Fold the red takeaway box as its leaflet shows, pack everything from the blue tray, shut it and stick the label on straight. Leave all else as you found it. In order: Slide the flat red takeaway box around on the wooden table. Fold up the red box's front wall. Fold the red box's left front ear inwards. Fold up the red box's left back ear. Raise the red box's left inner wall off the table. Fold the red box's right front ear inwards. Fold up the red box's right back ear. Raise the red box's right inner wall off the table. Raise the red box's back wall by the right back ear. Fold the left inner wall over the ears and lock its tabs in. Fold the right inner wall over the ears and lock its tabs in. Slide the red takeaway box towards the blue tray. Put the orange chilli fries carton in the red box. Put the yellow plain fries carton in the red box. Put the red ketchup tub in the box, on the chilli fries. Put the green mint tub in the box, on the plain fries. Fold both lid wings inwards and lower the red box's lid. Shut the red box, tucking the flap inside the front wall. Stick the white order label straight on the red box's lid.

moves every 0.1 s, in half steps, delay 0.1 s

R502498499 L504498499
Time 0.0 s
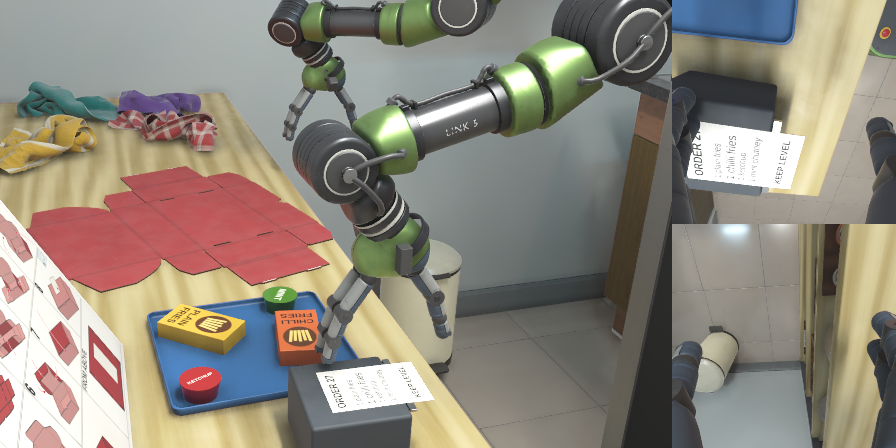C523 R496626663500600500406500466126t500425646i512574647m488574647e559554625 L518626460500600500594500534126t500575645i512426647m488426647e578540481

R483494482503504508500 L496494498496492505500
R452486457507512522500 L486488497492480513500
R426480432508520533500 L478482496488468518500
R413474416508526540500 L473478496487460521500
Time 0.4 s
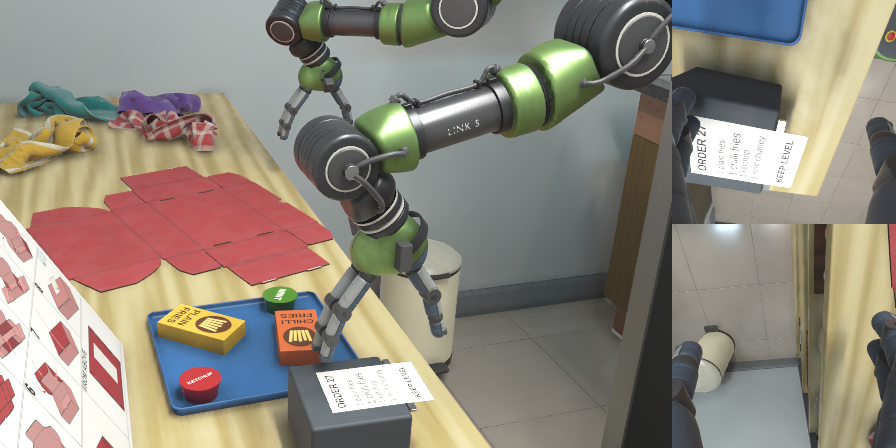C523 R492625660495600502405495469126t500425646i512574647m488574647e559554624 L516625460497600497592504539126t500575645i512426647m488426647e579541481

R410470408506528542500 L473476496488456522500
R413468402504530543500 L477474498488456522500
R418466398501532540500 L478472500491454523500
R425464394497534538500 L482472502493454522500
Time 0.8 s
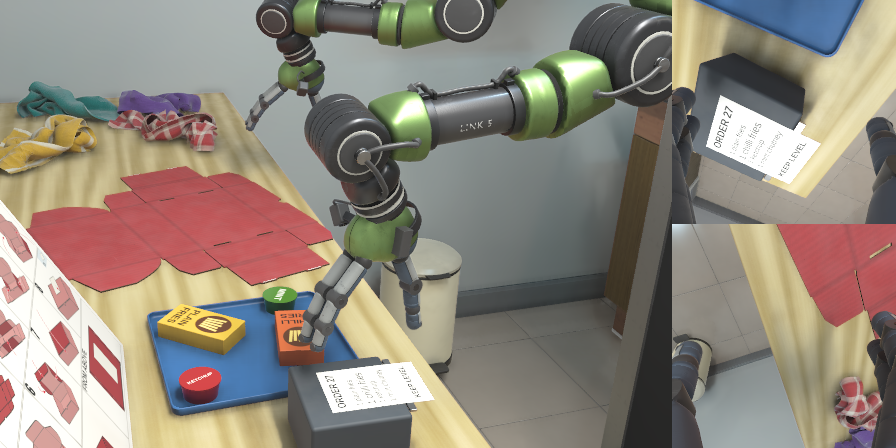C523 R477621646473596509405475484126t500425646i512574647m488574647e559555619 L511622459487598488579517558126t500575645i512426647m488426647e584546483

R433462388493536536500 L483472504494454521500
R441462386490538535500 L486470504496454519500
R450464382487540531500 L490472507501454519500
R458466379483540528500 L492472510502452518500
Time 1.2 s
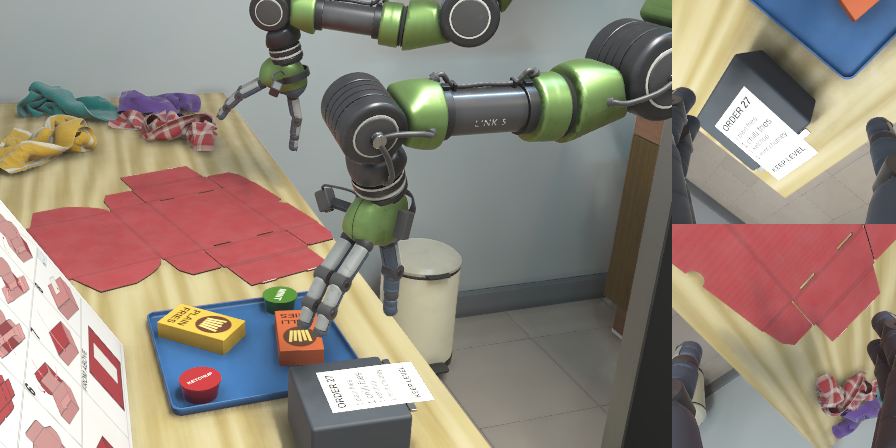C523 R465615629457589513410456503126t500425646i512574647m488574647e560556613 L508617459480596481560527576126t500575645i512426647m488426647e590550485

R468468377481540525500 L496474512504452517500
R475470375477540523500 L498474516507452517500
R483472374476540518500 L501474516508452516500
R492474373472540516500 L503476519511454517500
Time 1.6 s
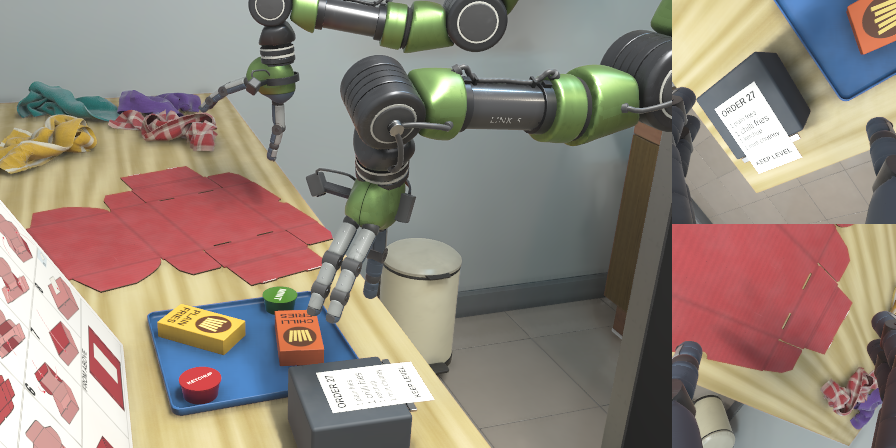C523 R459610609448584515420446527126t500425646i512574647m488574647e560557608 L507613461477595477535530589126t500575645i512426647m488426647e595554487

R501478372472540512500 L506476523513454516500
R512482370468540507500 L508478526514454514500
R519484370468540502500 L510478529516454513500
R527488371466540499500 L511480531521456513500
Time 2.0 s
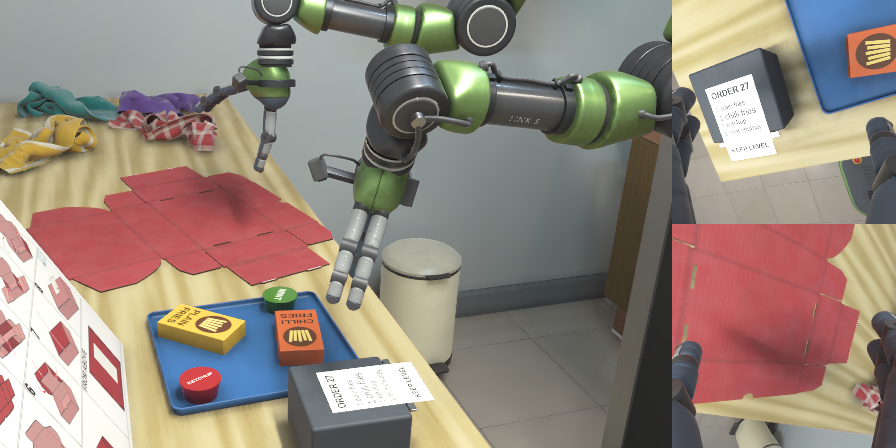C523 R458607589446583514433448552126t500425646i512574647m488574647e562558602 L507609465475594478509525596126t500575645i512426647m488426647e601557489

R534490371465538494500 L513480534522456512500
R542492371464536493500 L516480535525458512500
R549492371465534487500 L519478540527458511500
R557492373466534484500 L519478543528460510500
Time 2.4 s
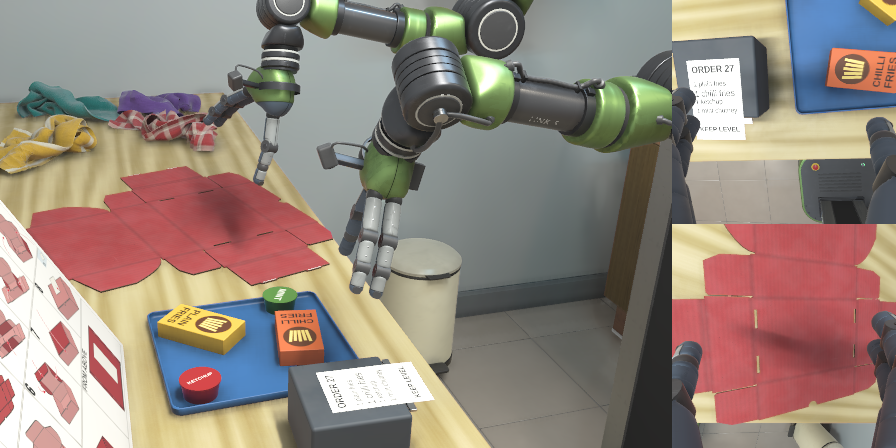C523 R464605565452587509447463576126t500425646i512574647m488574647e565559597 L509606471474595484481511598126t500575645i512426647m488426647e609561492

R563492374465532480500 L517480537524468508500
R569494377466530477500 L511488524515480504500
R573494379465528476500
R577492381465528473500
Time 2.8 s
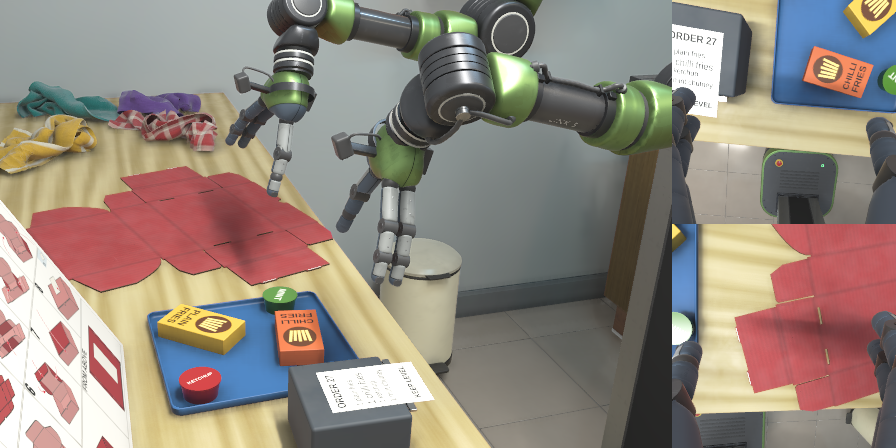C523 R473605548462592501457481588126t500425646i512574647m488574647e567559594 L511604476473596490467500594126t500575645i512426647m488426647e613563494

R565492404472522476500
R544494440
hold
hold
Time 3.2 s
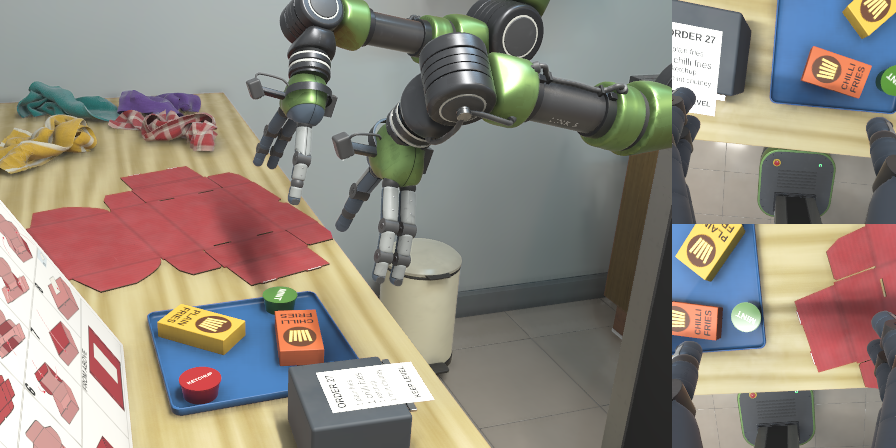C523 R483604533472596491466499594126t500425646i512574647m488574647e570560592 L511604476473596490467500594126t500575645i512426647m488426647e613563494

hold
hold
hold
hold
L503498501
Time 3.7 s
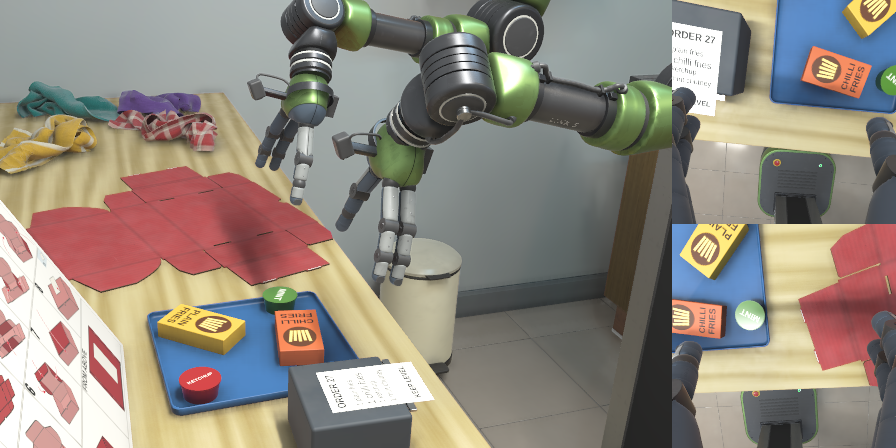C523 R483604532473596491466500594126t500425646i512574647m488574647e570560592 L511604476473596490467500594126t500575645i512426647m488426647e613563494

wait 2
L504498502
B501498500
B502491500
R502498503 B504481499
B506471499
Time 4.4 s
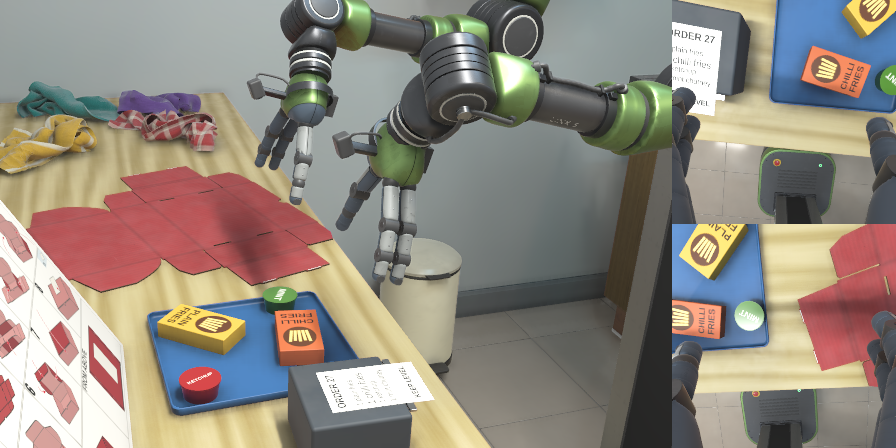C523 R482604533472596491466499594126t500425646i512574647m488574647e568560595 L511604477472596491467500594126t500575645i512426647m488426647e612563497

B508463499
B510455499
B512447498
B513441498
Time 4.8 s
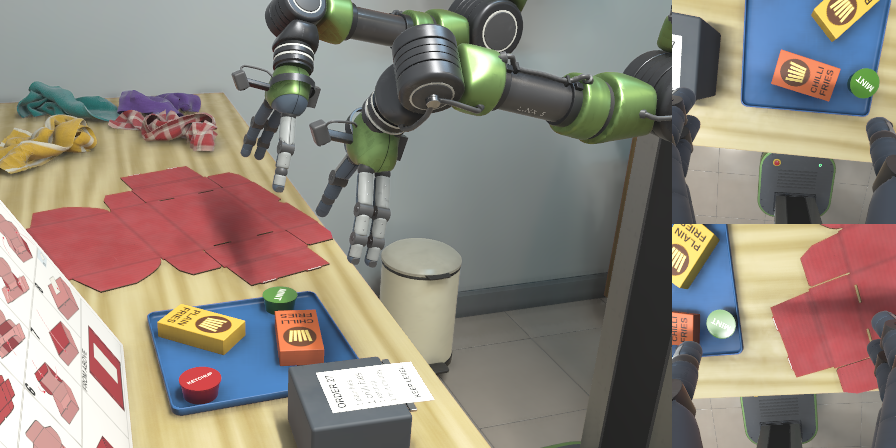C523 R475604546472596491467499594126t500425646i512574647m488574647e562560605 L503604490473596490467500594126t500575645i512426647m488426647e605563507

B514437498
B515434498
B515432497
L501498502 B515431497
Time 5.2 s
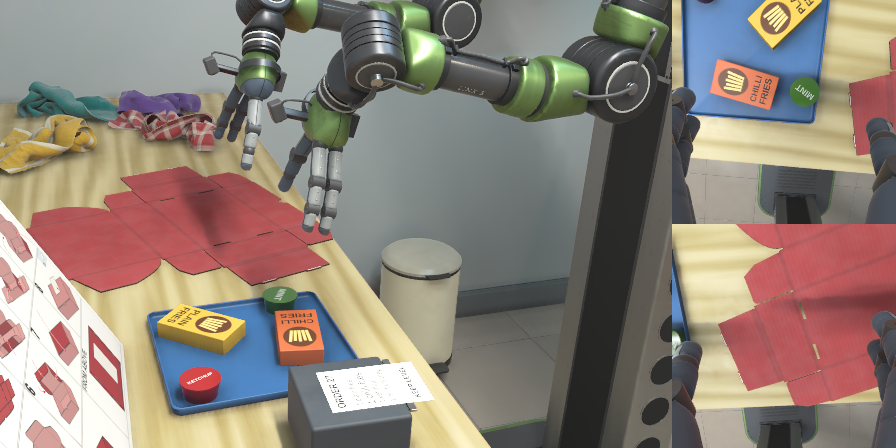C523 R461604569472596491467499594126t500425646i512574647m488574647e548560627 L489604512472596491467500595126t500575645i512426647m488426647e591563529

B515431497
B515433498
B514436498
B513441498
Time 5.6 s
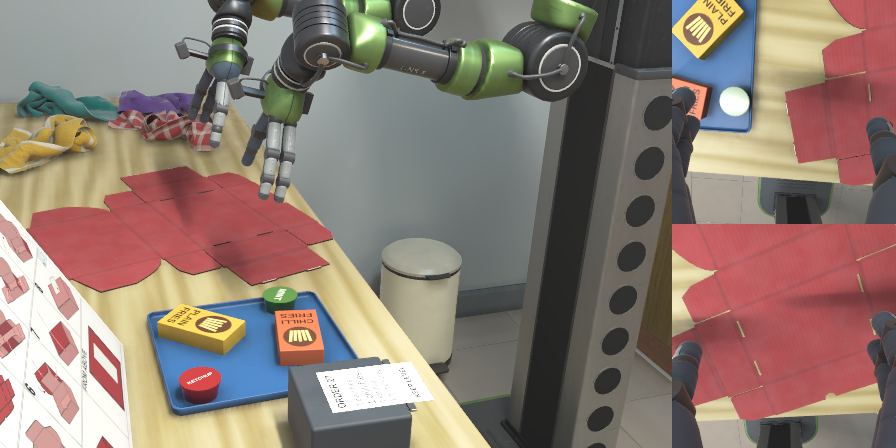C523 R444604598473596491468500595126t500425646i512574647m488574647e530560658 L471604541473596491468500595126t500575645i512426647m488426647e572563560

B512447498
B511454498
B509462499
B507471499
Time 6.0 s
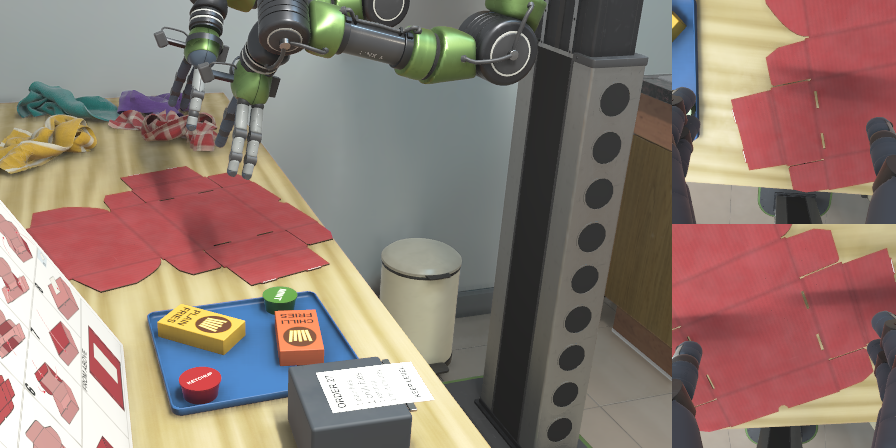C523 R433604616473596491468500595126t500425646i512574647m488574647e522560673 L460604559473596490469500595126t500575645i512426647m488426647e563563574

B504480499
B502489499
hold
hold
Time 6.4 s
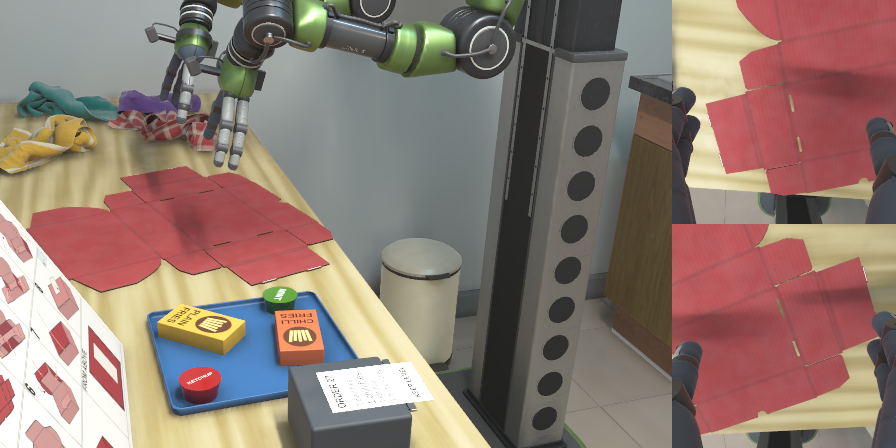C523 R428604625473596491469500595126t500425646i512574647m488574647e517560681 L455604567473596491469500595126t500575645i512426647m488426647e558563582

hold
hold
hold
hold
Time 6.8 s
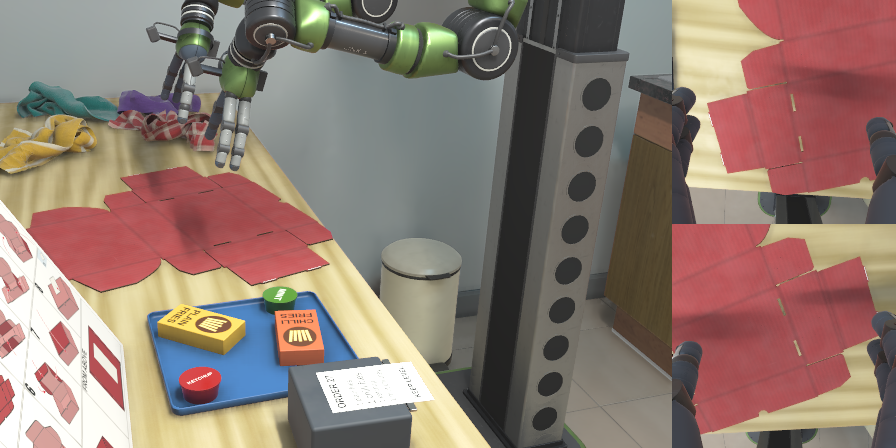C523 R429604623472596492469499595126t500425646i512574647m488574647e517560681 L456604566472596491469500595126t500575645i512426647m488426647e558563582

hold
hold
hold
hold
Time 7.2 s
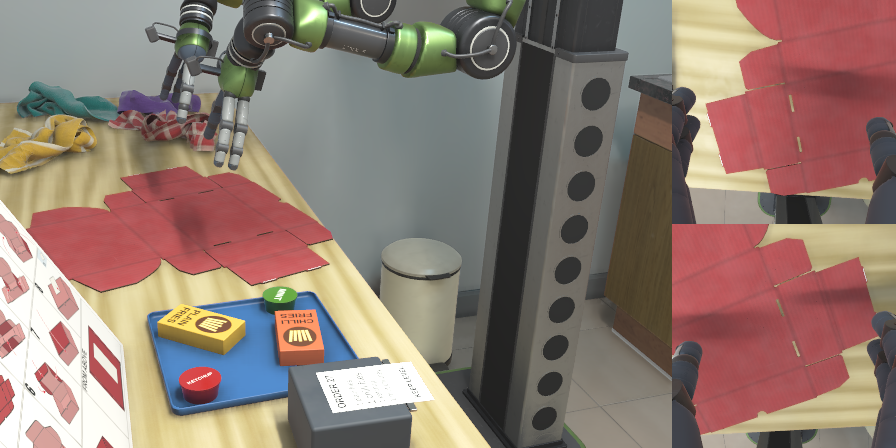C523 R428604624472596491469500595126t500425646i512574647m488574647e517560681 L455604567472596491469500595126t500575645i512426647m488426647e558563582

R502498499
hold
hold
R501500502 L501500502
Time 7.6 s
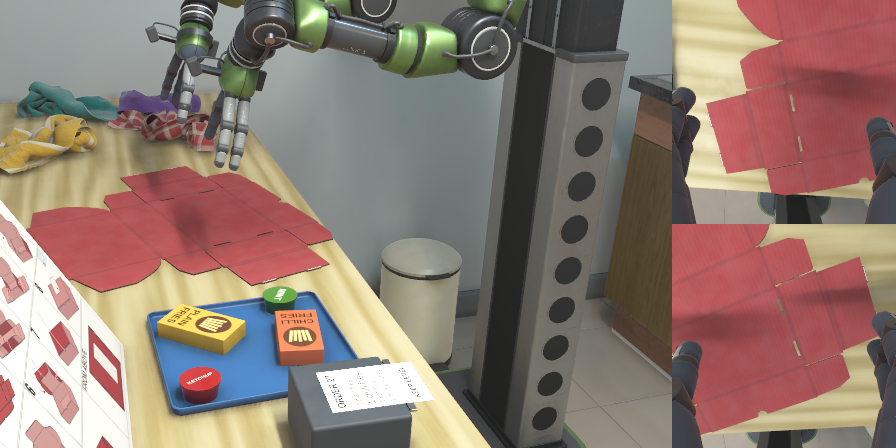C523 R429604624472596491469499595126t500425646i512574647m488574647e517560681 L456604566472596491469500595126t500575645i512426647m488426647e558563582

R504510502e497510499 L503510501e497510499
R503526501e497526499 L503526501e497526499
R503546501e497542499 L503546501e497544499
R501562502e497552499 L503562501e497552499
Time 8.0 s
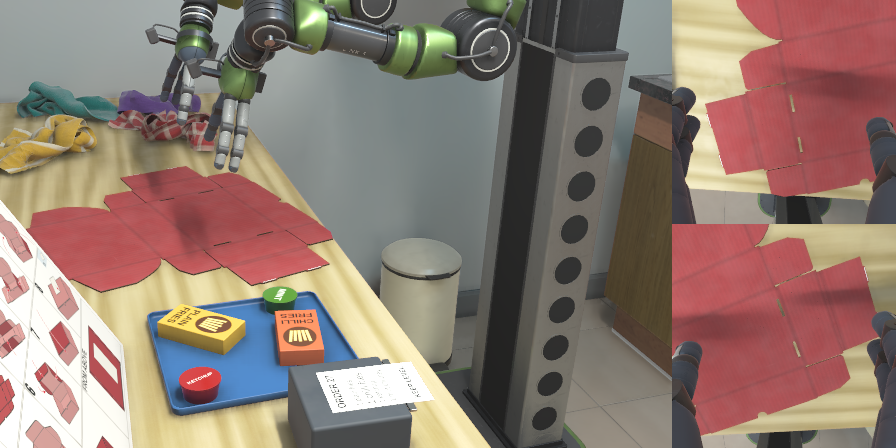C523 R429606624472596491469500595126t500425646i512574647m488574647e517563681 L456606566472596491469500595126t500575645i512426647m488426647e558566582

R501564502e497554499 L501564502e497556499
R501562502e497556499 L501560502e497556499
R503556501e497556499 L501556502e497556499
R503550501e497556499 L503550501e497556499
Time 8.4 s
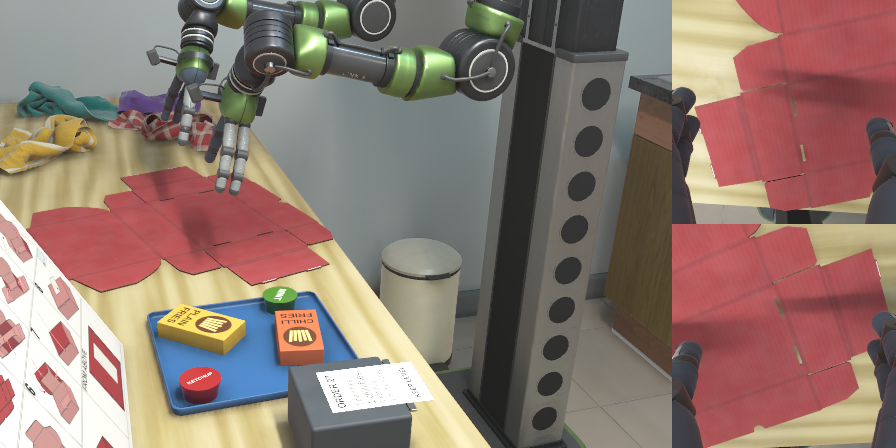C523 R428616624472596491469500595126t500425646i512574647m488574647e517572681 L455616566472596491469500595126t500575645i512426647m488426647e558575582

R503538501e496552498 L503538501e496552498
hold
hold
hold
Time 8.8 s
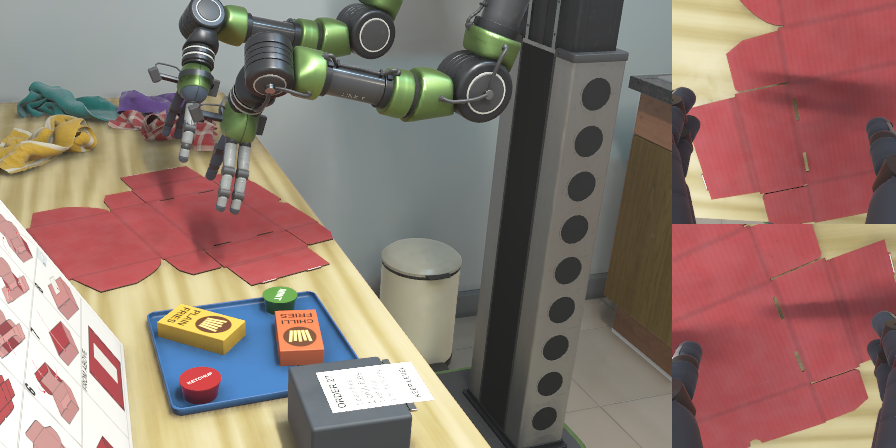C523 R429622624472596491469500595126t500425646i512574647m488574647e517578681 L456622566472596491469500595126t500575645i512426647m488426647e558581582

hold
R477522491492490510500 L485536488502484503500
R450546483485480517500 L469570475503470508500
R428568476479472526500 L456598467505458511500
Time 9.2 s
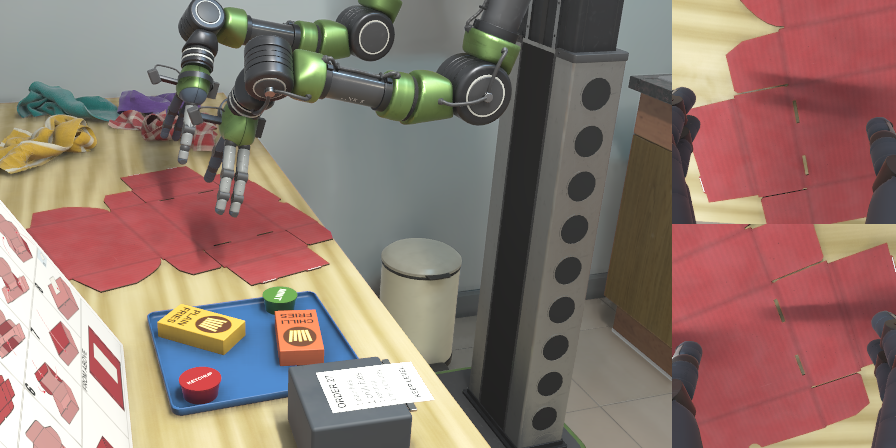C523 R426625623469594487465501594126t500425646i512574647m488574647e516578681 L454626565472595490463499593126t500575645i512426647m488426647e558581582

R420574474477468527500 L455600465505456511500
R423574474478468529500 L466586474504466509500
R431568476479472526500 L480568484502476506500
R452558482484478520500 L492550496
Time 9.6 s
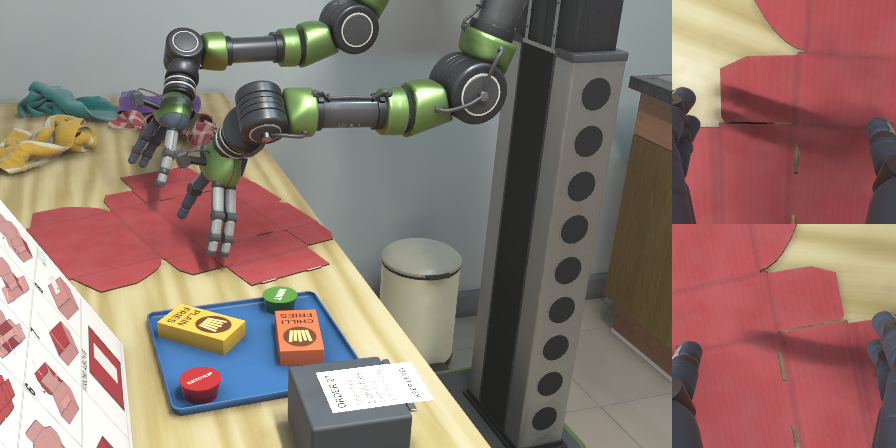C523 R414635619461588473450505587126t500425646i512574647m488574647e509575680 L447640561470594487447495584126t500575645i512426647m488426647e556581581

R472546490490486514500 L498538501
R492538496 L503524508
R502532499 L503512512500500500500
R509522499500500500500 L508506519502506499500
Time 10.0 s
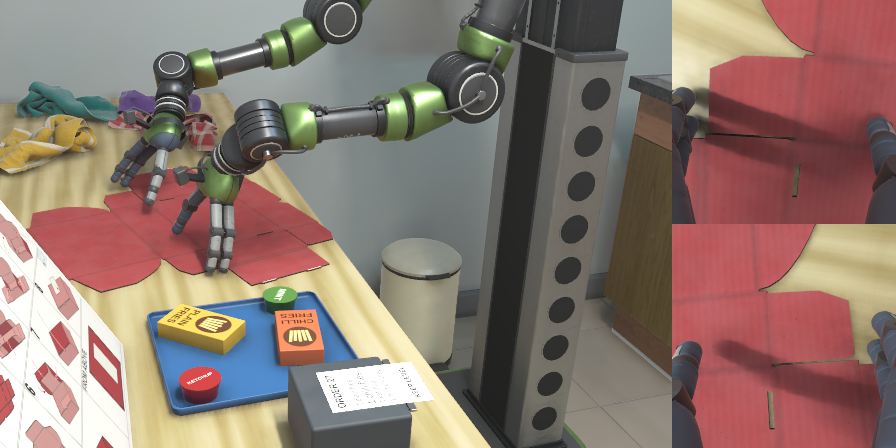C523 R409644617457583464443506582126t500425646i512574647m488574647e500569678 L447645561469594485444495582126t500575645i512426647m488424646e555580581

R514512500501502497500 L512504521502510499500
R527506508503506493500 L512504521503514501500m500504502
R541504518505510489500 L511502519503516501500m500505502
R548504528507514486500m500497501 L511502519503518501500m500507503
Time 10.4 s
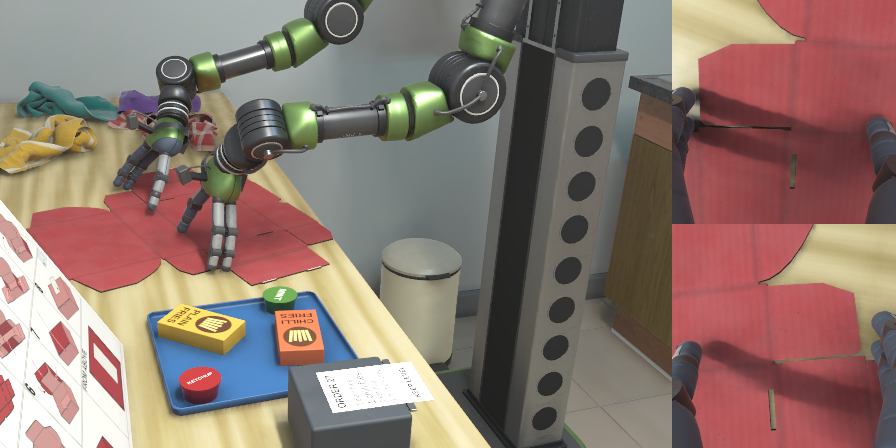C523 R411645617457584466444505583126t500425646i512574647m488576646e501570678 L448646563469594487448495585126t500575645i512426647m488421645e556581582

R548504533506516484500 L512502518503518501500
R547504534506518484500m500496502 L512502518503518501500m500509504
R547504534506518484500m500496502 L511502517503516501500m500510504
R548504536506518484500 L511502519504516499500m500511504
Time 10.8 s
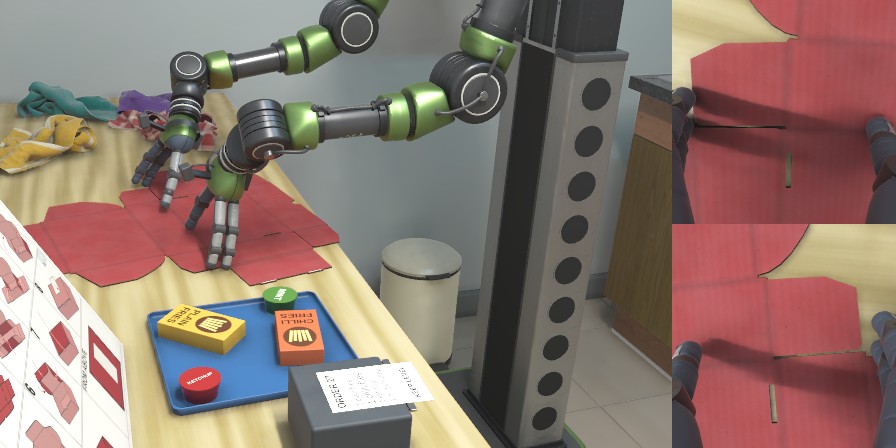C523 R417645621460588473452505587126t500425646i512574647m488576646e509575680 L449646566468594490457495590126t500575645i512426647m488422645e556581582

R548504536505518482500m500495502 L511502519504516499500m500512504
R548504536505518482500 L509502521504516499500m500512504
R547504534505518482500 L511502519503516501500m500512504
R545506532503516483500m500495502 L508504516503512501500m500512504
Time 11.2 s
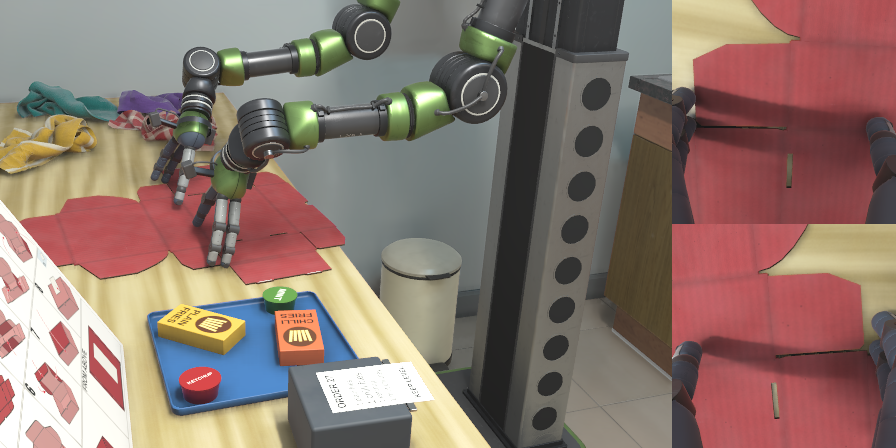C523 R424645627465592480460505592126t500425646i512574647m488575646e516578683 L450645568468595493465495593126t500575645i512426647m488424645e556581582

R540506528503516486500 L506504513503508501500m500512504
R533504524501512487500 Lm500512504
R526506517501510490500
R517504511 Lm500512504
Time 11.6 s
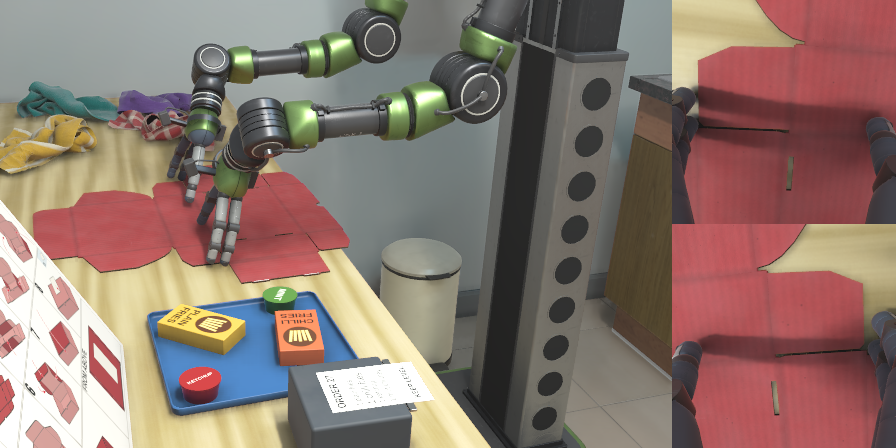C523 R430645631470594485467505594126t500425646i512574647m488574647e521580685 L451645570468595494469495595126t500575645i512426647m488425646e556581582

Lm500513505
Rm500495501
hold
hold
R506486501 L504486502
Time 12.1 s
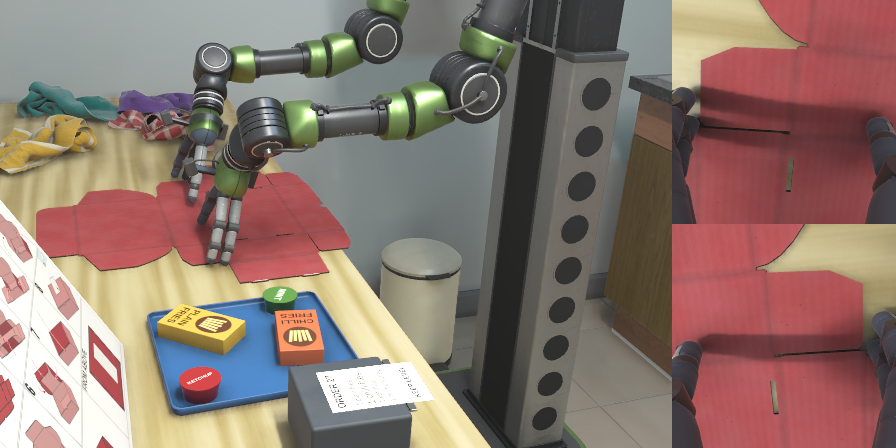C523 R431645632471595486468505595126t500425646i512574647m488574646e522581685 L451645570468595494469496595126t500575645i512426647m488425646e556581582

R509470499m500496502 L511468505m500513504
R525468483501500497500 L545464513497500507500
R544478466505500497500m500500501 L586472524490500514500m500504501
R562492449511500495500m500503499 L621484534482500519500m500492498
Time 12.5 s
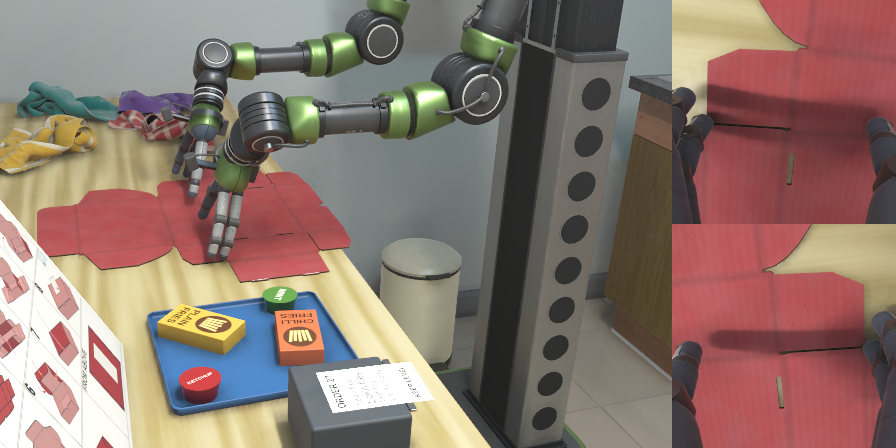C523 R431642631472595485469506595126t500425646i512574647m488570648e523581686 L452642571468594494469495595126t500575645i512426647m488436650e558582583

R569498442511500495500 L636488539478500522500m500490497
R571500441513500494500 L639490539477500523500m500491497
R566506444511498495500 L638492538478498522500
R547516459m500501500 L637494536478498522500
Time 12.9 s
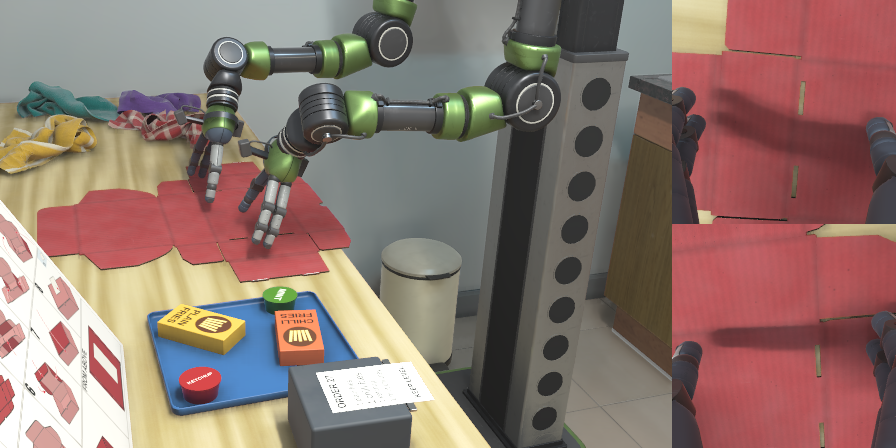C523 R443642622475596492469500595126t500425646i512574647m488573647e528582683 L474640577456588483469503595126t500575645i512426647m488428648e591586592

R528526477 L636494539478498522500
R512536492502500499500 L638494538478500522500
R507536500 L638494541478500522500
R504526502 L635502540478500522500
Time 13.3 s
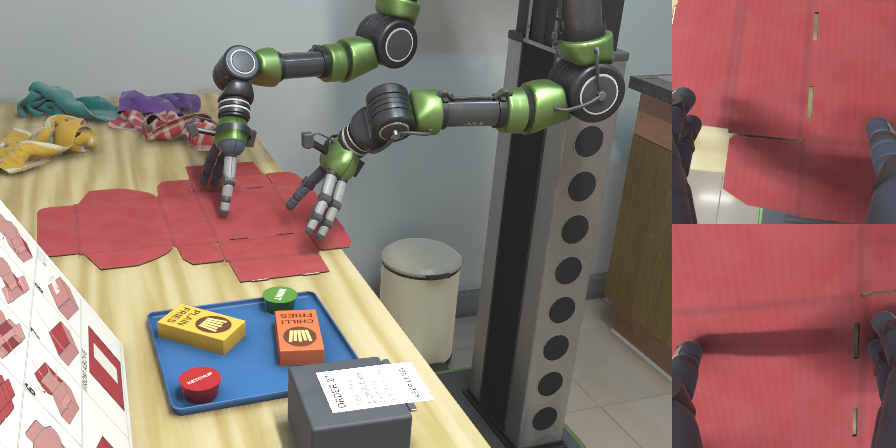C523 R447646617476597494468498595126t500425646i512574647m488574647e528582682 L495639582446580473467510594126t500575645i512426647m488427647e619580597

R505520504m500499500 L625516537480500521500
L598542528482500517500
Rm500498501 L564566517487500513500
L523576506493500507500
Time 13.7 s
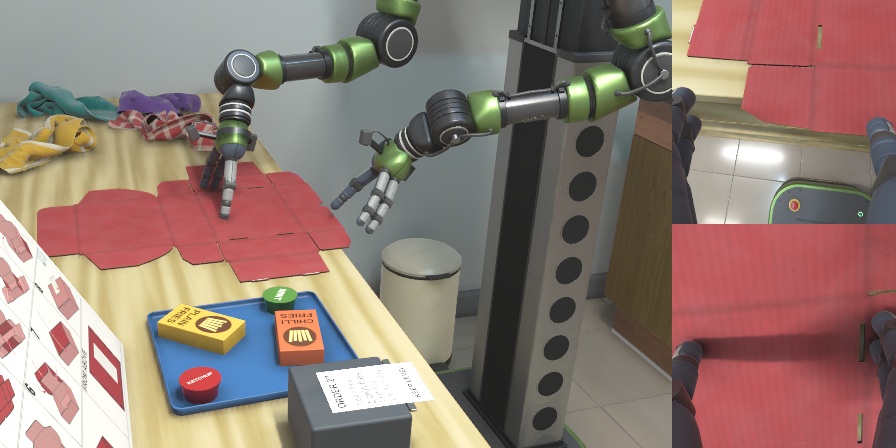C523 R447646617475597494468498595126t500425645i512574647m488576646e528582682 L513640587439571466466516593126t500575645i512426647m488427647e634572593

Rm500497501 L491572497
Rm500496501 L461552488
L445528482
L451492484
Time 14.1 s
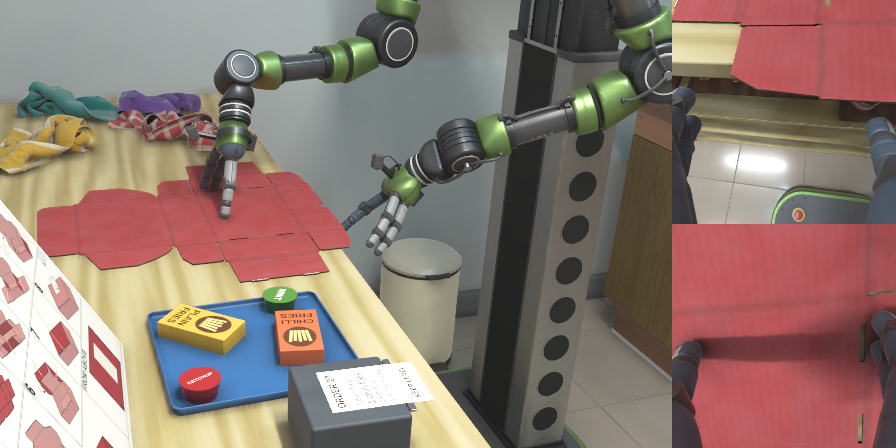C523 R447646617476597494468498595126t500425645i512574647m488576646e528582682 L514652587437568463465517592126t500575645i512426647m488427647e633573590

Rm500495502 L469460489
L484438494
Rm500495503 L487430494
Rm500494503 L478428493
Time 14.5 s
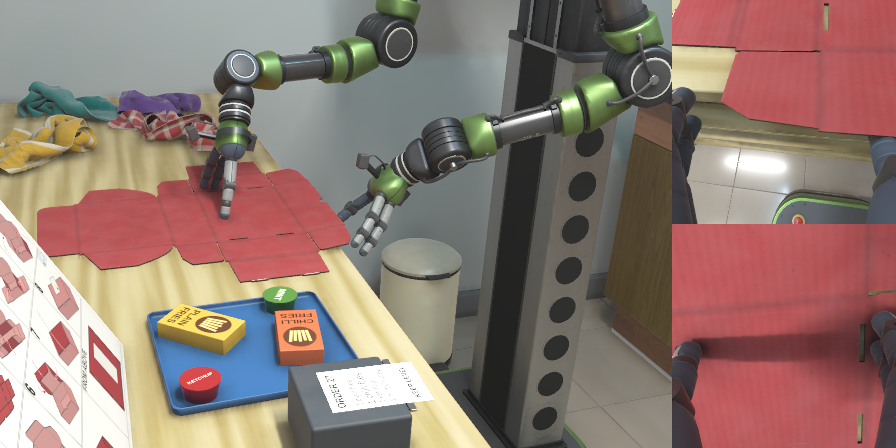C523 R447646617476597494468498595126t500425645i512574647m488576645e528582682 L509649585437568464466518592126t500575645i512426647m488427647e629575593

L470432491
Rm500493503 L458436487
L450444483
L442454481504498495500
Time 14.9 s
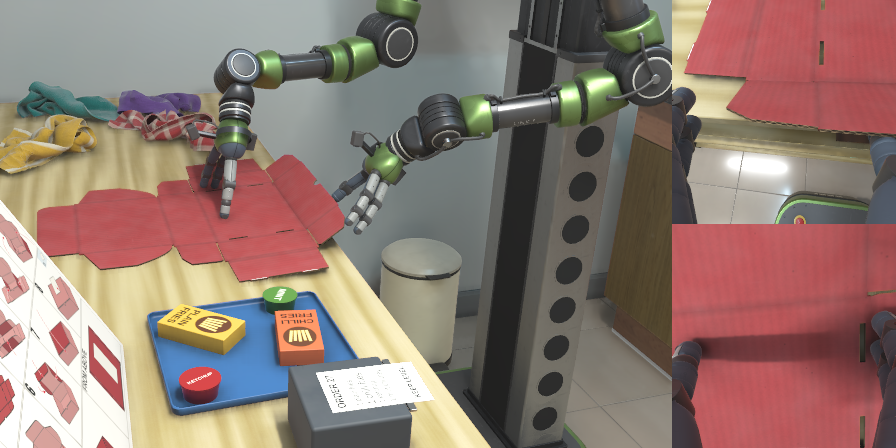C523 R447646617476597494468498595126t500425645i512574647m488576646e528582682 L505638584437568463466518592126t500575645i512426647m488427647e629575594

Rm500492503 L433464479507496488500
L427476477509494482500
L423488474511492476500
Rm500492503 L423502474513492472500
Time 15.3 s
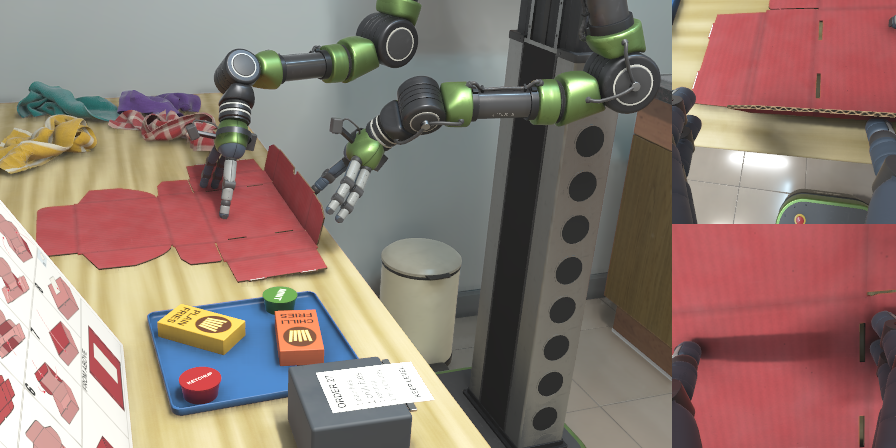C523 R447646617475597494469498595126t500424645i512574647m488575646e528582682 L497633581441573465467518593126t500575646i512426647m488427647e620579595

Rt500502501m500492503 L431514479512492471500
L450516483509492477500
Rm500491503
Rt500503502 L487504494
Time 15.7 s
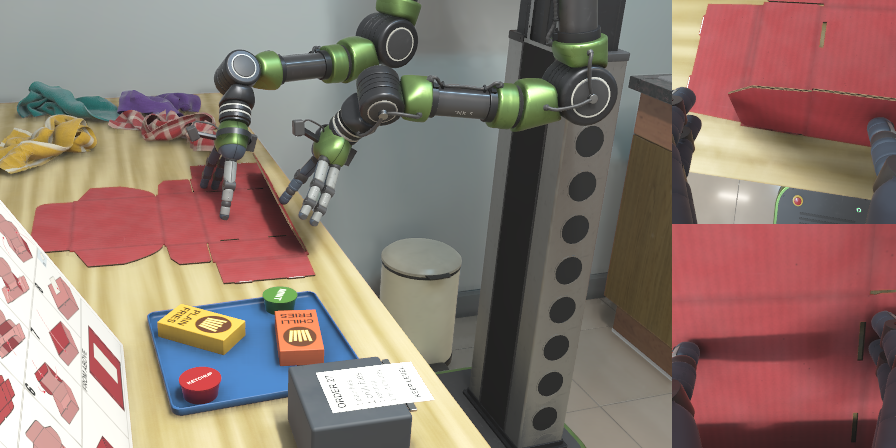C523 R447646617475597495469497595126t500423645i512574647m488575646e528582682 L486634578453582468467517593126t500576645i512426647m488427647e603584594

L497500499498496501500t500498501
Rt500504502 L519490507496498512500
L542482516491502523500t500497501
L563482523488504529500
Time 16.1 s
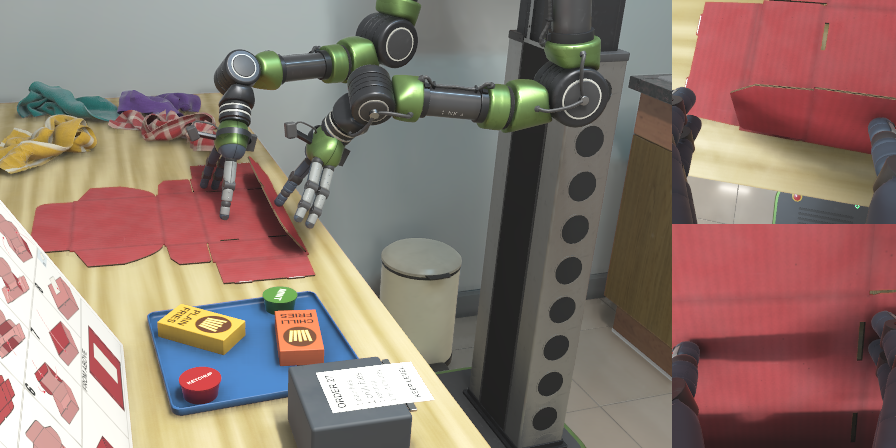C523 R447646617476597495469498595126t500423645i512574647m488575646e528582682 L485634578454583468466517593126t500576645i512426647m488427647e602584594

Rt500505502 L574492525488504532500
Rm500490504 L577506526489504527500
Rt500505501 L574518518491502518500
L562522485498500497500t500501500
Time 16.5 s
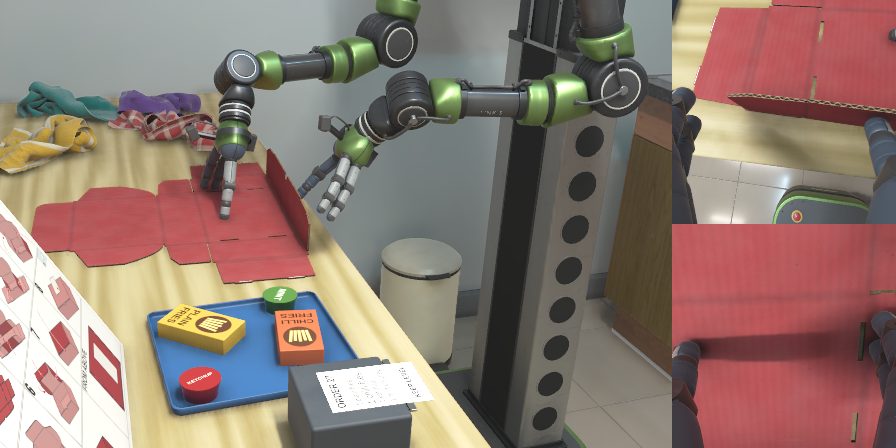C523 R447646617476597494469498595126t500424645i512574647m488575646e528582682 L497633582440572465466517592126t500574646i512426647m488427647e623578595

L550520445503498476500
Rt500506502m500489504 L539516418509496460500
L534514410513496451500
L532512421515494447500
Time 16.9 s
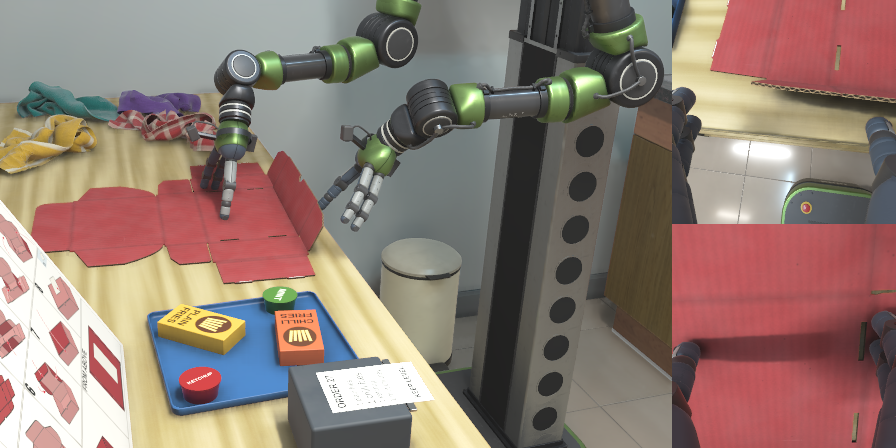C523 R447646617475597495469497595126t500424644i512574647m488575646e528582682 L505636576446576465467519592126t500575646i512426647m488427647e623577601

Rt500506503m500488504 L531510434515492447500
L529510447515490447500
L526510456516488451500
Rt500507503m500488504 L519506471512490463500
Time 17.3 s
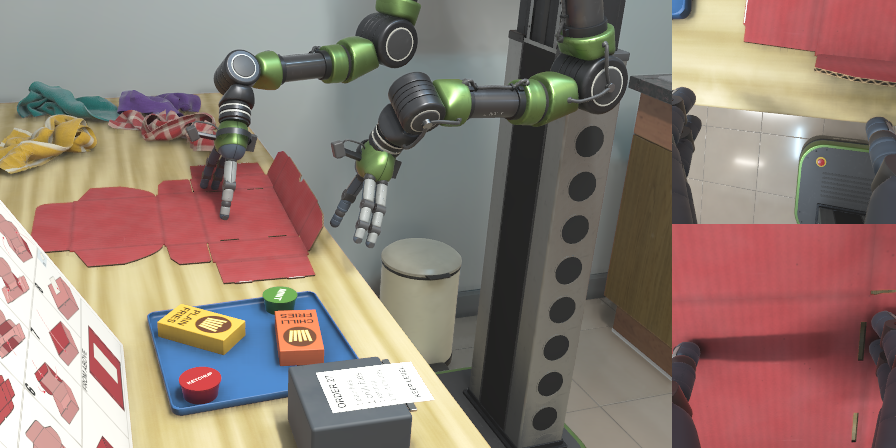C523 R447646617476597495469497595126t500424645i512574647m488575646e528582682 L510638564470591470469521593126t500575646i512426647m488427647e609582603

L511504483507494478500
Rm500487504
Rt500507503
hold
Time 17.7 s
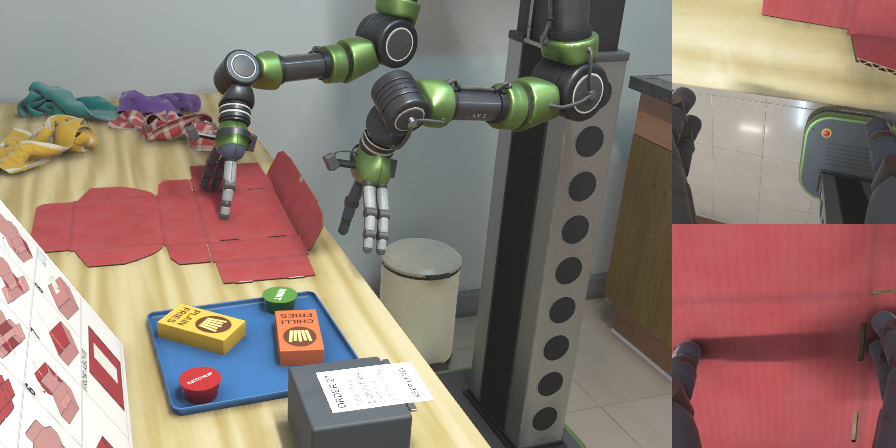C523 R447646617476597494469498595126t500424645i512574647m488575646e528582682 L513639560486596474469521593126t500575646i512426647m488427647e602584600

Rt500508504
Rm500486505
hold
L497502502
Rt500508503
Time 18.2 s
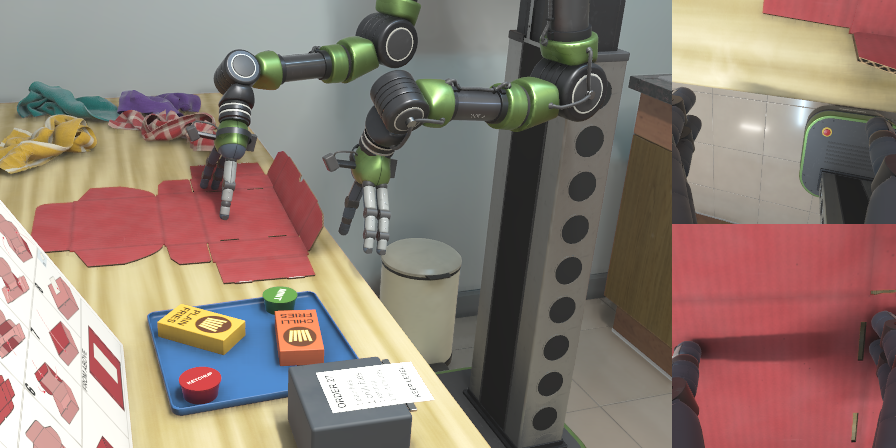C523 R447646617476597494469498595126t500424646i512574647m488575646e528582682 L513639560487596474469521593126t500575646i512426647m488427647e601584600

Rm500485505
Rt500509503
hold
Rm500484505
Rt500509503
L486500493500502500500
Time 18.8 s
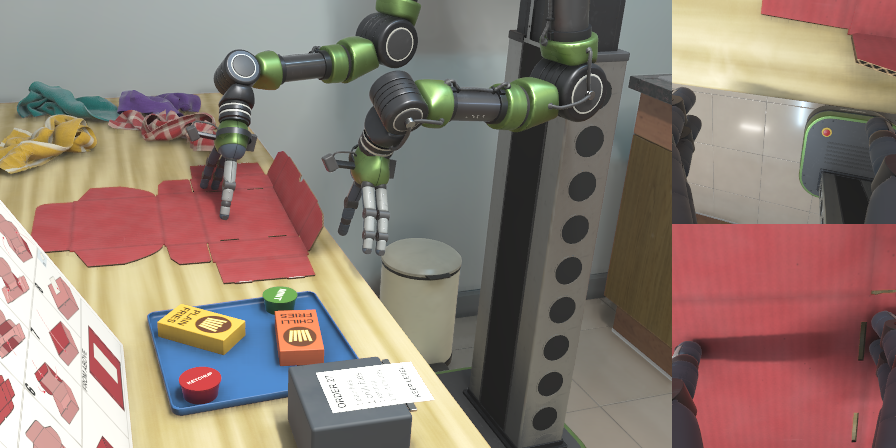C523 R447646617476597494469498595126t500425645i512574647m488575646e528582682 L513639561487596474469521593126t500575646i512426647m488427647e601584600

L463500477500506500500
Rt500509503m500483505 L441500462500508500500
L428500454500510500500
L422498456500510500500
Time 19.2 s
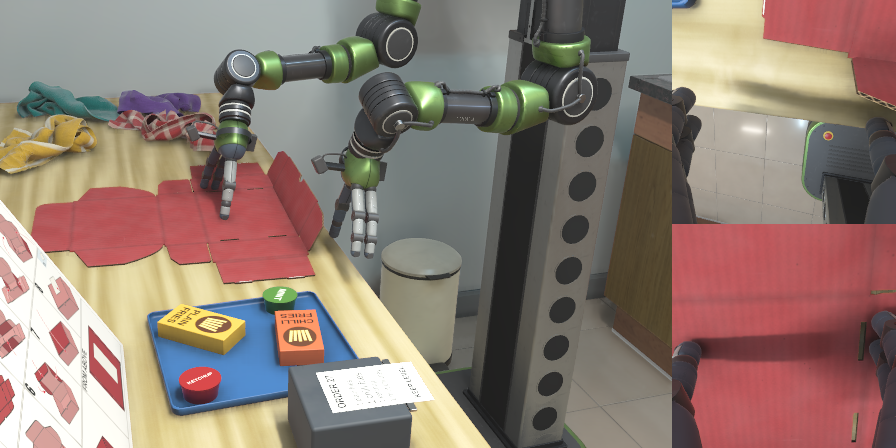C523 R447646617476597494469498595126t500424645i512574647m488575646e528582682 L507639557486596475472521594126t500575646i512426647m488427647e597585597

L422490466
Rm500482505 L421482483
L422474502
L428472522
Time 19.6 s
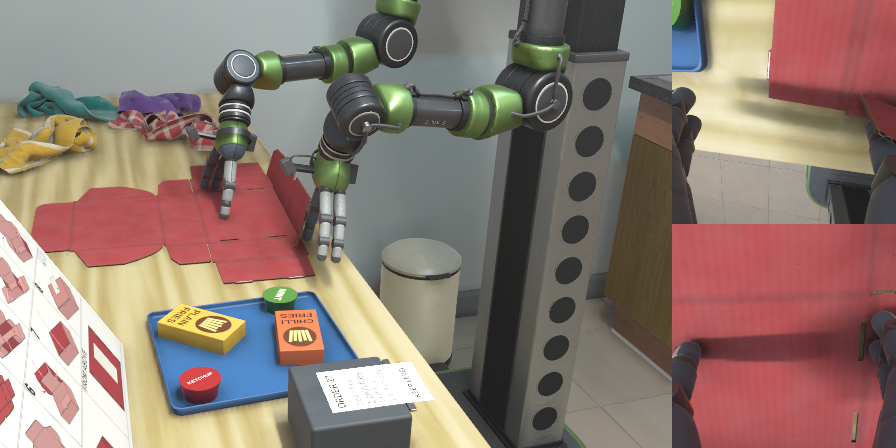C523 R447646617476597494469498595126t500424645i512574647m488575646e528582682 L495638552485596475475521595126t500575646i512426647m488427647e584586591

L437472542
Rt500510504m500481506 L452476558t500501499
L467482573
L481490580
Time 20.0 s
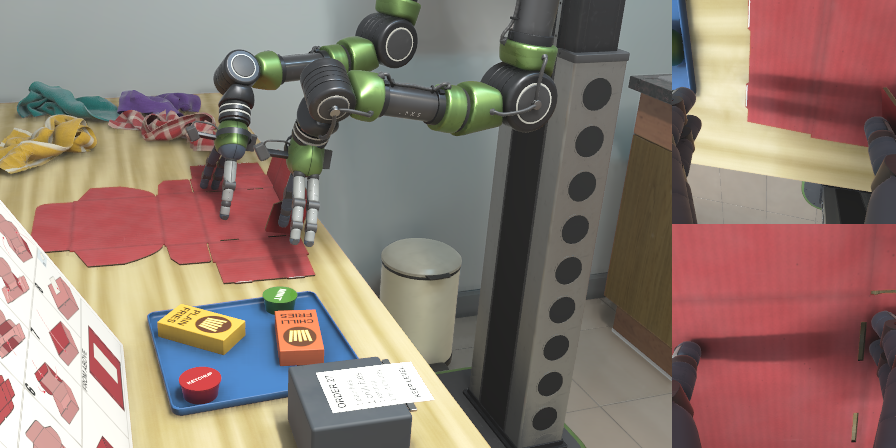C523 R447646617476597494469498595126t500424645i512574647m488575646e528582682 L485634560485596475475521595126t500574646i512426647m488427647e577585588

L495500583t500502499
Rm500480506 L508512581
L522524577
L525526560t500503499
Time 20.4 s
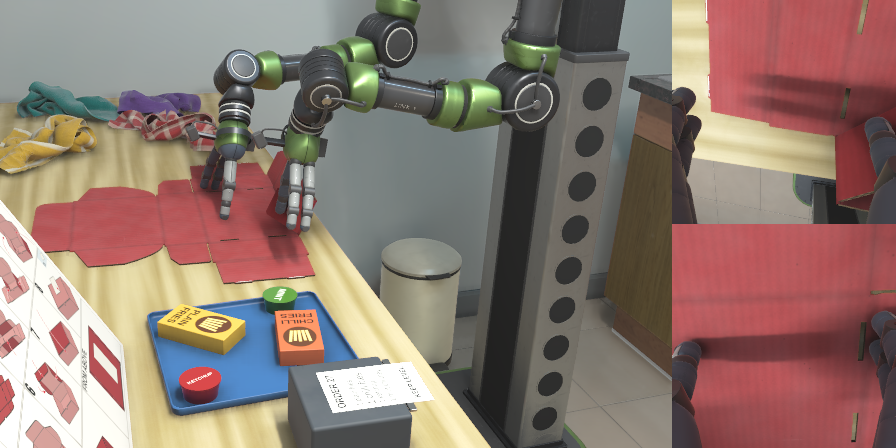C523 R447646617476597494469498595126t500424645i512574647m488575646e528582682 L485635572485596475475521595126t500574645i512426647m488427647e581586590

L520518537
Rt500511504m500480506 L504500502
Rm500479506 L485476467t500501500
L477452441
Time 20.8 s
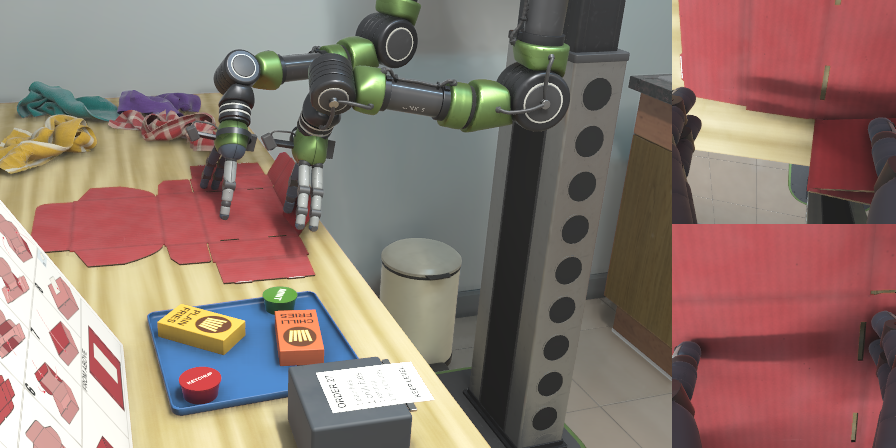C523 R447646617476597494469498595126t500424645i512574647m488575646e528582682 L487636576485596475475521595126t500577645i512426647m488427647e584586591

L481434428t500499501
L477428429
L457432432497500499500t500498500
L439450430t500499500
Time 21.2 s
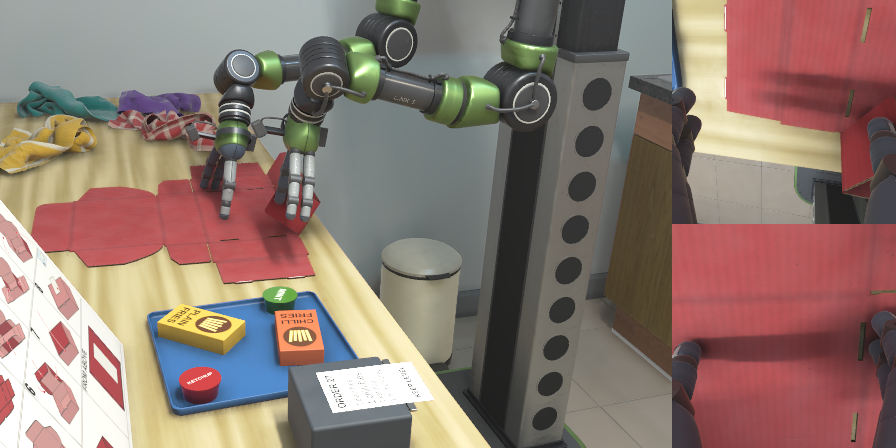C523 R447646617476597494469498595126t500424645i512574647m488575646e528582682 L482625564485596475475521595126t500576646i512426647m488427647e575585588

Rm500478506 L429474422493500500500
L432500413490500499500
Rt500512505 L438520407487502502500
L440534406487502502500
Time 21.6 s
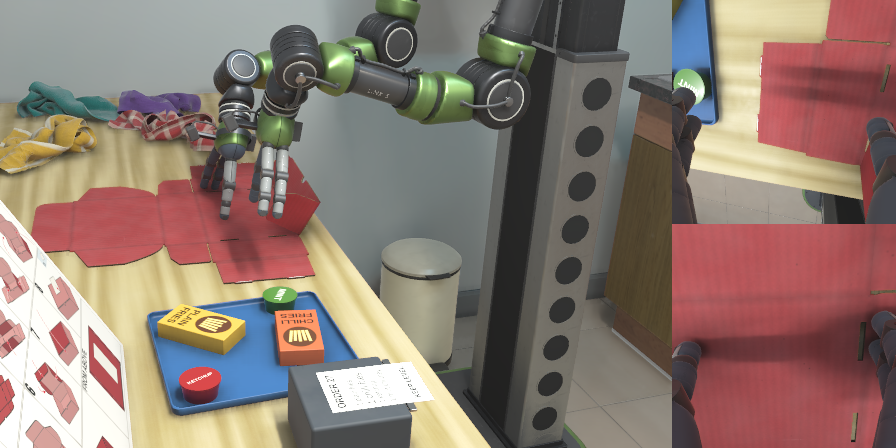C523 R447646617476597494469498595126t500424645i512574647m488575646e528582682 L473623553485595472475524594126t500575645i512426647m488427647e565583583

L439546408489502502500
Rt500512504 L433556415491500501500
Rm500477507 L429566422
L438558440
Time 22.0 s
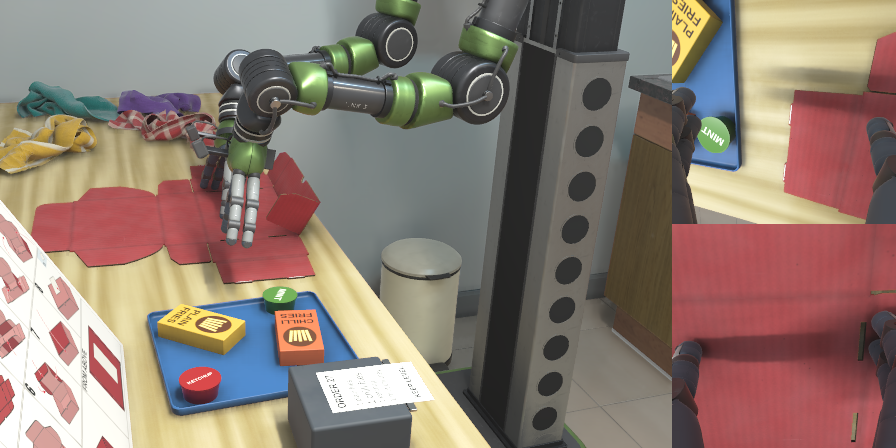C523 R447646617476597494469498595126t500425646i512574647m488575646e528582682 L462630538484593467476529593126t500575645i512426647m488427647e555580577

L461538463
hold
hold
hold
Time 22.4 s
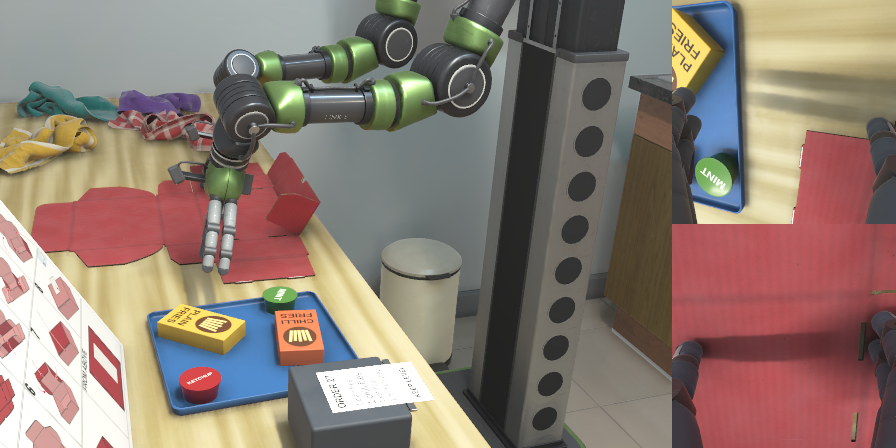C523 R447646617476597494469498595126t500425646i512574647m488575647e528582682 L456637532484593466475530592126t500575645i512426647m488427647e547576572

hold
Rm500476506 L487516499
L477530498
Rt500511504 L477536501
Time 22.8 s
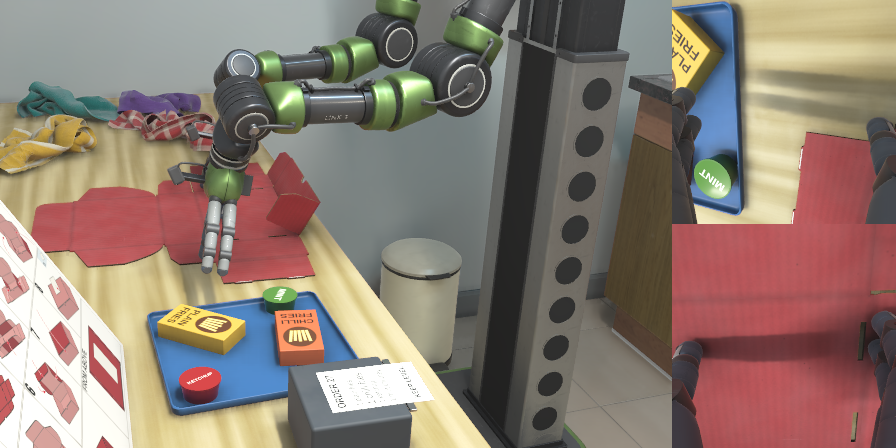C523 R447646617476597494469498595126t500425646i512574647m488574647e528582682 L455637532484593466475530592126t500575645i512426647m488427647e547576572

L484530508
L489516519
L493508529
L495506525
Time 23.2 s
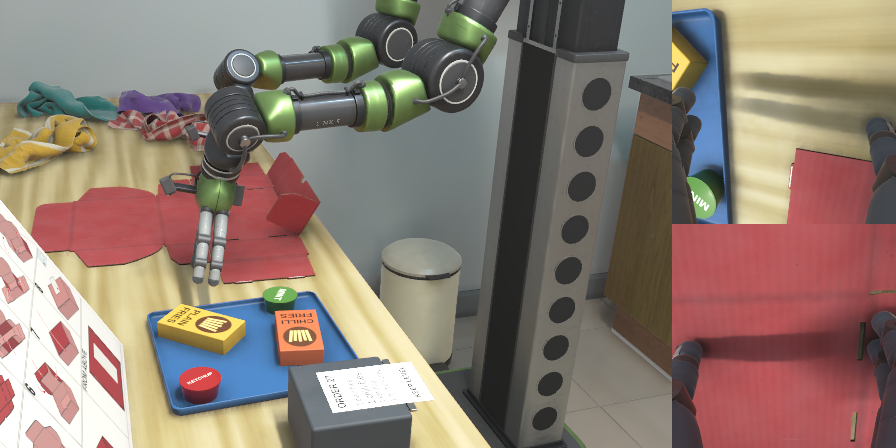C523 R447646617476597494469498595126t500425646i512574647m488574647e528582682 L452641533484593466475529592126t500575646i512426647m488427647e543574571

Rm500477505 L498504518
L499494510
L500482507500500500500t500503499
Rt500510503 L499474506506500501500
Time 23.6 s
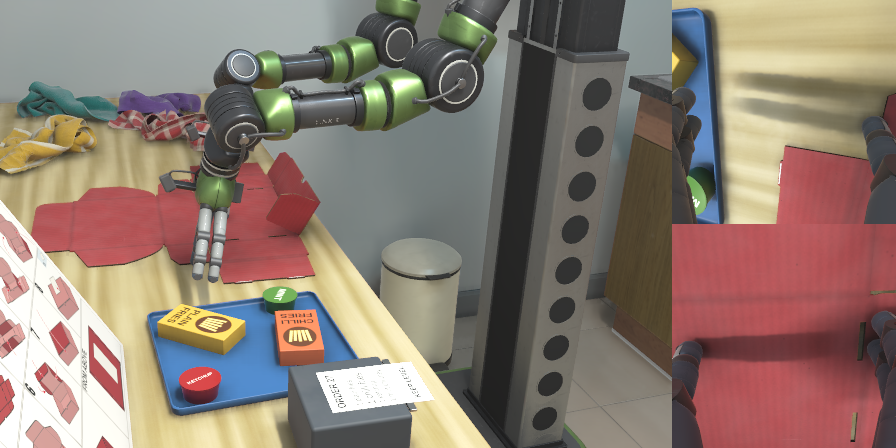C523 R447646617476597494469498595126t500425646i512574647m488574646e528582682 L452641535484593466475529592126t500572647i512426647m488427647e544574573

L499470506512500504500t500505498
L500472507523500506500t500506497
L498478508530500509500t500507497
Rt500510504 L496482515537500509500
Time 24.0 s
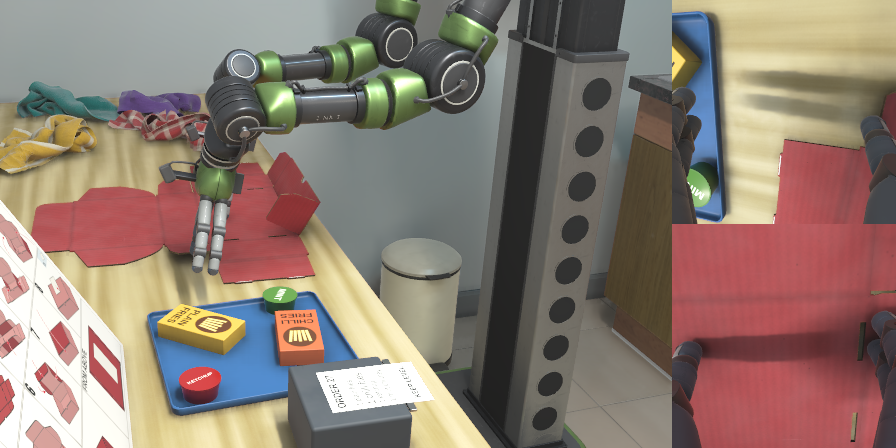C523 R447646617476597494469498595126t500425645i512574647m488574646e528582682 L452637536482595473475522594126t500571647i512426647m488427647e544574572

L494488523541500511500t500509496
Rm500478506 L491492537538500511500t500510495
L487498549530500509500t500512495
L483500562t500510496
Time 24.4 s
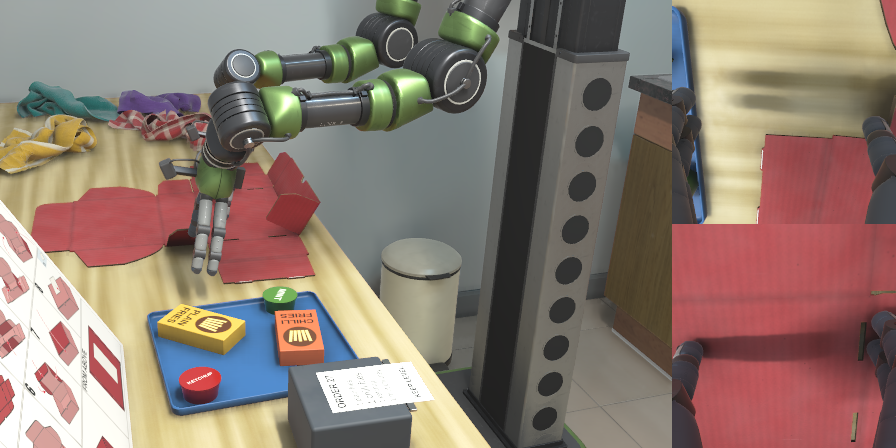C523 R447646617476597494468498595126t500426646i512574647m488573647e528582682 L451635541476597495474499597126t500577644i512426647m488427647e543573568

L482498567506500501500
L481498568495500496500t500502499
Rt500509504m500479506 L481500565490500492500t500499500
L481502561486500490500t500498501
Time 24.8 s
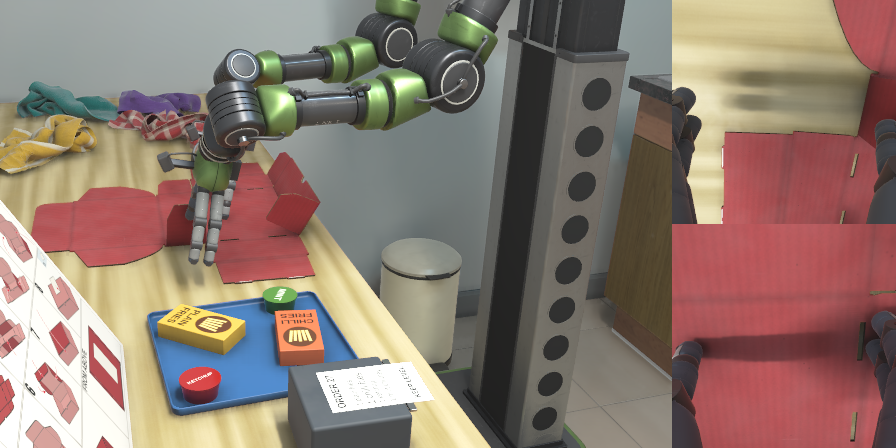C523 R447646617476597495469497595126t500425646i512574647m488573647e528582682 L448635551477597495474499597126t500581643i512426647m488427647e543574572

Rm500480506 L481506558486500490500t500497501
Rt500509503 L482510555486500493500t500497501
L485516553484500494500t500497501
L487526549485500496500
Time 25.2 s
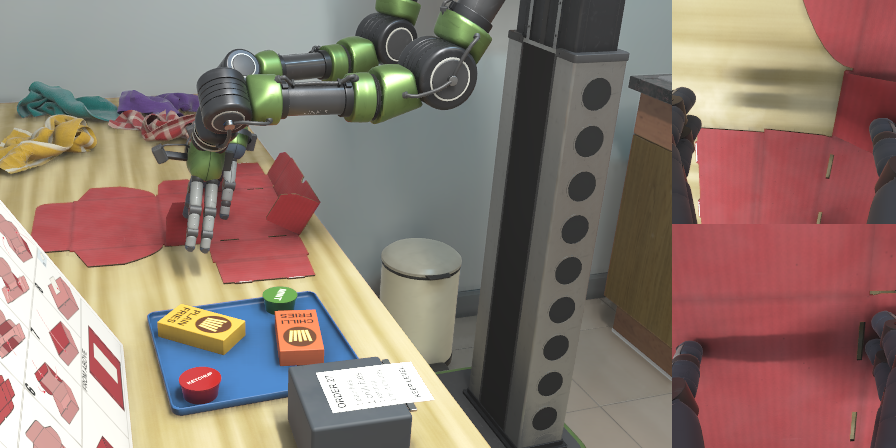C523 R447646617476597495469497595126t500425646i512574647m488573647e528582682 L445636559482598489474506596126t500577645i512426647m488427647e542574575

Rm500481505 L490532543488500496500
L493526529492500498500
Rm500482505 L497512514t500499500
L502482492497500499500
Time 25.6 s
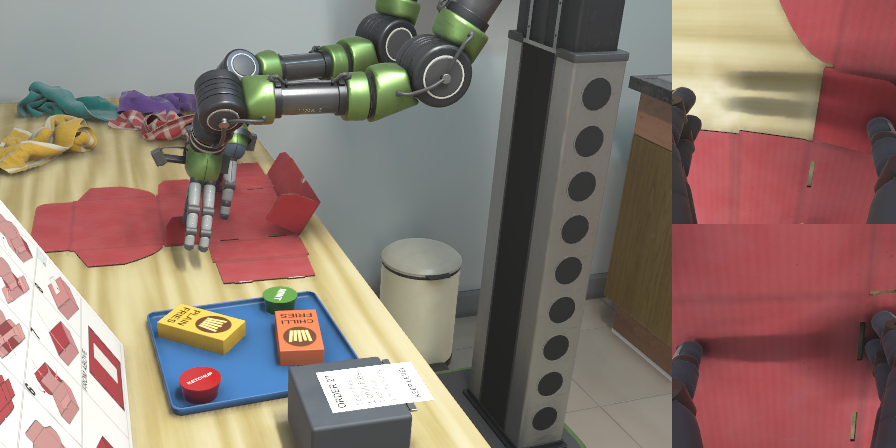C523 R447646617476597495469497595126t500425646i512574647m488573647e528582682 L444640565483597482474513596126t500576645i512426647m488427647e541574579

L508456473t500500501
L512436456
Rt500508503m500483505 L515430447
L528442426
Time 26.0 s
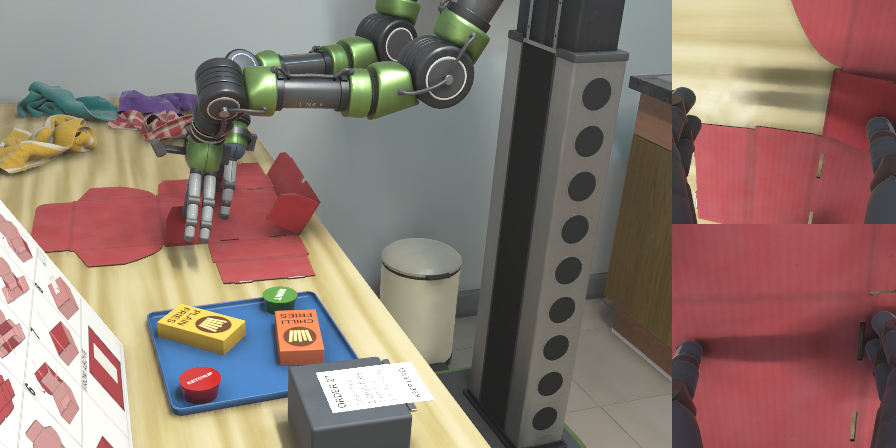C523 R447646617476597495469497595126t500425646i512574647m488573647e528582682 L445634561483597481474514596126t500575646i512426647m488427647e541574579

L542460407497500499500
Rm500484505 L556478393494500499500
L565490389490500499500
Rm500484504 L572496392484500498500
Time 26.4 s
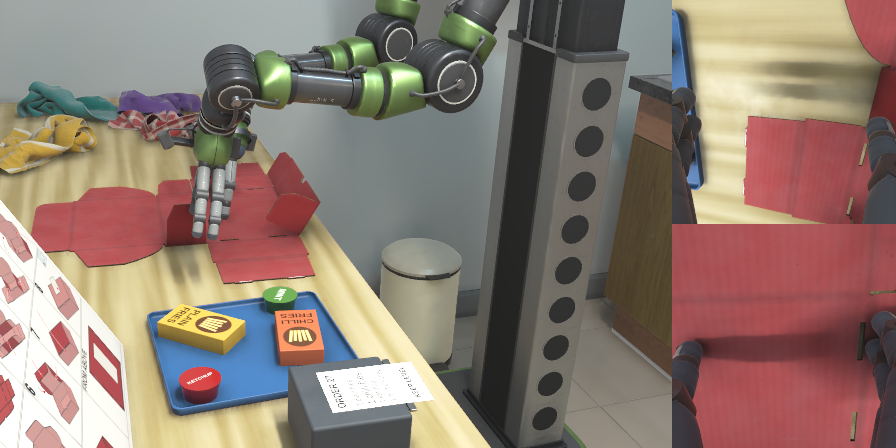C523 R447646617476597495469497595126t500425646i512574647m488573647e528582682 L451627546483597480474515595126t500575646i512426647m488427647e544575574

L577504396480502499500
Rm500485504 L577512399479502497500
Rt500507502 L574522402482500498500
L568542407486500497500
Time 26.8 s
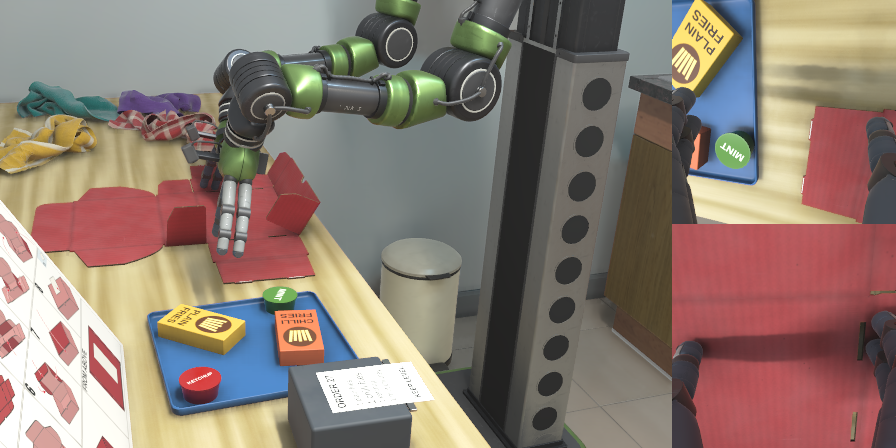C523 R447646617476597495468497595126t500425646i512574647m488573647e528582682 L463628529483594471475524594126t500575646i512426647m488427647e550577572

L562558416
L543552442
Rm500486504 L522532468497500499500
Rt500507503 L508510490
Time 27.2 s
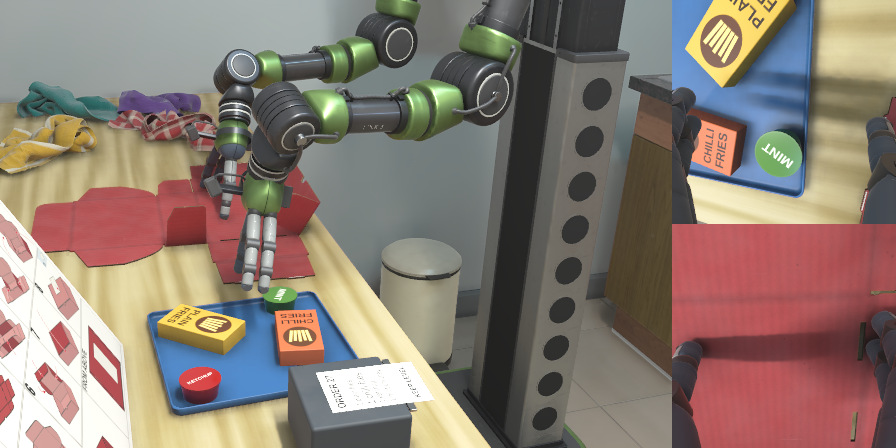C523 R447646617476597495469497595126t500425645i512574647m488573647e528582682 L472636516484593467476529593126t500575646i512426647m488427647e555578569

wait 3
Rm500487504
Rt500506503 L499502503
L499516503
L501530504
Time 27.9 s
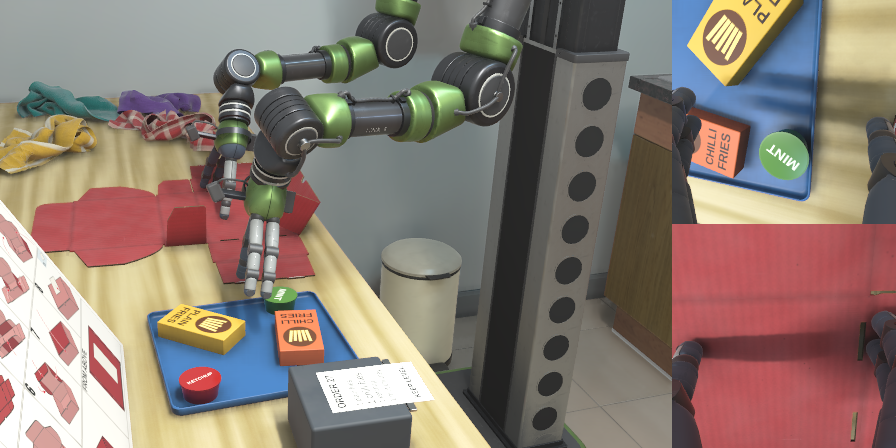C523 R447646617476597494468498595126t500425646i512574647m488573647e528582682 L473637515484593466475529592126t500575646i512426647m488427647e555578569

L500536507
Rm500488504 L499530510
L494516521
L493506529
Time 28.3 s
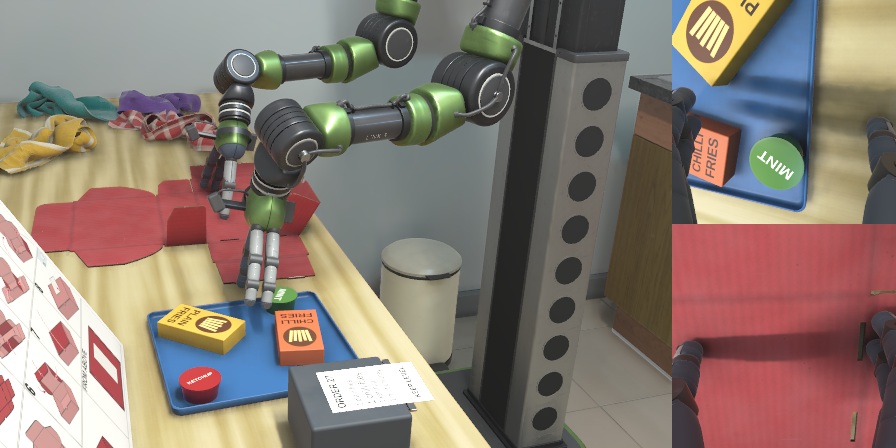C523 R447646617476597494468498595126t500425646i512574647m488573647e528582682 L473641516484593466476529592126t500575646i512426647m488427647e555578569

Rt500505502 L494506528t500500499
L496504519
Rt500505501m500488504 L498492511t500502498
Rm500489504 L498478508500500500500t500504498
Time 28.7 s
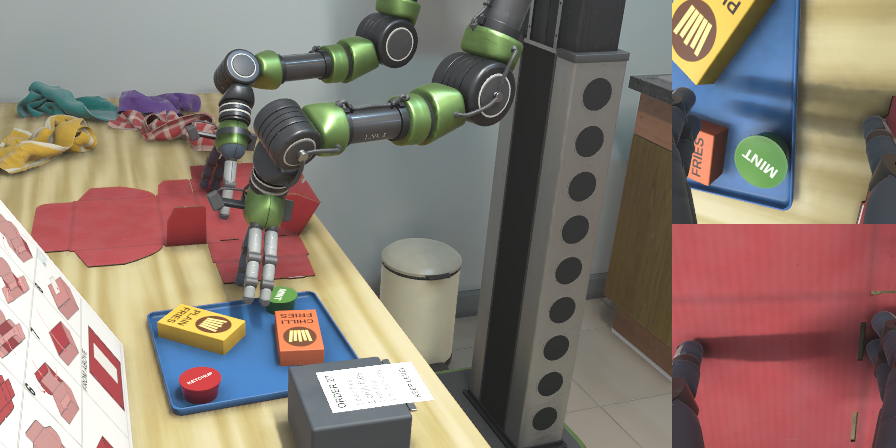C523 R447646617476597494468498595126t500426646i512574647m488573647e528582682 L472641519484593467475529593126t500572647i512426647m488427647e556579570

L498466508505500504500t500506497
Rt500504502 L499460510511500509500t500507497
L501466512523502513500t500508497
L498474518532502519500t500509497
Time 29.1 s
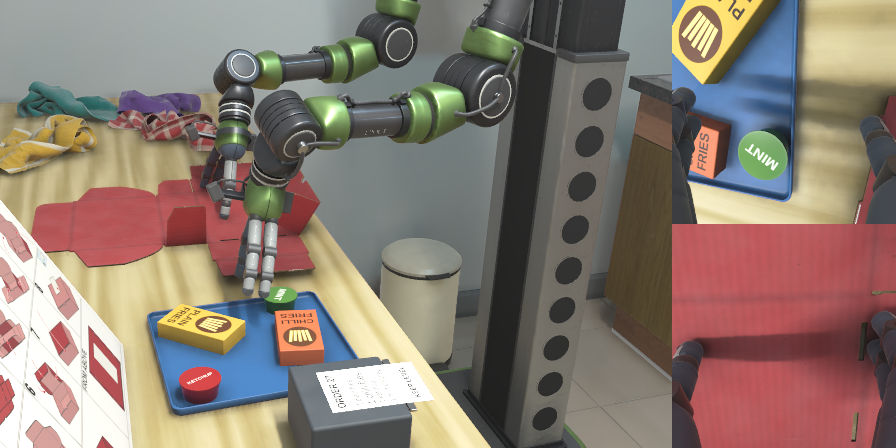C523 R447646617476597494468498595126t500426646i512574647m488574647e528582682 L472637520482593469475526593126t500570647i512426647m488427647e557579570

L494486531538502521500t500510496
Rm500489504 L489498545538500518500t500512495
Rt500503501 L484506556539500515500t500514494
L483510564538500513500t500518493
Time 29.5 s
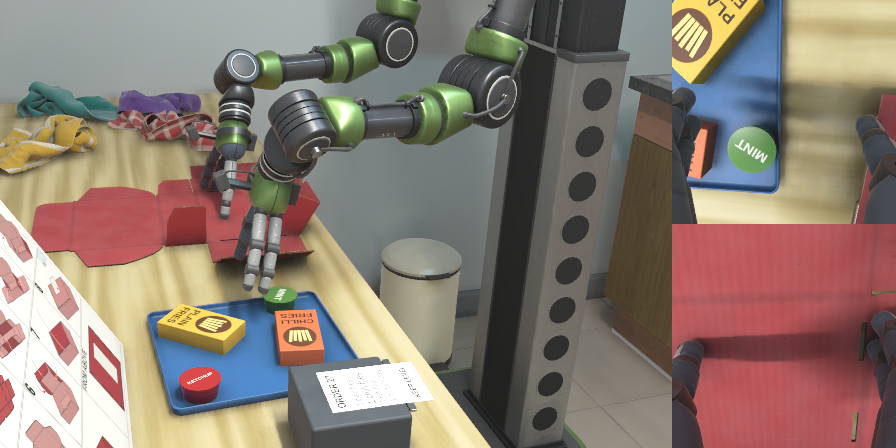C523 R447646617476597494468498595126t500427646i512574647m488574647e528582682 L471634523472595487474505596121t500565649i512426647m488427647e558579568

L483506569535502510500t500522491
Rt500499500 L484500570532502508500t500524490
L484498573527502504500t500522489
L483490572519500504500t500510494
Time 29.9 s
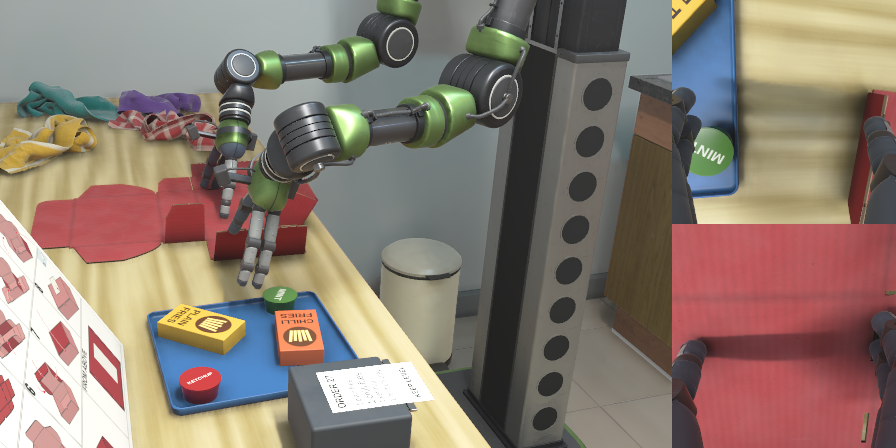C523 R447646617476597493469499595126t500428647i512574647m488575646e528582682 L468633532466594505474485595126t500580644i512426647m488427647e557579568

Rt500499499m500487504 L480474571512500507500t500503498
Rt500499499 L479472574506498508500t500499501
Rt500499499 L477472578t500495502
Rt500498500 L477478578499500506500t500489505
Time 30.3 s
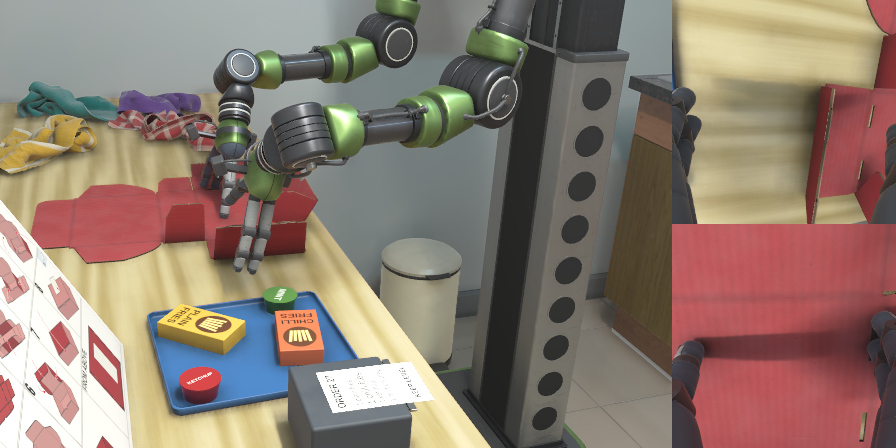C523 R447646618476597494469498595126t500426646i512574647m488574647e528582682 L465631543463592513475476594126t500588639i512426647m488427647e559580571

Rt500498500 L476488579499500503500t500489505
L479498577
L484502556t500496502
L493502526
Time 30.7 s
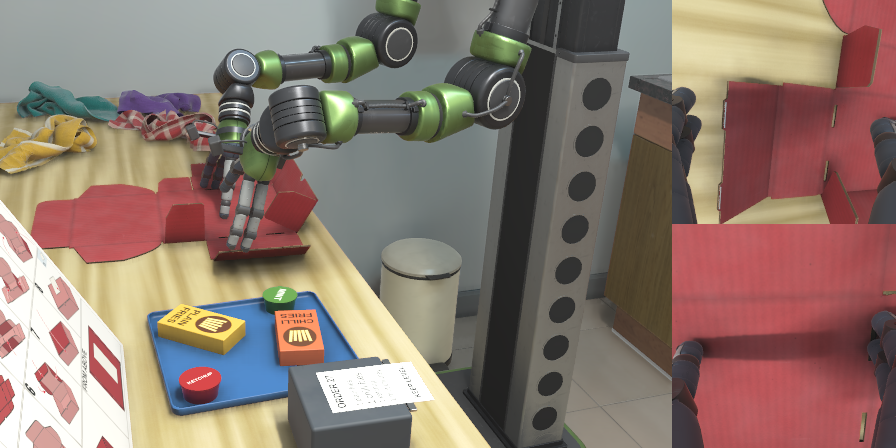C523 R447646618476597494469498595126t500425646i512574647m488574647e528582682 L462628556461591513475476594126t500577644i512426647m488427647e561582577

Rt500499499 L505494482
L517484446
L528474419498498501500
Rm500487503 L537470408496496498500
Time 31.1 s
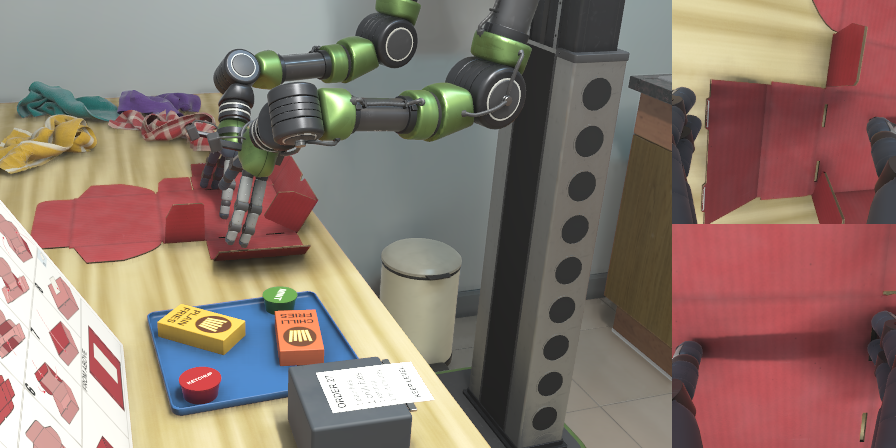C523 R447646618476597494469498595126t500425645i512574647m488574647e528582682 L462627557461591513475476594126t500575645i512426647m488427647e562582577

Rt500499500 L548464413492490496500
R506514501 L555452427487486492500
R506490501t500499500 L560430460484478487500
R504462507m500487505 L558412500482474483500
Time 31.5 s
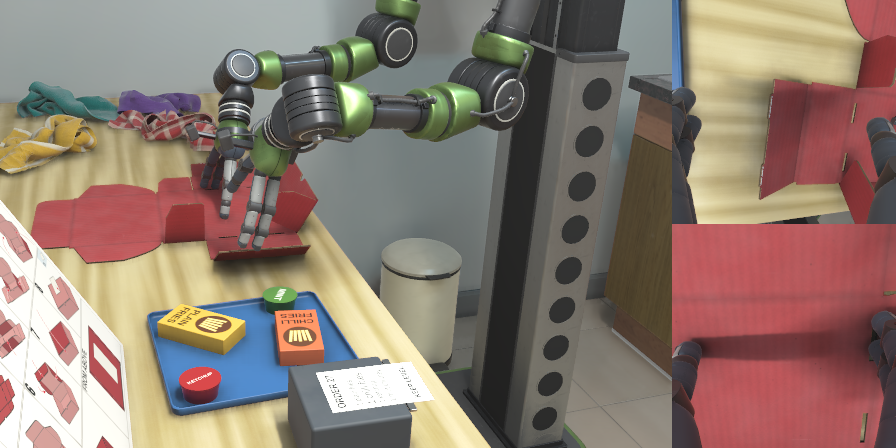C523 R447646618476597494469498595126t500424645i512574647m488574646e528582682 L469621541463593507469481593126t500575645i512426647m488427647e564582574

R502444539 L544422555478470478500
R498432580t500501500m500497502 L532444602476470475500
R497436615m500508498 L519466634474468472500
R497440629m500510497 L514478647473468470500
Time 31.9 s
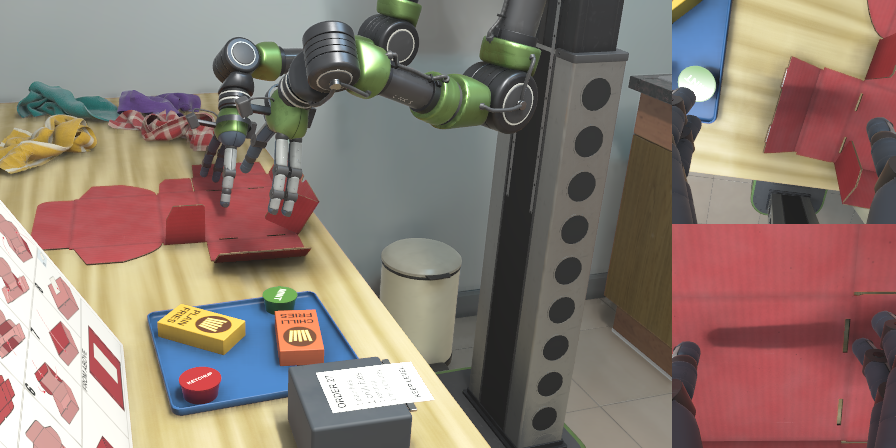C523 R447640621476597494468498595126t500424645i512574647m488563650e530583684 L476610546472596493455494589126t500575645i512426647m488427647e568584580

R503442630503500501500m500509497 L509482648473470470500
R512446626506502501500m500505498 L508486646474470472500
R535450621513504501500 L512498641480470477500
R556452617518506502500 L515514639483468482500
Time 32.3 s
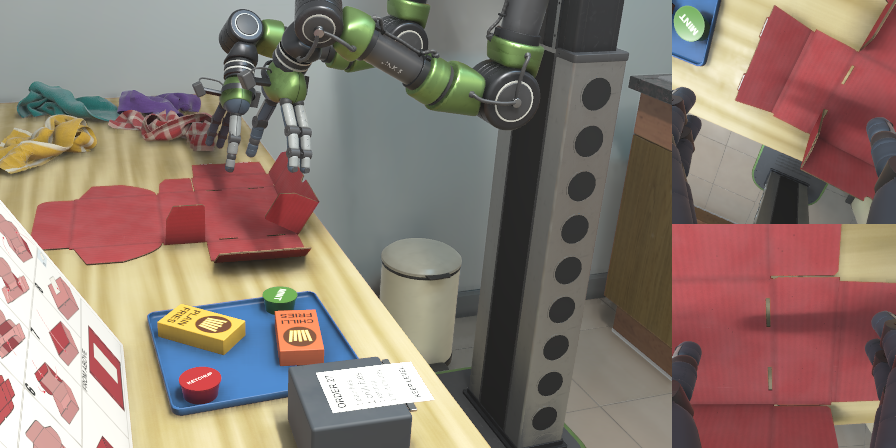C523 R448630642476597495468497595126t500425645i512574647m488573647e536585691 L478607569491596475442516580126t500575645i512426647m488427647e571585587

R573452613523508502500 L522534634491468489500
R581454612526508502500 L524548630497468495500
R591464600523508502500 L527558626500468500500
R602478588520506501500 L524568619501468502500
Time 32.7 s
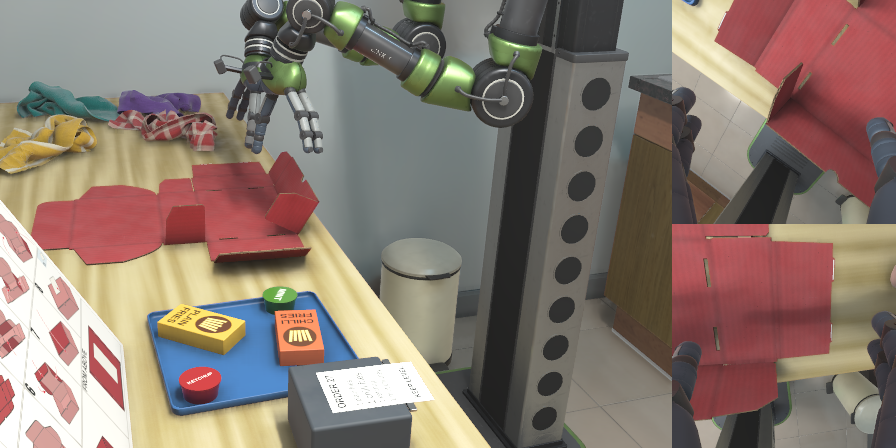C523 R457623660475597505472488595126t500425645i512574647m488574647e548586695 L481611590504594467431527567126t500575645i512426647m488427647e572585592

R614496570 L520586595501468502500
R618506554 L514602565501470502500
R590508534 L504612536502478499500
L494610513502486499500
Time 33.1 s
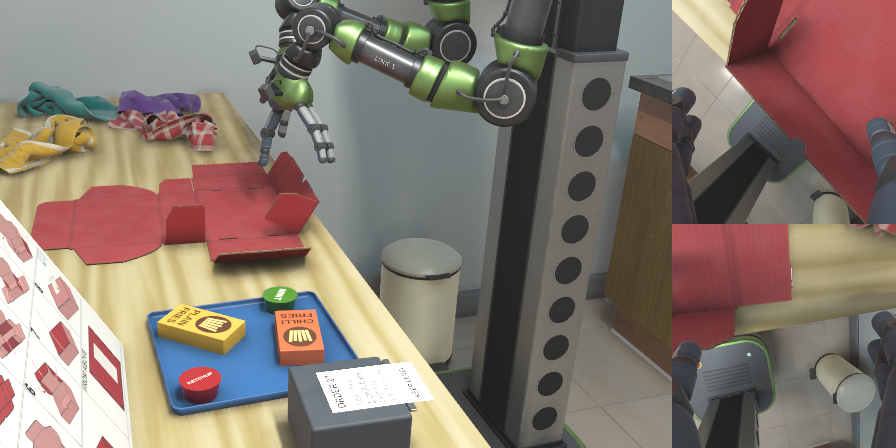C523 R474621673474596514474480594126t500425645i512574647m488574647e566585699 L484623607510594468420526554126t500575645i512426647m488427647e575585594

R519502504 L480590499501492502500
L470568491501496502500
L474552493
L485546496
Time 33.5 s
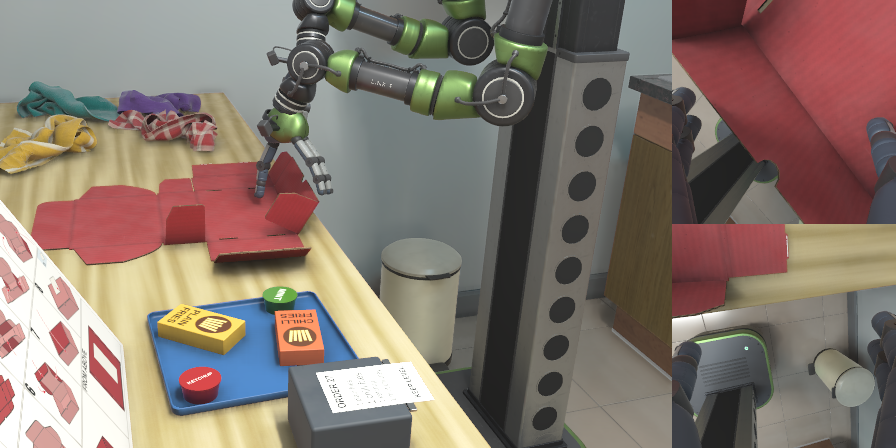C523 R480621675474596514474479594126t500425645i512574647m488574647e572583700 L482639608512594469416526548126t500575645i512426647m488427647e573585594

L496532498
L505528497t500501500
Li500502501
hold
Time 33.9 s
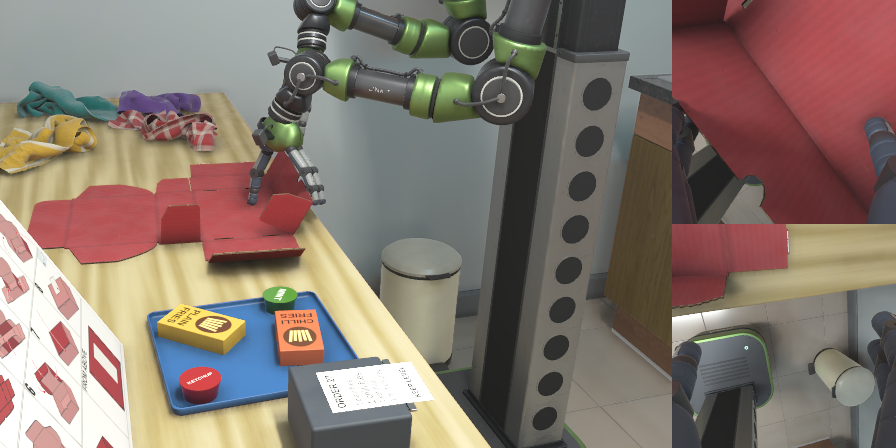C523 R481621675474596514474479594126t500425645i512574647m488574647e572583700 L480642608508595471415522548126t500574646i512425646m488427647e573585594

Li500502501
Lt500502500
Li500503501
Lt500503499
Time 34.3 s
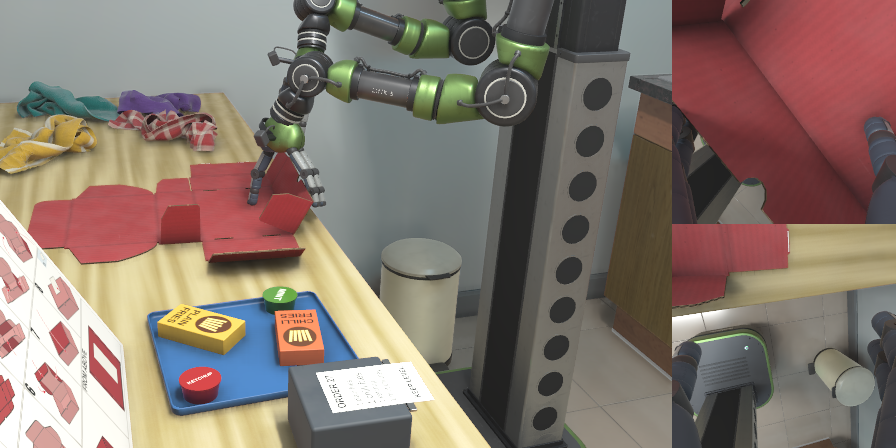C523 R481621675474596514474479594126t500425645i512574647m488574647e572583700 L480642608507596472415520549126t500574646i512425646m488427647e574585594

R494502499
Lt500503498i500503501
R493504500 Lt500503498
hold
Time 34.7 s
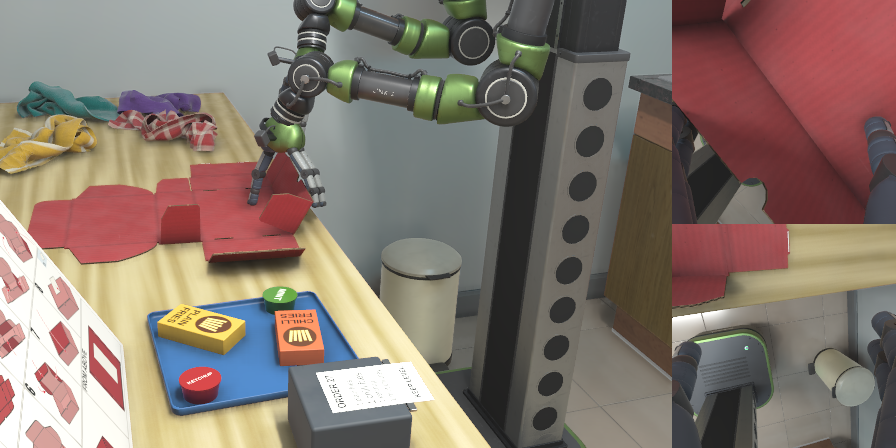C523 R480621675474596514474479594126t500425645i512574647m488574647e572583700 L480642608507596472415520549126t500574646i512426646m488427647e574585594

Lt500504498
hold
hold
L512490504494504487500t500504499
R491500497 L520460508494508487500i500501501
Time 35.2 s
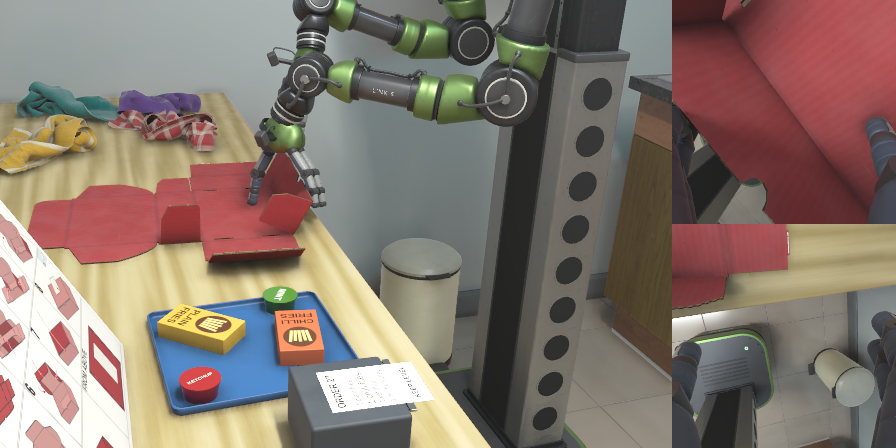C523 R480622675474596514474479594126t500425645i512574647m488574647e572583700 L480643608507596472415521549126t500576645i512427647m488427647e574585594

R453494488 L523420509495514489500
R417486476 L518386502496518493500t500499501i500499500
R394490456496502501500 L507384474498526497500t500497501i500499499
R392502435493502500500 L491398443499532498500
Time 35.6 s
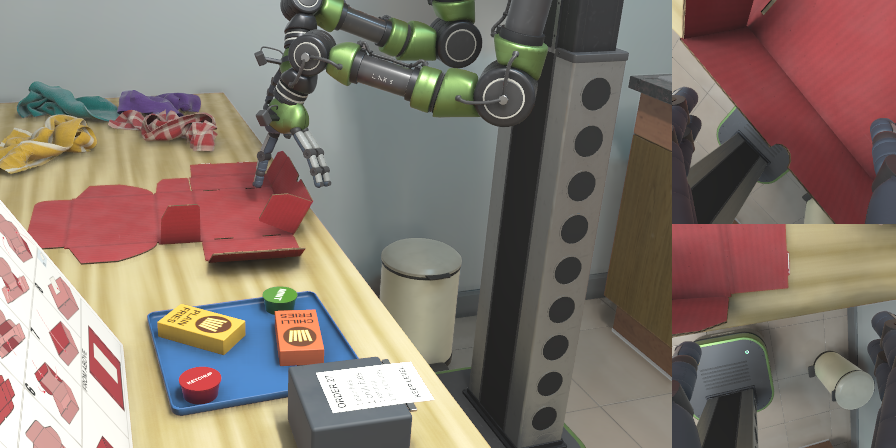C523 R472621673475596514474479594126t500425645i512574647m488574647e566585699 L483631609509595469420525554126t500578645i512427647m488427647e575585594

R402518414486504500500 L472424408499536498500
R411530398484502501500 L461446384500536500500i500499500
R420536390481504501500 L457464367498538501500
R425540387481504501500 L460478361501538504500
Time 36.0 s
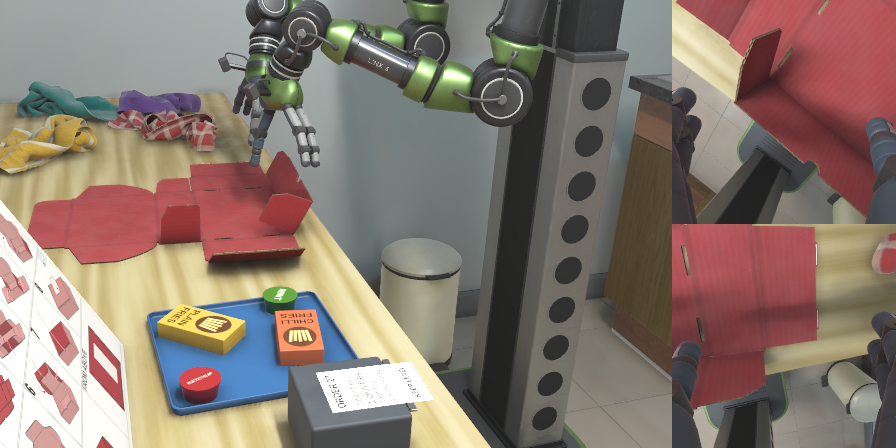C523 R454625658475597507476487596126t500425645i512574647m488574647e545586694 L477618592502595468433526570126t500575645i512426647m488427647e571585592

R447542391484502501500 L463492359499542510500
R468542398487502502500 L467504356503544515500
R488544407491500501500 L470514354502546518500
R495544410493500500500 L473516355503546519500
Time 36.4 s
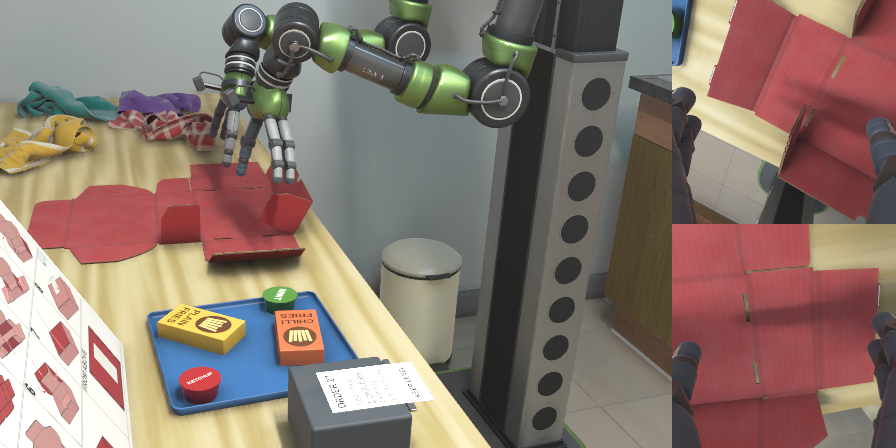C523 R446631641475597501478494597126t500425645i512574647m488574647e536585690 L471618569489595470450521584126t500575645i512426647m488427647e567584587

R496544411 L479520353501540516500
R496544411494500499500 L486520353502534513500
R496544411494500499500 L492520351500528507500
R497544416 L501520353501522504500
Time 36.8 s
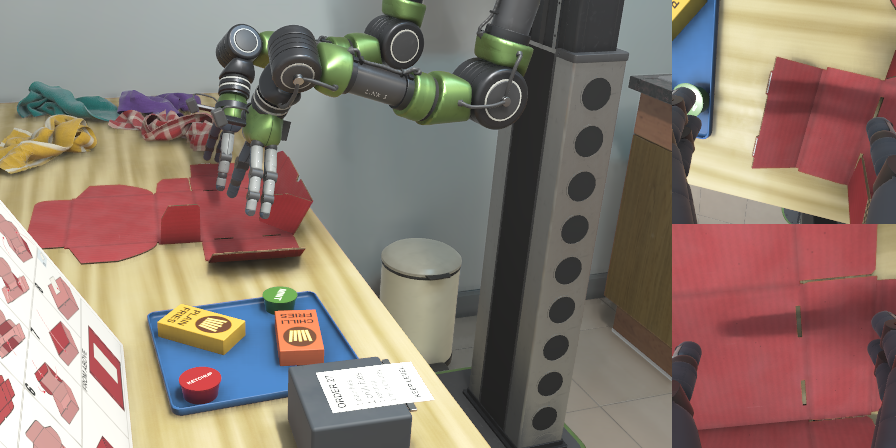C523 R446638629476597499478496597126t500425645i512574647m488574647e533584687 L467621549477594475465517592126t500575645i512426647m488427647e564583582

R498542439496500501500 L504522355501518502500
R499540467 L507526366500516500500
R502540489 L506544397500512500500
R504538499 L507566431
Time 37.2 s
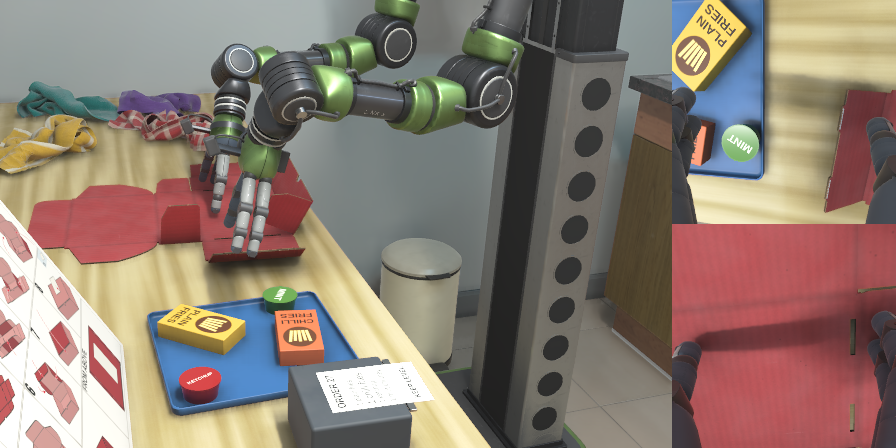C523 R445645619476597497478498597126t500425645i512574647m488574647e528582682 L467625526473594478475515596126t500575645i512426647m488427647e558580572

R504528502 L506586462
L504592481
L502572492
R504520507t500500501m500497501
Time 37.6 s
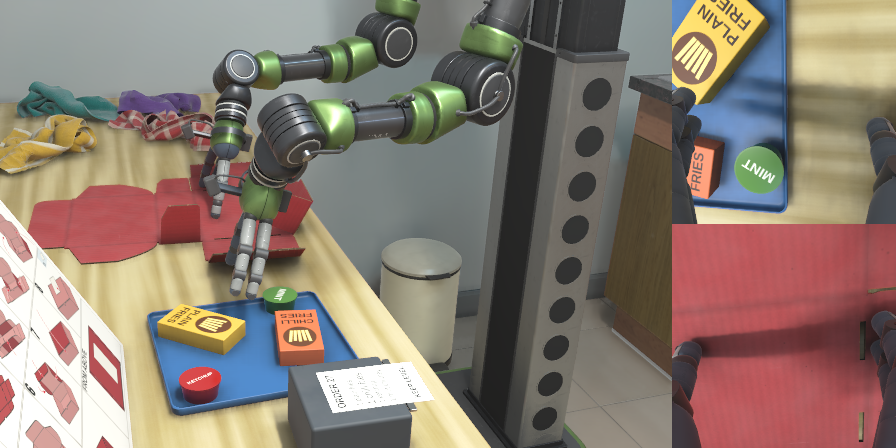C523 R445646618475597496478498597126t500425645i512574647m488576646e528582682 L468638519473594479477515596126t500575645i512426647m488427647e555578567

hold
Rm500496502
Rm500496502
Rm500495502
hold
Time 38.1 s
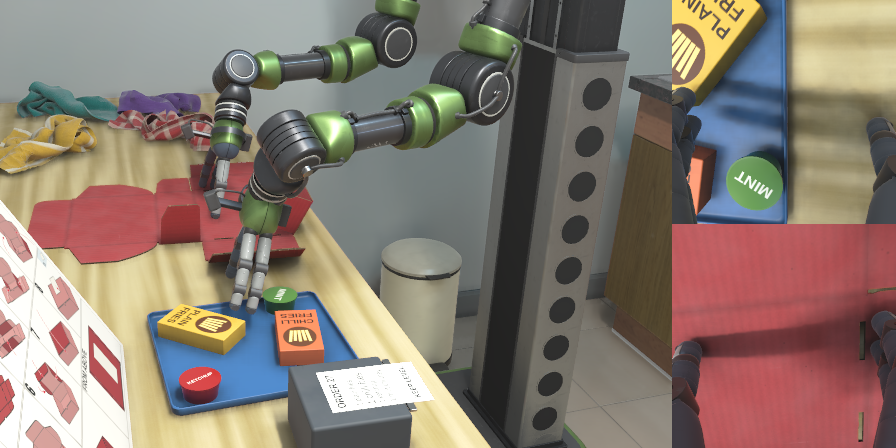C523 R445646618475597496478498597126t500424646i512574647m488576646e528582682 L468641519473594478477516596126t500575645i512426647m488427647e554577567

hold
Rt500501500m500494503
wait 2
Rt500501500m500493503 L493496514502502499500
L487494528504502499500
Rt500501500 L485488539511502502500
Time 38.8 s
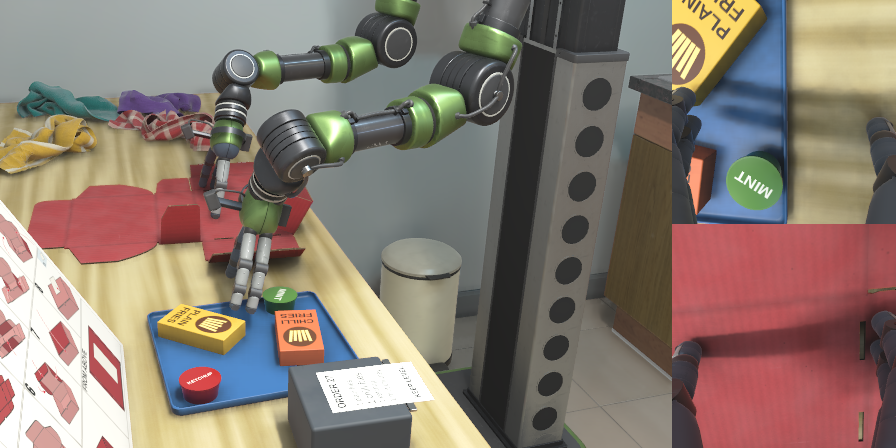C523 R445646618475597496478498597126t500425645i512574647m488576646e528582682 L468641519473594478477515596126t500575645i512426647m488427647e554577567

Rm500492503 L486482543515500504500
L487482549
Rm500491503 L486488555506500501500
L485496560494500499500
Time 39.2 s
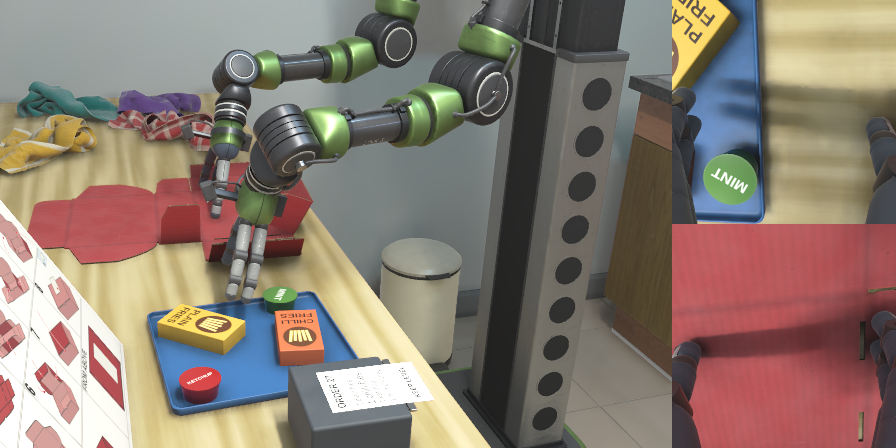C523 R445646618475597497478498597126t500424645i512574647m488576646e528582682 L465639525472595484478509597126t500575645i512426647m488427647e554578568

L486500558492500498500
Rt500502501m500490503 L488494551503500501500
L491482540522500504500
Rm500490503 L492474534537500509500
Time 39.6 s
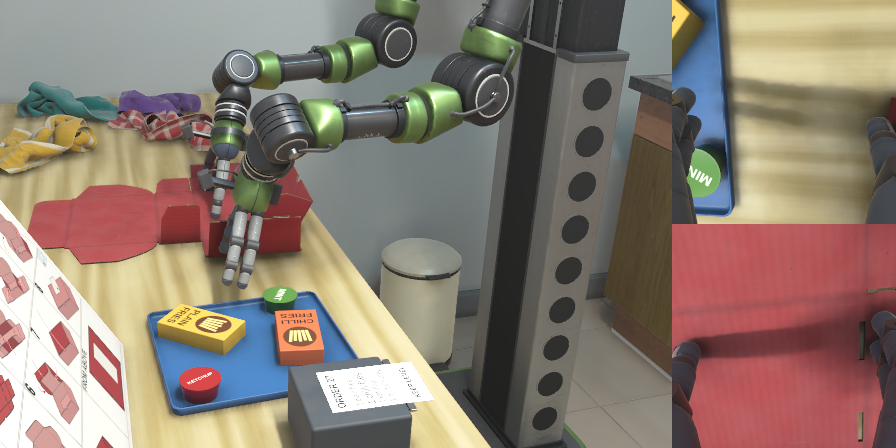C523 R445646618475597497478498597126t500424645i512574647m488576646e528582682 L463639534472594483478511597126t500575646i512426647m488427647e556579573

Rm500489504 L492470534545500511500t500503499
L490472543547500512500
Rt500503502 L488474551543500510500t500506498
L485474560529500507500t500507497
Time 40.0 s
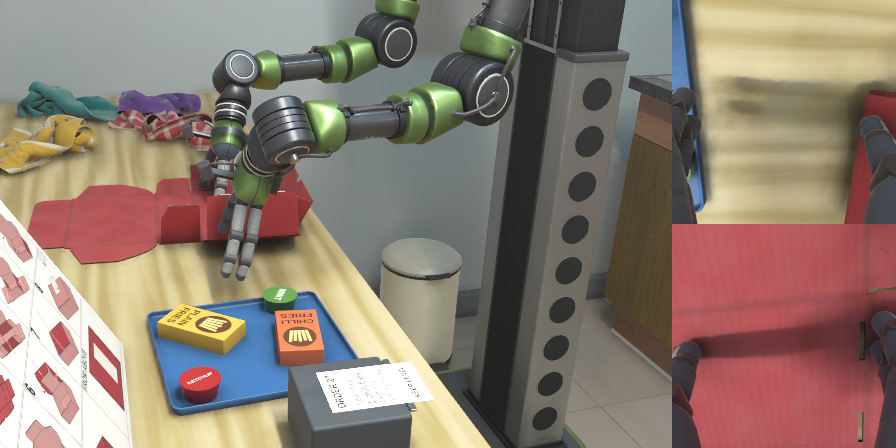C523 R445646618475597496478498597126t500424645i512574647m488576645e528582682 L462634540468595503478489597126t500571647i512426647m488427647e555579570

Rm500488505 L484472566517500503500t500507497
Rm500487505 L483474572
Rt500503501 L484478573t500504498
L482488574
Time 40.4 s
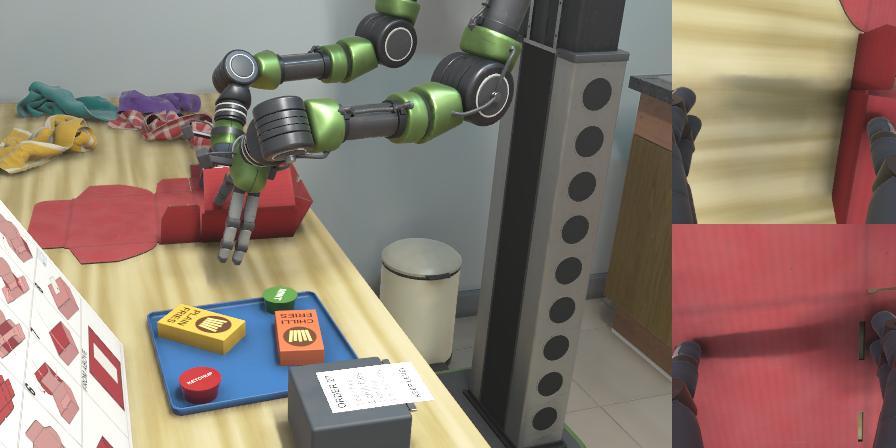C523 R445646618475597496478498597126t500424645i512574647m488576646e528582682 L460630550465592515478476595126t500576645i512426647m488427647e555579572

Rt500504501m500487504 L484496570
L487500552t500501500
Rm500486505 L495500525t500500501
Rt500504502 L502492482t500499501
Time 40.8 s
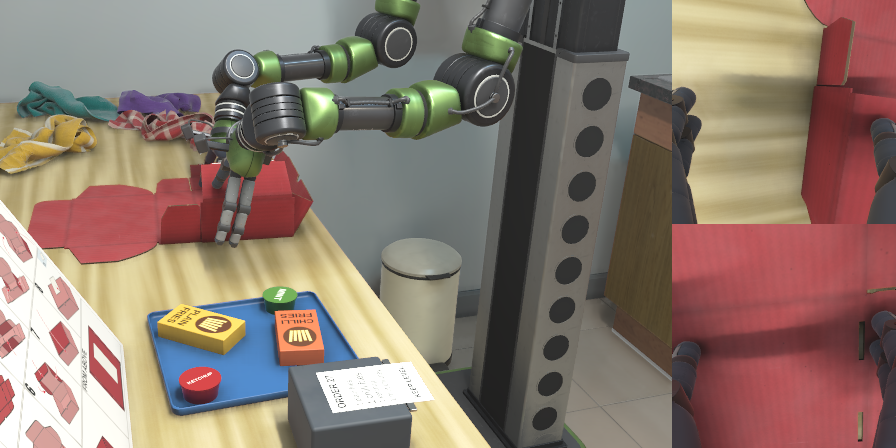C523 R445646618475597497478498597126t500424645i512574647m488575646e528582682 L457629561465592515478476594126t500578644i512426647m488427647e557580576

L514482445t500498501
Rm500485505 L522474418498498501500t500497501
Rt500505503 L533468406496496501500t500497500
L544462408490490499500
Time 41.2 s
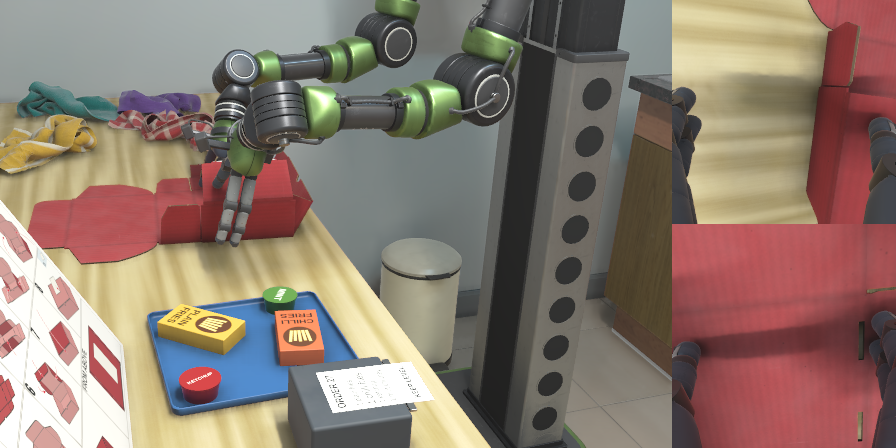C523 R445646618475597497478498597126t500424645i512574647m488575646e528582682 L459627555465592515478476594126t500576645i512426647m488427647e556580574

R506516506t500505502m500485505 L554452418484484498500
R506492506m500484505 L560430453481478493500
R505466511t500505502 L560410496479474487500t500501500
R506446544 L547418553477470479500
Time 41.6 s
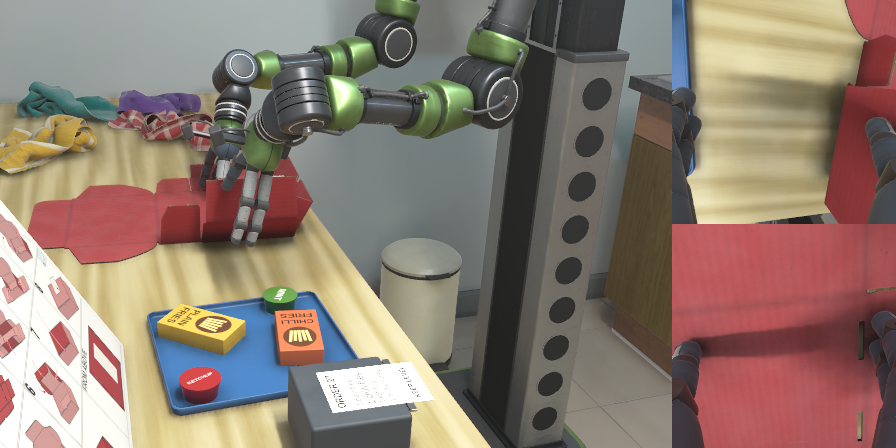C523 R445646618476597497478498597126t500426646i512574647m488572648e528582682 L467618541465594505469483594126t500575645i512426647m488427647e562581574

R505434583t500501500m500496501 L536442601473468474500
R507436615t500497498m500509497 L525466632472468473500
R509440629m500512496 L520478645472470473500
R513444631503500501500t500497499m500510497 L517482648472470473500
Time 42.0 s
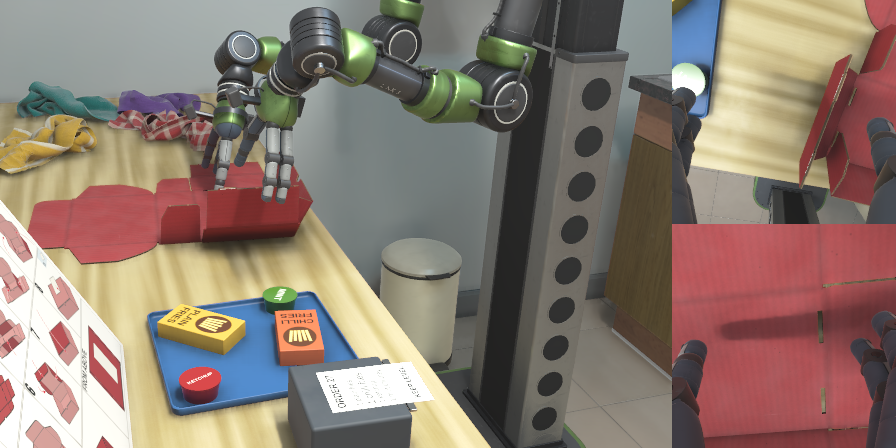C523 R446638628476597496478498597123t500428647i512574647m488563650e532584687 L473609552477597489455499589126t500575645i512426647m488427647e566584581

R521446625506500501500m500506498 L513486645472470473500
R539448620513500501500 L515498641477468477500
R557450614519500499500 L519512636483468482500
R572454611524500501500 L525532632491468489500
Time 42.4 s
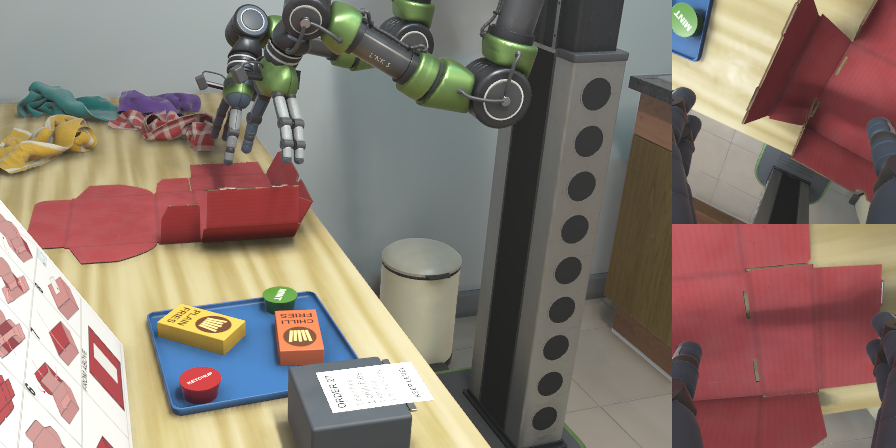C523 R450628650475597499477495597126t500425646i512574647m488574647e543586694 L476607578496595470440522577126t500575645i512426647m488427647e568584590

R581456607524502501500 L529548630497468495500
R591466598523502502500 L531560626500468500500
R603476585519502499500 L530568617501468502500
R615494568 L526586593501468502500
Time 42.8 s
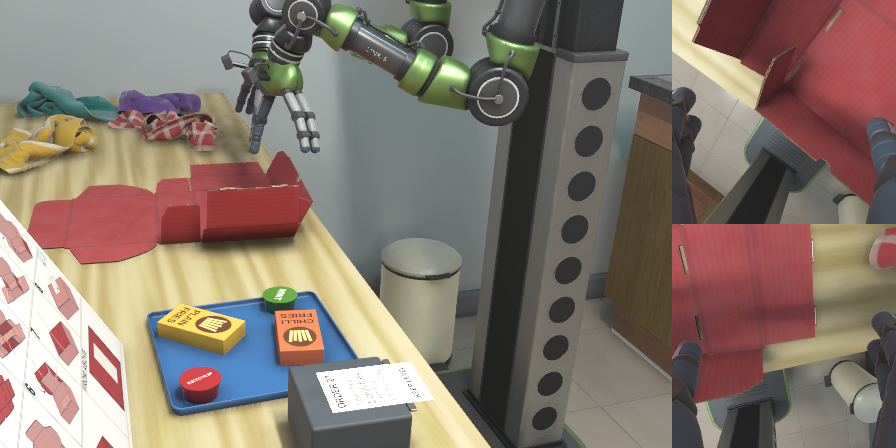C523 R460622665475596509478485596126t500425646i512574647m488574647e552586696 L480613596505594467430527566126t500575645i512426647m488427647e570585593

R617504549 L517602565501470502500
R589508529504500499500 L506614534502478499500
R553506515 L493610514503486501500
L478590500
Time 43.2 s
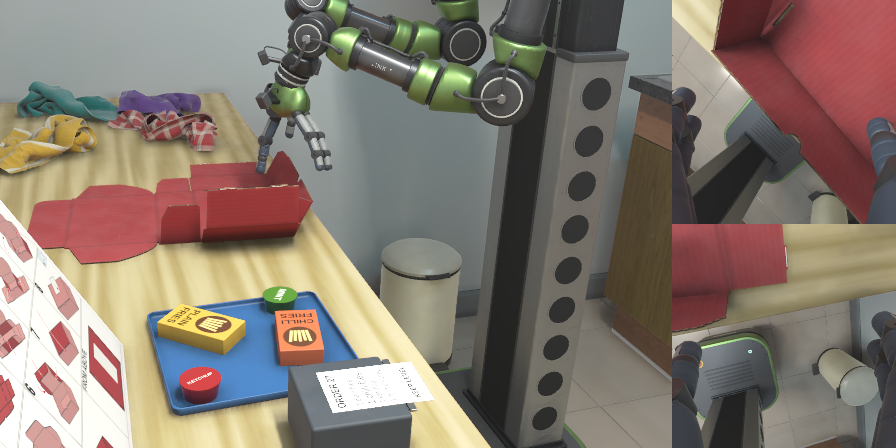C523 R478621675475596514478480596126t500425646i512574647m488574647e570584700 L483628608510594468420526554126t500575645i512426647m488427647e574585594

L469568494501496502500
R502500499 L475552495
L486544497
L496532498
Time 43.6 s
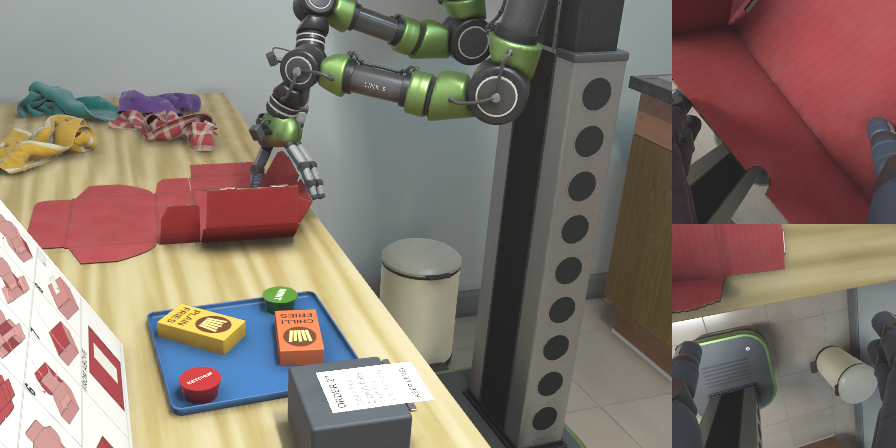C523 R480622676475596515478479595126t500425646i512574647m488574647e573583700 L479641608511594469418526551126t500575645i512425646m488427647e571585595

L505526497
Li500502501
Li500503501
hold
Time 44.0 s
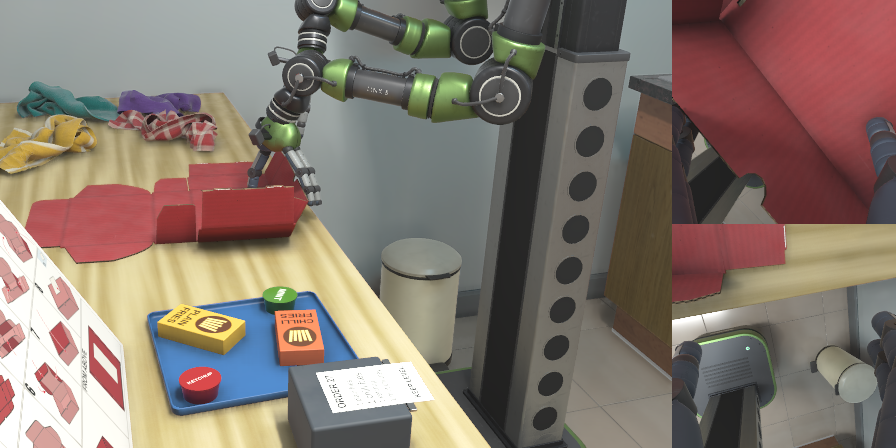C523 R481621675475596515478479595126t500425646i512574647m488574647e573583700 L478642608507595471417521551126t500575645i512425646m488427647e572585594

hold
R490524499 L501520494493506490500
R483548497 L497520492493512490500
R475568495 L496520491493516490500t500502500i500503501
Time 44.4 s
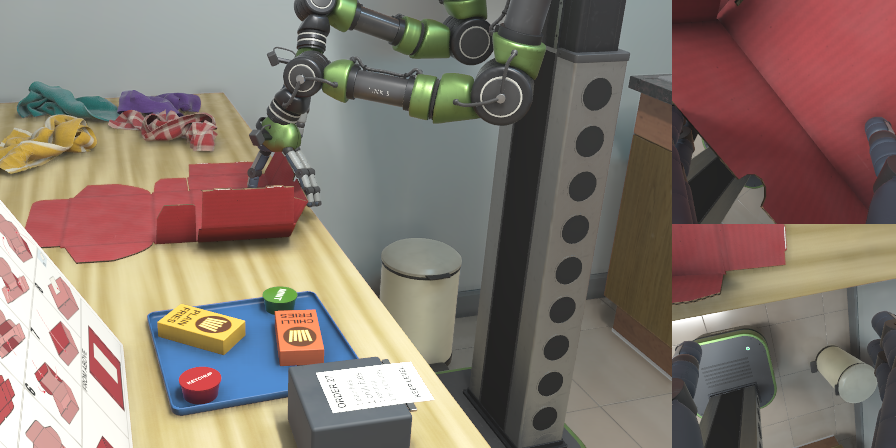C523 R480622675475596515478479595126t500425646i512574647m488574647e573583700 L478642608506596471417520552126t500574646i512425646m488427647e572585594

R471574493 L495520489494518487500
R467572493 L495520489494518487500t500503499
R461568492 L493520490494518487500
R448548494 L496520491492514488500t500504498
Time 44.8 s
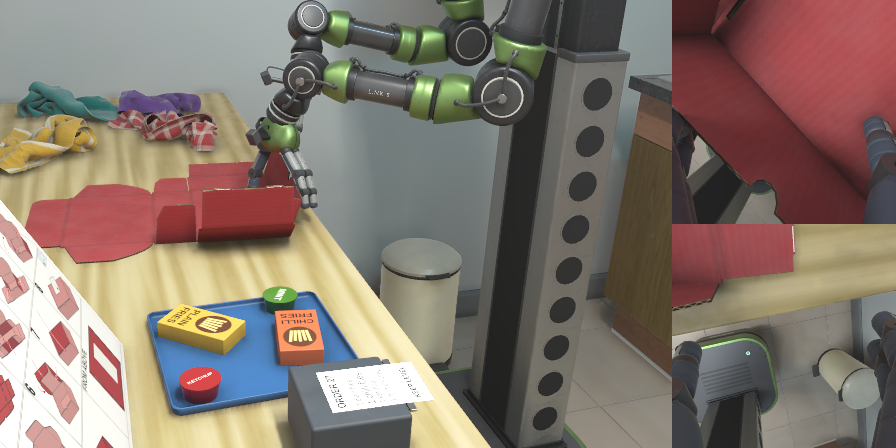C523 R477633675475596515478479595126t500425646i512574647m488574647e570584700 L477642607503596471422520559126t500573647i512427647m488427647e572585594

R433526497500502500500 L498520494i500501501
R422506492 Lt500505498
R417496483 Lt500505498
R423490467
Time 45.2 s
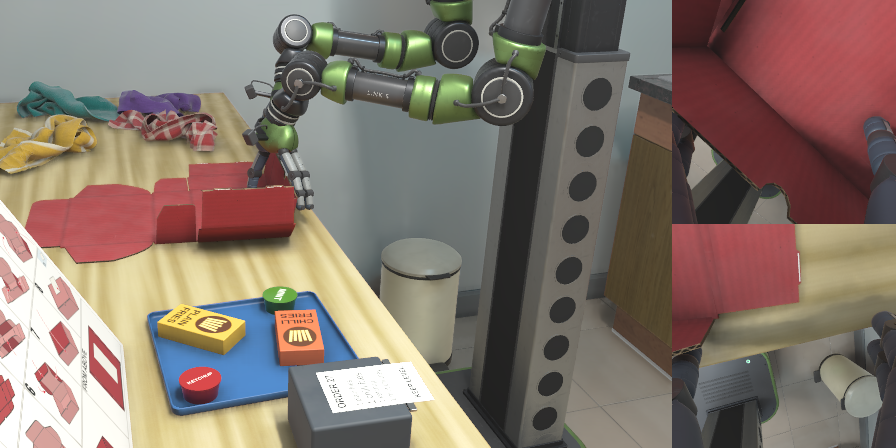C523 R468639674475596516479479595126t500425646i512574647m488574647e562585698 L476642606501596471425521563126t500573646i512427647m488427647e572585594

R430486453 Lt500506497
R447486439 Lt500504498i500500499
R463486431 Li500499500
R485490423t500499499
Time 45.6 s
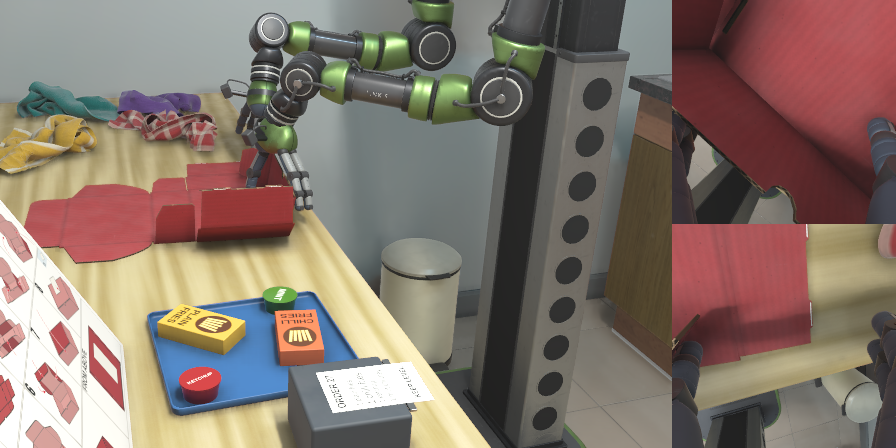C523 R456637666475596516479479595126t500425646i512574647m488574647e548586695 L476643606501596471425521563126t500576645i512428647m488427647e572585594

R502492420 Lt500503499i500499500
R522498421
R536502428 Lt500502499
R551510440t500498499
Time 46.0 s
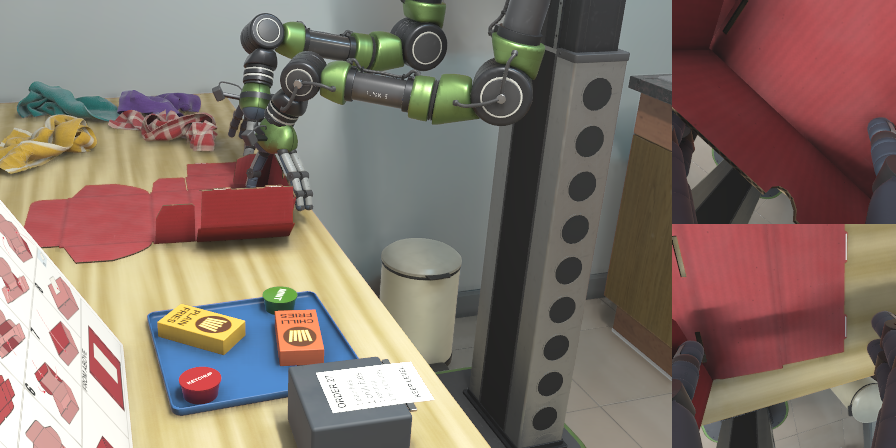C523 R455636655475596516479478595126t500426646i512574647m488574647e545586694 L476643606501596471425521563126t500576645i512426647m488427647e572585594

R557516452t500498499
R547516469t500498499 Li500500499
R523508487t500498499 Lt500501499
R482492512 Lt500501500
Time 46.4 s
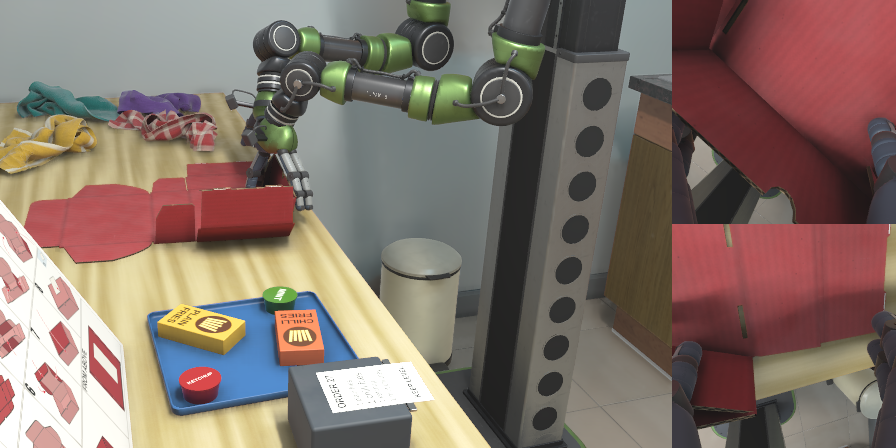C523 R464637647475596516479479595126t500425645i512574647m488574647e549586695 L476643606501596471425521563126t500576645i512426647m488427647e572585594

R449474532t500499500
R434454549
R435438553
R438426548t500501501 Lt500501500i500500501
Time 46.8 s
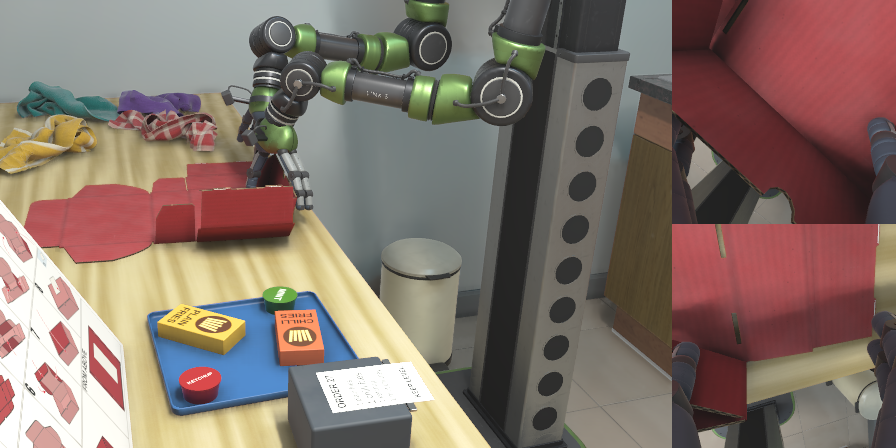C523 R459634650475596516479479595126t500423645i512574647m488574647e547586694 L476643606501596471425521563126t500576645i512426646m488427647e572585594

R437424542501500502500 Lt500501500
R428446543504500502500 Lt500500499i500501501
R418478547508500504500t500501500
R410508555511500505500
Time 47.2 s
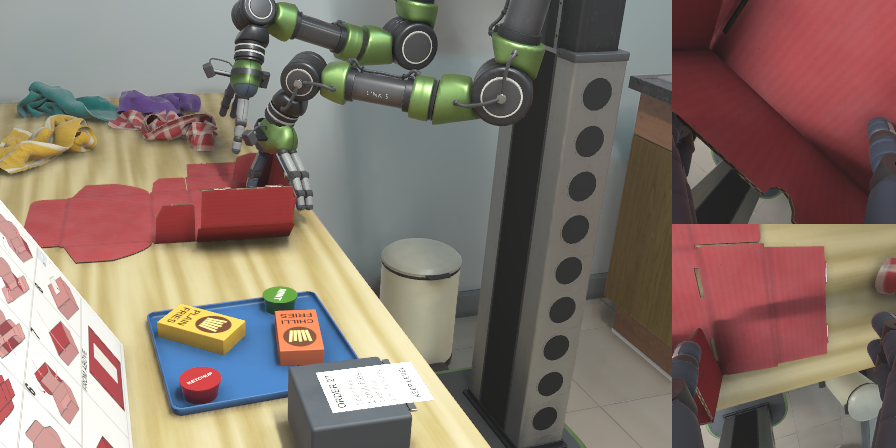C523 R449623657474595516479479595126t500424646i512574647m488574647e539585692 L476643606501596471425520563126t500576645i512424646m488427647e572585594

R405526556512498507500 Li500502501
R404540554510498508500 Lt500499501i500503501
R404552547
R403562538505500504500
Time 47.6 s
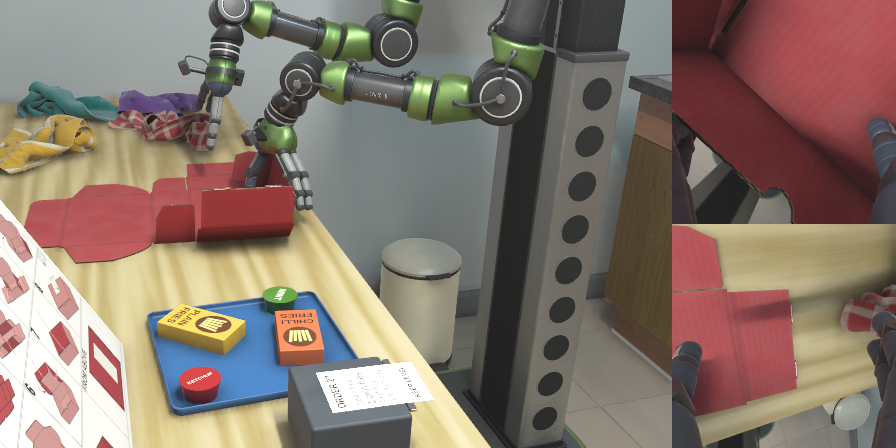C523 R435626666472594521479473594126t500425645i512574647m488574647e529583691 L476643606502596471425521563126t500576645i512425646m488427647e572585594

R407564530
R431550519
hold
hold
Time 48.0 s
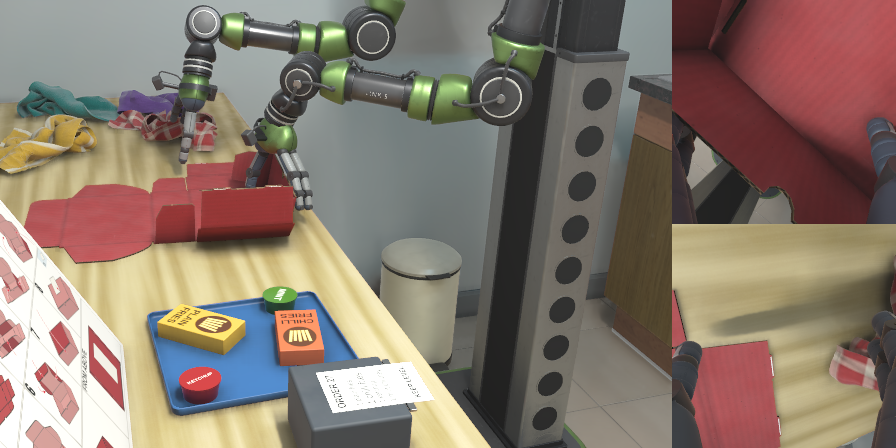C523 R420635672470593523479471593126t500425645i512574647m488574647e518580690 L475643606501596471425521563126t500575645i512426647m488427647e572585594

Lt500500501
R500500500
hold
R493510500
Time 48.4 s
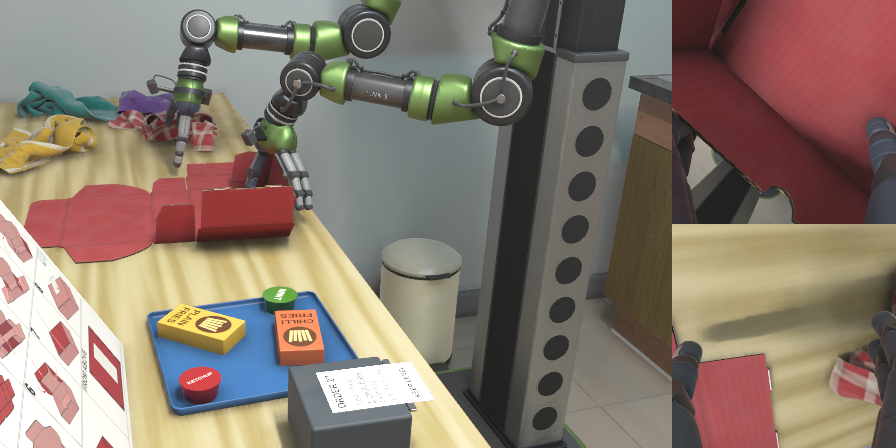C523 R418636672470593523479471593126t500425645i512574647m488574647e516579690 L476642606501596471426520564126t500575646i512426647m488427647e572585594

R479526497
R475534495
R480534492 Lt500499500
R492522484
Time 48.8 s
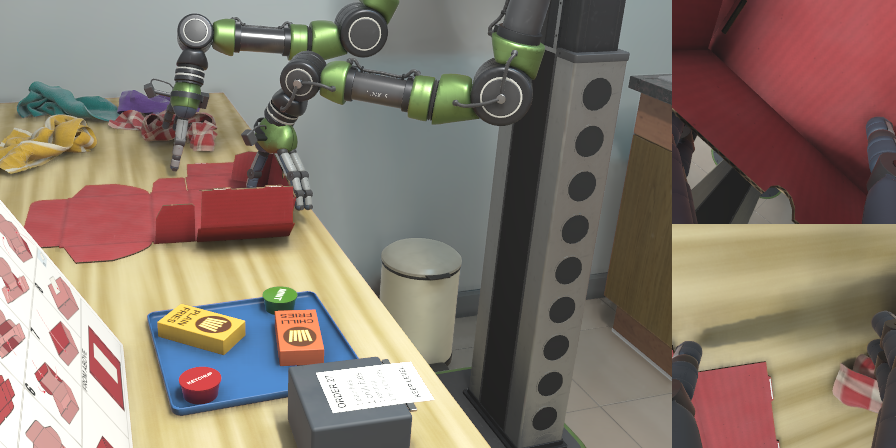C523 R416639672470593523479471593126t500425645i512574647m488574647e514578690 L475642606501596471426520564126t500575646i512427647m488427647e572585594

R502512474 Lt500500499
R506506472
Li500500501
R502498489
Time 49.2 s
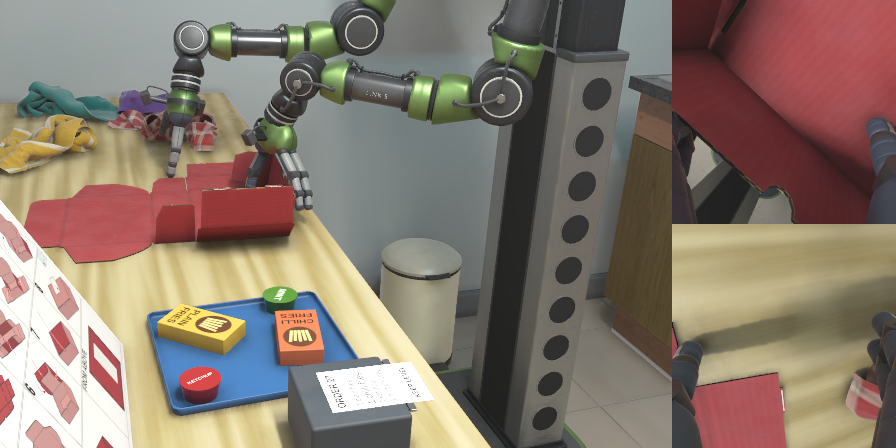C523 R415641669470593522479471593126t500426646i512574647m488574647e513578689 L475643606501596471425520563126t500575645i512426647m488427647e572585594

R501486494t500497499 Lt500499500
R502476496497500499500t500495498
R502470496492500498500 Li500503501
R501472494482500495500t500494498 Lt500500501
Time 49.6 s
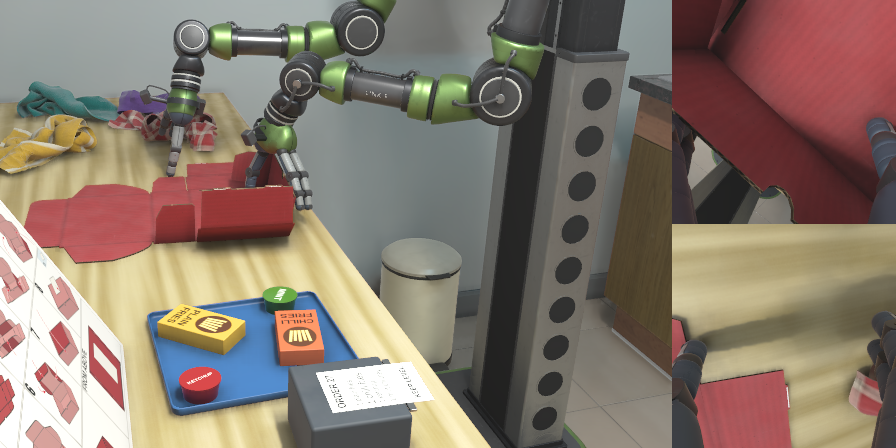C523 R416640668470593522479471593126t500428647i512574647m488574647e513578688 L475643606501596471425521563126t500575645i512424647m488427647e572585594

R503476493474500493500t500493497 Li500503500
R502482489466500492500t500492497
R505486482460500491500t500491496
R507492471460500491500t500490496
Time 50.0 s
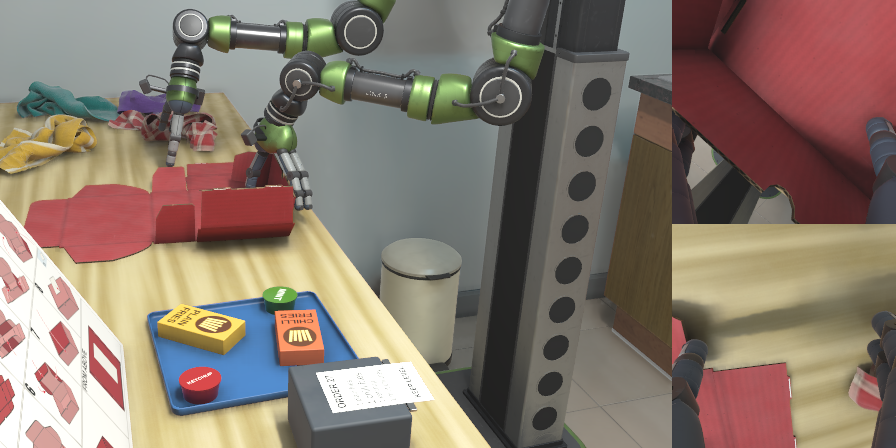C523 R416636667473595512479482596126t500429647i512574647m488574647e512578690 L475642606501596471425521563126t500575646i512427647m488427647e572585594

R510496457464500493500t500489495
R513500443475500495500t500489495
R514498435 Li500499500
R515498432502500499500
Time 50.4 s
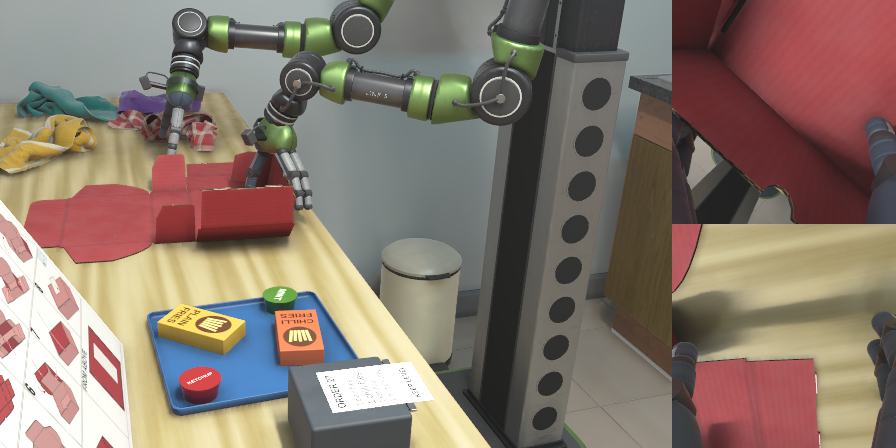C523 R417635661477597493479502598126t500421644i512574647m488574647e512578692 L475642606501596471425520563126t500575646i512427647m488427647e572585594

R516500434509498499500t500499499
R513502436516500499500t500501500
R511504440518500498500t500502500
R512508442518500498500t500503501
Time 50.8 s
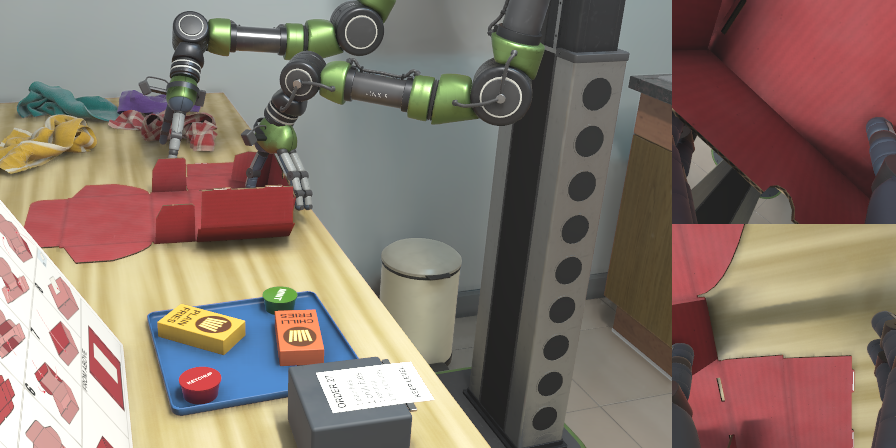C523 R420635649478597496478499598126t500420643i512574647m488574647e512577687 L475642606501596471426520563126t500575646i512426647m488427647e572585594

R511512445517500501500t500503501
R512522449516500502500t500502501
R511530455514500503500t500501501
R508530466509500503500t500501501
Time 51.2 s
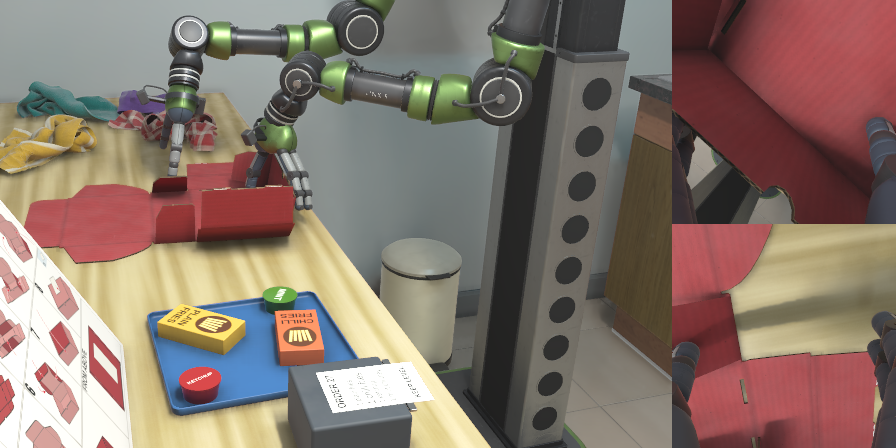C523 R421637642478597504478491597126t500424644i512574647m488574647e511576683 L475642606501596471426520564126t500575646i512426647m488427647e572585594

R506522479
R499498498
R494468521
R489444538
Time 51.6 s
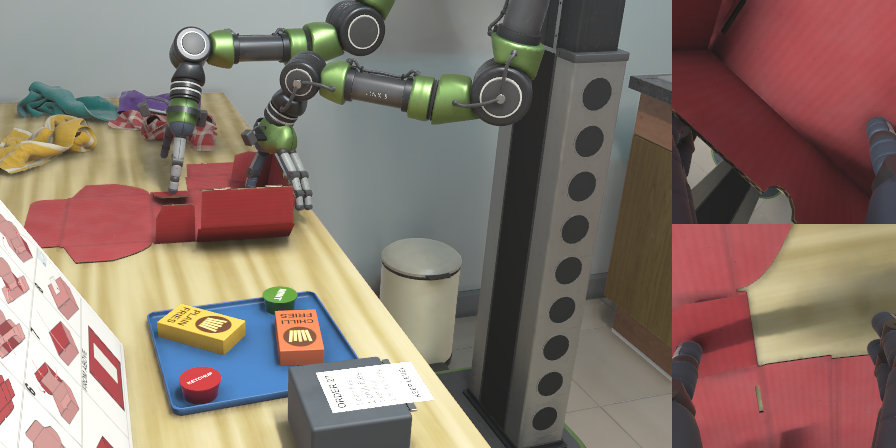C523 R422640638477597508479486597126t500425645i512574647m488574647e511576681 L475642606501596471426520564126t500575646i512426647m488427647e572585594

R489430548
R488436565
R491452590502500499500
R494472614506500501500
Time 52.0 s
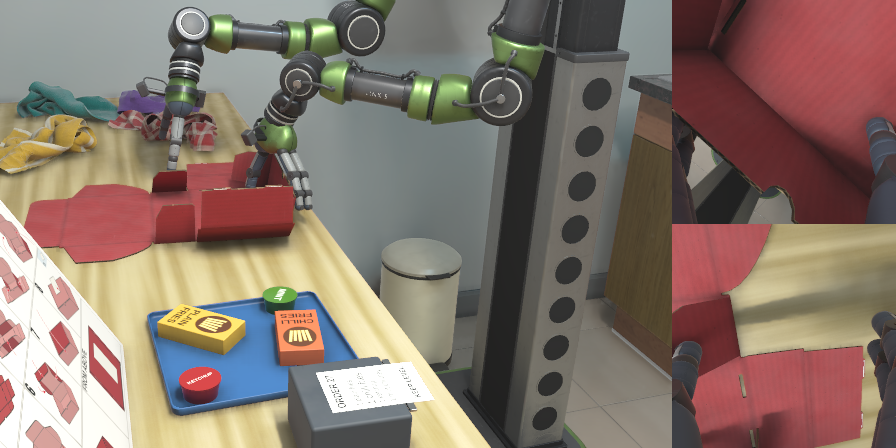C523 R421631644476597508479487597126t500425645i512574647m488574647e512577683 L475642606501596471426520564126t500575646i512426647m488427647e572585594

R501486627509500503500
R508494631513500506500
R515500631516498506500 Lt500500499
R518508628519498507500
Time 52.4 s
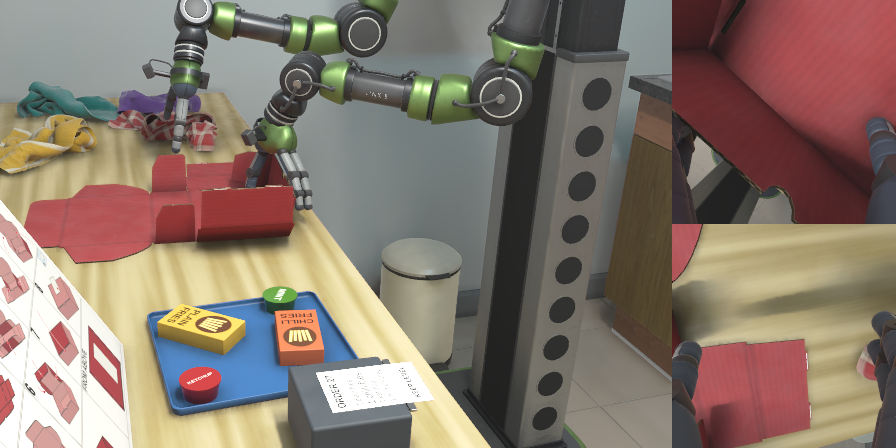C523 R420627663475596512479483596126t500425645i512574647m488574647e515579689 L475642606501596471426520564126t500575646i512426647m488427647e572585594

R518516625519498507500
R517532619516500506500
R515554613 Lt500500501
R511558589
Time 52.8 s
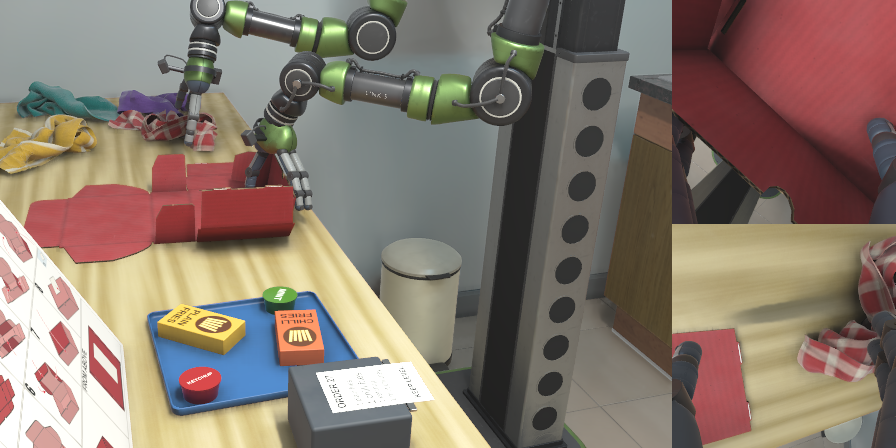C523 R423629683471594520478473594126t500425645i512574647m488574647e521581694 L475643606502596471425521563126t500575644i512426647m488427647e572585594

R506542556
R502520525501500502500
hold
hold
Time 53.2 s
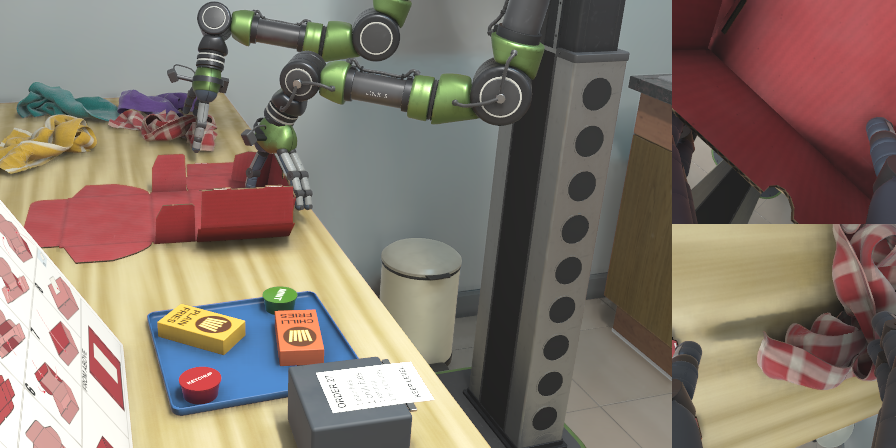C523 R425636695470593522479471593126t500425645i512574647m488574647e524582697 L475642606501596471425521563126t500575645i512426647m488427647e572585594

hold
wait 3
R502500499
hold
hold
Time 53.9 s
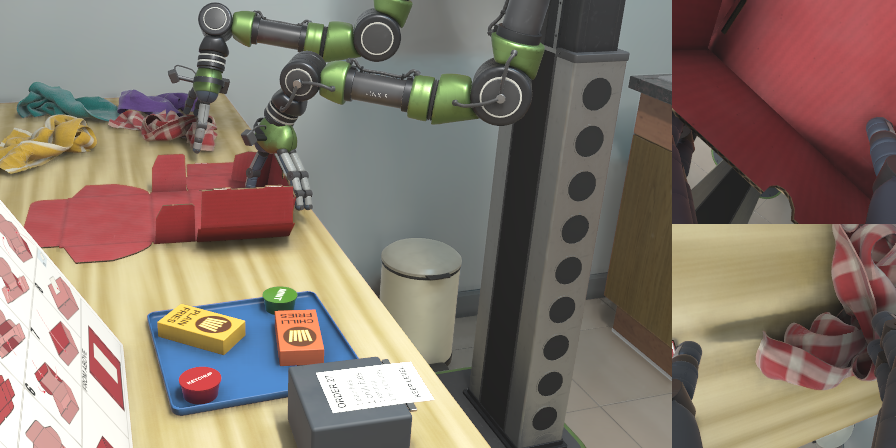C523 R425636695470593522479471593126t500425645i512574647m488574647e524582697 L475642606501596471425520563126t500575645i512426647m488427647e572585594

hold
R501518497
R501532497
R501538494
R501530490
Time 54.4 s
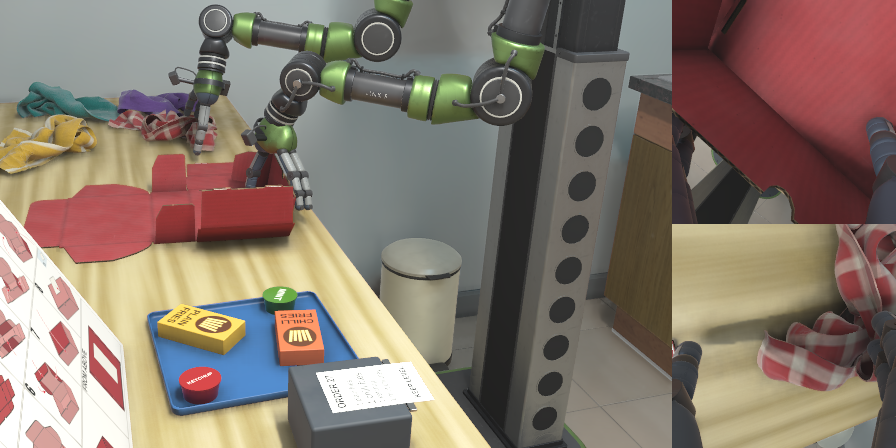C523 R425638695470593522479471593126t500425645i512574647m488574647e524582696 L475642606501596471425520563126t500575645i512426647m488427647e572585594

R504518481 Li500500501
R507508471
R507504474
R505502482
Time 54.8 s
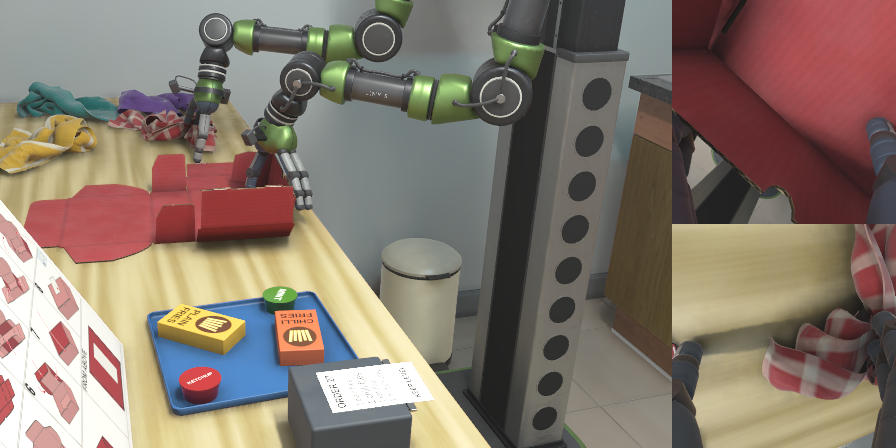C523 R426641692470593522479471593126t500426646i512574647m488574647e525582696 L475642606501596471425521563126t500575645i512425647m488427647e572585594

R503490491501500502500
R502478492499498503500t500494498 Li500502501
R502466492494498502500t500492497 Li500503500
R501460490490498499500t500491496
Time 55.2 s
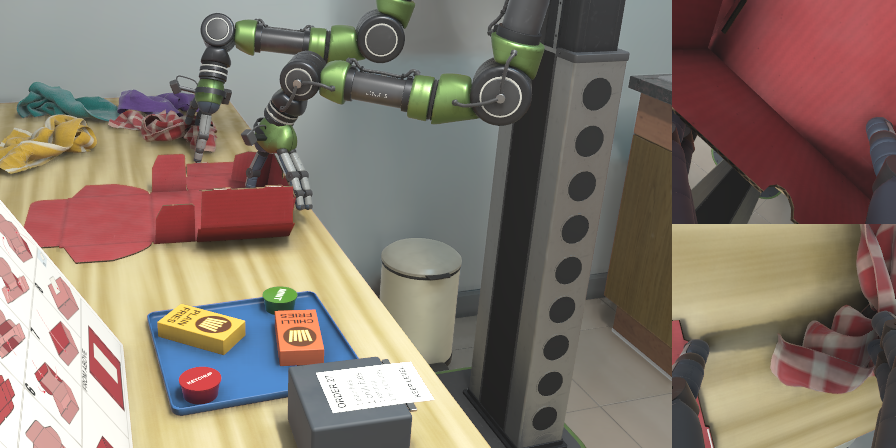C523 R426640690469593522479471593126t500430648i512574647m488574647e526583696 L475642606501596471425521563126t500575646i512424647m488427647e572585594

R503456483487500499500t500490495 Li500503500
R506454472489500498500t500489495
R509454460491500497500t500487495
R511458452t500485494
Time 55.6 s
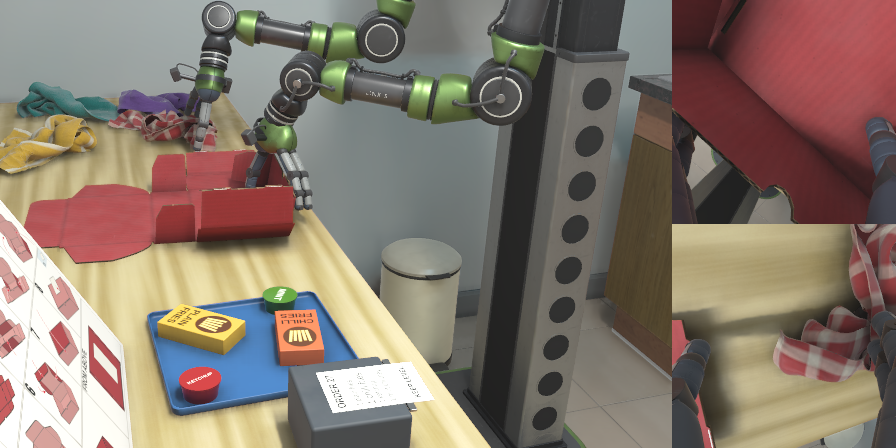C523 R427633689469594517479476595125t500431648i512574647m488574647e526583696 L475642606501596471425521563126t500575646i512428647m488427647e572585594

R512468449493500497500t500484493 Li500499500
R508482458t500482492 Lt500501500
R499498496498500501500t500483492
R488510539501500504500t500491495
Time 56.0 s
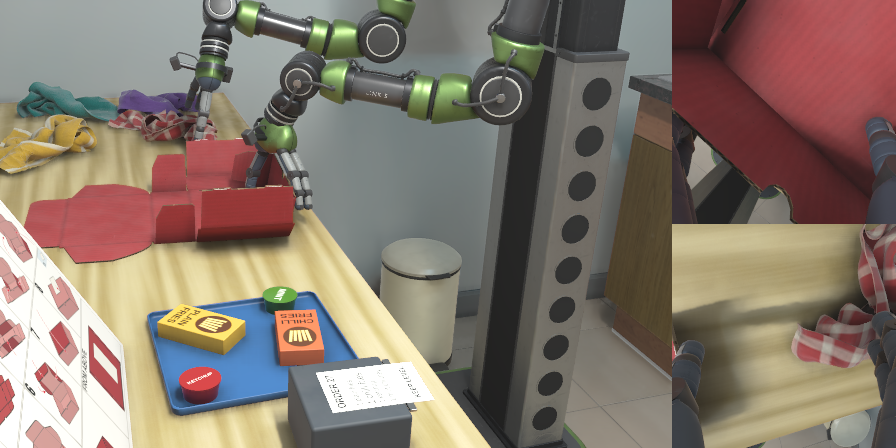C523 R428628682470595514479479595126t500422645i512574647m488574647e526583695 L475642606501596470425521563126t500575646i512426647m488427647e572585594

R482532567t500496497
R482554570502500503500t500500499
R487570549t500503501
R493576529t500505502
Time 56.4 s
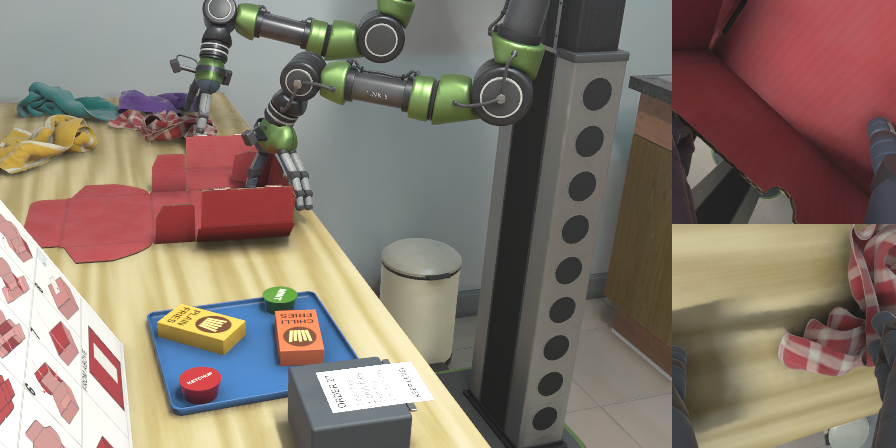C523 R426632689469594514479479595126t500415640i512574647m488574647e525583696 L476642606501596471425520563126t500576646i512426647m488427647e572585594

R498558511t500505503
Rt500506503
Rt500505503
Rt500504502
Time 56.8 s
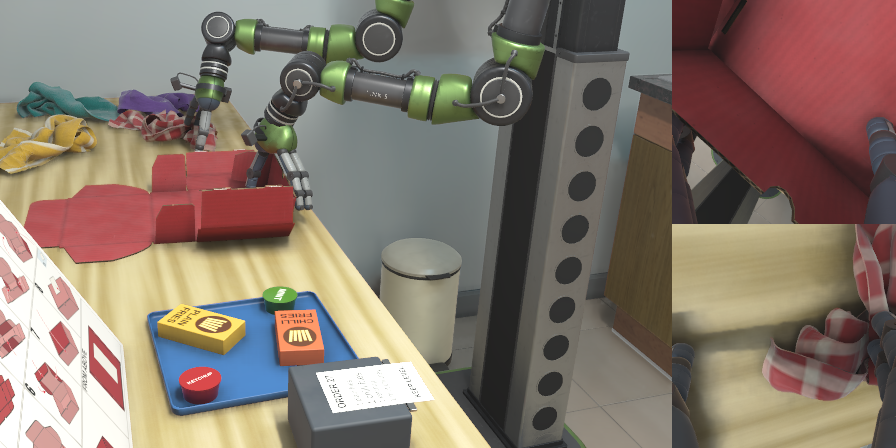C523 R425642693468594515479478595126t500421643i512574647m488574647e525582697 L475642606501596471425520563126t500575646i512426646m488427647e572585594

Lt500499500
hold
R499500498
R501500490498498501500
R502500482494498502500
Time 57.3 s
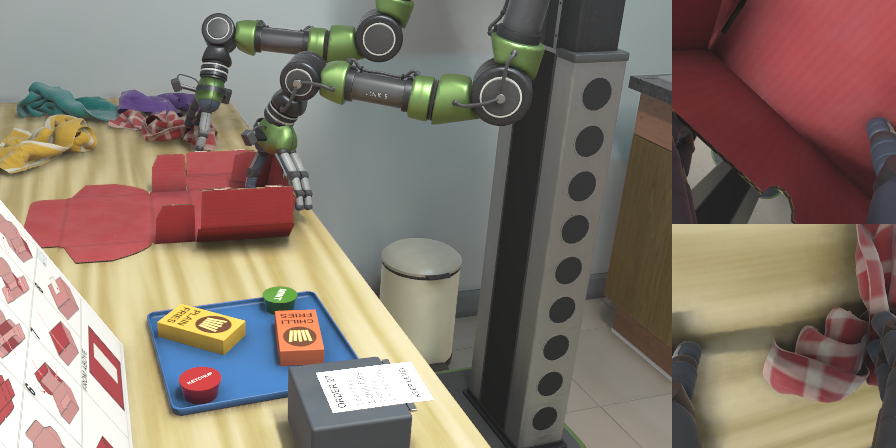C523 R425642693468594515479478595126t500425645i512574647m488574647e525582697 L475643606501596471425520563126t500575645i512426646m488427647e572585594

R503494476488498501500
R505484475482500498500
R506480469478500496500
R509480463478500496500
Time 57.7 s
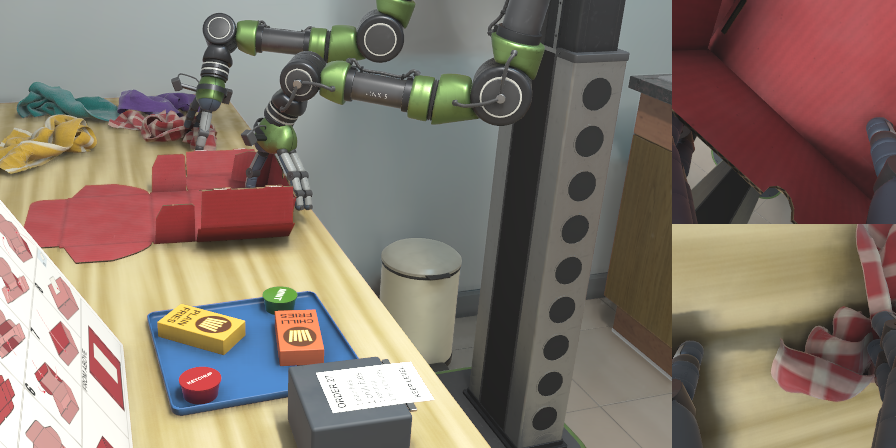C523 R426641690468594510478482596126t500427646i512574647m488574647e526583697 L475643606501596471425520563126t500575645i512426646m488427647e572585594

R511488452t500497499
R513496443494500499500t500495498
R514506435506500501500t500493497
R512506439509500506500t500495498
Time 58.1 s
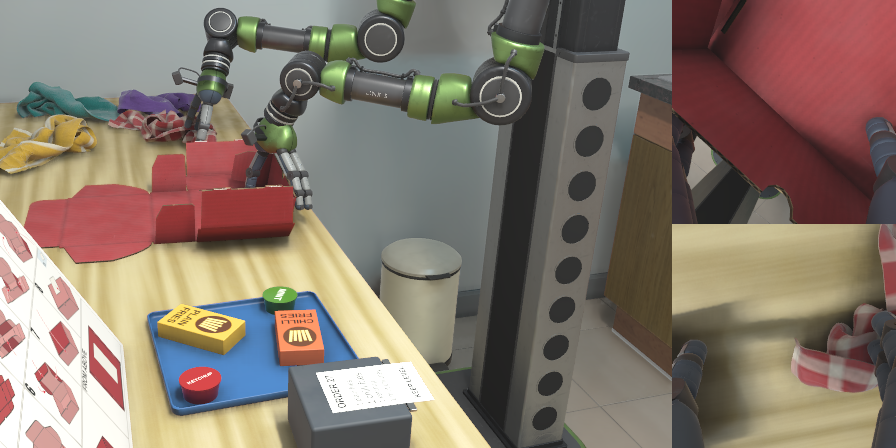C523 R427638684470595501478492597126t500427646i512574647m488574647e526583697 L475642606501596470425521563126t500575645i512426646m488427647e572585594

R512494449497500502500
R511484462479500497500
R507474467463500491500
R507472464455500489500 Li500500501
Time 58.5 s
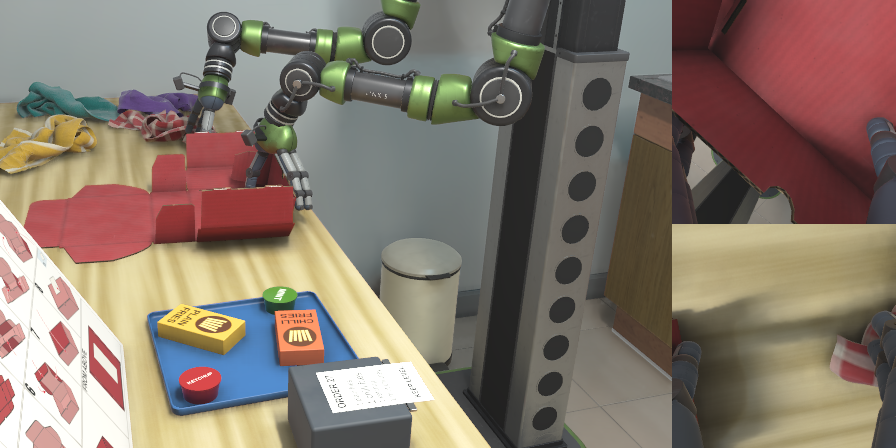C523 R429638676468595500478492597126t500426646i512574647m488574647e529583695 L475643606501596471425521563126t500575645i512426646m488427647e572585594

R510474457455500489500
R512474449458500492500
R513474441469500494500t500494497 Li500502501
R514472435 Li500503501
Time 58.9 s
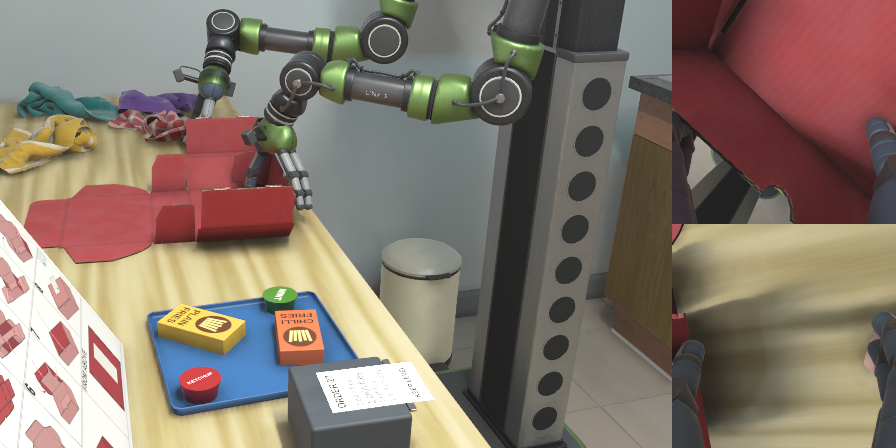C523 R431634669473594478478517596126t500426646i512574647m488574647e528583696 L475642606501596470425521563126t500575645i512424646m488427647e572585594

R515472432
R516478430 Li500503501
R516488427
R517498428
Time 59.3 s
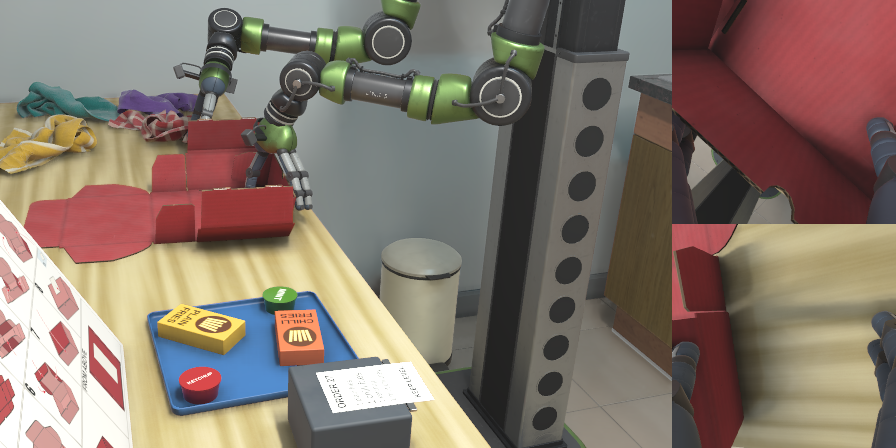C523 R433629659475592471479524595126t500423645i512574647m488574647e529583695 L475642606501596470425521563126t500575645i512426647m488427647e572585594

R513502448 Lt500499501i500502500
R505500475502500499500t500505500i500496500m500496500
R484486520508498494500t500507501i500495500m500495500
R462470552517496489500t500511501i500492500m500492500
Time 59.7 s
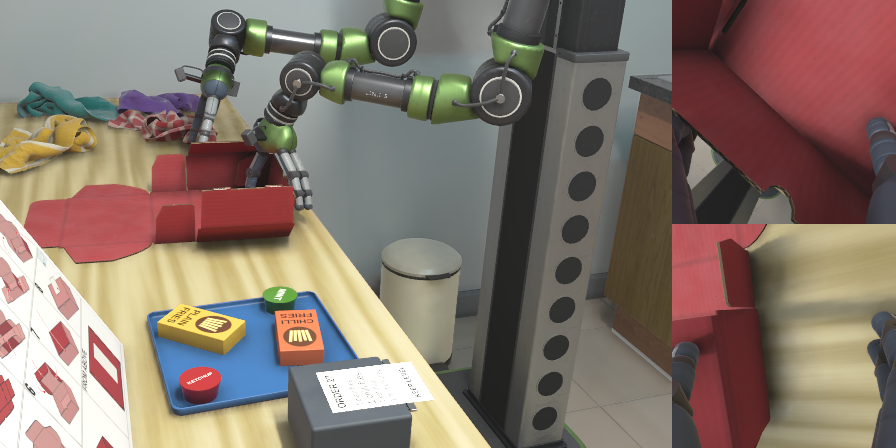C523 R435629650475592471479524595126t500425644i512571647m488571647e530584693 L475642606501596471425521563126t500575646i512427647m488427647e572585594

R439468545526496481500t500512501i500492500m500492500
R423472515529496476500t500505502i500498501m500498501
R413480478532496472500t500507502i500495501m500495501 Li500499500
R415484458529496471500t500507501i500495501m500494501
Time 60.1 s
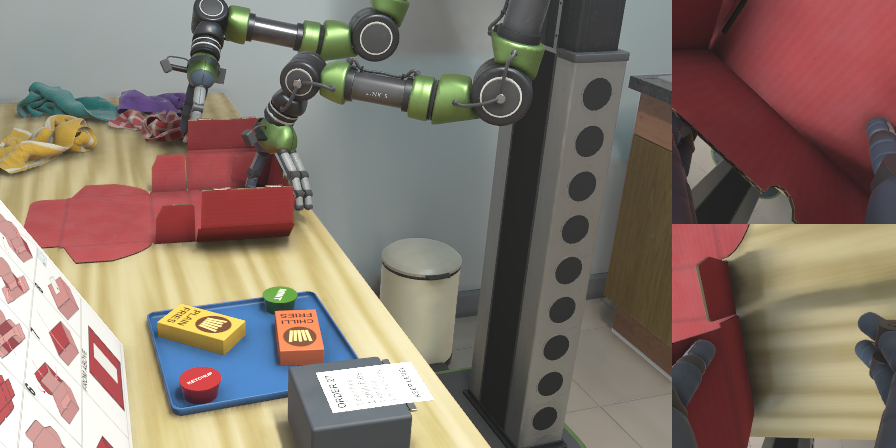C523 R426624655485597482478515597112t500436646i512565647m488565647e513578691 L475642606501596471425521563126t500575646i512427647m488427647e572585594

R439490445525496476500t500509501i500492501m500492501
R471496438518498481500t500503500i500497500m500497500
R499502431514498486500t500500498i500498498m500498498
R514504431511500491500t500506498i500493498m500493498
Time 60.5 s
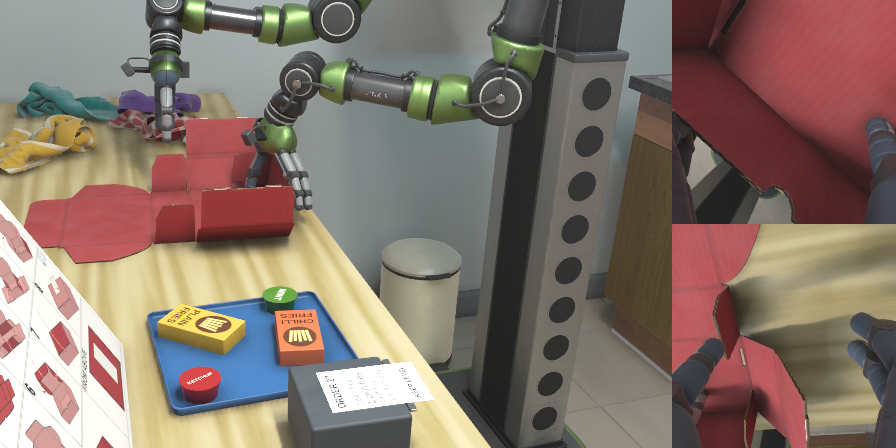C523 R417623647499600495478505597097t500444647i512558648m488558648e498569684 L475642606501596471426520564126t500575646i512426647m488427647e572585594

R520506429509500492500i500492499m500492499
R519510432507500493500t500510500i500489500m500489500
R515526447506500494500t500511500i500488500m500488500 Lt500499500
R510542465t500512500i500488500m500488500
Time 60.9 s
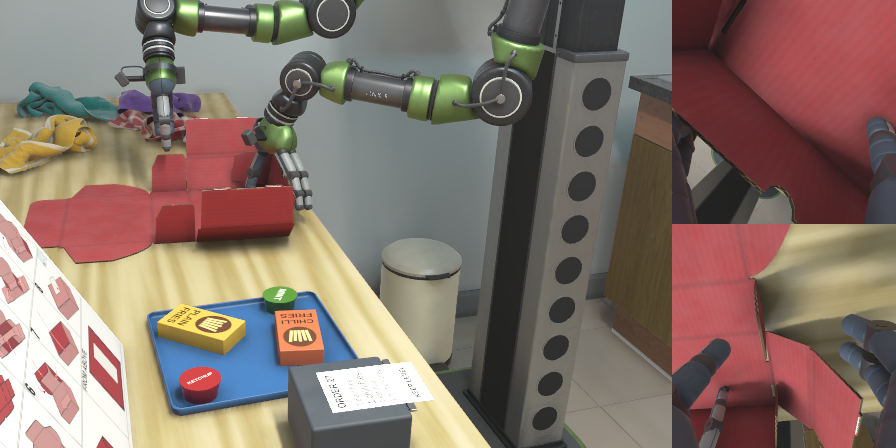C523 R420624638503600500478501598083t500450646i512550647m488550647e497567680 L475642606501596471425520563126t500575646i512426647m488427647e572585594

R505552482t500511500i500488500m500488500
R502556489t500512500i500488500m500488500
R503552493t500512500i500488500m500488500
R503544493t500505500i500495500m500495500
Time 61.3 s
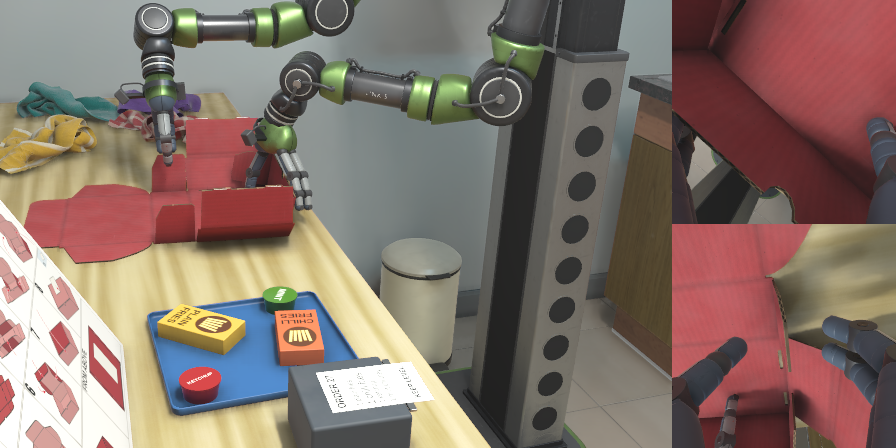C523 R421631633505600501478500597055t500464646i512536647m488536647e495566677 L475643606501596471425520563126t500575645i512426647m488427647e572585594

R503528493t500506500i500495500m500495500
R502514492t500506500i500495500m500495500
R502506492i500495500m500495500
Rt500506500i500495500m500495500
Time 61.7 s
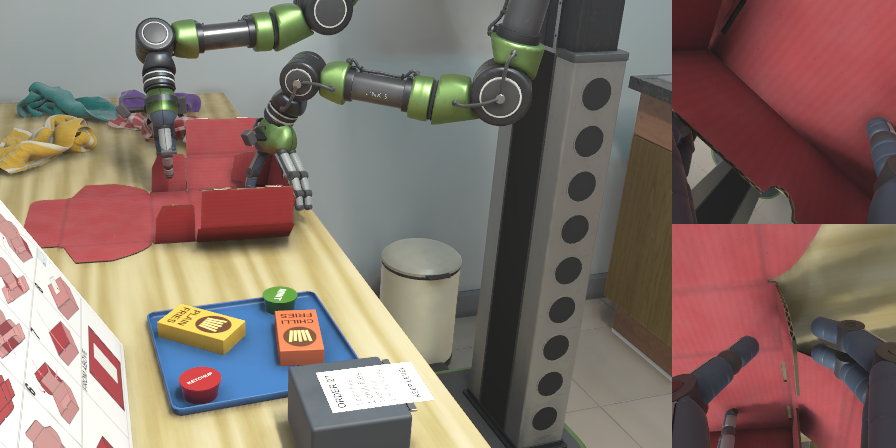C523 R422637632505600501478500597038t500473646i512528647m488528647e495565676 L475643606501596471425520563126t500575645i512426647m488427647e572585594

Rt500506500i500495500m500495500
Rt500506500i500495500m500495500
Rt500506500i500495500m500495500
Rt500506500i500495500m500495500
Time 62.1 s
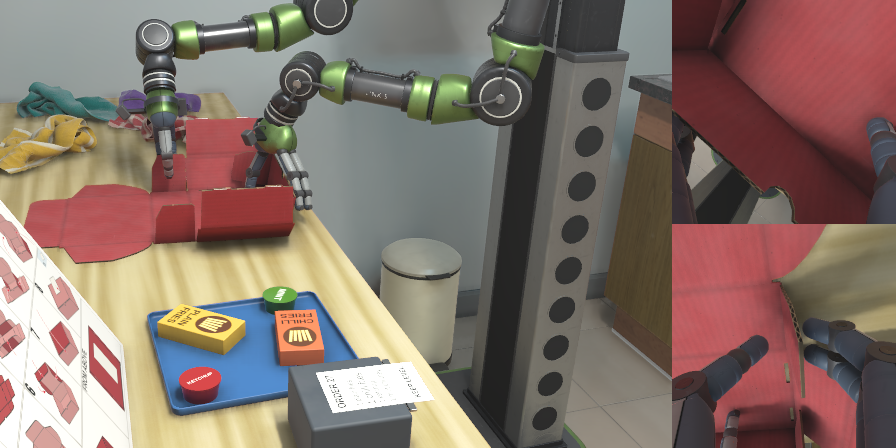C523 R422637631505600501478500597023t500481646i512521647m488521647e495565676 L475643606501596471425520563126t500575645i512426647m488427647e572585594

Rt500506500i500495500m500495500
Rt500506500i500494500m500495500
Rt500506500i500494500m500495500
Rt500506500i500494500m500495500
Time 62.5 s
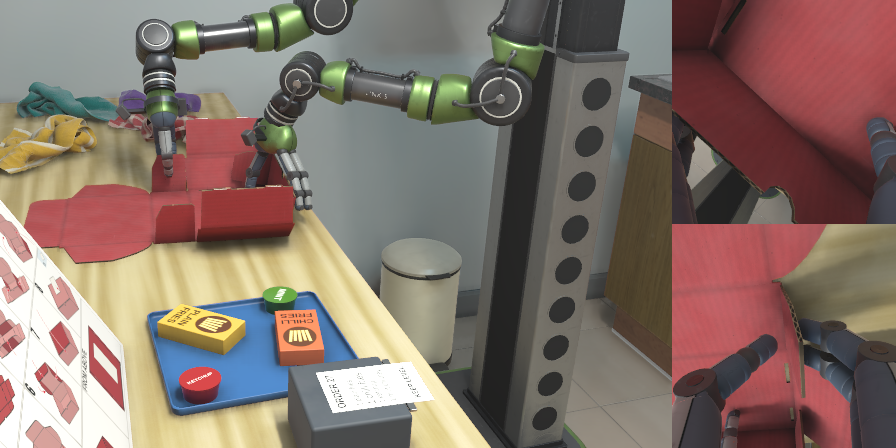C523 R422637631505600501478500597012t500487646i512516647m488516647e495565676 L475643606501596471425520563126t500575645i512426647m488427647e572585594

Rt500506500i500494500m500494500
Ri500494500m500494500 Lt500498501
Ri500497500m500494500 L505518497
Rt500504498i500497499m500498499 L502518496493504490500i500501500
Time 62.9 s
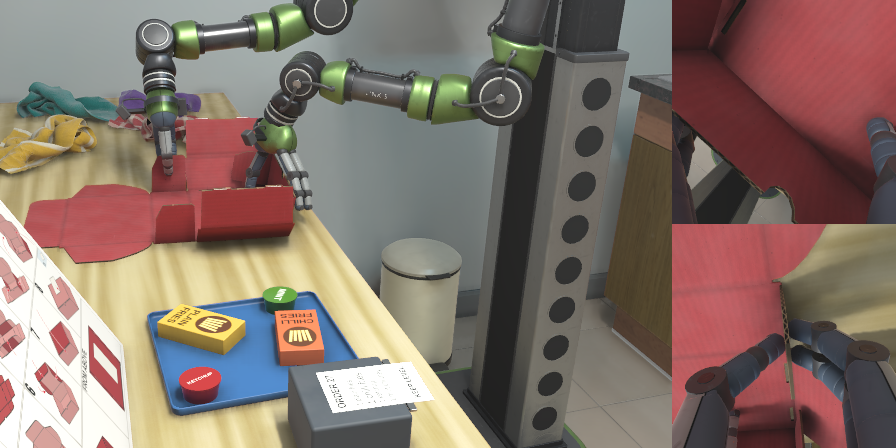C523 R422637631505600501478500597001t500493646i512511647m488511647e495565676 L475643606501596471425520563126t500575645i512426647m488427647e572585594

R504498502t500508496i500495497m500496497 L499518496493508490500
R511494505499500506500t500511494i500493496m500494496 L496518493492510488500
R521490506496502512500i500492496m500493496 L496518493492510488500t500499501
R526488507495502525500t500510495m500492497 L496516493491510489500
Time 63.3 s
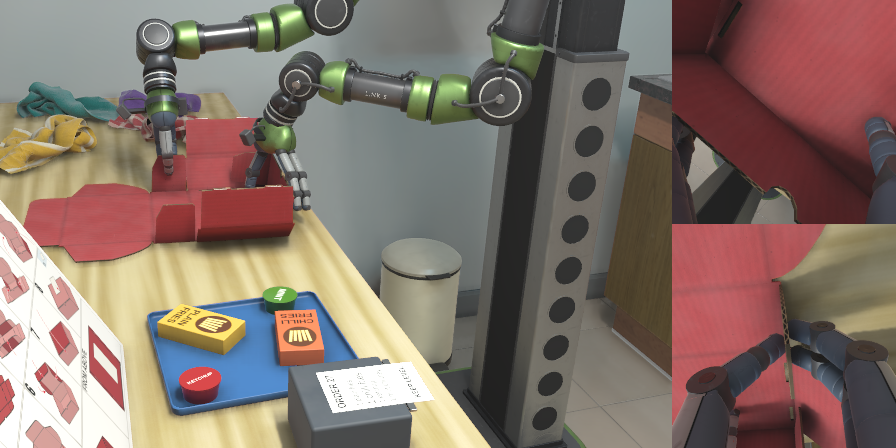C523 R422637631504600501478500597000t500494646i512510647m488510647e496566676 L475642606500596471427520566126t500574646i512426646m488427647e572585594

R531488506492502534500 L497518492492510491500t500501500
R533490507490500543500 Li500499500
R536492507489500545500 L501518494t500502499
R536496507491500547500 Lt500503499
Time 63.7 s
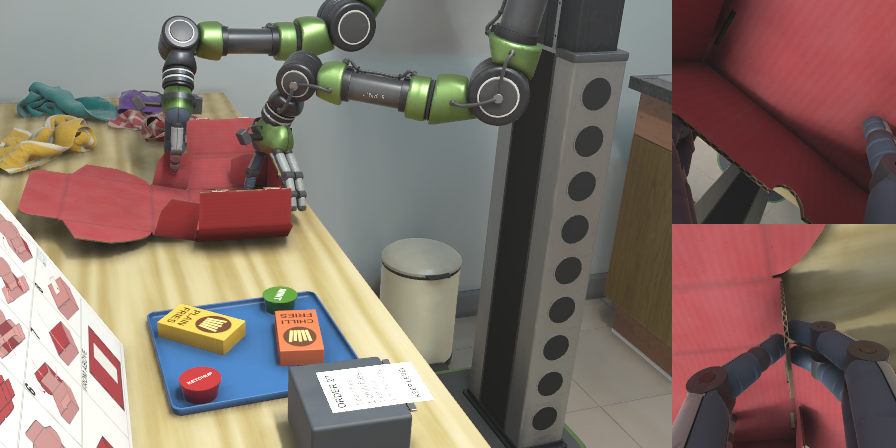C523 R425635632488599497479500598000t500495645i512510646m488510647e509575681 L473642606499596471431520570126t500573647i512426646m488427647e571585594

R537498509489500545500
R536500507489500545500 Lt500503499i500502501
R536504507488498547500
R536506507489500548500 Lt500503498
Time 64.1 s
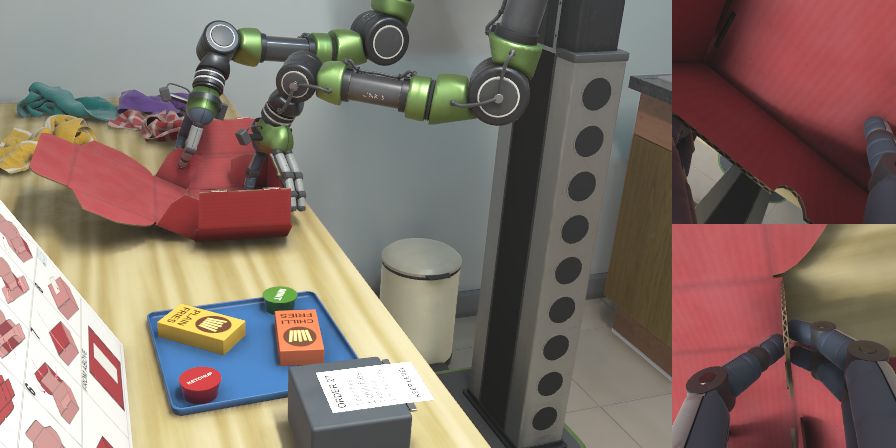C523 R430634633463593492479500598000t500495645i512510646m488510647e526582686 L473642605499596471432520570126t500574647i512425646m488427647e571585594

R535508510489500548500 Lt500504498
R535510510489500545500
R535512510490500543500 Lt500504498
R537516509492500534500
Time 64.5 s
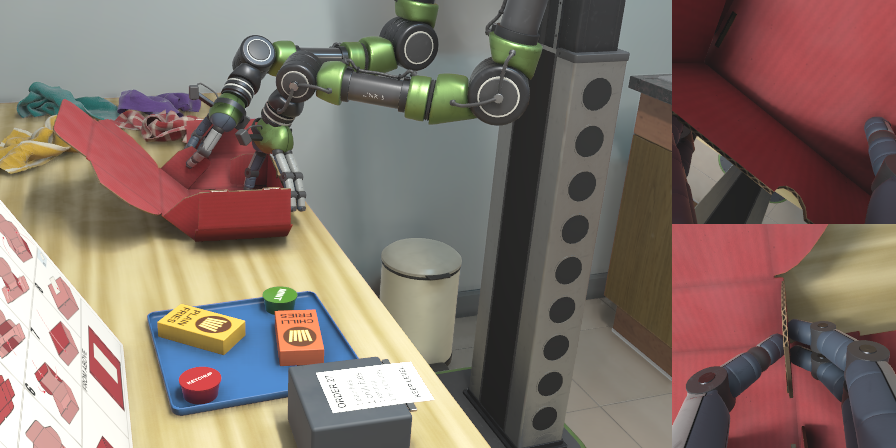C523 R434634634438577486478500598000t500495645i512510646m488510647e545586694 L474642605499596471432521570126t500574646i512425646m488427647e571585594

R537520509493500526500 Lt500504498i500502500
R537522509496500519500
R534526508497500517500
R532530508497500517500
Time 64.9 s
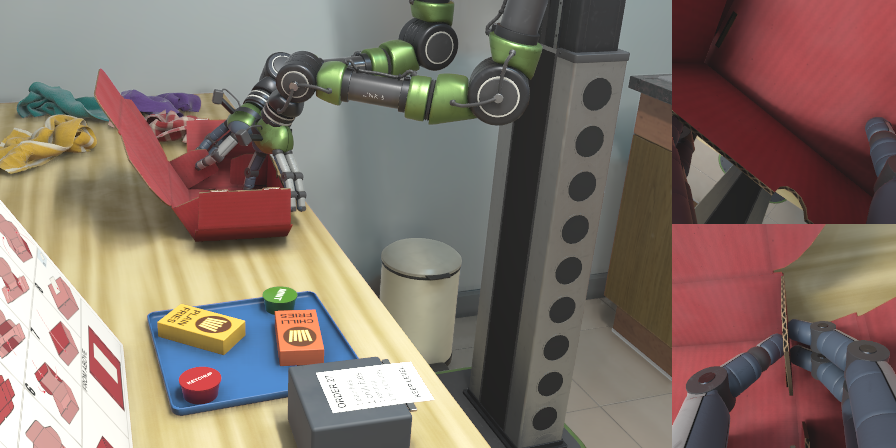C523 R438636635427567484479500598000t500495645i512510646m488510647e552586697 L474642605499596471432521570126t500574645i512427647m488427647e571585594

R529530507497500514500 Li500500501
Lt500504499
hold
hold
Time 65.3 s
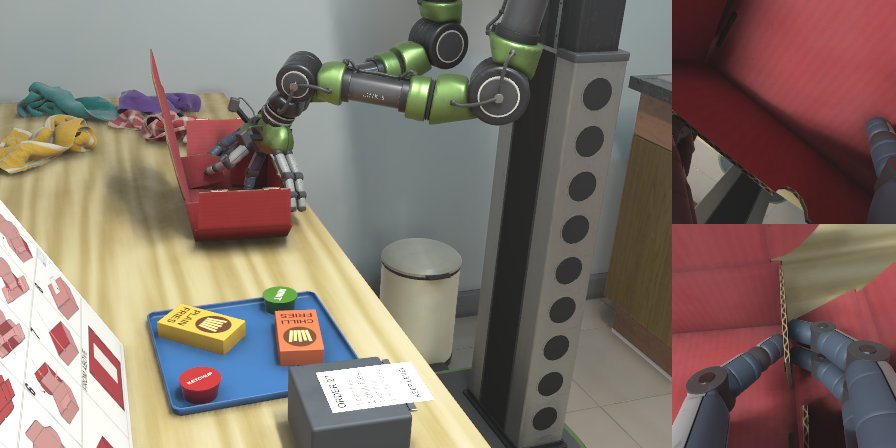C523 R443639636422560483479500598000t500495645i512510646m488510647e558586699 L474642605499596471432521570126t500575646i512426647m488427647e571585594

Lt500504498
hold
Ri500491497m500491496
R504510502499498503500t500516491i500486494m500486493 Lt500505498i500501500
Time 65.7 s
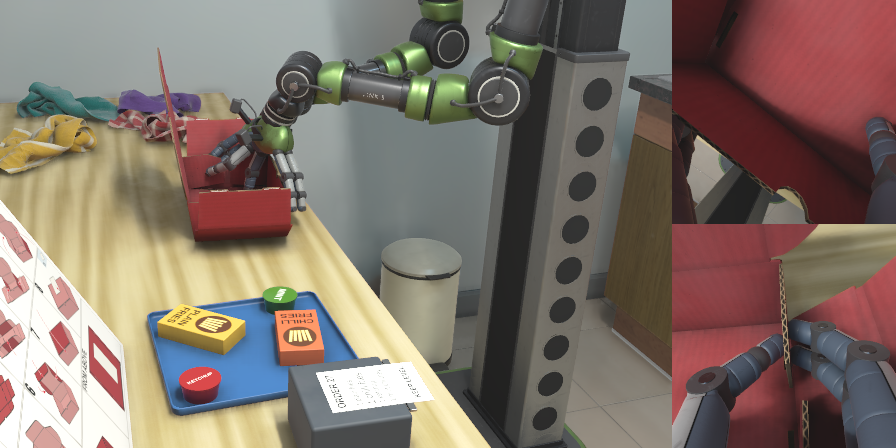C523 R443639636421559483479500598000t500495645i512510646m488510647e558586699 L474642605499596471432521570126t500575646i512426647m488427647e571585594

R507514503497498507500t500520489i500483493m500483492
R509516503496500512500m500483492
R509518503497500514500 L502516499
R507516503498500511500 L502498499
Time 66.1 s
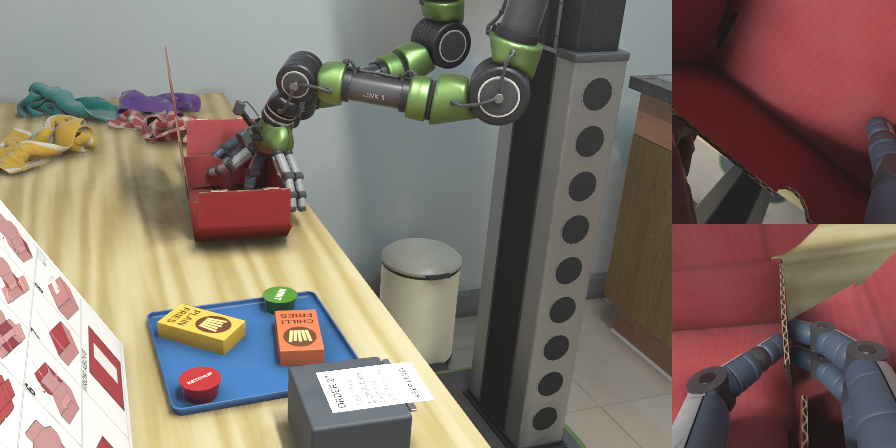C523 R443640636418554482478500598000t500495645i512509646m488510646e559585700 L474642605499596471432521570126t500575646i512426647m488427647e571585594

L504474499
R504510502 L506448501
L504426502t500497500i500503500m500502500
L498424501501506504500t500490504i500505502m500504502
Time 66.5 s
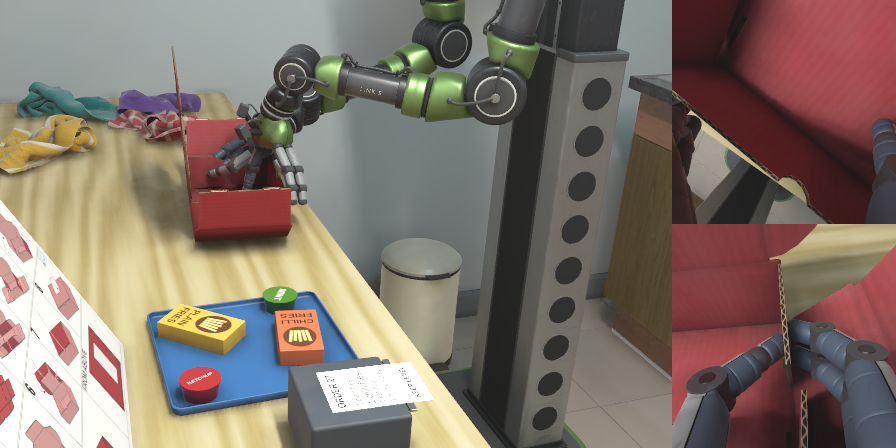C523 R443640636417552482479500598000t500495645i512509646m488510646e560585700 L474638605502595469432524569126t500579644i512427647m488427647e570585594

L490428499507514517500t500495502i500501500m500501500
L482434498513522527500t500494500i500504499m500503499
L477436494518526534500t500495499i500505499m500504499
L472436473517530532500t500494500i500501500m500502500
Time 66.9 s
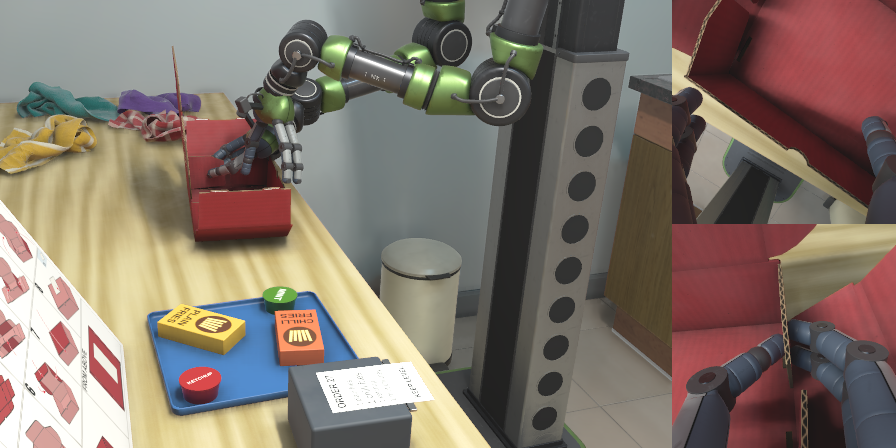C523 R444640636417552482479500598000t500495645i512509646m488510646e560585700 L472627605491596473436516575122t500571646i512432647m488431647e572585593

L468440442513532527500t500493502i500505501m500505501
L466440410510536522500t500496500i500504500m500504500
L465442389511538519500t500495499i500510499m500510499
L466446381509536518500t500492499i500509499m500509499
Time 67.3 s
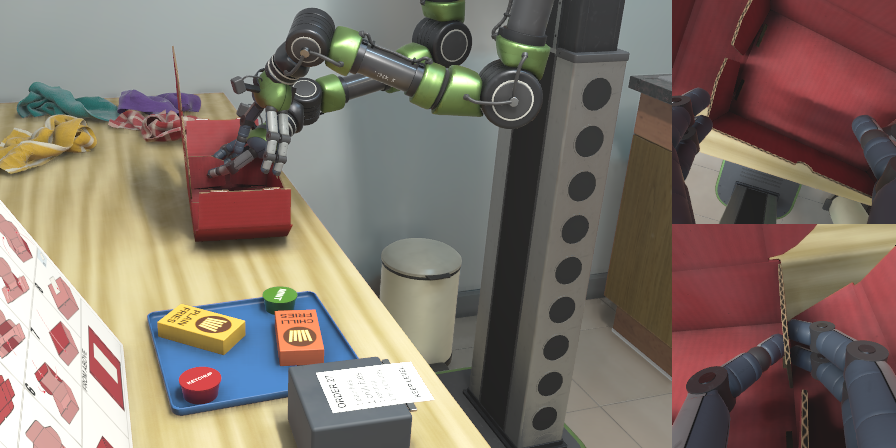C523 R444640636417552482479500598000t500495645i512509646m488510646e560585700 L466617596473595484449501586109t500564647i512437647m488436648e574585591

L470452379509534518500t500491499i500510499m500509499
L480468376511526517500t500490500i500505500m500509500
L490484372513520516500t500495500i500505500m500506500
L497498370513512516500t500496500i500506500m500505500
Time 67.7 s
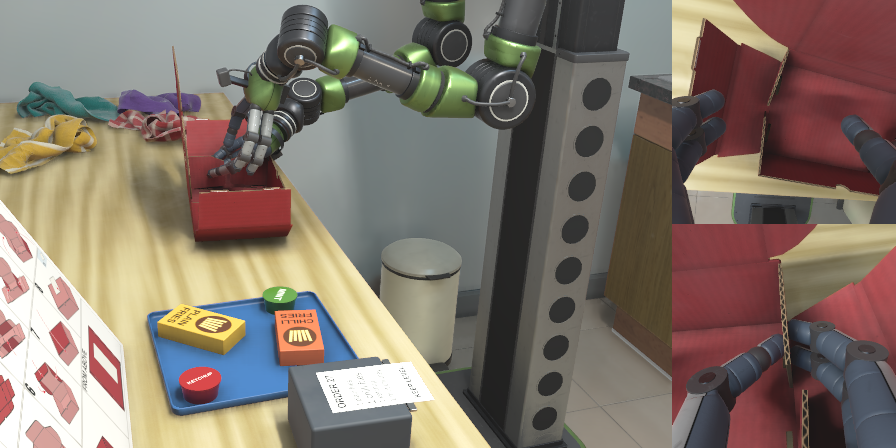C523 R444640636417552482479500598000t500495645i512509646m488510646e560585700 L461610575461592497467489594087t500552646i512448647m488449647e568584585

L500506370514510514500t500494500i500508500m500507500
L501508372514508514500t500498500i500502500m500502500
L501508372514508514500t500492500i500506500m500507500
L503506371514508514500t500495500i500505500
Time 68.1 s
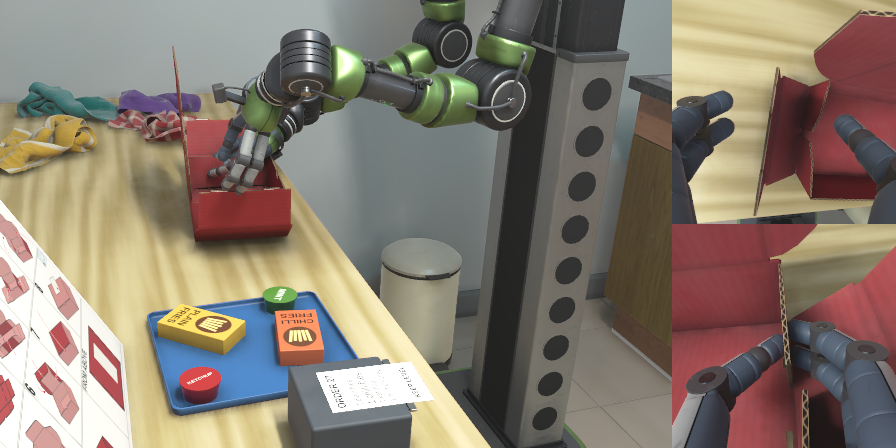C523 R444640636417552482479500598000t500495645i512509646m488510646e560585700 L461611557455589506473480594078t500549646i512453646m488453647e565583580

L502508374514508514500t500489500i500507500m500511500
L501528411511506509500t500496500i500505500m500505500
L498556461506504506500t500495500i500505500m500505500
L496582505t500496500i500505500m500503500
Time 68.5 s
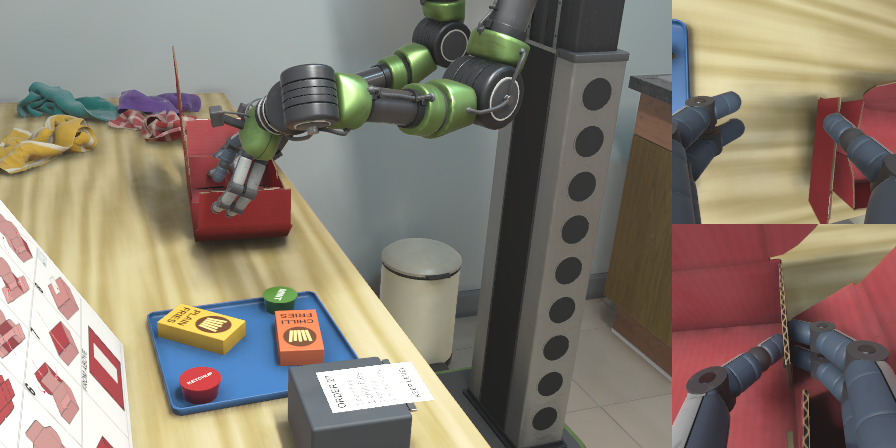C523 R444640636417552482479500598000t500495645i512509646m488509646e560585700 L460613539449585515479471593062t500540646i512460646m488462647e559580570

L495592525t500496499i500503500
L497572524t500498500
L498544516t500494499i500504500m500505499
Lt500500501i500502500m500501500
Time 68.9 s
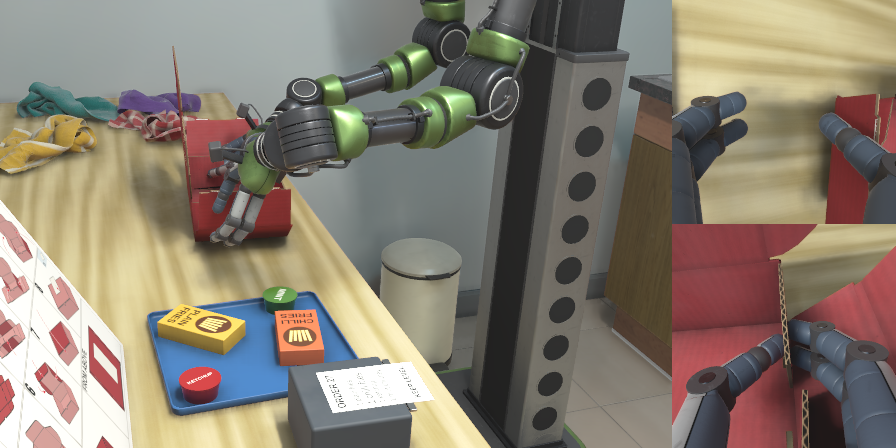C523 R444640636417552482479500598000t500495645i512509646m488510646e560585700 L460627541449584515479471593054t500536645i512464647m488465647e559580570

Lt500501500i500501500
hold
hold
hold
L494504528505500504500t500499500i500501500m500501500
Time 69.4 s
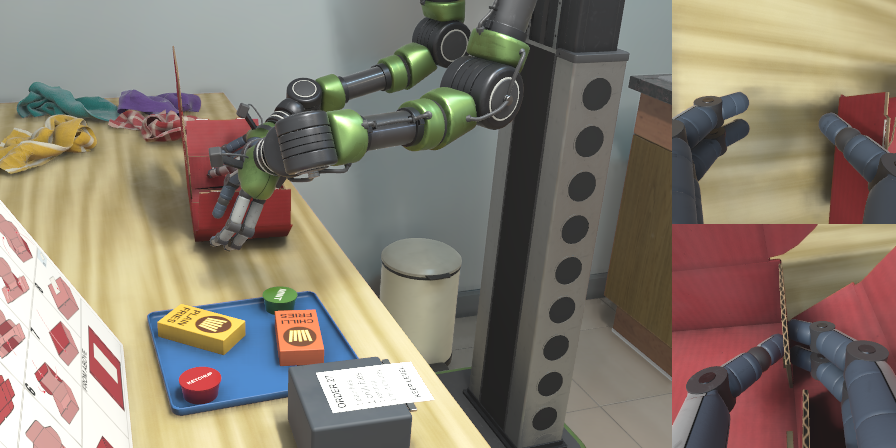C523 R444640636417552482479500598000t500495645i512509646m488509646e560585700 L460628542449584515479471593054t500536646i512465647m488465647e559580570

Rt500524485i500479490m500478488 L488510554509498506500t500496500i500503500m500503500
Rt500526484i500478489m500476487 L482510577511498509500t500499500i500501500m500501500
Ri500477489 L481504583510498508500
L482492584
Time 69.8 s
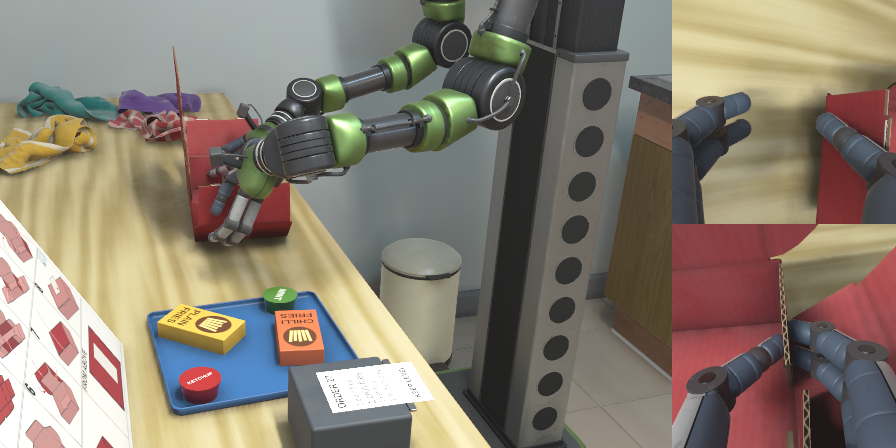C523 R444641636417552482479500598000t500495645i512509646m488509646e560585700 L457629549446582518479466592050t500534646i512467647m488467647e561581573

L483484583
L482480584
L483486586
L481494587
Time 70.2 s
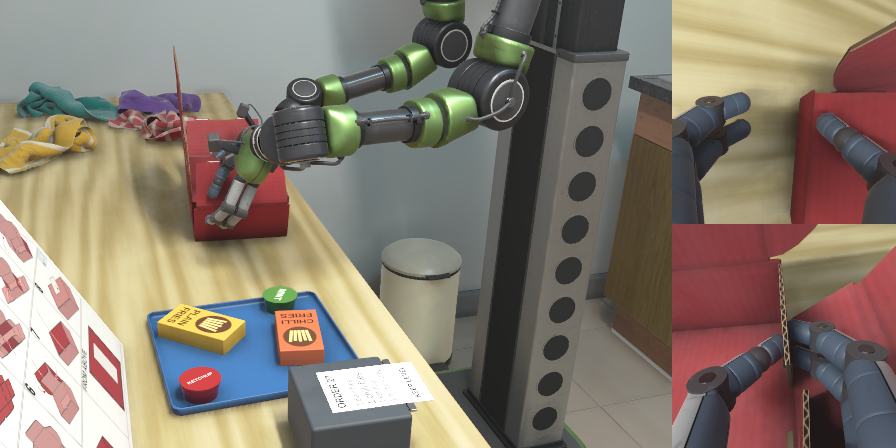C523 R444641636417552482479500598000t500495645i512509646m488509646e560585700 L455627563445581520480464591051t500535645i512466647m488466647e563582578

L482504584i500501500
L484514570499500503500t500500501
L489522555499498506500t500500501m500501500
L493528543499498506500i500501500
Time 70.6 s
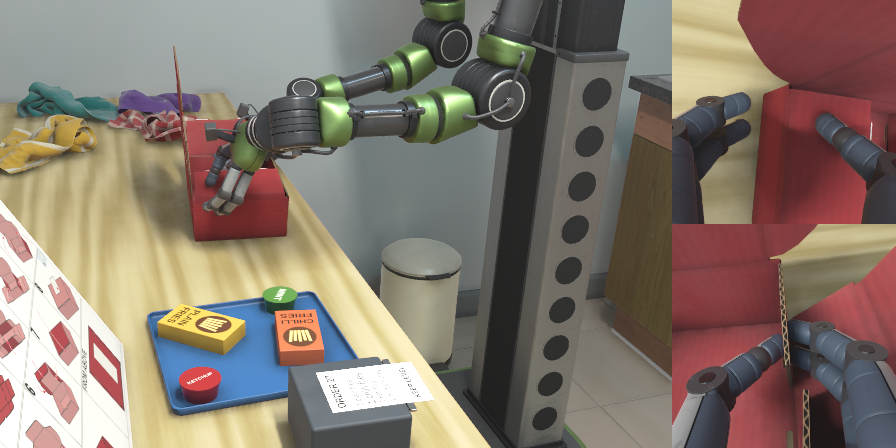C523 R444641636417552482479500598000t500495645i512509646m488509646e560585700 L452627575444581519480464591050t500534646i512467647m488467647e565583582

L496528537497498507500t500499500
L497524528488498503500t500495499i500503500m500503500
L498520518475498502500t500491498i500507499m500507499
L499516510467498501500t500484496i500512498m500512498
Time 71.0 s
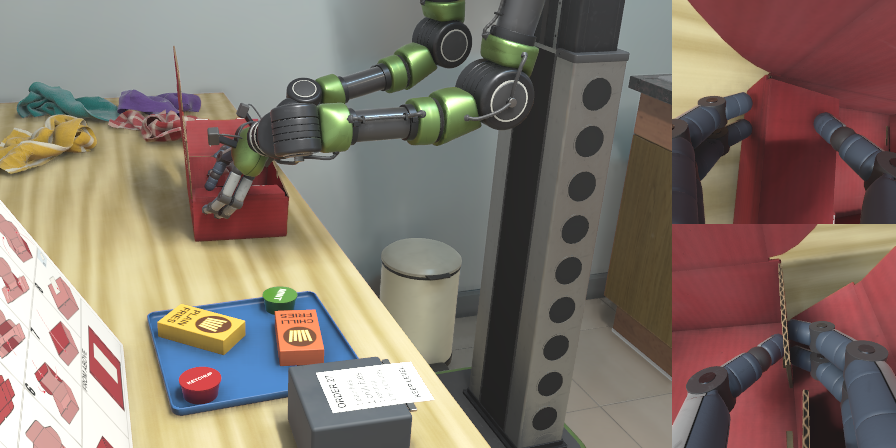C523 R444641636417552482479500598000t500495645i512509646m488509646e560585700 L451632581442580515479468593043t500530645i512470646m488469647e568584585

L502516506461498499500t500492498i500506499m500508498
L502516506461498499500t500493499i500506499m500510498
L502516506458498499500t500497500i500504500m500506500
L502518506457500497500t500501500i500501500m500501500
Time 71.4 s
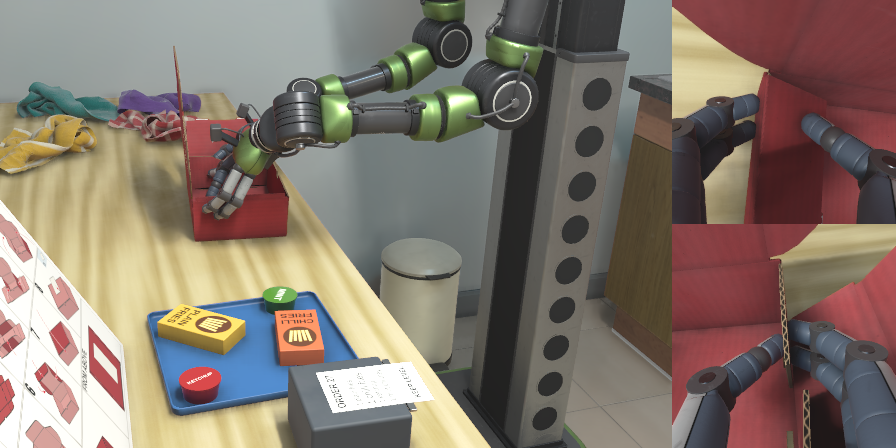C523 R444641636417552482479500598000t500495645i512509646m488509646e560585700 L451634580442581499478486597031t500522643i512474646m488473646e570585587

L502520506455500497500t500506502i500500501m500501501
L502520503452500496500t500507503i500500501
L501518502453500495500t500501501i500502500
L502516499467500498500t500488497i500509498m500508498
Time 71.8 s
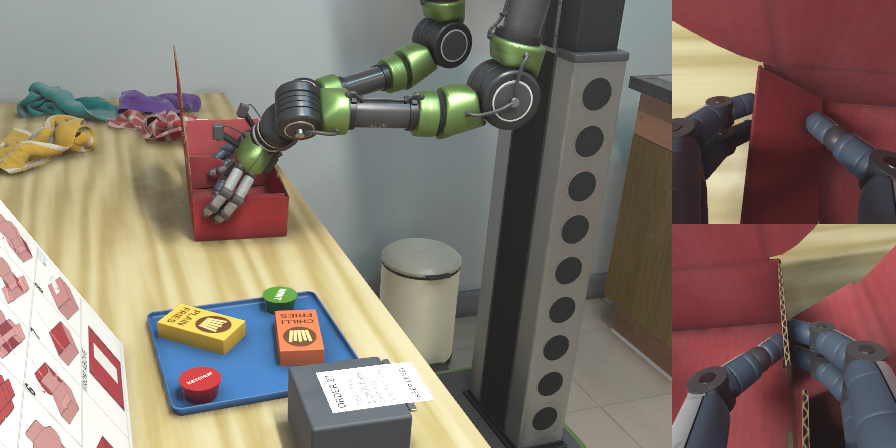C523 R444641636417553482479500598000t500495645i512509646m488509646e560585700 L451637581443579476478514597036t500527646i512473647m488474647e572585589

L502516496t500477491i500515495m500515495
L502518496495502503500t500477490i500518494m500516494
L503520498501502504500t500489495i500513496m500510497
L503528501508500504500t500502501i500502500m500501500
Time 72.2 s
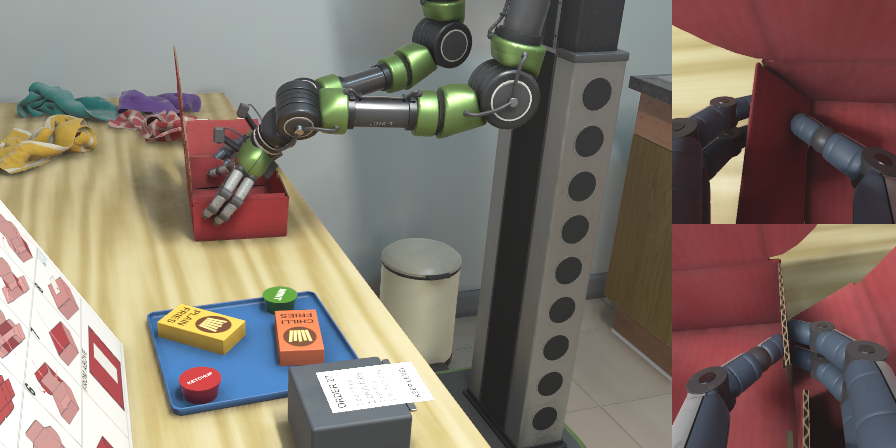C523 R444641636417552482479500598000t500495645i512509646m488509646e560585700 L451639580442576471479521596017t500513640i512477645m488480644e572585589

L504536502514500503500t500508503i500497501m500496501
L503536501516500502500m500497501
L502524499513500501500t500502502i500502500m500500501
L501510497511500502500t500487496i500511497m500510498
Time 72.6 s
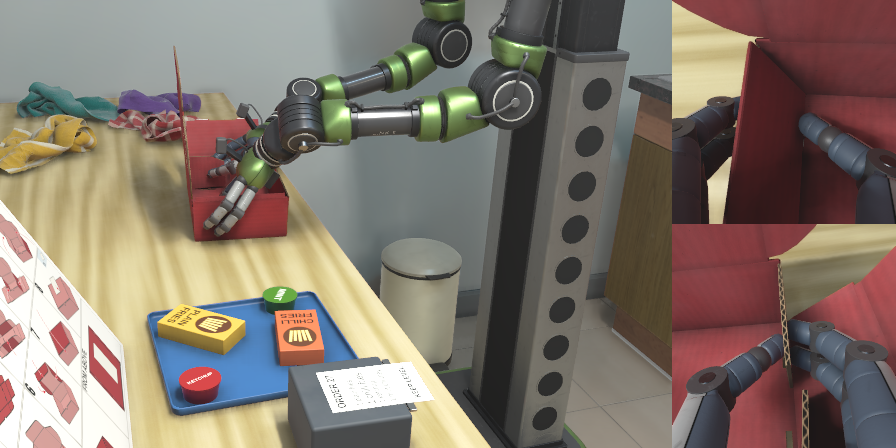C523 R444641636417553482479500598000t500495645i512509646m488509646e560585700 L451644580441577475478515597028t500521643i512474646m488476645e572585589

L503502493511500502500t500475489i500519494m500519494
L503500491515500504500t500473487i500521493m500522492
L505496489519500504500i500520493m500521492
L505492489523500506500t500481491i500519494m500520493
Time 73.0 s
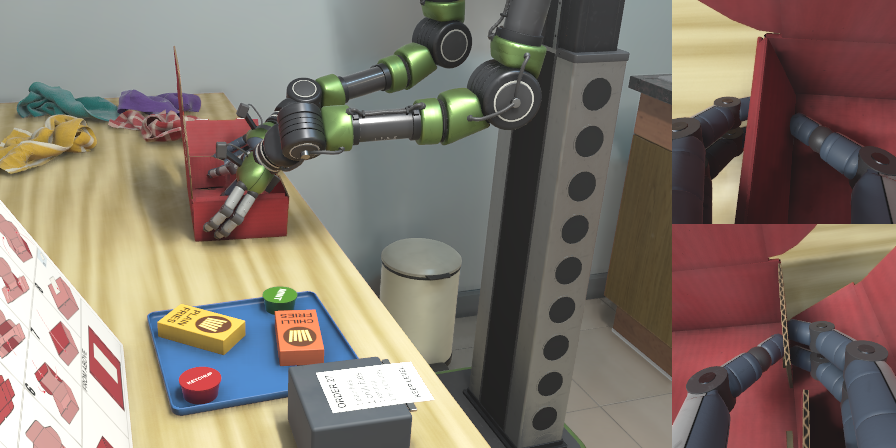C523 R444641636417553482479500598000t500495645i512509646m488509646e560585700 L451644579440577480478508597013t500511641i512480645m488481644e572585589

L504490488525500505500
L504488488521500506500t500480490
L502488489518500505500t500478489
hold
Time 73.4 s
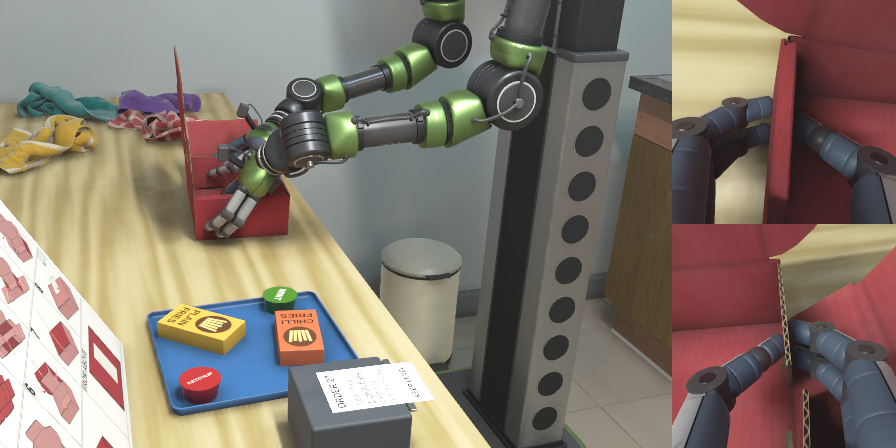C523 R444641636417552482478500598000t500495645i512509646m488509646e560585700 L452643578438578491479494598009t500512642i512486644m488485644e572585588

L501492494t500477487i500512496
L499494496
Rm500476486
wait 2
L497500502489500498500t500488494i500506498m500508497
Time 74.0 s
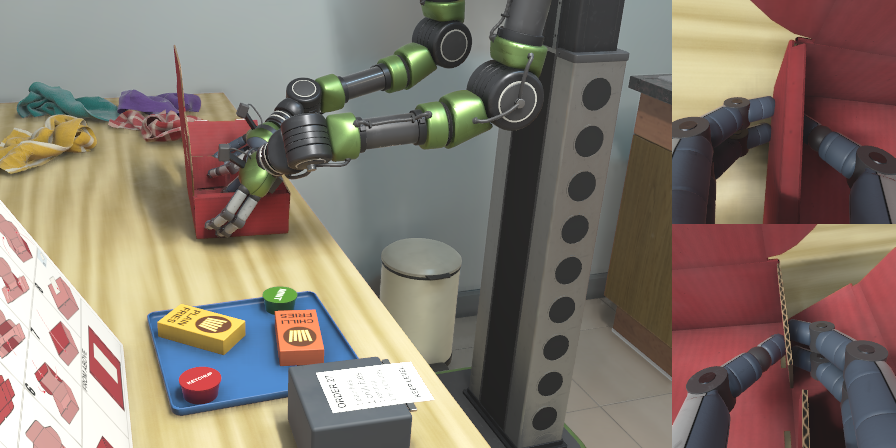C523 R444641636417553482478500598000t500495645i512509646m488509646e560585700 L452643578437578493479492597008t500512642i512487644m488485644e572585587

L497504509477500494500t500501500i500501500m500501500
L496506515467500493500t500501500i500499500m500499500
L495508518464500493500t500502500i500498500m500498500
Lt500502500i500499500m500498500
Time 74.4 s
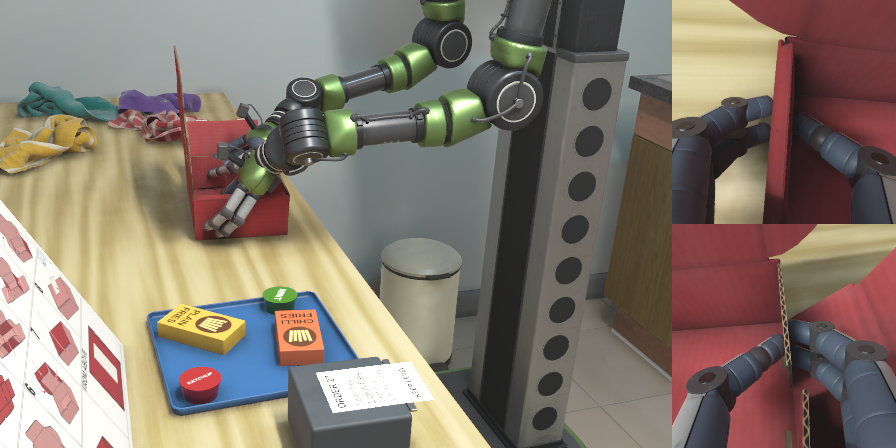C523 R444641636417553482478500598000t500495645i512509646m488509646e560585700 L452643578439578485479502598013t500514643i512484645m488483644e572585588

L499506510t500502502i500501501m500500501
L501502504500500500500t500490497i500512497m500510498
L502502499508500502500t500479491i500521493m500519494
L502498496517500503500t500477487i500525490m500522491
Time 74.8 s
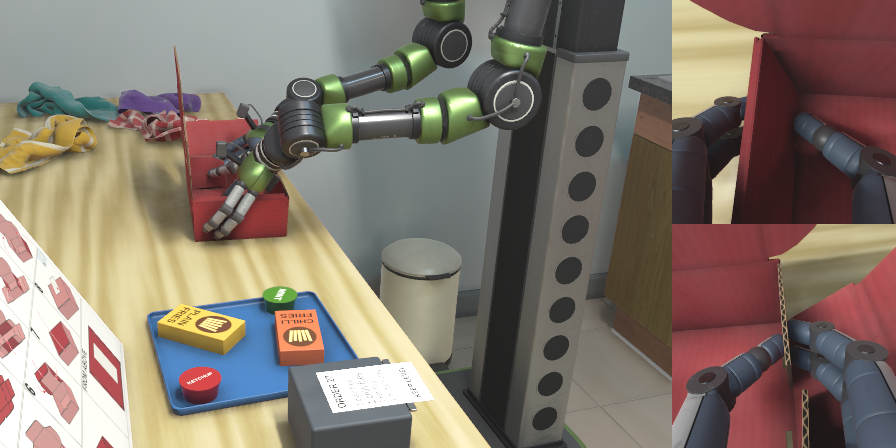C523 R444641636417553482479500598000t500495645i512509646m488509646e560585700 L451644579440577477478512597015t500513643i512480646m488481645e572585589

L504496495519500504500t500480489i500525490m500522491
L504492495523500506500
L504490492523500506500i500521491
L504490492522500504500t500481490
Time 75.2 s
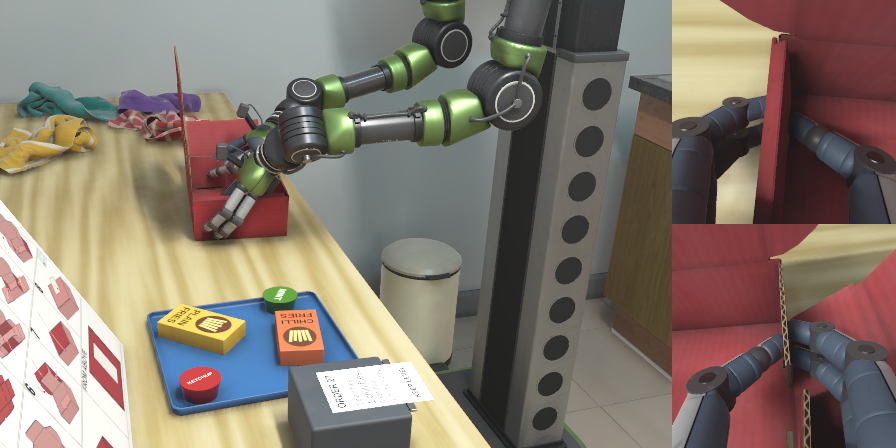C523 R444641636417553482479500598000t500495645i512509646m488509646e560585700 L451644578439578484478503598007t500509641i512485645m488486644e572585588

L503490493518500505500i500518492m500518493
L502490496512500504500
Lt500479488i500515493m500516493
hold
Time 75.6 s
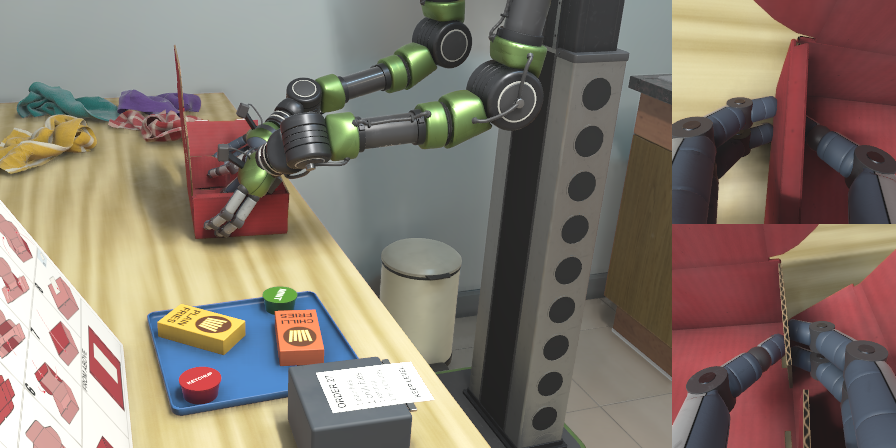C523 R444641636417552482479500598000t500495645i512509646m488509646e560585700 L452643577437577492478493597006t500511643i512488644m488487644e572585587

L501498497
hold
hold
Rt500523486i500479490m500477487 L501498497497514502500t500481490i500513495m500514495
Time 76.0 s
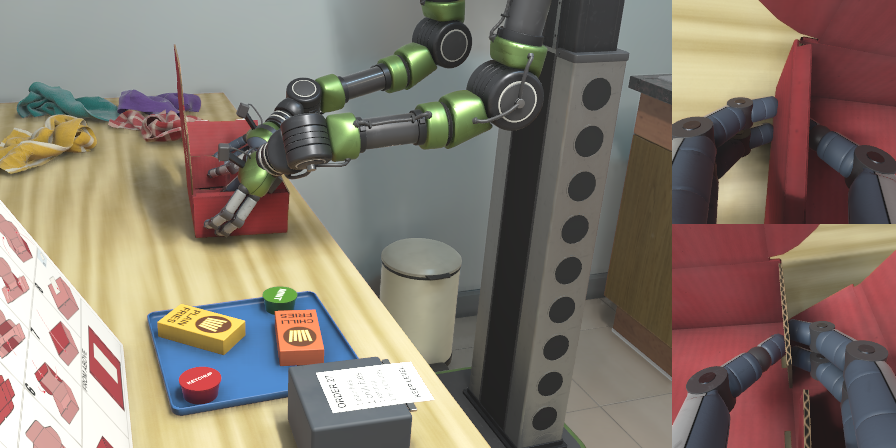C523 R444641636417552482478500598000t500495645i512509646m488509646e560585700 L452642577437577493479492597006t500511642i512489644m488487644e572585587

Rt500518490i500484492m500481490 L502498496494528506500t500486493i500508497m500510497
Rt500515493i500486494m500484492 L502500496493540507500t500489495i500505498m500507498
Rt500512494i500488495m500486493 L502500496492544510500t500491496i500504499m500504499
Rt500511495i500490496m500487494 L502502496492538520500t500492497i500503499m500502500
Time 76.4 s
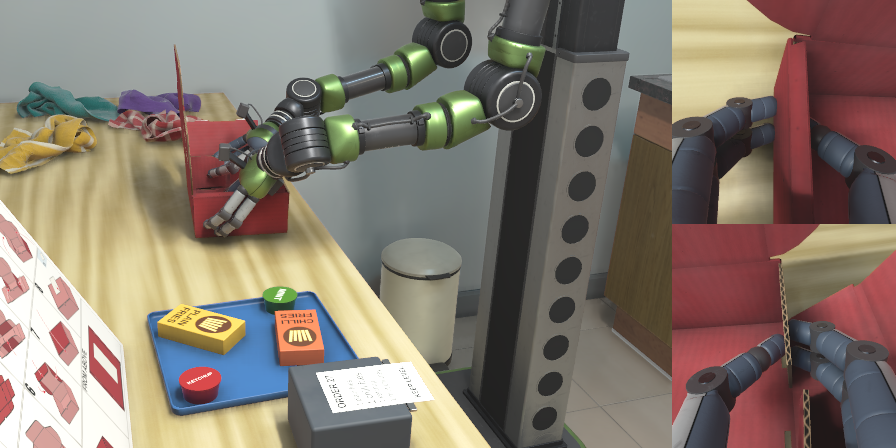C523 R444641636417552482478500598000t500495645i512509646m488509646e560585700 L452642577435576498490494599007t500512643i512487644m488488644e571585586

Rt500510496i500491497m500489495 L503506498494530531500t500493497m500500501
Rt500509496i500492497 L504510499496522541500t500494497i500503499m500499501
Rt500508497m500490495 L506516501497516545500
Ri500493497 L506520501497510535500t500493497i500507498m500501500
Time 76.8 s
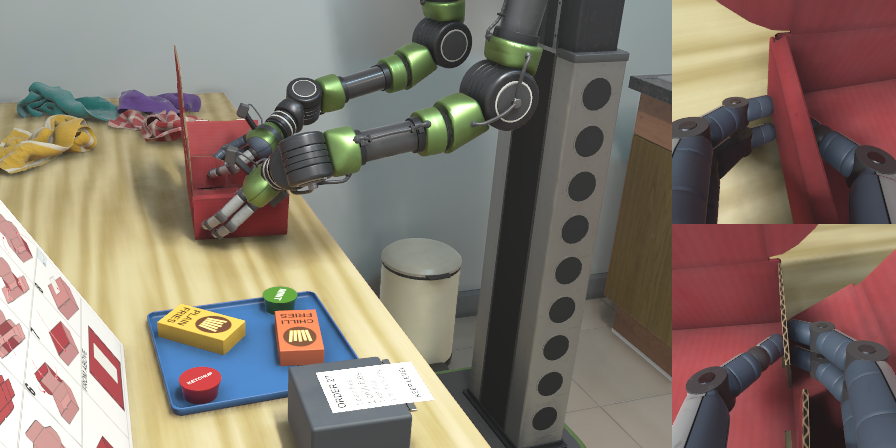C523 R444641636417553482478500598000t500494645i512509646m488509646e560585700 L452643577426567508508498600010t500513644i512484645m488487645e570584585

Rt500508497i500493498m500490495 L507532500t500495499i500508498m500503499
Rt500508497 L510538501t500496499i500508498
Ri500494498m500491496
Rt500508497 L510536501
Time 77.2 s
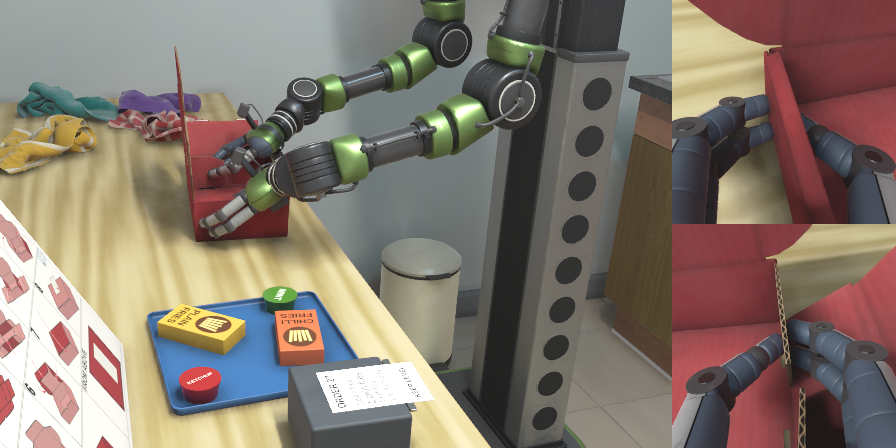C523 R444641636417553482479500598000t500494646i512509646m488509646e559585700 L451642577420560508509500600008t500509643i512482646m488486645e570584585

hold
Lt500499500
hold
R501508497500498500500t500505498i500496499m500494498 L510534501505504511500t500497499i500509498m500504499
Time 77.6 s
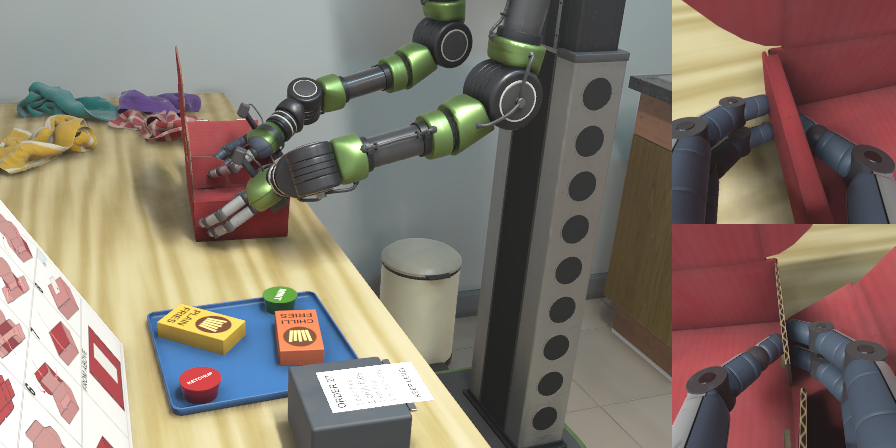C523 R444641636417553482479500598000t500494646i512509647m488509646e559585700 L451642577420559507510502600008t500510643i512482646m488486645e570585585

R501506494502498489500t500502499i500499499m500498499 L511524502504492507500t500495498i500510498m500505499
R500502493504498478500t500499500i500501500m500501500 L511514502504480499500i500510497
R500498493506500469500t500498500i500502500m500502500 L509508506504470492500t500493497i500511497m500506498
R498482494507500467500t500496500i500503500m500503500 L504500507501468490500
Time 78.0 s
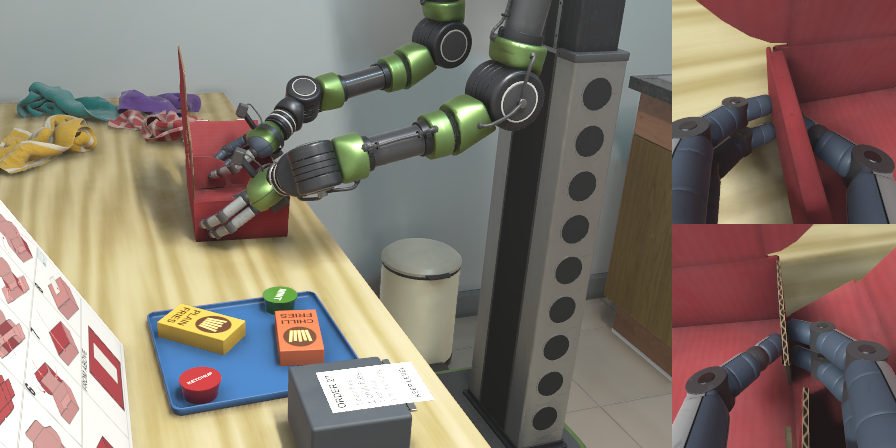C523 R444641636420557482478500598000t500493646i512510647m488510646e559586700 L451643577421562503504500600006t500510643i512484646m488488645e572585586

R499442496507500464500t500495500i500504500m500505500 L503494505502464484500
R498402504505500461500t500493500i500504500 L503492505502464482500i500508498
R490380521501500461500t500487500i500511500m500512500 L503492505503472486500t500492497i500507498m500506498
R482380541496500464500t500495499i500504500m500505500 Lt500496499i500504499m500503499
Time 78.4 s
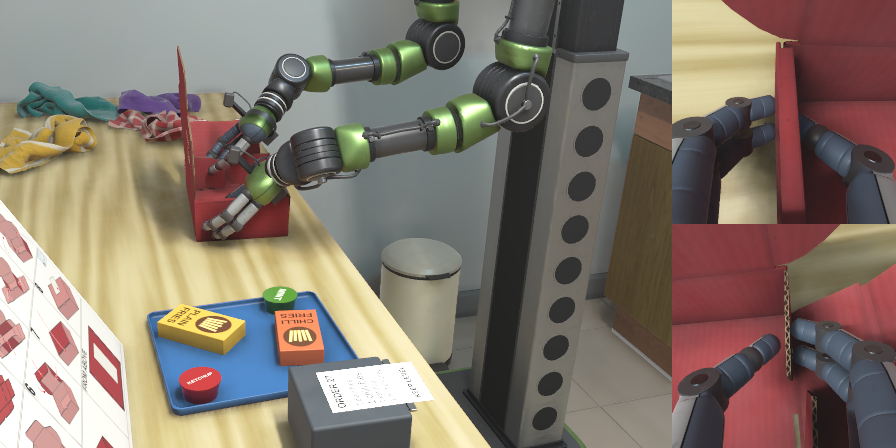C523 R444635635432572483478501597010t500487646i512514647m488514646e555586698 L452643577428568489485500599005t500510643i512487646m488488645e576586588

R472392559490498471500t500490499i500510500m500511500 Lm500504499
R468410574488498474500t500496499i500504499m500505500
R463438597486498478500t500488500i500512500m500512500 Lt500495498m500506498
R462466616483498482500t500495500i500505500m500505500
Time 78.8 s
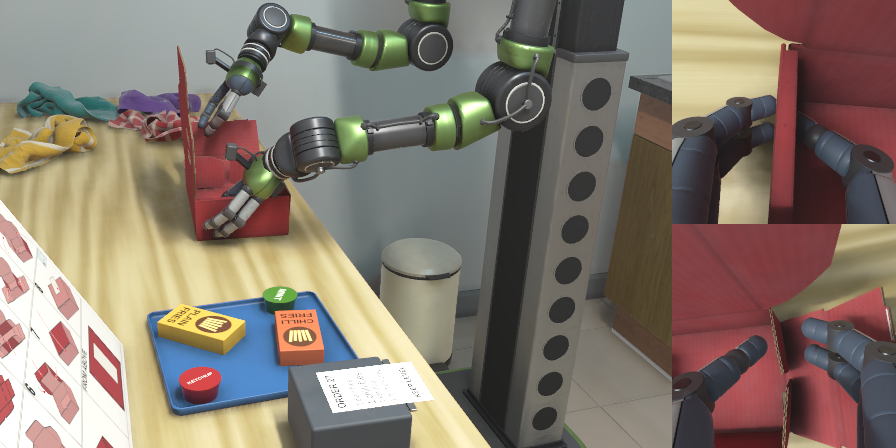C523 R440617642446582480478509597030t500477645i512523647m488524647e549586695 L452643577431571485478500598006t500510643i512487646m488487646e576585589

R458484629483498485500t500489500i500512500m500511500
R459492633481498486500t500492500i500507500m500506500
R458496631483498485500m500504500
R462502616484498487500
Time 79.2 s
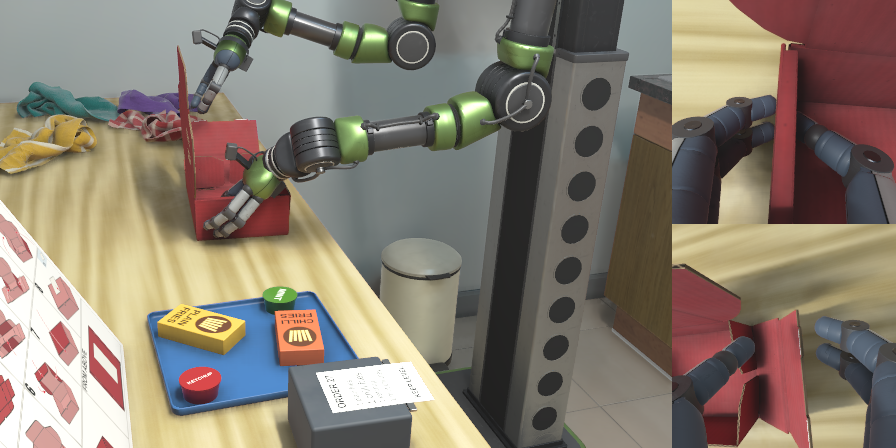C523 R433613663455584470478522595052t500465645i512534647m488535647e538585696 L452643577431571485478500598005t500510643i512487646m488487646e576585589

R475530574489500491500
R492562527
R503586491
R509588477
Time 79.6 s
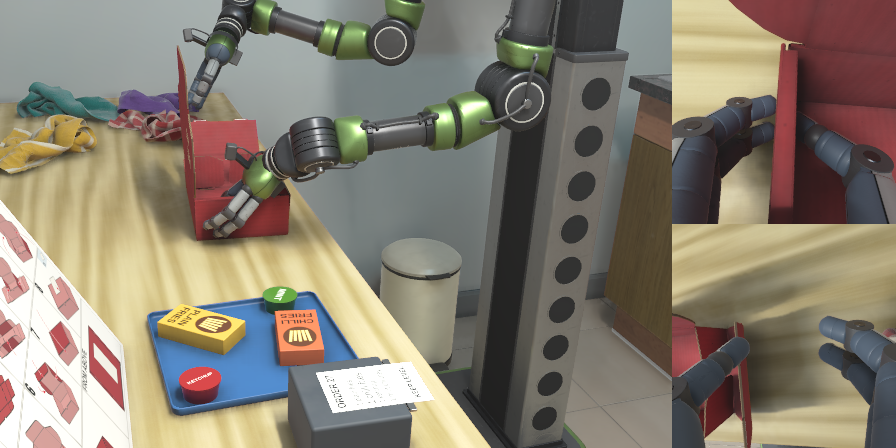C523 R429617675460584464479530593054t500464645i512535647m488535647e533584698 L452643577431571485478500598005t500510643i512487646m488487646e576585589

R508564480
R505536489
hold
hold
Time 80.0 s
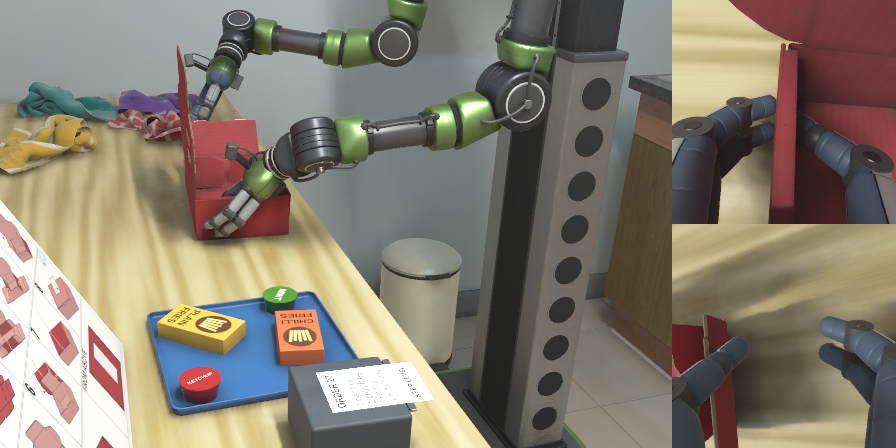C523 R430628672460584464479530593054t500464645i512535647m488535647e535585698 L452643577431571485478500598005t500510643i512487646m488487646e576585589

hold
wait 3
R504496499 L504498499
hold
hold
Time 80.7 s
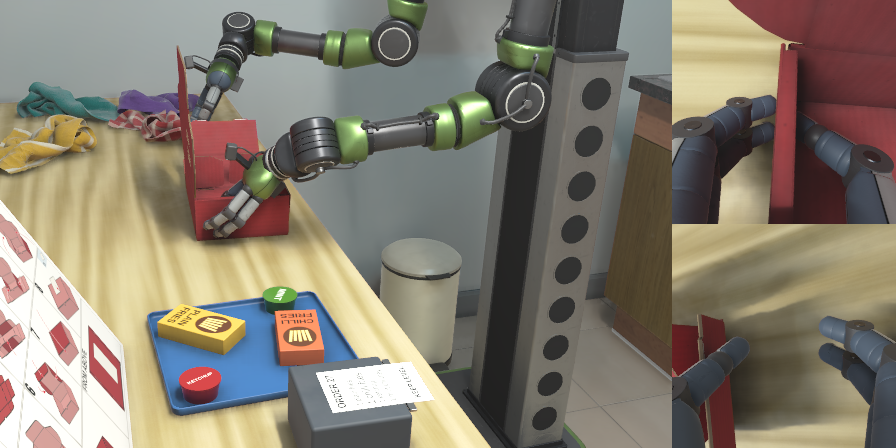C523 R430629672460584465480529593054t500464645i512535647m488535647e535585698 L452643577431571485478500598005t500510643i512487646m488487646e576585589

hold
R504500495t500501500i500499500m500499500
R507500471496500501500t500503500i500498500m500498500 Lt500490496i500508498m500511496
R512502442489498502500t500506499i500495499m500495499 Lt500484492i500513495m500515493
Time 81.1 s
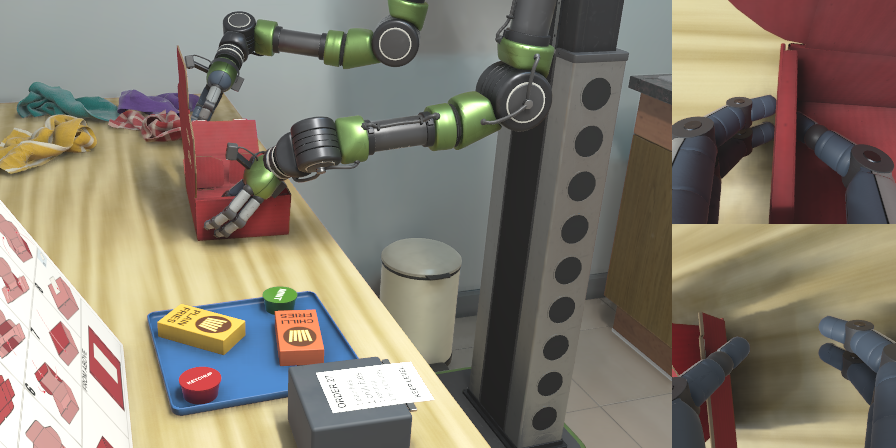C523 R431628671460584464480530593052t500465645i512534647m488534647e535585698 L452643577431571485478500598005t500509643i512487646m488487646e577585589

R516500420488498503500t500501500i500499500m500499500 Lm500516493
R519498410488498503500t500498500i500501500m500501500 Lt500484492i500513495
R522488411
R523482412494500502500t500497500 Lm500516493
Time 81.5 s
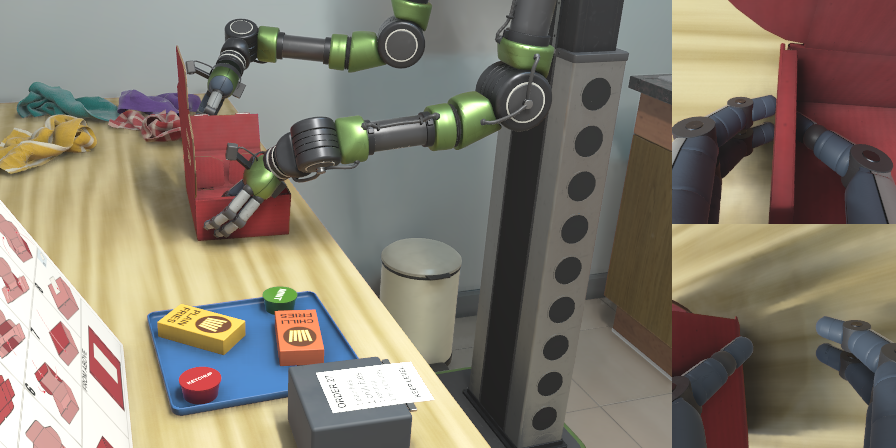C523 R432628660459582459478535591050t500466645i512533646m488533646e537585696 L452643577431571485478500598004t500509643i512488646m488488645e577585589

R523480412
R523484412
R525496411t500499501
R524508414
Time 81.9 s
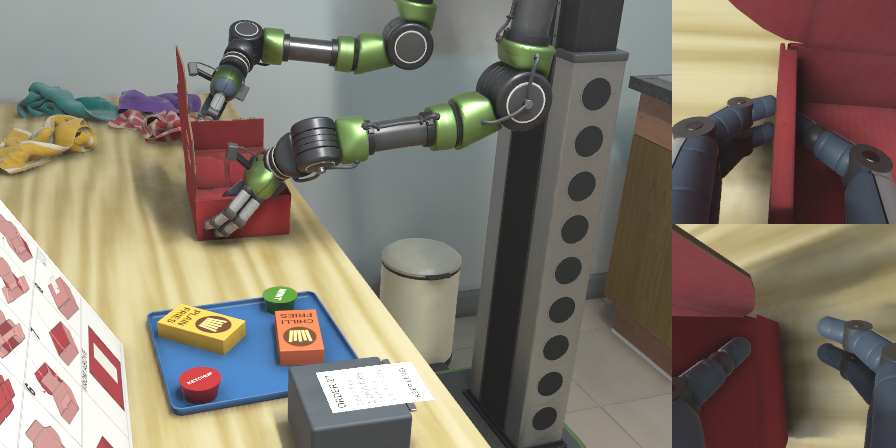C523 R436626646459581458478536591051t500465645i512534646m488534646e541585695 L452643577431571485478500598004t500509643i512487646m488488645e577585589

R522518428499500503500t500500501i500499500m500499500
R518524445498502504500t500500501 Lt500482490i500516493m500519491
R514530457499502506500t500499500 Lt500480488i500518492m500521489
R513530465500502507500t500501500 Lt500477486i500520491m500523488
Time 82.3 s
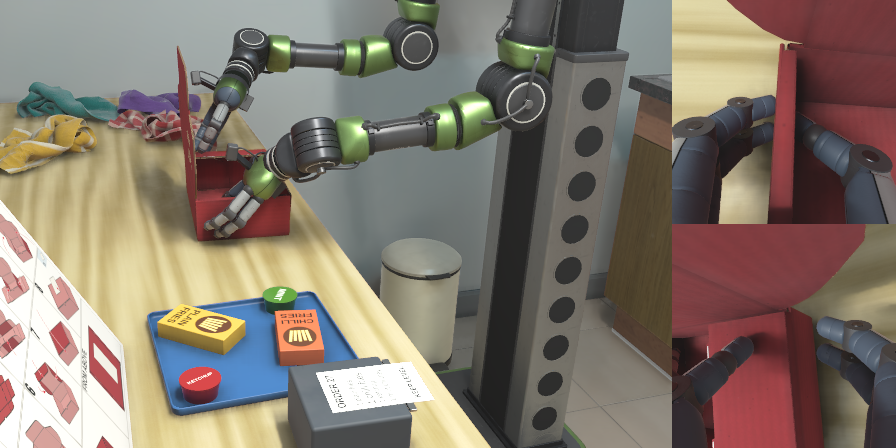C523 R439629634457580458479536591049t500467646i512533646m488533646e543586694 L452643577431571485478500598003t500508643i512487646m488488645e577585589

R509526474511502509500t500504499i500497500m500497500
R507520486521502513500t500509498i500494499m500494499 Lt500478487
R506518494530502516500t500516496i500488498m500488498
R505516497534502516500t500522493i500483496m500481496
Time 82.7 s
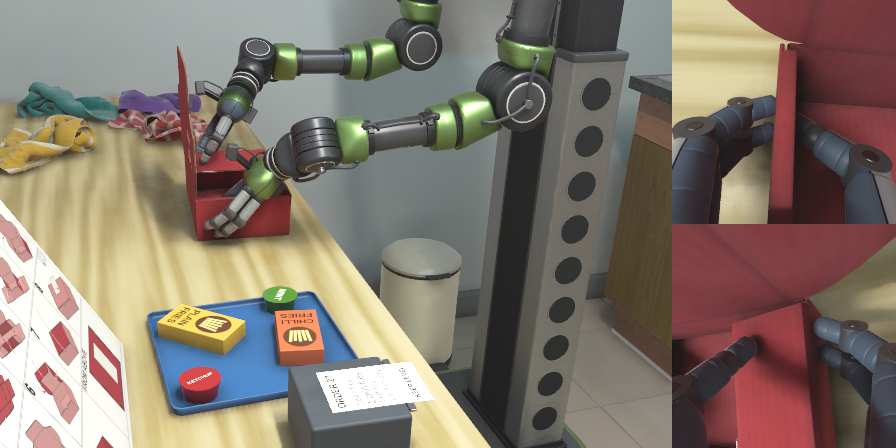C523 R439632631453580463478530593043t500471645i512530646m488533646e544586694 L452643577431571484478500598003t500508643i512488646m488488645e577585589

R505516497535500517500m500481496
R505518497537500516500t500510497i500484496m500481496
R505518497538500518500t500499502i500492499m500490499
R507520496543500517500i500496500m500495500
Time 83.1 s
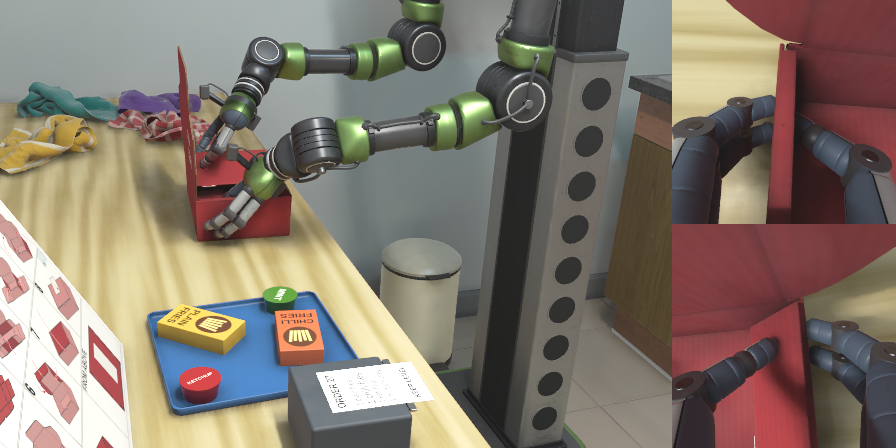C523 R439634631445581480477508597019t500487640i512523645m488524645e545586694 L452643577431571484478500598003t500508643i512487646m488487645e577585589

R507522496544500516500t500499500i500499500m500501500
R503522498543500517500t500502499i500500499
R501520502531500513500t500502498i500498499
R501520504516500509500t500494504i500498500m500500501 L502498503
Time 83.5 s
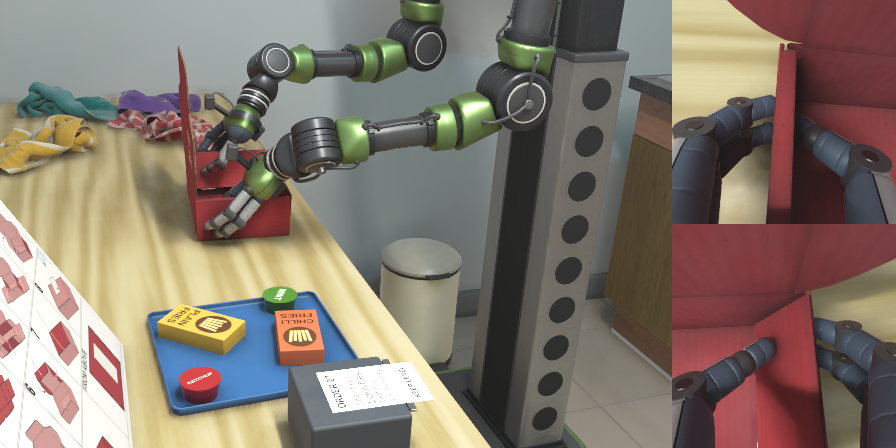C523 R440637631437578498477484596023t500486641i512527646m488525645e545586693 L452643577431571484478500598003t500508643i512487646m488488645e577585589

R502520506t500500502i500491499m500494500
R500520507498498501500t500504500m500493499
R501526504490498499500t500504497i500497499m500498499 Lt500481489i500518492m500521489
R502532503486500497500i500501500m500502500 Lt500478488i500520491m500523488
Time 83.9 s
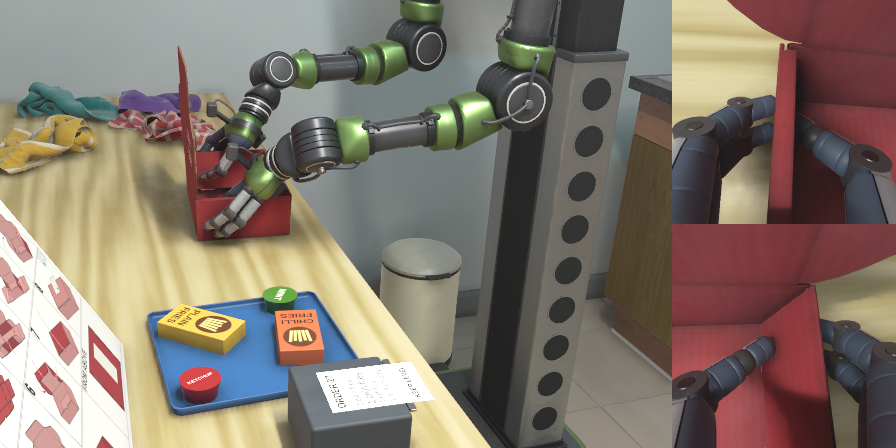C523 R439640632435576501477480595021t500486642i512525646m488522645e545586693 L452643577431571484478500598003t500508643i512487646m488488645e577585589

R503530501486500497500
R502520503488500496500t500496503i500498500m500499500 Lt500480489i500518492m500522489
R501510504489500498500t500507499i500487497m500488497 Lt500485493i500513495m500517492
R501504509488500496500t500518493i500479494m500479494 Lt500486493
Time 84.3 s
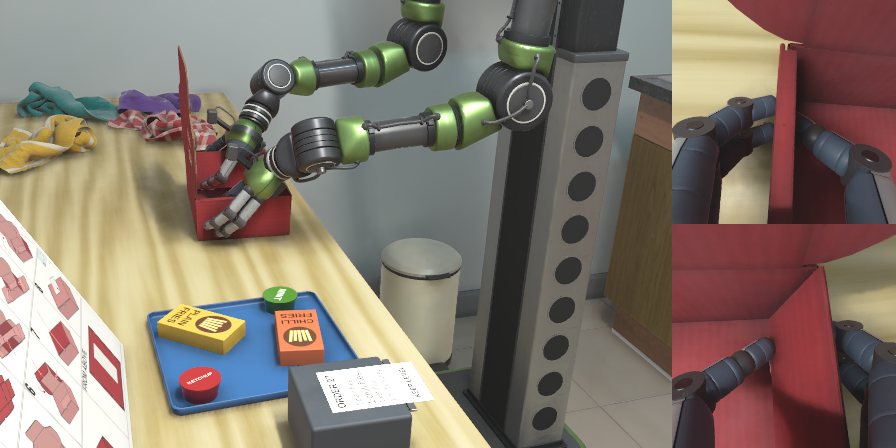C523 R440644631436577495477488597023t500484642i512526646m488524645e546586693 L452643577431571485478500598003t500508643i512487646m488488645e577585589

R499500510485500496500t500523489i500478493m500478493
R501496512481500493500t500522489i500479493m500479493 Lt500483491i500515494m500519491
R499494513477500494500i500480493m500479493 Lt500480489i500518492m500521489
R499490513475500495500t500520490 Lt500478487i500520491m500523488
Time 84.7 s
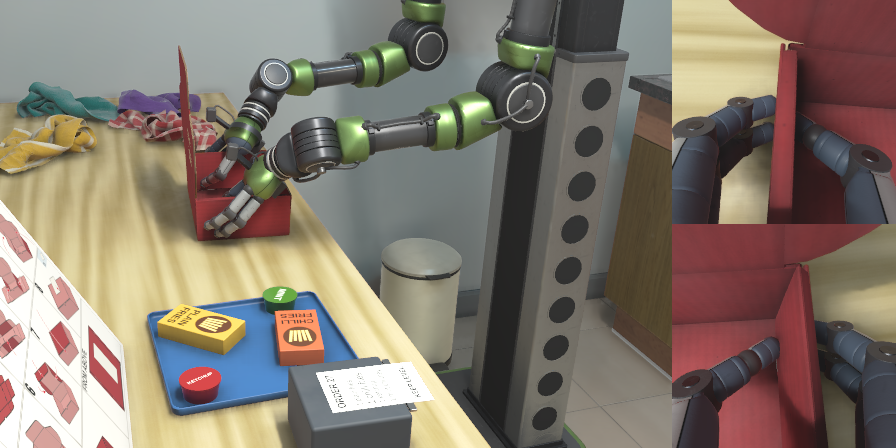C523 R439644633438578489477495597011t500490641i512519645m488518645e546586694 L452643577431571485478500598003t500508643i512488646m488488645e577585589

R497488514478500496500t500520489
R498486511483500497500t500521489i500484495 Lt500480488i500517492m500521489
R498490508489500498500t500522487 Lt500485493i500513495m500517492
Lt500483491i500515494m500519491
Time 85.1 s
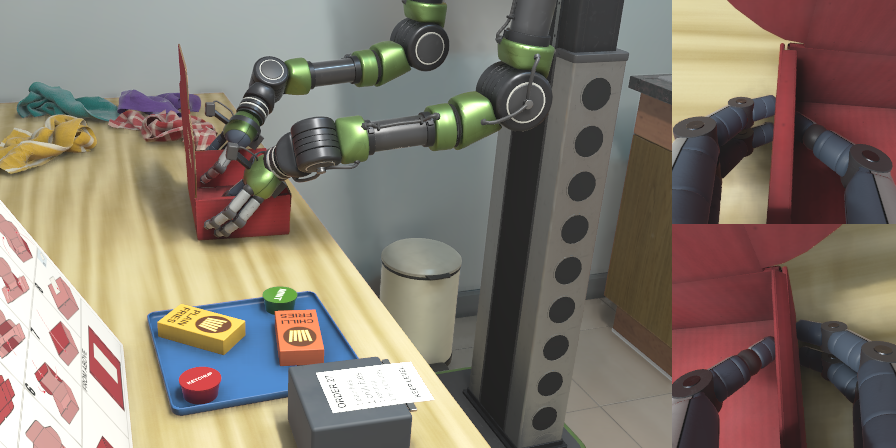C523 R439643634440578480477507597009t500489642i512515644m488516644e547586694 L452643577431571485478500598003t500509643i512488646m488488645e577586589

Lt500480489i500517493m500521490
Rt500523487i500488496 Lt500477486i500519491m500522488
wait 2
R503502498511500502500t500512494i500494498m500491497 Lt500477487
R504504492523500506500t500499500i500499500m500499500
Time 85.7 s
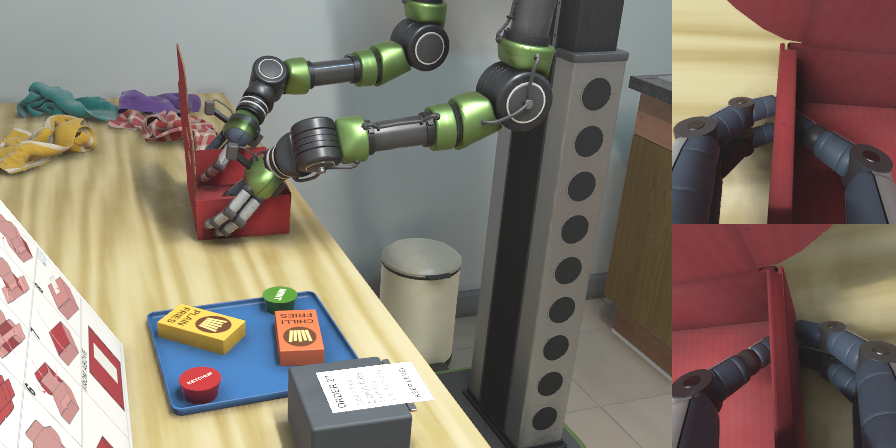C523 R439642634440577479477508597009t500489642i512515644m488516644e547586695 L452643577431571485478500598003t500509643i512488646m488489645e577585589

R504508485534500508500t500499500i500501500m500501500
R506508484535500510500t500498500i500502500m500503500 Lt500482491i500514494m500518491
R506508487t500498500i500502499m500503500 Lt500485493i500512495m500516492
Rt500498502i500498500m500499501 Lt500484492i500513495m500518492
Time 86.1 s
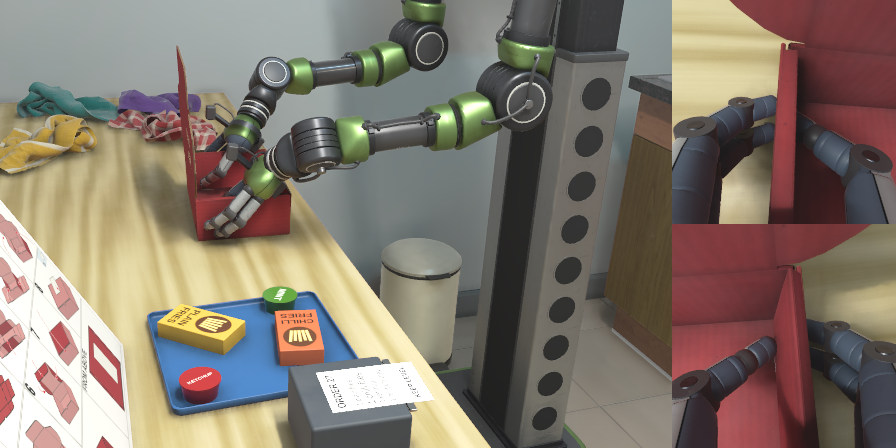C523 R439644633438578491476493597015t500487643i512520646m488519645e546586694 L452643577431571485478500598003t500509643i512488646m488488645e577585589

R502502499497500499500t500510497i500486497m500489498 Lt500481490i500516493m500520490
R501500504492500498500t500521490i500477492m500480493 Lt500483491i500513494m500518491
R500498507485500496500t500524487i500474490m500478491 Lt500481490i500516493m500520490
R500496507479500494500i500475490m500478491 Lt500479488i500518492m500522488
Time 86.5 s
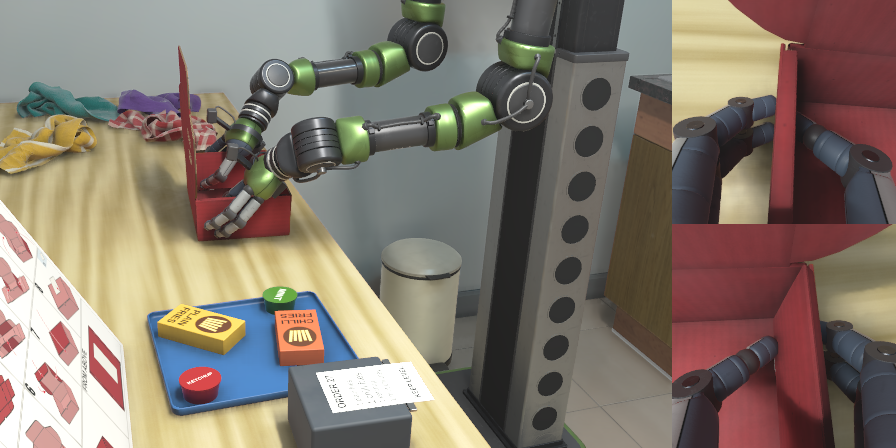C523 R439644632437577494477489597012t500490642i512519646m488518645e546586693 L452643577431571484478500598003t500508643i512488646m488488645e577585589

R501492509477500494500t500519490i500478491m500480492 Lt500478487i500520491m500524487
R499490510475500495500m500482493
R499488510478500496500i500481492
R498488508481500496500t500520489i500482493
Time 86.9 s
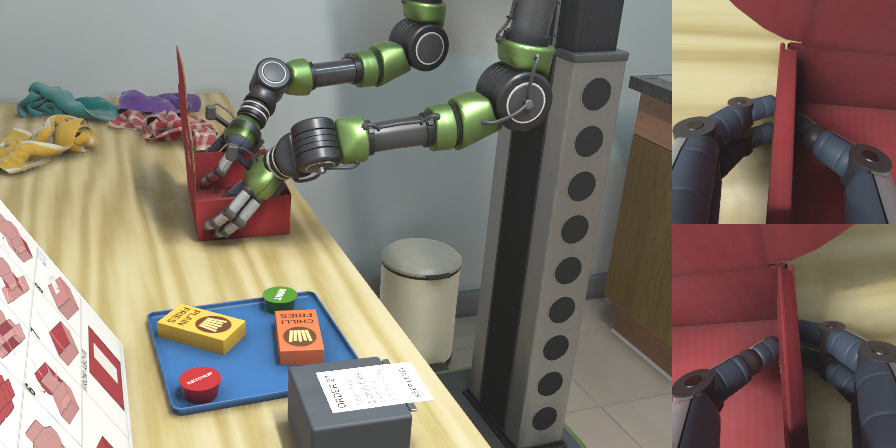C523 R439643634439578484477502597007t500490642i512514644m488514644e547586694 L452643577431571485478500598003t500508643i512488646m488488645e577585589

R501490504 Lt500480489i500518492m500521489
Rt500521488i500484494 Lt500486493i500513495m500517492
R501496502
hold
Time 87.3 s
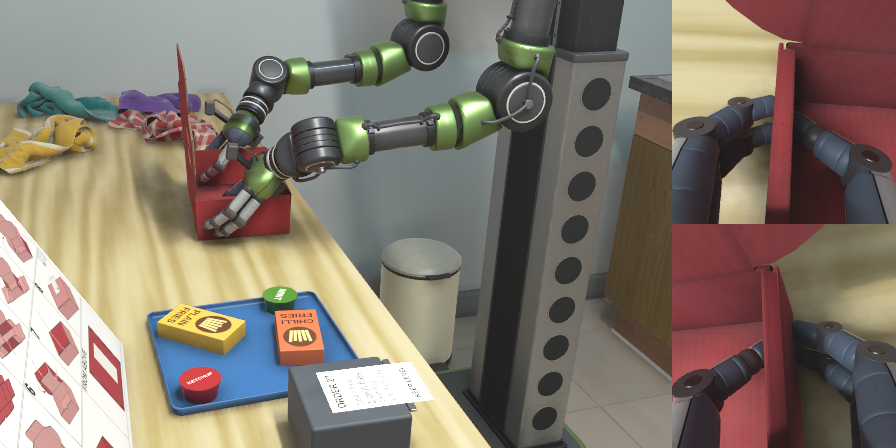C523 R439642634440577479477508597006t500490643i512513644m488514644e547586695 L452643577431571485478500598003t500508643i512488646m488488645e577585589

hold
R502498503499486503500t500517491i500489496m500488496 Lt500489495i500509496m500513494
R502500503502472506500t500513494i500493497m500491497 Lt500492497i500507497m500511495
R502500503504460509500t500510496i500495499m500494499 Lt500494498i500505498m500509496
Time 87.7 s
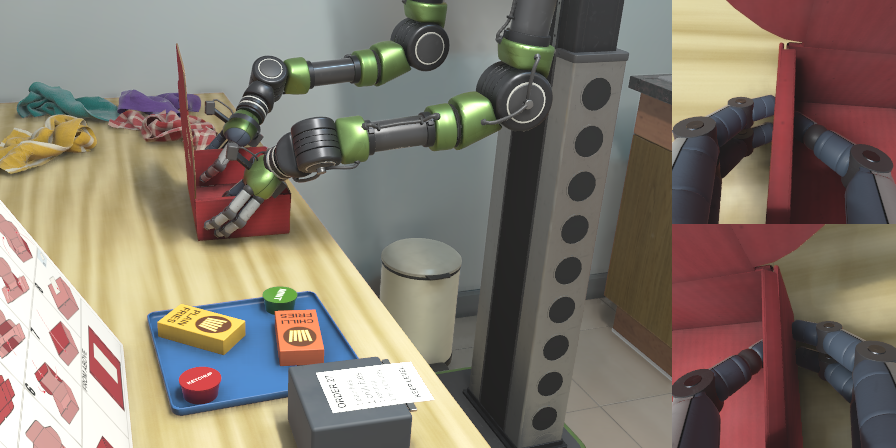C523 R439642634440577476471507596007t500489643i512513645m488514644e547586694 L452643577431571485478500598004t500509643i512488646m488488645e577585589

R501500504503456512500t500508496i500496499m500496499 Lt500495499i500504499
R502502503498462523500t500505498i500498500m500499501 Lt500496499i500503499m500507497
R504504502492470532500t500503499i500499500m500502501 Lt500496499
R507510503485478539500t500504498m500503501 Lt500496499i500502500m500506498
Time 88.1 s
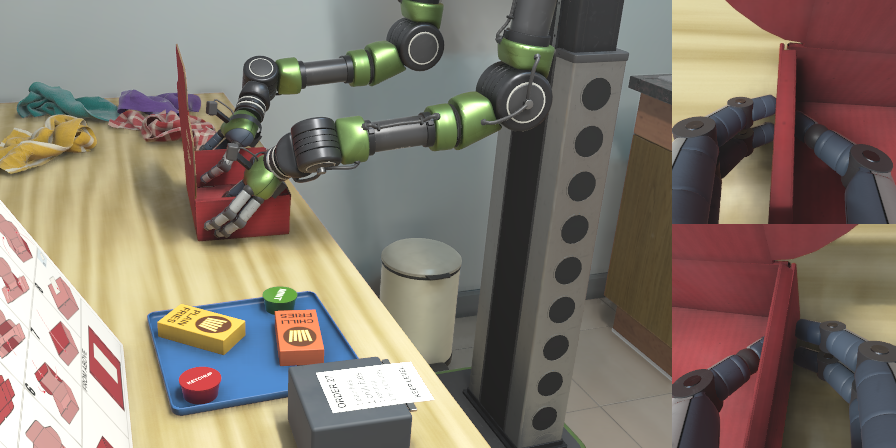C523 R439642635440572465453503588010t500488644i512516646m488514645e545586694 L452643577431571485478500598005t500510644i512487646m488488645e577585589

R507516503482484541500t500507497i500494498m500499500 Lt500497499m500505498
R506520501485490532500i500492498
R507530503t500506498m500495499 Li500501499
R508536504t500504499 Lt500496498i500501499
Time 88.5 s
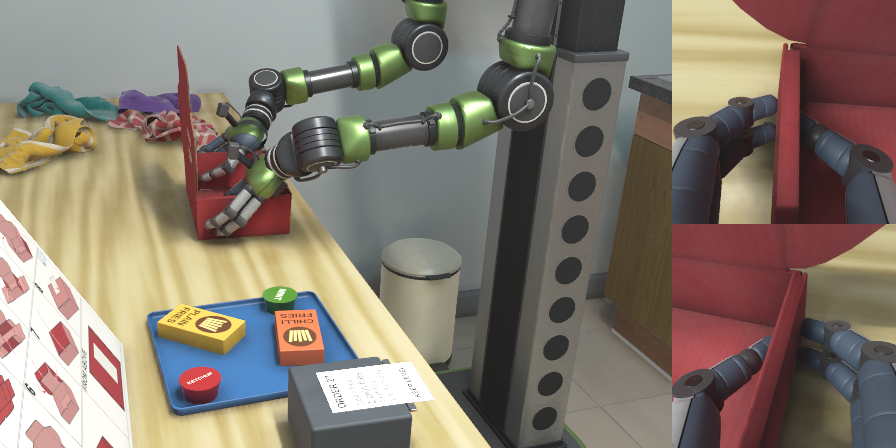C523 R438642634432559457447501585010t500490643i512520647m488516646e547586695 L453642577431571485478500598006t500511645i512487647m488488645e577585589

Lt500494498i500502499
Rm500496499 Lm500506498
Lt500494498
Lm500505498
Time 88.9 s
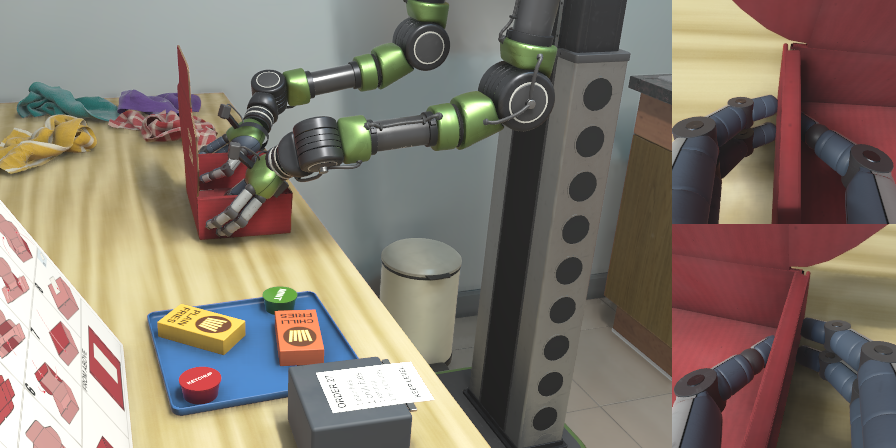C523 R438642634430558458448498585009t500491643i512520647m488515646e547586695 L453642577431571485478500598005t500511644i512487646m488489645e577585589

hold
R509534506
R507540507
R507542507
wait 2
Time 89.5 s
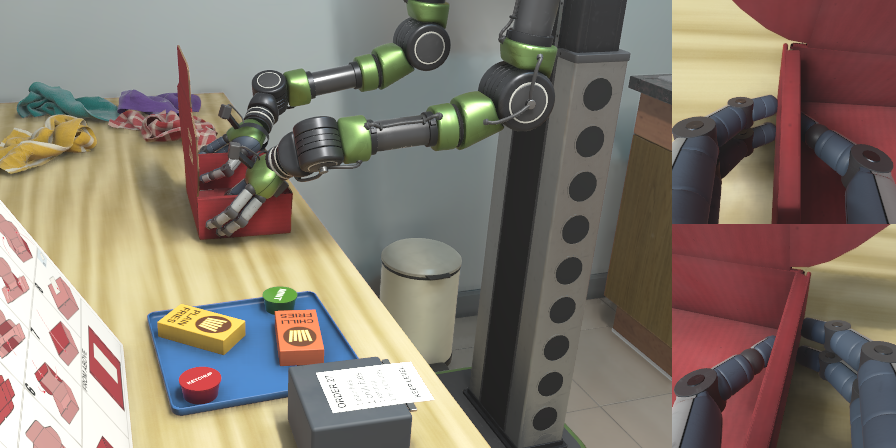C523 R438642634429557459447496585009t500491643i512520647m488515645e547586695 L453642577431570485478500598005t500511644i512487646m488488645e577585589

hold
R510548508
R510552508
R510554508
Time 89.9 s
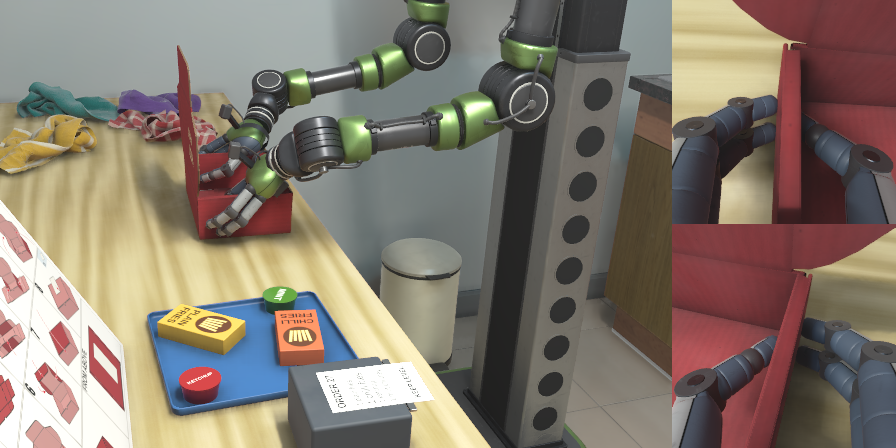C523 R438642634429557459447495585009t500491643i512520647m488515645e547586695 L453642577431570485478500598005t500511644i512487646m488488645e577585589

Ri500490497
L494504502499500498500
hold
hold
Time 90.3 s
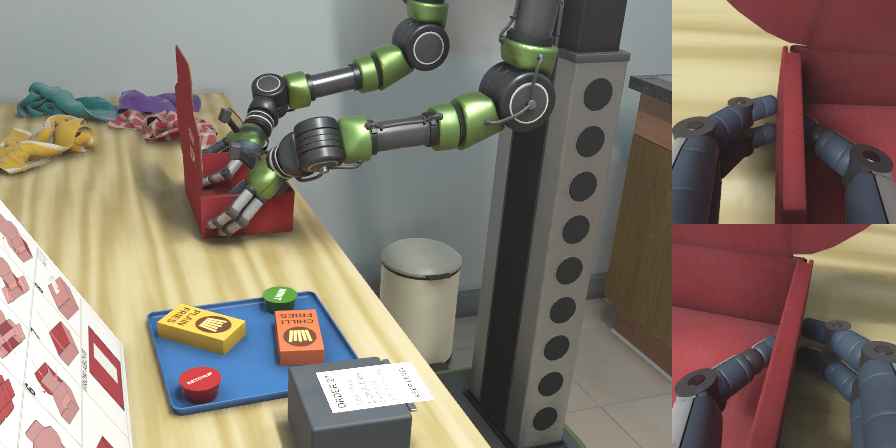C523 R438644634429557459447496585009t500491643i512520647m488515646e547586695 L453642577431571485478500598005t500511644i512488646m488489644e577586589

Lt500493497m500503500
R512534504489496502500t500504498i500488496m500494498 Lt500490496i500504499m500505499
R511516502492508498500t500512494i500481493m500487495 Lt500482490i500511496m500512495
R510498501496520493500t500520488i500474489m500480491 Lt500474484i500518492m500519491
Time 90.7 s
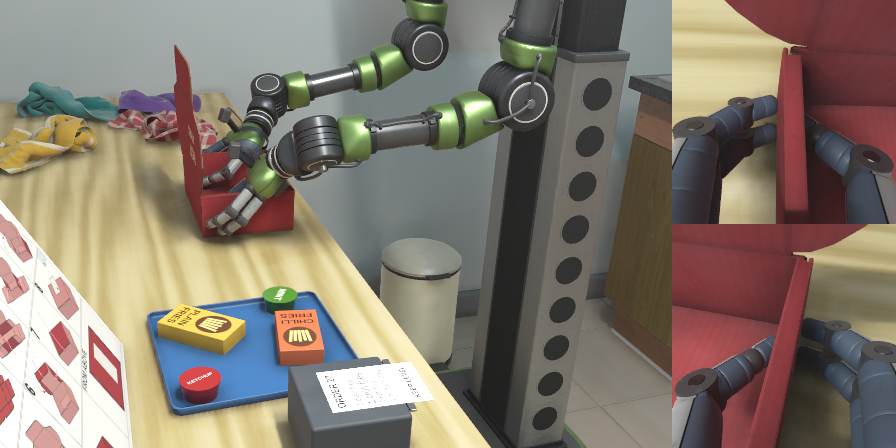C523 R438644634430558459447497585008t500492642i512520647m488515646e547586695 L453642578431571485478500598005t500511644i512488646m488489645e577586589

R511490498497530488500 Lt500474484
R508484497504534488500t500521488m500482492 Li500518492m500520491
R505484497507540481500t500522487i500479491 Lm500520490
R502486496510542479500t500518490i500485494m500488495
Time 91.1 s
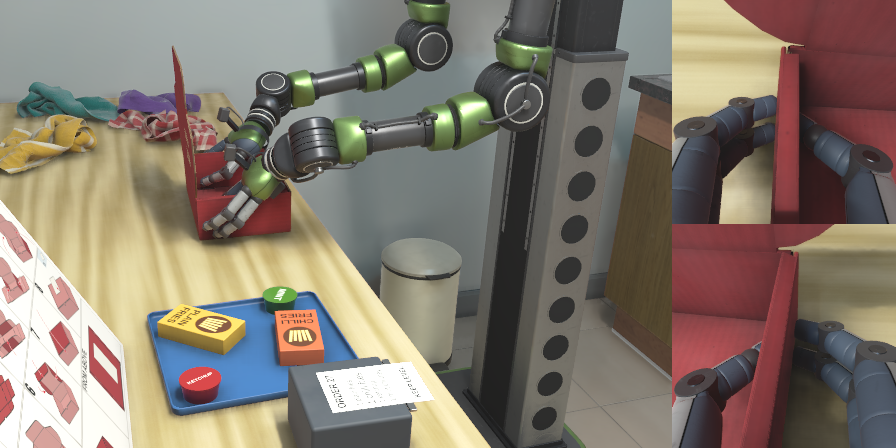C523 R439644635429563467458500591004t500491642i512514645m488511644e550586696 L451643577432571485478500598003t500509643i512488646m488489645e576586589

R500494493517538479500t500507497i500497499m500497499 Li500519491
R497504488527530479500t500502499i500505501m500503500
R496512486536522481500t500502499i500508502m500505501 L504496509t500478486i500522489m500523488
R496516486539518483500t500502498i500509501m500506501 Li500526487m500523489
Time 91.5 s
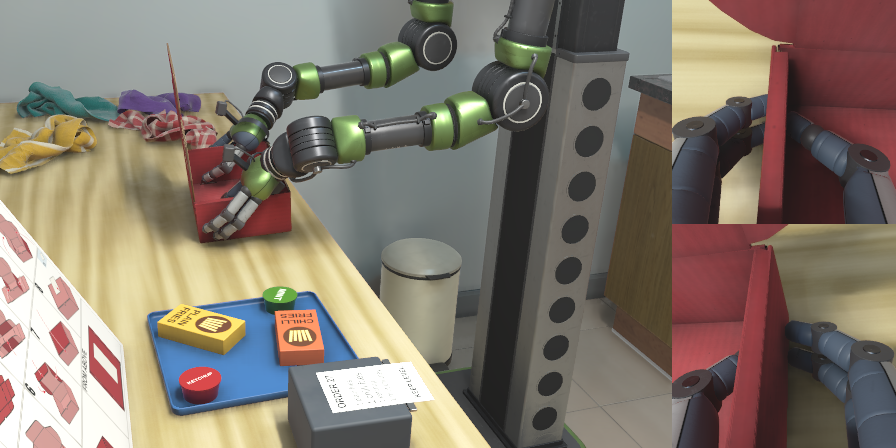C523 R440642634432570479470500595009t500484645i512511645m488510644e550586696 L451643575433573485478500598003t500504641i512483648m488484647e575585588

R497516488533516488500t500503498
R496516491523516492500t500499501i500497501m500500502 Lt500484490
R495514489514514493500t500499501i500498501 Lm500528488
R494510487508512494500t500499501i500497501
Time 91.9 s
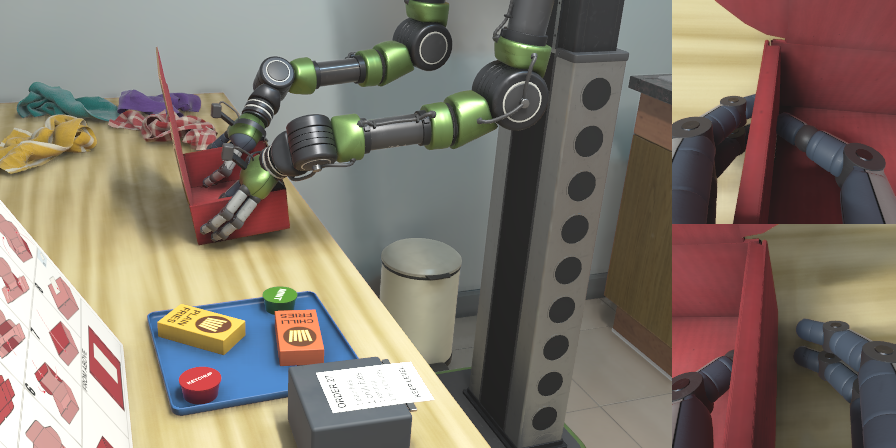C523 R440643635436575486472494596021t500477645i512516646m488514646e549586695 L451643575433572483477502597003t500501640i512480649m488481647e575585588

R493506490503510493500i500495500m500496500
R494502494497510492500m500495500
R494502499495512489500t500499500i500495500
R497500502489512488500i500495500m500495500
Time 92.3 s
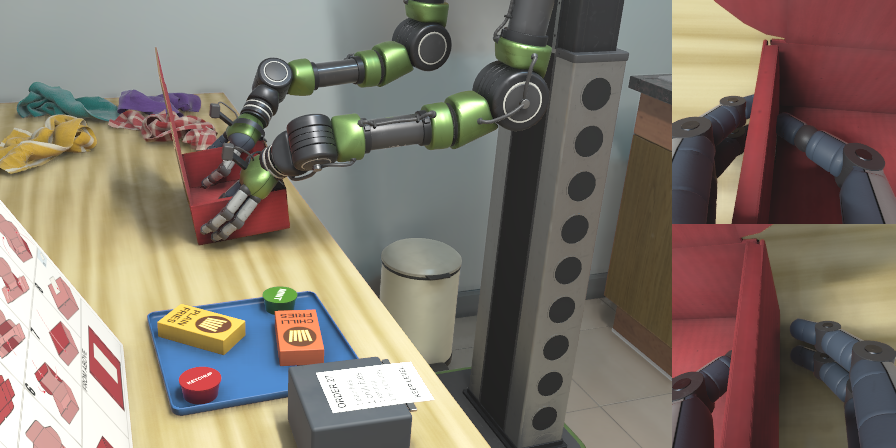C523 R440643634436575482472499596016t500478645i512512647m488511646e548586695 L451643575433572482476502597003t500501640i512480649m488481647e575585588

R498496504491510489500i500495500m500495500
R496494505492508491500i500495500m500495500
R498494504496506493500t500502499i500498499m500499499
R497496502t500514495i500491495m500491495
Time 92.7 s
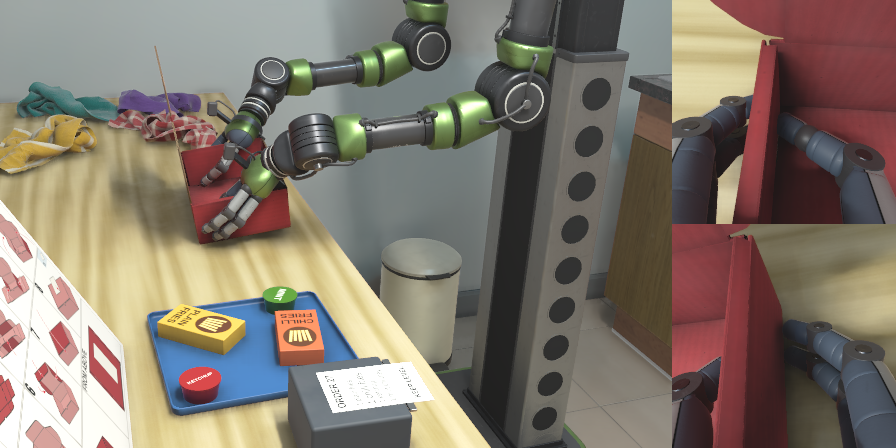C523 R439642634439576478475507597012t500477645i512507647m488506647e548586695 L452643576433572481476502597003t500501640i512480649m488482647e576585589

Rt500525489i500484491m500483490
Rt500528486i500481489m500478487
Rt500523489
Rt500523489i500482490m500477488
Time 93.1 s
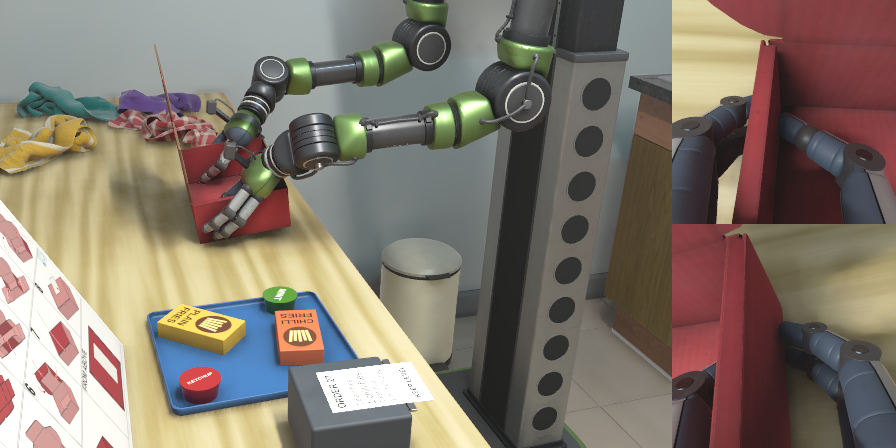C523 R439642634439576478476508597003t500484643i512503645m488505646e548586695 L452643576433571481475502597003t500501640i512481649m488482647e576585589

R498500501502494499500t500518492i500486493m500483491 Lt500489494i500525489m500522491
R499502503502480503500t500514495i500490495m500486493 Lt500493496i500522490m500518493
R499502503503466505500t500511496i500492496m500489494 Lt500496498i500519492m500516494
R501502504504456507500t500508498i500493497m500490496 Lt500497499i500517493m500514495
R501500504501456512500t500505499i500492497m500490496 Lt500498499i500515494m500512496
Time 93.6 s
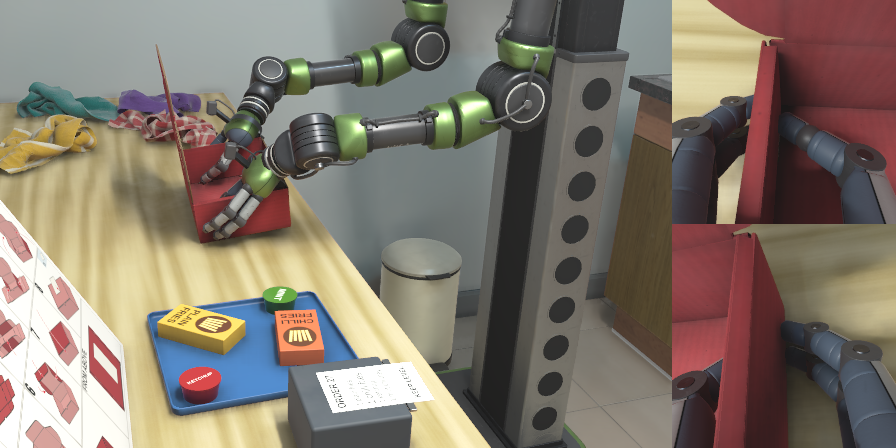C523 R439642635439575475467505594004t500485643i512506646m488507646e547586694 L452643577433572481475502597004t500503641i512481649m488483647e577586589

R505502504493462522500t500503500i500491497m500490496 Lt500498499i500513495m500510497
R507504503485468532500t500502500i500490496m500488494 Lt500497499i500510497m500507498
R507510500481476539500t500502499i500488495 Li500509497
R507516500481482537500t500502499m500491495 Li500508498m500506498
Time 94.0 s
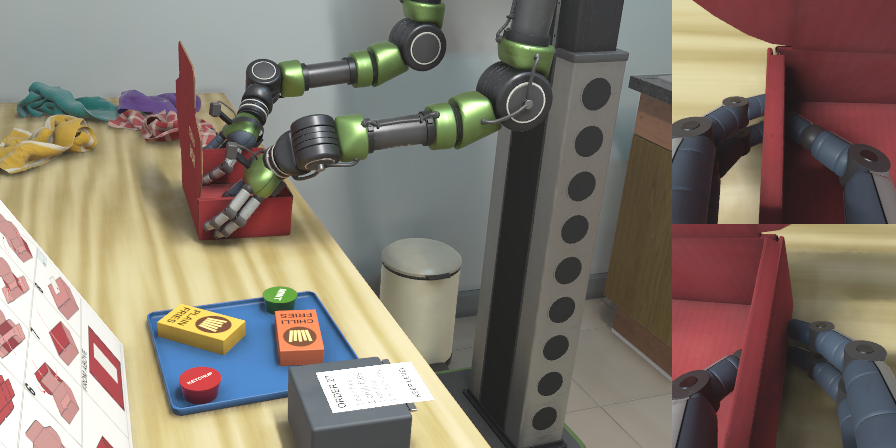C523 R439643635437569465452501588006t500485644i512510648m488507647e546586695 L452642577432571483477501597005t500506642i512484647m488485647e577585589

R507524500486488526500t500501499i500489495m500492496 Lt500495498i500507498
R508534502t500503498i500490496m500492497
Lm500505498
Rt500503499m500493497
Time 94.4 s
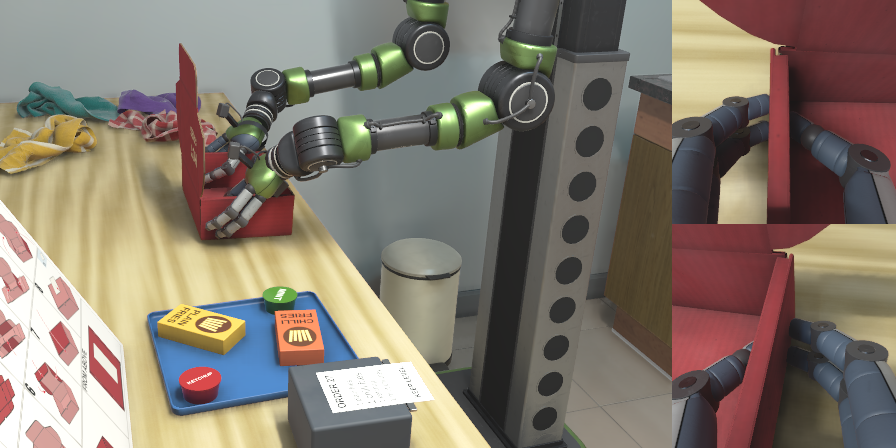C523 R438642634431559459448499586007t500485643i512511648m488507646e547586695 L453642577431571484478500598005t500507642i512484647m488485647e577585589

Li500506498
R515532504
Li500506499
R514532503t500504499i500487495m500491497 Lt500493496i500507498m500506498
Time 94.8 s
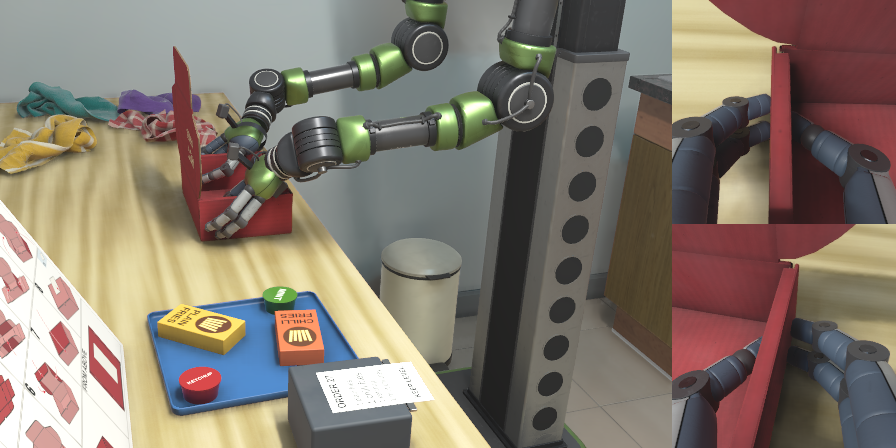C523 R437642634430558458447497585007t500485643i512512648m488507646e547586695 L453643577431571484478500598005t500506642i512483647m488484647e577585589

R505522497491502501500t500507497i500484493m500488495 Lt500489494i500509498m500508498
R496512491494510494500t500508497 Lt500488493i500510497m500509497
R495508489498520489500
R494500487502526489500 Lt500489494
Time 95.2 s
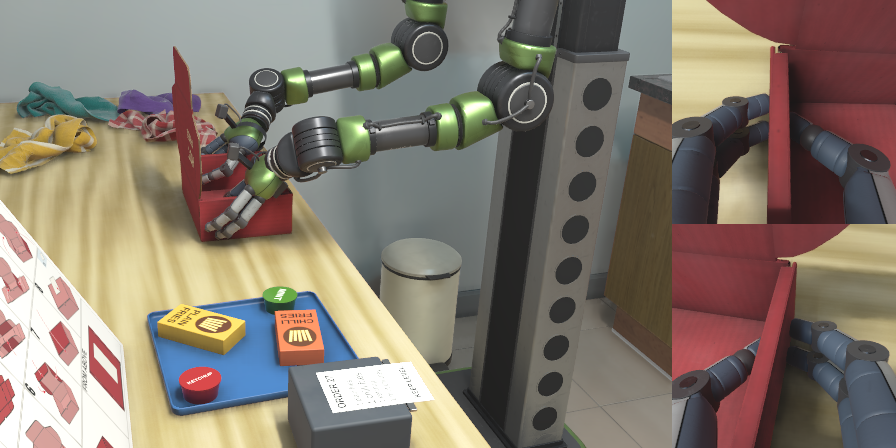C523 R437643634431561461450499586006t500486643i512511647m488507646e546586695 L453643577431571484478500598005t500505642i512483648m488484647e576586589

R497496488507532486500i500487495 Lm500510497
R499494488509536482500
R502494492507528486500i500489496m500488495
hold
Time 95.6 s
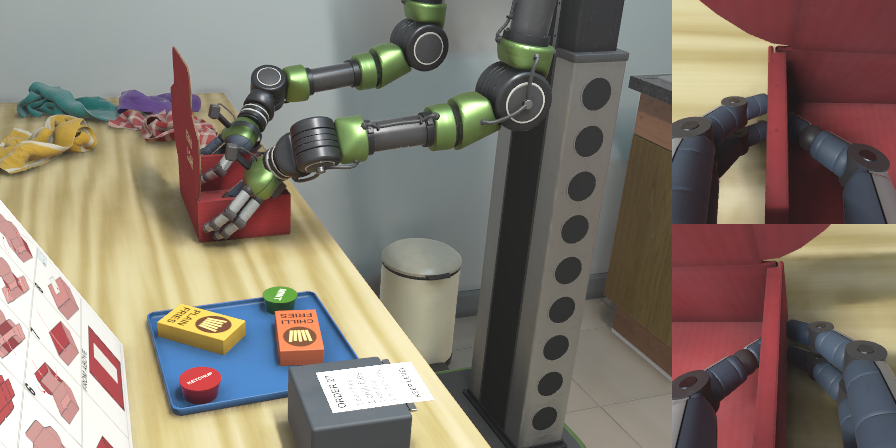C523 R436643633432569476466500594005t500486643i512508646m488507647e547586694 L452643576431571484478501597005t500505641i512482648m488483647e576586589

hold
hold
Rm500486493
hold
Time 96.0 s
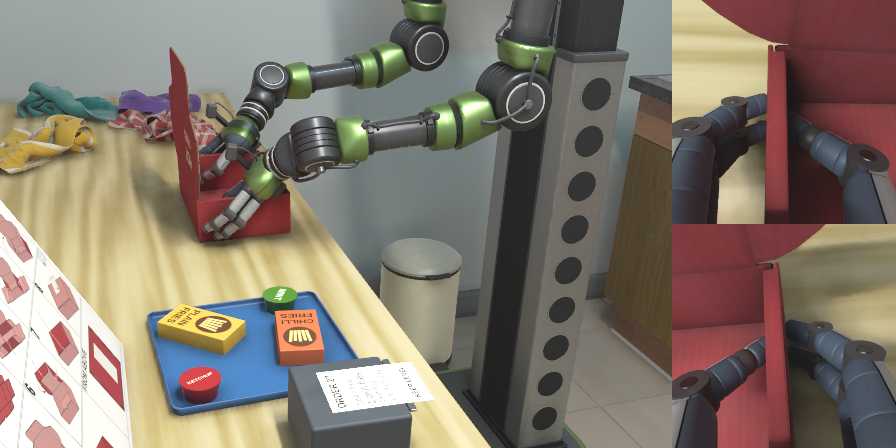C523 R436643633432571480471499596005t500486643i512508646m488508647e547586694 L452643576431571484478501597005t500505641i512482648m488483647e576586589

B500504500
B500514500
R504498495 B500530500
B500544500
B500554500
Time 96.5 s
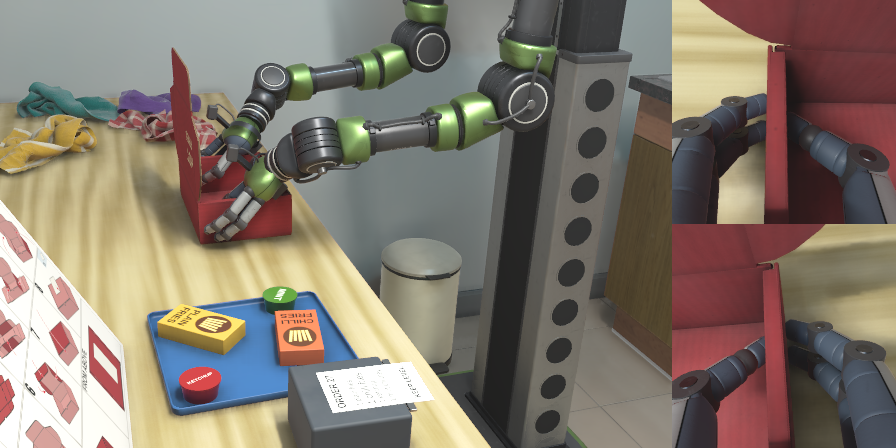C523 R438643627432571479471500596004t500486643i512508646m488508647e550586685 L454642571431571483478501597005t500505641i512482648m488483647e580585579

B501557500
B501555500
B500546500
Ri500491497 B500533500
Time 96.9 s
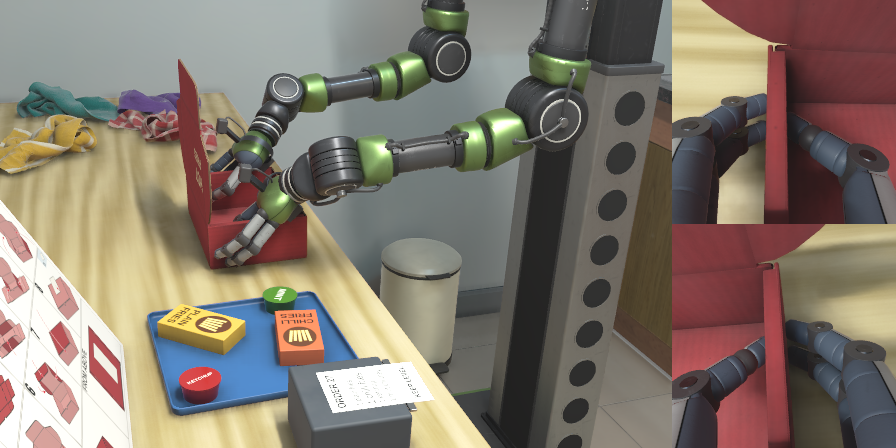C523 R446642603432571480471499596004t500486643i512508646m488508647e557586663 L462643546431571484478500597005t500504641i512482648m488483647e586585558

B500516500
hold
hold
hold
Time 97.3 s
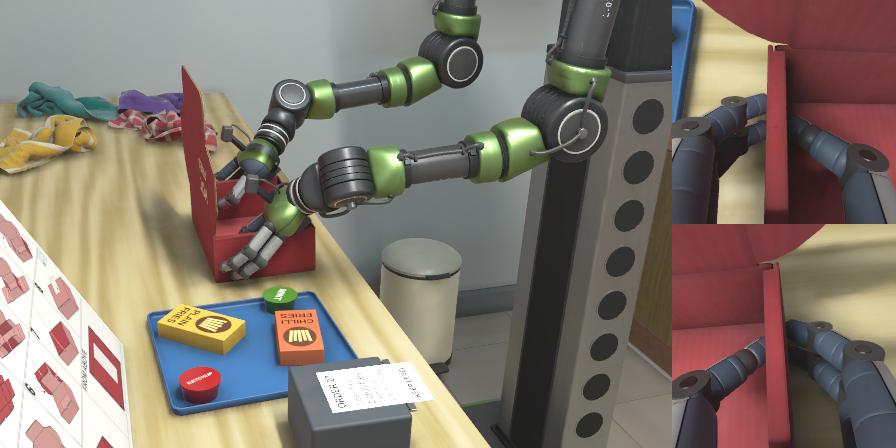C523 R448642597432571480471499596005t500486643i512508647m488508647e558586659 L464643541431571484478500597005t500504641i512482648m488483647e588585554

hold
hold
hold
hold
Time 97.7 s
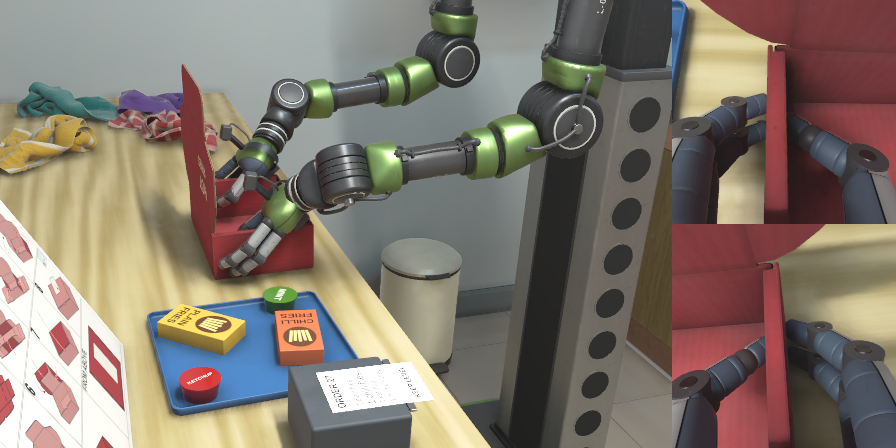C523 R447643599432571480471499596005t500486643i512508647m488508647e558586660 L463643542431571484478501597005t500504641i512482648m488483647e588585554

hold
hold
hold
Rm500485493
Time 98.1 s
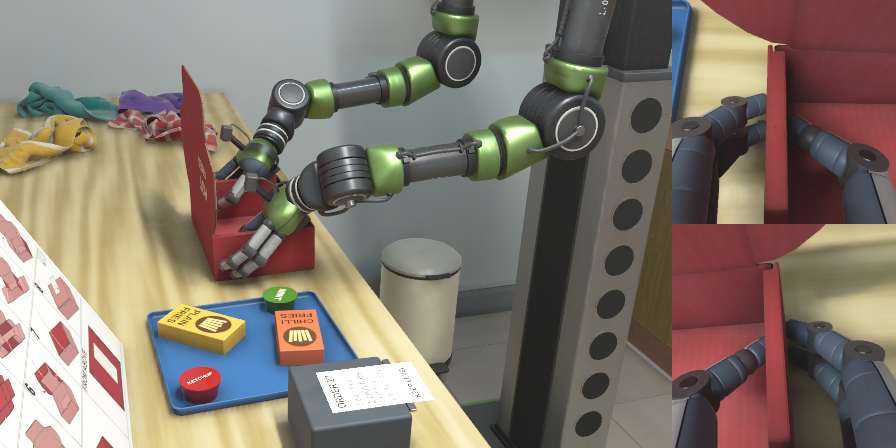C523 R448643598432571480471499596005t500486643i512508647m488508647e558586660 L463643542431571484478501597005t500504641i512482648m488483647e588585554

hold
hold
R500494493499500498500t500505498i500494498m500490495 L507494503501494502500t500493496i500507498m500507498
R498488489t500501500i500499500m500498499 L508486502501486502500t500498499i500502500m500502500
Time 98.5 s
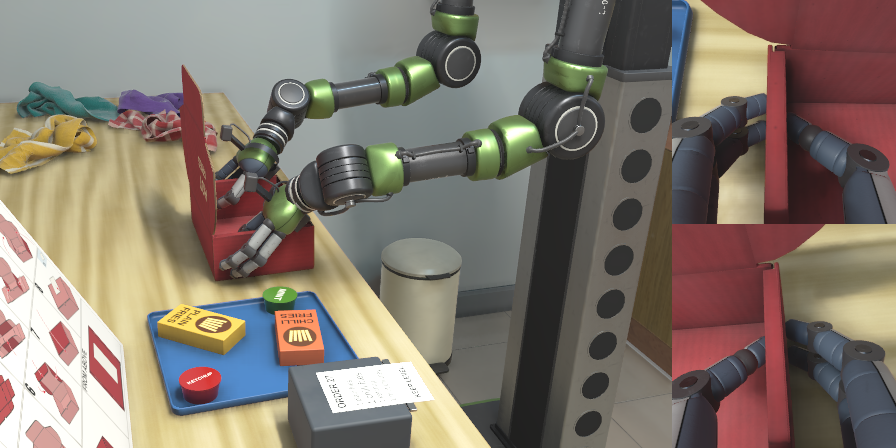C523 R447643598432571480471499596004t500486643i512508647m488508647e558586660 L463643542431571484478501597005t500504641i512482648m488483647e588585554

R498472489497500499500t500499500i500501500m500501500 L510472501501486502500t500501500i500499500m500499500
R500456493t500497500i500502500m500502500 L507454500t500503500i500498500m500498500
R510434501t500496500i500503499m500503499 L514434503501496502500t500504500i500497499m500497499
R519420507498500504500t500494500i500507499m500506499 L521420506501500504500t500508501i500496499m500496499
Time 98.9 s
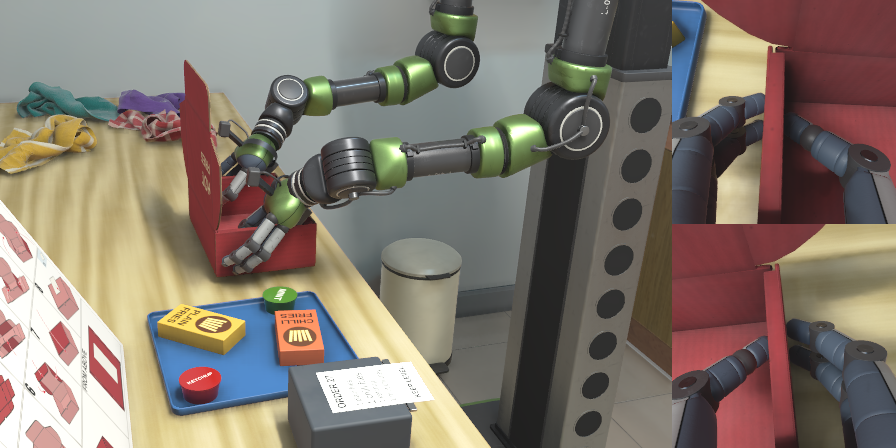C523 R447640597432571479471500596009t500484643i512510647m488510648e558586660 L464640541432571480472500596009t500506641i512480649m488480648e590586555

R528410510t500485501i500518499m500519499 L529410507499500506500t500518503i500489499m500488499
R529410512497500507500t500477502i500524500m500525500 L532412508497500507500t500527504i500483499m500482500
R523434509t500477502i500524500m500524500 L523434506t500526503i500484499m500483500
R512462504t500487501 L515462504499500503500t500518501
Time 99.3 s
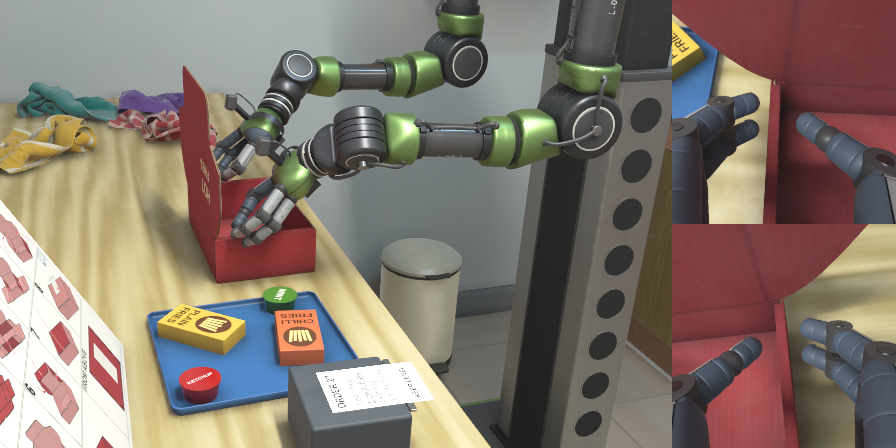C523 R450627598431569478470501596038t500470645i512525647m488526647e563586662 L468626542431569479471500596036t500523644i512470647m488470647e596586556

Rt500497500i500508500 Lm500495499
R500496500t500501500
Rm500501500
Lt500501500
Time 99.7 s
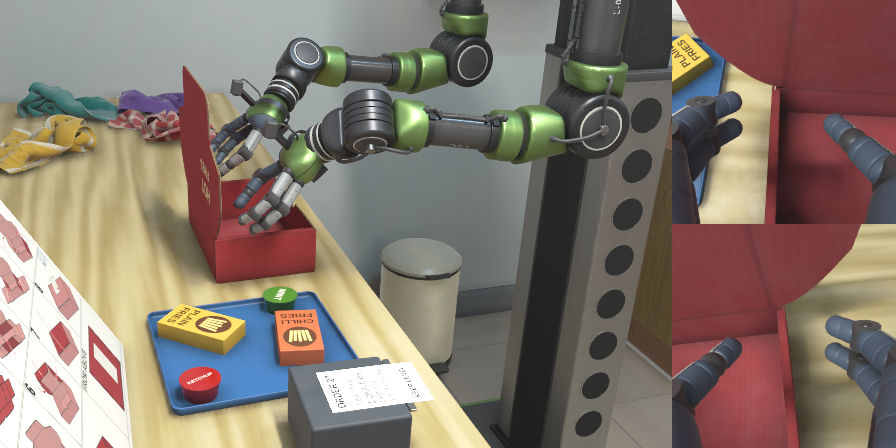C523 R451622599430568478470501596064t500458645i512540647m488540647e564586662 L469622543430568479471500596063t500540645i512460647m488460646e598586557

hold
hold
R504498502 L501498502
hold
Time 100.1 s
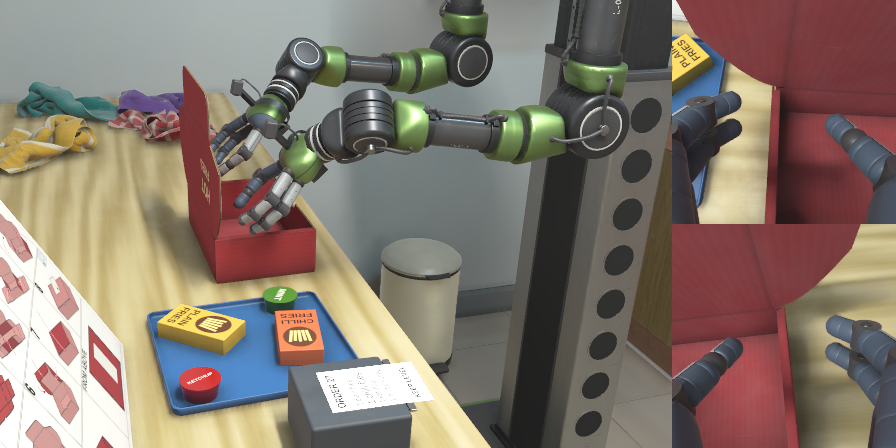C523 R452622599430568478470501596064t500459646i512540647m488540647e565586662 L469622543430568479471499596064t500541645i512459647m488459646e598586557

hold
hold
hold
R494494545499500503500 L513496477518482491500t500508500i500493500m500493500
R485488589497498507500 L524494450533462481500
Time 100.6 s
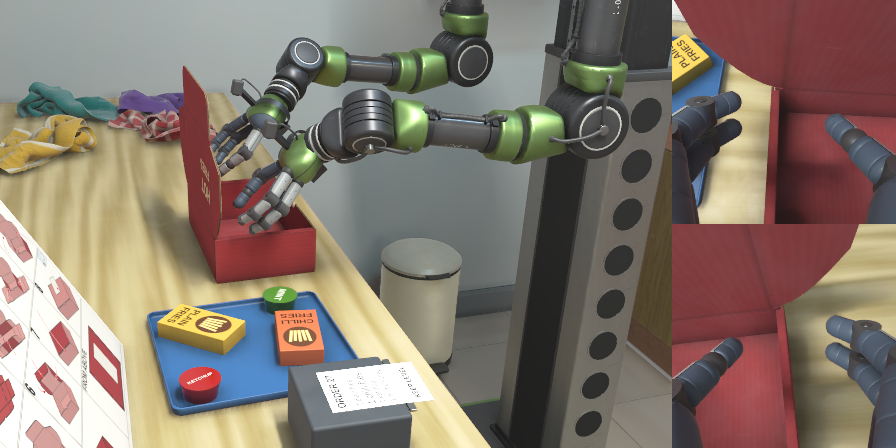C523 R452622599430568478470501596064t500459646i512540647m488540647e565586662 L469622543430568479471499596064t500541645i512459647m488459646e598586557

R479484627497498509500 L532492426546446472500
R476482641496496512500 L535490419551440468500
R477482643496496512500 L536490416554438469500
R477482635496496512500 L536492416555438468500i500499500
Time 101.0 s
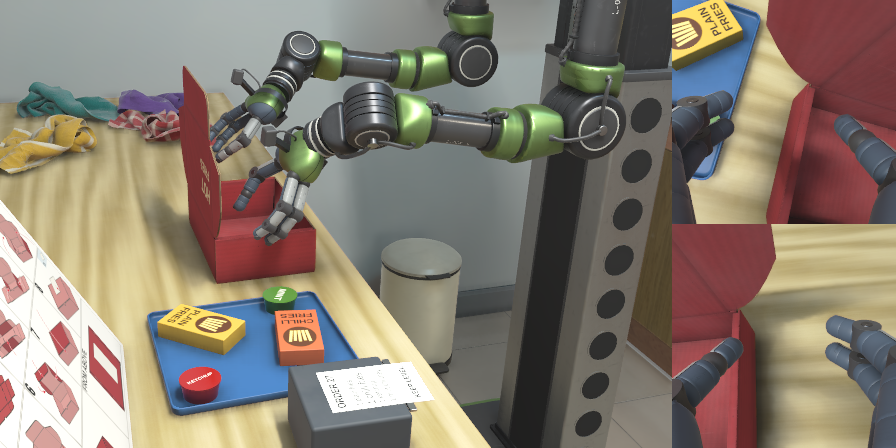C523 R449620615428565476469501595064t500459646i512540647m488540647e568586662 L473621533444580480449486585078t500549645i512453647m488453646e596586556

R483486598 L536496413555438468500
R492492556499500506500 L536500413554438466500
L538504412554438466500
L539506414554438466500
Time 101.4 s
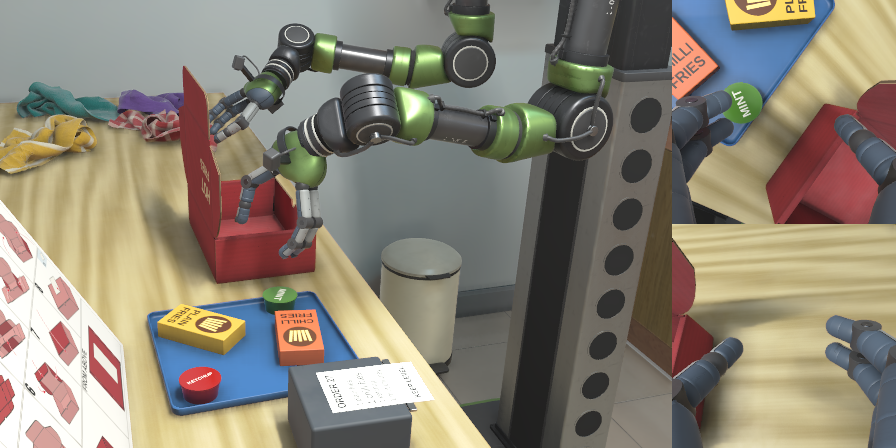C523 R446618632425561473467501594064t500459646i512540647m488540647e568586661 L479621520465593491421476557079t500549645i512453647m488453646e589586553

L538506412553438467500
L538508412553438467500
L536510413551440468500
L535514419551442468500
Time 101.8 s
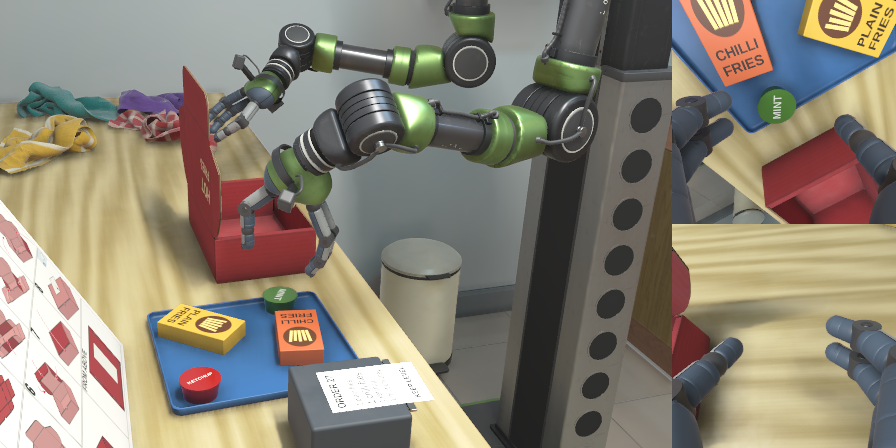C523 R446618633425560473467501595064t500459646i512540647m488540647e568586661 L485622506482598511404480520079t500549645i512452647m488453646e582584546

L532522428544450473500
L527530443536460478500
L519526463522474486500
hold
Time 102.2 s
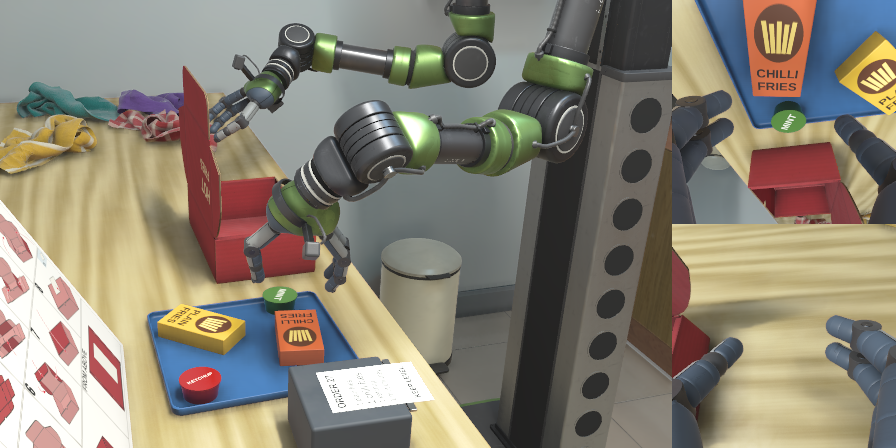C523 R446618633425560474468501595064t500459646i512540647m488540647e568586661 L490626495491594533401495488079t500549645i512452647m488453646e576582537

hold
hold
hold
hold
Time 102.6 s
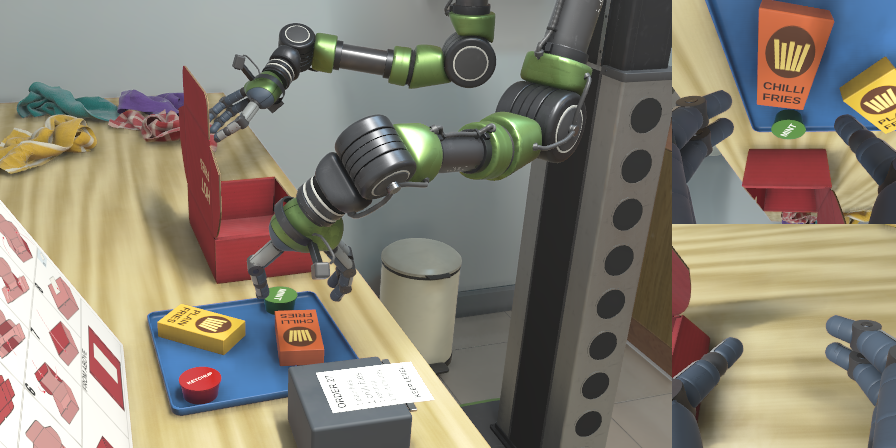C523 R446618633425560474468501595064t500459646i512540647m488540647e568586661 L491628493493593537402499482079t500549645i512452647m488453646e575581535

hold
hold
R500500500 L499500503
hold
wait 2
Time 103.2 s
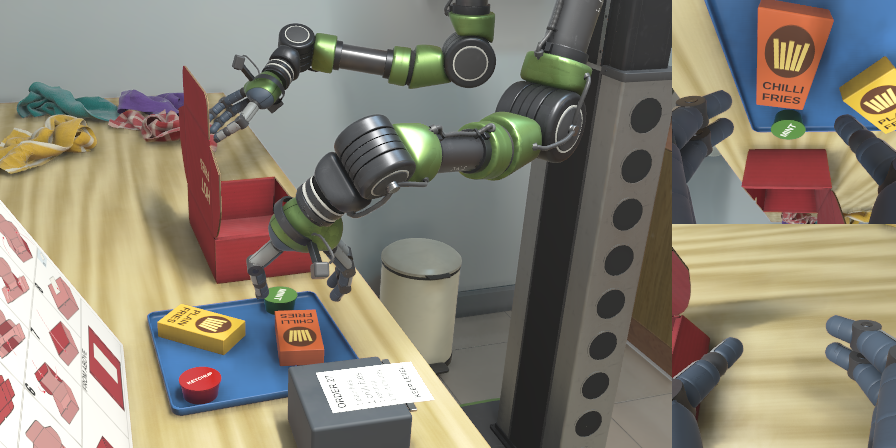C523 R446618633425560474468501595064t500459646i512540647m488540647e568586661 L491628493493593536402499482079t500549645i512452647m488453646e575581536

R501498502
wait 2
L501530502500506500500
L501560502500510500500
L501582502500510500500
L500582500500508500500t500495500i500504500m500505500
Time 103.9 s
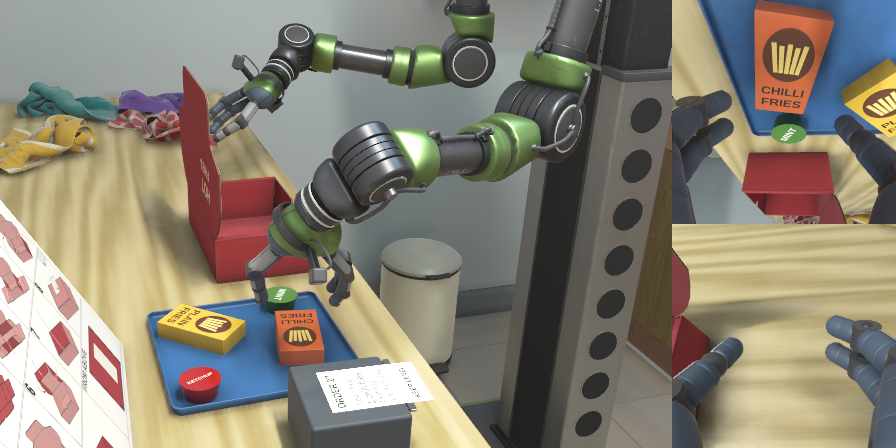C523 R445618633425560474468501595064t500459646i512540647m488540647e568586661 L491631493494593537401499484079t500549645i512452647m488453646e574581535

L500564500t500494500i500505500m500506500
L503542501
L503522501t500495500i500505500m500505500
Lt500495500i500505500m500505500
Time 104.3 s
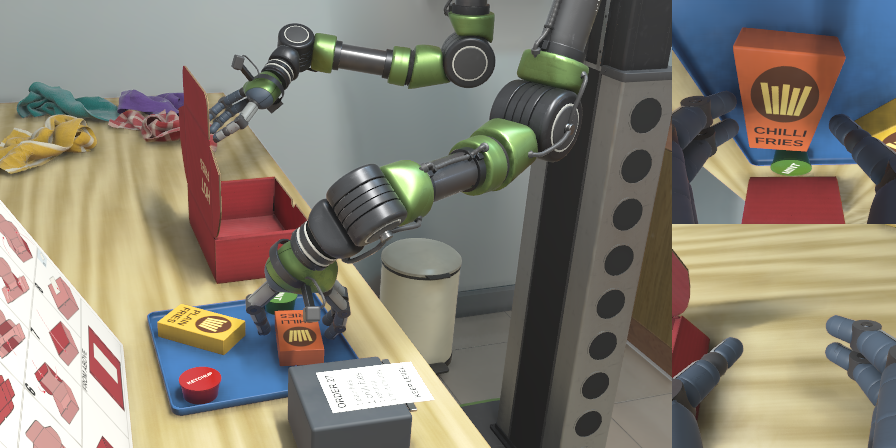C523 R445618633425560474468501595064t500459646i512540647m488540647e568586661 L491643493495593537401500487070t500544645i512456647m488458646e573580534

Lt500495500i500505500m500505500
Lt500495500i500505500m500505500
Lt500495500i500505500m500505500
Lt500495500i500505500m500505500
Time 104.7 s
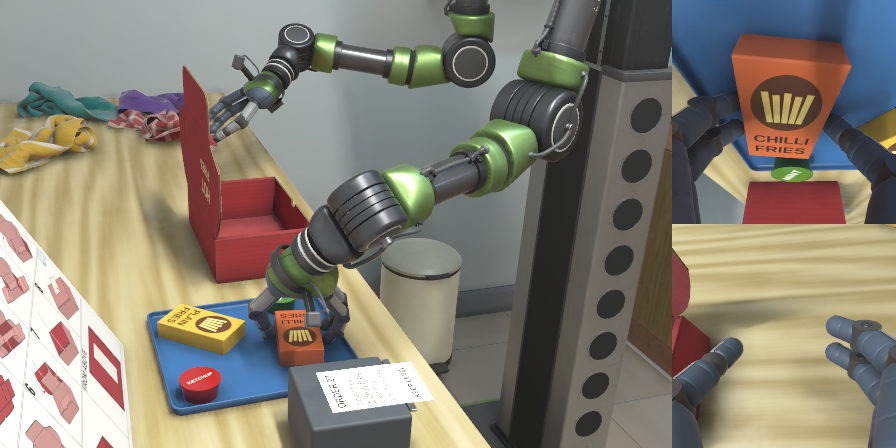C523 R445618633425560474468501595064t500459646i512540647m488540647e568586661 L491644493495593537401500487059t500538645i512461647m488463646e573580534

Lt500500501i500505500m500500501
Lt500501500i500505500
Lt500497500i500501500m500502500
Lt500492498i500503499m500505499
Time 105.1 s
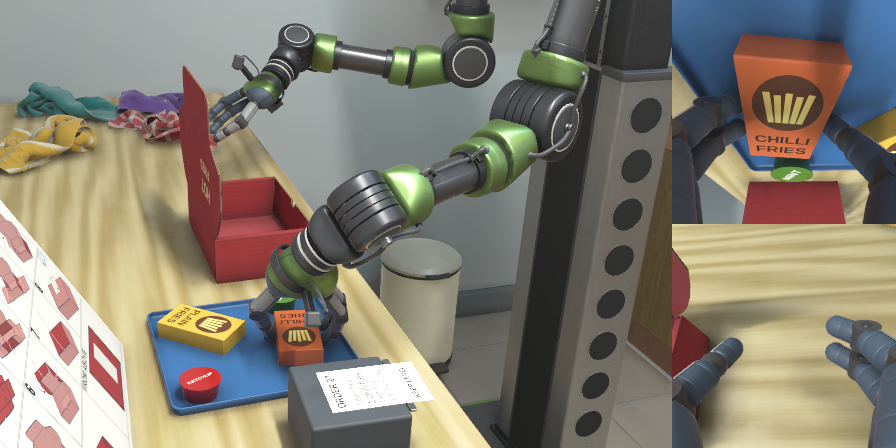C523 R445618633425560474468501595064t500459646i512540647m488540647e568586661 L491644493495593537401500487056t500538646i512465647m488464647e573580534

L501488502t500488498i500505499m500508499
L501470502t500490498i500506499m500507499
L503446501498502501500i500507499m500508499
L502426499496504501500i500508499
L504422495487512499500
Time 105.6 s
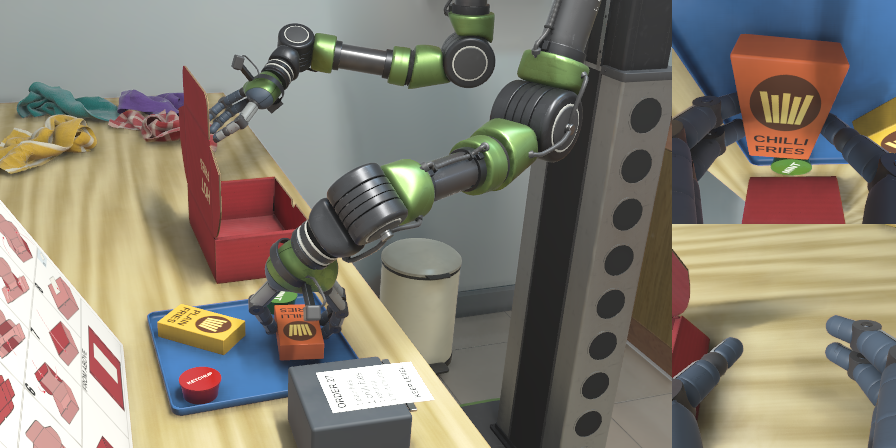C523 R445618633425560474468501595064t500459646i512540647m488540647e568586661 L491641493495593537401499488053t500535645i512464647m488465647e573580534

L505430489477524498500
L509450484462540497500
L512470478451554494500
L511486473443562494500
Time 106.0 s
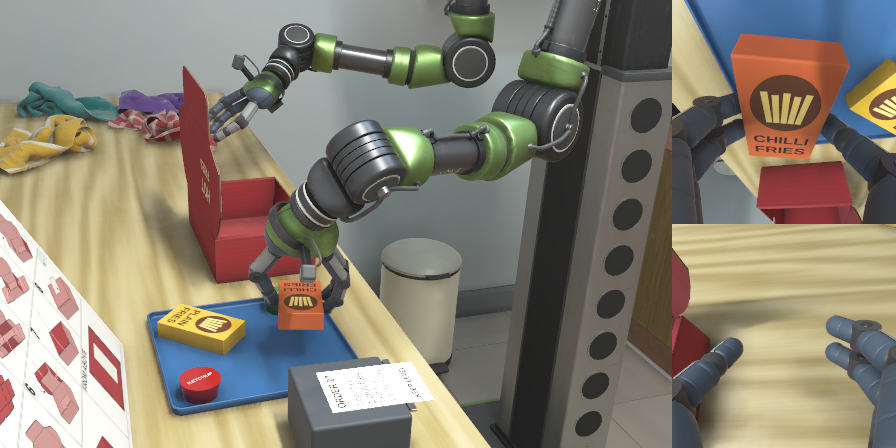C523 R445618633425560474468501595064t500459646i512540647m488540647e568586661 L491630491499596527400499498053t500535645i512464647m488465647e573581535

L509494470441568494500
L503498469440570492500
L499498469440572492500
L494498473441572491500
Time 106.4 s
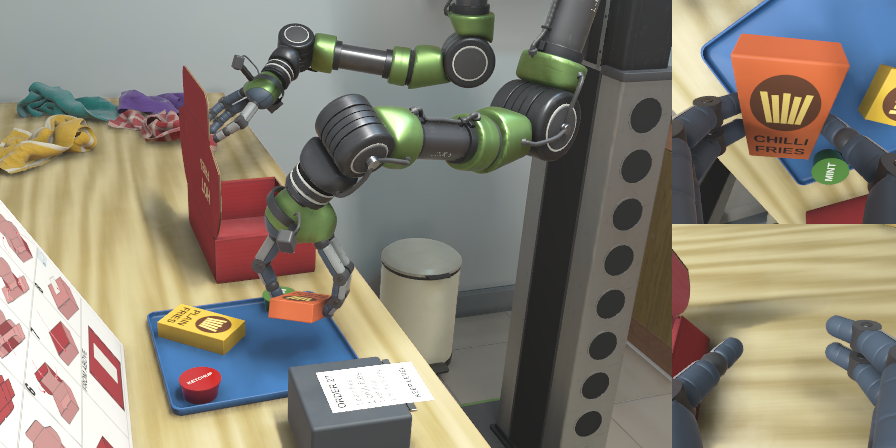C523 R445618633425560474468501595064t500459646i512540647m488540647e568586661 L493629486506600494406507532053t500535645i512464647m488465647e573581537

L489498476443574490500
L482496481445576489500
L477496484446576488500
L473490489446576488500
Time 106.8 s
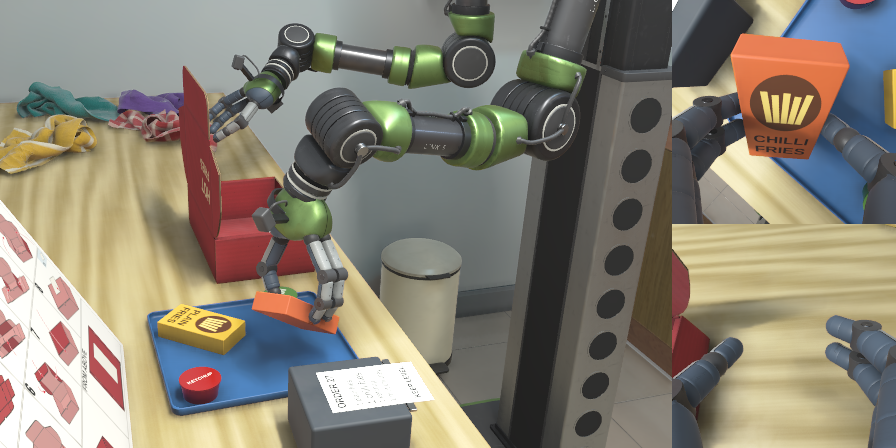C523 R445618633425560474468501595064t500459646i512540647m488540647e568586661 L491629480501592462426527562053t500535645i512464647m488465647e574582540

L469484494448578487500
L468476502450578486500
L464472507451578484500
L464470514453578481500
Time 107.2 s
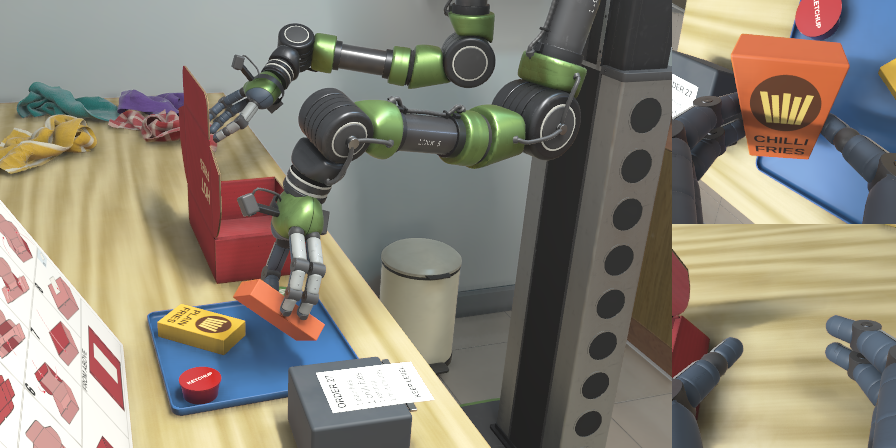C523 R445618633425560474468501595064t500459646i512540647m488540647e568586661 L486626478486578439459551575053t500535645i512465647m488465647e575583543

L464470522455580479500
L464468529454580478500
L464470536456580477500
L466472542457580476500
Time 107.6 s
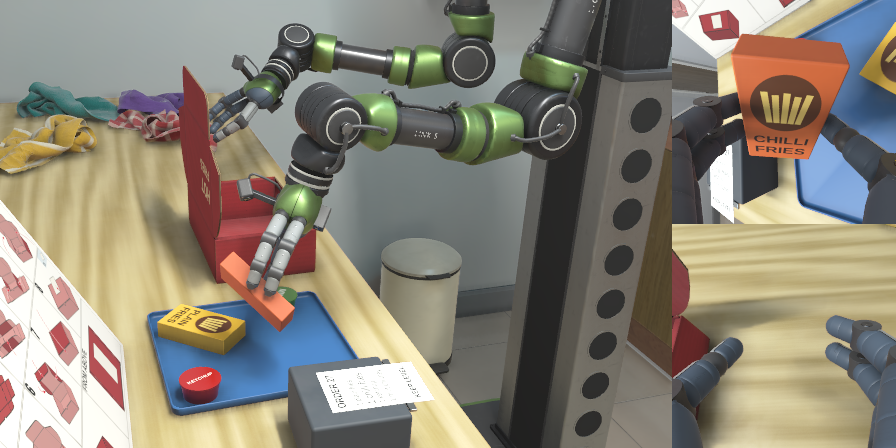C523 R445618633425560474468501595064t500459646i512540647m488540647e568586661 L479622481465564432497573569053t500535645i512465647m488465647e576583546

L467476548458580473500
L472480552460578472500
L476484557460578469500
L479486559462578468500
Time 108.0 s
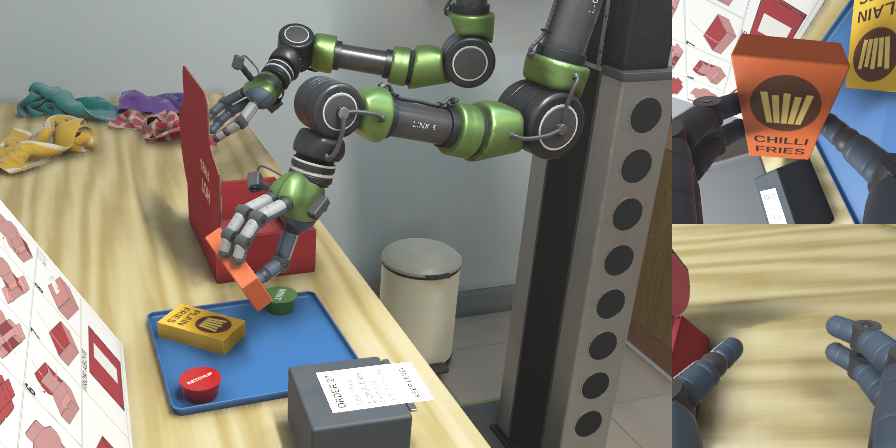C523 R445618633425560474468501595064t500459646i512540647m488540647e568586661 L473618488444555438534584543053t500535645i512465647m488465647e578584548

L484490563462578465500
L493494565463578462500
L499496568462578461500
L506500566463576459500
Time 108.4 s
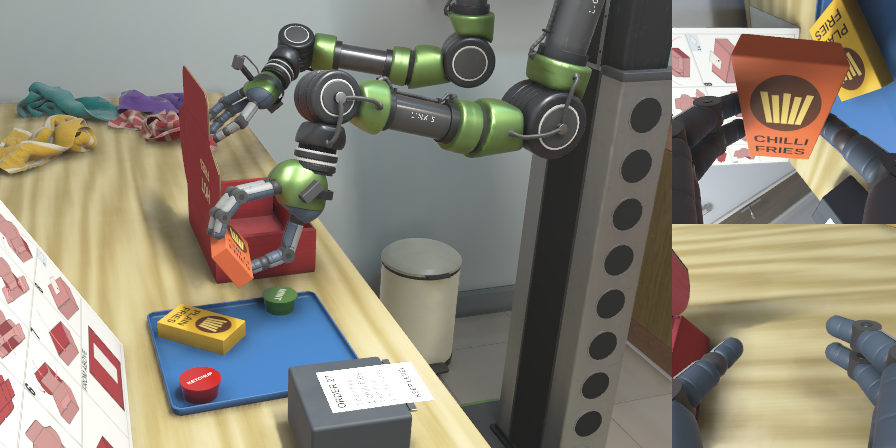C523 R445618633425560474468501595064t500459646i512540647m488540647e568586661 L470616499429555456562578499053t500535645i512465647m488465647e580584551

L513502566464576457500
L519506564466574456500
L527508562466574453500
L536508558467572450500
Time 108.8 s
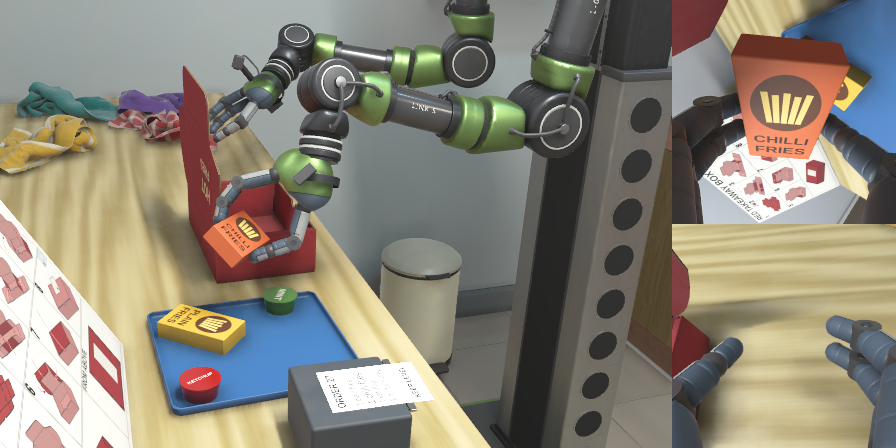C523 R445618633425560474468501595064t500459646i512540647m488540647e568586661 L472617510429565474569558457053t500535645i512465647m488465647e582585553

L543506553467570447500
L549506549468568445500
L555506543467568443500
L553504544469562446500
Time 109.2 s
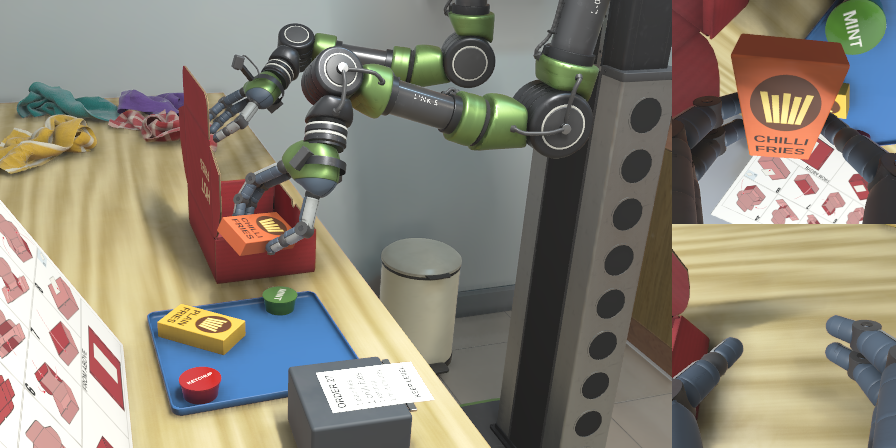C523 R445618633425560474468501595064t500459646i512540647m488540647e568586661 L478618519443581486558528424053t500535645i512465647m488465647e584585554

L544504552472554451500
L520500570479542461500
L493502591487528473500
L466500611493516486500
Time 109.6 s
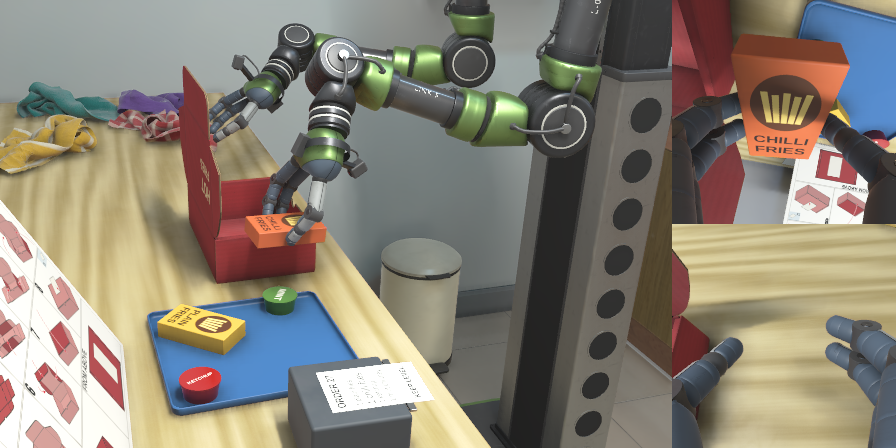C523 R445618633425560474468501595064t500459646i512540647m488540647e568586661 L485619528461591487537503407053t500535645i512465647m488465647e584585556

L449502625
L439502632
L437502636
L437502636
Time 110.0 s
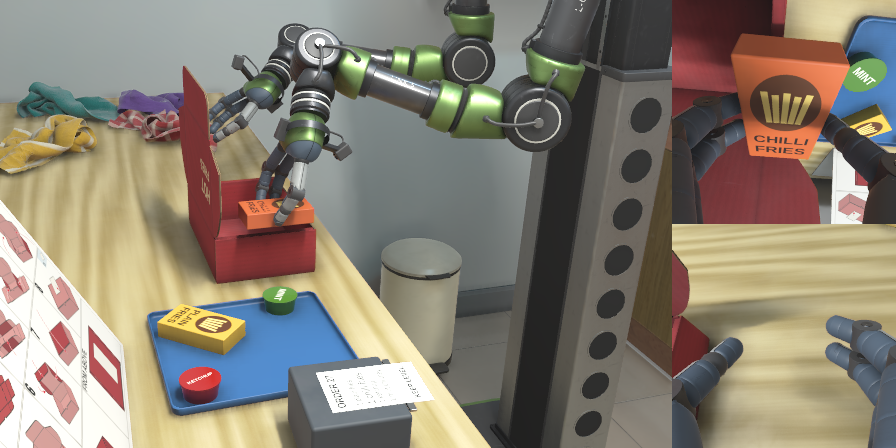C523 R445618633425560474468501595064t500459646i512540647m488540647e568586661 L478620544465593487533499406053t500535645i512465647m488465647e577584559

L437500636502500499500
L441504631
L443512624
L453530603
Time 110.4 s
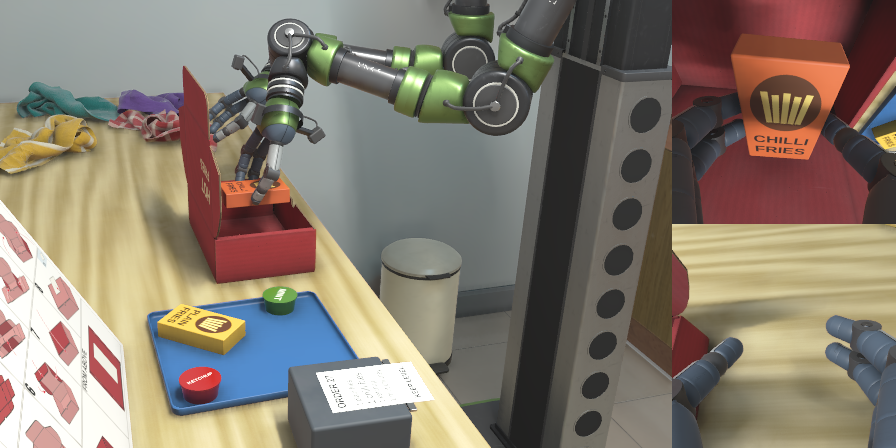C523 R445618633425560474468501595064t500459646i512540647m488540647e568586661 L467621569465593486533499406053t500535645i512465647m488465647e561578568

L466556575
L481578544
L492594520
L499594506
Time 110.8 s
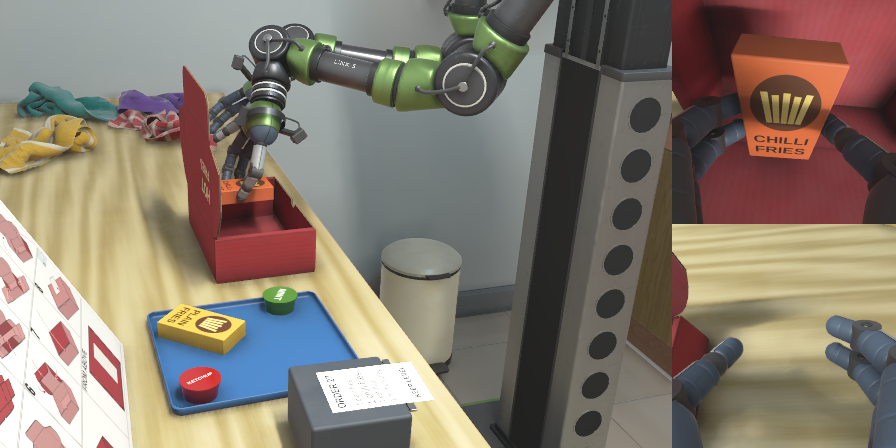C523 R445618633425560474468501595064t500459646i512540647m488540647e568586661 L461630581466593486533499406053t500535645i512465647m488465647e555574573

L503584501
L504564499t500496500i500504500m500504500
L504540499t500499500i500501500m500501500
R502498499 Lt500501500i500498500m500498500
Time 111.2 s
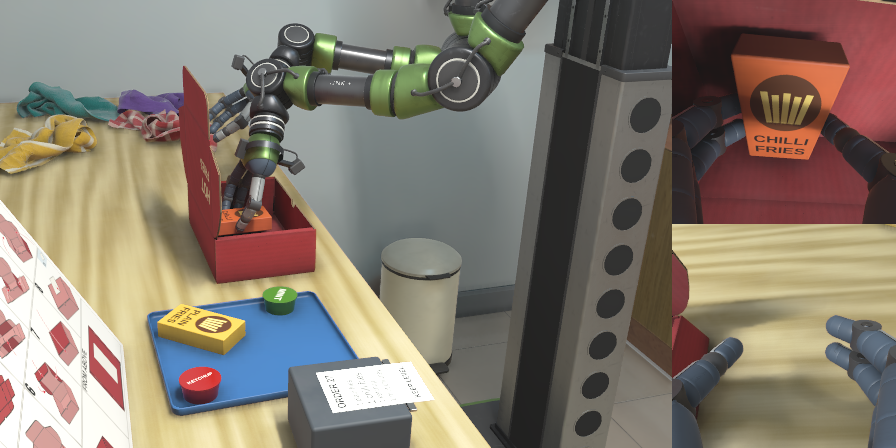C523 R445618633425560474468501595064t500459646i512540647m488540647e568586661 L461642581465593487533499406053t500535645i512464647m488465647e553574574

L502506499t500503500i500497500m500497500
Lt500504500i500496500m500496500
Lt500506500i500494500m500495500
Li500494500m500497500
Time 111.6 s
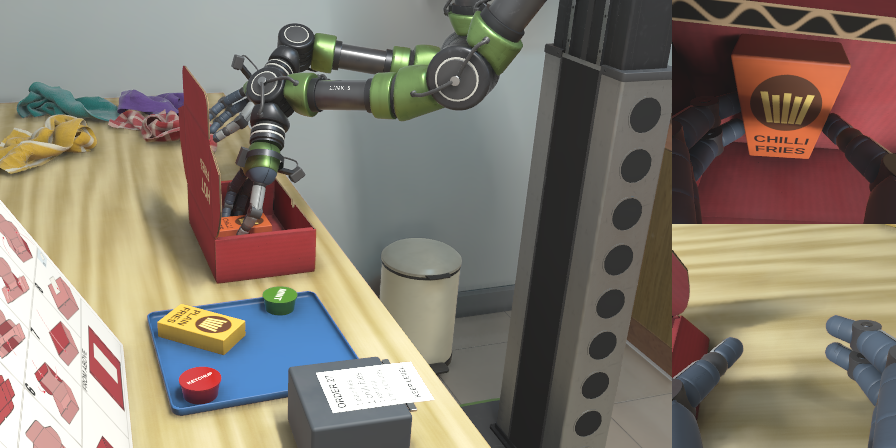C523 R445618633425560474468501595064t500459646i512540647m488540647e568586661 L461644581465593487533499406058t500538645i512462647m488462647e553573574

Lt500503500i500494500
L502494499i500494500
L502462499
L503426498
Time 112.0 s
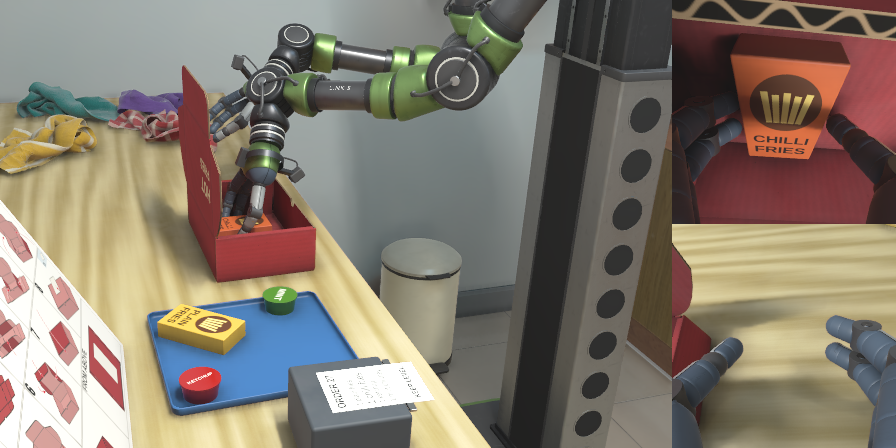C523 R445618633425560474468501595064t500459646i512540647m488540647e568586661 L461644581465593487533499406066t500542645i512458646m488459647e553573574

L506400494498502501500i500502500
L509396484500504500500i500503500
L515410461499508498500
L522430435499514496500t500505500i500497500m500495499
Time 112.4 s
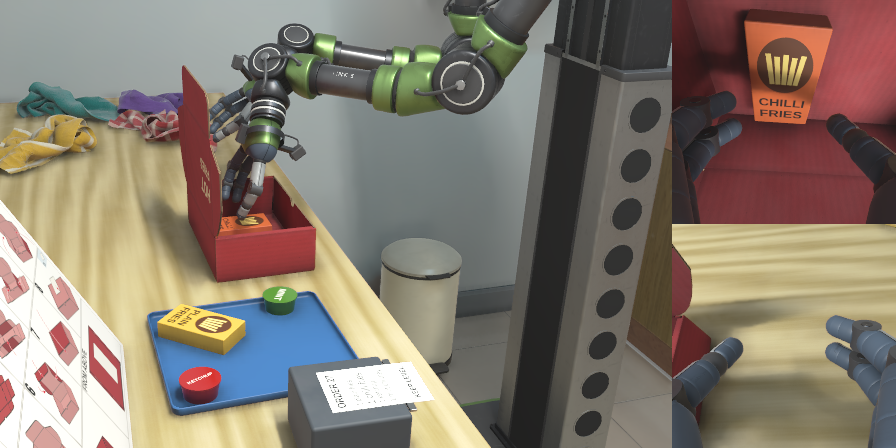C523 R445618633425560473468501595064t500459646i512540647m488540647e568586661 L461630580465593488532499405067t500542645i512457646m488459647e556576572

L531458405498522494500t500507500i500495500m500493499
L538476381498528494500m500494500
L543488366500532493500t500503500
L547494361500532493500
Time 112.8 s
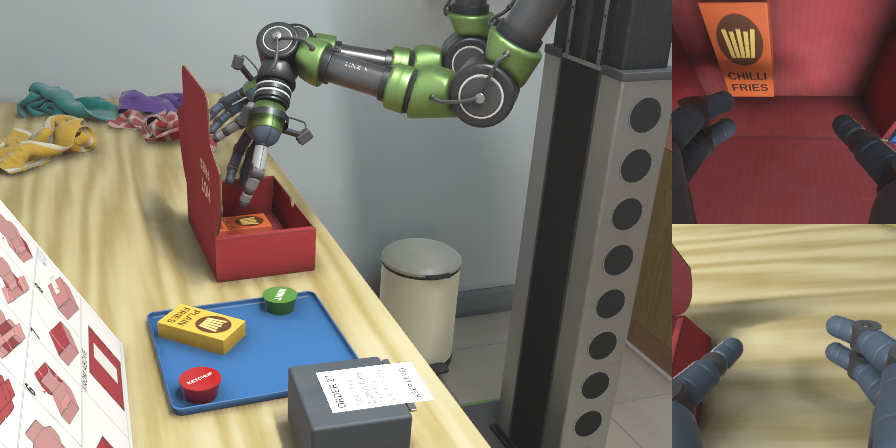C523 R445618633425560473468501595064t500459646i512540647m488540647e568586661 L465623568467594491522498403077t500548645i512453646m488454646e562579566

L546494359500534493500
L546496359498534494500
L546496359497534492500
L542496361497532492500
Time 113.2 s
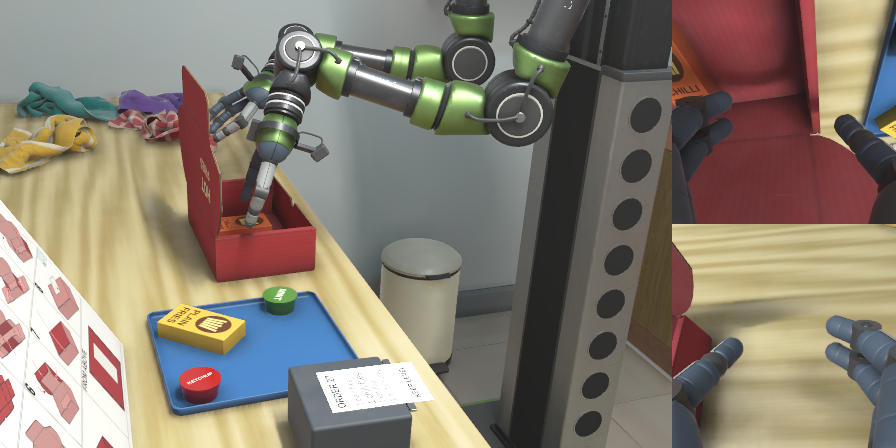C523 R445618633425560473467501595064t500459646i512540647m488540647e568586661 L472622543470595498501498400079t500549645i512453646m488452647e575583557

L527498364497532492500
L506498369498532494500
L475502375498532494500
L447504381498532494500
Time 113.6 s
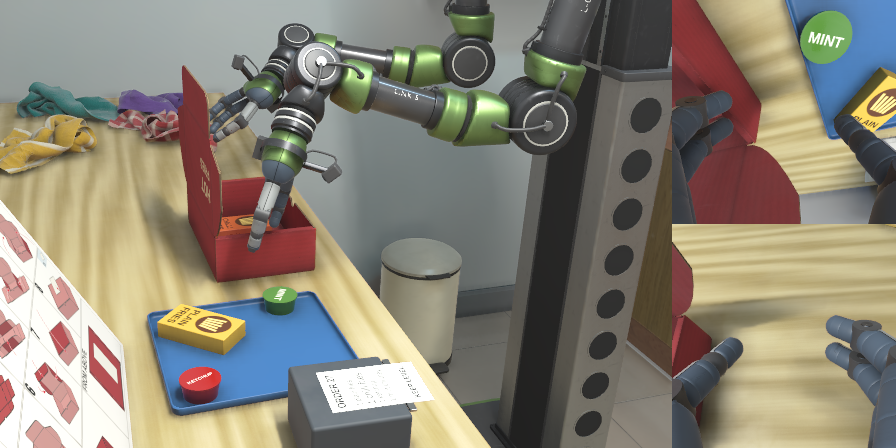C523 R445618633425560473468501595064t500459646i512540647m488540647e568586661 L476622525474596502486498401079t500549645i512453646m488452647e577584553

L426508388498532494500
L418512396498530494500
L424522411498526494500
L438528428499520496500
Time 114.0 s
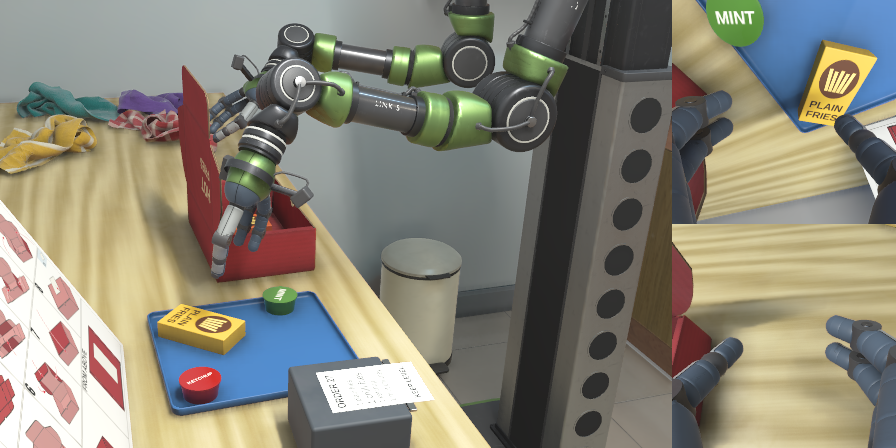C523 R445618633425560474468501595064t500459646i512540647m488540647e568586661 L466624507478597506468499405079t500549645i512453646m488452647e565580546

L460524454499514498500
L482514476
hold
hold
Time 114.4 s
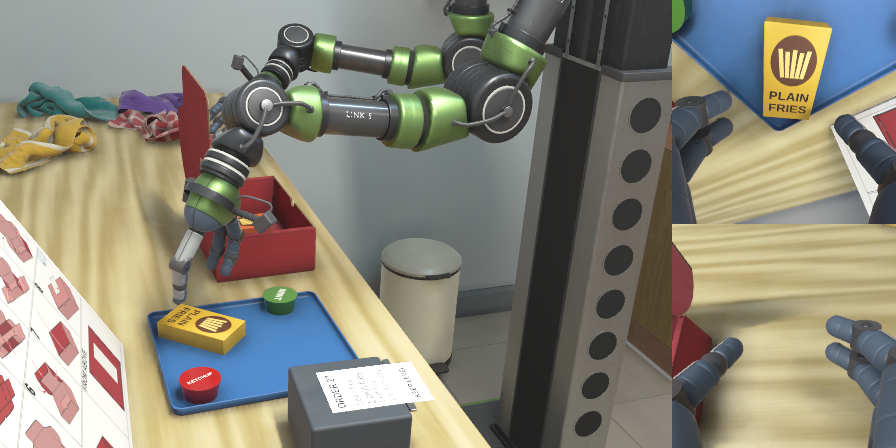C523 R445618633425560474468501595064t500459646i512540647m488540647e568586661 L457628497481598508459499409079t500549645i512453646m488452647e556575540

hold
hold
L500530500
L500560500
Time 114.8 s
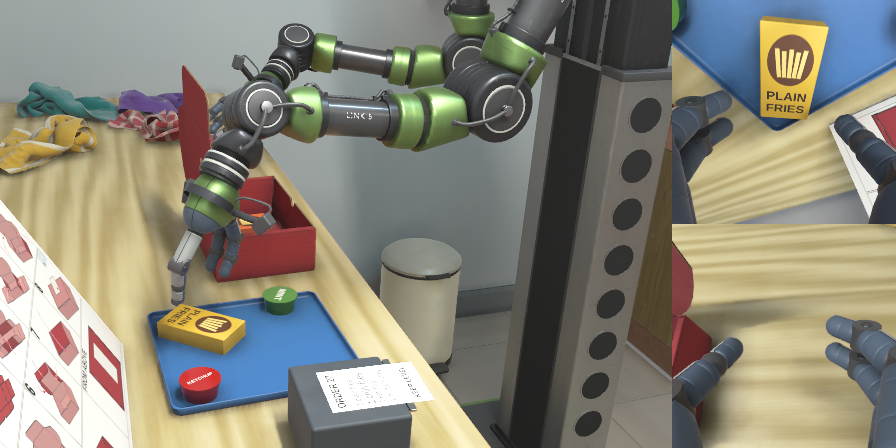C523 R445618633425560474468501595064t500459646i512540647m488540647e568586661 L458628497481598508459499409079t500549645i512453646m488452647e556575540

L500582500
L502582499t500496500i500504500m500504500
L502564499t500495500i500505500
L502542499t500495500i500505500m500505500
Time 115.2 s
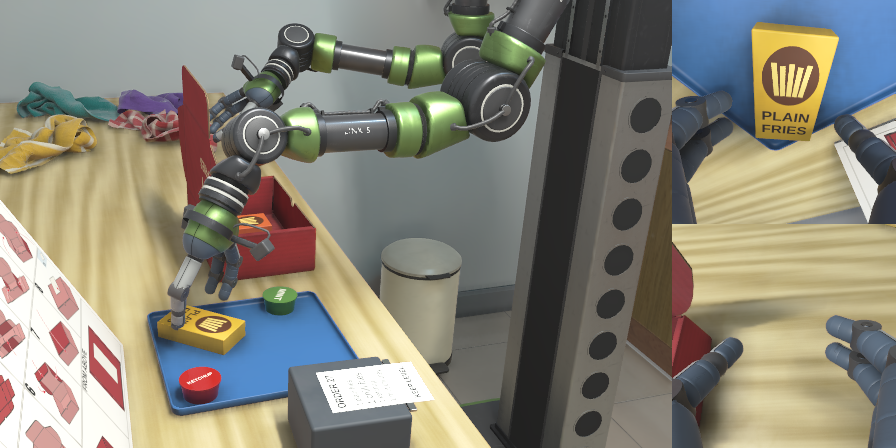C523 R445618633425560474468501595064t500459646i512540647m488540647e568586661 L457640497481598508459499409076t500547645i512454646m488454647e555575540

L501520502t500495500i500505500m500505500
Lt500495500i500505500m500505500
L503502501t500495500i500505500m500505500
Lt500495500i500505500m500505500
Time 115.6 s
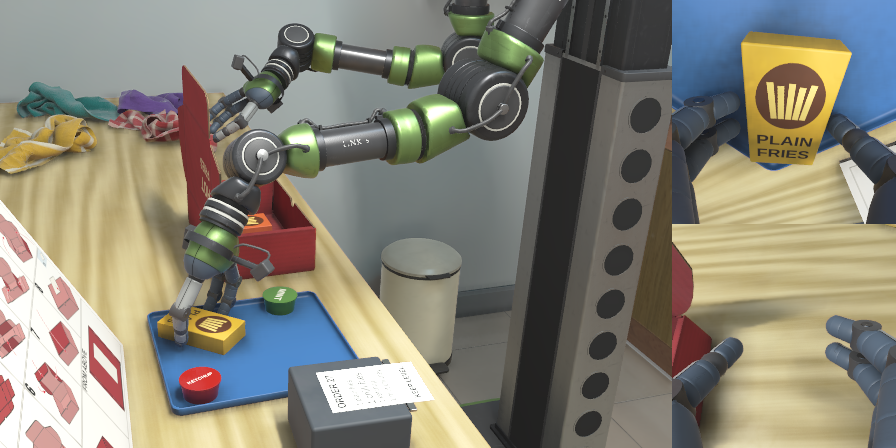C523 R445618633425560474468501595064t500459646i512540647m488540647e568586661 L457644497481598508459499409066t500542645i512459646m488459647e555575540

Lt500495500i500505500m500505500
Lt500495500i500505500m500505500
Lt500495500i500505500m500505500
Lt500499500i500501500m500501500
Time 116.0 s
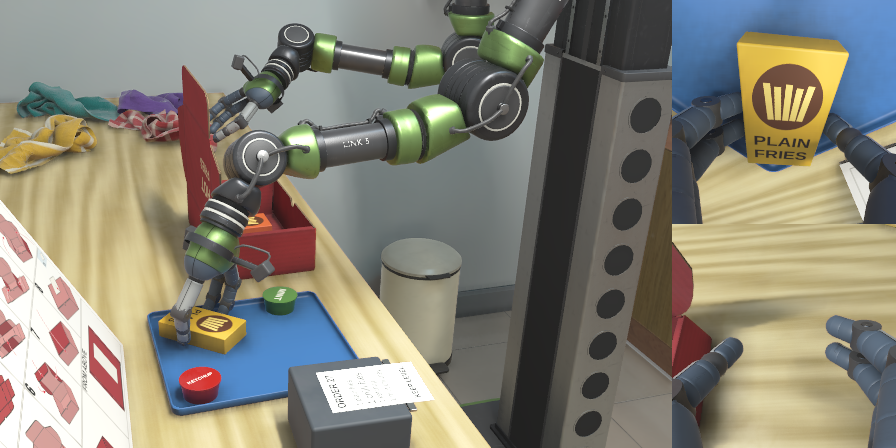C523 R445618633425560474468501595064t500459646i512540647m488540647e568586661 L457644497481598508459499409055t500537646i512464647m488464647e555575540

Lt500496500i500502500m500502500
Lt500493499i500505499m500505499
L501488502t500490498i500507499m500507499
L501470502
L502448503i500508499m500508499
L506430506
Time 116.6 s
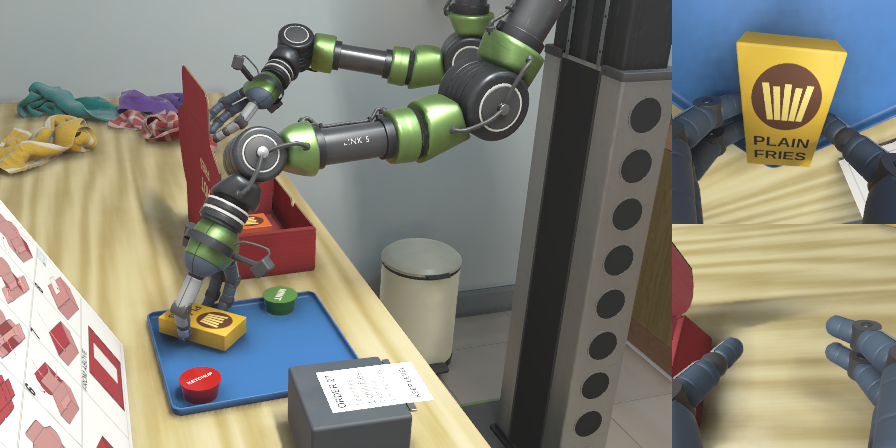C523 R445618633425560474468501595064t500459646i512540647m488540647e568586661 L457641497481598507459499409053t500535645i512465647m488465647e555575540

L517422515500496500500
L534422530500490500500
L556432552500482500500
L575444573500476500500
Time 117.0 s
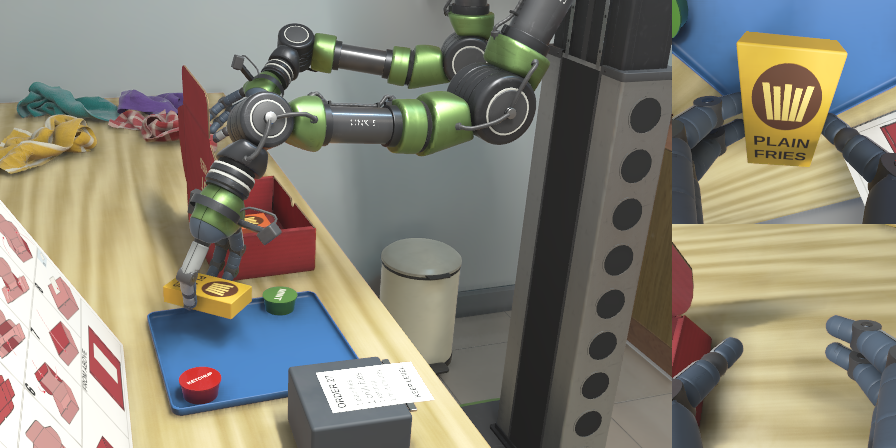C523 R445618633425560474468501595064t500459646i512540647m488540647e568586661 L461629500480598506463499407053t500535645i512465647m488465647e560578543

L589456587502472499500
L598464593502470499500
L596468597502468499500
L585472599500466500500
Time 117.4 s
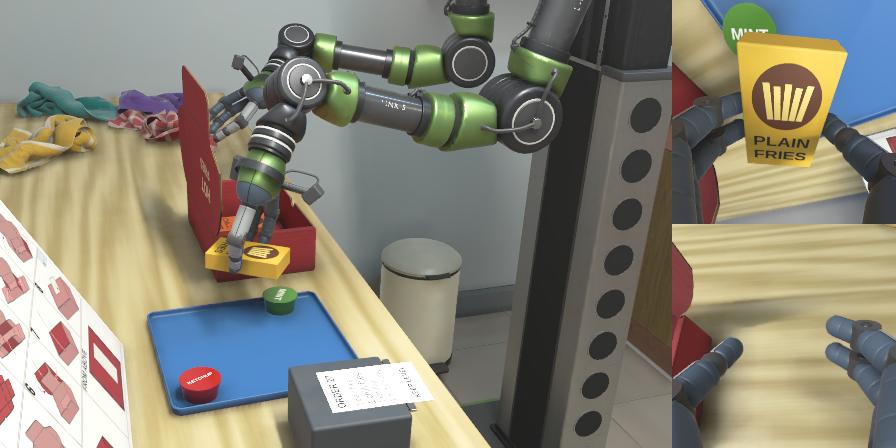C523 R445618633425560474468501595064t500459646i512540647m488540647e568586661 L475623514479598504478499402053t500535645i512465647m488465647e573583550

L560476604500466500500
L528484611502464499500
L494492617501462497500
L467498623501460497500
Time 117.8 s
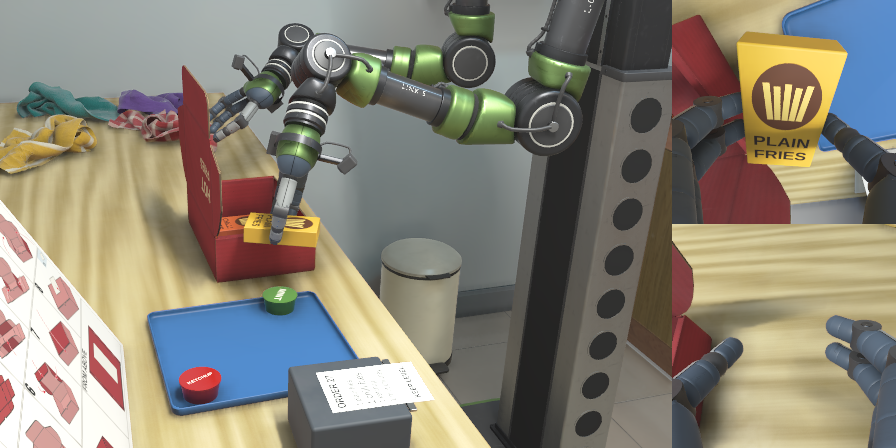C523 R445618633425560474468501595064t500459646i512540647m488540647e568586661 L483620529479598500495499400053t500535645i512465647m488465647e579584554

L447502626499460498500
L438502628500460500500
L441508621500462500500
L447518608501464502500
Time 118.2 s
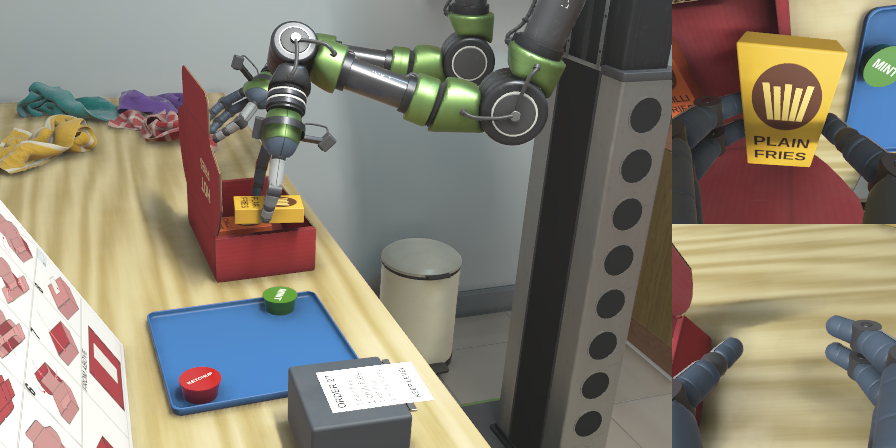C523 R445618633425560474468501595064t500459646i512540647m488540647e568586661 L474620548480598495517498401053t500535645i512465647m488465647e569582559

L460538584502472499500
L474562558502480499500
L486582533
L496592515
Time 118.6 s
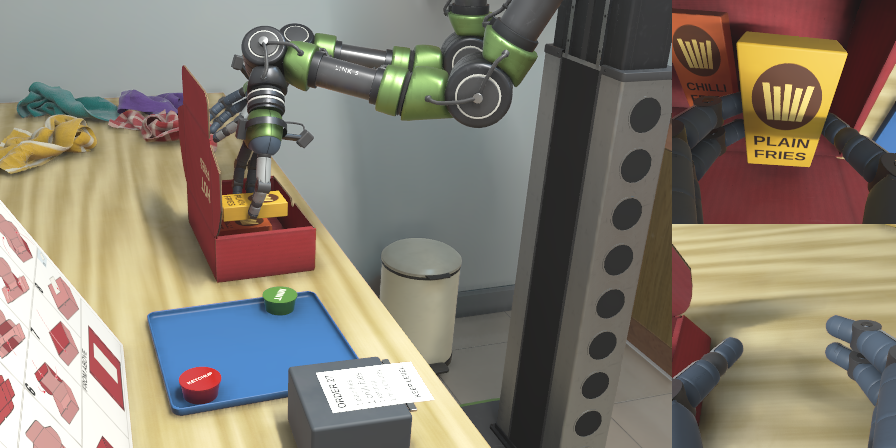C523 R445618633425560474468501595064t500459646i512540647m488540647e568586661 L468629562482598492532498405053t500535645i512465647m488465647e557577565

L501588504
L503578501501500502500
L504558499t500496499i500504499m500504499
L502536499t500499500i500501500m500501500
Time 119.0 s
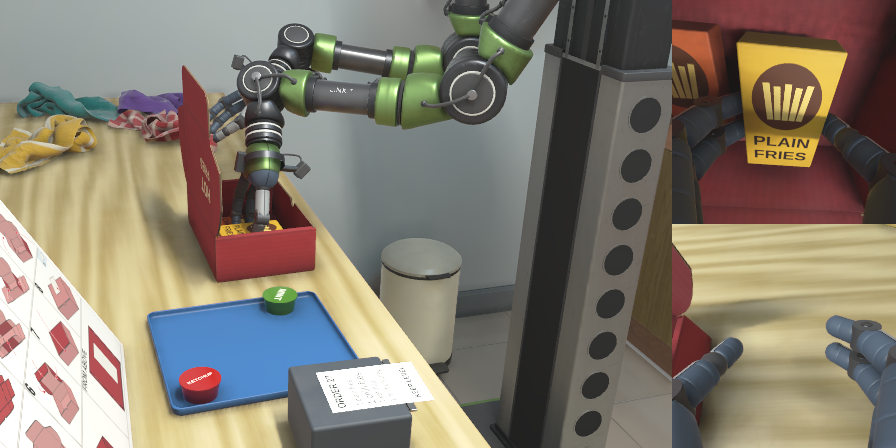C523 R445618633425560474468501595064t500459646i512540647m488540647e568586661 L467641563482598492533499406053t500535645i512465647m488465647e556576565

L502516499t500501500i500498500m500498500
L502506499t500502500i500497500m500497500
Lt500503500i500495500m500496500
Lt500505500i500494500m500495500
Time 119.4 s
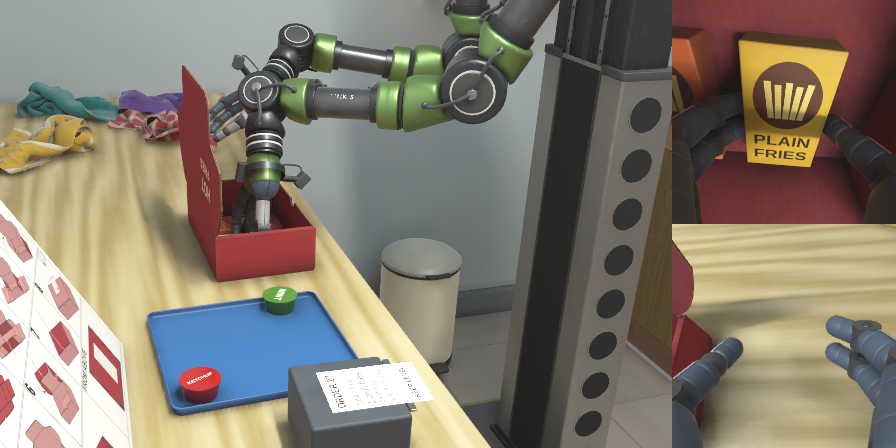C523 R445618633425560474468501595064t500459646i512540647m488540647e568586661 L467644563481598493533500406057t500538645i512464646m488463647e556576565

Lt500505500i500493500
Lt500503500i500492500
hold
Li500494501
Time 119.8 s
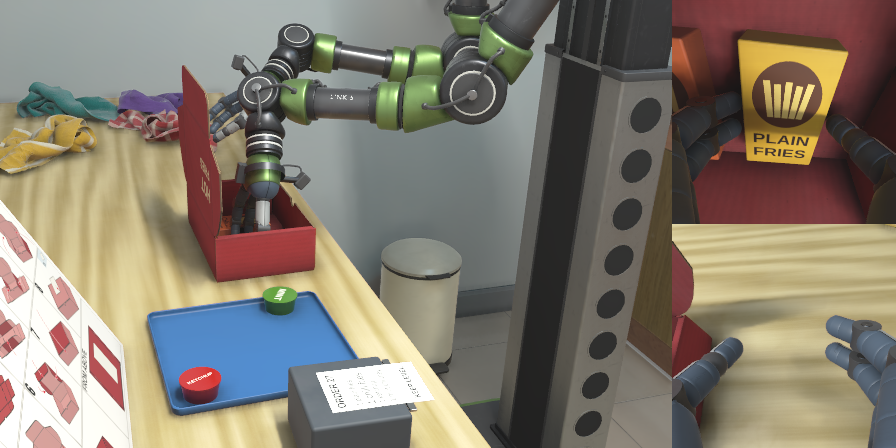C523 R445618633425560474468501595064t500459646i512540647m488540647e568586661 L467644563481598493533500406066t500542645i512459646m488459647e556576565

hold
Li500496500
Li500497500
L503492501
L503462501i500498500
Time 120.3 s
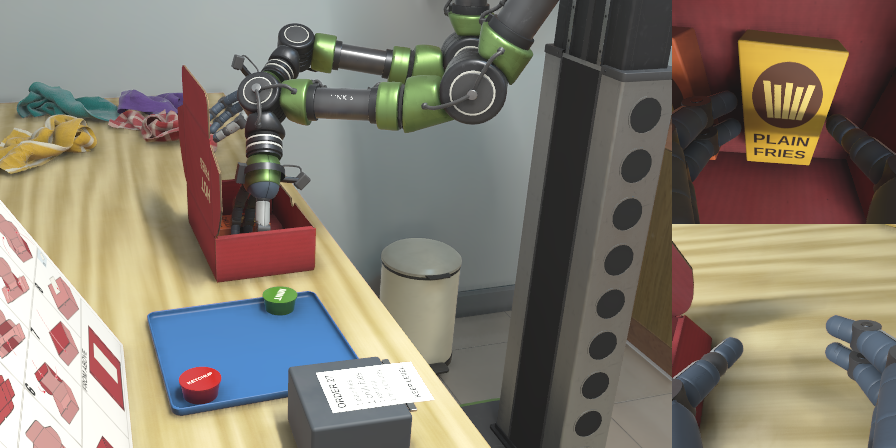C523 R445618633425560474468501595064t500459646i512540647m488540647e568586661 L467644563481598493533500406067t500542645i512456647m488459647e556576565

L504426499i500499500
L504400495i500503500
L509396484
L513412462498496501500i500503500
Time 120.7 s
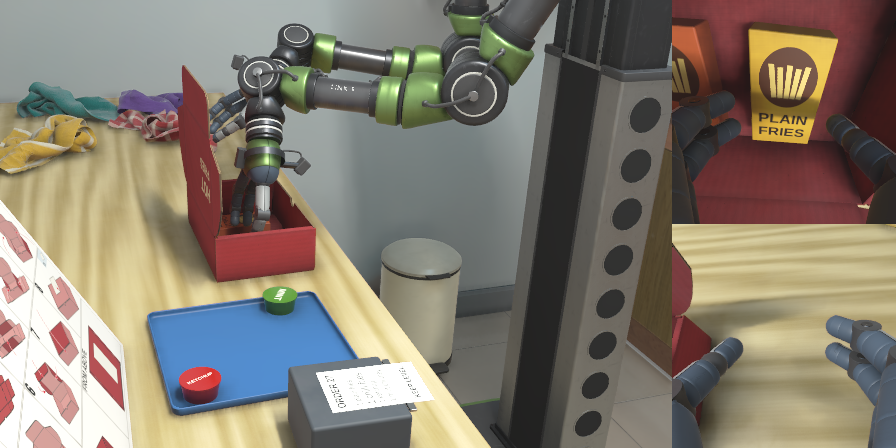C523 R445618633425560474468501595064t500459646i512540647m488540647e568586661 L467636563481598492533499406068t500542645i512455647m488459647e557577565

L521432438499494503500t500504500i500499500m500497500
L530458408498492504500
L539476385498492504500t500503500
L543490370496490505500
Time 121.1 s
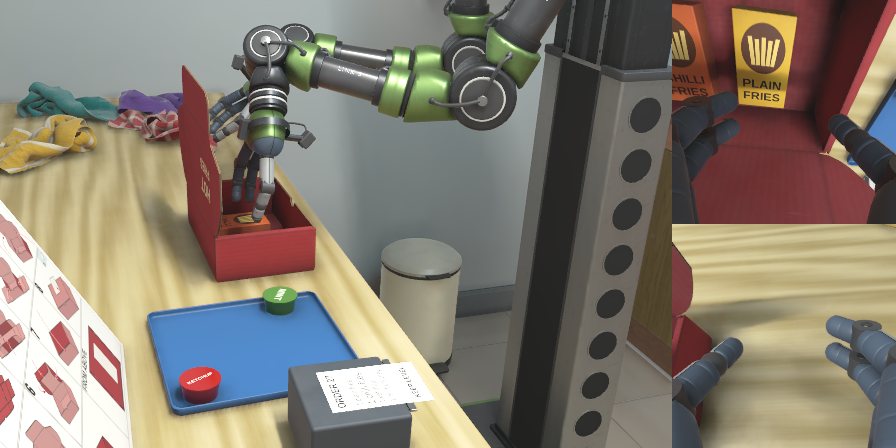C523 R445618633425560473468501595064t500459646i512540647m488540647e568586661 L470623553480598491536499407071t500545645i512456647m488457647e561579561

L544494365496490505500
L539496364496490508500
L530496365496490508500
L516498365494490506500
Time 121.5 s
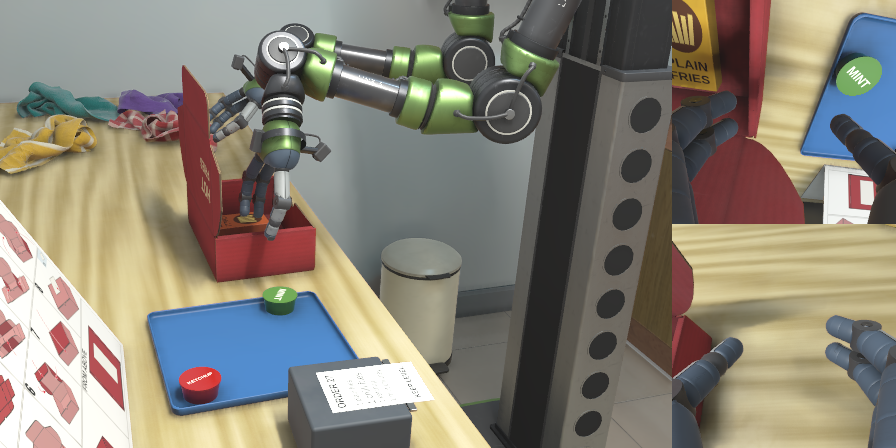C523 R445618633425560473468501595064t500459646i512540647m488540647e568586661 L476622534478597489540499408072t500546645i512456647m488456647e567581556

L498500364496488505500
L482502365496488505500
L472502365496488508500
L467502364496488508500
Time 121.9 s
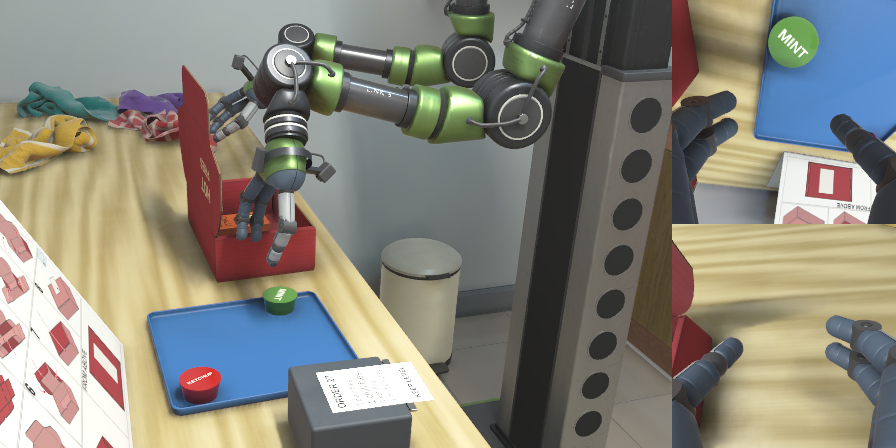C523 R445618633425560474468501595064t500459646i512540647m488540647e568586661 L476622510475596486546499411072t500546645i512456647m488456647e565580549

L465502365496488508500
L465502365494488506500
L465504365494488506500
L465504367496490508500
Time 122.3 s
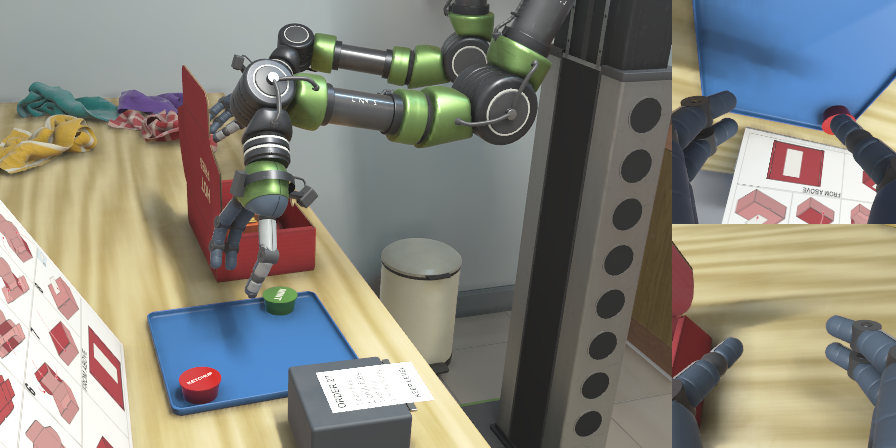C523 R445618633425560474468501595064t500459646i512540647m488540647e568586661 L470623491473595483551499414072t500546645i512456647m488456647e558577543

L466508374496490508500
L473518391497492507500
L478526413496492505500
L489522447
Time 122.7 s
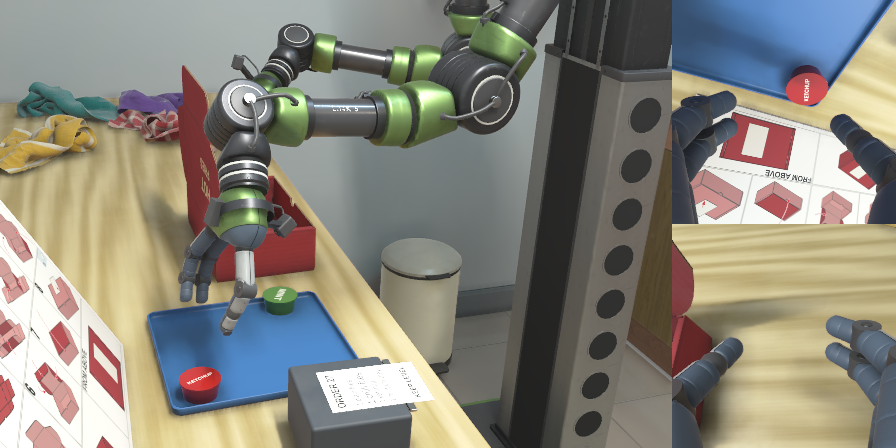C523 R445618633425560474468501595064t500459646i512540647m488540647e568586661 L464625470471593479556499417072t500546645i512456647m488456647e549570534

L495512474
hold
hold
hold
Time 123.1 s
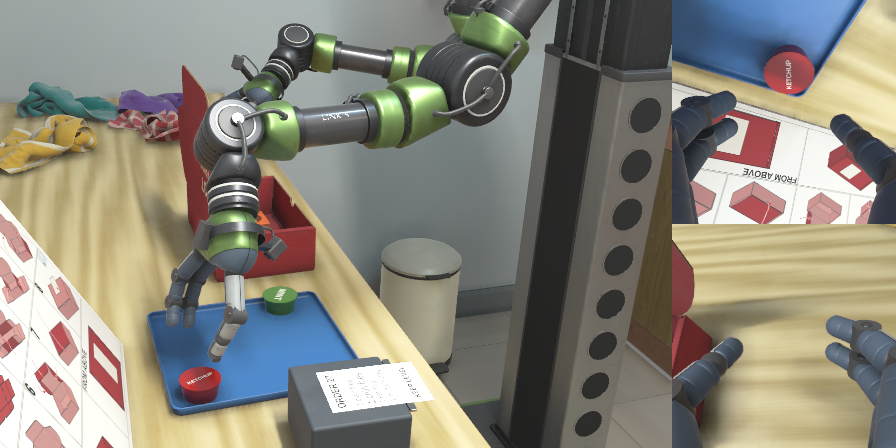C523 R445618633425560474468501595064t500459646i512540647m488540647e568586661 L462628463470593478558499418072t500546645i512456647m488456647e546567530

L501504502
L500530500
L496558498
L496578498
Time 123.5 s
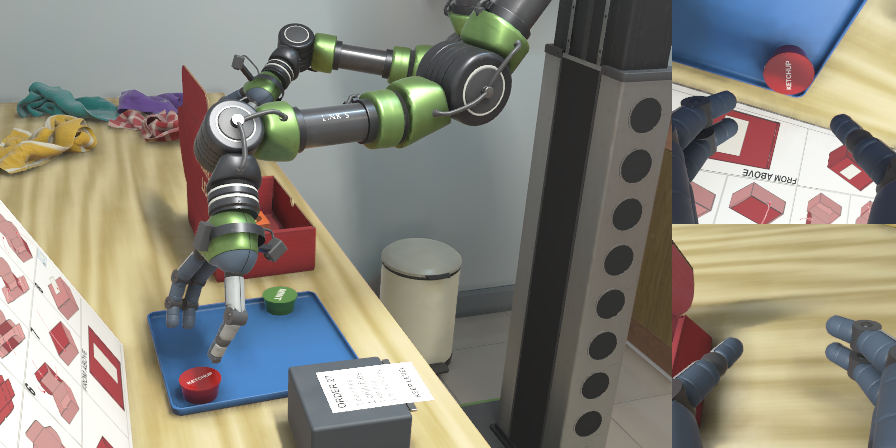C523 R445618633425560474468501595064t500459646i512540647m488540647e568586661 L462629463470593478558499418072t500546645i512456647m488456647e545566530

L499580498t500495500i500504500m500504500
L501564502i500505500m500505500
L504542502t500495500
L504520502t500495500i500505500m500505500
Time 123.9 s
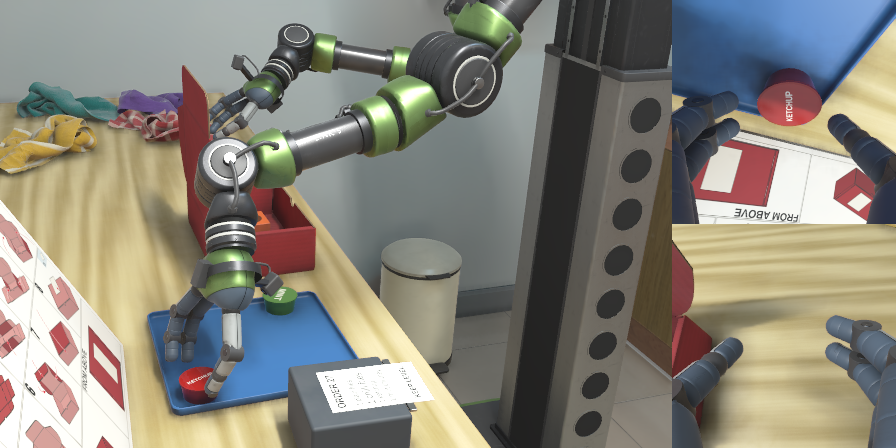C523 R445618633425560474468501595064t500459646i512540647m488540647e568586661 L462641463470593478558499418067t500542645i512458647m488459647e541563528

L504508502t500495500i500505500m500505500
Lt500495500i500505500m500505500
Lt500495500i500505500m500505500
Lt500495500i500505500m500505500
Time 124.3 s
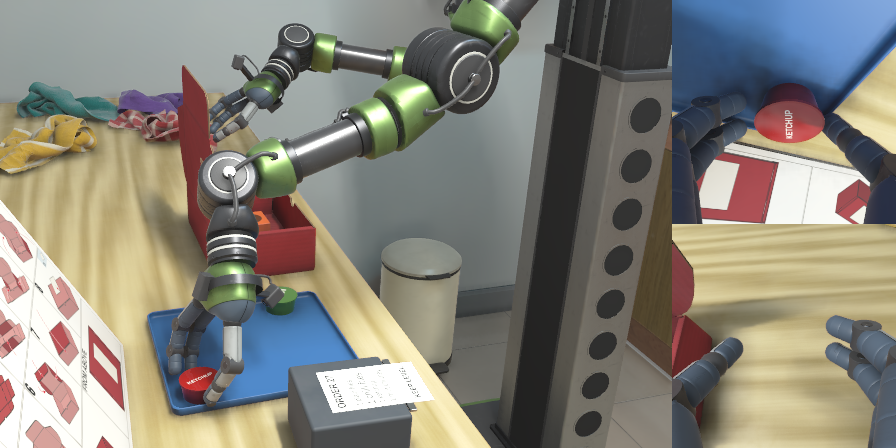C523 R445618633425560474468501595064t500459646i512540647m488540647e568586661 L462644463470593478558499418054t500536645i512464647m488465647e540562527

Lt500499500i500505500m500505500
Lt500501500i500505500m500505500
Li500506500m500506500
Li500506500m500506500
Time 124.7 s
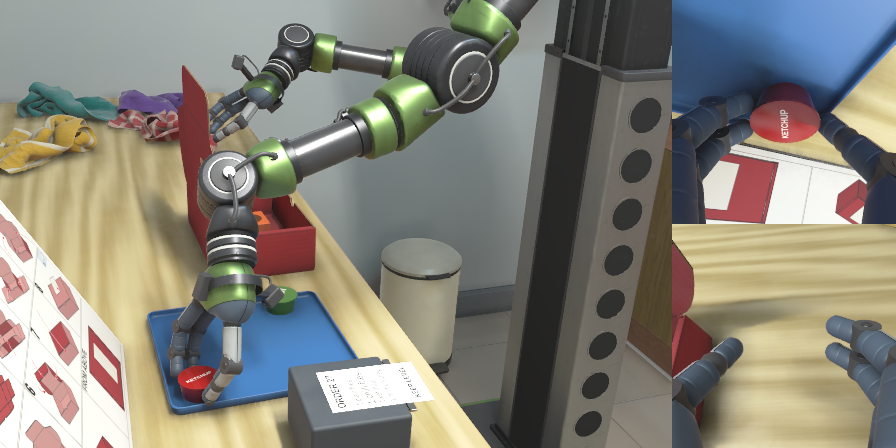C523 R445618633425560474468501595064t500459646i512540647m488540647e568586661 L462644463470593478558499418048t500535645i512469647m488470647e540562527

Li500506500m500506500
L503488501i500506500m500506500
L503468501i500501499m500506499
L502444503t500496500i500502499m500502499
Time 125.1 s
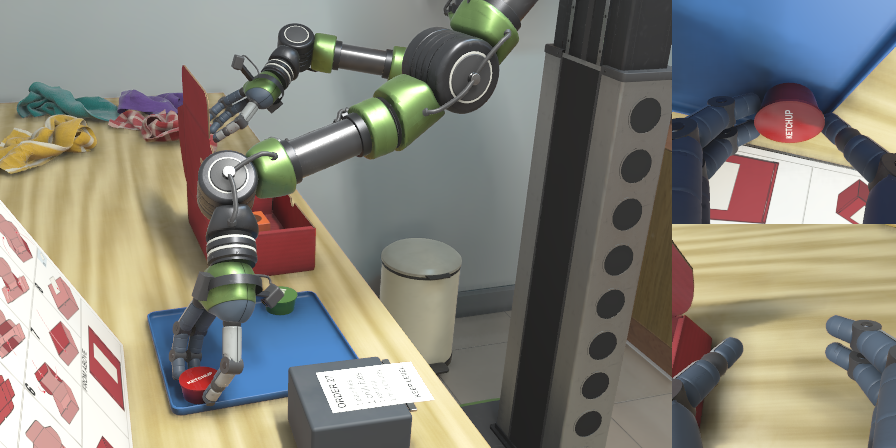C523 R445618633425560474468501595064t500459646i512540647m488540647e568586661 L462644463470593478557499418044t500537645i512475647m488476647e541562527

L505424511500502500500t500492499i500504499m500502499
L510418529500506500500t500489498i500506498m500504498
L521424556500510500500m500506498
L532440587500516500500i500508498m500507498
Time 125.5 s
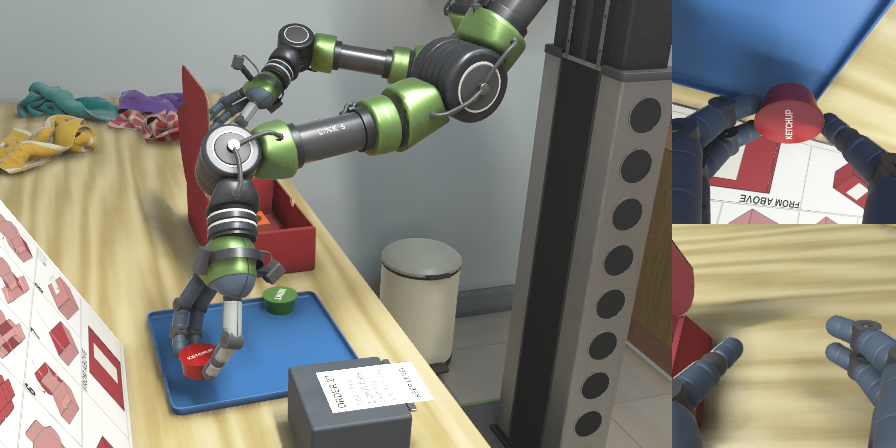C523 R445618633425560474468501595064t500459646i512540647m488540647e568586661 L462634464470593478557499418042t500535645i512475647m488476647e545566530

L539456613500522500500
L546468630500526500500
L550474640500528500500
L549476643500528500500
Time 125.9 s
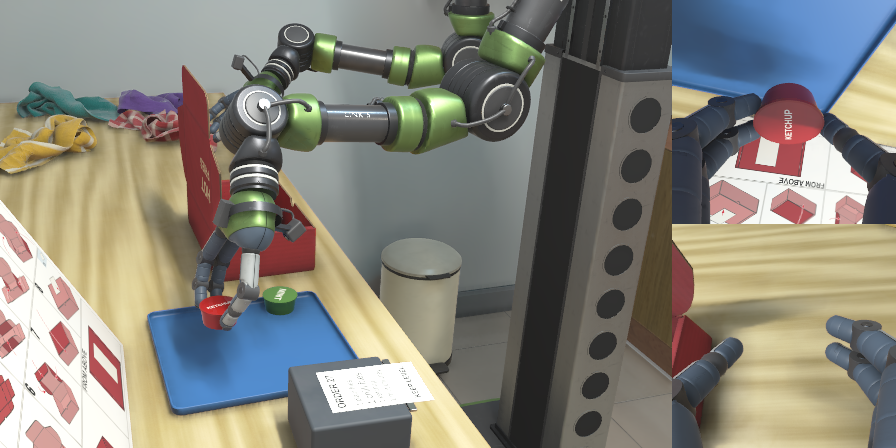C523 R445618633425560474468501595064t500459646i512540647m488540647e568586661 L468626482467593482546499411041t500534645i512475646m488476646e560578542

L549478643500528500500
L548478644502528499500
L547478642502528499500
L539480642503528501500
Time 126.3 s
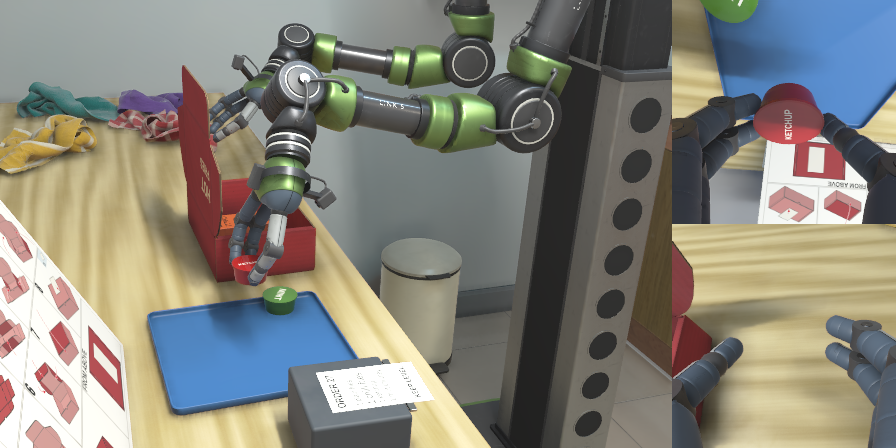C523 R445618633425560474468501595064t500459646i512540647m488540647e568586661 L475622502465593486534498406041t500534645i512475646m488476646e571582549

L525484642501528502500
L506490643501528502500
L484496643500528500500
L468500644502528499500
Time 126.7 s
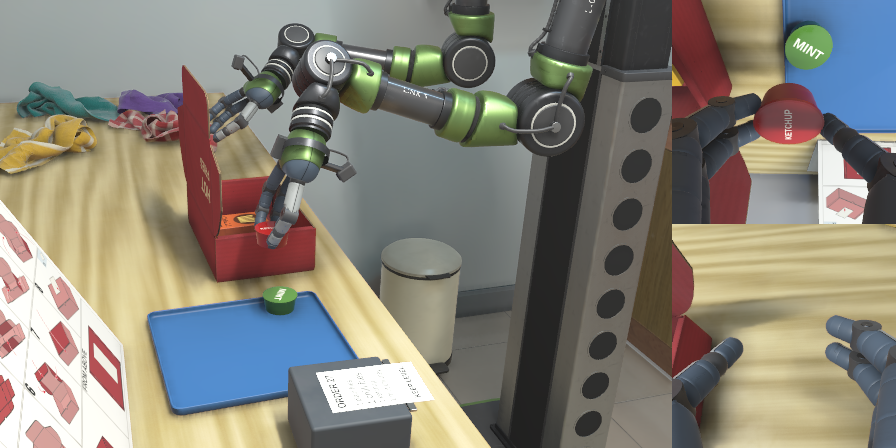C523 R445618633425560474468501595064t500459646i512540647m488540647e568586661 L480620525463593491519498402041t500534645i512475646m488476646e581585555

L459500645502526499500
L457502644502526499500
L455502645503526501500
L454502644501526502500
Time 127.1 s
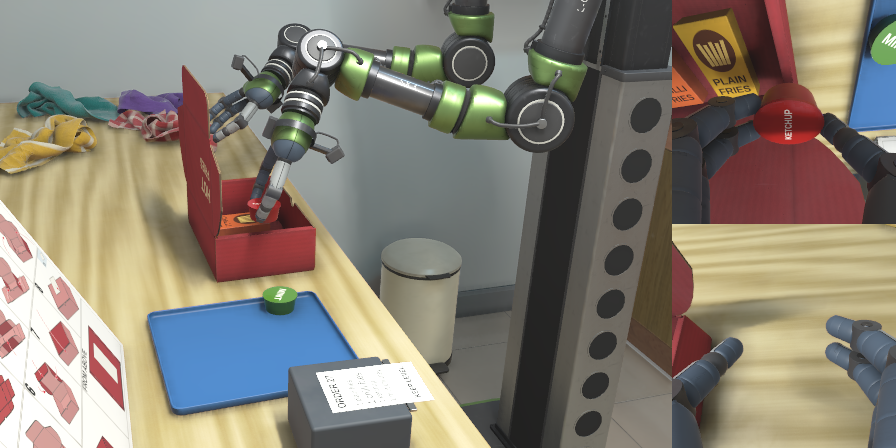C523 R445618633425560474468501595064t500459646i512540647m488540647e568586661 L474620548463593497505498400041t500534645i512475646m488476646e578584558

L456502643501526502500
L459510633500524500500
L464524615502522499500
L472546588502516499500
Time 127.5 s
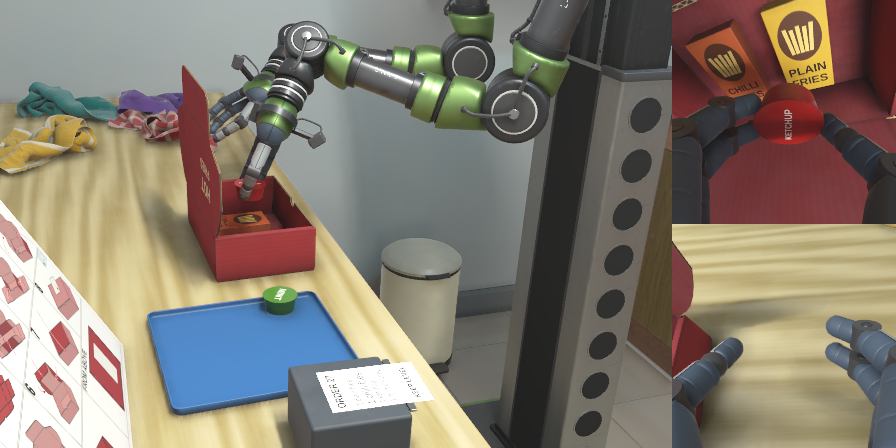C523 R445618633425560474468501595064t500459646i512540647m488540647e568586661 L467621571463593502491498400041t500534645i512475646m488476646e571582564

L483568554503512501500
L493578529501506502500
L499578510
L502562503t500496499i500504499m500504499
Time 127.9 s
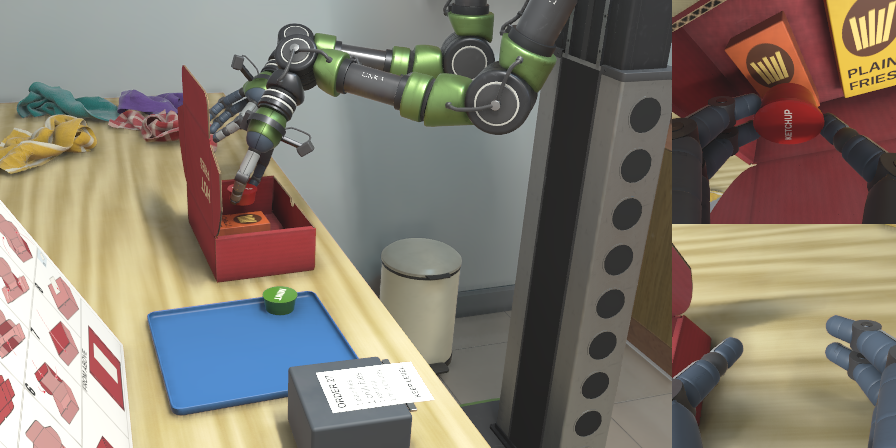C523 R445618633425560474468501595064t500459646i512540647m488540647e568586661 L463632583463593505483499401041t500534645i512475646m488476646e567581567

L504538499t500499500i500501500m500501500
L502518499t500501500i500498500m500498500
L502506499t500502500i500497500m500497500
Lt500504500i500496500m500496500
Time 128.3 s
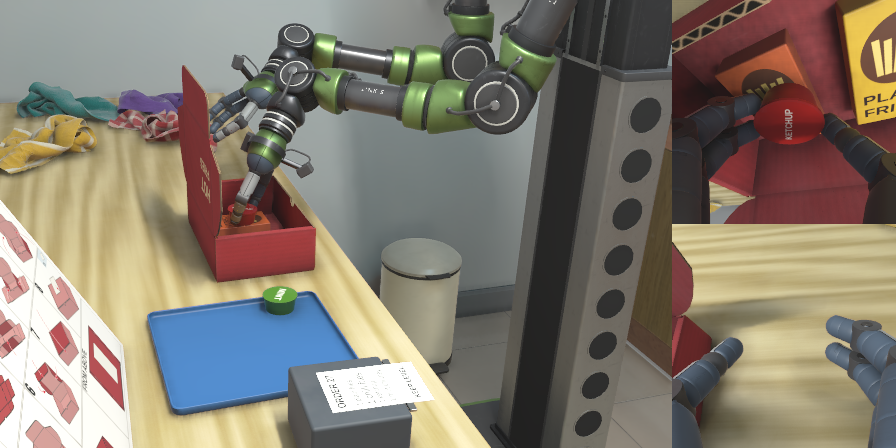C523 R445618633425560474468501595064t500459646i512540647m488540647e568586661 L463638583463593505483499401044t500535645i512474647m488475647e567581567

Lt500507500i500490500m500489500
Lt500505500i500489500m500489500
Lt500501500i500489500
Lt500498500i500492500
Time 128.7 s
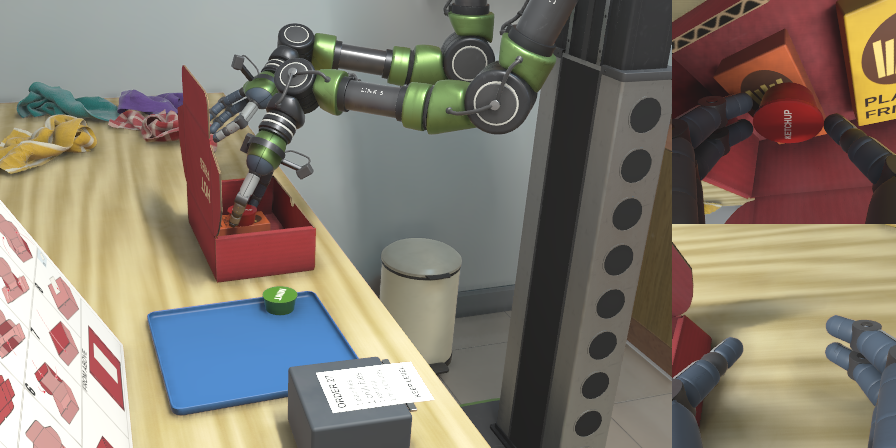C523 R445618633425560474468501595064t500459646i512540647m488540647e568586661 L463638583463593505483499401058t500541645i512466647m488466647e567581567

Li500494500
L503498498
Li500498500
Li500501500
Li500503500
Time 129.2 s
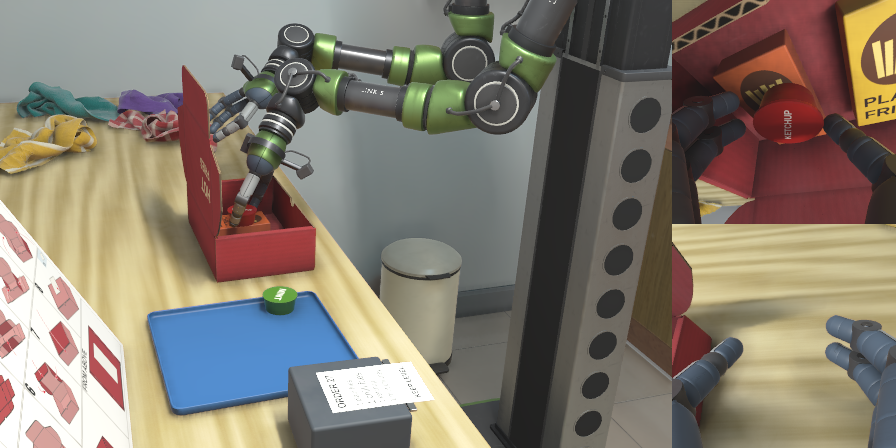C523 R445618633425560474468501595064t500459646i512540647m488540647e568586661 L463638583463593505483499401062t500539645i512458646m488462647e567581567

Li500504500
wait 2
L503462498
L506428494i500501500
L511410476500496500500
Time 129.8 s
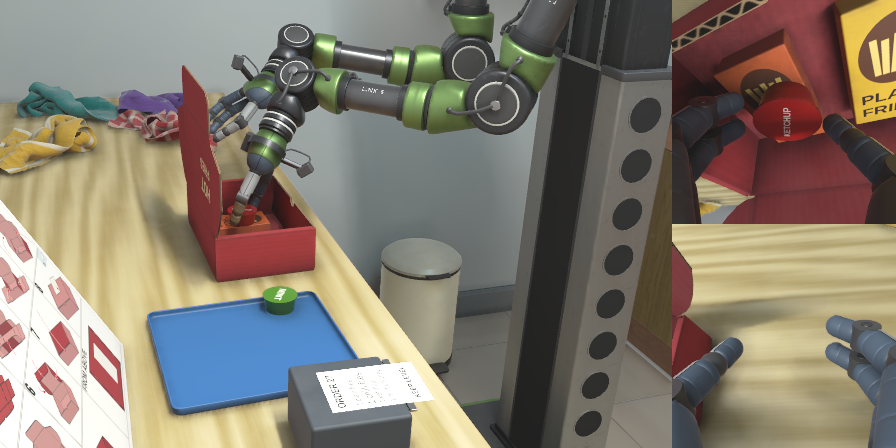C523 R445618633425560474468501595064t500459646i512540647m488540647e568586661 L463636583463593505483499401060t500539645i512462647m488462646e567581567

L519418453500492500500
L529444421500486500500
L538466395500482500500t500504500i500496500m500495500
L544482375500478500500t500506500i500494500m500493500
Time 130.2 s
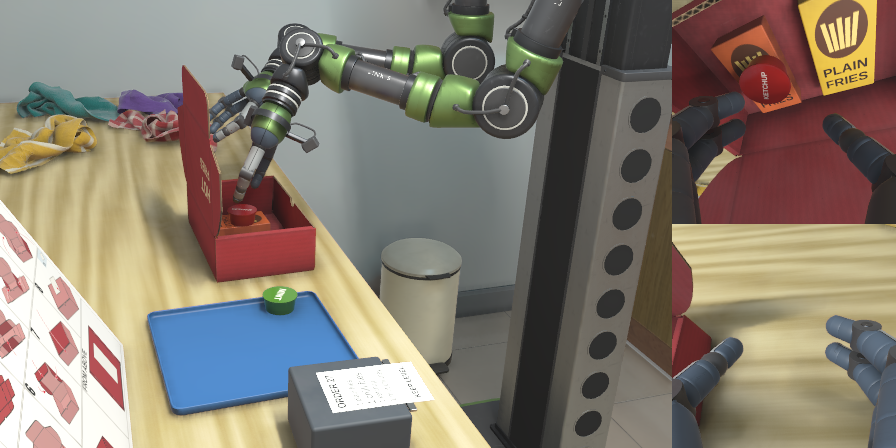C523 R445618633425560473468501595064t500459646i512540647m488540647e568586661 L465624575463593504488499401060t500539645i512462647m488462647e570582565

L549490364500476500500i500494500
L549494361500474500500
L551496360500474500500
L549496361500474500500
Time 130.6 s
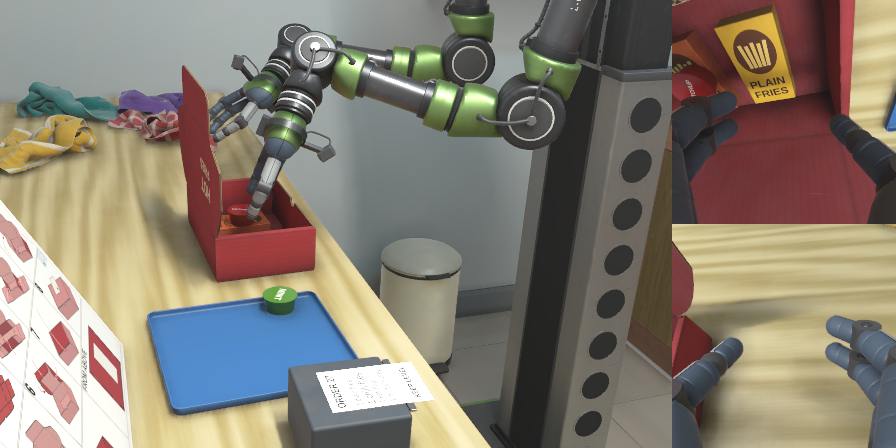C523 R445618633425560473468501595064t500459646i512540647m488540647e568586661 L472622554463593499500500400071t500545645i512456647m488456647e577584560

L549498361497474499500
L546500366497470499500
L543510373497466499500
L534522393498462501500
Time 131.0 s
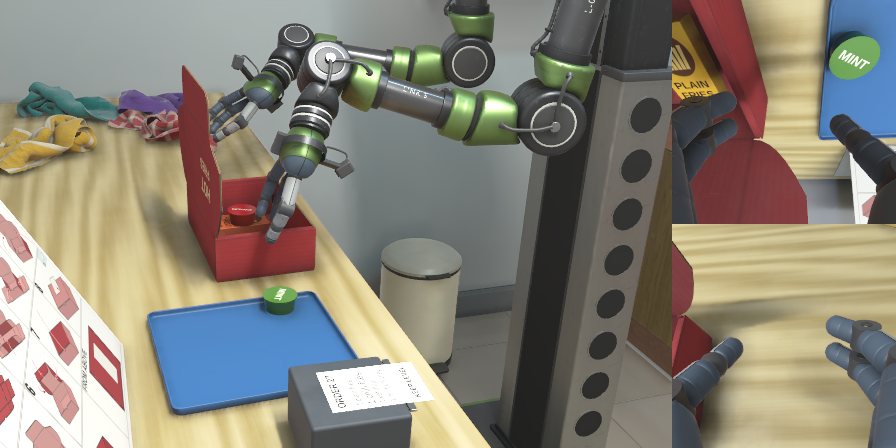C523 R445618633425560474468501595064t500459646i512540647m488540647e568586661 L480622532463593494515499401072t500545645i512456647m488456646e582585556

L527536417500462500500
L517532450500472500500
L509520474
hold
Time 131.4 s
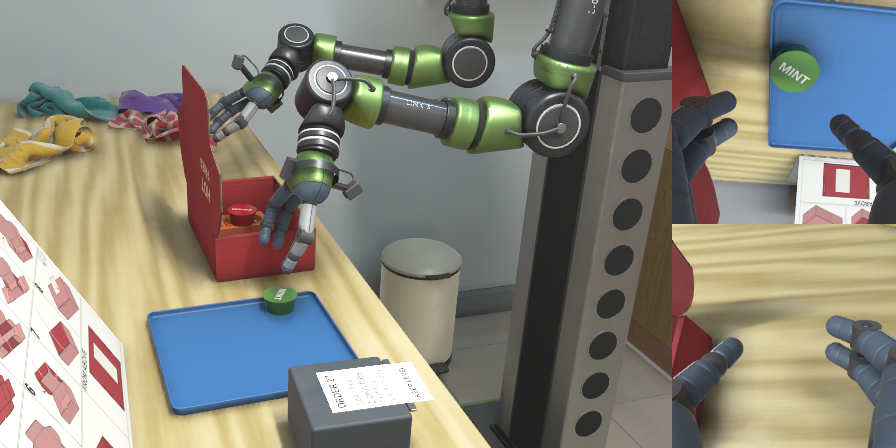C523 R445618633425560474468501595064t500459646i512540647m488540647e568586661 L483627519465593487533500406072t500545645i512456647m488456646e582585554

hold
hold
L499530498
L497560495
L497582495
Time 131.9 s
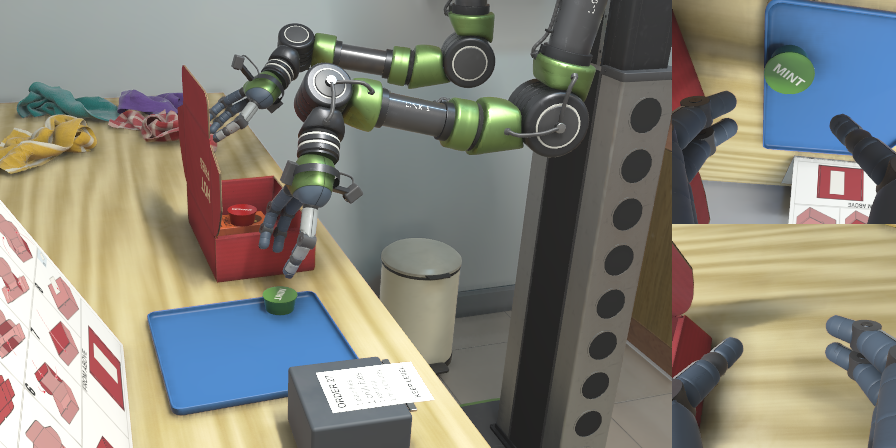C523 R445618633425560474468501595064t500459646i512540647m488540647e568586661 L484628518465593487535499406072t500545645i512456647m488456646e582585554

L498582497t500495500i500504500m500504500
L502564499i500505500m500505500
L503544501t500495500i500505500m500505500
Lt500495500i500505500m500505500
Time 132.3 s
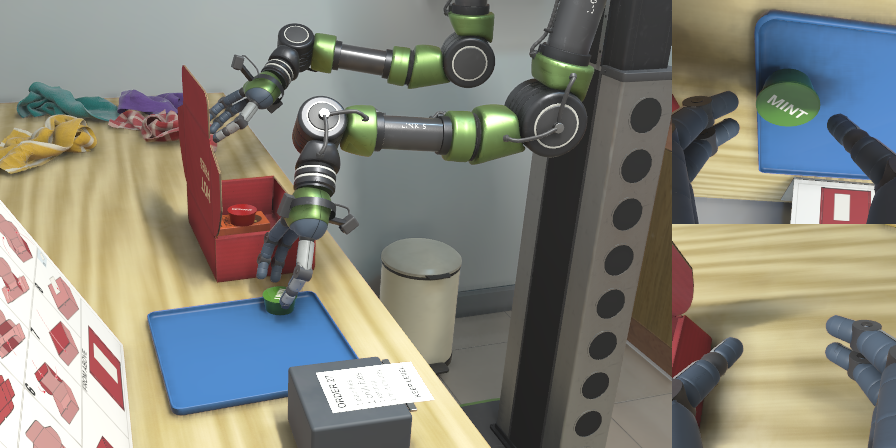C523 R445618633425560474468501595064t500459646i512540647m488540647e568586661 L483642517465593487535499406065t500541645i512459647m488459646e581585554

Lt500495500i500505500m500505500
Lt500495500i500505500m500505500
Lt500495500i500505500m500505500
Lt500495500i500505500m500505500
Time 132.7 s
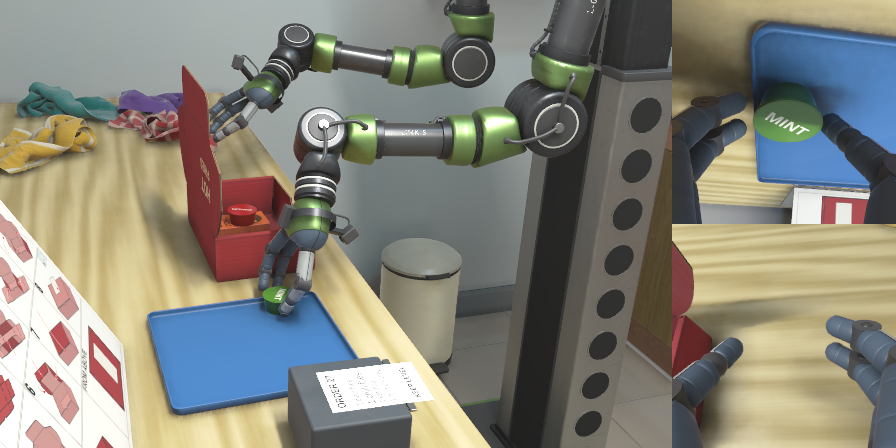C523 R445618633425560474468501595064t500459646i512540647m488540647e568586661 L483644517465593487535499406055t500536645i512464647m488464647e581585554

Lt500495500i500505500m500505500
Lt500500501i500505500m500505500
Lt500501500i500501500m500505500
Lm500505500
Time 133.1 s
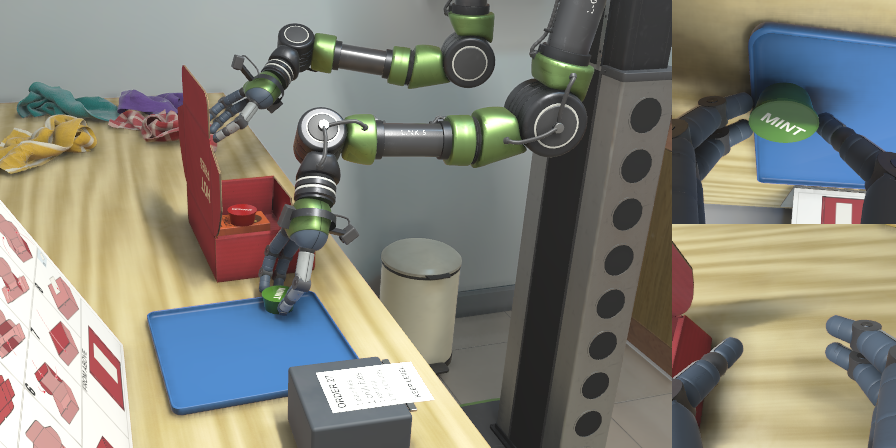C523 R445618633425560474468501595064t500459646i512540647m488540647e568586661 L483644517465593487535499406046t500532645i512468647m488469647e581585554

Li500499500m500505500
L502490499t500499500i500501500m500501500
L502470499t500495499i500504499m500502499
L501444502t500491499i500506499m500504499
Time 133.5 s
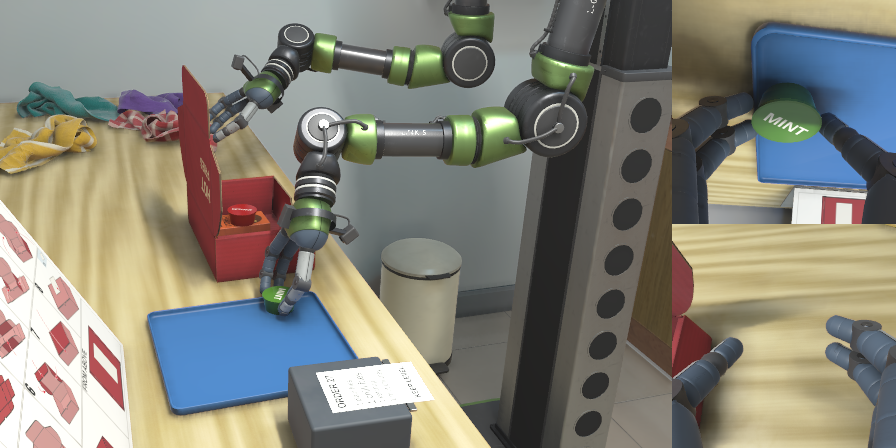C523 R445618633425560474468501595064t500459646i512540647m488540647e568586661 L483644517465593487535499406046t500534645i512468647m488473647e581585554

L502420506500502500500t500490498i500507499m500506498
L499404517500506500500
L496398534500510500500i500508498m500508498
L488406561500516500500i500508499
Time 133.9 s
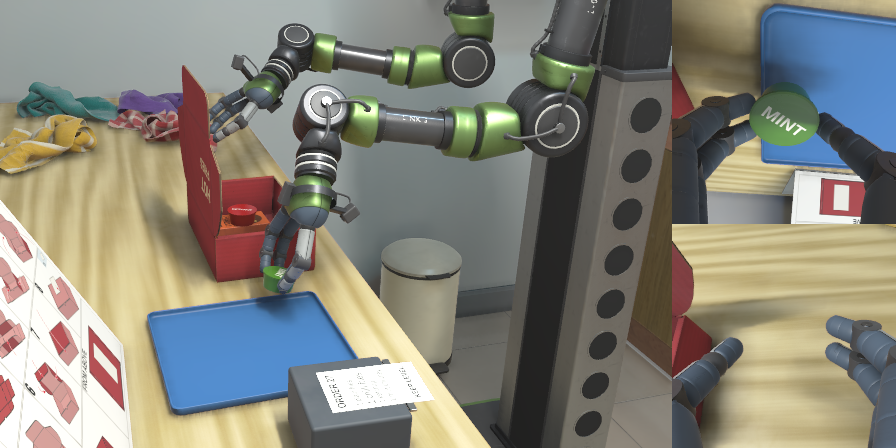C523 R445618633425560474468501595064t500459646i512540647m488540647e568586661 L483631518465593487533499406042t500531645i512470646m488473646e582585554

L479428588500520500500
L472454613500520500500
L466478629500520500500
L461494639500520500500
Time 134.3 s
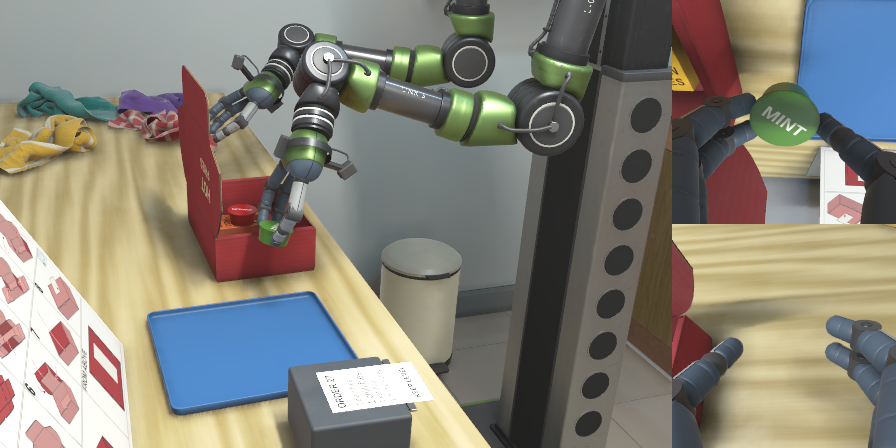C523 R445618633425560474468501595064t500459646i512540647m488540647e568586661 L479620532464593490523499403042t500531645i512471647m488473646e580584556

L459502640500520500500
L461512632500518500500
L467526613501516502500
L476548586
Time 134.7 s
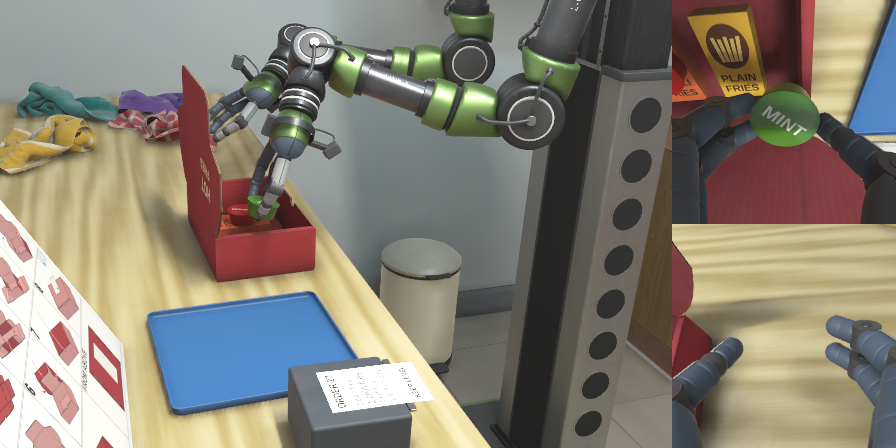C523 R445618633425560474468501595064t500459646i512540647m488540647e568586661 L473621552464593493514498401042t500531645i512471647m488473646e576584560

L486570555503508501500
L494580528
L499578510
L504560502t500496499i500503499m500504499
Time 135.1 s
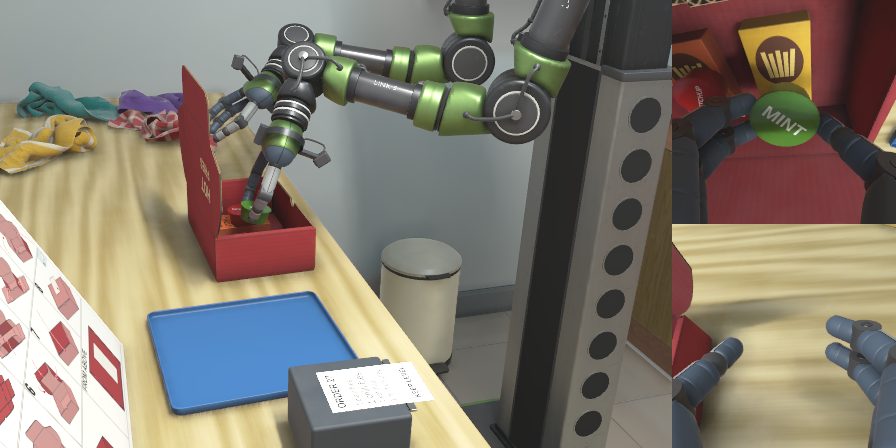C523 R445618633425560474468501595064t500459646i512540647m488540647e568586661 L470630563463593495509499400042t500531645i512471647m488473646e573583562

L503538501t500499500i500501500m500501500
L504518499t500501500i500498500m500498500
Lt500503500i500497500m500497500
L502502499t500504500i500496500m500496500
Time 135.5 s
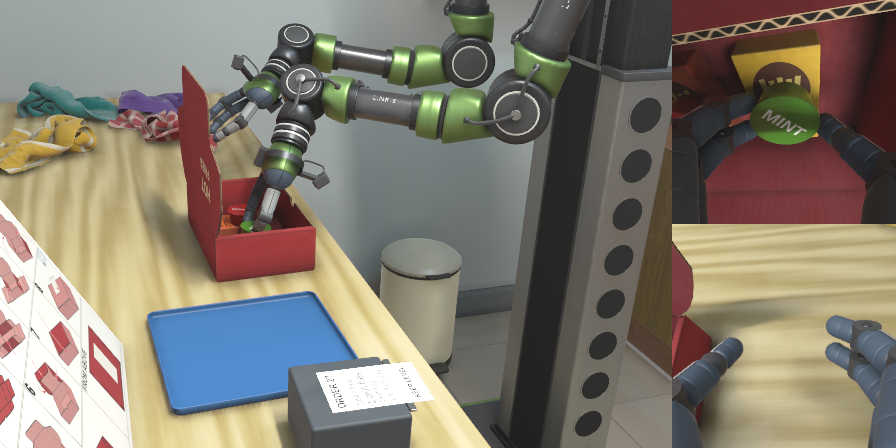C523 R445618633425560474468501595064t500459646i512540647m488540647e568586661 L470638564463593496509499400044t500533645i512470647m488472646e573583562

L502500499t500507500i500493500m500492500
Lt500504500m500492500
Li500495500
R503496493501498502500t500497500i500503500m500503500 L502492499t500501500
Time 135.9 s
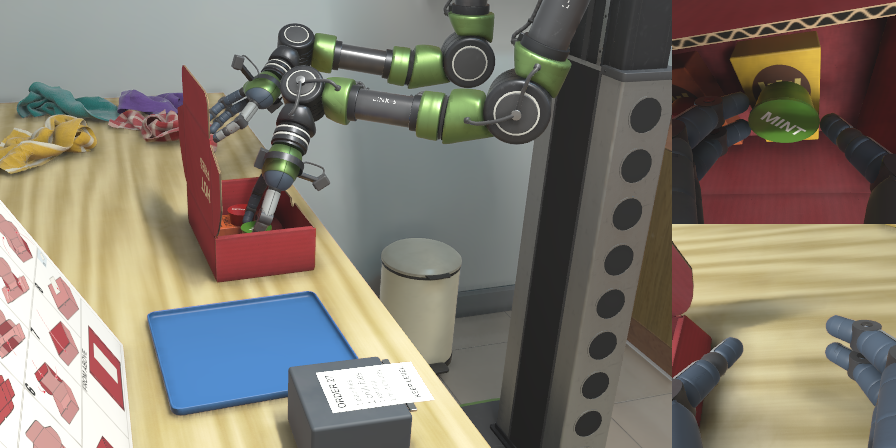C523 R445618633425560474468501595064t500459646i512540647m488540647e568586661 L470638563463593496509499400056t500538645i512464647m488465646e573583562

R506482465497488507500 L502462499i500499500
R508468432494476513500 L502428499500498500500
R511454404491468518500m500501500 L502410496508492502500
R512450391489464519500 L503414491517482501500t500504500i500496500m500496500
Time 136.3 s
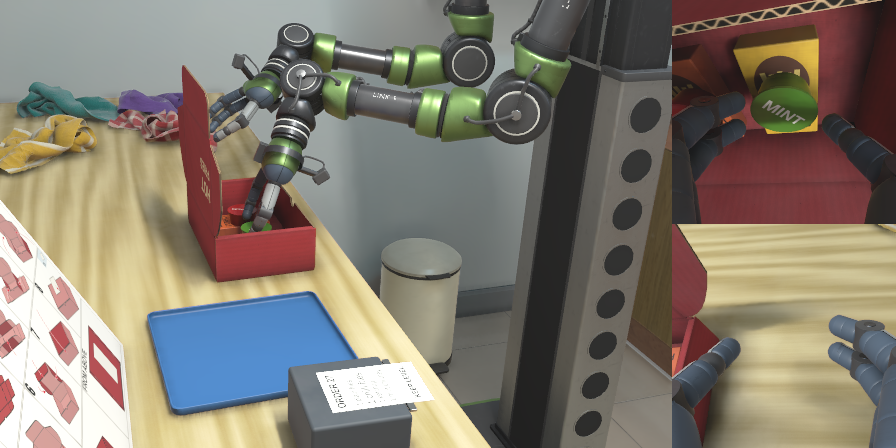C523 R445616629425558469463501593069t500456646i512542647m488543647e568586661 L470634563463593496509499400059t500539645i512462647m488463646e573583562

R511448387489462519500 L505436482530466502500t500505500i500495500m500495500
R510452392489462519500 L504456478541454504500m500495500
R508464422491472516500 L506470472551446504500
R506478455 L506478472555442504500
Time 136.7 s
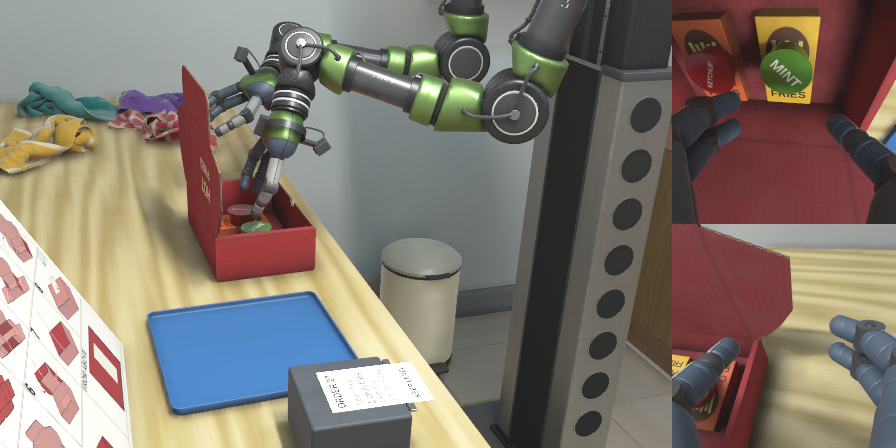C523 R447608611427548452445501584069t500456646i512543647m488543647e564586661 L470623562462593503523512404067t500543645i512459647m488459646e571582561

L506480469558440504500i500499500
L507482471557438503500
L507482471555438504500
L507482471555438504500
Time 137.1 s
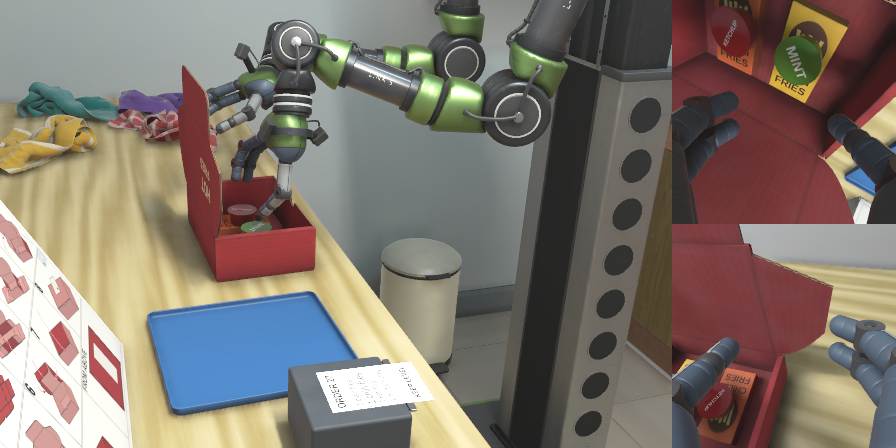C523 R447605605429544445440501580069t500456646i512543647m488543647e562586661 L471619557456588519555543428069t500543645i512457647m488457646e570582556

L507482471557438506500
L507484471558438504500
L507484471558440504500
L508484473558440504500
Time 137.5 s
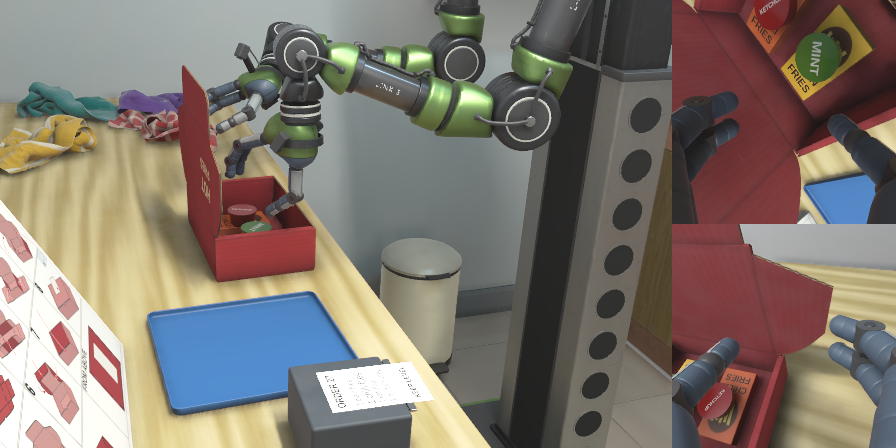C523 R447605605429544445440501580069t500456646i512543647m488543647e562586661 L471617553447580527570560462069t500543645i512457647m488457646e572583554

L508484473558440504500
L508484473558438504500
L507484474558438504500
L508484476557438506500
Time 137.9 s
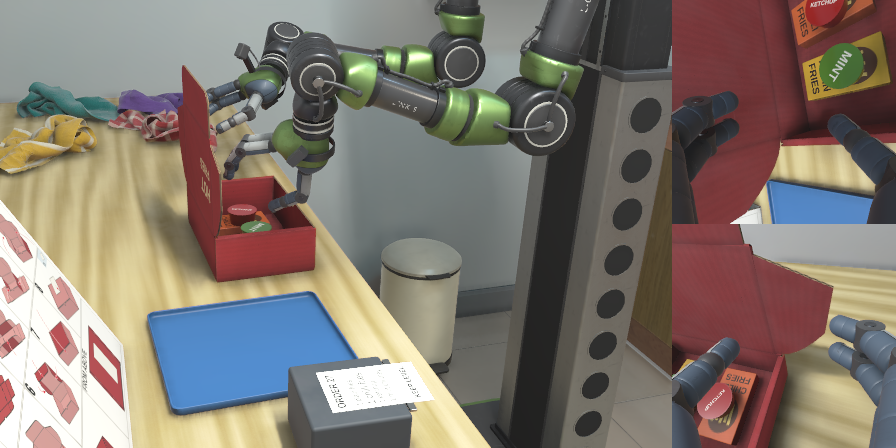C523 R447605605429544445440501580069t500456646i512543647m488543647e562586661 L472614549435569531574567507069t500543645i512457647m488457646e576584551

L508484476557440506500
L508484476557440506500
L508484476558440504500
L506482477558438504500
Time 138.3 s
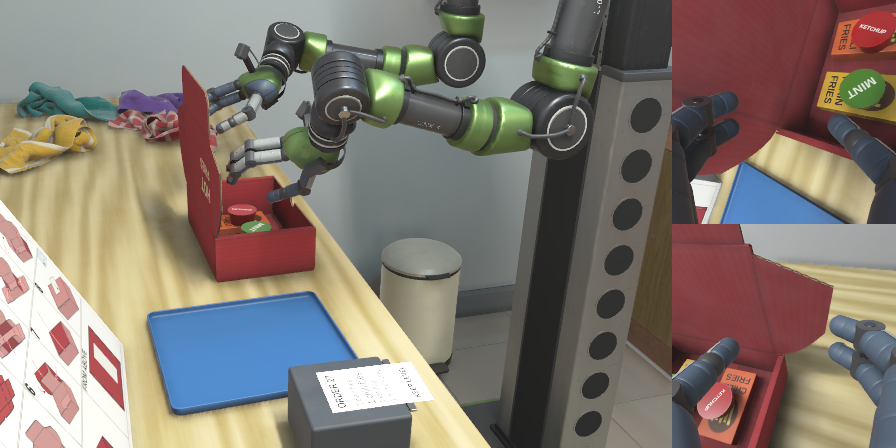C523 R447605605429544445440501580069t500456646i512543647m488543647e562586661 L472611544422557526561557555069t500543645i512457647m488457646e585585552

L508484476558438504500
L506482477557438506500
L506484477557438506500
L506484477557438506500
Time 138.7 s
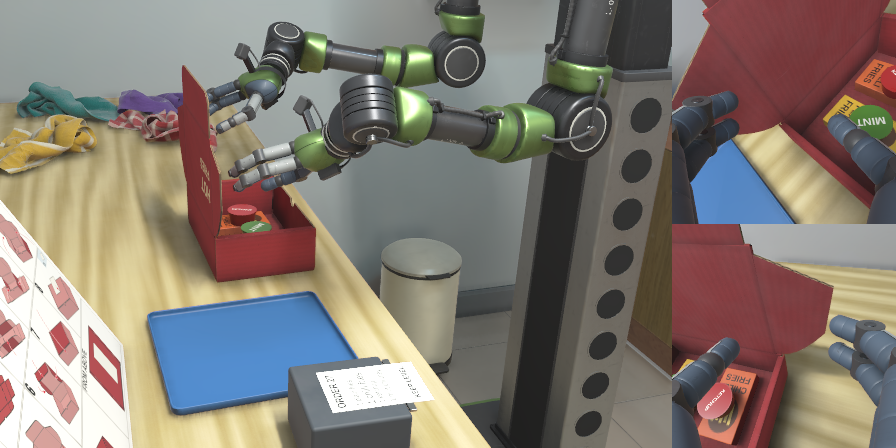C523 R447605605429544445440501580069t500456646i512543647m488543647e562586661 L473609541415550516538538584069t500543645i512457647m488457646e591586554

L506482477558438507500
L507482478555442507500
L506488484539458505500
hold
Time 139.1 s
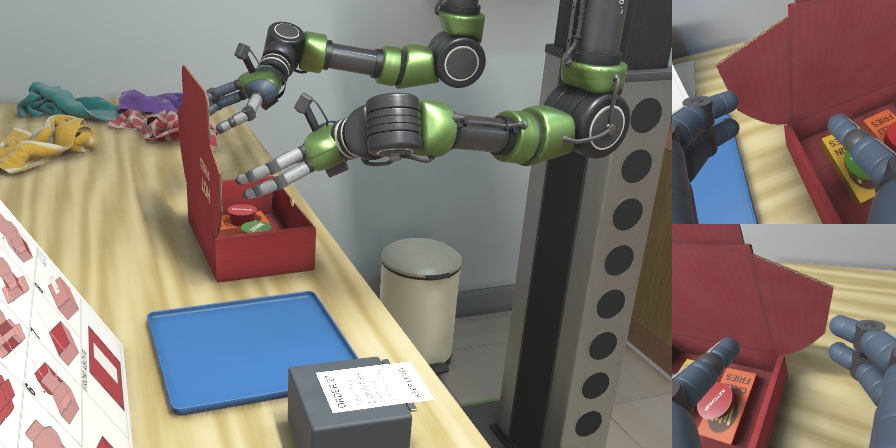C523 R447605605428544445440501580069t500456646i512543647m488543647e562586661 L473606537410544501506509599069t500543645i512457647m488457646e599586558

L502496496508490502500
hold
hold
hold
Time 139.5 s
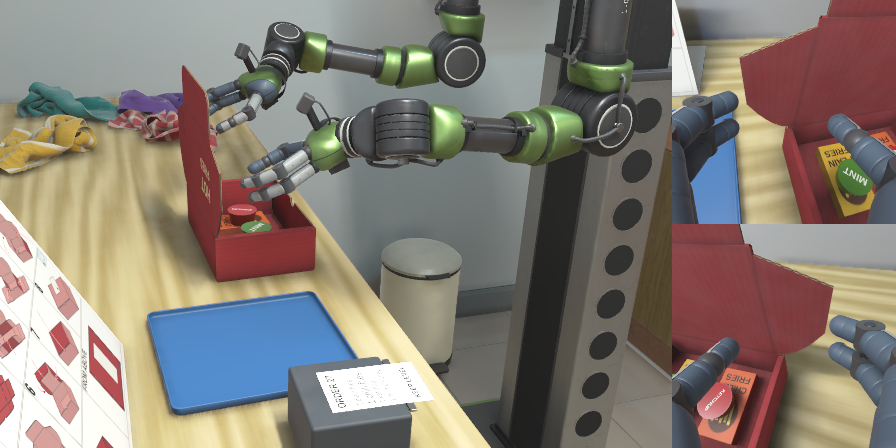C523 R447605605428544445440501580069t500456646i512543647m488543647e562586661 L473605535410544496495499600069t500543645i512457647m488457646e601586559

R481498493500498500500 L478498493498504501500
R457496486 L454496485498506501500
R437494477500496500500 L431494476500508500500
R432494473 L425494478
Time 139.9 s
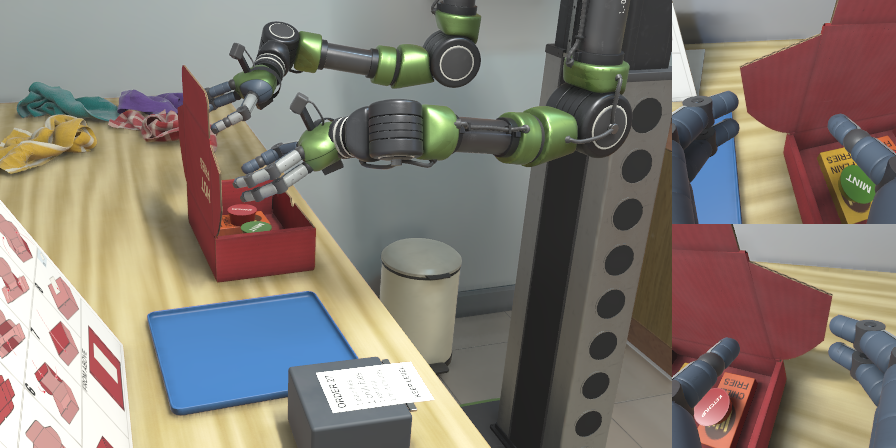C523 R442605604429544445439501579069t500456646i512543647m488543647e556586660 L468605533410543498498500600069t500543645i512457647m488457646e595586556

R455494468500500500500 L439494495500502500500
R483494463500508500500t500501500i500499500m500499500 L462494518500494500500t500499500i500501500m500501500
R511494466500522500500t500504500i500497500m500497500 L486496533500478500500
R526496473500538500500t500503500 L503496537500464500500t500497500i500503500m500503500
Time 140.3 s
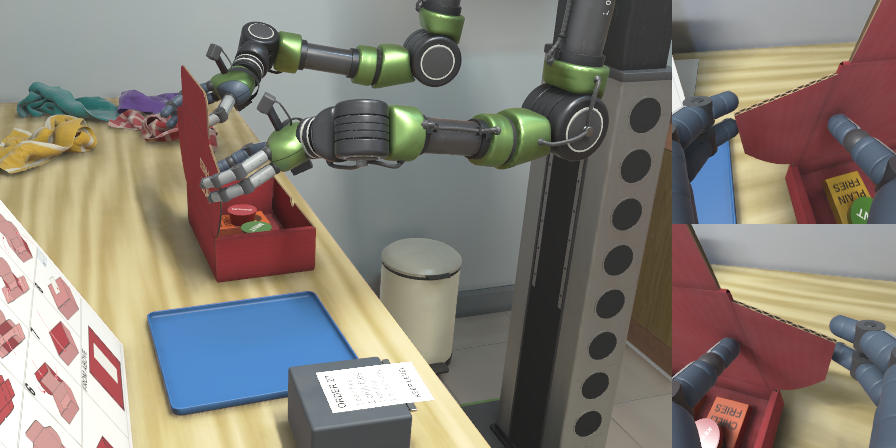C523 R436605599429544446440501580069t500456646i512542647m488542647e550585659 L459605533410544498497500600068t500543645i512458647m488457646e589586553

R529496483500548500500t500509499i500493499m500493499 L511496531500454500500t500493500i500505500m500505500
R527498487500552500500t500517497i500487498m500485498 L512498526498448501500t500486498i500511499m500512499
R523498487500552500500t500526493i500480496m500475496 L510498522498446501500t500476495i500518497m500522497
R520500487500552500500t500524493i500481497m500475496 L508498523498446501500t500472492i500523496m500527496
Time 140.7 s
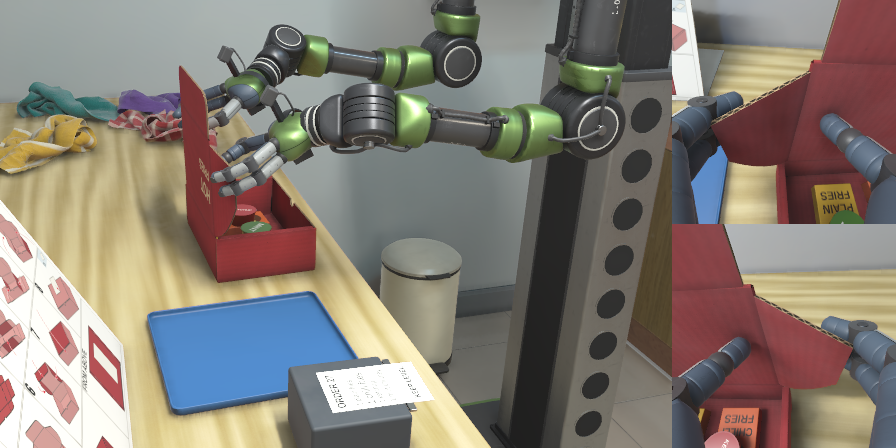C523 R439605597418545465461500592049t500469644i512534645m488538646e559586660 L461605537414544476473500596055t500534644i512463646m488460646e596586556

R520498487498550501500t500490503i500504502m500501502 L507498524501450502500t500483495i500515497m500518497
R522498486498546501500t500485506i500509504m500505503 L506498527501456502500t500513504i500494502m500498502
R523496487i500510503m500507503 L509496525m500491503
R525496491499514503500t500497501i500500501m500498501 L513494523499486503500t500514505i500493503m500494503
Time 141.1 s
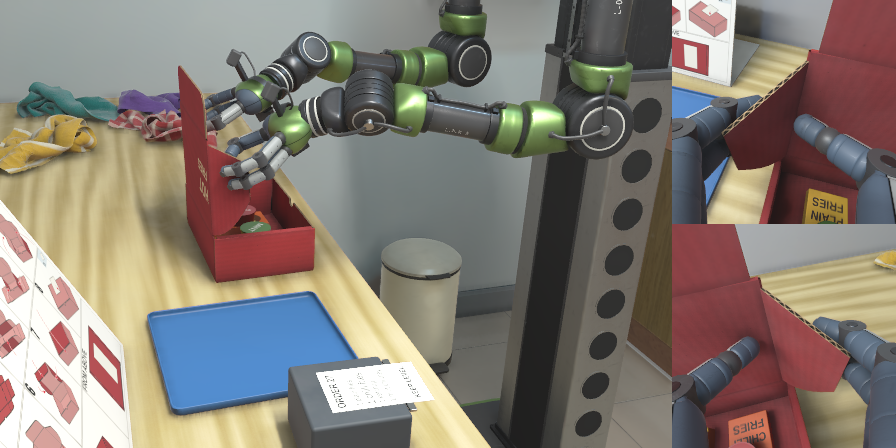C523 R442605595411545488487500599044t500471645i512531647m488534647e564586662 L462605540423545454449501586031t500522642i512475645m488472646e600586557

R526496495499500503500t500504499i500495499m500496499 L518496519499500503500t500504502
R525496498498492501500t500512497i500489497m500489497 L517496518499508503500t500497501i500504500m500500501
R523498499500488500500t500521493i500483495m500482495 L517498515500512500500t500497500i500503500m500504499
R522500500500484500500t500521492i500483495m500481495 L516500513500516500500t500489497i500508498m500511497
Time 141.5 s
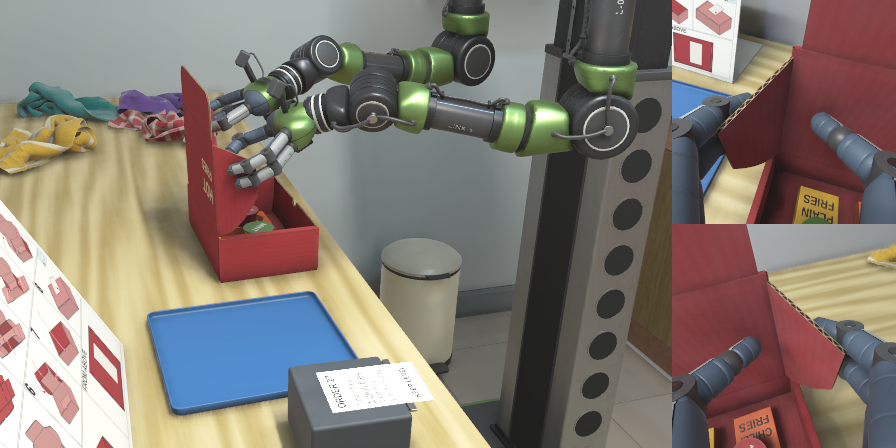C523 R445604594411544489488501599034t500477644i512525646m488530646e566586664 L464604543423543453448500585043t500529645i512471647m488466648e602586556

R519500499500482500500t500517493i500486496m500482495 L512500511500518500500t500482494i500515496m500518495
R516500499500482500500t500506498i500493498m500490497 L512500511500518500500t500481493i500516495m500519495
R513498498500482500500t500506500i500490498m500488498 L509498511500516500500t500484493i500516495m500518495
R512498499500484500500t500501503i500494500m500493500 L508498509500516500500t500492497i500510497m500511497
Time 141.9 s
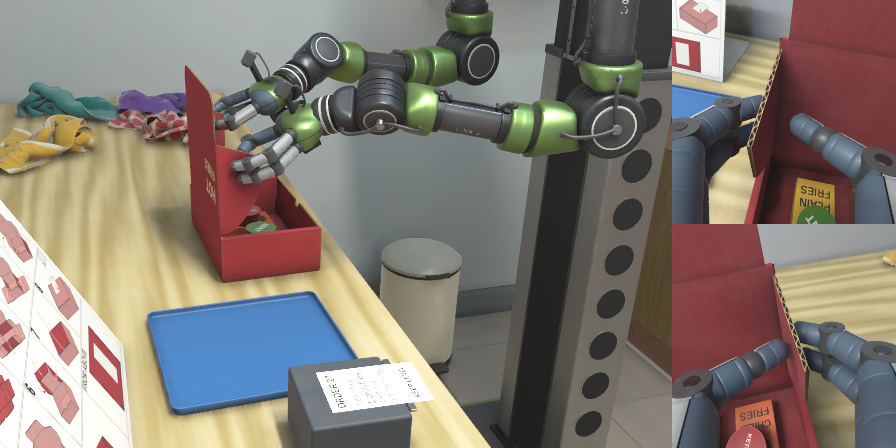C523 R448605594412544481479501598002t500495637i512513642m488515643e568586665 L466605545419544460456500590013t500511639i512482644m488480644e604586557

R510498501500486500500t500507498i500489497m500489497 L507498507500514500500t500497499i500508497
R508498502500486500500i500490497m500492497 L508498504500514500500t500501501i500505498m500503499
R504500507500488500500t500510494i500487494m500489495 L508498497500512500500t500501500i500505498
R501500512500488500500t500510494 L509498492500512500500t500498498i500508497m500504498
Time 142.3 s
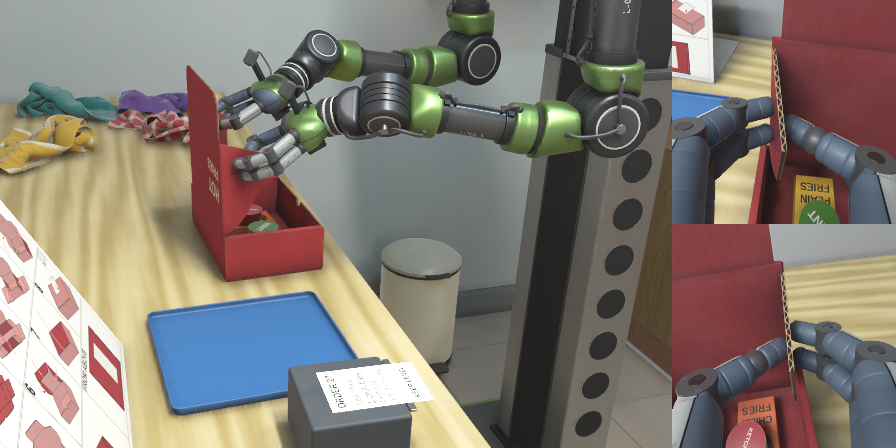C523 R449604594414544473470501596000t500496639i512511644m488512643e569586665 L467605546416544467464500593003t500506638i512485643m488486642e606585557

R501500512500490500500t500514493i500483493m500485494 L506498491t500497498
L506498494500506500500t500488496i500516495m500513496
hold
R503500501t500514492i500482492m500483493 Li500515495m500513497
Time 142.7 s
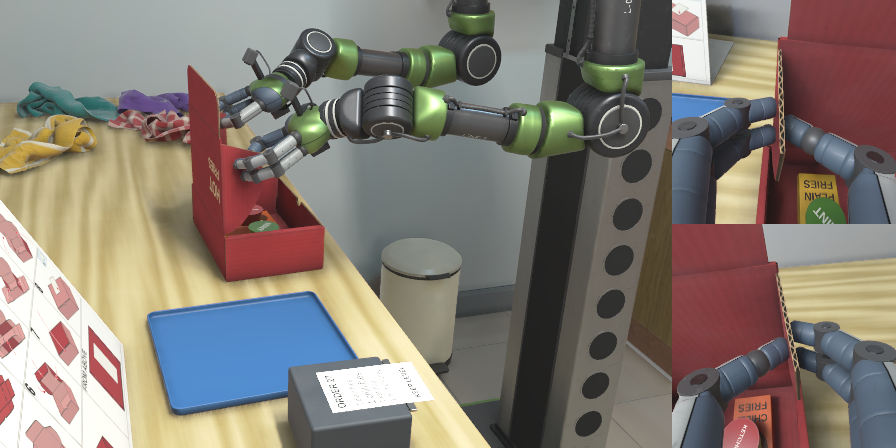C523 R449604595415544470467501594000t500497639i512511644m488512644e569586664 L467605544415544471467500594000t500504637i512488643m488489642e606585558

Rt500515492 Lt500488495i500517494m500515495
Lt500487494i500518493m500516494
Li500518492
Lt500485492i500519491m500517492
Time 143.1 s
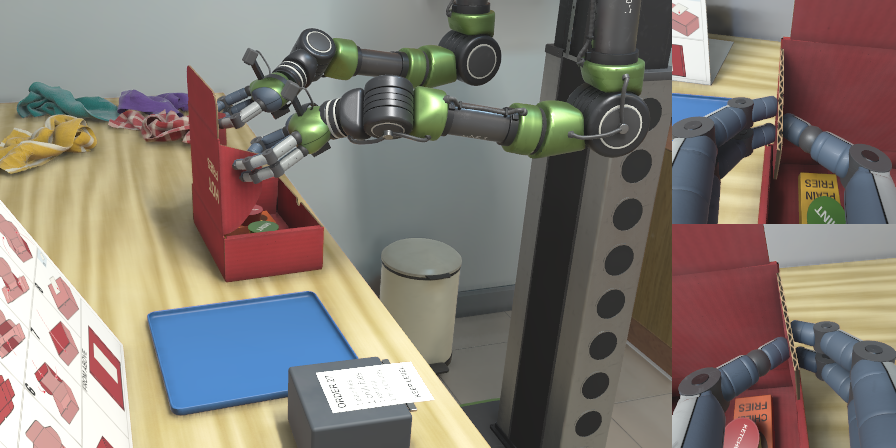C523 R449604595415544470467501594000t500498639i512511644m488512644e569586664 L468605544415544471467500595000t500503639i512489645m488489644e606585558

Li500520491
hold
R506500498 L502500503m500518492
R513502494498496501500 L508502504499500503500
R523506494498494504500 L517504508499500506500
R532512501497494507500 L528510510498502508500
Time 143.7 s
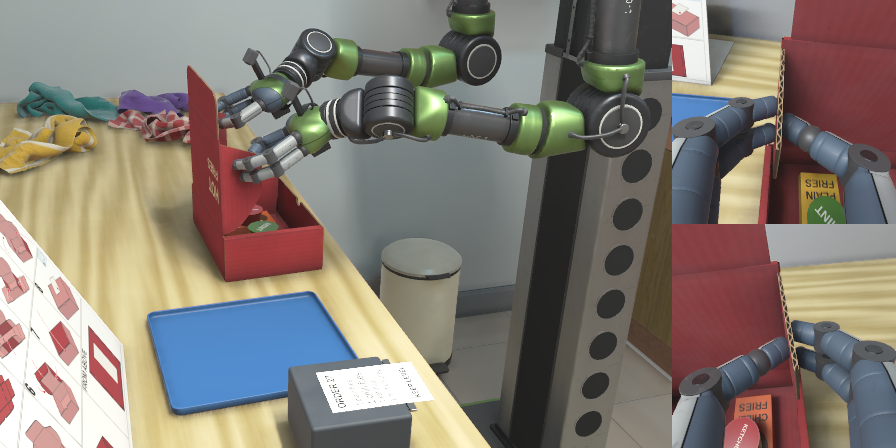C523 R449604595415544470466501594000t500498639i512511644m488512644e569586665 L468605544415544471467500594000t500503639i512489645m488489644e606585558

R539518508497494509500 L538516513497504509500
R545524513496494512500 L544522516496506512500
R548530514494492513500 L545528518494506513500
R546536515494492513500 L545534518496508515500
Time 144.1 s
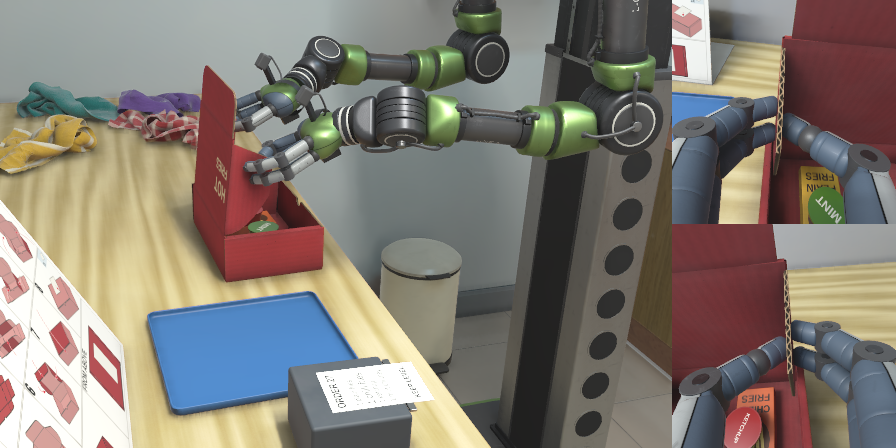C523 R454606596414539466464501593000t500497640i512511644m488512645e574585667 L472606546412539471468500595000t500503639i512489645m488489645e612584559

R543540514494492513500t500516489 L543538517494508513500
R542546516494492513500 L542544516496508512500
R538548513494492513500 L538546513496508512500
R535552513493490512500 L537550512497508514500
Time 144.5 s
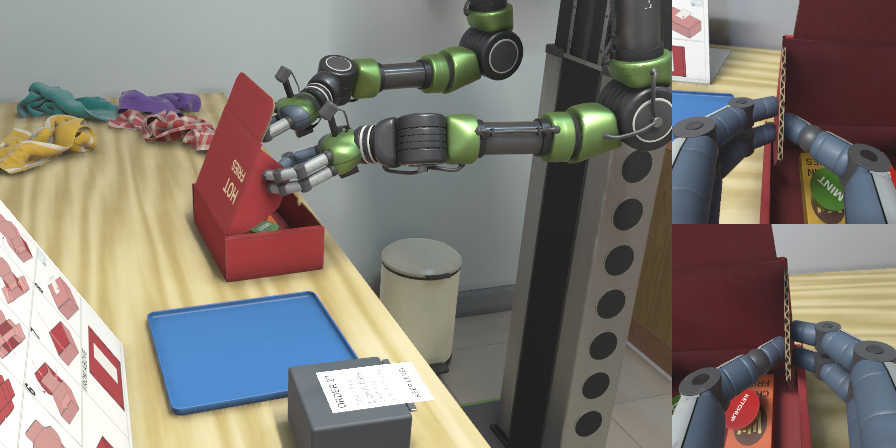C523 R461611599412530462461500592000t500497640i512511644m488511645e581583669 L479611548409530473472500596000t500504640i512489644m488489645e619583560

R529552512495492511500 L532550508497508514500t500484490i500518492
R524552511495492511500 L528550506496508512500
R517542508496494508500 L519540504498506508500t500491495i500509497m500509496
L513528501t500499500i500500501m500501500
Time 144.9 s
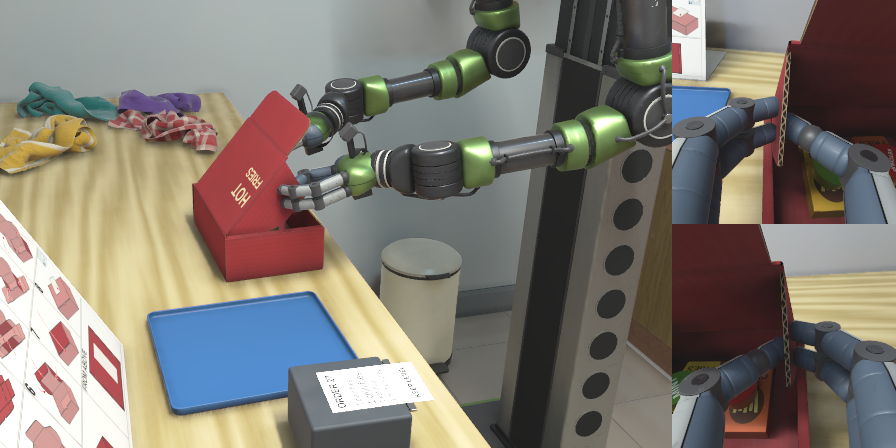C523 R466618601412522458457501590000t500497640i512511644m488511645e584583670 L484618549405522476475500597000t500504640i512490644m488489645e623582561

R506516501 L509514499501502497500t500501500i500499500m500499500
L509506499504502488500i500499500
Rt500517489i500483493 L526502502506500479500m500499500
L553500511507500474500t500500499i500498500m500498500
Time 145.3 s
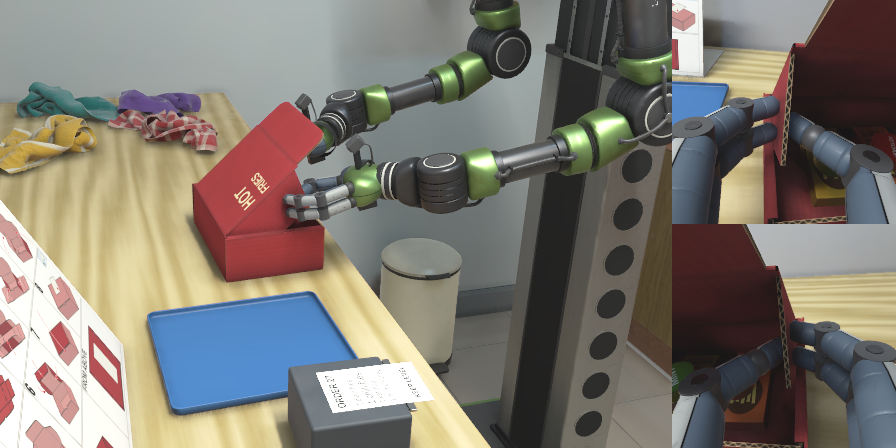C523 R467621601412519457456501590000t500496640i512511643m488511645e585583670 L486621550405522477477500597001t500507641i512488644m488488645e623582562

L581490521508498468500t500508501i500492501m500493501
L598474531511496462500t500513502i500492501m500492501
L596452539510494457500t500516503i500491501m500491501
L580432541509492453500t500513503i500491501m500491501
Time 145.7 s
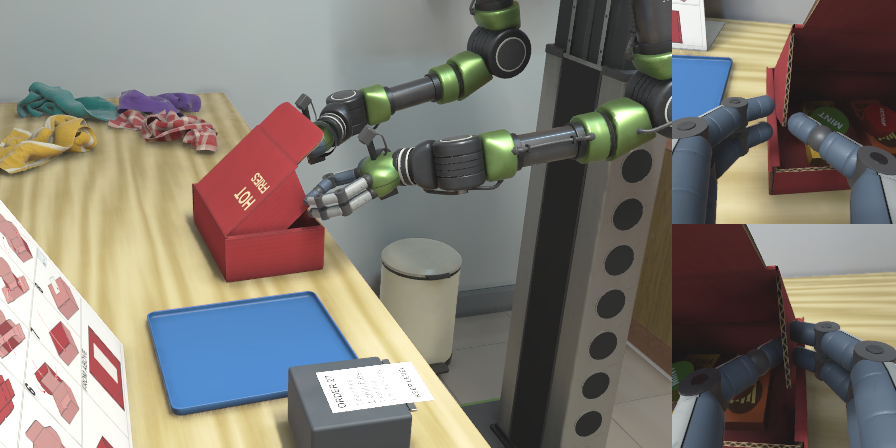C523 R467621601412519457456501590000t500497640i512511643m488511645e585583670 L498620553411541478476500597018t500517643i512482645m488482646e636577563

L556414537507490452500t500510502i500491501m500491501
L533398531505488453500t500508501i500491501m500491500
L516386528502486453500t500508500i500492500m500492500
L507378524501484454500t500507500i500492500m500492500
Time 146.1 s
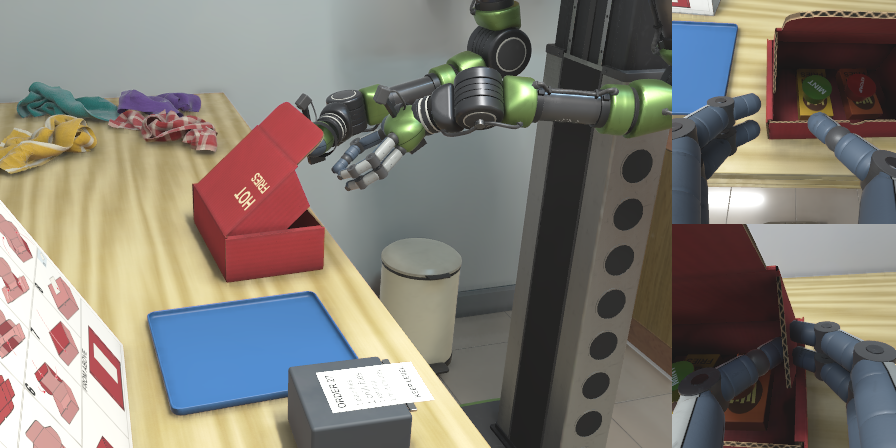C523 R467621601412519457456501590000t500497640i512511644m488511645e585583670 L508607560425562477473503596041t500530645i512472646m488472646e639576556

L503396519499484460500
L504432509
hold
Ri500484494 L503490501
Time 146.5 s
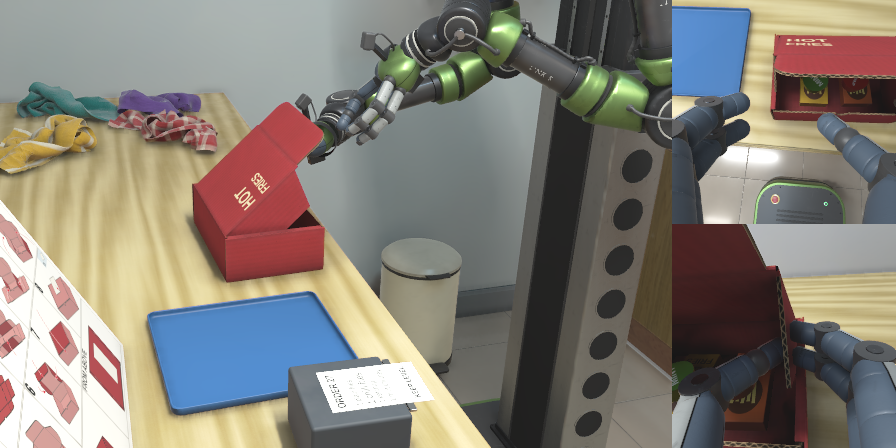C523 R467621601412519456456501590000t500497640i512511643m488511645e585583670 L508592563441575472467509594052t500535645i512465646m488465647e626581553

hold
hold
R502508499502498496500 L475484517499490488500t500505500i500496500m500496500
R503512498 L450470533497480478500
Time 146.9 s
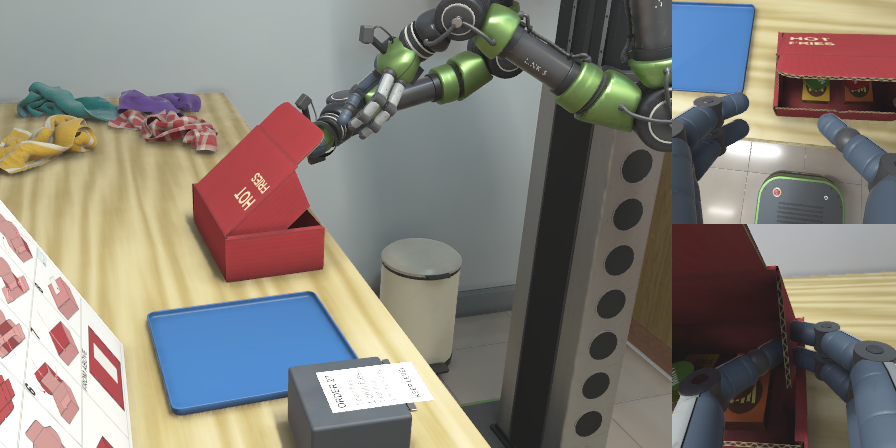C523 R467621601412519457456501590000t500497640i512511644m488511645e585583670 L509591563442576471466510594053t500535645i512465646m488465647e624582553

R504516499 L427466549496470469500t500510500i500490500m500490500
R503520501501498497500 L420478553497468466500t500504500i500496500m500496500
R503516501 L425496553499468467500t500510500i500490500m500490500
R503512501500498500500 L437512549500472471500t500503500i500496500m500496500
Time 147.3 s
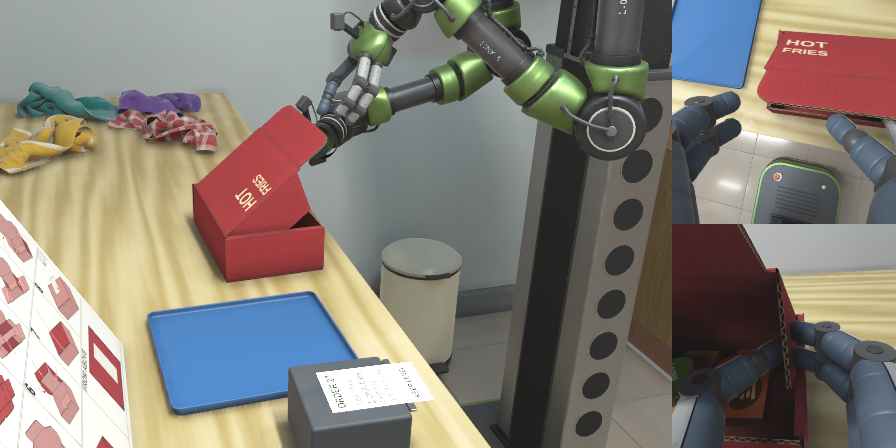C523 R467622601412520456456501590000t500497640i512511644m488511645e585583670 L500587568457582463457517589068t500543645i512458646m488458647e602586555

R502506499 L461526543500480478500t500510500i500490500m500490500
L487534535501488487500
L509538525
Rt500518488i500484495 L522540519
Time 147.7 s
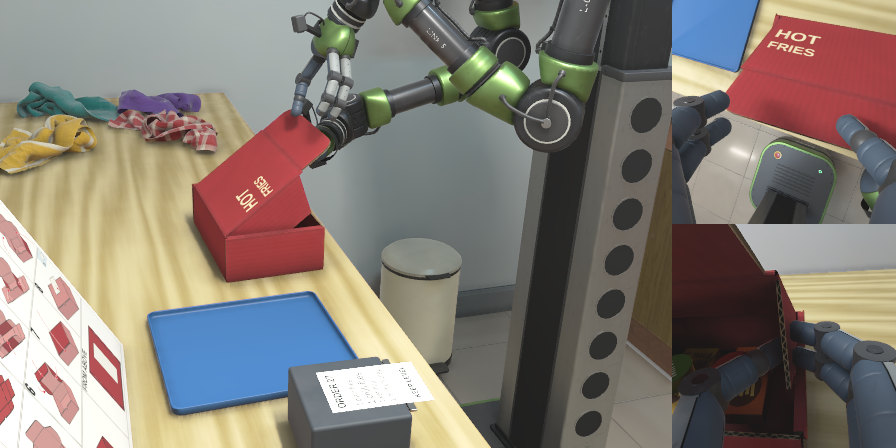C523 R467623602412520456455501589000t500496640i512511644m488511645e585583669 L492591576473587458448524582085t500552645i512449647m488449647e585585560

L524544511
L520546508
L512550504
L506554501
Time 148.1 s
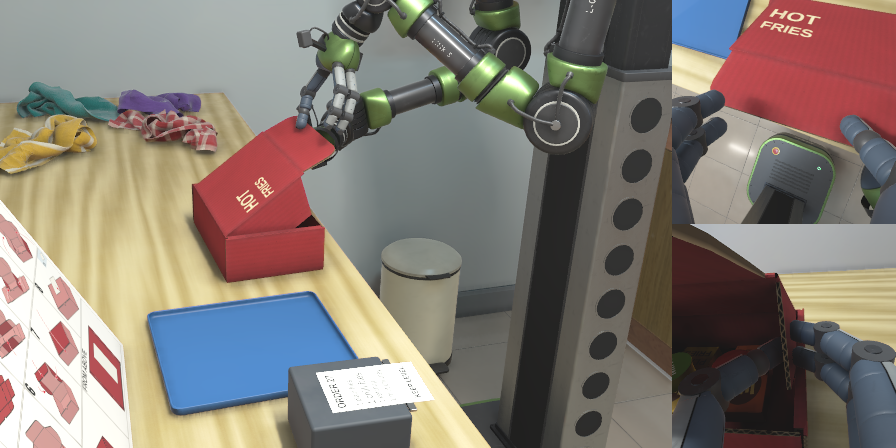C523 R468624602412520456455501589000t500496640i512511645m488511645e584583669 L496598578474587459448523582088t500553645i512447646m488447647e591586559

L498556497
L494552494t500502501
L494538494
Rt500519488i500483493m500482492
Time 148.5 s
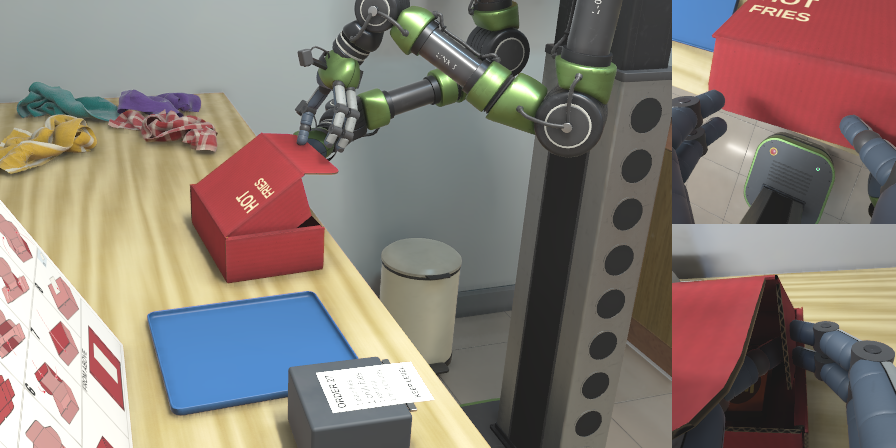C523 R467624601413520456455501589000t500496640i512511645m488511645e584583669 L495605578474588460448522582089t500553645i512447646m488447647e593586558

Lt500502500
L501506497
Lt500503500
hold
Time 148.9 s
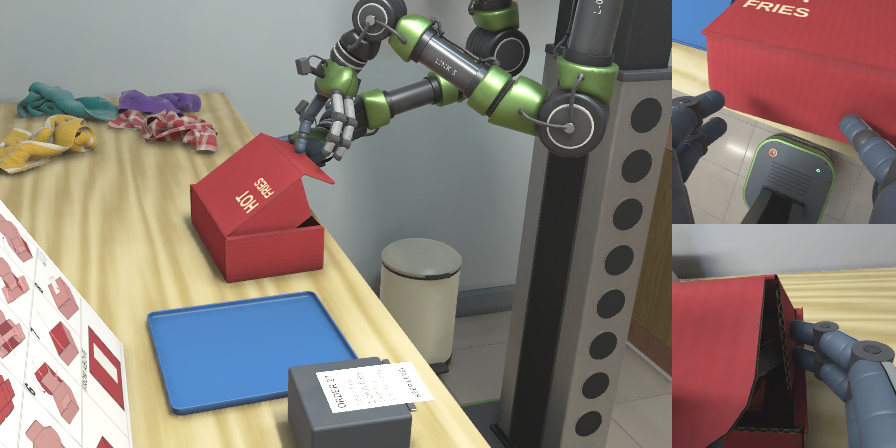C523 R467624601413520456455501589000t500496640i512510645m488511645e584583669 L495607578474588460448522582089t500554646i512447646m488447647e594586557

hold
L504496499t500503499
Rt500515491i500487496m500487494 L507488500
R504498502t500505497i500495499m500495498 L509482503
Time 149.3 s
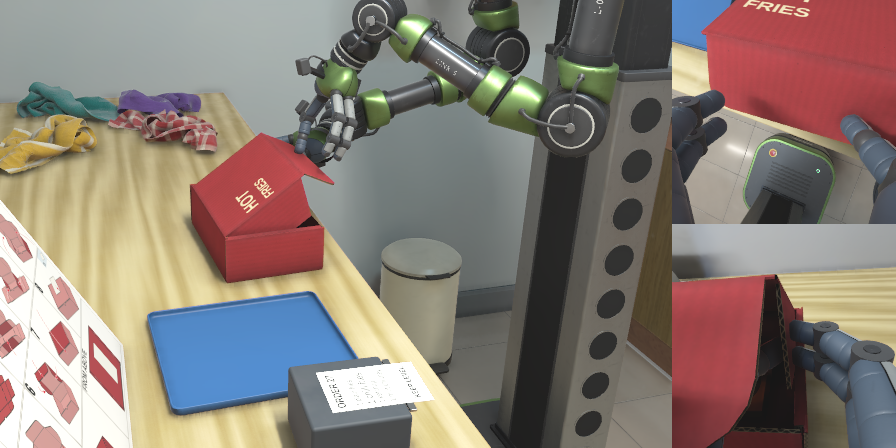C523 R467624601413520456455501589000t500496640i512510645m488511645e584583669 L495607578474588460448522582090t500554646i512447646m488447647e594586557

R504498502501498497500t500499500i500501500m500501500 L509478503
R506498506504498492500t500498500i500502500m500502500 L509484503
R514498510507498486500t500501500i500500499m500500499
R534496523512498478500t500500499i500501500m500501500 Lt500501500
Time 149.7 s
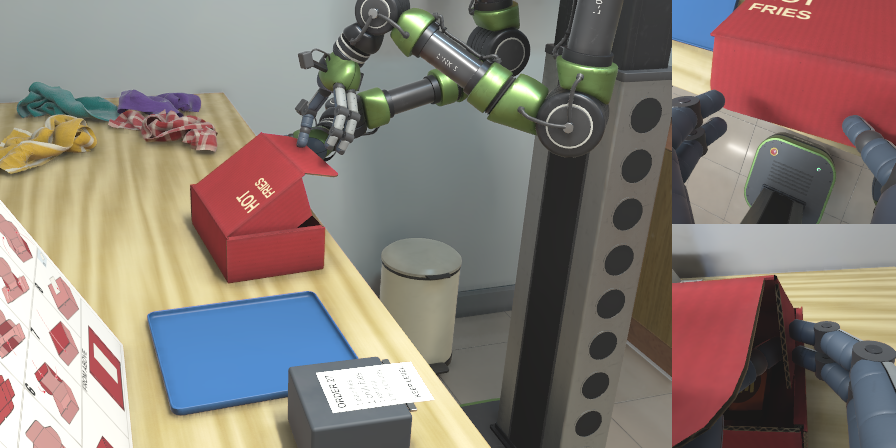C523 R467624602413521455454501589001t500494641i512512645m488513646e584583669 L496604578474588459448523582091t500555645i512447646m488447647e593586557

R553494537515496476500t500497500i500503500m500504500
R544490555525500476500t500483502i500512501m500512501
R519484569535504477500t500487503i500506501m500505501 Lt500499500
R492476578542508479500t500481503i500512501m500511501
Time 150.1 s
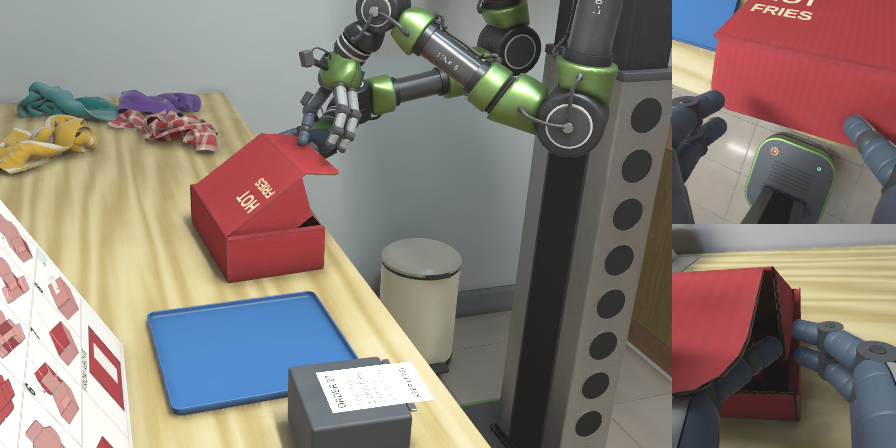C523 R473624606417535456453500588011t500488642i512516645m488517645e591581670 L496604578474588459448523582091t500556645i512447646m488447647e593586557

R473474578543508478500t500492502i500506501m500505501
R451468567537504473500t500488501i500513500m500513500
R429464552528500467500t500497500i500505500m500505500 Lt500499501
R406458536517494460500t500490500i500511500m500511500
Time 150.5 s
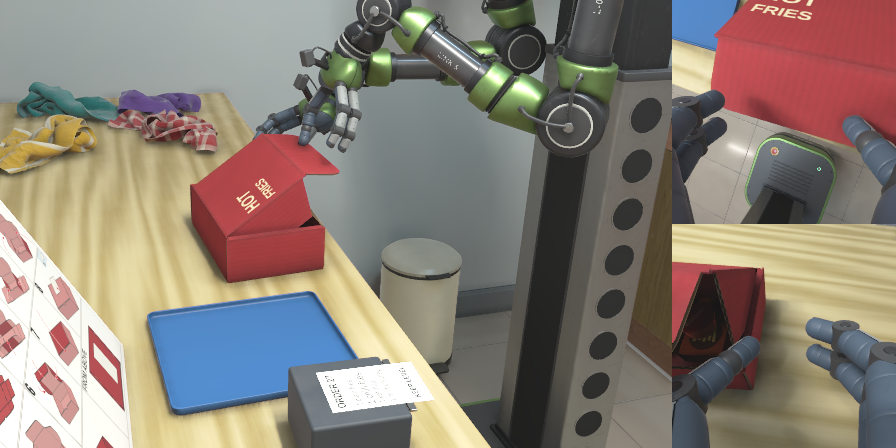C523 R471620618421553468455486588038t500472645i512526646m488526647e591581666 L496604579474588459448523582091t500555645i512447646m488447647e593586558

R390458523509490456500t500496500i500504500m500504500 Lt500498501
R385460504505486453500t500489500i500511500m500511500
R393466487502482453500t500496500i500504500m500504500 Lt500498500
R415476456502478453500t500489500i500511500m500511500
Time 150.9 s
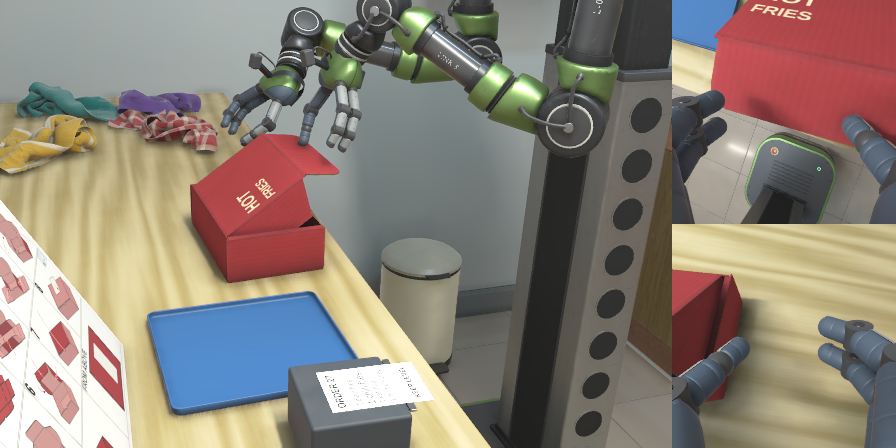C523 R453614623440573469447492584059t500461645i512537647m488537647e558586661 L496604579474588459448523582090t500555646i512447646m488447647e593586557

R440486427502474456500t500497500i500504500m500504500
R459496402502472456500t500490500i500511500m500511500
R471502387501470458500t500497500i500503500m500504500
R477508376501470458500t500489500i500511500m500511500
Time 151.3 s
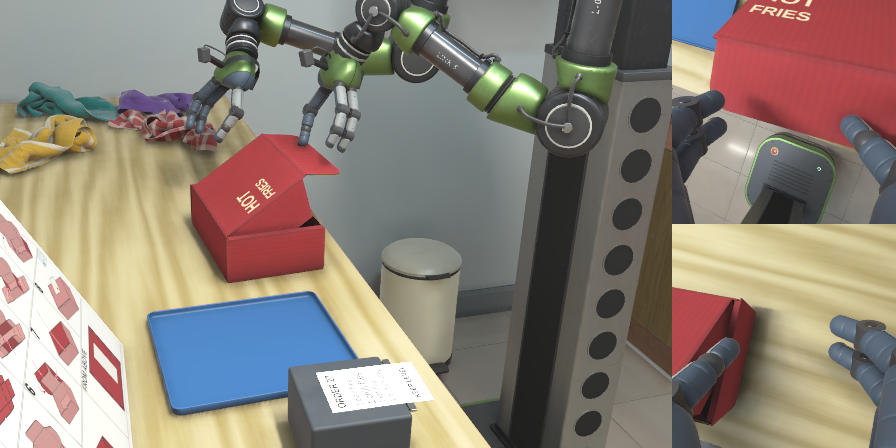C523 R443613612465586463436507576075t500453645i512546647m488546647e533581657 L496604579474588459448523582089t500554646i512447646m488447647e593586557

R486510370499470460500t500484500i500516500m500516500
R506514371500470464500t500479501i500523500m500523500
R529518375501470468500t500480500i500520499m500520499
R546522378501470473500i500512499m500512499
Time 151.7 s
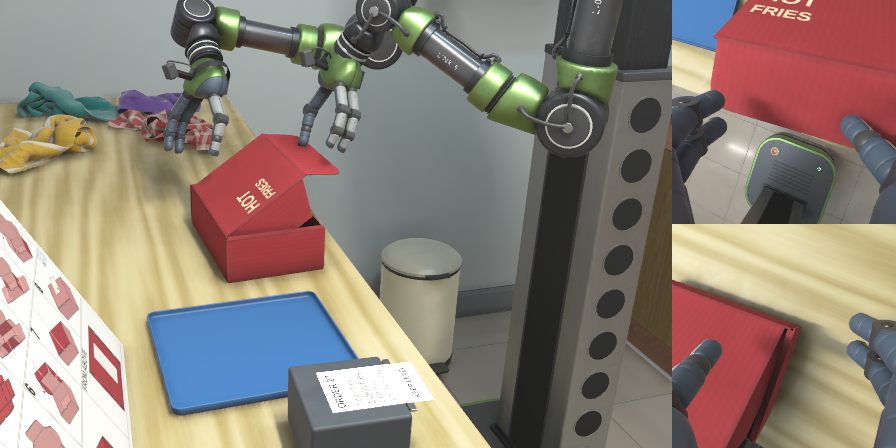C523 R441615594488591459428520566107t500438646i512562647m488562647e518575650 L496604579474588459448523582089t500554646i512447646m488447647e593586557

R553524381502472474500i500505500
R551524389502474477500
R547524401503476479500 Lt500501500
R536526431502486484500
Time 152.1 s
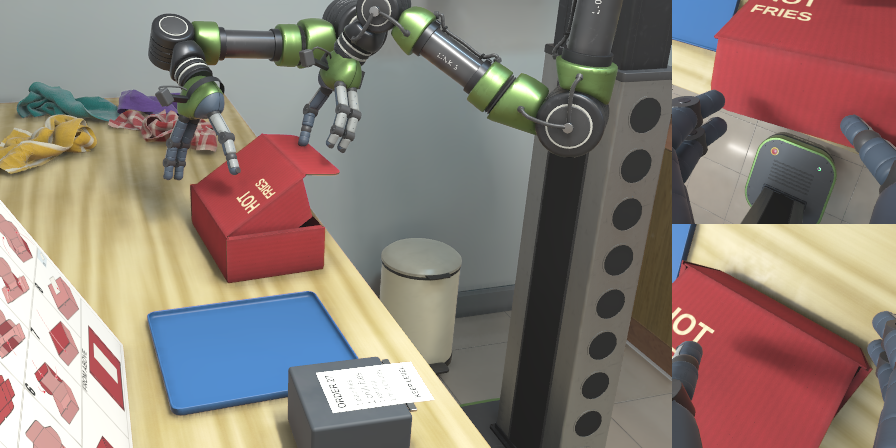C523 R449619573510591460421532553126t500425646i512574647m488574646e508565637 L496604578474588459448523582089t500554646i512447646m488447647e593586557

R525530462501496490500 L503498501
R516532487499504496500 L508494512508492494500
R509532499499508498500 L516492523517486489500
R505522504 L526498536526480485500
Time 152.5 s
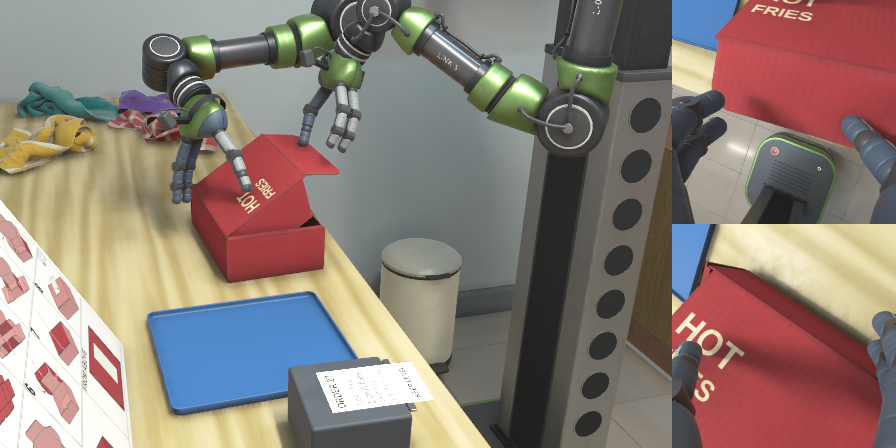C523 R453623566517591461422536550126t500425646i512574647m488574646e506563634 L497604578475588460448523582090t500555646i512447646m488447647e593586557

L537508541529480483500
L544520541534480482500
R503500501 L545530535535482484500
L533542524536482486500
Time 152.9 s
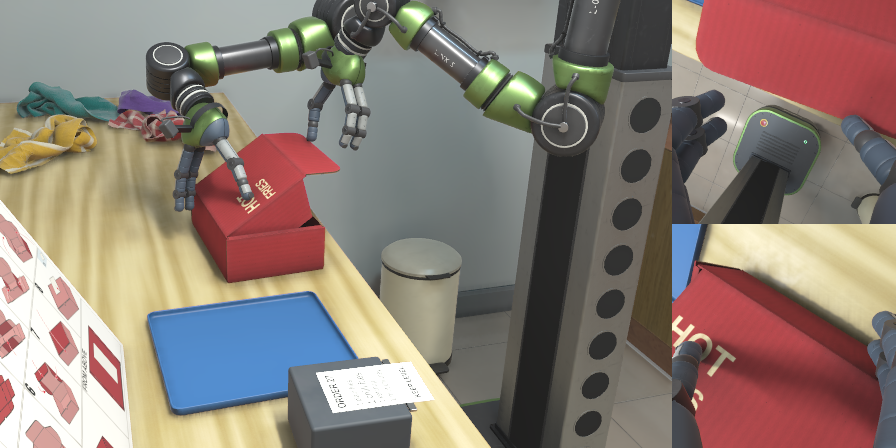C523 R453626566516590461423537552126t500425645i512574647m488574646e507563634 L501605585486595471441515579090t500555646i512447646m488447647e592586558

L519550511534482489500
L508540504526486492500
hold
hold
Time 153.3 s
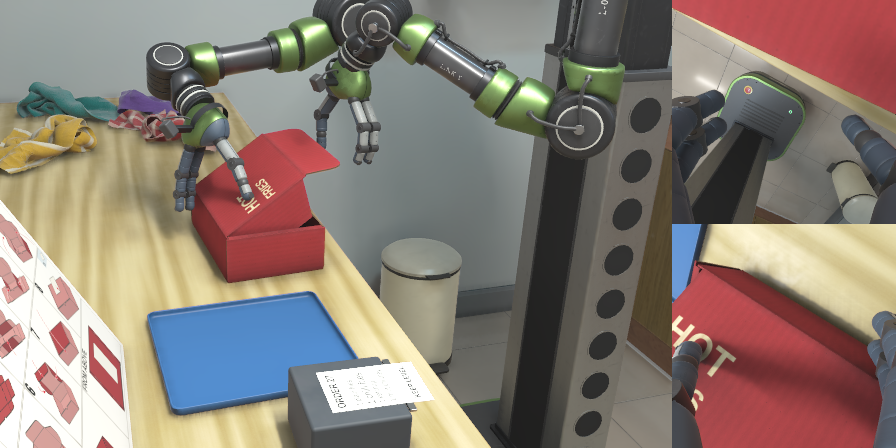C523 R453626566516590461423537553126t500425645i512574647m488574646e507563634 L506612588496599490433505575090t500555646i512447646m488447647e597586556

hold
hold
R506500501500506500500 L490496492500502500500
R507500503500512500500 L480498484
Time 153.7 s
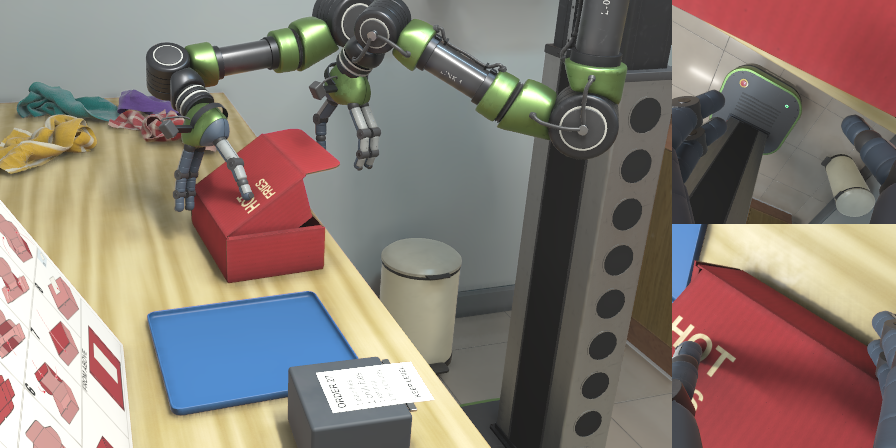C523 R453626566516590461423537553126t500425645i512574647m488574646e507563634 L506613588496600491433504574090t500555646i512447646m488447647e597586556

R507500503500512500500 L473518482
L476542485
L475562488
L472566487
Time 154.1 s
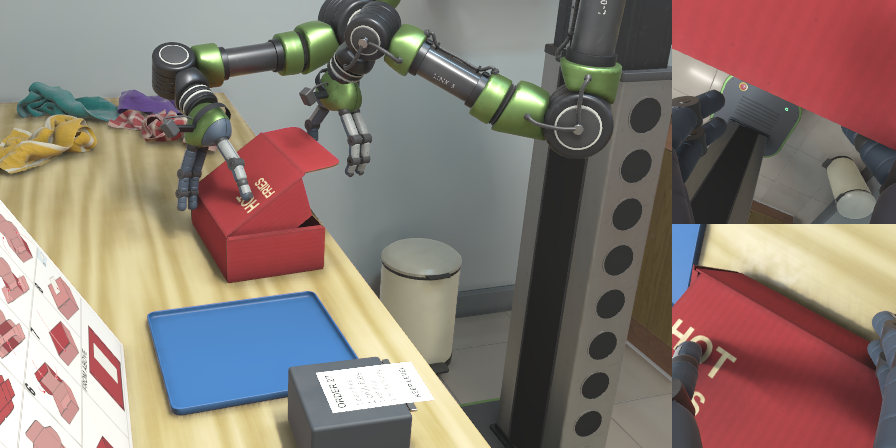C523 R454626567514590460426537557126t500425645i512574647m488574646e509566636 L502616586496600491434504575090t500555646i512447646m488447647e595586557

L465558483
R506502501501500502500 L455546479t500499500
L451530477498498501500
R509506503 L451518477497498502500
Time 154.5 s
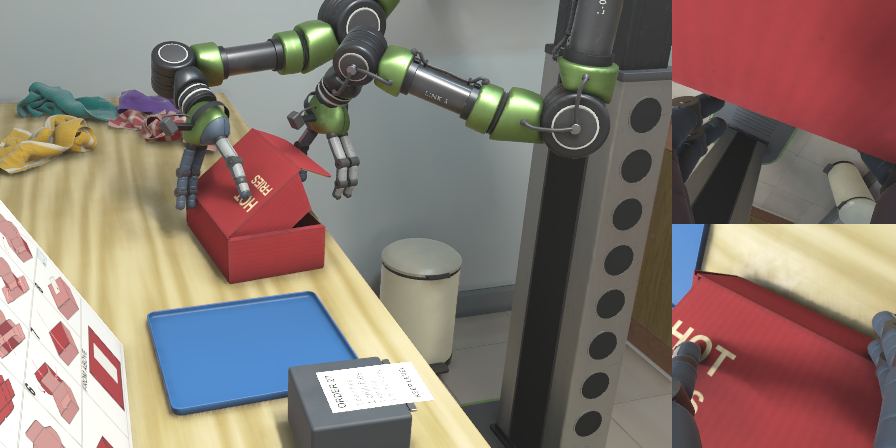C523 R453625566514590458427537557126t500424645i512574647m488574646e509566636 L496625584496599491435504576090t500555645i512447646m488447647e594586557

R511510505505500504500m500500501 L462508482496496505500
R512514507507498507500 L472502487496496505500
R512520507509500511500t500504502 L486496493497496507500
R513524506512500514500t500506503 L495496496496496508500
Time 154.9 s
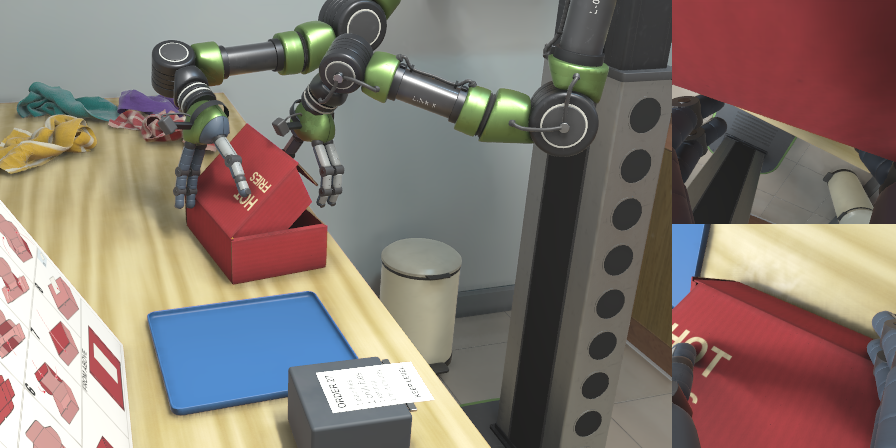C523 R452625566513590458427537558126t500420643i512574647m488574647e510566636 L491627581494599488435505576089t500553646i512447646m488447647e590586558

R513530506516500516500t500508504 L499496498494496509500
R515534504518500519500t500510505m500501499 L503496501492496510500
R515536504521498520500t500513506 L507496503492498510500t500502500
R514538503522494522500t500515507m500502499 L512496504492498510500
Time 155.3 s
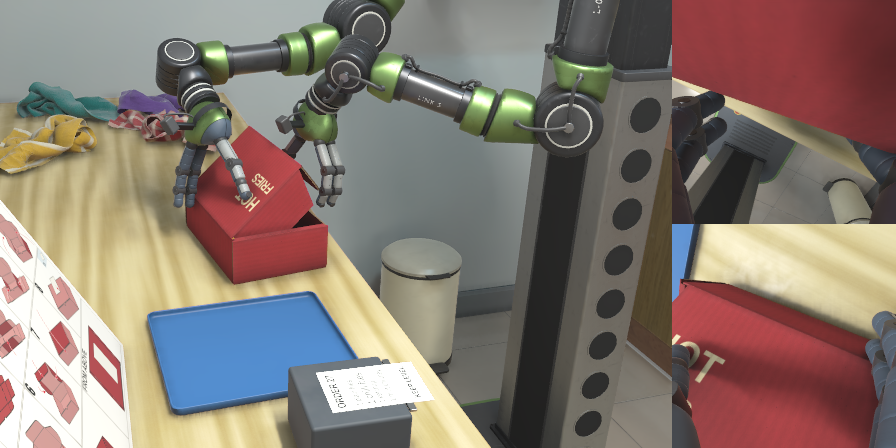C523 R452626567507592461427531560126t500416642i512574647m488573647e511567637 L491628581489598485435505576088t500553646i512447646m488447647e591586557

R513536501522492522500t500518507m500502499 L523494509492498510500t500502499
R509534499520492523500t500519507 L532492512492498510500
R507532500518496519500t500520507 L540486517492498510500
R507534503t500521508 L545486518494498509500
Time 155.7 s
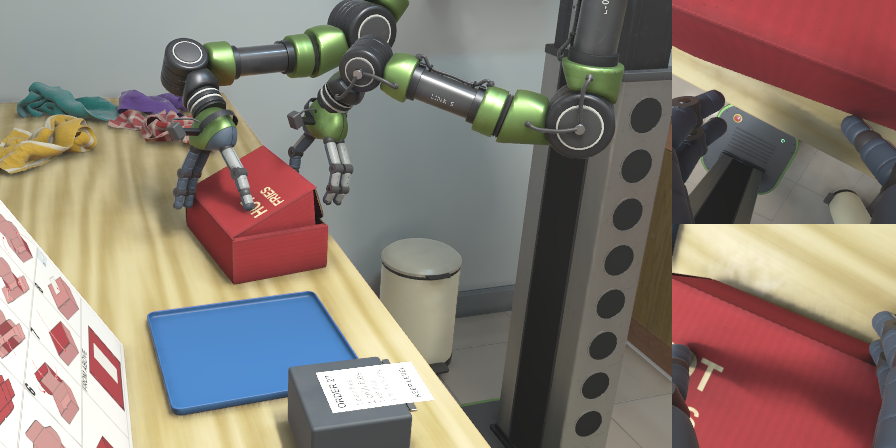C523 R453630567500595469422519559126t500424645i512574647m488576646e514569635 L495627583483596480434505575090t500555645i512447646m488447647e598586556

R504522502511500512500t500515506m500498501 L539484515494498509500
Rm500497501 L529486512494500506500t500500501
Rm500496502 L517490508t500499501
Rt500513504
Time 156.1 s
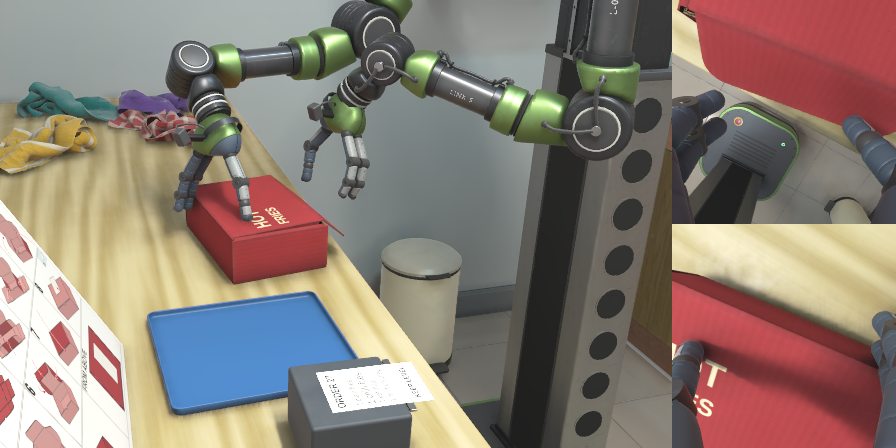C523 R453631566497596471421516559126t500426646i512574647m488576646e515569635 L500625585480595477434504575090t500555645i512447646m488447647e602586554

hold
Rt500513504m500496501
Rm500495501
hold
Rt500512504m500496502
hold
L498500501
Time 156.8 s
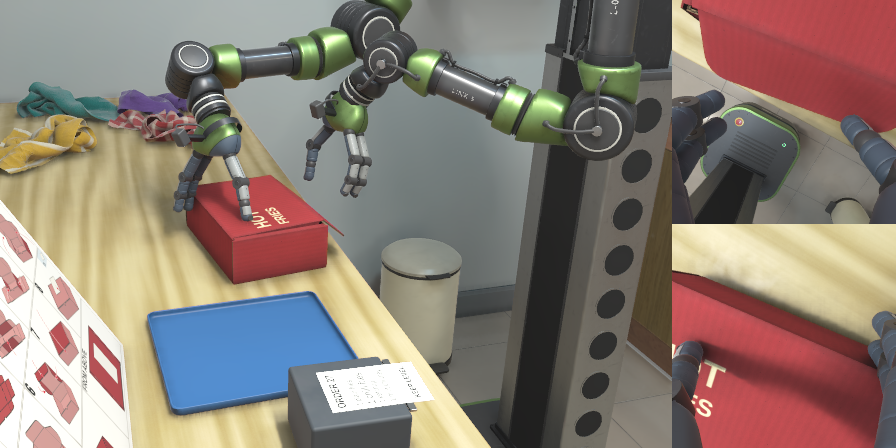C523 R453631567497596471421515559126t500425645i512574647m488575646e515569635 L500624585480595476434504575089t500554646i512447646m488447647e603586554

hold
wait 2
L513500516502494499500
R504516502504500502500m500495502 L526500528503490498500
R502508499501492497500 L533502536504488495500
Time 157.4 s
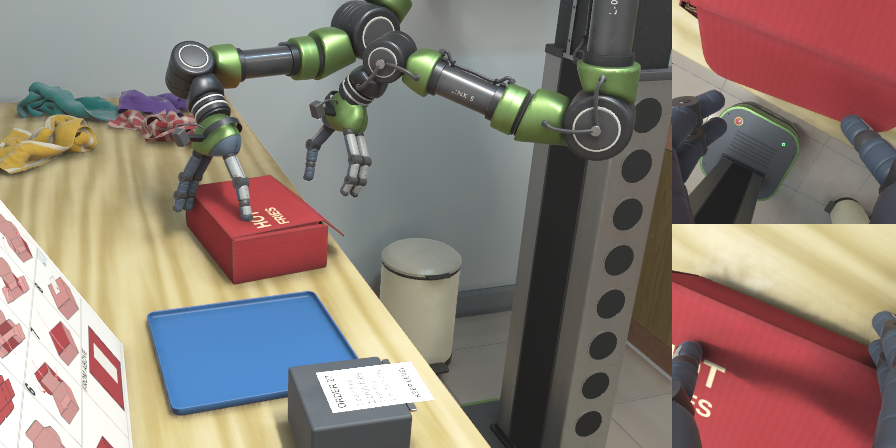C523 R453631567497596471421515559126t500425645i512574647m488575646e515569635 L501624586480595476433504574089t500554646i512447646m488447647e602586554

R501500494496486491500t500512505 L532506534506488494500
R501488494491484482500 L523512523509492492500
R501480497486488478500t500509504 L513518513509494492500
R501470497482492473500t500505502m500501500 L509516506507498493500
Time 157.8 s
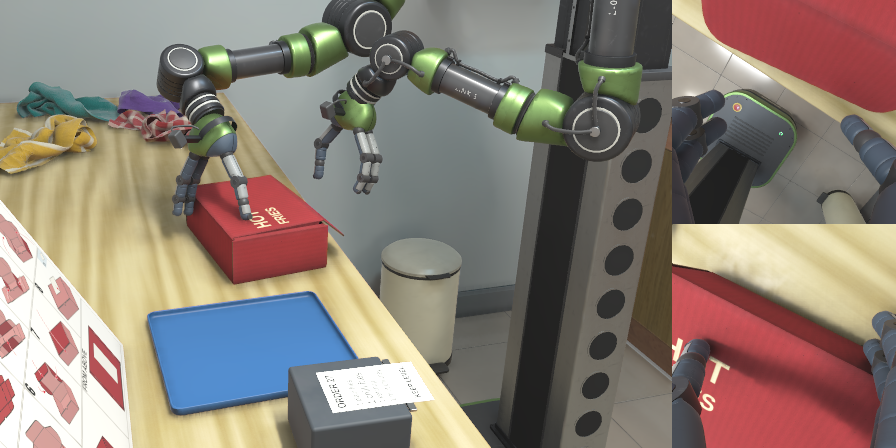C523 R453631566506595468419523554122t500433649i512574647m488571648e511566634 L506625591485596479429504570089t500554646i512447646m488447647e603586553

R502466499482496473500t500498499m500503499
R503472498487498480500t500494498
Rt500491496m500502499 L503500501
Rt500492497
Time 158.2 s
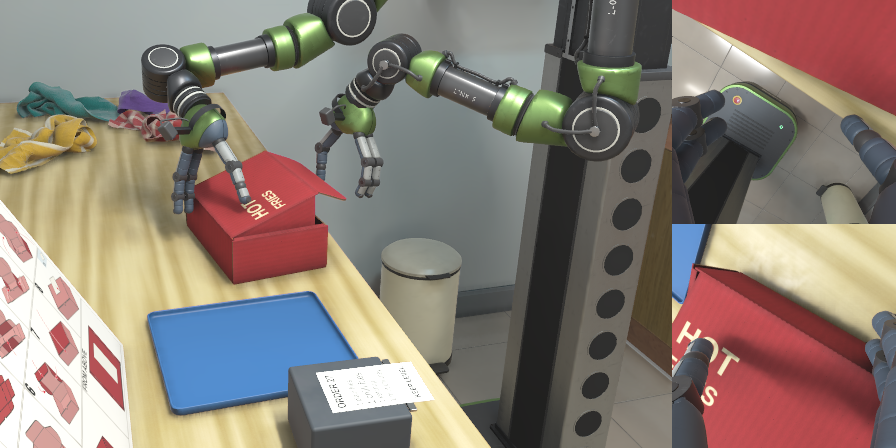C523 R453626565519590460422538549125t500431649i512574647m488573647e505561633 L506627591487597481429505570089t500554646i512447646m488447647e603586553

hold
hold
R504500499500502500500 L490502492509498492500
R506500498500504500500 L479502483518498483500
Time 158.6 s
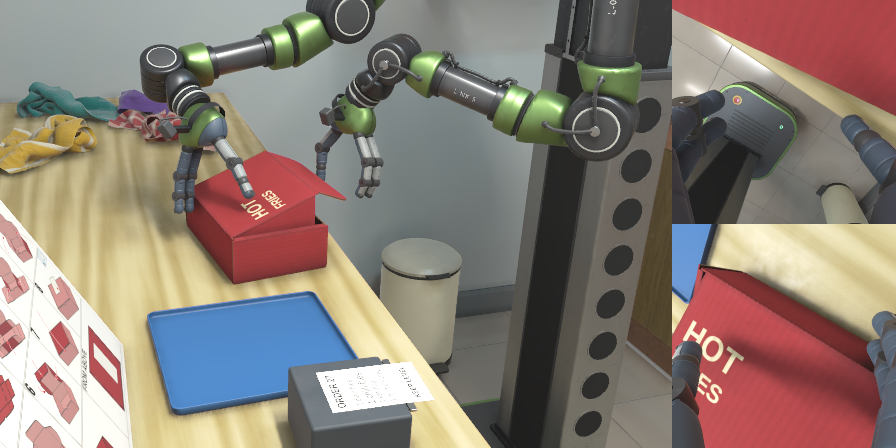C523 R453626565520589459422539549126t500425646i512574647m488574647e504560633 L506627591487597481429504570089t500554646i512447646m488447647e603586553

L465500476519498482500
R504498499 L455498472
L451498473
L448498472503500498500
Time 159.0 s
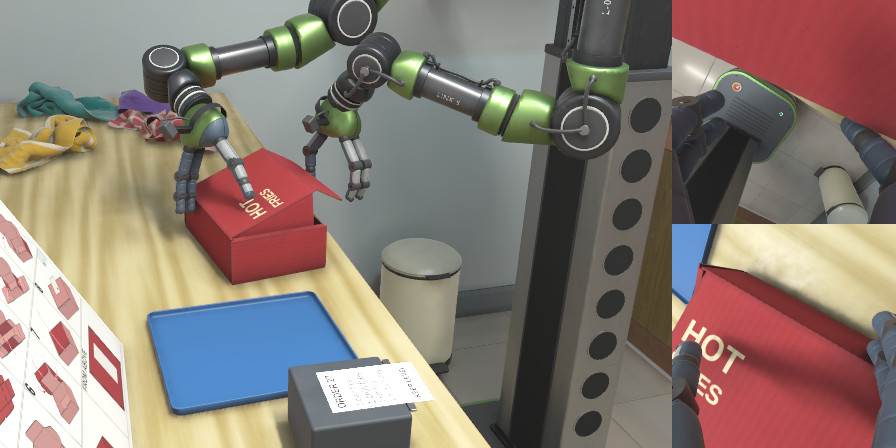C523 R454626565519589459423539550126t500425646i512574647m488574647e505561633 L500628587496599490428504570089t500554646i512447646m488447647e596586556

L449498474
L452498474500498500500
L456498477t500501499
L460498479497498502500
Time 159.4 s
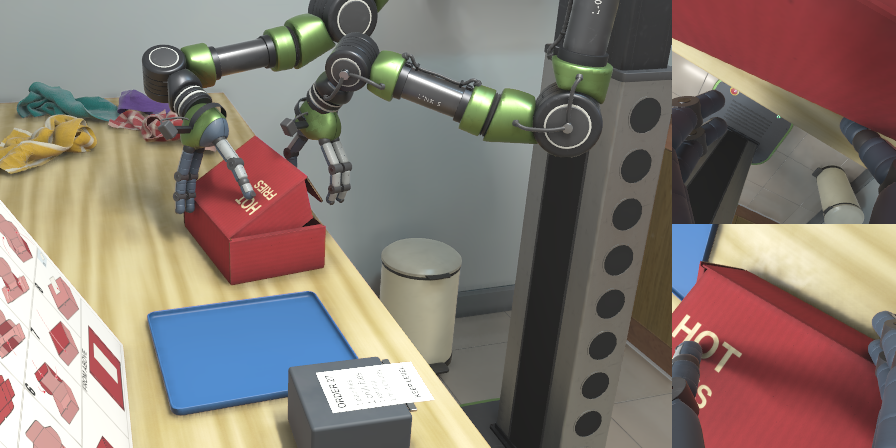C523 R454626564519589459423539550126t500425646i512574647m488574646e505561633 L492627584497599491429504570089t500553646i512447646m488447647e590586558

L471498486
Lt500502500
hold
Rt500501500
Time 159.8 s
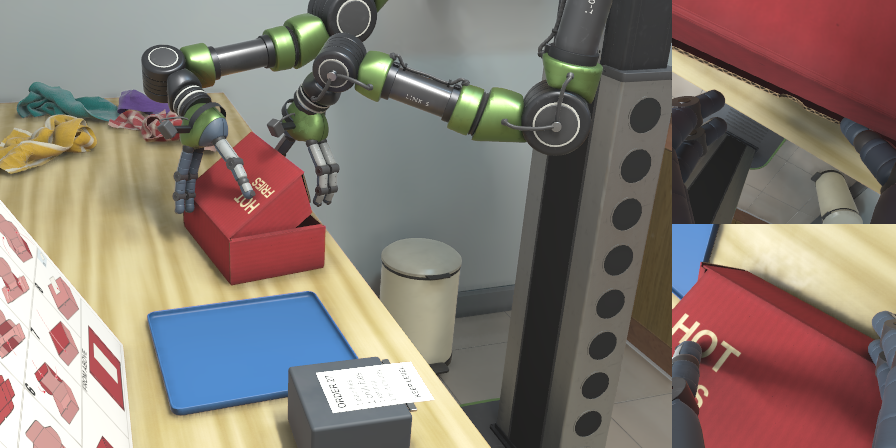C523 R454626564519589459423540550126t500425646i512574647m488574646e505561633 L488627582496599489428505570089t500554645i512447646m488447647e587585558

Rt500501499
hold
R504502502502502503500 L500498500
R501506502506504508500m500498501 L499498498
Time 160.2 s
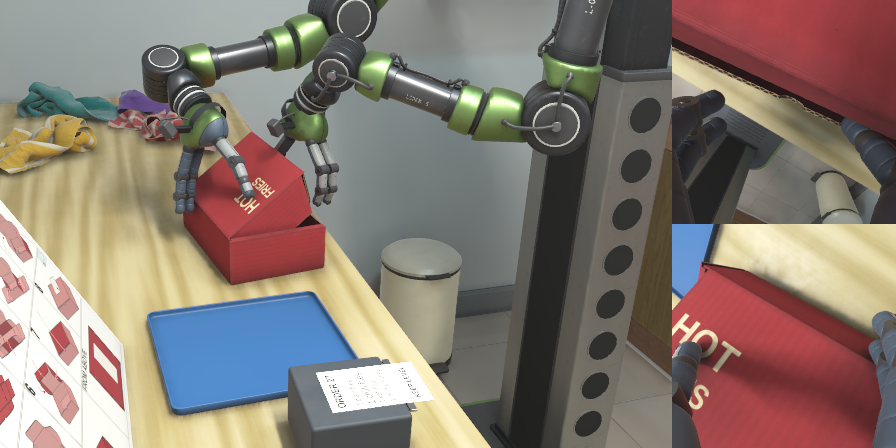C523 R454626564519589459423540550126t500425645i512574647m488575646e505561633 L488627582496599489428504570090t500554645i512447646m488447647e587585558

R500510500508504512500
R501516502509504513500t500501501 L499500498498500504500
R501520502512504514500 L502500499496500505500
R504520502512504514500t500504503 L503500501493500507500
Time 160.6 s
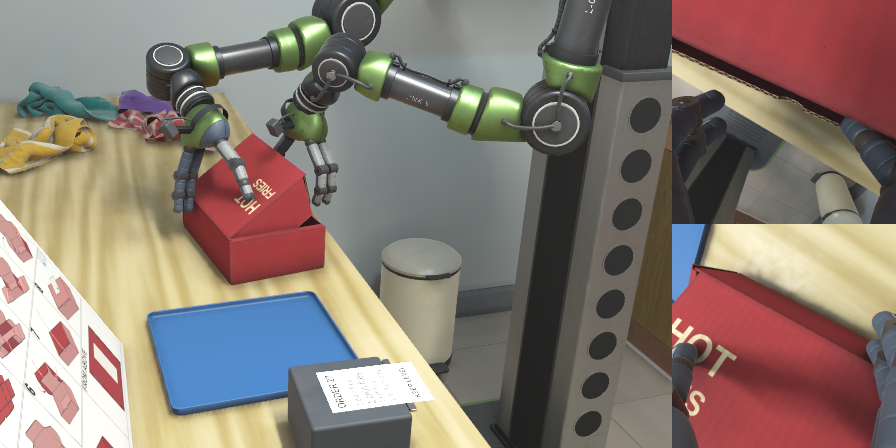C523 R453627565514591461422535552126t500421643i512574647m488573647e507563633 L488627581495599489429504570090t500554645i512447646m488447647e587585558

R506520501512502514500 L504498502491500508500
R506520501511502517500t500508504 L508496504491498508500
R503520501511500517500t500509504 L511496505492498510500
R503520501511498517500t500509504 L514496507492500510500
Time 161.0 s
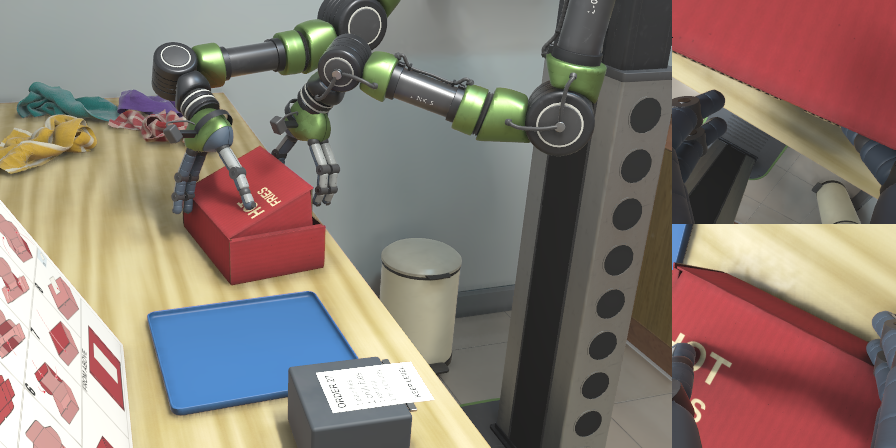C523 R453629565508593465420527554126t500420644i512574647m488573647e509565633 L488627582492598484429505570090t500554645i512447646m488447647e588586558

R502520499511496517500t500510504m500500499 L519496511491500511500
R502522499512496518500t500511504 L529496514489500509500
R499522498511498517500t500512505 L537492519489500509500
R500518500m500501500 L544488523491500508500
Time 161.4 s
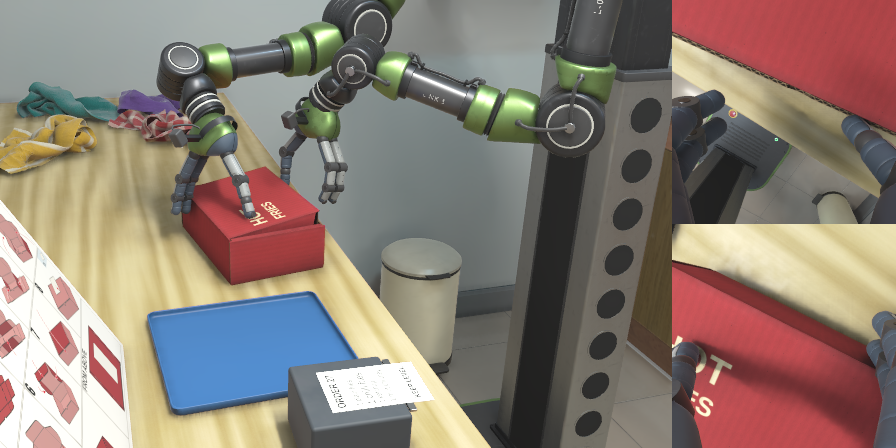C523 R453631565502595470417518553126t500424645i512574647m488573646e511566633 L491627583486597479428505570090t500555645i512447646m488447647e592586557

R501512502506500508500 L543486522493500507500t500499500
L534486518494500506500
R501512502 L522488512496500505500
hold
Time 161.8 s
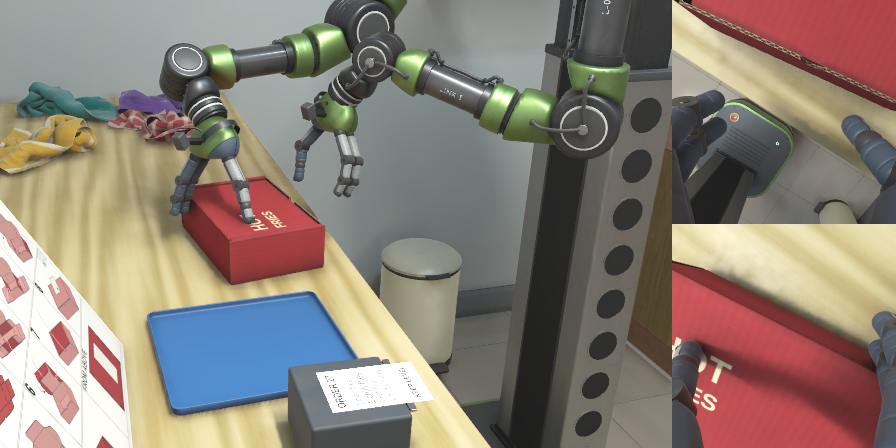C523 R453632565499596472417515553126t500425646i512574647m488575646e512567632 L497625586482595476428504570090t500555645i512447646m488447647e598586556

hold
Rt500509503
hold
hold
R499490506 L507482460498500501500t500491500i500509500m500508500
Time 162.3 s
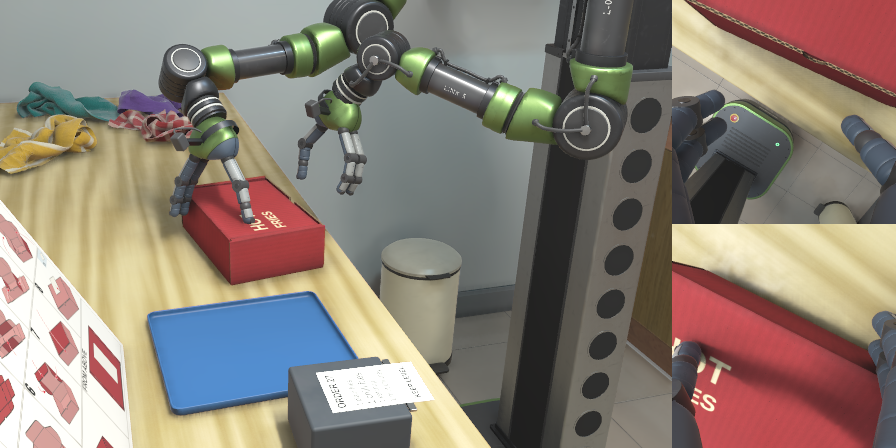C523 R453632564499596471417515553126t500424645i512574647m488574646e512566632 L498624587481595475428504570090t500554645i512447646m488447647e599586555

R494472509 L512466420497502499500t500487500i500512500m500512500
R490452514t500509503 L507458385491506501500t500488500i500512500m500512500
R487442516503502505500 L499462373485510503500t500488500i500512500m500512500
R488446529505508504500t500496499 L486472370476516504500t500488500i500512500m500512500
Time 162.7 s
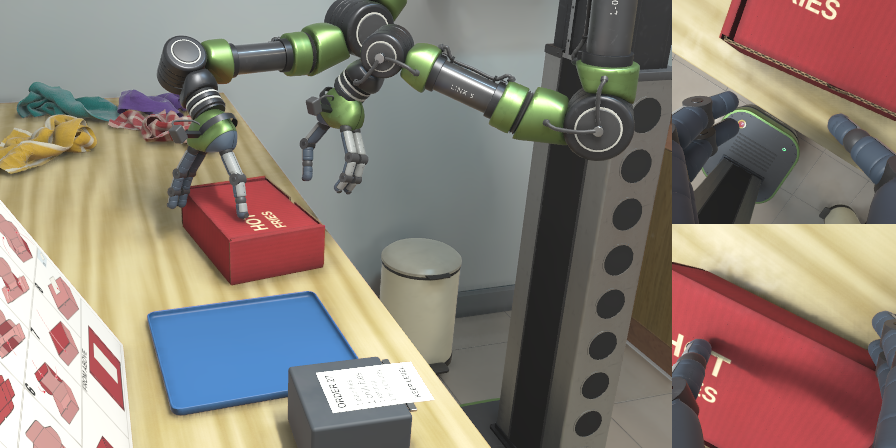C523 R451626566498596473417513554124t500433648i512574647m488574646e513567633 L499619572480594473430506571063t500541645i512460646m488460647e604586554

R485458546508514504500t500493498 L476484370469522504500t500488500i500512500m500512500
R484474566512522504500t500493498 L468490370464526504500t500489500i500511500m500512500
R480484578516528506500t500496498 L466492366462528504500t500492498i500506499m500506499
R480492585519534507500 L471492366462530504500t500498500i500502500m500503500
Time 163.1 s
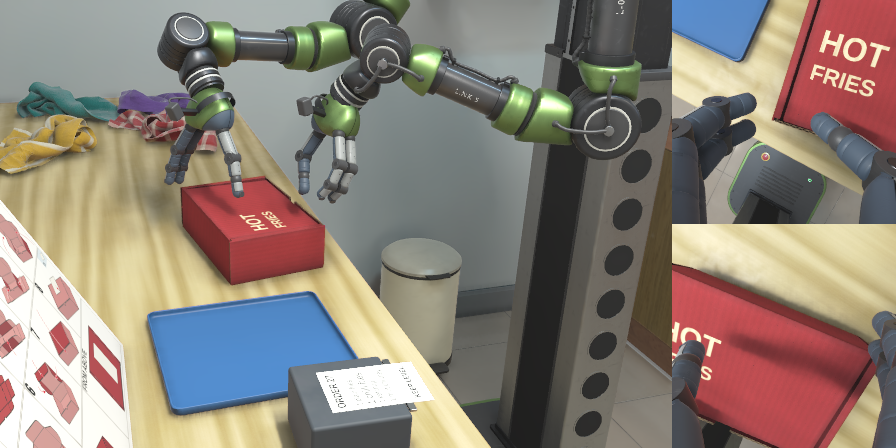C523 R449621573494597477421509560126t500426646i512574647m488574646e514569636 L495617553475589462438515577039t500528645i512472647m488472647e604586556

R481494587520534508500 L474490364461532502500t500494499i500505499m500505499
R484494588520536508500 L480490362462534501500t500485496i500512497m500513497
R483494586518534509500 L485490361462534501500t500497500i500502500m500503500
R484494585518534509500 L489492361462536501500t500504501i500498501m500497501
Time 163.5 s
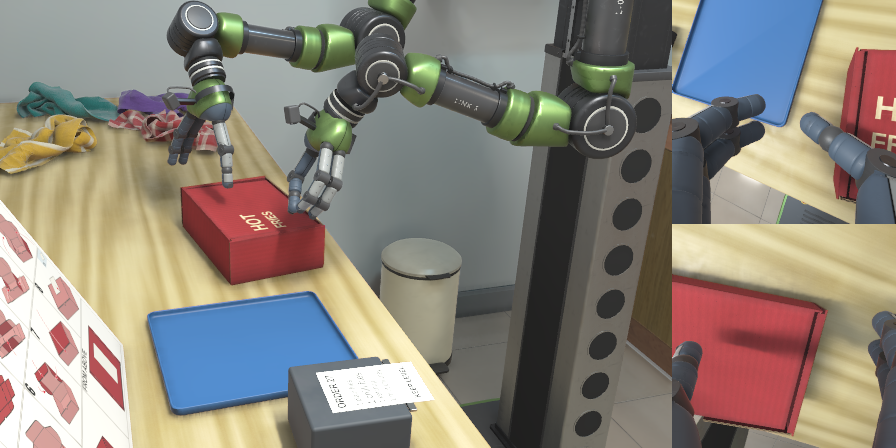C523 R445620589486599491435498576126t500425645i512574647m488574646e520574642 L489615529464578449454533582019t500517643i512481645m488481645e600586557

R483494583520534508500 L496494361462536501500m500494502
R485494582520534508500 L502494359461538499500
R484494578519534507500 L509496359461540499500t500502501
R490496557513524506500 L518498361460542501500
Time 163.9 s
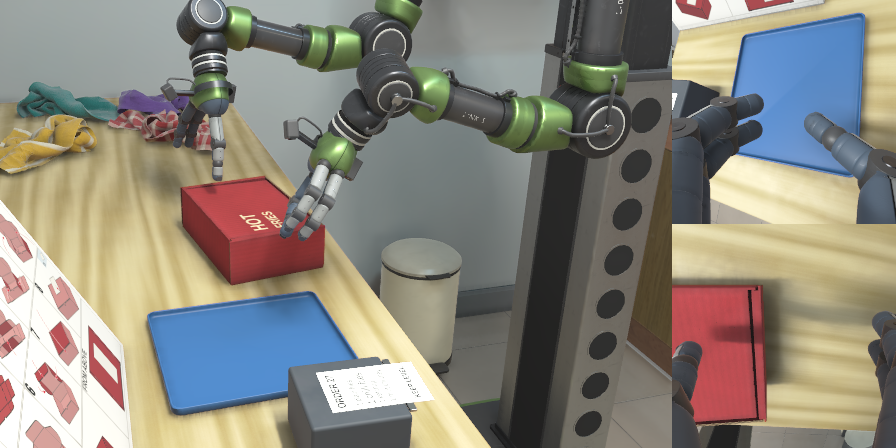C523 R442620601482598503449488585126t500425645i512574647m488574646e523576645 L488614509454568443468547582031t500525645i512476646m488476647e599586557

L528500361460544501500
L539502364458546499500
R502500503 L548504367458546499500
L562508372457548500500
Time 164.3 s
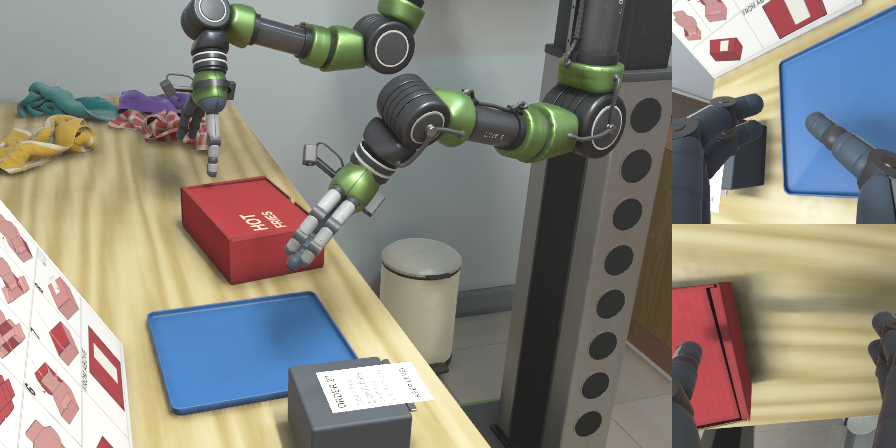C523 R441619606480598509456483588126t500425645i512574647m488574646e524577647 L492614486440556442488565575032t500526646i512476646m488476647e596586556

L573512379457550500500
R501500502 L587516389454550499500
L598520399454550499500
L609524411453550498500
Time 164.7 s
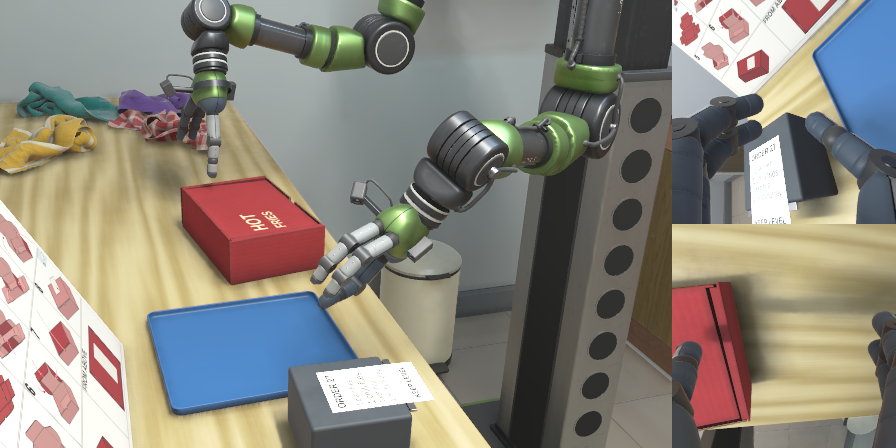C523 R441620606480598509456483588126t500425645i512574647m488574646e524577647 L503616467425543449506581559032t500526646i512476646m488476647e595586555

R501500502 L617526422453550498500
L625528438453548498500
L631530448453546498500
R501500502 L636532462455544497500
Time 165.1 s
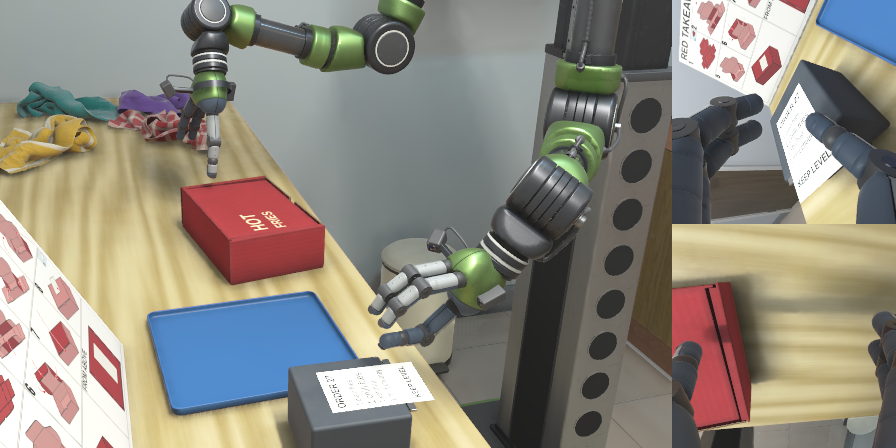C523 R441620606480598509456483588126t500425645i512574647m488574646e524577647 L521620455413531462519592533032t500526646i512476646m488476647e595586552

L630532471457540497500
L595524485469530497500
L554512495
L522502500492506498500
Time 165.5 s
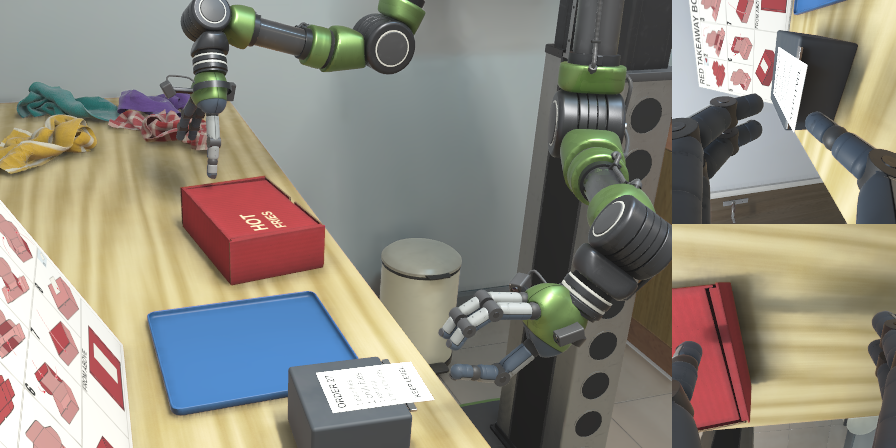C523 R441620606480598509456483588126t500425645i512574647m488574646e524577647 L539625450407525475524597509032t500526646i512476646m488476647e595586548

hold
hold
hold
hold
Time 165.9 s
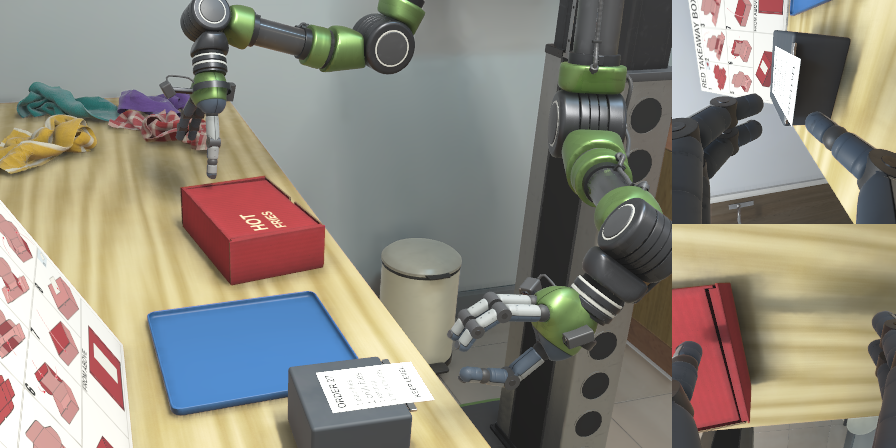C523 R441620606480598509456483588126t500425645i512574647m488574646e524577647 L541625450406525476525597506032t500526646i512476646m488476647e596586548

hold
R502498503
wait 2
R502500503 L484510498499500506500
L468522495497500509500
L454530492498498511500
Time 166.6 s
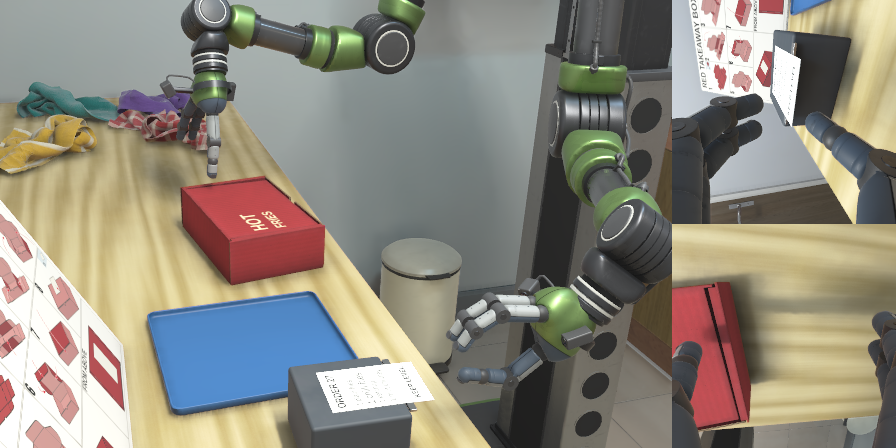C523 R441620607480598509456483588126t500425645i512574647m488574646e524577647 L539626449406523476523597506032t500526646i512476646m488476647e595585547

L450530490498498511500
L452522489
L455514489t500496500i500503500m500505500
L463506491t500495500i500504500
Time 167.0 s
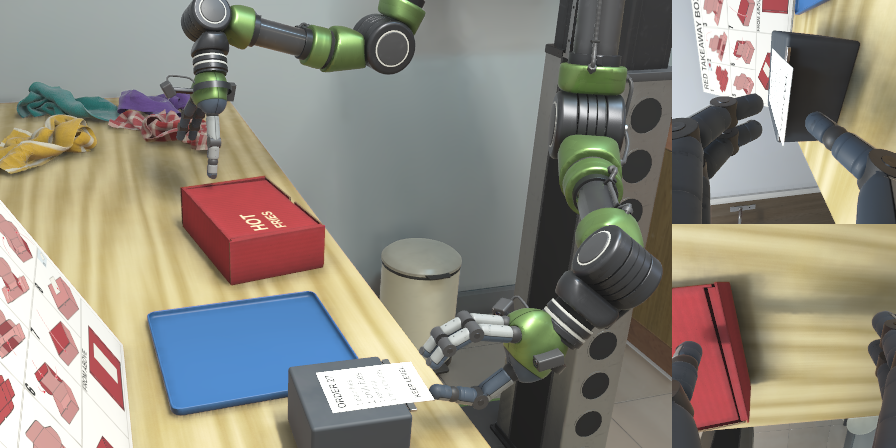C523 R441620606480598509456483588126t500425645i512574647m488574646e524577647 L531631447405519475518598505031t500525646i512476646m488476647e594585544

L475502495t500495500i500504500m500506500
L487500499t500495500i500504500m500506500
Lt500495500i500504500m500506500
Lt500495500i500504500m500506500
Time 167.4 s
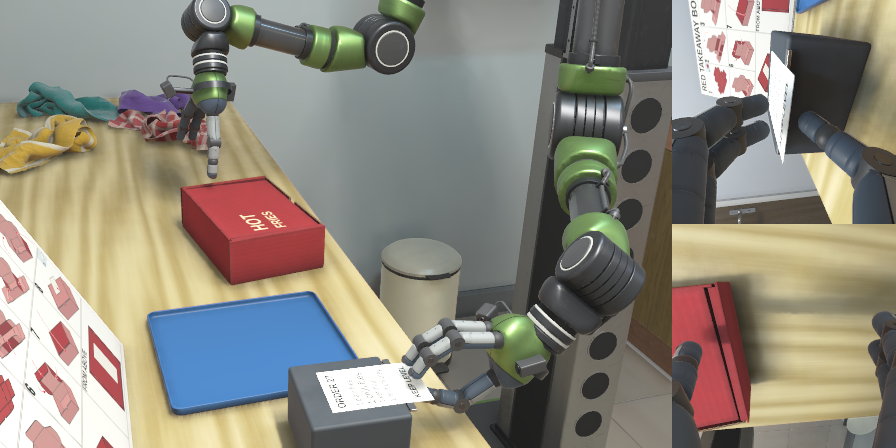C523 R441620607480598509456483588126t500425645i512574647m488574646e524577647 L527631447405519475518598505020t500519646i512481646m488483647e594585543

Lt500495500i500504500m500506500
Lt500495500i500504500m500506500
Lt500495500i500504500m500506500
Lt500495500i500504501m500506500
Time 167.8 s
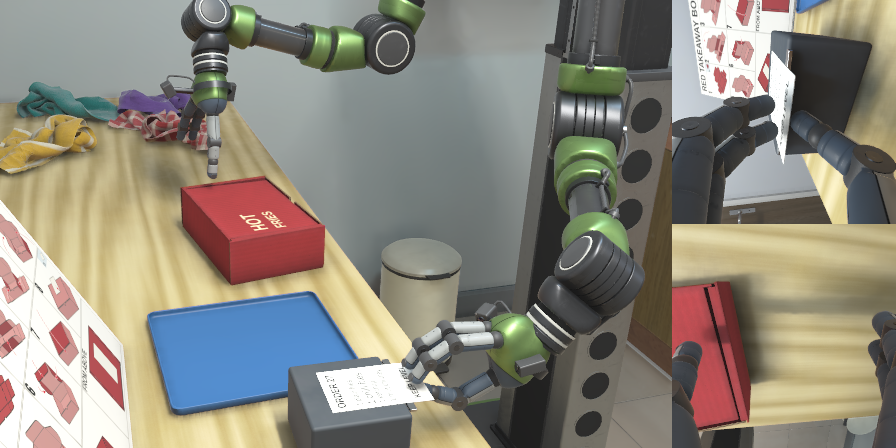C523 R441620607480598509456483588126t500425645i512574647m488574646e524577647 L527631447405519475518598505009t500513646i512485646m488489647e594585543

L501498502t500495500i500504501m500506500
Lt500495500i500505500
Li500506499m500502499
Lt500496500i500506500
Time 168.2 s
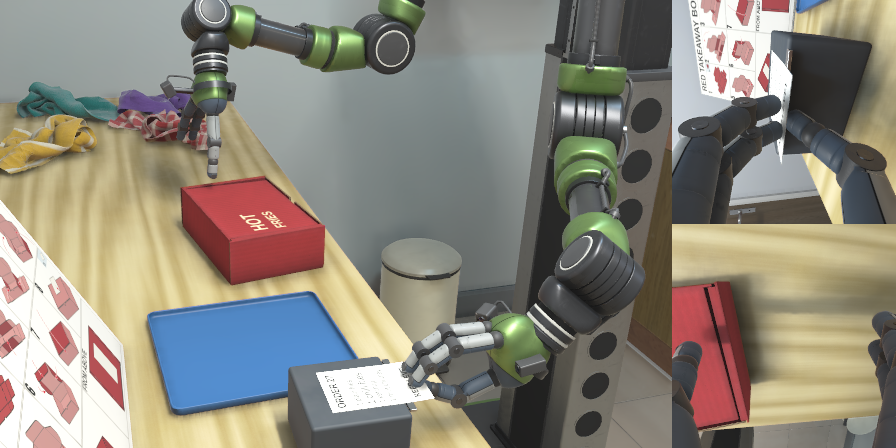C523 R441620607480598509456483588126t500425645i512574647m488574646e524577647 L527631447405519474518598505000t500509646i512490647m488493648e594585543

Lt500496498i500502499m500506498
L501490502t500491495i500506497m500511495
L504474502t500485491i500510494m500515493
L509452503t500483491i500511495m500516493
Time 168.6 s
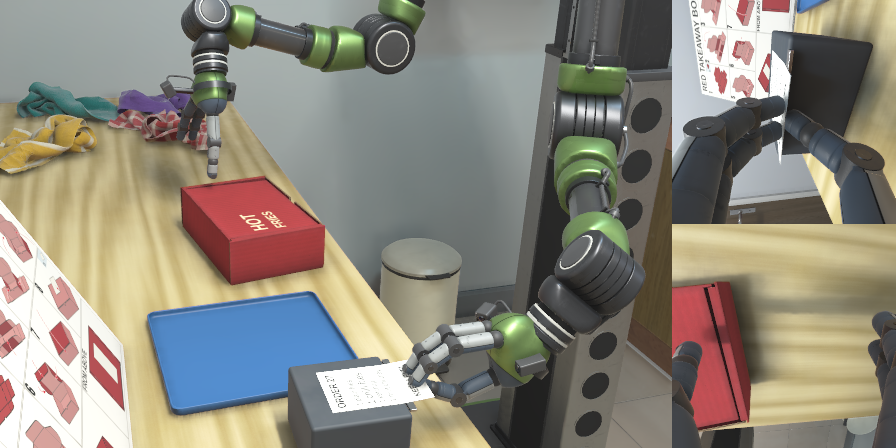C523 R441620607480598509456483588126t500425645i512574647m488574646e524577647 L527631447405519475518598505000t500508646i512493646m488493647e594585543

L513434506t500484492
L509422513i500511495m500514494
L496422527500498500500
L477434549499496498500t500485493
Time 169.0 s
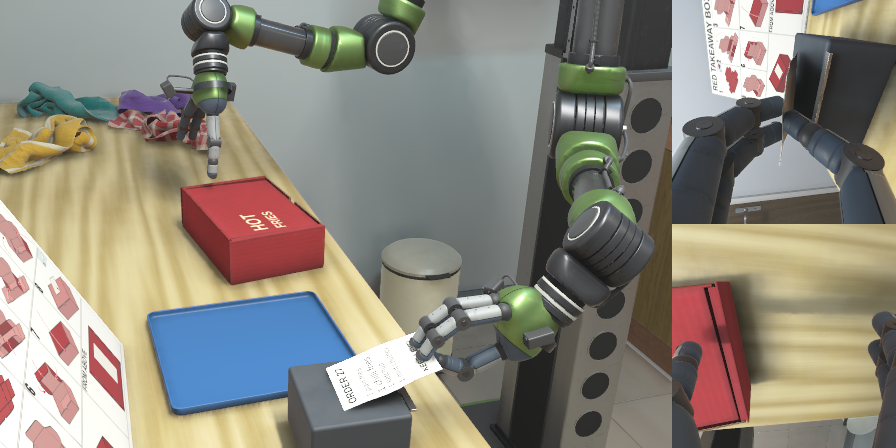C523 R441620607480598509456483588126t500425645i512574647m488574646e524577647 L529621447405519474518598505000t500506645i512493646m488495647e594585545

L455454573501494497500
R501498502 L439474596501492494500
L427486611503490493500
L421492620503490493500
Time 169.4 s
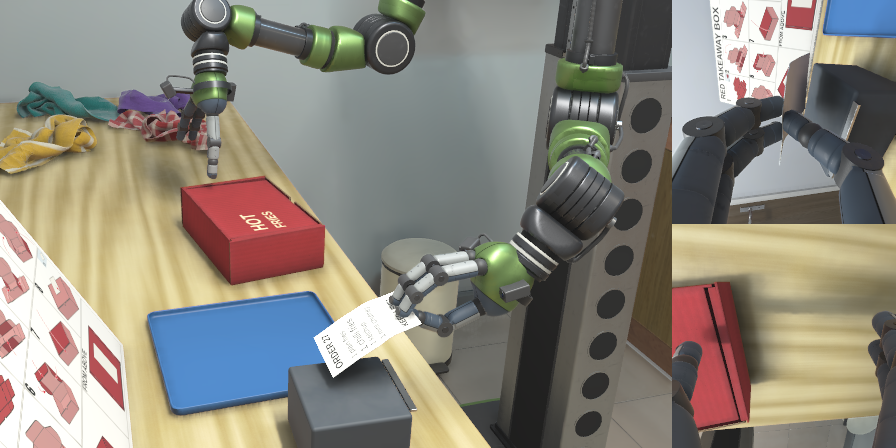C523 R441620606480598509456483588126t500425645i512574647m488574646e524577647 L521614458407521471520598507000t500506645i512493646m488495647e596586554

L420494621503490493500
L418496622501490494500
L418496622503490493500
L418498622503490493500
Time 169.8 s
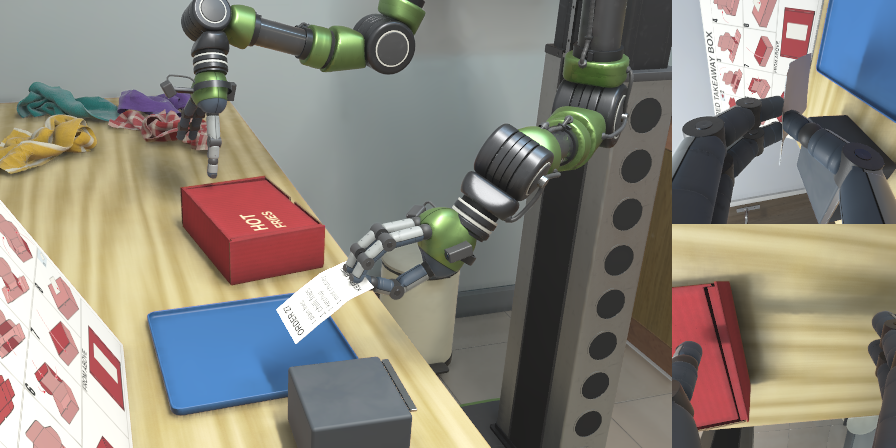C523 R441620607480598509456483588126t500425645i512574647m488574646e524577647 L508613477410526466524597509000t500506645i512493646m488495647e602585566

L418496622504490495500
L421498623502490496500
L425496625502490496500
L432498629501492497500
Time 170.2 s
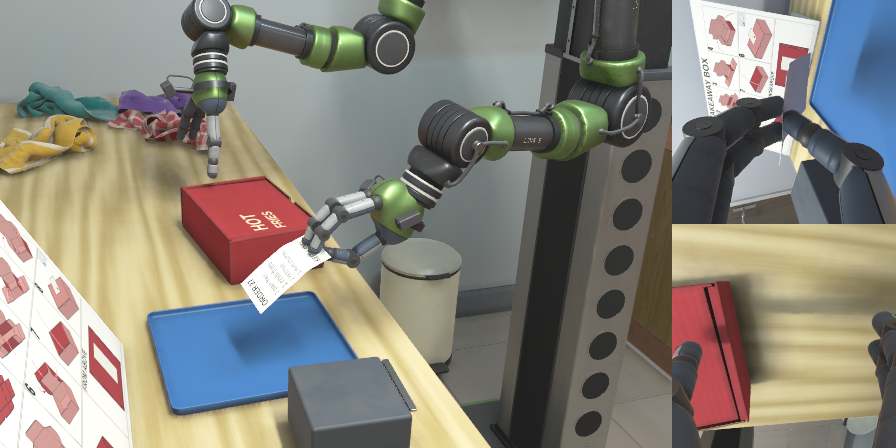C523 R441620607480598509456483588126t500425645i512574647m488574646e524577647 L495613497413530461527596512000t500506645i512493646m488495647e609584566

L442498633500494500500
L454498636498498504500
L463498640497500507500
L470500643497500509500
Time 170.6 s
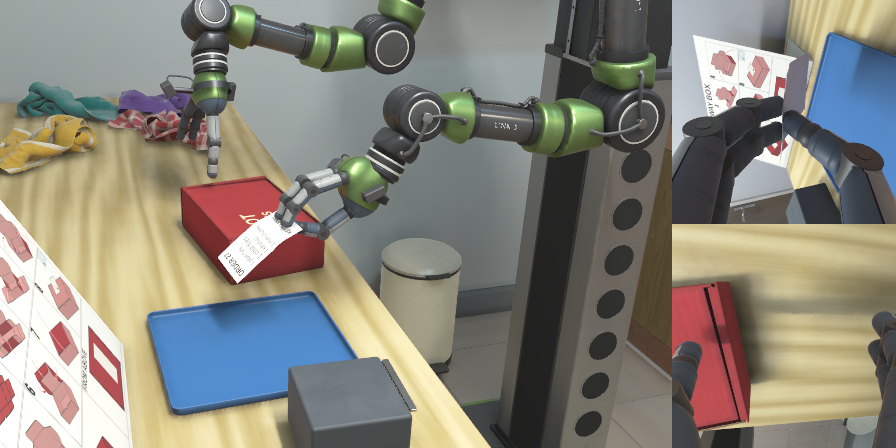C523 R441620607480598509456483588126t500425645i512574647m488574646e524577647 L486613517415530457527596513000t500506645i512493646m488495647e612584561

L471500644497500509500
L474500645497502509500
L472498646497502509500
R501508502 L474498645497502509500
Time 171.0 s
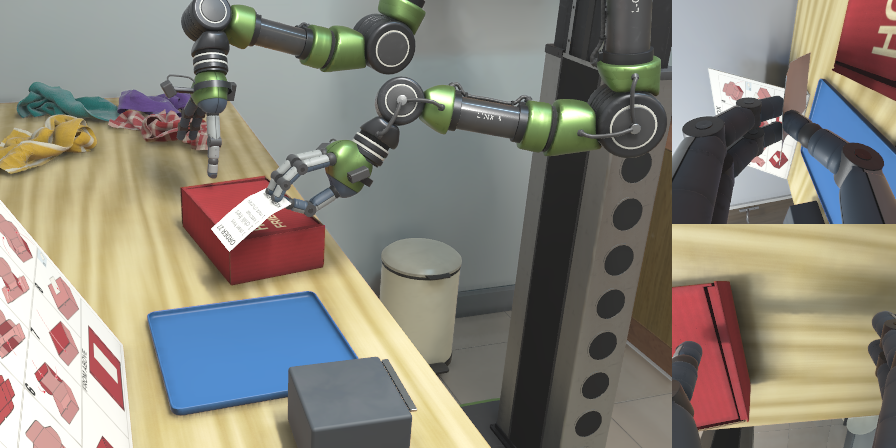C523 R441620607480598509456483588126t500425645i512574647m488574646e524577647 L481613540413524456522597510000t500506645i512493646m488495647e612584555

R501522502 L471498644497502509500
R503534501 L473500643497502509500
R503538501 L473500640496500508500
R503530501 L476506629
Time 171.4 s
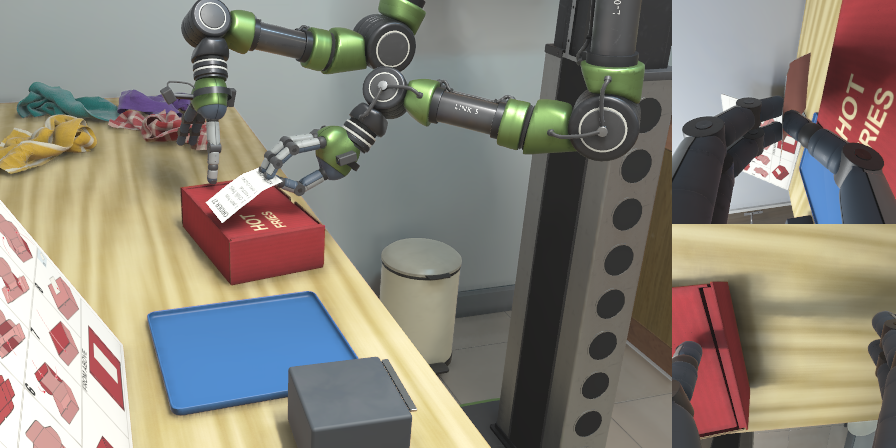C523 R441624607480598509456483588126t500425645i512574647m488574646e525577647 L477613563412519456517598508000t500506645i512493646m488495647e604585553

R503518501 L477512609500500500500
L483514579
L488512544
L497506517
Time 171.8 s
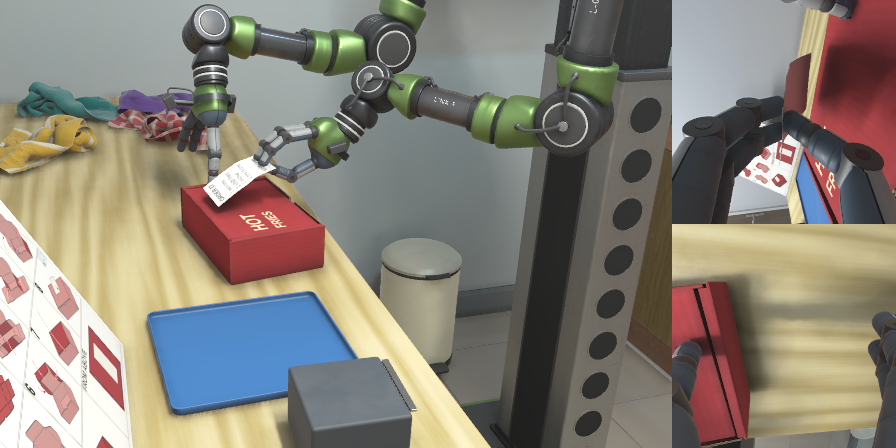C523 R441626607481598507456485589126t500424645i512574647m488574646e525577648 L473615580412518456516598508000t500506645i512493646m488495647e594586558

hold
Rt500501501
hold
hold
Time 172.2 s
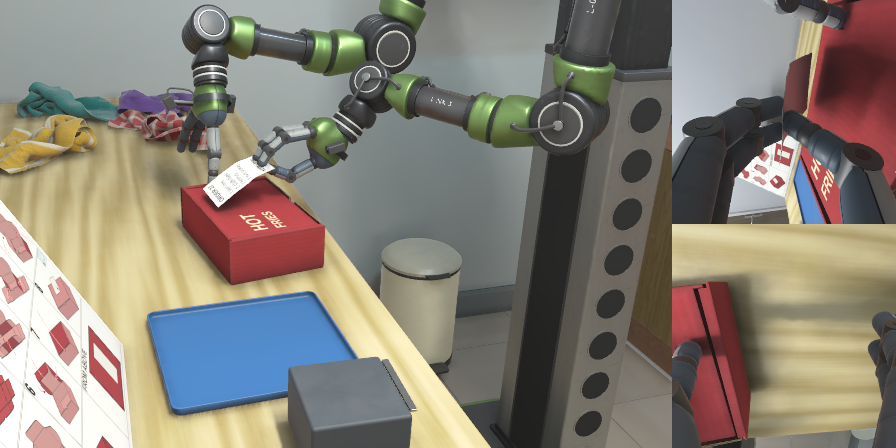C523 R441626607481598507456485589126t500425645i512574647m488574646e525577648 L473616581412518456517598508000t500506645i512493646m488495647e592586559

hold
hold
L501500497
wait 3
L501508497503500498500
L501518497504500492500
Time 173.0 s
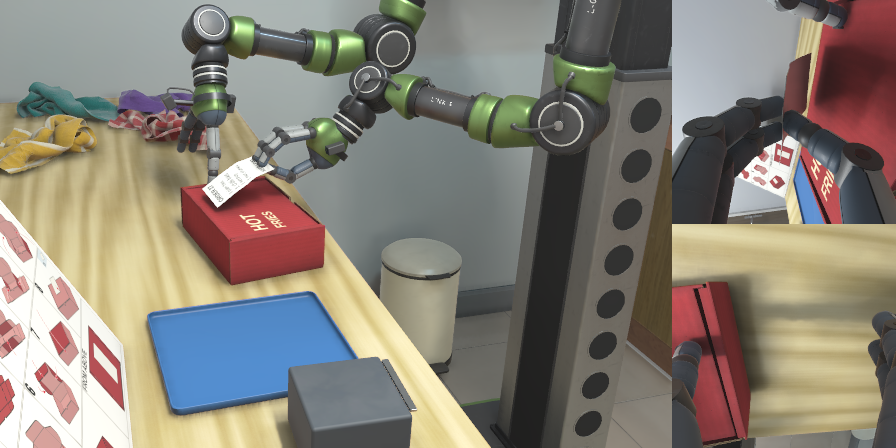C523 R441626607481598507456485589126t500425646i512574647m488574646e525577648 L473616581412518456517598508000t500506645i512493646m488495647e593586559

L503524498509498484500
L506524501512498475500t500486493i500512494
L509520503517498467500
L511516505519500463500
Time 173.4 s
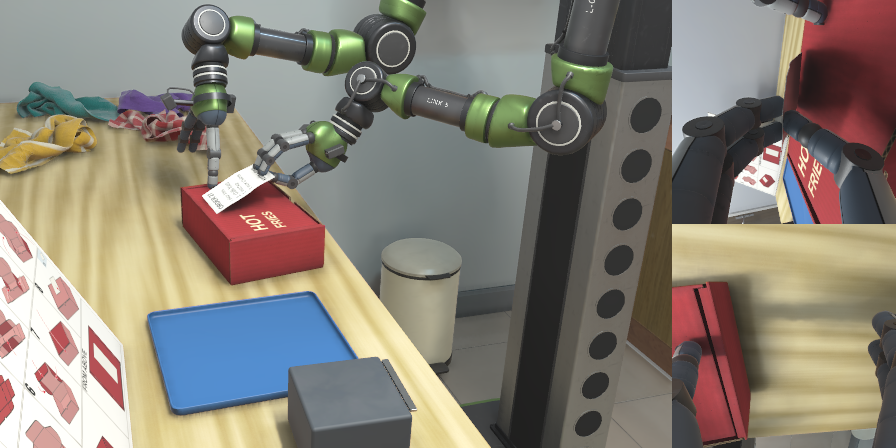C523 R441626607481598507456485589126t500425646i512574647m488574646e525577648 L473620581415531457528595514000t500506645i512493646m488495647e591586559

L511516505521500462500
R503504498 L509516503521500462500
R504488492 L506514501521500460500
R511472483 L506512501521500462500
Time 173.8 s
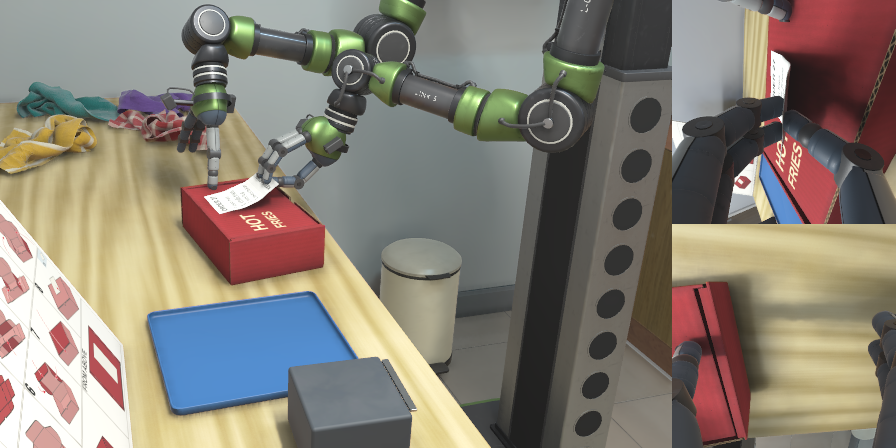C523 R441626607481598507456485589126t500425646i512574647m488574646e525577648 L475623582424552461547585524000t500506645i512493646m488495647e587585561

R526468466t500501500 L503508501514500471500
R544472451
R562484437t500499500
R568494433
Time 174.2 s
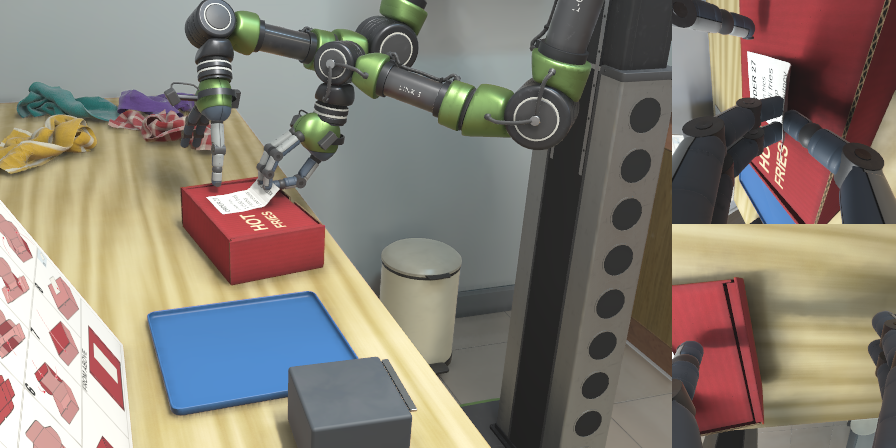C523 R445622601480598509456483588126t500426646i512574647m488574646e526578646 L475625582431564465557577529000t500506645i512493646m488495647e583585562

R558508440
R543520452
R525530469
R513534484
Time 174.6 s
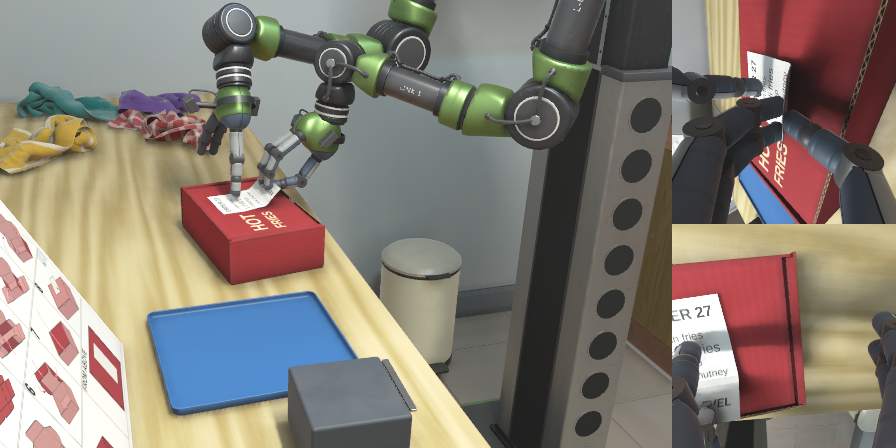C523 R454624592480598509456483588126t500424646i512574647m488574646e532579644 L475625582431564465557577529000t500506645i512493646m488495647e582585562

R506534494
R504532499t500501500 Lt500490495i500509496m500511495
R506532501 Lt500496499i500503499m500504499
Lt500501500i500499500m500499500
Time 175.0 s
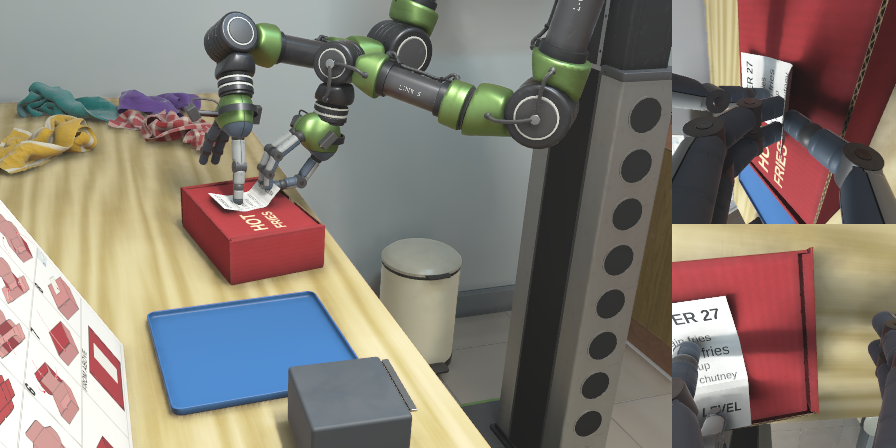C523 R454626591481598505456487589126t500423645i512574647m488574646e532579645 L475625582432564465557577529000t500507645i512494646m488495647e582585562

Lt500502500i500497500m500498500
Rt500503501 Lt500503499i500496500m500497499
Lt500503499i500495500m500495500
R506524501512500504500 Lt500512499i500487501m500486500
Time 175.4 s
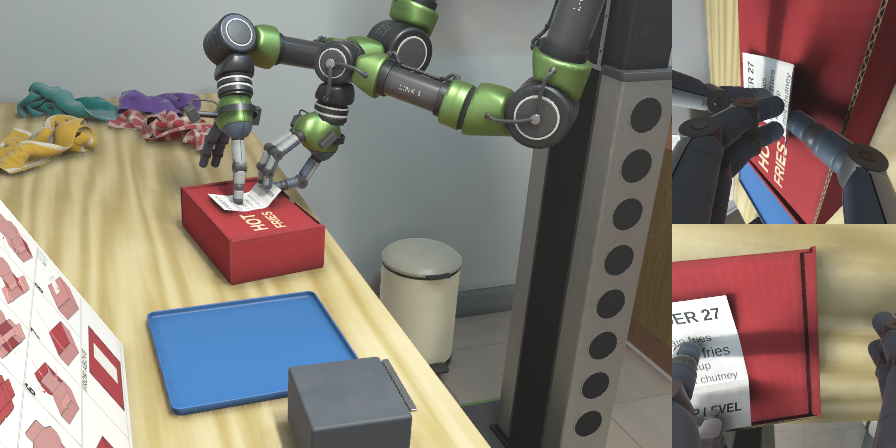C523 R454627591482598503456489589126t500424645i512574647m488574646e532579645 L475625582431564465557577529003t500511646i512490646m488492647e582585562

Lt500514499i500489501m500487500
Lt500513499
Lt500508499
hold
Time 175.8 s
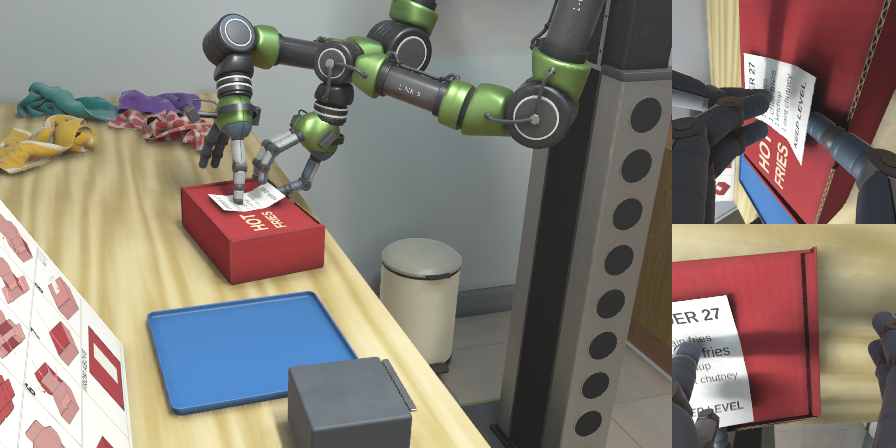C523 R454627591482598503455490589126t500424645i512574647m488574646e531579645 L475625582431564465557577529027t500525645i512480647m488480647e582585562

Rt500503502 L506496501
L506492501t500501501
Rt500504502 L508488502
L508484502t500499501
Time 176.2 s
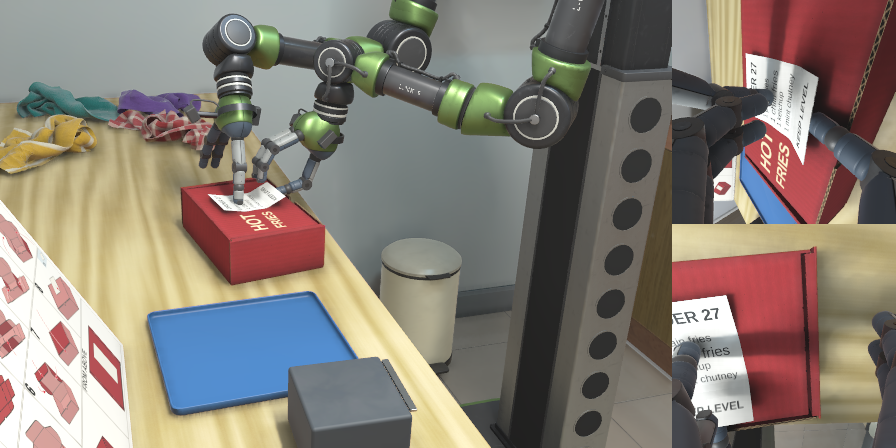C523 R454627591482598503455490589126t500424645i512574647m488574646e532579645 L475624582431563465557577529030t500527645i512479647m488479647e582585562

L515484504t500497500
L520486508
Rt500504502 L527486511t500496499
R503520501 L532486515t500495499
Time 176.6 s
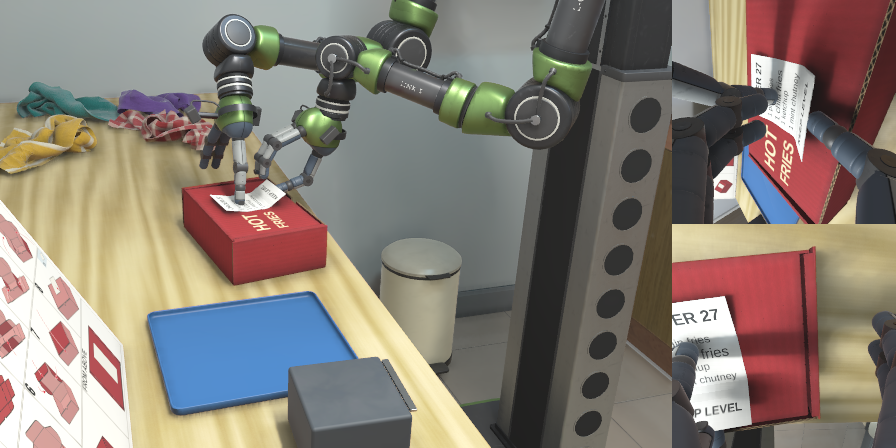C523 R454627591483598502454490588126t500423644i512574647m488574646e532580645 L476623582431563464557577528030t500526647i512479647m488479647e583585562

Rt500507503 L538484521t500495498
Rt500509504 L543486524t500494498
Rt500511504 L536488522t500493497
Rt500512505 Lt500497499
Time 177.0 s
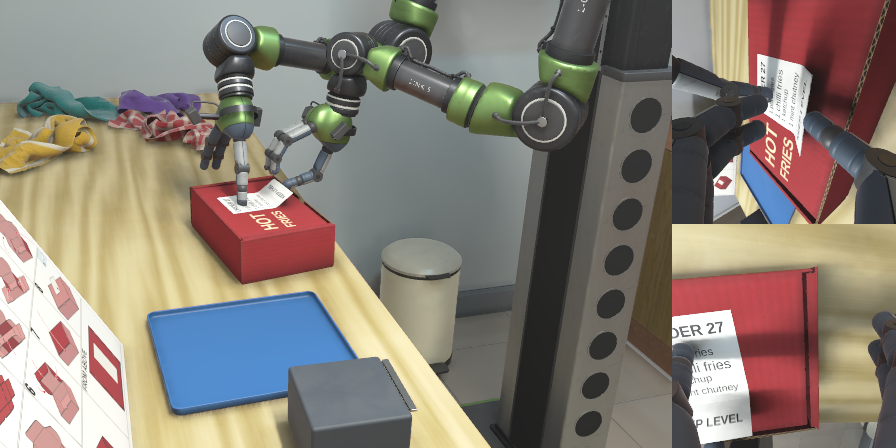C523 R455627590483598503454489588126t500420643i512574647m488574646e532580645 L481621585431563465556577529026t500522646i512479647m488479647e586585562

Rt500513505 L507498503
Rt500514506 Lt500502501
Rt500515506
Rt500516506
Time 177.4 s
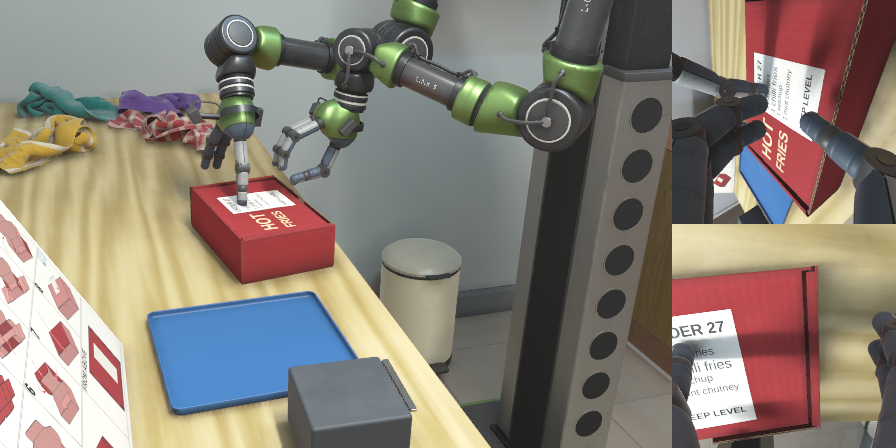C523 R455627590483598503454489588126t500420643i512574647m488574646e532579645 L483620586431564465557577529025t500521645i512479647m488479647e587585561

Rt500517507
Rt500518507
Rt500519507 L497502499
Rt500519507
Rt500520507
Rt500520507
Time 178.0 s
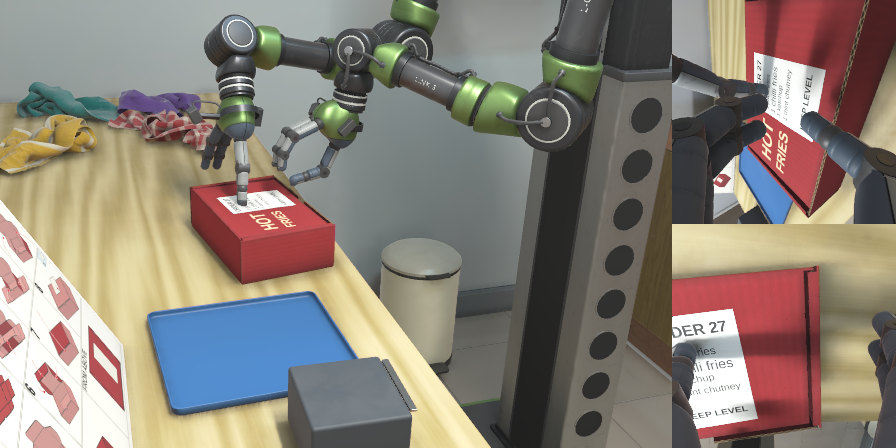C523 R455627590483598503454490588126t500422644i512574647m488574646e532579645 L483620586431564465557577529025t500522646i512479647m488479647e587585561

Rt500521507 L498500501
Rt500522507
hold
R497510507t500522507 L508496504t500508500i500492500m500492500
R497494507t500522507 L521490513t500516500i500484500m500484500
R504480509t500522507 L537484519t500523500i500477500m500477500
R515472512512502507500t500519506 L546482522t500526500i500473500m500473500
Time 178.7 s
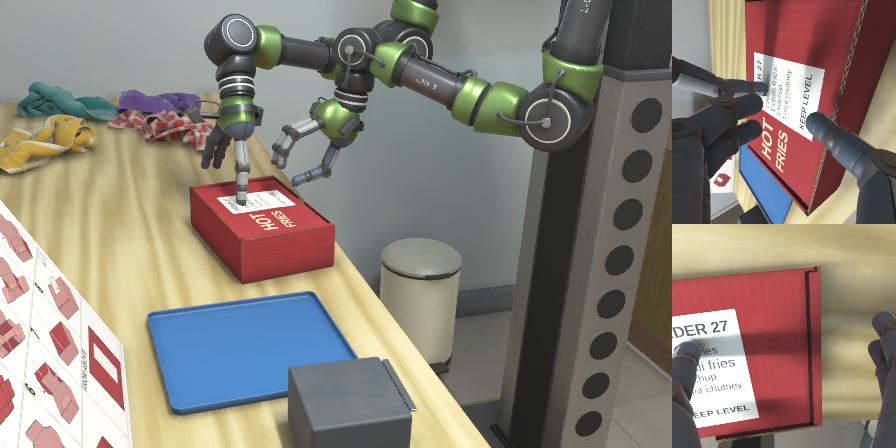C523 R455626590483598503454489588126t500426646i512574647m488574646e532579645 L484620586431564465557577529039t500529646i512473647m488473647e587585561

R534472518t500511503 L551480519t500527499i500472499m500472499
R554476527t500498500 L550482510t500527499i500472499m500474499
R569484536t500485496 L547484498t500522499i500478499m500479499
R574492539t500483495 L541488489m500486500
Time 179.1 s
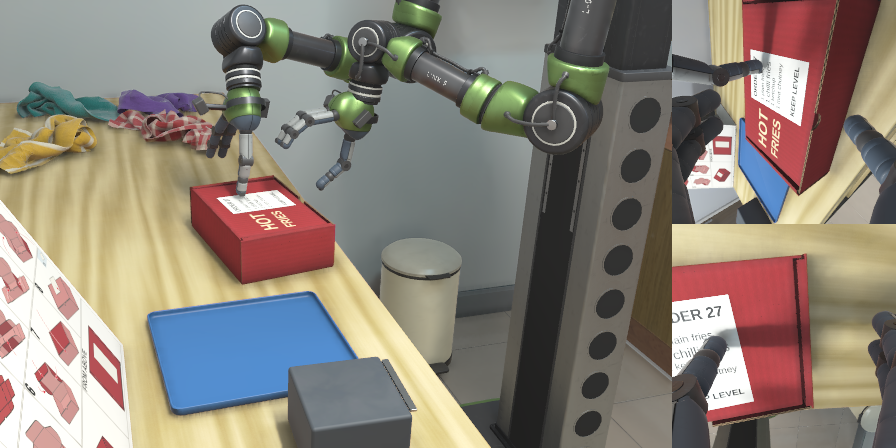C523 R458623592480598508456484588114t500443651i512574647m488574646e535581646 L491617589431564465557577529104t500561646i512440647m488440647e591586559

R563500533t500487495 L538488482t500506500m500493500
R543512522 L537490480m500498500
R525520512 L536490478
R513526506 L536490478
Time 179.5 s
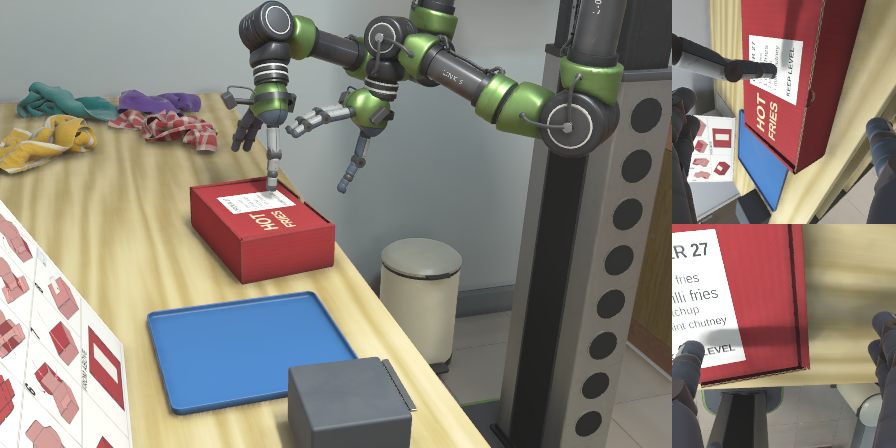C523 R469622598480598508456483588126t500426646i512574647m488574646e545584651 L497615587431564465557577529126t500575645i512426646m488426647e596586556

R502524499 L536490478
R487518492 L538490477
R473510484 L539490479
R460506479 L539490479
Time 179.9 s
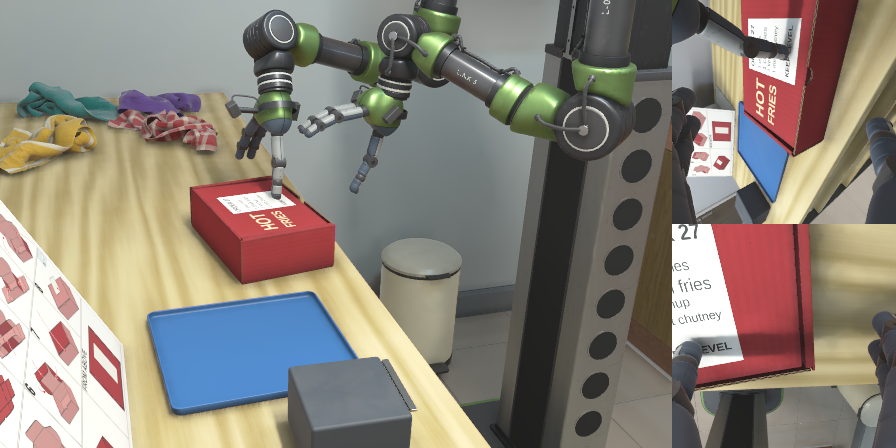C523 R469626598480598508456483588126t500425645i512574647m488574646e546584652 L503613583431564465557577529126t500575645i512426646m488426647e601586553

R449504474 L536490478
R442504471 L536490478
R441504469 L536490478
R442504471t500503502 L536490478
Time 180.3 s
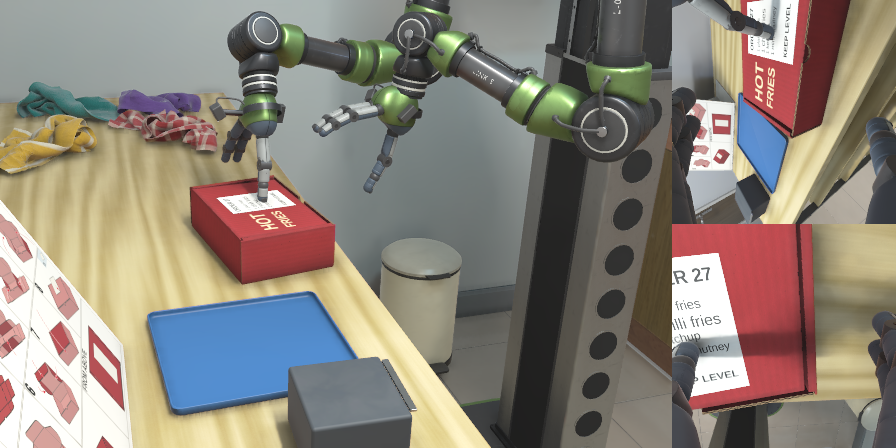C523 R463626594481598508455484588126t500423644i512574647m488574646e539582648 L509612580431564465557577529126t500575645i512426646m488426647e607585550

R442504471 L536490478
R443502473t500505503 L536490478
R451494477 L536490478
R467478486t500506503 L536490478
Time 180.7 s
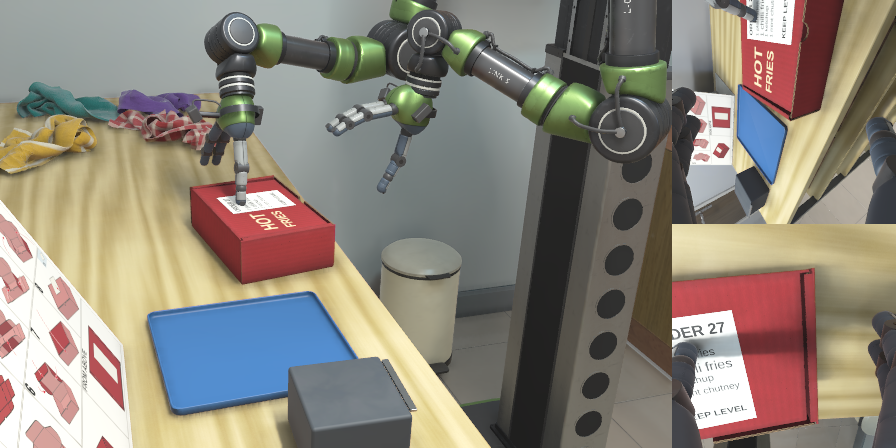C523 R454626589481598507455485588126t500422644i512574647m488574646e531579643 L514610577431564465557577529126t500575645i512426646m488426647e612584546

R487460499502500503500 L536488478
R507444514496500505500t500504501 L537488480
R529434536487500506500t500499499 L533490485
R548430562478500507500 L523494492
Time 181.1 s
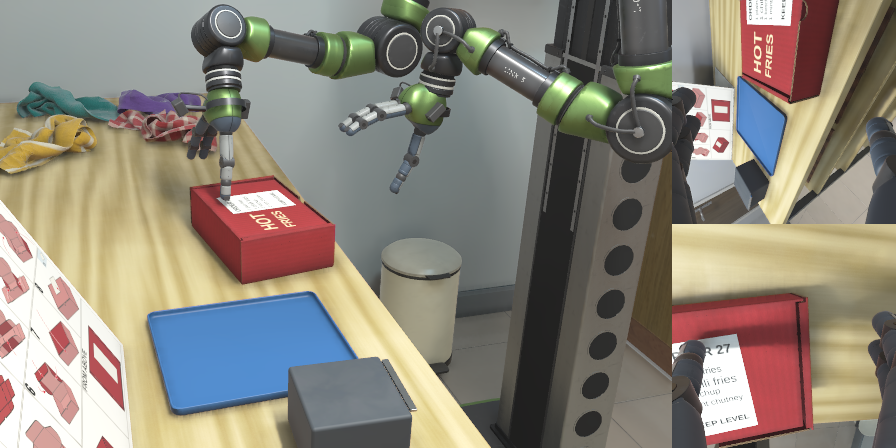C523 R449621588480598507455484588126t500428647i512574647m488574646e527577642 L519609573431564465557577529126t500575645i512426646m488426647e618582542

R563428583472498509500t500497498 L512496497
R569426593466498511500t500498499
R559438581469498508500
R540458553
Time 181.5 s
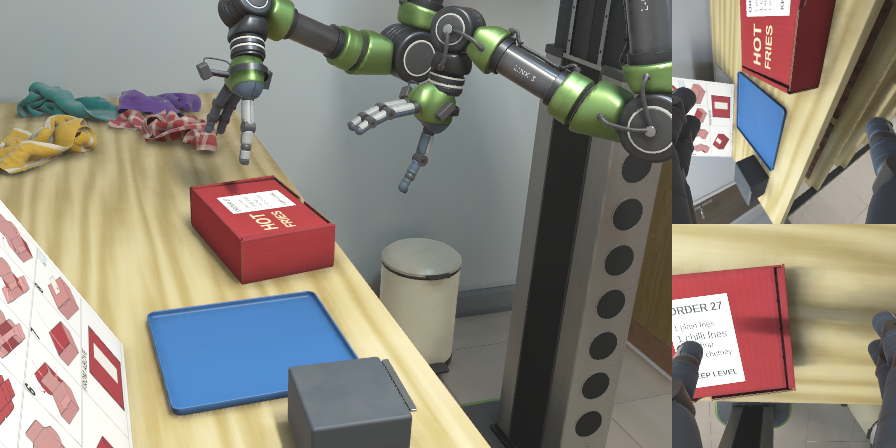C523 R458610598475597494455494589126t500425646i512574647m488574646e538582651 L522608572431564465557577529126t500575645i512426646m488426647e620582541

hold
hold
hold
hold
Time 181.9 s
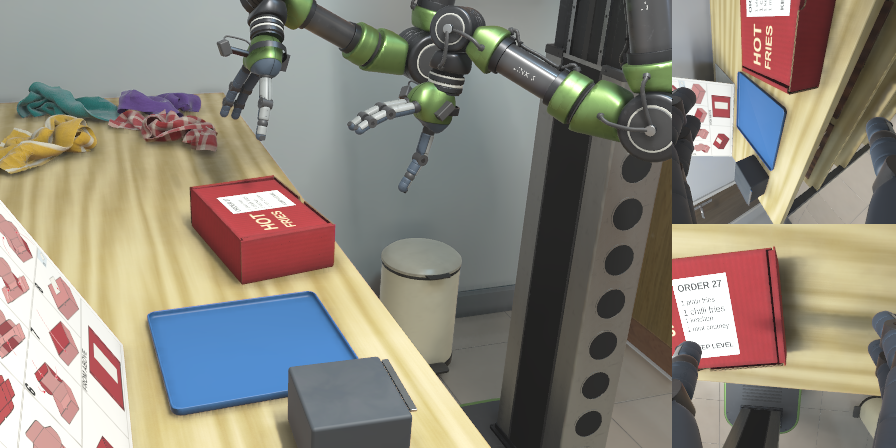C523 R462605605473595485455501589126t500425645i512574647m488574646e545584655 L522608572431564465557577529126t500575645i512426646m488426647e620582541

hold
hold
L505498504
L507498503
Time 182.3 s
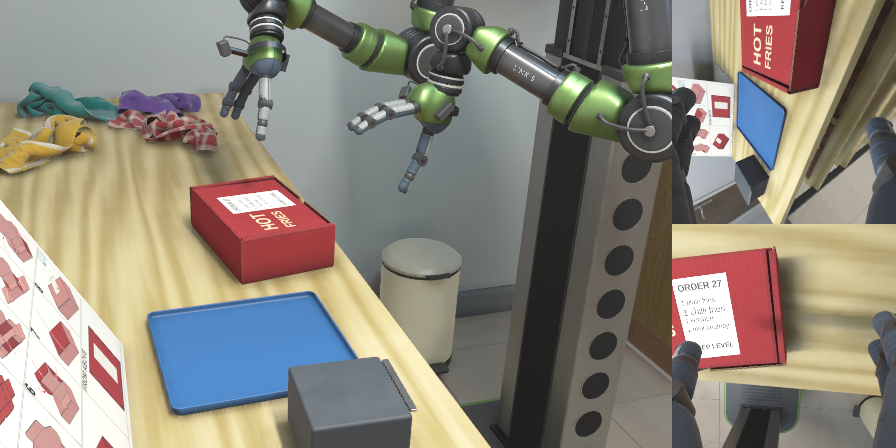C523 R462605605473595486455501589126t500425645i512574647m488574646e545584655 L522608572431564465557577529126t500575645i512426646m488426647e620582541

hold
hold
hold
hold
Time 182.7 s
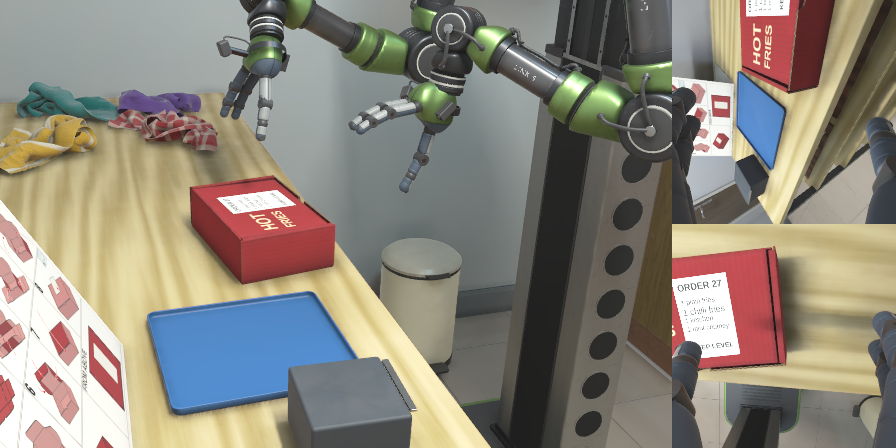C523 R462605605473595486455501589126t500425645i512574647m488574646e545584655 L522608572431564465557577529126t500575645i512426646m488426647e620581540

hold
hold
hold
hold
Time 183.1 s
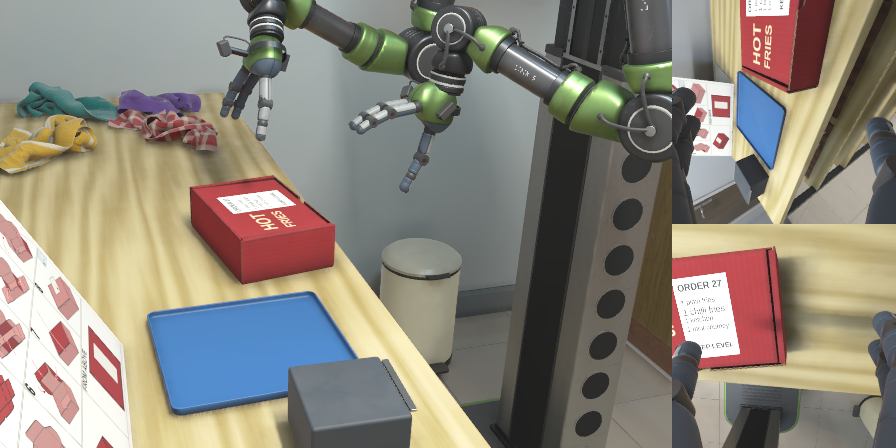C523 R462605605473595486455501589126t500425645i512574647m488574646e545584655 L523608572431564465557577529126t500575645i512426646m488426647e620581540

hold
hold
hold
hold
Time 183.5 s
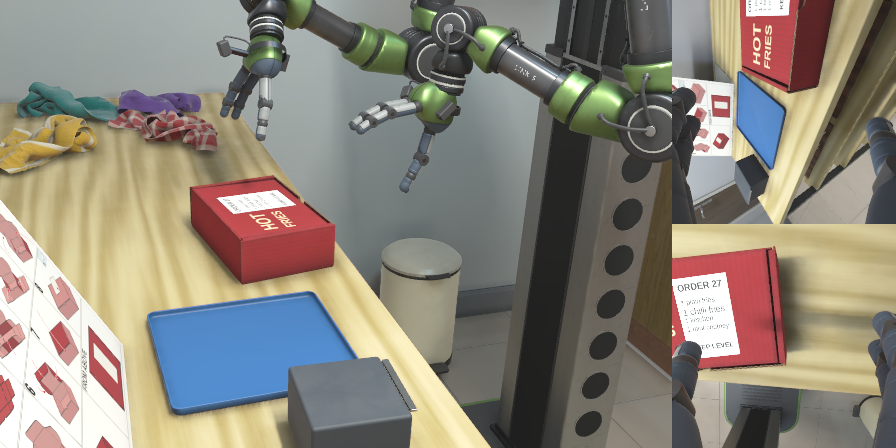C523 R462605605473595486455501589126t500425645i512574647m488574646e545584655 L523608572431564465557577529126t500575645i512426646m488426647e620581540

done
